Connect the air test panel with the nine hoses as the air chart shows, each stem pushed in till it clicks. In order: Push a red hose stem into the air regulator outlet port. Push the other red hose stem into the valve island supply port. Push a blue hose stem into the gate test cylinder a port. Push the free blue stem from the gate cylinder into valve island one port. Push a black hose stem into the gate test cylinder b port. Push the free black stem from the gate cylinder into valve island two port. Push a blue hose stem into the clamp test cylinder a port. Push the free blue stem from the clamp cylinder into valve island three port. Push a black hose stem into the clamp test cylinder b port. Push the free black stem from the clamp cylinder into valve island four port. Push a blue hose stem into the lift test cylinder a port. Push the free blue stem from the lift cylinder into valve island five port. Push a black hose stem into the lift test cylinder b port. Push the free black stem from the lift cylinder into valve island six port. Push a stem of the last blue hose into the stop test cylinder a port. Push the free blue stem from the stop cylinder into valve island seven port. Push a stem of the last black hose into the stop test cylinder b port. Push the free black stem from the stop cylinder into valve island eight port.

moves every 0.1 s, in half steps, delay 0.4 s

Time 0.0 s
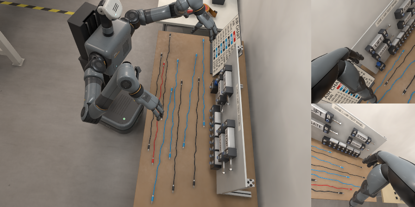C563 R507730365500600499589499455096t517487622i529606624m506607625r482607621e435757366 L580727477500600501410500544096t517513622i529394623m506393625r482393621e550746548

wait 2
R506502500500500497500
R513504498500502492500
R520506496501502487500
R527506498501502482500
R534508496500504476500
R538508494500504473500e490532499 Le500500500
R539506493500504467500e486536501
R541502494500504462500e487544502
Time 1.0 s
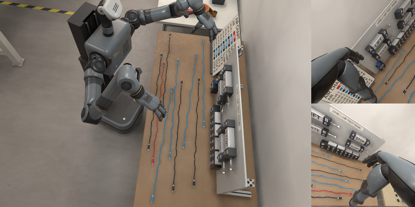C563 R511731365508600500588493454096t517487622i529606623m506607625r482607621e434759366 L580727477500600501410500544096t517513622i529394623m506393625r482393621e550746548

R537498496501504457500e480548504
R532494494500504453500e470552505
R523488496497502451500e472558510
R513480498495500446500e464560513
R501474501494500445500e460560517
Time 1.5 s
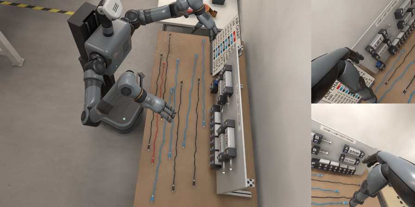C563 R523732363538593499580467451096t517487622i529606623m506607625r482607621e432768366 L580727477500600500410500544096t517513622i529394623m506393625r482393621e550746548

R490468505488498445500e460556520
R481462509480496448500e454546520
R475460515471496452500e456542522
R474462522463494455500e458536521
R477470533452492461500e463528520
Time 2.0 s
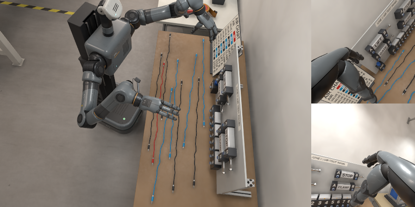C563 R528726363577564496555431453096t517487622i529606623m506607625r482607621e423783369 L580727477500600501410500544096t517513622i529394623m506393625r482393621e550746548

R483482545442492468500e465522517
R490496558437492474500e471514514
R496516570433488481500e474510514
R503540579426484489500e475508512
R506562585426482494500e478504509
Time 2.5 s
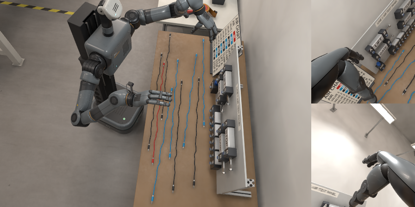C563 R522714369596523486521403486096t517487622i529606623m506607625r482607621e411794375 L580727477500600500410500544096t517513622i529394623m506393625r482393621e550746548

R508582589428480501500e479502508
R506604588430476508500e482500508
R502620583431472513500e480500506
R496630572438472517500e480498506
R488636563443472521500e480496506
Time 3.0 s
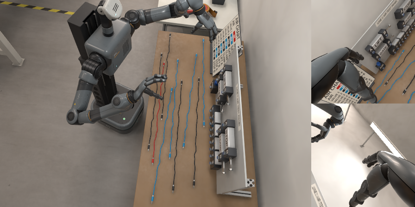C563 R521723390600501491506415552096t517487622i529606623m506607625r482607621e404797379 L580727477500600500410500544096t517513622i529394623m506393625r482393621e550746548

R479636552446472523500e485494505
R475632539451472526500e487494502
R471624531457472526500e490494502
R468614522464474524500e490494502
R467598515470478524500e492494500
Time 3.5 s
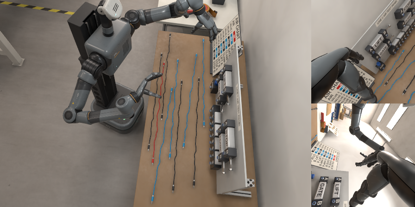C563 R520758412598515511496460592096t517487622i529606623m506607625r482607621e398798381 L580727477500600501410500544096t517513622i529394623m506393625r482393621e549746548

R466582510474482522500e494496500
R470566505479486516500e493496502
R477550504485488513500e497498500
R485532502490492510500e499496499
R492516500495496506500e499496499
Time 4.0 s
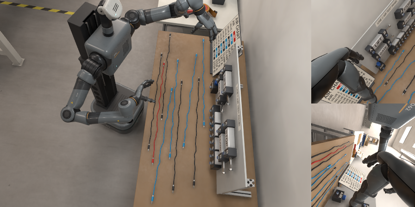C563 R511790419588541522479492597096t517487622i529606623m506607625r482607621e395797383 L580727477500600500410500544096t517513622i529394623m506393625r482393621e550746548

hold
hold
hold
hold
R500498500 L500496500
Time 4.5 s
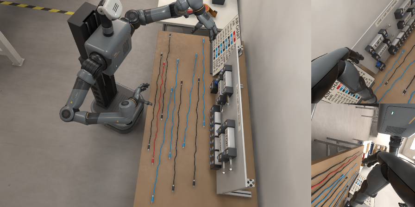C563 R506801419582551524472500596096t517487622i529606623m506607625r482607621e393797384 L580727477500600501410500544096t517513622i529394623m506393625r482393621e550746548

R500486500e500488500 L500486500e500486500
R500470500e500470500 L499470501e500472500
R499460501e500460500 L499460501e500460500
R499458501e500460500 L499460501e500460500
R500466500e500464500 L500466500e500464503
R500482500e499478501 L500482500
hold
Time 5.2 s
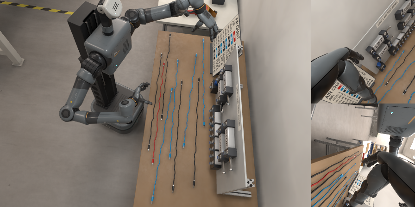C563 R506797419582551524472500596096t517487622i529606623m506607625r482607621e394794383 L580723477500600500410500544096t517513622i529394623m506393625r482393621e549742548

hold
hold
hold
B500500499
B500500494
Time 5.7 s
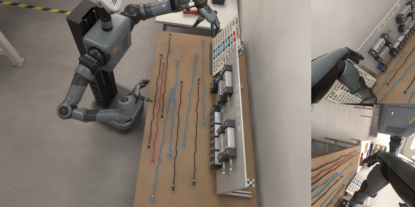C563 R506790419582552524472500596096t517487622i529606623m506607625r482607621e393786383 L580716477500600501410500544096t517513622i529394623m506393625r482393621e549735548

B500500486
B500500475
L498500496 B500500466
B500500458
L498498496 B500500452
R499500499 B500500445
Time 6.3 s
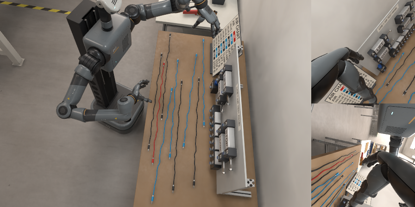C563 R505790418583552522474500596096t517487622i529606623m506607625r482607621e391786384 L580716475500600500411500546096t517513622i529394623m506393625r482393621e550735546

B500500439
B500500434
L499500499 B500500429
B500500425
B500500422
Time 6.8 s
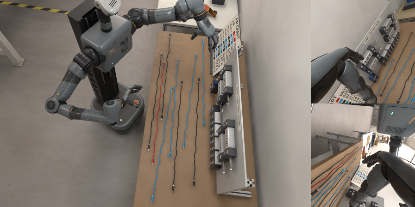C563 R491790407585552508490500600096t517487622i529606623m506607625r482607621e373786393 L574716450500600500420500560096t517513622i529394623m506393625r482393621e557735526

B500500420
B500500419
R499500501 L499500501 B500500418
B500500420
B500500423
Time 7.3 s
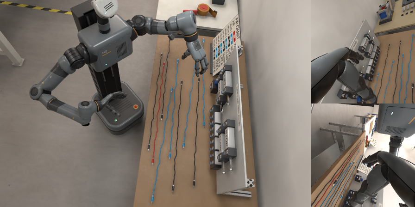C563 R464790395584552485518500598096t517487622i529606623m506607625r482607621e347786414 L556716414500600501439500580096t517513622i529394623m506393625r482393621e560735491

B500500426
B500500430
B500500435
L501498501 B500500441
B500500449
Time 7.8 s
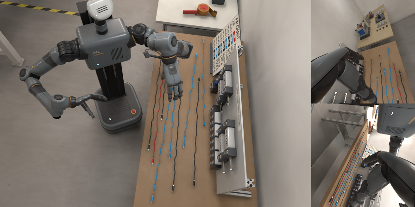C563 R431790391576551460546500589096t517487622i529606623m506607625r482607621e326786444 L524716381500600501466500594096t517513622i529394623m506393625r482393621e552735454

B500500456
R503498500 B500500464
L504500501 B500500472
B500500481
R503500500 B500500490
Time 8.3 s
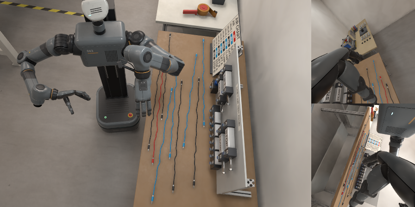C563 R406790395564551443566500575096t517487622i529606623m506607625r482607621e316786472 L494716363500600500490500599096t517513622i529394623m506393625r482393621e538735427

B501500497
B506500500
L503500500 B514500501
B523500501
B530500500
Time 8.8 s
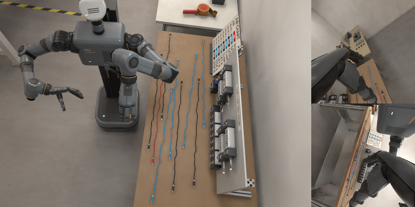C563 R396790398558551437573500568096t517487622i529606623m506607625r482607621e314786483 L481716358501600500499500600096t517513622i529394623m506393625r482393621e531735418

B537500500
B544500500
B550500500
B555500500
B560500500
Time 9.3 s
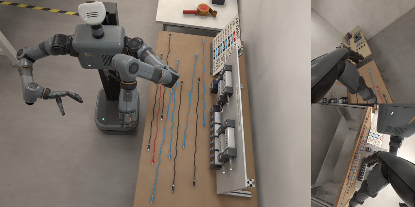C563 R397790389558551437573500568096t517487622i529606623m506607625r482607621e314786474 L481716349500600500499500600096t517513622i529394623m506393625r482393621e531735408

B563500500
B566500500
B568500500
B569500499
B569500499
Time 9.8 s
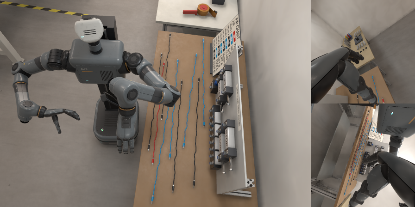C563 R397790360558551437573500568096t517487622i529606623m506607625r482607621e314786445 L481716321500600500499500600096t517513622i529394623m506393625r482393621e531735380

B569500500
B567500500
B564500500
B562500500
B557500500
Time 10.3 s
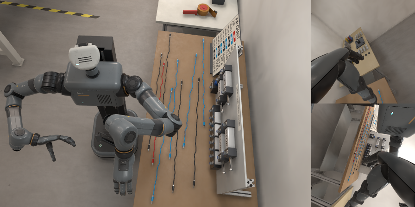C563 R396790323558551437573500568096t517487622i529606623m506607625r482607621e314786407 L481716282500600500499500600096t517513622i529394623m506393625r482393621e531735342

B552500500
B546500500
B540500500
B532500499
B525500499
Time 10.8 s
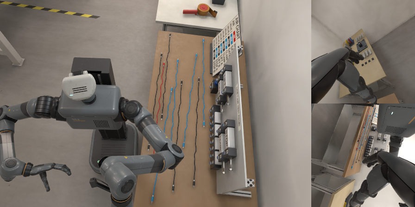C563 R396790287558552437573500568096t517487622i529606623m506607625r482607621e314786372 L481716247500600500499500600096t517513622i529394623m506393625r482393621e531735307

B517500500
B509500500
L500498506 B503500501
B500500505
B500500511
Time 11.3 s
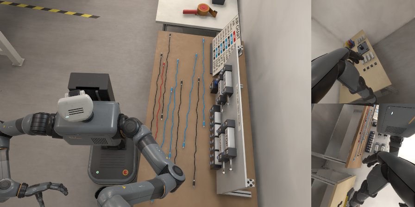C563 R396790267558552437573500568096t517487622i529606623m506607625r482607621e314786352 L481716226500600501500499600096t517513622i529394623m506393625r482393621e531735286

B500500518
B500500524
B500500529
R503500500 L503500503 B500500534
B500500539
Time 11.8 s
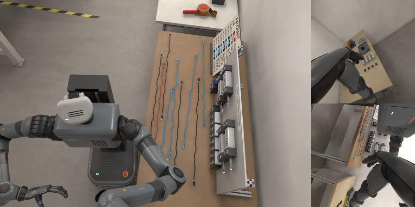C563 R397790264559551438572500569096t517487622i529606623m506607625r482607621e314786348 L483716225500600500498500600096t517513622i529394623m506393625r482393621e532735285

B500500544
B500500548
L503500500 B500500553
B500500558
R501498501 B500500563
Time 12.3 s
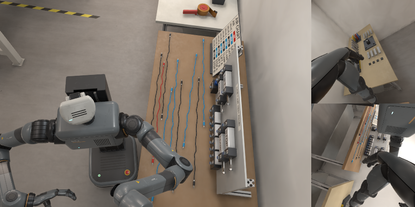C563 R410790260566551445564500577096t517487622i529606623m506607625r482607621e317786334 L499716232500600500486500599096t517513622i529394623m506393625r482393621e541735297

B500500566
R501500501 B500500570
B500500573
B500500576
B500500578
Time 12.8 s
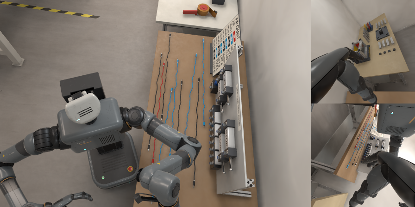C563 R432790257576551460546500589096t517487622i529606623m506607625r482607621e326786310 L525716248500600501466500594096t517513622i529394623m506393625r482393621e552735321

L500500503 B500500581
B500500583
B500500584
B500500585
B500500586
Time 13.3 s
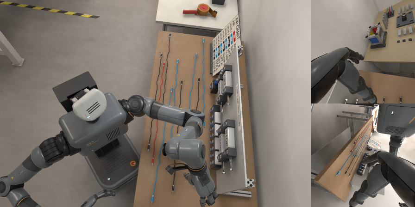C563 R462790261584552483520500598096t517487622i529606623m506607625r482607621e345786282 L554716278500600501441500581096t517513622i529394623m506393625r482393621e560735355

B500500585
B500500585
B500500585
B500500583
B500500581
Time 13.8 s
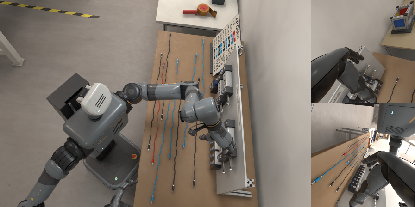C563 R493790275585552510488500599096t517487622i529606623m506607625r482607621e376786257 L575716321500600501419500558096t517513622i529394623m506393625r482393621e556735396

B500500578
B500500576
B500500573
B500500570
B500500567
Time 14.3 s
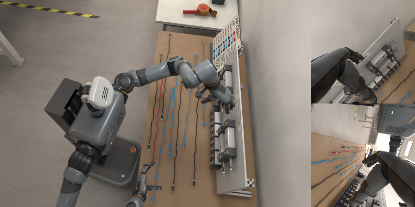C563 R518790298577552537457500590096t517487622i529606623m506607625r482607621e413786244 L582716367500600500404500529096t517513622i529394623m506393625r482393621e540735432

B500500563
B500500559
B500500555
L500498497 B500500550
B500500545
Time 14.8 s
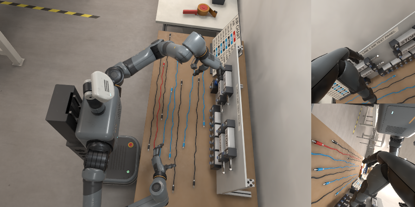C563 R533790324564552557434500575096t517487622i529606623m506607625r482607621e446786243 L575716408500600500400500502096t517513622i529394623m506393625r482393621e517735459

B500500540
B500500535
B500500529
R500500497 B500500523
L501500499 B500500517
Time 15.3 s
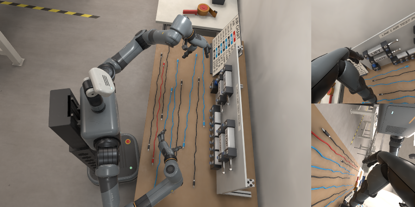C563 R539790345551552569420500560096t517487622i529606623m506607625r482607621e471786248 L563716435500600500402500482096t517513622i529394623m506393625r482393621e496735473

R500500497 L501500496 B500500512
B500500507
hold
hold
hold
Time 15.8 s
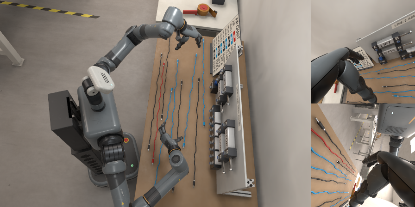C563 R541790356544552574414500551096t517487622i529606623m506607625r482607621e483786252 L555716449500600500404500471096t517513622i529394623m506393625r482393621e484735479

Lm500501500
Lm500515500r501508501
Lm500547486r503537497
Li500501500m500556466r505563472
Lm500545454r504557453
Lm500520463r502531450
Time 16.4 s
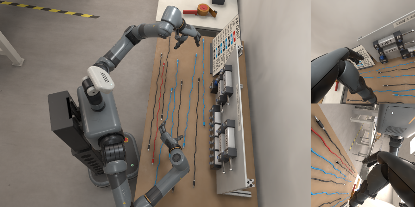C563 R541790357543551574413500550096t517487622i529606623m506607625r482607621e484786253 L554716450500600500405500470096t517513622i529394623m506394625r482393621e483735480

Lr500507470
Lr500499489
Lr500499496
R502510489500498500500t500505501i499495501m500494500r500495500 L497514494501498499500t500495502i499510502e489502509
R507528469501496499500t500511502i499489501m500489500r501489500 L494542486506496497500t500489502i499516500r500500499e467504524
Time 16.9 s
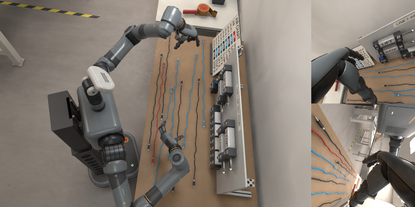C563 R541790357543551574413500550096t517487622i529606623m506607625r482607621e484786253 L554716450500600500405500470071t517513622i529395624m506455579r487461574e483735480

R511538459501496499500i499489501m500488500r501488500 L489572476511494494500i499515498e446500535
R509532464500496500500t500512500i499488500m500488500r501488500 L485594467512494492500t500490501i499512493e433492537
R508520477499498501500t500511500i499488500m500488500r501488500 L483608462511496491500t500491496i499511486e440496529
R504510490t500510500i499488500m500488500r501488500 L484612464511496491500t500490492i499511487e465518520
Rt500512500i499488500m500488500r501488500 L487614464510500493500t500489487i499510491e483530512
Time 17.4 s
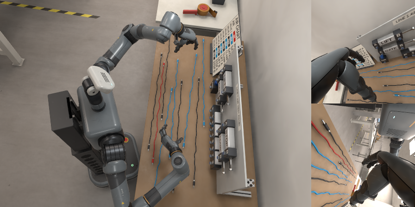C563 R542795352542551575412500548088t517494623i528598625m506599625r483599621e481787253 L554723448501600504405503468058t517506624i528408625m506456575r487460567e480735482

Rt500512500i499488500m500488500r501488500 L487610464508504494500t500489486i499510497
Rt500510500i499488500m500488500r501488500 L486612462507506495500t500489490i499511499
Rt500509500i500495500m500489500r501493500 L484610461506510497500t500489495i499512500
Rt500509500i499495500m500495500r500495500 L486610462503512500500t500490499i500505500e503558503
Rt500502500m500499500r500497500 L486610465499514501500t500489500i500505500
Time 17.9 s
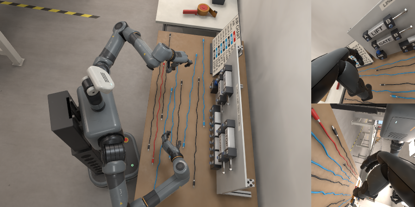C563 R543798348541551576412500547054t517511624i527580625m506581625r484581621e479788253 L550753438509598515407514467032t517490615i527425609m506456575r487460567e467738489

Rt501514497i499488498m500495499r500497500 L487608467496516502500
Rt500502500i500499500m500499500 L486608465493518505500i500501500
Rt500511498i500494499m500496499 L486612465490520507500t500500498i499506497m500500498r500500499
Rt499496501i500505501m500501500 L487608467488520508500t500503500i500501500m500500499r500501500e482544499
L487602469486518509500t500499500r500501500e483536498
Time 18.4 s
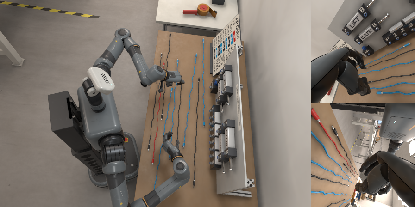C563 R543798348541551575412500547032t517522624i526570625m506571625r485571621e479789253 L546783428512598517404516477010t517474608i525437609m506456575r487460567e467752490

L489590474486516509500t501492498i500505498m500500499r500500499
L494572480488514508500t500499500i500498500m500500501r500499500
L497550486490510505500t500499500i500501500
L497530492494506503500i500496502r500500501
L498512496t500500501i500498501
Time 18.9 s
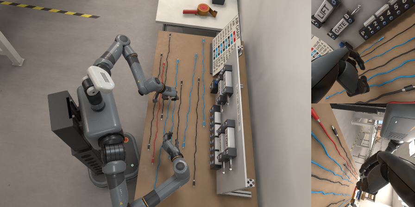C563 R543798348541551576412500547026t517526623i525568625m506568624r485569621e479788253 L542813418507600505400507494007t517472607i525440609m506456574r487460567e463765490

hold
L500500500
hold
L490506493500496500500
L470518483500490497500
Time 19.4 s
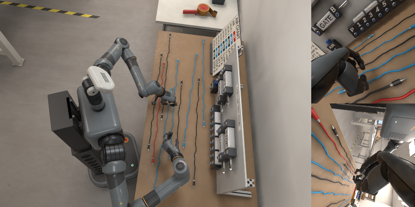C563 R543798348541551576412500547028t517525623i526569625m506569624r485569621e479788253 L541823415503600499400503500005t517469607i525439609m506456575r487460567e461771490

L448530471500486497500
L432538462500480497500e495552482
L432544462500478497500e496558477
L445546468500484497500e495554476
L465544479500490497500e494540480
L484540491
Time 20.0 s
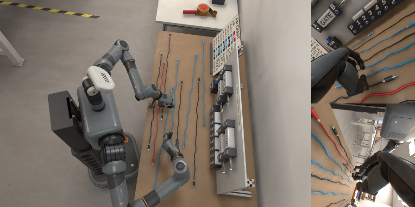C563 R543798348541551576412500547028t517525623i526569625m506569624r485569621e479788253 L535827411504600499400504494005t517469608i525439609m506456575r487460567e460776488

L494530497
hold
L500502500
hold
hold
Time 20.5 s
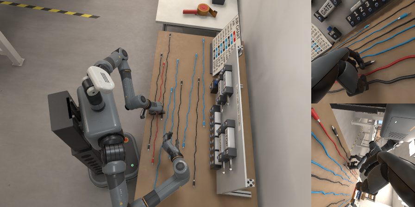C563 R543798348541551576412500547028t517525623i526569625m506569624r485569621e479788253 L523838404508600499402508481005t517469608i525439609m506456575r487460567e458788483

hold
hold
hold
L500502500
L500504500
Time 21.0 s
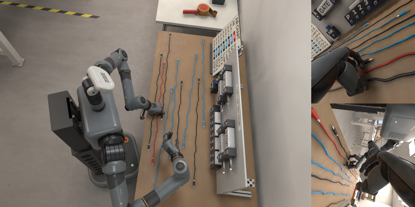C563 R543798348541551576412500547028t517525623i526569625m506569624r485569621e479788253 L522840404507600499402507481005t517469608i525439609m506456575r487460567e458789483

hold
hold
hold
Li500499501
Lt500495500i500504500
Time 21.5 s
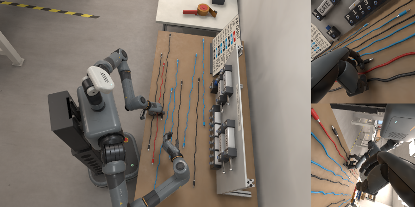C563 R543798348541551576412500547028t517525623i526569625m506569624r485569621e479788253 L522840404508600499402508481005t517469608i525439609m506456575r487460567e458789483

hold
Lt500495500i500505500
L501502499t500497500i500504500
L500502500t500497500i500504500
Lt500497500i500505500
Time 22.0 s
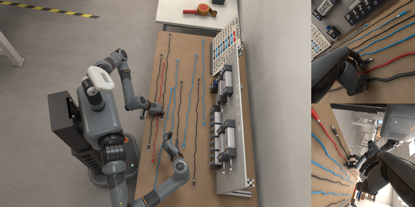C563 R543798348541551576412500547028t517525623i526569625m506569624r485569621e479788253 L522840404508600499402508481002t517467608i525441609m506456575r487460567e458789483

Lt500496500i500505500
Lt500496500i500504500
L501502501t500496500i500504499
L500504500t500495500i500504499
L500504500t500498500
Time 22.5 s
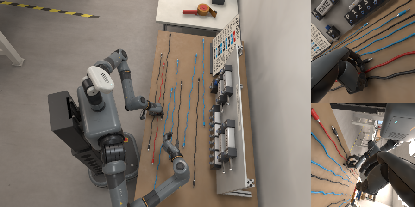C563 R543798348541551576412500547028t517525623i526569625m506569624r485569621e479788253 L522841404507600499402507481000t518462608i524448609m506456575r487460567e458789483

Lt501493496i500506496m500500498r500500499
Lt502486492i499513491m500500497r500500497
Lt504481488i499517487
Lm500500497r500500497
Lt505483489i499516487m500500497r500500497
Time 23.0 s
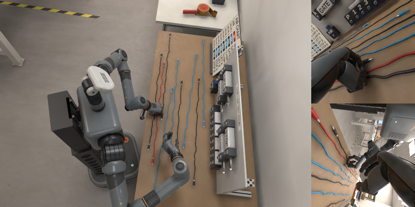C563 R543798348541551576412500547028t517525623i526569625m506569624r485569621e479788253 L522840404508600499402507481000t517460608i524450609m506456575r487460567e458789483

Lm500500497r500500497
L500500500t505486491i499513489
Lt504496497i500503496m500500502r500500502
Lt503508501i501491500m500500505r500500505
Lt502512502i501486501m500500505r500500505
Lt502511502i501486502
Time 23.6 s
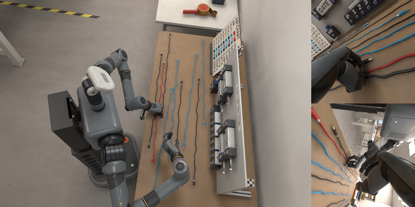C563 R543798348541551576412500547028t517525623i526569625m506569624r485569621e479788253 L522841404507600499402507481000t515457606i524452608m506456570r487460562e458789483

Li501493501
Lt501505501i500498501
hold
L501490501t501503500
L504472504t500503501
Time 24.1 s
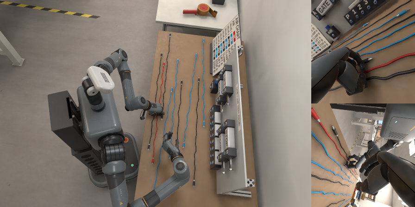C563 R543798348541551576412500547028t517525623i526569625m506569624r485569621e479788253 L522841404507600499402507481001t517465607i525440608m506456574r487460566e458789483

L523458508500498500500t500501500
L551450509t500499500
L565448509t500498500e542472498
L561454508500500503500
L548464507
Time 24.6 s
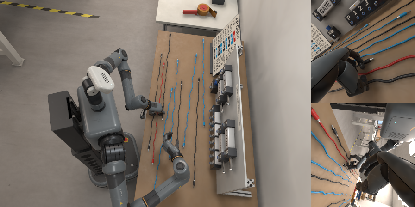C563 R543798348541551576412500547028t517525623i526569625m506569624r485569621e479788253 L523838404507600499402507481007t518470607i525438609m506456575r487460566e458788483

L536472506
L521482503
hold
hold
L500500500
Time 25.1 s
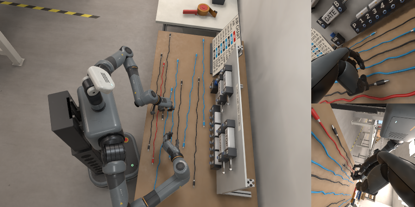C563 R543798348541551575412500547028t517525623i526569625m506569624r485569621e479788253 L538826406506600499402505480005t518469608i525438609m506456575r487460566e468783483

hold
L492506506501504499500
L476518514500512497500
L457530520499522499500
L442536528499528499500
L442542528500528497500
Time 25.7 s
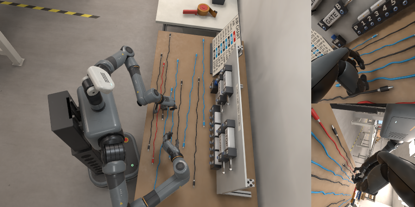C563 R543798348541551576412500547028t517525623i526569625m506569624r485569621e479788253 L540823407506600499402506480005t518469608i525438609m506456575r487460566e469782482

L456546522500522497500
L475546512499514499500e464488510
L490538505
L497526503
hold
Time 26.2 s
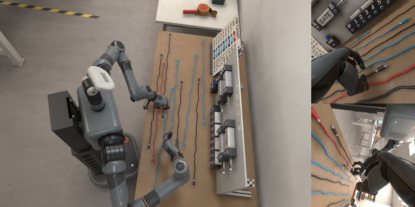C563 R543798348541551576412500547028t517525623i526569625m506569624r485569621e479788253 L529831413508600498400508500005t518469608i525438609m506456575r487460566e452777490

hold
hold
hold
hold
L500502500
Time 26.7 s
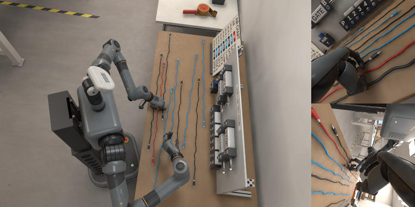C563 R543798348541551576412500547028t517525623i526569625m506569624r485569621e479788253 L525840414508600497401508506005t518469608i525438609m506456575r487460566e447777491

hold
L500502500
hold
hold
hold
hold
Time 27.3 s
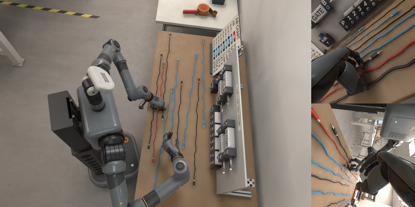C563 R543798348541551576412500547028t517525623i526569625m506569624r485569621e479788253 L525840414508600497401508506005t518469608i525438609m506456575r487460566e447777491

L500502500
hold
L500502500
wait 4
L499502499
hold
L500502500
hold
L500502500
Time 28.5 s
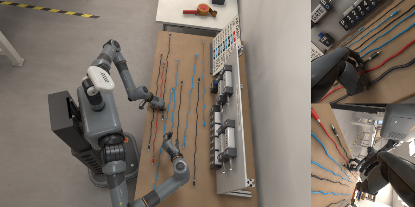C563 R543798348541551576412500547028t517525623i526569625m506569624r485569621e479788253 L525841414508600497401508506005t518469608i525438609m506456575r487460566e447777491

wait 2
Lt500496500i500505500
hold
Li500505500
Lt500497500i500505500
Lt500497500i500505500
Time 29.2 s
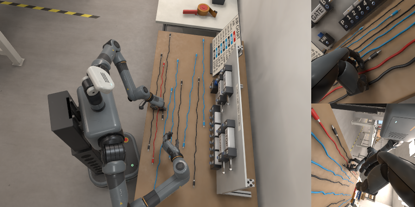C563 R543798348541551576412500547028t517525623i526569625m506569624r485569621e479788253 L525841414508600497401508506005t517469608i525438609m506456575r487460566e447778491

Lt500497500i500505500
Lt500496499i500505499
Lt500495500i500505499
Li500505499
Lt500499499i500501499
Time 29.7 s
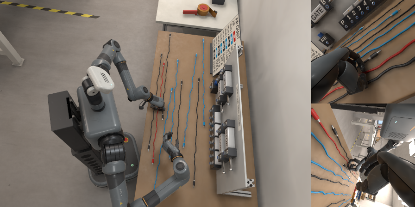C563 R543798348541551576412500547028t517525623i526569625m506569624r485569621e479788253 L525841414508600497401508506000t517465608i525447609m506456575r487460566e447778491

Lt501492495i499507495m500500499r500500499
Lt502485491i499513490m500500497r500500497
Lt503480489i499518487
Lm500500497r500500497
Lm500500497r500500497
L513494498t503481488m500500497
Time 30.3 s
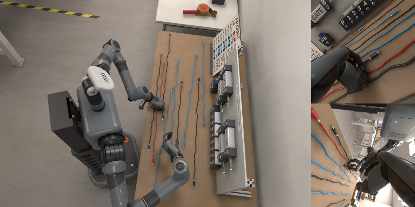C563 R543798348541551576412500547028t517525623i526569625m506569624r485569621e479788253 L525841414508600497401508506000t517463608i524449609m506456574r487460566e447778491

L534478496m500500497r500500497
L559454492500502500500t503480488m500500497r500500497
L575434490501504501500i499517486m500500497
R500500500 L576420491501508501500m500500497r500499497
L566410496503514503500t504481488i499516487m500500497
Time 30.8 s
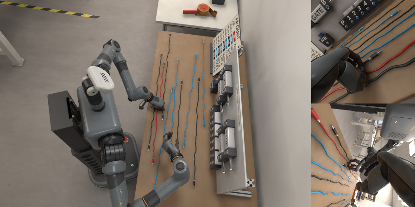C563 R543798348541551576412500547028t517525623i526569625m506569624r485569621e479788253 L526840414508600497401508506000t517463609i524449610m506456570r487460562e447778491

L551400501503522503500t505486492i499513490e540426504
L533394506503530506500m500499498r500499499
L517388511503536506500r500498499
L502386513502538504500t504506504i501491505m500500504r500500503
L488386513500536503500m500501507r500501506
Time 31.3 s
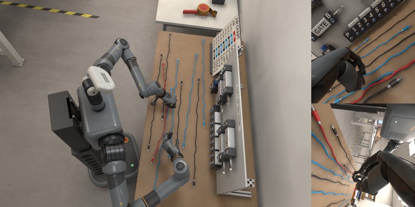C563 R543798348541551575412500547028t517525623i526569625m506569624r485569621e479788253 L545822412506600498401507513000t514454604i524456605m506456565r487459558e463770489

L475390515499534501500m500501508r500502507
L462394517496532499500m500501506r500501506
L453400519494530497500m500500504r500501504
L447400519491528498500m500500503
L447400519491526498500r500500502
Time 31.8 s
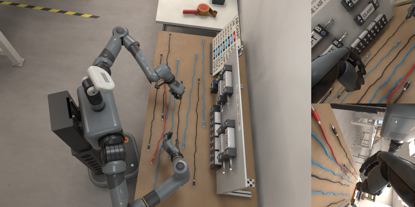C563 R543798348541551576412500547028t517525623i526569625m506569624r485569621e479788253 L548791415502600499410503544000t513454605i524454606m506456567r487458559e463748492

R496496516 L451400517491522498500
R492492544500502500500 L453400516490520496500m500500501
R487486576500504500500 L455400519490516496500e456470492
R484480600500504500500 L458396519489510498500e463470490
R480478613500504500500 L462394517489506498500e474480493
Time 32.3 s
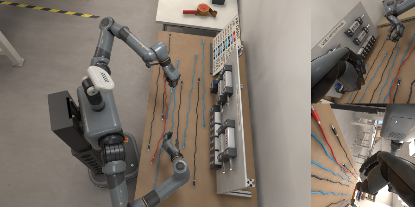C563 R543798348541551576412500547028t517525623i526569625m506569624r485569621e479788253 L536762419505600492426509567000t513455606i524453607m506456574r487460566e447734493

R479478614500504500500 L465396517487502496500
R478478616500504500500 L469400515486500498500
R478476616500504500500e593504564 L472412512490500499500
R478476616e592506577 L479434511493500499500
R478478616500502500500e590502589 L485452508493500499500
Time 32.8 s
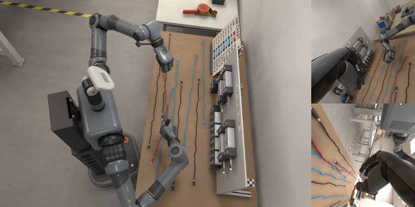C563 R540794370543552574413500550028t517525624i526569625m506569624r485569621e492789257 L524733423509598482437520575000t513455606i524453607m506456575r487460567e435727491

R480480607500504500500 L490470505494500500500
R481480594
R483484574501502501500 L500498500
R488488554
R494494533500502500500
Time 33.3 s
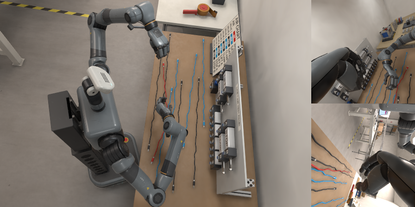C563 R534788402545552573415500553028t517525624i526569625m506569624r485569621e518789276 L517711425512595473438529573000t513455606i524453607m506456575r487460567e434724490

R496498513
R499498501
hold
hold
hold
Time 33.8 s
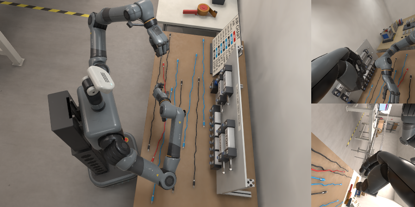C563 R530785420547552571416500555028t517525624i526569625m506569624r485569621e530788293 L517710426512595472437529572000t513455606i524453607m506456575r487460567e434724490

hold
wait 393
R503504470 Lt503504502i500496502
R509506437 L500500494500498500500t503508502i501492502
R512508408 L502498466503490503500t504512502i501487502
R513510389501498499500 L506498435504480504500t503513502i501486502
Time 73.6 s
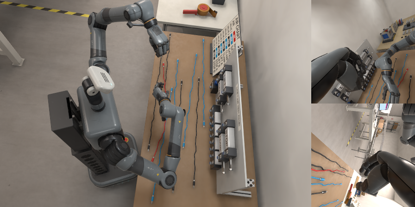C563 R530784420547552571417500555028t517525624i526569625m506569624r485569621e530787293 L517710426512595472437529572000t513455606i524453607m506456575r487460567e434724490

R515512381 L511498406507470507500t502508501
R517512382e402498409 L511500388509462508500t501504500
R517512382501500501500 L512500381510460507500
R515512383 L512500381510460507500
R515512383500498500500e399494450 L511500379507460507500
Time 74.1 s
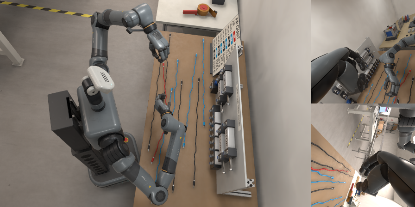C563 R533787398547551572416500554028t517525624i526569625m506569624r485569621e519787275 L518710417512596475429526565001t516466608i525441609m506456575r487460567e438723491

R515512383e404502466 L511508382507460507500
R515514383e407504477 L511534393507464507500
R515514383 L509564413507470504500
R517512385 L505590447504480501500e531486463
R517512385 L503610476501490501500e519508491
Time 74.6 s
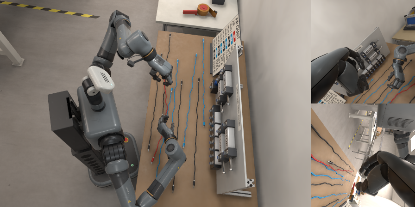C563 R537790366545551573415499553028t517525624i526569625m506569624r485569621e490786255 L521710384511599489408514536004t517468607i525439609m506456575r487460567e465710479

R514512388 L502616491499496501500
R515512386500498500500 L501616496
R517514382 L500618494500498500500
R517514388 L501610493
R511510415 L500582494
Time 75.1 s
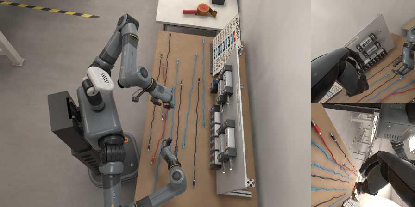C563 R541793334546551573415500553028t517525624i526569625m506569624r485569621e468786251 L523732367509599496402510517004t517469607i525439609m506456575r487460567e478702464

R505504450 L497550497501500501500e545558498
R503502467 L499534501e578626496
R506504470 L501530501499498499500e579658486
R507506469 L506532500e558652475
R504504466 L503532497e539632473
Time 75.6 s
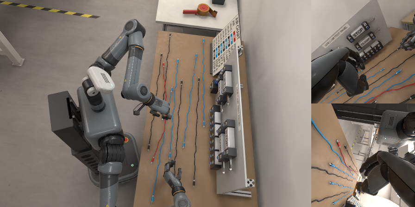C563 R545796307545550574415499552028t517525624i526569625m506569624r485569621e462784250 L523759366509600496402510516004t517469607i525439609m506456575r487460567e486710464

R501502463 L500536497e521614468
R505504447 L498564496500498500500e506634470
R509506432e511480491 L501598496e489628479
R509508437e509468487 L503616494501498501500e479586499
R507506454e508472488 L501618493501496501500e476550511
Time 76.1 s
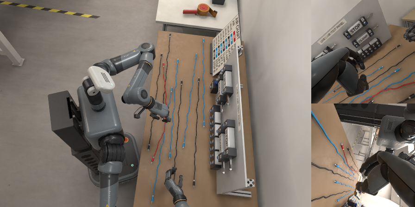C563 R546797298545551573415499552028t517525624i526569625m506569624r485569621e462783249 L524769366509599495402510515004t517469607i525439609m506456575r487460567e502747460

R503502476 L500616494e476540511
L498614496500498500500e478536509
L498604496e482530508
L500586494500498500500
L500566497
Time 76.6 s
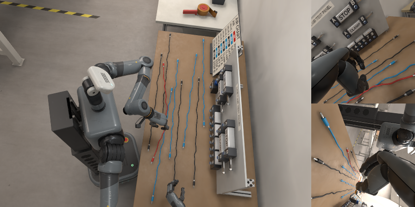C563 R548798283545551574415499552028t517525624i526569625m506569624r485569621e464778247 L524797364508600496401508513005t517469607i525439609m506456575r487460567e500774457

R499500499500498500500 L500548497
L500526500
L500508500
hold
hold
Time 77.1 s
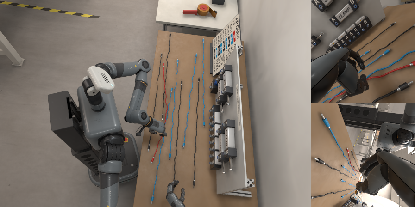C563 R548798283545551573415500552028t517525624i526569625m506569624r485569621e465777247 L524821363508600497401508511005t517469607i525439609m506456575r487460567e495782458

L501512493t500501500i500499500
L504528487
L505542483500502500500e501510487
L506552481t500501500e501512484
L505550486499502499500e498514487
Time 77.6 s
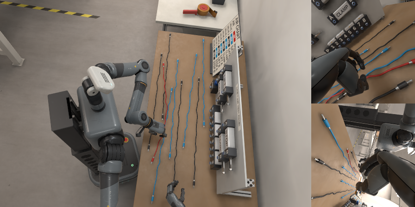C563 R548798283544551574414500552028t517525624i526569625m506569624r485569621e465777247 L524823362508600497401508511005t517469607i525439609m506456575r487460567e494784458

L502544491
L501530496
L499522499
L499514501
hold
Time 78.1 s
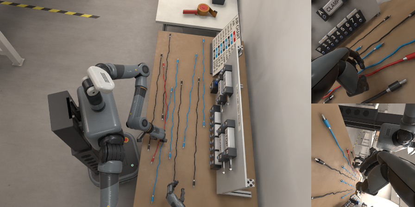C563 R548799283544551574414500552028t517525624i526569625m506569624r485569621e465777247 L525836358508600497401509513006t517470607i525438609m506456575r487460567e494787454

hold
hold
hold
L500500500
L500502500
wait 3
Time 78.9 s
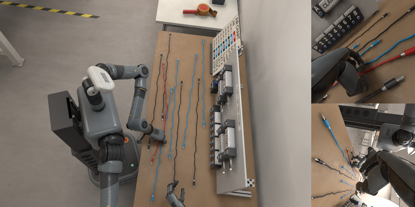C563 R548798283544551574414500552028t517525624i526569625m506569624r485569621e465777247 L525840358508600496401509513006t517470607i525438609m506456575r487460567e493789454

hold
L500502500
hold
hold
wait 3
L500502500
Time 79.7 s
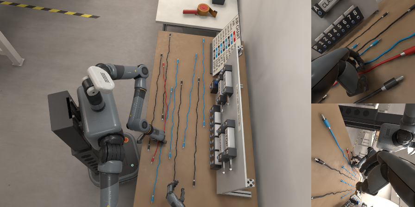C563 R548798283544551574414500552028t517525624i526569625m506569624r485569621e465777247 L525841358508600496401509513006t517470607i525438609m506456575r487460567e493789454

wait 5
L500502500
hold
L499502501
hold
hold
hold
Lt500495500i500505500
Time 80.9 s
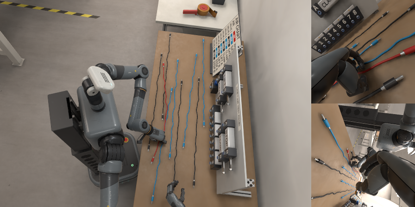C563 R548798283544551574414500552028t517525624i526569625m506569624r485569621e465777247 L525841358508600496401509513006t517470607i525438609m506456575r487460567e493790454

hold
Li500505500
Lt500497500i500505500
Li500505500
Lt500498500i500505500
Lt500497500i500505499
Lt500496500i500505499
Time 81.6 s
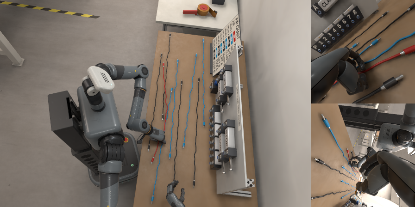C563 R548798283544551574414500552028t517525624i526569625m506569624r485569621e465777247 L525841358508600496401509513000t517466607i525442609m506456575r487460567e493790454

L500502500t500496500i500505499
Lt500498500
Lt501493496i500507495m500500499r500500499
L500504500t502486492i499513490m500500497r500500497
Lt503480488i499517486
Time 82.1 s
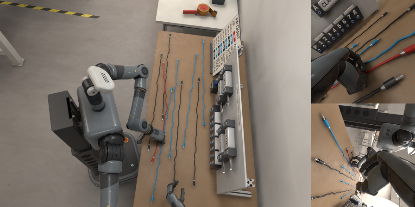C563 R548798283544551574414500552028t517525624i526569625m506569624r485569621e465777247 L525841358508600496401509513000t517463608i524448609m506456575r487460567e493790454

Lt503481489m500500497r500500497
Lm500500497r500500497
Lm500500497r500500497
L500488503m500500497r500500497
L500466506502500504500m500500497r500500497
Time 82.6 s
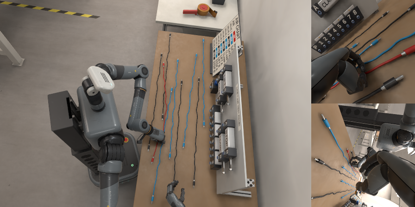C563 R548798283544551574414500552028t517525624i526569625m506569624r485569621e465777247 L525841358509600496401509513000t517463608i524449609m506456573r487460564e493790454

L499442510503502506500m500500497
L495422514503502506500m500500497r500499497e512468514
L492410520502502504500m500500497e512462519
L490410526502504504500e508462521
L487412529503504506500m500499498r500499499e504466523
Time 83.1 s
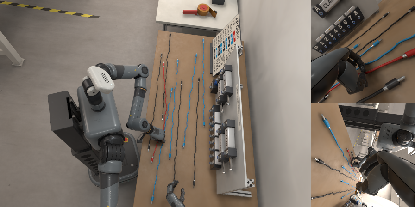C563 R548798283544551574414500552028t517525624i526569625m506569624r485569621e465777247 L525838358507600497401508513000t517463608i524449609m506456568r487460560e493789454

L486410530503504506500e502466524
L484418526503506503500r500499499e490512507
L484428520503506503500e463604463
L484440515503504503500e447648416
L487486493e460604422
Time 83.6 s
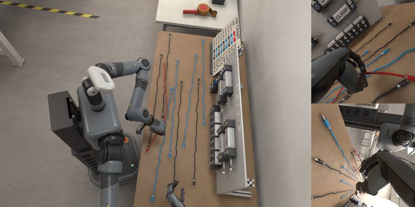C563 R548798283544551574414500552028t517525624i526569625m506569624r485569621e465777247 L523814364503600498401503516000t517463608i524449609m506456564r487458557e495779460

L487540461501500501500
L491570445
L494576442
L495578444
L495578446
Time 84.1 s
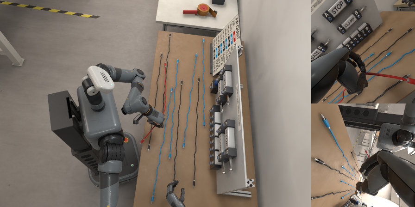C563 R548798283544551574414500552028t517525624i526569625m506569624r485569621e465777247 L518799368500600500402500520000t517463608i524449609m506455564r486457556e487800450

L494568456499502501500
L496538477
L500510494
hold
hold
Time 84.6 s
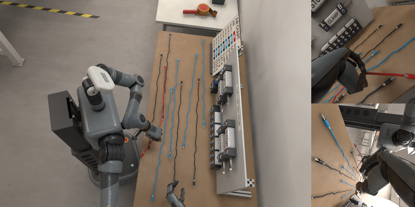C563 R548798283544551574414500552028t517525624i526569625m506569624r485569621e465777247 L517819353500600501402500520000t517463608i524449609m506455564r486457556e486804442

hold
hold
hold
hold
hold
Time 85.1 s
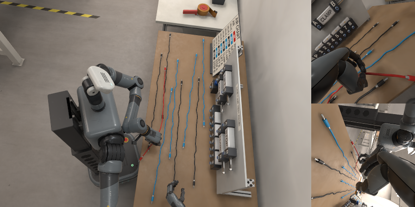C563 R548798283544551574414500552028t517525624i526569625m506569624r485569621e465777247 L516824350499600500402499521000t517463608i524449609m506455564r486457556e485805441

hold
hold
hold
hold
hold
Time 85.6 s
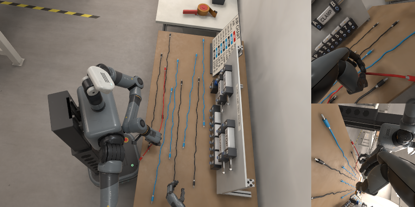C563 R548798283544551574414500552028t517525624i526569625m506569624r485569621e465777247 L516824350499600500402499521000t517463608i524449609m506455564r486457556e485805441

hold
hold
hold
hold
hold
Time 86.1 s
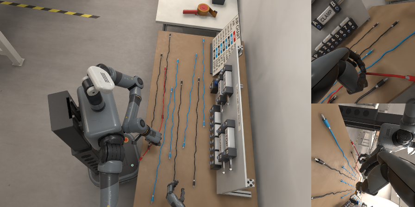C563 R548798283544551574414500552028t517525624i526569625m506569624r485569621e465777247 L516824350499600500402499521000t517463608i524449609m506455564r486457556e485805441

Le509490505
Le529468513
Le545446519
L500500500e550434519
Le549428515
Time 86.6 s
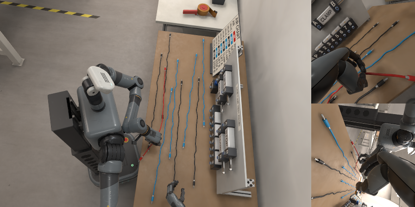C563 R548798283544551574414500552028t517525624i526569625m506569624r485569621e465777247 L516824350499600500402499521000t517463608i524449609m506455564r486457556e485805441

Le546426512
Le543424507
L499500501e538422503
Le534418499
Le530416495
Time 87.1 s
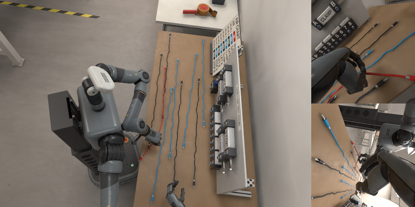C563 R548798283544551574414500552028t517525624i526569625m506569624r485569621e465777247 L516824350500600500402500521000t517463608i524449609m506455564r486457556e496791445

Le526412489
L497500494502498504500e522428479
L495502482505492510500e516470465
L494508468508486515500e512506449
L493516455509482519500e513506430
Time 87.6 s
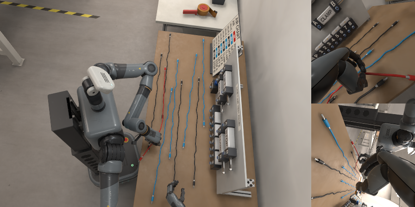C563 R548798283544551574414500552028t517525624i526569625m506569624r485569621e465777247 L516824350500600500402500521000t517463608i524449609m506455564r486457556e506769445

L492524449508482521500e508512426
L494532451508482518500e503518435
L496538461506486514500e498524443
L499536469503490508500
L501532479502494504500
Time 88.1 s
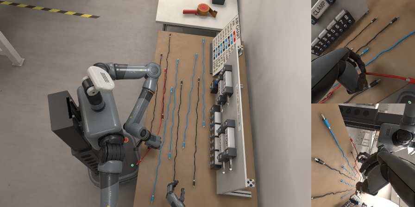C563 R548798283544551574414500552028t517525624i526569625m506569624r485569621e465777247 L515826344488599504401488511000t517463608i524449609m506455564r486457556e511761433

L499526486500496503500
L501516490
hold
L500502500
hold
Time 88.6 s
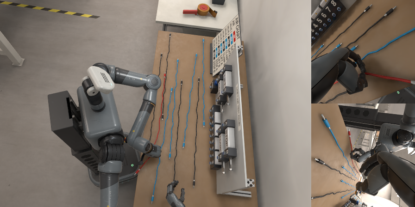C563 R548798283544551574414500552028t517525624i526569625m506569624r485569621e465777247 L514836334476597507403476498000t517463608i524449609m506455564r486457556e511766419

hold
hold
hold
Lt503483490i499516488r500500501
Lt502492494i500505493m500501504r500501504
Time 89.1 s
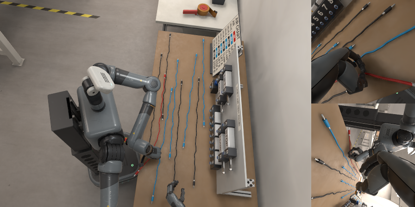C563 R548798283544551574414500552028t517525624i526569625m506569624r485569621e465777247 L514838332475597507403476497000t517463608i524449609m506455564r486457556e510768418

Lt500505499i501490498m500502507r500503507
Lt500512500i501483500m500500507r500501506
Lt500516502i502483501m500500506r500500506
Lt500511501i501489501m500499505r500500505
Lt500504500i500497500m500500504
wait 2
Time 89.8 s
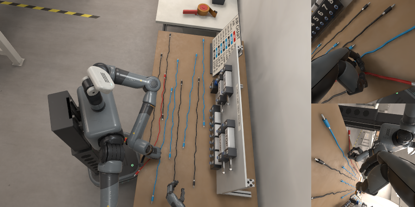C563 R548798283544551574414500552028t517525624i526569625m506569624r485569621e465777247 L514838332476597507403476497000t517466607i525441607m506457570r487460562e510768418

hold
L503490503
L506466508
L509446519500498500500
L516434539500498497500
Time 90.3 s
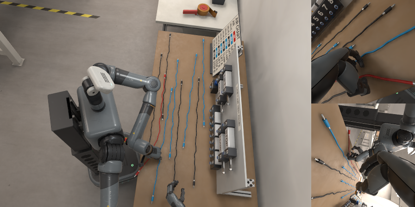C563 R548798283544551574414500552028t517525624i526569625m506569624r485569621e465777247 L514838332476597507403476497015t517476608i526432609m506456575r487460567e510768418

L524440560498500493500
L527466580497500489500e498472585
L531488594495498485500e488476595
L532498598497496483500e480480598
L531500596498498485500
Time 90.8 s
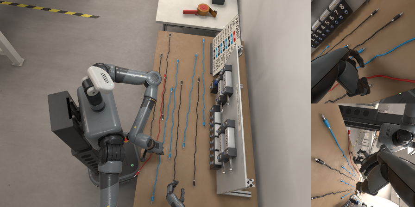C563 R548798283544551574414500552028t517525624i526569625m506569624r485569621e465777247 L517826339477597506403478496015t517476608i526432609m506456575r487460567e511764424

L529500595497498486500
L528500591495498485500
L524500583497498486500e454486580
L520500567497498489500e461484557
L516500547500498492500
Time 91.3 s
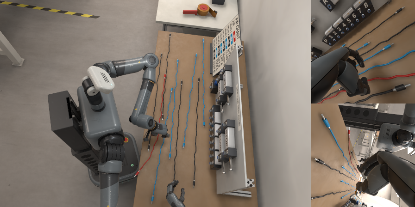C563 R548798283544551574414500552028t517525624i526569625m506569624r485569621e465777247 L526823364492600502400492495015t517476608i526432609m506456575r487460567e507757450

L511500532500498494500
hold
hold
L500500500
hold
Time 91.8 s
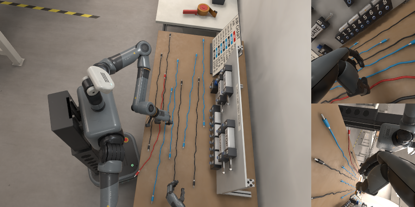C563 R548798283544551574414500552028t517525624i526569625m506569624r485569621e465777247 L532823383503600499400503494015t517476608i526432609m506456575r487460567e496754469

Le497508503
Le490538505
L500500500e482564508
L500500500e476574508
Le475574504
Le473572500
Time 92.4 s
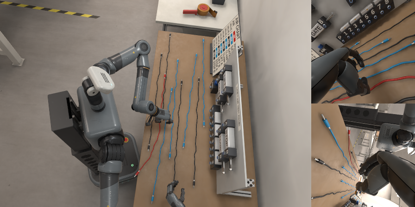C563 R548798283544551574414500552028t517525624i526569625m506569624r485569621e465777247 L532823384503600499400503493015t517476608i526432609m506456575r487460567e494755471

Le472572495
L500500500e470570491
Le477550492
L500500500
hold
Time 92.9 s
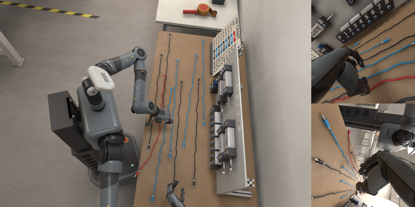C563 R548798283544551574414500552028t517525624i526569625m506569624r485569621e465777247 L532823384503600499400503493015t517476608i526432609m506456575r487460567e488774472

hold
L493516499500490497500t500499500i500501500
L486532498500480497500t500495500i500505500
L480546495500472497500
L479554494501468499500i500505500
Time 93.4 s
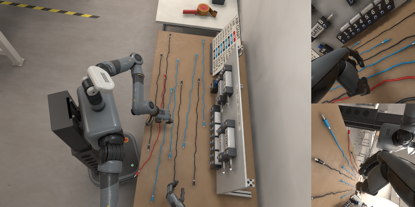C563 R548798283544551574414500552028t517525624i526569625m506569624r485569621e465777247 L532823384503600499400503493015t517476608i526432609m506456575r487460567e483784471

L486554495501474499500i500503500
L491546498500486500500t500499500e495520485
L494536500500494500500t500498500i500501500
L497524500t500501499i500502499r500500499
L500512500t501495497i500507497m500500498r500500498
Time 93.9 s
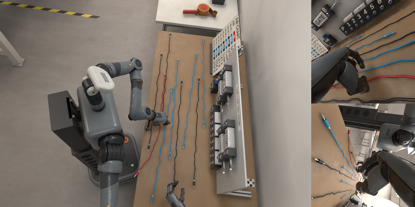C563 R548798283544551574414500552028t517525624i526569625m506569624r485569621e465777247 L528832383505600500404505474009t517471608i525436609m506456575r487460567e483792465

L500504500t500501500i500501500m500501500r500500499
Lt501495498i500504498m500500498r500500499
Lt499501502i500496502m500500501r500500501
hold
L500502500
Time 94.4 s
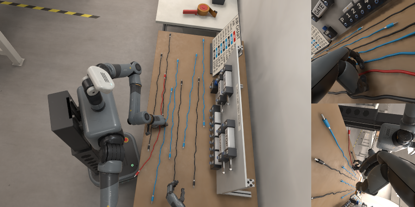C563 R548798283544551574414500552028t517525624i526569625m506569624r485569621e465777247 L527841382505600500406505467005t518470607i525440608m506456575r487460566e481796463

Lt500501500
L500504500
L500504500
hold
L500502500
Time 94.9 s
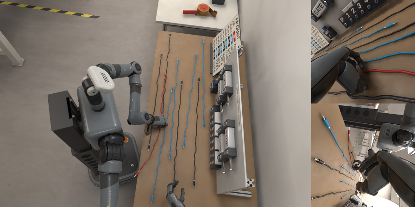C563 R548798283544551574414500552028t517525624i526569625m506569624r485569621e465777247 L527841382505600500406505467004t517469608i525439609m506456575r487460566e481796463

hold
Lt500500501
hold
hold
L500504500t500501501
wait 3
Lt500496501i499505500
hold
Lt500496500i499505500
Lt500497500i499505500
Li499505500
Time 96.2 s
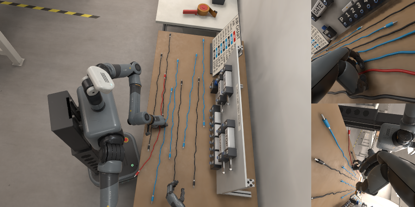C563 R548798283544551574414500552028t517525624i526569625m506569624r485569621e465777247 L527842382505600500406505468004t517468607i525439609m506456575r487460567e481796463

L501502501t500498501i499505500
Lt500497501i500505500
Lt500496500i500505499
Lt500496500i500501499
L500506503t501497498i500505497
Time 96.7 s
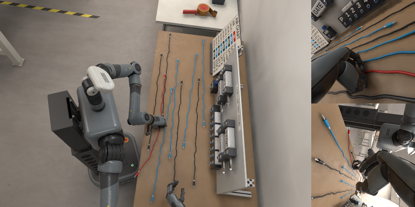C563 R548798283544551574414500552028t517525624i526569625m506569624r485569621e465777247 L527842382505600500406505468000t517463607i524447609m506456575r487460567e481796463

Lt501490495i499511493m500500497r500500498
Lt503484491i499517488r500500497
L500504500t503482490i499518487m500500497
Lm500500497r500500497
Lm500500497r500500497
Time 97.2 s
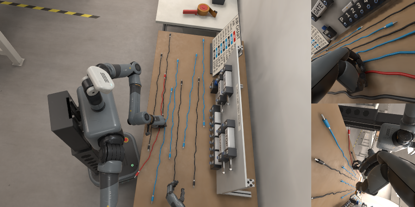C563 R548798283544551574414500552028t517525624i526569625m506569624r485569621e465777247 L527842382506600500406505468000t517462608i524448610m506456575r487460567e481796463

Lm500500497
L504488501m500500497r500500497
L514460502m500500497
L527428503500506500500t503482489m500500497r500500497
L537404507500514500500m500500497e526456516
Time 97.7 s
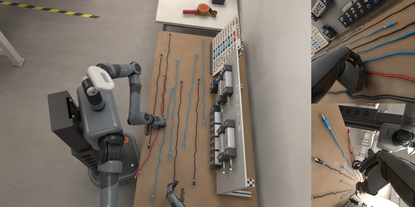C563 R548798283544551574414500552028t517525624i526569625m506569624r485569621e465777247 L527842382506600500406505467000t517462607i524449609m506456570r487460562e481796463

L543394515501524501500r500499498e524440527
L549394524502534504500i499517486m500499498e513436539
R498498517 L552396529502540504500e502434545
R495494544 L552398535500544503500r500499499e493432546
R489492574 L544396538499548501500
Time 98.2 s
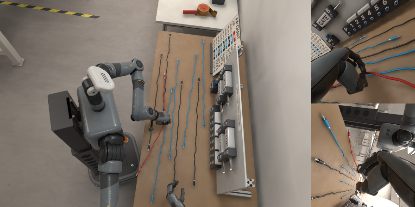C563 R548798283544551574414500552028t517525624i526569625m506569624r485569621e465777247 L534825384505600500403505474000t517462608i524449610m506456565r487460558e485791464

R487490597 L529394543499550499500r500499499
R485488611 L509390544497550497500
R485486614 L485392543496546496500
R485486614 L469394542494544495500
R483488612500500500500 L458398543494542495500
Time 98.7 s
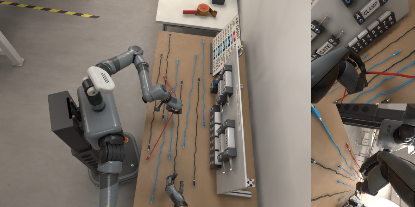C563 R547797295544551574414500552028t517525624i526569625m506569624r485569621e463779247 L547796393502600499401502516000t517462608i524449610m506455564r487458557e484773476

R483488612 L453400541493538496500
R485488614 L453398541493534496500
R485488614 L456398539491530495500
R486488615 L458398537490524496500
R486488612 L459398536491516498500
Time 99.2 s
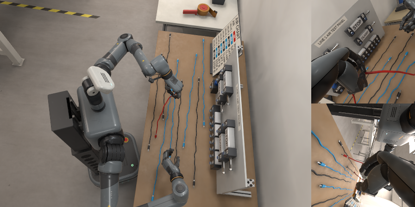C563 R542794326544552573414500552028t517525624i526569625m506569624r485569621e465781248 L540766404506600493417508555000t517462608i524449610m506455564r486458556e472759488

R486488612499500499500 L460394534491508498500
R486488612 L460394531490504496500
R485488611 L460394531489502498500
R485488614e602504548 L463400528490500499500
R485488614e604512564 L468414525491500498500
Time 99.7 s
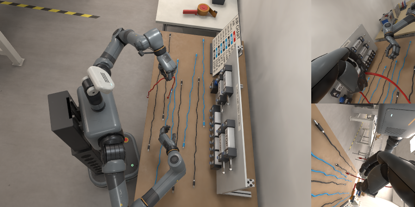C563 R538791358544552573414500552028t517525624i526569625m506569624r485569621e480780249 L528737414510598483433519571000t517462608i524449610m506455564r486458556e464753491

R485488614e603510577 L477432519493500499500
R485488614500500500500e598506588 L482450513494500500500
R486488607e587502591 L489468509
R488492592e568500585 L496488504499500499500
R490492575e550500573
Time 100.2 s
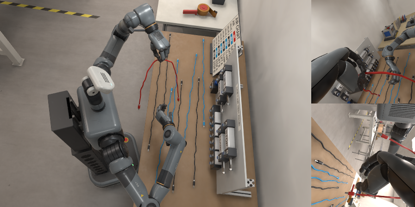C563 R533787389545552573415500552028t517525624i526569625m506569624r485569621e508779260 L518710421513596474435528570000t517462608i524449610m506455564r486458556e464744491

R492494553
R496498531
R499498513
hold
hold
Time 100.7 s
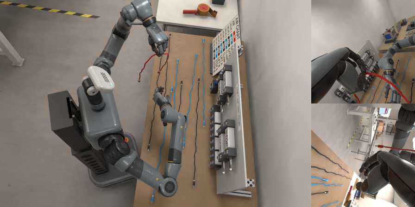C563 R530785414544552573415500552028t517525624i526569625m506569624r485569621e529779283 L516704423514595472435530570000t517462608i524449610m506455564r486458556e464741491

hold
hold
hold
hold
hold
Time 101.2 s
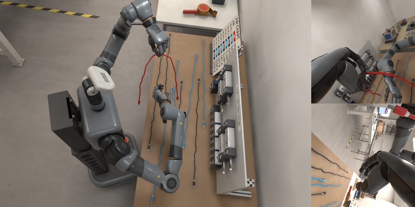C563 R530784417544552573415500552028t517525624i526569625m506569624r485569621e532779288 L516704422514595472435530570000t517462608i524449610m506455564r486458556e464741491

hold
hold
hold
hold
hold
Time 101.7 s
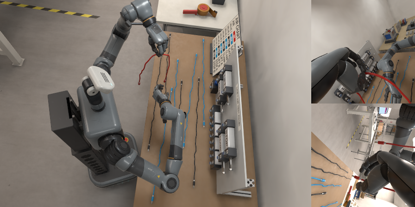C563 R530784417544552573415500552028t517525624i526569625m506569624r485569621e531779288 L516704422514595472435530570000t517462608i524449610m506455564r486458556e464741491

hold
hold
hold
hold
hold
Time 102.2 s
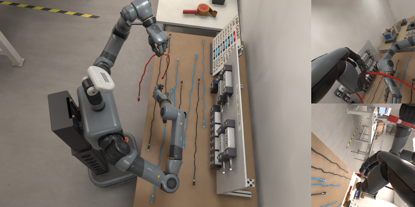C563 R530784417544552573415500552028t517525624i526569625m506569624r485569621e531779288 L516704422514595472435530570000t517462608i524449610m506455564r486458556e464741491

hold
hold
hold
hold
hold
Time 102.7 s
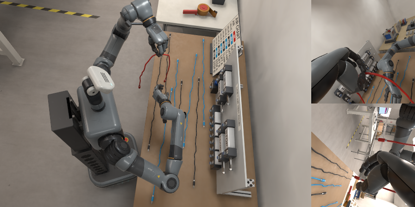C563 R530784417544552573415500552028t517525624i526569625m506569624r485569621e532779288 L516704422514595472435530570000t517462608i524449610m506455564r486458556e464741491

hold
hold
hold
hold
hold
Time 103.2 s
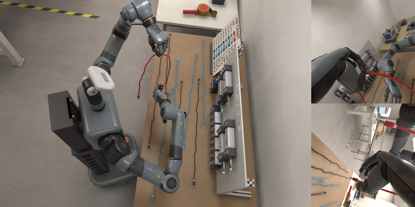C563 R530784417544552573415500552028t517525624i526569625m506569624r485569621e532779288 L516704422514595472435530570000t517462608i524449610m506455564r486458556e464741491

hold
hold
hold
hold
hold
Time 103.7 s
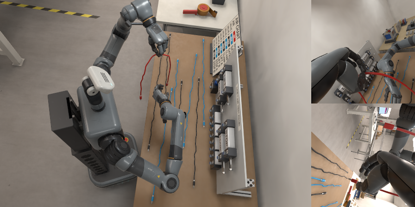C563 R530784417544552573415500552028t517525624i526569625m506569624r485569621e531779288 L516704422514595472435530570000t517462608i524449610m506455564r486458556e464741491

hold
hold
hold
hold
hold
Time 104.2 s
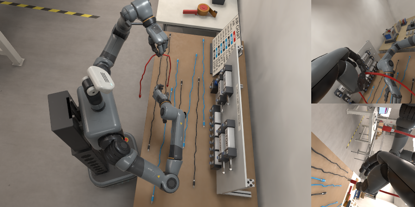C563 R530784417544552573415500552028t517525624i526569625m506569624r485569621e531779288 L516704422514595472435530570000t517462608i524449610m506455564r486458556e464741491

hold
hold
hold
hold
hold
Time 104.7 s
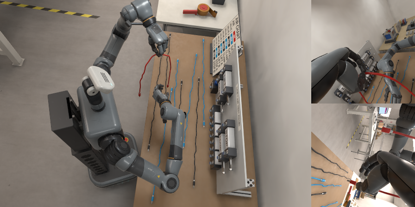C563 R530784417544552573415500552028t517525624i526569625m506569624r485569621e531779288 L516704422514595472435530570000t517462608i524449610m506455564r486458556e464741491

hold
hold
hold
hold
hold
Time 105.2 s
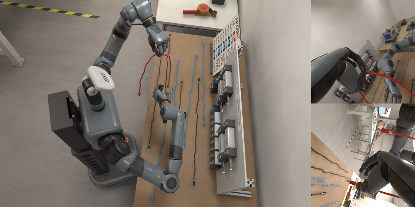C563 R530784417544552573415500552028t517525624i526569625m506569624r485569621e531779288 L516704422514595472435530570000t517462608i524449610m506455564r486458556e464741491

hold
hold
hold
hold
R503508508
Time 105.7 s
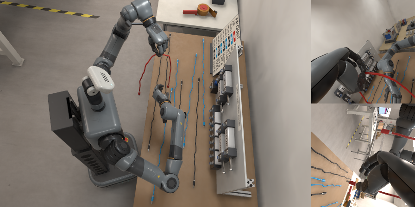C563 R530784417544552573415500552028t517525624i526569625m506569624r485569621e531779288 L516704422514595472435530570000t517462608i524449610m506455564r486458556e464741491

R509516519501500499500
R514520529503500497500
R517524535504500498500
R518522536
R518516536503500500500
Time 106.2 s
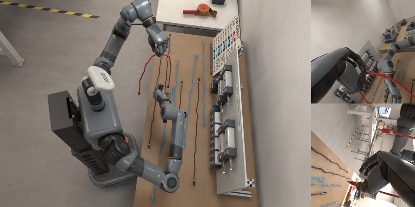C563 R530786418545551573415500552028t517525624i526569625m506569624r485569621e532780288 L516704422514595472435530570000t517462608i524449610m506455564r486458556e464741491

R518510533
R517506529
R512502522
R509500514
R505500507
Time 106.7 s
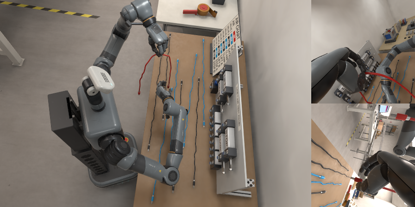C563 R535791428545549575414499552028t517525624i526569625m506569624r485569621e533784296 L516704422514595472435530570000t517462608i524449610m506455564r486458556e464741491

hold
hold
R498498493
R497498489
R500498492
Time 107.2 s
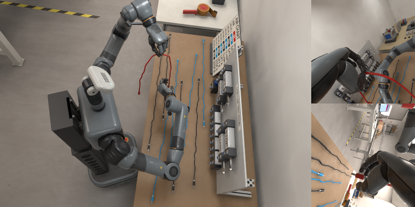C563 R538791433545549575415499552028t517525624i526569625m506569624r485569621e534785302 L516704422514595472435530570000t517462608i524449610m506455564r486458556e464741491

R500498497
hold
hold
Rt500503500i500496500m500498500r500497500
Rt500506500i499494500m500496500r500495500
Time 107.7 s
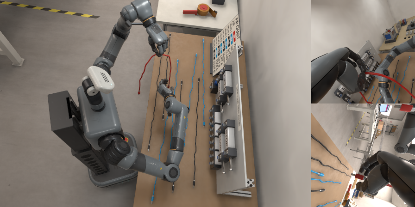C563 R538791431545549575415499552028t517525624i526569625m506569624r485569621e534785300 L516704422514595472435530570000t517462608i524449610m506455564r486458556e464741491

Rr500495500
Rt500505500i499494500m500496500r500495500
Rt500504500i499494500m500496500r500495500
Rt500504500i499494499m500496500r500495500
Rt500504500i499493499m500496500r500495500
Rt500499500i500498500m500496501r500494500
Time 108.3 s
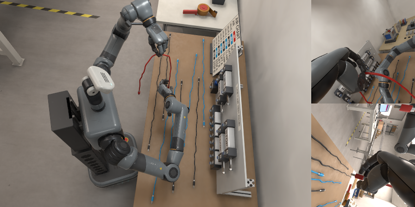C563 R538791431545549575415499552018t517530624i525564625m506565624r486565621e534785300 L516704422514595472435530570000t517462608i524449610m506455564r486458556e464741491

Rm500496500r500494500
Rm500495500r501494500
Rm500494500
hold
Rt501503500i500498500m500500499r500498500
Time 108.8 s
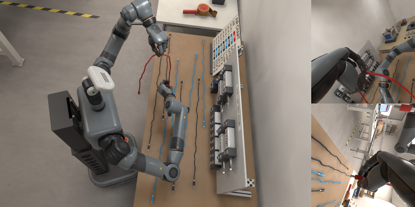C563 R538791431545549575415499552011t516532624i524558625m506559625r487557621e534785300 L516704422514595472435530570000t517462608i524449610m506455564r486458556e464741491

Rt501509498i500494498m500500499
Rt501512497i499493498m500499499
Rt501512496i499492497m500497499
Rt501512496m500496498
Rt502513496i499491497r500499500
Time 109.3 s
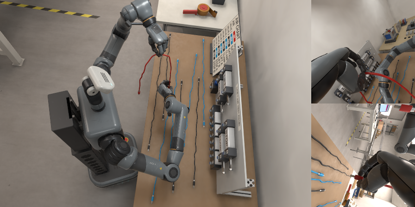C563 R538791431545549575415499552009t517531624i524558625m506555625r487551621e534785300 L516704422514595472435530570000t517462608i524449610m506455564r486458556e464741491

hold
Rt502513496
Rt502514496
Ri499491496m500496498
Ri499490496
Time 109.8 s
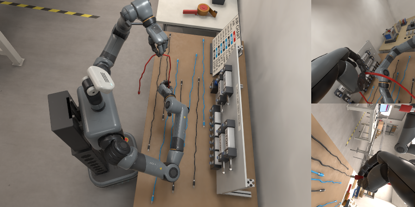C563 R538791431545549575415499552006t516534623i524557625m506555624r487550621e534785300 L516704422514595472435530570000t517462608i524449610m506455564r486458556e464741491

R510504507495498487500t502515495m500495498 L510508512501498501500
R523512516487494469500 L529522530503494503500
R538520527480490454500 L549536550506492505500
R550524538474486443500t503516495i499489496 L562546566507490507500
R554526539471484437500 L566548570509488505500
R555526537471484435500t503517495 L565550568509488505500
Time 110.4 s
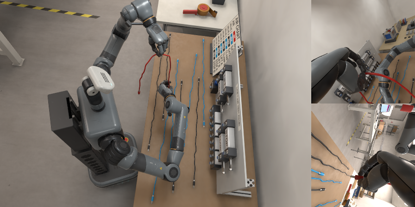C563 R539791432547548574414503551005t516534623i524557625m506555624r487550621e534784301 L517705423513595473434529569000t517462608i524449610m506455564r486458556e464741491

R554526536471484435500m500494498r500499500 L565550565509488505500
R554526536471486437500i499488496 L565548565512488505500
R555528537471484435500 L568550568512488505500
R558530537471484435500 L568550568509488505500
R566544531474486440500 L566550570509488505500
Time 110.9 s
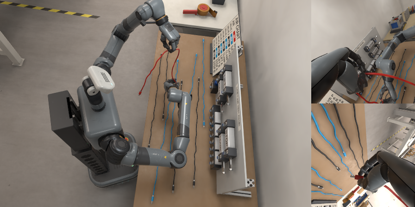C563 R553798442560536571426559533005t516534623i524557625m506555625r487550621e542771316 L533717441510597480426521564000t517462608i524449610m506455564r486458556e463746492

R574562523478490450500 L566550570510488504500
R581574510486494468500 L568548565510488504500
R588576497494496489500 L568548565510488507500
R587562488499498499500 L563544561509488505500
R582538486 L553538552509490502500
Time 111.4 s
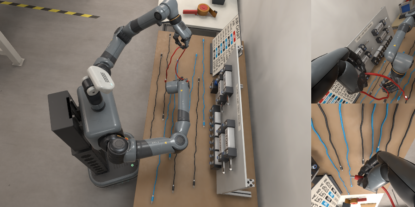C563 R569806452566516573473596504005t516534623i524557625m506555625r487549621e542762333 L551731460506599489418511557000t517462608i524449610m506455564r486458556e467748490

R568518489t502518494i499487495m500494497r500499500 L540528539507492501500
R548506492 L528518529504494501500
R527502495 L515508516503496500500
L504502504
R501500499
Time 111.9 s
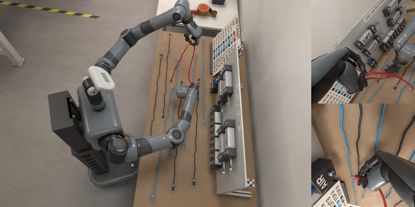C563 R593822452566511575487599497005t516534623i524557625m506555625r487549621e539769340 L569745478500600497413502549000t517462608i524449610m506455564r486458556e476748486

L497498500
hold
hold
hold
hold
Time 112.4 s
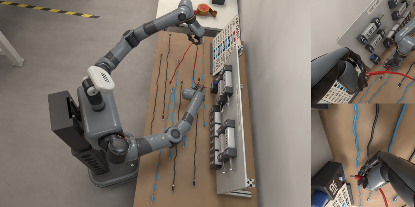C563 R600823451566511575487599497005t516534623i524557625m506555625r487548621e538770342 L573748482500600500411500546000t517462608i524449610m506455564r486458556e479748484

hold
hold
hold
hold
hold
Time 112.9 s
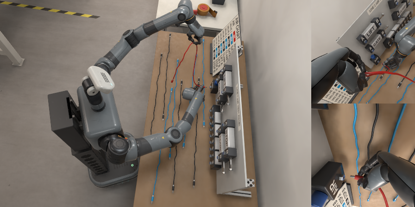C563 R600823451566511575487599497005t516534623i524557625m506555625r487548621e538770342 L572748482500600500411500546000t517462608i524449610m506455564r486458556e479748484

hold
hold
hold
hold
hold
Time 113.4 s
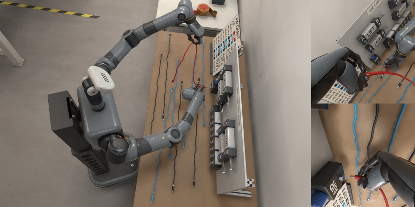C563 R600823451566511575487599497005t516534623i524557625m506555625r487548621e538770342 L572748482500600500411500546000t517462608i524449610m506455564r486458556e479748484

hold
hold
hold
hold
hold
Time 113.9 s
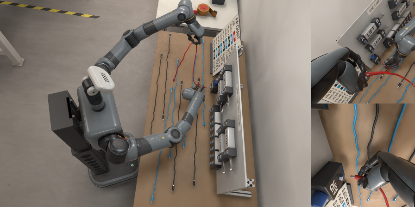C563 R600823451566511575487599497005t516534623i524557625m506555625r487548621e538770342 L572748482500600500411500546000t517462608i524449610m506455564r486458556e479748484

hold
hold
hold
R503498500
R506498500
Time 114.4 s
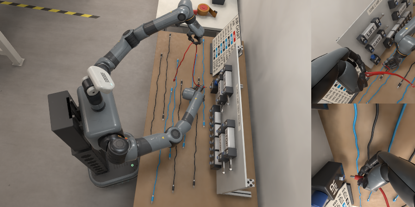C563 R600823451566511575487599497005t516534623i524557625m506555625r487548621e538770342 L572748482500600500411500546000t517462608i524449610m506455564r486458556e479748484

R507496501500502497500
R510494501
R511494500500502497500
R511494500
R511496500
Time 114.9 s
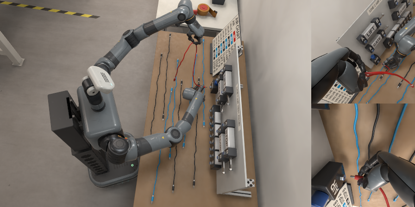C563 R601823451566511575487599497005t516534623i524557625m506555625r487548621e538770342 L572748482500600500411500546000t517462608i524449610m506455564r486458556e479748484

R511496500
R510498498
R508500500
R507500498
R504500498
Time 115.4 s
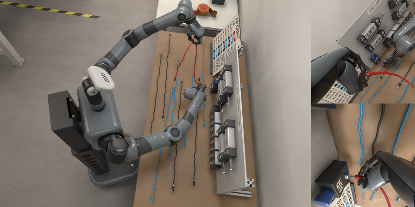C563 R604822451567510574488599497005t516534623i524557625m506555625r487548621e537770344 L572748482500600500411500546000t517462608i524449610m506455564r486458556e479748484

hold
hold
R504500498t503521493i499486495m500493497
R506500500t504524490i499484493m500492496
R508500500t504525490i499483493
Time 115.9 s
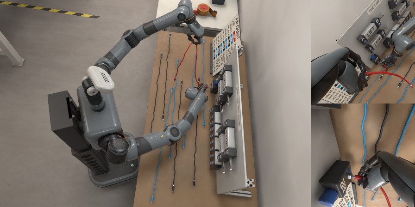C563 R606821451567510574488599497005t516534623i524557625m506555625r487548621e537770344 L572748482500600500411500546000t517462608i524449610m506455564r486458556e479748484

R513500498m500491496
R514500497
R514500497
R517500497
R520500496
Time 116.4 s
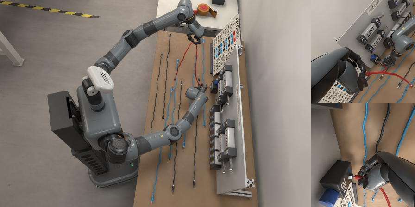C563 R607821451567510574488599497004t516535623i524557625m506555625r487548621e536771345 L572747482500600500411500546000t517462608i524449610m506455564r486458556e479748484

R523500496500502497500
R523500496
R517500497
hold
hold
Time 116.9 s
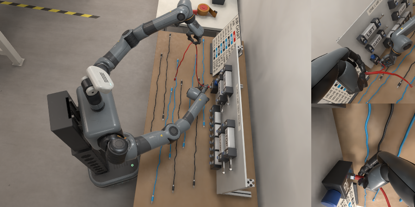C563 R609822451567510574488599497004t515535623i524557625m506555625r487548621e536771346 L572747482500600500411500546000t517462608i524449610m506455564r486458556e479748484

hold
R514500497
R508500497
R506498497
R501498499
R499500499
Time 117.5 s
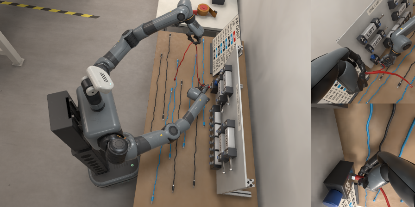C563 R609822451567510574489599497004t515535623i524557625m506555625r487548621e535771347 L572747482500600500411500546000t517462607i524449610m506455564r486458556e479748484

R496500499
hold
hold
hold
R496498502t503517494i499490496m500497497r500505500
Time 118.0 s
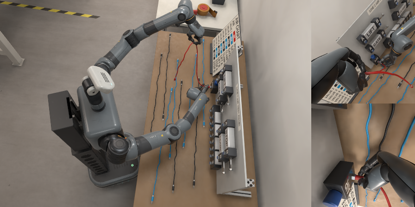C563 R609822451568509573489599497004t515535623i524557625m506555625r487548621e536771346 L573748482500600500411500546000t517462607i524449610m506455564r486458556e479748484

Rt502502499i500502499m500507499r499511500
R497500500t501491500i501511499m500513499r498522502
Rt501489500i501513499m500513500r499516500
Rt501488500r499511499
R499498499t500494500i500504500
Rt500499500
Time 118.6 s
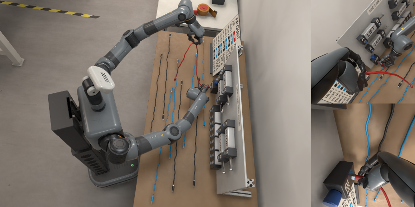C563 R609821451568509573489599497006t516535623i524558625m506556625r487552621e536770346 L573748482500600500411500546000t517462607i524449610m506455564r486458556e479748484

hold
hold
R497498497
R477498484500500503500
R449498469502502504500
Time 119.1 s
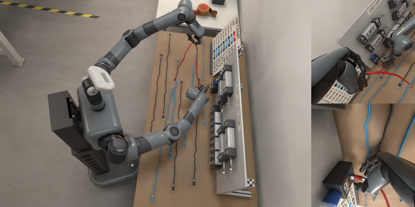C563 R608822451567509573489599497029t517524623i526569624m506569625r485569621e536771345 L572748482500600500411500546000t517462607i524449610m506455564r486458556e479748484

R415498471503502508500
R389496485506504514500
R380492500511506526500
R379490510517510540500
R389486514523514554500
R399482512526514563500e496524477 L498500496
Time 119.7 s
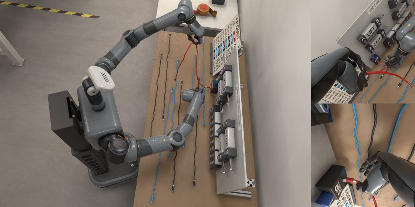C563 R597821446568511573486599499028t517524623i526569624m506569625r485569621e540768335 L573748482500600500411500546000t517462607i524449610m506455564r486458556e479748484

R405476502528514567500 L493500478500504500500e493502505
R409474489530516568500 L486502460500510500500e488506508
R409470465529516565500 L476504440501516499500e485510510
R416464441528514561500 L472504428500518500500
R423462421526512557500 L470504420500520500500
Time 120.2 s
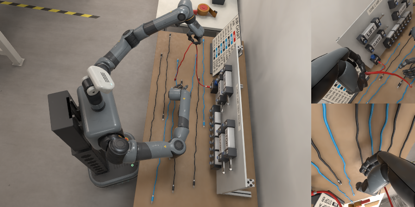C563 R566819447567526569448583518028t517524623i526569624m506569625r485569621e541771327 L572748482500600500411500546000t517462607i524449610m506455564r486458556e479748484

R431462412523512551500 L471506419500520500500
R442468419519510542500 L471506422500520500500
R451474430514508535500 L472506425499520501500
R463480449511506526500 L473506435499516501500
R475484466509504519500 L479506446500514500500
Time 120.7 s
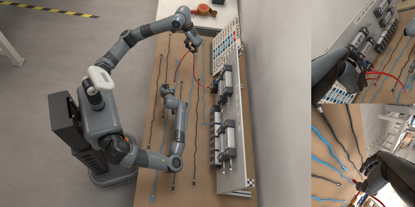C563 R542811435555545570416534543028t517524623i526569624m506569625r485569621e536782307 L566749466501600500419500559000t517462607i524449610m506455564r486458556e475751486

R487492482506502511500 L484504458499512501500
L489502471499508501500
L495500485
L498500496
R500498500
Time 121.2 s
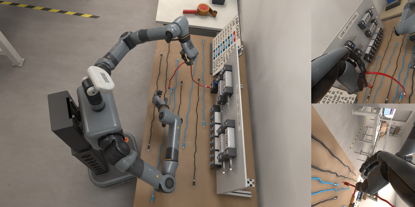C563 R529805418545551573414502552028t517524623i526569624m506569625r485569621e527786286 L559751446501600501430500571000t517462607i524449610m506455564r486458556e475754486

hold
hold
hold
hold
hold
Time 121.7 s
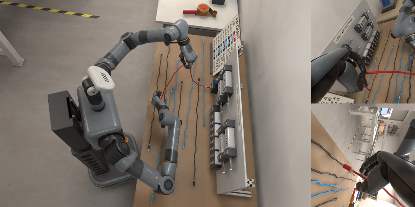C563 R529804417544551573414500552028t517524623i526569624m506569625r485569621e526786285 L558751442500600500432500574000t517462607i524449610m506455564r486458556e476755486

hold
Re490518502
Re472550510
R497500500e460568517
Re451572523
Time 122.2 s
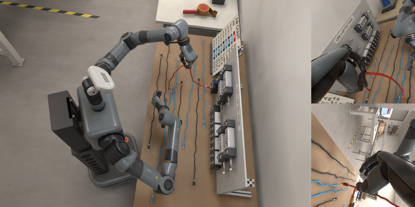C563 R529804417544551573414500552028t517524623i526569624m506569625r485569621e526786285 L558751442500600500432500574000t517462607i524449610m506455564r486458556e476755486

Re449570529
R500500500500500500500e443568535
Re441564541
R499500501e438558546
Re449544540
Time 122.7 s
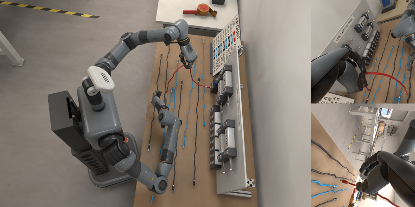C563 R529804417544551574414500552028t517524623i526569624m506569625r485569621e518800289 L558751442500600500432500574000t517462607i524449610m506455564r486458556e476755486

hold
hold
hold
hold
hold
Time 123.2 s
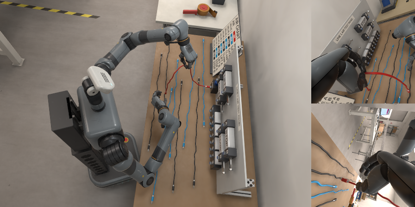C563 R529805417544551574414500552028t517524623i526569624m506569625r485569621e503816299 L558751442500600500432500574000t517462607i524449610m506455564r486458556e476755486

hold
hold
hold
hold
hold
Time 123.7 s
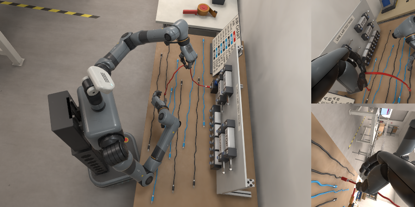C563 R529804417544551573414500552028t517524623i526569624m506569625r485569621e502816300 L558751442500600500432500574000t517462607i524449610m506455564r486458556e476755486

hold
hold
hold
hold
hold
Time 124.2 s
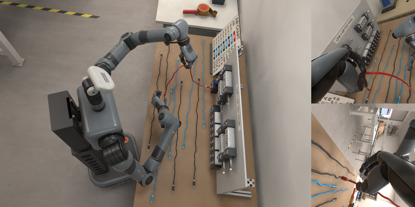C563 R529804417544551573414500552028t517524623i526569624m506569625r485569621e502816300 L558751442500600500432500574000t517462607i524449610m506455564r486458556e476755486

hold
hold
hold
hold
hold
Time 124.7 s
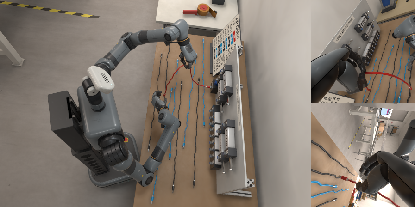C563 R529804417544551573414500552028t517524623i526569624m506569625r485569621e502816300 L558751442500600500432500574000t517462607i524449610m506455564r486458556e476755486

hold
R502514507501500501500
R503530514
R504542520502500504500
R505550527502500504500
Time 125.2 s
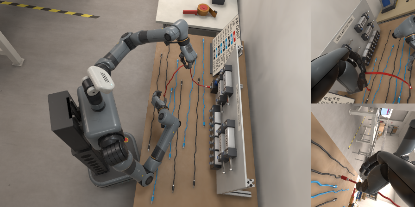C563 R529804417544551573414500552028t517524623i526569624m506569625r485569621e502816300 L558751442500600500432500574000t517462607i524449610m506455564r486458556e476755486

R508550532502500504500
R513544536
R516530539501500501500e499506537
R518518536
R515510528
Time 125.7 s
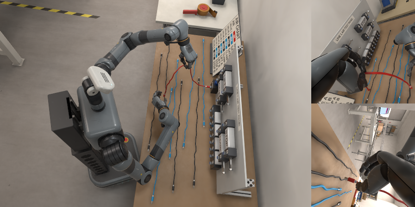C563 R530815423543552574414497552028t517524623i526569624m506569625r485569621e500818302 L558751442500600500432500574000t517462607i524449610m506455564r486458556e476755486

R511504518
R506500508
hold
hold
R497496494
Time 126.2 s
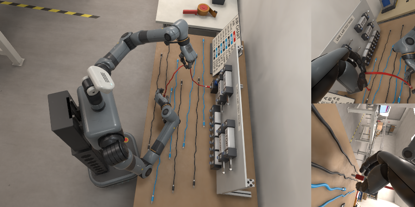C563 R535821432542552574415495552028t517524623i526569624m506569625r485569621e500819311 L558751442500600500432500574000t517462607i524449610m506455564r486458556e476755486

R497494489
R498496490
hold
hold
hold
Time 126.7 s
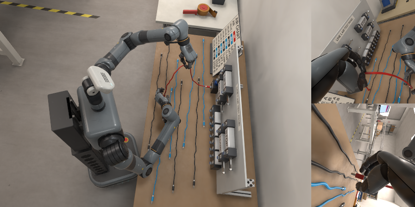C563 R535821432542551574415496552028t517524623i526569624m506569625r485569621e501819311 L558751442500600500432500574000t517462607i524449610m506455564r486458556e476755486

Rt500505500i500496500m500494499r500496500
hold
Ri500496500m500495500r500496500
Rt500503500i500496500m500496500r500496500
Rt500503500i500496500m500496500r500496500
Rt500503500i500496500m500495500r500496500
Rt500503500i500496500m500495500r500496500
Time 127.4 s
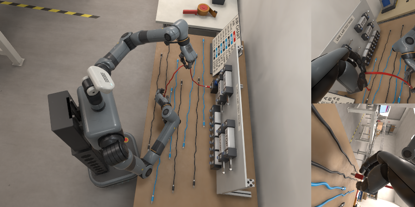C563 R535820431542552574415496552022t517528623i525566624m506565624r486567621e501819310 L558751442500600500432500574000t517462607i524449610m506455564r486458556e476755486

Rt500504500i500496500m500496500r500496500
Ri500496500m500495500r500496500
Rt500502500m500495500r500495500
Rt500499500i500501500m500498500r500495500
Rt501507498i500497499m500500499r500495500
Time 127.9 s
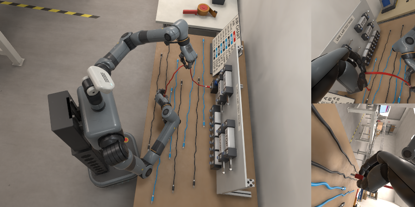C563 R535820431542552574415496552011t517532623i525561624m506559624r486561621e501819310 L558751442500600500432500574000t517462607i524449610m506455564r486458556e476755486

Rt501515496i499492498m500497498r500495500
Rt501517495i499490497m500496498
hold
Rt502515495
Rm500494498
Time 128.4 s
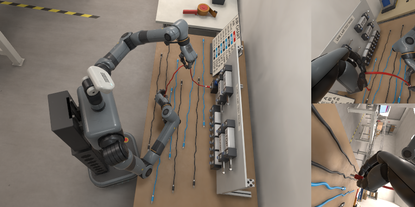C563 R535820431542552574415495552009t517532624i525559625m506555625r487554621e501819310 L558751442500600500432500574000t517462607i524449610m506455564r486458556e476755486

Rt502516495i499490497
Ri499490496
Rt502517494i499489496m500494497
Rm500493497r500499500
hold
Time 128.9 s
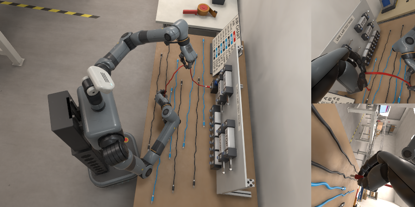C563 R535820431542552574415495552005t516535623i524558625m506556625r487551621e501819310 L558751442500600500432500574000t517462607i524449610m506455564r486458556e476755486

hold
R511494491494496486500 L512524490500492500500
R525488482487492469500 L525550479500482500500
R537482474483488454500 L537574469499474501500
R545480469478486444500 L544584464500470500500
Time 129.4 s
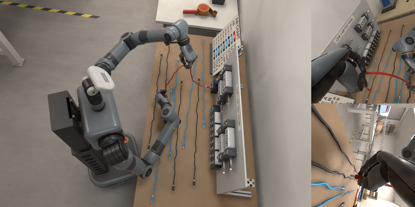C563 R535820431542552574415495552005t516535623i524558625m506556625r487550621e501819310 L558751442500600500432500574000t517462607i524449610m506455564r486458556e476755486

R547478467476484440500 L540580466500472500500
R547478467476484440500 L533566470499476499500
R547478467475486442500 L526552478500482497500
R547478467475486442500 L516536485501486499500
R547478467475484442500 L508520491
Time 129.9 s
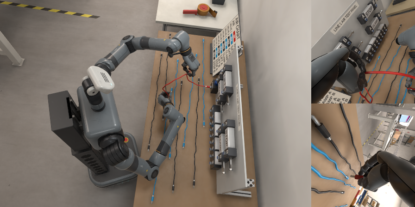C563 R543817426553545572415530543005t516536623i524558625m506556625r487550621e511812306 L565766436499600500420499560000t517462607i524449610m506455564r486458556e477761485

R548480466475484442500
R552484464478486441500
R557494465478486444500 L499498501
R568522470481488455500
R577550476486492468500
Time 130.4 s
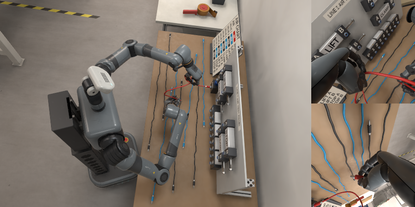C563 R556810417563527572444581519005t516536623i524558625m506556625r487550621e523799299 L572778431500600500412500547000t517462607i524449610m506455564r486458556e479766482

R586560481494496483500
R586558487
R580540490500500500500
R573522491
R558510494
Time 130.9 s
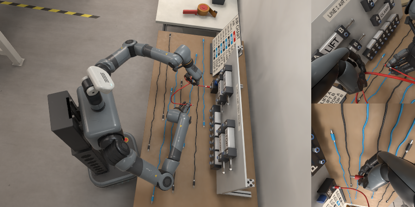C563 R574813409564511576486599497005t516536623i524558625m506556625r487550621e526792292 L572778431500600500412500547000t517462607i524449610m506455564r486458556e479766482

R541504494
R521500498
hold
hold
hold
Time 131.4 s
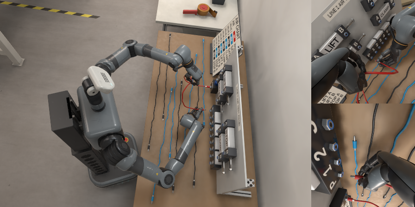C563 R595822406563510577488599496005t516536623i524558625m506556625r487550621e528791295 L572778431500600500412500547000t517462607i524449610m506455564r486458556e479766482

hold
hold
hold
hold
hold
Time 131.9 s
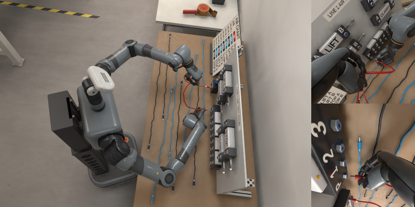C563 R598822406563510577488599496005t516536623i524558625m506556625r487550621e529791295 L572778431500600500412500547000t517462607i524449610m506455564r486458556e479766482

hold
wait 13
R501498499500502500500
R501498499500504500500
R501498499500506500500
R503498500500506500500
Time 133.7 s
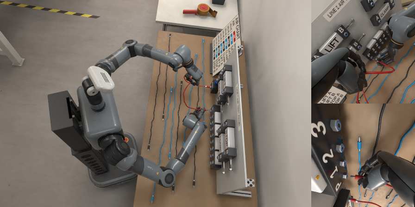C563 R598822406563510577488599496005t516536623i524558625m506556625r487550621e529791295 L572778431500600500412500547000t517462607i524449610m506455564r486458556e479766482

R503496500501506499500
R504496498500506497500
R506498497499504499500
R507498498500504500500
R510500498
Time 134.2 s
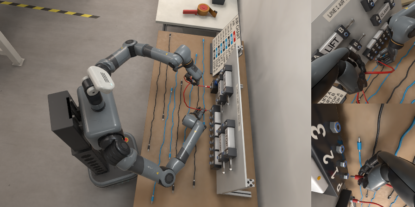C563 R598822405566510574488599497005t516536623i524558625m506556625r487550621e529791296 L572778431500600500412500547000t517462607i524449610m506455564r486458556e479766482

R510500498
hold
R504498498
hold
hold
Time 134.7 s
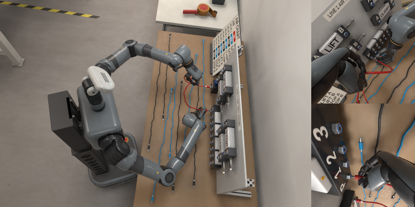C563 R600821405569510571489599498004t516536623i524558625m506556625r487550621e529791297 L572778431500600500412500547000t517462607i524449610m506455564r486458556e479766482

R503500500t503520493i499487496m500493497
R506500500t504523491i499485494m500491496
R508500500t504524491
R513498498i499484494
R515498498t504524490
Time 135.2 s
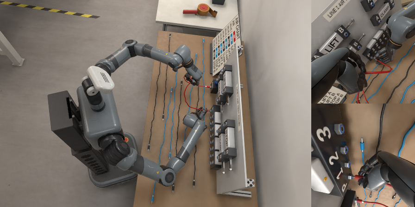C563 R601821405569510571488599498004t515536623i524558625m506556625r487550621e529791297 L572778431500600500412500547000t517462607i524449610m506455564r486458556e479766482

R515500498
R518498498
R521498498
R524500498
R523500499
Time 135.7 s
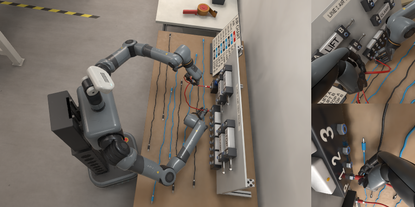C563 R602821405569510572488599498004t515537623i524558625m506556625r487550621e529790297 L572778431500600500412500547000t517462607i524449610m506455564r486458556e479766482

R518498498
hold
hold
R513500498
R510500498
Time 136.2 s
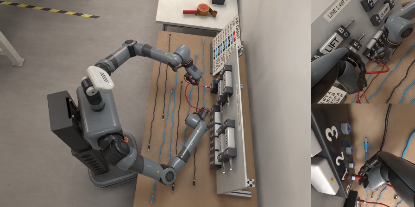C563 R604821405569510572488599498004t514537623i524558625m506557626r487550621e530790298 L571778431500600500412500547000t517462607i524449610m506455564r486458556e479766482

R506500500
R501500499
R499500499
R494500500
hold
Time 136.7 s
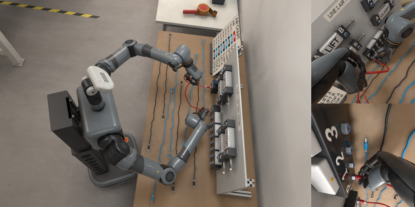C563 R604821405569510572488599498004t514537623i524558625m506557626r487550621e530790298 L571778431500600500412500547000t517462607i524449610m506455564r486458556e479766482

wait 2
Rt504521492i499486494m500492496r500501500
Rt503508497i500496497m500500498r499508501
Rt502493500i501508499m500509500r499516501
Rt502488501i501511500m500512500r499514500
Rt501487501i501511500m500511499
Ri501506500r499507499
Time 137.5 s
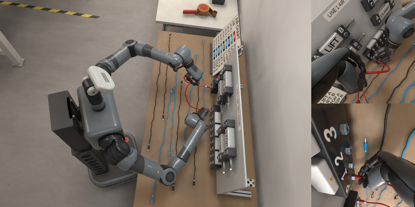C563 R604821404570510571489599498004t515537623i524558625m506557626r487550621e530790298 L572778431500600500412500547000t517462607i524449610m506455564r486458556e479766482

Rt500497500m500502499
hold
hold
hold
R487498491
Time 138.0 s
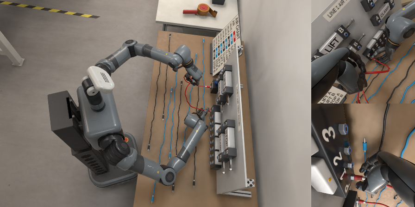C563 R603821404569510571489599498028t517525624i526569625m506569624r486566621e530790297 L572778431500600500412500547000t517462607i524449610m506455564r486458556e479766482

R465496476500500503500
R438496470502500507500
R409498478505502510500
R394496491506504517500
R387492504511504526500
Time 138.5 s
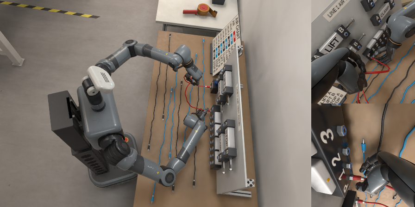C563 R601821403569510571488599498029t517524624i526569624m506569624r485569621e529790296 L572778431500600500412500547000t517462607i524449610m506455564r486458556e479766482

R391486511516506539500
R397482514519508553500
R406476511522508561500
R414474505525510564500
R429468491525510564500 L494512503500498500500
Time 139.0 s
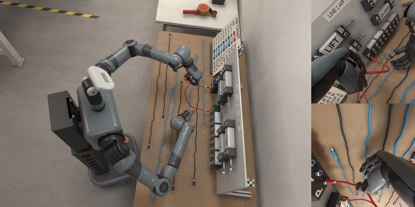C563 R574820400569517570471596505029t517524624i526570624m506569624r485569621e522793286 L572778431500600500412500547000t517462607i524449610m506455564r486458556e479766482

R444462472525508564500 L483534509500496500500
R460456449526510563500e449518464 L472558515500494500500
R474448425525510561500e440514453 L464578518499492499500e443528523
R488448416523508554500e443506456 L458590521499492499500
R498456422520506546500e452502464 L458592524500492500500
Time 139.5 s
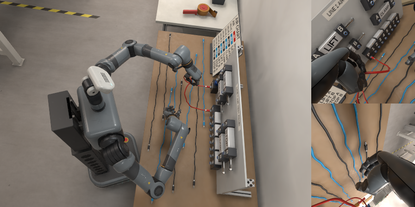C563 R551813399558539571426561527029t517524624i526570624m506569624r485569621e516798283 L571781432500600500411500546000t517462607i524449610m506455564r486458556e478767483

R502466436516506536500e464500475 L458592524500490500500
R504474455511504526500e474500484 L460590523499490501500
R502484472506504517500e483500492 L461586521499492501500
R501494487502502507500 L465574520500494500500
L472558515500494500500
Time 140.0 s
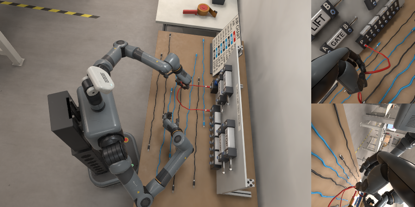C563 R545801379540550577409511541029t517524624i526570624m506569624r485569621e501801271 L560803437501600500408501539000t517462607i524449610m506455564r486458556e462775488

L482544511
L490528507501498501500
hold
hold
L499500499
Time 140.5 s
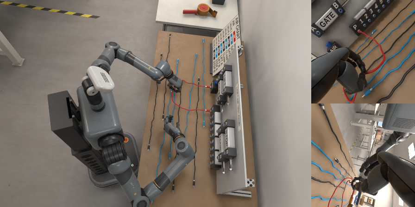C563 R545798374537551578409500542029t517524624i526570624m506569624r485569621e497801269 L551823443500600499405501532000t516462607i524449610m506455564r486458556e447781489

hold
L500500500t503485493i499514490m500500501r500500501
Lt501501504i500497502m500501505r500501504
Lt500521510i502474509m500502508r500501505
Lt501529509i503465509m500500506r500503507
Lt501531507i503468507m500499506r500502507
Lt501526501i501485501m500500504r500501505
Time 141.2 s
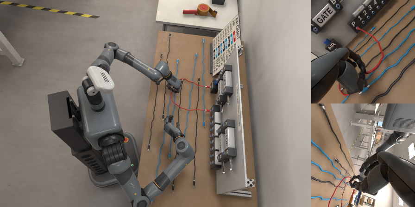C563 R545798374537551578409500542029t517524624i526570624m506569624r485569621e497801269 L550826443500600500405500532000t516462608i524449610m506455564r486458556e446782489

hold
Lt500502500
Lt499494500m500500501
hold
L496486502t500496500
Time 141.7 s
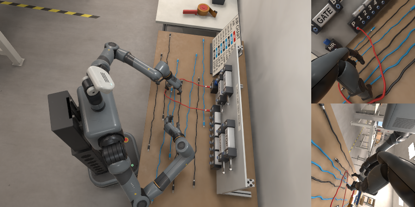C563 R545798374537551578409500542029t517524624i526570624m506569624r485569621e497801269 L550826443500600500405500532043t517494618i527414620m506456573r487461566e446782489

L492462503t500498500
L487436505
L485416505
L486412503
L489420503
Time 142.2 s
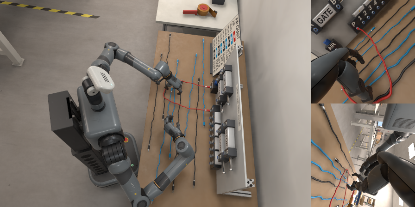C563 R545798374537551578409500542029t517524624i526570624m506569624r485569621e497801269 L550825443500600500405500532043t517494618i527414619m506456575r487460566e445781490

L490438502
L493454502
L496472502
L499488501
hold
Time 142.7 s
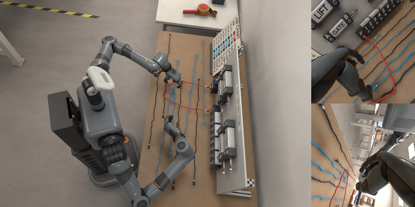C563 R545798374537551578409500542029t517524624i526570624m506569624r485569621e497801269 L546804444500600500405500532042t517493618i527414619m506456575r487460566e444771493

hold
L525500493500488500500t500498497i500503496
L552500488500476500500t500492490i499509490
L571500482500462500500t500488490i499512491
L580506476500452500500t500489493i499511494
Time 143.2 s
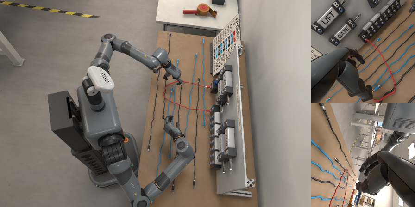C563 R545798374537551578409500542029t517524624i526570624m506569624r485569621e497801269 L545797445500600500405500532042t517493618i527414619m506456575r487460566e444768494

L568528476501454499500t500490497i499510498
L550552481501462499500t500489499i499510499
L545570487501474499500t500490500i499505500
L548580492501486499500t500493500i499505500
L544574494499494499500t500495500i499504500
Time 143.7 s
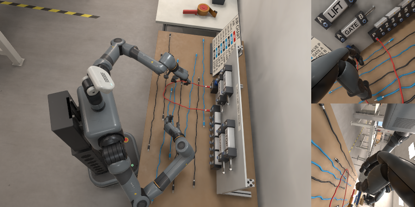C563 R546798374537551578410500543029t517524624i526570624m506569624r485569621e497801269 L560797441499600499400499505025t517483608i526426610m506456575r487460566e461773489

L538564494499496499500t501504499i500505498m500500499
L528548496t500505500i500502500m500499500
L520534496501498499500t500499500i500501500m500499500
L508518500t500497500m500500501
Lt500496500
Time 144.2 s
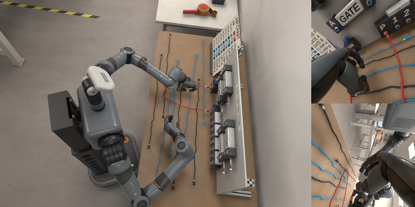C563 R545798374537551578409500543029t517524624i526570624m506569624r485569621e497801269 L573815438499600500401499484007t517470608i525436609m506456575r487460566e472783480

L500500500t500497498i499504498m500501499
Lt501491496i499510495m500500497r500500498
L500502497t500500499i500501500m500500499r500499500
L502514491t499501501i500496502m500500501r500500501
L505530486500502500500t499504502
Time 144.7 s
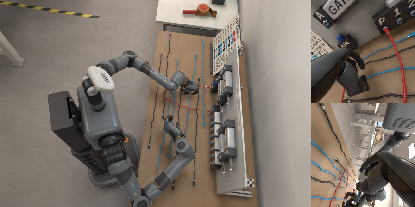C563 R545798374537551578409500542029t517524624i526570624m506569624r485569621e497801269 L578823437500600500402500482006t518470608i525438609m506456575r487460566e474786477

L509546478
L510554477e508516483
L508552483
L505546488499502499500
L501538493
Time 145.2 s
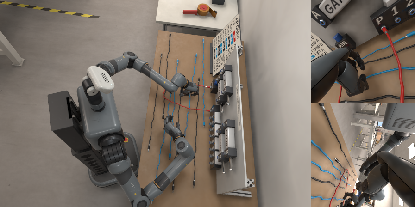C563 R545798374537551578409500542029t517524624i526570624m506569624r485569621e497801269 L578826435500600500402500483004t517468607i525439608m506456575r487460567e475787475

L499526499
hold
L500502500
hold
hold
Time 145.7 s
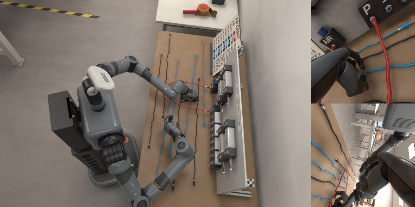C563 R545798374537551578409500542029t517524624i526570624m506569624r485569621e497801269 L580840431500600500401500484005t517469607i525438609m506456575r487460567e476792471

L500500500
L500502500
L500504500
L500504500
L500504500
hold
Lt500500501
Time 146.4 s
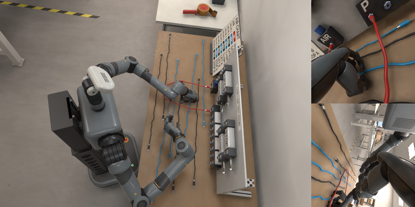C563 R545798374537551578409500542029t517524624i526570624m506569624r485569621e497801269 L580842431500600500401500484005t517469607i525438609m506456575r487460567e476792471

hold
hold
Lt500495500i499505500
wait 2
L499504501i499505500
Lt500498500
Lt500498501i499504501
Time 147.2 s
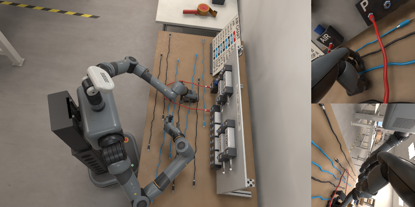C563 R545798374537551578409500542029t517524624i526570624m506569624r485569621e497801269 L580842431500600500401500484002t517467607i525441609m506456575r487460567e476793471

Lt500497500i500504500
Li500505500
Lt500496500i499505499
L490492502t501497499i500503498
L469472504t501490495i499510493m500500497r500500498
L452442505500502500500t503483490i499516488r500500497
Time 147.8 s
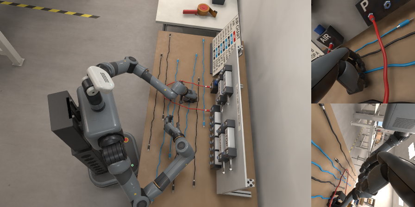C563 R545798374537551578409500542029t517524624i526570624m506569624r485569621e497801269 L580842431501600500401501484000t517463608i524447609m506456575r487460567e476793471

L438416505500508500500t503481489i499518487m500500497
L432402503501516501500m500500497r500500497
L435400500501524501500m500500497r500500497
L442396495501532501500m500500497r500500497e469442545
L447390492500540503500m500500497r500500497e475434542
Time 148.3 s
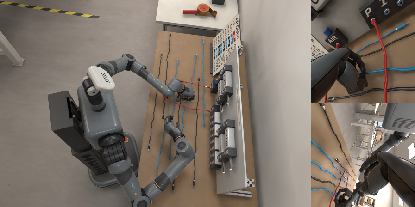C563 R546798374537551578409500542029t517524624i526570624m506569624r485569621e497801269 L573833432501600499401501485000t517462608i524449609m506456573r487460565e472791475

L449390491499544501500m500500497r500500497e477434533
L449390491499544499500m500500497
L447388489497542497500m500500497r500499498
L444392489496540499500m500500497r500499498
L444392489494540497500m500499498
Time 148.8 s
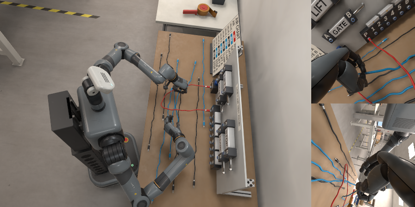C563 R545798374537551578409500542029t517524624i526570624m506569624r485569621e497801269 L556805431501600500401500513000t517462608i524449609m506456568r487460561e462778487

L444392489493538496500r500499499
L444392489491536495500m500499499
L446392491491534495500r500499499
L447390492491530495500r500499499
L452388491491524495500
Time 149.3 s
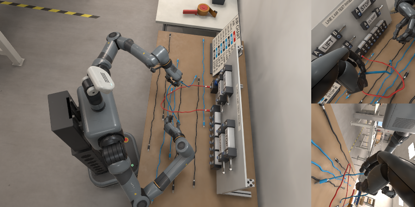C563 R545798374537551578409500542029t517524624i526570624m506569624r485569621e497801269 L542775428504600496413505549000t517462608i524449610m506456564r487459557e454763493

L456388492490518496500
L461386492488512495500
R495494514 L466386493488508495500
R486486542500504500500 L467382494487504496500
R476478570500506500500 L469390496487500496500
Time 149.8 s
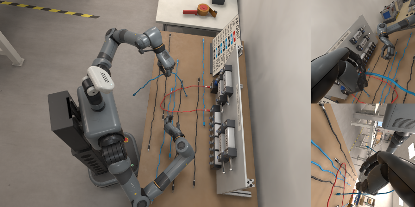C563 R545798374537551578409500542029t517524624i526570624m506569624r485569621e497801269 L528746425508599487430514570000t517462608i524449610m506455563r486458556e453757494

R465472593500506500500 L474408495490500496500
R460466605500508500500e560502556 L480428498493500496500
R460466608500508500500e565500568 L486446498493500496500
R463468599500506500500e562494571 L491466498
R468472585500506500500
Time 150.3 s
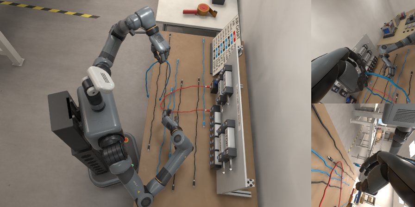C563 R542795385539551577411500545029t517524624i526570624m506569624r485569621e502801272 L519715423512597477434525570000t517462608i524449610m506455563r486458556e459746493

R474476569
R481482550501504501500
R488490530
R493496513
L499498499
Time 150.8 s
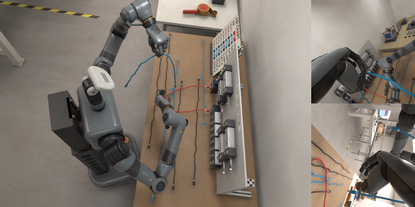C563 R532786412544552574414500551029t517524624i526570624m506569624r485569621e519800289 L516705422514595473434529569000t517462608i524449610m506455563r486458556e462740491

hold
hold
hold
hold
L500500500
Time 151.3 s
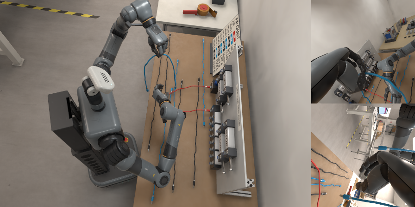C563 R530785417545551573415500552029t517524624i526570624m506569624r485569621e523799296 L516705422514595473434529570000t517462608i524449610m506455563r486458556e462740491

hold
hold
hold
hold
hold
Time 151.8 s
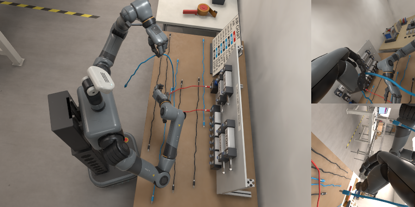C563 R530785417544551573415500552029t517524624i526570624m506569624r485569621e523799296 L516705422514595473434529570000t517462608i524449610m506455563r486458556e462740491

hold
hold
hold
hold
hold
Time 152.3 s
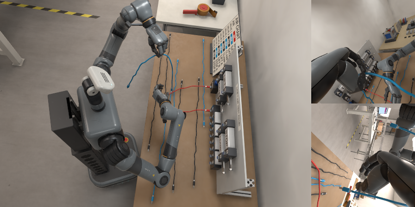C563 R530785417544551573415500552029t517524624i526570624m506569624r485569621e523799296 L516705422514595473434529569000t517462608i524449610m506455563r486458556e462740491

hold
hold
hold
hold
hold
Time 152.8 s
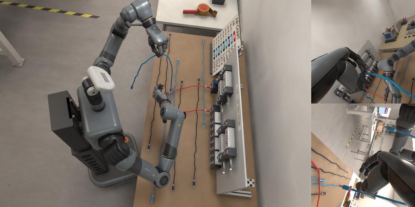C563 R530785417544551573415500552029t517524624i526570624m506569624r485569621e523799296 L516705422514595473434529569000t517462608i524449610m506455563r486458556e462740491

hold
hold
hold
hold
hold
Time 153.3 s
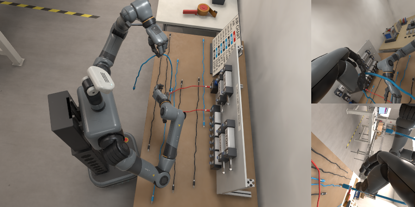C563 R530785417544551573415500552029t517524624i526570624m506569624r485569621e523799296 L516705422514595473434529569000t517462608i524449610m506455563r486458556e462740491

hold
hold
hold
hold
hold
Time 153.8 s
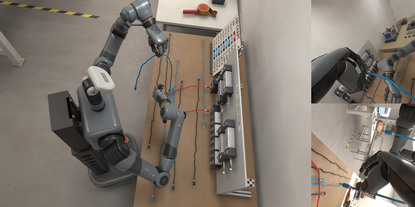C563 R530785417544551573415500552029t517524624i526570624m506569624r485569621e523799296 L516705422514595473434529569000t517462608i524449610m506455563r486458556e462740491

hold
hold
hold
hold
hold
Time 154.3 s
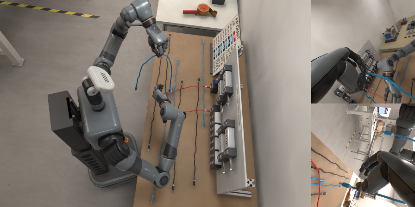C563 R530785417544551573415500552029t517524624i526570624m506569624r485569621e523799296 L516705422514595473434529570000t517462608i524449610m506455563r486458556e462740491

hold
hold
R506510503
R512522505501500499500
R517530508
R522534512503500497500
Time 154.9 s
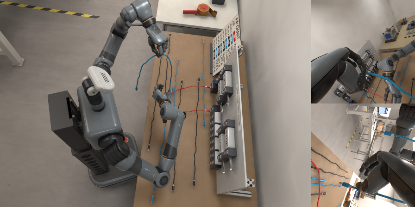C563 R530785417544551573415500552029t517524624i526570624m506569624r485569621e523799296 L516705422514595473434529569000t517462608i524449610m506455563r486458556e462740491

R523534519
R525528526501500499500
R522518526
R518508525
R515504519501500499500
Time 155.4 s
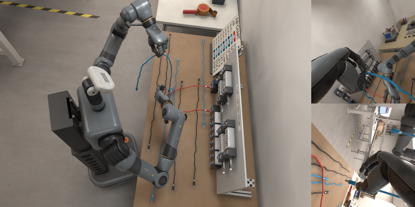C563 R534791419545550574415500552029t517524624i526570624m506569624r485569621e521801296 L516705422514595473434529570000t517462608i524449610m506455563r486458556e462740491

R509502514
R505500507
hold
hold
R496500496
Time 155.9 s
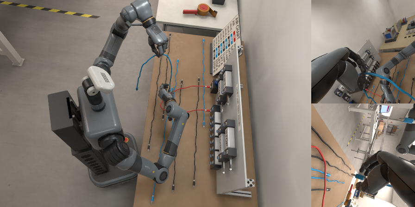C563 R539795426545549575414500552029t517524624i526570624m506569624r485569621e522802302 L516705422514595473434529569000t517462608i524449610m506455563r486458556e462740491

R493498493
hold
hold
hold
Rt500504500i500498500m500498500r500498500
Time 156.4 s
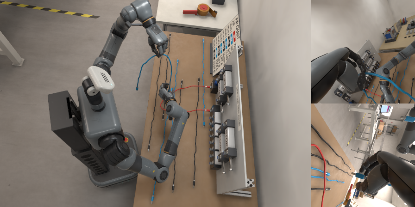C563 R540795427546548575415500552029t517524624i526570624m506569624r485569621e522802303 L516705422514595473434529569000t517462608i524449610m506455563r486458556e462740491

Rt500506500i500496500m500496500r500496500
Rt500506500m500496500
Rt500505500i500496500m500496500r500496500
Rt500505500i500496500m500496500r500496500
Rt500504500i500496500m500496500r500496500
Rt500504500i500496500m500496500r500496500
Rt500505500i500496500m500496500r500496500
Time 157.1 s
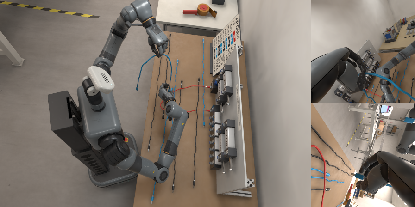C563 R539795426546548575415500552021t517529624i525566624m506566624r486566621e522802302 L516705422514595473434529569000t517462608i524449610m506455563r486458556e462740491

Rt500505500i500496500m500496500r500496500
Rt500500499i500501500m500495500r500496500
Rt500499499i500501500m500495500r500496500
Rt501508498i500496499m500499500r500496500
Rt501515496i499492498m500500499
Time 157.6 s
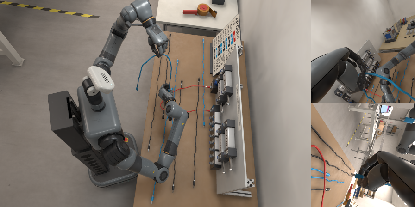C563 R539795426546548575415500552010t517535624i525562625m506560624r486561621e522802302 L516705422514595473434529570000t517462608i524449610m506455563r486458556e462740491

Rt501513497i499493498
Rt501512496i499492498m500498498r500499500
Rt502512496m500496498
R501500501497498497500 L502502504
R514494508490494485500t502513496i499491497 L515508522501498501500
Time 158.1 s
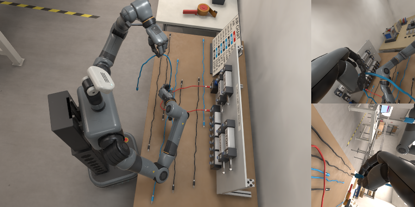C563 R539795426546548575415500552006t517537624i525561625m506558625r487555621e522802302 L516705422514595473434529570000t517462608i524449610m506455563r486458556e462740491

R528486517483488471500 L534518545504494504500
R539482528476480456500t502514495 L552528567507490507500
R549478535470476447500i499490497m500495498 L561534581510486507500
R552478535467474445500t503516494i499489496 L564536587510486507500
R551480533465474443500t503517494 L563534585510486507500
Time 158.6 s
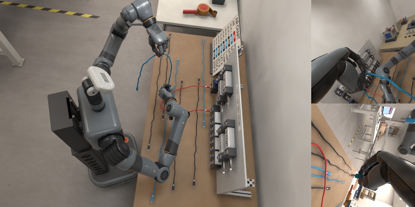C563 R541794427547549574414507550006t516538623i525561625m506559625r487554621e524800304 L517706424514595474434529569000t517462608i524449610m506455563r486458556e462741492

R551484533467474442500 L563534585510486507500
R551490533468474443500 L563534585510486507500
R551494533468474443500 L566536585510486507500
R555496532468476443500 L566536585512486505500
R569498528468476443500 L566536585512486505500
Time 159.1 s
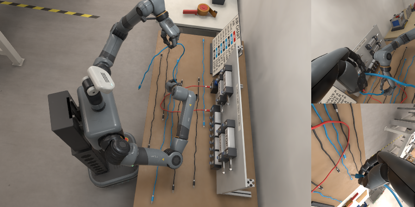C563 R554789436553544572422559521005t516539623i525561625m506559625r487554621e539779318 L533715446509598482424518563000t517462608i524449610m506455563r486458556e462743492

R584498524471478449500 L563534582512488505500
R600500513480484465500 L557530571512488505500
R609500500489492482500 L549524559509490505500t504481488
R602500490 L539518544507492504500
R584502488500500497500 L525512529506494500500
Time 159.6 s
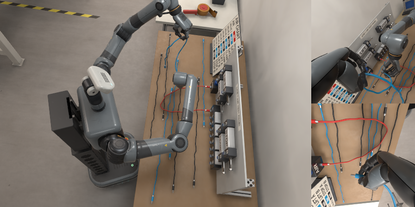C563 R570787445558536573465592483005t516539623i525561625m506559625r487554621e542761333 L551725471504600492416508554000t517462608i524449610m506455563r486458556e468742489

R563500490 L510504515
R541500494
R521500498
L500498500
L501498499501500501500
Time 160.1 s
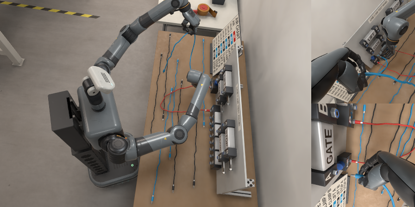C563 R597787446559533574484594470005t516539623i525561625m506559625r487554621e541756341 L563732487500600499412500547000t517462608i524449610m506455563r486458556e476740485

hold
L500500500500500500500
hold
hold
hold
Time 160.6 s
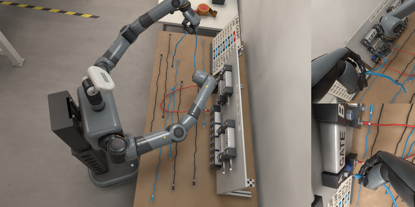C563 R603787445559533574485594470005t516539623i525561625m506559625r487554621e540756342 L563732487500600500412500547000t517462608i524449610m506455563r486458556e476739485

hold
hold
hold
hold
hold
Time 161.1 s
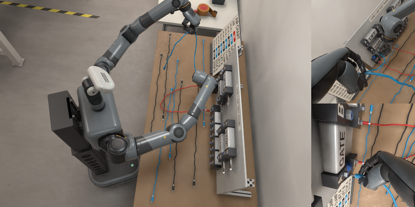C563 R603787445559533574485594470005t516539623i525561625m506559625r487554621e540756342 L563732488500600500412500547000t517462608i524449610m506455563r486458556e476739485

hold
hold
hold
hold
hold
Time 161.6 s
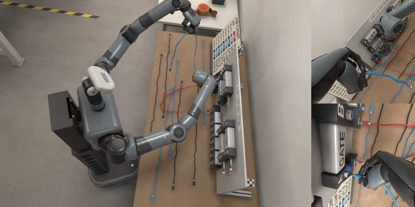C563 R603787445559533574484594470005t516539623i525561625m506559625r487554621e540756342 L563732488500600500412500547000t517462608i524449610m506455563r486458556e476740485

hold
hold
hold
hold
hold
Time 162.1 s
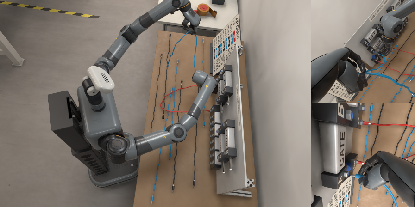C563 R603787445559533574484594471005t516539623i525561625m506559625r487554621e540756342 L563732488500600500412500547000t517462608i524449610m506455563r486458556e476739485

hold
hold
R501498499501502499500
R501496499500504497500
R501496499500506497500
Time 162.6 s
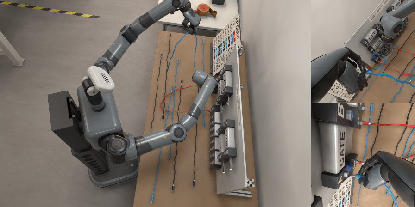C563 R603787445559533574484594471005t516539623i525561625m506559625r487554621e540756342 L563732488500600500412500547000t517462608i524449610m506455563r486458556e476739485

R501496499500506497500
R501498499500506497500
R504498498
R507498498500502500500
R510498498500502500500
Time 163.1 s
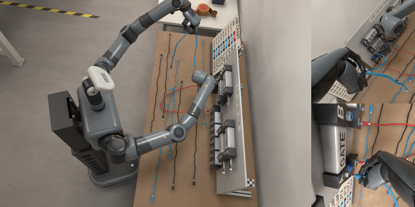C563 R604786445562532572485595471005t515539623i525561625m506559625r487554621e540755342 L563732487500600500412500547000t517462608i524449610m506455563r486458556e476739485

R507498498
R506498500
hold
R503500500
hold
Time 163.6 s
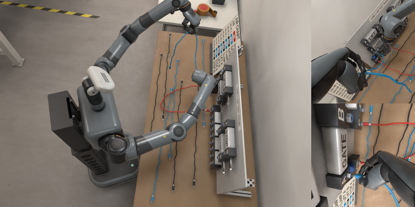C563 R605786445564531570485595472004t515539623i525561625m506559625r487554621e540754343 L563732487500600500412500547000t517462608i524449610m506455563r486458556e476739485

hold
hold
hold
hold
R503500500t504521491i499485495m500493497
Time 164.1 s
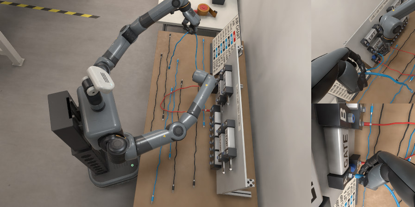C563 R606786445564531570485595472004t515539623i525562625m506559625r487554621e540754344 L563732487500600500412500547000t517462608i524449610m506455563r486458556e476739485

R506500500t504523490i499484494
R508500500m500492497
R510500498
R514500497 L501500499
R515500498
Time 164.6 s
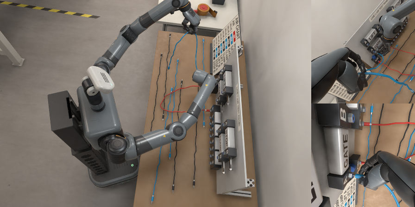C563 R606786445564531570485595472004t515540623i525562625m506559625r487554621e540754344 L563732487500600500412500547000t517462608i524449610m506455563r486458556e476739485

R517500497
R520500496
R523500496
R524500495
hold
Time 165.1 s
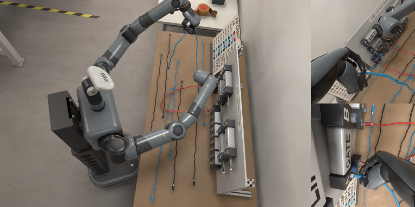C563 R608786445564531570485595472004t515540623i525562625m506559625r487554621e540754345 L563732487500600500412500547000t517462608i524449610m506455563r486458556e476740485

hold
hold
hold
R513500495
R508500497
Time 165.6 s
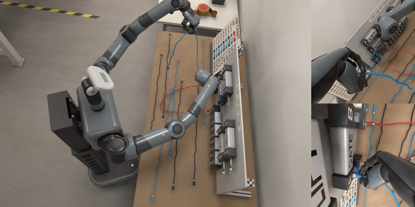C563 R609786445564532570484595471004t514541623i525562625m506560625r487554621e539754346 L562732488500600500411500547000t517462608i524449610m506455563r486458556e476740485

R506500497
R503500497
R498500496
R497500497
R497500497
hold
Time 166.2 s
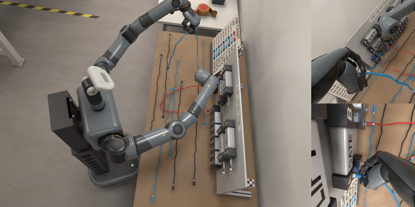C563 R609786445564531570485595472004t515541623i525562625m506560625r487554621e539754345 L563732487500600500412500547000t517462608i524449610m506455563r486458556e476740485

hold
Rt504519492i499486495m500493497r500501500
Rt503505497i500494498m500500498r499507501
Rt502490500i500504499m500507499r499512500
Rt502485501i501507500m500509500r499510500
Rt501484501i501508500m500510500r499510500
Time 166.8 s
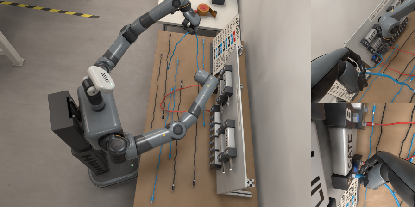C563 R609786445565531570485595472004t515540623i525562625m506559625r487554621e540754345 L563732487500600500412500547000t517462608i524449610m506455563r486458556e476740485

Rt500490501m500505500
Rt500497500i500502500
Rr500501500
Ri500499500m500499500
hold
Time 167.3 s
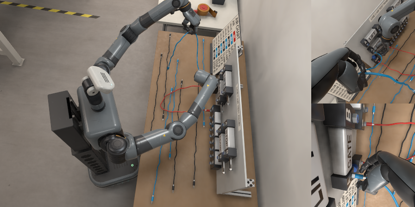C563 R608786444565531570485595472027t517526623i525569625m506569625r486567621e540754345 L563732487500600500412500547000t517462608i524449610m506455563r486458556e476740485

R487496491
R465490476501500501500
R437488471503502506500e516512447
R409488481503502511500e511512453
R392490493506504517500e506514467
R384496505511506526500e502518480
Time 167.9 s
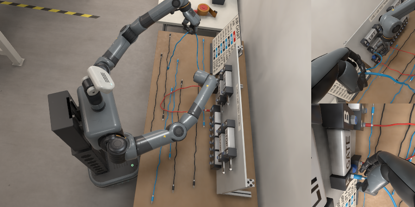C563 R606786443564531570485595472028t517524623i526569625m506569624r485570621e540754343 L563732488500600500412500547000t517462608i524449610m506455563r486458556e476740485

R390496513516508539500
R399498512520512552500
R405498508525514561500
R412498503528514564500
R417498486526512563500 L498498482500502500500
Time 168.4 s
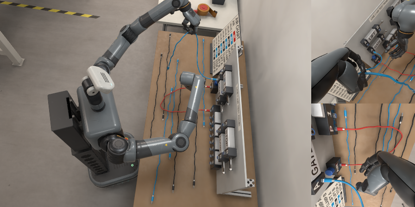C563 R579784440561537570468593480028t517525623i526569625m506569624r485569621e543758331 L563732487500600500412500547000t517462608i524449610m506455563r486458556e476739485

R421498459525512561500 L494498454500506500500e493506505
R432498429523512554500 L490496423500510500500e489508506
R445500406520510543500 L486494394500514500500
R456500394516508536500 L484496379500516500500
R460500393514506532500 L484498379500516500500
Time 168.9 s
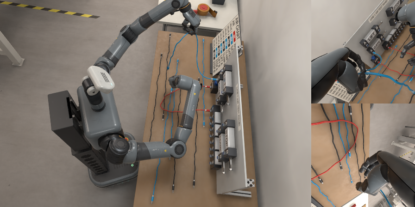C563 R554784439545551574422562505028t517525623i526569625m506569624r485569621e541770327 L563732485500600500412500548000t517462608i524449610m506455563r486458556e476740485

R462502394513506531500e441552402 L486496383500516500500
R460502393513506531500e430550405 L486496383499516501500
R462500400511506529500e426540412 L485496380497516500500
R470500412509504525500 L484496379499516499500
R476500432509504519500 L486498389500514500500
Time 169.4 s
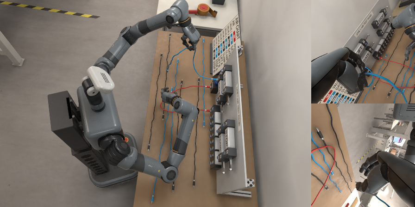C563 R540784412532553579406528520028t517525623i526569625m506569624r485569621e532788301 L559731455500600501419500559000t517462608i524449610m506455563r486458556e476743485

R481502450506502514500 L489498406499512501500
R490502469503502508500 L491498427499510501500
L492500447500508500500
R499500499500500503500 L494500468499506499500
L498498487
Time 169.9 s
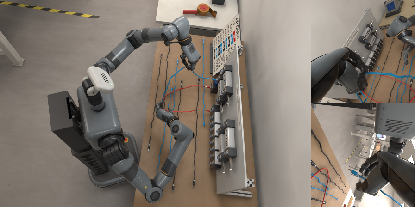C563 R531784389524551582404504526028t517525623i526569625m506569624r485569621e513798279 L555730423500600501429500570000t517462608i524449610m506455563r486458556e485743480

hold
hold
hold
hold
hold
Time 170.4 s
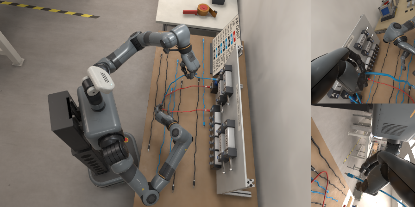C563 R530785386523551583404500526028t517525623i526569625m506569624r485569621e509799276 L554730412500600500433500574000t517462608i524449610m506455563r486458556e490742475

hold
Re495516514
Re489536533
Re485548549
Re482548554
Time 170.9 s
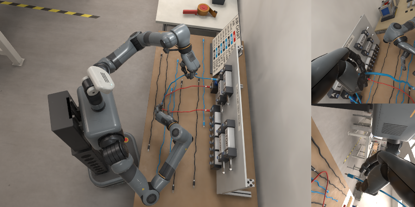C563 R530785386523551583404500526028t517525623i526569625m506569624r485569621e509799276 L554730412500600500432500574000t517462608i524449610m506455563r486458556e489742475

Re482544557
R499500501e481540559
Re481534559
Re488522543 L500500500
hold
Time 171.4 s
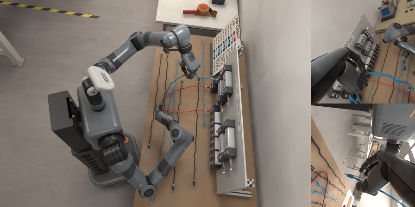C563 R530785386523551583404500526028t517525623i526569625m506569624r485569621e506808285 L554730413500600500432500574000t517462608i524449610m506455563r486458556e490742475

hold
hold
hold
R498510509499498501500
R494522519
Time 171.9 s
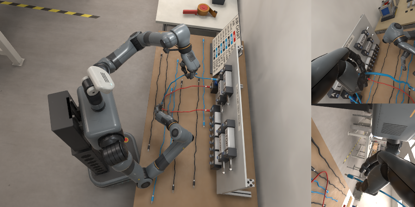C563 R530785386523551583404500527028t517525623i526569625m506569624r485569621e501816297 L554730413500600500432500574000t517462608i524449610m506455563r486458556e490742475

R491532530499496504500
R490536537497496506500
R493534543497496506500
R495528544
R499520543497498503500
R503510538e510500528
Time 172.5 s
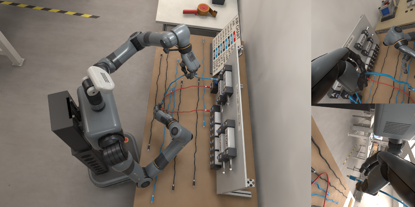C563 R529789390520553583403499525028t517525623i526569625m506569624r485569621e501817298 L554730412500600500433500574000t517462608i524449610m506455563r486458556e490742475

R504504528
R504502520
R502500510
hold
hold
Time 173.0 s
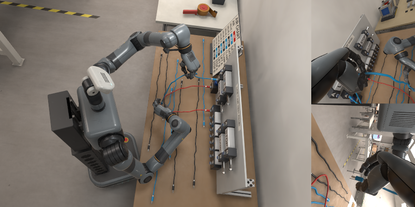C563 R528796401516555582403496522028t517525623i526569625m506569624r485569621e502817304 L554730412500600500433500574000t517462608i524449610m506455563r486458556e490742475

R500500500
R500500503
hold
hold
hold
Rt500504500i500495500m500495500r500495500
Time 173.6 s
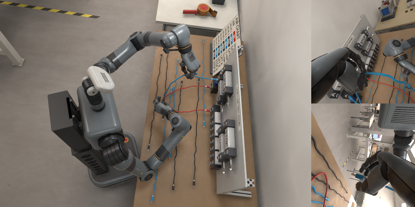C563 R529796404517555582403496523028t517525623i526569625m506569624r485569621e503817306 L554730412500600500432500574000t517462608i524449610m506455563r486458556e489742475

hold
Rt500504500i500495500r500495500
Rt500504500i499495500m500495500r501494500
Ri500495500m500495500r500494500
Rt500503500i499495500r501494500
Rt500504500i499494500m500495500r501494500
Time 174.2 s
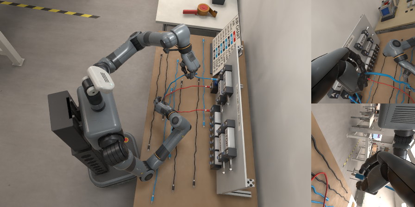C563 R529796405517555582403496523021t517528623i525565625m506565624r486565621e503817307 L554730413500600500432500574000t517462608i524449610m506455563r486458556e489742475

Rt500504500i499494500m500495500r501494500
Rt500504500i499494500m500495500r501494500
Rt500499500i500499499m500495500
Rt500504499i500496499m500499500r500495500
Rt501511497i499493498m500499499
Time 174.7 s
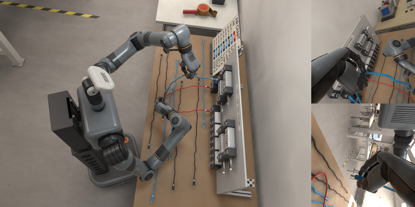C563 R529796405517555582403496523010t517532624i524558625m506558625r487557621e503817306 L554730413500600500433500574000t517462608i524449610m506455563r486458556e489742475

Rt502518494i499490497m500498498
Rt502519494i499490496m500496497
Rt502518494i499488495m500494497r500499499
hold
hold
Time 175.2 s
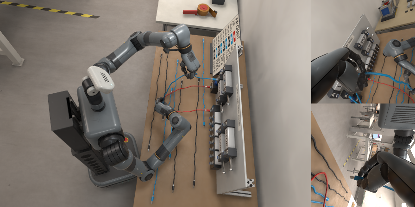C563 R529796405517555582403496523006t516533624i524555625m506556625r487550621e503817306 L554730413500600500433500574000t517462608i524449610m506455563r486458556e489742475

hold
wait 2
R515504495497498483500 L509524502500496500500
R532508492491498462500 L516550506500490500500
R548512490487498447500 L524572509500484500500
R556514486483496436500 L530586512500482500500e484538518
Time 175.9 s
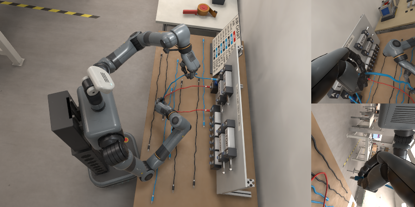C563 R529796405517555582403496523005t516534623i524555625m506556625r487548620e503817306 L554730413500600500432500574000t517462608i524449610m506455563r486458556e489742475

R559514486483496430500e522482482 L532592513499482501500e479538516
R560516485483496430500e524472468 L530592512500480500500
R560516485482496429500e525466455 L530594512500480500500
R560518482482496429500 L530590512500482500500
R562520483483496430500 L526582510500484500500
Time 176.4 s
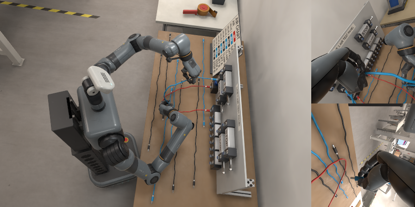C563 R541799402539551577411541518005t516534623i524554625m506556625r487549620e511811301 L560748415500600500424500565000t517462608i524449610m506455563r486458556e487749478

R567526483485496431500 L523570508500486500500
R573546483486496441500 L517550505501490499500
R583566484488498454500 L510534504501492499500
R587574485493500475500 L506518503
R591572487
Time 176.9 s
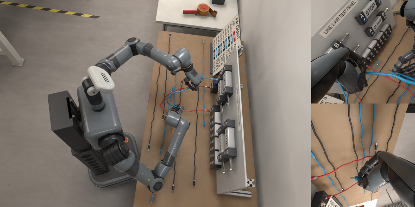C563 R559803398564527572458590504004t516534623i524554625m506556625r487549620e516803291 L568772418499600500414499551000t517462608i524449610m506455563r486458556e483760481

R587552488501500499500
R580528490
R565512492
R544506494
R523502496
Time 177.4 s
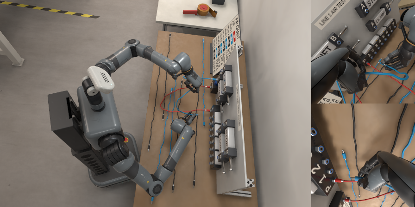C563 R584819394569513571485599497004t516534623i524554625m506556625r487549620e514802286 L570778419500600500411500546000t517462608i524449610m506455563r486458556e482763481

hold
hold
R499500501
hold
hold
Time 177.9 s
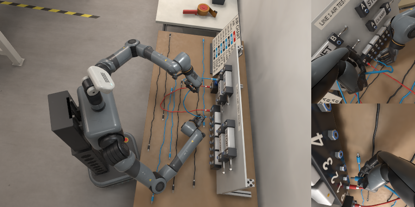C563 R597822392569512572486599497004t516534623i524554625m506556625r487549620e518800289 L570778419500600500411500546000t517462608i524449610m506455563r486458556e482763481

R501500499500502500500
R503498500500504500500
R503498500500506500500
R504498498499506499500
R507498498499506499500
R508498500
R508500500500502500500
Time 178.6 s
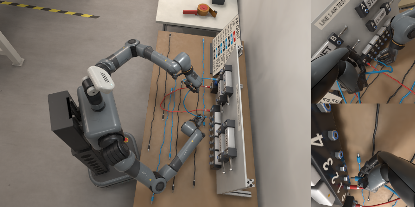C563 R597822392570512571485599498004t516534623i524554625m506556625r487549620e518800290 L570778419500600500411500546000t517462608i524449610m506455563r486458556e482763481

R507500498
R506500497
R506500500
hold
R503500500
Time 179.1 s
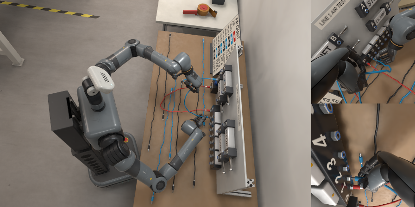C563 R599822392573512567486599498004t516534623i524554625m506556625r487549620e519800291 L570778419500600500411500546000t517462608i524449610m506455563r486458556e482763481

hold
hold
R503500500t504520493i499488495m500493497
R506500500t504524491i499486494m500492497
R508500500
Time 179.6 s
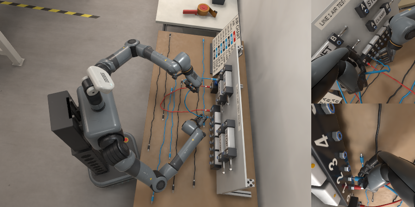C563 R600821392573512567486599498004t515534623i524554625m506556625r487549620e519800291 L570778419500600500411500546000t517462608i524449610m506455563r486458556e482763481

R513500498t504524490m500491496
R515500498i499485494
R515500498
R517500499
R520500499 L503502500
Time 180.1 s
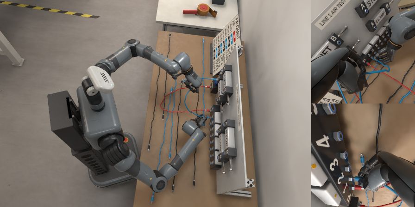C563 R600822392573512567486599498003t515535623i524554625m506557625r487549620e519800291 L570778419500600500411500546000t517462608i524449610m506455563r486458556e482763481

R524500498
R524500498
hold
hold
hold
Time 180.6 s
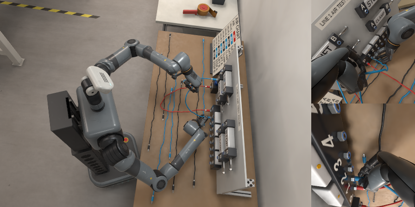C563 R602821391573512568486599498003t515536623i524554625m506557625r487549621e520800292 L570778419500600500411500546000t517462608i524449610m506455563r486458556e482763481

R514500499
R508500500
R506500500
R501500501
R499500501
R496500502
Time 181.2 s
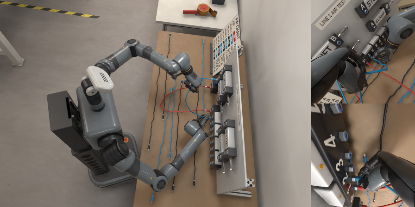C563 R603821391573512568485599498003t514536623i524554625m506557625r487549621e520799292 L570778419500600500411500546000t517462608i524449610m506455563r486458556e482763481

R494500500
hold
hold
Rt504524491r500499500
Rt503516494i499492496m500495497r500504501
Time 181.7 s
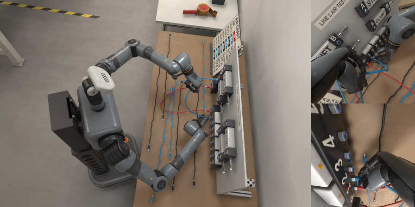C563 R602821391573512567486599498003t515536623i524554625m506557625r487549621e520800292 L571778419500600500411500546000t517462608i524449610m506455563r486458556e482763481

Rt502501499i501505499m500505499r499512501
Rt502490501i501516501m500508499r499516501
Rt501488500i501515500m500510499r498517500
R497502500t501488501i501513500m500509500
Rt500495500i500504499
Rm500502500
Rt500501500i500499500
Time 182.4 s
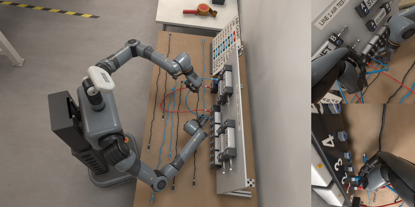C563 R602821392573512567486599498009t516534623i525558624m506561624r486558621e520800292 L571778419500600500411500546000t517462608i524449610m506455563r486458556e482763481

hold
R496498496
R475498483501500501500
R449496469503500503500
R417496475505502507500
R392496487506504514500e452518464
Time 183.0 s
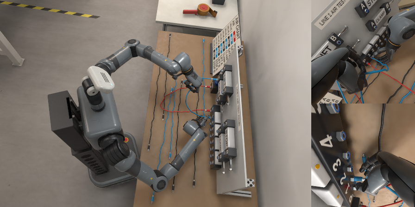C563 R602822392573512567486599498029t517524623i526569624m506569624r485569621e520800292 L570778419500600500411500546000t517462608i524449610m506455563r486458556e482763481

R383492500512506525500
R384486510518508536500
R390480513525510550500
R399474512529512560500
R407472501532512565500
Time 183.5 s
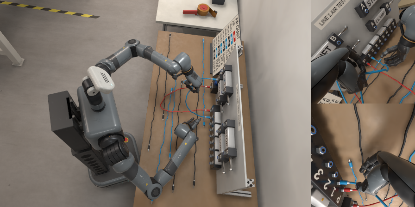C563 R584821386573514567480598501028t517524624i526569624m506569624r485569621e511802282 L570778419500600500411500546000t517462608i524449610m506455563r486458556e482763481

R419470482532512565500 L497504500
R438468446528510556500e432514470 L489522506500498500500
R460470411523508546500e420502454 L478546515500496500500
R479472390518506536500e419488447 L468570522500494500500
R493474384514506526500e425482452 L461584527500492500500
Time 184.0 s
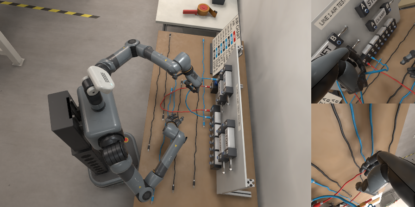C563 R555816388568533565439575526028t517524624i526569624m506569624r485569621e500808280 L570778419500600500411500546000t517462608i524449610m506455563r486458556e482763481

R498476381512506522500e429482462 L457592529500490500500
R498478381511504521500e437482469 L457592529500490500500
R500476380511504521500e445480477 L460592528500492500500
R501476381512506522500e455482481 L460588528499492501500
R500478383512506522500e465482482 L464578524499492501500
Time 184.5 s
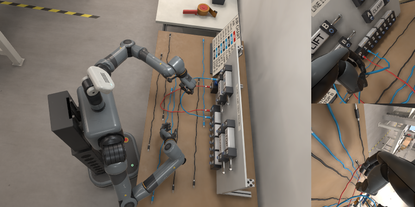C563 R544809364557545568418538543028t517524624i526569624m506569624r485569621e480807268 L564793423500600500409500542000t517462608i524449610m506455563r486458556e472770485

R498478384511504521500e474482484 L470568521500494500500
R499480395508504518500 L478550515500496500500
R499484412506504517500 L485536510500496500500
R500488435506502514500 L492520506
R500492453505502510500e497482486 L497506503
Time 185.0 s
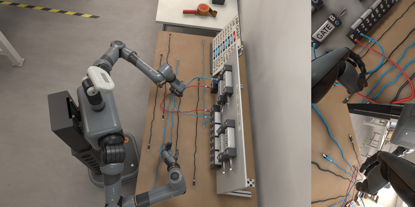C563 R543803331550549571414516549028t517524624i526569624m506569624r485569621e466802261 L553817431499600499406500534000t517462608i524449610m506455563r486458556e455778489

R502496474e495484487
R501498493
hold
hold
Lt504481489
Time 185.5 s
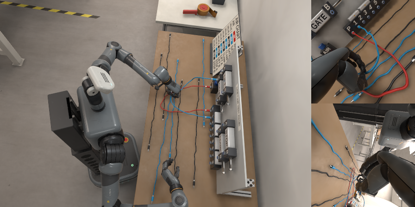C563 R542799310545551573414500552028t517524624i526569624m506569624r485569621e463797257 L549826434500600499405500532000t517462608i524449610m506455563r486458556e449780490

Lt502491497i500507496m500501503r500500502
Lt500512507i501485507m500502507r500501505
Lt500527510i503467510m500501507r500500507
Lt501531509i503463509m500500506r500503507
Lt500523504i502476504m500499506r500501506
Li501492500r500501504
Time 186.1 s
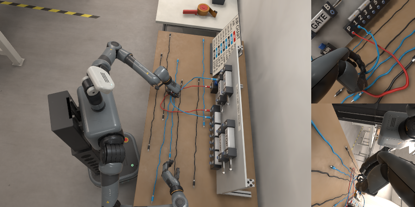C563 R543798309545551573415500552028t517524624i526569624m506569624r485569621e463796257 L549826434500600500405500532000t517462608i524449610m506455564r486458557e449780490

Lm500500503
hold
hold
L499496501
L493476502
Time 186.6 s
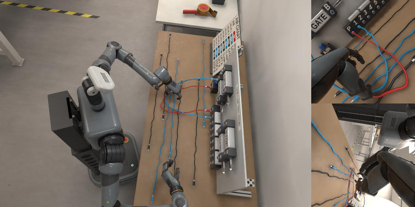C563 R543798309545551573415500552028t517524624i526569624m506569624r485569621e463796257 L549826434500600500405500532041t517492618i527413620m506456574r487460566e449780490

L489450503
L486424503
L485410505
L486416503
L489430503
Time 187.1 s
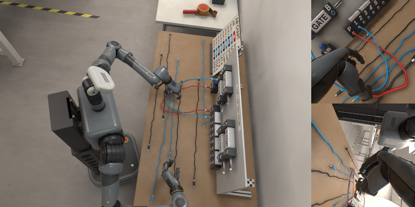C563 R543798309545551573415500552028t517524624i526569624m506569624r485569621e463796257 L548824434500600500405500532042t517493618i527414620m506456575r487459567e449779490

L493446505
L496460502
L497480500
hold
hold
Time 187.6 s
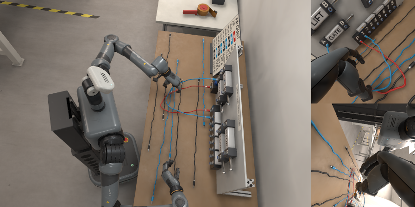C563 R543798309545551573415500552028t517524624i526569624m506569624r485569621e463796257 L545802435500600500405500532042t517493618i527414620m506456575r487459567e448768494

hold
L512500475500496500500t500494493i499506493
L523500445500490500500t500489489i499511489
L535500421500484500500t500489490i499511490
L540500406500482500500t500490495i499510495
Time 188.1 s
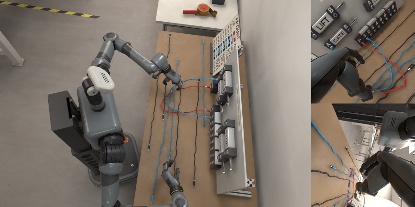C563 R543798309545551573415500552028t517524624i526569624m506569624r485569621e463796257 L544797435500600499405500532042t517493618i527414620m506456575r487459567e448765494

L539500399501482499500t500490499i499509499
L531500395501480499500t500489500i499512500
L520500396500478500500t500491500i499505500
L513500395500480500500i499505500e586504427
L511508393501480499500t500501500i500501500e579504421
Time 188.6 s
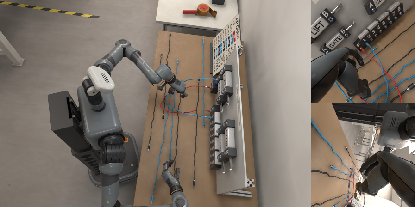C563 R543798309545551573415500552028t517524624i526569624m506569624r485569621e463796257 L552797416499600499402500520022t517480608i526428609m506456575r487459567e465772488

L514520399501480499500t501503499i500506498m500500499r500500499e569506417
L532540418500484500500t500504500i500502500m500500499r500501500e551510424
L553556437499488499500t500497500m500499500e536512432
L565566456499492499500t501493498i500504498m500500499r500500499e523512445
L571572470t500499500i500499500m500500501r500499500
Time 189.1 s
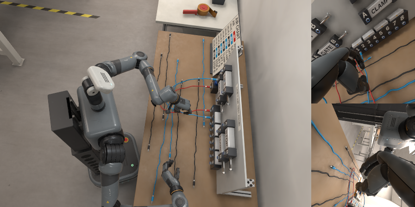C563 R543798309545551573415500552028t517524624i526569624m506569624r485569621e463796257 L558798387500600500400500500008t517471608i525437609m506456575r487459567e491776468

L566566479499498499500t500499499i500501499
L556554484499498499500t500494498i499505498m500500498r500500498
L543540488t499500500i500500501m500501500r500501500
L528528493t500500501i500497502m500500501r500500501
L515516498499500499500m500500501
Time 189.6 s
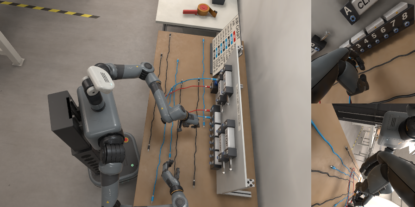C563 R543798309545551573415500552028t517524624i526569624m506569624r485569621e462796257 L574815373499600501400499491004t518469607i525441608m506456574r487460566e501779449

hold
hold
hold
L504514493
L508532486
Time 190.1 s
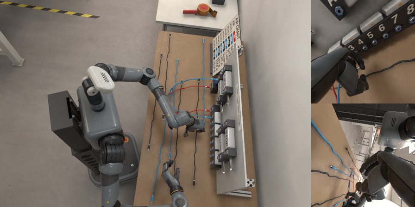C563 R543798309545551573415500552028t517524624i526569624m506569624r485569621e462796257 L582823370500600501401500490004t517468607i525439609m506456575r487459567e503780441

L512546478499500499500
L515554478
L511552483e500510476
L505546488
L503534497
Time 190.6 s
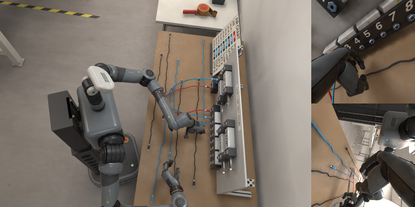C563 R543798309545551573415500552028t517524624i526569624m506569624r485569621e462796257 L583828368500600500401500490005t517469608i525438609m506456575r487459567e503781439

L500524500
L500514500
hold
hold
hold
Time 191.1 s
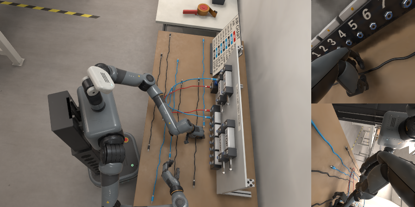C563 R543798309545551573415500552028t517524624i526569624m506569624r485569621e462796257 L586840365500600500401500490005t517469608i525438609m506456575r487459567e503785433

L499500501
L499502501
L500504500
L500504500
L500504500
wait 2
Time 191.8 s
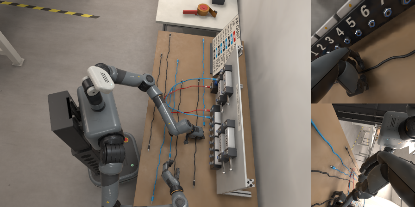C563 R543798309545551573415500552028t517524624i526569624m506569624r485569621e463796257 L585842365500600500401500490005t517469608i525438609m506456575r487459567e503786433

Lt500494500i500505500
hold
Li500505500
Lt500497500i500505500
L499504501i500505500
Lt500498500i500505500
Lt500497500i500505500
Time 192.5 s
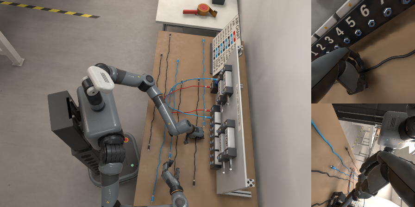C563 R543798309545551573415500552028t517524624i526569624m506569624r485569621e463796257 L586842365501600500401501490000t518464607i525443609m506456575r487459567e503786433

Li500503500
R500500500 Lt501494497i500506496m500500499r500500498
L489494503t502487493i499513491m500500497r500500497
L470470505t503482489i499517487
L451440509500504500500m500500497r500500497
L434420512500508500500i499516488m500500497r500500497
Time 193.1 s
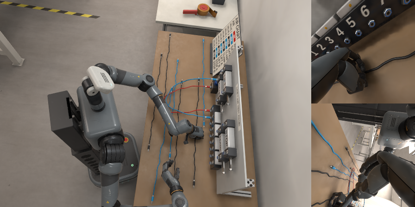C563 R543798309545551573415500552028t517524624i526569624m506569624r485569621e462796257 L586842365501600499401501490000t518462608i524447610m506456575r487459567e503786433

L427408520500512500500m500500497e490478567
L429406527500520503500m500500497r500500497
L431406534502526504500m500500497r500500497
L434406539501532501500m500500497
L437404542501536501500t503482489m500500497r500499497
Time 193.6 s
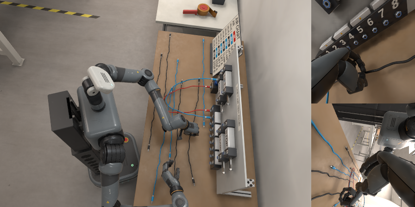C563 R543798309545551573415500552028t517524624i526569624m506569624r485569621e462796257 L573828367501600499400501494000t517461608i524448609m506456570r487459562e501785442

L438404543501538501500m500500497
L442400542500538500500i499517488e470458562
L448396542497538500500m500499498r500499499e467454559
L453392541494538497500r500499499e465456552
L458390540494536495500
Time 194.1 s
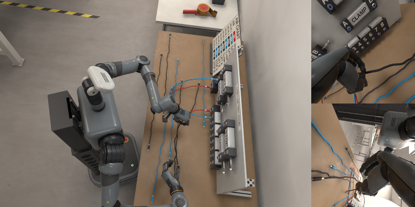C563 R543798309545551573415500552028t517524624i526569624m506569624r485569621e462796257 L555802377501600500402501521000t517461608i524448609m506456566r487459558e495778462

R498498514 L461388540494536495500i499517487
R495494541500498500500 L463388540493534496500
R491490571 L465388538491530495500
R489486594500496500500 L463388537491526495500
R487484605500494500500 L462388535491520495500
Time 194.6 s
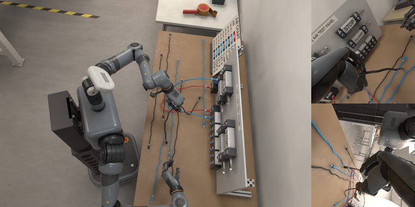C563 R543798309545551573415500552028t517524624i526569624m506569624r485569621e462796257 L542773388504600495416506554000t517461608i524448609m506455563r486457557e485767477

R486482610500494500500 L460386531490514496500
R486482610500496500500 L459386527490508496500
R486484610500496500500e553514516 L456386524490504496500
R484484608501496499500 L454386523491502498500
R486482607501496499500 L456388524491502498500
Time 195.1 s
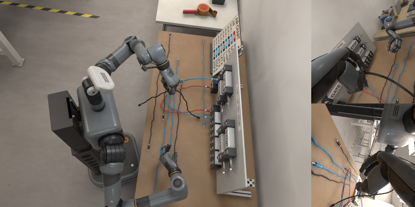C563 R540795332542552575413500549028t517524624i526569624m506569624r485569621e467798258 L532743398508599486431515571000t517461608i524448609m506455563r486457557e480759483

R486482607500494500500 L460396523490500496500
R486482610500494500500 L465410520493500496500
R486484610500494500500e587508550 L472430515494500497500
R486484610e584510562 L479448511496500499500
R488484604501496499500 L488466508496500499500
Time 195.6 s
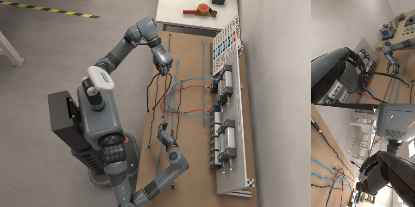C563 R535791362539552576411500545028t517524624i526569624m506569624r485569621e482800262 L520712404511597477434525571000t517461608i524448609m506455563r486457557e481746483

R489486588501496499500
R490488570501496501500 L500498500
R493492551
R497496530
R498498511
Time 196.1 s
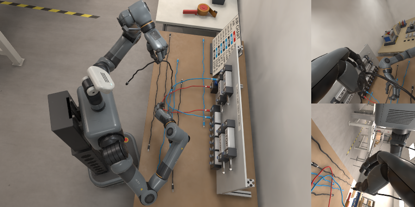C563 R531786391536552578409501541028t517524624i526569624m506569624r485569621e506801276 L514697407513595472435529570000t517461608i524448609m506455563r486457557e481736481

hold
hold
hold
hold
hold
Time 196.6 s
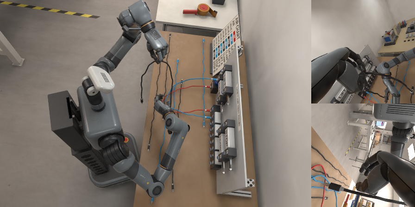C563 R530785401534552579408500540028t517524624i526569624m506569624r485569621e515801285 L514697407513595472435529570000t517461608i524448609m506455563r486457557e481736481

hold
hold
hold
hold
hold
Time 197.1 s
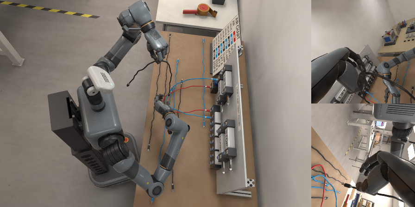C563 R530785401534551579408500540028t517524624i526569624m506569624r485569621e515801285 L514697407513595472435529570000t517461608i524448609m506455563r486457557e481736481

hold
hold
hold
hold
hold
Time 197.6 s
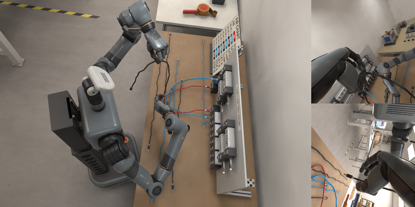C563 R530785401534551579408500540028t517524624i526569624m506569624r485569621e515801285 L514697407513595472435529570000t517461608i524448609m506455563r486457557e481736481

hold
hold
hold
hold
hold
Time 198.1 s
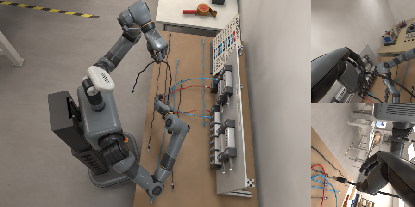C563 R530785401534551579408500540028t517524624i526569624m506569624r485569621e515801285 L514697407513595472435529570000t517461608i524448609m506455563r486457557e481736481

hold
hold
hold
hold
hold
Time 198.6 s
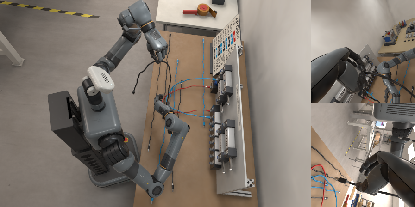C563 R530785401534551579408500540028t517524624i526569624m506569624r485569621e515801285 L514697407513595472435529570000t517461608i524448609m506455563r486457557e481736481

hold
hold
hold
hold
hold
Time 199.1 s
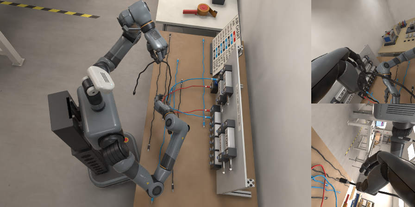C563 R530785401534551579408500540028t517524624i526569624m506569624r485569621e515801285 L514697407513595472435529570000t517461608i524448609m506455563r486457557e481736481

hold
hold
hold
hold
hold
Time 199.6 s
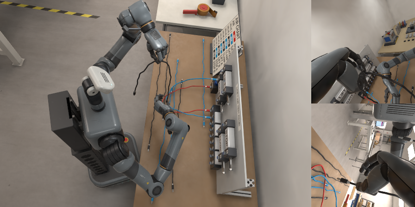C563 R530785401534551579408500540028t517524624i526569624m506569624r485569621e515801285 L514697407513595472435529570000t517461608i524448609m506455563r486457557e481736481

hold
hold
hold
hold
hold
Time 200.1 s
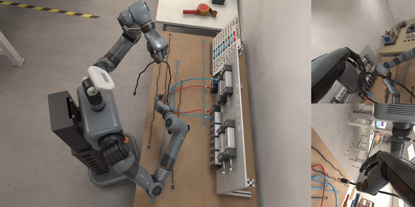C563 R530785401534551579408500540028t517524624i526569624m506569624r485569621e515801285 L514697407513595472435529570000t517461608i524448609m506455563r486457557e481736481

hold
hold
hold
hold
hold
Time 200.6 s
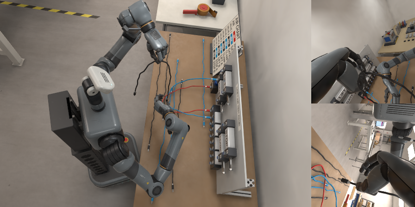C563 R530785401534551579408500540028t517524624i526569624m506569624r485569621e515801285 L514697407513595472435529570000t517461608i524448609m506455563r486457557e481736481

hold
R503512503
R506524505
R509534508500498497500
R510540512
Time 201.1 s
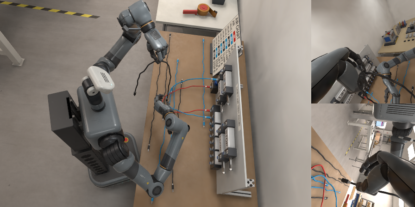C563 R530785401534551579408500540028t517524624i526569624m506569624r485569621e515801285 L514697407513595472435529570000t517461608i524448609m506455563r486457557e481736481

R512538519501500499500
R515532525
R515522528
R512512528
R511506521
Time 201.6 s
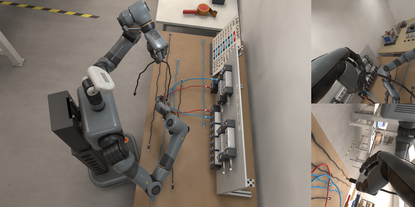C563 R532793404534551579408501539028t517524624i526569624m506569624r485569621e513803286 L514697407513595472435529570000t517461608i524448609m506455563r486457557e481736481

R508502515
R503500508
R500500503
hold
hold
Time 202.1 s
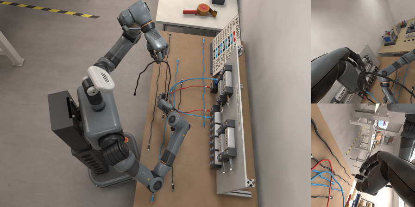C563 R536797410534551579408501539028t517524624i526569624m506569624r485569621e515804291 L514697407513595472435529570000t517461608i524448609m506455563r486457557e481736481

R497498503
R497498506
hold
hold
hold
Rt500505500i500496500m500496500r501494500
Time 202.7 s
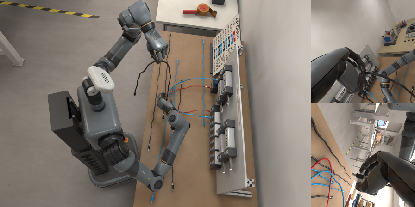C563 R536797412534550579408501539028t517524624i526569624m506569624r485569621e515804292 L514697407513595472435529570000t517461608i524448609m506455563r486457557e481736481

hold
Ri500496500m500496500
Rt500504500i500496500m500496500r501494500
Rt500504500i500496500m500496500r501494500
Ri500496500m500496500r501494500
Rt500504500i500495500m500495500r501494499
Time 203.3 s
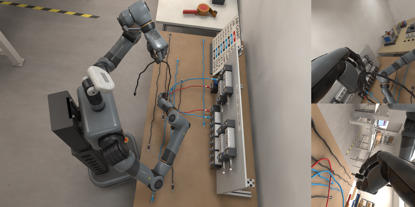C563 R536797412534550579408501539021t517528624i525566625m506566624r486564621e515804293 L514697407513595472435529570000t517461608i524448609m506455563r486457557e481736481

Rt500504500i500495500m500496500r501494500
Rt499504500i500495500m500495500r501494500
Rt499500500m500495500
Rt500503499i500498499m500499500r500499500
Rt501510497i500496498m500499499
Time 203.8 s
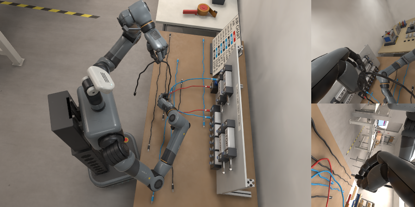C563 R536797412534551579408501539010t517533624i525560625m506560624r487556621e515804293 L514697407513595472435529570000t517461608i524448609m506455563r486457557e481736481

Rt502518495i499491497m500496498r500500499
Rt502519494i499490497
Rt502518494m500494498r500499500
Ri499490496
Ri499490496m500493497r500499500
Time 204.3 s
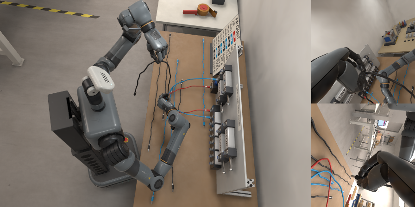C563 R536797412534551579408501539007t517535624i524557624m506558625r487552621e515804293 L514697407513595472435529570000t517461608i524448609m506455563r486457557e481736481

Rt502515495i499491497m500494497
Rt502512496i499493498
Rm500495498
hold
R506496500497498492500 L507506510501500501500
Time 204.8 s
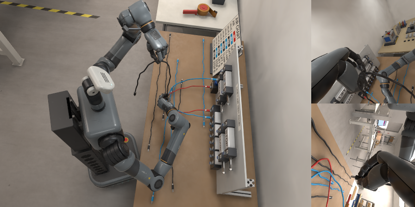C563 R536797412534551579408501539004t516536623i524556624m506558625r487551621e515804293 L514697407513595472435529570000t517461608i524448609m506455563r486457557e481736481

R517488499489492479500 L525518529506500503500
R531480499482488464500e550456516 L547532552509500502500
R544474500475484450500e560440520 L565542571510500504500
R550472499471482443500t502514496i499492497m500494498r500499500e565426524 L574550579513500507500e486520515
R551472498468482440500t502515495i499491497 L574552579513500507500e478508515
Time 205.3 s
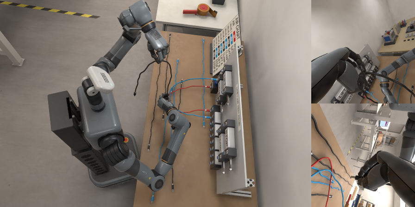C563 R537796412536550579408506538005t516536623i524556625m506559625r487551621e516804293 L516698409513596473434528570000t517461608i524448609m506455563r486457557e481737482

R549476497468482440500t502517494i499490496m500493497 L571550579513500507500e486508509
R548484495469480442500t502518494m500492497 L571550579514500505500e499508501
R549490497469480442500i499490496 L574552579514500505500e494494503
R552494497471482440500 L574552579514500505500e496488502
R559498495471482440500 L568546577513498504500
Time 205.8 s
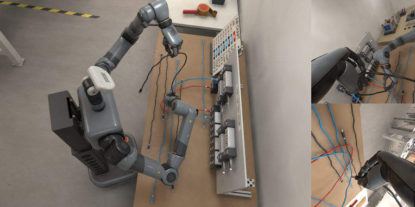C563 R550789411549548573420558515004t517537624i524556625m506558626r487551621e532787298 L534711429507598484433517573000t517461608i524448609m506455563r486457557e477742485

R572500493471482446500 L559540566511500502500
R589498489476486456500 L550534552510500504500
R604500487485492472500 L537524537509500502500
R606500486494496486500 L523514522
R591500487 L509504508
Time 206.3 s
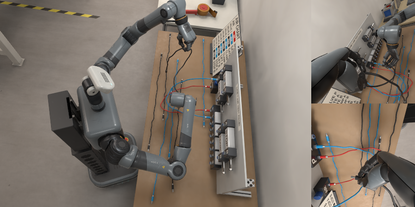C563 R566787411561537570466592482003t516537624i524555625m506558626r487551621e540771302 L553725452502600495433504574000t517461608i524448609m506455563r486457557e477742485

R572500490
R552500494
R534500496t502514495r500498500
R514500499t501513496i500494498m500492497
R503500500t501511496
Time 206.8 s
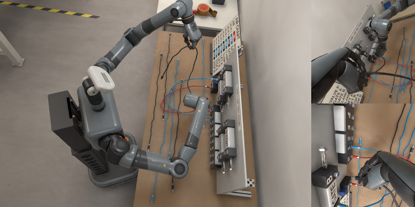C563 R593787407563532570485594471001t517538623i524553624m506559626r487551621e541765303 L560730460500600500433500574000t517461608i524448609m506455563r486457557e481742482

hold
Rt501512496
hold
hold
hold
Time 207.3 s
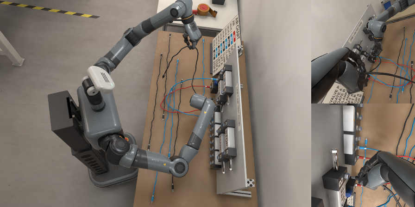C563 R599787407564532570484594471001t517539624i524553624m506559626r487550621e542765304 L560730460500600500433500574000t517461608i524448609m506455563r486457557e481742482

hold
hold
hold
hold
hold
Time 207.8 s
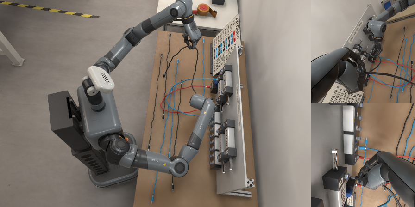C563 R599787407564532570484594471001t517538624i524553624m506559626r487550621e542765304 L560730460500600500433500574000t517461608i524448609m506455563r486457557e481742482

hold
hold
hold
hold
hold
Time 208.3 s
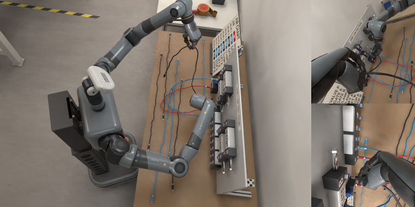C563 R599787407564532570484594471001t517538624i524553624m506559626r487550621e542765304 L560730460500600500433500574000t517461608i524448609m506455563r486457557e481742482

hold
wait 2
R497500500500506494500
R494500500498512487500
R494498500497516486500
R494498500498518487500
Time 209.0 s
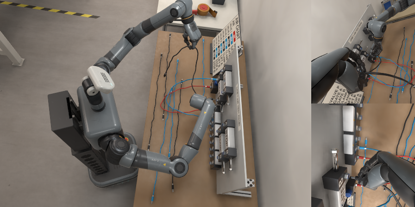C563 R599787407564532570484594471001t517538624i524553624m506559626r487550621e542765304 L560730460500600500433500574000t517461608i524448609m506455563r486457557e481742482

R496498502500514489500
R496500502500510492500
hold
R499500499500502500500
hold
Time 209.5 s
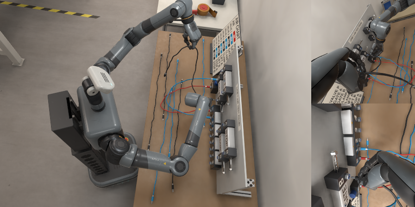C563 R598787407574526562490595471001t517539624i524553624m506559626r487549621e542764305 L560730460500600500433500574000t517461608i524448609m506455563r486457557e481742482

hold
R503498500
R506498500
R507500498
R510500498
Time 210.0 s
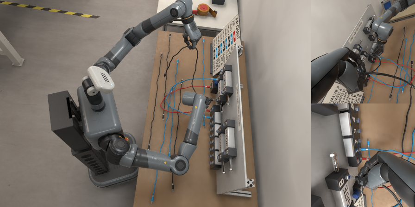C563 R598787407578524558492596472001t517539624i524553624m506559626r487549621e542763306 L560730459500600500433500574000t517461608i524448609m506455563r486457557e481742482

R510500498
R507498498
R504498498
R504500498
hold
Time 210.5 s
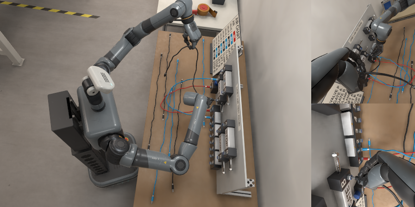C563 R600786406578524558492596472001t517539624i524553624m506559626r487549621e542763306 L560730460500600500433500574000t517461608i524448609m506455563r486457557e481742482

R503500500
Rt501514495i499493498m500492496
Rt501515494i499493497m500491496
Rt502520492i499490496m500490495
R503500500t503524490i499488495m500489495
R506500500
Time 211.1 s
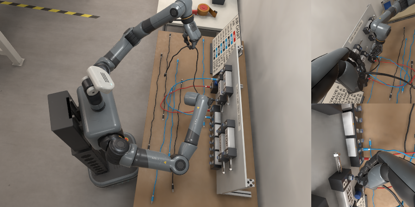C563 R601786406578524558492596472001t517539624i524553624m506559626r487549621e542763306 L560730460500600500433500574000t517461608i524448609m506455563r486457557e481742482

R508500500
R513500498t502523490i499487494m500488494r500499500
R515500498
R514500499
R517500499
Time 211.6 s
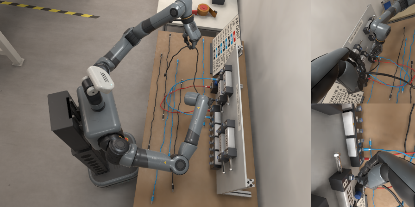C563 R601786406578524558492596472000t518540623i524553625m506559627r487550621e542763306 L560730460500600500433500574000t517461608i524448609m506455563r486457557e481742482

R521500498
R524500498t502520491i499488495m500488495
R523502499t501515494i499491496m500490496
Rt501510497i500494498m500491497
Rt500505499i500497499m500493497
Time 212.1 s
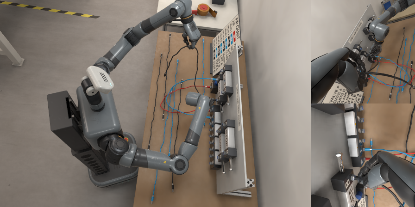C563 R603786406577524559492596472000t517541623i524552624m506559626r487550622e542763306 L559730460500600500433500574000t517461608i524448609m506455563r486457557e481742482

hold
hold
R514500499
R511500500
R507500501
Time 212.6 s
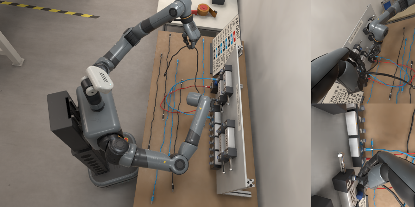C563 R604786406577524559492596472000t517540623i524553625m506559627r487549622e542763307 L559730459500600500433500574000t517461608i524448609m506455563r486457557e481742482

R503500500
R500500500
R497500500r500498499
hold
R499500501t500507498i500497499m500492497
Rt500509497i500496499
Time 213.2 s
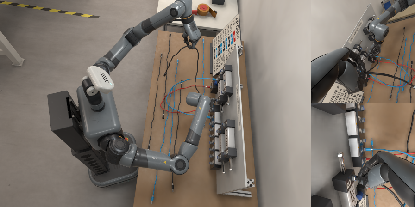C563 R604786406577524559492596472000t517540624i524553625m506559627r487550622e542763306 L560730459500600500433500574000t517461608i524448609m506455563r486457557e481742482

Rt500510497
Rt501511496i500495498m500491496
hold
R497500503t501513495i499494497
hold
Rt501515495i499492497m500490496
Rt501516494
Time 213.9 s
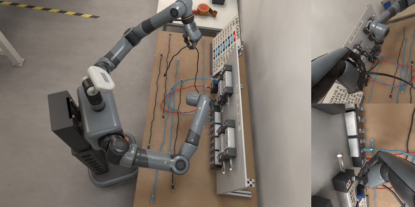C563 R603786406578524558492596472000t517539624i524552625m506559627r487549622e542763306 L560730459500600500433500574000t517461608i524448609m506455563r486457557e481742482

Rt501517494i499491497
Rt501518493i499491496m500489495
Rt501515494i499493497m500491496r500500499
Rt500503498i500503500m500499498r499508500
Rt499489500i501514501m500507498r499516500
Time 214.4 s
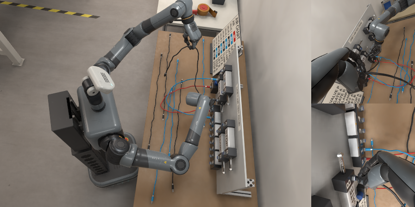C563 R603786406578524558492596472000t518540624i524552625m506559627r487549622e542763306 L560730459500600500433500574000t517461608i524448609m506455563r486457557e481742482

Rt499485500i501515501m500510498r498520501
Rt499483500i502516500m500510498r499513500
Rt500490500i501508499m500506499r499507499
Rt500496500i500503499m500502500
Rt500500501
Rt500501500
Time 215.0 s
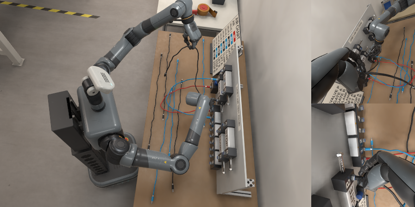C563 R603786406578524558492596472013t517533623i525562625m506564625r486563622e542763307 L560730460500600500433500574000t517461608i524448609m506455563r486457557e481742482

Rt500501500
R486496492
R462490476
R434486471503502506500
R406488481505502513500
R389492496509502522500
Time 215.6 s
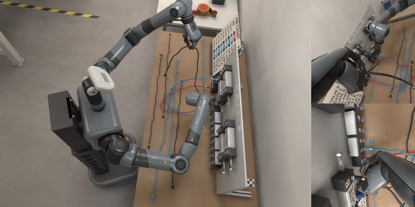C563 R603786406578524558492596472028t517524624i526569624m506570625r485570621e542763307 L560730460500600500433500574000t517461608i524448609m506455563r486457557e481742482

R386494506515502533500
R391496511520504546500
R403496511526504557500
R412498506529504563500 L499502483
R421498500529504565500e480558489 L494506456
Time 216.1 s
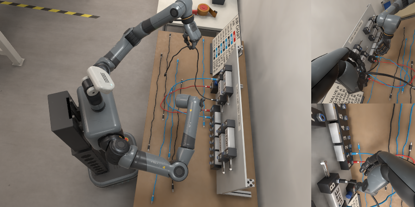C563 R583784401576528559483596476028t517524623i526569624m506570625r485570621e541763299 L560730459500600500433500574000t517461608i524448609m506455563r486457557e481742482

R425498490531504567500 L490510428
R428498472531504567500 L488512404500498500500
R433498446531504564500 L486514392
R436500422529506563500 L486516389
R443502414528504558500 L487516387
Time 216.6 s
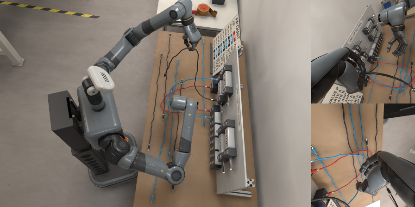C563 R556784403557549566436577499028t517524623i526569624m506570625r485570621e537774297 L559731455500600500433500574000t517461608i524448609m506455563r486457557e481743482

R453502421525504550500e404558439 L486516389e522500482
R464502436518502539500 L488514399
R473502453513502531500 L490514414
R483502471508502521500 L492510432
L494508451
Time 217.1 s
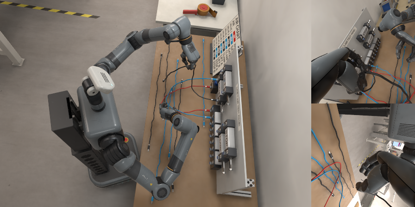C563 R537784388529555579405526517028t517524623i526569624m506570625r485570621e519791279 L556735426500600501432499574000t516461608i524448609m506455563r486457557e485746480

L496506469
L498502487
R500500500
hold
hold
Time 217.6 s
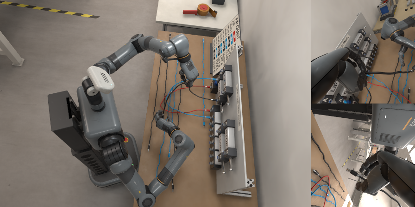C563 R530784376517551584402500520028t517524623i526569624m506570625r485570621e505798272 L554738404500600501432500574000t516461608i524448609m506455563r486457557e491746474

hold
hold
R501500499
hold
hold
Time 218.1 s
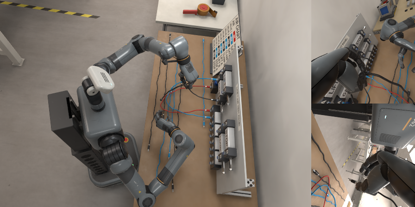C563 R530784377517552584402500520028t517524623i526569624m506570625r485570621e505798272 L553738403500600500432500574000t516461608i524448609m506455563r486457557e492746474

hold
hold
hold
hold
Re498512509
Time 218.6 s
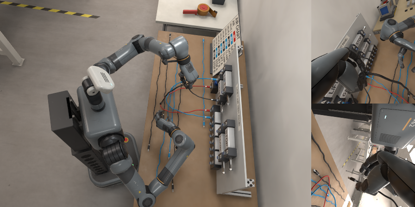C563 R530785376517552584402500520028t517524623i526569624m506570625r485570621e505798272 L553738403500600500432500574000t516461608i524448609m506455563r486457557e492746474

Re494528524
Re491538536
Re490538540
Re494528530
hold
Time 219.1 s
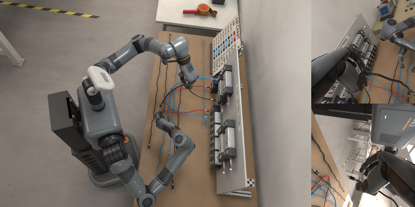C563 R530785376517552584402500520028t517524623i526569624m506570625r485570621e504799272 L553738403500600500432500574000t516461608i524448609m506455563r486457557e492746474

hold
hold
hold
hold
hold
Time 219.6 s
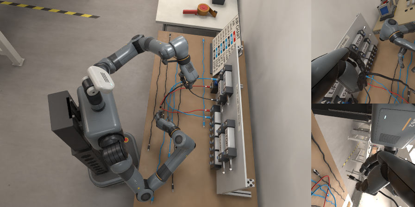C563 R530785376517552584402500520028t517524623i526569624m506570625r485570621e503807280 L553738403500600500432500574000t516461608i524448609m506455563r486457557e492746474

hold
hold
hold
hold
hold
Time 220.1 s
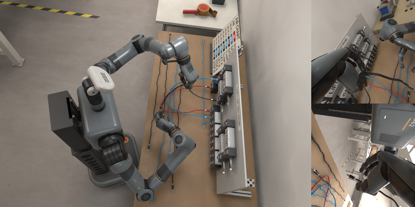C563 R530785376517552584402500520028t517524623i526569624m506570625r485570621e503807280 L553738403500600500432500574000t516461608i524448609m506455563r486457557e492746474

hold
hold
R495510512502498504500
R490522523502496507500
R489530533500494508500
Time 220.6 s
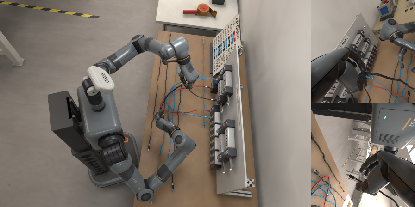C563 R530785376517552584402500520028t517524623i526569624m506570625r485570621e503807280 L553738403500600500432500574000t516461608i524448609m506455563r486457557e492746474

R487534540500494511500
R489532547500496511500
R491526548500496508500
R495518547500496506500
R499512543502498504500
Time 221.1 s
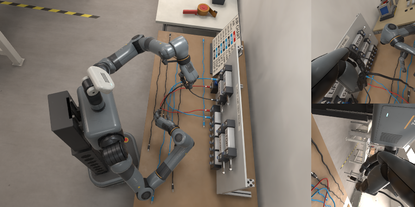C563 R529789381513552585402496517028t517524623i526569624m506570625r485570621e502809283 L553738403500600500432500574000t516461608i524448609m506455563r486457557e492746474

R501506531
R502502521
R500500511
hold
hold
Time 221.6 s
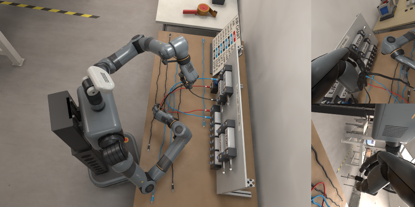C563 R526795394505552585402488513028t517524623i526569624m506570625r485570621e505811291 L553738403500600500432500574000t516461608i524448609m506455563r486457557e492746474

R501496493
R502494489e494502497
R500496492
hold
R500500500
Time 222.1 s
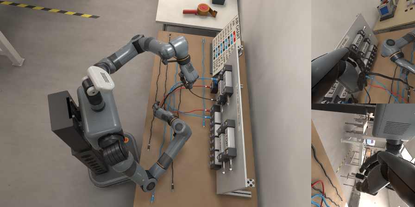C563 R527796397505552585402488514028t517524623i526569624m506570625r485570621e506811293 L553738403500600500432500574000t516461608i524448609m506455563r486457557e492746474

hold
Rt500502500i500499500m500497500r500498500
Rt500505500i500497500m500495500r500496500
Ri500497500m500495500
Rt500504500i500496500m500495500r500496500
Rt500504500i500496500m500495500r500496500
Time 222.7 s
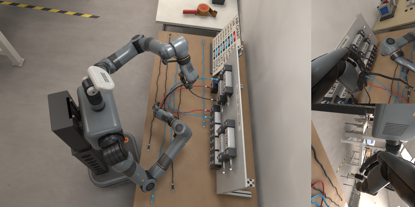C563 R527795395505552585402488514028t517524623i526569624m506570625r485570621e506811292 L553738403500600500432500574000t516461608i524448609m506455563r486457557e492746474

Rm500495500r500496500
Rt500504500i500496500m500495500r500496500
Rt500504500i500496500m500495500r500496500
Rt500504500m500494500r500496500
Rt500504500i500496500m500494500r500496500
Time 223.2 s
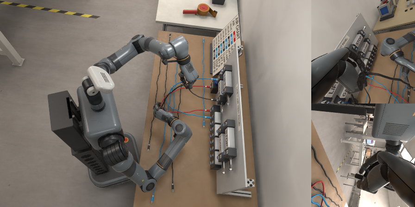C563 R527795395505552585402488514016t517531623i525564624m506562625r486564621e506811292 L553738403500600500432500574000t516461608i524448609m506455563r486457557e492746474

Rt500499500i500501500m500497500r500496500
Rt500506498i500497499m500499498r501494500
Rt501513496i500495498m500498498
Rt502519493i499491497m500496497
Rt502517494
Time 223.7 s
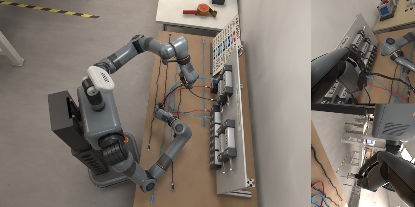C563 R527795395505552585402488514008t517534624i525560625m506555626r486558621e506811292 L553738403500600500432500574000t516461608i524448609m506455563r486457557e492746474

Rm500494497
hold
hold
Rm500494498
hold
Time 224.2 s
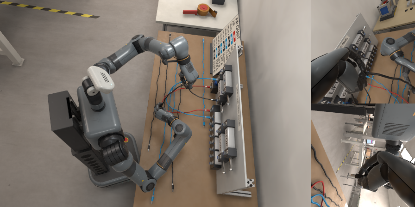C563 R527795395505552585402488514005t517537623i525560624m506556625r487553621e506811292 L553738403500600500432500574000t516461608i524448609m506455563r486457557e492746474

hold
R514502497497500483500 L507524504499496501500
R528506493493500463500 L516552506499490501500
R542510490491498448500 L524576509500484500500
R549512488489498438500 L530590512500482500500
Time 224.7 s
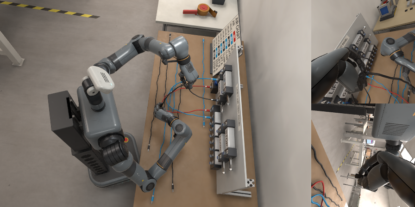C563 R527795395505552585402488514004t517537623i525560624m506556625r487553621e506811292 L553738403500600500432500574000t516461608i524448609m506455563r486457557e492746474

R552514485490498434500 L530596512500482500500
R552514485489498432500e513474474 L530596509500480500500
R553514487489498432500 L530596509500480500500
R553514487489498432500 L529596510499482499500
R553516487488498434500 L526584510500484497500
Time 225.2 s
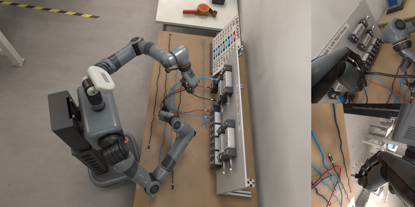C563 R538797393527551582406531512004t517537623i525560624m506556625r487553621e512805288 L559757405499600500424500565000t516461608i524448609m506455563r486457557e489754476

R555518485488498434500 L521570506501486499500
R557522485489498432500 L517552505500490500500
R562530483490498437500 L510538504500492500500
R569550485492498449500 L506520503
R576570486494500465500
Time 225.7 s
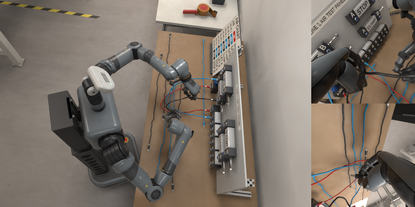C563 R554801389553532578444583504004t516538623i525560624m506556625r487553621e514798280 L567781408500600500414500551000t516461608i524448609m506455563r486457557e485766478

R584574485498500482500
R587564488
R583544490
R573524491
R559512492
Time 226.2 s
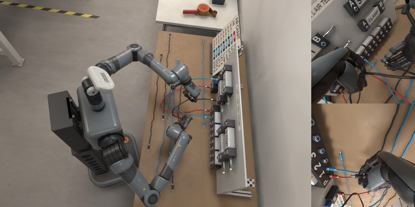C563 R574813385562510578489599496004t516538622i525560624m506555625r487553621e509796274 L569788409500600500411500546000t516461608i524448609m506455563r486457557e484770477

R542504496
R521500498500502500500
R507500498
hold
hold
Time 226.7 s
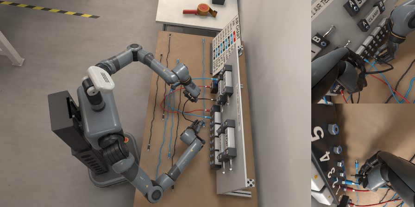C563 R594821383562510578489599496003t516538622i525560624m506555625r487553621e513797278 L569788409500600500411500546000t516461608i524448609m506455563r486457557e484770477

R500500500500502500500
R500500500500504500500
R500498500500506500500
R501498501500506500500
R501498501500508500500
R501500501500508500500
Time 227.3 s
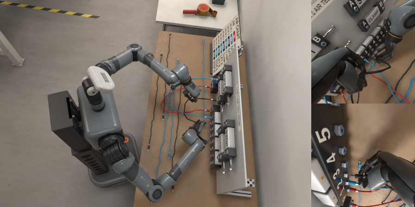C563 R596821383563510577489599496003t516538622i525560624m506555625r487553621e515797280 L569788409500600500411500546000t516461608i524448609m506455563r486457557e484770477

R501500501500508500500
R501498501500508500500
R503498500500506500500
R506498500500504500500
R508500500
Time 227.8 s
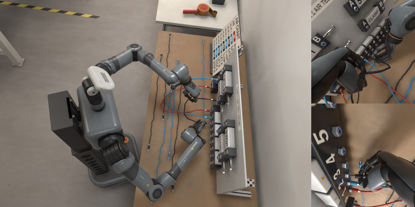C563 R596821383568509573489599497003t516538622i525560624m506555625r487553621e515797280 L569788409500600500411500546000t516461608i524448609m506455563r486457557e484770477

R508500500
R506500500
R504500498
hold
hold
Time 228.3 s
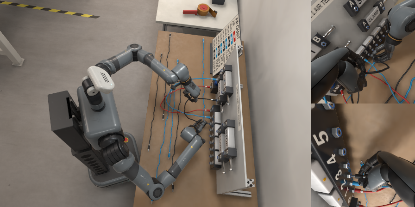C563 R598821383572509569489599498003t516538622i525560624m506555625r487553621e515798282 L569788409500600500411500546000t516461608i524448609m506455563r486457557e484770477

hold
R503500500t503520492i499487495m500493496r500499500
R506500500t503521491i499486495
R508500500
R511500500
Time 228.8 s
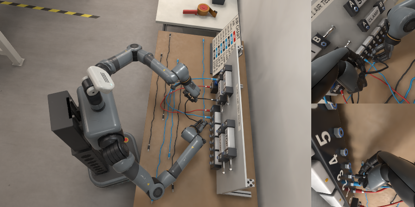C563 R598821382572510569489599498003t516538622i525560624m506555625r487553621e516798282 L569788409500600500411500546000t516461608i524448609m506455563r486457557e484770477

R514500499
R515500498
R518500498
R521500498499502499500
R523500496
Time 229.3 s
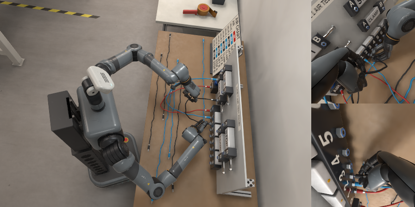C563 R600821382572510569488599498003t516539622i525561625m506555625r487552621e516797282 L569788409500600500411500546000t516461608i524448609m506455563r486457557e484770477

R523500496
R518500498
hold
hold
hold
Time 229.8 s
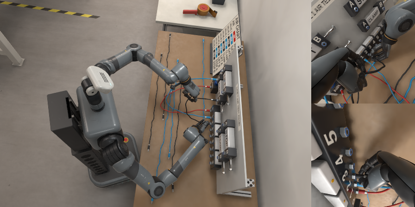C563 R602821382572510569488599498002t515539622i525561624m506555625r487552621e517797283 L569788409500600500411500546000t516461608i524448609m506455563r486457557e484770477

R513500498
R508500497
R504500498
R501500499
R499500499 L501500499
R494500500
hold
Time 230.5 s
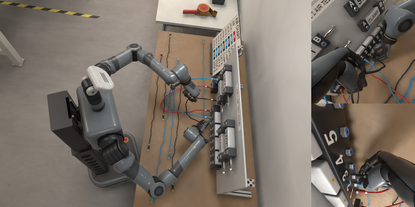C563 R602821382572510569488599497003t515539622i525561625m506555625r487552621e517797283 L569788409500600500411500546000t516461608i524448609m506455563r486457557e484770477

hold
hold
Rt503517493i499488495m500494497r500502500
Rt502505498i500496498m500502499r499508501
Rt501491501i500505500m500509500r499515501
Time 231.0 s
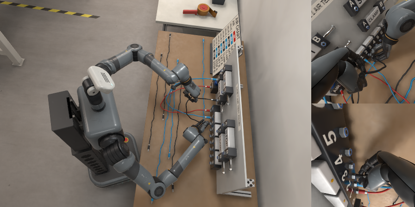C563 R601821382572510568489599498003t516539622i525561625m506555625r487552621e517797283 L569788408500600500411500546000t516461608i524448609m506455563r486457557e484770477

Rt501486501i501508500m500513500r499511500
R496500499t500485501i501508500m500512500r499509499
Rt500491501r499506500
Ri500502500m500502500
Rt500500501
Rt500501500i500499500
hold
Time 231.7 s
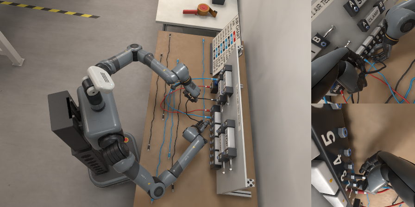C563 R601821382572510569489599497023t517527623i525568624m506567624r486565621e516797283 L569788408500600500411500546000t516461608i524448609m506455563r486457557e484770477

R487498491501500501500
R464498475
R434498469503500506500e459504456
R404496480505502510500
R388494494508504518500
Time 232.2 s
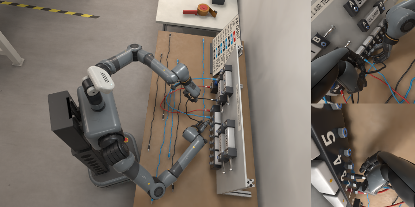C563 R600821382572510569489599498028t517525624i526569624m506569624r485569621e516797283 L569788408500600500411500546000t516461608i524448609m506455563r486457557e484770477

R383488506514506529500
R389484511520508543500
R399480512526512554500
R405476508529512560500
R414474499531512564500
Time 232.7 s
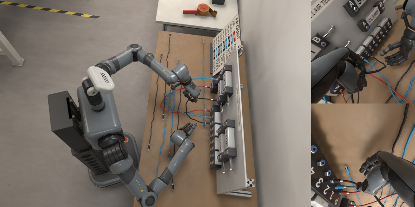C563 R577820377572514568477597503028t517525624i526569624m506569624r485570621e506798272 L569788408500600500411500546000t516461608i524448609m506455563r486457557e484770477

R430472473528512561500e444514484 L492512500500498500500e492500506
R451470435525510553500e425500466 L480534501500496500500e479510514
R469472406523508543500e413488455 L468556503500494500500
R487476390515506531500e416482458 L456574503500490500500
R501480384512506522500e425480469 L452584505500488500500
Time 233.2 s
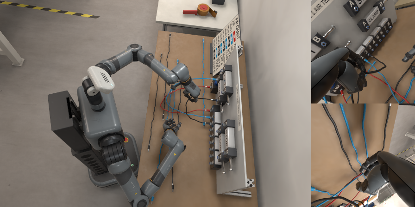C563 R550815378566535567433568530028t517525624i526569624m506569624r485570621e496802269 L569789408500600500411500546000t516461608i524448609m506455563r486457557e484770477

R505480382511504521500e433480476 L451588506500490500500
R505480385509504519500e446482482 L455582505500490500500
R505480382509504519500e456484486 L459572503500492500500
R505480382509506519500 L469556501500494500500
R505480382509506519500 L477542501501494501500
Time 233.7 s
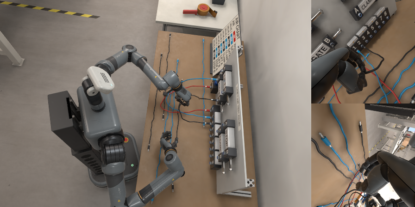C563 R544808350557545569418538543028t517525624i526569624m506569624r485570621e474799259 L559807409500600500408500539000t516461608i524448609m506455563r486457557e475777481

R505482382509504519500 L486526501
R505482382509504519500
R506482391508504518500 L499502501
R503484405508504515500e504466481
R503486423508504512500e502462480
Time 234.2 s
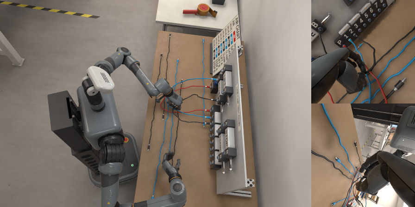C563 R545803318550549571414518548028t517525624i526569624m506569624r485570621e463794255 L549823410500600500405500532000t516461608i524448609m506455563r486457557e464785483

R503490443505504510500e504464481
R502494466e502470486
R501498487e500486494
R500500497500500500500
hold
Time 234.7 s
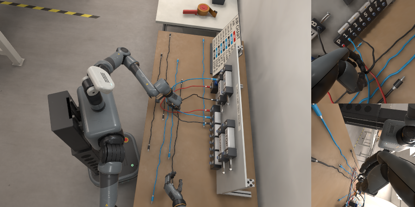C563 R546799292545550574414502552028t517525624i526569624m506569624r485570621e462786250 L549824410500600500405500532000t516461608i524448609m506455563r486457557e463785483

hold
Lt504485492i499514491m500500501r500500501
Lt501501504i500497503m500501505r500501504
Lt501522510i502474510m500499507r500502508
Lt501531509i503466509m500501509r500500507
Lt501529506i503468506m500501508r500500506
Lt500517502i501485501m500501505r500501504
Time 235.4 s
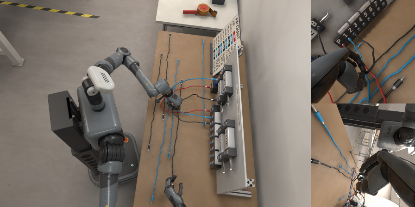C563 R546798289545551574415500552028t517525624i526569624m506569624r485570621e462782249 L549824410499600500405499532000t516461608i524448609m506455564r486457557e463786483

hold
Lr500501501
hold
hold
L497486500
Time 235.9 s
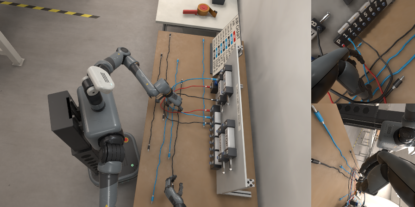C563 R546798289545551574415500552028t517525624i526569624m506569624r485570621e462782249 L549824410499600500405500532041t517492618i527413619m506456575r487459566e463785483

L492464503
L487438505
L487416505
L490410505
L492420503500500500500
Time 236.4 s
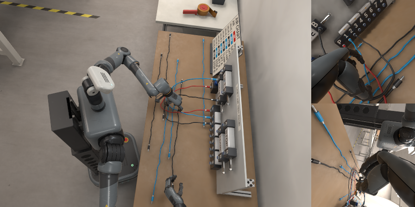C563 R546798289545551574415500552028t517525624i526569624m506569624r485570621e462782249 L549822410500600500405500532042t517494618i527413619m506456575r487460567e463785483

L494436503
L497454503
L499472501
L500488500
hold
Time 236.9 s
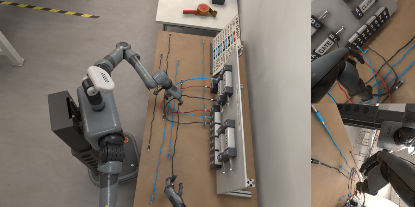C563 R546798289545551574415500552028t517525624i526569624m506569624r485570621e462782249 L546800412500600500405500532042t517494618i527413619m506456575r487460567e465776486

L500500500
hold
L498500485500498500500t500494493i499506493
L497500453500496500500t500489489i499512490
L494500421500492500500t500488490i499512491
L492500394500488500500t500490494i499510495
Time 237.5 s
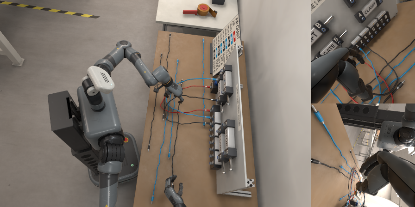C563 R546798289545551574415500552028t517525624i526569624m506569624r485570621e462782249 L546795412500600500405500532042t517494618i527413619m506456575r487460567e467774487

L483500383500488500500t500491498i499509498
L471500381500488500500t500489500i499512500
L462506388500488500500t500491500i499505500
L449516396500488500500i499505500e562504418
L448540411500490500500t500501500i500501499
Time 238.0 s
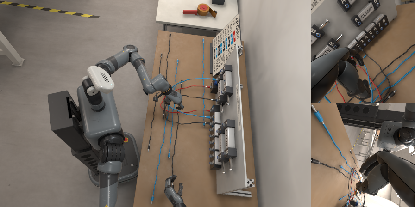C563 R546798290545551573415500552028t517525624i526569624m506569624r485570621e462782249 L545795396500600500403500526023t517481608i526427609m506456575r487460567e479776478

L456574432500492500500t501503499i500506498m500500499r500500499
L469592455t500504500i500502500m500500501r500500499
L478590474500498500500t500497500m500500501r500500499
L487574485m500500501r500500501
L491554489r500500501
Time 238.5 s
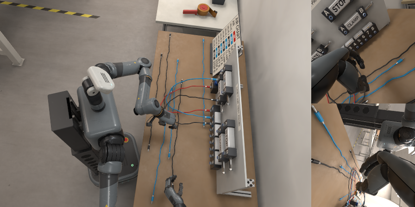C563 R546798289545551574415500552028t517525624i526569624m506569624r485570621e462782249 L534800366500600500401500515007t517471608i525437609m506456575r487460567e498779456

L493536493t501496498i500505498m500500498r500500499
Lt500499500i500499500m500500499r500500499e497500503
L500502500t501497499i500503499m500500499
Lt499501501i500497501m500500501r500500501
Lt500501501
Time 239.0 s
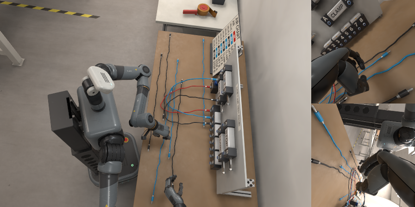C563 R546798289545551574415500552028t517525624i526569624m506569624r485570621e463782249 L528821358500600501401500512006t517470608i525439609m506456576r487460567e496788451

L503508497t499502501i500496501
L505522491t500502500
L509538484497502500500
L512552478497504500500
L512554481
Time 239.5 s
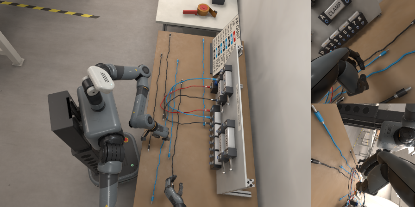C563 R546798289545551574415500552028t517525624i526569624m506569624r485570621e462782249 L528823358500600501401500512004t517468607i525440608m506456575r487460566e496788451

L507550487e498508490
L503540494
L501530499
L500520500
hold
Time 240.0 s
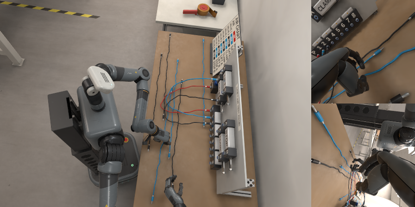C563 R546798289545551574415500552028t517525624i526569624m506569624r485570621e462782249 L530834354500600500401500514007t517470607i525437609m506456575r487460567e495791448

L500500500500502500500
hold
hold
hold
L500502500
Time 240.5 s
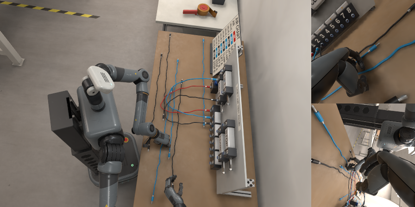C563 R546798289545551574415500552028t517525624i526569624m506569624r485570621e462782249 L531841353500600500401500514007t517470607i525437609m506456575r487460567e494793447

hold
L500502500
hold
hold
hold
hold
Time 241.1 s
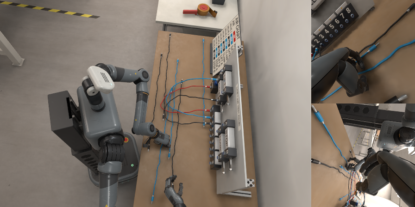C563 R546798289545551574415500552028t517525624i526569624m506569624r485570621e462782249 L531842353500600500401500515007t517470607i525437609m506456575r487460567e494793447

L499502501
hold
L500502500
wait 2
Lt500494500i500505500
hold
L500504500
Li500505500
L499502501
Lt500499501i500504501
Lt500498501i500504501
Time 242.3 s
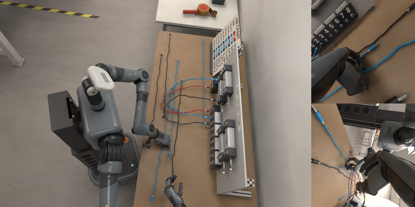C563 R546798289545551574415500552028t517525624i526569624m506569624r485570621e462782249 L531842353500600500401500515001t517466607i525440609m506456575r487460567e494793447

Lt500497500i500504500
Lt500496500i500505499
Lt500496500i500505499
Lt500500499i500501499
Lt501493496i500508495m500500498r500500498
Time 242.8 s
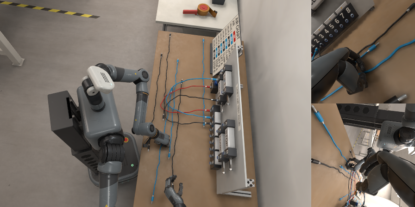C563 R546798289545551574415500552028t517525624i526569624m506569624r485570621e462782249 L531842353500600500401500515000t517464607i525446609m506456575r487460567e494793447

Lt502486492i499514490m500500497r500500497
Lt503481490i499518488
Lm500500497r500500497
Lm500500497r500500497
Li499517487m500500497
Lm500500497r500500497
L496488502m500500497
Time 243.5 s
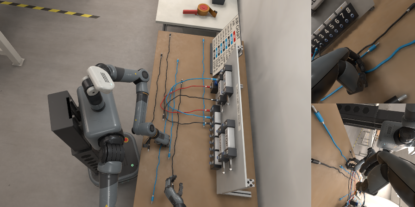C563 R546798289545551574415500552028t517525624i526569624m506569624r485570621e462782249 L531842353500600500401500515000t518463607i524448609m506456573r487460564e494793447

L486460503m500500497r500500497
L482424505500504500500m500500497r500499497
L483396509500510500500m500500497e518466516
L496384513500518500500m500500497e521454522
L513380515500524500500m500499498r500499499e519448523
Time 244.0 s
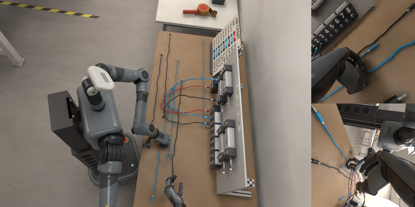C563 R546798289545551574415500552028t517525624i526569624m506569624r485570621e462782249 L530841353500600500401500515000t518463608i524448609m506456568r487460560e494793447

L525380517500528500500e517444526
L529382519501532499500r500499499
R500500500 L523380519500532497500
L514380521497530497500
L502380521493530496500
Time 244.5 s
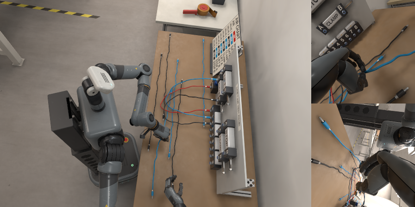C563 R546798289545551574415500552028t517525624i526569624m506569624r485570621e462782249 L529814356500600499404500527000t518462608i524448609m506456564r487458557e498783452

L491382522491530495500
R496496516500498500500 L482382522493526493500
R493492540500494500500 L478382521493524493500
R487488567500490500500 L474382522491522495500
R484484588500488500500 L470386521490516496500
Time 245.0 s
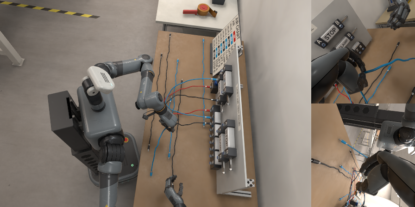C563 R546798289545551574415500552028t517525624i526569624m506569624r485570621e463782249 L534781361502600497416504554000t518462608i524448610m506455564r486458556e500770459

R483482601500486500500 L464386521488512495500
R481480603500484500500 L460388520488508495500
R480480601500484500500 L457388517488502495500
R480480601500486500500 L455388516490500496500
R481480603500486500500 L458398516490500496500
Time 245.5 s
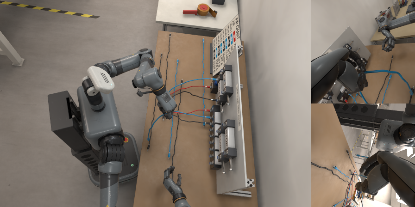C563 R543796303540551576411500546028t517525624i526569624m506569624r485570621e464783249 L527748366507599487430514570000t518462608i524448610m506455564r486458556e501760462

R480480604500484500500 L464412513490500496500
R481482603501484499500 L472432512494500497500
R483482604503484500500 L479448511496500499500
R484482597501486501500 L487466505496500499500
R485484584500488500500 L496486502
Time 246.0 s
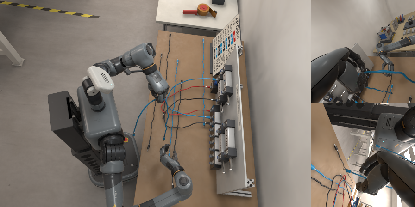C563 R537791332528552581406500533028t517525624i526569624m506569624r485570621e474783249 L516717371512596476434525571000t518462608i524448610m506455564r486458556e502745460

R487486567500492500500
R491490548501494499500
R494494530501496499500 L499500499
hold
hold
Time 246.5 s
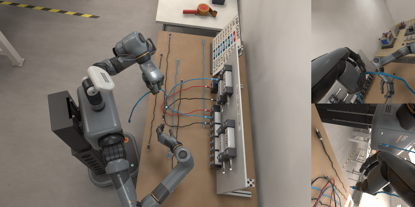C563 R532786359516552584402500519028t517525624i526569624m506569624r485570621e494781254 L511705372514595472434530569000t518462608i524448610m506455564r486458556e502737459

hold
hold
hold
hold
hold
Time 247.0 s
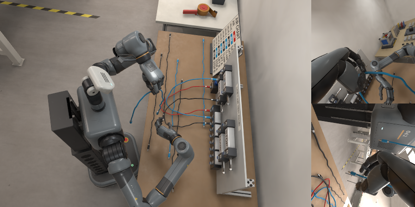C563 R530785366514552584401500517028t517525624i526569624m506569624r485570621e500782257 L511705372513595472434530569000t518462608i524448610m506455564r486458556e502737459

hold
hold
hold
hold
hold
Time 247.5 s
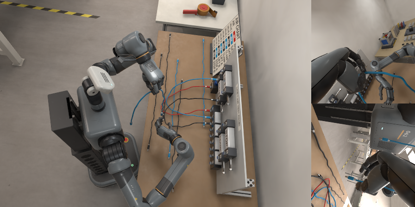C563 R530785366514552584401500517028t517525624i526569624m506569624r485570621e500782257 L511705372513595472434530569000t518462608i524448610m506455564r486458556e502737459

hold
hold
hold
hold
hold
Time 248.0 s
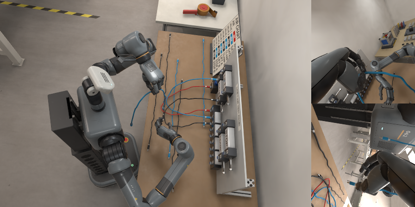C563 R530785366514552584401500517028t517525624i526569624m506569624r485570621e500782257 L511705372513595472434530569000t518462608i524448610m506455564r486458556e502737459

hold
hold
hold
hold
hold
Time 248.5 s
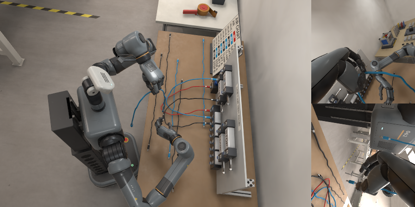C563 R530785366514552584401500517028t517525624i526569624m506569624r485570621e500782257 L511705372513595472434530569000t518462608i524448610m506455564r486458556e502737459

hold
hold
hold
hold
hold
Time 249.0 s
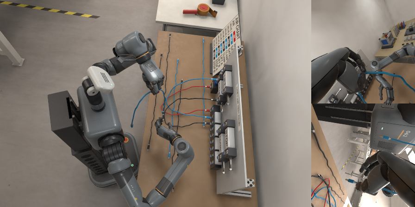C563 R530785366514552584401500517028t517525624i526569624m506569624r485570621e500782257 L511705372513595472434530569000t518462608i524448610m506455564r486458556e502737459

hold
hold
hold
hold
hold
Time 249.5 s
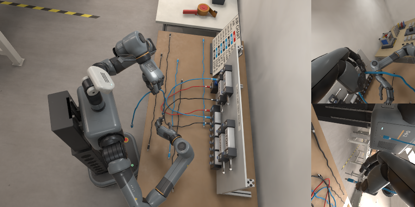C563 R530785366514552584401500517028t517525624i526569624m506569624r485570621e500782257 L511705372513595472434530569000t518462608i524448610m506455564r486458556e502737459

hold
hold
hold
hold
hold
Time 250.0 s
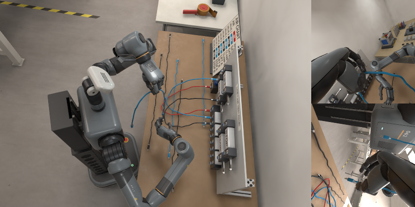C563 R530785366514552584401500517028t517525624i526569624m506569624r485570621e500782257 L511705372513595472434530569000t518462608i524448610m506455564r486458556e502737459

hold
hold
hold
hold
hold
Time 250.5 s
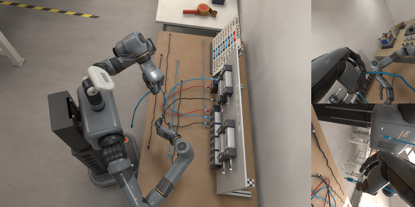C563 R530785366514552584401500517028t517525624i526569624m506569624r485570621e500782257 L511705372513595472434530569000t518462608i524448610m506455564r486458556e502737459

hold
R496510510
R495520520501498499500
R494528530
R493534537501500499500
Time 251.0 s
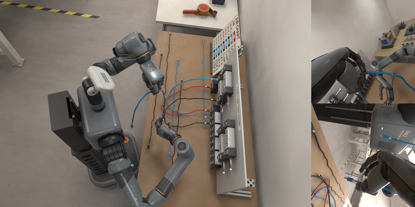C563 R530785366514552584401500517028t517525624i526569624m506569624r485570621e500782257 L511705372513595472434530569000t518462608i524448610m506455564r486458556e502737459

R495532541
R497526544501500499500
R500518541501500499500
R501510537
R501504528
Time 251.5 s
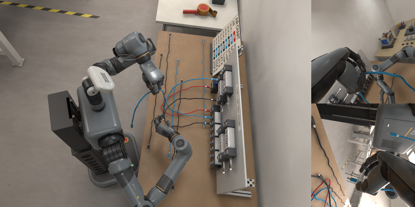C563 R529791372514551585401501516028t517525624i526569624m506569624r485570621e502785260 L511705372513595472434530569000t518462608i524448610m506455564r486458556e502737459

R501502520
R502500510
hold
hold
hold
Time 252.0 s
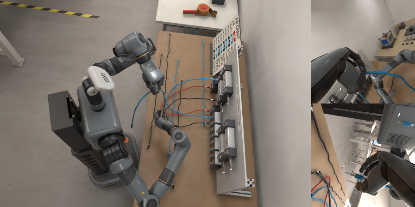C563 R529795383514550586401501516028t517525624i526569624m506569624r485570621e508789267 L511705373513595472434530569000t518462608i524448610m506455564r486458556e502737459

R497502494
R497502492
R498502493
hold
hold
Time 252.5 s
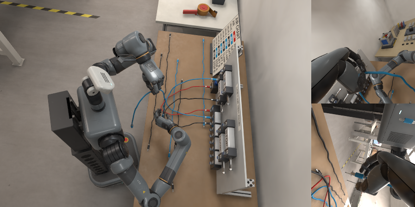C563 R529795384514550586401501516028t517525624i526569624m506569624r485570621e509790268 L511705372513595472434530569000t518462608i524448610m506455564r486458556e502737459

hold
Rt500505500i500496500m500495500r501494500
hold
Rm500495500r501494500
Rt500504500i500496500m500495500r501494499
Rt500504500m500495500r501494500
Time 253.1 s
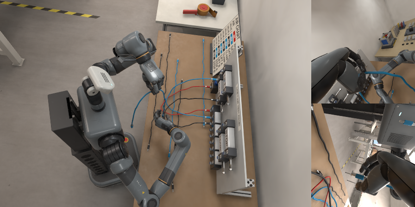C563 R529796383514550585401501516028t517525624i526569624m506569624r485569621e508790267 L511705372513595472434530569000t518462608i524448610m506455564r486458556e502737459

Rt500504500i500496500m500495500r501494500
Rt500504500i500496500m500495500r500495500
Rt500504500i500496500m500495500r501494500
Rt500504500i500496500m500495500r501494500
Rt500501500i500499500m500499500r500498500
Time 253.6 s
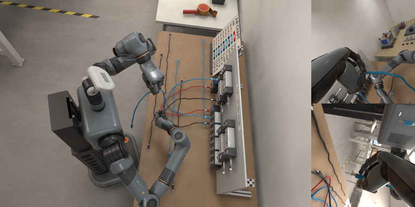C563 R529796383514550585401501516013t517532624i525563624m506561625r486559621e508790267 L511705372513595472434530569000t518462608i524448610m506455564r486458556e502737459

Rt501507498i500498499m500499499
Rt501514495i500495498m500497498
Rt502518493i499492497m500495497
Rt502516494i499491497
Rt502516495m500494498r500499500
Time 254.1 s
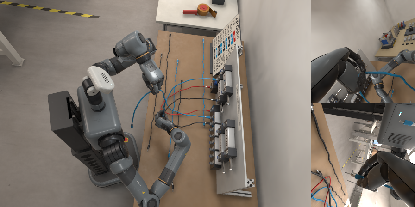C563 R529796383514550586401501516008t517533624i525560625m506557625r487553621e508790267 L511705372513595472434530569000t518462608i524448610m506455564r486458556e502737459

Rt502513496i499492498
Rt501510497i499493498m500495498
Rt501511497r500499500
Rm500494498
hold
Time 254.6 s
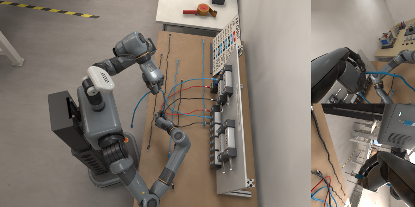C563 R529796383514550586401501516005t517537623i525560624m506558625r487553621e508790267 L511705372513595472434530569000t518462608i524448610m506455564r486458556e502737459

R508494494497498489500 L514506508501500501500
R523484484492496473500 L540516518506500503500
R541476473486492457500 L568526533510500504500
R557472465479490443500 L589534542513500507500
R562472459478488436500t502513495i499491497m500494497r500499500e522440488 L601542547516500506500e485510527
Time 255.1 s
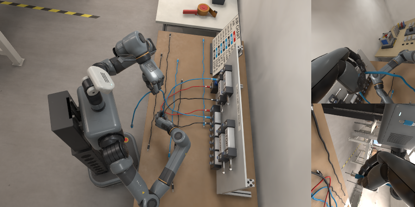C563 R529796383515550585401502516006t516536624i525560625m506557626r487552621e508790267 L511705373513595472435529570000t518462608i524448610m506455564r486458556e502737459

R563476458476488434500t502515495m500493497 L602542548516500506500e485500522
R561482458478488433500t502517494i499490497 L601540550516500506500e495504509
R562490457478488433500i499489497 L601540547516500506500
R570496456478490436500m500493497 L595538542516500506500
R585500458479490437500t502517494i499489496 L584534536514500505500
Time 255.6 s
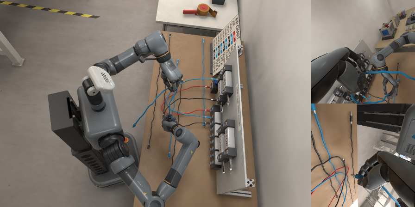C563 R544789374533551579414551503005t517536623i525560625m506557625r487552621e514776264 L533714384508598484433517572000t517462608i524448610m506455564r486458556e500742463

R596500464481490444500 L565526530511500502500
R605502472484492455500 L546520524507500501500
R604502482487496467500 L529512513
R594502489492498476500 L513504507
R573502491495498485500 L501498501
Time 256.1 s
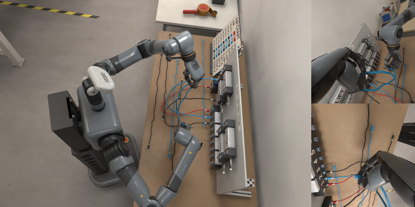C563 R565787362554539574461590481005t516536623i525559625m506557625r487551621e512763258 L558725396500600497433502574000t517462608i524448610m506455564r486458556e501742462

R555502494497498489500
R532502497498500493500
Rt502515495i499491497r500499500
R503500500t502513496i499492497 L500500500501500501500
Rm500494497
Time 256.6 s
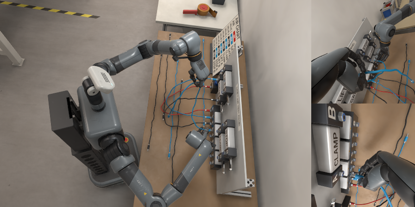C563 R591786358560532574486595471005t516536623i525559625m506557625r487551621e516764262 L564727399500600499433501574000t517462608i524448610m506455564r486458556e501742461

hold
hold
hold
hold
hold
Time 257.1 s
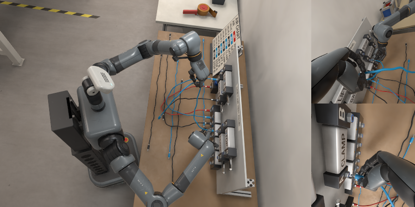C563 R594786357561531573488595470005t516536624i525559625m506557625r487550621e517765263 L563727399500600500433500574000t517462608i524448610m506455564r486458556e502741461

hold
hold
hold
hold
hold
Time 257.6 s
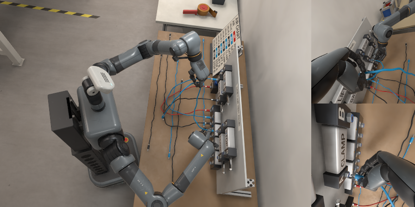C563 R594787358561531573488595470005t516536624i525559625m506556625r487550621e517765263 L563727399500600500433500574000t517462608i524448610m506455564r486458556e502741461

hold
hold
hold
hold
hold
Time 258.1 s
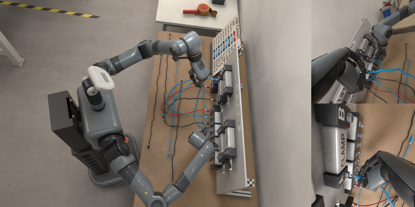C563 R593787358561531573488595470005t516536624i525559625m506556625r487550621e517765263 L563727399500600500433500574000t517462608i524448610m506455564r486458556e502741461

hold
hold
hold
hold
R501500501500500497500
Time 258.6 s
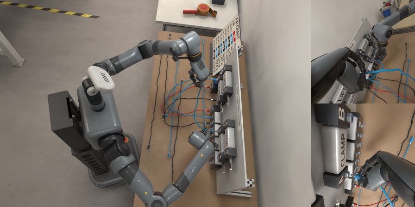C563 R593787358561531573488595470005t516536624i525559625m506556625r487550621e517765263 L563727399500600500433500574000t517462608i524448610m506455564r486458556e502741461

R504500501
R507500501500500497500
R508500500
R508502500
R507500501
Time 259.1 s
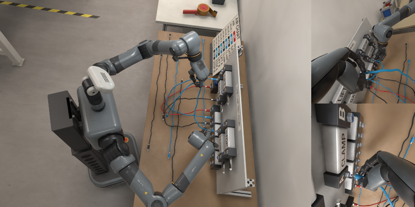C563 R594787358561530573489595470005t516536624i525559625m506556625r487550621e517765263 L563727399500600500433500574000t517462608i524448610m506455564r486458556e502741461

R506500500
hold
hold
R503498500
hold
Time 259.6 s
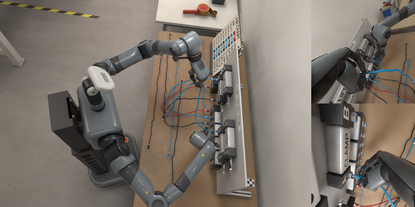C563 R596787358561530573490595470005t516536624i525559625m506556625r487550621e518765264 L564727399500600500433500574000t517462608i524448610m506455564r486458556e502741461

hold
Rt502516495i499491497m500494498
Rt503520493i499488496m500492497
R503500500t503525490i499486495m500491496
R504500498
R508500500i499485494
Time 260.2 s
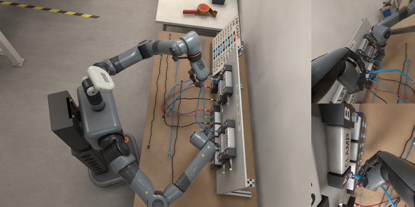C563 R596787358561530573490595470005t516536624i525559625m506556625r487550621e518765264 L563727399500600500433500574000t517462608i524448610m506455564r486458556e502741461

R511500500
R514500499
R514500499
R515498498
R518498498
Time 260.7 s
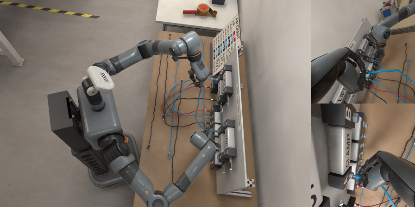C563 R597787357561530573490595470004t516537623i525559625m506557625r487550621e518766264 L563727399500600500433500574000t517462608i524448610m506455564r486458556e502741461

R521500498
R521500498
hold
R515498498
hold
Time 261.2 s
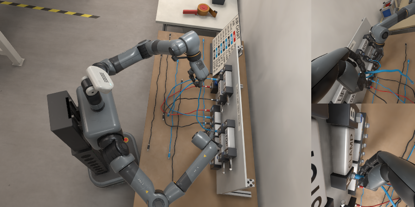C563 R599787357561530573490595470004t515537623i525559625m506557626r487550621e519766265 L563727399500600500433500574000t517462608i524448610m506455564r486458556e502741461

L506502500
hold
hold
R513498498
R507498498
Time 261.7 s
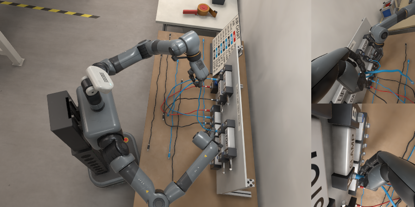C563 R599787357561530573489595470004t515537623i525559625m506557626r487550621e520766265 L563727399500600500433500574000t517462608i524448610m506455564r486458556e502741461

R504498498
R500498500
R497498500
R493498502
hold
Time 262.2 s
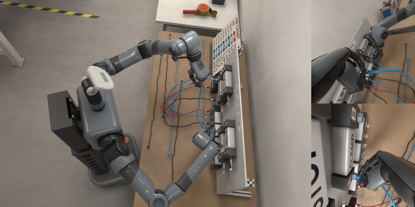C563 R599787357561530573489595470004t515537623i525559625m506557626r487550621e519766265 L563727399500600500433500574000t517462608i524448610m506455564r486458556e502741461

hold
hold
R497498500500500500500
hold
hold
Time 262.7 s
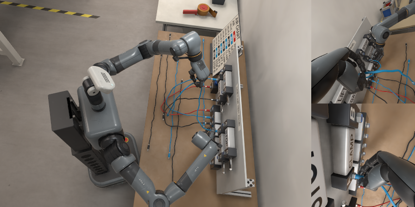C563 R599787357562530573490595470004t516537623i525559625m506557626r487550621e519766265 L564727399500600500433500574000t517462608i524448610m506455564r486458556e502741461

hold
R499498499
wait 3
Rm500490495
Rt504521491i499488495m500492496r500502500
Rt502507497i500498498m500501498r499509500
Rt501492500i501507500m500508499r499517501
Rt501488500i501509500m500511499r499513500
R499500499t501486500i501510500m500511499r499509499
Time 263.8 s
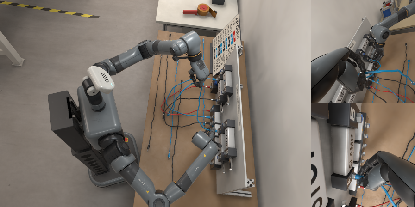C563 R599787357562530573490595470004t516537623i525559625m506557626r487550621e519766265 L564727399500600500433500574000t517462608i524448610m506455564r486458556e502741461

Rt500491500i501506500m500507500r499505499
Rt500497500i500502500m500502500
hold
Ri500499500
hold
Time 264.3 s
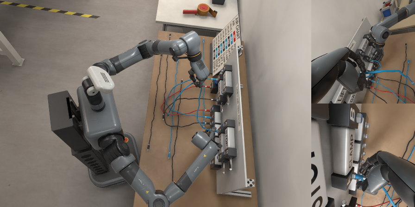C563 R599787357562529573490595470027t517525623i526569624m506568624r486566621e519766265 L563727399500600500433500574000t517462608i524448610m506455564r486458556e502741461

R483496489 L494500497
R459488473501500501500 L491502495
R431486472503500506500 L484502491
R404488482503502511500 L477502490
R392490496506504520500 L475504488
R390494507510504528500 L477506490500498500500
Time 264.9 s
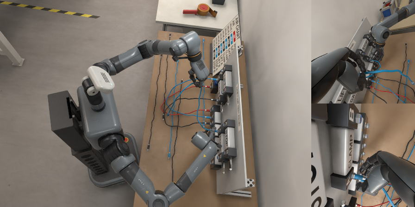C563 R597786356562530573490595470028t517524623i526569624m506569624r485569621e518765263 L563727399500600500433500574000t517462608i524448610m506455564r486458556e502742461

R394496511513506542500 L478508491
R401496509518508555500 L480508489
R408496511521510563500 L481506488
R418498512521512566500e493534496 L483504489
R427498514522512564500e497542503 L486504492
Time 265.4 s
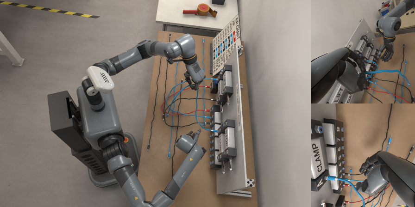C563 R572784353559534573475594476028t517524623i526569624m506569624r485569621e504755253 L558728396500600500433500574000t517462608i524448610m506455564r486458556e501743462

R434498518524510566500e496540502 L490502496
R439498525524510566500e500540506 L494502497
R445500530521510566500
R455500531519510559500 L500498500
R464502530518510552500
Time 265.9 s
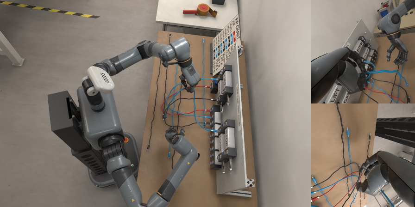C563 R547784356543550575427568496028t517524623i526569624m506569624r485569621e501759251 L553730393500600500432500574000t517462608i524448610m506455564r486458556e500745463

R473502524514506540500 L500498500499500499500
R481500518511504529500
R488500510506504517500 L499500501
R494500503503502506500
R499500501501500501500
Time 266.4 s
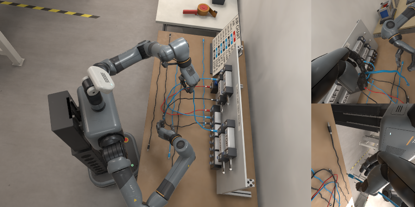C563 R532784364520553582402516514028t517524623i526569624m506569624r485569621e501770253 L552730393500600500432500574000t517462608i524448610m506455564r486458556e500745463

hold
R500500500
hold
hold
Re500508503
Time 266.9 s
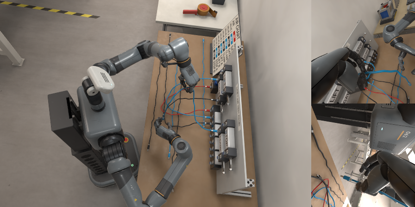C563 R529784366514551585401500516028t517524623i526569624m506569624r485569621e500774254 L552730393501600500432501574000t517462608i524448610m506455564r486458556e500746464

Re498536511
Re497560524
Re496570531
R499500501e496570537
Re497566541
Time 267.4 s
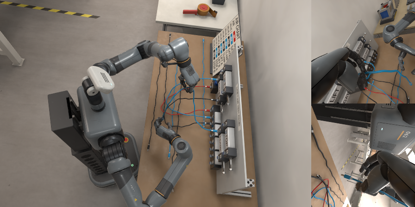C563 R529784366514551585401500516028t517524623i526569624m506569624r485569621e500775254 L552730393501600500432501574000t517462608i524448610m506455564r486458556e500746464

Re496564545
Re496562551
Re495558555
Re496550554
hold
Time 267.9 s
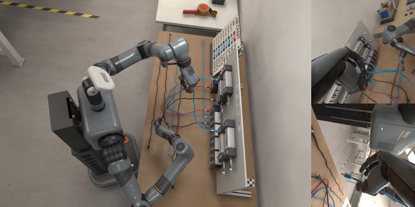C563 R529784366514551585401500517028t517524623i526569624m506569624r485569621e499793263 L552730393501600500432501574000t517462608i524448610m506455564r486458556e500746464

hold
hold
R496512502499498501500
R495524506497496503500e490508507
R493532513497496503500e489510509 L500500500
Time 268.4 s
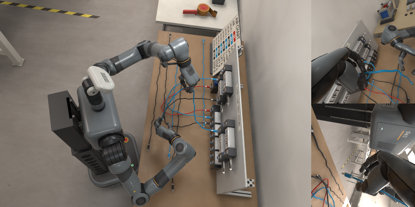C563 R529784366515551585401500517028t517524623i526569624m506569624r485569621e497807275 L552730393500600500432501574000t517462608i524448610m506455564r486458556e500746464

R494538519497496503500e492510506
R495536523497496503500
R495530528497498503500
R498518531
R501512531499500501500
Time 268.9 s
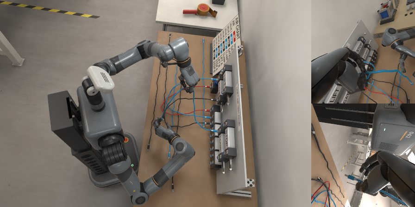C563 R528789368512552584401499515028t517524623i526569624m506569624r485569621e496808276 L552730393501600500432501574000t517462608i524448610m506455564r486458556e500745464

R502506524
R501502517
hold
hold
R500498500
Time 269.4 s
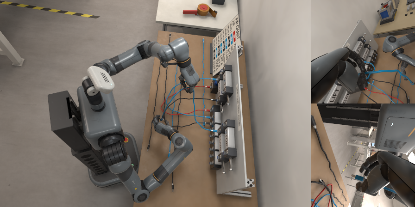C563 R528796375509554584401497513028t517524623i526569624m506569624r485569621e498809280 L552730393501600500432501574000t517462608i524448610m506455564r486458556e500746464

hold
hold
hold
R500500500t500504500i500496500m500496500r500495500
hold
Ri500496500m500496500
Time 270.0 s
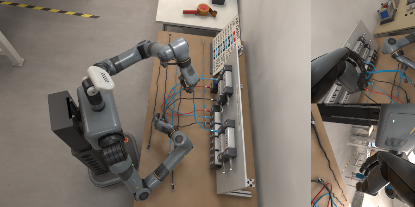C563 R528796378509554583401497513028t517524623i526569624m506569624r485569621e499810281 L552730393501600500432501574000t517462608i524448610m506455564r486458556e500746464

Rt500503500i500496500m500496500r500495500
Rt500503500i500496500m500496500r500495500
Ri500496500m500496500
Rt500503500i500496500m500495500r500495500
Rt500503500i500496500m500495500r500495500
Rt500503500i500496500m500495500r500495500
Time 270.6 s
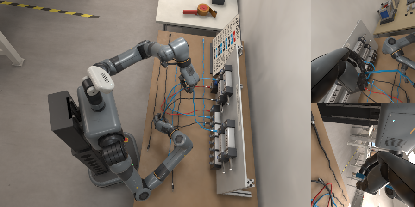C563 R528796378509554584401497513020t517528623i525565624m506565624r486564621e499810281 L552730393501600500432501574000t517462608i524448610m506455564r486458556e500746464

Rt500504500i500495500m500495500r500495500
Rt500499500i500500499m500495500r500496500
Ri500501500m500495500r500497500
Rt501506498i500496498m500500499r500498500
Rt501514496i499492498m500500498
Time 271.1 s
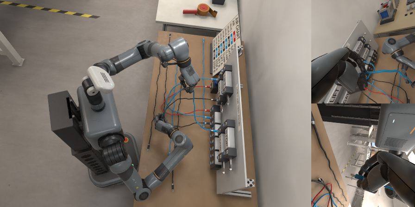C563 R528796378509554584401497513010t517532623i525559625m506557624r487556621e499810281 L552730393501600500432501574000t517462608i524448610m506455564r486458556e500746464

Rt501511498i499493499m500500499
Rt501506499i500495499
Rt502506499i499493498m500497499
Rt502509497i499492497m500496498
Rt502510497
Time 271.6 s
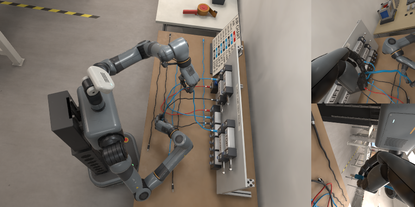C563 R528796378509554584401497513006t517533623i524558624m506554624r487552621e499810281 L552730393501600500432501574000t517462608i524448610m506455564r486458556e500746464

Rt501513496i499491497m500497499r500498500
hold
Rt502513496
hold
Rt503513496
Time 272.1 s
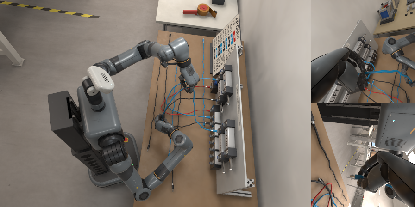C563 R528796378509554583401497513005t517534623i524558625m506554624r487551621e499810281 L552730393501600500432501574000t517462608i524448610m506455564r486458556e500746464

Rt502511497i499492497m500498499r500502500
Rt502504499i500498499m500503500r499508500
Rt501496500i501506499m500509500r499511500
Rt501493501i501508500m500509500r499514500
Rt501492500i501508499m500510500r499509500
Ri500505500m500505500r499507500
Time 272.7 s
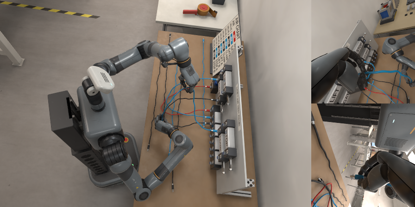C563 R528796378509554583401497513005t516535623i524558625m506554624r487550621e499810281 L552730393501600500432501574000t517462608i524448610m506455564r486458556e500746464

Rt500498500i500501500r500503500
hold
hold
R500500497
hold
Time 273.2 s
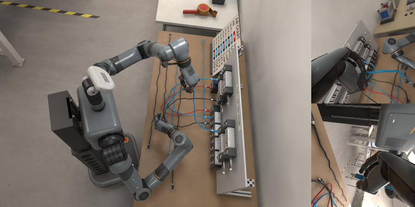C563 R528796378509554583401497513022t517527623i525567624m506566624r486565621e499810281 L552730393501600500432501574000t517462608i524448610m506455564r486458556e500746464

R500500497
hold
hold
hold
Rt500506500i500495500m500496500r500495500
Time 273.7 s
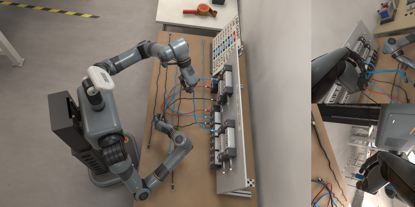C563 R528796377509554584401497513022t517527624i525566625m506566624r486566621e499810281 L552730393501600500432501574000t517462608i524448610m506455564r486458556e500746464

hold
Ri500495500m500496500r500495500
Rt500505500i500495500m500496500r500495500
Rt500504500i500495500m500496500r500495500
Rt500504500i499495500m500496500r500495500
Rt500499499i500500499m500495500r500495500
Rt500499499m500495500r500495500
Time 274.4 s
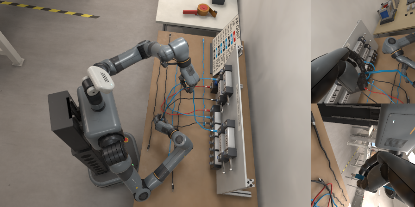C563 R528797377509554583401497513013t517532624i525562625m506562624r486562621e499810281 L552730393501600500432501574000t517462608i524448610m506455564r486458556e500746464

Rt500505499i500496499m500500499r500496500
Rt501513497i499492498m500500499
Rt501516496i499491498m500500499
Rm500497499
Ri499491497
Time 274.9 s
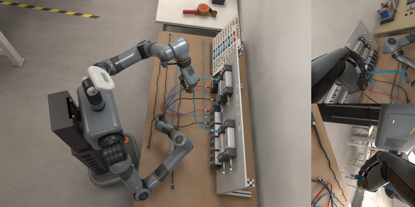C563 R528797377509554583401497513009t517532624i525559624m506557625r487555621e499810281 L552730393501600500432501574000t517462608i524448610m506455564r486458556e500746464

hold
hold
hold
hold
R514502499498498482500 L506524508
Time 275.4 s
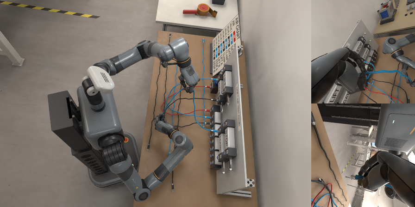C563 R528797377509554583401497513006t516536623i524558625m506559625r487552621e499810281 L552730393501600500432501574000t517462608i524448610m506455564r486458556e500746464

R531506499494498462500 L515550516
R545510498491498445500 L525572526
R554514498490498434500e519476485 L528586531
R558514496489498430500e513478482 L528592531
R558514496487498428500e508478477 L528592531
R558514496489498430500t503514495i499491497m500496498e499480475 L528592531
R559516495489498430500t503516495i499490497m500495498e491484475 L528592531
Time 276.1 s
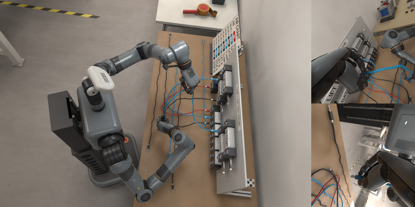C563 R534798377522554582403523511006t516536623i524558625m506559625r487552621e502806279 L555740396501600500432501574000t517462608i524448610m506455564r486458556e498752466

R561520493489498427500t503517494i499489496 L528594531
R563528493490498431500 L528590531
R573548494491500442500t503517494i499488496r500499500 L527580527501500501500
R582566491493500455500 L521566522
R587574488496500475500 L518552516
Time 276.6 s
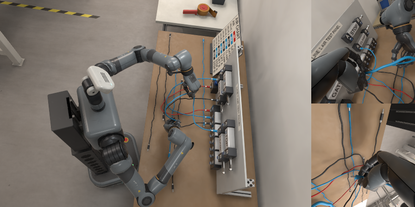C563 R552801376552536578439580504005t516536623i524558625m506559625r487552621e503801273 L563766405500600500433500574000t517462608i524448610m506455564r486458556e491767472

R589572489500500492500 L512534511
R586550490 L506518505
R577528490
R562512492
R544504494
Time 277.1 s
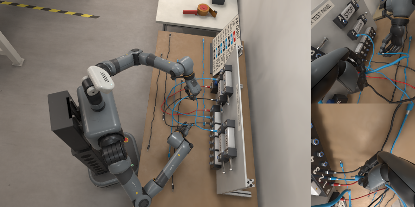C563 R574814374563513576484599496005t515536623i524557625m506559625r487551621e499801270 L569786412499600500433499574000t517462608i524448610m506455564r486458556e486776473

R521500498
R506500500
hold
hold
R501500499500502500500
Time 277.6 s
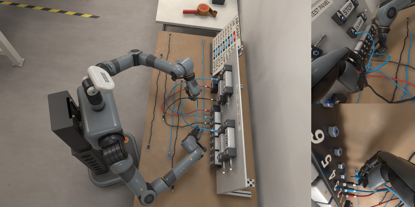C563 R593821372563513577484599497005t515536623i524557625m506559625r487551621e506801276 L570788412500600500433500574000t517462608i524448610m506455564r486458556e486777473

R504498498500504500500
R504498498499506499500
R504498498499506499500
R507498498500506500500
R510498498
R510500498
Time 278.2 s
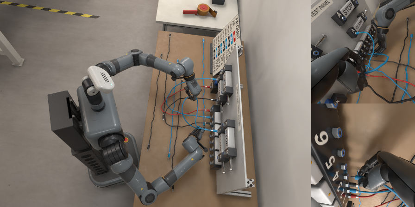C563 R595821371564513575484599497005t515536623i524557625m506559625r487551621e506801277 L570788412500600500433499574000t517462608i524448610m506455564r486458556e486777473

R507500498
R506500500
R504500498
R504500498
hold
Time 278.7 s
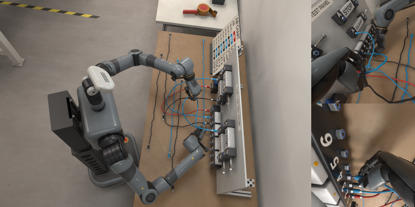C563 R597821371567513573484599497005t515536623i524557625m506559625r487551621e507801277 L570788412500600500433499574000t517462608i524448610m506455564r486458556e486777473

hold
hold
Rt504523491i499485494m500492497
R506500500t505524490
R508500500t505525490i499484493
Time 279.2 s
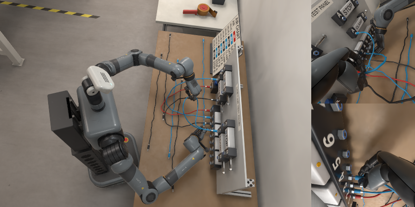C563 R598821371567513573484599497005t515536623i524557625m506559625r487551621e508801277 L570788412500600500433500574000t517462608i524448610m506455564r486458556e486777473

R511500500
R514498499
R515498498
R518500498
R520500499
R521500498
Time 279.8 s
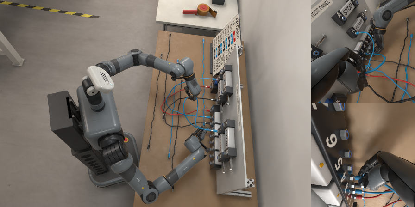C563 R599821371567513573484599497004t514537623i524557625m506559625r487551621e508801278 L570788412500600500433500574000t517462608i524448610m506455564r486458556e486777473

R521500498
hold
hold
R518500498
hold
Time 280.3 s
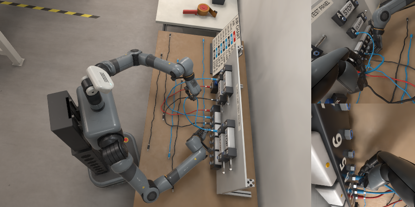C563 R601821371567513573484599497004t514537623i524557625m506559625r487551621e510801279 L570788412500600500433500574000t517462608i524448610m506455564r486458556e485777473

hold
R513500498
R508500500
R504500498
R500500500
R497500500
R493500502
R492500500
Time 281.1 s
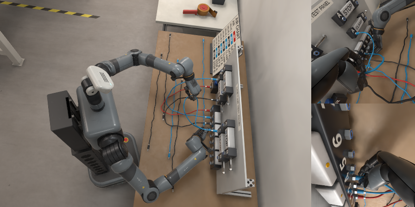C563 R601821371567513573484599497004t514537623i524557625m506559625r487552621e509801279 L570788412500600500433500574000t517462608i524448610m506455564r486458556e486777473

hold
hold
R497498500500500500500
hold
hold
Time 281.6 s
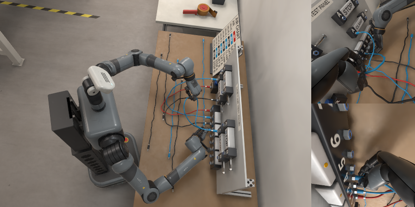C563 R600821371568513573484599497004t515537623i524557625m506559625r487552621e509801278 L570789412499600500433499574000t517462608i524448610m506455564r486458556e486777473

hold
R500498500
hold
hold
hold
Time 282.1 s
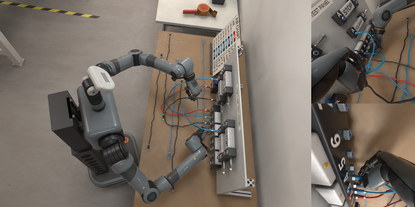C563 R600821371568513572484599497004t515537623i524557625m506559625r487552621e509801278 L570788412499600500433499574000t517462608i524448610m506455564r486458556e486777473

Rm500491496r500499500
Rt505520492i499487495m500493496r500501500
Rt503506497i500498498m500500498r499508500
Rt502492500i501509500m500508499r499512500
R497500500t502487501i501511500m500510500r499516500
Rt502486501i501512500m500510500
Rt501491501i501506500m500505500
Rt500497500m500501500
hold
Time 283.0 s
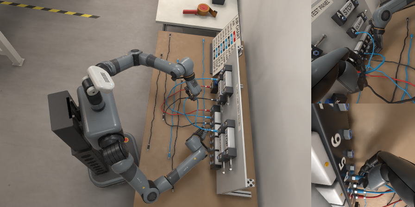C563 R600821371568513573484599497007t515536623i525559625m506561624r486558621e509800278 L570788412500600500433499574000t517462608i524448610m506455564r486458556e486777473

Rm500499500
Rt500501500
R484500488
R458498472501500501500
R427496470503502506500
R400496481505502510500
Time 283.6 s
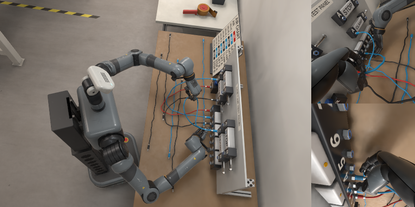C563 R600821371568513573484599497029t517524624i526570625m506569625r485569621e509801278 L570788412500600500433499574000t517462608i524448610m506455564r486458556e486777473

R388492497509504519500
R384490507514508532500e447506475
R391486511520510543500
R401480512523514554500
R413476509526516563500
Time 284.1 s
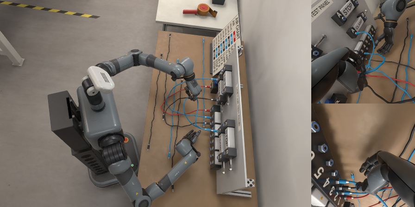C563 R582820365568515572478598500028t517525624i526570625m506569625r485569621e499799269 L570788412500600500433499574000t517462608i524448610m506455564r486458556e486777473

R421476506529514563500
R433474484528514561500 L491512492500496500500
R444470451526514560500e439504487 L478528480500488500500
R463468419523512549500e429496483 L465548465501480499500
R485470399515508533500e434486477 L454562452501476499500
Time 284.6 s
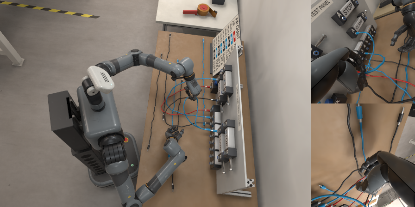C563 R554816367565532569438574524028t517525624i526570625m506569625r485569621e487801265 L570788412500600500433500574000t517462608i524448610m506455564r486458556e486777473

R500474388512506525500e445482479 L448570447500474500500
R505476385511506521500e455482483 L450572445499472499500
R507476387509506519500 L450572445499472499500
R505476385509504519500 L447572445500472500500
R505476385509504519500 L453564451500476500500
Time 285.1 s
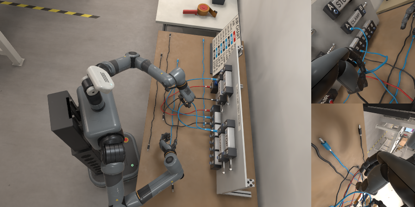C563 R543809348555546570416535543028t517525624i526570625m506569625r485569621e471801261 L561800404500600501421499562000t517462608i524448610m506455564r486458556e480784474

R507476384509506519500 L459556456500478500500
R506478394508506518500 L468546467500482500500
R505480406506504517500 L476534475500488500500
R504484428505504513500e502466480 L487520485500494500500
R504488449503504508500e501466482
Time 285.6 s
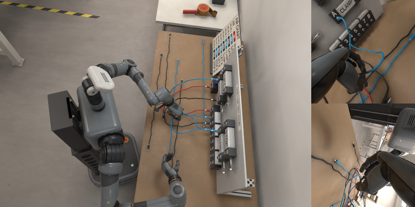C563 R544803316549549572414514549028t517525624i526570625m506569625r485569621e462795256 L548819389501600500408501540000t517462608i524448610m506455564r486458556e473797469

R503494467503502506500e501480490
hold
hold
R500500500
L500500500
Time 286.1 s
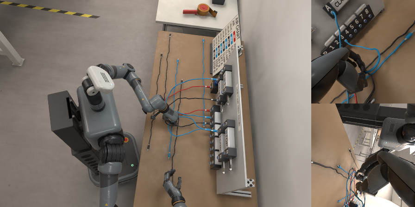C563 R545798296545551573415501552028t517525624i526570625m506569625r485569621e462787251 L543826385501600500405501532000t517462608i524448610m506455564r486458556e470803464

Lt502486493i499513491m500500501r500500501
Lt500503505i500495504m500501505r500501505
Lt500524510i502473510m500499507r500500507
Lt500531509i503467509m500501509r500500507
Lt500529506i503470506m500501507r500501505
Lt500515502i501486501m500501504r500502504
Lt500505500i500496500m500500502
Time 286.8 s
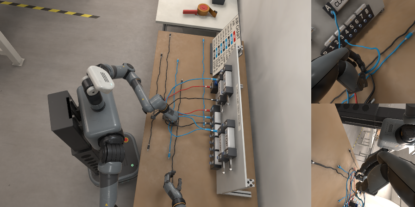C563 R545798295545551573415500552028t517525624i526570625m506569625r485569621e462786251 L543826385501600500405501532000t517463610i524447611m506456566r487458559e470803464

hold
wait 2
L496484502
L492460503
L490434505
L493416505
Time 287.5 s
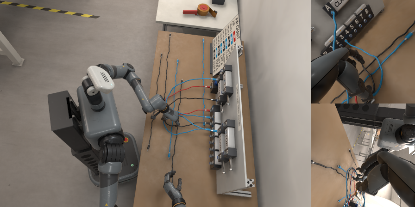C563 R545798295545551573415500552028t517525624i526570625m506569625r485569621e462786251 L543826385501600500405501533042t517494618i527414620m506456575r487460566e470803464

L499414504
L501422501
L501438501
L501454501
L501472501
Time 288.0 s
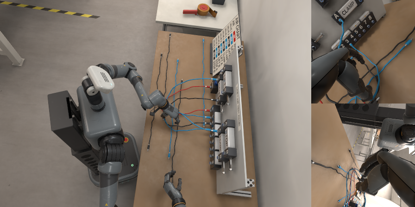C563 R545798295545551573415500552028t517525624i526570625m506569625r485569621e462786251 L542812386501600500405501532042t517494618i527414620m506456575r487460566e474800465

hold
hold
L501502496500496500500t500499499i500501499
L509500470500484500500t500493492i499506492
L519500441500468500500t500488490i499511490
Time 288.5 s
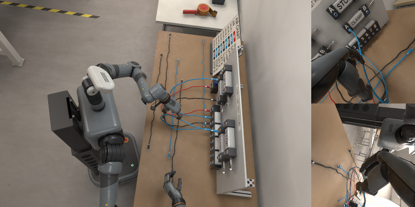C563 R545798295545551573415500552028t517525624i526570625m506569625r485569621e462786251 L542797386501600500405501532042t517494618i527414620m506456575r487460566e481795463

L529502415499454499500t500488491i499511491
L532514401499446499500t500490496i499510496
L524550421499456499500t500491499i499509499e535498421
L514584450500472497500t500489500i499512500e515496473
L508594477499484499500i499505500e499502499
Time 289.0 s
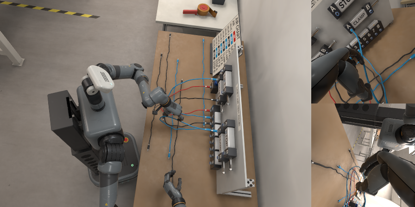C563 R545798295545551573415500552028t517525624i526570625m506569625r485569621e462786251 L544797380501600500402501520032t517487612i527421613m506456575r487460566e487794456

L504584490499494499500i499505500e489514503
L501566496499498499500t501505499i500502499e486518503
L501546496500498500500t501500497i499509496m500500498r500500498e489514503
L500524497t500501500i500501500m500500501r500500501
Lt500498501m500500501r500500501
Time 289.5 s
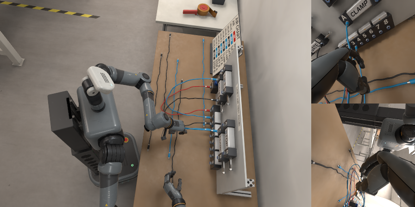C563 R545798295545551573415500552028t517525624i526570625m506569625r485569621e462787251 L550812362502600500401502485009t517472608i525436609m506456575r487460567e496793440

Lt499497501m500500501r500500501
Lt500495498i499506498m500500498r500500499
Lt500498500i500499500m500500499r500500499
Li500499500
Lt500501501m500500501r500500501e513478512
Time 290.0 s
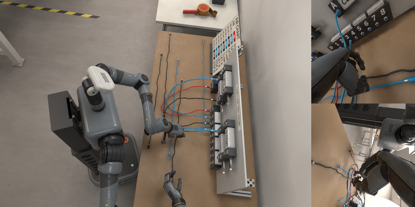C563 R545798295545551573415500552028t517525624i526570625m506569625r485569621e462787251 L551823361502600500401502484007t518471607i525440608m506456575r487460567e494796440

Le525456520
Le529448522
Le528446517
L500500500e519460512
Le507482507
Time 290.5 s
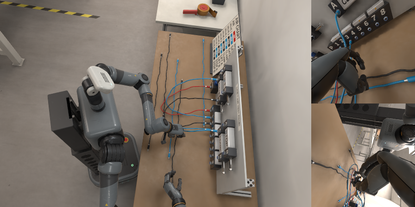C563 R545798295545551573415500552028t517525624i526570625m506569625r485569621e462787251 L551823361502600500401502484005t517469608i525439609m506456574r487460566e495794441

hold
hold
L500504500
L500516494499502501500r500500499
L499530486499506501500
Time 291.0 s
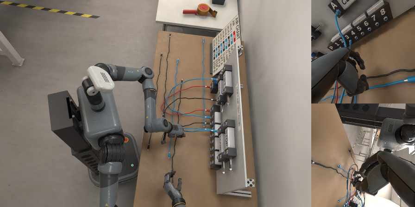C563 R545798295545551573415500552028t517525624i526570625m506569625r485569621e462787251 L551823361502600500401502484005t517469608i525439609m506456575r487460567e501783445

L501546479500508503500
L502556477500508503500
L502554483499508501500
L501546490e497508494
L500536494500502500500
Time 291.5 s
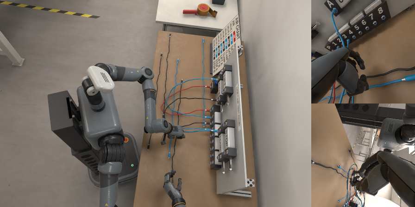C563 R545798295545551573415500552028t517525624i526570625m506569625r485569621e462787251 L551826359501600499401501486005t517469608i525439609m506456575r487460567e501784444

L500524497
L499514501
hold
hold
hold
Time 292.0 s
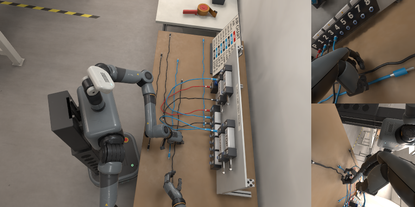C563 R545798295545551573415500552028t517525624i526570625m506569625r485569621e462787251 L551840355500600500400500491005t517469608i525439609m506456575r487460566e500787441

hold
hold
L500502500
hold
hold
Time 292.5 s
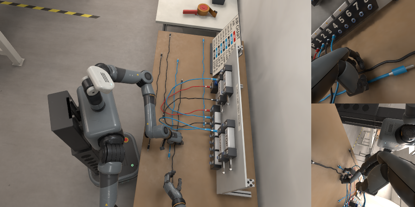C563 R545798295545551573415500552028t517525624i526570625m506569625r485569621e462787251 L551841355500600500400500492005t518469607i525439609m506456575r487460566e499788441

hold
L500504500
hold
hold
Lt500499500i500501500
Lt500495500i500505500
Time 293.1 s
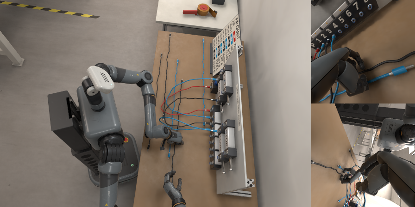C563 R545798295545551573415500552028t517525624i526570625m506569625r485569621e462787251 L551841355500600500400500491005t517469607i525439609m506456575r487460566e499788441

hold
Li500505500
Li499505500
Lt500497500i499505500
Lt500496500i499505500
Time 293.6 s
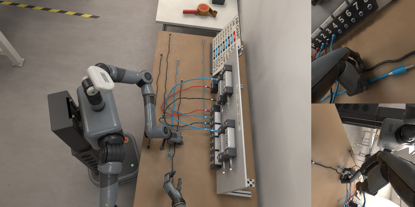C563 R545798295545551573415500552028t517525624i526570625m506569625r485569621e462787251 L551841355500600500400499492002t517468607i525441609m506456575r487460566e499788441

Lt500496500i499505499
Lt500498500i499505499
Lt501498499i500502499
Lt501490495i499508494m500500498r500500498
Lt503483491i499514490m500500497r500500497
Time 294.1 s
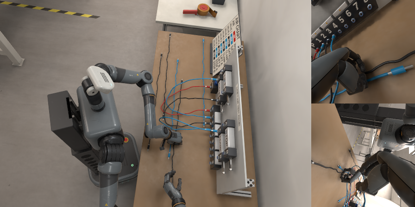C563 R545798295545551573415500552028t517525624i526570625m506569625r485569621e462787251 L551841355500600500400500492000t517465608i524448609m506456575r487460566e499788441

L501502501t503480489i499516487
Lm500500497r500500497
Lm500500497r500500497
Lm500500497
L486482503m500500497r500500497
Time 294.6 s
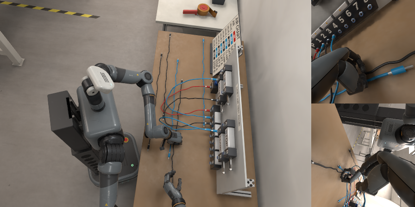C563 R545798295545551573415500552028t517525624i526570625m506569625r485569621e462787251 L551841355500600500400500492000t517464608i524450609m506456573r487460564e499788441

L469456504m500500497
L458426507500506500500i499517487m500500497r500499497
L451402512500514500500m500500497e506470532
L458388513500522500500m500500497r500499498e509458538
L472382515500532500500r500499499e509452538
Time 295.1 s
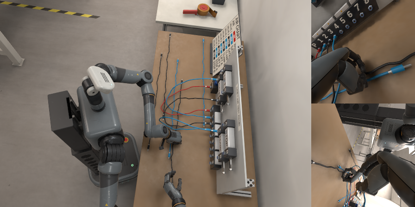C563 R545798295545551573415500552028t517525624i526570625m506569625r485569621e462787251 L549838356500600500400500491000t517464608i524450609m506456568r487460560e499788441

L484380518501540499500t503480488m500499498r500499499e506448541
L491378519501544499500r500499499e502446545
L491378519499544499500r500499499
L488380519497542497500
L484380518494540495500
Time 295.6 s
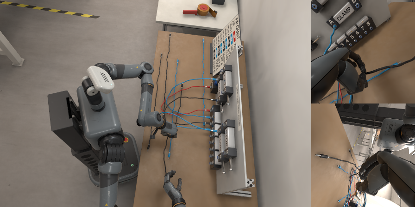C563 R545798295545551573415500552028t517525624i526570625m506569625r485569621e462787251 L539810359500600499401500512000t517464608i524450609m506456564r487458557e500780450

L478382518493538493500
L475382518493536493500
L474382517493534493500
L469382515491530495500
R499500501 L469384515491522495500
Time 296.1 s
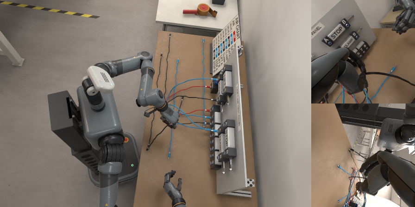C563 R545798295545551573415500552028t517525624i526570625m506569625r485569621e462787251 L535777364503600495413505550000t517464608i524449609m506455563r486457556e500767461

R495496523500496500500 L468384514491516495500
R489490553500492500500 L465384514491510498500
R485482581500488500500 L464386513491504498500
R483478601500484500500 L464386513490502496500
R480478610500482500500 L464386513490500496500
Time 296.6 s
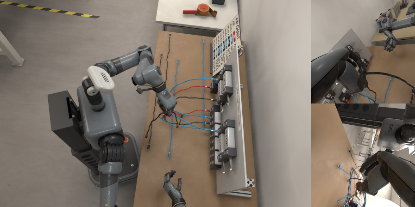C563 R545798296545551573414500552028t517525624i526570625m506569625r485569621e462787251 L527744368508599486431515571000t517464608i524449609m506455563r486457556e499757464

R479478611500482500500 L464388513491500498500
R479476614500482500500 L466398510493500496500
R479478614500482500500 L471414508493500496500
R479478611500482500500 L478434507494500497500
R480478610501482501500 L485452505496500499500
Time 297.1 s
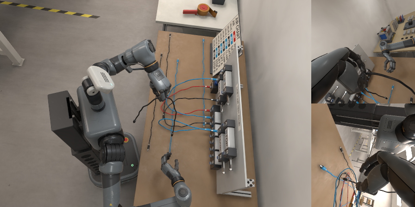C563 R540793322534552579408500539028t517525624i526570625m506569625r485569621e467788251 L517712371511597477434524571000t517464608i524449610m506455563r486457556e501741461

R481480603503484500500 L492474503
R485482587501488499500e572508531 L499492501
R487486567500490500500 L500498500
R491488548501492501500
R494494527
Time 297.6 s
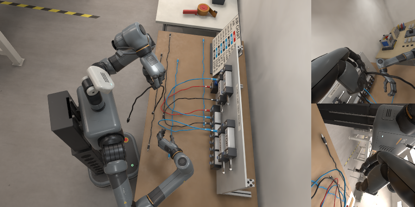C563 R533787353520552583403500523028t517525624i526570625m506569625r485569621e486787254 L511693372513595472435530570000t517464608i524449610m506455563r486457556e500727458

hold
hold
hold
hold
hold
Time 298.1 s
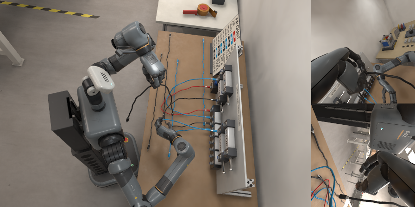C563 R530785366514552584401499516028t517525624i526570625m506569625r485569621e500788260 L511693373513595472435530570000t517464608i524449610m506455563r486457556e500726457

hold
Re500508506
Re498532523
Re496548534
Re496554543
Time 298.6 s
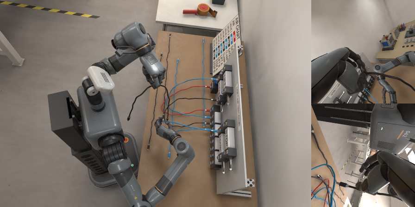C563 R530785366514552584401499516028t517525624i526570625m506569625r485569621e500788261 L511693372513595472435530570000t517464608i524449610m506455563r486457556e500726457

Re496554548
Re498550550
R499498501499498499500e498542547
Re500524530
R500500500
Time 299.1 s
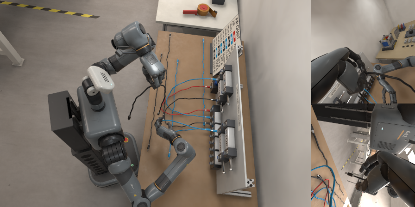C563 R530785366514551585401499517028t517525624i526570625m506569625r485569621e499798267 L511693372513595472435530570000t517464608i524449610m506455563r486457556e500726458

hold
R500500500
hold
hold
hold
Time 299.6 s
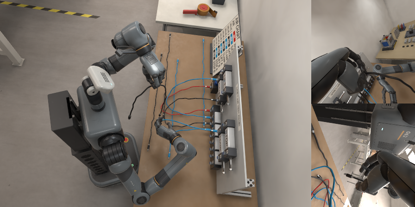C563 R530785366514552584401500516028t517525624i526570625m506569625r485569621e498806276 L511693373513595472435530570000t517464608i524449610m506455563r486457556e500726458

hold
hold
hold
hold
hold
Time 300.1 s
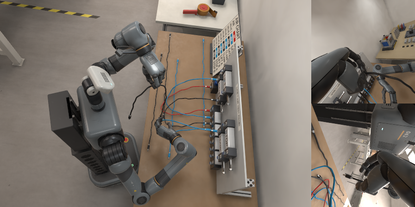C563 R530785366514552584401500516028t517525624i526570625m506569625r485569621e498806276 L511693372513595472435530570000t517464608i524449610m506455563r486457556e500726458

hold
hold
hold
hold
hold
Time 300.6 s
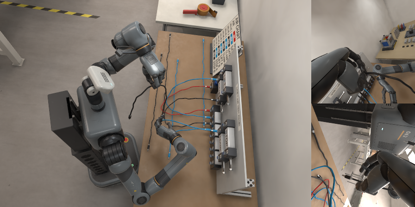C563 R530785366514552584401500516028t517525624i526570625m506569625r485569621e498806276 L511693372513595472435530570000t517464608i524449610m506455563r486457556e500726458

hold
hold
hold
hold
hold
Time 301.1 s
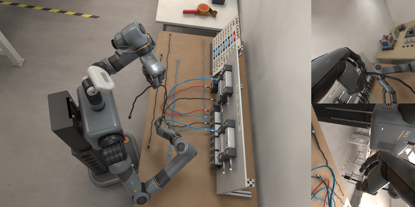C563 R530785366514552584401500516028t517525624i526570625m506569625r485569621e498806276 L511693372513595472435530570000t517464608i524449610m506455563r486457556e500726458

hold
hold
hold
hold
R497512506501502501500
R495526514504502501500
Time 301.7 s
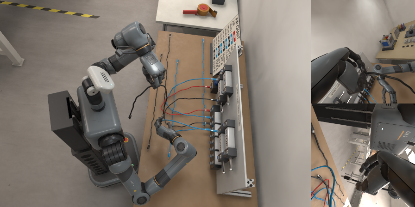C563 R530785366514552584401500516028t517525624i526570625m506569625r485569621e498806276 L511693372513595472435530570000t517464608i524449610m506455563r486457556e500726458

R494538521504500501500
R494544527504500501500
R494542536504500501500
R496536540
R502526540503500500500
R503516535
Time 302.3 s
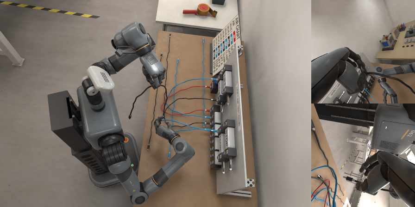C563 R529790369514550585401499516028t517525624i526570625m506569625r485569621e495808277 L511693372513595472435530570000t517464608i524449610m506455563r486457556e500726458

R503506530
R502502521
hold
R500500503
hold
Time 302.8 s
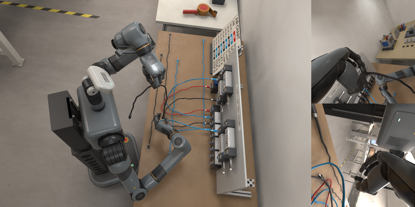C563 R529798379513548587401498516028t517525624i526570625m506569625r485569621e494812282 L511693372513595472435530570000t517464608i524449610m506455563r486457556e500726458

hold
R503498494
R504496490e496504502
Re496504502
hold
hold
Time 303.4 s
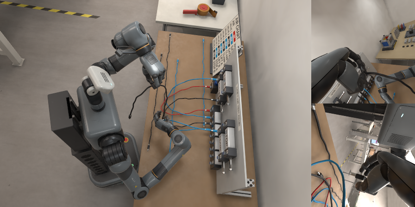C563 R529799382513548587401498516028t517525624i526570625m506569625r485569621e496812283 L511693372513595472435530570000t517464608i524449610m506455563r486457556e500726458

Rt500505500i500495500m500495500r500495500
hold
Rt500505500i500495500m500495500r500494500
Rt500505500i500495500m500495500r501494500
Rt500504500i500495500m500495500r500494500
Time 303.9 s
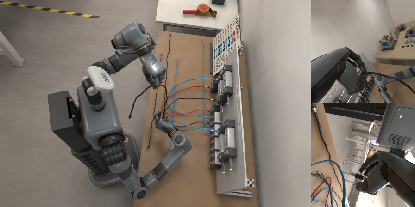C563 R530798381513548587401498516028t517525624i526569625m506569625r485569621e496812283 L511693372513595472435530570000t517464608i524449610m506455563r486457556e500726458

Rt500504500i500495500m500495500r501494500
Rt500505500i499495500m500495500r501494500
Rt500505500i499495500m500495500r501494500
Rt500500499i500499500m500495500r500494500
Rt500499499
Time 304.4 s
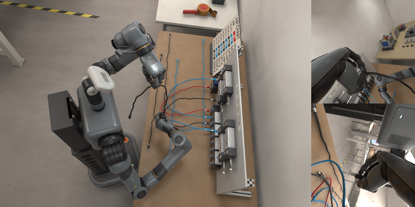C563 R530798381513548587401498516012t517532624i525561625m506561625r486560621e496812283 L511693372513595472435530570000t517464608i524449610m506455563r486457556e500726458

Rt501509497i500494498m500499499
Rt501516495i499491497m500499498
Rt501516496
Rm500497498
hold
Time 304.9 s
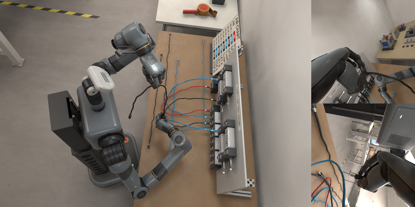C563 R530798381513548587401498516009t517532624i525559625m506555625r487552621e496812283 L511693372513595472435530570000t517464608i524449610m506455563r486457556e500726458

hold
hold
hold
hold
R512490475494498486500 L521522501504500501500
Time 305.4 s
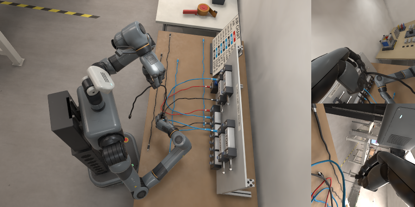C563 R530798381513548587401498516006t516536623i525559625m506557624r487551621e496812283 L511693372513595472435530570000t517464608i524449610m506455563r486457556e500726458

R525480449489496471500 L548548501510500504500
R535472429484492458500 L571568497514500508500
R543468415481490450500i499491497 L582582497519500509500
R547468408479490443500t502514496i499490497e511450450 L586588498522498509500
R546472406478492441500t503516495i499489496m500495498e495440438 L585586500520498508500
R544480405477492443500t503517494i499488496e479432429 L574576500517500508500
R546486403477490443500m500494498 L561564499516500506500
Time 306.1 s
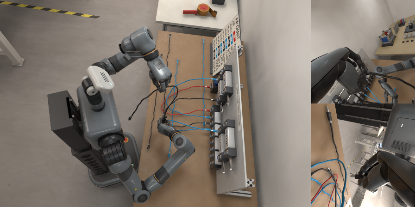C563 R535795371520551584403519513006t516536623i525559625m506557624r487551621e499806277 L520702373510597478434523572000t517464608i524449610m506455563r486457556e501731458

R547492405479490443500t503517494 L545548498510500504500
R552496406479490443500 L534534499507500501500
R563500417480492448500 L517516499504500501500
R578500430481494453500
R593502450486496465500
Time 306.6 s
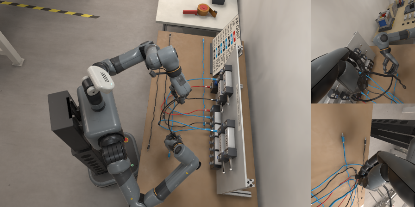C563 R549788345542550576427568495005t516536623i525559625m506557625r487551621e496791260 L541724373502600496433504574000t517464608i524449609m506455563r486457556e504739456

R601502468491496475500e533492506
R594502481492498482500e541494511
R582504488495500487500
R561502493497500492500
R542502496500500494500
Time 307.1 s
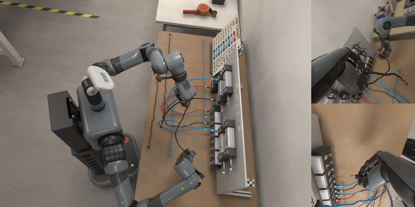C563 R568787324556540572465591477005t516536623i525559625m506557625r487551621e488787255 L545729373500600500433500574000t517464608i524449609m506455563r486457556e505740455

R523502499500502497500
hold
hold
L499500501
hold
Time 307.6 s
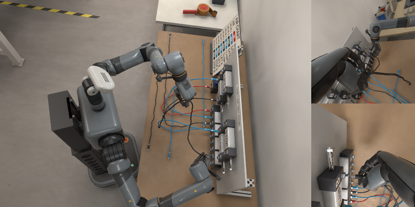C563 R588787321559537572476593472005t516536623i525559625m506557625r487551621e497785257 L546729373500600500433500574000t517464608i524449609m506455563r486457556e505740455

hold
hold
hold
hold
R500498500
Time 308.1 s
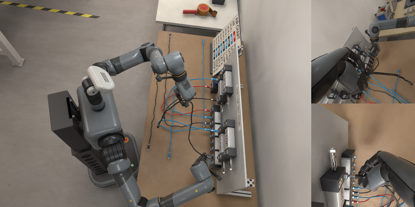C563 R589787321560537571476593472005t516536623i525559625m506557625r487551621e498785258 L546729373500600500433500574000t517464608i524449609m506455563r486457556e505740455

hold
hold
hold
hold
hold
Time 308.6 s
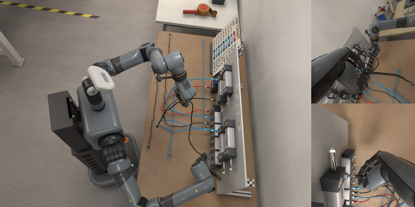C563 R589787321560537571476593473005t516536623i525559625m506557625r487551621e498785258 L546729373500600500433500574000t517464608i524449609m506455563r486457556e505740455

R500500500500500497500
R503500500
R503498500500502494500
R504498501500502494500
R504500501498502496500
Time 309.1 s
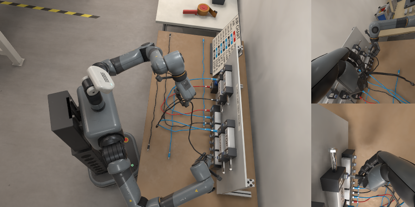C563 R589787321560536571476593473005t516536623i525559625m506557625r487551621e498785258 L546729373500600500433500574000t517464608i524449609m506455563r486457556e505740455

R508500500
R508500500
R508500500
R506498500
R504498498
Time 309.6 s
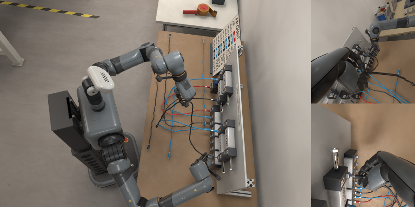C563 R591787321563534570480594472005t516536623i525559625m506557625r487551621e497785258 L546729373500600500433500574000t517464608i524449609m506455563r486457556e505740455

hold
R503500500
hold
hold
R503500500t504523491i499484494m500493497
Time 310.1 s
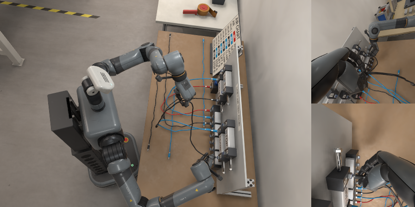C563 R592787321563534570479594472005t516536623i525559625m506557625r487551621e498785258 L545729373500600500433500574000t517464608i524449609m506455563r486457556e505740455

R506500500t504524490m500492496
R508500500i499483493
R511500500t504524490
R514500499
R514500499
R515500498
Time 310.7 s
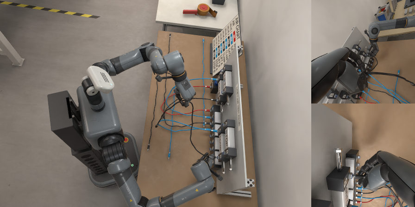C563 R593787321563534570479594472004t515537623i525559625m506557625r487551621e499785258 L545729373500600500433500574000t517464608i524449609m506455563r486457556e505740455

R518500498
R521500498
R521500498
hold
R515498498500502497500
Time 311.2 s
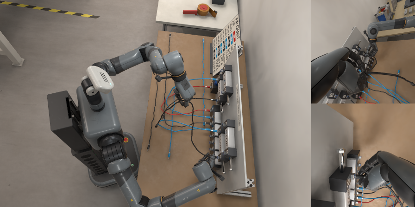C563 R594787320562535570479594472004t514538623i525559625m506557625r487551621e500784259 L545729373500600500433500574000t517464608i524449609m506455563r486457556e505740455

hold
hold
hold
R513500498
R507500498
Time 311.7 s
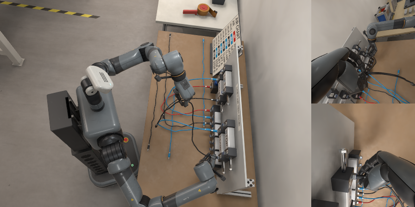C563 R595787320562535570479594472004t514538623i525559625m506557625r487552622e501784259 L545729373500600500433500574000t517464608i524449609m506455563r486457556e505740455

R503500500
R500500500
R496498502
R493498502
R493498502t504517494i499487496m500494498r500499499
Rt504519493i499486495m500493497
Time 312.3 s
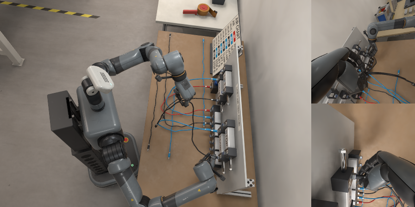C563 R595787320563534570479594472004t514538623i525559625m506557625r487552622e500784259 L545729373500600500433500574000t517464608i524449609m506455563r486457556e505740455

Rt505522492i499484494
Rt505524490i499483493m500491496r500499500
R497498500500500500500
hold
R497498500i499483493
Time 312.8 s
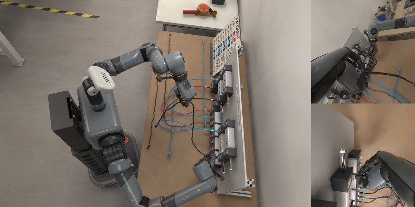C563 R595787320563534570480594472004t515537623i525559626m506557625r487551621e500784258 L546729373500600500433500574000t517464608i524449609m506455563r486457556e505740455

hold
hold
hold
hold
hold
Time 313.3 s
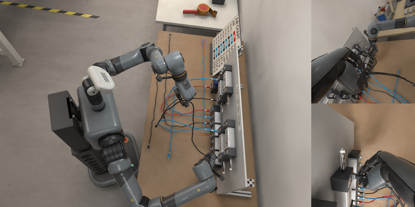C563 R595787320563534569480594472004t515537623i525559625m506557625r487551621e500784258 L546729373500600500433500574000t517464608i524449609m506455563r486457556e505740455

hold
Rt504520492i499486495m500494497r500502500
Rt503506497i500496498m500502499r499509501
Rt502492500i501507499m500509500r499513500
Rt502487500i501510499m500509499r499516500
R499500499t501486501i501510500m500511500
Rt500491501i501506500m500506500
Rt500497500i500501500
hold
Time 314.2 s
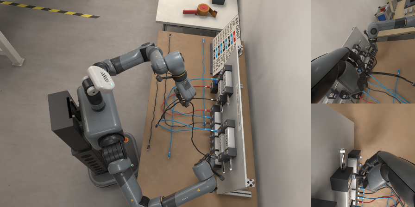C563 R595787321563534569480594472011t516534623i525562625m506561625r486560621e500784258 L546729373500600500433500574000t517464608i524449609m506455563r486457556e505740455

Rt500501500
hold
R484494491 L502504507
R461488475501500501500 L505510515
R430486473503500506500 L508516524
R404488482505500510500e436512481 L508520532
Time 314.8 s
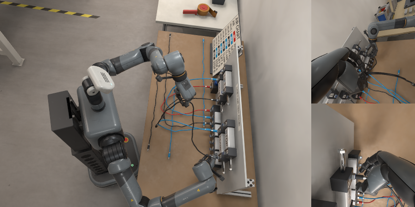C563 R595787320563534569480594472029t517524623i526569625m506569625r485569621e500784258 L546729373500600500433500574000t517464608i524449609m506455563r486457556e505740455

R392492496508502518500e439516487 L510524536
R387494507510504528500e447514492 L513524539
R391496511514506540500e463502493 L514524538
R398496510519508553500e467474480 L514526538
R404498512522508561500e471452473 L513524533
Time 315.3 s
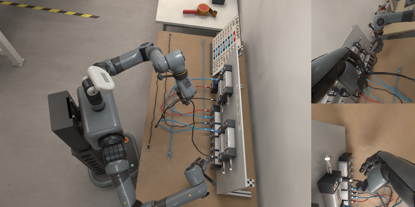C563 R581784315562535570476594474028t517524624i526569625m506569625r485569621e489785254 L547733378500600500433500574000t517464608i524449609m506455563r486457556e503744459

R413498518522510564500e475448474 L510520528
R426498535522510564500e489458482 L507516522
R437498562524508563500e510476493 L505510518
R452500587522508556500 L505506513
R470500603519506547500
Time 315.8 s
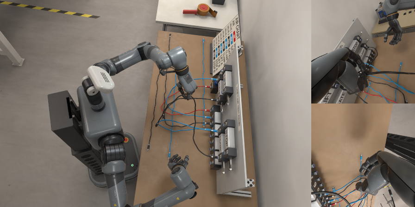C563 R551784318550548572439579490028t517524624i526569625m506569625r485569621e477782250 L551739389500600500433500574000t517464608i524449609m506455563r486457556e499750465

R480500610516506542500
R483500610514506538500
R483500601513506533500
R484500588511506529500
R489500571511504524500
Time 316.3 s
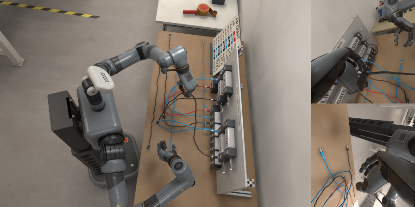C563 R535784337528554579407535509028t517524624i526569625m506569625r485569621e481775248 L552742393500600500433500574000t517464608i524449609m506455563r486457556e497752467

R492500553509502517500
R496500531505502510500
hold
R497500503501500501500
R499500501
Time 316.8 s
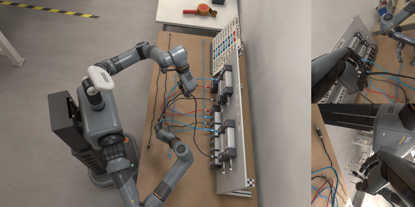C563 R530784362516553584401505515028t517524624i526569625m506569625r485569621e498776254 L552742393500600500433500574000t517464608i524449609m506455563r486457556e497752467

hold
hold
hold
hold
Re498522509
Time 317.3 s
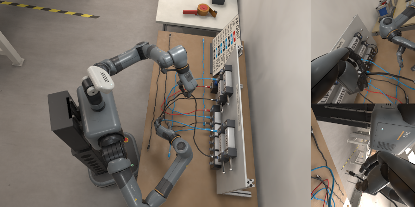C563 R529784366514551585401500516028t517524624i526569625m506569625r485569621e500778255 L552742392500600500433500574000t517464608i524449609m506455563r486457556e497752467

Re497552521
Re496566531
Re496566537
Re495564541
Re495562547
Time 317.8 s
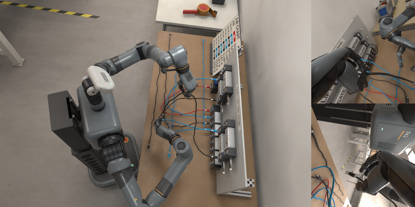C563 R529784366514551585401500516028t517524624i526569625m506569625r485569621e500780256 L552742393500600500433500574000t517464608i524449609m506455563r486457556e497752467

R499500501e493560551
Re495556555
Re496544548
hold
hold
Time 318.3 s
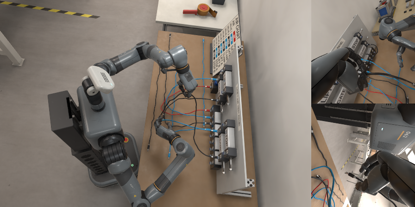C563 R529784366514551585401500516028t517524624i526569625m506569625r485569621e498798267 L552742393500600500433500574000t517464608i524449609m506455563r486457556e498752467

hold
hold
hold
R496510507499496504500
R492520514496494507500
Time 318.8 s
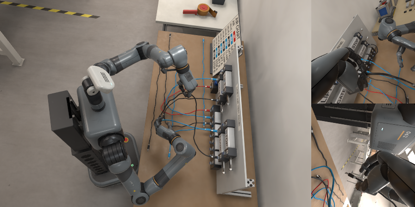C563 R529785366514551585401500517028t517524624i526569625m506569625r485569621e497807276 L552742393500600500433500574000t517464608i524449609m506455563r486457556e497752467

R490528523496492510500
R488532530496492513500
R490532537495492512500
R493526540496494510500
R497516538497496506500
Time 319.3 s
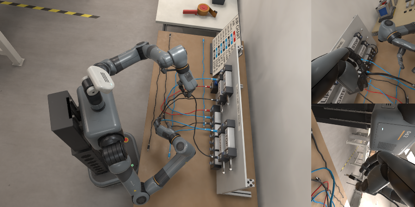C563 R528787368511553584401497514028t517524624i526569625m506569625r485569621e498807277 L552742393500600500433500574000t517464608i524449609m506455563r486457556e497752467

R498510534497498503500
R500506527499498501500e511508524
R499502518
R499500510
hold
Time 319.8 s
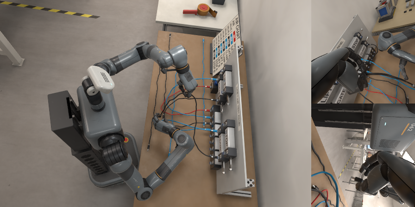C563 R526794378500556583401488508028t517524624i526569625m506569625r485569621e502809282 L552742393500600500433500574000t517464608i524449609m506455563r486457556e497752467

hold
R501498501
R503498503
hold
hold
hold
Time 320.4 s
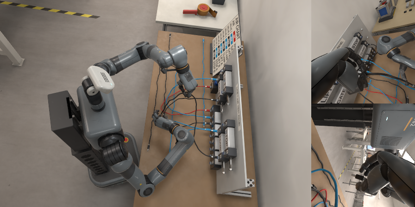C563 R526795382499557582401487507028t517524624i526569625m506569625r485569621e504810286 L552742393500600500433500574000t517464608i524449609m506455563r486457556e497752467

Rt500506500i500496500m500495500r501494500
hold
Ri500496500m500495500
Rt500505500i500495500m500495500r501494500
Rt500504500m500495500r501494500
Rt500504500i500495500m500495500r501494500
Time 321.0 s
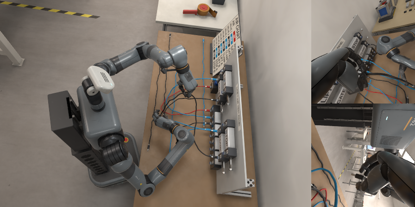C563 R526795382499557582401487507024t517527624i525567625m506567625r486566621e504809286 L552742393500600500433500574000t517464608i524449609m506455563r486457556e497752467

Rt500505500i500495500m500495500r501494499
Rt500505500i500495500m500495500r501494500
Rt500501500i500495500m500495500
Rt500504498i500498499m500499499r500498500
Rt501511496i500495498m500498498
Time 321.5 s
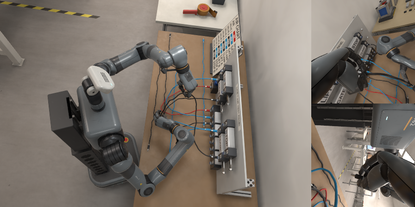C563 R526795382499557582401487507010t517533624i525561625m506560625r487557621e504809286 L552742393500600500433500574000t517464608i524449609m506455563r486457556e497752467

Rt502519494i499493497m500497498
Rt502518494i499491497m500495498
hold
Rt502516494i499490496m500493497r500499500
hold
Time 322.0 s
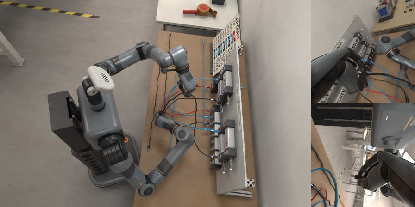C563 R526795382499557582401487507006t517535623i525558625m506558625r487553621e504809286 L552742393500600500433500574000t517464608i524449609m506455563r486457556e497752467

hold
R517500488497500483500 L501522496
R536502473494498465500 L504546490
R549502461492496449500 L504566484
R559502454490496437500 L505578483
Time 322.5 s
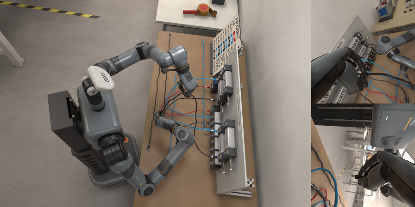C563 R526795382499557582401487507004t517537623i524558624m506558625r487552621e504809286 L552742393500600500433500574000t517464608i524449609m506455563r486457556e497752467

R563502449489496432500 L506584481
R563504447489498432500 L508584483
R562510445489498432500e474476451 L514584488
R563518441489496432500e457484452 L522582493501498499500
R562528432489496432500e437488447 L537576504
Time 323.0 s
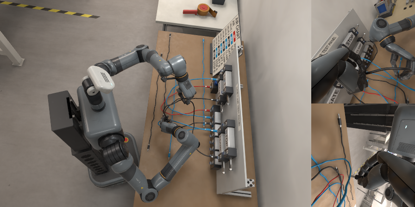C563 R539796373522557579405531504004t516537623i524557624m506558625r487552621e508802279 L553758389500600500433500574000t517464608i524449609m506455563r486457556e496760468

R561536428489498432500 L550566514
R565546430490498434500 L559556522
R568554435491498440500 L563548526
R577560452492498452500 L559538527
R587564474494500465500 L551532525
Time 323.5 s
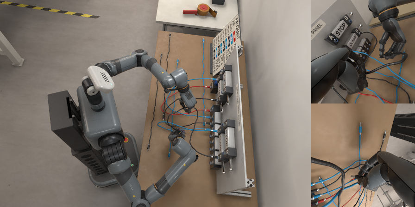C563 R558800356553540575444583496004t516537623i524557624m506558625r487552621e499796266 L560780388500600501432500573000t517464608i524449610m506455563r486457556e493771468

R587562509496500477500e524532533 L540524518
R579554541498500487500 L529516513
R555536564500502494500
R531518572 L502500504
R519508559t502514496i499493498m500494498 L499498501
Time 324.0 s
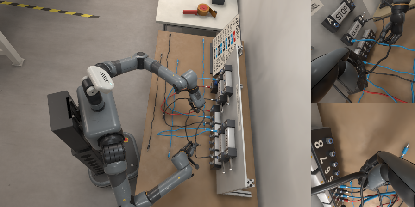C563 R580814344565518574487598487004t516537623i524557624m506558625r487552621e483798261 L576792395500600501432499574000t517464608i524449610m506455563r486457556e494774465

R517504540t502511497i500494498m500495498
R511502521
R505502507m500494497
Rt501512496
Rt502514495i499492497
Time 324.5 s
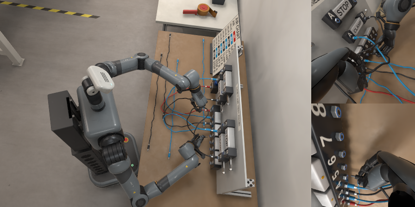C563 R592821359566515574492599487004t516537623i524558624m506559625r487552621e496804272 L578793396500600501432500573000t517464608i524449610m506455563r486457556e495774464

Rt502515494i499491497m500493497
Rt502517494
hold
Ri499491497
hold
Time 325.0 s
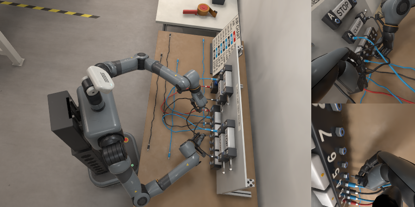C563 R593821361566515573491599488004t517537623i524557624m506558625r487552621e498805274 L578793396500600501432500573000t517464608i524449610m506455563r486457556e495774464

R501500501499500499500
R504498501500502497500
R504498501498504496500t502515495r500499500
R503500500498504496500t501511496i499493498m500494498
R503500500498504496500
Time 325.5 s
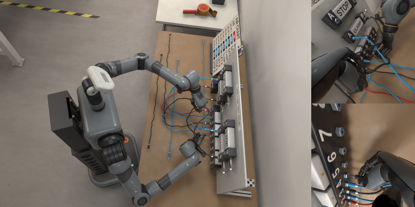C563 R593821361566515573492599488004t517538623i524557625m506558625r487552621e498805274 L578793396500600501432500573000t517464608i524449610m506455563r486457556e495774464

R506498500
R508498500499502499500t502512496
R510500501t502513496m500494497
R510502501
R510500498
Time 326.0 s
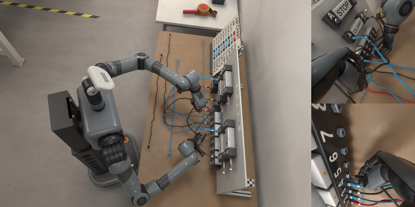C563 R594821361570512571496599488004t516537623i524557625m506558626r487551621e497806274 L578793396500600501432500573000t517464608i524449610m506455563r486457556e495774464

Rt502515495i499492497m500493497
R510500498t502517494i499491496
Rt503518494
hold
Rm500492497
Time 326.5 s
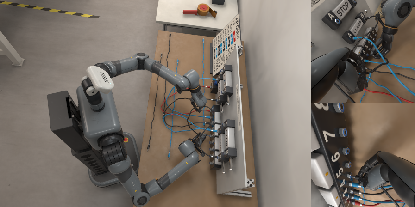C563 R595821361570512570496599487004t516537623i524556625m506558625r487551621e498806275 L578793396501600501432500573000t517464608i524449610m506455563r486457556e495774464

hold
R506498500
R501498501
R499500501
R493500502
R490500502
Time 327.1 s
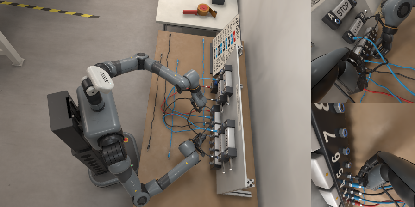C563 R595821361570512570496599487003t515537623i524556624m506558626r487551621e498806275 L578793396501600501432500573000t517464608i524449610m506455563r486457556e495774464

R489498500
R492498500t502513495i499494498m500493497
Rt502512496
hold
hold
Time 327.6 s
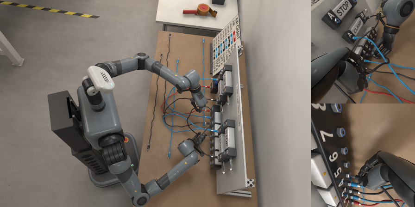C563 R594821361570512570496599487003t516538624i524555624m506559626r487551621e497806275 L578793396500600501432500573000t517464608i524449610m506455563r486457556e495774464

R501500499500502500500
R501500499500504500500
R503500500500506500500
R504500498499506499500
R507500498499506499500
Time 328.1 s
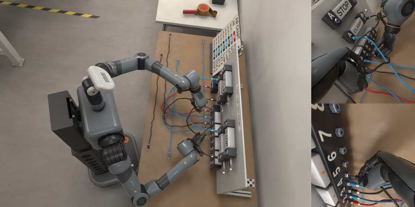C563 R593821361570512570496599487003t517538624i524555624m506559626r487551621e497806274 L578793396500600501432500573000t517464608i524449610m506455563r486457556e495774464

R507500498500506500500
R507500498
R508500500
R507500498
R506500500
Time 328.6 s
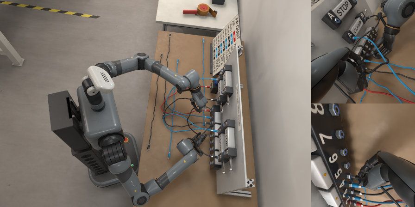C563 R594821360574512566496599487002t517538624i524555624m506558626r487551621e497806275 L578793396500600501432500573000t517464608i524449610m506455563r486457556e495774464

Rt502514495e497506506
Rt502516495i499494498m500492497
Rt502517493i499493497
Rr500499500
Rt503520492i499491496m500490495
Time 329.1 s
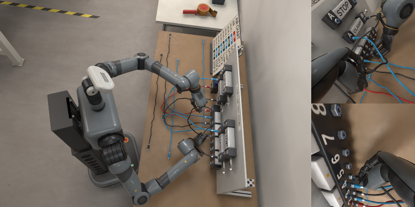C563 R596821360575512565496599487002t517538624i524554624m506558626r487551621e498806276 L578793396500600501432500573000t517464608i524449610m506455563r486457556e495774464

R506502500t503523490i499489495m500489495
Rt503524490i499488495
R508500500
R511500500
R514500499
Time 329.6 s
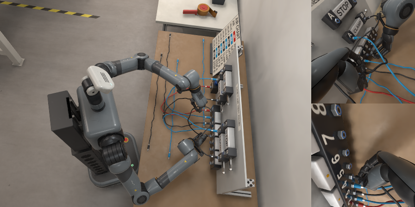C563 R596821360575512565495599487001t517538623i524554624m506559626r487550621e497807277 L578793396500600501432500573000t517464608i524449610m506455563r486457556e495774464

R515500498
R518500498
R523500499 L503502500
R524500498
R521500498
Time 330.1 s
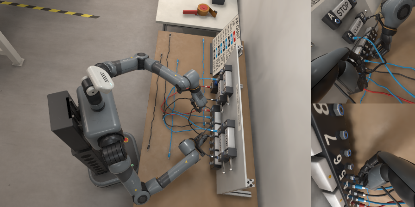C563 R597821360575512565495599487001t516539623i524554624m506559626r487550621e498807277 L578793396501600501432500573000t517464608i524449610m506455563r486457556e495774464

hold
hold
hold
R515500498
R511500500
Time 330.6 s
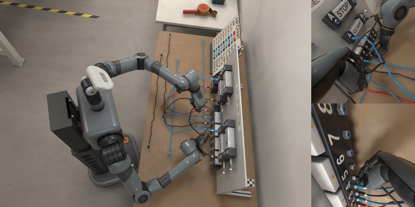C563 R599821360574512566495599488001t516539623i524554624m506559626r487550621e499807277 L577793396501600501432500573000t517464608i524449610m506455563r486457556e495774464

R506500500
R503500500
R497500500499500499500
R494500500
hold
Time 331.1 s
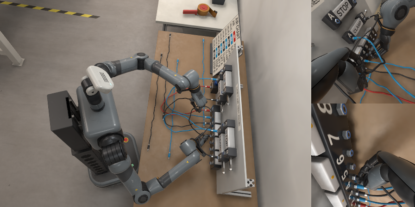C563 R599821360575512566495599488001t516539623i524554624m506559626r487550621e499807277 L578793396501600501432500573000t517464608i524449610m506455563r486457556e495774464

hold
R496500502
hold
hold
Rt502514494i500494497m500494496r500505500
Rt501498499i501506500m500504499r499511500
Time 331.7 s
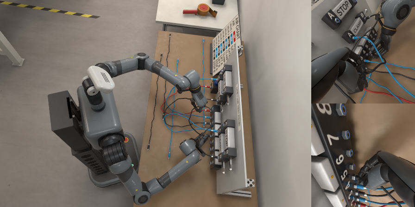C563 R598821360575511565496599488001t516539623i524554624m506559626r487550621e498807277 L578793396500600501432500573000t517464608i524449610m506455563r486457556e495774464

Rt500487500i501514501m500508498r499516501
R494500500t500484501i501515501m500510499r499511500
Rt500485501r499510500
Rt500493500i500504500m500504500
Rt500499500
Rm500499500
Ri500499500
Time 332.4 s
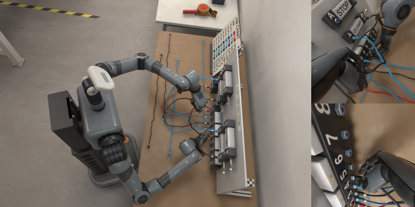C563 R598821360575511566496599487019t517530623i525566625m506566624r486564622e498807277 L578793396500600501432500573000t517464608i524449610m506455563r486457556e495774464

R497500497
R482496475
R464492450
R449488426501500501500
R439482413503502506500
R425472422511504521500e423472448
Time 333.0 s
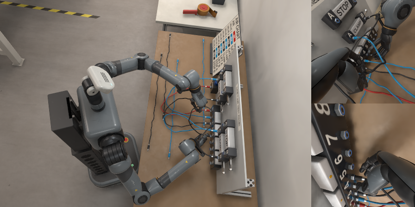C563 R597821360575511566496599487028t517524623i526569625m506569625r485569621e498807276 L578793396500600501432500573000t517464608i524449610m506455563r486457556e495774464

R414462440521508539500
R415458462529512551500
R420458478533512558500
R430460476534512561500
R436464466535512562500 L497502497
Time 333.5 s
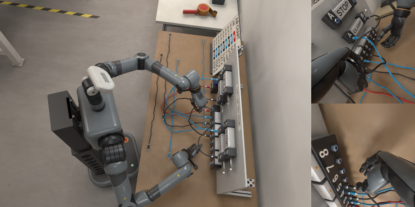C563 R582817340575515565488599491028t517524623i526569625m506569625r485569621e481801262 L578793396500600501432500573000t517464608i524449610m506455563r486457556e495774464

R441468451535514562500 L482514487500494500500
R447472443534514564500e479502499 L465530473500486500500
R451472435534512564500 L449544458500478500500
R455476434534512561500 L440554450499474501500
R461480439530512553500 L434560447499474501500
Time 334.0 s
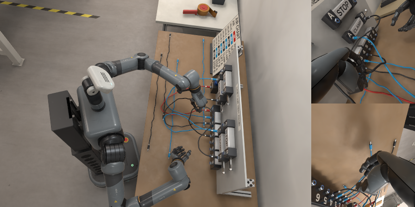C563 R561807331568535564440576522028t517524623i526569625m506569625r485569621e471797258 L578794396500600500432500573000t517464608i524449610m506455563r486457556e494774464

R467484450526510546500 L433560446500472500500
R474488463520506535500 L434558447500472500500
R483492474514504526500e490490493 L434558447499474501500
R491496486506504514500e494488492 L443552453499476501500
R498498496502502504500e496494496 L453544462500480500500
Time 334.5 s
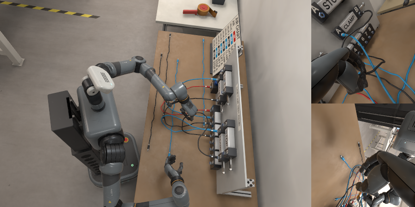C563 R547800314552549570415523547028t517524623i525569625m506569625r485569621e465796257 L564806385500600500419500558000t517464608i524449610m506455563r486457556e489785465

L464534472500486500500
L475524480500490500500
L488512489
hold
L499500501
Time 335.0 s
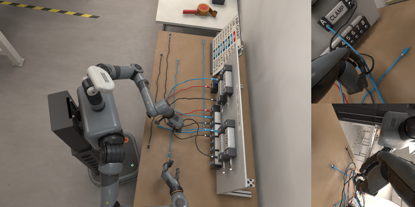C563 R543798308545551573415500552028t517524623i526569625m506569625r485569621e462794256 L548821371500600499407501537000t517464608i524449610m506455563r486457556e484797458

L499500501
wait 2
Lt503484492i499514490m500500501r500500501
Lt500500503i500497503m500501505r500502504
Lt500521509i502474510m500499507r500501505
Lt500528509i503465509m500501509r500503507
Lt501531506i503467506m500501508r500502507
Lt500518502i502483501m500501505r500501505
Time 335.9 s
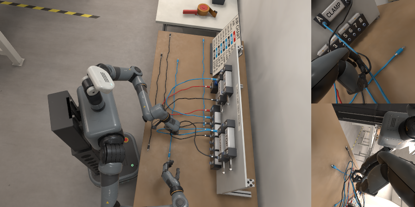C563 R543798308545552573415500552028t517524623i525569625m506569625r485569621e462794256 L545824369500600499405501533000t517464609i524449610m506455564r486457557e483799456

Lt500507500i501495500
Lt499500500r500499501
Li500501500
hold
L497486500
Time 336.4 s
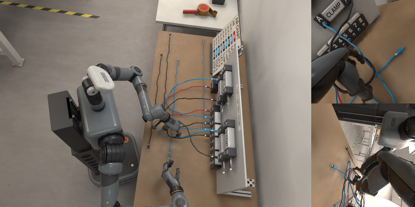C563 R543798308545551573415500552028t517524623i526569625m506569625r485569621e462794256 L545824369500600499406501533043t518495618i527413620m506456575r487460566e483799456

L492464503
L486438503
L485416505
L485410505
L487420505501500501500e531472493
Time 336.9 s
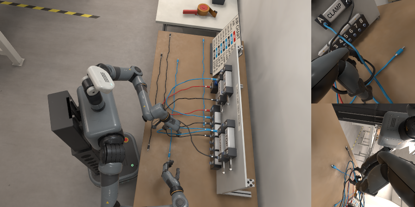C563 R543798308545552573415500552028t517524623i526569625m506569625r485569621e462794256 L544822369500600499405501533042t517494618i527414620m506456575r487460566e483799456

L492438503e525474493
L493452502e518482492
L496472502e510490495
L499488501e504496498
hold
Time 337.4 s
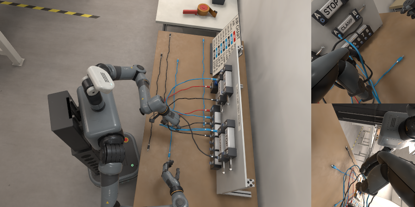C563 R543798308545551573415500552028t517524623i525569625m506569625r485569621e462795256 L541800370500600500405500533042t517494618i527414620m506456575r487460566e489794455

hold
L508500527500492500500t500497497i500503497
L519500559500482500500t500491490i499508490
R499500501 L527500585499474499500t500488490i499512490
L531500602499470499500t500489493i499511493
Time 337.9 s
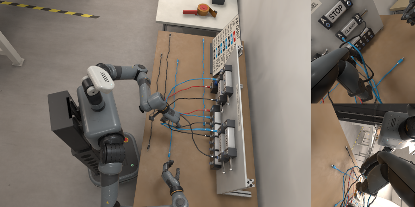C563 R543798308545552573415500552028t517524623i525569625m506569625r485569621e462794256 L540795370500600500405500532042t517494618i527414620m506456575r487460566e491791454

L530500609500468500500t500490497i499510497
L528500611501468499500t500489499i499510499
L523500614501468499500t500490499i500501499
L519502613501468499500
L513516610501468499500t500496500e451498539
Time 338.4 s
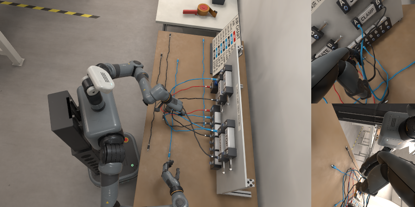C563 R543798308545551573415500552028t517524623i525569625m506569625r485569621e462794256 L546795390500600499401501512024t517481608i527425610m506456575r487460567e485792462

L507534602500470500500t501506500i500504499e443502538
L502562583500474500500t501503499i499511497m500500498r500500498
L499584559501482499500t500501500i499504500m500500499r500501500
L496588540501488499500i500504501m500500501r500500501
L497576524501494499500t500497501i500503502m500500501r500500501
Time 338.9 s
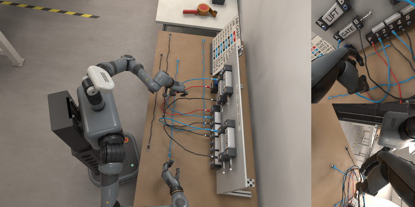C563 R543799308545551573415500552028t517524623i526569625m506569625r485569621e462794256 L551798421502600500402501481011t517470607i526427609m506456575r487460567e472792474

L498562514500496500500
L498544509500496500500t500498500
L499522504t500498498i500504498
Lt501491496i499510495m500500497r500500497
Lt500501500i500501500m500500501r500500501
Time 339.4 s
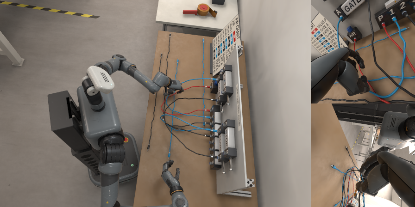C563 R543798308545551573415500552028t517524623i525569625m506569625r485569621e462795256 L551819434502600500405502469008t517471608i525436609m506456575r487460567e456797478

Lt501496499i500504499m500500499r500500499
Lt499503502i500494503m500500502r500500502
hold
L499502499m500500501r500500501
L500516494
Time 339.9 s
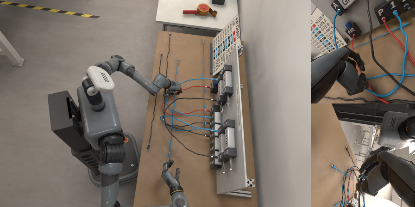C563 R543798308545552573415500552028t517524623i526569625m506569625r485569621e462795256 L551823435502600500405502468000t518467606i525443607m506456574r487460566e454799477

L502532489500500497500
L505548486500500494500
L505556483e491514489
L504554487500500497500e493512490
L501546493500500497500e490512490
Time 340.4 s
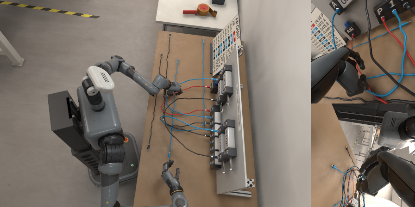C563 R543798308545552573415500552028t517524623i525569625m506569625r485569621e462795256 L551825434502600500405502468004t517468607i525439609m506456575r487460567e454799477

L500536497e491510492
L501524499e494506495
L500512500e497502497
Le499500501
hold
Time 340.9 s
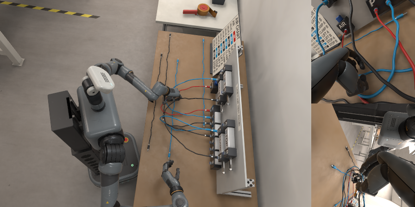C563 R543798308545552573415500552028t517524623i525569625m506569625r485569621e462794256 L552839431505600500406505468004t517468607i525438609m506456575r487460567e451803474

L500500500
hold
L500502500
L500504500
L500506500
hold
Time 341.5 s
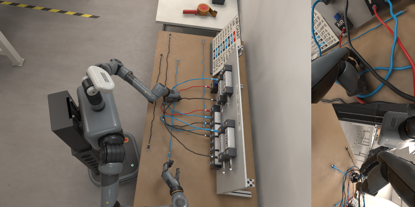C563 R543798308545552573415500552028t517524623i525569625m506569625r485569621e462794256 L552841431506600500406505468004t517468607i525438609m506456575r487460567e450804473

Lt500501501
hold
L499504501
hold
Lt500498501i500503500
Lt500496501i499505500
hold
Lt500497500i499505500
Lt500498500i500505500
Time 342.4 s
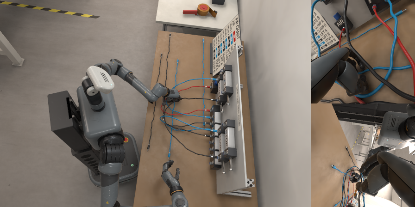C563 R543798308545551573415500552028t517524623i525569625m506569625r485569621e462794256 L552842431506600500406505468004t517468607i525439609m506456575r487460567e450804473

Lt500498500i500505500
Lt500497501i500505500
L500506500i500505499
L500506500t500496500i500503499
Lt500500499i500502499
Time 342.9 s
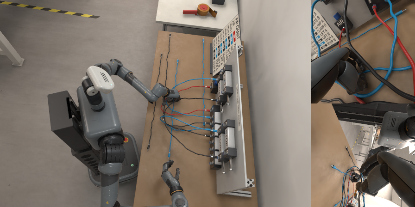C563 R543798308545551573415500552028t517524623i525569625m506569625r485569621e462794256 L552842431506600500406505468000t517464607i525446609m506456575r487460567e450804473

Lt501493496i499508495m500500498r500500498
Lt502486492i499514490m500500497r500500497
Lt503481490i499517487
Lt503482490m500500497r500500497
L499504501m500500497r500500497
L499500501m500500497
L490474502m500500497r500500497
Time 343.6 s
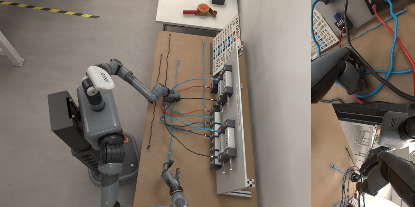C563 R543798308545551573415500552028t517524623i525569625m506569625r485569621e462794256 L552842431506600500406506468000t518463607i524449609m506456574r487460565e450804473

L483440501501504499500m500500497r500500497
L483408501501512501500m500500497
L486388498500522503500m500500497r500499497
L497380494502534504500m500500497e527448536
R500500506 L507376490502546504500e540438534
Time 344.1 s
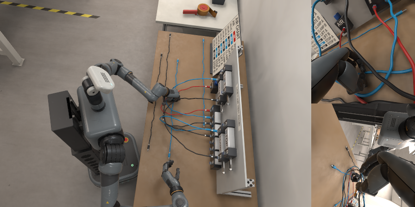C563 R543799308545552573415500552028t517524623i525569625m506569625r485569621e462795256 L551840431506600500406505468000t517463607i524449609m506456569r487460561e450803474

R497496530 L507378487502552504500m500499498r500499499
R492492558 L502378486500556503500
R489488585 L490380488499554501500r500499499
R487486605 L476382491497550497500
R487486614 L459386492494548495500
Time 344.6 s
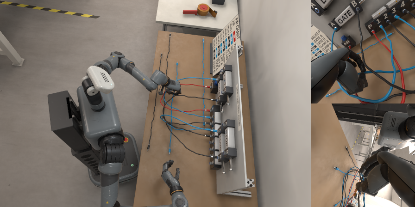C563 R543798309545551573415500552028t517524623i526569625m506569625r485569621e462795256 L549810430504600500400504493000t517463607i524449609m506456565r487459557e455792482

R486484612 L446392494493544496500
R486484612 L443394494491540495500
R486486612e557514518 L443394494491538495500
R486486612e566514523 L443394494490534493500i499517487
R487484614e576510527 L443392494487528493500
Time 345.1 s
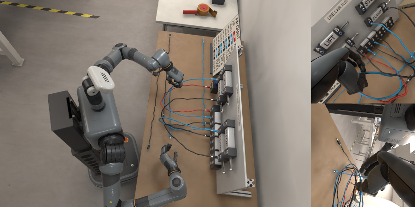C563 R540795333545552573415500552028t517524623i526569625m506569625r485569621e466797257 L544777426504600497409505542000t517462607i524449609m506455564r486458556e461779487

R486484615e586506533 L445392495486518495500
R485486614500498500500e591506543 L449396496486510495500
R486486612e593504556 L455406496484506496500t503482490
R487484614e592504566 L463420496484502496500
R486484615e589502577 L474440498489500498500
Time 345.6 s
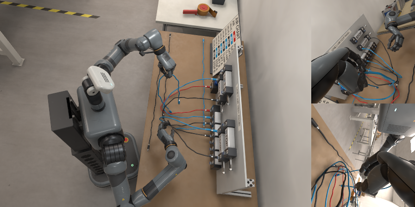C563 R536791364545552573415500552028t517524623i525569625m506569625r485569621e483800262 L529748424509599486429516569000t517462607i524449609m506455564r486458556e465772488

R487486611e580500585 L482458499493500499500
R488488598500500500500e564498581 L490478499
R489490583 L497494500
R491492563
R496494543
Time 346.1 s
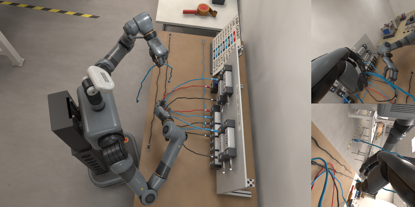C563 R532787396544552573414500552028t517524623i525569625m506569625r485569621e509801278 L517724422513596474435528570000t517462607i524449609m506455564r486458556e470763488

R498496523 L501498499499500499500
hold
R500500500 L499500499
hold
hold
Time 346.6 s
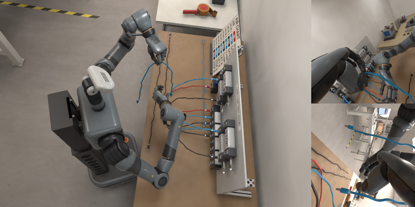C563 R530785417544552573414500552028t517524623i525569625m506569625r485569621e522799296 L516721422513595473434529570000t517462607i524449609m506455564r486458556e470761488

hold
hold
hold
hold
hold
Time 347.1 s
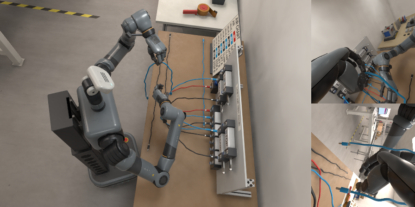C563 R530785417544552574414499552028t517524623i525569625m506569625r485569621e522799297 L516721422514595472435530570000t517462607i524449609m506455564r486458556e470762488

hold
hold
hold
hold
hold
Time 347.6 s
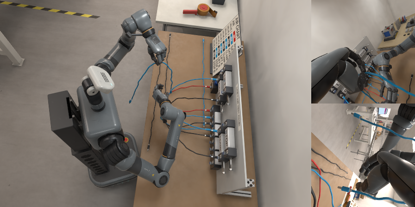C563 R530785417544551574414499552028t517524623i526569625m506569625r485569621e522800297 L516721422514595472435530569000t517462607i524449609m506455564r486458556e470762488

hold
hold
hold
hold
hold
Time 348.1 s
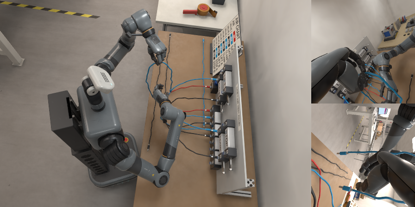C563 R530785417544551574414499552028t517524623i525569625m506569625r485569621e522800297 L516721422514595472435530569000t517462607i524449609m506455564r486458556e470762488

hold
hold
hold
hold
hold
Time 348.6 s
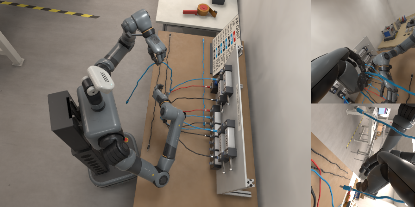C563 R530785417544551574414499552028t517524623i525569625m506569625r485569621e522799297 L516721422514595472435530569000t517462607i524449609m506455564r486458556e470762488

hold
hold
hold
hold
hold
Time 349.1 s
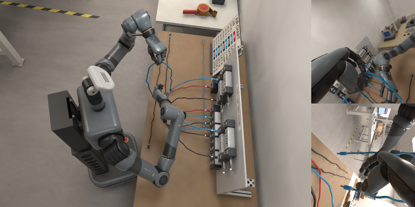C563 R530785417544551574414499552028t517524623i526569625m506569625r485569621e522799297 L516721422514595472435530569000t517462607i524449609m506455564r486458556e470762488

hold
hold
hold
hold
hold
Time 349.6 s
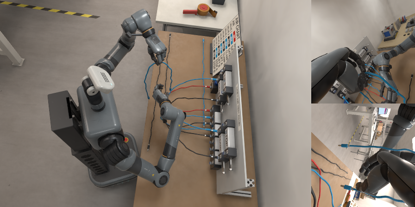C563 R530785417544552574414499552028t517524623i525569625m506569625r485569621e522799297 L516721422514595472435530569000t517462607i524449609m506455564r486458556e470762488

hold
hold
hold
hold
hold
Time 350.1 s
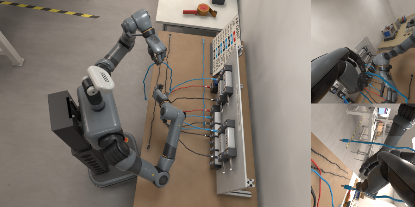C563 R530785417544551574414499552028t517524623i525569625m506569625r485569621e522799297 L516721422514595472435530569000t517462607i524449609m506455564r486458556e470762488

hold
hold
hold
hold
hold
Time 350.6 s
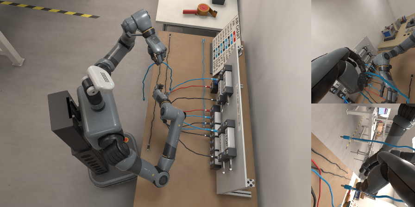C563 R530785417544551574414499552028t517524623i525569625m506569625r485569621e522799297 L516721422514595472435530569000t517462607i524449609m506455564r486458556e470762488

hold
hold
hold
hold
hold
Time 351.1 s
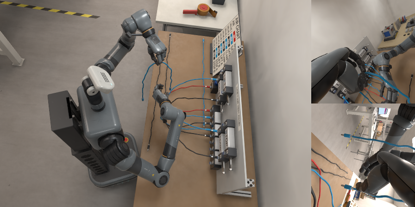C563 R530785417544551574414499552028t517524623i525569625m506569625r485569621e522799297 L516721422514595472435530569000t517462607i524449609m506455564r486458556e470762488

hold
hold
hold
hold
hold
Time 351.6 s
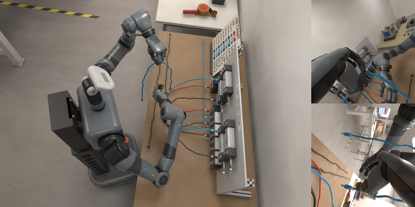C563 R530785417544551574414499552028t517524623i526569625m506569625r485569621e522799297 L516721422514595472435530569000t517462607i524449609m506455564r486458556e470762488

hold
hold
hold
R507510504500500497500
R513520509500500494500
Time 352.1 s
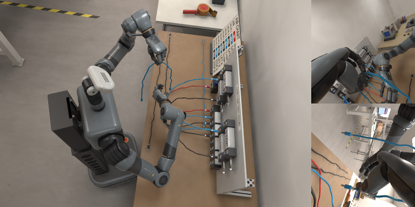C563 R530785417544551574414499552028t517524623i526569625m506569625r485569621e522799297 L516721422514595472435530569000t517462607i524449609m506455564r486458556e470762488

R520526516501500493500
R526528522502500491500
R528528526501500493500
R527522527501500496500
R524514527501500496500
R519508526
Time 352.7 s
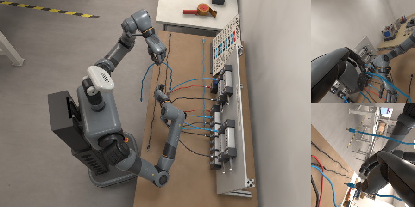C563 R533788420546550574414502552028t517524623i525569625m506569625r485569621e521800298 L516721422514595472435530569000t517462607i524449609m506455564r486458556e470762488

R514504521
R509502514
R505500507
hold
R500500500
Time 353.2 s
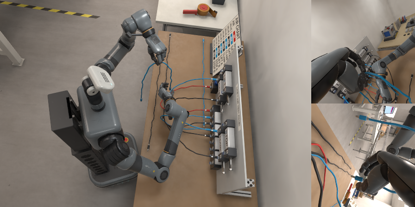C563 R540793427548547574415506552028t517524623i525569625m506569625r485569621e523801303 L516721422514595472435530569000t517462608i524449609m506455564r486458556e470762488

hold
Rt500503500i500498500m500497500r500497500
Rt500505500i500496500m500495500r501494500
Ri500496500m500495500
Rt500504500i500495500m500495500r501494500
Rt500504500i500495500m500495500r501494500
Rt500504500i500495500m500495500r501494500
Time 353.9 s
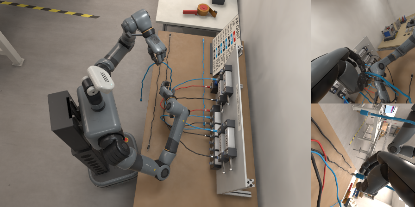C563 R541794429548547574415506552027t517525623i525568625m506568625r485569621e523801305 L516721422514595472435530569000t517462608i524449609m506455564r486458556e470762488

Rt500504500i500495500m500495500r501494500
Rt500504500i500495500m500495500r501494500
Rt500504500i500495500m500494500r501494500
Rt500499500i500500499m500494500
Rt500505499i500497499m500499499
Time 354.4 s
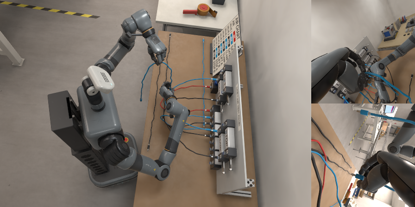C563 R541794429548547574415506552013t517531624i525561625m506560625r486559621e523801305 L516721422514595472435530569000t517462608i524449609m506455564r486458556e470762488

Rt501512496i500495498m500498498
Rt502518494i499492497m500498497
Rt501513496i499493498m500497498
Ri499492498m500495498r500499500
Rt502512496
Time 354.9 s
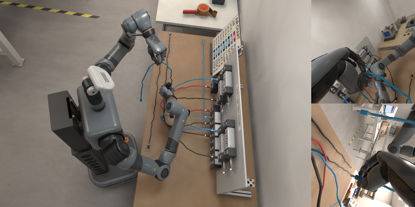C563 R541794429548547574415506552008t517532624i524558624m506555626r487552621e523801305 L516721422514595472435530569000t517462608i524449609m506455564r486458556e470762488

hold
hold
hold
hold
R513474507491496486500 L518498522503496503500
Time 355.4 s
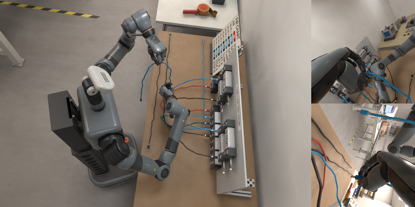C563 R541794429548547574415506552006t516535623i524558625m506557625r487551621e523801305 L516721422514595472435530569000t517462608i524449609m506455564r486458556e470762488

R526446516480488471500 L541498547506490505500
R539424525473482459500t502514496i499491497m500494498r500499500 L559500566510488507500
R546412529467480450500t502515495i499490496m500494497 L571500582512486508500e483460512
R549414529464480448500t502517495i499489496 L573500586512484508500e485454510
R546422529463478446500t502517494m500493497 L571498585513482507500e500460503
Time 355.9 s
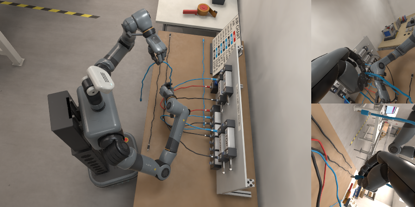C563 R542791430549547574414511550006t517535623i524558625m506557625r487551621e526798307 L517721424513595473434529569000t517462608i524449609m506455564r486458556e470761488

R546440529463478446500e516436539 L573498584513484507500e499450501
R549460526465478446500t502517494e508412556 L574498585512484508500e508448494
R549476529464480448500 L574498585513482507500
R555484529464480445500 L574500582513484507500
R567492524465480449500 L567500572512486505500
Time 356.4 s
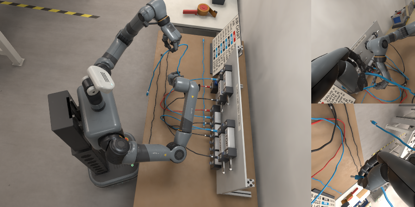C563 R555770437557544569424561523005t516535623i524557625m506556625r487550621e542768324 L536721446509598485423516561000t517462608i524449609m506455564r486458556e469752490

R584494518470482456500 L556500560510488504500
R599496507479486467500 L543500545509490502500
R605498496489492482500 L529500530506494503500
R596500491 L516498515504496501500
R582502491
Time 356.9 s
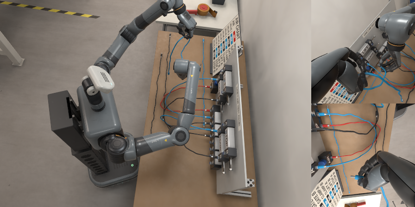C563 R571763445564536568464592484005t516535623i524557625m506556625r487550621e542747338 L555721470502600495414504551000t517462608i524449609m506455564r486458556e476740485

R559502492501500499500
R541502494
R521502498
hold
hold
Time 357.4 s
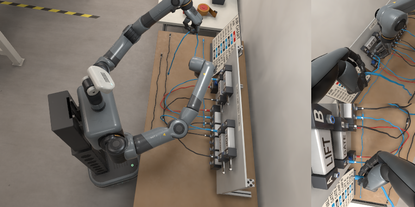C563 R597761445565534568481594472005t516535623i524557625m506556625r487550621e540742344 L562721478499600500411499546000t517462608i524449609m506455564r486458556e480735482

hold
hold
hold
hold
hold
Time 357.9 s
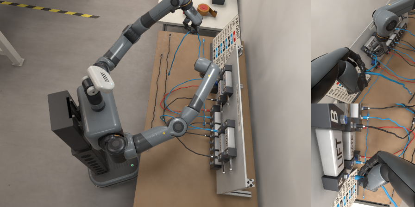C563 R603762444565533568482594472005t516535623i524557625m506556625r487550621e539742345 L562721477500600500411500546000t517462608i524449609m506455564r486458556e480736482

hold
hold
R500500500
hold
hold
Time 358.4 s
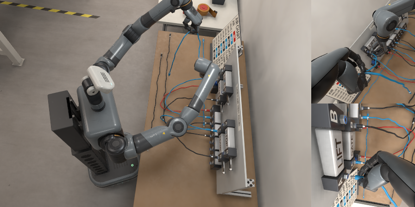C563 R603762444565533568482594472005t516535623i524557625m506556625r487550621e539742345 L562721477500600500411500546000t517462608i524449609m506455564r486458556e480736482

hold
R500502500500500494500 L507506498
R500504500500498492500 L514514497
R500504500500498489500 L518518498
R500504500498498487500 L518518498
R500504500498500490500 L514514497
R500502500500500492500 L510510498
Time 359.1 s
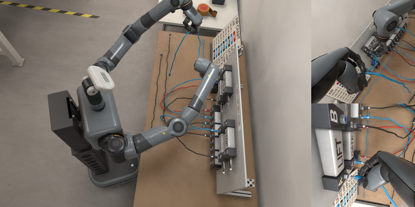C563 R603762444566532568483595472005t516535623i524557625m506556625r487550621e539742345 L562721477500600500411500546000t517462608i524449609m506455564r486458556e480736482

hold
L500502500
hold
hold
hold
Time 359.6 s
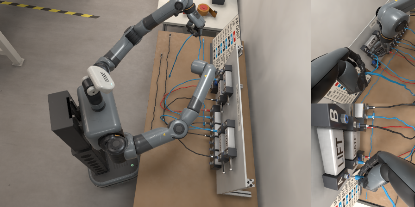C563 R603763445568526569493595471005t516535623i524557625m506556625r487550621e540743343 L567726477499600500411500546000t517462608i524449609m506455564r486458556e482737481

hold
hold
hold
hold
hold
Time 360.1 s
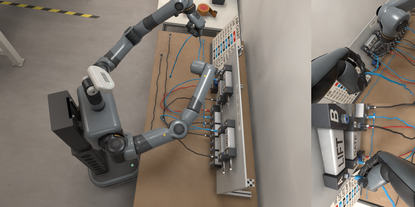C563 R603763445568526569493595471005t516535623i524557625m506556625r487550621e540743343 L567726477500600500411500546000t517462608i524449609m506455564r486458556e482738481

hold
hold
hold
hold
hold
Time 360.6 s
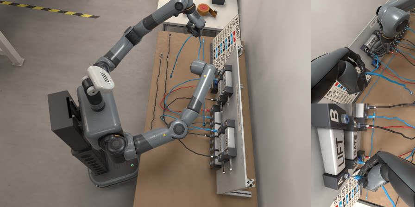C563 R603763445568526569493595471005t516535623i524557625m506556625r487550621e540743343 L567726477500600500411500546000t517462608i524449609m506455564r486458556e482738481

hold
R500498500500500503500
R503498500
R507498498500502503500
R510498498500502506500
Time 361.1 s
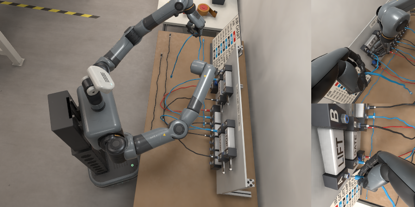C563 R603763445568526569493595471005t516535623i524557625m506556625r487550621e540743343 L567726477500600500411500546000t517462608i524449609m506455564r486458556e482738481

R510498498
R508498500
R506500500
R504500498
hold
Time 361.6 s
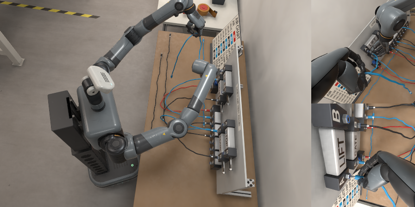C563 R604762444568528568490595471005t516535623i524557625m506556625r487550621e540743344 L567726477500600500411500546000t517462608i524449609m506455564r486458556e482738481

hold
hold
R503500500t503523491i499486494m500491496
R506500500t504524491i499485494
R507500498
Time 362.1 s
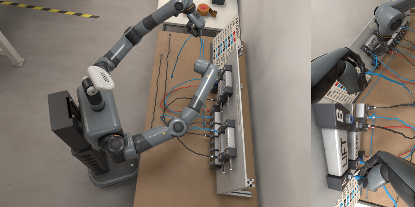C563 R606762444568528568489595471005t516536623i524557625m506556625r487550621e539743345 L567726477500600500411500546000t517462608i524449609m506455564r486458556e482738481

R511500497t504524490i499485494
R515500498
R515500498
R517500497
R523500496
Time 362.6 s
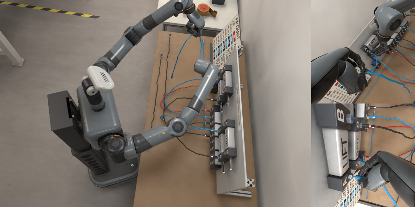C563 R606762444568528568489595471004t516536623i524557625m506557626r487550621e539743345 L567726477500600500411500546000t517462608i524449609m506455564r486458556e482738481

R524502498
R524502495
hold
R518502498
hold
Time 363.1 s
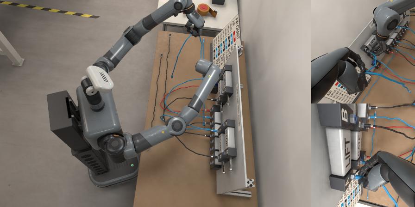C563 R608762444567529568489595471004t516537623i524558625m506557626r487550621e539742346 L566726477500600500411500546000t517462608i524449609m506455564r486458556e482738481

hold
hold
R513502498
R508502497
R506502497
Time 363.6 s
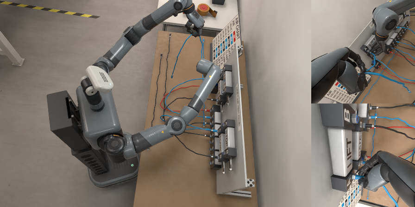C563 R609762444567529568489595471004t516537623i524558625m506557626r487550621e539742347 L566726477500600500411500546000t517462608i524449609m506455564r486458556e482738481

R503502497
R499502499
R496502499
hold
hold
R497502500
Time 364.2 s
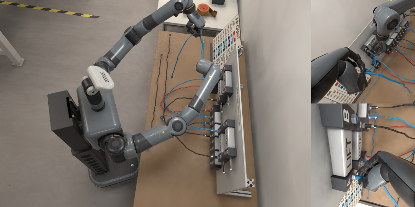C563 R609762444568528568489595471004t516536623i524557625m506557626r487550621e539742346 L567726477500600500411500546000t517462608i524449609m506455564r486458556e482737481

hold
R499500499
hold
hold
hold
Rt504524490i499484494m500490495r500499499
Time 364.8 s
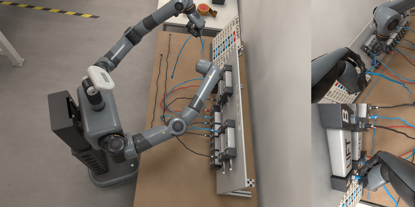C563 R609762444568528568489595471004t516536623i524557625m506556626r487550621e539742346 L567726477500600500411500546000t517462608i524449609m506455564r486458556e482738481

Rt503519493i499489495m500494496r500502500
Rt502504498i500500499m500504499r499511500
Rt501491500i501510500m500509500r499516500
Rt501488501i501512500m500510500r499513500
Rt500488501i501512500m500511500r499509500
Rt500493500i501505500m500506499r499506500
Rt500498500i500501500
hold
R500498500t500501500
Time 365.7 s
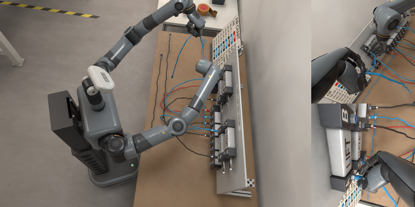C563 R608762444568528568489595471017t517530623i525564625m506564625r486563621e539742346 L567726477500600500411500546000t517462608i524449609m506455564r486458556e482738481

R499498499
R481494488
R457490473501502501500
R427490473505504507500 L499498499
R402490483506504511500
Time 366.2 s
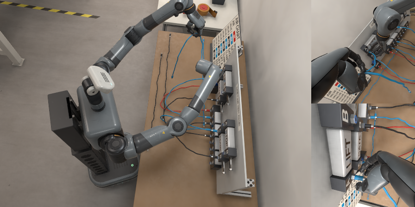C563 R608762444568528568489595471029t517524624i526569625m506570624r485569621e539742346 L567726477500600500411500546000t517462608i524449609m506455564r486458556e482737481

R391496497512506519500
R389502509517510529500
R394510511523514540500
R403514511529518548500
R415518509532520554500
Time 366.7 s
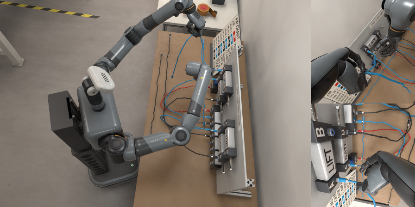C563 R590760439568529568483596476029t517524624i526569625m506570624r485569621e542743335 L567726477500600500411500546000t517462608i524449609m506455564r486458556e482737481

R420520507533522558500
R422524496533522558500e496576477 L495494482500504500500
R421528482535520557500 L490490464500510500500
R426534459533520552500 L485484443500514500500
R430540438532518551500 L483478427500518500500
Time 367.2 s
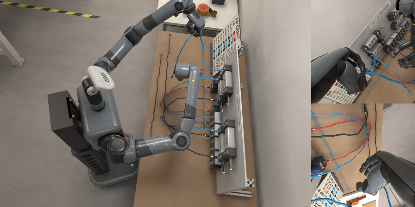C563 R563764441563540566443582505029t517524624i526569625m506570624r485569621e543751332 L567726477500600500411500546000t517462608i524449609m506455564r486458556e482737481

R435544423530516547500 L481474420501520499500e501490496
R437546418526516543500 L481476420500520500500e497480497
R443542426523514537500 L479476423499520501500
R452536440520512532500 L477476427499520501500
R466528455515508525500 L482480434499518499500e504484493
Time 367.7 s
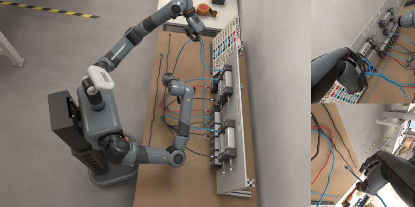C563 R543774431553549569415538537029t517524624i526569625m506570624r485569621e540775318 L564722464500600500417500556000t517462608i524449609m506455564r486458556e483738480

R475522466511506518500 L488484442499514499500e498478496
R487512482505504510500 L488486457500512500500e500484494
R495504493 L490490469500508500500
R500502500 L497496483499504501500
hold
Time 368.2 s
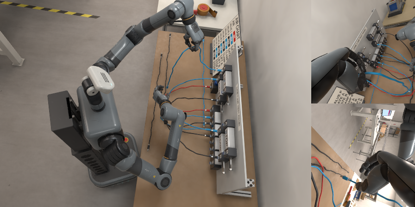C563 R530784414545551573414503551029t517524624i526569625m506570624r485569621e524795294 L559716443500600501429500570000t517462608i524449609m506455564r486458556e485733478

hold
hold
hold
hold
hold
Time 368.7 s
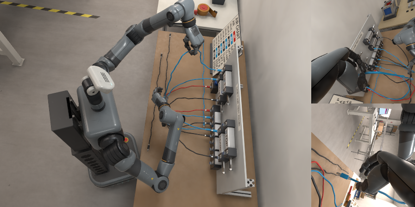C563 R529785412545551573415500552029t517524624i526569625m506570624r485569621e521797290 L557714437500600500432500574000t517462608i524449609m506455564r486458556e485730477

Re493512507
Re484530520
Re476540529
Re472540534
Re477528525
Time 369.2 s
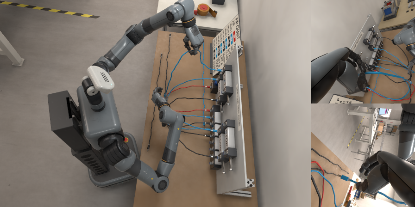C563 R528785412545551573415501552029t517524624i526569625m506570624r485569621e521797290 L557714437500600500432500574000t517462608i524449609m506455564r486458556e485731477

R500500500500500500500
hold
hold
hold
hold
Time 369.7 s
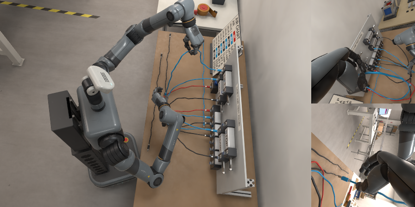C563 R528785412545551573415500552029t517524624i526569625m506570624r485569621e515806297 L557714437500600500432500574000t517462608i524449609m506455564r486458556e485730477

hold
hold
hold
hold
hold
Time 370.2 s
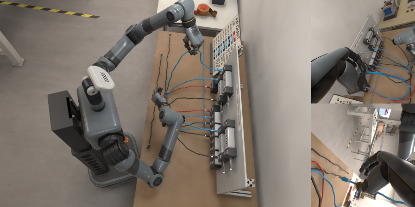C563 R529785412545551573415500552029t517524624i526569625m506570624r485569621e515806297 L557714437500600500432500574000t517462608i524449609m506455564r486458556e485731477

hold
hold
hold
hold
hold
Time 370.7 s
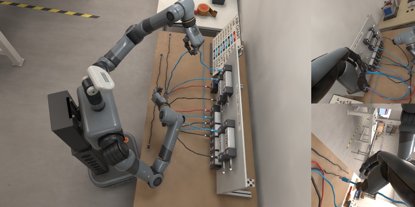C563 R529785412545551573415500552029t517524624i526569625m506570624r485569621e515806297 L557714437500600500432500574000t517462608i524449609m506455564r486458556e485731477

hold
hold
hold
hold
hold
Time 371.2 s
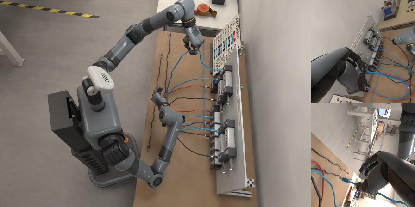C563 R529785412545551573415500552029t517524624i526569625m506570624r485569621e515806297 L557714437500600500432500574000t517462608i524449609m506455564r486458556e485731477

hold
hold
R502512507499500501500
R505526515
R509538522499500501500
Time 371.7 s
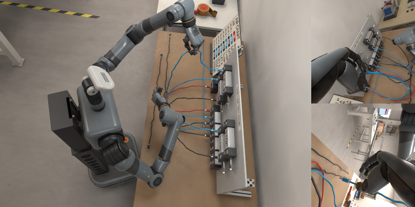C563 R529785412545551573415500552029t517524624i526569625m506570624r485569621e515806297 L557714437500600500432500574000t517462608i524449609m506455564r486458556e485731477

R514544526497500503500
R517542532
R518536536497500500500
R518524536497500500500
R518514533
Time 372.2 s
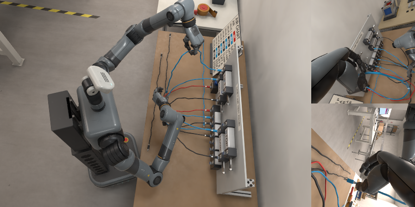C563 R530791416544553573415500552029t517524624i526569625m506570624r485569621e514807299 L557714437500600500432500574000t517462608i524449609m506455564r486458556e485731477

R514506526
R511504518
hold
hold
hold
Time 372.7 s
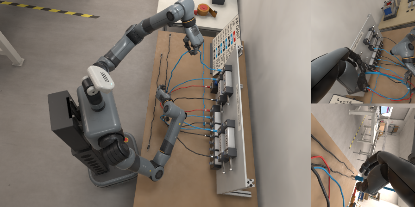C563 R535799426543555571414500552029t517524624i526569625m506570624r485569621e516808306 L557714437500600500432500574000t517462608i524449609m506455564r486458556e485730477

R500500500
hold
R500498503
R502498504
hold
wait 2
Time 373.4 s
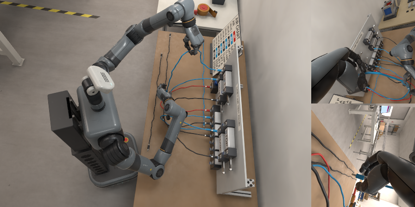C563 R536799427544555571415500552029t517524624i526569625m506570624r485569621e517808308 L557714437500600500432500574000t517462608i524449609m506455564r486458556e485731477

Rt500505500i500495500m500496500r500495500
hold
Ri499495500m500496500r500495500
Rt500504500i499494500m500495500r500495500
Rt500504500r500495500
Rt500504500i499494500m500495500r500495500
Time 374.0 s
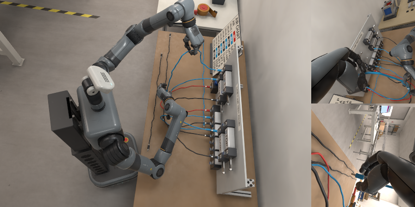C563 R537799428544555571415500552025t517526624i525567625m506568624r486567621e517807308 L557714437500600500432500574000t517462608i524449609m506455564r486458556e485731477

Rt500504500i499494500m500495500r500495500
Rt500504500i499494500m500495500r500495500
Rt500499500i500499499m500495500r500495500
Rm500495500r500495500
Rm500495500r500496500
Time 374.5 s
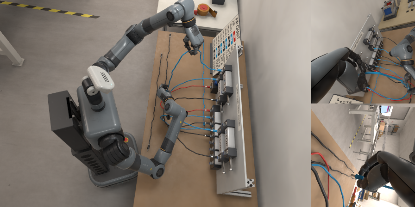C563 R537799428544555571415500552012t517532624i525560625m506561624r486560621e517807308 L557714437500600500432500574000t517462608i524449609m506455564r486458556e485731477

Rm500497500r500497500
Rt500509498i500497499m500500499
Rt500513497i500494499m500499499
Rt500510498i500496499m500500499
Rt501510497i500495498m500497498
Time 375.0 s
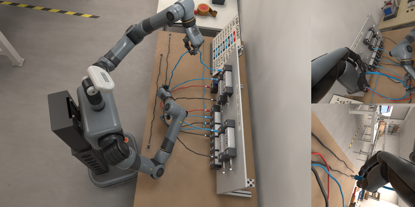C563 R537799428544555571415500552009t517531624i524558624m506555625r487553621e517807308 L557714437500600500432500574000t517462608i524449609m506455564r486458556e485731477

Rt501512497i499493498m500495498r500499500
Rt501512496
hold
Rt502512496i499492497r500499500
hold
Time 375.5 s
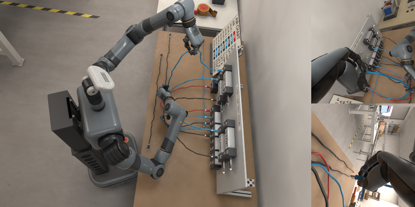C563 R537799428544555571415500552006t517534623i524557624m506557625r487552621e517807308 L557714437500600500432500574000t517462608i524449609m506455564r486458556e485731477

R506494484494496495500 L502512491
R518488457484488482500 L506536479
R531480428473478467500 L513562463
R543474406464472456500t501513496e548436457 L516580450
R548472395461468451500t502515495i499491497m500494497 L518590443
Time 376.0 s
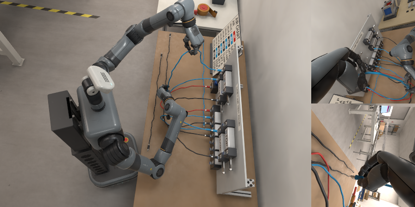C563 R537799427543555571414501552005t517535623i524557625m506557625r487550621e517807308 L557715437500600500432500574000t517462608i524449609m506455563r486458556e485731477

R548472389457466449500t502517494i499490496 L519594441499502499500
R548476386456466448500m500493497 L518594443
R549482388456466448500 L518594443
R548488389456466448500 L516594441
R547492388458468448500e483440430 L518594443
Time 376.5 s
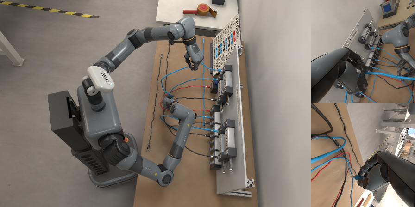C563 R547793404549558566414545524005t516535623i524557625m506557625r487550621e527794298 L561734425500600500433500574000t517462608i524449609m506455563r486458556e486740478

R548500386458468448500e467446423 L516586447
R551506386457468449500 L514574453
R554526400461472456500 L510558463
R558556423472478466500 L507542474
R560582450482486478500 L505528486
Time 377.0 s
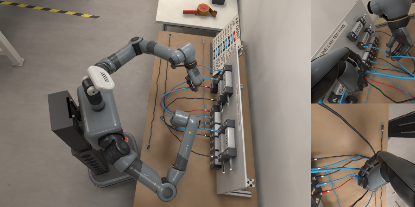C563 R560790374558555559448582475005t516535623i524557624m506557625r487550621e528774279 L566761409500600500433500574000t517462608i524449609m506455564r486458556e489754477

R561602472491494489500
R559600486
R558582494 L501500501
R552556494
R545534495
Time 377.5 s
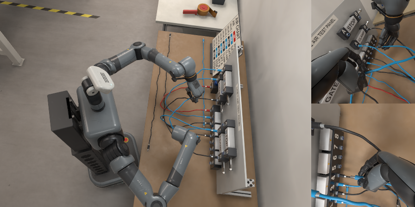C563 R576803352564551558484582445005t516535623i524557624m506557625r487550621e516765262 L569773401500600500433500574000t517462608i524449609m506455564r486458556e491760474

R531516496
R513506498
R501502499t502514495i499492497m500494497
Rt502512497i499493498m500495498
R500500500499500499500
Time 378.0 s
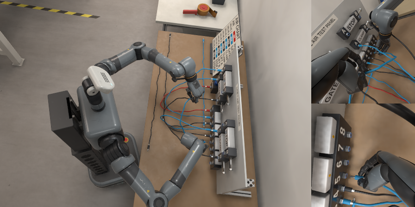C563 R591820351564551557484582445005t516535623i524557624m506556625r487550621e517773265 L569773401500600500433500574000t517462608i524449609m506455563r486458556e491761474

R500498503
Ri499492497m500494498r500499500
hold
hold
hold
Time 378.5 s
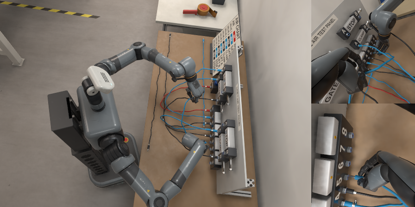C563 R592820350564551557485582445005t516535624i524557625m506557625r487550621e517774266 L569773401500600500433500574000t517462608i524449609m506455563r486458556e491761474

R503500500
R506502503
R509502502
R511500502
R510498501
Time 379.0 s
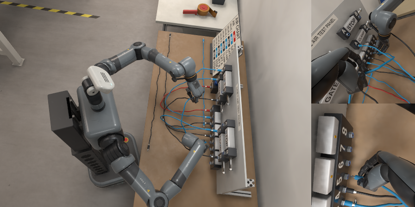C563 R592820350564551557485582445005t516535624i524557625m506556626r487549621e518774266 L569773401500600500433500574000t517462608i524449609m506455563r486458556e491761474

R508500500
R506500500
R504500498
hold
R503500500t502515495i499491497m500494497
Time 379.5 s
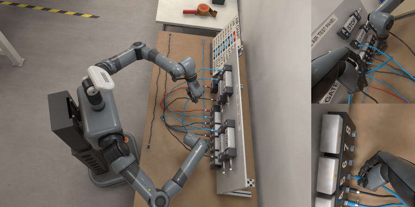C563 R594820351564551557485582444005t516535624i524557625m506556626r487549621e519774267 L569773401500600500433500574000t517462608i524449609m506455563r486458556e491761474

Rt502517495i499490497m500493497
Rt502519493i499489496
Rt503521492i499487495m500492496
R503500500t503525490i499485494m500490496r500499500
R506500500t504526490
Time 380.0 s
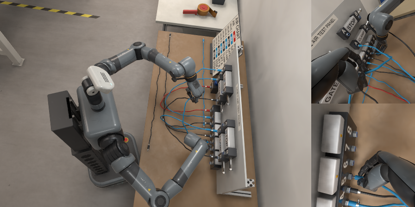C563 R595820351564551557485582445005t516535624i524556625m506556625r487549621e519775268 L569773401500600500433500574000t517462608i524449609m506455564r486458556e491761474

R508500500
R511502500i499484494m500489495
R514502499
R514500499
R517500499
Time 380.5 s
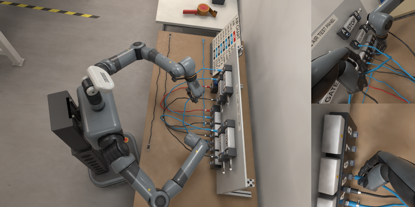C563 R595820351564551557484582444004t516536624i524556625m506556626r487548621e519775268 L569773401500600500433500574000t517462608i524449609m506455564r486458556e491761474

R520500499
R523500499
R523502499
R518500498
hold
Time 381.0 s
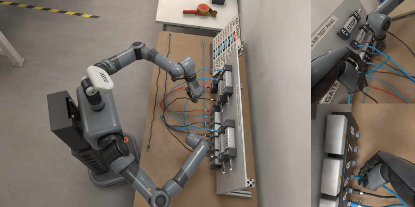C563 R597820350564551557484582444004t515536624i524556625m506557626r487548621e520775269 L568773401501600500433500574000t517462608i524449609m506455563r486458556e491761473

hold
R514500499
R508500500
R506500500
R501500501
R499500501
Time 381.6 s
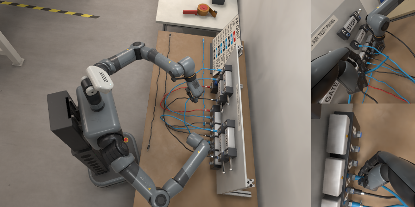C563 R598820350564551557484582444004t515536624i524556625m506557626r487548621e520775269 L568773401501600500433500574000t517462608i524449609m506455563r486458556e491761473

R496500502
R496500502t503523491i499485494r500499500
R496500502500500500500t503519493i499488495m500490495
Rt503522492i499486494
Rt503524491i499485494m500489495
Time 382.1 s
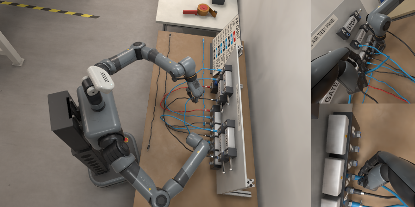C563 R597820351565551557484582444004t516536624i524556625m506557626r487549621e520775269 L569773401500600500433500574000t517462608i524449609m506455564r486458556e491761474

Rt503525490
Rt503517493i499491496m500495496r500505500
Rt501501498i500504499m500507499r499510500
Rt501490499i501512499m500514500r498519500
Rt500488500i501513500m500513500
Rt500487501i501511500m500508499r499511499 L499498499
R499500499t500494500i500504500m500502498r500505499
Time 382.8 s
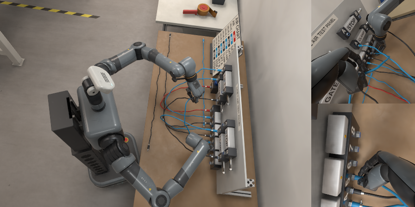C563 R597820351565551557485582445004t516536624i524556625m506557626r487550621e520775268 L569773401500600500433500574000t517462608i524449609m506455563r486458556e491761474

Rt500499500m500499499
hold
L499500501
R497494500
R484476488
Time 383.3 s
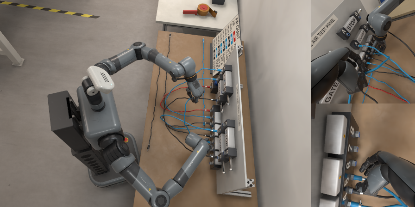C563 R597820351565551557485582445030t517523623i526570624m506570624r486568621e519775268 L569773401500600500433500574000t517462608i524449609m506455564r486458556e491761473

R468454476
R455426475
R447404484501500501500
R440398491505504507500
R432402494510508515500
R419418490519514526500e466458472
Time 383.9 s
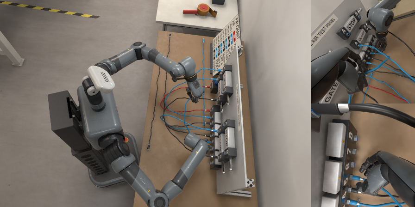C563 R593815348565551557485582445028t517524623i526569624m506569625r485569621e517771265 L569774401500600500433500574000t517462608i524449609m506455563r486458556e491761474

R406434484530520536500e449464467
R399450483537524545500e438472461
R403466484542526552500e435506467 L497502500500498500500e496498504
R418486492542528555500 L492526509500486500500e482504516
R438504502542530555500 L485556516500474500500e470520524
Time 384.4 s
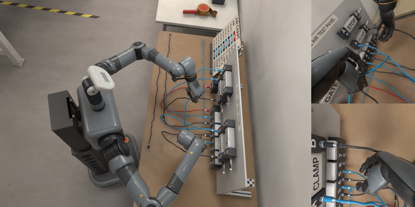C563 R575790344563553557472584453028t517524623i526569624m506569625r485569621e510757256 L569773402500600500433500574000t517462608i524449609m506455563r486458556e491761474

R458522516543530554500 L477582525500462500500e453542530
R473534524543530554500 L473596529500456500500e449546529
R480542528542528555500 L473592527500458500500
R484546526542526552500 L475578521500464500500
R487540523536524544500 L482558516500472500500
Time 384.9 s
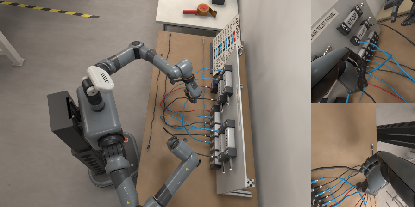C563 R550784342551558563428569496028t517524623i526569624m506569625r485569621e495762249 L567779403500600500426500567000t517462608i524449609m506455563r486458556e487763477

R488534519530522538500 L488542510500482500500
R491526516522516529500 L493520505500492500500
R493518513516510521500
R497510506507506510500
R499504501503502503500 L501500501501500501500
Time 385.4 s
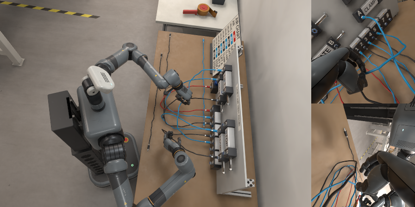C563 R545794349541554573409520536028t517524623i526569624m506569625r485569621e486781251 L560802410501600500407501536000t517462607i524449609m506455563r486458556e475774482

hold
hold
Li499517487
Lt502492498i500508496m500501502r500501502
L499500499t500513508i501485507m500500506r500501505
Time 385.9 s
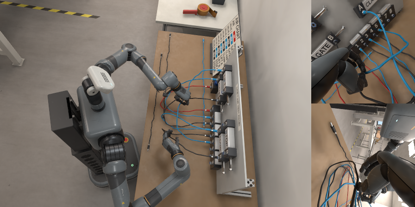C563 R543798352539551576411500546028t517524623i526569624m506569625r485569621e481788253 L559804410500600500405500532000t517462607i524449609m506455563r486458556e474775482

Lt500529511i503468510m500501510r500501507
Lt500532509i503463509r500500507
Lt500522504i502476504m500500506r500500506
Li501492500r500501504
hold
hold
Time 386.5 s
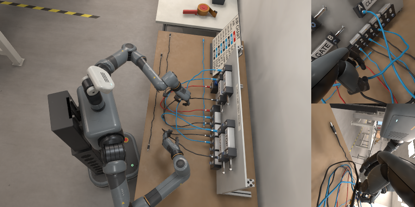C563 R543798352539551577411500546028t517524623i526569624m506569625r485569621e481788253 L559804410500600500405500532019t517478617i526429618m506456571r487459562e474775482

hold
L499496501
L494476503
L490450505
L486426506
L483412503
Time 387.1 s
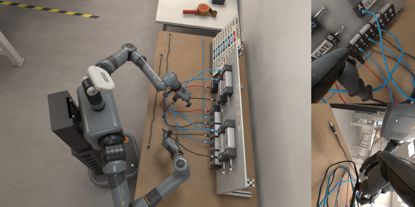C563 R543798352539551577411500546028t517524623i526569624m506569625r485569621e481788253 L559804410500600500405500532042t517493618i527414620m506456575r487460567e474775482

L486414503
L489428503
L494446503
L496462502
L497480500
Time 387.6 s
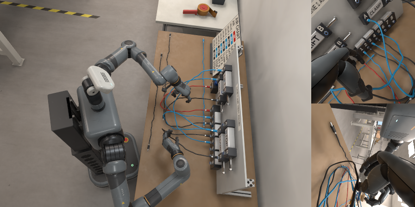C563 R543798352539551577411500546028t517524623i526569624m506569625r485569621e481788253 L556789411501600500405500532042t517493618i527414620m506456575r487460567e475769484

hold
hold
hold
L493500531500492500500t500495493i500506493
L486500566500486500500t500489489i499511489
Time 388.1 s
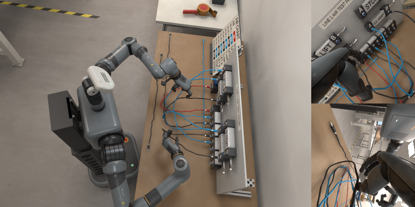C563 R543798352539551577411500546028t517524623i526569624m506569625r485569621e481788253 L555776412500600500405500532042t517493618i527414620m506456575r487460567e477763484

L478500594500482500500t500489490i499511490e428484537
L473500611500478500500t500489494i499510495
L472500616500474500500t500491498i499510499
L472500616499474501500t500488500i499512500
L473500617499476501500i499505500
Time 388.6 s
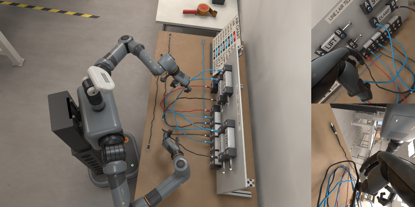C563 R543798351539551577411500546028t517524623i526569624m506569625r485569621e481788253 L553776421500600500403500525030t517486611i527423611m506456575r487460567e472762487

L475500616500476500500i499505500
L475502616501476501500t500502500i500501500
L473508614501476501500t501501498i500508497m500501498r500500498
L474528607500476500500t500502500i500501500m500501500r500501500
L477554596500478500500t500497500r500500501e443474491
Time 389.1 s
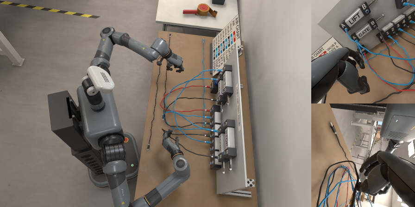C563 R543798352539551577411500546028t517524623i526569624m506569625r485569621e481788253 L545776454501600499400501502009t517471608i526436609m506456575r487460567e446756495

L484584573501484501500t500497499i500502500r500500501e462496494
L489606547501490501500t501490496i499509496m500500497r500500498
L493618531500494500500t500500499i500501500m500499500r500500499
L497616521501496499500t499501502i500496502
L496604516501496499500r500500501
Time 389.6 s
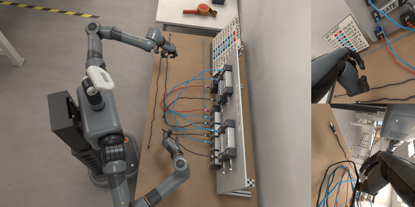C563 R543798352539551577411500546028t517524623i526569624m506569625r485569621e481788253 L538784483500600499402500480006t517471608i525439609m506457575r487460567e425746494

L496586513500496500500m500500501
L496566510i500499500
L499546504
L500524503500498500500
hold
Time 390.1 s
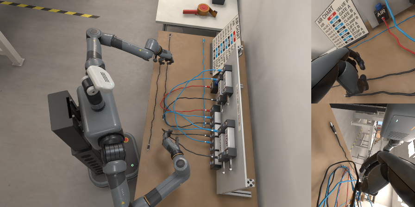C563 R543798352539551577411500546028t517524623i526569624m506569625r485569621e481788253 L536815490500600499403500475005t517469608i525439609m506456574r487460566e422757494

hold
hold
hold
hold
hold
hold
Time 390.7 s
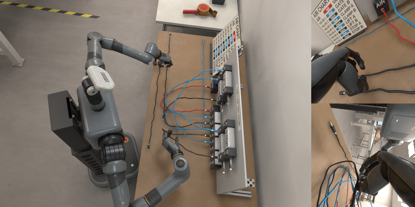C563 R543798352539551577411500546028t517524623i526569624m506569625r485569621e481788253 L536823491500600499403500474005t517469608i525439609m506456575r487460566e422764493

L505514494
L511532485501500499500
L512546481
L513554480
L511552483
L507546490
L501536496
L499526499
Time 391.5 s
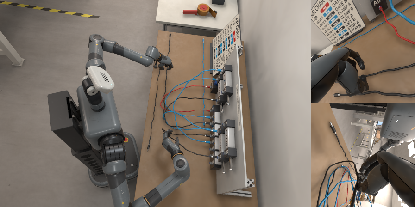C563 R543798352539551577411500546028t517524623i526569624m506569625r485569621e481788253 L538829489500600500403500474005t517469608i525439609m506456575r487460566e424770492

L500514500
L500504500
hold
hold
hold
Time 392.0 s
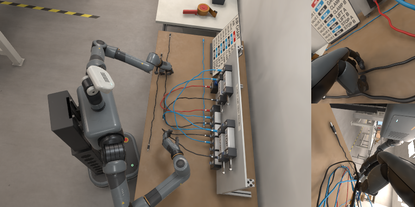C563 R543798352539551577411500546028t517524623i526569624m506569625r485569621e481788253 L539841486500600500403500474005t517469608i525439609m506456575r487460566e426779490

L500502500
L500504500
L500504500
L500504500t501500499
hold
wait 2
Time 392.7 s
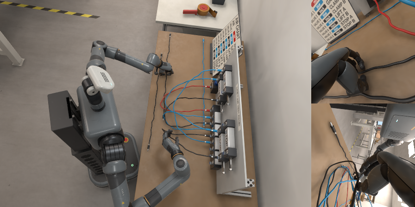C563 R543798352539551577411500546028t517524623i526569624m506569625r485569621e481788253 L539841486501600500403501474005t517469608i525439609m506456575r487460566e427780490

L500502500
Lt500500501
L500504500
Li500499501
hold
L500506500
hold
L500506500501500501500
hold
Lt499500501
Lt500498501i500502500
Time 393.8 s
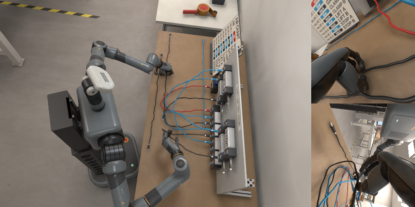C563 R543798351539551577411500546028t517524623i526569624m506569625r485569621e481788253 L539842486501600500403501474004t518469607i525439609m506456575r487460566e427780490

Lt500496500i500505500
hold
L500504500t500497500i500505500
Lt500498501i500504501
Lt500498501i500504501
Lt500497500i500504500
Lt500496500i500505499
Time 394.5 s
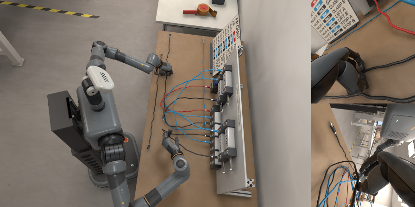C563 R543798351539551577411500546028t517524623i526569624m506569625r485569621e481788253 L540842486500600501403501474000t518466607i525443609m506456575r487460566e427780490

Li500505499
Lt500500499i500501499
Lt501493496i500508495m500500498r500500499
Lt502486492i499514490m500500497r500500497
Lt503481490i499518488
Li499517488m500500497r500500497
Lm500500497r500500497
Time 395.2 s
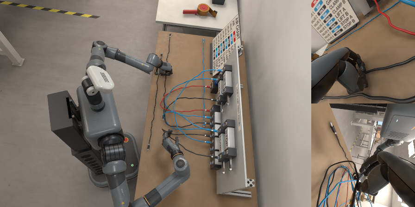C563 R543798351539551577411500546028t517524623i526569624m506569625r485569621e481788253 L540841486501600501403501474000t518464608i524447610m506456575r487460566e427780490

Lm500500497r500500497
Lm500500497r500500497
Lm500500497r500500497
L497500500m500500497
L492478500500502500500m500500497r500499498
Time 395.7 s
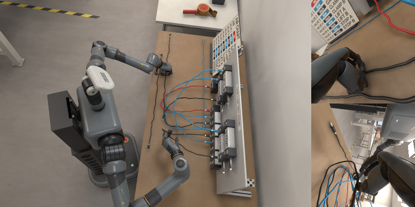C563 R543798351539551577411500546028t517524623i526569624m506569625r485569621e481788253 L540842486500600501403501474000t518463607i524448609m506456571r487460563e427780490

L487446496500504500500m500500497
L484414485500510500500r500499499
L485396472500516500500i499517487m500499498r500499499
L494396456500524500500r500499499
L503402443499532501500r500499499
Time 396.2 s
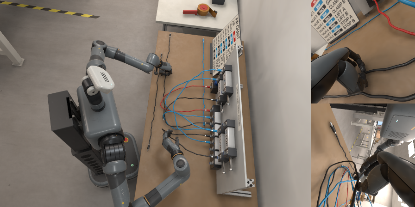C563 R543798352539551577411500546028t517524623i526569624m506569625r485569621e481788253 L539840486500600501403500475000t518463608i524448609m506456566r487460559e426778490

L509406435499538501500r500499499
L511408429499540501500
L508410426499540501500
L506410426499540499500
L499410428497540497500
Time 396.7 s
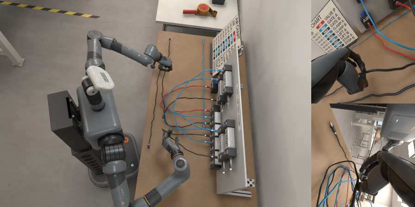C563 R543798352539551577411500546028t517524623i526569624m506569625r485569621e481788253 L536814477501600501400501493000t518463608i524448609m506455563r487458557e423760494

L492410430494538497500t503481489
L483408430493536496500
L478410433493534496500
L475410433494532495500
L473410435493532493500
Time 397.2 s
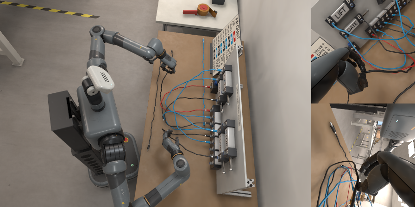C563 R543798352539551577411500546028t517524623i526569624m506569625r485569621e481788253 L538790457501600499405501530000t518463608i524448609m506455563r486457556e430753495

L472408436491532495500
L472408436490528496500
L472406439490522496500
R499498504 L471404443491518495500
R494492524 L470402447490512496500
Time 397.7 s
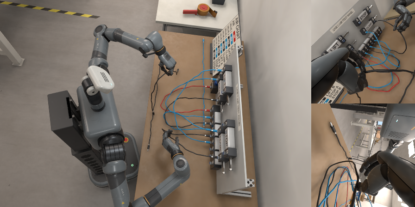C563 R543798352539551577411500546028t517524623i526569624m506569625r485569621e481788253 L532765438505600493419508559000t518463608i524448609m506455563r486457556e438752496

R486486550500498500500 L467402450488506495500
R480480574500496500500 L466404455488502495500
R478476589499496499500 L469404457487500496500e528458490
R477472596499496499500 L472414460487500496500
R477472596500496500500 L476430467490500496500
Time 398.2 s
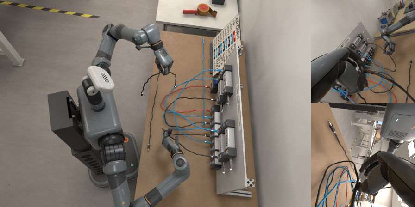C563 R542798354539551577411500546028t517524623i526569624m506569625r485569621e483788254 L524739421508598484433517572000t518463608i524448609m506455563r486457556e451748495

R475472597500496500500e580508552 L481446474493500496500
R475474594500496500500e576508559 L488462483
R476476584 L493480493496502499500
R482478573500498500500
R485484554 L500500500
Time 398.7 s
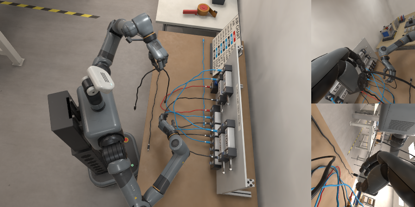C563 R536791378537552577409500542028t517524623i526569624m506569625r485569621e501788261 L516714409512596475434527570000t518463608i524448609m506455563r486457556e458738492

R490488537501498501500
R494494519
hold
hold
hold
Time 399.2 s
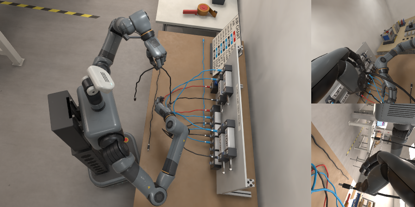C563 R531785399535552578409501541028t517524623i526569624m506569625r485569621e518788276 L514709407513595472435530570000t518463608i524448609m506455563r486457556e460736491

hold
hold
hold
hold
hold
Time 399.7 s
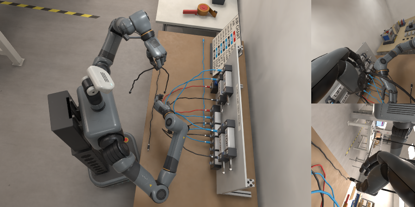C563 R530785401534552578408500540028t517524623i526569624m506569625r485569621e520788278 L514709407513595472435530570000t518463608i524448609m506455563r486457556e460736491

hold
hold
hold
hold
hold
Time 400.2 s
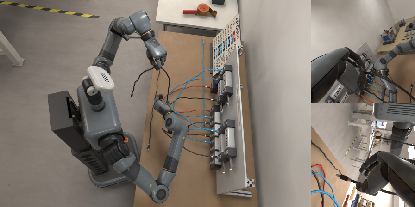C563 R530785401534552579408500540028t517524623i526569624m506569625r485569621e520788278 L514709407513595472435530570000t518463608i524448609m506455563r486457556e460736491

hold
hold
hold
hold
hold
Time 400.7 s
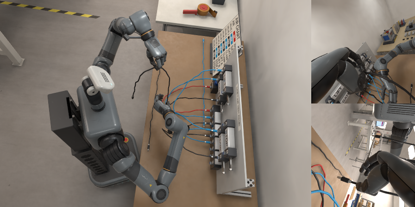C563 R530785401534552579408500540028t517524623i526569624m506569625r485569621e520788278 L514709407513595472435530570000t518463608i524448609m506455563r486457556e460736491

hold
hold
hold
hold
hold
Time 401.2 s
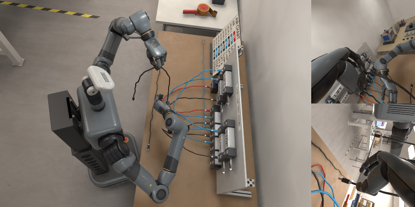C563 R530785401534552579408500540028t517524623i526569624m506569625r485569621e520788278 L514709407513595472435530570000t518463608i524448609m506455563r486457556e460736491

hold
hold
hold
hold
hold
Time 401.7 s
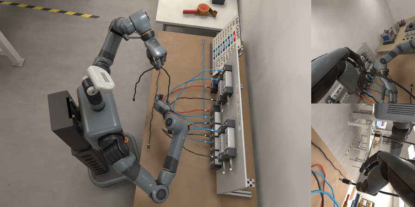C563 R530785401534552579408500540028t517524623i526569624m506569625r485569621e520788278 L514709407513595472435530570000t518463608i524448609m506455563r486457556e460736491

hold
hold
hold
hold
hold
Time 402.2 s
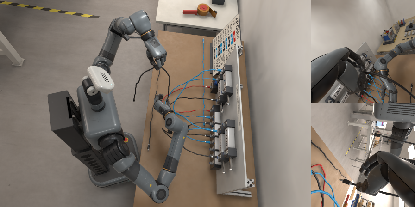C563 R530785401534552579408500540028t517524623i526569624m506569625r485569621e520788278 L514709407513595472435530570000t518463608i524448609m506455563r486457556e460736491

hold
hold
hold
hold
R504508501
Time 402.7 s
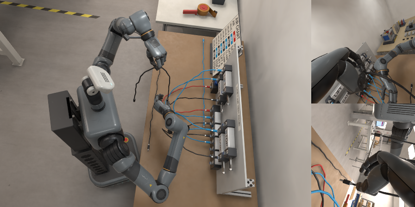C563 R530785401534552579408500540028t517524623i526569624m506569625r485569621e520788278 L514709407513595472435530570000t518463608i524448609m506455563r486457556e460736491

R507520504
R510528507500498497500
R513532509
R515532516
R516526523
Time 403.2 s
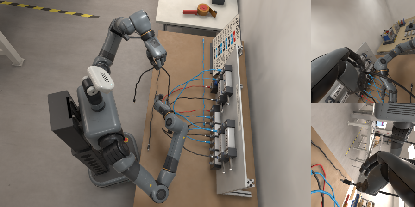C563 R530785401534552578408500540028t517524623i526569624m506569625r485569621e519789278 L514709407513595472435530570000t518463608i524448609m506455563r486457556e460736491

R515516525500500497500
R512508522
R508504518
R506502514
hold
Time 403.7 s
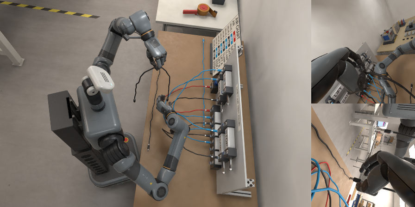C563 R534793405534551579408501539028t517524623i526569624m506569625r485569621e519792281 L514709407513595472435530570000t518463608i524448609m506455563r486457556e460736491

hold
hold
hold
R500500503
R500500506
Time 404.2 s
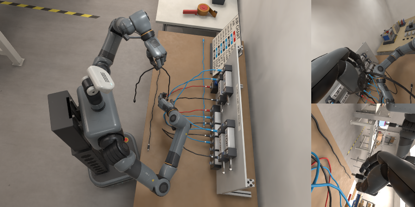C563 R537795410535551579408502539028t517524623i526569624m506569625r485569621e522793285 L514709407513595472435530570000t518463608i524448609m506455563r486457556e460736491

hold
R499500501
hold
hold
Rt500502500i500498500m500497500r500498500
Rt500504500i500496500m500495500r500496500
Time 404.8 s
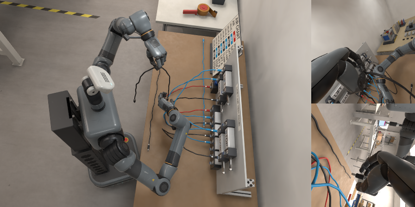C563 R537795411535551579408502539028t517524623i526569624m506569625r485569621e522793286 L514709407513595472435530570000t518463608i524448609m506455563r486457556e460736491

Rt500504500m500495500
Rt500504500i500496500m500495500r500496500
Rt500503500i500496500m500495500r500496500
Rt500503500i500496500m500495500r500496500
Rt500503500i500496500m500495500r500496500
Rt500503500i500496500m500495500r500496500
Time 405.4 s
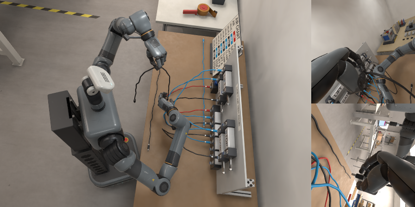C563 R537795411535551579408502539021t517528623i525566624m506564625r486565621e522793286 L514709407513595472435530570000t518463608i524448609m506455563r486457556e460736491

Rt500504500i500496500m500495500r500496500
Rt500504500i500495500m500495500r500496500
Rt500499500i500495500m500499500r500496500
Rt500503499i500498499m500498499r501493500
Rt501510497i500496498m500497498
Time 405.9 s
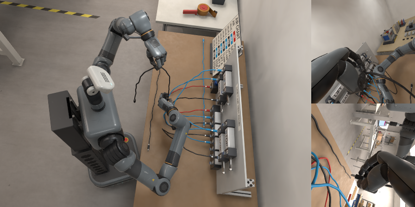C563 R537795411535551579408502539010t517532623i525560625m506557625r486560621e522793286 L514709407513595472435530570000t518463608i524448609m506455563r486457556e460736491

Rt502518495i500494497m500496498
Rt502515496r500499500
Ri499492498m500495498r500499500
Rt501511497i499493498
hold
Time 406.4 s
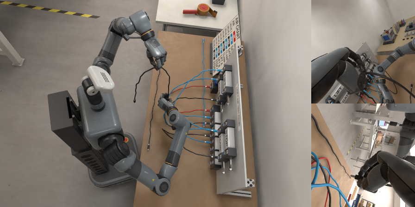C563 R537795411535551579408502539007t517533623i524558624m506555625r487552621e522793286 L514709407513595472435530570000t518463608i524448609m506455563r486457556e460736491

Rm500494498r500499500
hold
hold
hold
R513472501492496485500 L519504520504498501500
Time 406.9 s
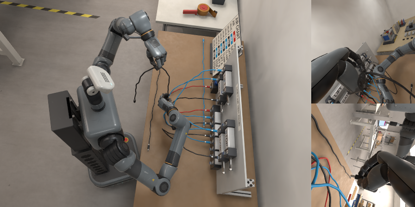C563 R537795411535551579408502539006t517534623i524558625m506555625r487550621e522793286 L514709407513595472435530570000t518463608i524448609m506455563r486457556e460736491

R527444500483490468500 L540510545507498504500
R540422501477484454500t502514496i499491497m500494497r500499500 L558516564510500507500
R547408502472482444500t501512496i499492497 L570522578513500507500
R550410502469480439500t502513496 L575522583514500505500
R547424500469480439500t502515495i499491497m500493497 L572520581514500505500
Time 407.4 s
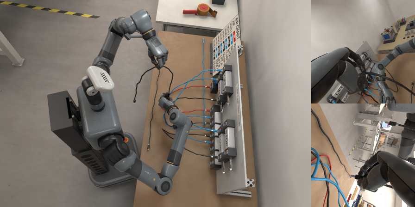C563 R538790410537551578408511537006t517534623i524558625m506555625r487550621e524790287 L517710410513596474435528570000t518463608i524448609m506455563r486457556e460736491

R547440497471480440500t502517495i499490497 L572520581514500505500
R547460497471482440500t502518494i499490496 L572520581514498505500
R550474499469482439500i499489496 L575520581514498505500
R552486499471482440500m500492497 L572522578514500505500
R565492497472480442500 L564520570513500504500
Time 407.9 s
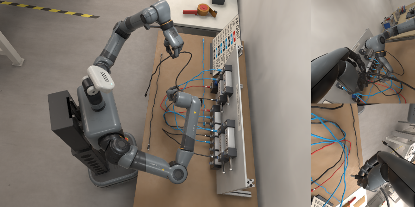C563 R552768411551547572425565511005t517534623i524557625m506555625r487549621e540763297 L536716432507599485433516573000t518463608i524448609m506455563r486457556e466738490

R582494494474482446500 L555514559511500502500
R597496489483488462500 L541510544509498502500
R607498487491494481500 L529506530507498501500
R599502488495498493500 L515502514
R582502491 L504500504503500500500
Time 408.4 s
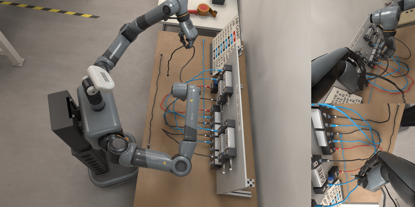C563 R568762410561534571474594478005t516535624i524557625m506554626r487549621e543747302 L555722454501600496433503574000t517463608i524448609m506455563r486457556e476736484

R561502493
R542502496
R521502498t502516495i499490497r500499500
R507500498501500499500t502513496i499492497m500494497
hold
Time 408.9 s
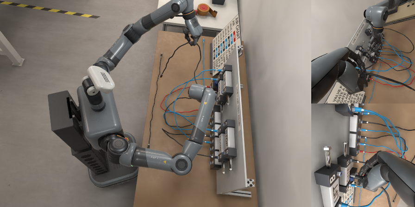C563 R594762408563531572488595470005t516535624i524557625m506554626r487549621e543746303 L560723460500600501432499574000t517463608i524448609m506455563r486457556e481734481

hold
hold
hold
hold
hold
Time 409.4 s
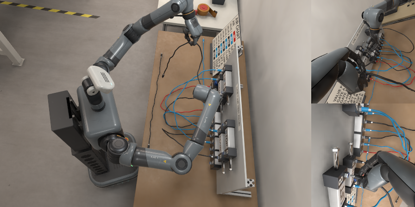C563 R599762407563530572488595471005t517534624i524557625m506554626r487549621e543746304 L560723460500600501432499574000t517463608i524448609m506455563r486457556e481734481

hold
hold
hold
hold
hold
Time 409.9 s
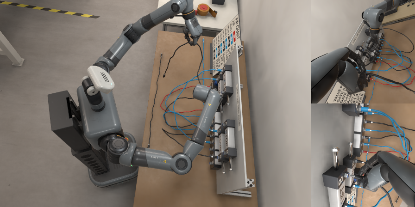C563 R599762407563530572488595471005t517534624i524557625m506554626r487548621e543746304 L560723460500600501432499574000t517463608i524448609m506455563r486457556e481734481

hold
hold
hold
hold
hold
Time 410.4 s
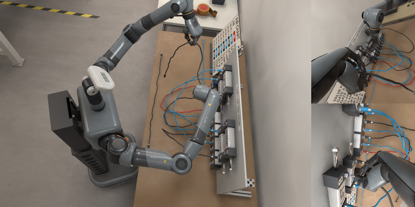C563 R599762407563530572488595471005t517534624i524557625m506554626r487548621e543746304 L560723460500600501432499574000t517463608i524448609m506455563r486457556e481734481

hold
hold
hold
R501502501
R504502501
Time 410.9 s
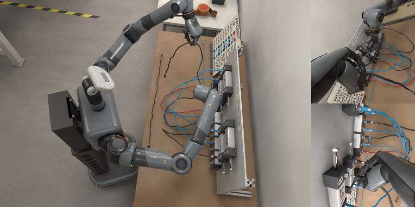C563 R599762407563530572488595471005t517534624i524557625m506554626r487548621e543746304 L560723460500600501432499574000t517463608i524448609m506455563r486457556e481734481

R509502502500500497500
R510502501
R508500500
R507500498
R507500498
R506500500
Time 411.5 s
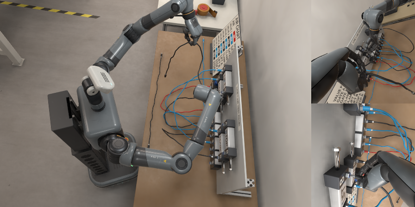C563 R600762408563529572489595471005t517534624i524557625m506554626r487548621e543747305 L560723460500600501432499574000t517463608i524448609m506455563r486457556e481734481

hold
Rt501515496i499491497m500493497
Rt502516495i499490497
Rt502518494i499489496m500492496
Rt503522492i499487495m500491495r500499500
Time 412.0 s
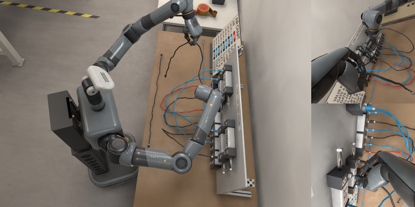C563 R602762407563529572490595471005t517534624i524557625m506554626r487549621e543747305 L560723460500600501432499574000t517463608i524448609m506455563r486457556e481734481

R504500498t503526490i499485494m500490495
R506500500
R508500500i499485494m500490495
R511500500i499484494
R514500499
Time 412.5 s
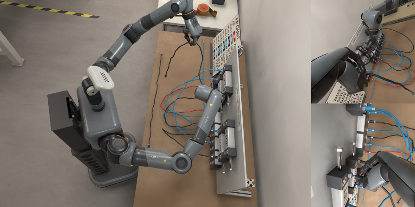C563 R602762407563529572490595471005t516534624i524557625m506554626r487548621e543747305 L560723460500600501432499574000t517463608i524448609m506455563r486457556e481734481

R515500498
R518500498
R521502498
R523502499
R523502496 L507502498
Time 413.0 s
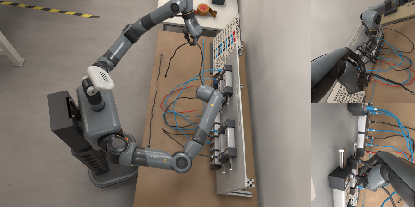C563 R603762407563529572489595471004t516535624i524557625m506554626r487548621e543747305 L560723460500600501432499574000t517463608i524448609m506455563r486457556e481734481

R520500496
hold
hold
hold
hold
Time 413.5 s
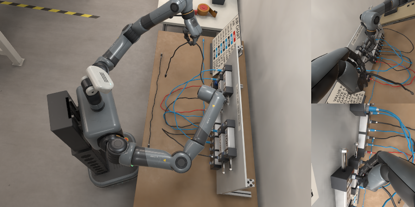C563 R605762407563529572489595471004t515535624i524557625m506555626r487548621e543747306 L559722460500600501432500574000t517463608i524448609m506455563r486457556e481734481

R514500499
R510500498
R506500500
R503500500
R499500501 L501502501
R496500502 Le494496503
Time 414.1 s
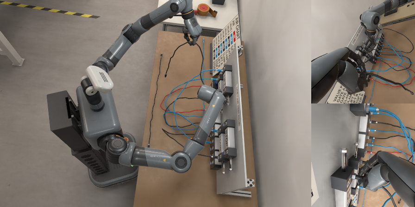C563 R604762407563529572489595471004t515535624i524557625m506555626r487548621e543747306 L559722460500600501432500574000t517463608i524448609m506455563r486457556e481734481

R496500502t504523491i499486494
Rt503519493i499488495m500491496 L499498499
hold
Rt503521493
Rt503523491i499486494m500490495
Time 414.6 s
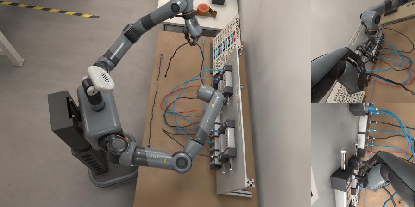C563 R604762407564529572489595471004t516535624i524557625m506555626r487548621e543747305 L560723460500600501432499574000t517463608i524448609m506455563r486457556e480734481

Rt503524491
Rt503516494i499492497m500496497r500505500
Rt501502498i500504499m500508500r499515501
Rt501491500i501511500m500511500r498518500
Rt501489500i501512500m500511500r499513500
Rt500488500i501510500m500510499r499509499
Rt500495500i500504500m500505499
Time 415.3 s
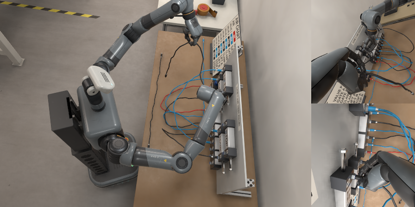C563 R604762407564529572490595471004t516535624i524557625m506554626r487549621e543747305 L560723460500600501432499574000t517463608i524448609m506455563r486457556e480733481

R500500497
L501500499
Rt500501500
R497498497
R478492482500500503500
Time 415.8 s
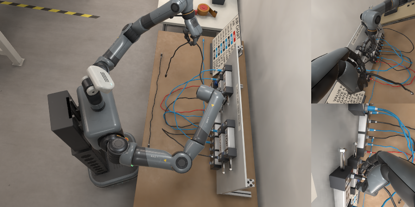C563 R604762407563529572490595471029t517523623i526570625m506568625r486568621e543747306 L560723460500600501432499574000t517463608i524448609m506455563r486457556e480733481

R454488471502500504500
R423486475502502507500
R398490487503502514500
R390496501508504524500 L497498503
R390504510511506535500
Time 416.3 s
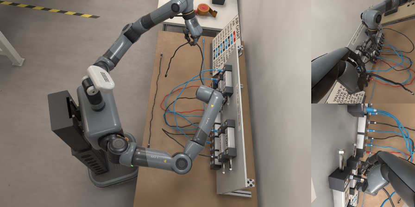C563 R602762405563530572489595471028t517524623i526569625m506569625r485569621e543747303 L560723460500600501432499574000t517463608i524448609m506455563r486457556e480733481

R396510513516508547500
R404516512519510559500 L500500494
R412520506522510564500 L497500470
R419522499524510566500 L494502442
R424528479521510566500e480572465 L490504417
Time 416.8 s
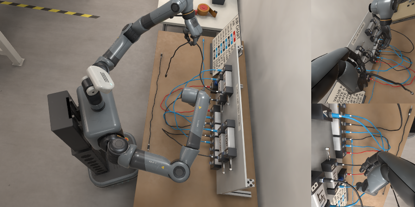C563 R575761403560536572471593478028t517524623i526569625m506569625r485569621e541747296 L560723460500600501432499574000t517463608i524448609m506455563r486457556e480733481

R429534456522510564500 L488504399
R438538429521508557500 L487504390e514502491
R450540410517508549500 L487504390497502500500e515498490
R454544403516506545500 L484504390
R457542405516506542500 L485506393
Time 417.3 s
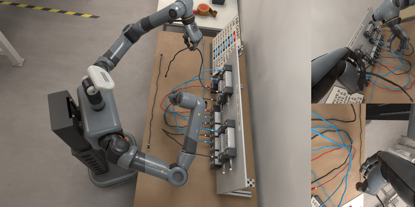C563 R550767402541551576422563499028t517524623i526569625m506569625r485569621e539760292 L559723449500600501432499574000t517463608i524448609m506455563r486457556e481735481

R463538419513506536500e402538429 L485506396
R470532432510504531500 L486504397
R478526447508502524500 L489504408
R483518462505502518500 L491504424
R492510482 L494504445
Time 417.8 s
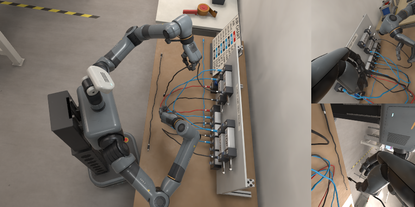C563 R535778379522553582403520513028t517524623i526569625m506569625r485569621e516776266 L555725419500600500433500574000t517463608i524448609m506455563r486457556e486735477

R498504496500500503500 L494502462
L498502482
hold
hold
hold
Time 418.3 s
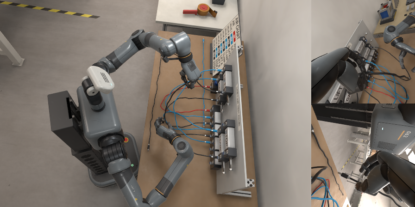C563 R529784366514551585401500516028t517524623i526569625m506569625r485569621e500780257 L553726395500600500433500574000t517463608i524448609m506455563r486457556e493733470

hold
hold
hold
Re499508501
Re496534513
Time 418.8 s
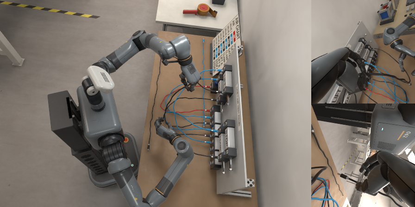C563 R529784366513551585401500516028t517524623i526569625m506569625r485569621e500780257 L552726393500600500433500574000t517463608i524448609m506455563r486457556e494732469

R499500499e494556527
R500500500e494564536
Re496564543
Re495562547
Re495556550
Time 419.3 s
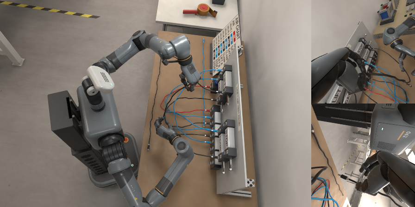C563 R529784366513551585401500516028t517524623i526569625m506569625r485569621e500784258 L552726393500600500433500574000t517463608i524448609m506455563r486457556e494733469

Re495552553
Re497540541
R499500501
hold
hold
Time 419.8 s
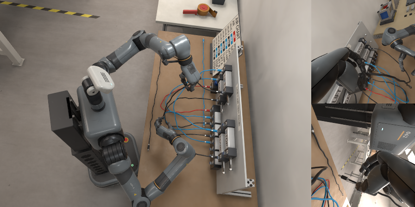C563 R530784366514551585401500516028t517524623i526569625m506569625r485569621e498801270 L552726393500600500433500574000t517463608i524448609m506455563r486457556e494732469

hold
hold
hold
hold
hold
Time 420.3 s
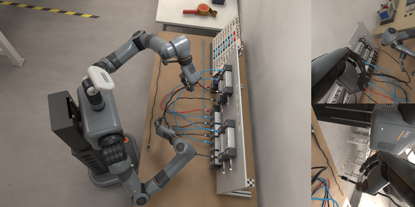C563 R529785366514551585401500516028t517524623i526569625m506569625r485569621e498806275 L552726393500600500433500574000t517463608i524448609m506455563r486457556e494733469

hold
R499514507
R498530517500500503500
R497542524499500504500
R497550530497500506500
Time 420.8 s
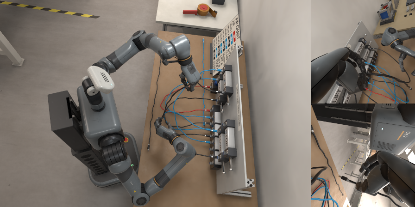C563 R529785366514551585401500516028t517524623i526569625m506569625r485569621e498806275 L552726393500600500433500574000t517463608i524448609m506455563r486457556e494733469

R497548535
R500542541497500503500
R502530542e510512528
R502518540499500501500
R501508534
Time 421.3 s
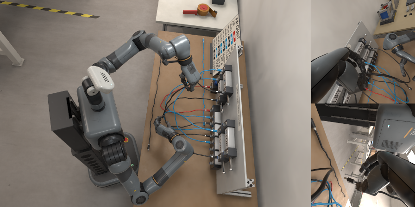C563 R529793371512552584401497516028t517524623i526569625m506569625r485569621e496808277 L552726393500600500433500574000t517463608i524448609m506455563r486457556e494733469

R504504523
R503500511
R500498503
hold
hold
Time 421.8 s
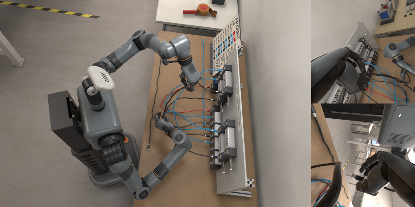C563 R529801382511554584401495516028t517524623i526569625m506569625r485569621e499811283 L552726393500600500433500574000t517463608i524448609m506455563r486457556e494733469

Rt500502500i500497500m500497500r500498500
Rt500504500i500495500m500494500r500495500
Rt500504500
Rt500504500i500495500m500494500r500495500
Rt500503500i500495500m500494500r500495500
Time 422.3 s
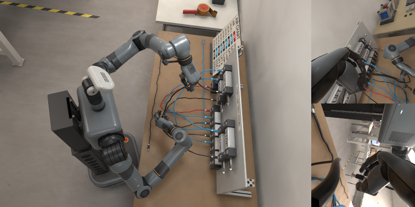C563 R530801384511554584401496516028t517524623i526569625m506569625r485569621e499811284 L552726393500600500433500574000t517463608i524448609m506455563r486457556e494733469

Rt500503500i500495500m500494500r500495500
Rt500503501i499495500m500494500r500495500
Rt500504500i499495500m500494500r500495500
Rt500504500i499494500m500494500r500495500
Rt500501500i499494500m500499500r500495500
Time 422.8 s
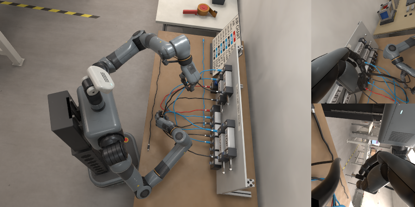C563 R530801384511554584401496516015t517530623i525562625m506560625r486562621e499811284 L552726393500600500433500574000t517463608i524448609m506455563r486457556e494733469

Rt500504499i500498499m500498499r501493500
Rt501512497i500496498m500496498
Rt502518494i500493496m500494497
Rt501514496i500494498
Rt501513496i499492497r500498500
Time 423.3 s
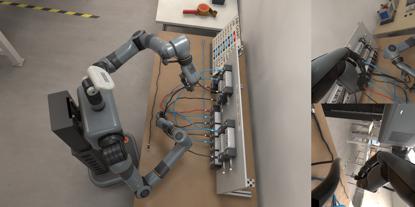C563 R530801384511554584401496516008t517531624i524556626m506555626r487554621e499811284 L552726393500600500433500574000t517463608i524448609m506455563r486457556e494733469

Rr500499500
Rt501508497i500496498m500498498r500503500
Rt500500499i500504499m500506499r499508500
Rt500495500i501509500m500511499r498519502
Rt500494500i501509500r499515500
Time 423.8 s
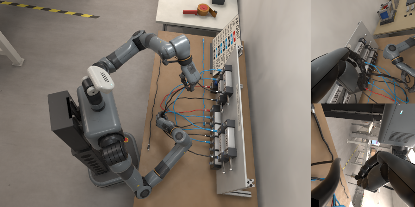C563 R530801384511554584401496516006t517533624i524556625m506555626r487549621e499811284 L552726393500600500433500574000t517463608i524448609m506455563r486457556e494733469

Rt500494501i501507501m500508500r499509499
Rt500497500i500503500m500503500r500502499
Rr500501500
Rm500499500
R500500503
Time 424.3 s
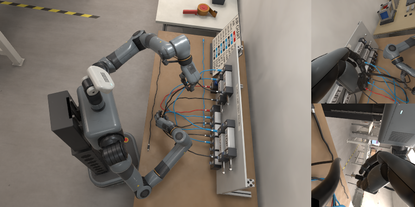C563 R530801384511554584401496516019t517529623i525565624m506565624r486565622e499811284 L552726393500600500433500574000t517463608i524448609m506455563r486457556e494733469

hold
hold
hold
R500500500
hold
hold
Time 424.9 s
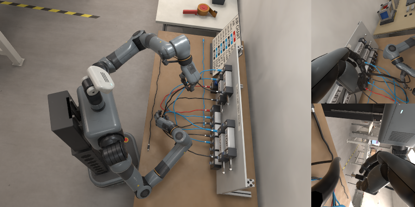C563 R530801384511554584401496516022t517527623i525566624m506566624r486566621e500811284 L552726393500600500433500574000t517463608i524448609m506455563r486457556e494733469

Rt500504500i500496500m500495500r500495500
hold
Ri500496500m500495500r500495500
Rt500503500i500496500m500495500r500494500
Rt500503500i500496500m500495500r500495500
Rt500503500i500496500m500495500r500494500
Rt500503500i500495500m500495500r501494500
Rt500499500i500495500m500499500r501494500
Rt500503499i500499499m500499499r500497500
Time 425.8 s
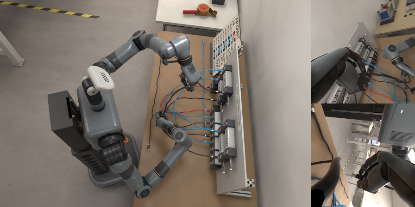C563 R530801384511554584401496516013t517531623i525562624m506560625r486561621e500811284 L552726393500600500433500574000t517463608i524448609m506455563r486457556e494733469

Rt501510497i500497498m500498498
Rt502517495i500495497m500496498
Rt502512496i500495498
Rt501510497i500494498
hold
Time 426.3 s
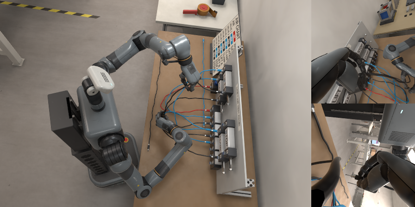C563 R530801384511554584401496516009t516531624i524557625m506556625r487552621e500811284 L552726393500600500433500574000t517463608i524448609m506455563r486457556e494733469

R507494493495496493500 L501514499
R523486478486490479500 L506540497
R537476463477482463500 L511568494e494532516
R549468450468474452500 L515592492e491540519
R554464444465470446500t502511497i499492498m500494498e578404471 L515606490
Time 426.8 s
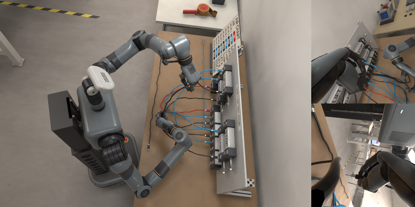C563 R530801384511554584401496516006t517535623i525559624m506557625r487552621e500811284 L552726393500600500433500574000t517463608i524448609m506455563r486457556e494733469

R556466443464472445500t502513496i499491497m500494497e568374453 L515606490
R554470441464472442500t502515495r500499500e547364446 L514604491
R553476440464470442500i499491497e528382458 L514608491
R553484443464472445500e510398463 L514606491
R553492443464472445500e497414468 L515606490
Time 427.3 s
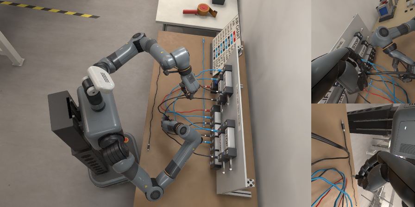C563 R540795373518566573406533494006t516535623i525558624m506557625r487552621e516795279 L555746391500600500433500574000t517463608i524448609m506455563r486457556e493742472

R554498441464472445500 L514598491
R556506440464472445500 L511584491
R560528447468474452500 L510566493
R565560456476480461500 L507550495
R564588469485488475500 L504532498
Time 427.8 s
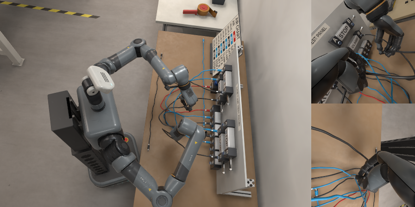C563 R556790356540573556442567454005t516535623i524558625m506557625r487552621e522764268 L560776388500600500433500574000t517463608i524448609m506455563r486457556e491756474

R560602482 L503512500
R556598492500500497500
R556580495
R551556495
R541534497
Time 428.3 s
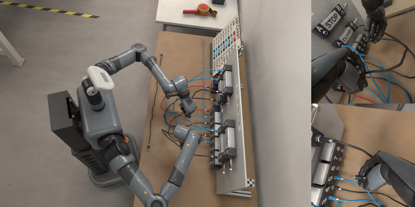C563 R574801343558566548483567428005t516535623i524558625m506557625r487551621e516758261 L562793387500600500433500574000t517463608i524448609m506455563r486457556e491764473

R528518499
L500500500
R501502501500500500500
hold
hold
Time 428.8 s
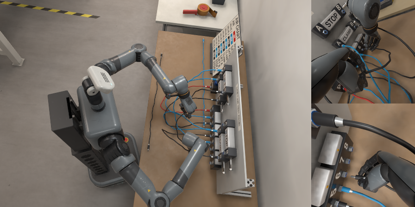C563 R590819341558566548484567427005t516535623i524558625m506557625r487551621e519767265 L562793387500600500433500574000t517463608i524448609m506455563r486457556e490764473

hold
hold
R500500500500502500500
R500500500500504500500
R501502501500506497500
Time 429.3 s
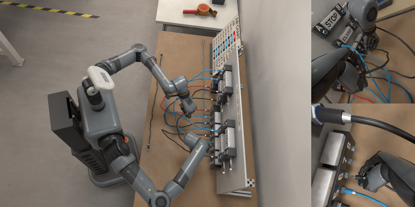C563 R591820341558566548484567427005t516535623i524558625m506557625r487551621e519768266 L562793387500600500433500574000t517463608i524448609m506455563r486457556e490764473

R503502503500506497500
R503502503500506497500
R503502503500506497500
R504500501499506499500
R507500501
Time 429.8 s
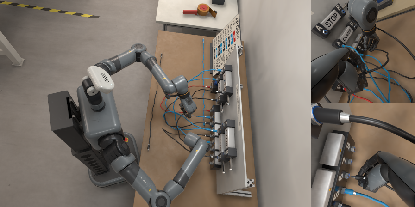C563 R591820341560565546483567428005t516535623i524558625m506557625r487551621e520768266 L562793387500600500433500574000t517463608i524448609m506455563r486457556e491764473

R508500500500502500500
R508500500
R507500498
R504500498
hold
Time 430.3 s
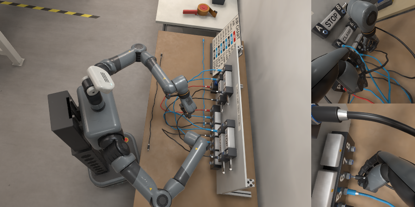C563 R593821341563564543480567429005t516535623i524558625m506557625r487551621e521769268 L562793387500600500433500574000t517463608i524448609m506455563r486457556e491764473

hold
R504500501t504521492i499488495m500492497
R506500500t504522492i499487495
R508500500m500491496
R513500498t504522491r500499500
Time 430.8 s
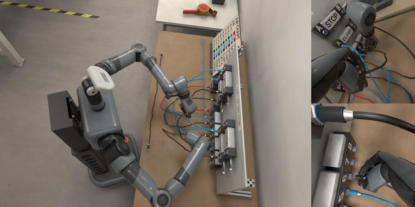C563 R594821341564564543480567429005t516535623i524558625m506557625r487551621e521769268 L562793387500600500433500574000t517463608i524448609m506455563r486457556e490764473

R514502499
R514502499
R518500498
R521500498
R523502496
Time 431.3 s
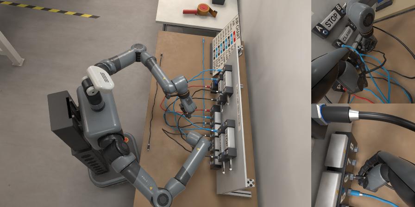C563 R595821341563564543480567429004t515536623i524558625m506557625r487551621e522770269 L562793387500600500433500574000t517463608i524448609m506455563r486457556e490764473

R521502498
hold
hold
hold
R513502498
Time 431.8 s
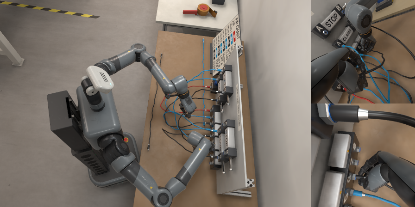C563 R597821341563565543480567429004t515537622i524558625m506557625r487550621e522770269 L562793387500600500433500574000t517463608i524448609m506455563r486457556e490764473

R510502498
R504500498
R501500499
R497502500
R494502500
R494500500
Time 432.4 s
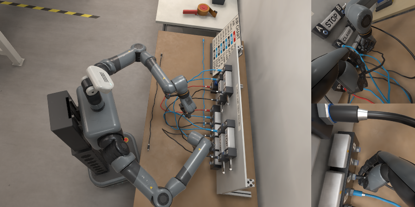C563 R597821341563565543480567429004t515537622i524558625m506557625r487550621e522770269 L562793387500600500433500574000t517463608i524448609m506455563r486457556e491764473

R494500500500500500500t503520492m500491496
Rt504522491i499486494m500490496 L499498499
hold
R499498499500500500500
hold
hold
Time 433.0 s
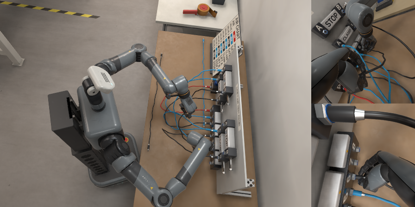C563 R597821341564564542480567429004t516537623i524558625m506557625r487550621e522769269 L562793387500600500433500574000t517463608i524448609m506455563r486457556e491764473

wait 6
R499500499t503519493i499489496m500493496r500502500
Rt502506498i500498499m500501498r499509500
Rt501492501i501508500m500508499r499516501
Rt501488501i501511500m500513500r499513500
Rt501487501i501512500m500512500r499509499
Rt500492500i501506500m500506500r499506499
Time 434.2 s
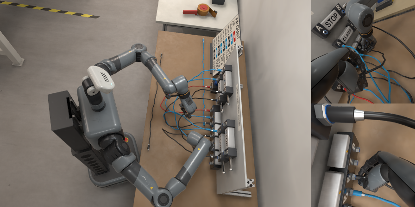C563 R597820341564564542480567429005t516536623i524558625m506557625r487551621e522769269 L562793387500600500433500574000t517463608i524448609m506455563r486457556e491764473

Rt500497500
hold
Rt500501500
hold
R490486493
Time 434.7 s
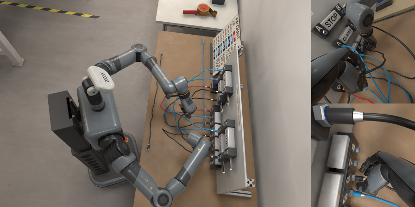C563 R597821341564564542480567429030t517524623i526570624m506570625r486568621e522769269 L562793386500600500433500574000t517463608i524448609m506455563r486457556e491764473

R474464484
R460438482
R450416486
R445406492503502503500
R440404497507504507500
R432412494515510516500
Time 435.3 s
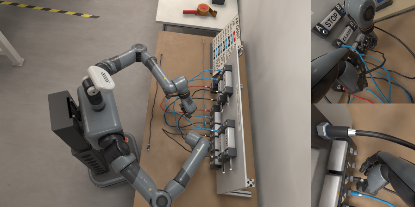C563 R593815338564564542480567429029t517524623i526570624m506570625r485570621e520767266 L562793387500600500433500574000t517463608i524448609m506455563r486457556e491764473

R419426488524518525500
R426448486526520524500
R449472491522516520500 Lt503481489
R466484493518512516500
R471488493516510515500
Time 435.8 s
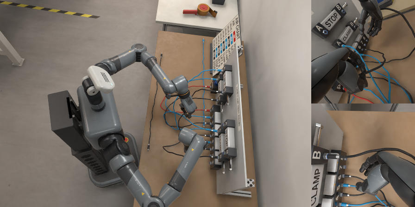C563 R575791336561565544470571436029t517524623i526570624m506570625r485570621e514753259 L562793387500600500433500574000t517463608i524448609m506455563r486457556e491764473

R470490494516510515500
R466488496516510515500e463478487
R453490492523516522500e469550480 L490510502500490500500
R441494487535526533500 L477528504500478500500
R446504482543532539500 L465546506500466500500
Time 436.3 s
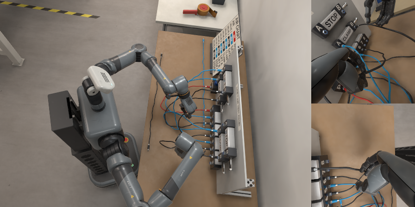C563 R563785333556567548450574455029t517524623i526570624m506570625r485570621e501741252 L562793386500600500433500574000t517463608i524448609m506455563r486457556e491764473

R457516485544534541500 L455558505500456500500
R467528491543534542500 L454556506500456500500
R476536497543532542500 L458548507500462500500
R481540496544530541500 L469538504500470500500
R483542495544532541500 L479530502500478500500
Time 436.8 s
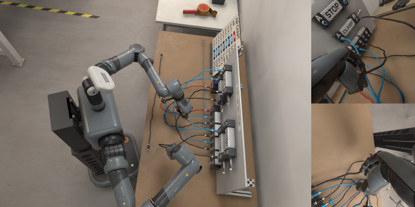C563 R549784331549565557424565491029t517524623i526569624m506570625r485570621e491757247 L556801388500600500419500559000t517463608i524448609m506455563r486457556e487768475

R484538496540530537500 L486516501501488501500
R484532496534526531500
R489526498526520524500 L499500501
R492518500519514518500
R494512500512508511500
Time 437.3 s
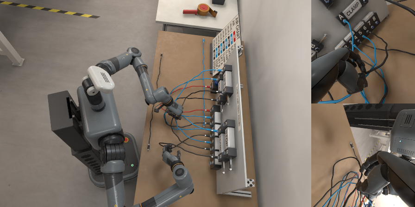C563 R543793329544557569410525537029t517524623i526569624m506570625r485570621e475780249 L547812389501600500405501532000t517463608i524448609m506455563r486457556e481777477

hold
R500500500 L500500500
hold
hold
hold
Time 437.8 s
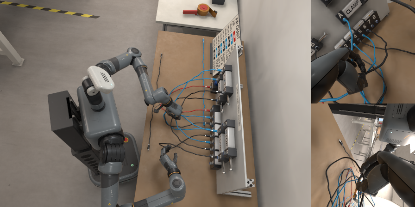C563 R540799329545551573415500552029t517524623i526569624m506570625r485570621e464789252 L547812389500600500405500532000t517463608i524448609m506455563r486457556e481778476

hold
L499502501
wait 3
Lt502487494i499512493m500500502r500500501
Lt500505505i500493505m500501505r500501505
Lt500522509i502472510m500501510r500502507
Lt500529509i503466509m500500508r500501506
Lt500526506i502471505m500500506r500500506
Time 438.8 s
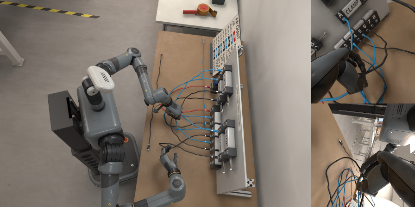C563 R540799329545552573415500552029t517524623i526569624m506570625r485570621e464789252 L547812389500600500405500532000t517463608i524448609m506455563r486457556e481778476

Lt500515502i501487501m500500503r500501504
Lr500501503
hold
Li500501500
L499498499
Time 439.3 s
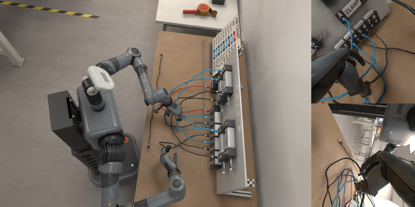C563 R540799329545552573415500552029t517524623i526569624m506570625r485570621e464789252 L547812389500600500405500532035t517488618i527417620m506456573r487459564e481778476

L494482500
L490458502
L487432505
L485414505
L485414505e512454508
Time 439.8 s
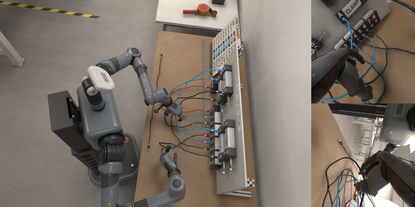C563 R540799329545552573415500552029t517524623i526569624m506570625r485570621e464789252 L547812389500600500405500532042t517494618i527414620m506456575r487460567e481778476

L487424505
L492440503
L496456502
L499476501
hold
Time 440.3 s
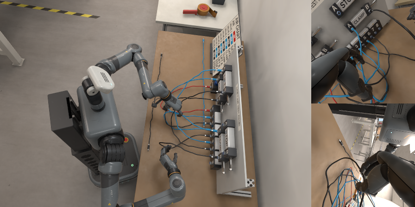C563 R540799329545552573415500552029t517524623i526569624m506570625r485570621e464789252 L543794390500600500405500532042t517494618i527414620m506456575r487460567e483769478

hold
L510500531499494499500t500499499i500501499
L524500563499486499500t500493491i499506491
L533500591500482497500t500488489i499511489
L541500609500480497500t500489491i499511491
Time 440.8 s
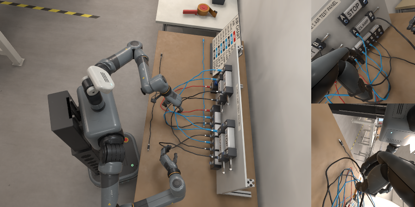C563 R540799329545552573415500552029t517524623i526569624m506570625r485570621e464789252 L542784390500600500405500532042t517494618i527414620m506456575r487460567e485764478

L544500614500478497500t500490496i499510496
L544500614500476497500t500490499i499510499
L543500616498476496500t500489500i499511500
L540500616498476496500i499505500e453484522
L536500617500476497500t500495500i499505500
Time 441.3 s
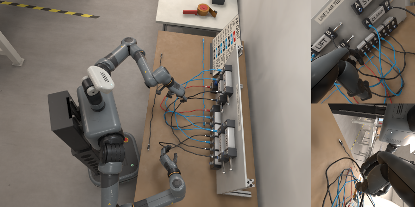C563 R540799329545552573415500552029t517524623i526569624m506570625r485570621e464789252 L549783409502600499402502520026t517483609i527425610m506456575r487460567e474764486

L532500619501476496500t500505499i500502499
L526500619501476496500t501500498i500508497m500500498r500500498
L520500620500476497500t500501500i500501500m500500501r500500501
L517502622498476496500t500498500m500500501r500500501
L519508618498476496500t500497501r500500501
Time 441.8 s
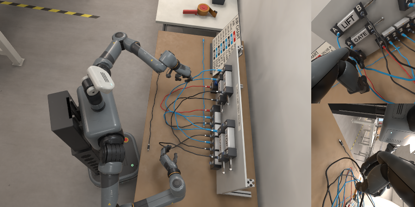C563 R540799329545552573415500552029t517524623i526569624m506570625r485570621e464789252 L560784441505600499400505497008t517470608i525436609m506456575r487460567e461761492

L530526612501478496500t501495498i500505498m500500499r500500499
L543546595501480496500t500499500i500500501m500500499r500500499
L558572567500484497500t500499500m500501500e536528487
L567588543501490499500m500500501r500500501e553538478
L573596527501492499500i500498500e561548469
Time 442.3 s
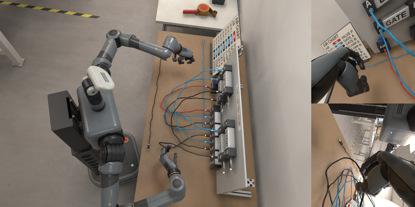C563 R540799329545551573415500552029t517524623i526569624m506570625r485570621e464789252 L566784475508600499404508474007t517471607i525439608m506456575r487460567e453759494

L571596517501494499500
L563588512501496499500
L553574508500496497500
L541554505
L530538503503498497500
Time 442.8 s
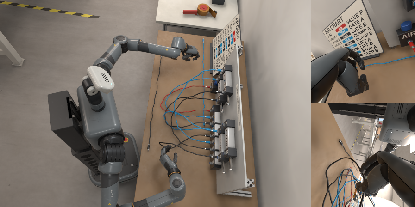C563 R540799329545552573415500552029t517524623i526569624m506570625r485570621e464789252 L582804493509600500408509462004t518468607i525439609m506456575r487460567e465768489

L515518498
L506506497
hold
hold
L505508488500496500500t500502500i500499500
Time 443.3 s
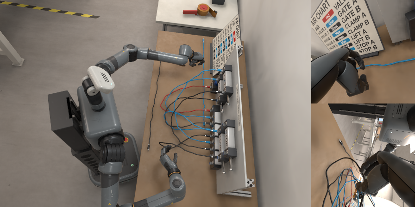C563 R540799329545552573415500552029t517524623i526569624m506570625r485570621e464789252 L595822497510600501409509459005t518468607i525438609m506456575r487460567e477775480

L509518478500492500500
L514524467500488500500
L517530464500486500500
L520532461500486500500
L520532461500486500500
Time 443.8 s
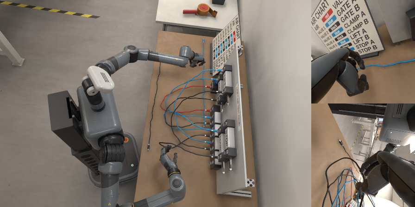C563 R540798329545552573415500552029t517524623i526569624m506570625r485570621e464789252 L596824496511599501410510457005t518469607i525438609m506456575r487460567e478776479

L521534468500488500500
L526536478500492500500
L528532488
L524528495
L515522498
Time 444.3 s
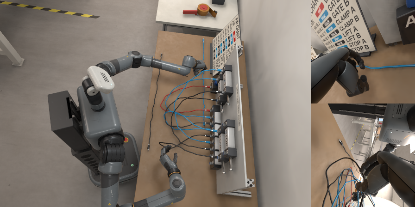C563 R540799329545552573415500552029t517524623i526569624m506570625r485570621e464789252 L601832486510599502416510447007t518470607i525437609m506456575r487460567e484781472

L507516498
L500510500
hold
hold
hold
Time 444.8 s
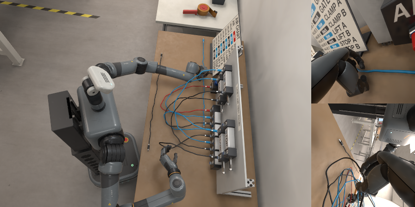C563 R541799329545552573415500552029t517524623i526569624m506570625r485570621e464789252 L607840483510599503418510444007t518470607i525437609m506456575r487460567e492783462

hold
L500502500
L500504500
L500506500t499500501
hold
Lt499500501
hold
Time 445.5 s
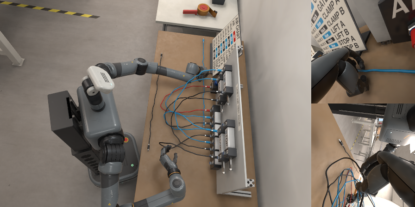C563 R540799329545552573415500552029t517524623i526569624m506570625r485570621e464789252 L607841483510599503418510444007t518470607i525437609m506456575r487460567e492783461

L500508503t500500501
hold
hold
Lt500496501i500505500
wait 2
L501506501t500498500i500505500
Lt500498500i500505500
Li500505500
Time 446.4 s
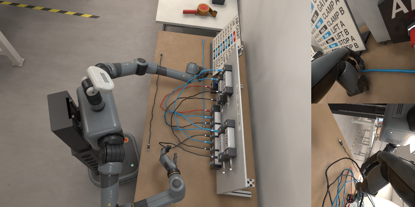C563 R540798329545551573415500552029t517524623i526569624m506570625r485570621e464789252 L607841482510599503418510444005t517469607i525438609m506456575r487460567e493783461

Lt500497500i500505500
Lt500497501i500504500
Lt500497501i500504500
Lt500496500i500499500
L497508500t500497498i500503498m500500499r500500499
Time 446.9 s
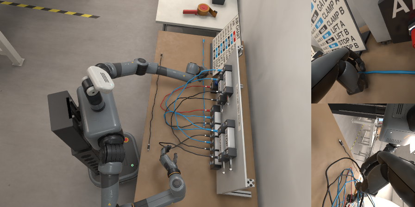C563 R540799329545552573415500552029t517524623i526569624m506570625r485570621e464789252 L608841483510599503418510444000t518464607i525446609m506456575r487460567e493783461

Lt501490495i499510494m500500497r500500497
Lt503485491i499517489
L500506500t503483490i499518488m500500497r500500497
Lm500500497r500500497
Lm500500497r500500497
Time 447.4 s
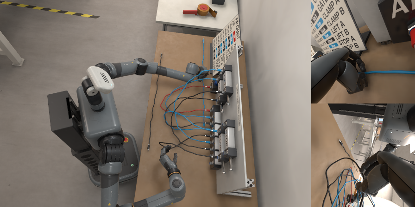C563 R540799329545551573415500552029t517524623i526569624m506570625r485570621e464789252 L607841483510599503418510444000t518462607i524447609m506456575r487460567e493783461

Lm500500497r500500497
L489494500m500500497r500500497
L469472504m500500497
L446442502500502500500t503482489m500500497r500499497
L428420496500506500500i499517487m500500497
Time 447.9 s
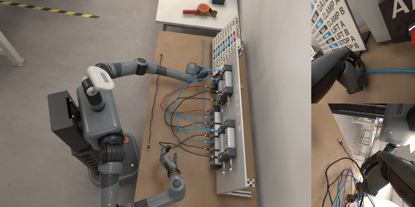C563 R540798329545551573415500552029t517524623i526569624m506570625r485570621e464789252 L607841483510599503418510444000t517462607i524448609m506456570r487460562e493783461

L419414482500514503500m500500497
L415418465500522506500m500499498r500499499e426470565
L417426451499530507500m500499498e431464556
L418432441499536507500r500499499e437466545
L420434434500538508500r500499499e443462538
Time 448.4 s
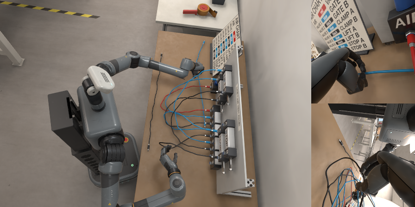C563 R540798329545552573415500552029t517524623i526569624m506570625r485570621e464789252 L594828482511599503416511446000t517462608i524448609m506456565r487459558e480784474

L419434431500538508500e449458532
L418436430499540507500e450456527
L419436428499540507500
L425434428499540507500
L432430423499540504500
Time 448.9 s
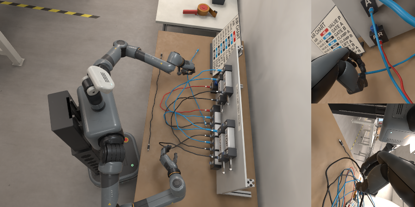C563 R540799329545552573415500552029t517524623i526569624m506570625r485570621e464789252 L572809467506600502404506474000t517462608i524448609m506455563r486457557e461775488

L440426420497540503500
L450424416496542502500
L460420414496540499500
L466418414494540497500
L468418411493540496500
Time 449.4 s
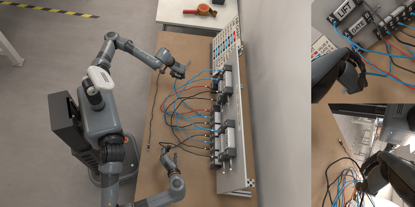C563 R540799329545552573415500552029t517524623i526569624m506570625r485570621e464789252 L551791447502600500401502511000t517462608i524449609m506455563r486457556e449764494

L468418411493540496500
L468416411494540495500
L468420413494536495500
L464418412491532495500
L460420417491526495500
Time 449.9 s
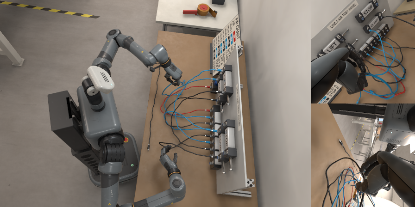C563 R540799329545552573415500552029t517524623i526569624m506570625r485570621e464789252 L541769423504600495412506547000t517462608i524449609m506455563r486457556e455758494

L453420421491520495500i499517487
L446422426488512495500
R496494513500496500500 L442422427487506493500
R491486536500488500500 L439422430487502496500
R487478559500482500500 L444428437487500496500
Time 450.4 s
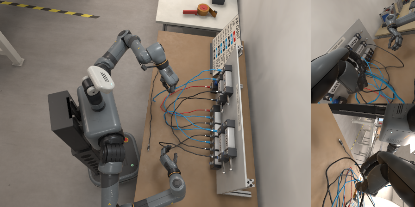C563 R541799329545552573415500552029t517524623i526569624m506570625r485570621e464789252 L531747399507599487430514570000t517462608i524449609m506455563r486457556e471753488

R482470579500478500500 L451438444490500496500
R478466589500474500500 L461452456491502498500e516456480
R478466591500472500500 L472464469493502499500e511470485
R479466584503474500500 L484478482494500497500
R483470574503478500500 L493490493
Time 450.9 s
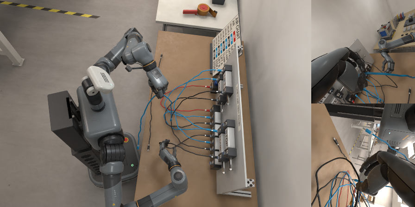C563 R538795339537552577410500543029t517524623i526569624m506570625r485570621e470789252 L516726379512596477434525570000t517462608i524449609m506455563r486457556e482741481

R487478559500482500500
R490484543500488500500
R493488526501492501500
R496494510
hold
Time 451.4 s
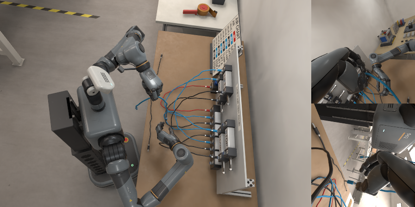C563 R532786362518552584402500521029t517524623i526569624m506570625r485570621e493787257 L510719372514595473434529569000t517462608i524449609m506455563r486457556e485734477

hold
L500500500
hold
hold
hold
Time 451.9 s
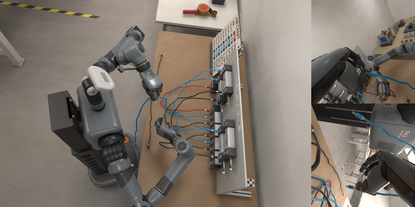C563 R530785366513552585401499516029t517524623i526569624m506570625r485570621e500787260 L510719372514595472434530569000t517462608i524449609m506455563r486457556e485734477

hold
hold
hold
hold
hold
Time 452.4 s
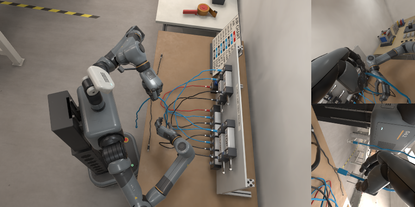C563 R530785366513552585401499516029t517524623i526569624m506570625r485570621e500787260 L510719372514595472434530569000t517462608i524449609m506455563r486457556e485734477

hold
hold
hold
hold
hold
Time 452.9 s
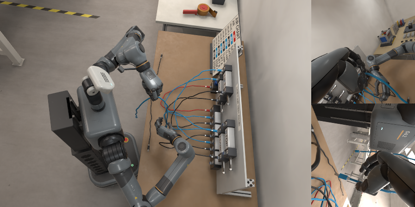C563 R530785366513552585401499516029t517524623i526569624m506570625r485570621e500787260 L510719372514595472434530570000t517462608i524449609m506455563r486457556e485734477

hold
hold
hold
hold
hold
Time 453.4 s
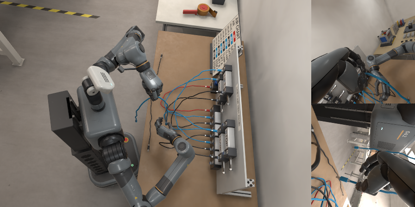C563 R530785366513552585401499516029t517524623i526569624m506570625r485570621e500787260 L510719372514595472434530569000t517462608i524449609m506455563r486457556e485734477

hold
hold
hold
hold
hold
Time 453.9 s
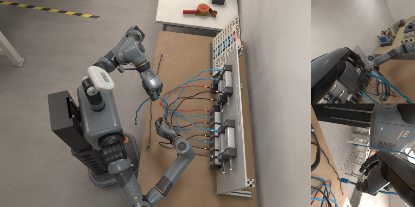C563 R530785366513552585401499516029t517524623i526569624m506570625r485570621e500787260 L510719372514595472434530569000t517462608i524449609m506455563r486457556e485734477

hold
hold
hold
hold
hold
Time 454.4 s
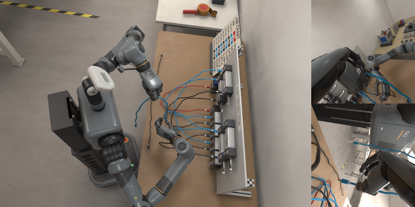C563 R530785366513552585401499516029t517524623i526569624m506570625r485570621e500787260 L510719372514595472434530569000t517462608i524449609m506455563r486457556e485734477

hold
hold
hold
hold
hold
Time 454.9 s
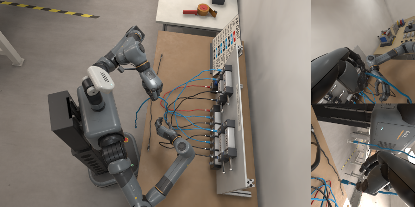C563 R530785366513552585401499516029t517524623i526569624m506570625r485570621e500787260 L510719372514595472434530569000t517462608i524449609m506455563r486457556e485734477

hold
hold
hold
hold
hold
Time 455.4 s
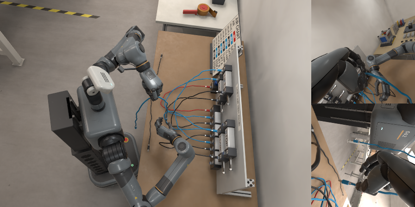C563 R530785366513552585401499516029t517524623i526569624m506570625r485570621e500787260 L510719372514595472434530569000t517462608i524449609m506455563r486457556e485734477

hold
hold
hold
hold
R500512503501502499500
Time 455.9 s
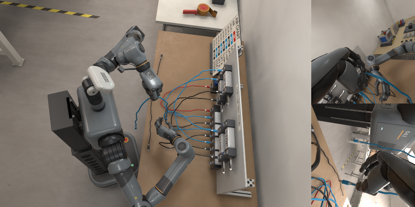C563 R530785366513552585401499516029t517524623i526569624m506570625r485570621e500787260 L510719372514595472434530569000t517462608i524449609m506455563r486457556e485734477

R502524507503506494500
R505532513503508494500
R506536517504508496500
R508536524504508496500
R510530531503506494500
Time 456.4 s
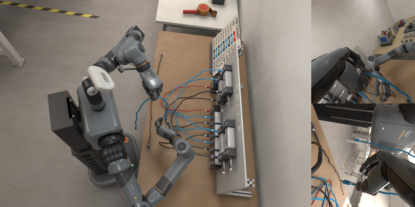C563 R530786367515551585401500517029t517524623i526569624m506570625r485570621e500788260 L511719372514595472434530569000t517462608i524449609m506455563r486457556e485734477

R508520532503504497500
R507512528501502499500
R507506522
R505502515
R502500507
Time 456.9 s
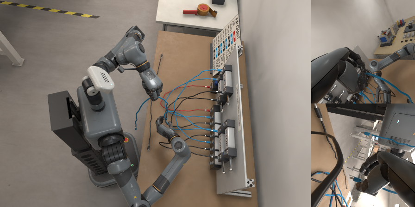C563 R533795373523547585403504524029t517524623i526569624m506570625r485570621e497792262 L510719372514595472434530569000t517462608i524449609m506455563r486457556e485734477

hold
hold
R499498501
hold
hold
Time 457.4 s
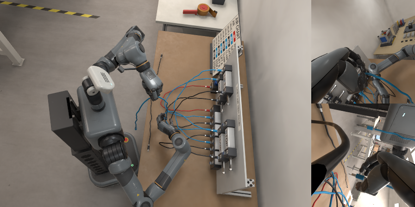C563 R534796378524547585403504524029t517524623i526569624m506570625r485570621e501794265 L510719372514595472434530569000t517462608i524449609m506455563r486457556e485734477

hold
Rt500504500i500496500m500495500r500495500
hold
Rt500504500i500496500m500495500
Rt500504500i500496500m500495500r500495500
Ri500496500m500495500r500495500
Rt500503500i500496500m500495500r500495500
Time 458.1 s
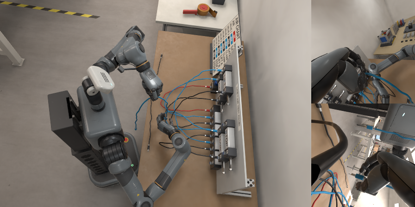C563 R534796378524547585403504524025t517526623i525568624m506567625r486567621e501794265 L510719372514595472434530569000t517462608i524449609m506455563r486457556e485734477

Rt500504500i500496500m500495500r500495500
Ri500496500m500495500r500495500
Rt500504500i500496500m500495500r500495500
Rt500499500i500495500m500499500r500495500
Ri500495500r500495500
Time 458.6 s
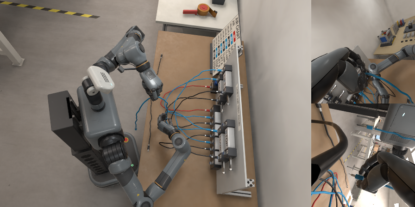C563 R534796378524547585403504524013t517531623i525562624m506560625r486560621e501794265 L510719372514595472434530569000t517462608i524449609m506455563r486457556e485734477

Ri500495500
Ri500495500
Rt500508498i500498499m500497499r500498500
Rt501509498i500497498r500498500
Rm500497499
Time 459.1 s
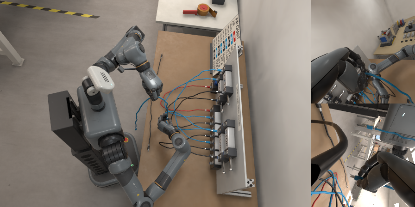C563 R534796378524547585403504524008t517532624i524556625m506557625r487553621e501794265 L510719372514595472434530569000t517462608i524449609m506455563r486457556e485734477

Rt501507499i500498499m500497499
Rt500507498i500498499m500496498
Rt500508498i500497499
Rt500509497i500496499m500495498r500499500
Rt500510497
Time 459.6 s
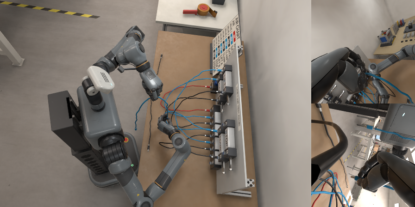C563 R534796378524547585403504524003t517535623i524553624m506556625r487550621e501794265 L510719372514595472434530569000t517462608i524449609m506455563r486457556e485734477

Ri500496499
Rm500494498
Rt500510497
hold
Rt500508498i500498499m500495498r500501500
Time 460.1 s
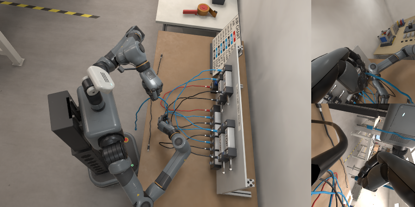C563 R534796378524547585403504524001t518537623i524552624m506557625r487549621e501794265 L510719372514595472434530569000t517462608i524449609m506455563r486457556e485734477

Rt500501499i500505500m500501498r499507500
Rt499493500i501512501m500508499r499511500
Rt499490501i501514501m500509500r499514500
Rt499489501i501512501m500508500r499511500
Rt500494501m500504500r499507500
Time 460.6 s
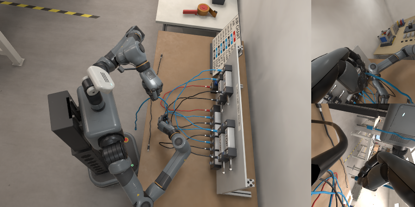C563 R534796378524547585403504524000t518538623i524551624m506557626r487550621e501794265 L510719372514595472434530569000t517462608i524449609m506455563r486457556e485734477

Rt500498500i500502500m500501499
hold
R500498503
R502498507
R502500507
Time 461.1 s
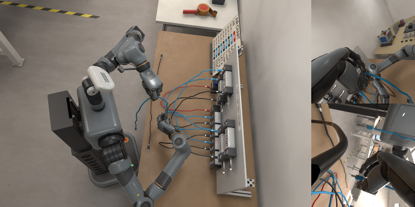C563 R534796378524547585403504524023t517527624i525567625m506567625r486566621e501794265 L510719372514595472434530569000t517462608i524449609m506455563r486457556e485734477

hold
hold
hold
Rt500505500i500495500m500496500r500494500
hold
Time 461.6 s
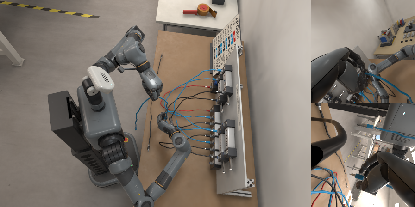C563 R534796379524547585403504524022t517527624i525566625m506566624r486566621e502794266 L511719372514595472434530569000t517462608i524449609m506455563r486457556e485734477

Rt500505500m500496500
Rt500504500i500495500m500496500r501494500
Rt500504500i500495500m500496500r501494500
Rt500504500i500495500m500496500r501494500
Rt500499500i500499500m500496500r501494500
Rt500499500m500495501
Rt500505499i500497499m500500499r500498500
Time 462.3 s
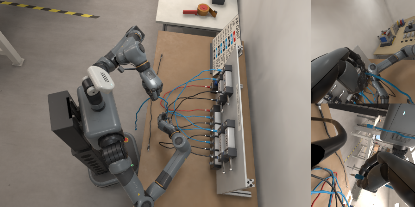C563 R534796379524547585403504524012t517533624i525561625m506562624r486560621e502794266 L510719372514595472434530569000t517462608i524449609m506455563r486457556e485734477

Rt501513497i499493498m500500499
Rt501516495i499492497m500499498
Rt501513496
Rt502512496m500496499
R507486495497500492500t502512496i499492497 L513498509501500501500
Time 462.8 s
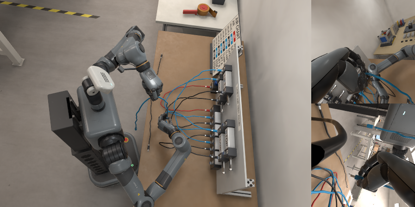C563 R534796379524547585403504524008t517533624i525558625m506557625r487552621e502794266 L510719372514595472434530569000t517462608i524449609m506455563r486457556e485734477

R518460489491496478500t502513496 L536498523506500503500
R528434485483492462500m500496498e547450497 L562498539512500505500
R536412479478490450500 L583498552514500508500
R543406474475490444500t502514495i499491497m500495498 L594498557514500508500
R544412473474488440500t502515495i499490497 L596496559516500506500
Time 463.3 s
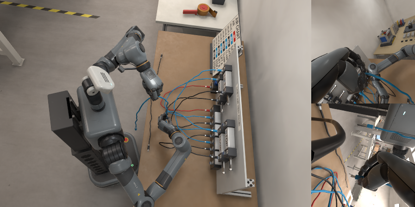C563 R535795379525547585403507524005t516536623i524557624m506559625r487552621e503793266 L512719373513595473434529570000t517462608i524449609m506455563r486457556e485734477

R543426471472488439500t502516494 L594496560516500506500
R543448471474488440500t502517494m500494498 L593496559516500506500
R543466471474488440500i499489496r500499499 L587496553517498505500
R544478470474488437500 L577498547514498505500
R554488468474488440500 L561498537510500504500
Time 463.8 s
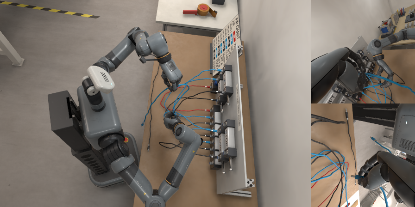C563 R546772372540548578417555509005t516537623i524557625m506559625r487552621e517773265 L534719388506599485433515573000t517462608i524449609m506455563r486457556e488734475

R571492468475490444500 L543498527507500501500
R588496473480492454500 L528498517506500500500
R601498479488496472500
R603500483495498487500
R593504488
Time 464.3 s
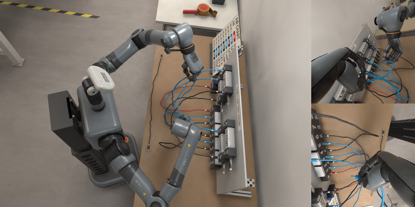C563 R559763364558538572462591482004t516537623i524557625m506559625r487552621e518758262 L556718402500600498433502574000t517462608i524449609m506455563r486457556e493730469

R573504491
R552502494
R531500499
hold
hold
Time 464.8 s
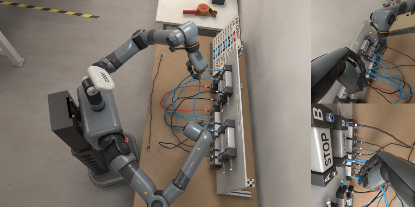C563 R586762358563531571486595471004t516537623i524557625m506559625r487552621e520757264 L559718404500600500433500574000t517462608i524449609m506455563r486457556e494729467

R499502499
hold
R500500500
hold
hold
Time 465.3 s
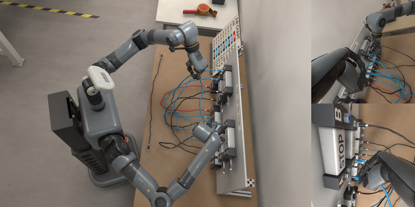C563 R593762357563531571485595472003t516538623i524556625m506559625r487552621e523758267 L559718404500600500433500574000t517462608i524449609m506455563r486457556e494729467

hold
hold
hold
hold
hold
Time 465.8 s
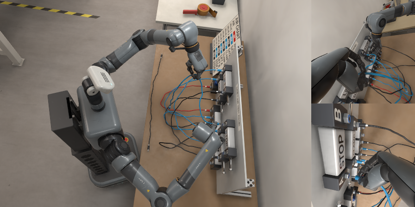C563 R593762357563531571485595472003t516538623i524555624m506559625r487552621e523758267 L559718404500600500433500574000t517462608i524449609m506455563r486457556e494729467

hold
hold
hold
hold
hold
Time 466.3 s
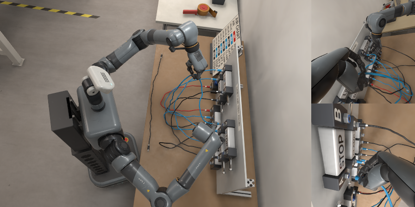C563 R593762357563531571485595472002t516538623i524554624m506559626r487552621e523758267 L559718404500600500433500574000t517462608i524449609m506455563r486457556e494729467

hold
hold
hold
hold
hold
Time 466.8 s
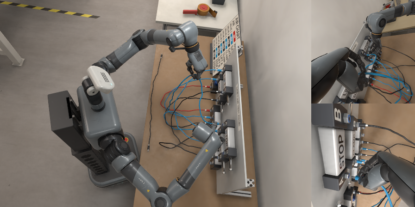C563 R593762357563531571485595472002t516538623i524554624m506559626r487552621e523758267 L559718404500600500433500574000t517462608i524449609m506455563r486457556e494729467

hold
hold
R497498500498506496500
R494498500498512490500
R493498502500514489500
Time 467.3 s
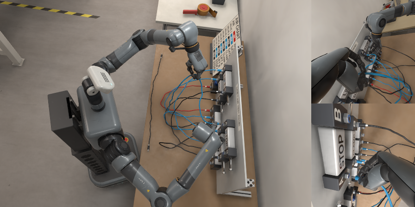C563 R593762357563531571485595472002t516538623i524554624m506559626r487552621e523758267 L559718404500600500433500574000t517462608i524449609m506455563r486457556e494729467

R494498500500516489500
R494498500498514490500
R496500502498508493500
R497500500
hold
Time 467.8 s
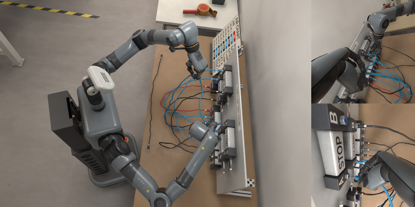C563 R593762357570528566489595472002t516538623i524554624m506559626r487552621e522757266 L559718404500600500433500574000t517462608i524449609m506455563r486457556e494729467

hold
hold
R503500500
R507502498
R510502498
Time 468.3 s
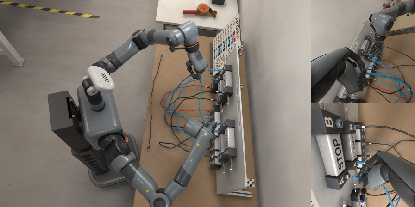C563 R592761357576524561492596472002t516538623i524554624m506559626r487552621e521756265 L559718404500600500433500574000t517462608i524449609m506455563r486457556e494729467

R510502498
R510500498500502500500
R507500498
R506500500
R506500500
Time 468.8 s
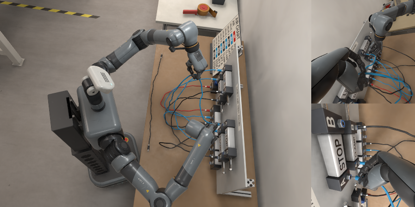C563 R594762357576524561492596472002t516538623i524554624m506559626r487552621e522756266 L559718404500600500433500574000t517462608i524449609m506455563r486457556e494729467

hold
hold
R504500498t503519492i499491496m500492496
R506500500t504522491i499489496m500491496
R508500500t504523490i499488495
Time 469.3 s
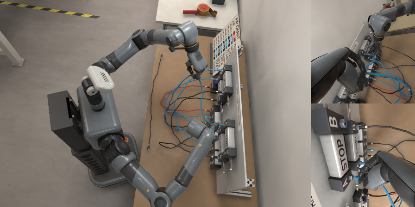C563 R595762357576524560491596472002t516538623i524554624m506560626r487552621e522757266 L559718404500600500433500574000t517462608i524449609m506455563r486457556e494729467

R513500498
R515500498m500490496r500499500
R515500498
R518500498
R521502498
R524502498
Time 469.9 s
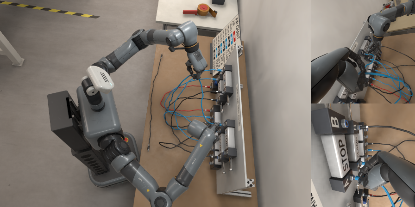C563 R596762356576524560491596472001t516540623i524554624m506560626r487552621e523757267 L559718404500600500433500574000t517462608i524449609m506455563r486457556e494729467

R523502499
hold
hold
hold
R515504498
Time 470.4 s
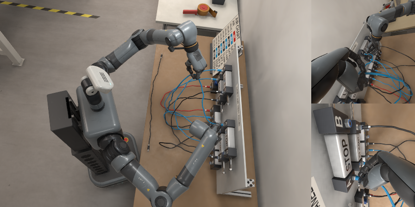C563 R598762356576525561491596472001t516540623i524554624m506560626r487551621e523757267 L558718404500600500433500574000t517462608i524449609m506455563r486457556e494729467

R510502498
R506502500
R503502500
R499502501
R496502502
R496502502
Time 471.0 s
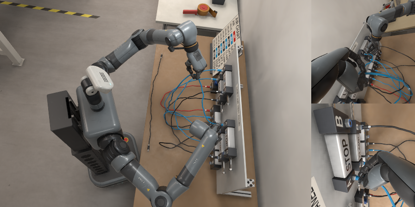C563 R598761356576525560491596472000t516540622i524554624m506560626r487551621e523757267 L558718404500600500433500574000t517462608i524449609m506455563r486457556e494729467

hold
L499498501
hold
Rt503521491
Rt502513495i500494497m500495497r500504501
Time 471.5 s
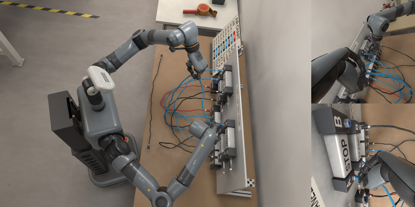C563 R598762356576524560491596472000t517540622i524554624m506560626r487551621e523757267 L559718404500600500433500574000t517462608i524449609m506455563r486457556e494729467

Rt500497499i501506499m500503498r499509500
Rt500486501i501514500m500509499r499513500
Rt499484501i501516501m500509499
Rt499484501r499510500
Rt500493501i500504501r499507500
Rt500498500
Rt500501500
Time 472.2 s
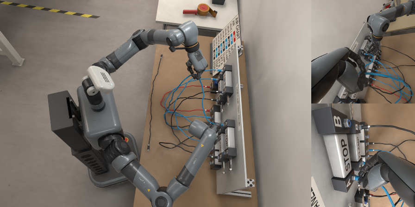C563 R598762356576524560491596472007t517537622i525558623m506563624r486558621e523757267 L559718404500600500433500574000t517462608i524449609m506455563r486457556e494729467

hold
R494498497t500501500 L499500499
R475494485 L497500494
R451488471502500504500e466488469 L492498488
R420486475503500508500e458482463 L488496481
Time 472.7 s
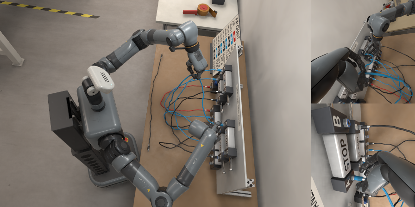C563 R598762356576524560491596472029t517524623i526569625m506570625r485569621e523757267 L559718404500600500433500574000t517462608i524449609m506455563r486457556e494729467

R398490487506500514500e453480465 L485494478
R390496499512502525500 L485496478
R390502507517502538500 L486498479
R398510510520502552500 L486498479500498500500
R411516511524502560500m500499500 L488496478
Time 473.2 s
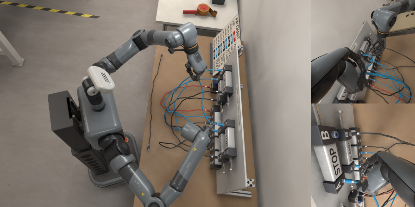C563 R584760352575527560487596474028t517524623i526569625m506570625r485569621e516754261 L558718401500600500433500574000t517462608i524449609m506455563r486457556e495729467

R420520510526504563500 L489498479
R425522510528504564500 L491498483
R431528515529502565500 L492496488
R437538524528502564500 L494498492
R445550530527504565500
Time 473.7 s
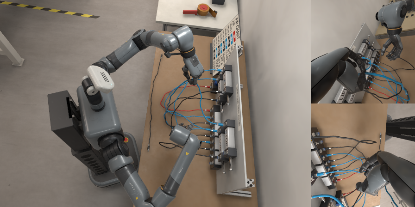C563 R556763353561545565447584492028t517524623i526569625m506569625r485569621e509755256 L554717395500600500432500573000t517462608i524449609m506455563r486457556e495728465

R452556534528504564500e481582515 L500500500
R462554533525502556500e478576515
R469548528520502546500e477564516
R475538524514502535500
R482528516509502525500
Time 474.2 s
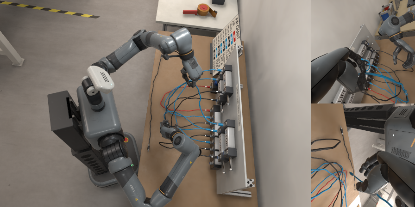C563 R537774360532555577408537511028t517524623i526569625m506569625r485569621e506771256 L552716393500600500432500573000t517462608i524449609m506455563r486457556e496727465

R490514507506500514500
hold
R500500500
hold
hold
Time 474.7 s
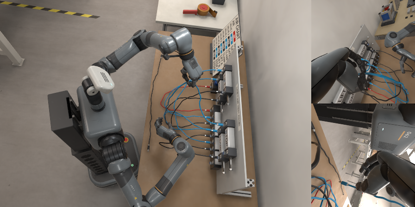C563 R530785366514551585401500516028t517524623i526569625m506569625r485569621e500787260 L552716393500600500432500573000t517462608i524449609m506455563r486457556e496727465

hold
hold
hold
Re498520511
Re495538523
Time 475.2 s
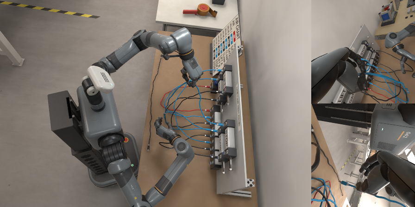C563 R530785366513551585401500515028t517524623i526569625m506569625r485569621e499788260 L552716393500600500432500573000t517462608i524449609m506455563r486457556e496727465

Re495536523
hold
hold
hold
hold
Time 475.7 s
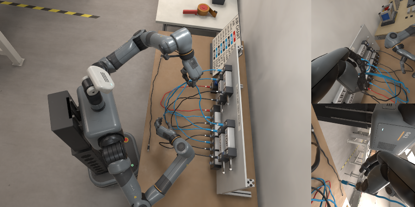C563 R530785366513551585401500516028t517524623i526569625m506569625r485569621e499792263 L552716393500600500432500573000t517462608i524449609m506455563r486457556e496727465

hold
hold
hold
hold
hold
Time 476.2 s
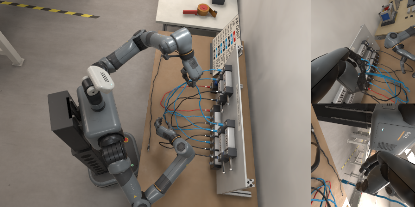C563 R530785366513551585401500516028t517524623i526569625m506569625r485569621e499794264 L552716393500600500432500573000t517462608i524449609m506455563r486457556e496727465

R499514510500502500500
R498528523
R500540533501504501500
R500548538
R502548545501504501500
R505540548501504501500
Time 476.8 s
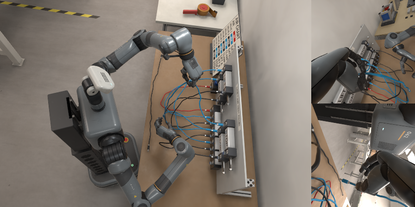C563 R530786367514551585401500516028t517524623i526569625m506569625r485569621e499794264 L552716393500600500432500573000t517462608i524449609m506455563r486457556e496727465

R503528547
R504516542
R504508534
R504504525
R502500513
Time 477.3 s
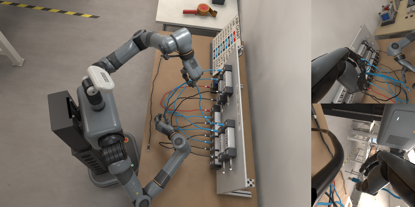C563 R530798378516550585402498519028t517524623i526569625m506569625r485569621e500800270 L552716393500600500432500573000t517462608i524449609m506455563r486457556e496727465

hold
hold
R498498493e493506499
R498496487
R498496490
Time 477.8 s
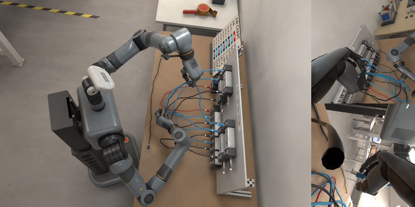C563 R531800387516550585402498520028t517524623i526569625m506569625r485569621e504801275 L552716393500600500432500573000t517462608i524449609m506455563r486457556e496727465

hold
hold
hold
Rt500505500i499494500m500495500r500495500
hold
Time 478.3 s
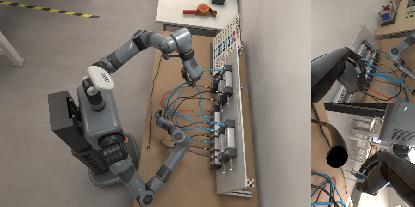C563 R531800385516550585402498520028t517524623i526569625m506569625r485569621e503802274 L552716393500600500432500573000t517462608i524449609m506455563r486457556e496727465

Ri499494500m500495500r500495500
Rt500504500i499493500m500495500r500495500
Rt500504500i499494500m500495500r500495500
Rt500504500i499493499m500495500r500495500
Rt500504500i499493499m500495500r500495500
Rt500499500i500498499m500495500r500495500
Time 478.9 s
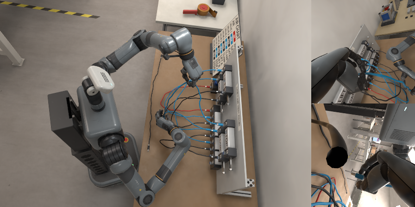C563 R531800385516550585402498520018t517529623i525563625m506564625r486564621e503802274 L552716393500600500432500573000t517462608i524449609m506455563r486457556e496727465

Rm500495500r500495500
Rm500495500r500495500
Rt501507498i500496499m500500499r501494500
Rt501514496i499493498m500499498
Rt502519495i499490497m500498498
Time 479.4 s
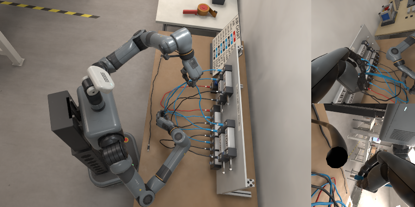C563 R531800385516550585402498520009t516530624i524557625m506556625r487557621e503802274 L552716393500600500432500573000t517462608i524449609m506455563r486457556e496727465

Ri499489496m500496498
Rt503517495m500496498
Ri499488496
Rr500499500
hold
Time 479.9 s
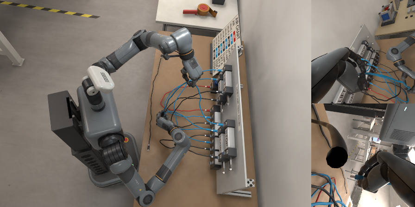C563 R531800385516550585402498520005t516534623i524557625m506555624r487550621e503802274 L552716393500600500432500573000t517462608i524449609m506455563r486457556e496727465

hold
Rt503515495i499489496m500497498r500501500
Rt502506498i500497498m500502500r499508500
Rt501497500i501506499m500509500r499515500
Rt501493501i501509500m500510501r499512500
Rt501492500i501508499m500509500r499509500
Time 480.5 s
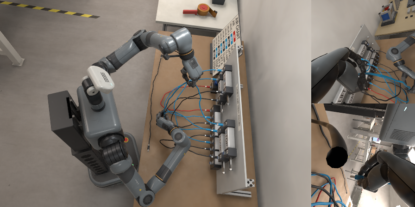C563 R531800385516550585402498520005t516534623i524557625m506555624r487549621e503802274 L552716393500600500432500573000t517462608i524449609m506455563r486457556e496727465

Rt500494501r500505500
Rt500498500i500501500
hold
Rr500501500
R500500497
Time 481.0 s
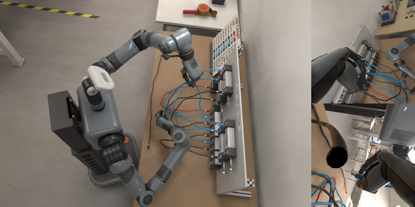C563 R531800385516550585402498520019t517529624i525565625m506565625r486563621e503802274 L552716393500600500432500573000t517462608i524449609m506455563r486457556e496727465

Rm500499500
R499500499
hold
hold
Rt500503500i500496500m500498500r500497500
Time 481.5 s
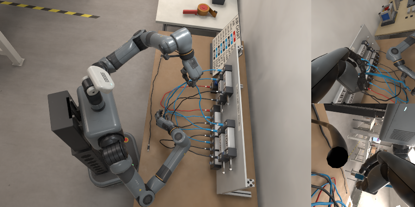C563 R531800385516550585402498520023t517527624i525566625m506567624r486566621e503802274 L552716393500600500432500573000t517462608i524449609m506455563r486457556e496727465

Rt500505500i499494500m500496501r500495500
Rt500505500
Rt500505500i499494500m500495500r500495500
Rt500504500i499494500m500494500r500495500
Rt500504500i499494500m500494500r500495500
Rt500499500i500499499m500495500r500495500
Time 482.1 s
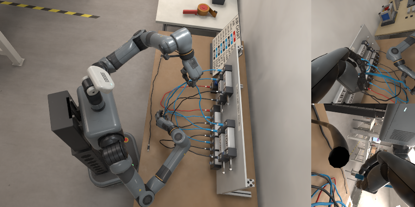C563 R531800384516550585402498520016t517530624i525562625m506563625r486563621e503802274 L552716393500600500432500573000t517462608i524449609m506455563r486457556e496727465

Rm500494500r500495500
Rt501506498i500494498m500499499r501492500
Rt501514496i499491498m500499499
Rt501517495i499490497m500499498
Rt502515496i499491497m500497498
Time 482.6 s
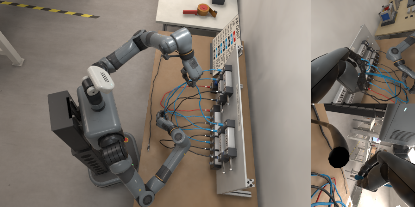C563 R531800384516550585402498520009t516532624i524558625m506556625r487556621e503802274 L552716393500600500432500573000t517462608i524449609m506455563r486457556e496727465

Rt502514496i499490497m500496498
hold
hold
hold
hold
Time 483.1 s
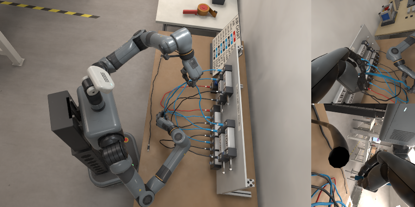C563 R531800384516550585402498520006t516534623i524556625m506557625r487549621e503802274 L552716393500600500432500573000t517462608i524449609m506455563r486457556e496727465

hold
R509498470497500489500 L499522483
R517496437493498475500 L499550463e503516503
R525496408489498465500 L496570445
R531494390487498458500t503516495i499489496m500495498 L496584434
R531494384485496454500t503517495e442454439 L496590431
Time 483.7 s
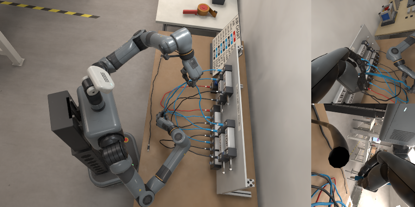C563 R531800384516550585402498520006t515534624i524556626m506557625r487549621e503802274 L552716393500600500432500573000t517462608i524449609m506455563r486457556e496727465

R532494386485496454500t503518494i499488495m500494497e433462449 L496592434497502500500
R532494386485496454500t503519494e428466458 L495592435
R534498384484496453500e424476468 L496592436
R538504385484496450500e421490479 L496592434
R545512389484498444500e420504492 L496592434
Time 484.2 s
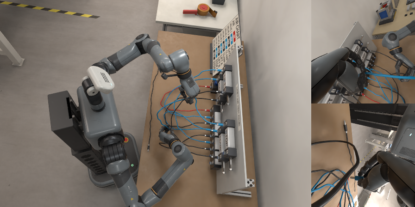C563 R539798359532550581407533516005t515534624i524556625m506556625r487549621e492791258 L552736378500600501432499573000t517462608i524449609m506455563r486457556e499735463

R554526395482498440500e422516504 L498596441
R560540403481496438500 L503592459
R570552415481498441500 L510572515
R579558432482498448500 L520546570
R588564461487498464500 L520520590
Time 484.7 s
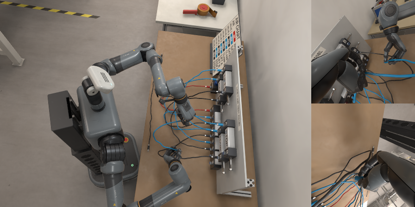C563 R550799328551541576433574505005t515534624i524555625m506556625r487549621e471787251 L551762360500600500433500574000t517462608i524449609m506455563r486457556e504745457

R593566494494500480500 L517504584
R586558533497502492500 L514500562
R573546568e577528525 L511500541
R549528583e565526527 L507500522
R529514584
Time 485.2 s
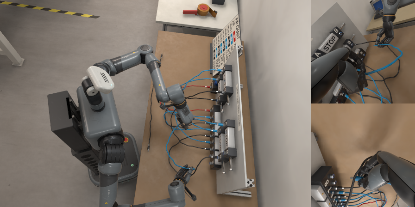C563 R570812307564523573476597491005t515534624i524555625m506556625r487549621e462794255 L554778367500600499433501574000t517462608i524449609m506455563r486457556e500754464

R518506566
R516502545
R511502521
R505500507
hold
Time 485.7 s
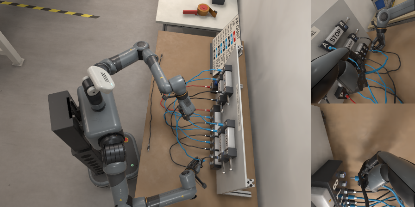C563 R587822324565521572480597490005t515534624i524555625m506556625r487549621e480800262 L556779377500600499433500574000t517462608i524449609m506455563r486457556e495755470

hold
hold
R500500500
hold
R503500500499502499500
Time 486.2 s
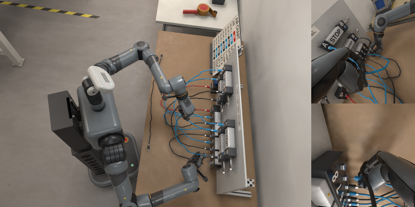C563 R590822330566521572480597490005t515534624i524555625m506556625r487549621e484801263 L556778377500600500433500574000t517462608i524449609m506455563r486457556e495755470

R504498498500504497500
R507498498500504497500
R508498497500504497500
R510498498
R508500500
R508500500
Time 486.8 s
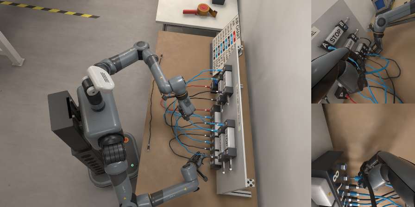C563 R590822330567521571481598490005t515534624i524555625m506556625r487549621e484801263 L556778377500600500433500574000t517462608i524449609m506455563r486457556e495755470

R506500500
R504500498
hold
hold
R506500500t505522492i499487495m500493497
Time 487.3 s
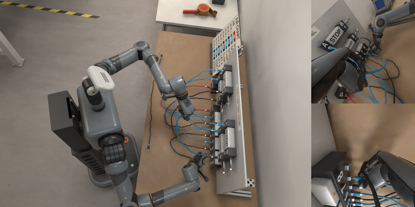C563 R592821329568520570482598490005t515534624i524555625m506557625r487549621e485801264 L556778377500600500433500574000t517462608i524449609m506455563r486457556e495755470

Rt505525490i499484494m500492497
R508500500t505526490
R514500499i499484493m500491496
R517500499i499483493r500499500
R514500499
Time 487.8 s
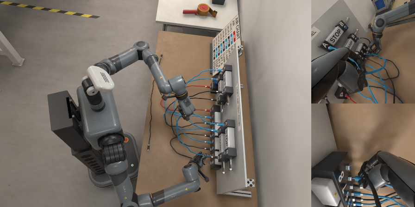C563 R593821329568520570482598490005t514534624i524555625m506556625r487549621e486801264 L556778377500600500433500574000t517462608i524449609m506455563r486457556e495755470

R517500499
R520500499
R523500499
R520500499
R518500498
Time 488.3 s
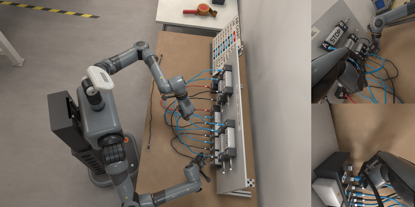C563 R594821329568520570481598490004t514535623i524555625m506557625r487549622e487801265 L556778377500600500433500574000t517462608i524449609m506455563r486457556e495755470

hold
L506502500
hold
hold
R514500499
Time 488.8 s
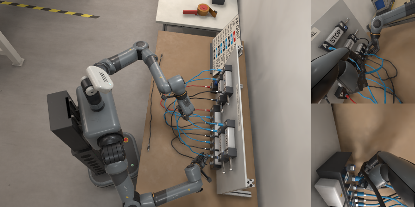C563 R596821329568520570481598490004t513535623i524554625m506557625r487549622e489801265 L555778377500600500433501574000t517462608i524449609m506455563r486457556e495755470

R508500500
R506500500
R500500500
R496500502
R493500502
R493500502
hold
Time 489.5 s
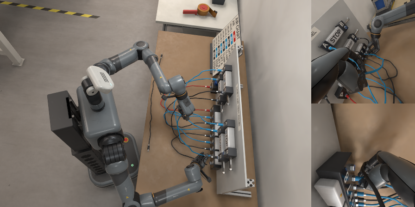C563 R596821329568520570481598490004t513535623i524554625m506557625r487549622e488801265 L556778377500600500433500574000t517462608i524449609m506455563r486457556e495755470

hold
R497498500500500500500
hold
hold
hold
Rt505525490i499485493
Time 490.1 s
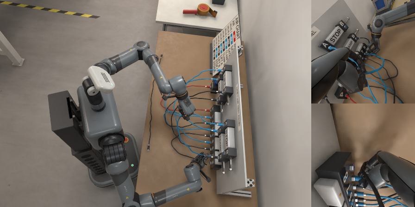C563 R595821329569520570482598490004t514535624i524555625m506557625r487549622e487801264 L556778377500600500433500574000t517462608i524449609m506455563r486457556e495755470

Rt504514495i500495497m500498498r499507500
Rt503498499i501508499m500508500r498518502
Rt503490500i501514501m500509500r498519500
Rt502488500i501514499m500511499
Rt501488500i501512499r499506498
Rt501492500i501508498
Rt501495500m500501500
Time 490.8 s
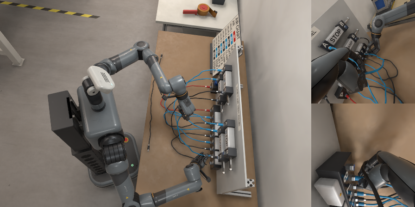C563 R595821329569520570482598490006t515535623i524557625m506559625r487555622e487801264 L556778377500600500433500574000t517462608i524449609m506455563r486457556e495755470

R501500501t500499500i501506500m500501500
Rt500510499i500498501m500499500r500498500
R494500492t501520496i499492499m500496499
R476498470500498500500t502527493i499486498m500494498
R461492442r500498500
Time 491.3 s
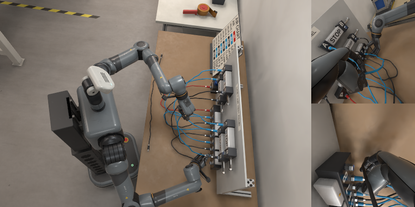C563 R595821329569520570482598490033t518521623i526572623m506569624r485569621e487801264 L556778377500600500433500574000t517462608i524449609m506455563r486457556e495755470

R450488416t500509497m500496499r500497500
R441484405503502503500t499497502i500500501m500498501r500496500e421482473
R433478408508504512500t499491504i500503501m500500501e424482479
R425472425514506526500t498478506i501509503m500506502r500505500e438476481
R417462448523512543500i501510502
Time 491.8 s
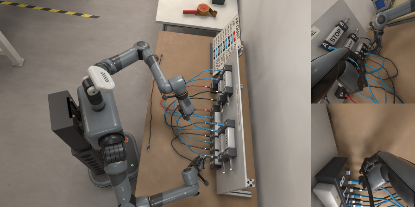C563 R590821322568520570482598490001t519545618i525562622m506564623r486567621e481799261 L556778377500600499433500574000t517462608i524449609m506455563r486457556e495755470

R415456471529516554500t499485503i501510502
R422458487532516560500t500491501
R432462497531516561500 L496508496500498500500
R442464504532516562500t500499500i500498500 L488530489500488500500
R452466508532516562500t500501500i500497500 L478554480500478500500
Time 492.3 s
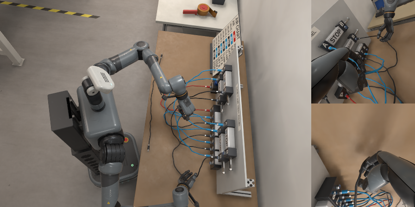C563 R571814300568527568462593501021t517530623i525568625m506567624r486567621e462793254 L556778377500600499433500574000t517462608i524449609m506455563r486457556e495755470

R461468510532518562500t500502500i500496500 L469574471500472500500
R465472511532516560500 L463584466500466500500
R471478511528514553500t500501500 L463588463500464500500
R476482508523512543500 L466584466500466500500
R482486505517508532500 L469574471500470500500
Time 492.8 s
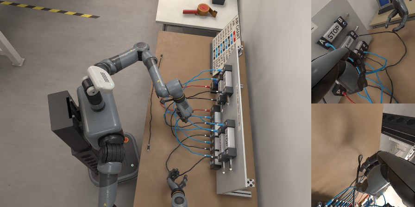C563 R552804299559543568422553533031t517523624i526571625m506569624r485570621e460787251 L553785374500600499426500568000t517462608i524449609m506455563r486457556e495758470

R489492503512504519500 L475558477500476500500
R494496503506502508500 L481544482501482501500
L488530489501488501500
L493514496
hold
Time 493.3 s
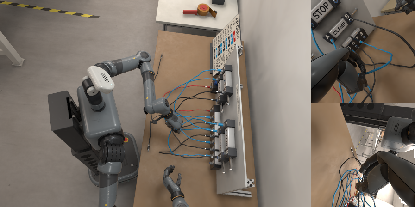C563 R544799302546551573414505551028t517524624i526569625m506569624r485570621e461786251 L544807365500600499409500541000t517462608i524449609m506455563r486457556e496772463

hold
hold
hold
hold
R501500501 L503500500
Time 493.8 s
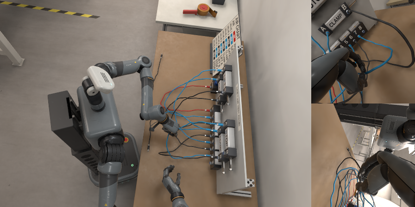C563 R543798302545551574415500552028t517524624i526569625m506569624r485570621e461786251 L541814363500600500405500532000t517462608i524449609m506455563r486457556e497776459

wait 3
Lt503483491i499515489m500500501
Lt501497501i500502500m500501504r500501503
Lt501516508i502478509m500500506r500503507
Lt500530510i503466510m500501508r500501506
Lt501533508i503466508m500500506r500501506
Lt500522503i502482502m500500505r500500505
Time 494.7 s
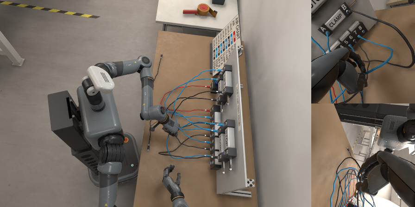C563 R544798302545551574415500552028t517524624i526569625m506569624r485570621e461787251 L541814363500600500405500533000t517462608i524449609m506455563r486457556e497776459

Lt500508500m500500504
hold
hold
hold
L499490501
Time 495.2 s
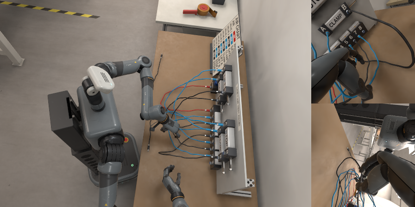C563 R544798302545551574415500552028t517524624i526569625m506569624r485570621e461787251 L541814363500600500405500533042t518494618i527414620m506456573r487460565e497776459

L492468503e506480503
L487442505
L485420505
L485410505
L487420505
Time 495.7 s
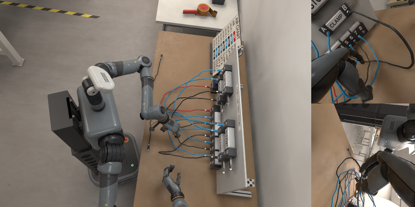C563 R544798302545551574415500552028t517524624i526569625m506569624r485570621e461787251 L541813363500600500405500532042t517494618i527414620m506456575r487460567e497776459

L490434505
L494452503
L496468502
L497484500
hold
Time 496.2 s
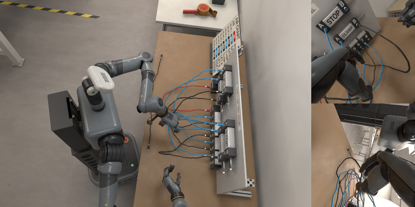C563 R544798302545551574415500552028t517524624i526569625m506569624r485570621e461786251 L537791364500600500405500533042t517494618i527414620m506456575r487460567e500767460

hold
L511500529500494497500t500498499i500502498
L522500561500486497500t500492490i500507490e471498546
L532500587499482499500t500487490i499512490e458500557
L538500603498478496500t500489491i499511492e447502563
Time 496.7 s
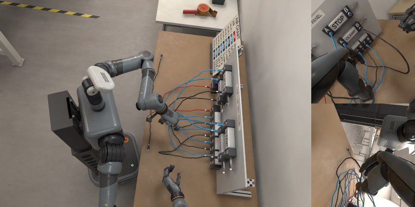C563 R544798302545551574415500552028t517524624i526569625m506569624r485570621e461786251 L536785364500600500405500532042t517494618i527414620m506456575r487460567e501764459

L538500612498476496500t500490497i499511498e439498566
L537500613500476497500t500490499i499510499
L533500612500476497500t500489500i499511500
L530502612498476496500i500505500
L521510612501476496500t500495500i500504500
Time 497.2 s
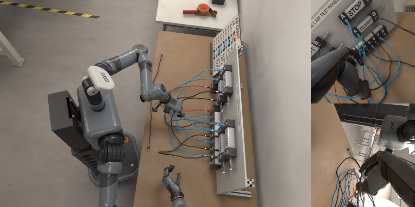C563 R544798302545551574414500552028t517524624i526569625m506569624r485570621e461787251 L544785385503600499402503517024t517482608i526426609m506456575r487460567e492764471

L513522610501476496500t500505499i500502499
L498552593500480497500t500500498i499509496m500500497r500500498
L484580573500486497500t500501500i500501500m500500499r500501500
L474598552500490497500t500498501m500500501r500500501e430518517
L467604532499494499500t500499501m500500502r500500501
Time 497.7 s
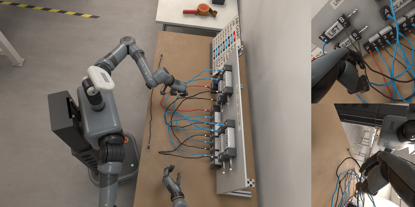C563 R544798302545551574414500552028t517524624i526569625m506569624r485570621e461787251 L552787417506600499400506494006t517470608i525437609m506456575r487460567e474764486

L470594521500496500500t501495498i500504498m500500499r500499499
L474580517500496500500t500498500i500499500m500500499r500500499
R500500500 L482562513m500501500r500501500
L488544510500498500500m500500501r500500501
L492522506
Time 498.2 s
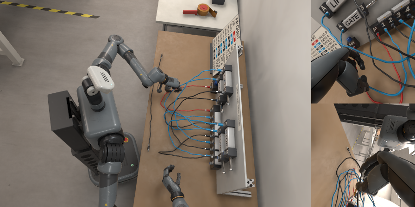C563 R544798302545551574414500552028t517524624i526569625m506569624r485570621e461786251 L546811433508600499402507484006t517470608i525439609m506456575r487460567e453768492

L497506500
hold
L500500500
R500500506 L499500501
R500500530500498500500 L493500513500494506500
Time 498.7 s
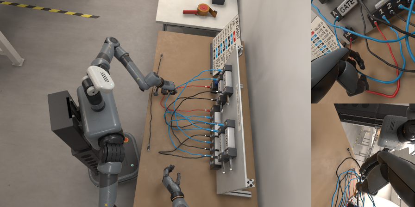C563 R544798302545551574415500552028t517524624i526569625m506569624r485570621e461786251 L542823435508600499402508482005t518469608i525439609m506456575r487460567e446773492

R502500559 L485498525500488511500
R505500586499496501500 L485498525500488511500
R504498605499496501500 L489500517500492508500
R506498612500496500500 L495500512
R506500614500496500500
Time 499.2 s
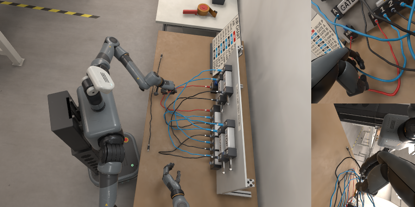C563 R544798307544551574414500551028t517524624i526569625m506569624r485569621e461787251 L541823437505600500402505479005t518469608i525438609m506456575r487459567e446773492

R504500613500494500500e559518516
R504498613e565520522 L500500500500498500500
R504498613500496500500e572518526 L500500500
R503500612500494500500
R502500600
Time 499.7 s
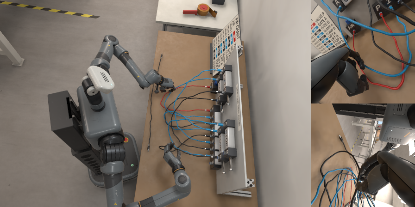C563 R545799336541552575412500548028t517524624i525569625m506569624r485570621e472789253 L539823441500600500403500474005t518469608i525438609m506456575r487459567e445770493

R503500582501498501500 L500500500
R502498562501498501500
R500498544501498499500
R501500523
R500500506
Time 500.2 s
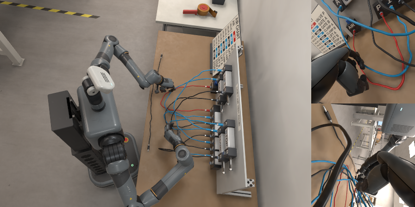C563 R546798365538552577410500544028t517524624i525569625m506569624r485570621e491794260 L539823441500600500404500473005t518469608i525438609m506456575r487459567e445771493

R500500500
hold
hold
R501500501 L519480506
R500500503500498500500 L536460517500496500500e526478502
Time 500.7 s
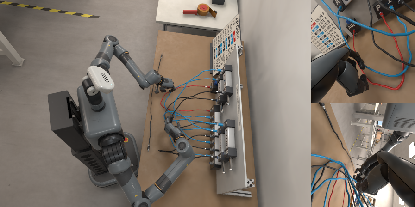C563 R546798373537552577410500543028t517524624i525569625m506569624r485570621e499795265 L539823441500600500404500473005t518469608i525438609m506456575r487459567e445771493

R501502501 L537456542500492500500e516468504
L525460570500488500500
R499500501 L501474588500484500500
L474492596500484500500
L450514590500486500500
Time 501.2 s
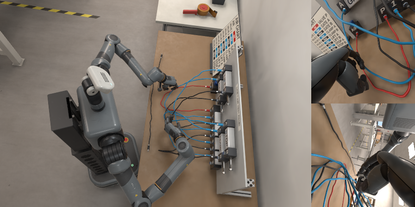C563 R546798374536551578409500542028t517524624i525569625m506569624r485570621e499795265 L544817443500600500404500471005t518469608i525438609m506456575r487459567e448769493

L435528573500488500500
L434534551500492500500
L440534532
L453530519500498500500
L467524513
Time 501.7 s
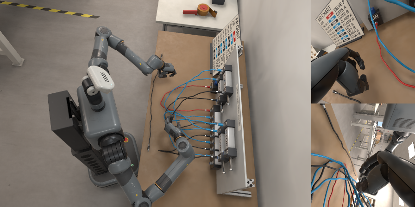C563 R546798374536551578409500542028t517524624i525569625m506569624r485570621e499795266 L538815467500600500409500458005t518469608i525438609m506456575r487459567e436756496

L483512506501498501500
hold
hold
L488514495500508500500
L477528487500518500500
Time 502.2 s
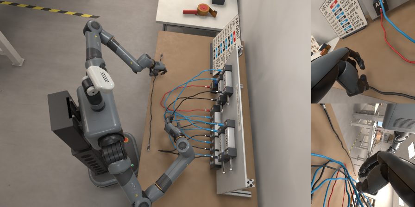C563 R546798374536551578409500542028t517524624i525569625m506569624r485570621e499795266 L525823474500600500410500455005t518469608i525438609m506456575r487459567e423742493

L467542483499524499500
L462550479499526499500
L470552483499522501500
L480548489499514501500
L491538495500506500500
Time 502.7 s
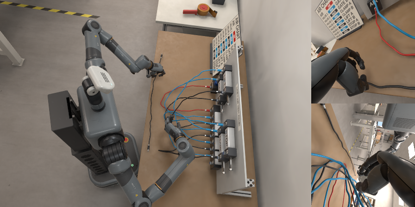C563 R546798374536551578409500542028t517524624i525569625m506569624r485570621e499795265 L522827472500600501407500464005t518469608i525438609m506456575r487459567e422741493

L497528497500502500500
L499514499
hold
hold
hold
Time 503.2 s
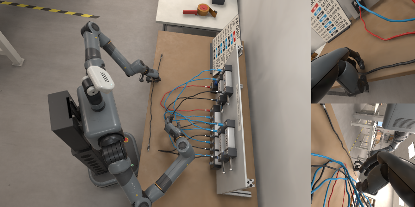C563 R546798374536552578409500542028t517524624i525569625m506569624r485570621e499795265 L516840469500600500403500477005t518469608i525438609m506456575r487459567e420745493

L500502500
L500504500
L500504500
L500504500
hold
hold
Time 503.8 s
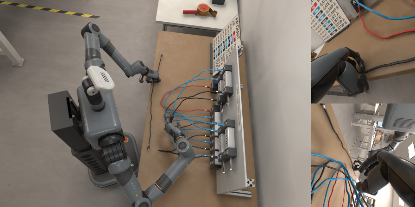C563 R546798374536551578409500542028t517524624i525569625m506569624r485570621e499795265 L516841469500600500403500477005t518469608i525438609m506456575r487459567e420747493

hold
L500502500
hold
hold
L500504500
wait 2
Lt500495500i500504500
hold
Li500504500
Lt500497501i500504501
Li500504501
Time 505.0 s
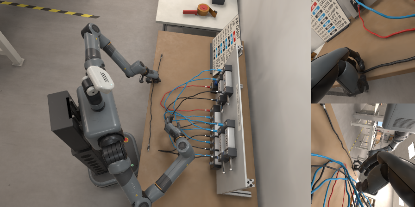C563 R546798374536551578409500542028t517524624i525569625m506569624r485570621e499795266 L516842469500600500403500477005t517468607i525439609m506456575r487459567e420748493

Lt500498501i500504501
Lt500497500i500505500
Li500505500
Lt500496500i500505499
Lt500497498i500504497
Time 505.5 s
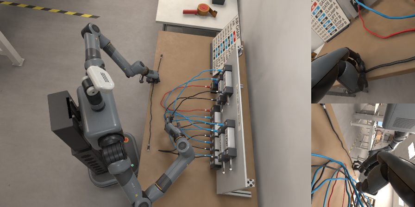C563 R546798374536551578409500542028t517524624i525569625m506569624r485570621e499795265 L516842469500600500403500477000t518463607i525445609m506456575r487459567e420748493

L499492507t501489494i499510493m500500497r500500497
L499476518t503483490i499516488
L503468538t503482489i499517487m500500497r500500497
L502470559i499516488m500500497r500500497
L503480576m500500497r500500497
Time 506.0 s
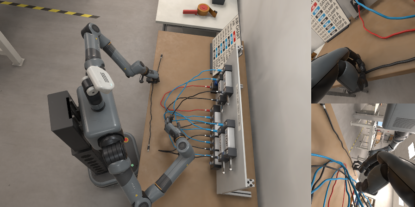C563 R546798374536551578409500542028t517524624i525569625m506569624r485570621e499795265 L516841469500600500403500477000t517462608i524447610m506456575r487459567e420748493

L503494582m500500497r500500497
L503508576m500500497r500500497
L503520565m500500497
L502528545m500500497r500499497
L501528525m500500497
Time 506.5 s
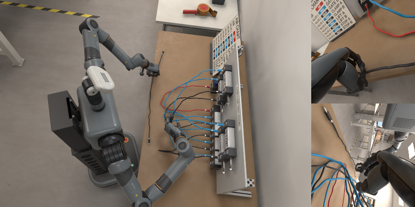C563 R546798374536551578409500542028t517524624i525569625m506569624r485570621e499795265 L516835482500600500403500477000t518462608i524449608m506456570r487459562e420736491

L500520511m500500497r500499498
L500508506m500499498r500499498
hold
L500500500r500499499
hold
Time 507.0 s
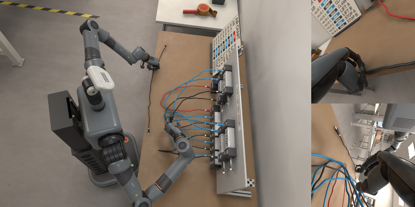C563 R546798374536551578409500542028t517524624i525569625m506569624r485570621e499795265 L516840497500600500403499477000t518462608i524449608m506456566r487459558e420740492

hold
hold
L499500499
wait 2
Lt503482489i499515489
Lt502488493i499509493m500501502r500501502
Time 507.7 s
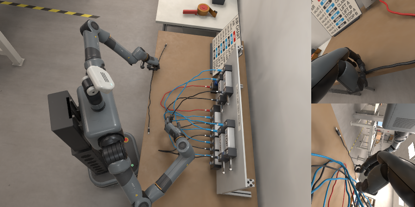C563 R546798374536551578409500542028t517524624i525569625m506569624r485570621e499795265 L516841497500600500403500477000t518462608i524449608m506455564r486457556e420741493

Lt500501498i500496498m500500506r500501505
Lt500510500i501486500m500501510r500502509
Lt500513501i502485501m500500509
Lt500512501i501487501r500501505
Lt500505500i501495501r500500503
Li500499500m500500501
Li500501500r500500501
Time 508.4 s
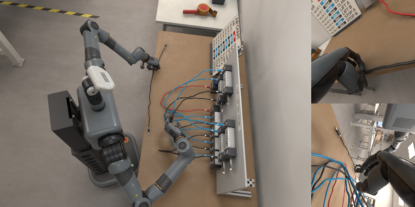C563 R546798374536551578409500542028t517524624i525569625m506569624r485570621e499795265 L516841497500600500403500477000t517463606i525444607m506456569r487459561e420741493

hold
L500496500i500501500
L500474500
L501448496
L502426489
L506418476499500499500
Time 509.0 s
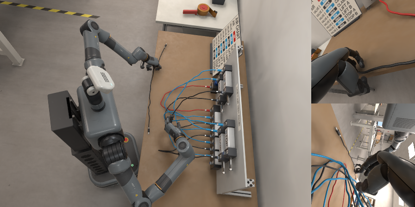C563 R546798374536551578409500542028t517524624i525569625m506569624r485570621e499795265 L516841497500600500403500477013t517474607i526433609m506456575r487459567e420741493

L515440446499498499500
L520474420500496500500
L521492419
L517498429500498500500
L514500447500498500500
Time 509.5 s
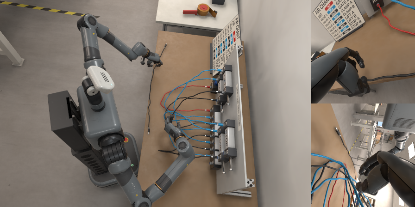C563 R546798374536551578409500542028t517524624i525569625m506569624r485570621e499795266 L518825493501600500403501477012t517474607i526434609m506456575r487459567e420727488

L508500461500498500500
L505500480
L503500494
hold
hold
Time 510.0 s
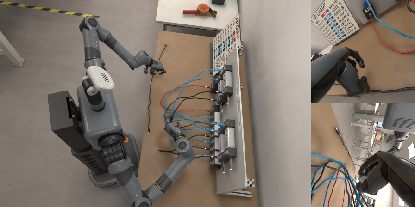C563 R546798374536552578409500542028t517524624i525569625m506569624r485570621e499795265 L522823474500600500403500474012t517474607i526434609m506456575r487459567e421733491

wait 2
Le493512502
Le490522502
Le487526502
Le483534503
Le480548504
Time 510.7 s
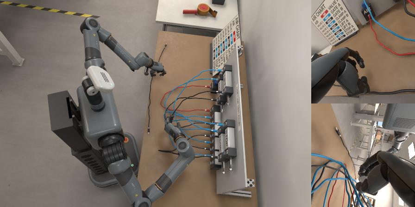C563 R546798374536551578409500542028t517524624i525569625m506569624r485570621e499795265 L523823473501600500403500474012t517474607i526434609m506456575r487459567e421735492

Le476564502
Le475576501
L499500501e479584494
Le478588488
Le482596481
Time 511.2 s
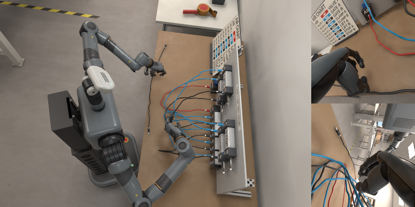C563 R546798374536551578409500542028t517524624i525569625m506569624r485570621e499795265 L523823473500600500403500474012t517474607i526434609m506456575r487459567e417744492

Le489590476
L500500500e495590470
Le498570473
hold
hold
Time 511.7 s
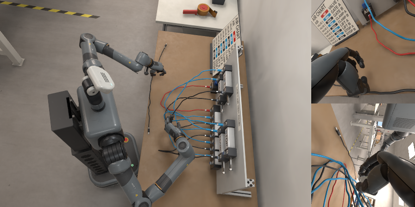C563 R546798374536551578409500542028t517524624i525569625m506569624r485570621e499795265 L523823473500600499403500474012t517474607i526434609m506456575r487459567e411768490

hold
L486514495501504499500t500499500i500501500
L471528490501508499500t500495500i500505500
L460540485500512500500
L454548482501514501500
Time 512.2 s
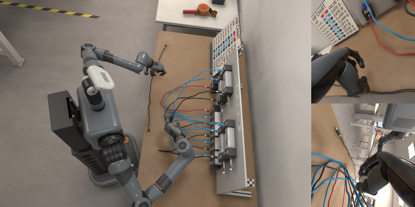C563 R546798374536551578409500542028t517524624i525569625m506569624r485570621e499795266 L523823473500600499403500474012t517474607i526434609m506456575r487459567e410781485

L463552484501512501500t500498499i500503499m500500499r500500499
L474550490500508500500t500502500i500501500m500501500r500501500
L487540496t500501499i500502499m500500499
L496530499t501494498i500507497m500500498r500500498
L499516499t500499500i500501500m500499500r500499500
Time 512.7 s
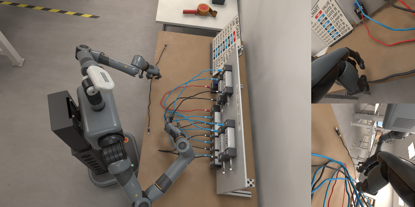C563 R546798374536551578409500542028t517524624i525569625m506569624r485570621e499795266 L515831470500600500402500482006t517470607i525438609m506456575r487459567e401781481

Li500497501m500500501
L500500500r500500501
Li500496502
Li500497502
Lt500500501i500497502
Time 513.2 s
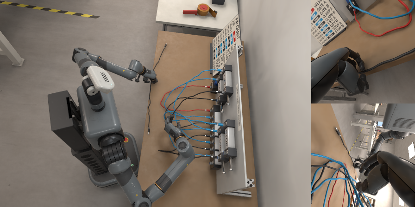C563 R546798374536551578409500542028t517524624i525569625m506569624r485570621e499795266 L511841468500600500401500486000t518467606i525444607m506456573r487460565e398783478

hold
L500504500i500497502
Li500496502
hold
Li500496503
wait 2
Lt500495500i500503502
Li500504501
Lt500495500i500504501
Lt500496500i500505500
L497504500i500505501
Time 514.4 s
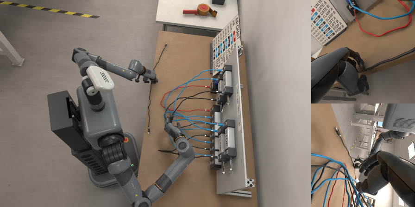C563 R546798374536551578409500542028t517524624i525569625m506569624r485570621e499795266 L511841468501600501401501486005t517469608i525439608m506456575r487460566e398783478

Lt500497500
Lt500496499i500504500
Lt500496500i500504500
Lt500496499i500505499
L500502500t500495500
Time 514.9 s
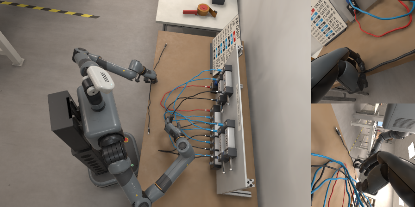C563 R546798374536551578409500542028t517524624i525569625m506569624r485570621e499795265 L511841468501600500401501486000t517463608i525446608m506456575r487460566e398783478

Lt500495499
Lt500494499
Lt501495497i500504497
Lt503488493i499511492m500500497r500500498
Lt505482488i499516487r500500497
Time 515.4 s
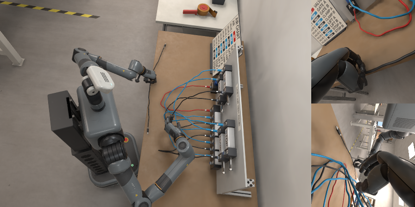C563 R546798374536551578409500542028t517524624i525569625m506569624r485570621e499795266 L511841468500600500401500486000t517460608i524451609m506456575r487460566e398784477

Lt505481487i499518485m500500497
Lt506483489i499517487m500500497r500500497
Lt506486491i499513489
Lt505498497i500501496m500500501r500500501
Lt504512503i501486503m500500504r500500504
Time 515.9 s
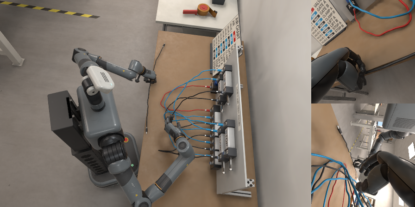C563 R546798374536551578409500542028t517524624i525569625m506569624r485570621e499795266 L511842468500600500401500486000t515457607i524451609m506456573r487460565e398784477

Lt503516504i501482504m500500505
Lm500500503r500500503
Lt502509502
hold
hold
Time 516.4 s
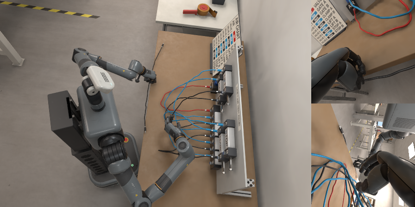C563 R546798374536551578409500542028t517524624i525569625m506569624r485570621e499795265 L511842468500600500401500486000t513454604i524453605m506456572r487460564e398784477

L499490501
L496474504
L506456508500502500500
L527446512
L539446514
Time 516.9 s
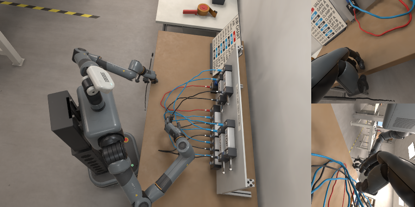C563 R546798374536551578409500542028t517524624i525569625m506569624r485570621e499795265 L511842468500600500401500486005t517469608i525439609m506456575r487460567e398784477

L536450514
L527460512
L520470508499502501500
L513482504
L506492503
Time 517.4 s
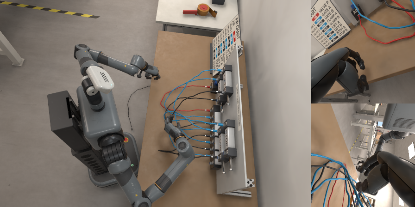C563 R546798374536551578409500542028t517524624i525569625m506569624r485570621e499795265 L516830471500600500401500487005t517469608i525438609m506456575r487460567e402779482

hold
hold
hold
R490474496 L503474497t500505500i500495500
R481448491 L507442498t500507500i501492500
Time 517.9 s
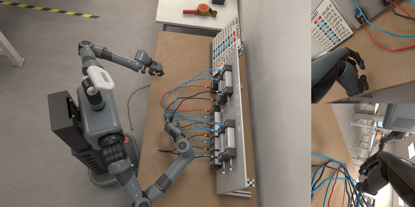C563 R546798374536551578409500542028t517524624i525569625m506569624r485570621e499795265 L521823473499600500401499488005t517469608i525438609m506456575r487460567e407776486

R472426483500502500500 L507416498t500507500
R465414476 L507400498
R460416463500504500500 L507396498i500499500
R460422449500506500500e465480470 L508394500
R459434435500510500500e445492471 L510394498
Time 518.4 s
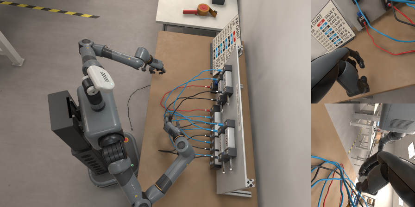C563 R543791372536552578410500543028t517524624i525569625m506569624r485570621e499793264 L522814473500600500401500487013t517474608i526433609m506456575r487460567e408774487

R459446424501512501500e428502474 L510394498
R460456417501514501500e420514483 L508406500
R463462414500514500500e419522493 L506422500
R467470423500512500500 L506442500
R474476437500512500500 L504460501
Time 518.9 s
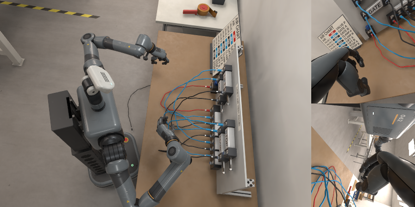C563 R532770359542552575413500549028t517524624i525569625m506569624r485570621e492787256 L524786472500600500401500488016t517477608i526431609m506456575r487460567e415766491

R480482451500508500500 L501480501
R487488464499506501500
R494494480
L501500501
hold
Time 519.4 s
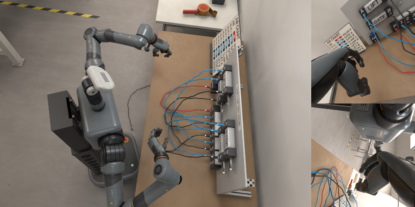C563 R523761338551551569419500559028t517524624i525569625m506569624r485570621e471791254 L525768472500600500401500487016t517477608i526431609m506456575r487460567e421756494

hold
hold
L499500499 B499500496
B497500487
B494500477
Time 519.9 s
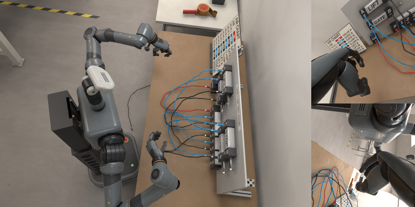C563 R522760334552552568420500560028t517524624i525569625m506569624r485570621e468792254 L526768472500600500401500487016t517477608i526431609m506456575r487460567e421756494

L500498497 B491500467
B489500459
R497500497 L500498497 B488501451
B486501444
B484501437
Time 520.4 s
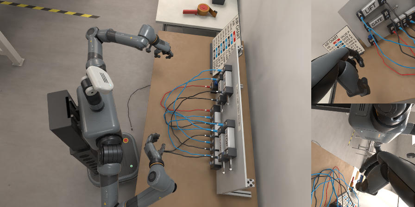C563 R519760330554552566423500564028t517524624i525569625m506569624r485570621e463792253 L528768468500600500400500492016t517477608i526431609m506456575r487460567e424756494

R499500499 L499500499 B482501432
B481501427
B480502422
B479502419
L501500499 B478502417
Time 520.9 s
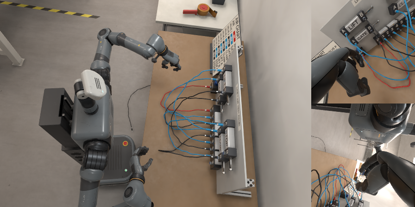C563 R503760312566552554437500578028t517524624i525569625m506569624r485570621e435792248 L540768445500600500401500512016t517477608i526431609m506456575r487460567e442755492

B478502418
B478502417
B478502418
B479502421
B480502425
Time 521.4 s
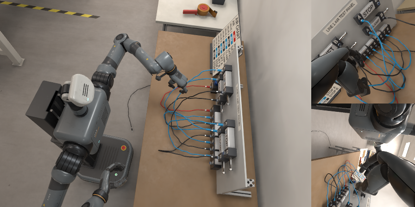C563 R474760293579552532463500593028t517524624i525569625m506569624r485570621e391793251 L548768408499600500408500540016t517477608i526431609m506456575r487460567e467755483

B481502430
L501500501 B483502436
B484502442
L501500501 B486502448
L500500503 B488501456
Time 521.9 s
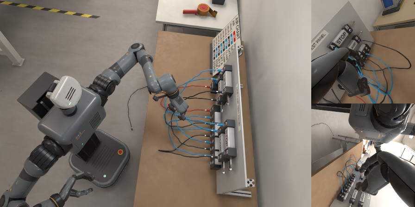C563 R439760282585552507492500600028t517524624i525569625m506569624r485570621e347793268 L544768371500600500425500566016t517477608i526431609m506456575r487460567e490755466

B490501464
B492501472
R503500500 L501502501 B495501480
B497501489
R503500500 L501500501 B497501496
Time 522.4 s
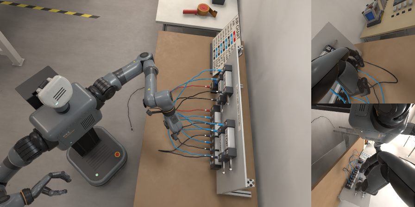C563 R414760282585552489513500599028t517524624i525569625m506569624r485570621e320793287 L535768347500600500440500580016t517477608i526431609m506456575r487460567e502755450

B490501500
B478501501
B465501502
L492494509 B455500505
R493496507 B447500506
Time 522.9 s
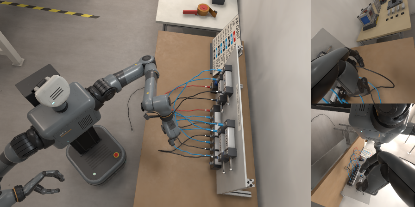C563 R408760283584552485518500598028t517524624i525569625m506569624r485570621e312792295 L532768342500600500444500583016t517477608i526431609m506456575r487460567e505756445

B440500505
B439500503
B440500503
B444500503
B450500503
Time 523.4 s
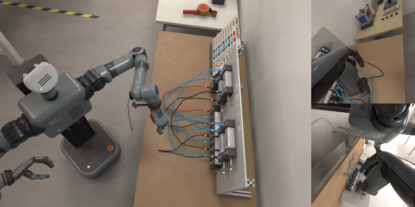C563 R392760300584552485518500598028t517524624i525569625m506569624r485570621e298792310 L516768359500600500444500583016t517477608i526431609m506456575r487460567e491756459

B460500503
B471500503
B484500503
B495500504
B499500508
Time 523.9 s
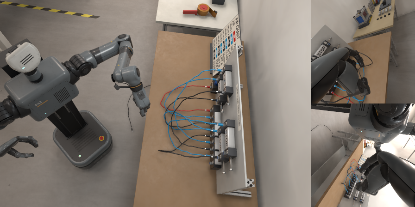C563 R370760323584552484518500598028t517524624i525569625m506569624r485570621e276792332 L494768381500600500444500583016t517477608i526431609m506456575r487460567e469756482

B498499517
B496499528
L496496507 B494499538
R499498504 B493499547
B492499556
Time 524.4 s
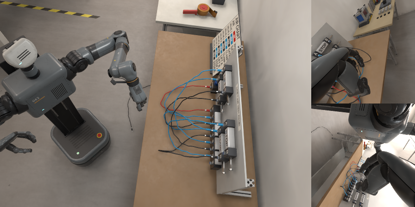C563 R369760326584552487516500599028t517524624i525569625m506569624r485570621e272792337 L491768388499600500442499582016t517477608i526431609m506456575r487460567e462756490

L503502500 B490499562
B489499569
B489499574
R500500503 L497498503 B488499578
R501500501 B488499579
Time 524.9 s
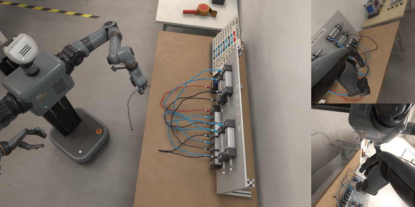C563 R381760333585552501499500600028t517524624i525569625m506569624r485570621e283792328 L491768415500600500429500570016t517477608i526431609m506456575r487460567e447756508

B488499580
B488499578
B488499576
B489499573
B490499568
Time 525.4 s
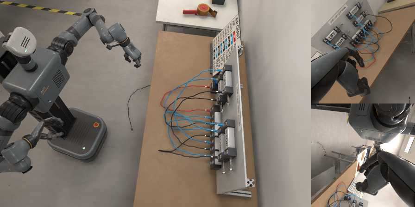C563 R399760349581552526470500595028t517524624i525569625m506569624r485570621e306792315 L481768459500600500412500547016t517477608i526431609m506456575r487460567e413756535

B491499561
B492499553
R500500497 B493499545
B494499536
L500500497 B495499527
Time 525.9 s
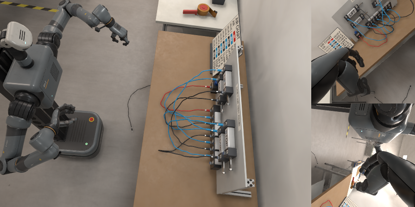C563 R411760368571552547445500583028t517524624i525569625m506569624r485570621e332792310 L460768497500600500402500521016t517477608i526431609m506456575r487460567e373756551

B497499517
R500500497 L503500497 B499499507
hold
R501502499
hold
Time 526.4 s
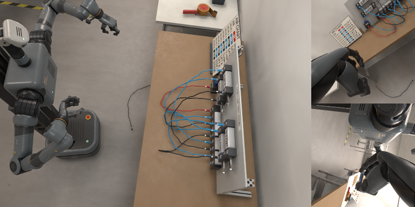C563 R415760379564552557433500574028t517524624i525569625m506569624r485570621e347792310 L445768513500600500400500507016t517477608i526431609m506456575r487460567e348756554

hold
B500500500
R500502500 L500502500
R500508500e500508500 L500508500e500508500
R500516500e501516499 L500516500e500516500
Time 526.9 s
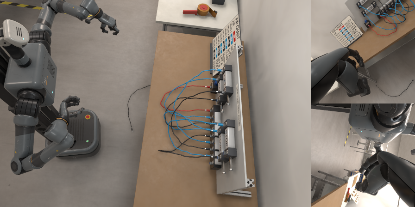C563 R416760379563552557433500574028t517524624i525569625m506569624r485570621e348792311 L444768514500600500400500506016t517477608i526431609m506456575r487460567e346756555

R500522500e501522499 L500522500e500524500
R500526500e500528500 L500526500e500528500
R500532500e500534500 L500532500e500534500
R500538500e500538500 L500538500e500538500
R500546500e497542503 L500546500e500542500
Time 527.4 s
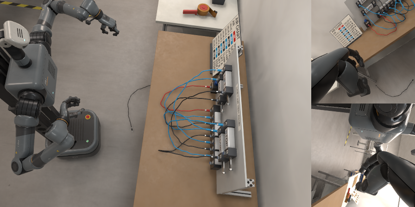C563 R416763379563552557433500574028t517524624i525569625m506569624r485570621e348794311 L444771514500600500400500506016t517477608i526431609m506456575r487460567e346758555

R500550500e493546505 L500552500e497546500
R500546500e494544503 L500546500e499544499
R500540500e500540500 L500538500e500540500
R500538500e500538500 L500538500e500538500
R500536500e501536499 L500538500e500538500
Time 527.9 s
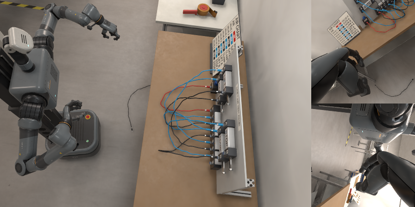C563 R416774379563552557433500574028t517524624i525569625m506569624r485570621e347804311 L444782514500600500400500506016t517477608i526431609m506456575r487460567e346768555

R500538500e501538499 L499538499e500538500
R500538500e500540500 L500538500e500540500
R499536499e500538500 L500538500e500538500
R500540500e500538500 L500538500e500538500
R500540500e500540500 L500538500e500538500
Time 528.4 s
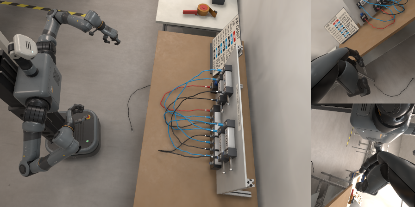C563 R416785379563552557433500574028t517524624i525569625m506569624r485570621e347815311 L444793514500600500400500506016t517477608i526431609m506456575r487460567e346779554

R500536500e501538499 L500538500e500538500
R500540500e500540500 L500540500e500540500
R500540500e500540500 L500540500e500540500
R500538500e500540500 L500538500e500540500
R500538500e500538500 L500538500e500538500
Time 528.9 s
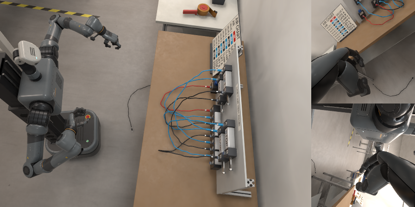C563 R416796379563552557433500574028t517524624i525569625m506569624r485570621e347826311 L444804514500600500400500506016t517477608i526431609m506456575r487460567e346790554

R500538500e500538500 L500538500e500538500
R500538500e500538500 L500538500e500538500
R500538500e500538500 L500538500e500538500
R500540500e499540499 L500540500e500540500
R500538500e501540499 L500538500e500540500
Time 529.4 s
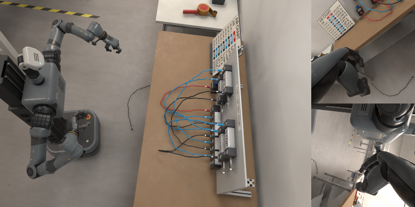C563 R416807379563552557433500574028t517524624i525569625m506569624r485570621e347837311 L444815514500600500400500506016t517477608i526431609m506456575r487460567e346801554

R500538500e501540499 L500538500e500540500
R500540500e499540501 L500540500e500540500
R499538499e500538500 L499536499e500538500
R499538499e500540500 L499538499e500540500
R500538500e501538499 L500538500e500538500
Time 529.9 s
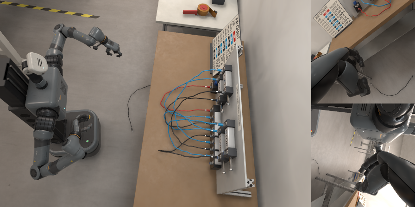C563 R416818379563552557433500574028t517524624i525569625m506569624r485570621e347848311 L444826514500600500400500506016t517477608i526431609m506456575r487460567e346812554

R501540501e500538500 L500540500e500538500
R500538500e500538500 L500538500e500538500
R500538500e500538500 L500540500e500538500
R500540500e500538500 L500540500e500540500
R500540500e500540500 L500540500e500540500
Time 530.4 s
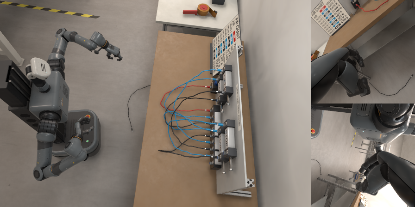C563 R416829379563552557433500574028t517524624i525569625m506569624r485570621e347859311 L444837514500600500400500506016t517477608i526431609m506456575r487460567e346823554

R500538500e501540499 L500538500e500538500
R500538500e501540499 L500538500e500540500
R500538500e500540500 L500538500e500540500
R500538500e500538500 L500538500e500538500
R500538500e500538500 L500538500e500538500
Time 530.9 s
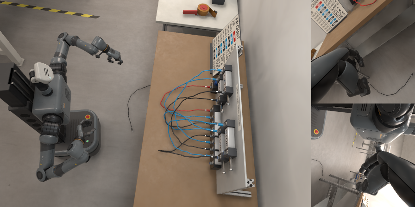C563 R416840379563552557433500574028t517524624i525569625m506569624r485570621e347870311 L444848514500600500400500506016t517477608i526431609m506456575r487460567e346834554

R500538500e500538500 L500538500e500538500
R500538500e500538500 L500538500e500538500
R499536499e501538499 L500536500e500538500
R499530499e504536496 L500530500e503536500
R500526500e507530495 L500524500e503530500
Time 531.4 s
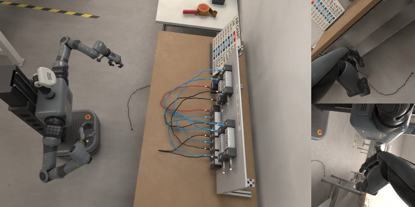C563 R416850379563552557433500574028t517524624i525569625m506569624r485570621e347881311 L444858514500600500400500506016t517477608i526431609m506456575r487460567e346844554

R501520501e506522497 L500518500e500520500
R500512500e501512499 L500512500e500512500
hold
hold
L500502500
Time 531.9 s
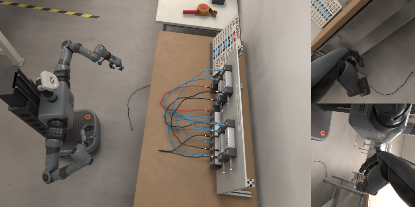C563 R416859379563552557433500574028t517524624i525569625m506569624r485570621e348891311 L444867514500600500400500506016t517477608i526431609m506456575r487460567e346854555

hold
hold
hold
R500506500 L500506500
R500514500e499514501 L500514500e500514500
R500524500e501524499 L500522500e500526500
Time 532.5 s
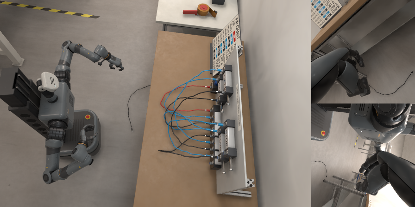C563 R416860379563552557433500574028t517524624i525569625m506569624r485570621e348892310 L444868514500600500400500506016t517477608i526431609m506456575r487460567e346856555

R500532500e501534499 L500532500e500534500
R500540500e499540501 L500540500e499540499
R500548500e493544505 L500550500e497544500
R500548500e494544503 L500548500e497544500
R500544500e499542501 L500544500e499542499
R500542500e500542500 L500540500e500542500
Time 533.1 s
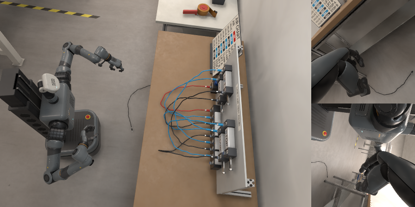C563 R416865379563552557433500574028t517524624i525569625m506569624r485570621e348897311 L444873514500600500400500506016t517477608i526431609m506456575r487460567e346861555

R500542500e500542500 L500542500e500542500
R500540500e500542500 L500542500e500542500
R500538500e501540499 L500538500e500540500
R500540500e501540499 L500538500e500540500
R500542500e500542500 L500542500e500542500
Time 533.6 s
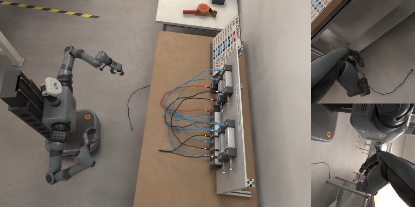C563 R416878379563552557433500574028t517524624i525569625m506569624r485570621e347909311 L444886514500600500400500506016t517477608i526431609m506456575r487460567e346873554

R500542500e499542501 L500542500e500542500
R499540501e500540500 L500540500e500540500
R500540500e500540500 L500540500e500540500
R500540500e500540500 L500540500e500540500
R500540500e500540500 L499540499e500540500
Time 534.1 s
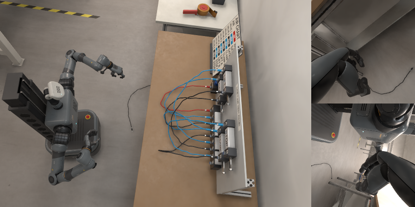C563 R416889379563552557433500574028t517524624i525569625m506569624r485570621e347921311 L444897514500600500400500506016t517477608i526431609m506456575r487460567e346884554

R500538500e501538499 L499538499e500538500
R500538500e501540499 L500538500e500540500
R500538500e500540500 L501540501e500540500
R500540500e500540500 L500540500e500540500
R500538500e500540500 L500538500e500540500
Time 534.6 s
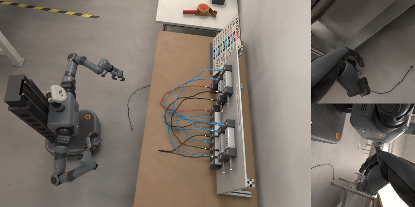C563 R416901379563552557433500574028t517524624i525569625m506569624r485570621e347932311 L444908514500600500400500506016t517477608i526431609m506456575r487460567e346895554

R500534500e503536497 L500534500e500536500
R500526500e508532494 L500526500e503532500
R500514500e507520495 L500514500
hold
R500502500
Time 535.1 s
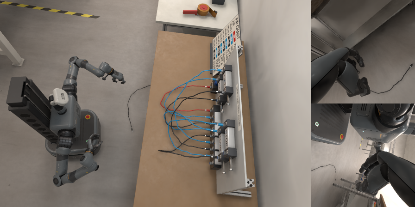C563 R416911379563552557433500574028t517524624i525569625m506569624r485570621e347943311 L444919514500600500400500506016t517477608i526431609m506456575r487460567e346906554

hold
hold
hold
L502530507500498500500
L505562515
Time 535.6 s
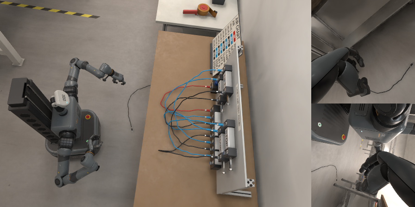C563 R416915379563552557433500574028t517524624i525569625m506569624r485570621e348947311 L444923514500600500400500506016t517477608i526431609m506456575r487460567e346911555

L508588521500496500500
L511604524500494500500
L511612526500494500500
L510612528
L511612526501496499500
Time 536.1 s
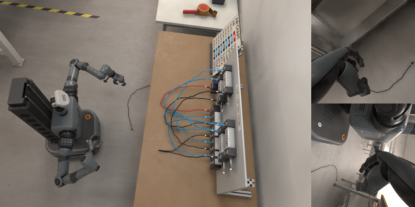C563 R416915379563552557433500574028t517524624i525569625m506569624r485570621e348947311 L445932516500600500400500505016t517477608i526431609m506456575r487460567e344914554

L511612526501494499500
L511610526500494497500
L511612526500494497500
L510612528500494500500
L511612526500496500500
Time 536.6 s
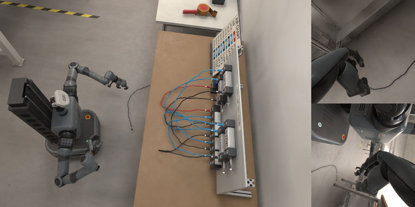C563 R416915379563552557433500574028t517524624i525569625m506569624r485570621e348947311 L448963523499600500400499500016t517477608i526431609m506456575r487460567e339924552

L511610526501496499500
L511610526501494499500
L512612528501494499500
L512608528500494497500
L509598525
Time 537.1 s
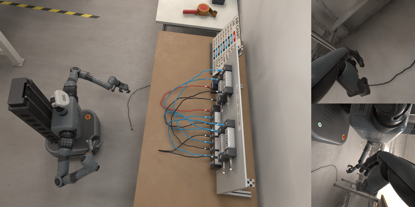C563 R416915379563552557433500574028t517524624i525569625m506569624r485570621e348947311 L451994531499600500400499495016t517477608i526431609m506456575r487460567e338937548

L508582521501496499500
L508560515501496499500
L506542511
L503522506500498500500
hold
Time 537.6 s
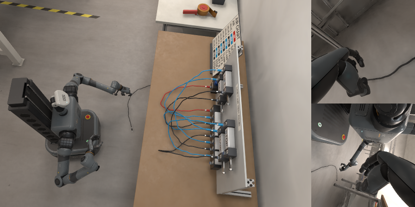C563 R416915379563552557433500574028t517524624i525569625m506569624r485570621e348947311 L453999538500600500400500491016t517477608i526431609m506456575r487460567e342950541

hold
hold
L503514494t500497500i500503500
L504530487t500498499i500502499
L504546481501502499500t501492498i500507498m500500498r500500498
L503554479t500498500i500501500m500500501r500500499
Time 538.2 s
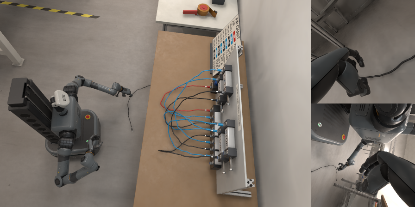C563 R416915379563552557433500574028t517524624i525569625m506569624r485570621e348947311 L454999539500600500401500489016t517477608i526431609m506456575r487460567e345955537

L504552484500502500500t501495498i500506498m500500499r500500499
L504544490t500502501i500499502m500500501r500500501
L501534496t500499499i500503499m500500499
L500524497t499502502i500498502m500500501
hold
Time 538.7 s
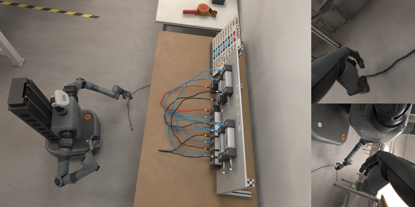C563 R416915379563552557433500574028t517524624i525569625m506569624r485570621e348947311 L455999536500600500401500490009t518471607i526436607m506456574r487460566e347960532

L500504500t500501501i500498501
Lt500501500
hold
hold
hold
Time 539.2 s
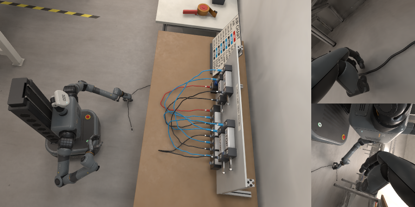C563 R416915379563552557433500574028t517524624i525569625m506569624r485570621e348947311 L455999534500600500400500491009t517472608i526436609m506456575r487460566e350963529

L500504500
L500506500
L500504500
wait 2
L500502500
L500504500
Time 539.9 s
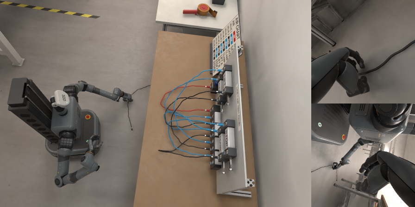C563 R416915379563552557433500574028t517524624i525569625m506569624r485570621e348947311 L455999534500600500400500491010t517472608i526435609m506456575r487460566e350964528

L500504500
L500504500
hold
hold
L500500500
hold
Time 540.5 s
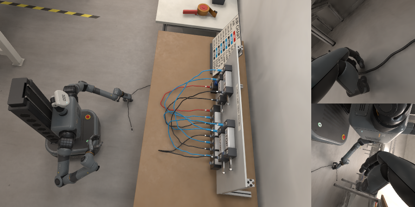C563 R416915379563552557433500574028t517524624i525569625m506569624r485570621e348947311 L455999534500600500400500491010t517472608i526435609m506456575r487460566e351964528

hold
hold
L500504500
hold
L500504500
hold
L500502500
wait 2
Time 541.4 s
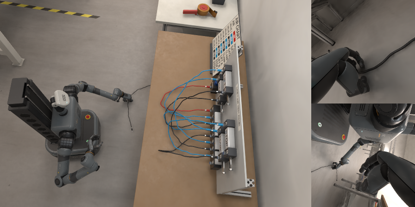C563 R416915379563552557433500574028t517524624i525569625m506569624r485570621e348947311 L455999534500600500400500491010t517472608i526435609m506456575r487460566e351964528

hold
hold
L500502500
L500504500
L500504500
L500504500
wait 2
Lt500495500i500505500
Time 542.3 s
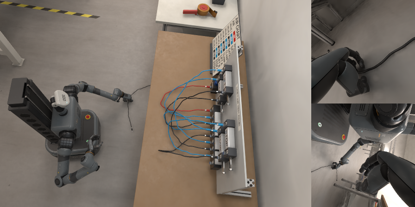C563 R416915379563552557433500574028t517524624i525569625m506569624r485570621e348947311 L455999534500600500400500491010t517473607i526435609m506456575r487460566e351965527

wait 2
L499504499i499505500
hold
Li499505500
Lt500498500i499505500
Lt500497500
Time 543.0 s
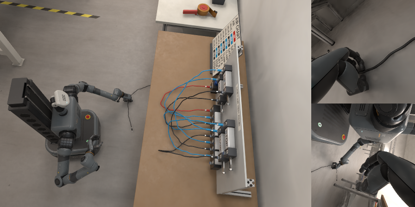C563 R416915379563552557433500574028t517524624i525569625m506569624r485570621e348947311 L456999534500600500400500491004t517468607i525440609m506456575r487460566e351965527

Lt500496500i499505500
Lt500496501i499505500
Lt500496501
R500500500 Lt500496500i499505499
Lt500495500
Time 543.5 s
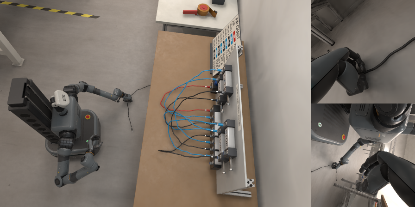C563 R416915379563552557433500574028t517524624i525569625m506569624r485570621e348947311 L456999534500600500400500491000t517466607i525446609m506456575r487460566e351965527

Lt500499499i500502499
Lt501493496i499508495m500500498r500500499
Lt502486492i499514490m500500497r500500497
Lt503481489i499518486
L496506502m500500497r500500497
Lm500500497r500500497
R500498500 L496504502i499517487m500500497
R500494500 L496500502m500500497r500500497
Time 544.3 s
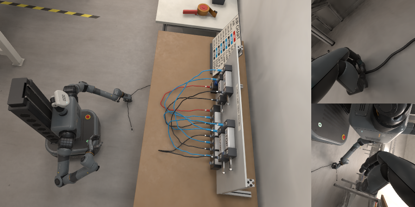C563 R416915379563552557433500574028t517524624i525569625m506569624r485570621e348947311 L456999534501600500400501491000t517464608i524449609m506456573r487460565e351965527

R500488500e500488500 L497492500m500500497r500500497e499488499
R500480500e496478502 L499482501m500500497e501480499
R500474500e496472502 L501474501m500500497r500499497e503472497
R500470500e499470501 L500470500m500500497e501468499
R500464500e499464501 L500462500e500462500
R500458500e500458500 L500456500m500499498r500499499e499458501
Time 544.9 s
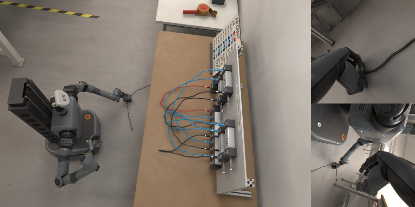C563 R416914379563552557433500574028t517524624i525569625m506569624r485570621e348946310 L455999534500600500400500491000t517464608i524449609m506456568r487460560e351964527

R500452500e503454497 L500452500e497456503
R500448500e507454495 L500448500r500499499e496456504
R500450500e506456497 L500450500e497456503
R500458500e500458500 L500458500r500499500e500458500
R500460500e497460500 L500460500e500458500
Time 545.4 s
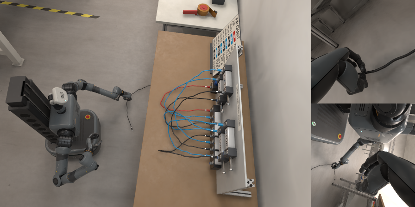C563 R416904379563552557433500574028t517524624i525569625m506569624r485570621e348936310 L455999534500600500400500491000t517464608i524449609m506456564r487458557e351954527

R499458501e500460500 L501458499e500458500
R500458500e500460500 L500458500e500460500
R500462500e499460501 L500462500e501460499
R500462500e499460501 L500462500e500460500
R500460500e499460501 L500460500e500460500
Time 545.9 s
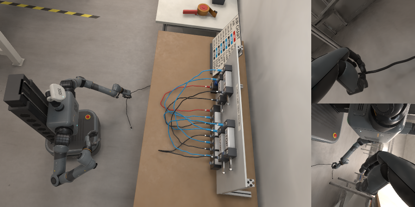C563 R416891379563552557433500574028t517524624i525569625m506569624r485570621e349924310 L455999534500600500400500491000t517464608i524449609m506455564r486457556e351942528

R500458500e500460500 L500458500e500458500
R500456500e500458500 L500456500e499458501
R500458500e500458500 L500458500e500458500
R500462500e497460503 L500462500e501460499
R500460500e499460501 L500458500e500458500
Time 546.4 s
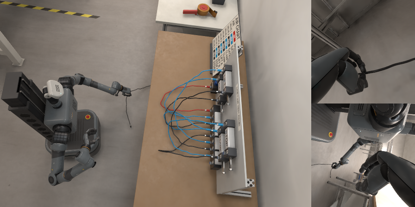C563 R416880379563552557433500574028t517524624i525569625m506569624r485570621e349913310 L455999534500600500400500491000t517464608i524449609m506455564r486457557e351931528

R500458500e500458500 L500458500e499458501
R499460499e500460500 L500460500e500460500
R500458500e500460500 L500458500e499460501
R500458500e500460500 L500458500e499460501
R500460500e500460500 L500460500e500460500
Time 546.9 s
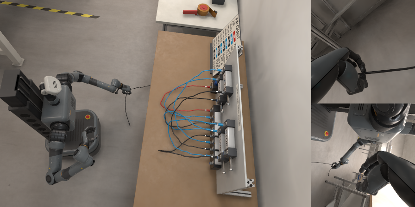C563 R416868379563552557433500574028t517524624i525569625m506569624r485570621e349901310 L455999534500600500400500491000t517464608i524449609m506455564r486457557e351919528

R500462500e499462501 L500462500e501460499
R500460500e500460500 L500458500e500458500
R500460500e500460500 L500458500e500460500
R500462500e497462500 L500462500e500462500
R500460500e500460500 L499462499e500462500
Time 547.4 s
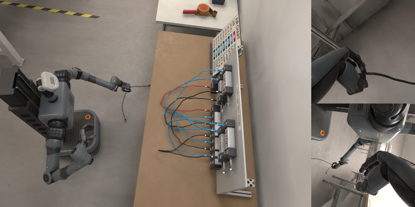C563 R416857379563552557433500574028t517524624i525569625m506569624r485570621e349890310 L455994535500600500400500491000t517464608i524449609m506455564r486457557e351908528

R500460500e499460501 L500462500e500460500
R500460500e499460501 L500460500e501460499
R500458500e500458500 L501456499e500458500
R499458501e500460500 L500458500e500458500
R500458500e500460500 L500458500e500458500
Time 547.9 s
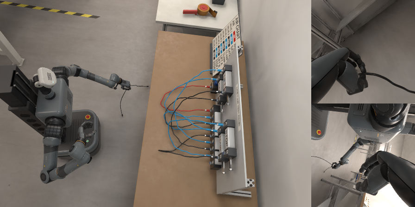C563 R416846379563552557433500574028t517524624i525569625m506569624r485570621e349879310 L455983534500600500400500491000t517464608i524449609m506455564r486457557e351897528

R500458500e500458500 L500458500e500458500
R499460499e497460500 L500460500e500458500
R500460500e499460501 L500460500e500458500
R500458500e500460500 L500458500e500458500
R500458500e500458500 L500456500e499458501
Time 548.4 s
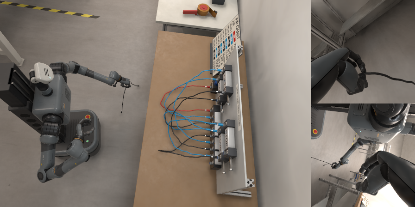C563 R416834379563552557433500574028t517524624i525569625m506569624r485570621e349867310 L455971534500600500400500491000t517464608i524449609m506455564r486457557e351885528

R500460500e499460501 L500460500e500460500
R500464500e494462503 L500464500e503462497
R500472500e492466506 L500472500e504464496
R500480500e494476503 L500478500e503472497
R500484500e499484501 L500484500e500484500
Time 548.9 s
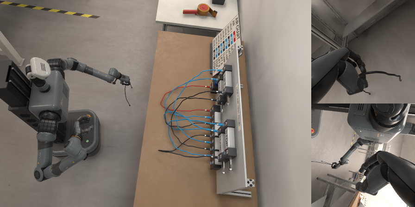C563 R416823379563552557433500574028t517524624i525569625m506569624r485570621e349856310 L455960534500600500400500491000t517464608i524449609m506455564r486457557e351874528

R500490500e501492499 L500490500e499492501
hold
hold
hold
hold
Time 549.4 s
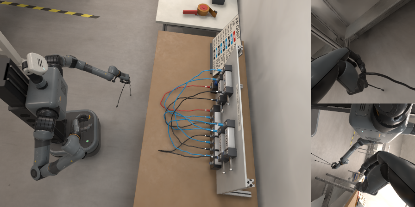C563 R416816379563552557433500574028t517524624i525569625m506569624r485570621e348848311 L455953534500600500400500491000t517464608i524449609m506455564r486457557e351865527

hold
L500498500
R500496500 L500494500
R500488500e500488500 L500486500e500488500
R500476500e499476501 L500478500e501476499
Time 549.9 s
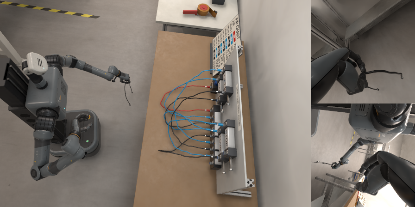C563 R416815379563552557433500574028t517524624i525569625m506569624r485570621e348847311 L455953534500600500400500491000t517464608i524449609m506455564r486457557e351865527

R499468499e499468501 L500468500e501466499
R499460499e500462500 L500460500e499460501
R500452500e504454496 L500450500e497456503
R500450500e507452495 L500448500e496456504
R499454501e503458497 L500454500e499458501
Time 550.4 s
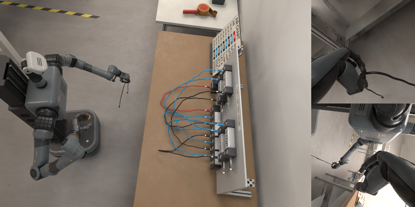C563 R416812379563552557433500574028t517524624i525569625m506569624r485570621e348845310 L455950534500600500400500491000t517464608i524449609m506455564r486457557e351862527

R499456501e501460499 L500458500e499460501
R500460500e500462500 L500462500e500462500
R501460499e500462500 L500460500e500460500
R500462500e499462501 L499460499e500460500
R500460500e499460501 L500460500e500460500
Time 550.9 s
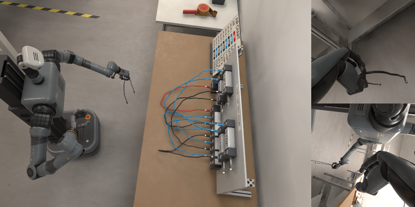C563 R416800379563552557433500574028t517524624i525569625m506569624r485570621e349833310 L455937534500600500400500491000t517464608i524449609m506455564r486457557e351851528

R500462500e499460501 L500462500e501460499
R500460500e499460501 L500460500e500460500
R500458500e500458500 L500456500e499458501
R499456499e500458500 L500456500e499458501
R499458499e500460500 L500458500e500458500
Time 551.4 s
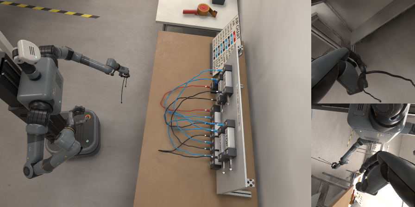C563 R416789379563552557433500574028t517524624i525569625m506569624r485570621e349822310 L455926534500600500400500491000t517464608i524449609m506455564r486457557e351840528

R500460500e499460501 L500460500e500458500
R500460500e500460500 L500460500e500460500
R499462501e499460501 L500460500e500460500
R500460500e499460501 L500460500e500460500
R500458500e500458500 L500458500e500458500
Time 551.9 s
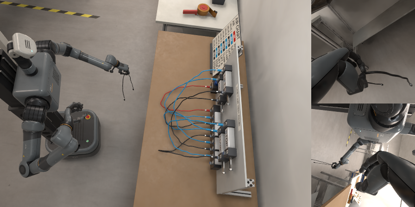C563 R416777379563552557433500574028t517524624i525569625m506569624r485570621e349810310 L455914534500600500400500491000t517464608i524449609m506455564r486457557e351828528

R500460500e500460500 L501460499e500460500
R500466500e496464502 L500466500e501462499
R500476500e492470506 L500474500e504466496
R500486500e493482505 L500484500e503480497
L500494500
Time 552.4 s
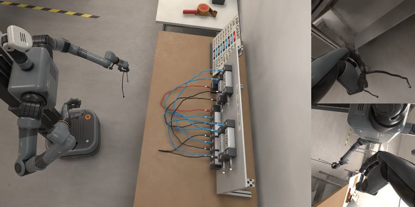C563 R416766379563552557433500574028t517524624i525569625m506569624r485570621e349799310 L455903535500600500400500491000t517464608i524449609m506455564r486457557e351817528

hold
L500498500
hold
hold
hold
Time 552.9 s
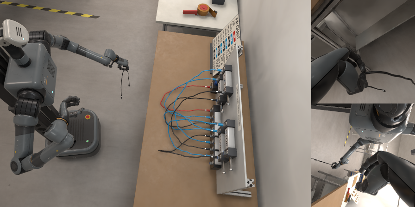C563 R416761379563552557433500574028t517524624i525569625m506569624r485570621e348793311 L455898534500600500400500491000t517464608i524449609m506455564r486457557e351810527

hold
hold
hold
hold
hold
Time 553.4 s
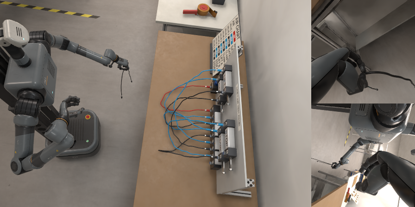C563 R416760379563552557433500574028t517524624i525569625m506569624r485570621e348793311 L455898534500600500400500491000t517464608i524449609m506455564r486457557e351810527

hold
hold
hold
hold
hold
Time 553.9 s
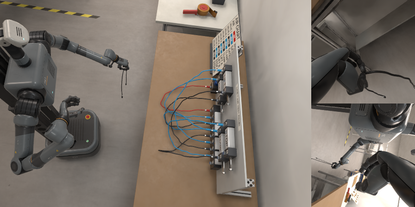C563 R416760379563552557433500574028t517524624i525569625m506569624r485570621e348793311 L455898534500600500400500491000t517464608i524449609m506455564r486457557e351810527

hold
hold
hold
hold
hold
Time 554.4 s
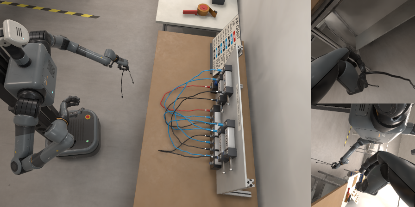C563 R416760379563552557433500574028t517524624i525569625m506569624r485570621e348793311 L455898534500600500400500491000t517464608i524449609m506455564r486457557e351810527

hold
hold
hold
hold
hold
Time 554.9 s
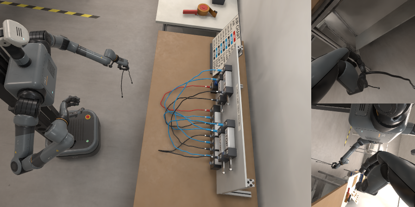C563 R416760379563552557433500574028t517524624i525569625m506569624r485570621e348792310 L455898534500600500400500491000t517464608i524449609m506455564r486457557e351810527

hold
hold
hold
hold
hold
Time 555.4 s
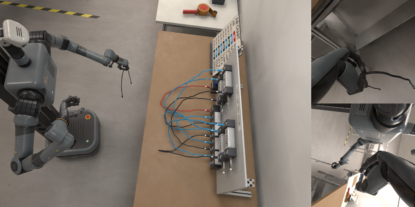C563 R416760379563552557433500574028t517524624i525569625m506569624r485570621e348792310 L455898534500600500400500491000t517464608i524449609m506455564r486457557e351810527

hold
hold
hold
hold
hold
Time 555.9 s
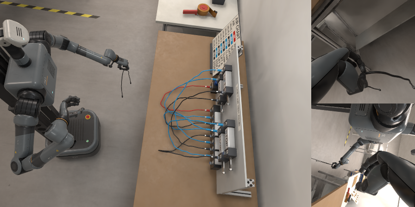C563 R416760379563552557433500574028t517524624i525569625m506569624r485570621e348792310 L455898534500600500400500491000t517464608i524449609m506455564r486457557e351810527

hold
hold
hold
hold
hold
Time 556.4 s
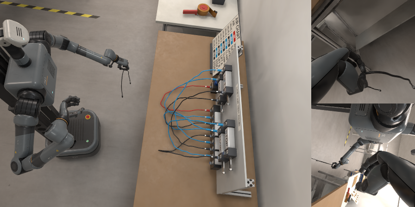C563 R416760379563552557433500574028t517524624i525569625m506569624r485570621e348792310 L455898534500600500400500491000t517464608i524449609m506455564r486457557e351810527

hold
L501476484499506499500
L504448466497512497500
L505428450497516497500
L505414442496520496500
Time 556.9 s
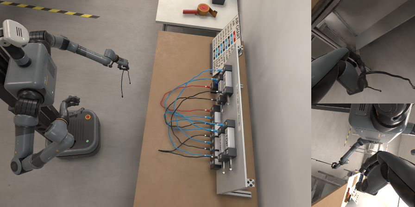C563 R416760379563552557433500574028t517524624i525569625m506569624r485570621e348792310 L455898534500600500400500491000t517464608i524449609m506455564r486457557e351810527

L508406439494524495500
L507406436494524495500
L507408436496522496500
L508408439496522496500
L508406439494524497500
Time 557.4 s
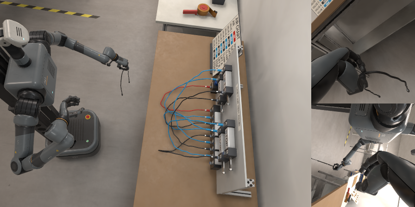C563 R416760379563552557433500574028t517524624i525569625m506569624r485570621e348792310 L457883524503600498400503502000t517464608i524449609m506455564r486457557e347805533

L506406437493524496500
L507406436494522495500
L508406439496522496500
L506404437496522496500
L503408438494522497500
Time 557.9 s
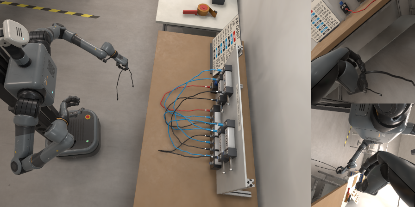C563 R416760379563552557433500574028t517524624i525569625m506569624r485570621e348793310 L459857507506600493403508524000t517464608i524449609m506455564r486457557e348795542

L498406441494520497500
L492404444496520496500
L485404443496518496500
L479406446496516496500
L475406447494516497500
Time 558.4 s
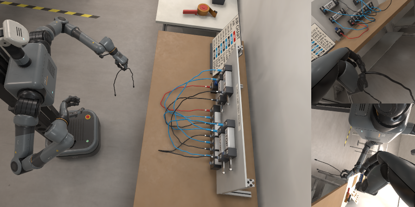C563 R416760379563552557433500574028t517524624i525569625m506569624r485570621e348793310 L460831489509599487411514543000t517464608i524449609m506455564r486457557e355786546

L472406447496516499500
L472406447497514497500
L472406447497514497500
L472406447497516497500
L471404446497516497500
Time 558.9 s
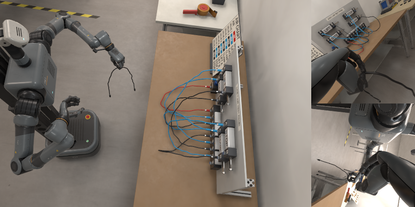C563 R416760379563552557433500574028t517524624i525569625m506569624r485570621e348792310 L456805473510598481420519557000t517464608i524449609m506455564r486457557e361778549

L471406446496514499500
L472406447494514497500
L470408450497514497500
L465408449497514497500
L461408451497512497500
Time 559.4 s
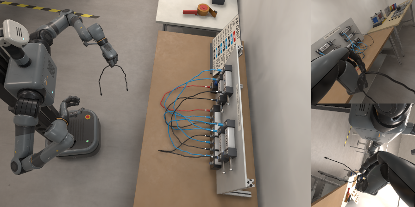C563 R416760379563552557433500574028t517524624i525569625m506569624r485570621e348792310 L448779458510597478429522567000t517464608i524449609m506455564r486457557e372771548

L456410451496510499500
L451412452497508500500
L449414452499508499500
L446414453499506499500
L446414453497506500500
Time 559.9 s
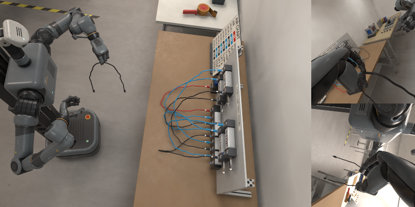C563 R416760379563552557433500574028t517524624i525569625m506569624r485570621e348792310 L439753444509596474439526575000t517464608i524449609m506455564r486457557e388762543

L446414453497506500500
L446416455499506499500
L452426461499506499500
L460438466
L471454476499504499500
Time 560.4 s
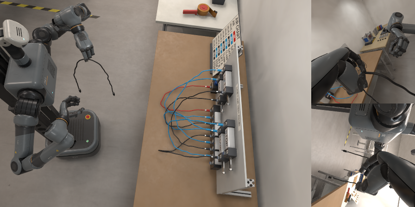C563 R416760379563552557433500574028t517524624i525569625m506569624r485570621e348792310 L425728430509596472444528578000t517464608i524449609m506455564r486457557e401746534

L480466484
L488482492
hold
L501500501499500501500
L501500501
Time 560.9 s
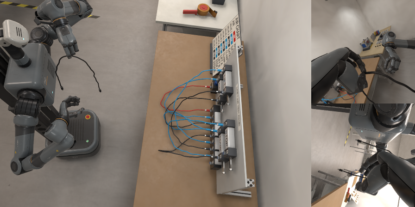C563 R416760379563552557433500574028t517524624i525569625m506569624r485570621e348792310 L413710420509595471448529580000t517464608i524449609m506455564r486457557e408730523

hold
hold
hold
hold
B500500498
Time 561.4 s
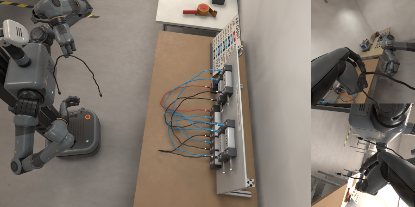C563 R416760379563552557433500574028t517524624i525569625m506569624r485570621e348792310 L411707419508595470448530580000t517464608i524449609m506455564r486457557e408728522

B502500488
B505500470
R500500497 B507500452
L503500494 B508500442
B509499441
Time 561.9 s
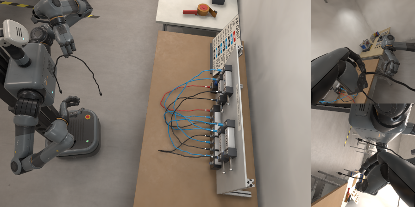C563 R416760379563552557433500574028t517524624i525569625m506569624r485570621e348792310 L411707419508595470448530580000t517464608i524449609m506455564r486457557e408728522

L499498499500502500500 B508500447
L499500501 B506500462
B503500481
B501500495
R499500504 L499498504 B500500500
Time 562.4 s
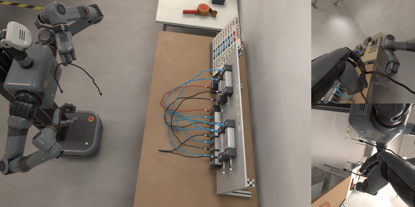C563 R410760366572552546447500585028t517524624i525569625m506569624r485570621e332793310 L413707405503595469463530588000t517464608i524449609m506455564r486457557e428728508

R500500503 B500500498
B501500496
B501500493
B501500491
B502500489
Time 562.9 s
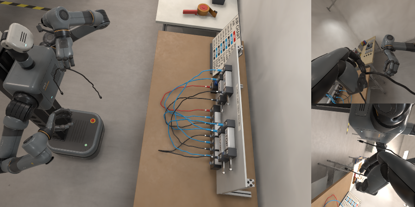C563 R407760361576552540453500588028t517524624i525569625m506569624r485570621e325793311 L413707400500595469471530591000t517464608i524449609m506455564r486457557e435728500

B502500488
B502500487
B502500486
B502500485
B502500485
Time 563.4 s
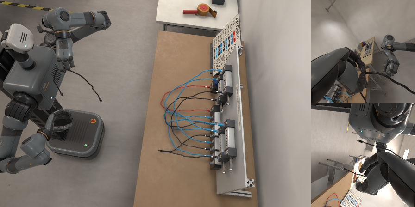C563 R406760359577552538456500590028t517524624i525569625m506569624r485570621e322793311 L413707398499595469473530592000t517464608i524449609m506455564r486457557e438728498

B503500484
B503500483
L501500501 B502500483
B502500483
B503500483
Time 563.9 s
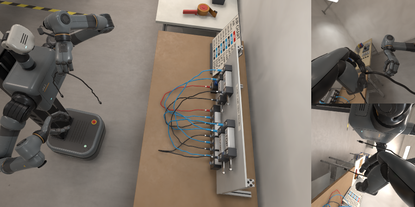C563 R404760355578552534460500592028t517524624i525569625m506569624r485570621e317793312 L412707394498595469478530593000t517464608i524449609m506455564r486457557e443728492

B503500483
B503500483
B503500484
B502500484
B502500485
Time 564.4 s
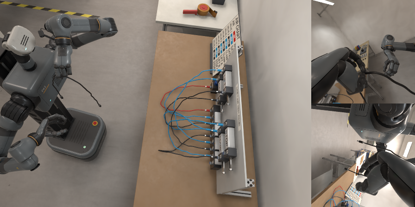C563 R400760351581552529467500594028t517524624i525569625m506569624r485570621e311793314 L412707389496595469484530594000t517464608i524449609m506455564r486457557e448728485

B502500486
B502500487
B502500488
B502500489
B501500491
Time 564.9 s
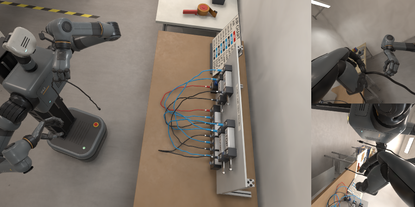C563 R397760347582552523473500596028t517524624i525569625m506569624r485570621e306793315 L411707384494595470490530595000t517464608i524449609m506455564r486457557e453728478

B501500492
B501500494
B501500495
hold
B500500498
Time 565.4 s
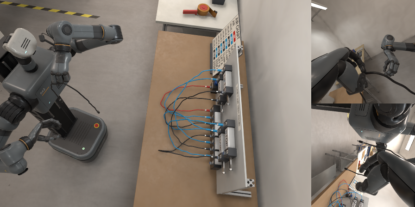C563 R395760344583552520477500597028t517524624i525569625m506569624r485570621e302793317 L410707381492595470494530595000t517464608i524449609m506455564r486457557e457728473

hold
hold
B500500499
hold
B501500498
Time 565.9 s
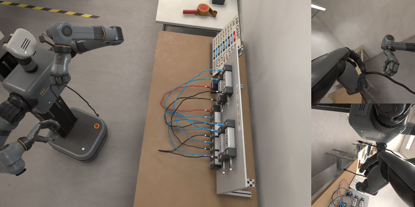C563 R394760343583552518478500598028t517524624i525569625m506569624r485570621e301793318 L410707380492595470496530595000t517464608i524449609m506455564r486457557e458728471

B501500497
B501500496
B501500495
B500500495
B500500494
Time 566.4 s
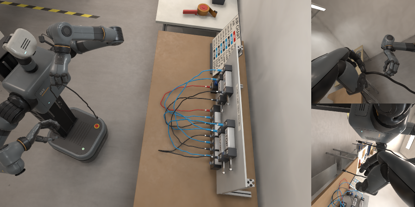C563 R393760343583552518479500598028t517524624i525569625m506569624r485570621e300793318 L409707380492595470496530595000t517464608i524449609m506455564r486457557e458728470

B501500494
B501500494
B501500494
B501500493
B501500492
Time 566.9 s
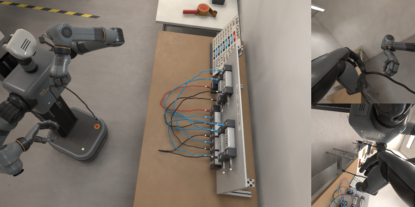C563 R392760342584552517481500598028t517524624i525569625m506569624r485570621e299793318 L409707378491595470498530595000t517464608i524449609m506455564r486457557e459728468

B501500492
B502500492
B502500492
B501500492
B501500492
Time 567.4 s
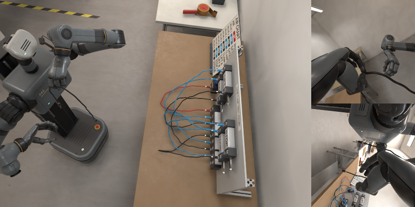C563 R391760341584552514483500599028t517524624i525569625m506569624r485570621e297793319 L408707377490595470500530595000t517464608i524449609m506455564r486457557e461728465

B501500491
B501500491
B501500491
B502500491
B502500491
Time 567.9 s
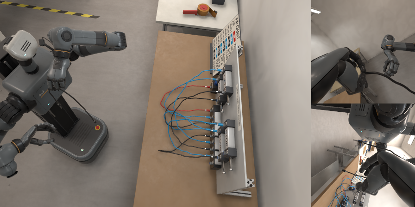C563 R389760339585552512486500599028t517524624i525569625m506569624r485570621e294793321 L408707374489595471503530595000t517464608i524449609m506455564r486457557e463728461

B501500491
B501500492
B501500492
B501500492
B501500492
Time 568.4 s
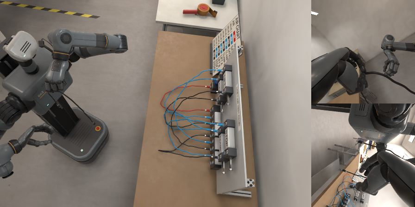C563 R387760337585552509490500599028t517524624i525569625m506569624r485570621e291793322 L407707372489595471507530595000t517464608i524449609m506455564r486457557e465728457

B502500492
B502500492
B501500493
B501500493
B501500494
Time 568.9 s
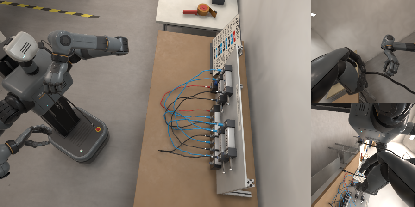C563 R384760336585552506493500600028t517524624i525569625m506569624r485570621e289793324 L405707370488595472510530595000t517464608i524449609m506455564r486457557e466728453

B501500494
B501500495
B501500495
B500500495
B500500496
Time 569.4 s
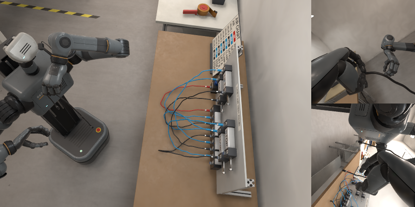C563 R383760335585552504496500600028t517524624i525569625m506569624r485570621e287793325 L405707368487595472512530595000t517464608i524449609m506455564r486457557e468728449

B500500497
B501500497
hold
B500500498
hold
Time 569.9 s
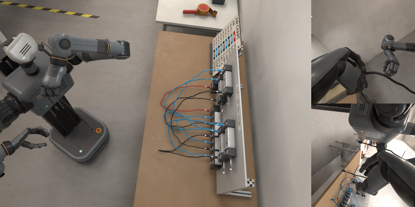C563 R381760334585552502497500600028t517524624i525569625m506569624r485570621e285793326 L404707367486595472514530594000t517464608i524449609m506455564r486457557e469728447

hold
B502500492
B504500475
B506500457
R498500496 B508500447
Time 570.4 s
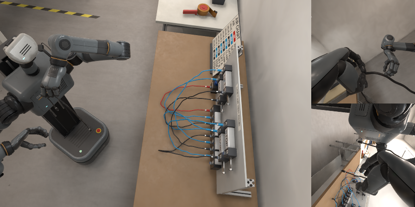C563 R381760333585552501498500600028t517524624i525569625m506569624r485570621e285793327 L404707366486595472515530594000t517464608i524449609m506455564r486457557e469728446

L496500496 B508500449
B506500461
R500500503 B503500480
B502500496
R503498506 L503498506 B503500503
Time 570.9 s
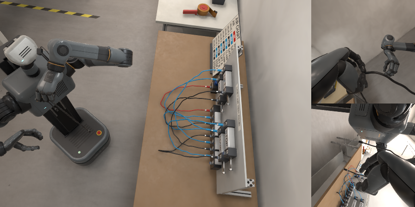C563 R373760329585552492509500600028t517524624i525569625m506569624r485570621e277792333 L399707359483595474525530592000t517464608i524449609m506455564r486457557e473728431

L503500503500498500500 B506500503
B508500501
R501502496 B508500500
B506500500
hold
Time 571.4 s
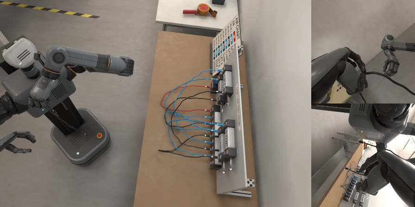C563 R367760327584552486517500599028t517524624i525569625m506569624r485570621e272793337 L396707354481595475532530590000t517464608i524449609m506455564r486457557e475728420

hold
L497498503 B501500499
hold
hold
B501500500
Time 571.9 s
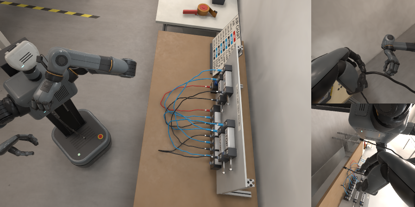C563 R371761324584552486517500599028t517524624i525569625m506569624r485570621e274792334 L399708351481595475531529590000t517464608i524449609m506455564r486457557e477728418

B502500500
B503500500
hold
B503500500
B504500500
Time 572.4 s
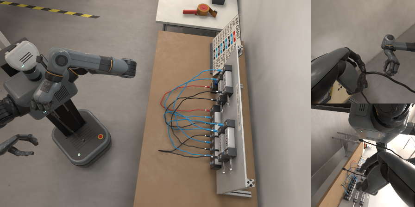C563 R371760323584552486517500599028t517524624i525569625m506569624r485570621e275793334 L399707351482595475531530590000t517464608i524449609m506455564r486457557e478728418

B504500500
B503500500
B503500500
B504500500
B505500500
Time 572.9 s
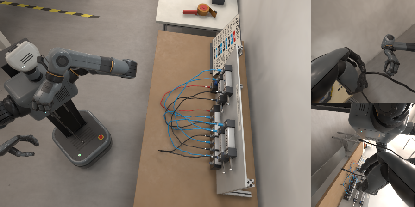C563 R372760322584552486517500599028t517524624i525569625m506569624r485570621e276792333 L400707350482595475531530590000t517464608i524449609m506455564r486457557e479728416

B505500500
B505500500
B505500500
B505500500
B505500500
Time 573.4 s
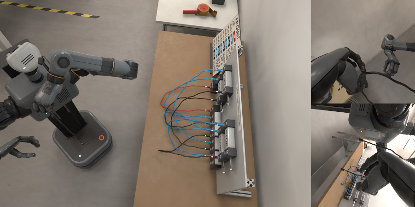C563 R373760321584552486517500599028t517524624i525569625m506569624r485570621e277792332 L401707349482595475531530590000t517464608i524449609m506455564r486457557e480728415

B505500500
B505500500
B505500500
B505500500
B506500500
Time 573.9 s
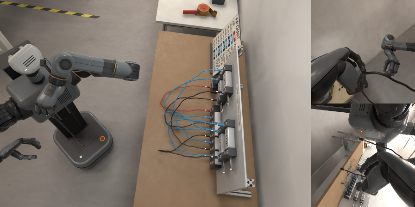C563 R375760319584552486517500599028t517524624i525569625m506569624r485570621e279792330 L403707347482595475531530590000t517464608i524449609m506455564r486457557e482728413

B506500500
B505500500
B505500500
B505500500
B505500500
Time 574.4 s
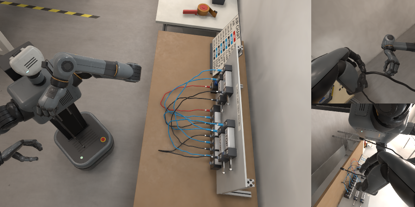C563 R377760317584552486517500599028t517524624i525569625m506569624r485570621e281792328 L405707345482595475531530590000t517464608i524449609m506455564r486457557e484728411

B505500500
B505500500
B504500500
B504500500
B504500500
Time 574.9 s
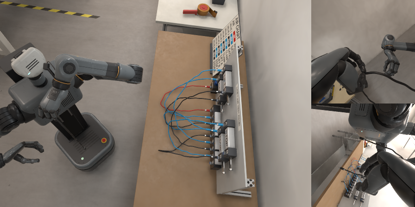C563 R379760315584552486517500599028t517524624i525569625m506569624r485570621e283792326 L407707343482595475531530590000t517464608i524449609m506455564r486457557e486728409

B504500500
hold
B503500500
hold
B503500500
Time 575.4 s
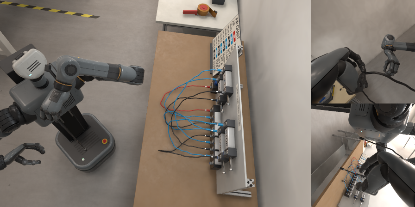C563 R381760313584552486517500599028t517524624i525569625m506569624r485570621e285792324 L409707341482595475531530590000t517464608i524449609m506455564r486457557e488728407

hold
B502500500
hold
hold
B501500500
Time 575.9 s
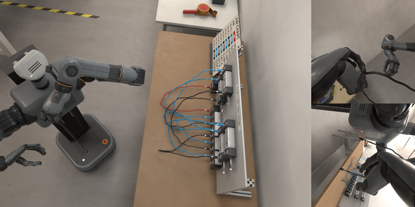C563 R382760312584552486517500599028t517524624i525569625m506569624r485570621e286793323 L410707340482595475531530590000t517464608i524449609m506455564r486457557e489728406

hold
B501500500
B503500500
B506500500
B507500500
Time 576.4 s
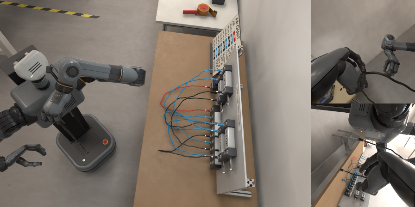C563 R382760311584552486517500599028t517524624i525569625m506569624r485570621e287792322 L411707339482595475531530590000t517464608i524449609m506455564r486457557e490728405

hold
hold
B501500500
hold
hold
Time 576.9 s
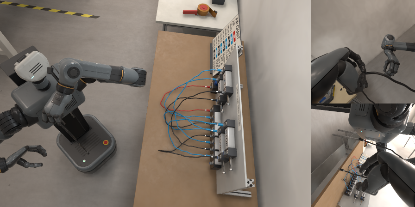C563 R384760310584552486517500599028t517524624i525569625m506569624r485570621e288792321 L412707338482595475531530590000t517464608i524449609m506455564r486457557e491728404

B501500500
B502500500
B503500500
hold
B503500500
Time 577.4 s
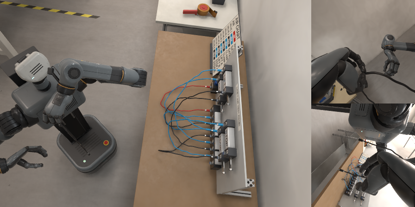C563 R384760310584552486517500599028t517524624i525569625m506569624r485570621e288792320 L413707337482595475531530590000t517464608i524449609m506455564r486457557e492728404

B503500500
B503500500
B504500499
B504500499
B504500500
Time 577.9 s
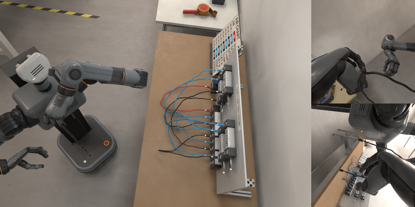C563 R385760309584552486517500599028t517524624i525569625m506569624r485570621e289793319 L414707336482595475531530590000t517464608i524449609m506455564r486457557e492728403

B504500500
B505500500
B505500500
B505500500
B505500500
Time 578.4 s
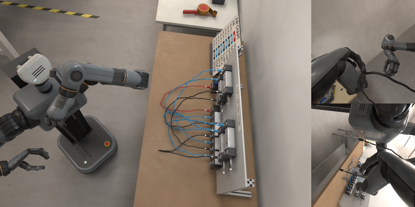C563 R387760307584552486517500599028t517524624i525569625m506569624r485570621e291793318 L415707335481595475531530590000t517464608i524449609m506455564r486457557e494728401

B505500500
B505500500
B505500500
B505500500
B506500500
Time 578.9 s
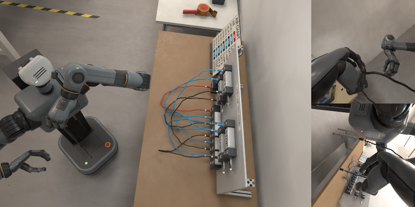C563 R389760305584552486517500599028t517524624i525569625m506569624r485570621e293793316 L417707333481595475531530590000t517464608i524449609m506455564r486457557e496728399

B506500500
B505500500
B505500500
B505500500
B505500500
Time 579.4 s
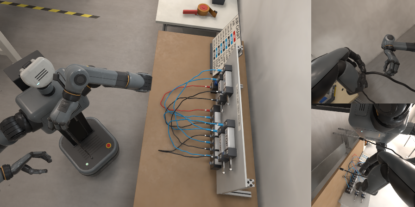C563 R391760303584552486517500599028t517524624i525569625m506569624r485570621e295792314 L419707331482595475531530590000t517464608i524449609m506455564r486457557e498728397

B505500500
B505500500
B505500500
B504500500
B504500500
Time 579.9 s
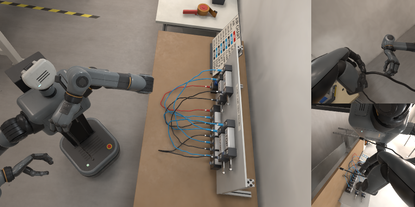C563 R393760301584552486517500599028t517524624i525569625m506569624r485570621e297792312 L421707329482595475531530590000t517464608i524449609m506455564r486457557e500728395

B504500500
B504500500
B503500500
B503500500
B503500500
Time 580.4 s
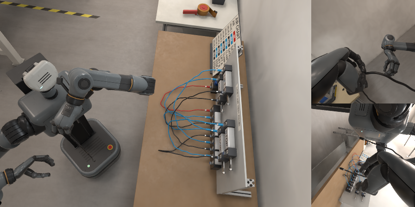C563 R394760299584552486517500599028t517524624i525569625m506569624r485570621e298793310 L423707327481595475531530590000t517464608i524449609m506455564r486457557e502728393

B503500500
hold
B502500500
hold
hold
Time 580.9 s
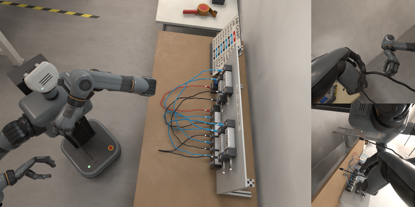C563 R396760298584552486517500599028t517524624i525569625m506569624r485570621e300792309 L424707326481595475531530590000t517464608i524449609m506455564r486457557e503728392

B501500500
hold
hold
B503500500
B506500500
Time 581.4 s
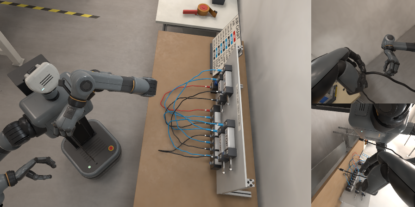C563 R396760297584552486517500599028t517524624i525569625m506569624r485570621e300792308 L425707325481595475531530590000t517464608i524449609m506455564r486457557e504728391

B506500500
hold
B502500500
hold
hold
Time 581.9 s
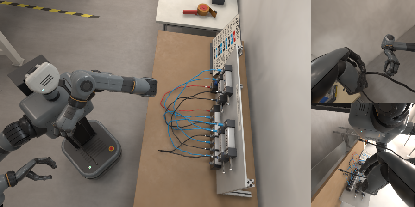C563 R397760296584552486517500599028t517524624i525569625m506569624r485570621e301792307 L425707324482595475531530590000t517464608i524449609m506455564r486457557e505728390

hold
B502500500
hold
B503500500
hold
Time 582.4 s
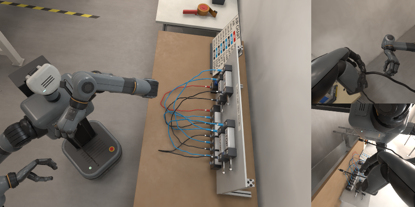C563 R398760295584552486517500599028t517524624i525569625m506569624r485570621e302792306 L426707323482595475531530590000t517464608i524449609m506455564r486457557e505728389

B503500500
B504500500
B504500500
B504500500
B504500500
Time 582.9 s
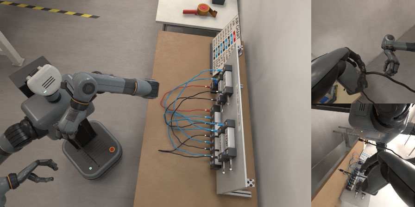C563 R399760294584552486517500599028t517524624i525569625m506569624r485570621e303792305 L427707322481595475531530590000t517464608i524449609m506455564r486457557e506728388

B504500500
B505500500
B505500499
B505500499
B505500500
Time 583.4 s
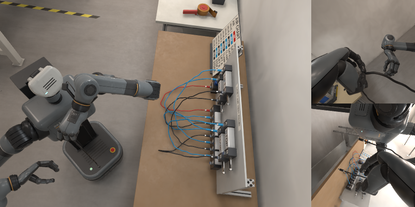C563 R401760293584552486517500599028t517524624i525569625m506569624r485570621e305793304 L429707321481595475531530590000t517464608i524449609m506455564r486457557e508728387

B505500500
B505500500
B506500500
B506500500
B505500500
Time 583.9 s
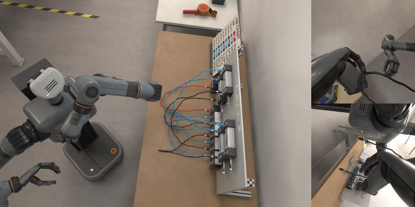C563 R402760291584552486517500599028t517524624i525569625m506569624r485570621e306793302 L431707319481595475531530590000t517464608i524449609m506455564r486457557e510728385

B505500500
B505500500
B505500500
B505500500
B505500500
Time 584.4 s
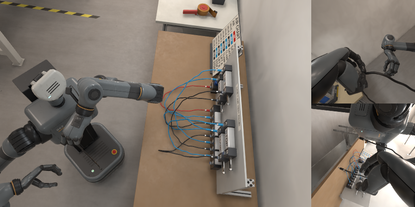C563 R404760289584552486517500599028t517524624i525569625m506569624r485570621e308793300 L433707316481595475531530590000t517464608i524449609m506455564r486457557e512728383

B505500500
B504500500
B504500500
B504500500
B504500500
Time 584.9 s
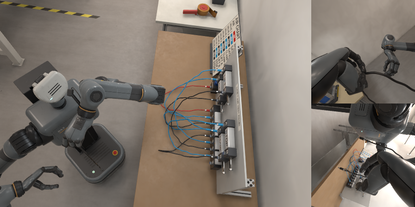C563 R406760287584552485517500599028t517524624i525569625m506569624r485570621e310792298 L435707315481595475531530590000t517464608i524449609m506455564r486457557e514728381

B503500500
B503500500
hold
B502500500
hold
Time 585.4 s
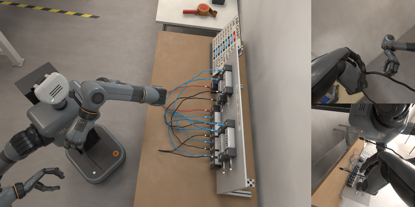C563 R408760285584552485517500599028t517524624i525569625m506569624r485570621e312792296 L436707313481595475531530590000t517464608i524449609m506455564r486457557e515728379

B502500500
hold
hold
hold
B501500502
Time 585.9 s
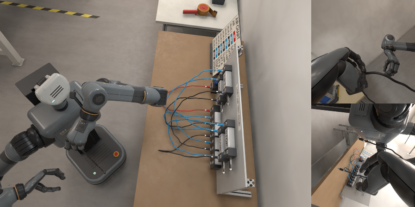C563 R409760284584552485517500599028t517524624i525569625m506569624r485570621e313792295 L437707312481595475531530590000t517464608i524449609m506455564r486457557e516728378

B502500505
B502500510
B503500513
B504500515
B504500515
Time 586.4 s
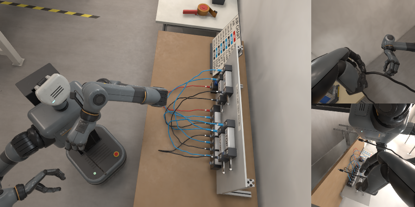C563 R409760284584552486517500599028t517524624i525569625m506569624r485570621e313792295 L437707312482595475531530590000t517464608i524449609m506455564r486457557e516728378

B503500514
B503500511
B502500507
hold
hold
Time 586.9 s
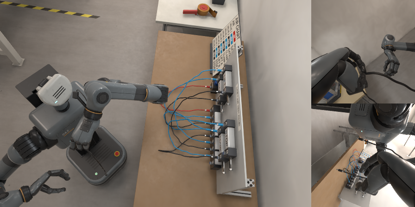C563 R415760284585552490512500599028t517524624i525569625m506569624r485570621e318793290 L442707313483595474527530592000t517464608i524449609m506455564r486457557e517728382

B500500500
B500500501
B501500502
B501500503
B501500503
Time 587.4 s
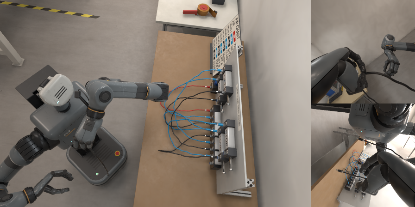C563 R418760283585552492510500600028t517524624i525569625m506569624r485570621e321792288 L444707313483595474525530592000t517464608i524449609m506455564r486457557e518728385

B501500504
B501500505
B501500505
B501500505
B502500506
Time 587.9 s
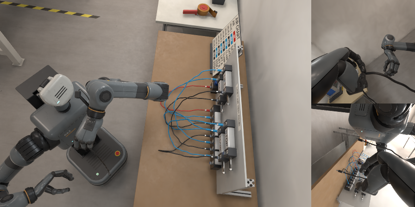C563 R418760283585552492509500600028t517524624i525569625m506569624r485570621e322792287 L445707313483595474524530592000t517464608i524449609m506455564r486457557e518728385

B502500507
B502500507
B502500507
B502500507
B502500508
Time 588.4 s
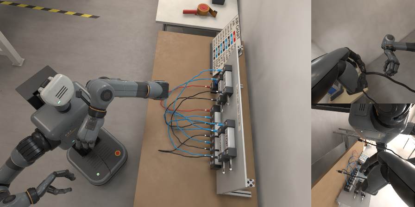C563 R421760283585552494507500600028t517524624i525569625m506569624r485570621e324793285 L446707314484595474523530593000t517464608i524449609m506455564r486457557e518728387

B502500508
B502500508
B502500508
B502500509
B502500509
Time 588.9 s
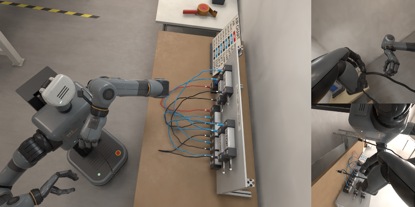C563 R424760283585552496504500600028t517524624i525569625m506569624r485570621e327793282 L449707314485595473520530593000t517464608i524449609m506455564r486457557e519728390

B502500509
B502500509
B502500509
B503500508
B503500508
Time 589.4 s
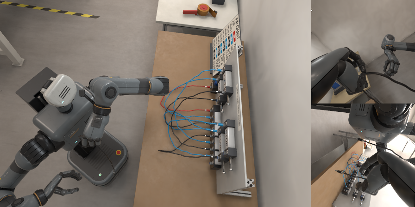C563 R428760284585552499501500600028t517524624i525569625m506569624r485570621e331792279 L451707315486595473517530594000t517464608i524449609m506455564r486457557e519728393

B502500509
B502500509
B502500508
B502500508
B502500508
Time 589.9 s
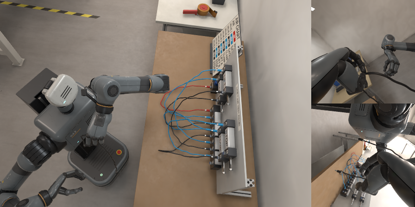C563 R432760284585552502498500600028t517524624i525569625m506569624r485570621e336792276 L454707316487595472514530595000t517464608i524449609m506455564r486457557e519728396

B502500507
B502500507
B502500507
B501500506
B501500505
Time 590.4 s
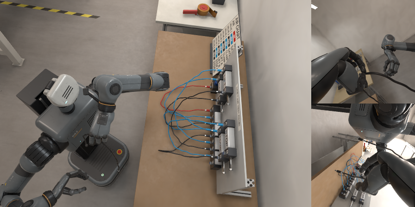C563 R436760284585552505495500600028t517524624i525569625m506569624r485570621e340792274 L457707318487595472511530595000t517464608i524449609m506455564r486457557e519728400

B502500505
B502500506
B501500505
B501500504
B501500503
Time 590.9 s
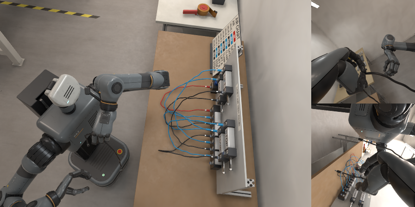C563 R438760285585552507492500600028t517524624i525569625m506569624r485570621e343792272 L459707318488595471508530595000t517464608i524449609m506455564r486457557e519728402

B500500502
B500500502
hold
hold
B500500501
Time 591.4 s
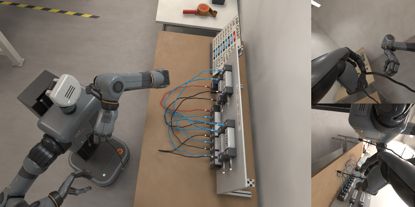C563 R440760285585552508490500600028t517524624i525569625m506569624r485570621e345792270 L461707319489595471507530595000t517464608i524449609m506455564r486457557e519728404

B501500502
B502500505
B502500509
B503500512
B504500514
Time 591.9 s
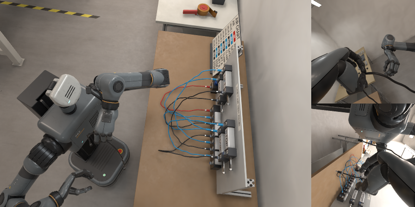C563 R441760285585552509490500599028t517524624i525569625m506569624r485570621e346792270 L461707319489595471506530595000t517464608i524449609m506455564r486457557e519728404

B504500515
B504500516
B504500515
B503500514
B503500511
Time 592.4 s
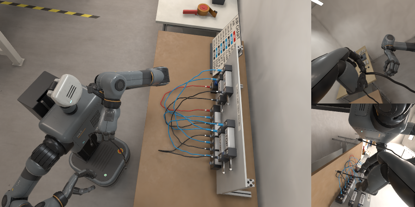C563 R445760286585552511487500599028t517524624i525569625m506569624r485570621e350793267 L464707321490595471503530595000t517464608i524449609m506455564r486457557e519728407

B502500508
B501500505
hold
hold
B500500500
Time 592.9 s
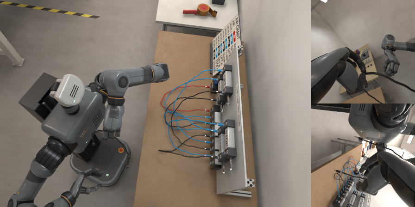C563 R451760287584552516481500598028t517524624i525569625m506569624r485570621e358792264 L468707323491595470498530595000t517464608i524449609m506455564r486457557e519728413

B501500501
B501500502
B501500503
B501500504
B501500504
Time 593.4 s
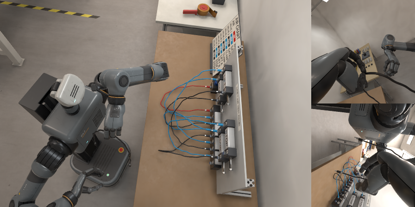C563 R452760287584552517480500598028t517524624i525569625m506569624r485570621e359792263 L469707324492595470497530595000t517464608i524449609m506455564r486457557e519728414

B501500504
B501500505
B501500506
B501500506
B502500506
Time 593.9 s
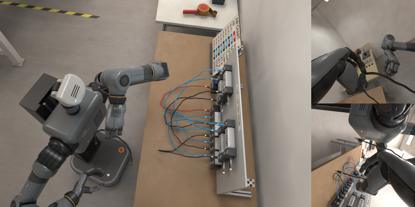C563 R454760288584552518479500598028t517524624i525569625m506569624r485570621e361792262 L470707324492595470496530595000t517464608i524449609m506455564r486457557e519728415

B502500507
B502500508
B502500508
B502500507
B502500507
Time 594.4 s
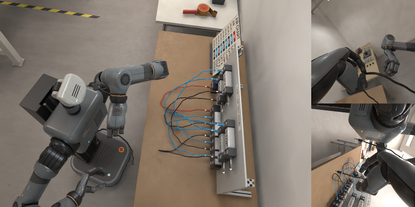C563 R456760289583552520477500597028t517524624i525569625m506569624r485570621e363793261 L471707325493595470494530595000t517464608i524449609m506455564r486457557e518728417

B502500508
B502500509
B502500509
B502500509
B502500509
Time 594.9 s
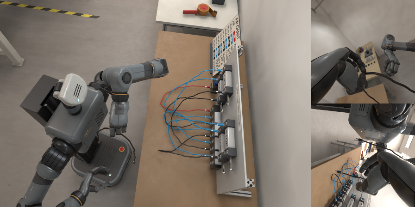C563 R459760290583552522474500597028t517524624i525569625m506569624r485570621e368793260 L474707327493595470491530595000t517464608i524449609m506455564r486457557e518728420

B503500509
B503500509
B502500509
B502500508
B502500508
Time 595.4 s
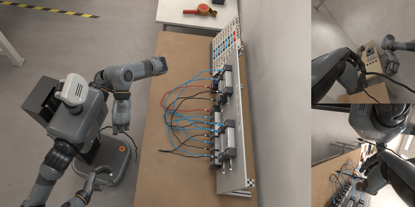C563 R463760291582552525471500596028t517524624i525569625m506569624r485570621e372792258 L476707328494595470488530595000t517464608i524449609m506455564r486457557e517728423

B502500508
B502500509
B502500508
B502500508
B502500507
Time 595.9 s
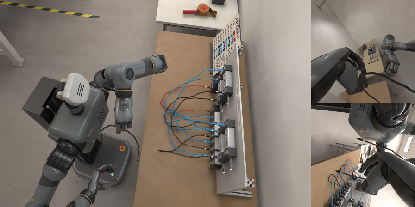C563 R467760292581552527468500595028t517524624i525569625m506569624r485570621e377792256 L478707330496595469485530594000t517464608i524449609m506455564r486457557e516728426

B502500507
B502500507
B502500506
B501500506
B501500505
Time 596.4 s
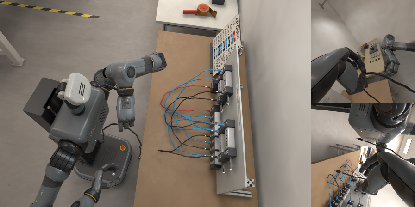C563 R470760294580552530465500594028t517524624i525569625m506569624r485570621e382792255 L481707332496595469482530594000t517464608i524449609m506455564r486457557e515728429

B501500505
B501500504
B501500504
B501500503
B501500502
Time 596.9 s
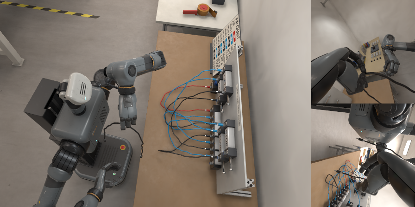C563 R473760295579552532463500593028t517524624i525569625m506569624r485570621e385792254 L482707333497595469479530593000t517464608i524449609m506455564r486457557e515728431

B501500502
hold
hold
B500500501
B500500502
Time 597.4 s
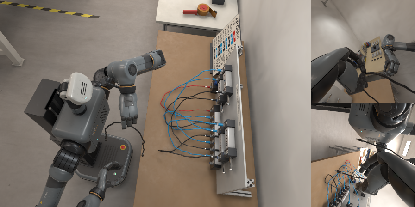C563 R474760296579552533462500592028t517524624i525569625m506569624r485570621e387792254 L483707334498595469478530593000t517464608i524449609m506455564r486457557e514728432

B501500506
B503500509
B504500513
B504500515
B503500516
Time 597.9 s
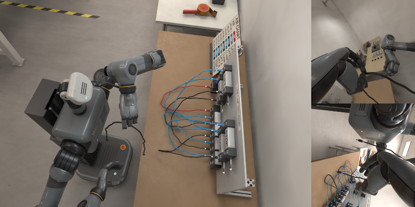C563 R475760296579552533461500592028t517524624i525569625m506569624r485570621e388792253 L483707335498595469478530593000t517464608i524449609m506455564r486457557e514728433

B504500515
B504500514
B503500513
B503500511
B502500507
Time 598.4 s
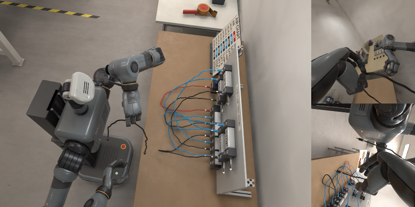C563 R480760299577552537457500590028t517524624i525569625m506569624r485570621e395793252 L487707338499595469473530592000t517464608i524449609m506455564r486457557e513728437

B501500504
hold
hold
B500500500
B500500501
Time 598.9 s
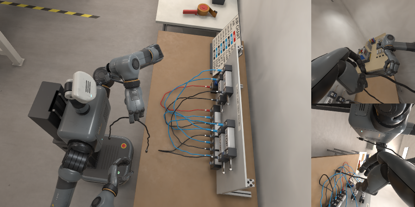C563 R484760301575552540453500588028t517524624i525569625m506569624r485570621e402792251 L490707341501595469469530590000t517464608i524449609m506455564r486457557e511728441

B501500502
B501500503
B501500504
B501500505
B501500505
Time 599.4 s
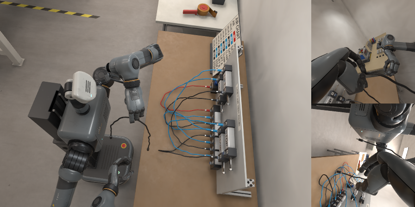C563 R485760302575552541452500588028t517524624i525569625m506569624r485570621e402792251 L490707341501595469469530590000t517464608i524449609m506455564r486457557e511728442

B501500505
B502500506
B502500506
B502500506
B502500507
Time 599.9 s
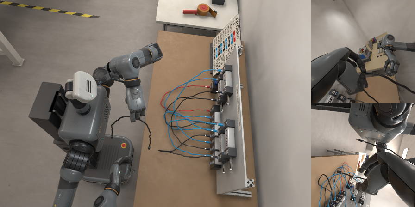C563 R486760302574552542451500587028t517524624i525569625m506569624r485570621e405793251 L491707342501595469468530590000t517464608i524449609m506455564r486457557e510728443

B502500508
B501500508
B502500507
B502500508
B502500508
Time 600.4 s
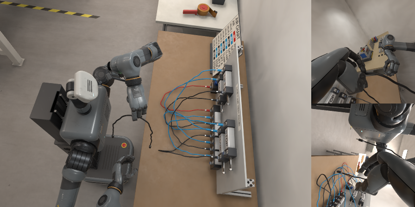C563 R489760304573552544449500586028t517524624i525569625m506569624r485570621e408793250 L492707343502595469465530589000t517464608i524449609m506455564r486457557e509728445

B502500509
B502500509
B502500509
B503500508
B503500508
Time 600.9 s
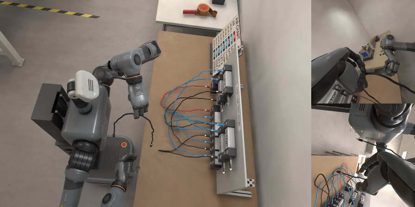C563 R491760306572552546446500584028t517524624i525569625m506569624r485570621e413793250 L494707346503595469463530588000t517464608i524449609m506455564r486457557e508728448

B502500509
B502500509
B502500509
B502500509
B502500509
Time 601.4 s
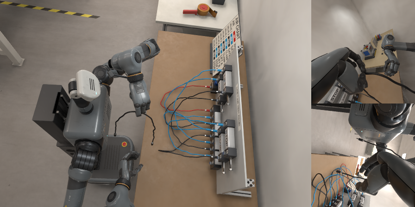C563 R495760308571552548444500583028t517524624i525569625m506569624r485570621e418792250 L496707348504595469460530587000t517464608i524449609m506455564r486457557e506728450

B502500508
B502500507
B502500507
B502500507
B502500507
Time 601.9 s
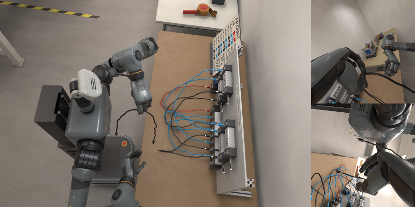C563 R498760311569552551441500581028t517524624i525569625m506569624r485570621e423792250 L497707351505595469457530585000t517464608i524449609m506455564r486457557e504728453

B502500507
B502500506
B501500506
B501500505
B501500505
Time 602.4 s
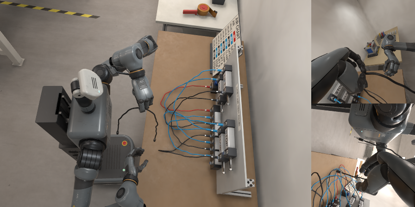C563 R500760313567552552439500579028t517524624i525569625m506569624r485570621e427792250 L499707353506595470455530584000t517464608i524449609m506455564r486457557e503728456

B501500504
B501500503
B501500503
hold
B501500502
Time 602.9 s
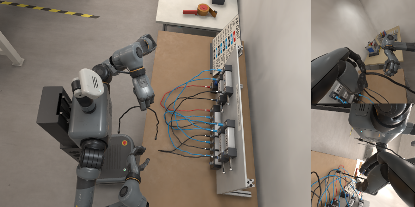C563 R502760315566552554437500578028t517524624i525569625m506569624r485570621e431792250 L500707355506595470453530583000t517464608i524449609m506455564r486457557e502728457

hold
hold
B500500501
B501500503
B502500507
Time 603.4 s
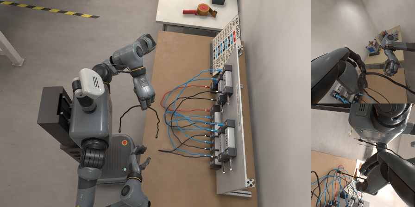C563 R503760316566552555436500577028t517524624i525569625m506569624r485570621e432792250 L500707355507595470452530583000t517464608i524449609m506455564r486457557e501728458

B502500511
B503500514
B504500515
B504500516
B504500515
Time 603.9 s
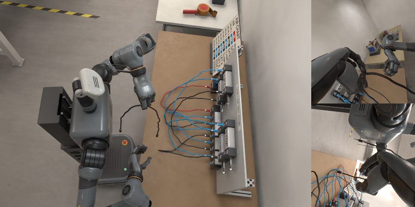C563 R504760316565552555435500576028t517524624i525569625m506569624r485570621e434792250 L501707356507595470451530582000t517464608i524449609m506455564r486457557e501728459

B504500514
B503500511
B502500509
B501500506
hold
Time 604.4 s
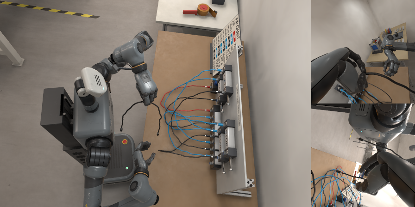C563 R509760321562552559431500572028t517524624i525569625m506569624r485570621e442793251 L503707361509595470446530579000t517464608i524449609m506455564r486457557e497728463

hold
B501500500
B501500501
B501500502
B501500504
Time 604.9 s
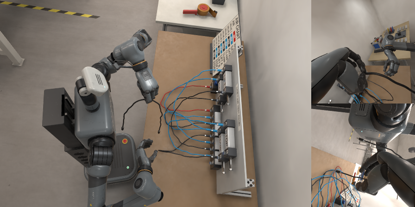C563 R511760324560552561429500570028t517524624i525569625m506569624r485570621e447792252 L504707363510595471444530577000t517464608i524449609m506455564r486457557e495728466

B501500505
Lt504481489 B501500505
B501500505
B501500506
B502500507
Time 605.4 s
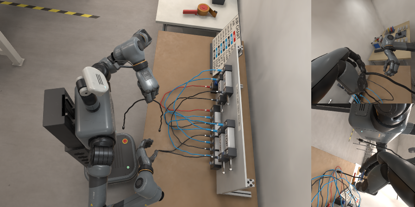C563 R512760325560552561429500570028t517524624i525569625m506569624r485570621e448792252 L505707364510595471444530577000t517464608i524449609m506455564r486457557e495728466

B502500508
B502500508
B502500508
B502500508
B502500508
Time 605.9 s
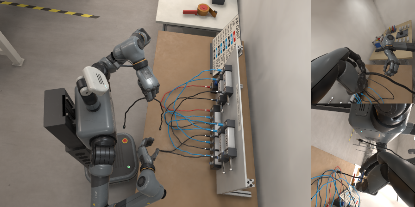C563 R513760326558552562427500568028t517524624i525569625m506569624r485570621e451793252 L505707365510595471442530576000t517464608i524449609m506455564r486457557e494728468

B502500508
B502500509
B502500509
B503500509
B503500508
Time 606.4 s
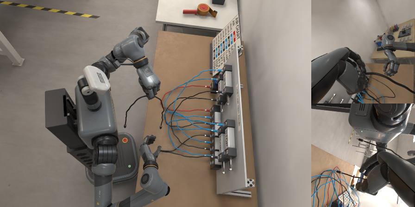C563 R515760329556552564425500566028t517524624i525569625m506569624r485570621e456793253 L506707368511595471440530574000t517464608i524449609m506455564r486457557e492728470

B502500508
B502500508
B502500508
B502500508
B502500507
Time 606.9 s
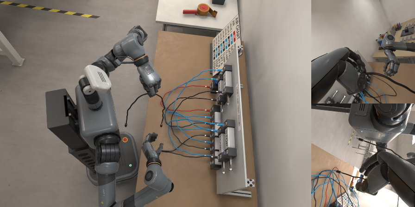C563 R518760333554552566423500564028t517524624i525569625m506569624r485570621e461792255 L508707371512595472437530572000t517464608i524449609m506455564r486457557e489728472

B502500507
B501500506
B501500506
B501500505
B501500504
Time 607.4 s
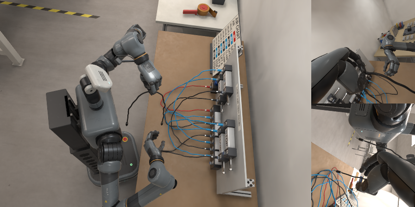C563 R520760336552552568421500561028t517524624i525569625m506569624r485570621e465792256 L508707374513595472435530570000t517464608i524449609m506455564r486457557e487728474

B501500503
B501500503
hold
B501500502
hold
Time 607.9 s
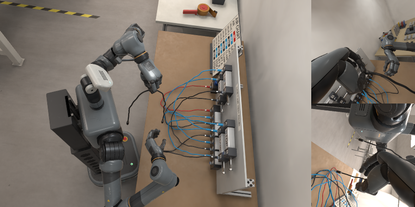C563 R521760337551552569420500559028t517524624i525569625m506569624r485570621e468792257 L509707375514595472434530569000t517464608i524449609m506455564r486457557e485728476

hold
hold
hold
hold
hold
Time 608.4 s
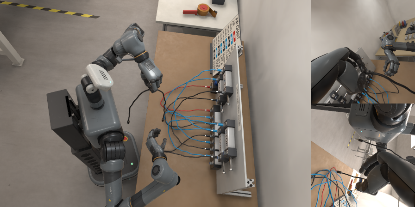C563 R522760338550552569419500559028t517524624i525569625m506569624r485570621e469792257 L509707376514595472433530568000t517464608i524449609m506455564r486457557e485728476

hold
hold
hold
hold
hold
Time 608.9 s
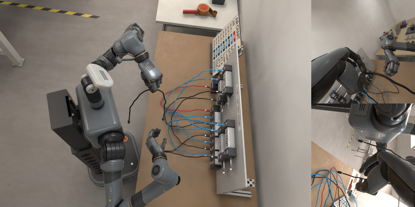C563 R522760338550552569419500559028t517524624i525569625m506569624r485570621e469792257 L509707376514595472433530568000t517464608i524449609m506455564r486457557e485728476

hold
hold
hold
hold
hold
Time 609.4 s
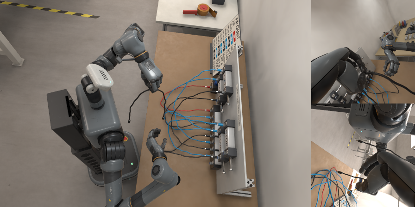C563 R522760338550552569419500559028t517524624i525569625m506569624r485570621e469792257 L509707376514595472433530568000t517464608i524449609m506455564r486457557e485728476

hold
hold
hold
hold
hold
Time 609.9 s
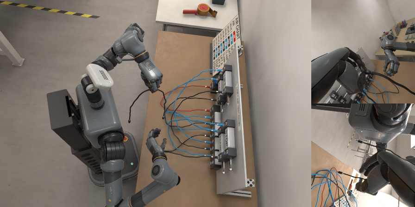C563 R522760338550552569419500559028t517524624i525569625m506569624r485570621e469793257 L509707376514595472433530568000t517464608i524449609m506455564r486457557e485728476

hold
hold
R505516521500492500500
R512532543500482500500
R518546560500474500500
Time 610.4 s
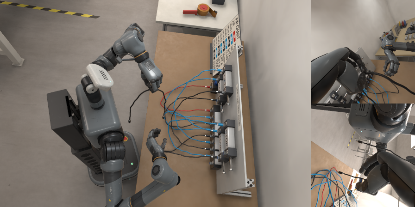C563 R522760338550552569419500559028t517524624i525569625m506569624r485570621e469792257 L509707376514595472433530568000t517464608i524449609m506455564r486457557e485728476

R520556570500468500500
R521560574501466499500
R520558573501466499500
R518552566500470500500
R516544556500476500500
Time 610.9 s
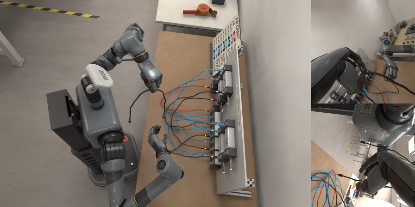C563 R523767347541552575412500548028t517524624i525569625m506569624r485570621e475791257 L509707376514595473433530568000t517464608i524449609m506455564r486457557e485728476

R512532543501482499500
R507522531501488499500
R502510515500494500500
R500502503
hold
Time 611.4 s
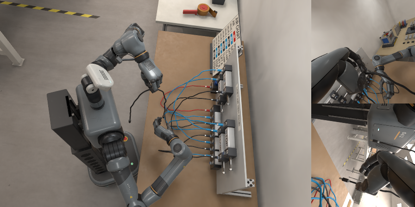C563 R528782366518552584402500521028t517524624i525569625m506569624r485570621e496790262 L509707376514595473433530568000t517464608i524449609m506455564r486457557e485728476

hold
hold
hold
R499510504501500499500
R499522510
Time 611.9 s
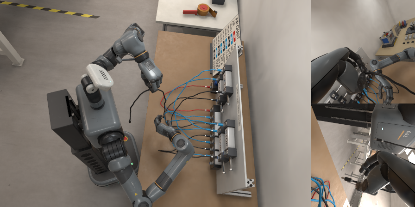C563 R529785370513552585401500515028t517524624i525569625m506569624r485570621e500791266 L509707376514595472433530568000t517464608i524449609m506455564r486457557e485728476

R499532516503500497500
R499536521503502497500e491524513
R500534530503502497500e498524517
R501530534
R503520532
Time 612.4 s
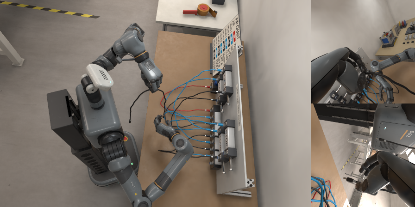C563 R529788371513551585401501515028t517524624i525569625m506569624r485570621e499792266 L509707376514595472433530568000t517464608i524449609m506455564r486457557e485728476

R504510531501502499500
R502504524
R502502515
R502500507
hold
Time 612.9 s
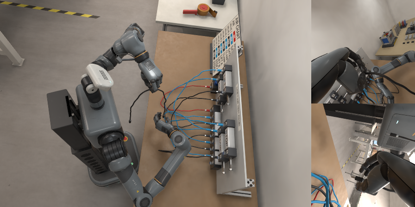C563 R530796380515549586401503516028t517524624i525569625m506569624r485570621e500797270 L509707376514595472433530568000t517464608i524449609m506455564r486457557e485728476

hold
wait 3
R499500499
hold
hold
hold
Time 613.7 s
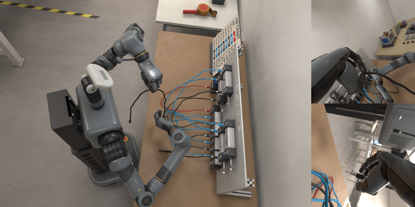C563 R530796383516548586401503517028t517524624i525569625m506569624r485570621e502798273 L509707376514595472433530568000t517464608i524449609m506455564r486457557e485728476

R499498501
R500496503
R500496503
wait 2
Rt500503500i500495500m500497500r500498500
Rt500505500i499493499m500495500r500495500
Rt500505500i499493499
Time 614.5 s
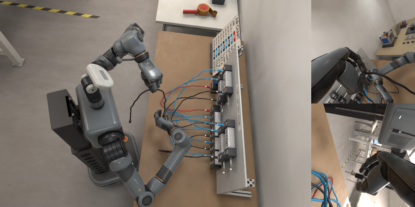C563 R530795383516548586401503517028t517524624i525569625m506569624r485570621e503798273 L509707376514595472433530568000t517464608i524449609m506455564r486457557e485728476

Rt500505500i499493500m500495500r500495500
Rt500505500m500495500r500495500
Rt500505500i500495500m500495500r500495500
Rt500505500i499493500m500495500r500495500
Rt500500499i500498500m500495500r500495500
Rt500499500i500499499m500495500r500495500
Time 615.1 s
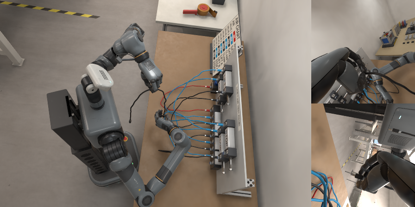C563 R530795383516548586401503517015t517530624i525560625m506563625r486564621e503798273 L509707376514595472433530568000t517464608i524449609m506455564r486457557e485728476

Rm500495500r500495500
Rt500502500i500496499m500499500r501494500
Rt501509498i499493499m500499499r501494500
Rt502515495i499490497m500499498
Rt502517495i499490497m500497498
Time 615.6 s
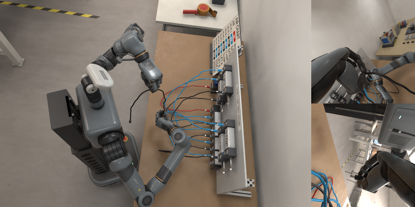C563 R530795383516548586401503517009t516531624i524558625m506555625r487556621e503798273 L509707376514595472433530568000t517464608i524449609m506455564r486457557e485728476

Rt502516495i499489496m500496498r500498500
hold
Ri499488496
hold
hold
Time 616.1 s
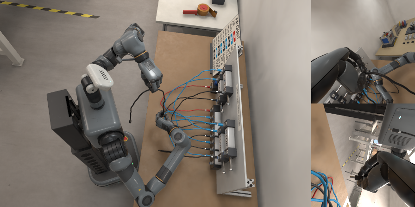C563 R530795383516548586401503517006t516533623i524556625m506555624r487550621e503798273 L509707376514595472433530568000t517464608i524449609m506455564r486457557e485728476

R511478480494498489500t503516495i499488495m500495498 L527510498506500503500
R520452458489496476500 L556522495512500505500
R529432439486494465500 L582530488514502508500
R537420428483494457500 L599536488517502508500
R539416422481494453500t503518494i499487495r500499500 L603540489520502508500
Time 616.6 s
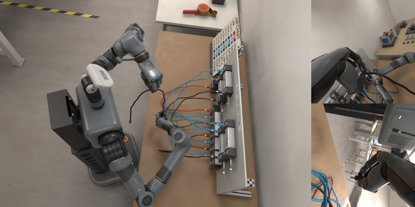C563 R530795382516549586401504516005t515533623i524556626m506555624r487549621e503798273 L510708376514595473433529568000t517464608i524449609m506455564r486457557e485728476

R538418418478492450500e506432470 L600540489520502508500
R540434412477492446500e493446475 L587534491517502508500
R544448405475492442500 L575530493514500505500
R548466398474492440500 L558522494511500502500
R551480395474492437500e446490470 L539514496509500502500
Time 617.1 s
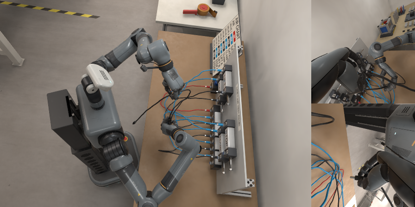C563 R540775363532553579410543507005t515533623i524555625m506554624r487548621e507781264 L535717374505599489433512573000t517464608i524449609m506455564r486457557e493727468

R563488400475492442500e445498471 L520506499
R576492409475494447500e458506483 L504502498
R594496434481496458500e486500495 L499498501
R606500456488498472500
R605504472492498485500
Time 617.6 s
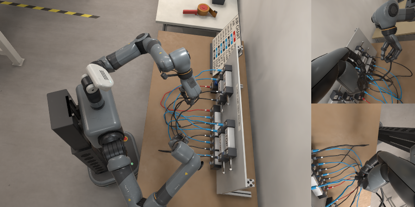C563 R554764336554545571448584486005t515533623i524556625m506554624r487548621e499772256 L551724373499600500433499574000t517464608i524449609m506455564r486457557e499726457

R591504484497500492500
R569504490497502494500 L500500500
R546502494
R525500496
hold
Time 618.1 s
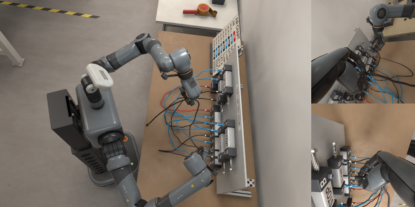C563 R581762322563537568474593473005t515533623i524555625m506554624r487548621e497769254 L551724373500600500433500574000t517464608i524449609m506455564r486457557e499726457

hold
R500502500501500499500
hold
hold
hold
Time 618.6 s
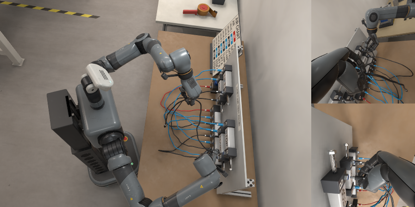C563 R589762321564537567475593473005t515533623i524556625m506554624r487548621e502765256 L551724373500600500433500574000t517464608i524449609m506455564r486457557e499726457

hold
R499500501
hold
hold
hold
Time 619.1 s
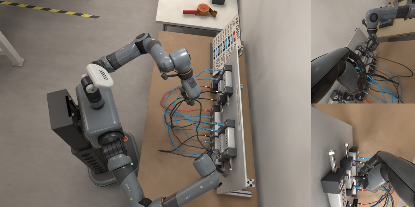C563 R589763321565536567476593473005t515533623i524555625m506554624r487548621e502766256 L551724373500600500433500574000t517464608i524449609m506455564r486457557e499726457

hold
R500500503
hold
R500500500
hold
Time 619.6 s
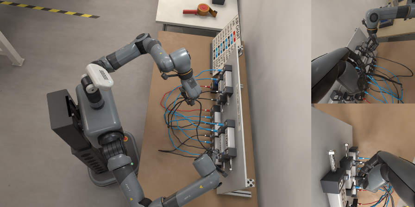C563 R589763321565536567476593473005t515533623i524555625m506554624r487548621e502766256 L551724373500600500433500574000t517464608i524449609m506455564r486457557e499726457

hold
hold
hold
hold
hold
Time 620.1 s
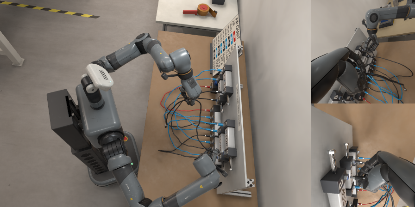C563 R589763321565536567476593473005t515533623i524555625m506555624r487548621e502765256 L551724373500600500433500574000t517464608i524449609m506455564r486457557e499726457

hold
hold
hold
hold
hold
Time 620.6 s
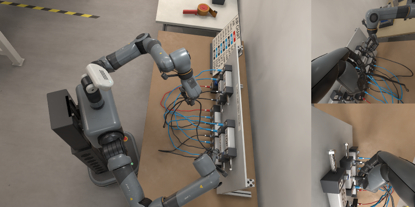C563 R589763321565536567476593473005t515533623i524555625m506554624r487548621e502765256 L551724373500600500433500574000t517464608i524449609m506455564r486457557e499726457

hold
hold
hold
hold
hold
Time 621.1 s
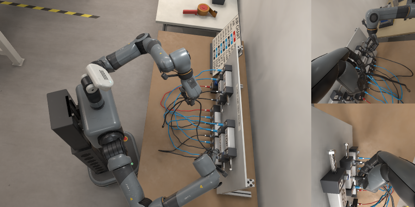C563 R589763321565536567476593473005t515533623i524555625m506555624r487548621e502765256 L551724373500600500433500574000t517464608i524449609m506455564r486457557e499726457

hold
hold
hold
hold
hold
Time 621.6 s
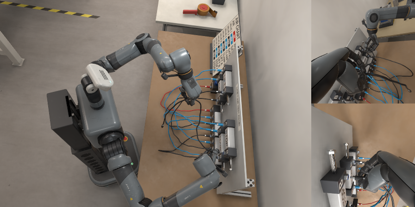C563 R589763321565536567476593473005t515533623i524555625m506555624r487548621e502765256 L551724373500600500433500574000t517464608i524449609m506455564r486457557e499726457

hold
hold
R500496497
R501494496
R504494496
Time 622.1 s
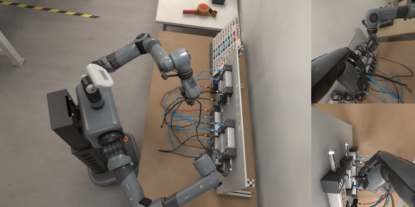C563 R589763321565536567476593473005t515533623i524555625m506554624r487548621e502765256 L551724373500600500433500574000t517464608i524449609m506455564r486457557e499726457

R506496497
R507498498
R507498498
R507498498
hold
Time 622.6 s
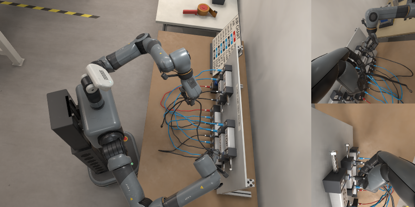C563 R590762320565536567476593473005t515533623i524555625m506555624r487548621e502765256 L551724373500600500433500574000t517464608i524449609m506455564r486457557e499726457

R507500501 L501500501
hold
hold
hold
R503500500
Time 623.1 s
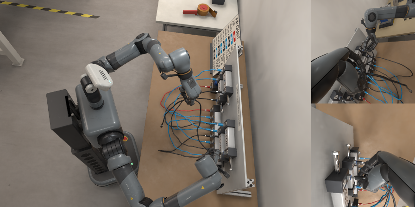C563 R591761320564536567476593473005t515534623i524556625m506555624r487548621e503764256 L551724373500600500433500574000t517464608i524449609m506455564r486457557e499726457

R499500501
R494500503
R490500502
R489500500
R487500499 L499498499
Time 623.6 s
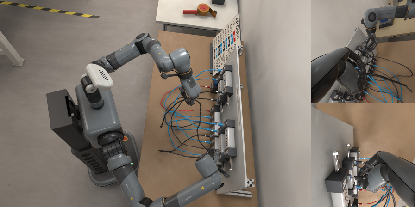C563 R591761320564536567476593473005t515534623i524556625m506555624r487548621e503764256 L551724373500600500433500574000t517464608i524449609m506455564r486457557e499726457

hold
hold
hold
R501500501
R503502503499500499500
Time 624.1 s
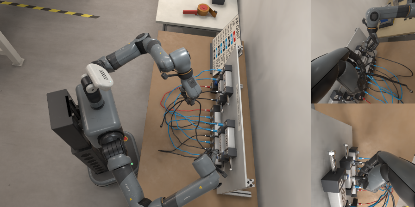C563 R588762320565536567476593473005t515534623i524556625m506555624r487548621e501765255 L551724373500600500433500574000t517464608i524449609m506455564r486457557e499726457

R506504503500502497500
R507504504500502497500
R509504502499502499500
R510502501
R508500500
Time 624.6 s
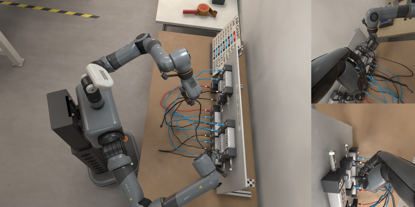C563 R589762320565536567476593473005t515534623i524556625m506555624r487548621e501765255 L551724373500600500433500574000t517464608i524449609m506455564r486457557e499726457

R507498498
R506500500501500499500
R504500501
R504500501
L501500501
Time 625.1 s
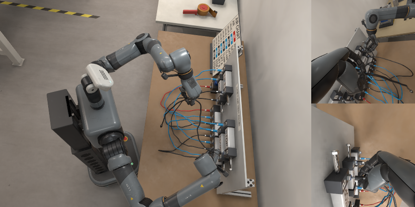C563 R592763321566536566477593473005t515534623i524556625m506555624r487548621e502765256 L551724373500600500433500574000t517464608i524449609m506455564r486457557e499726457

hold
hold
Rt504521493i499485494m500494497
R506500500t505524491i499483493m500493497
R510500498t505525491
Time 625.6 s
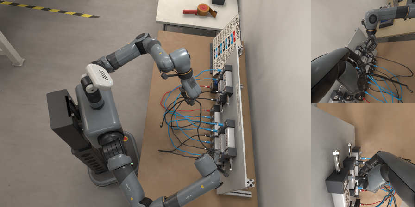C563 R592763321566535566477594473005t515534623i524556625m506555624r487548621e503765256 L551724373500600500433500574000t517464608i524449609m506455564r486457557e499726457

R513500498
R513500501i499482493m500492497
R516500501
R518502498
R521502498t505525490i498481492m500491496
R523502499
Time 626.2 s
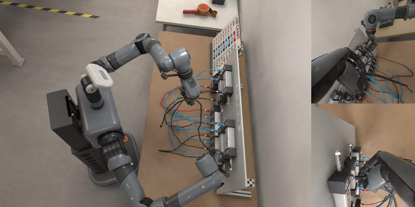C563 R593762320566535566477594473004t515535623i524556625m506555625r487548621e503765256 L551724373500600500433500574000t517464608i524449609m506455564r486457557e499726457

R520502499
hold
hold
hold
R514502499
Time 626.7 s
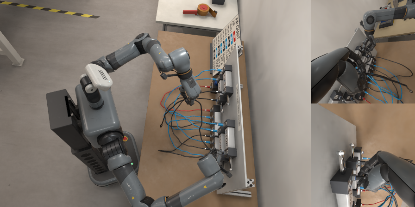C563 R595762320566535566477594473004t514535623i524556626m506555625r487548621e505764257 L550724373500600500433500574000t517464608i524449609m506455564r486457557e499726457

R510502501
R506502500
R501502501
R497500503
R493500502
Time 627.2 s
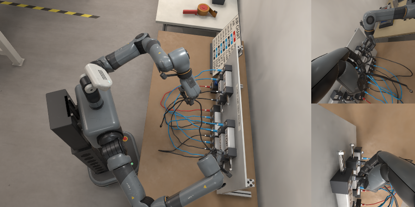C563 R595762320566535566477594473004t514535623i524556626m506555625r487549621e505764257 L550723373500600500433500574000t517464608i524449609m506455564r486457557e499726457

hold
hold
hold
R497498500500500500500
hold
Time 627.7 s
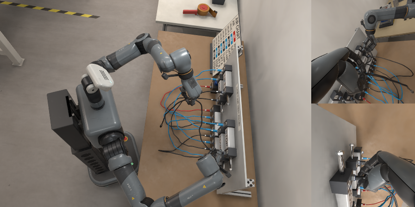C563 R595763320567535566477594473004t515535623i524556626m506555625r487549621e504764256 L551724373500600500433500574000t517464608i524449609m506455564r486457557e499726457

hold
hold
Rt505524491i499482493m500492496r500500499
Rt504513496i499492497m500500498r499507500
Rt503498499i501507499m500508499r498518501
Rt502490500i501513499m500510499r498519500
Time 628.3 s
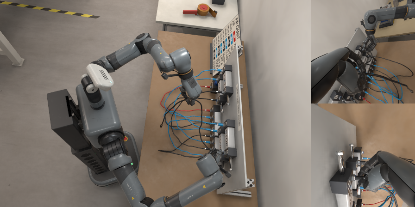C563 R595763320567535566477594474004t515535623i524556626m506555625r487549621e504764256 L551724373500600500433500574000t517464608i524449609m506455564r486457557e499726457

Rt502489500i501513498m500511499
Rt501490500i501510499m500509500 L499500499
R500500500t500496501i500503500
Rm500502501r500501500
Rt500501500
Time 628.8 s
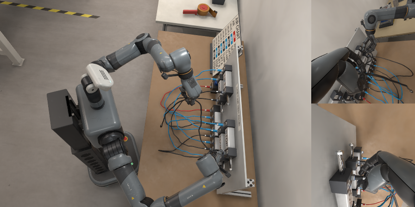C563 R594762320567535566477594473017t517530623i525564625m506562624r486565621e503764256 L551724373500600500433500574000t517464608i524449609m506455564r486457557e499726457

hold
R488496495 L500500503
R467492480500500503500 L503504514
R438490473502500507500 L507510522
R409488481505502510500 L508512529
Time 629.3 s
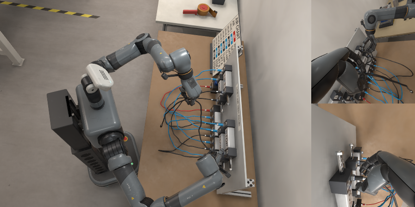C563 R594762320567535566477594473029t517524624i526569625m506569625r485569621e503764256 L551724373500600500433500574000t517464608i524449609m506455564r486457557e499726457

R392492493508504515500 L510514536
R388502503511506526500e456524489 L511516538
R387510510518506539500e453504486 L513516539
R394518511523508551500e450492484 L514516538
R403524514528512561500e451486485 L514516535
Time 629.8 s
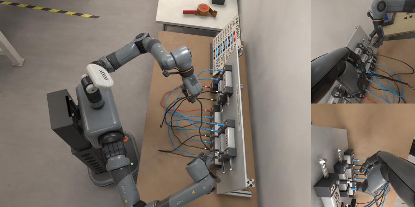C563 R578760315566537566472593476028t517524623i526569625m506569625r485569621e495768253 L553726378500600500433500574000t517464608i524449609m506455564r486457557e498728460

R413528520528512564500e460496490 L511514529
R424532536529512563500e470510497 L508510527
R441540560528512558500 L506508520
R458548584525510553500 L505504513
R476548600522508544500
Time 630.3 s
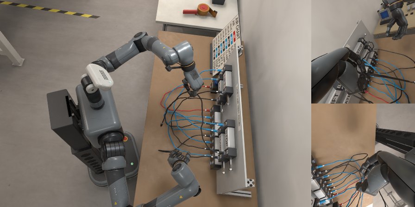C563 R549766318553549569433574498028t517524623i526569625m506569625r485569621e481770249 L556731389500600500433500574000t517464608i524449609m506455564r486457557e496733466

R487548605518506539500e540506510
R490548605517506535500e549510515
R491546601517506532500
R492538588514506526500
R492532574511506524500 L499500501
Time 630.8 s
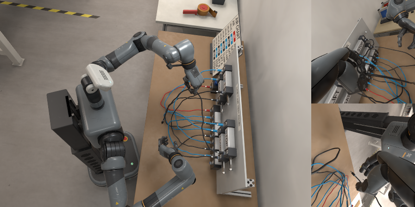C563 R536778339534554577407532519028t517524623i526569625m506569625r485569621e479771249 L557732392500600500433500574000t517464608i524449609m506455564r486457557e495734468

R494524554509504517500
R496516537506502511500
R498508517
hold
hold
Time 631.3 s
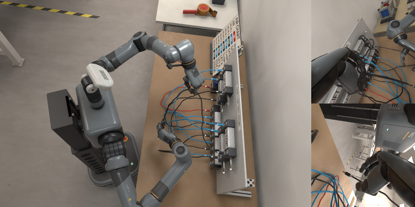C563 R533788363524552582403504526028t517524623i526569625m506569625r485569621e492775254 L558732393500600500433500574000t517464608i524449609m506455564r486457557e494734468

hold
hold
hold
hold
hold
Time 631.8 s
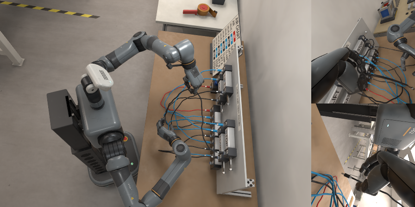C563 R533790366522551583403500526028t517524623i526569625m506569625r485569621e495777256 L557732392500600500433500574000t517464608i524449609m506455564r486457557e494734468

hold
hold
hold
hold
hold
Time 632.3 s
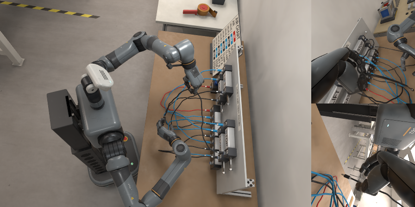C563 R533790366522551583403500526028t517524623i526569625m506569625r485569621e495777256 L558732392500600500433500574000t517464608i524449609m506455564r486457557e494734468

hold
hold
hold
hold
hold
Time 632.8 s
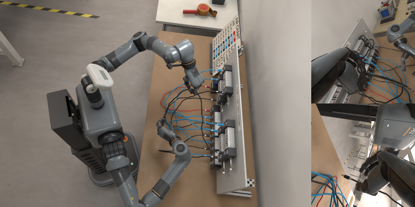C563 R533790366522551583403500526028t517524623i526569625m506569625r485569621e495777256 L558732392500600500433500574000t517464608i524449609m506455564r486457557e494734468

Re496528510
Re494554521
Re493560526
Re494558530
R499500501e494556533
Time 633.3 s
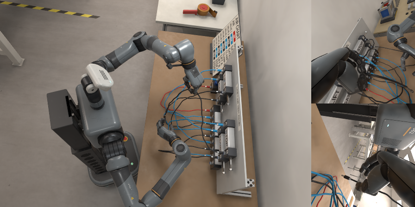C563 R533790366522552583403500526028t517524623i526569625m506569625r485569621e495777256 L558732392500600500433500574000t517464608i524449609m506455564r486457557e494734468

Re495540526
hold
hold
R500502503
R499514510500500503500
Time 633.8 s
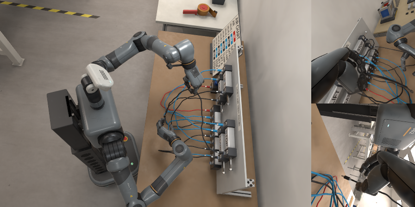C563 R533790366523551583404500526028t517524623i526569625m506569625r485569621e493793263 L558732392500600500433500574000t517464608i524449609m506455564r486457557e494734468

R497526521500498503500
R496538534500498503500
R497546541500498506500
R498546547500496506500
R499542548499496504500
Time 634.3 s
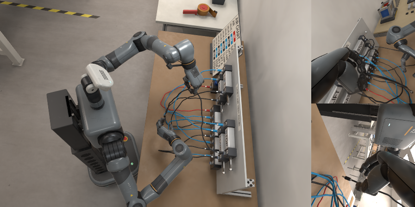C563 R533792368522552583403499526028t517524623i526569625m506569625r485569621e493795265 L557732392500600500433500574000t517464608i524449609m506455564r486457557e494734468

R502530548
R505516545499500501500
R506508535
R504504525
hold
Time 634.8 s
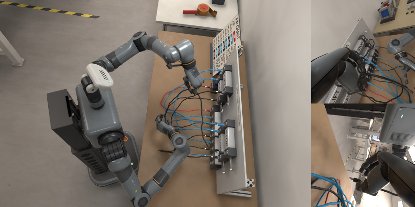C563 R532804380517553583403495523028t517524623i526569625m506569625r485569621e497800271 L558732392500600500433500574000t517464608i524449609m506455564r486457557e494734468

hold
R500498500
hold
hold
hold
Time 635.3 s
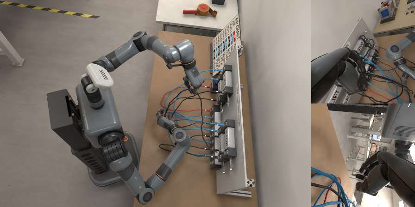C563 R533805387517553583403495523028t517524623i526569625m506569625r485569621e502802277 L558732393500600500433500574000t517464608i524449609m506455564r486457557e494734468

R500498500
hold
R500498500
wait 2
Rt500502500i500497500m500497500r500497500
Rt500504500i500495500m500494500r500495500
hold
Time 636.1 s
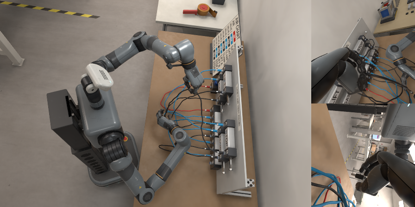C563 R534805387517553583403495523028t517524623i526569625m506569625r485569621e502802277 L558732392500600500433500574000t517464608i524449609m506455564r486457557e494734468

Rt499504501i500495500m500494500r500495500
Ri500495500m500494500r500495500
Rt500504500i500495500m500494500r500495500
Rt500506500i499495500m500494500r500495500
Rt500506500i499495500m500494500r500495500
Rt500505500i499494500m500494500r500495500
Rt501504499i500497499m500499499r501493500
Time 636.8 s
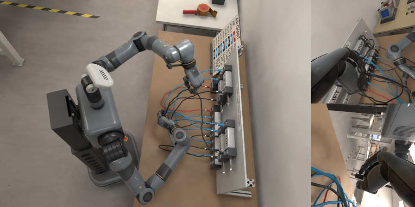C563 R534805387517553583403495523016t517529624i525563625m506561625r486562621e502802277 L558732392500600500433500574000t517464608i524449609m506455564r486457557e494734468

Rt501511496i500495498m500498498
Rt502518493i499492496m500497497
Ri499491496m500495497
Rt502517494i499489496m500494497r500498500
hold
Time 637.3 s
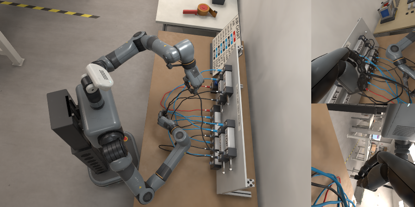C563 R534805387517553583403495523007t516532625i524557626m506555626r487555621e502802277 L558732392500600500433500574000t517464608i524449609m506455564r486457557e494734468

hold
R507496471498498490500 L496518480
R515490440495496476500 L493540461
R521488413493494466500e471466446 L491558442
R524486394491494459500e459460441 L489568430
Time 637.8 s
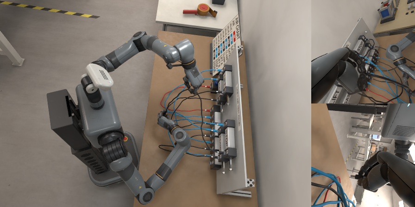C563 R534805387517553583403495523005t516535623i524558625m506556625r487550621e502802277 L558732392500600500433500574000t517464608i524449609m506455564r486457557e494734468

R525484390488494457500e451454438 L489572427
R524484392488492457500e446456447 L487572428
R526486393488492457500e439464457 L487574431499500499500
R527488391488494457500e434474466 L487574431
R530490388488494454500 L487574428
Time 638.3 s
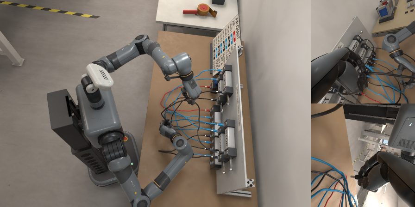C563 R538802369527552581404519519005t516535623i524558625m506556625r487550621e496794266 L556744381500600500433500574000t517464608i524449609m506455564r486457557e497739466

R533496391487492452500 L492576432
R541508394487492447500 L502584453
R550520399485492443500 L519588482
R559536410485492440500 L533578523
R568548421485492443500 L543564554
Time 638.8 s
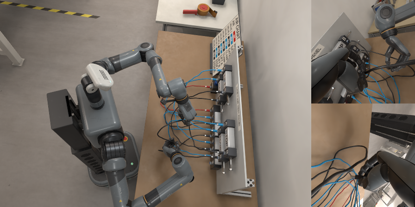C563 R546798339543545578420559509005t516535623i524558625m506556625r487550621e478786255 L553765361500600500433500574000t517464608i524449609m506455564r486457557e503746458

R575556436487494450500 L545550563
R583562457490496461500 L539536555e484514526
R590566485495498479500 L530528541e488508519
R590564512497500492500 L521520530e491502516
R572546540 L511510518e495502509
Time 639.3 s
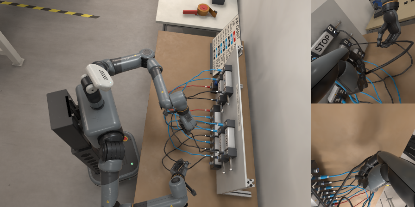C563 R561804313556529578462592494005t515535623i524558625m506556625r487550621e463790256 L559786360500600500433500574000t517464608i524449609m506455564r486457557e502757457

R546528556
R529514551 L497498500
R521508536
R512504519
R505502507 L501500499
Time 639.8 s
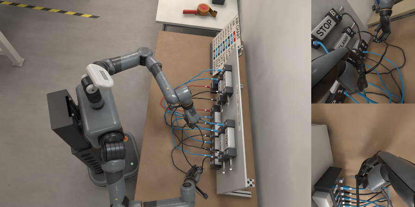C563 R584819312558521578480597488005t516535623i524558625m506556625r487550621e475797261 L566794371500600500433500574000t517464608i524449609m506455564r486457557e499759463

hold
hold
R500498500500502500500
R501500501500504497500
R501500501500506497500e493508505
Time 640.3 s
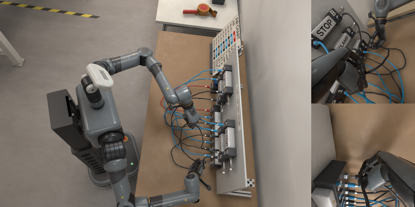C563 R589822320559522578480597488005t516535623i524558625m506556625r487550621e481798263 L566794371500600500433500574000t517464608i524449609m506455564r486457557e499759462

R500498500500506497500
R500498500500506497500
R501500501500508497500
R504500501498506496500
R506500500500504497500
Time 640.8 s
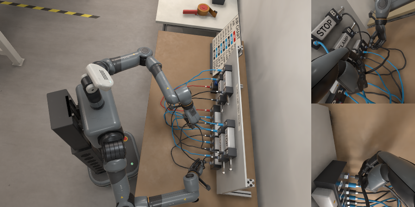C563 R589821320561521576481597489005t515535623i524558625m506556625r487550621e480799264 L566793371500600500433500574000t517464608i524449609m506455564r486457557e499759462

R508500500
R510500498
R507500498
hold
R503500500
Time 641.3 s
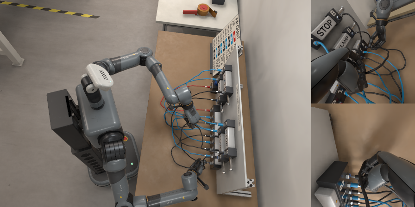C563 R590821320566519572483598489005t515535623i524558625m506556625r487550621e479800264 L566793371500600500433500574000t517464608i524449609m506455564r486457557e499759462

hold
hold
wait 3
R504500501t504522492i499486495m500492497
R506500500t504523491i499485494
R508500500t504524491m500491496
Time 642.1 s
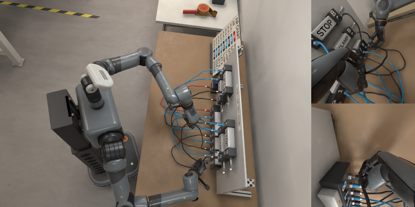C563 R592821320566519572483598490005t515535623i524558625m506556625r487550621e480800264 L566793371500600500433500574000t517464608i524449609m506455564r486457557e499759462

R511498500
R514498499
R516500501
R517500499 Li499517486
R518500498
R523500499
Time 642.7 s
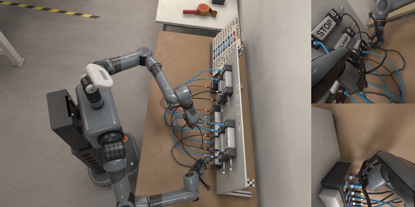C563 R593821319566519572483598490004t515536623i524558625m506556625r487550621e481800265 L566793371500600500433500574000t517464608i524449609m506455564r486457557e499759462

R521498501 L504502501
R517498499
R517500499500502497500
hold
hold
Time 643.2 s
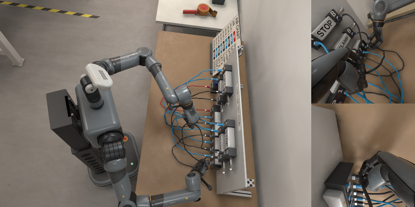C563 R595821319566519573482598490004t514536623i524557625m506556625r487550621e484800265 L565793371501600500433500574000t517464608i524449609m506455564r486457557e499759462

R514500499
R508500500
R504498501
R500498503
R496498502 L501500499
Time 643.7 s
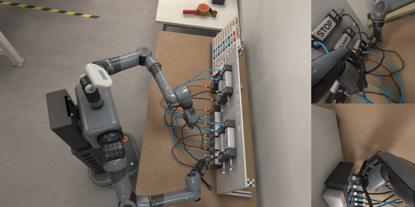C563 R595821319566519572483598490004t514537623i524558625m506556625r487550621e484800265 L565793371501600500433500574000t517464608i524449609m506455564r486457557e499759462

R493498502
R493500502
hold
hold
R499498501500500500500
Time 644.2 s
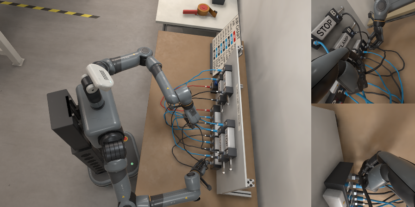C563 R594821319567519572483598490004t515536623i524558625m506556625r487550621e482800265 L566793371500600500433500574000t517464608i524449609m506455564r486457557e499759462

hold
R497498500
hold
R500500500
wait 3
Rm500491496
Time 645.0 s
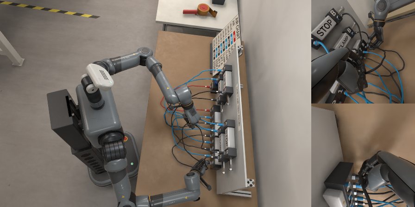C563 R594821319567519572483598490004t515536623i524558625m506556625r487550621e482800265 L566793371500600500433500574000t517464608i524449609m506455564r486457557e499759462

Rt504514495i499492497m500497498r500505500
Rt502499499i500503499m500507499r499515501
Rt502489501i501510500m500508499r498518500
Rt502487501i501511500m500510500 L500500500
R499500499t501487501i501511500m500510500r499508499
Rt501490500i501508500m500506500
hold
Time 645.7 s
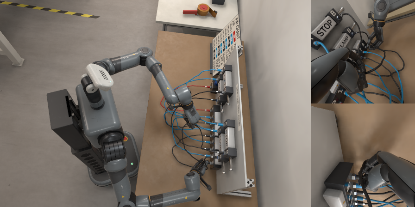C563 R594821319567519572483598490006t515536623i525559625m506557625r487554621e482800265 L566793371500600500433500574000t517464608i524449609m506455564r486457557e499759462

hold
hold
R496500496t500507499i500499500m500499500r500495500
R479496478t500517497i499493499m500497499
R460492455t501525494i499488497m500494498
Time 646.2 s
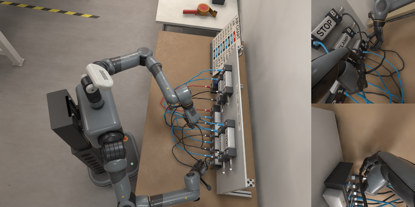C563 R594821319567519572484598490032t517522624i526571624m506569624r485569621e482800265 L566793371500600500433500574000t517464608i524449609m506455564r486457557e499759462

R445486436501500501500t502522494i499488497m500494498
R433478428505500507500t501510497i500494498m500496499r500498500
R421468441511506524500t500498502i500500501m500498501r500497500e438478481
R413462458520512540500t499492503i500503501r500496500
R417460472525514550500t499492503i500504502
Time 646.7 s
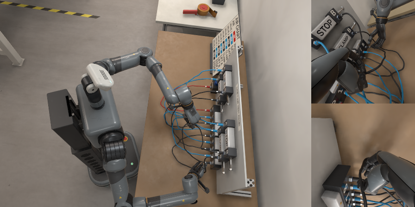C563 R590820314567519572483598490014t517535621i525565624m506566624r486565621e477798262 L566793371500600500433500574000t517464608i524449609m506455564r486457557e499759462

R426460480528516556500t499494502r500497500
R437462477529516557500t499495502
R449464469529516557500t500496502i500501501 L497502494500498500500
R460468461529516557500t500488502i501507501m500507501r499509500 L482514478500490500500
R469472455529516557500i501506501r499508500 L464528459500482500500
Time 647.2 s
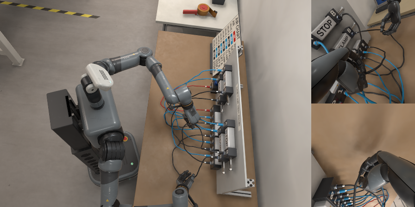C563 R568812300566528569457590504006t518539621i525561623m506562624r486561621e461791257 L566793371500600500433500574000t517464608i524449609m506455564r486457557e499759462

R475474450529516557500r499509500e519464482 L447540440500472500500
R480476448528516556500e516440474 L436548427500466500500
R483478451525514550500r500502500e513440477 L433552422500466500500
R486482460520512540500e512452484 L433550425500466500500
R489488471515510531500e508460488 L442544433500468500500
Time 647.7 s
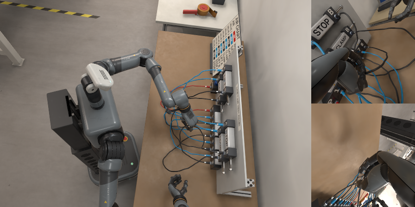C563 R554804290558543569421551534023t517528624i525568625m506567625r486565621e462785253 L562797366500600500427500569000t517464608i524449609m506455564r486457557e500762461

R492492482511506521500e505476494 L453536445500474500500
R497494492 L463528460500482500500
R499498499501500501500 L476518473500488500500
L488510486
hold
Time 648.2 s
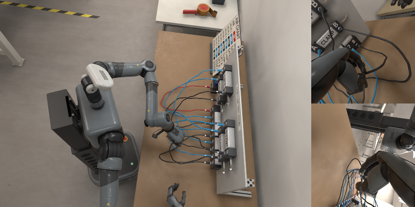C563 R549799279546551573414505551028t517524624i525569625m506569625r485569621e465771248 L545810346501600500409500542000t516464608i524450609m506455564r486457557e504771446

L499500501499500501500
hold
hold
hold
hold
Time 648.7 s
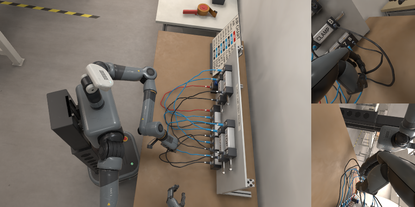C563 R548798278545551574414500552028t517524624i525569625m506569625r485569621e466770247 L539814339501600500406501533000t516464608i524450609m506455564r486457557e505774438

Lt504481490i499516488
Lt502492499i499505498m500501503r500501502
Lt501513508i502482509m500502507r500501505
Lt501527510i503467510m500500507r500503508
Lt501530508i503464508m500500506r500502508
Lt500524503i502478502m500499506r500501505
Lt500510500i501492500m500500504r500500503
Lt500502500i500499500
hold
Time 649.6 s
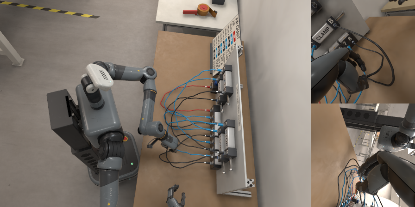C563 R548798278545551574414500552028t517524624i525569625m506569625r485569621e466770247 L539814339500600500406500533010t517473615i525435617m506457569r487459561e505774438

hold
L499492501
L494468503
L487440505
L483414506
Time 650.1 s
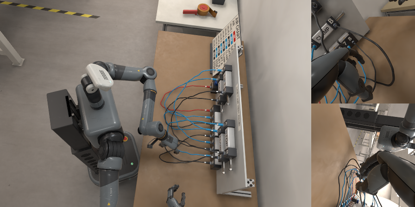C563 R548798278545551574414500552028t517524624i525569625m506569625r485569621e466770247 L539814339500600500406500533042t517494618i527414620m506456575r487460567e505774438

L482394508
L481392518e511456502
L479396532
L475406553
L473418568e495458544
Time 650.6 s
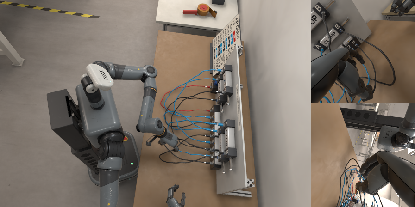C563 R549798278545551574414500552028t517524624i525569625m506569625r485569621e466770247 L537802340500600499406501533042t517493618i527414620m506456575r487460567e506770439

L476430565e492446553
L479442555e489444550
L485458540e489450539
L488470527e491470524
L495484514e496488510
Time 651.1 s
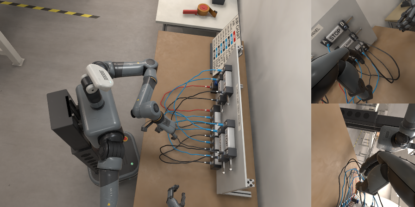C563 R548798278545551574414500552028t517524624i525569625m506569625r485569621e466770247 L530775351500600499405501533042t517493618i527414620m506456575r487460567e507760445

hold
hold
hold
R500500500
hold
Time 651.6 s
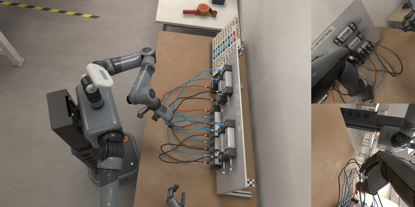C563 R548798278545551574414500552028t517524624i525569625m506569625r485569621e466770247 L526764361500600499405500533042t517493618i527414620m506456575r487460567e504750455

hold
hold
hold
hold
hold
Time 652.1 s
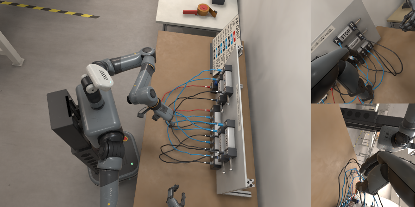C563 R549798278545551574414500552028t517524624i525569625m506569625r485569621e466770247 L526764361500600500405500533042t517493618i527414620m506456575r487460567e504750455

hold
hold
hold
hold
hold
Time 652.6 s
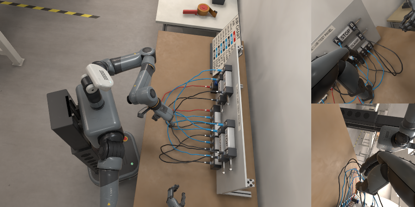C563 R549798278545551574414500552028t517524624i525569625m506569625r485569621e466770247 L527764361500600500405500533042t517493618i527414620m506456575r487460567e504750455

hold
hold
hold
hold
hold
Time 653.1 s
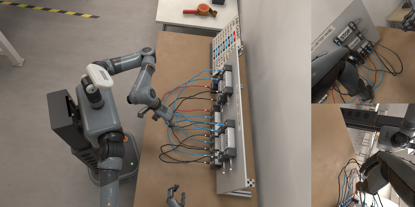C563 R549798278545551574414500552028t517524624i525569625m506569625r485569621e466770247 L527764361500600500405500533042t517493618i527414620m506456575r487460567e504750455

done
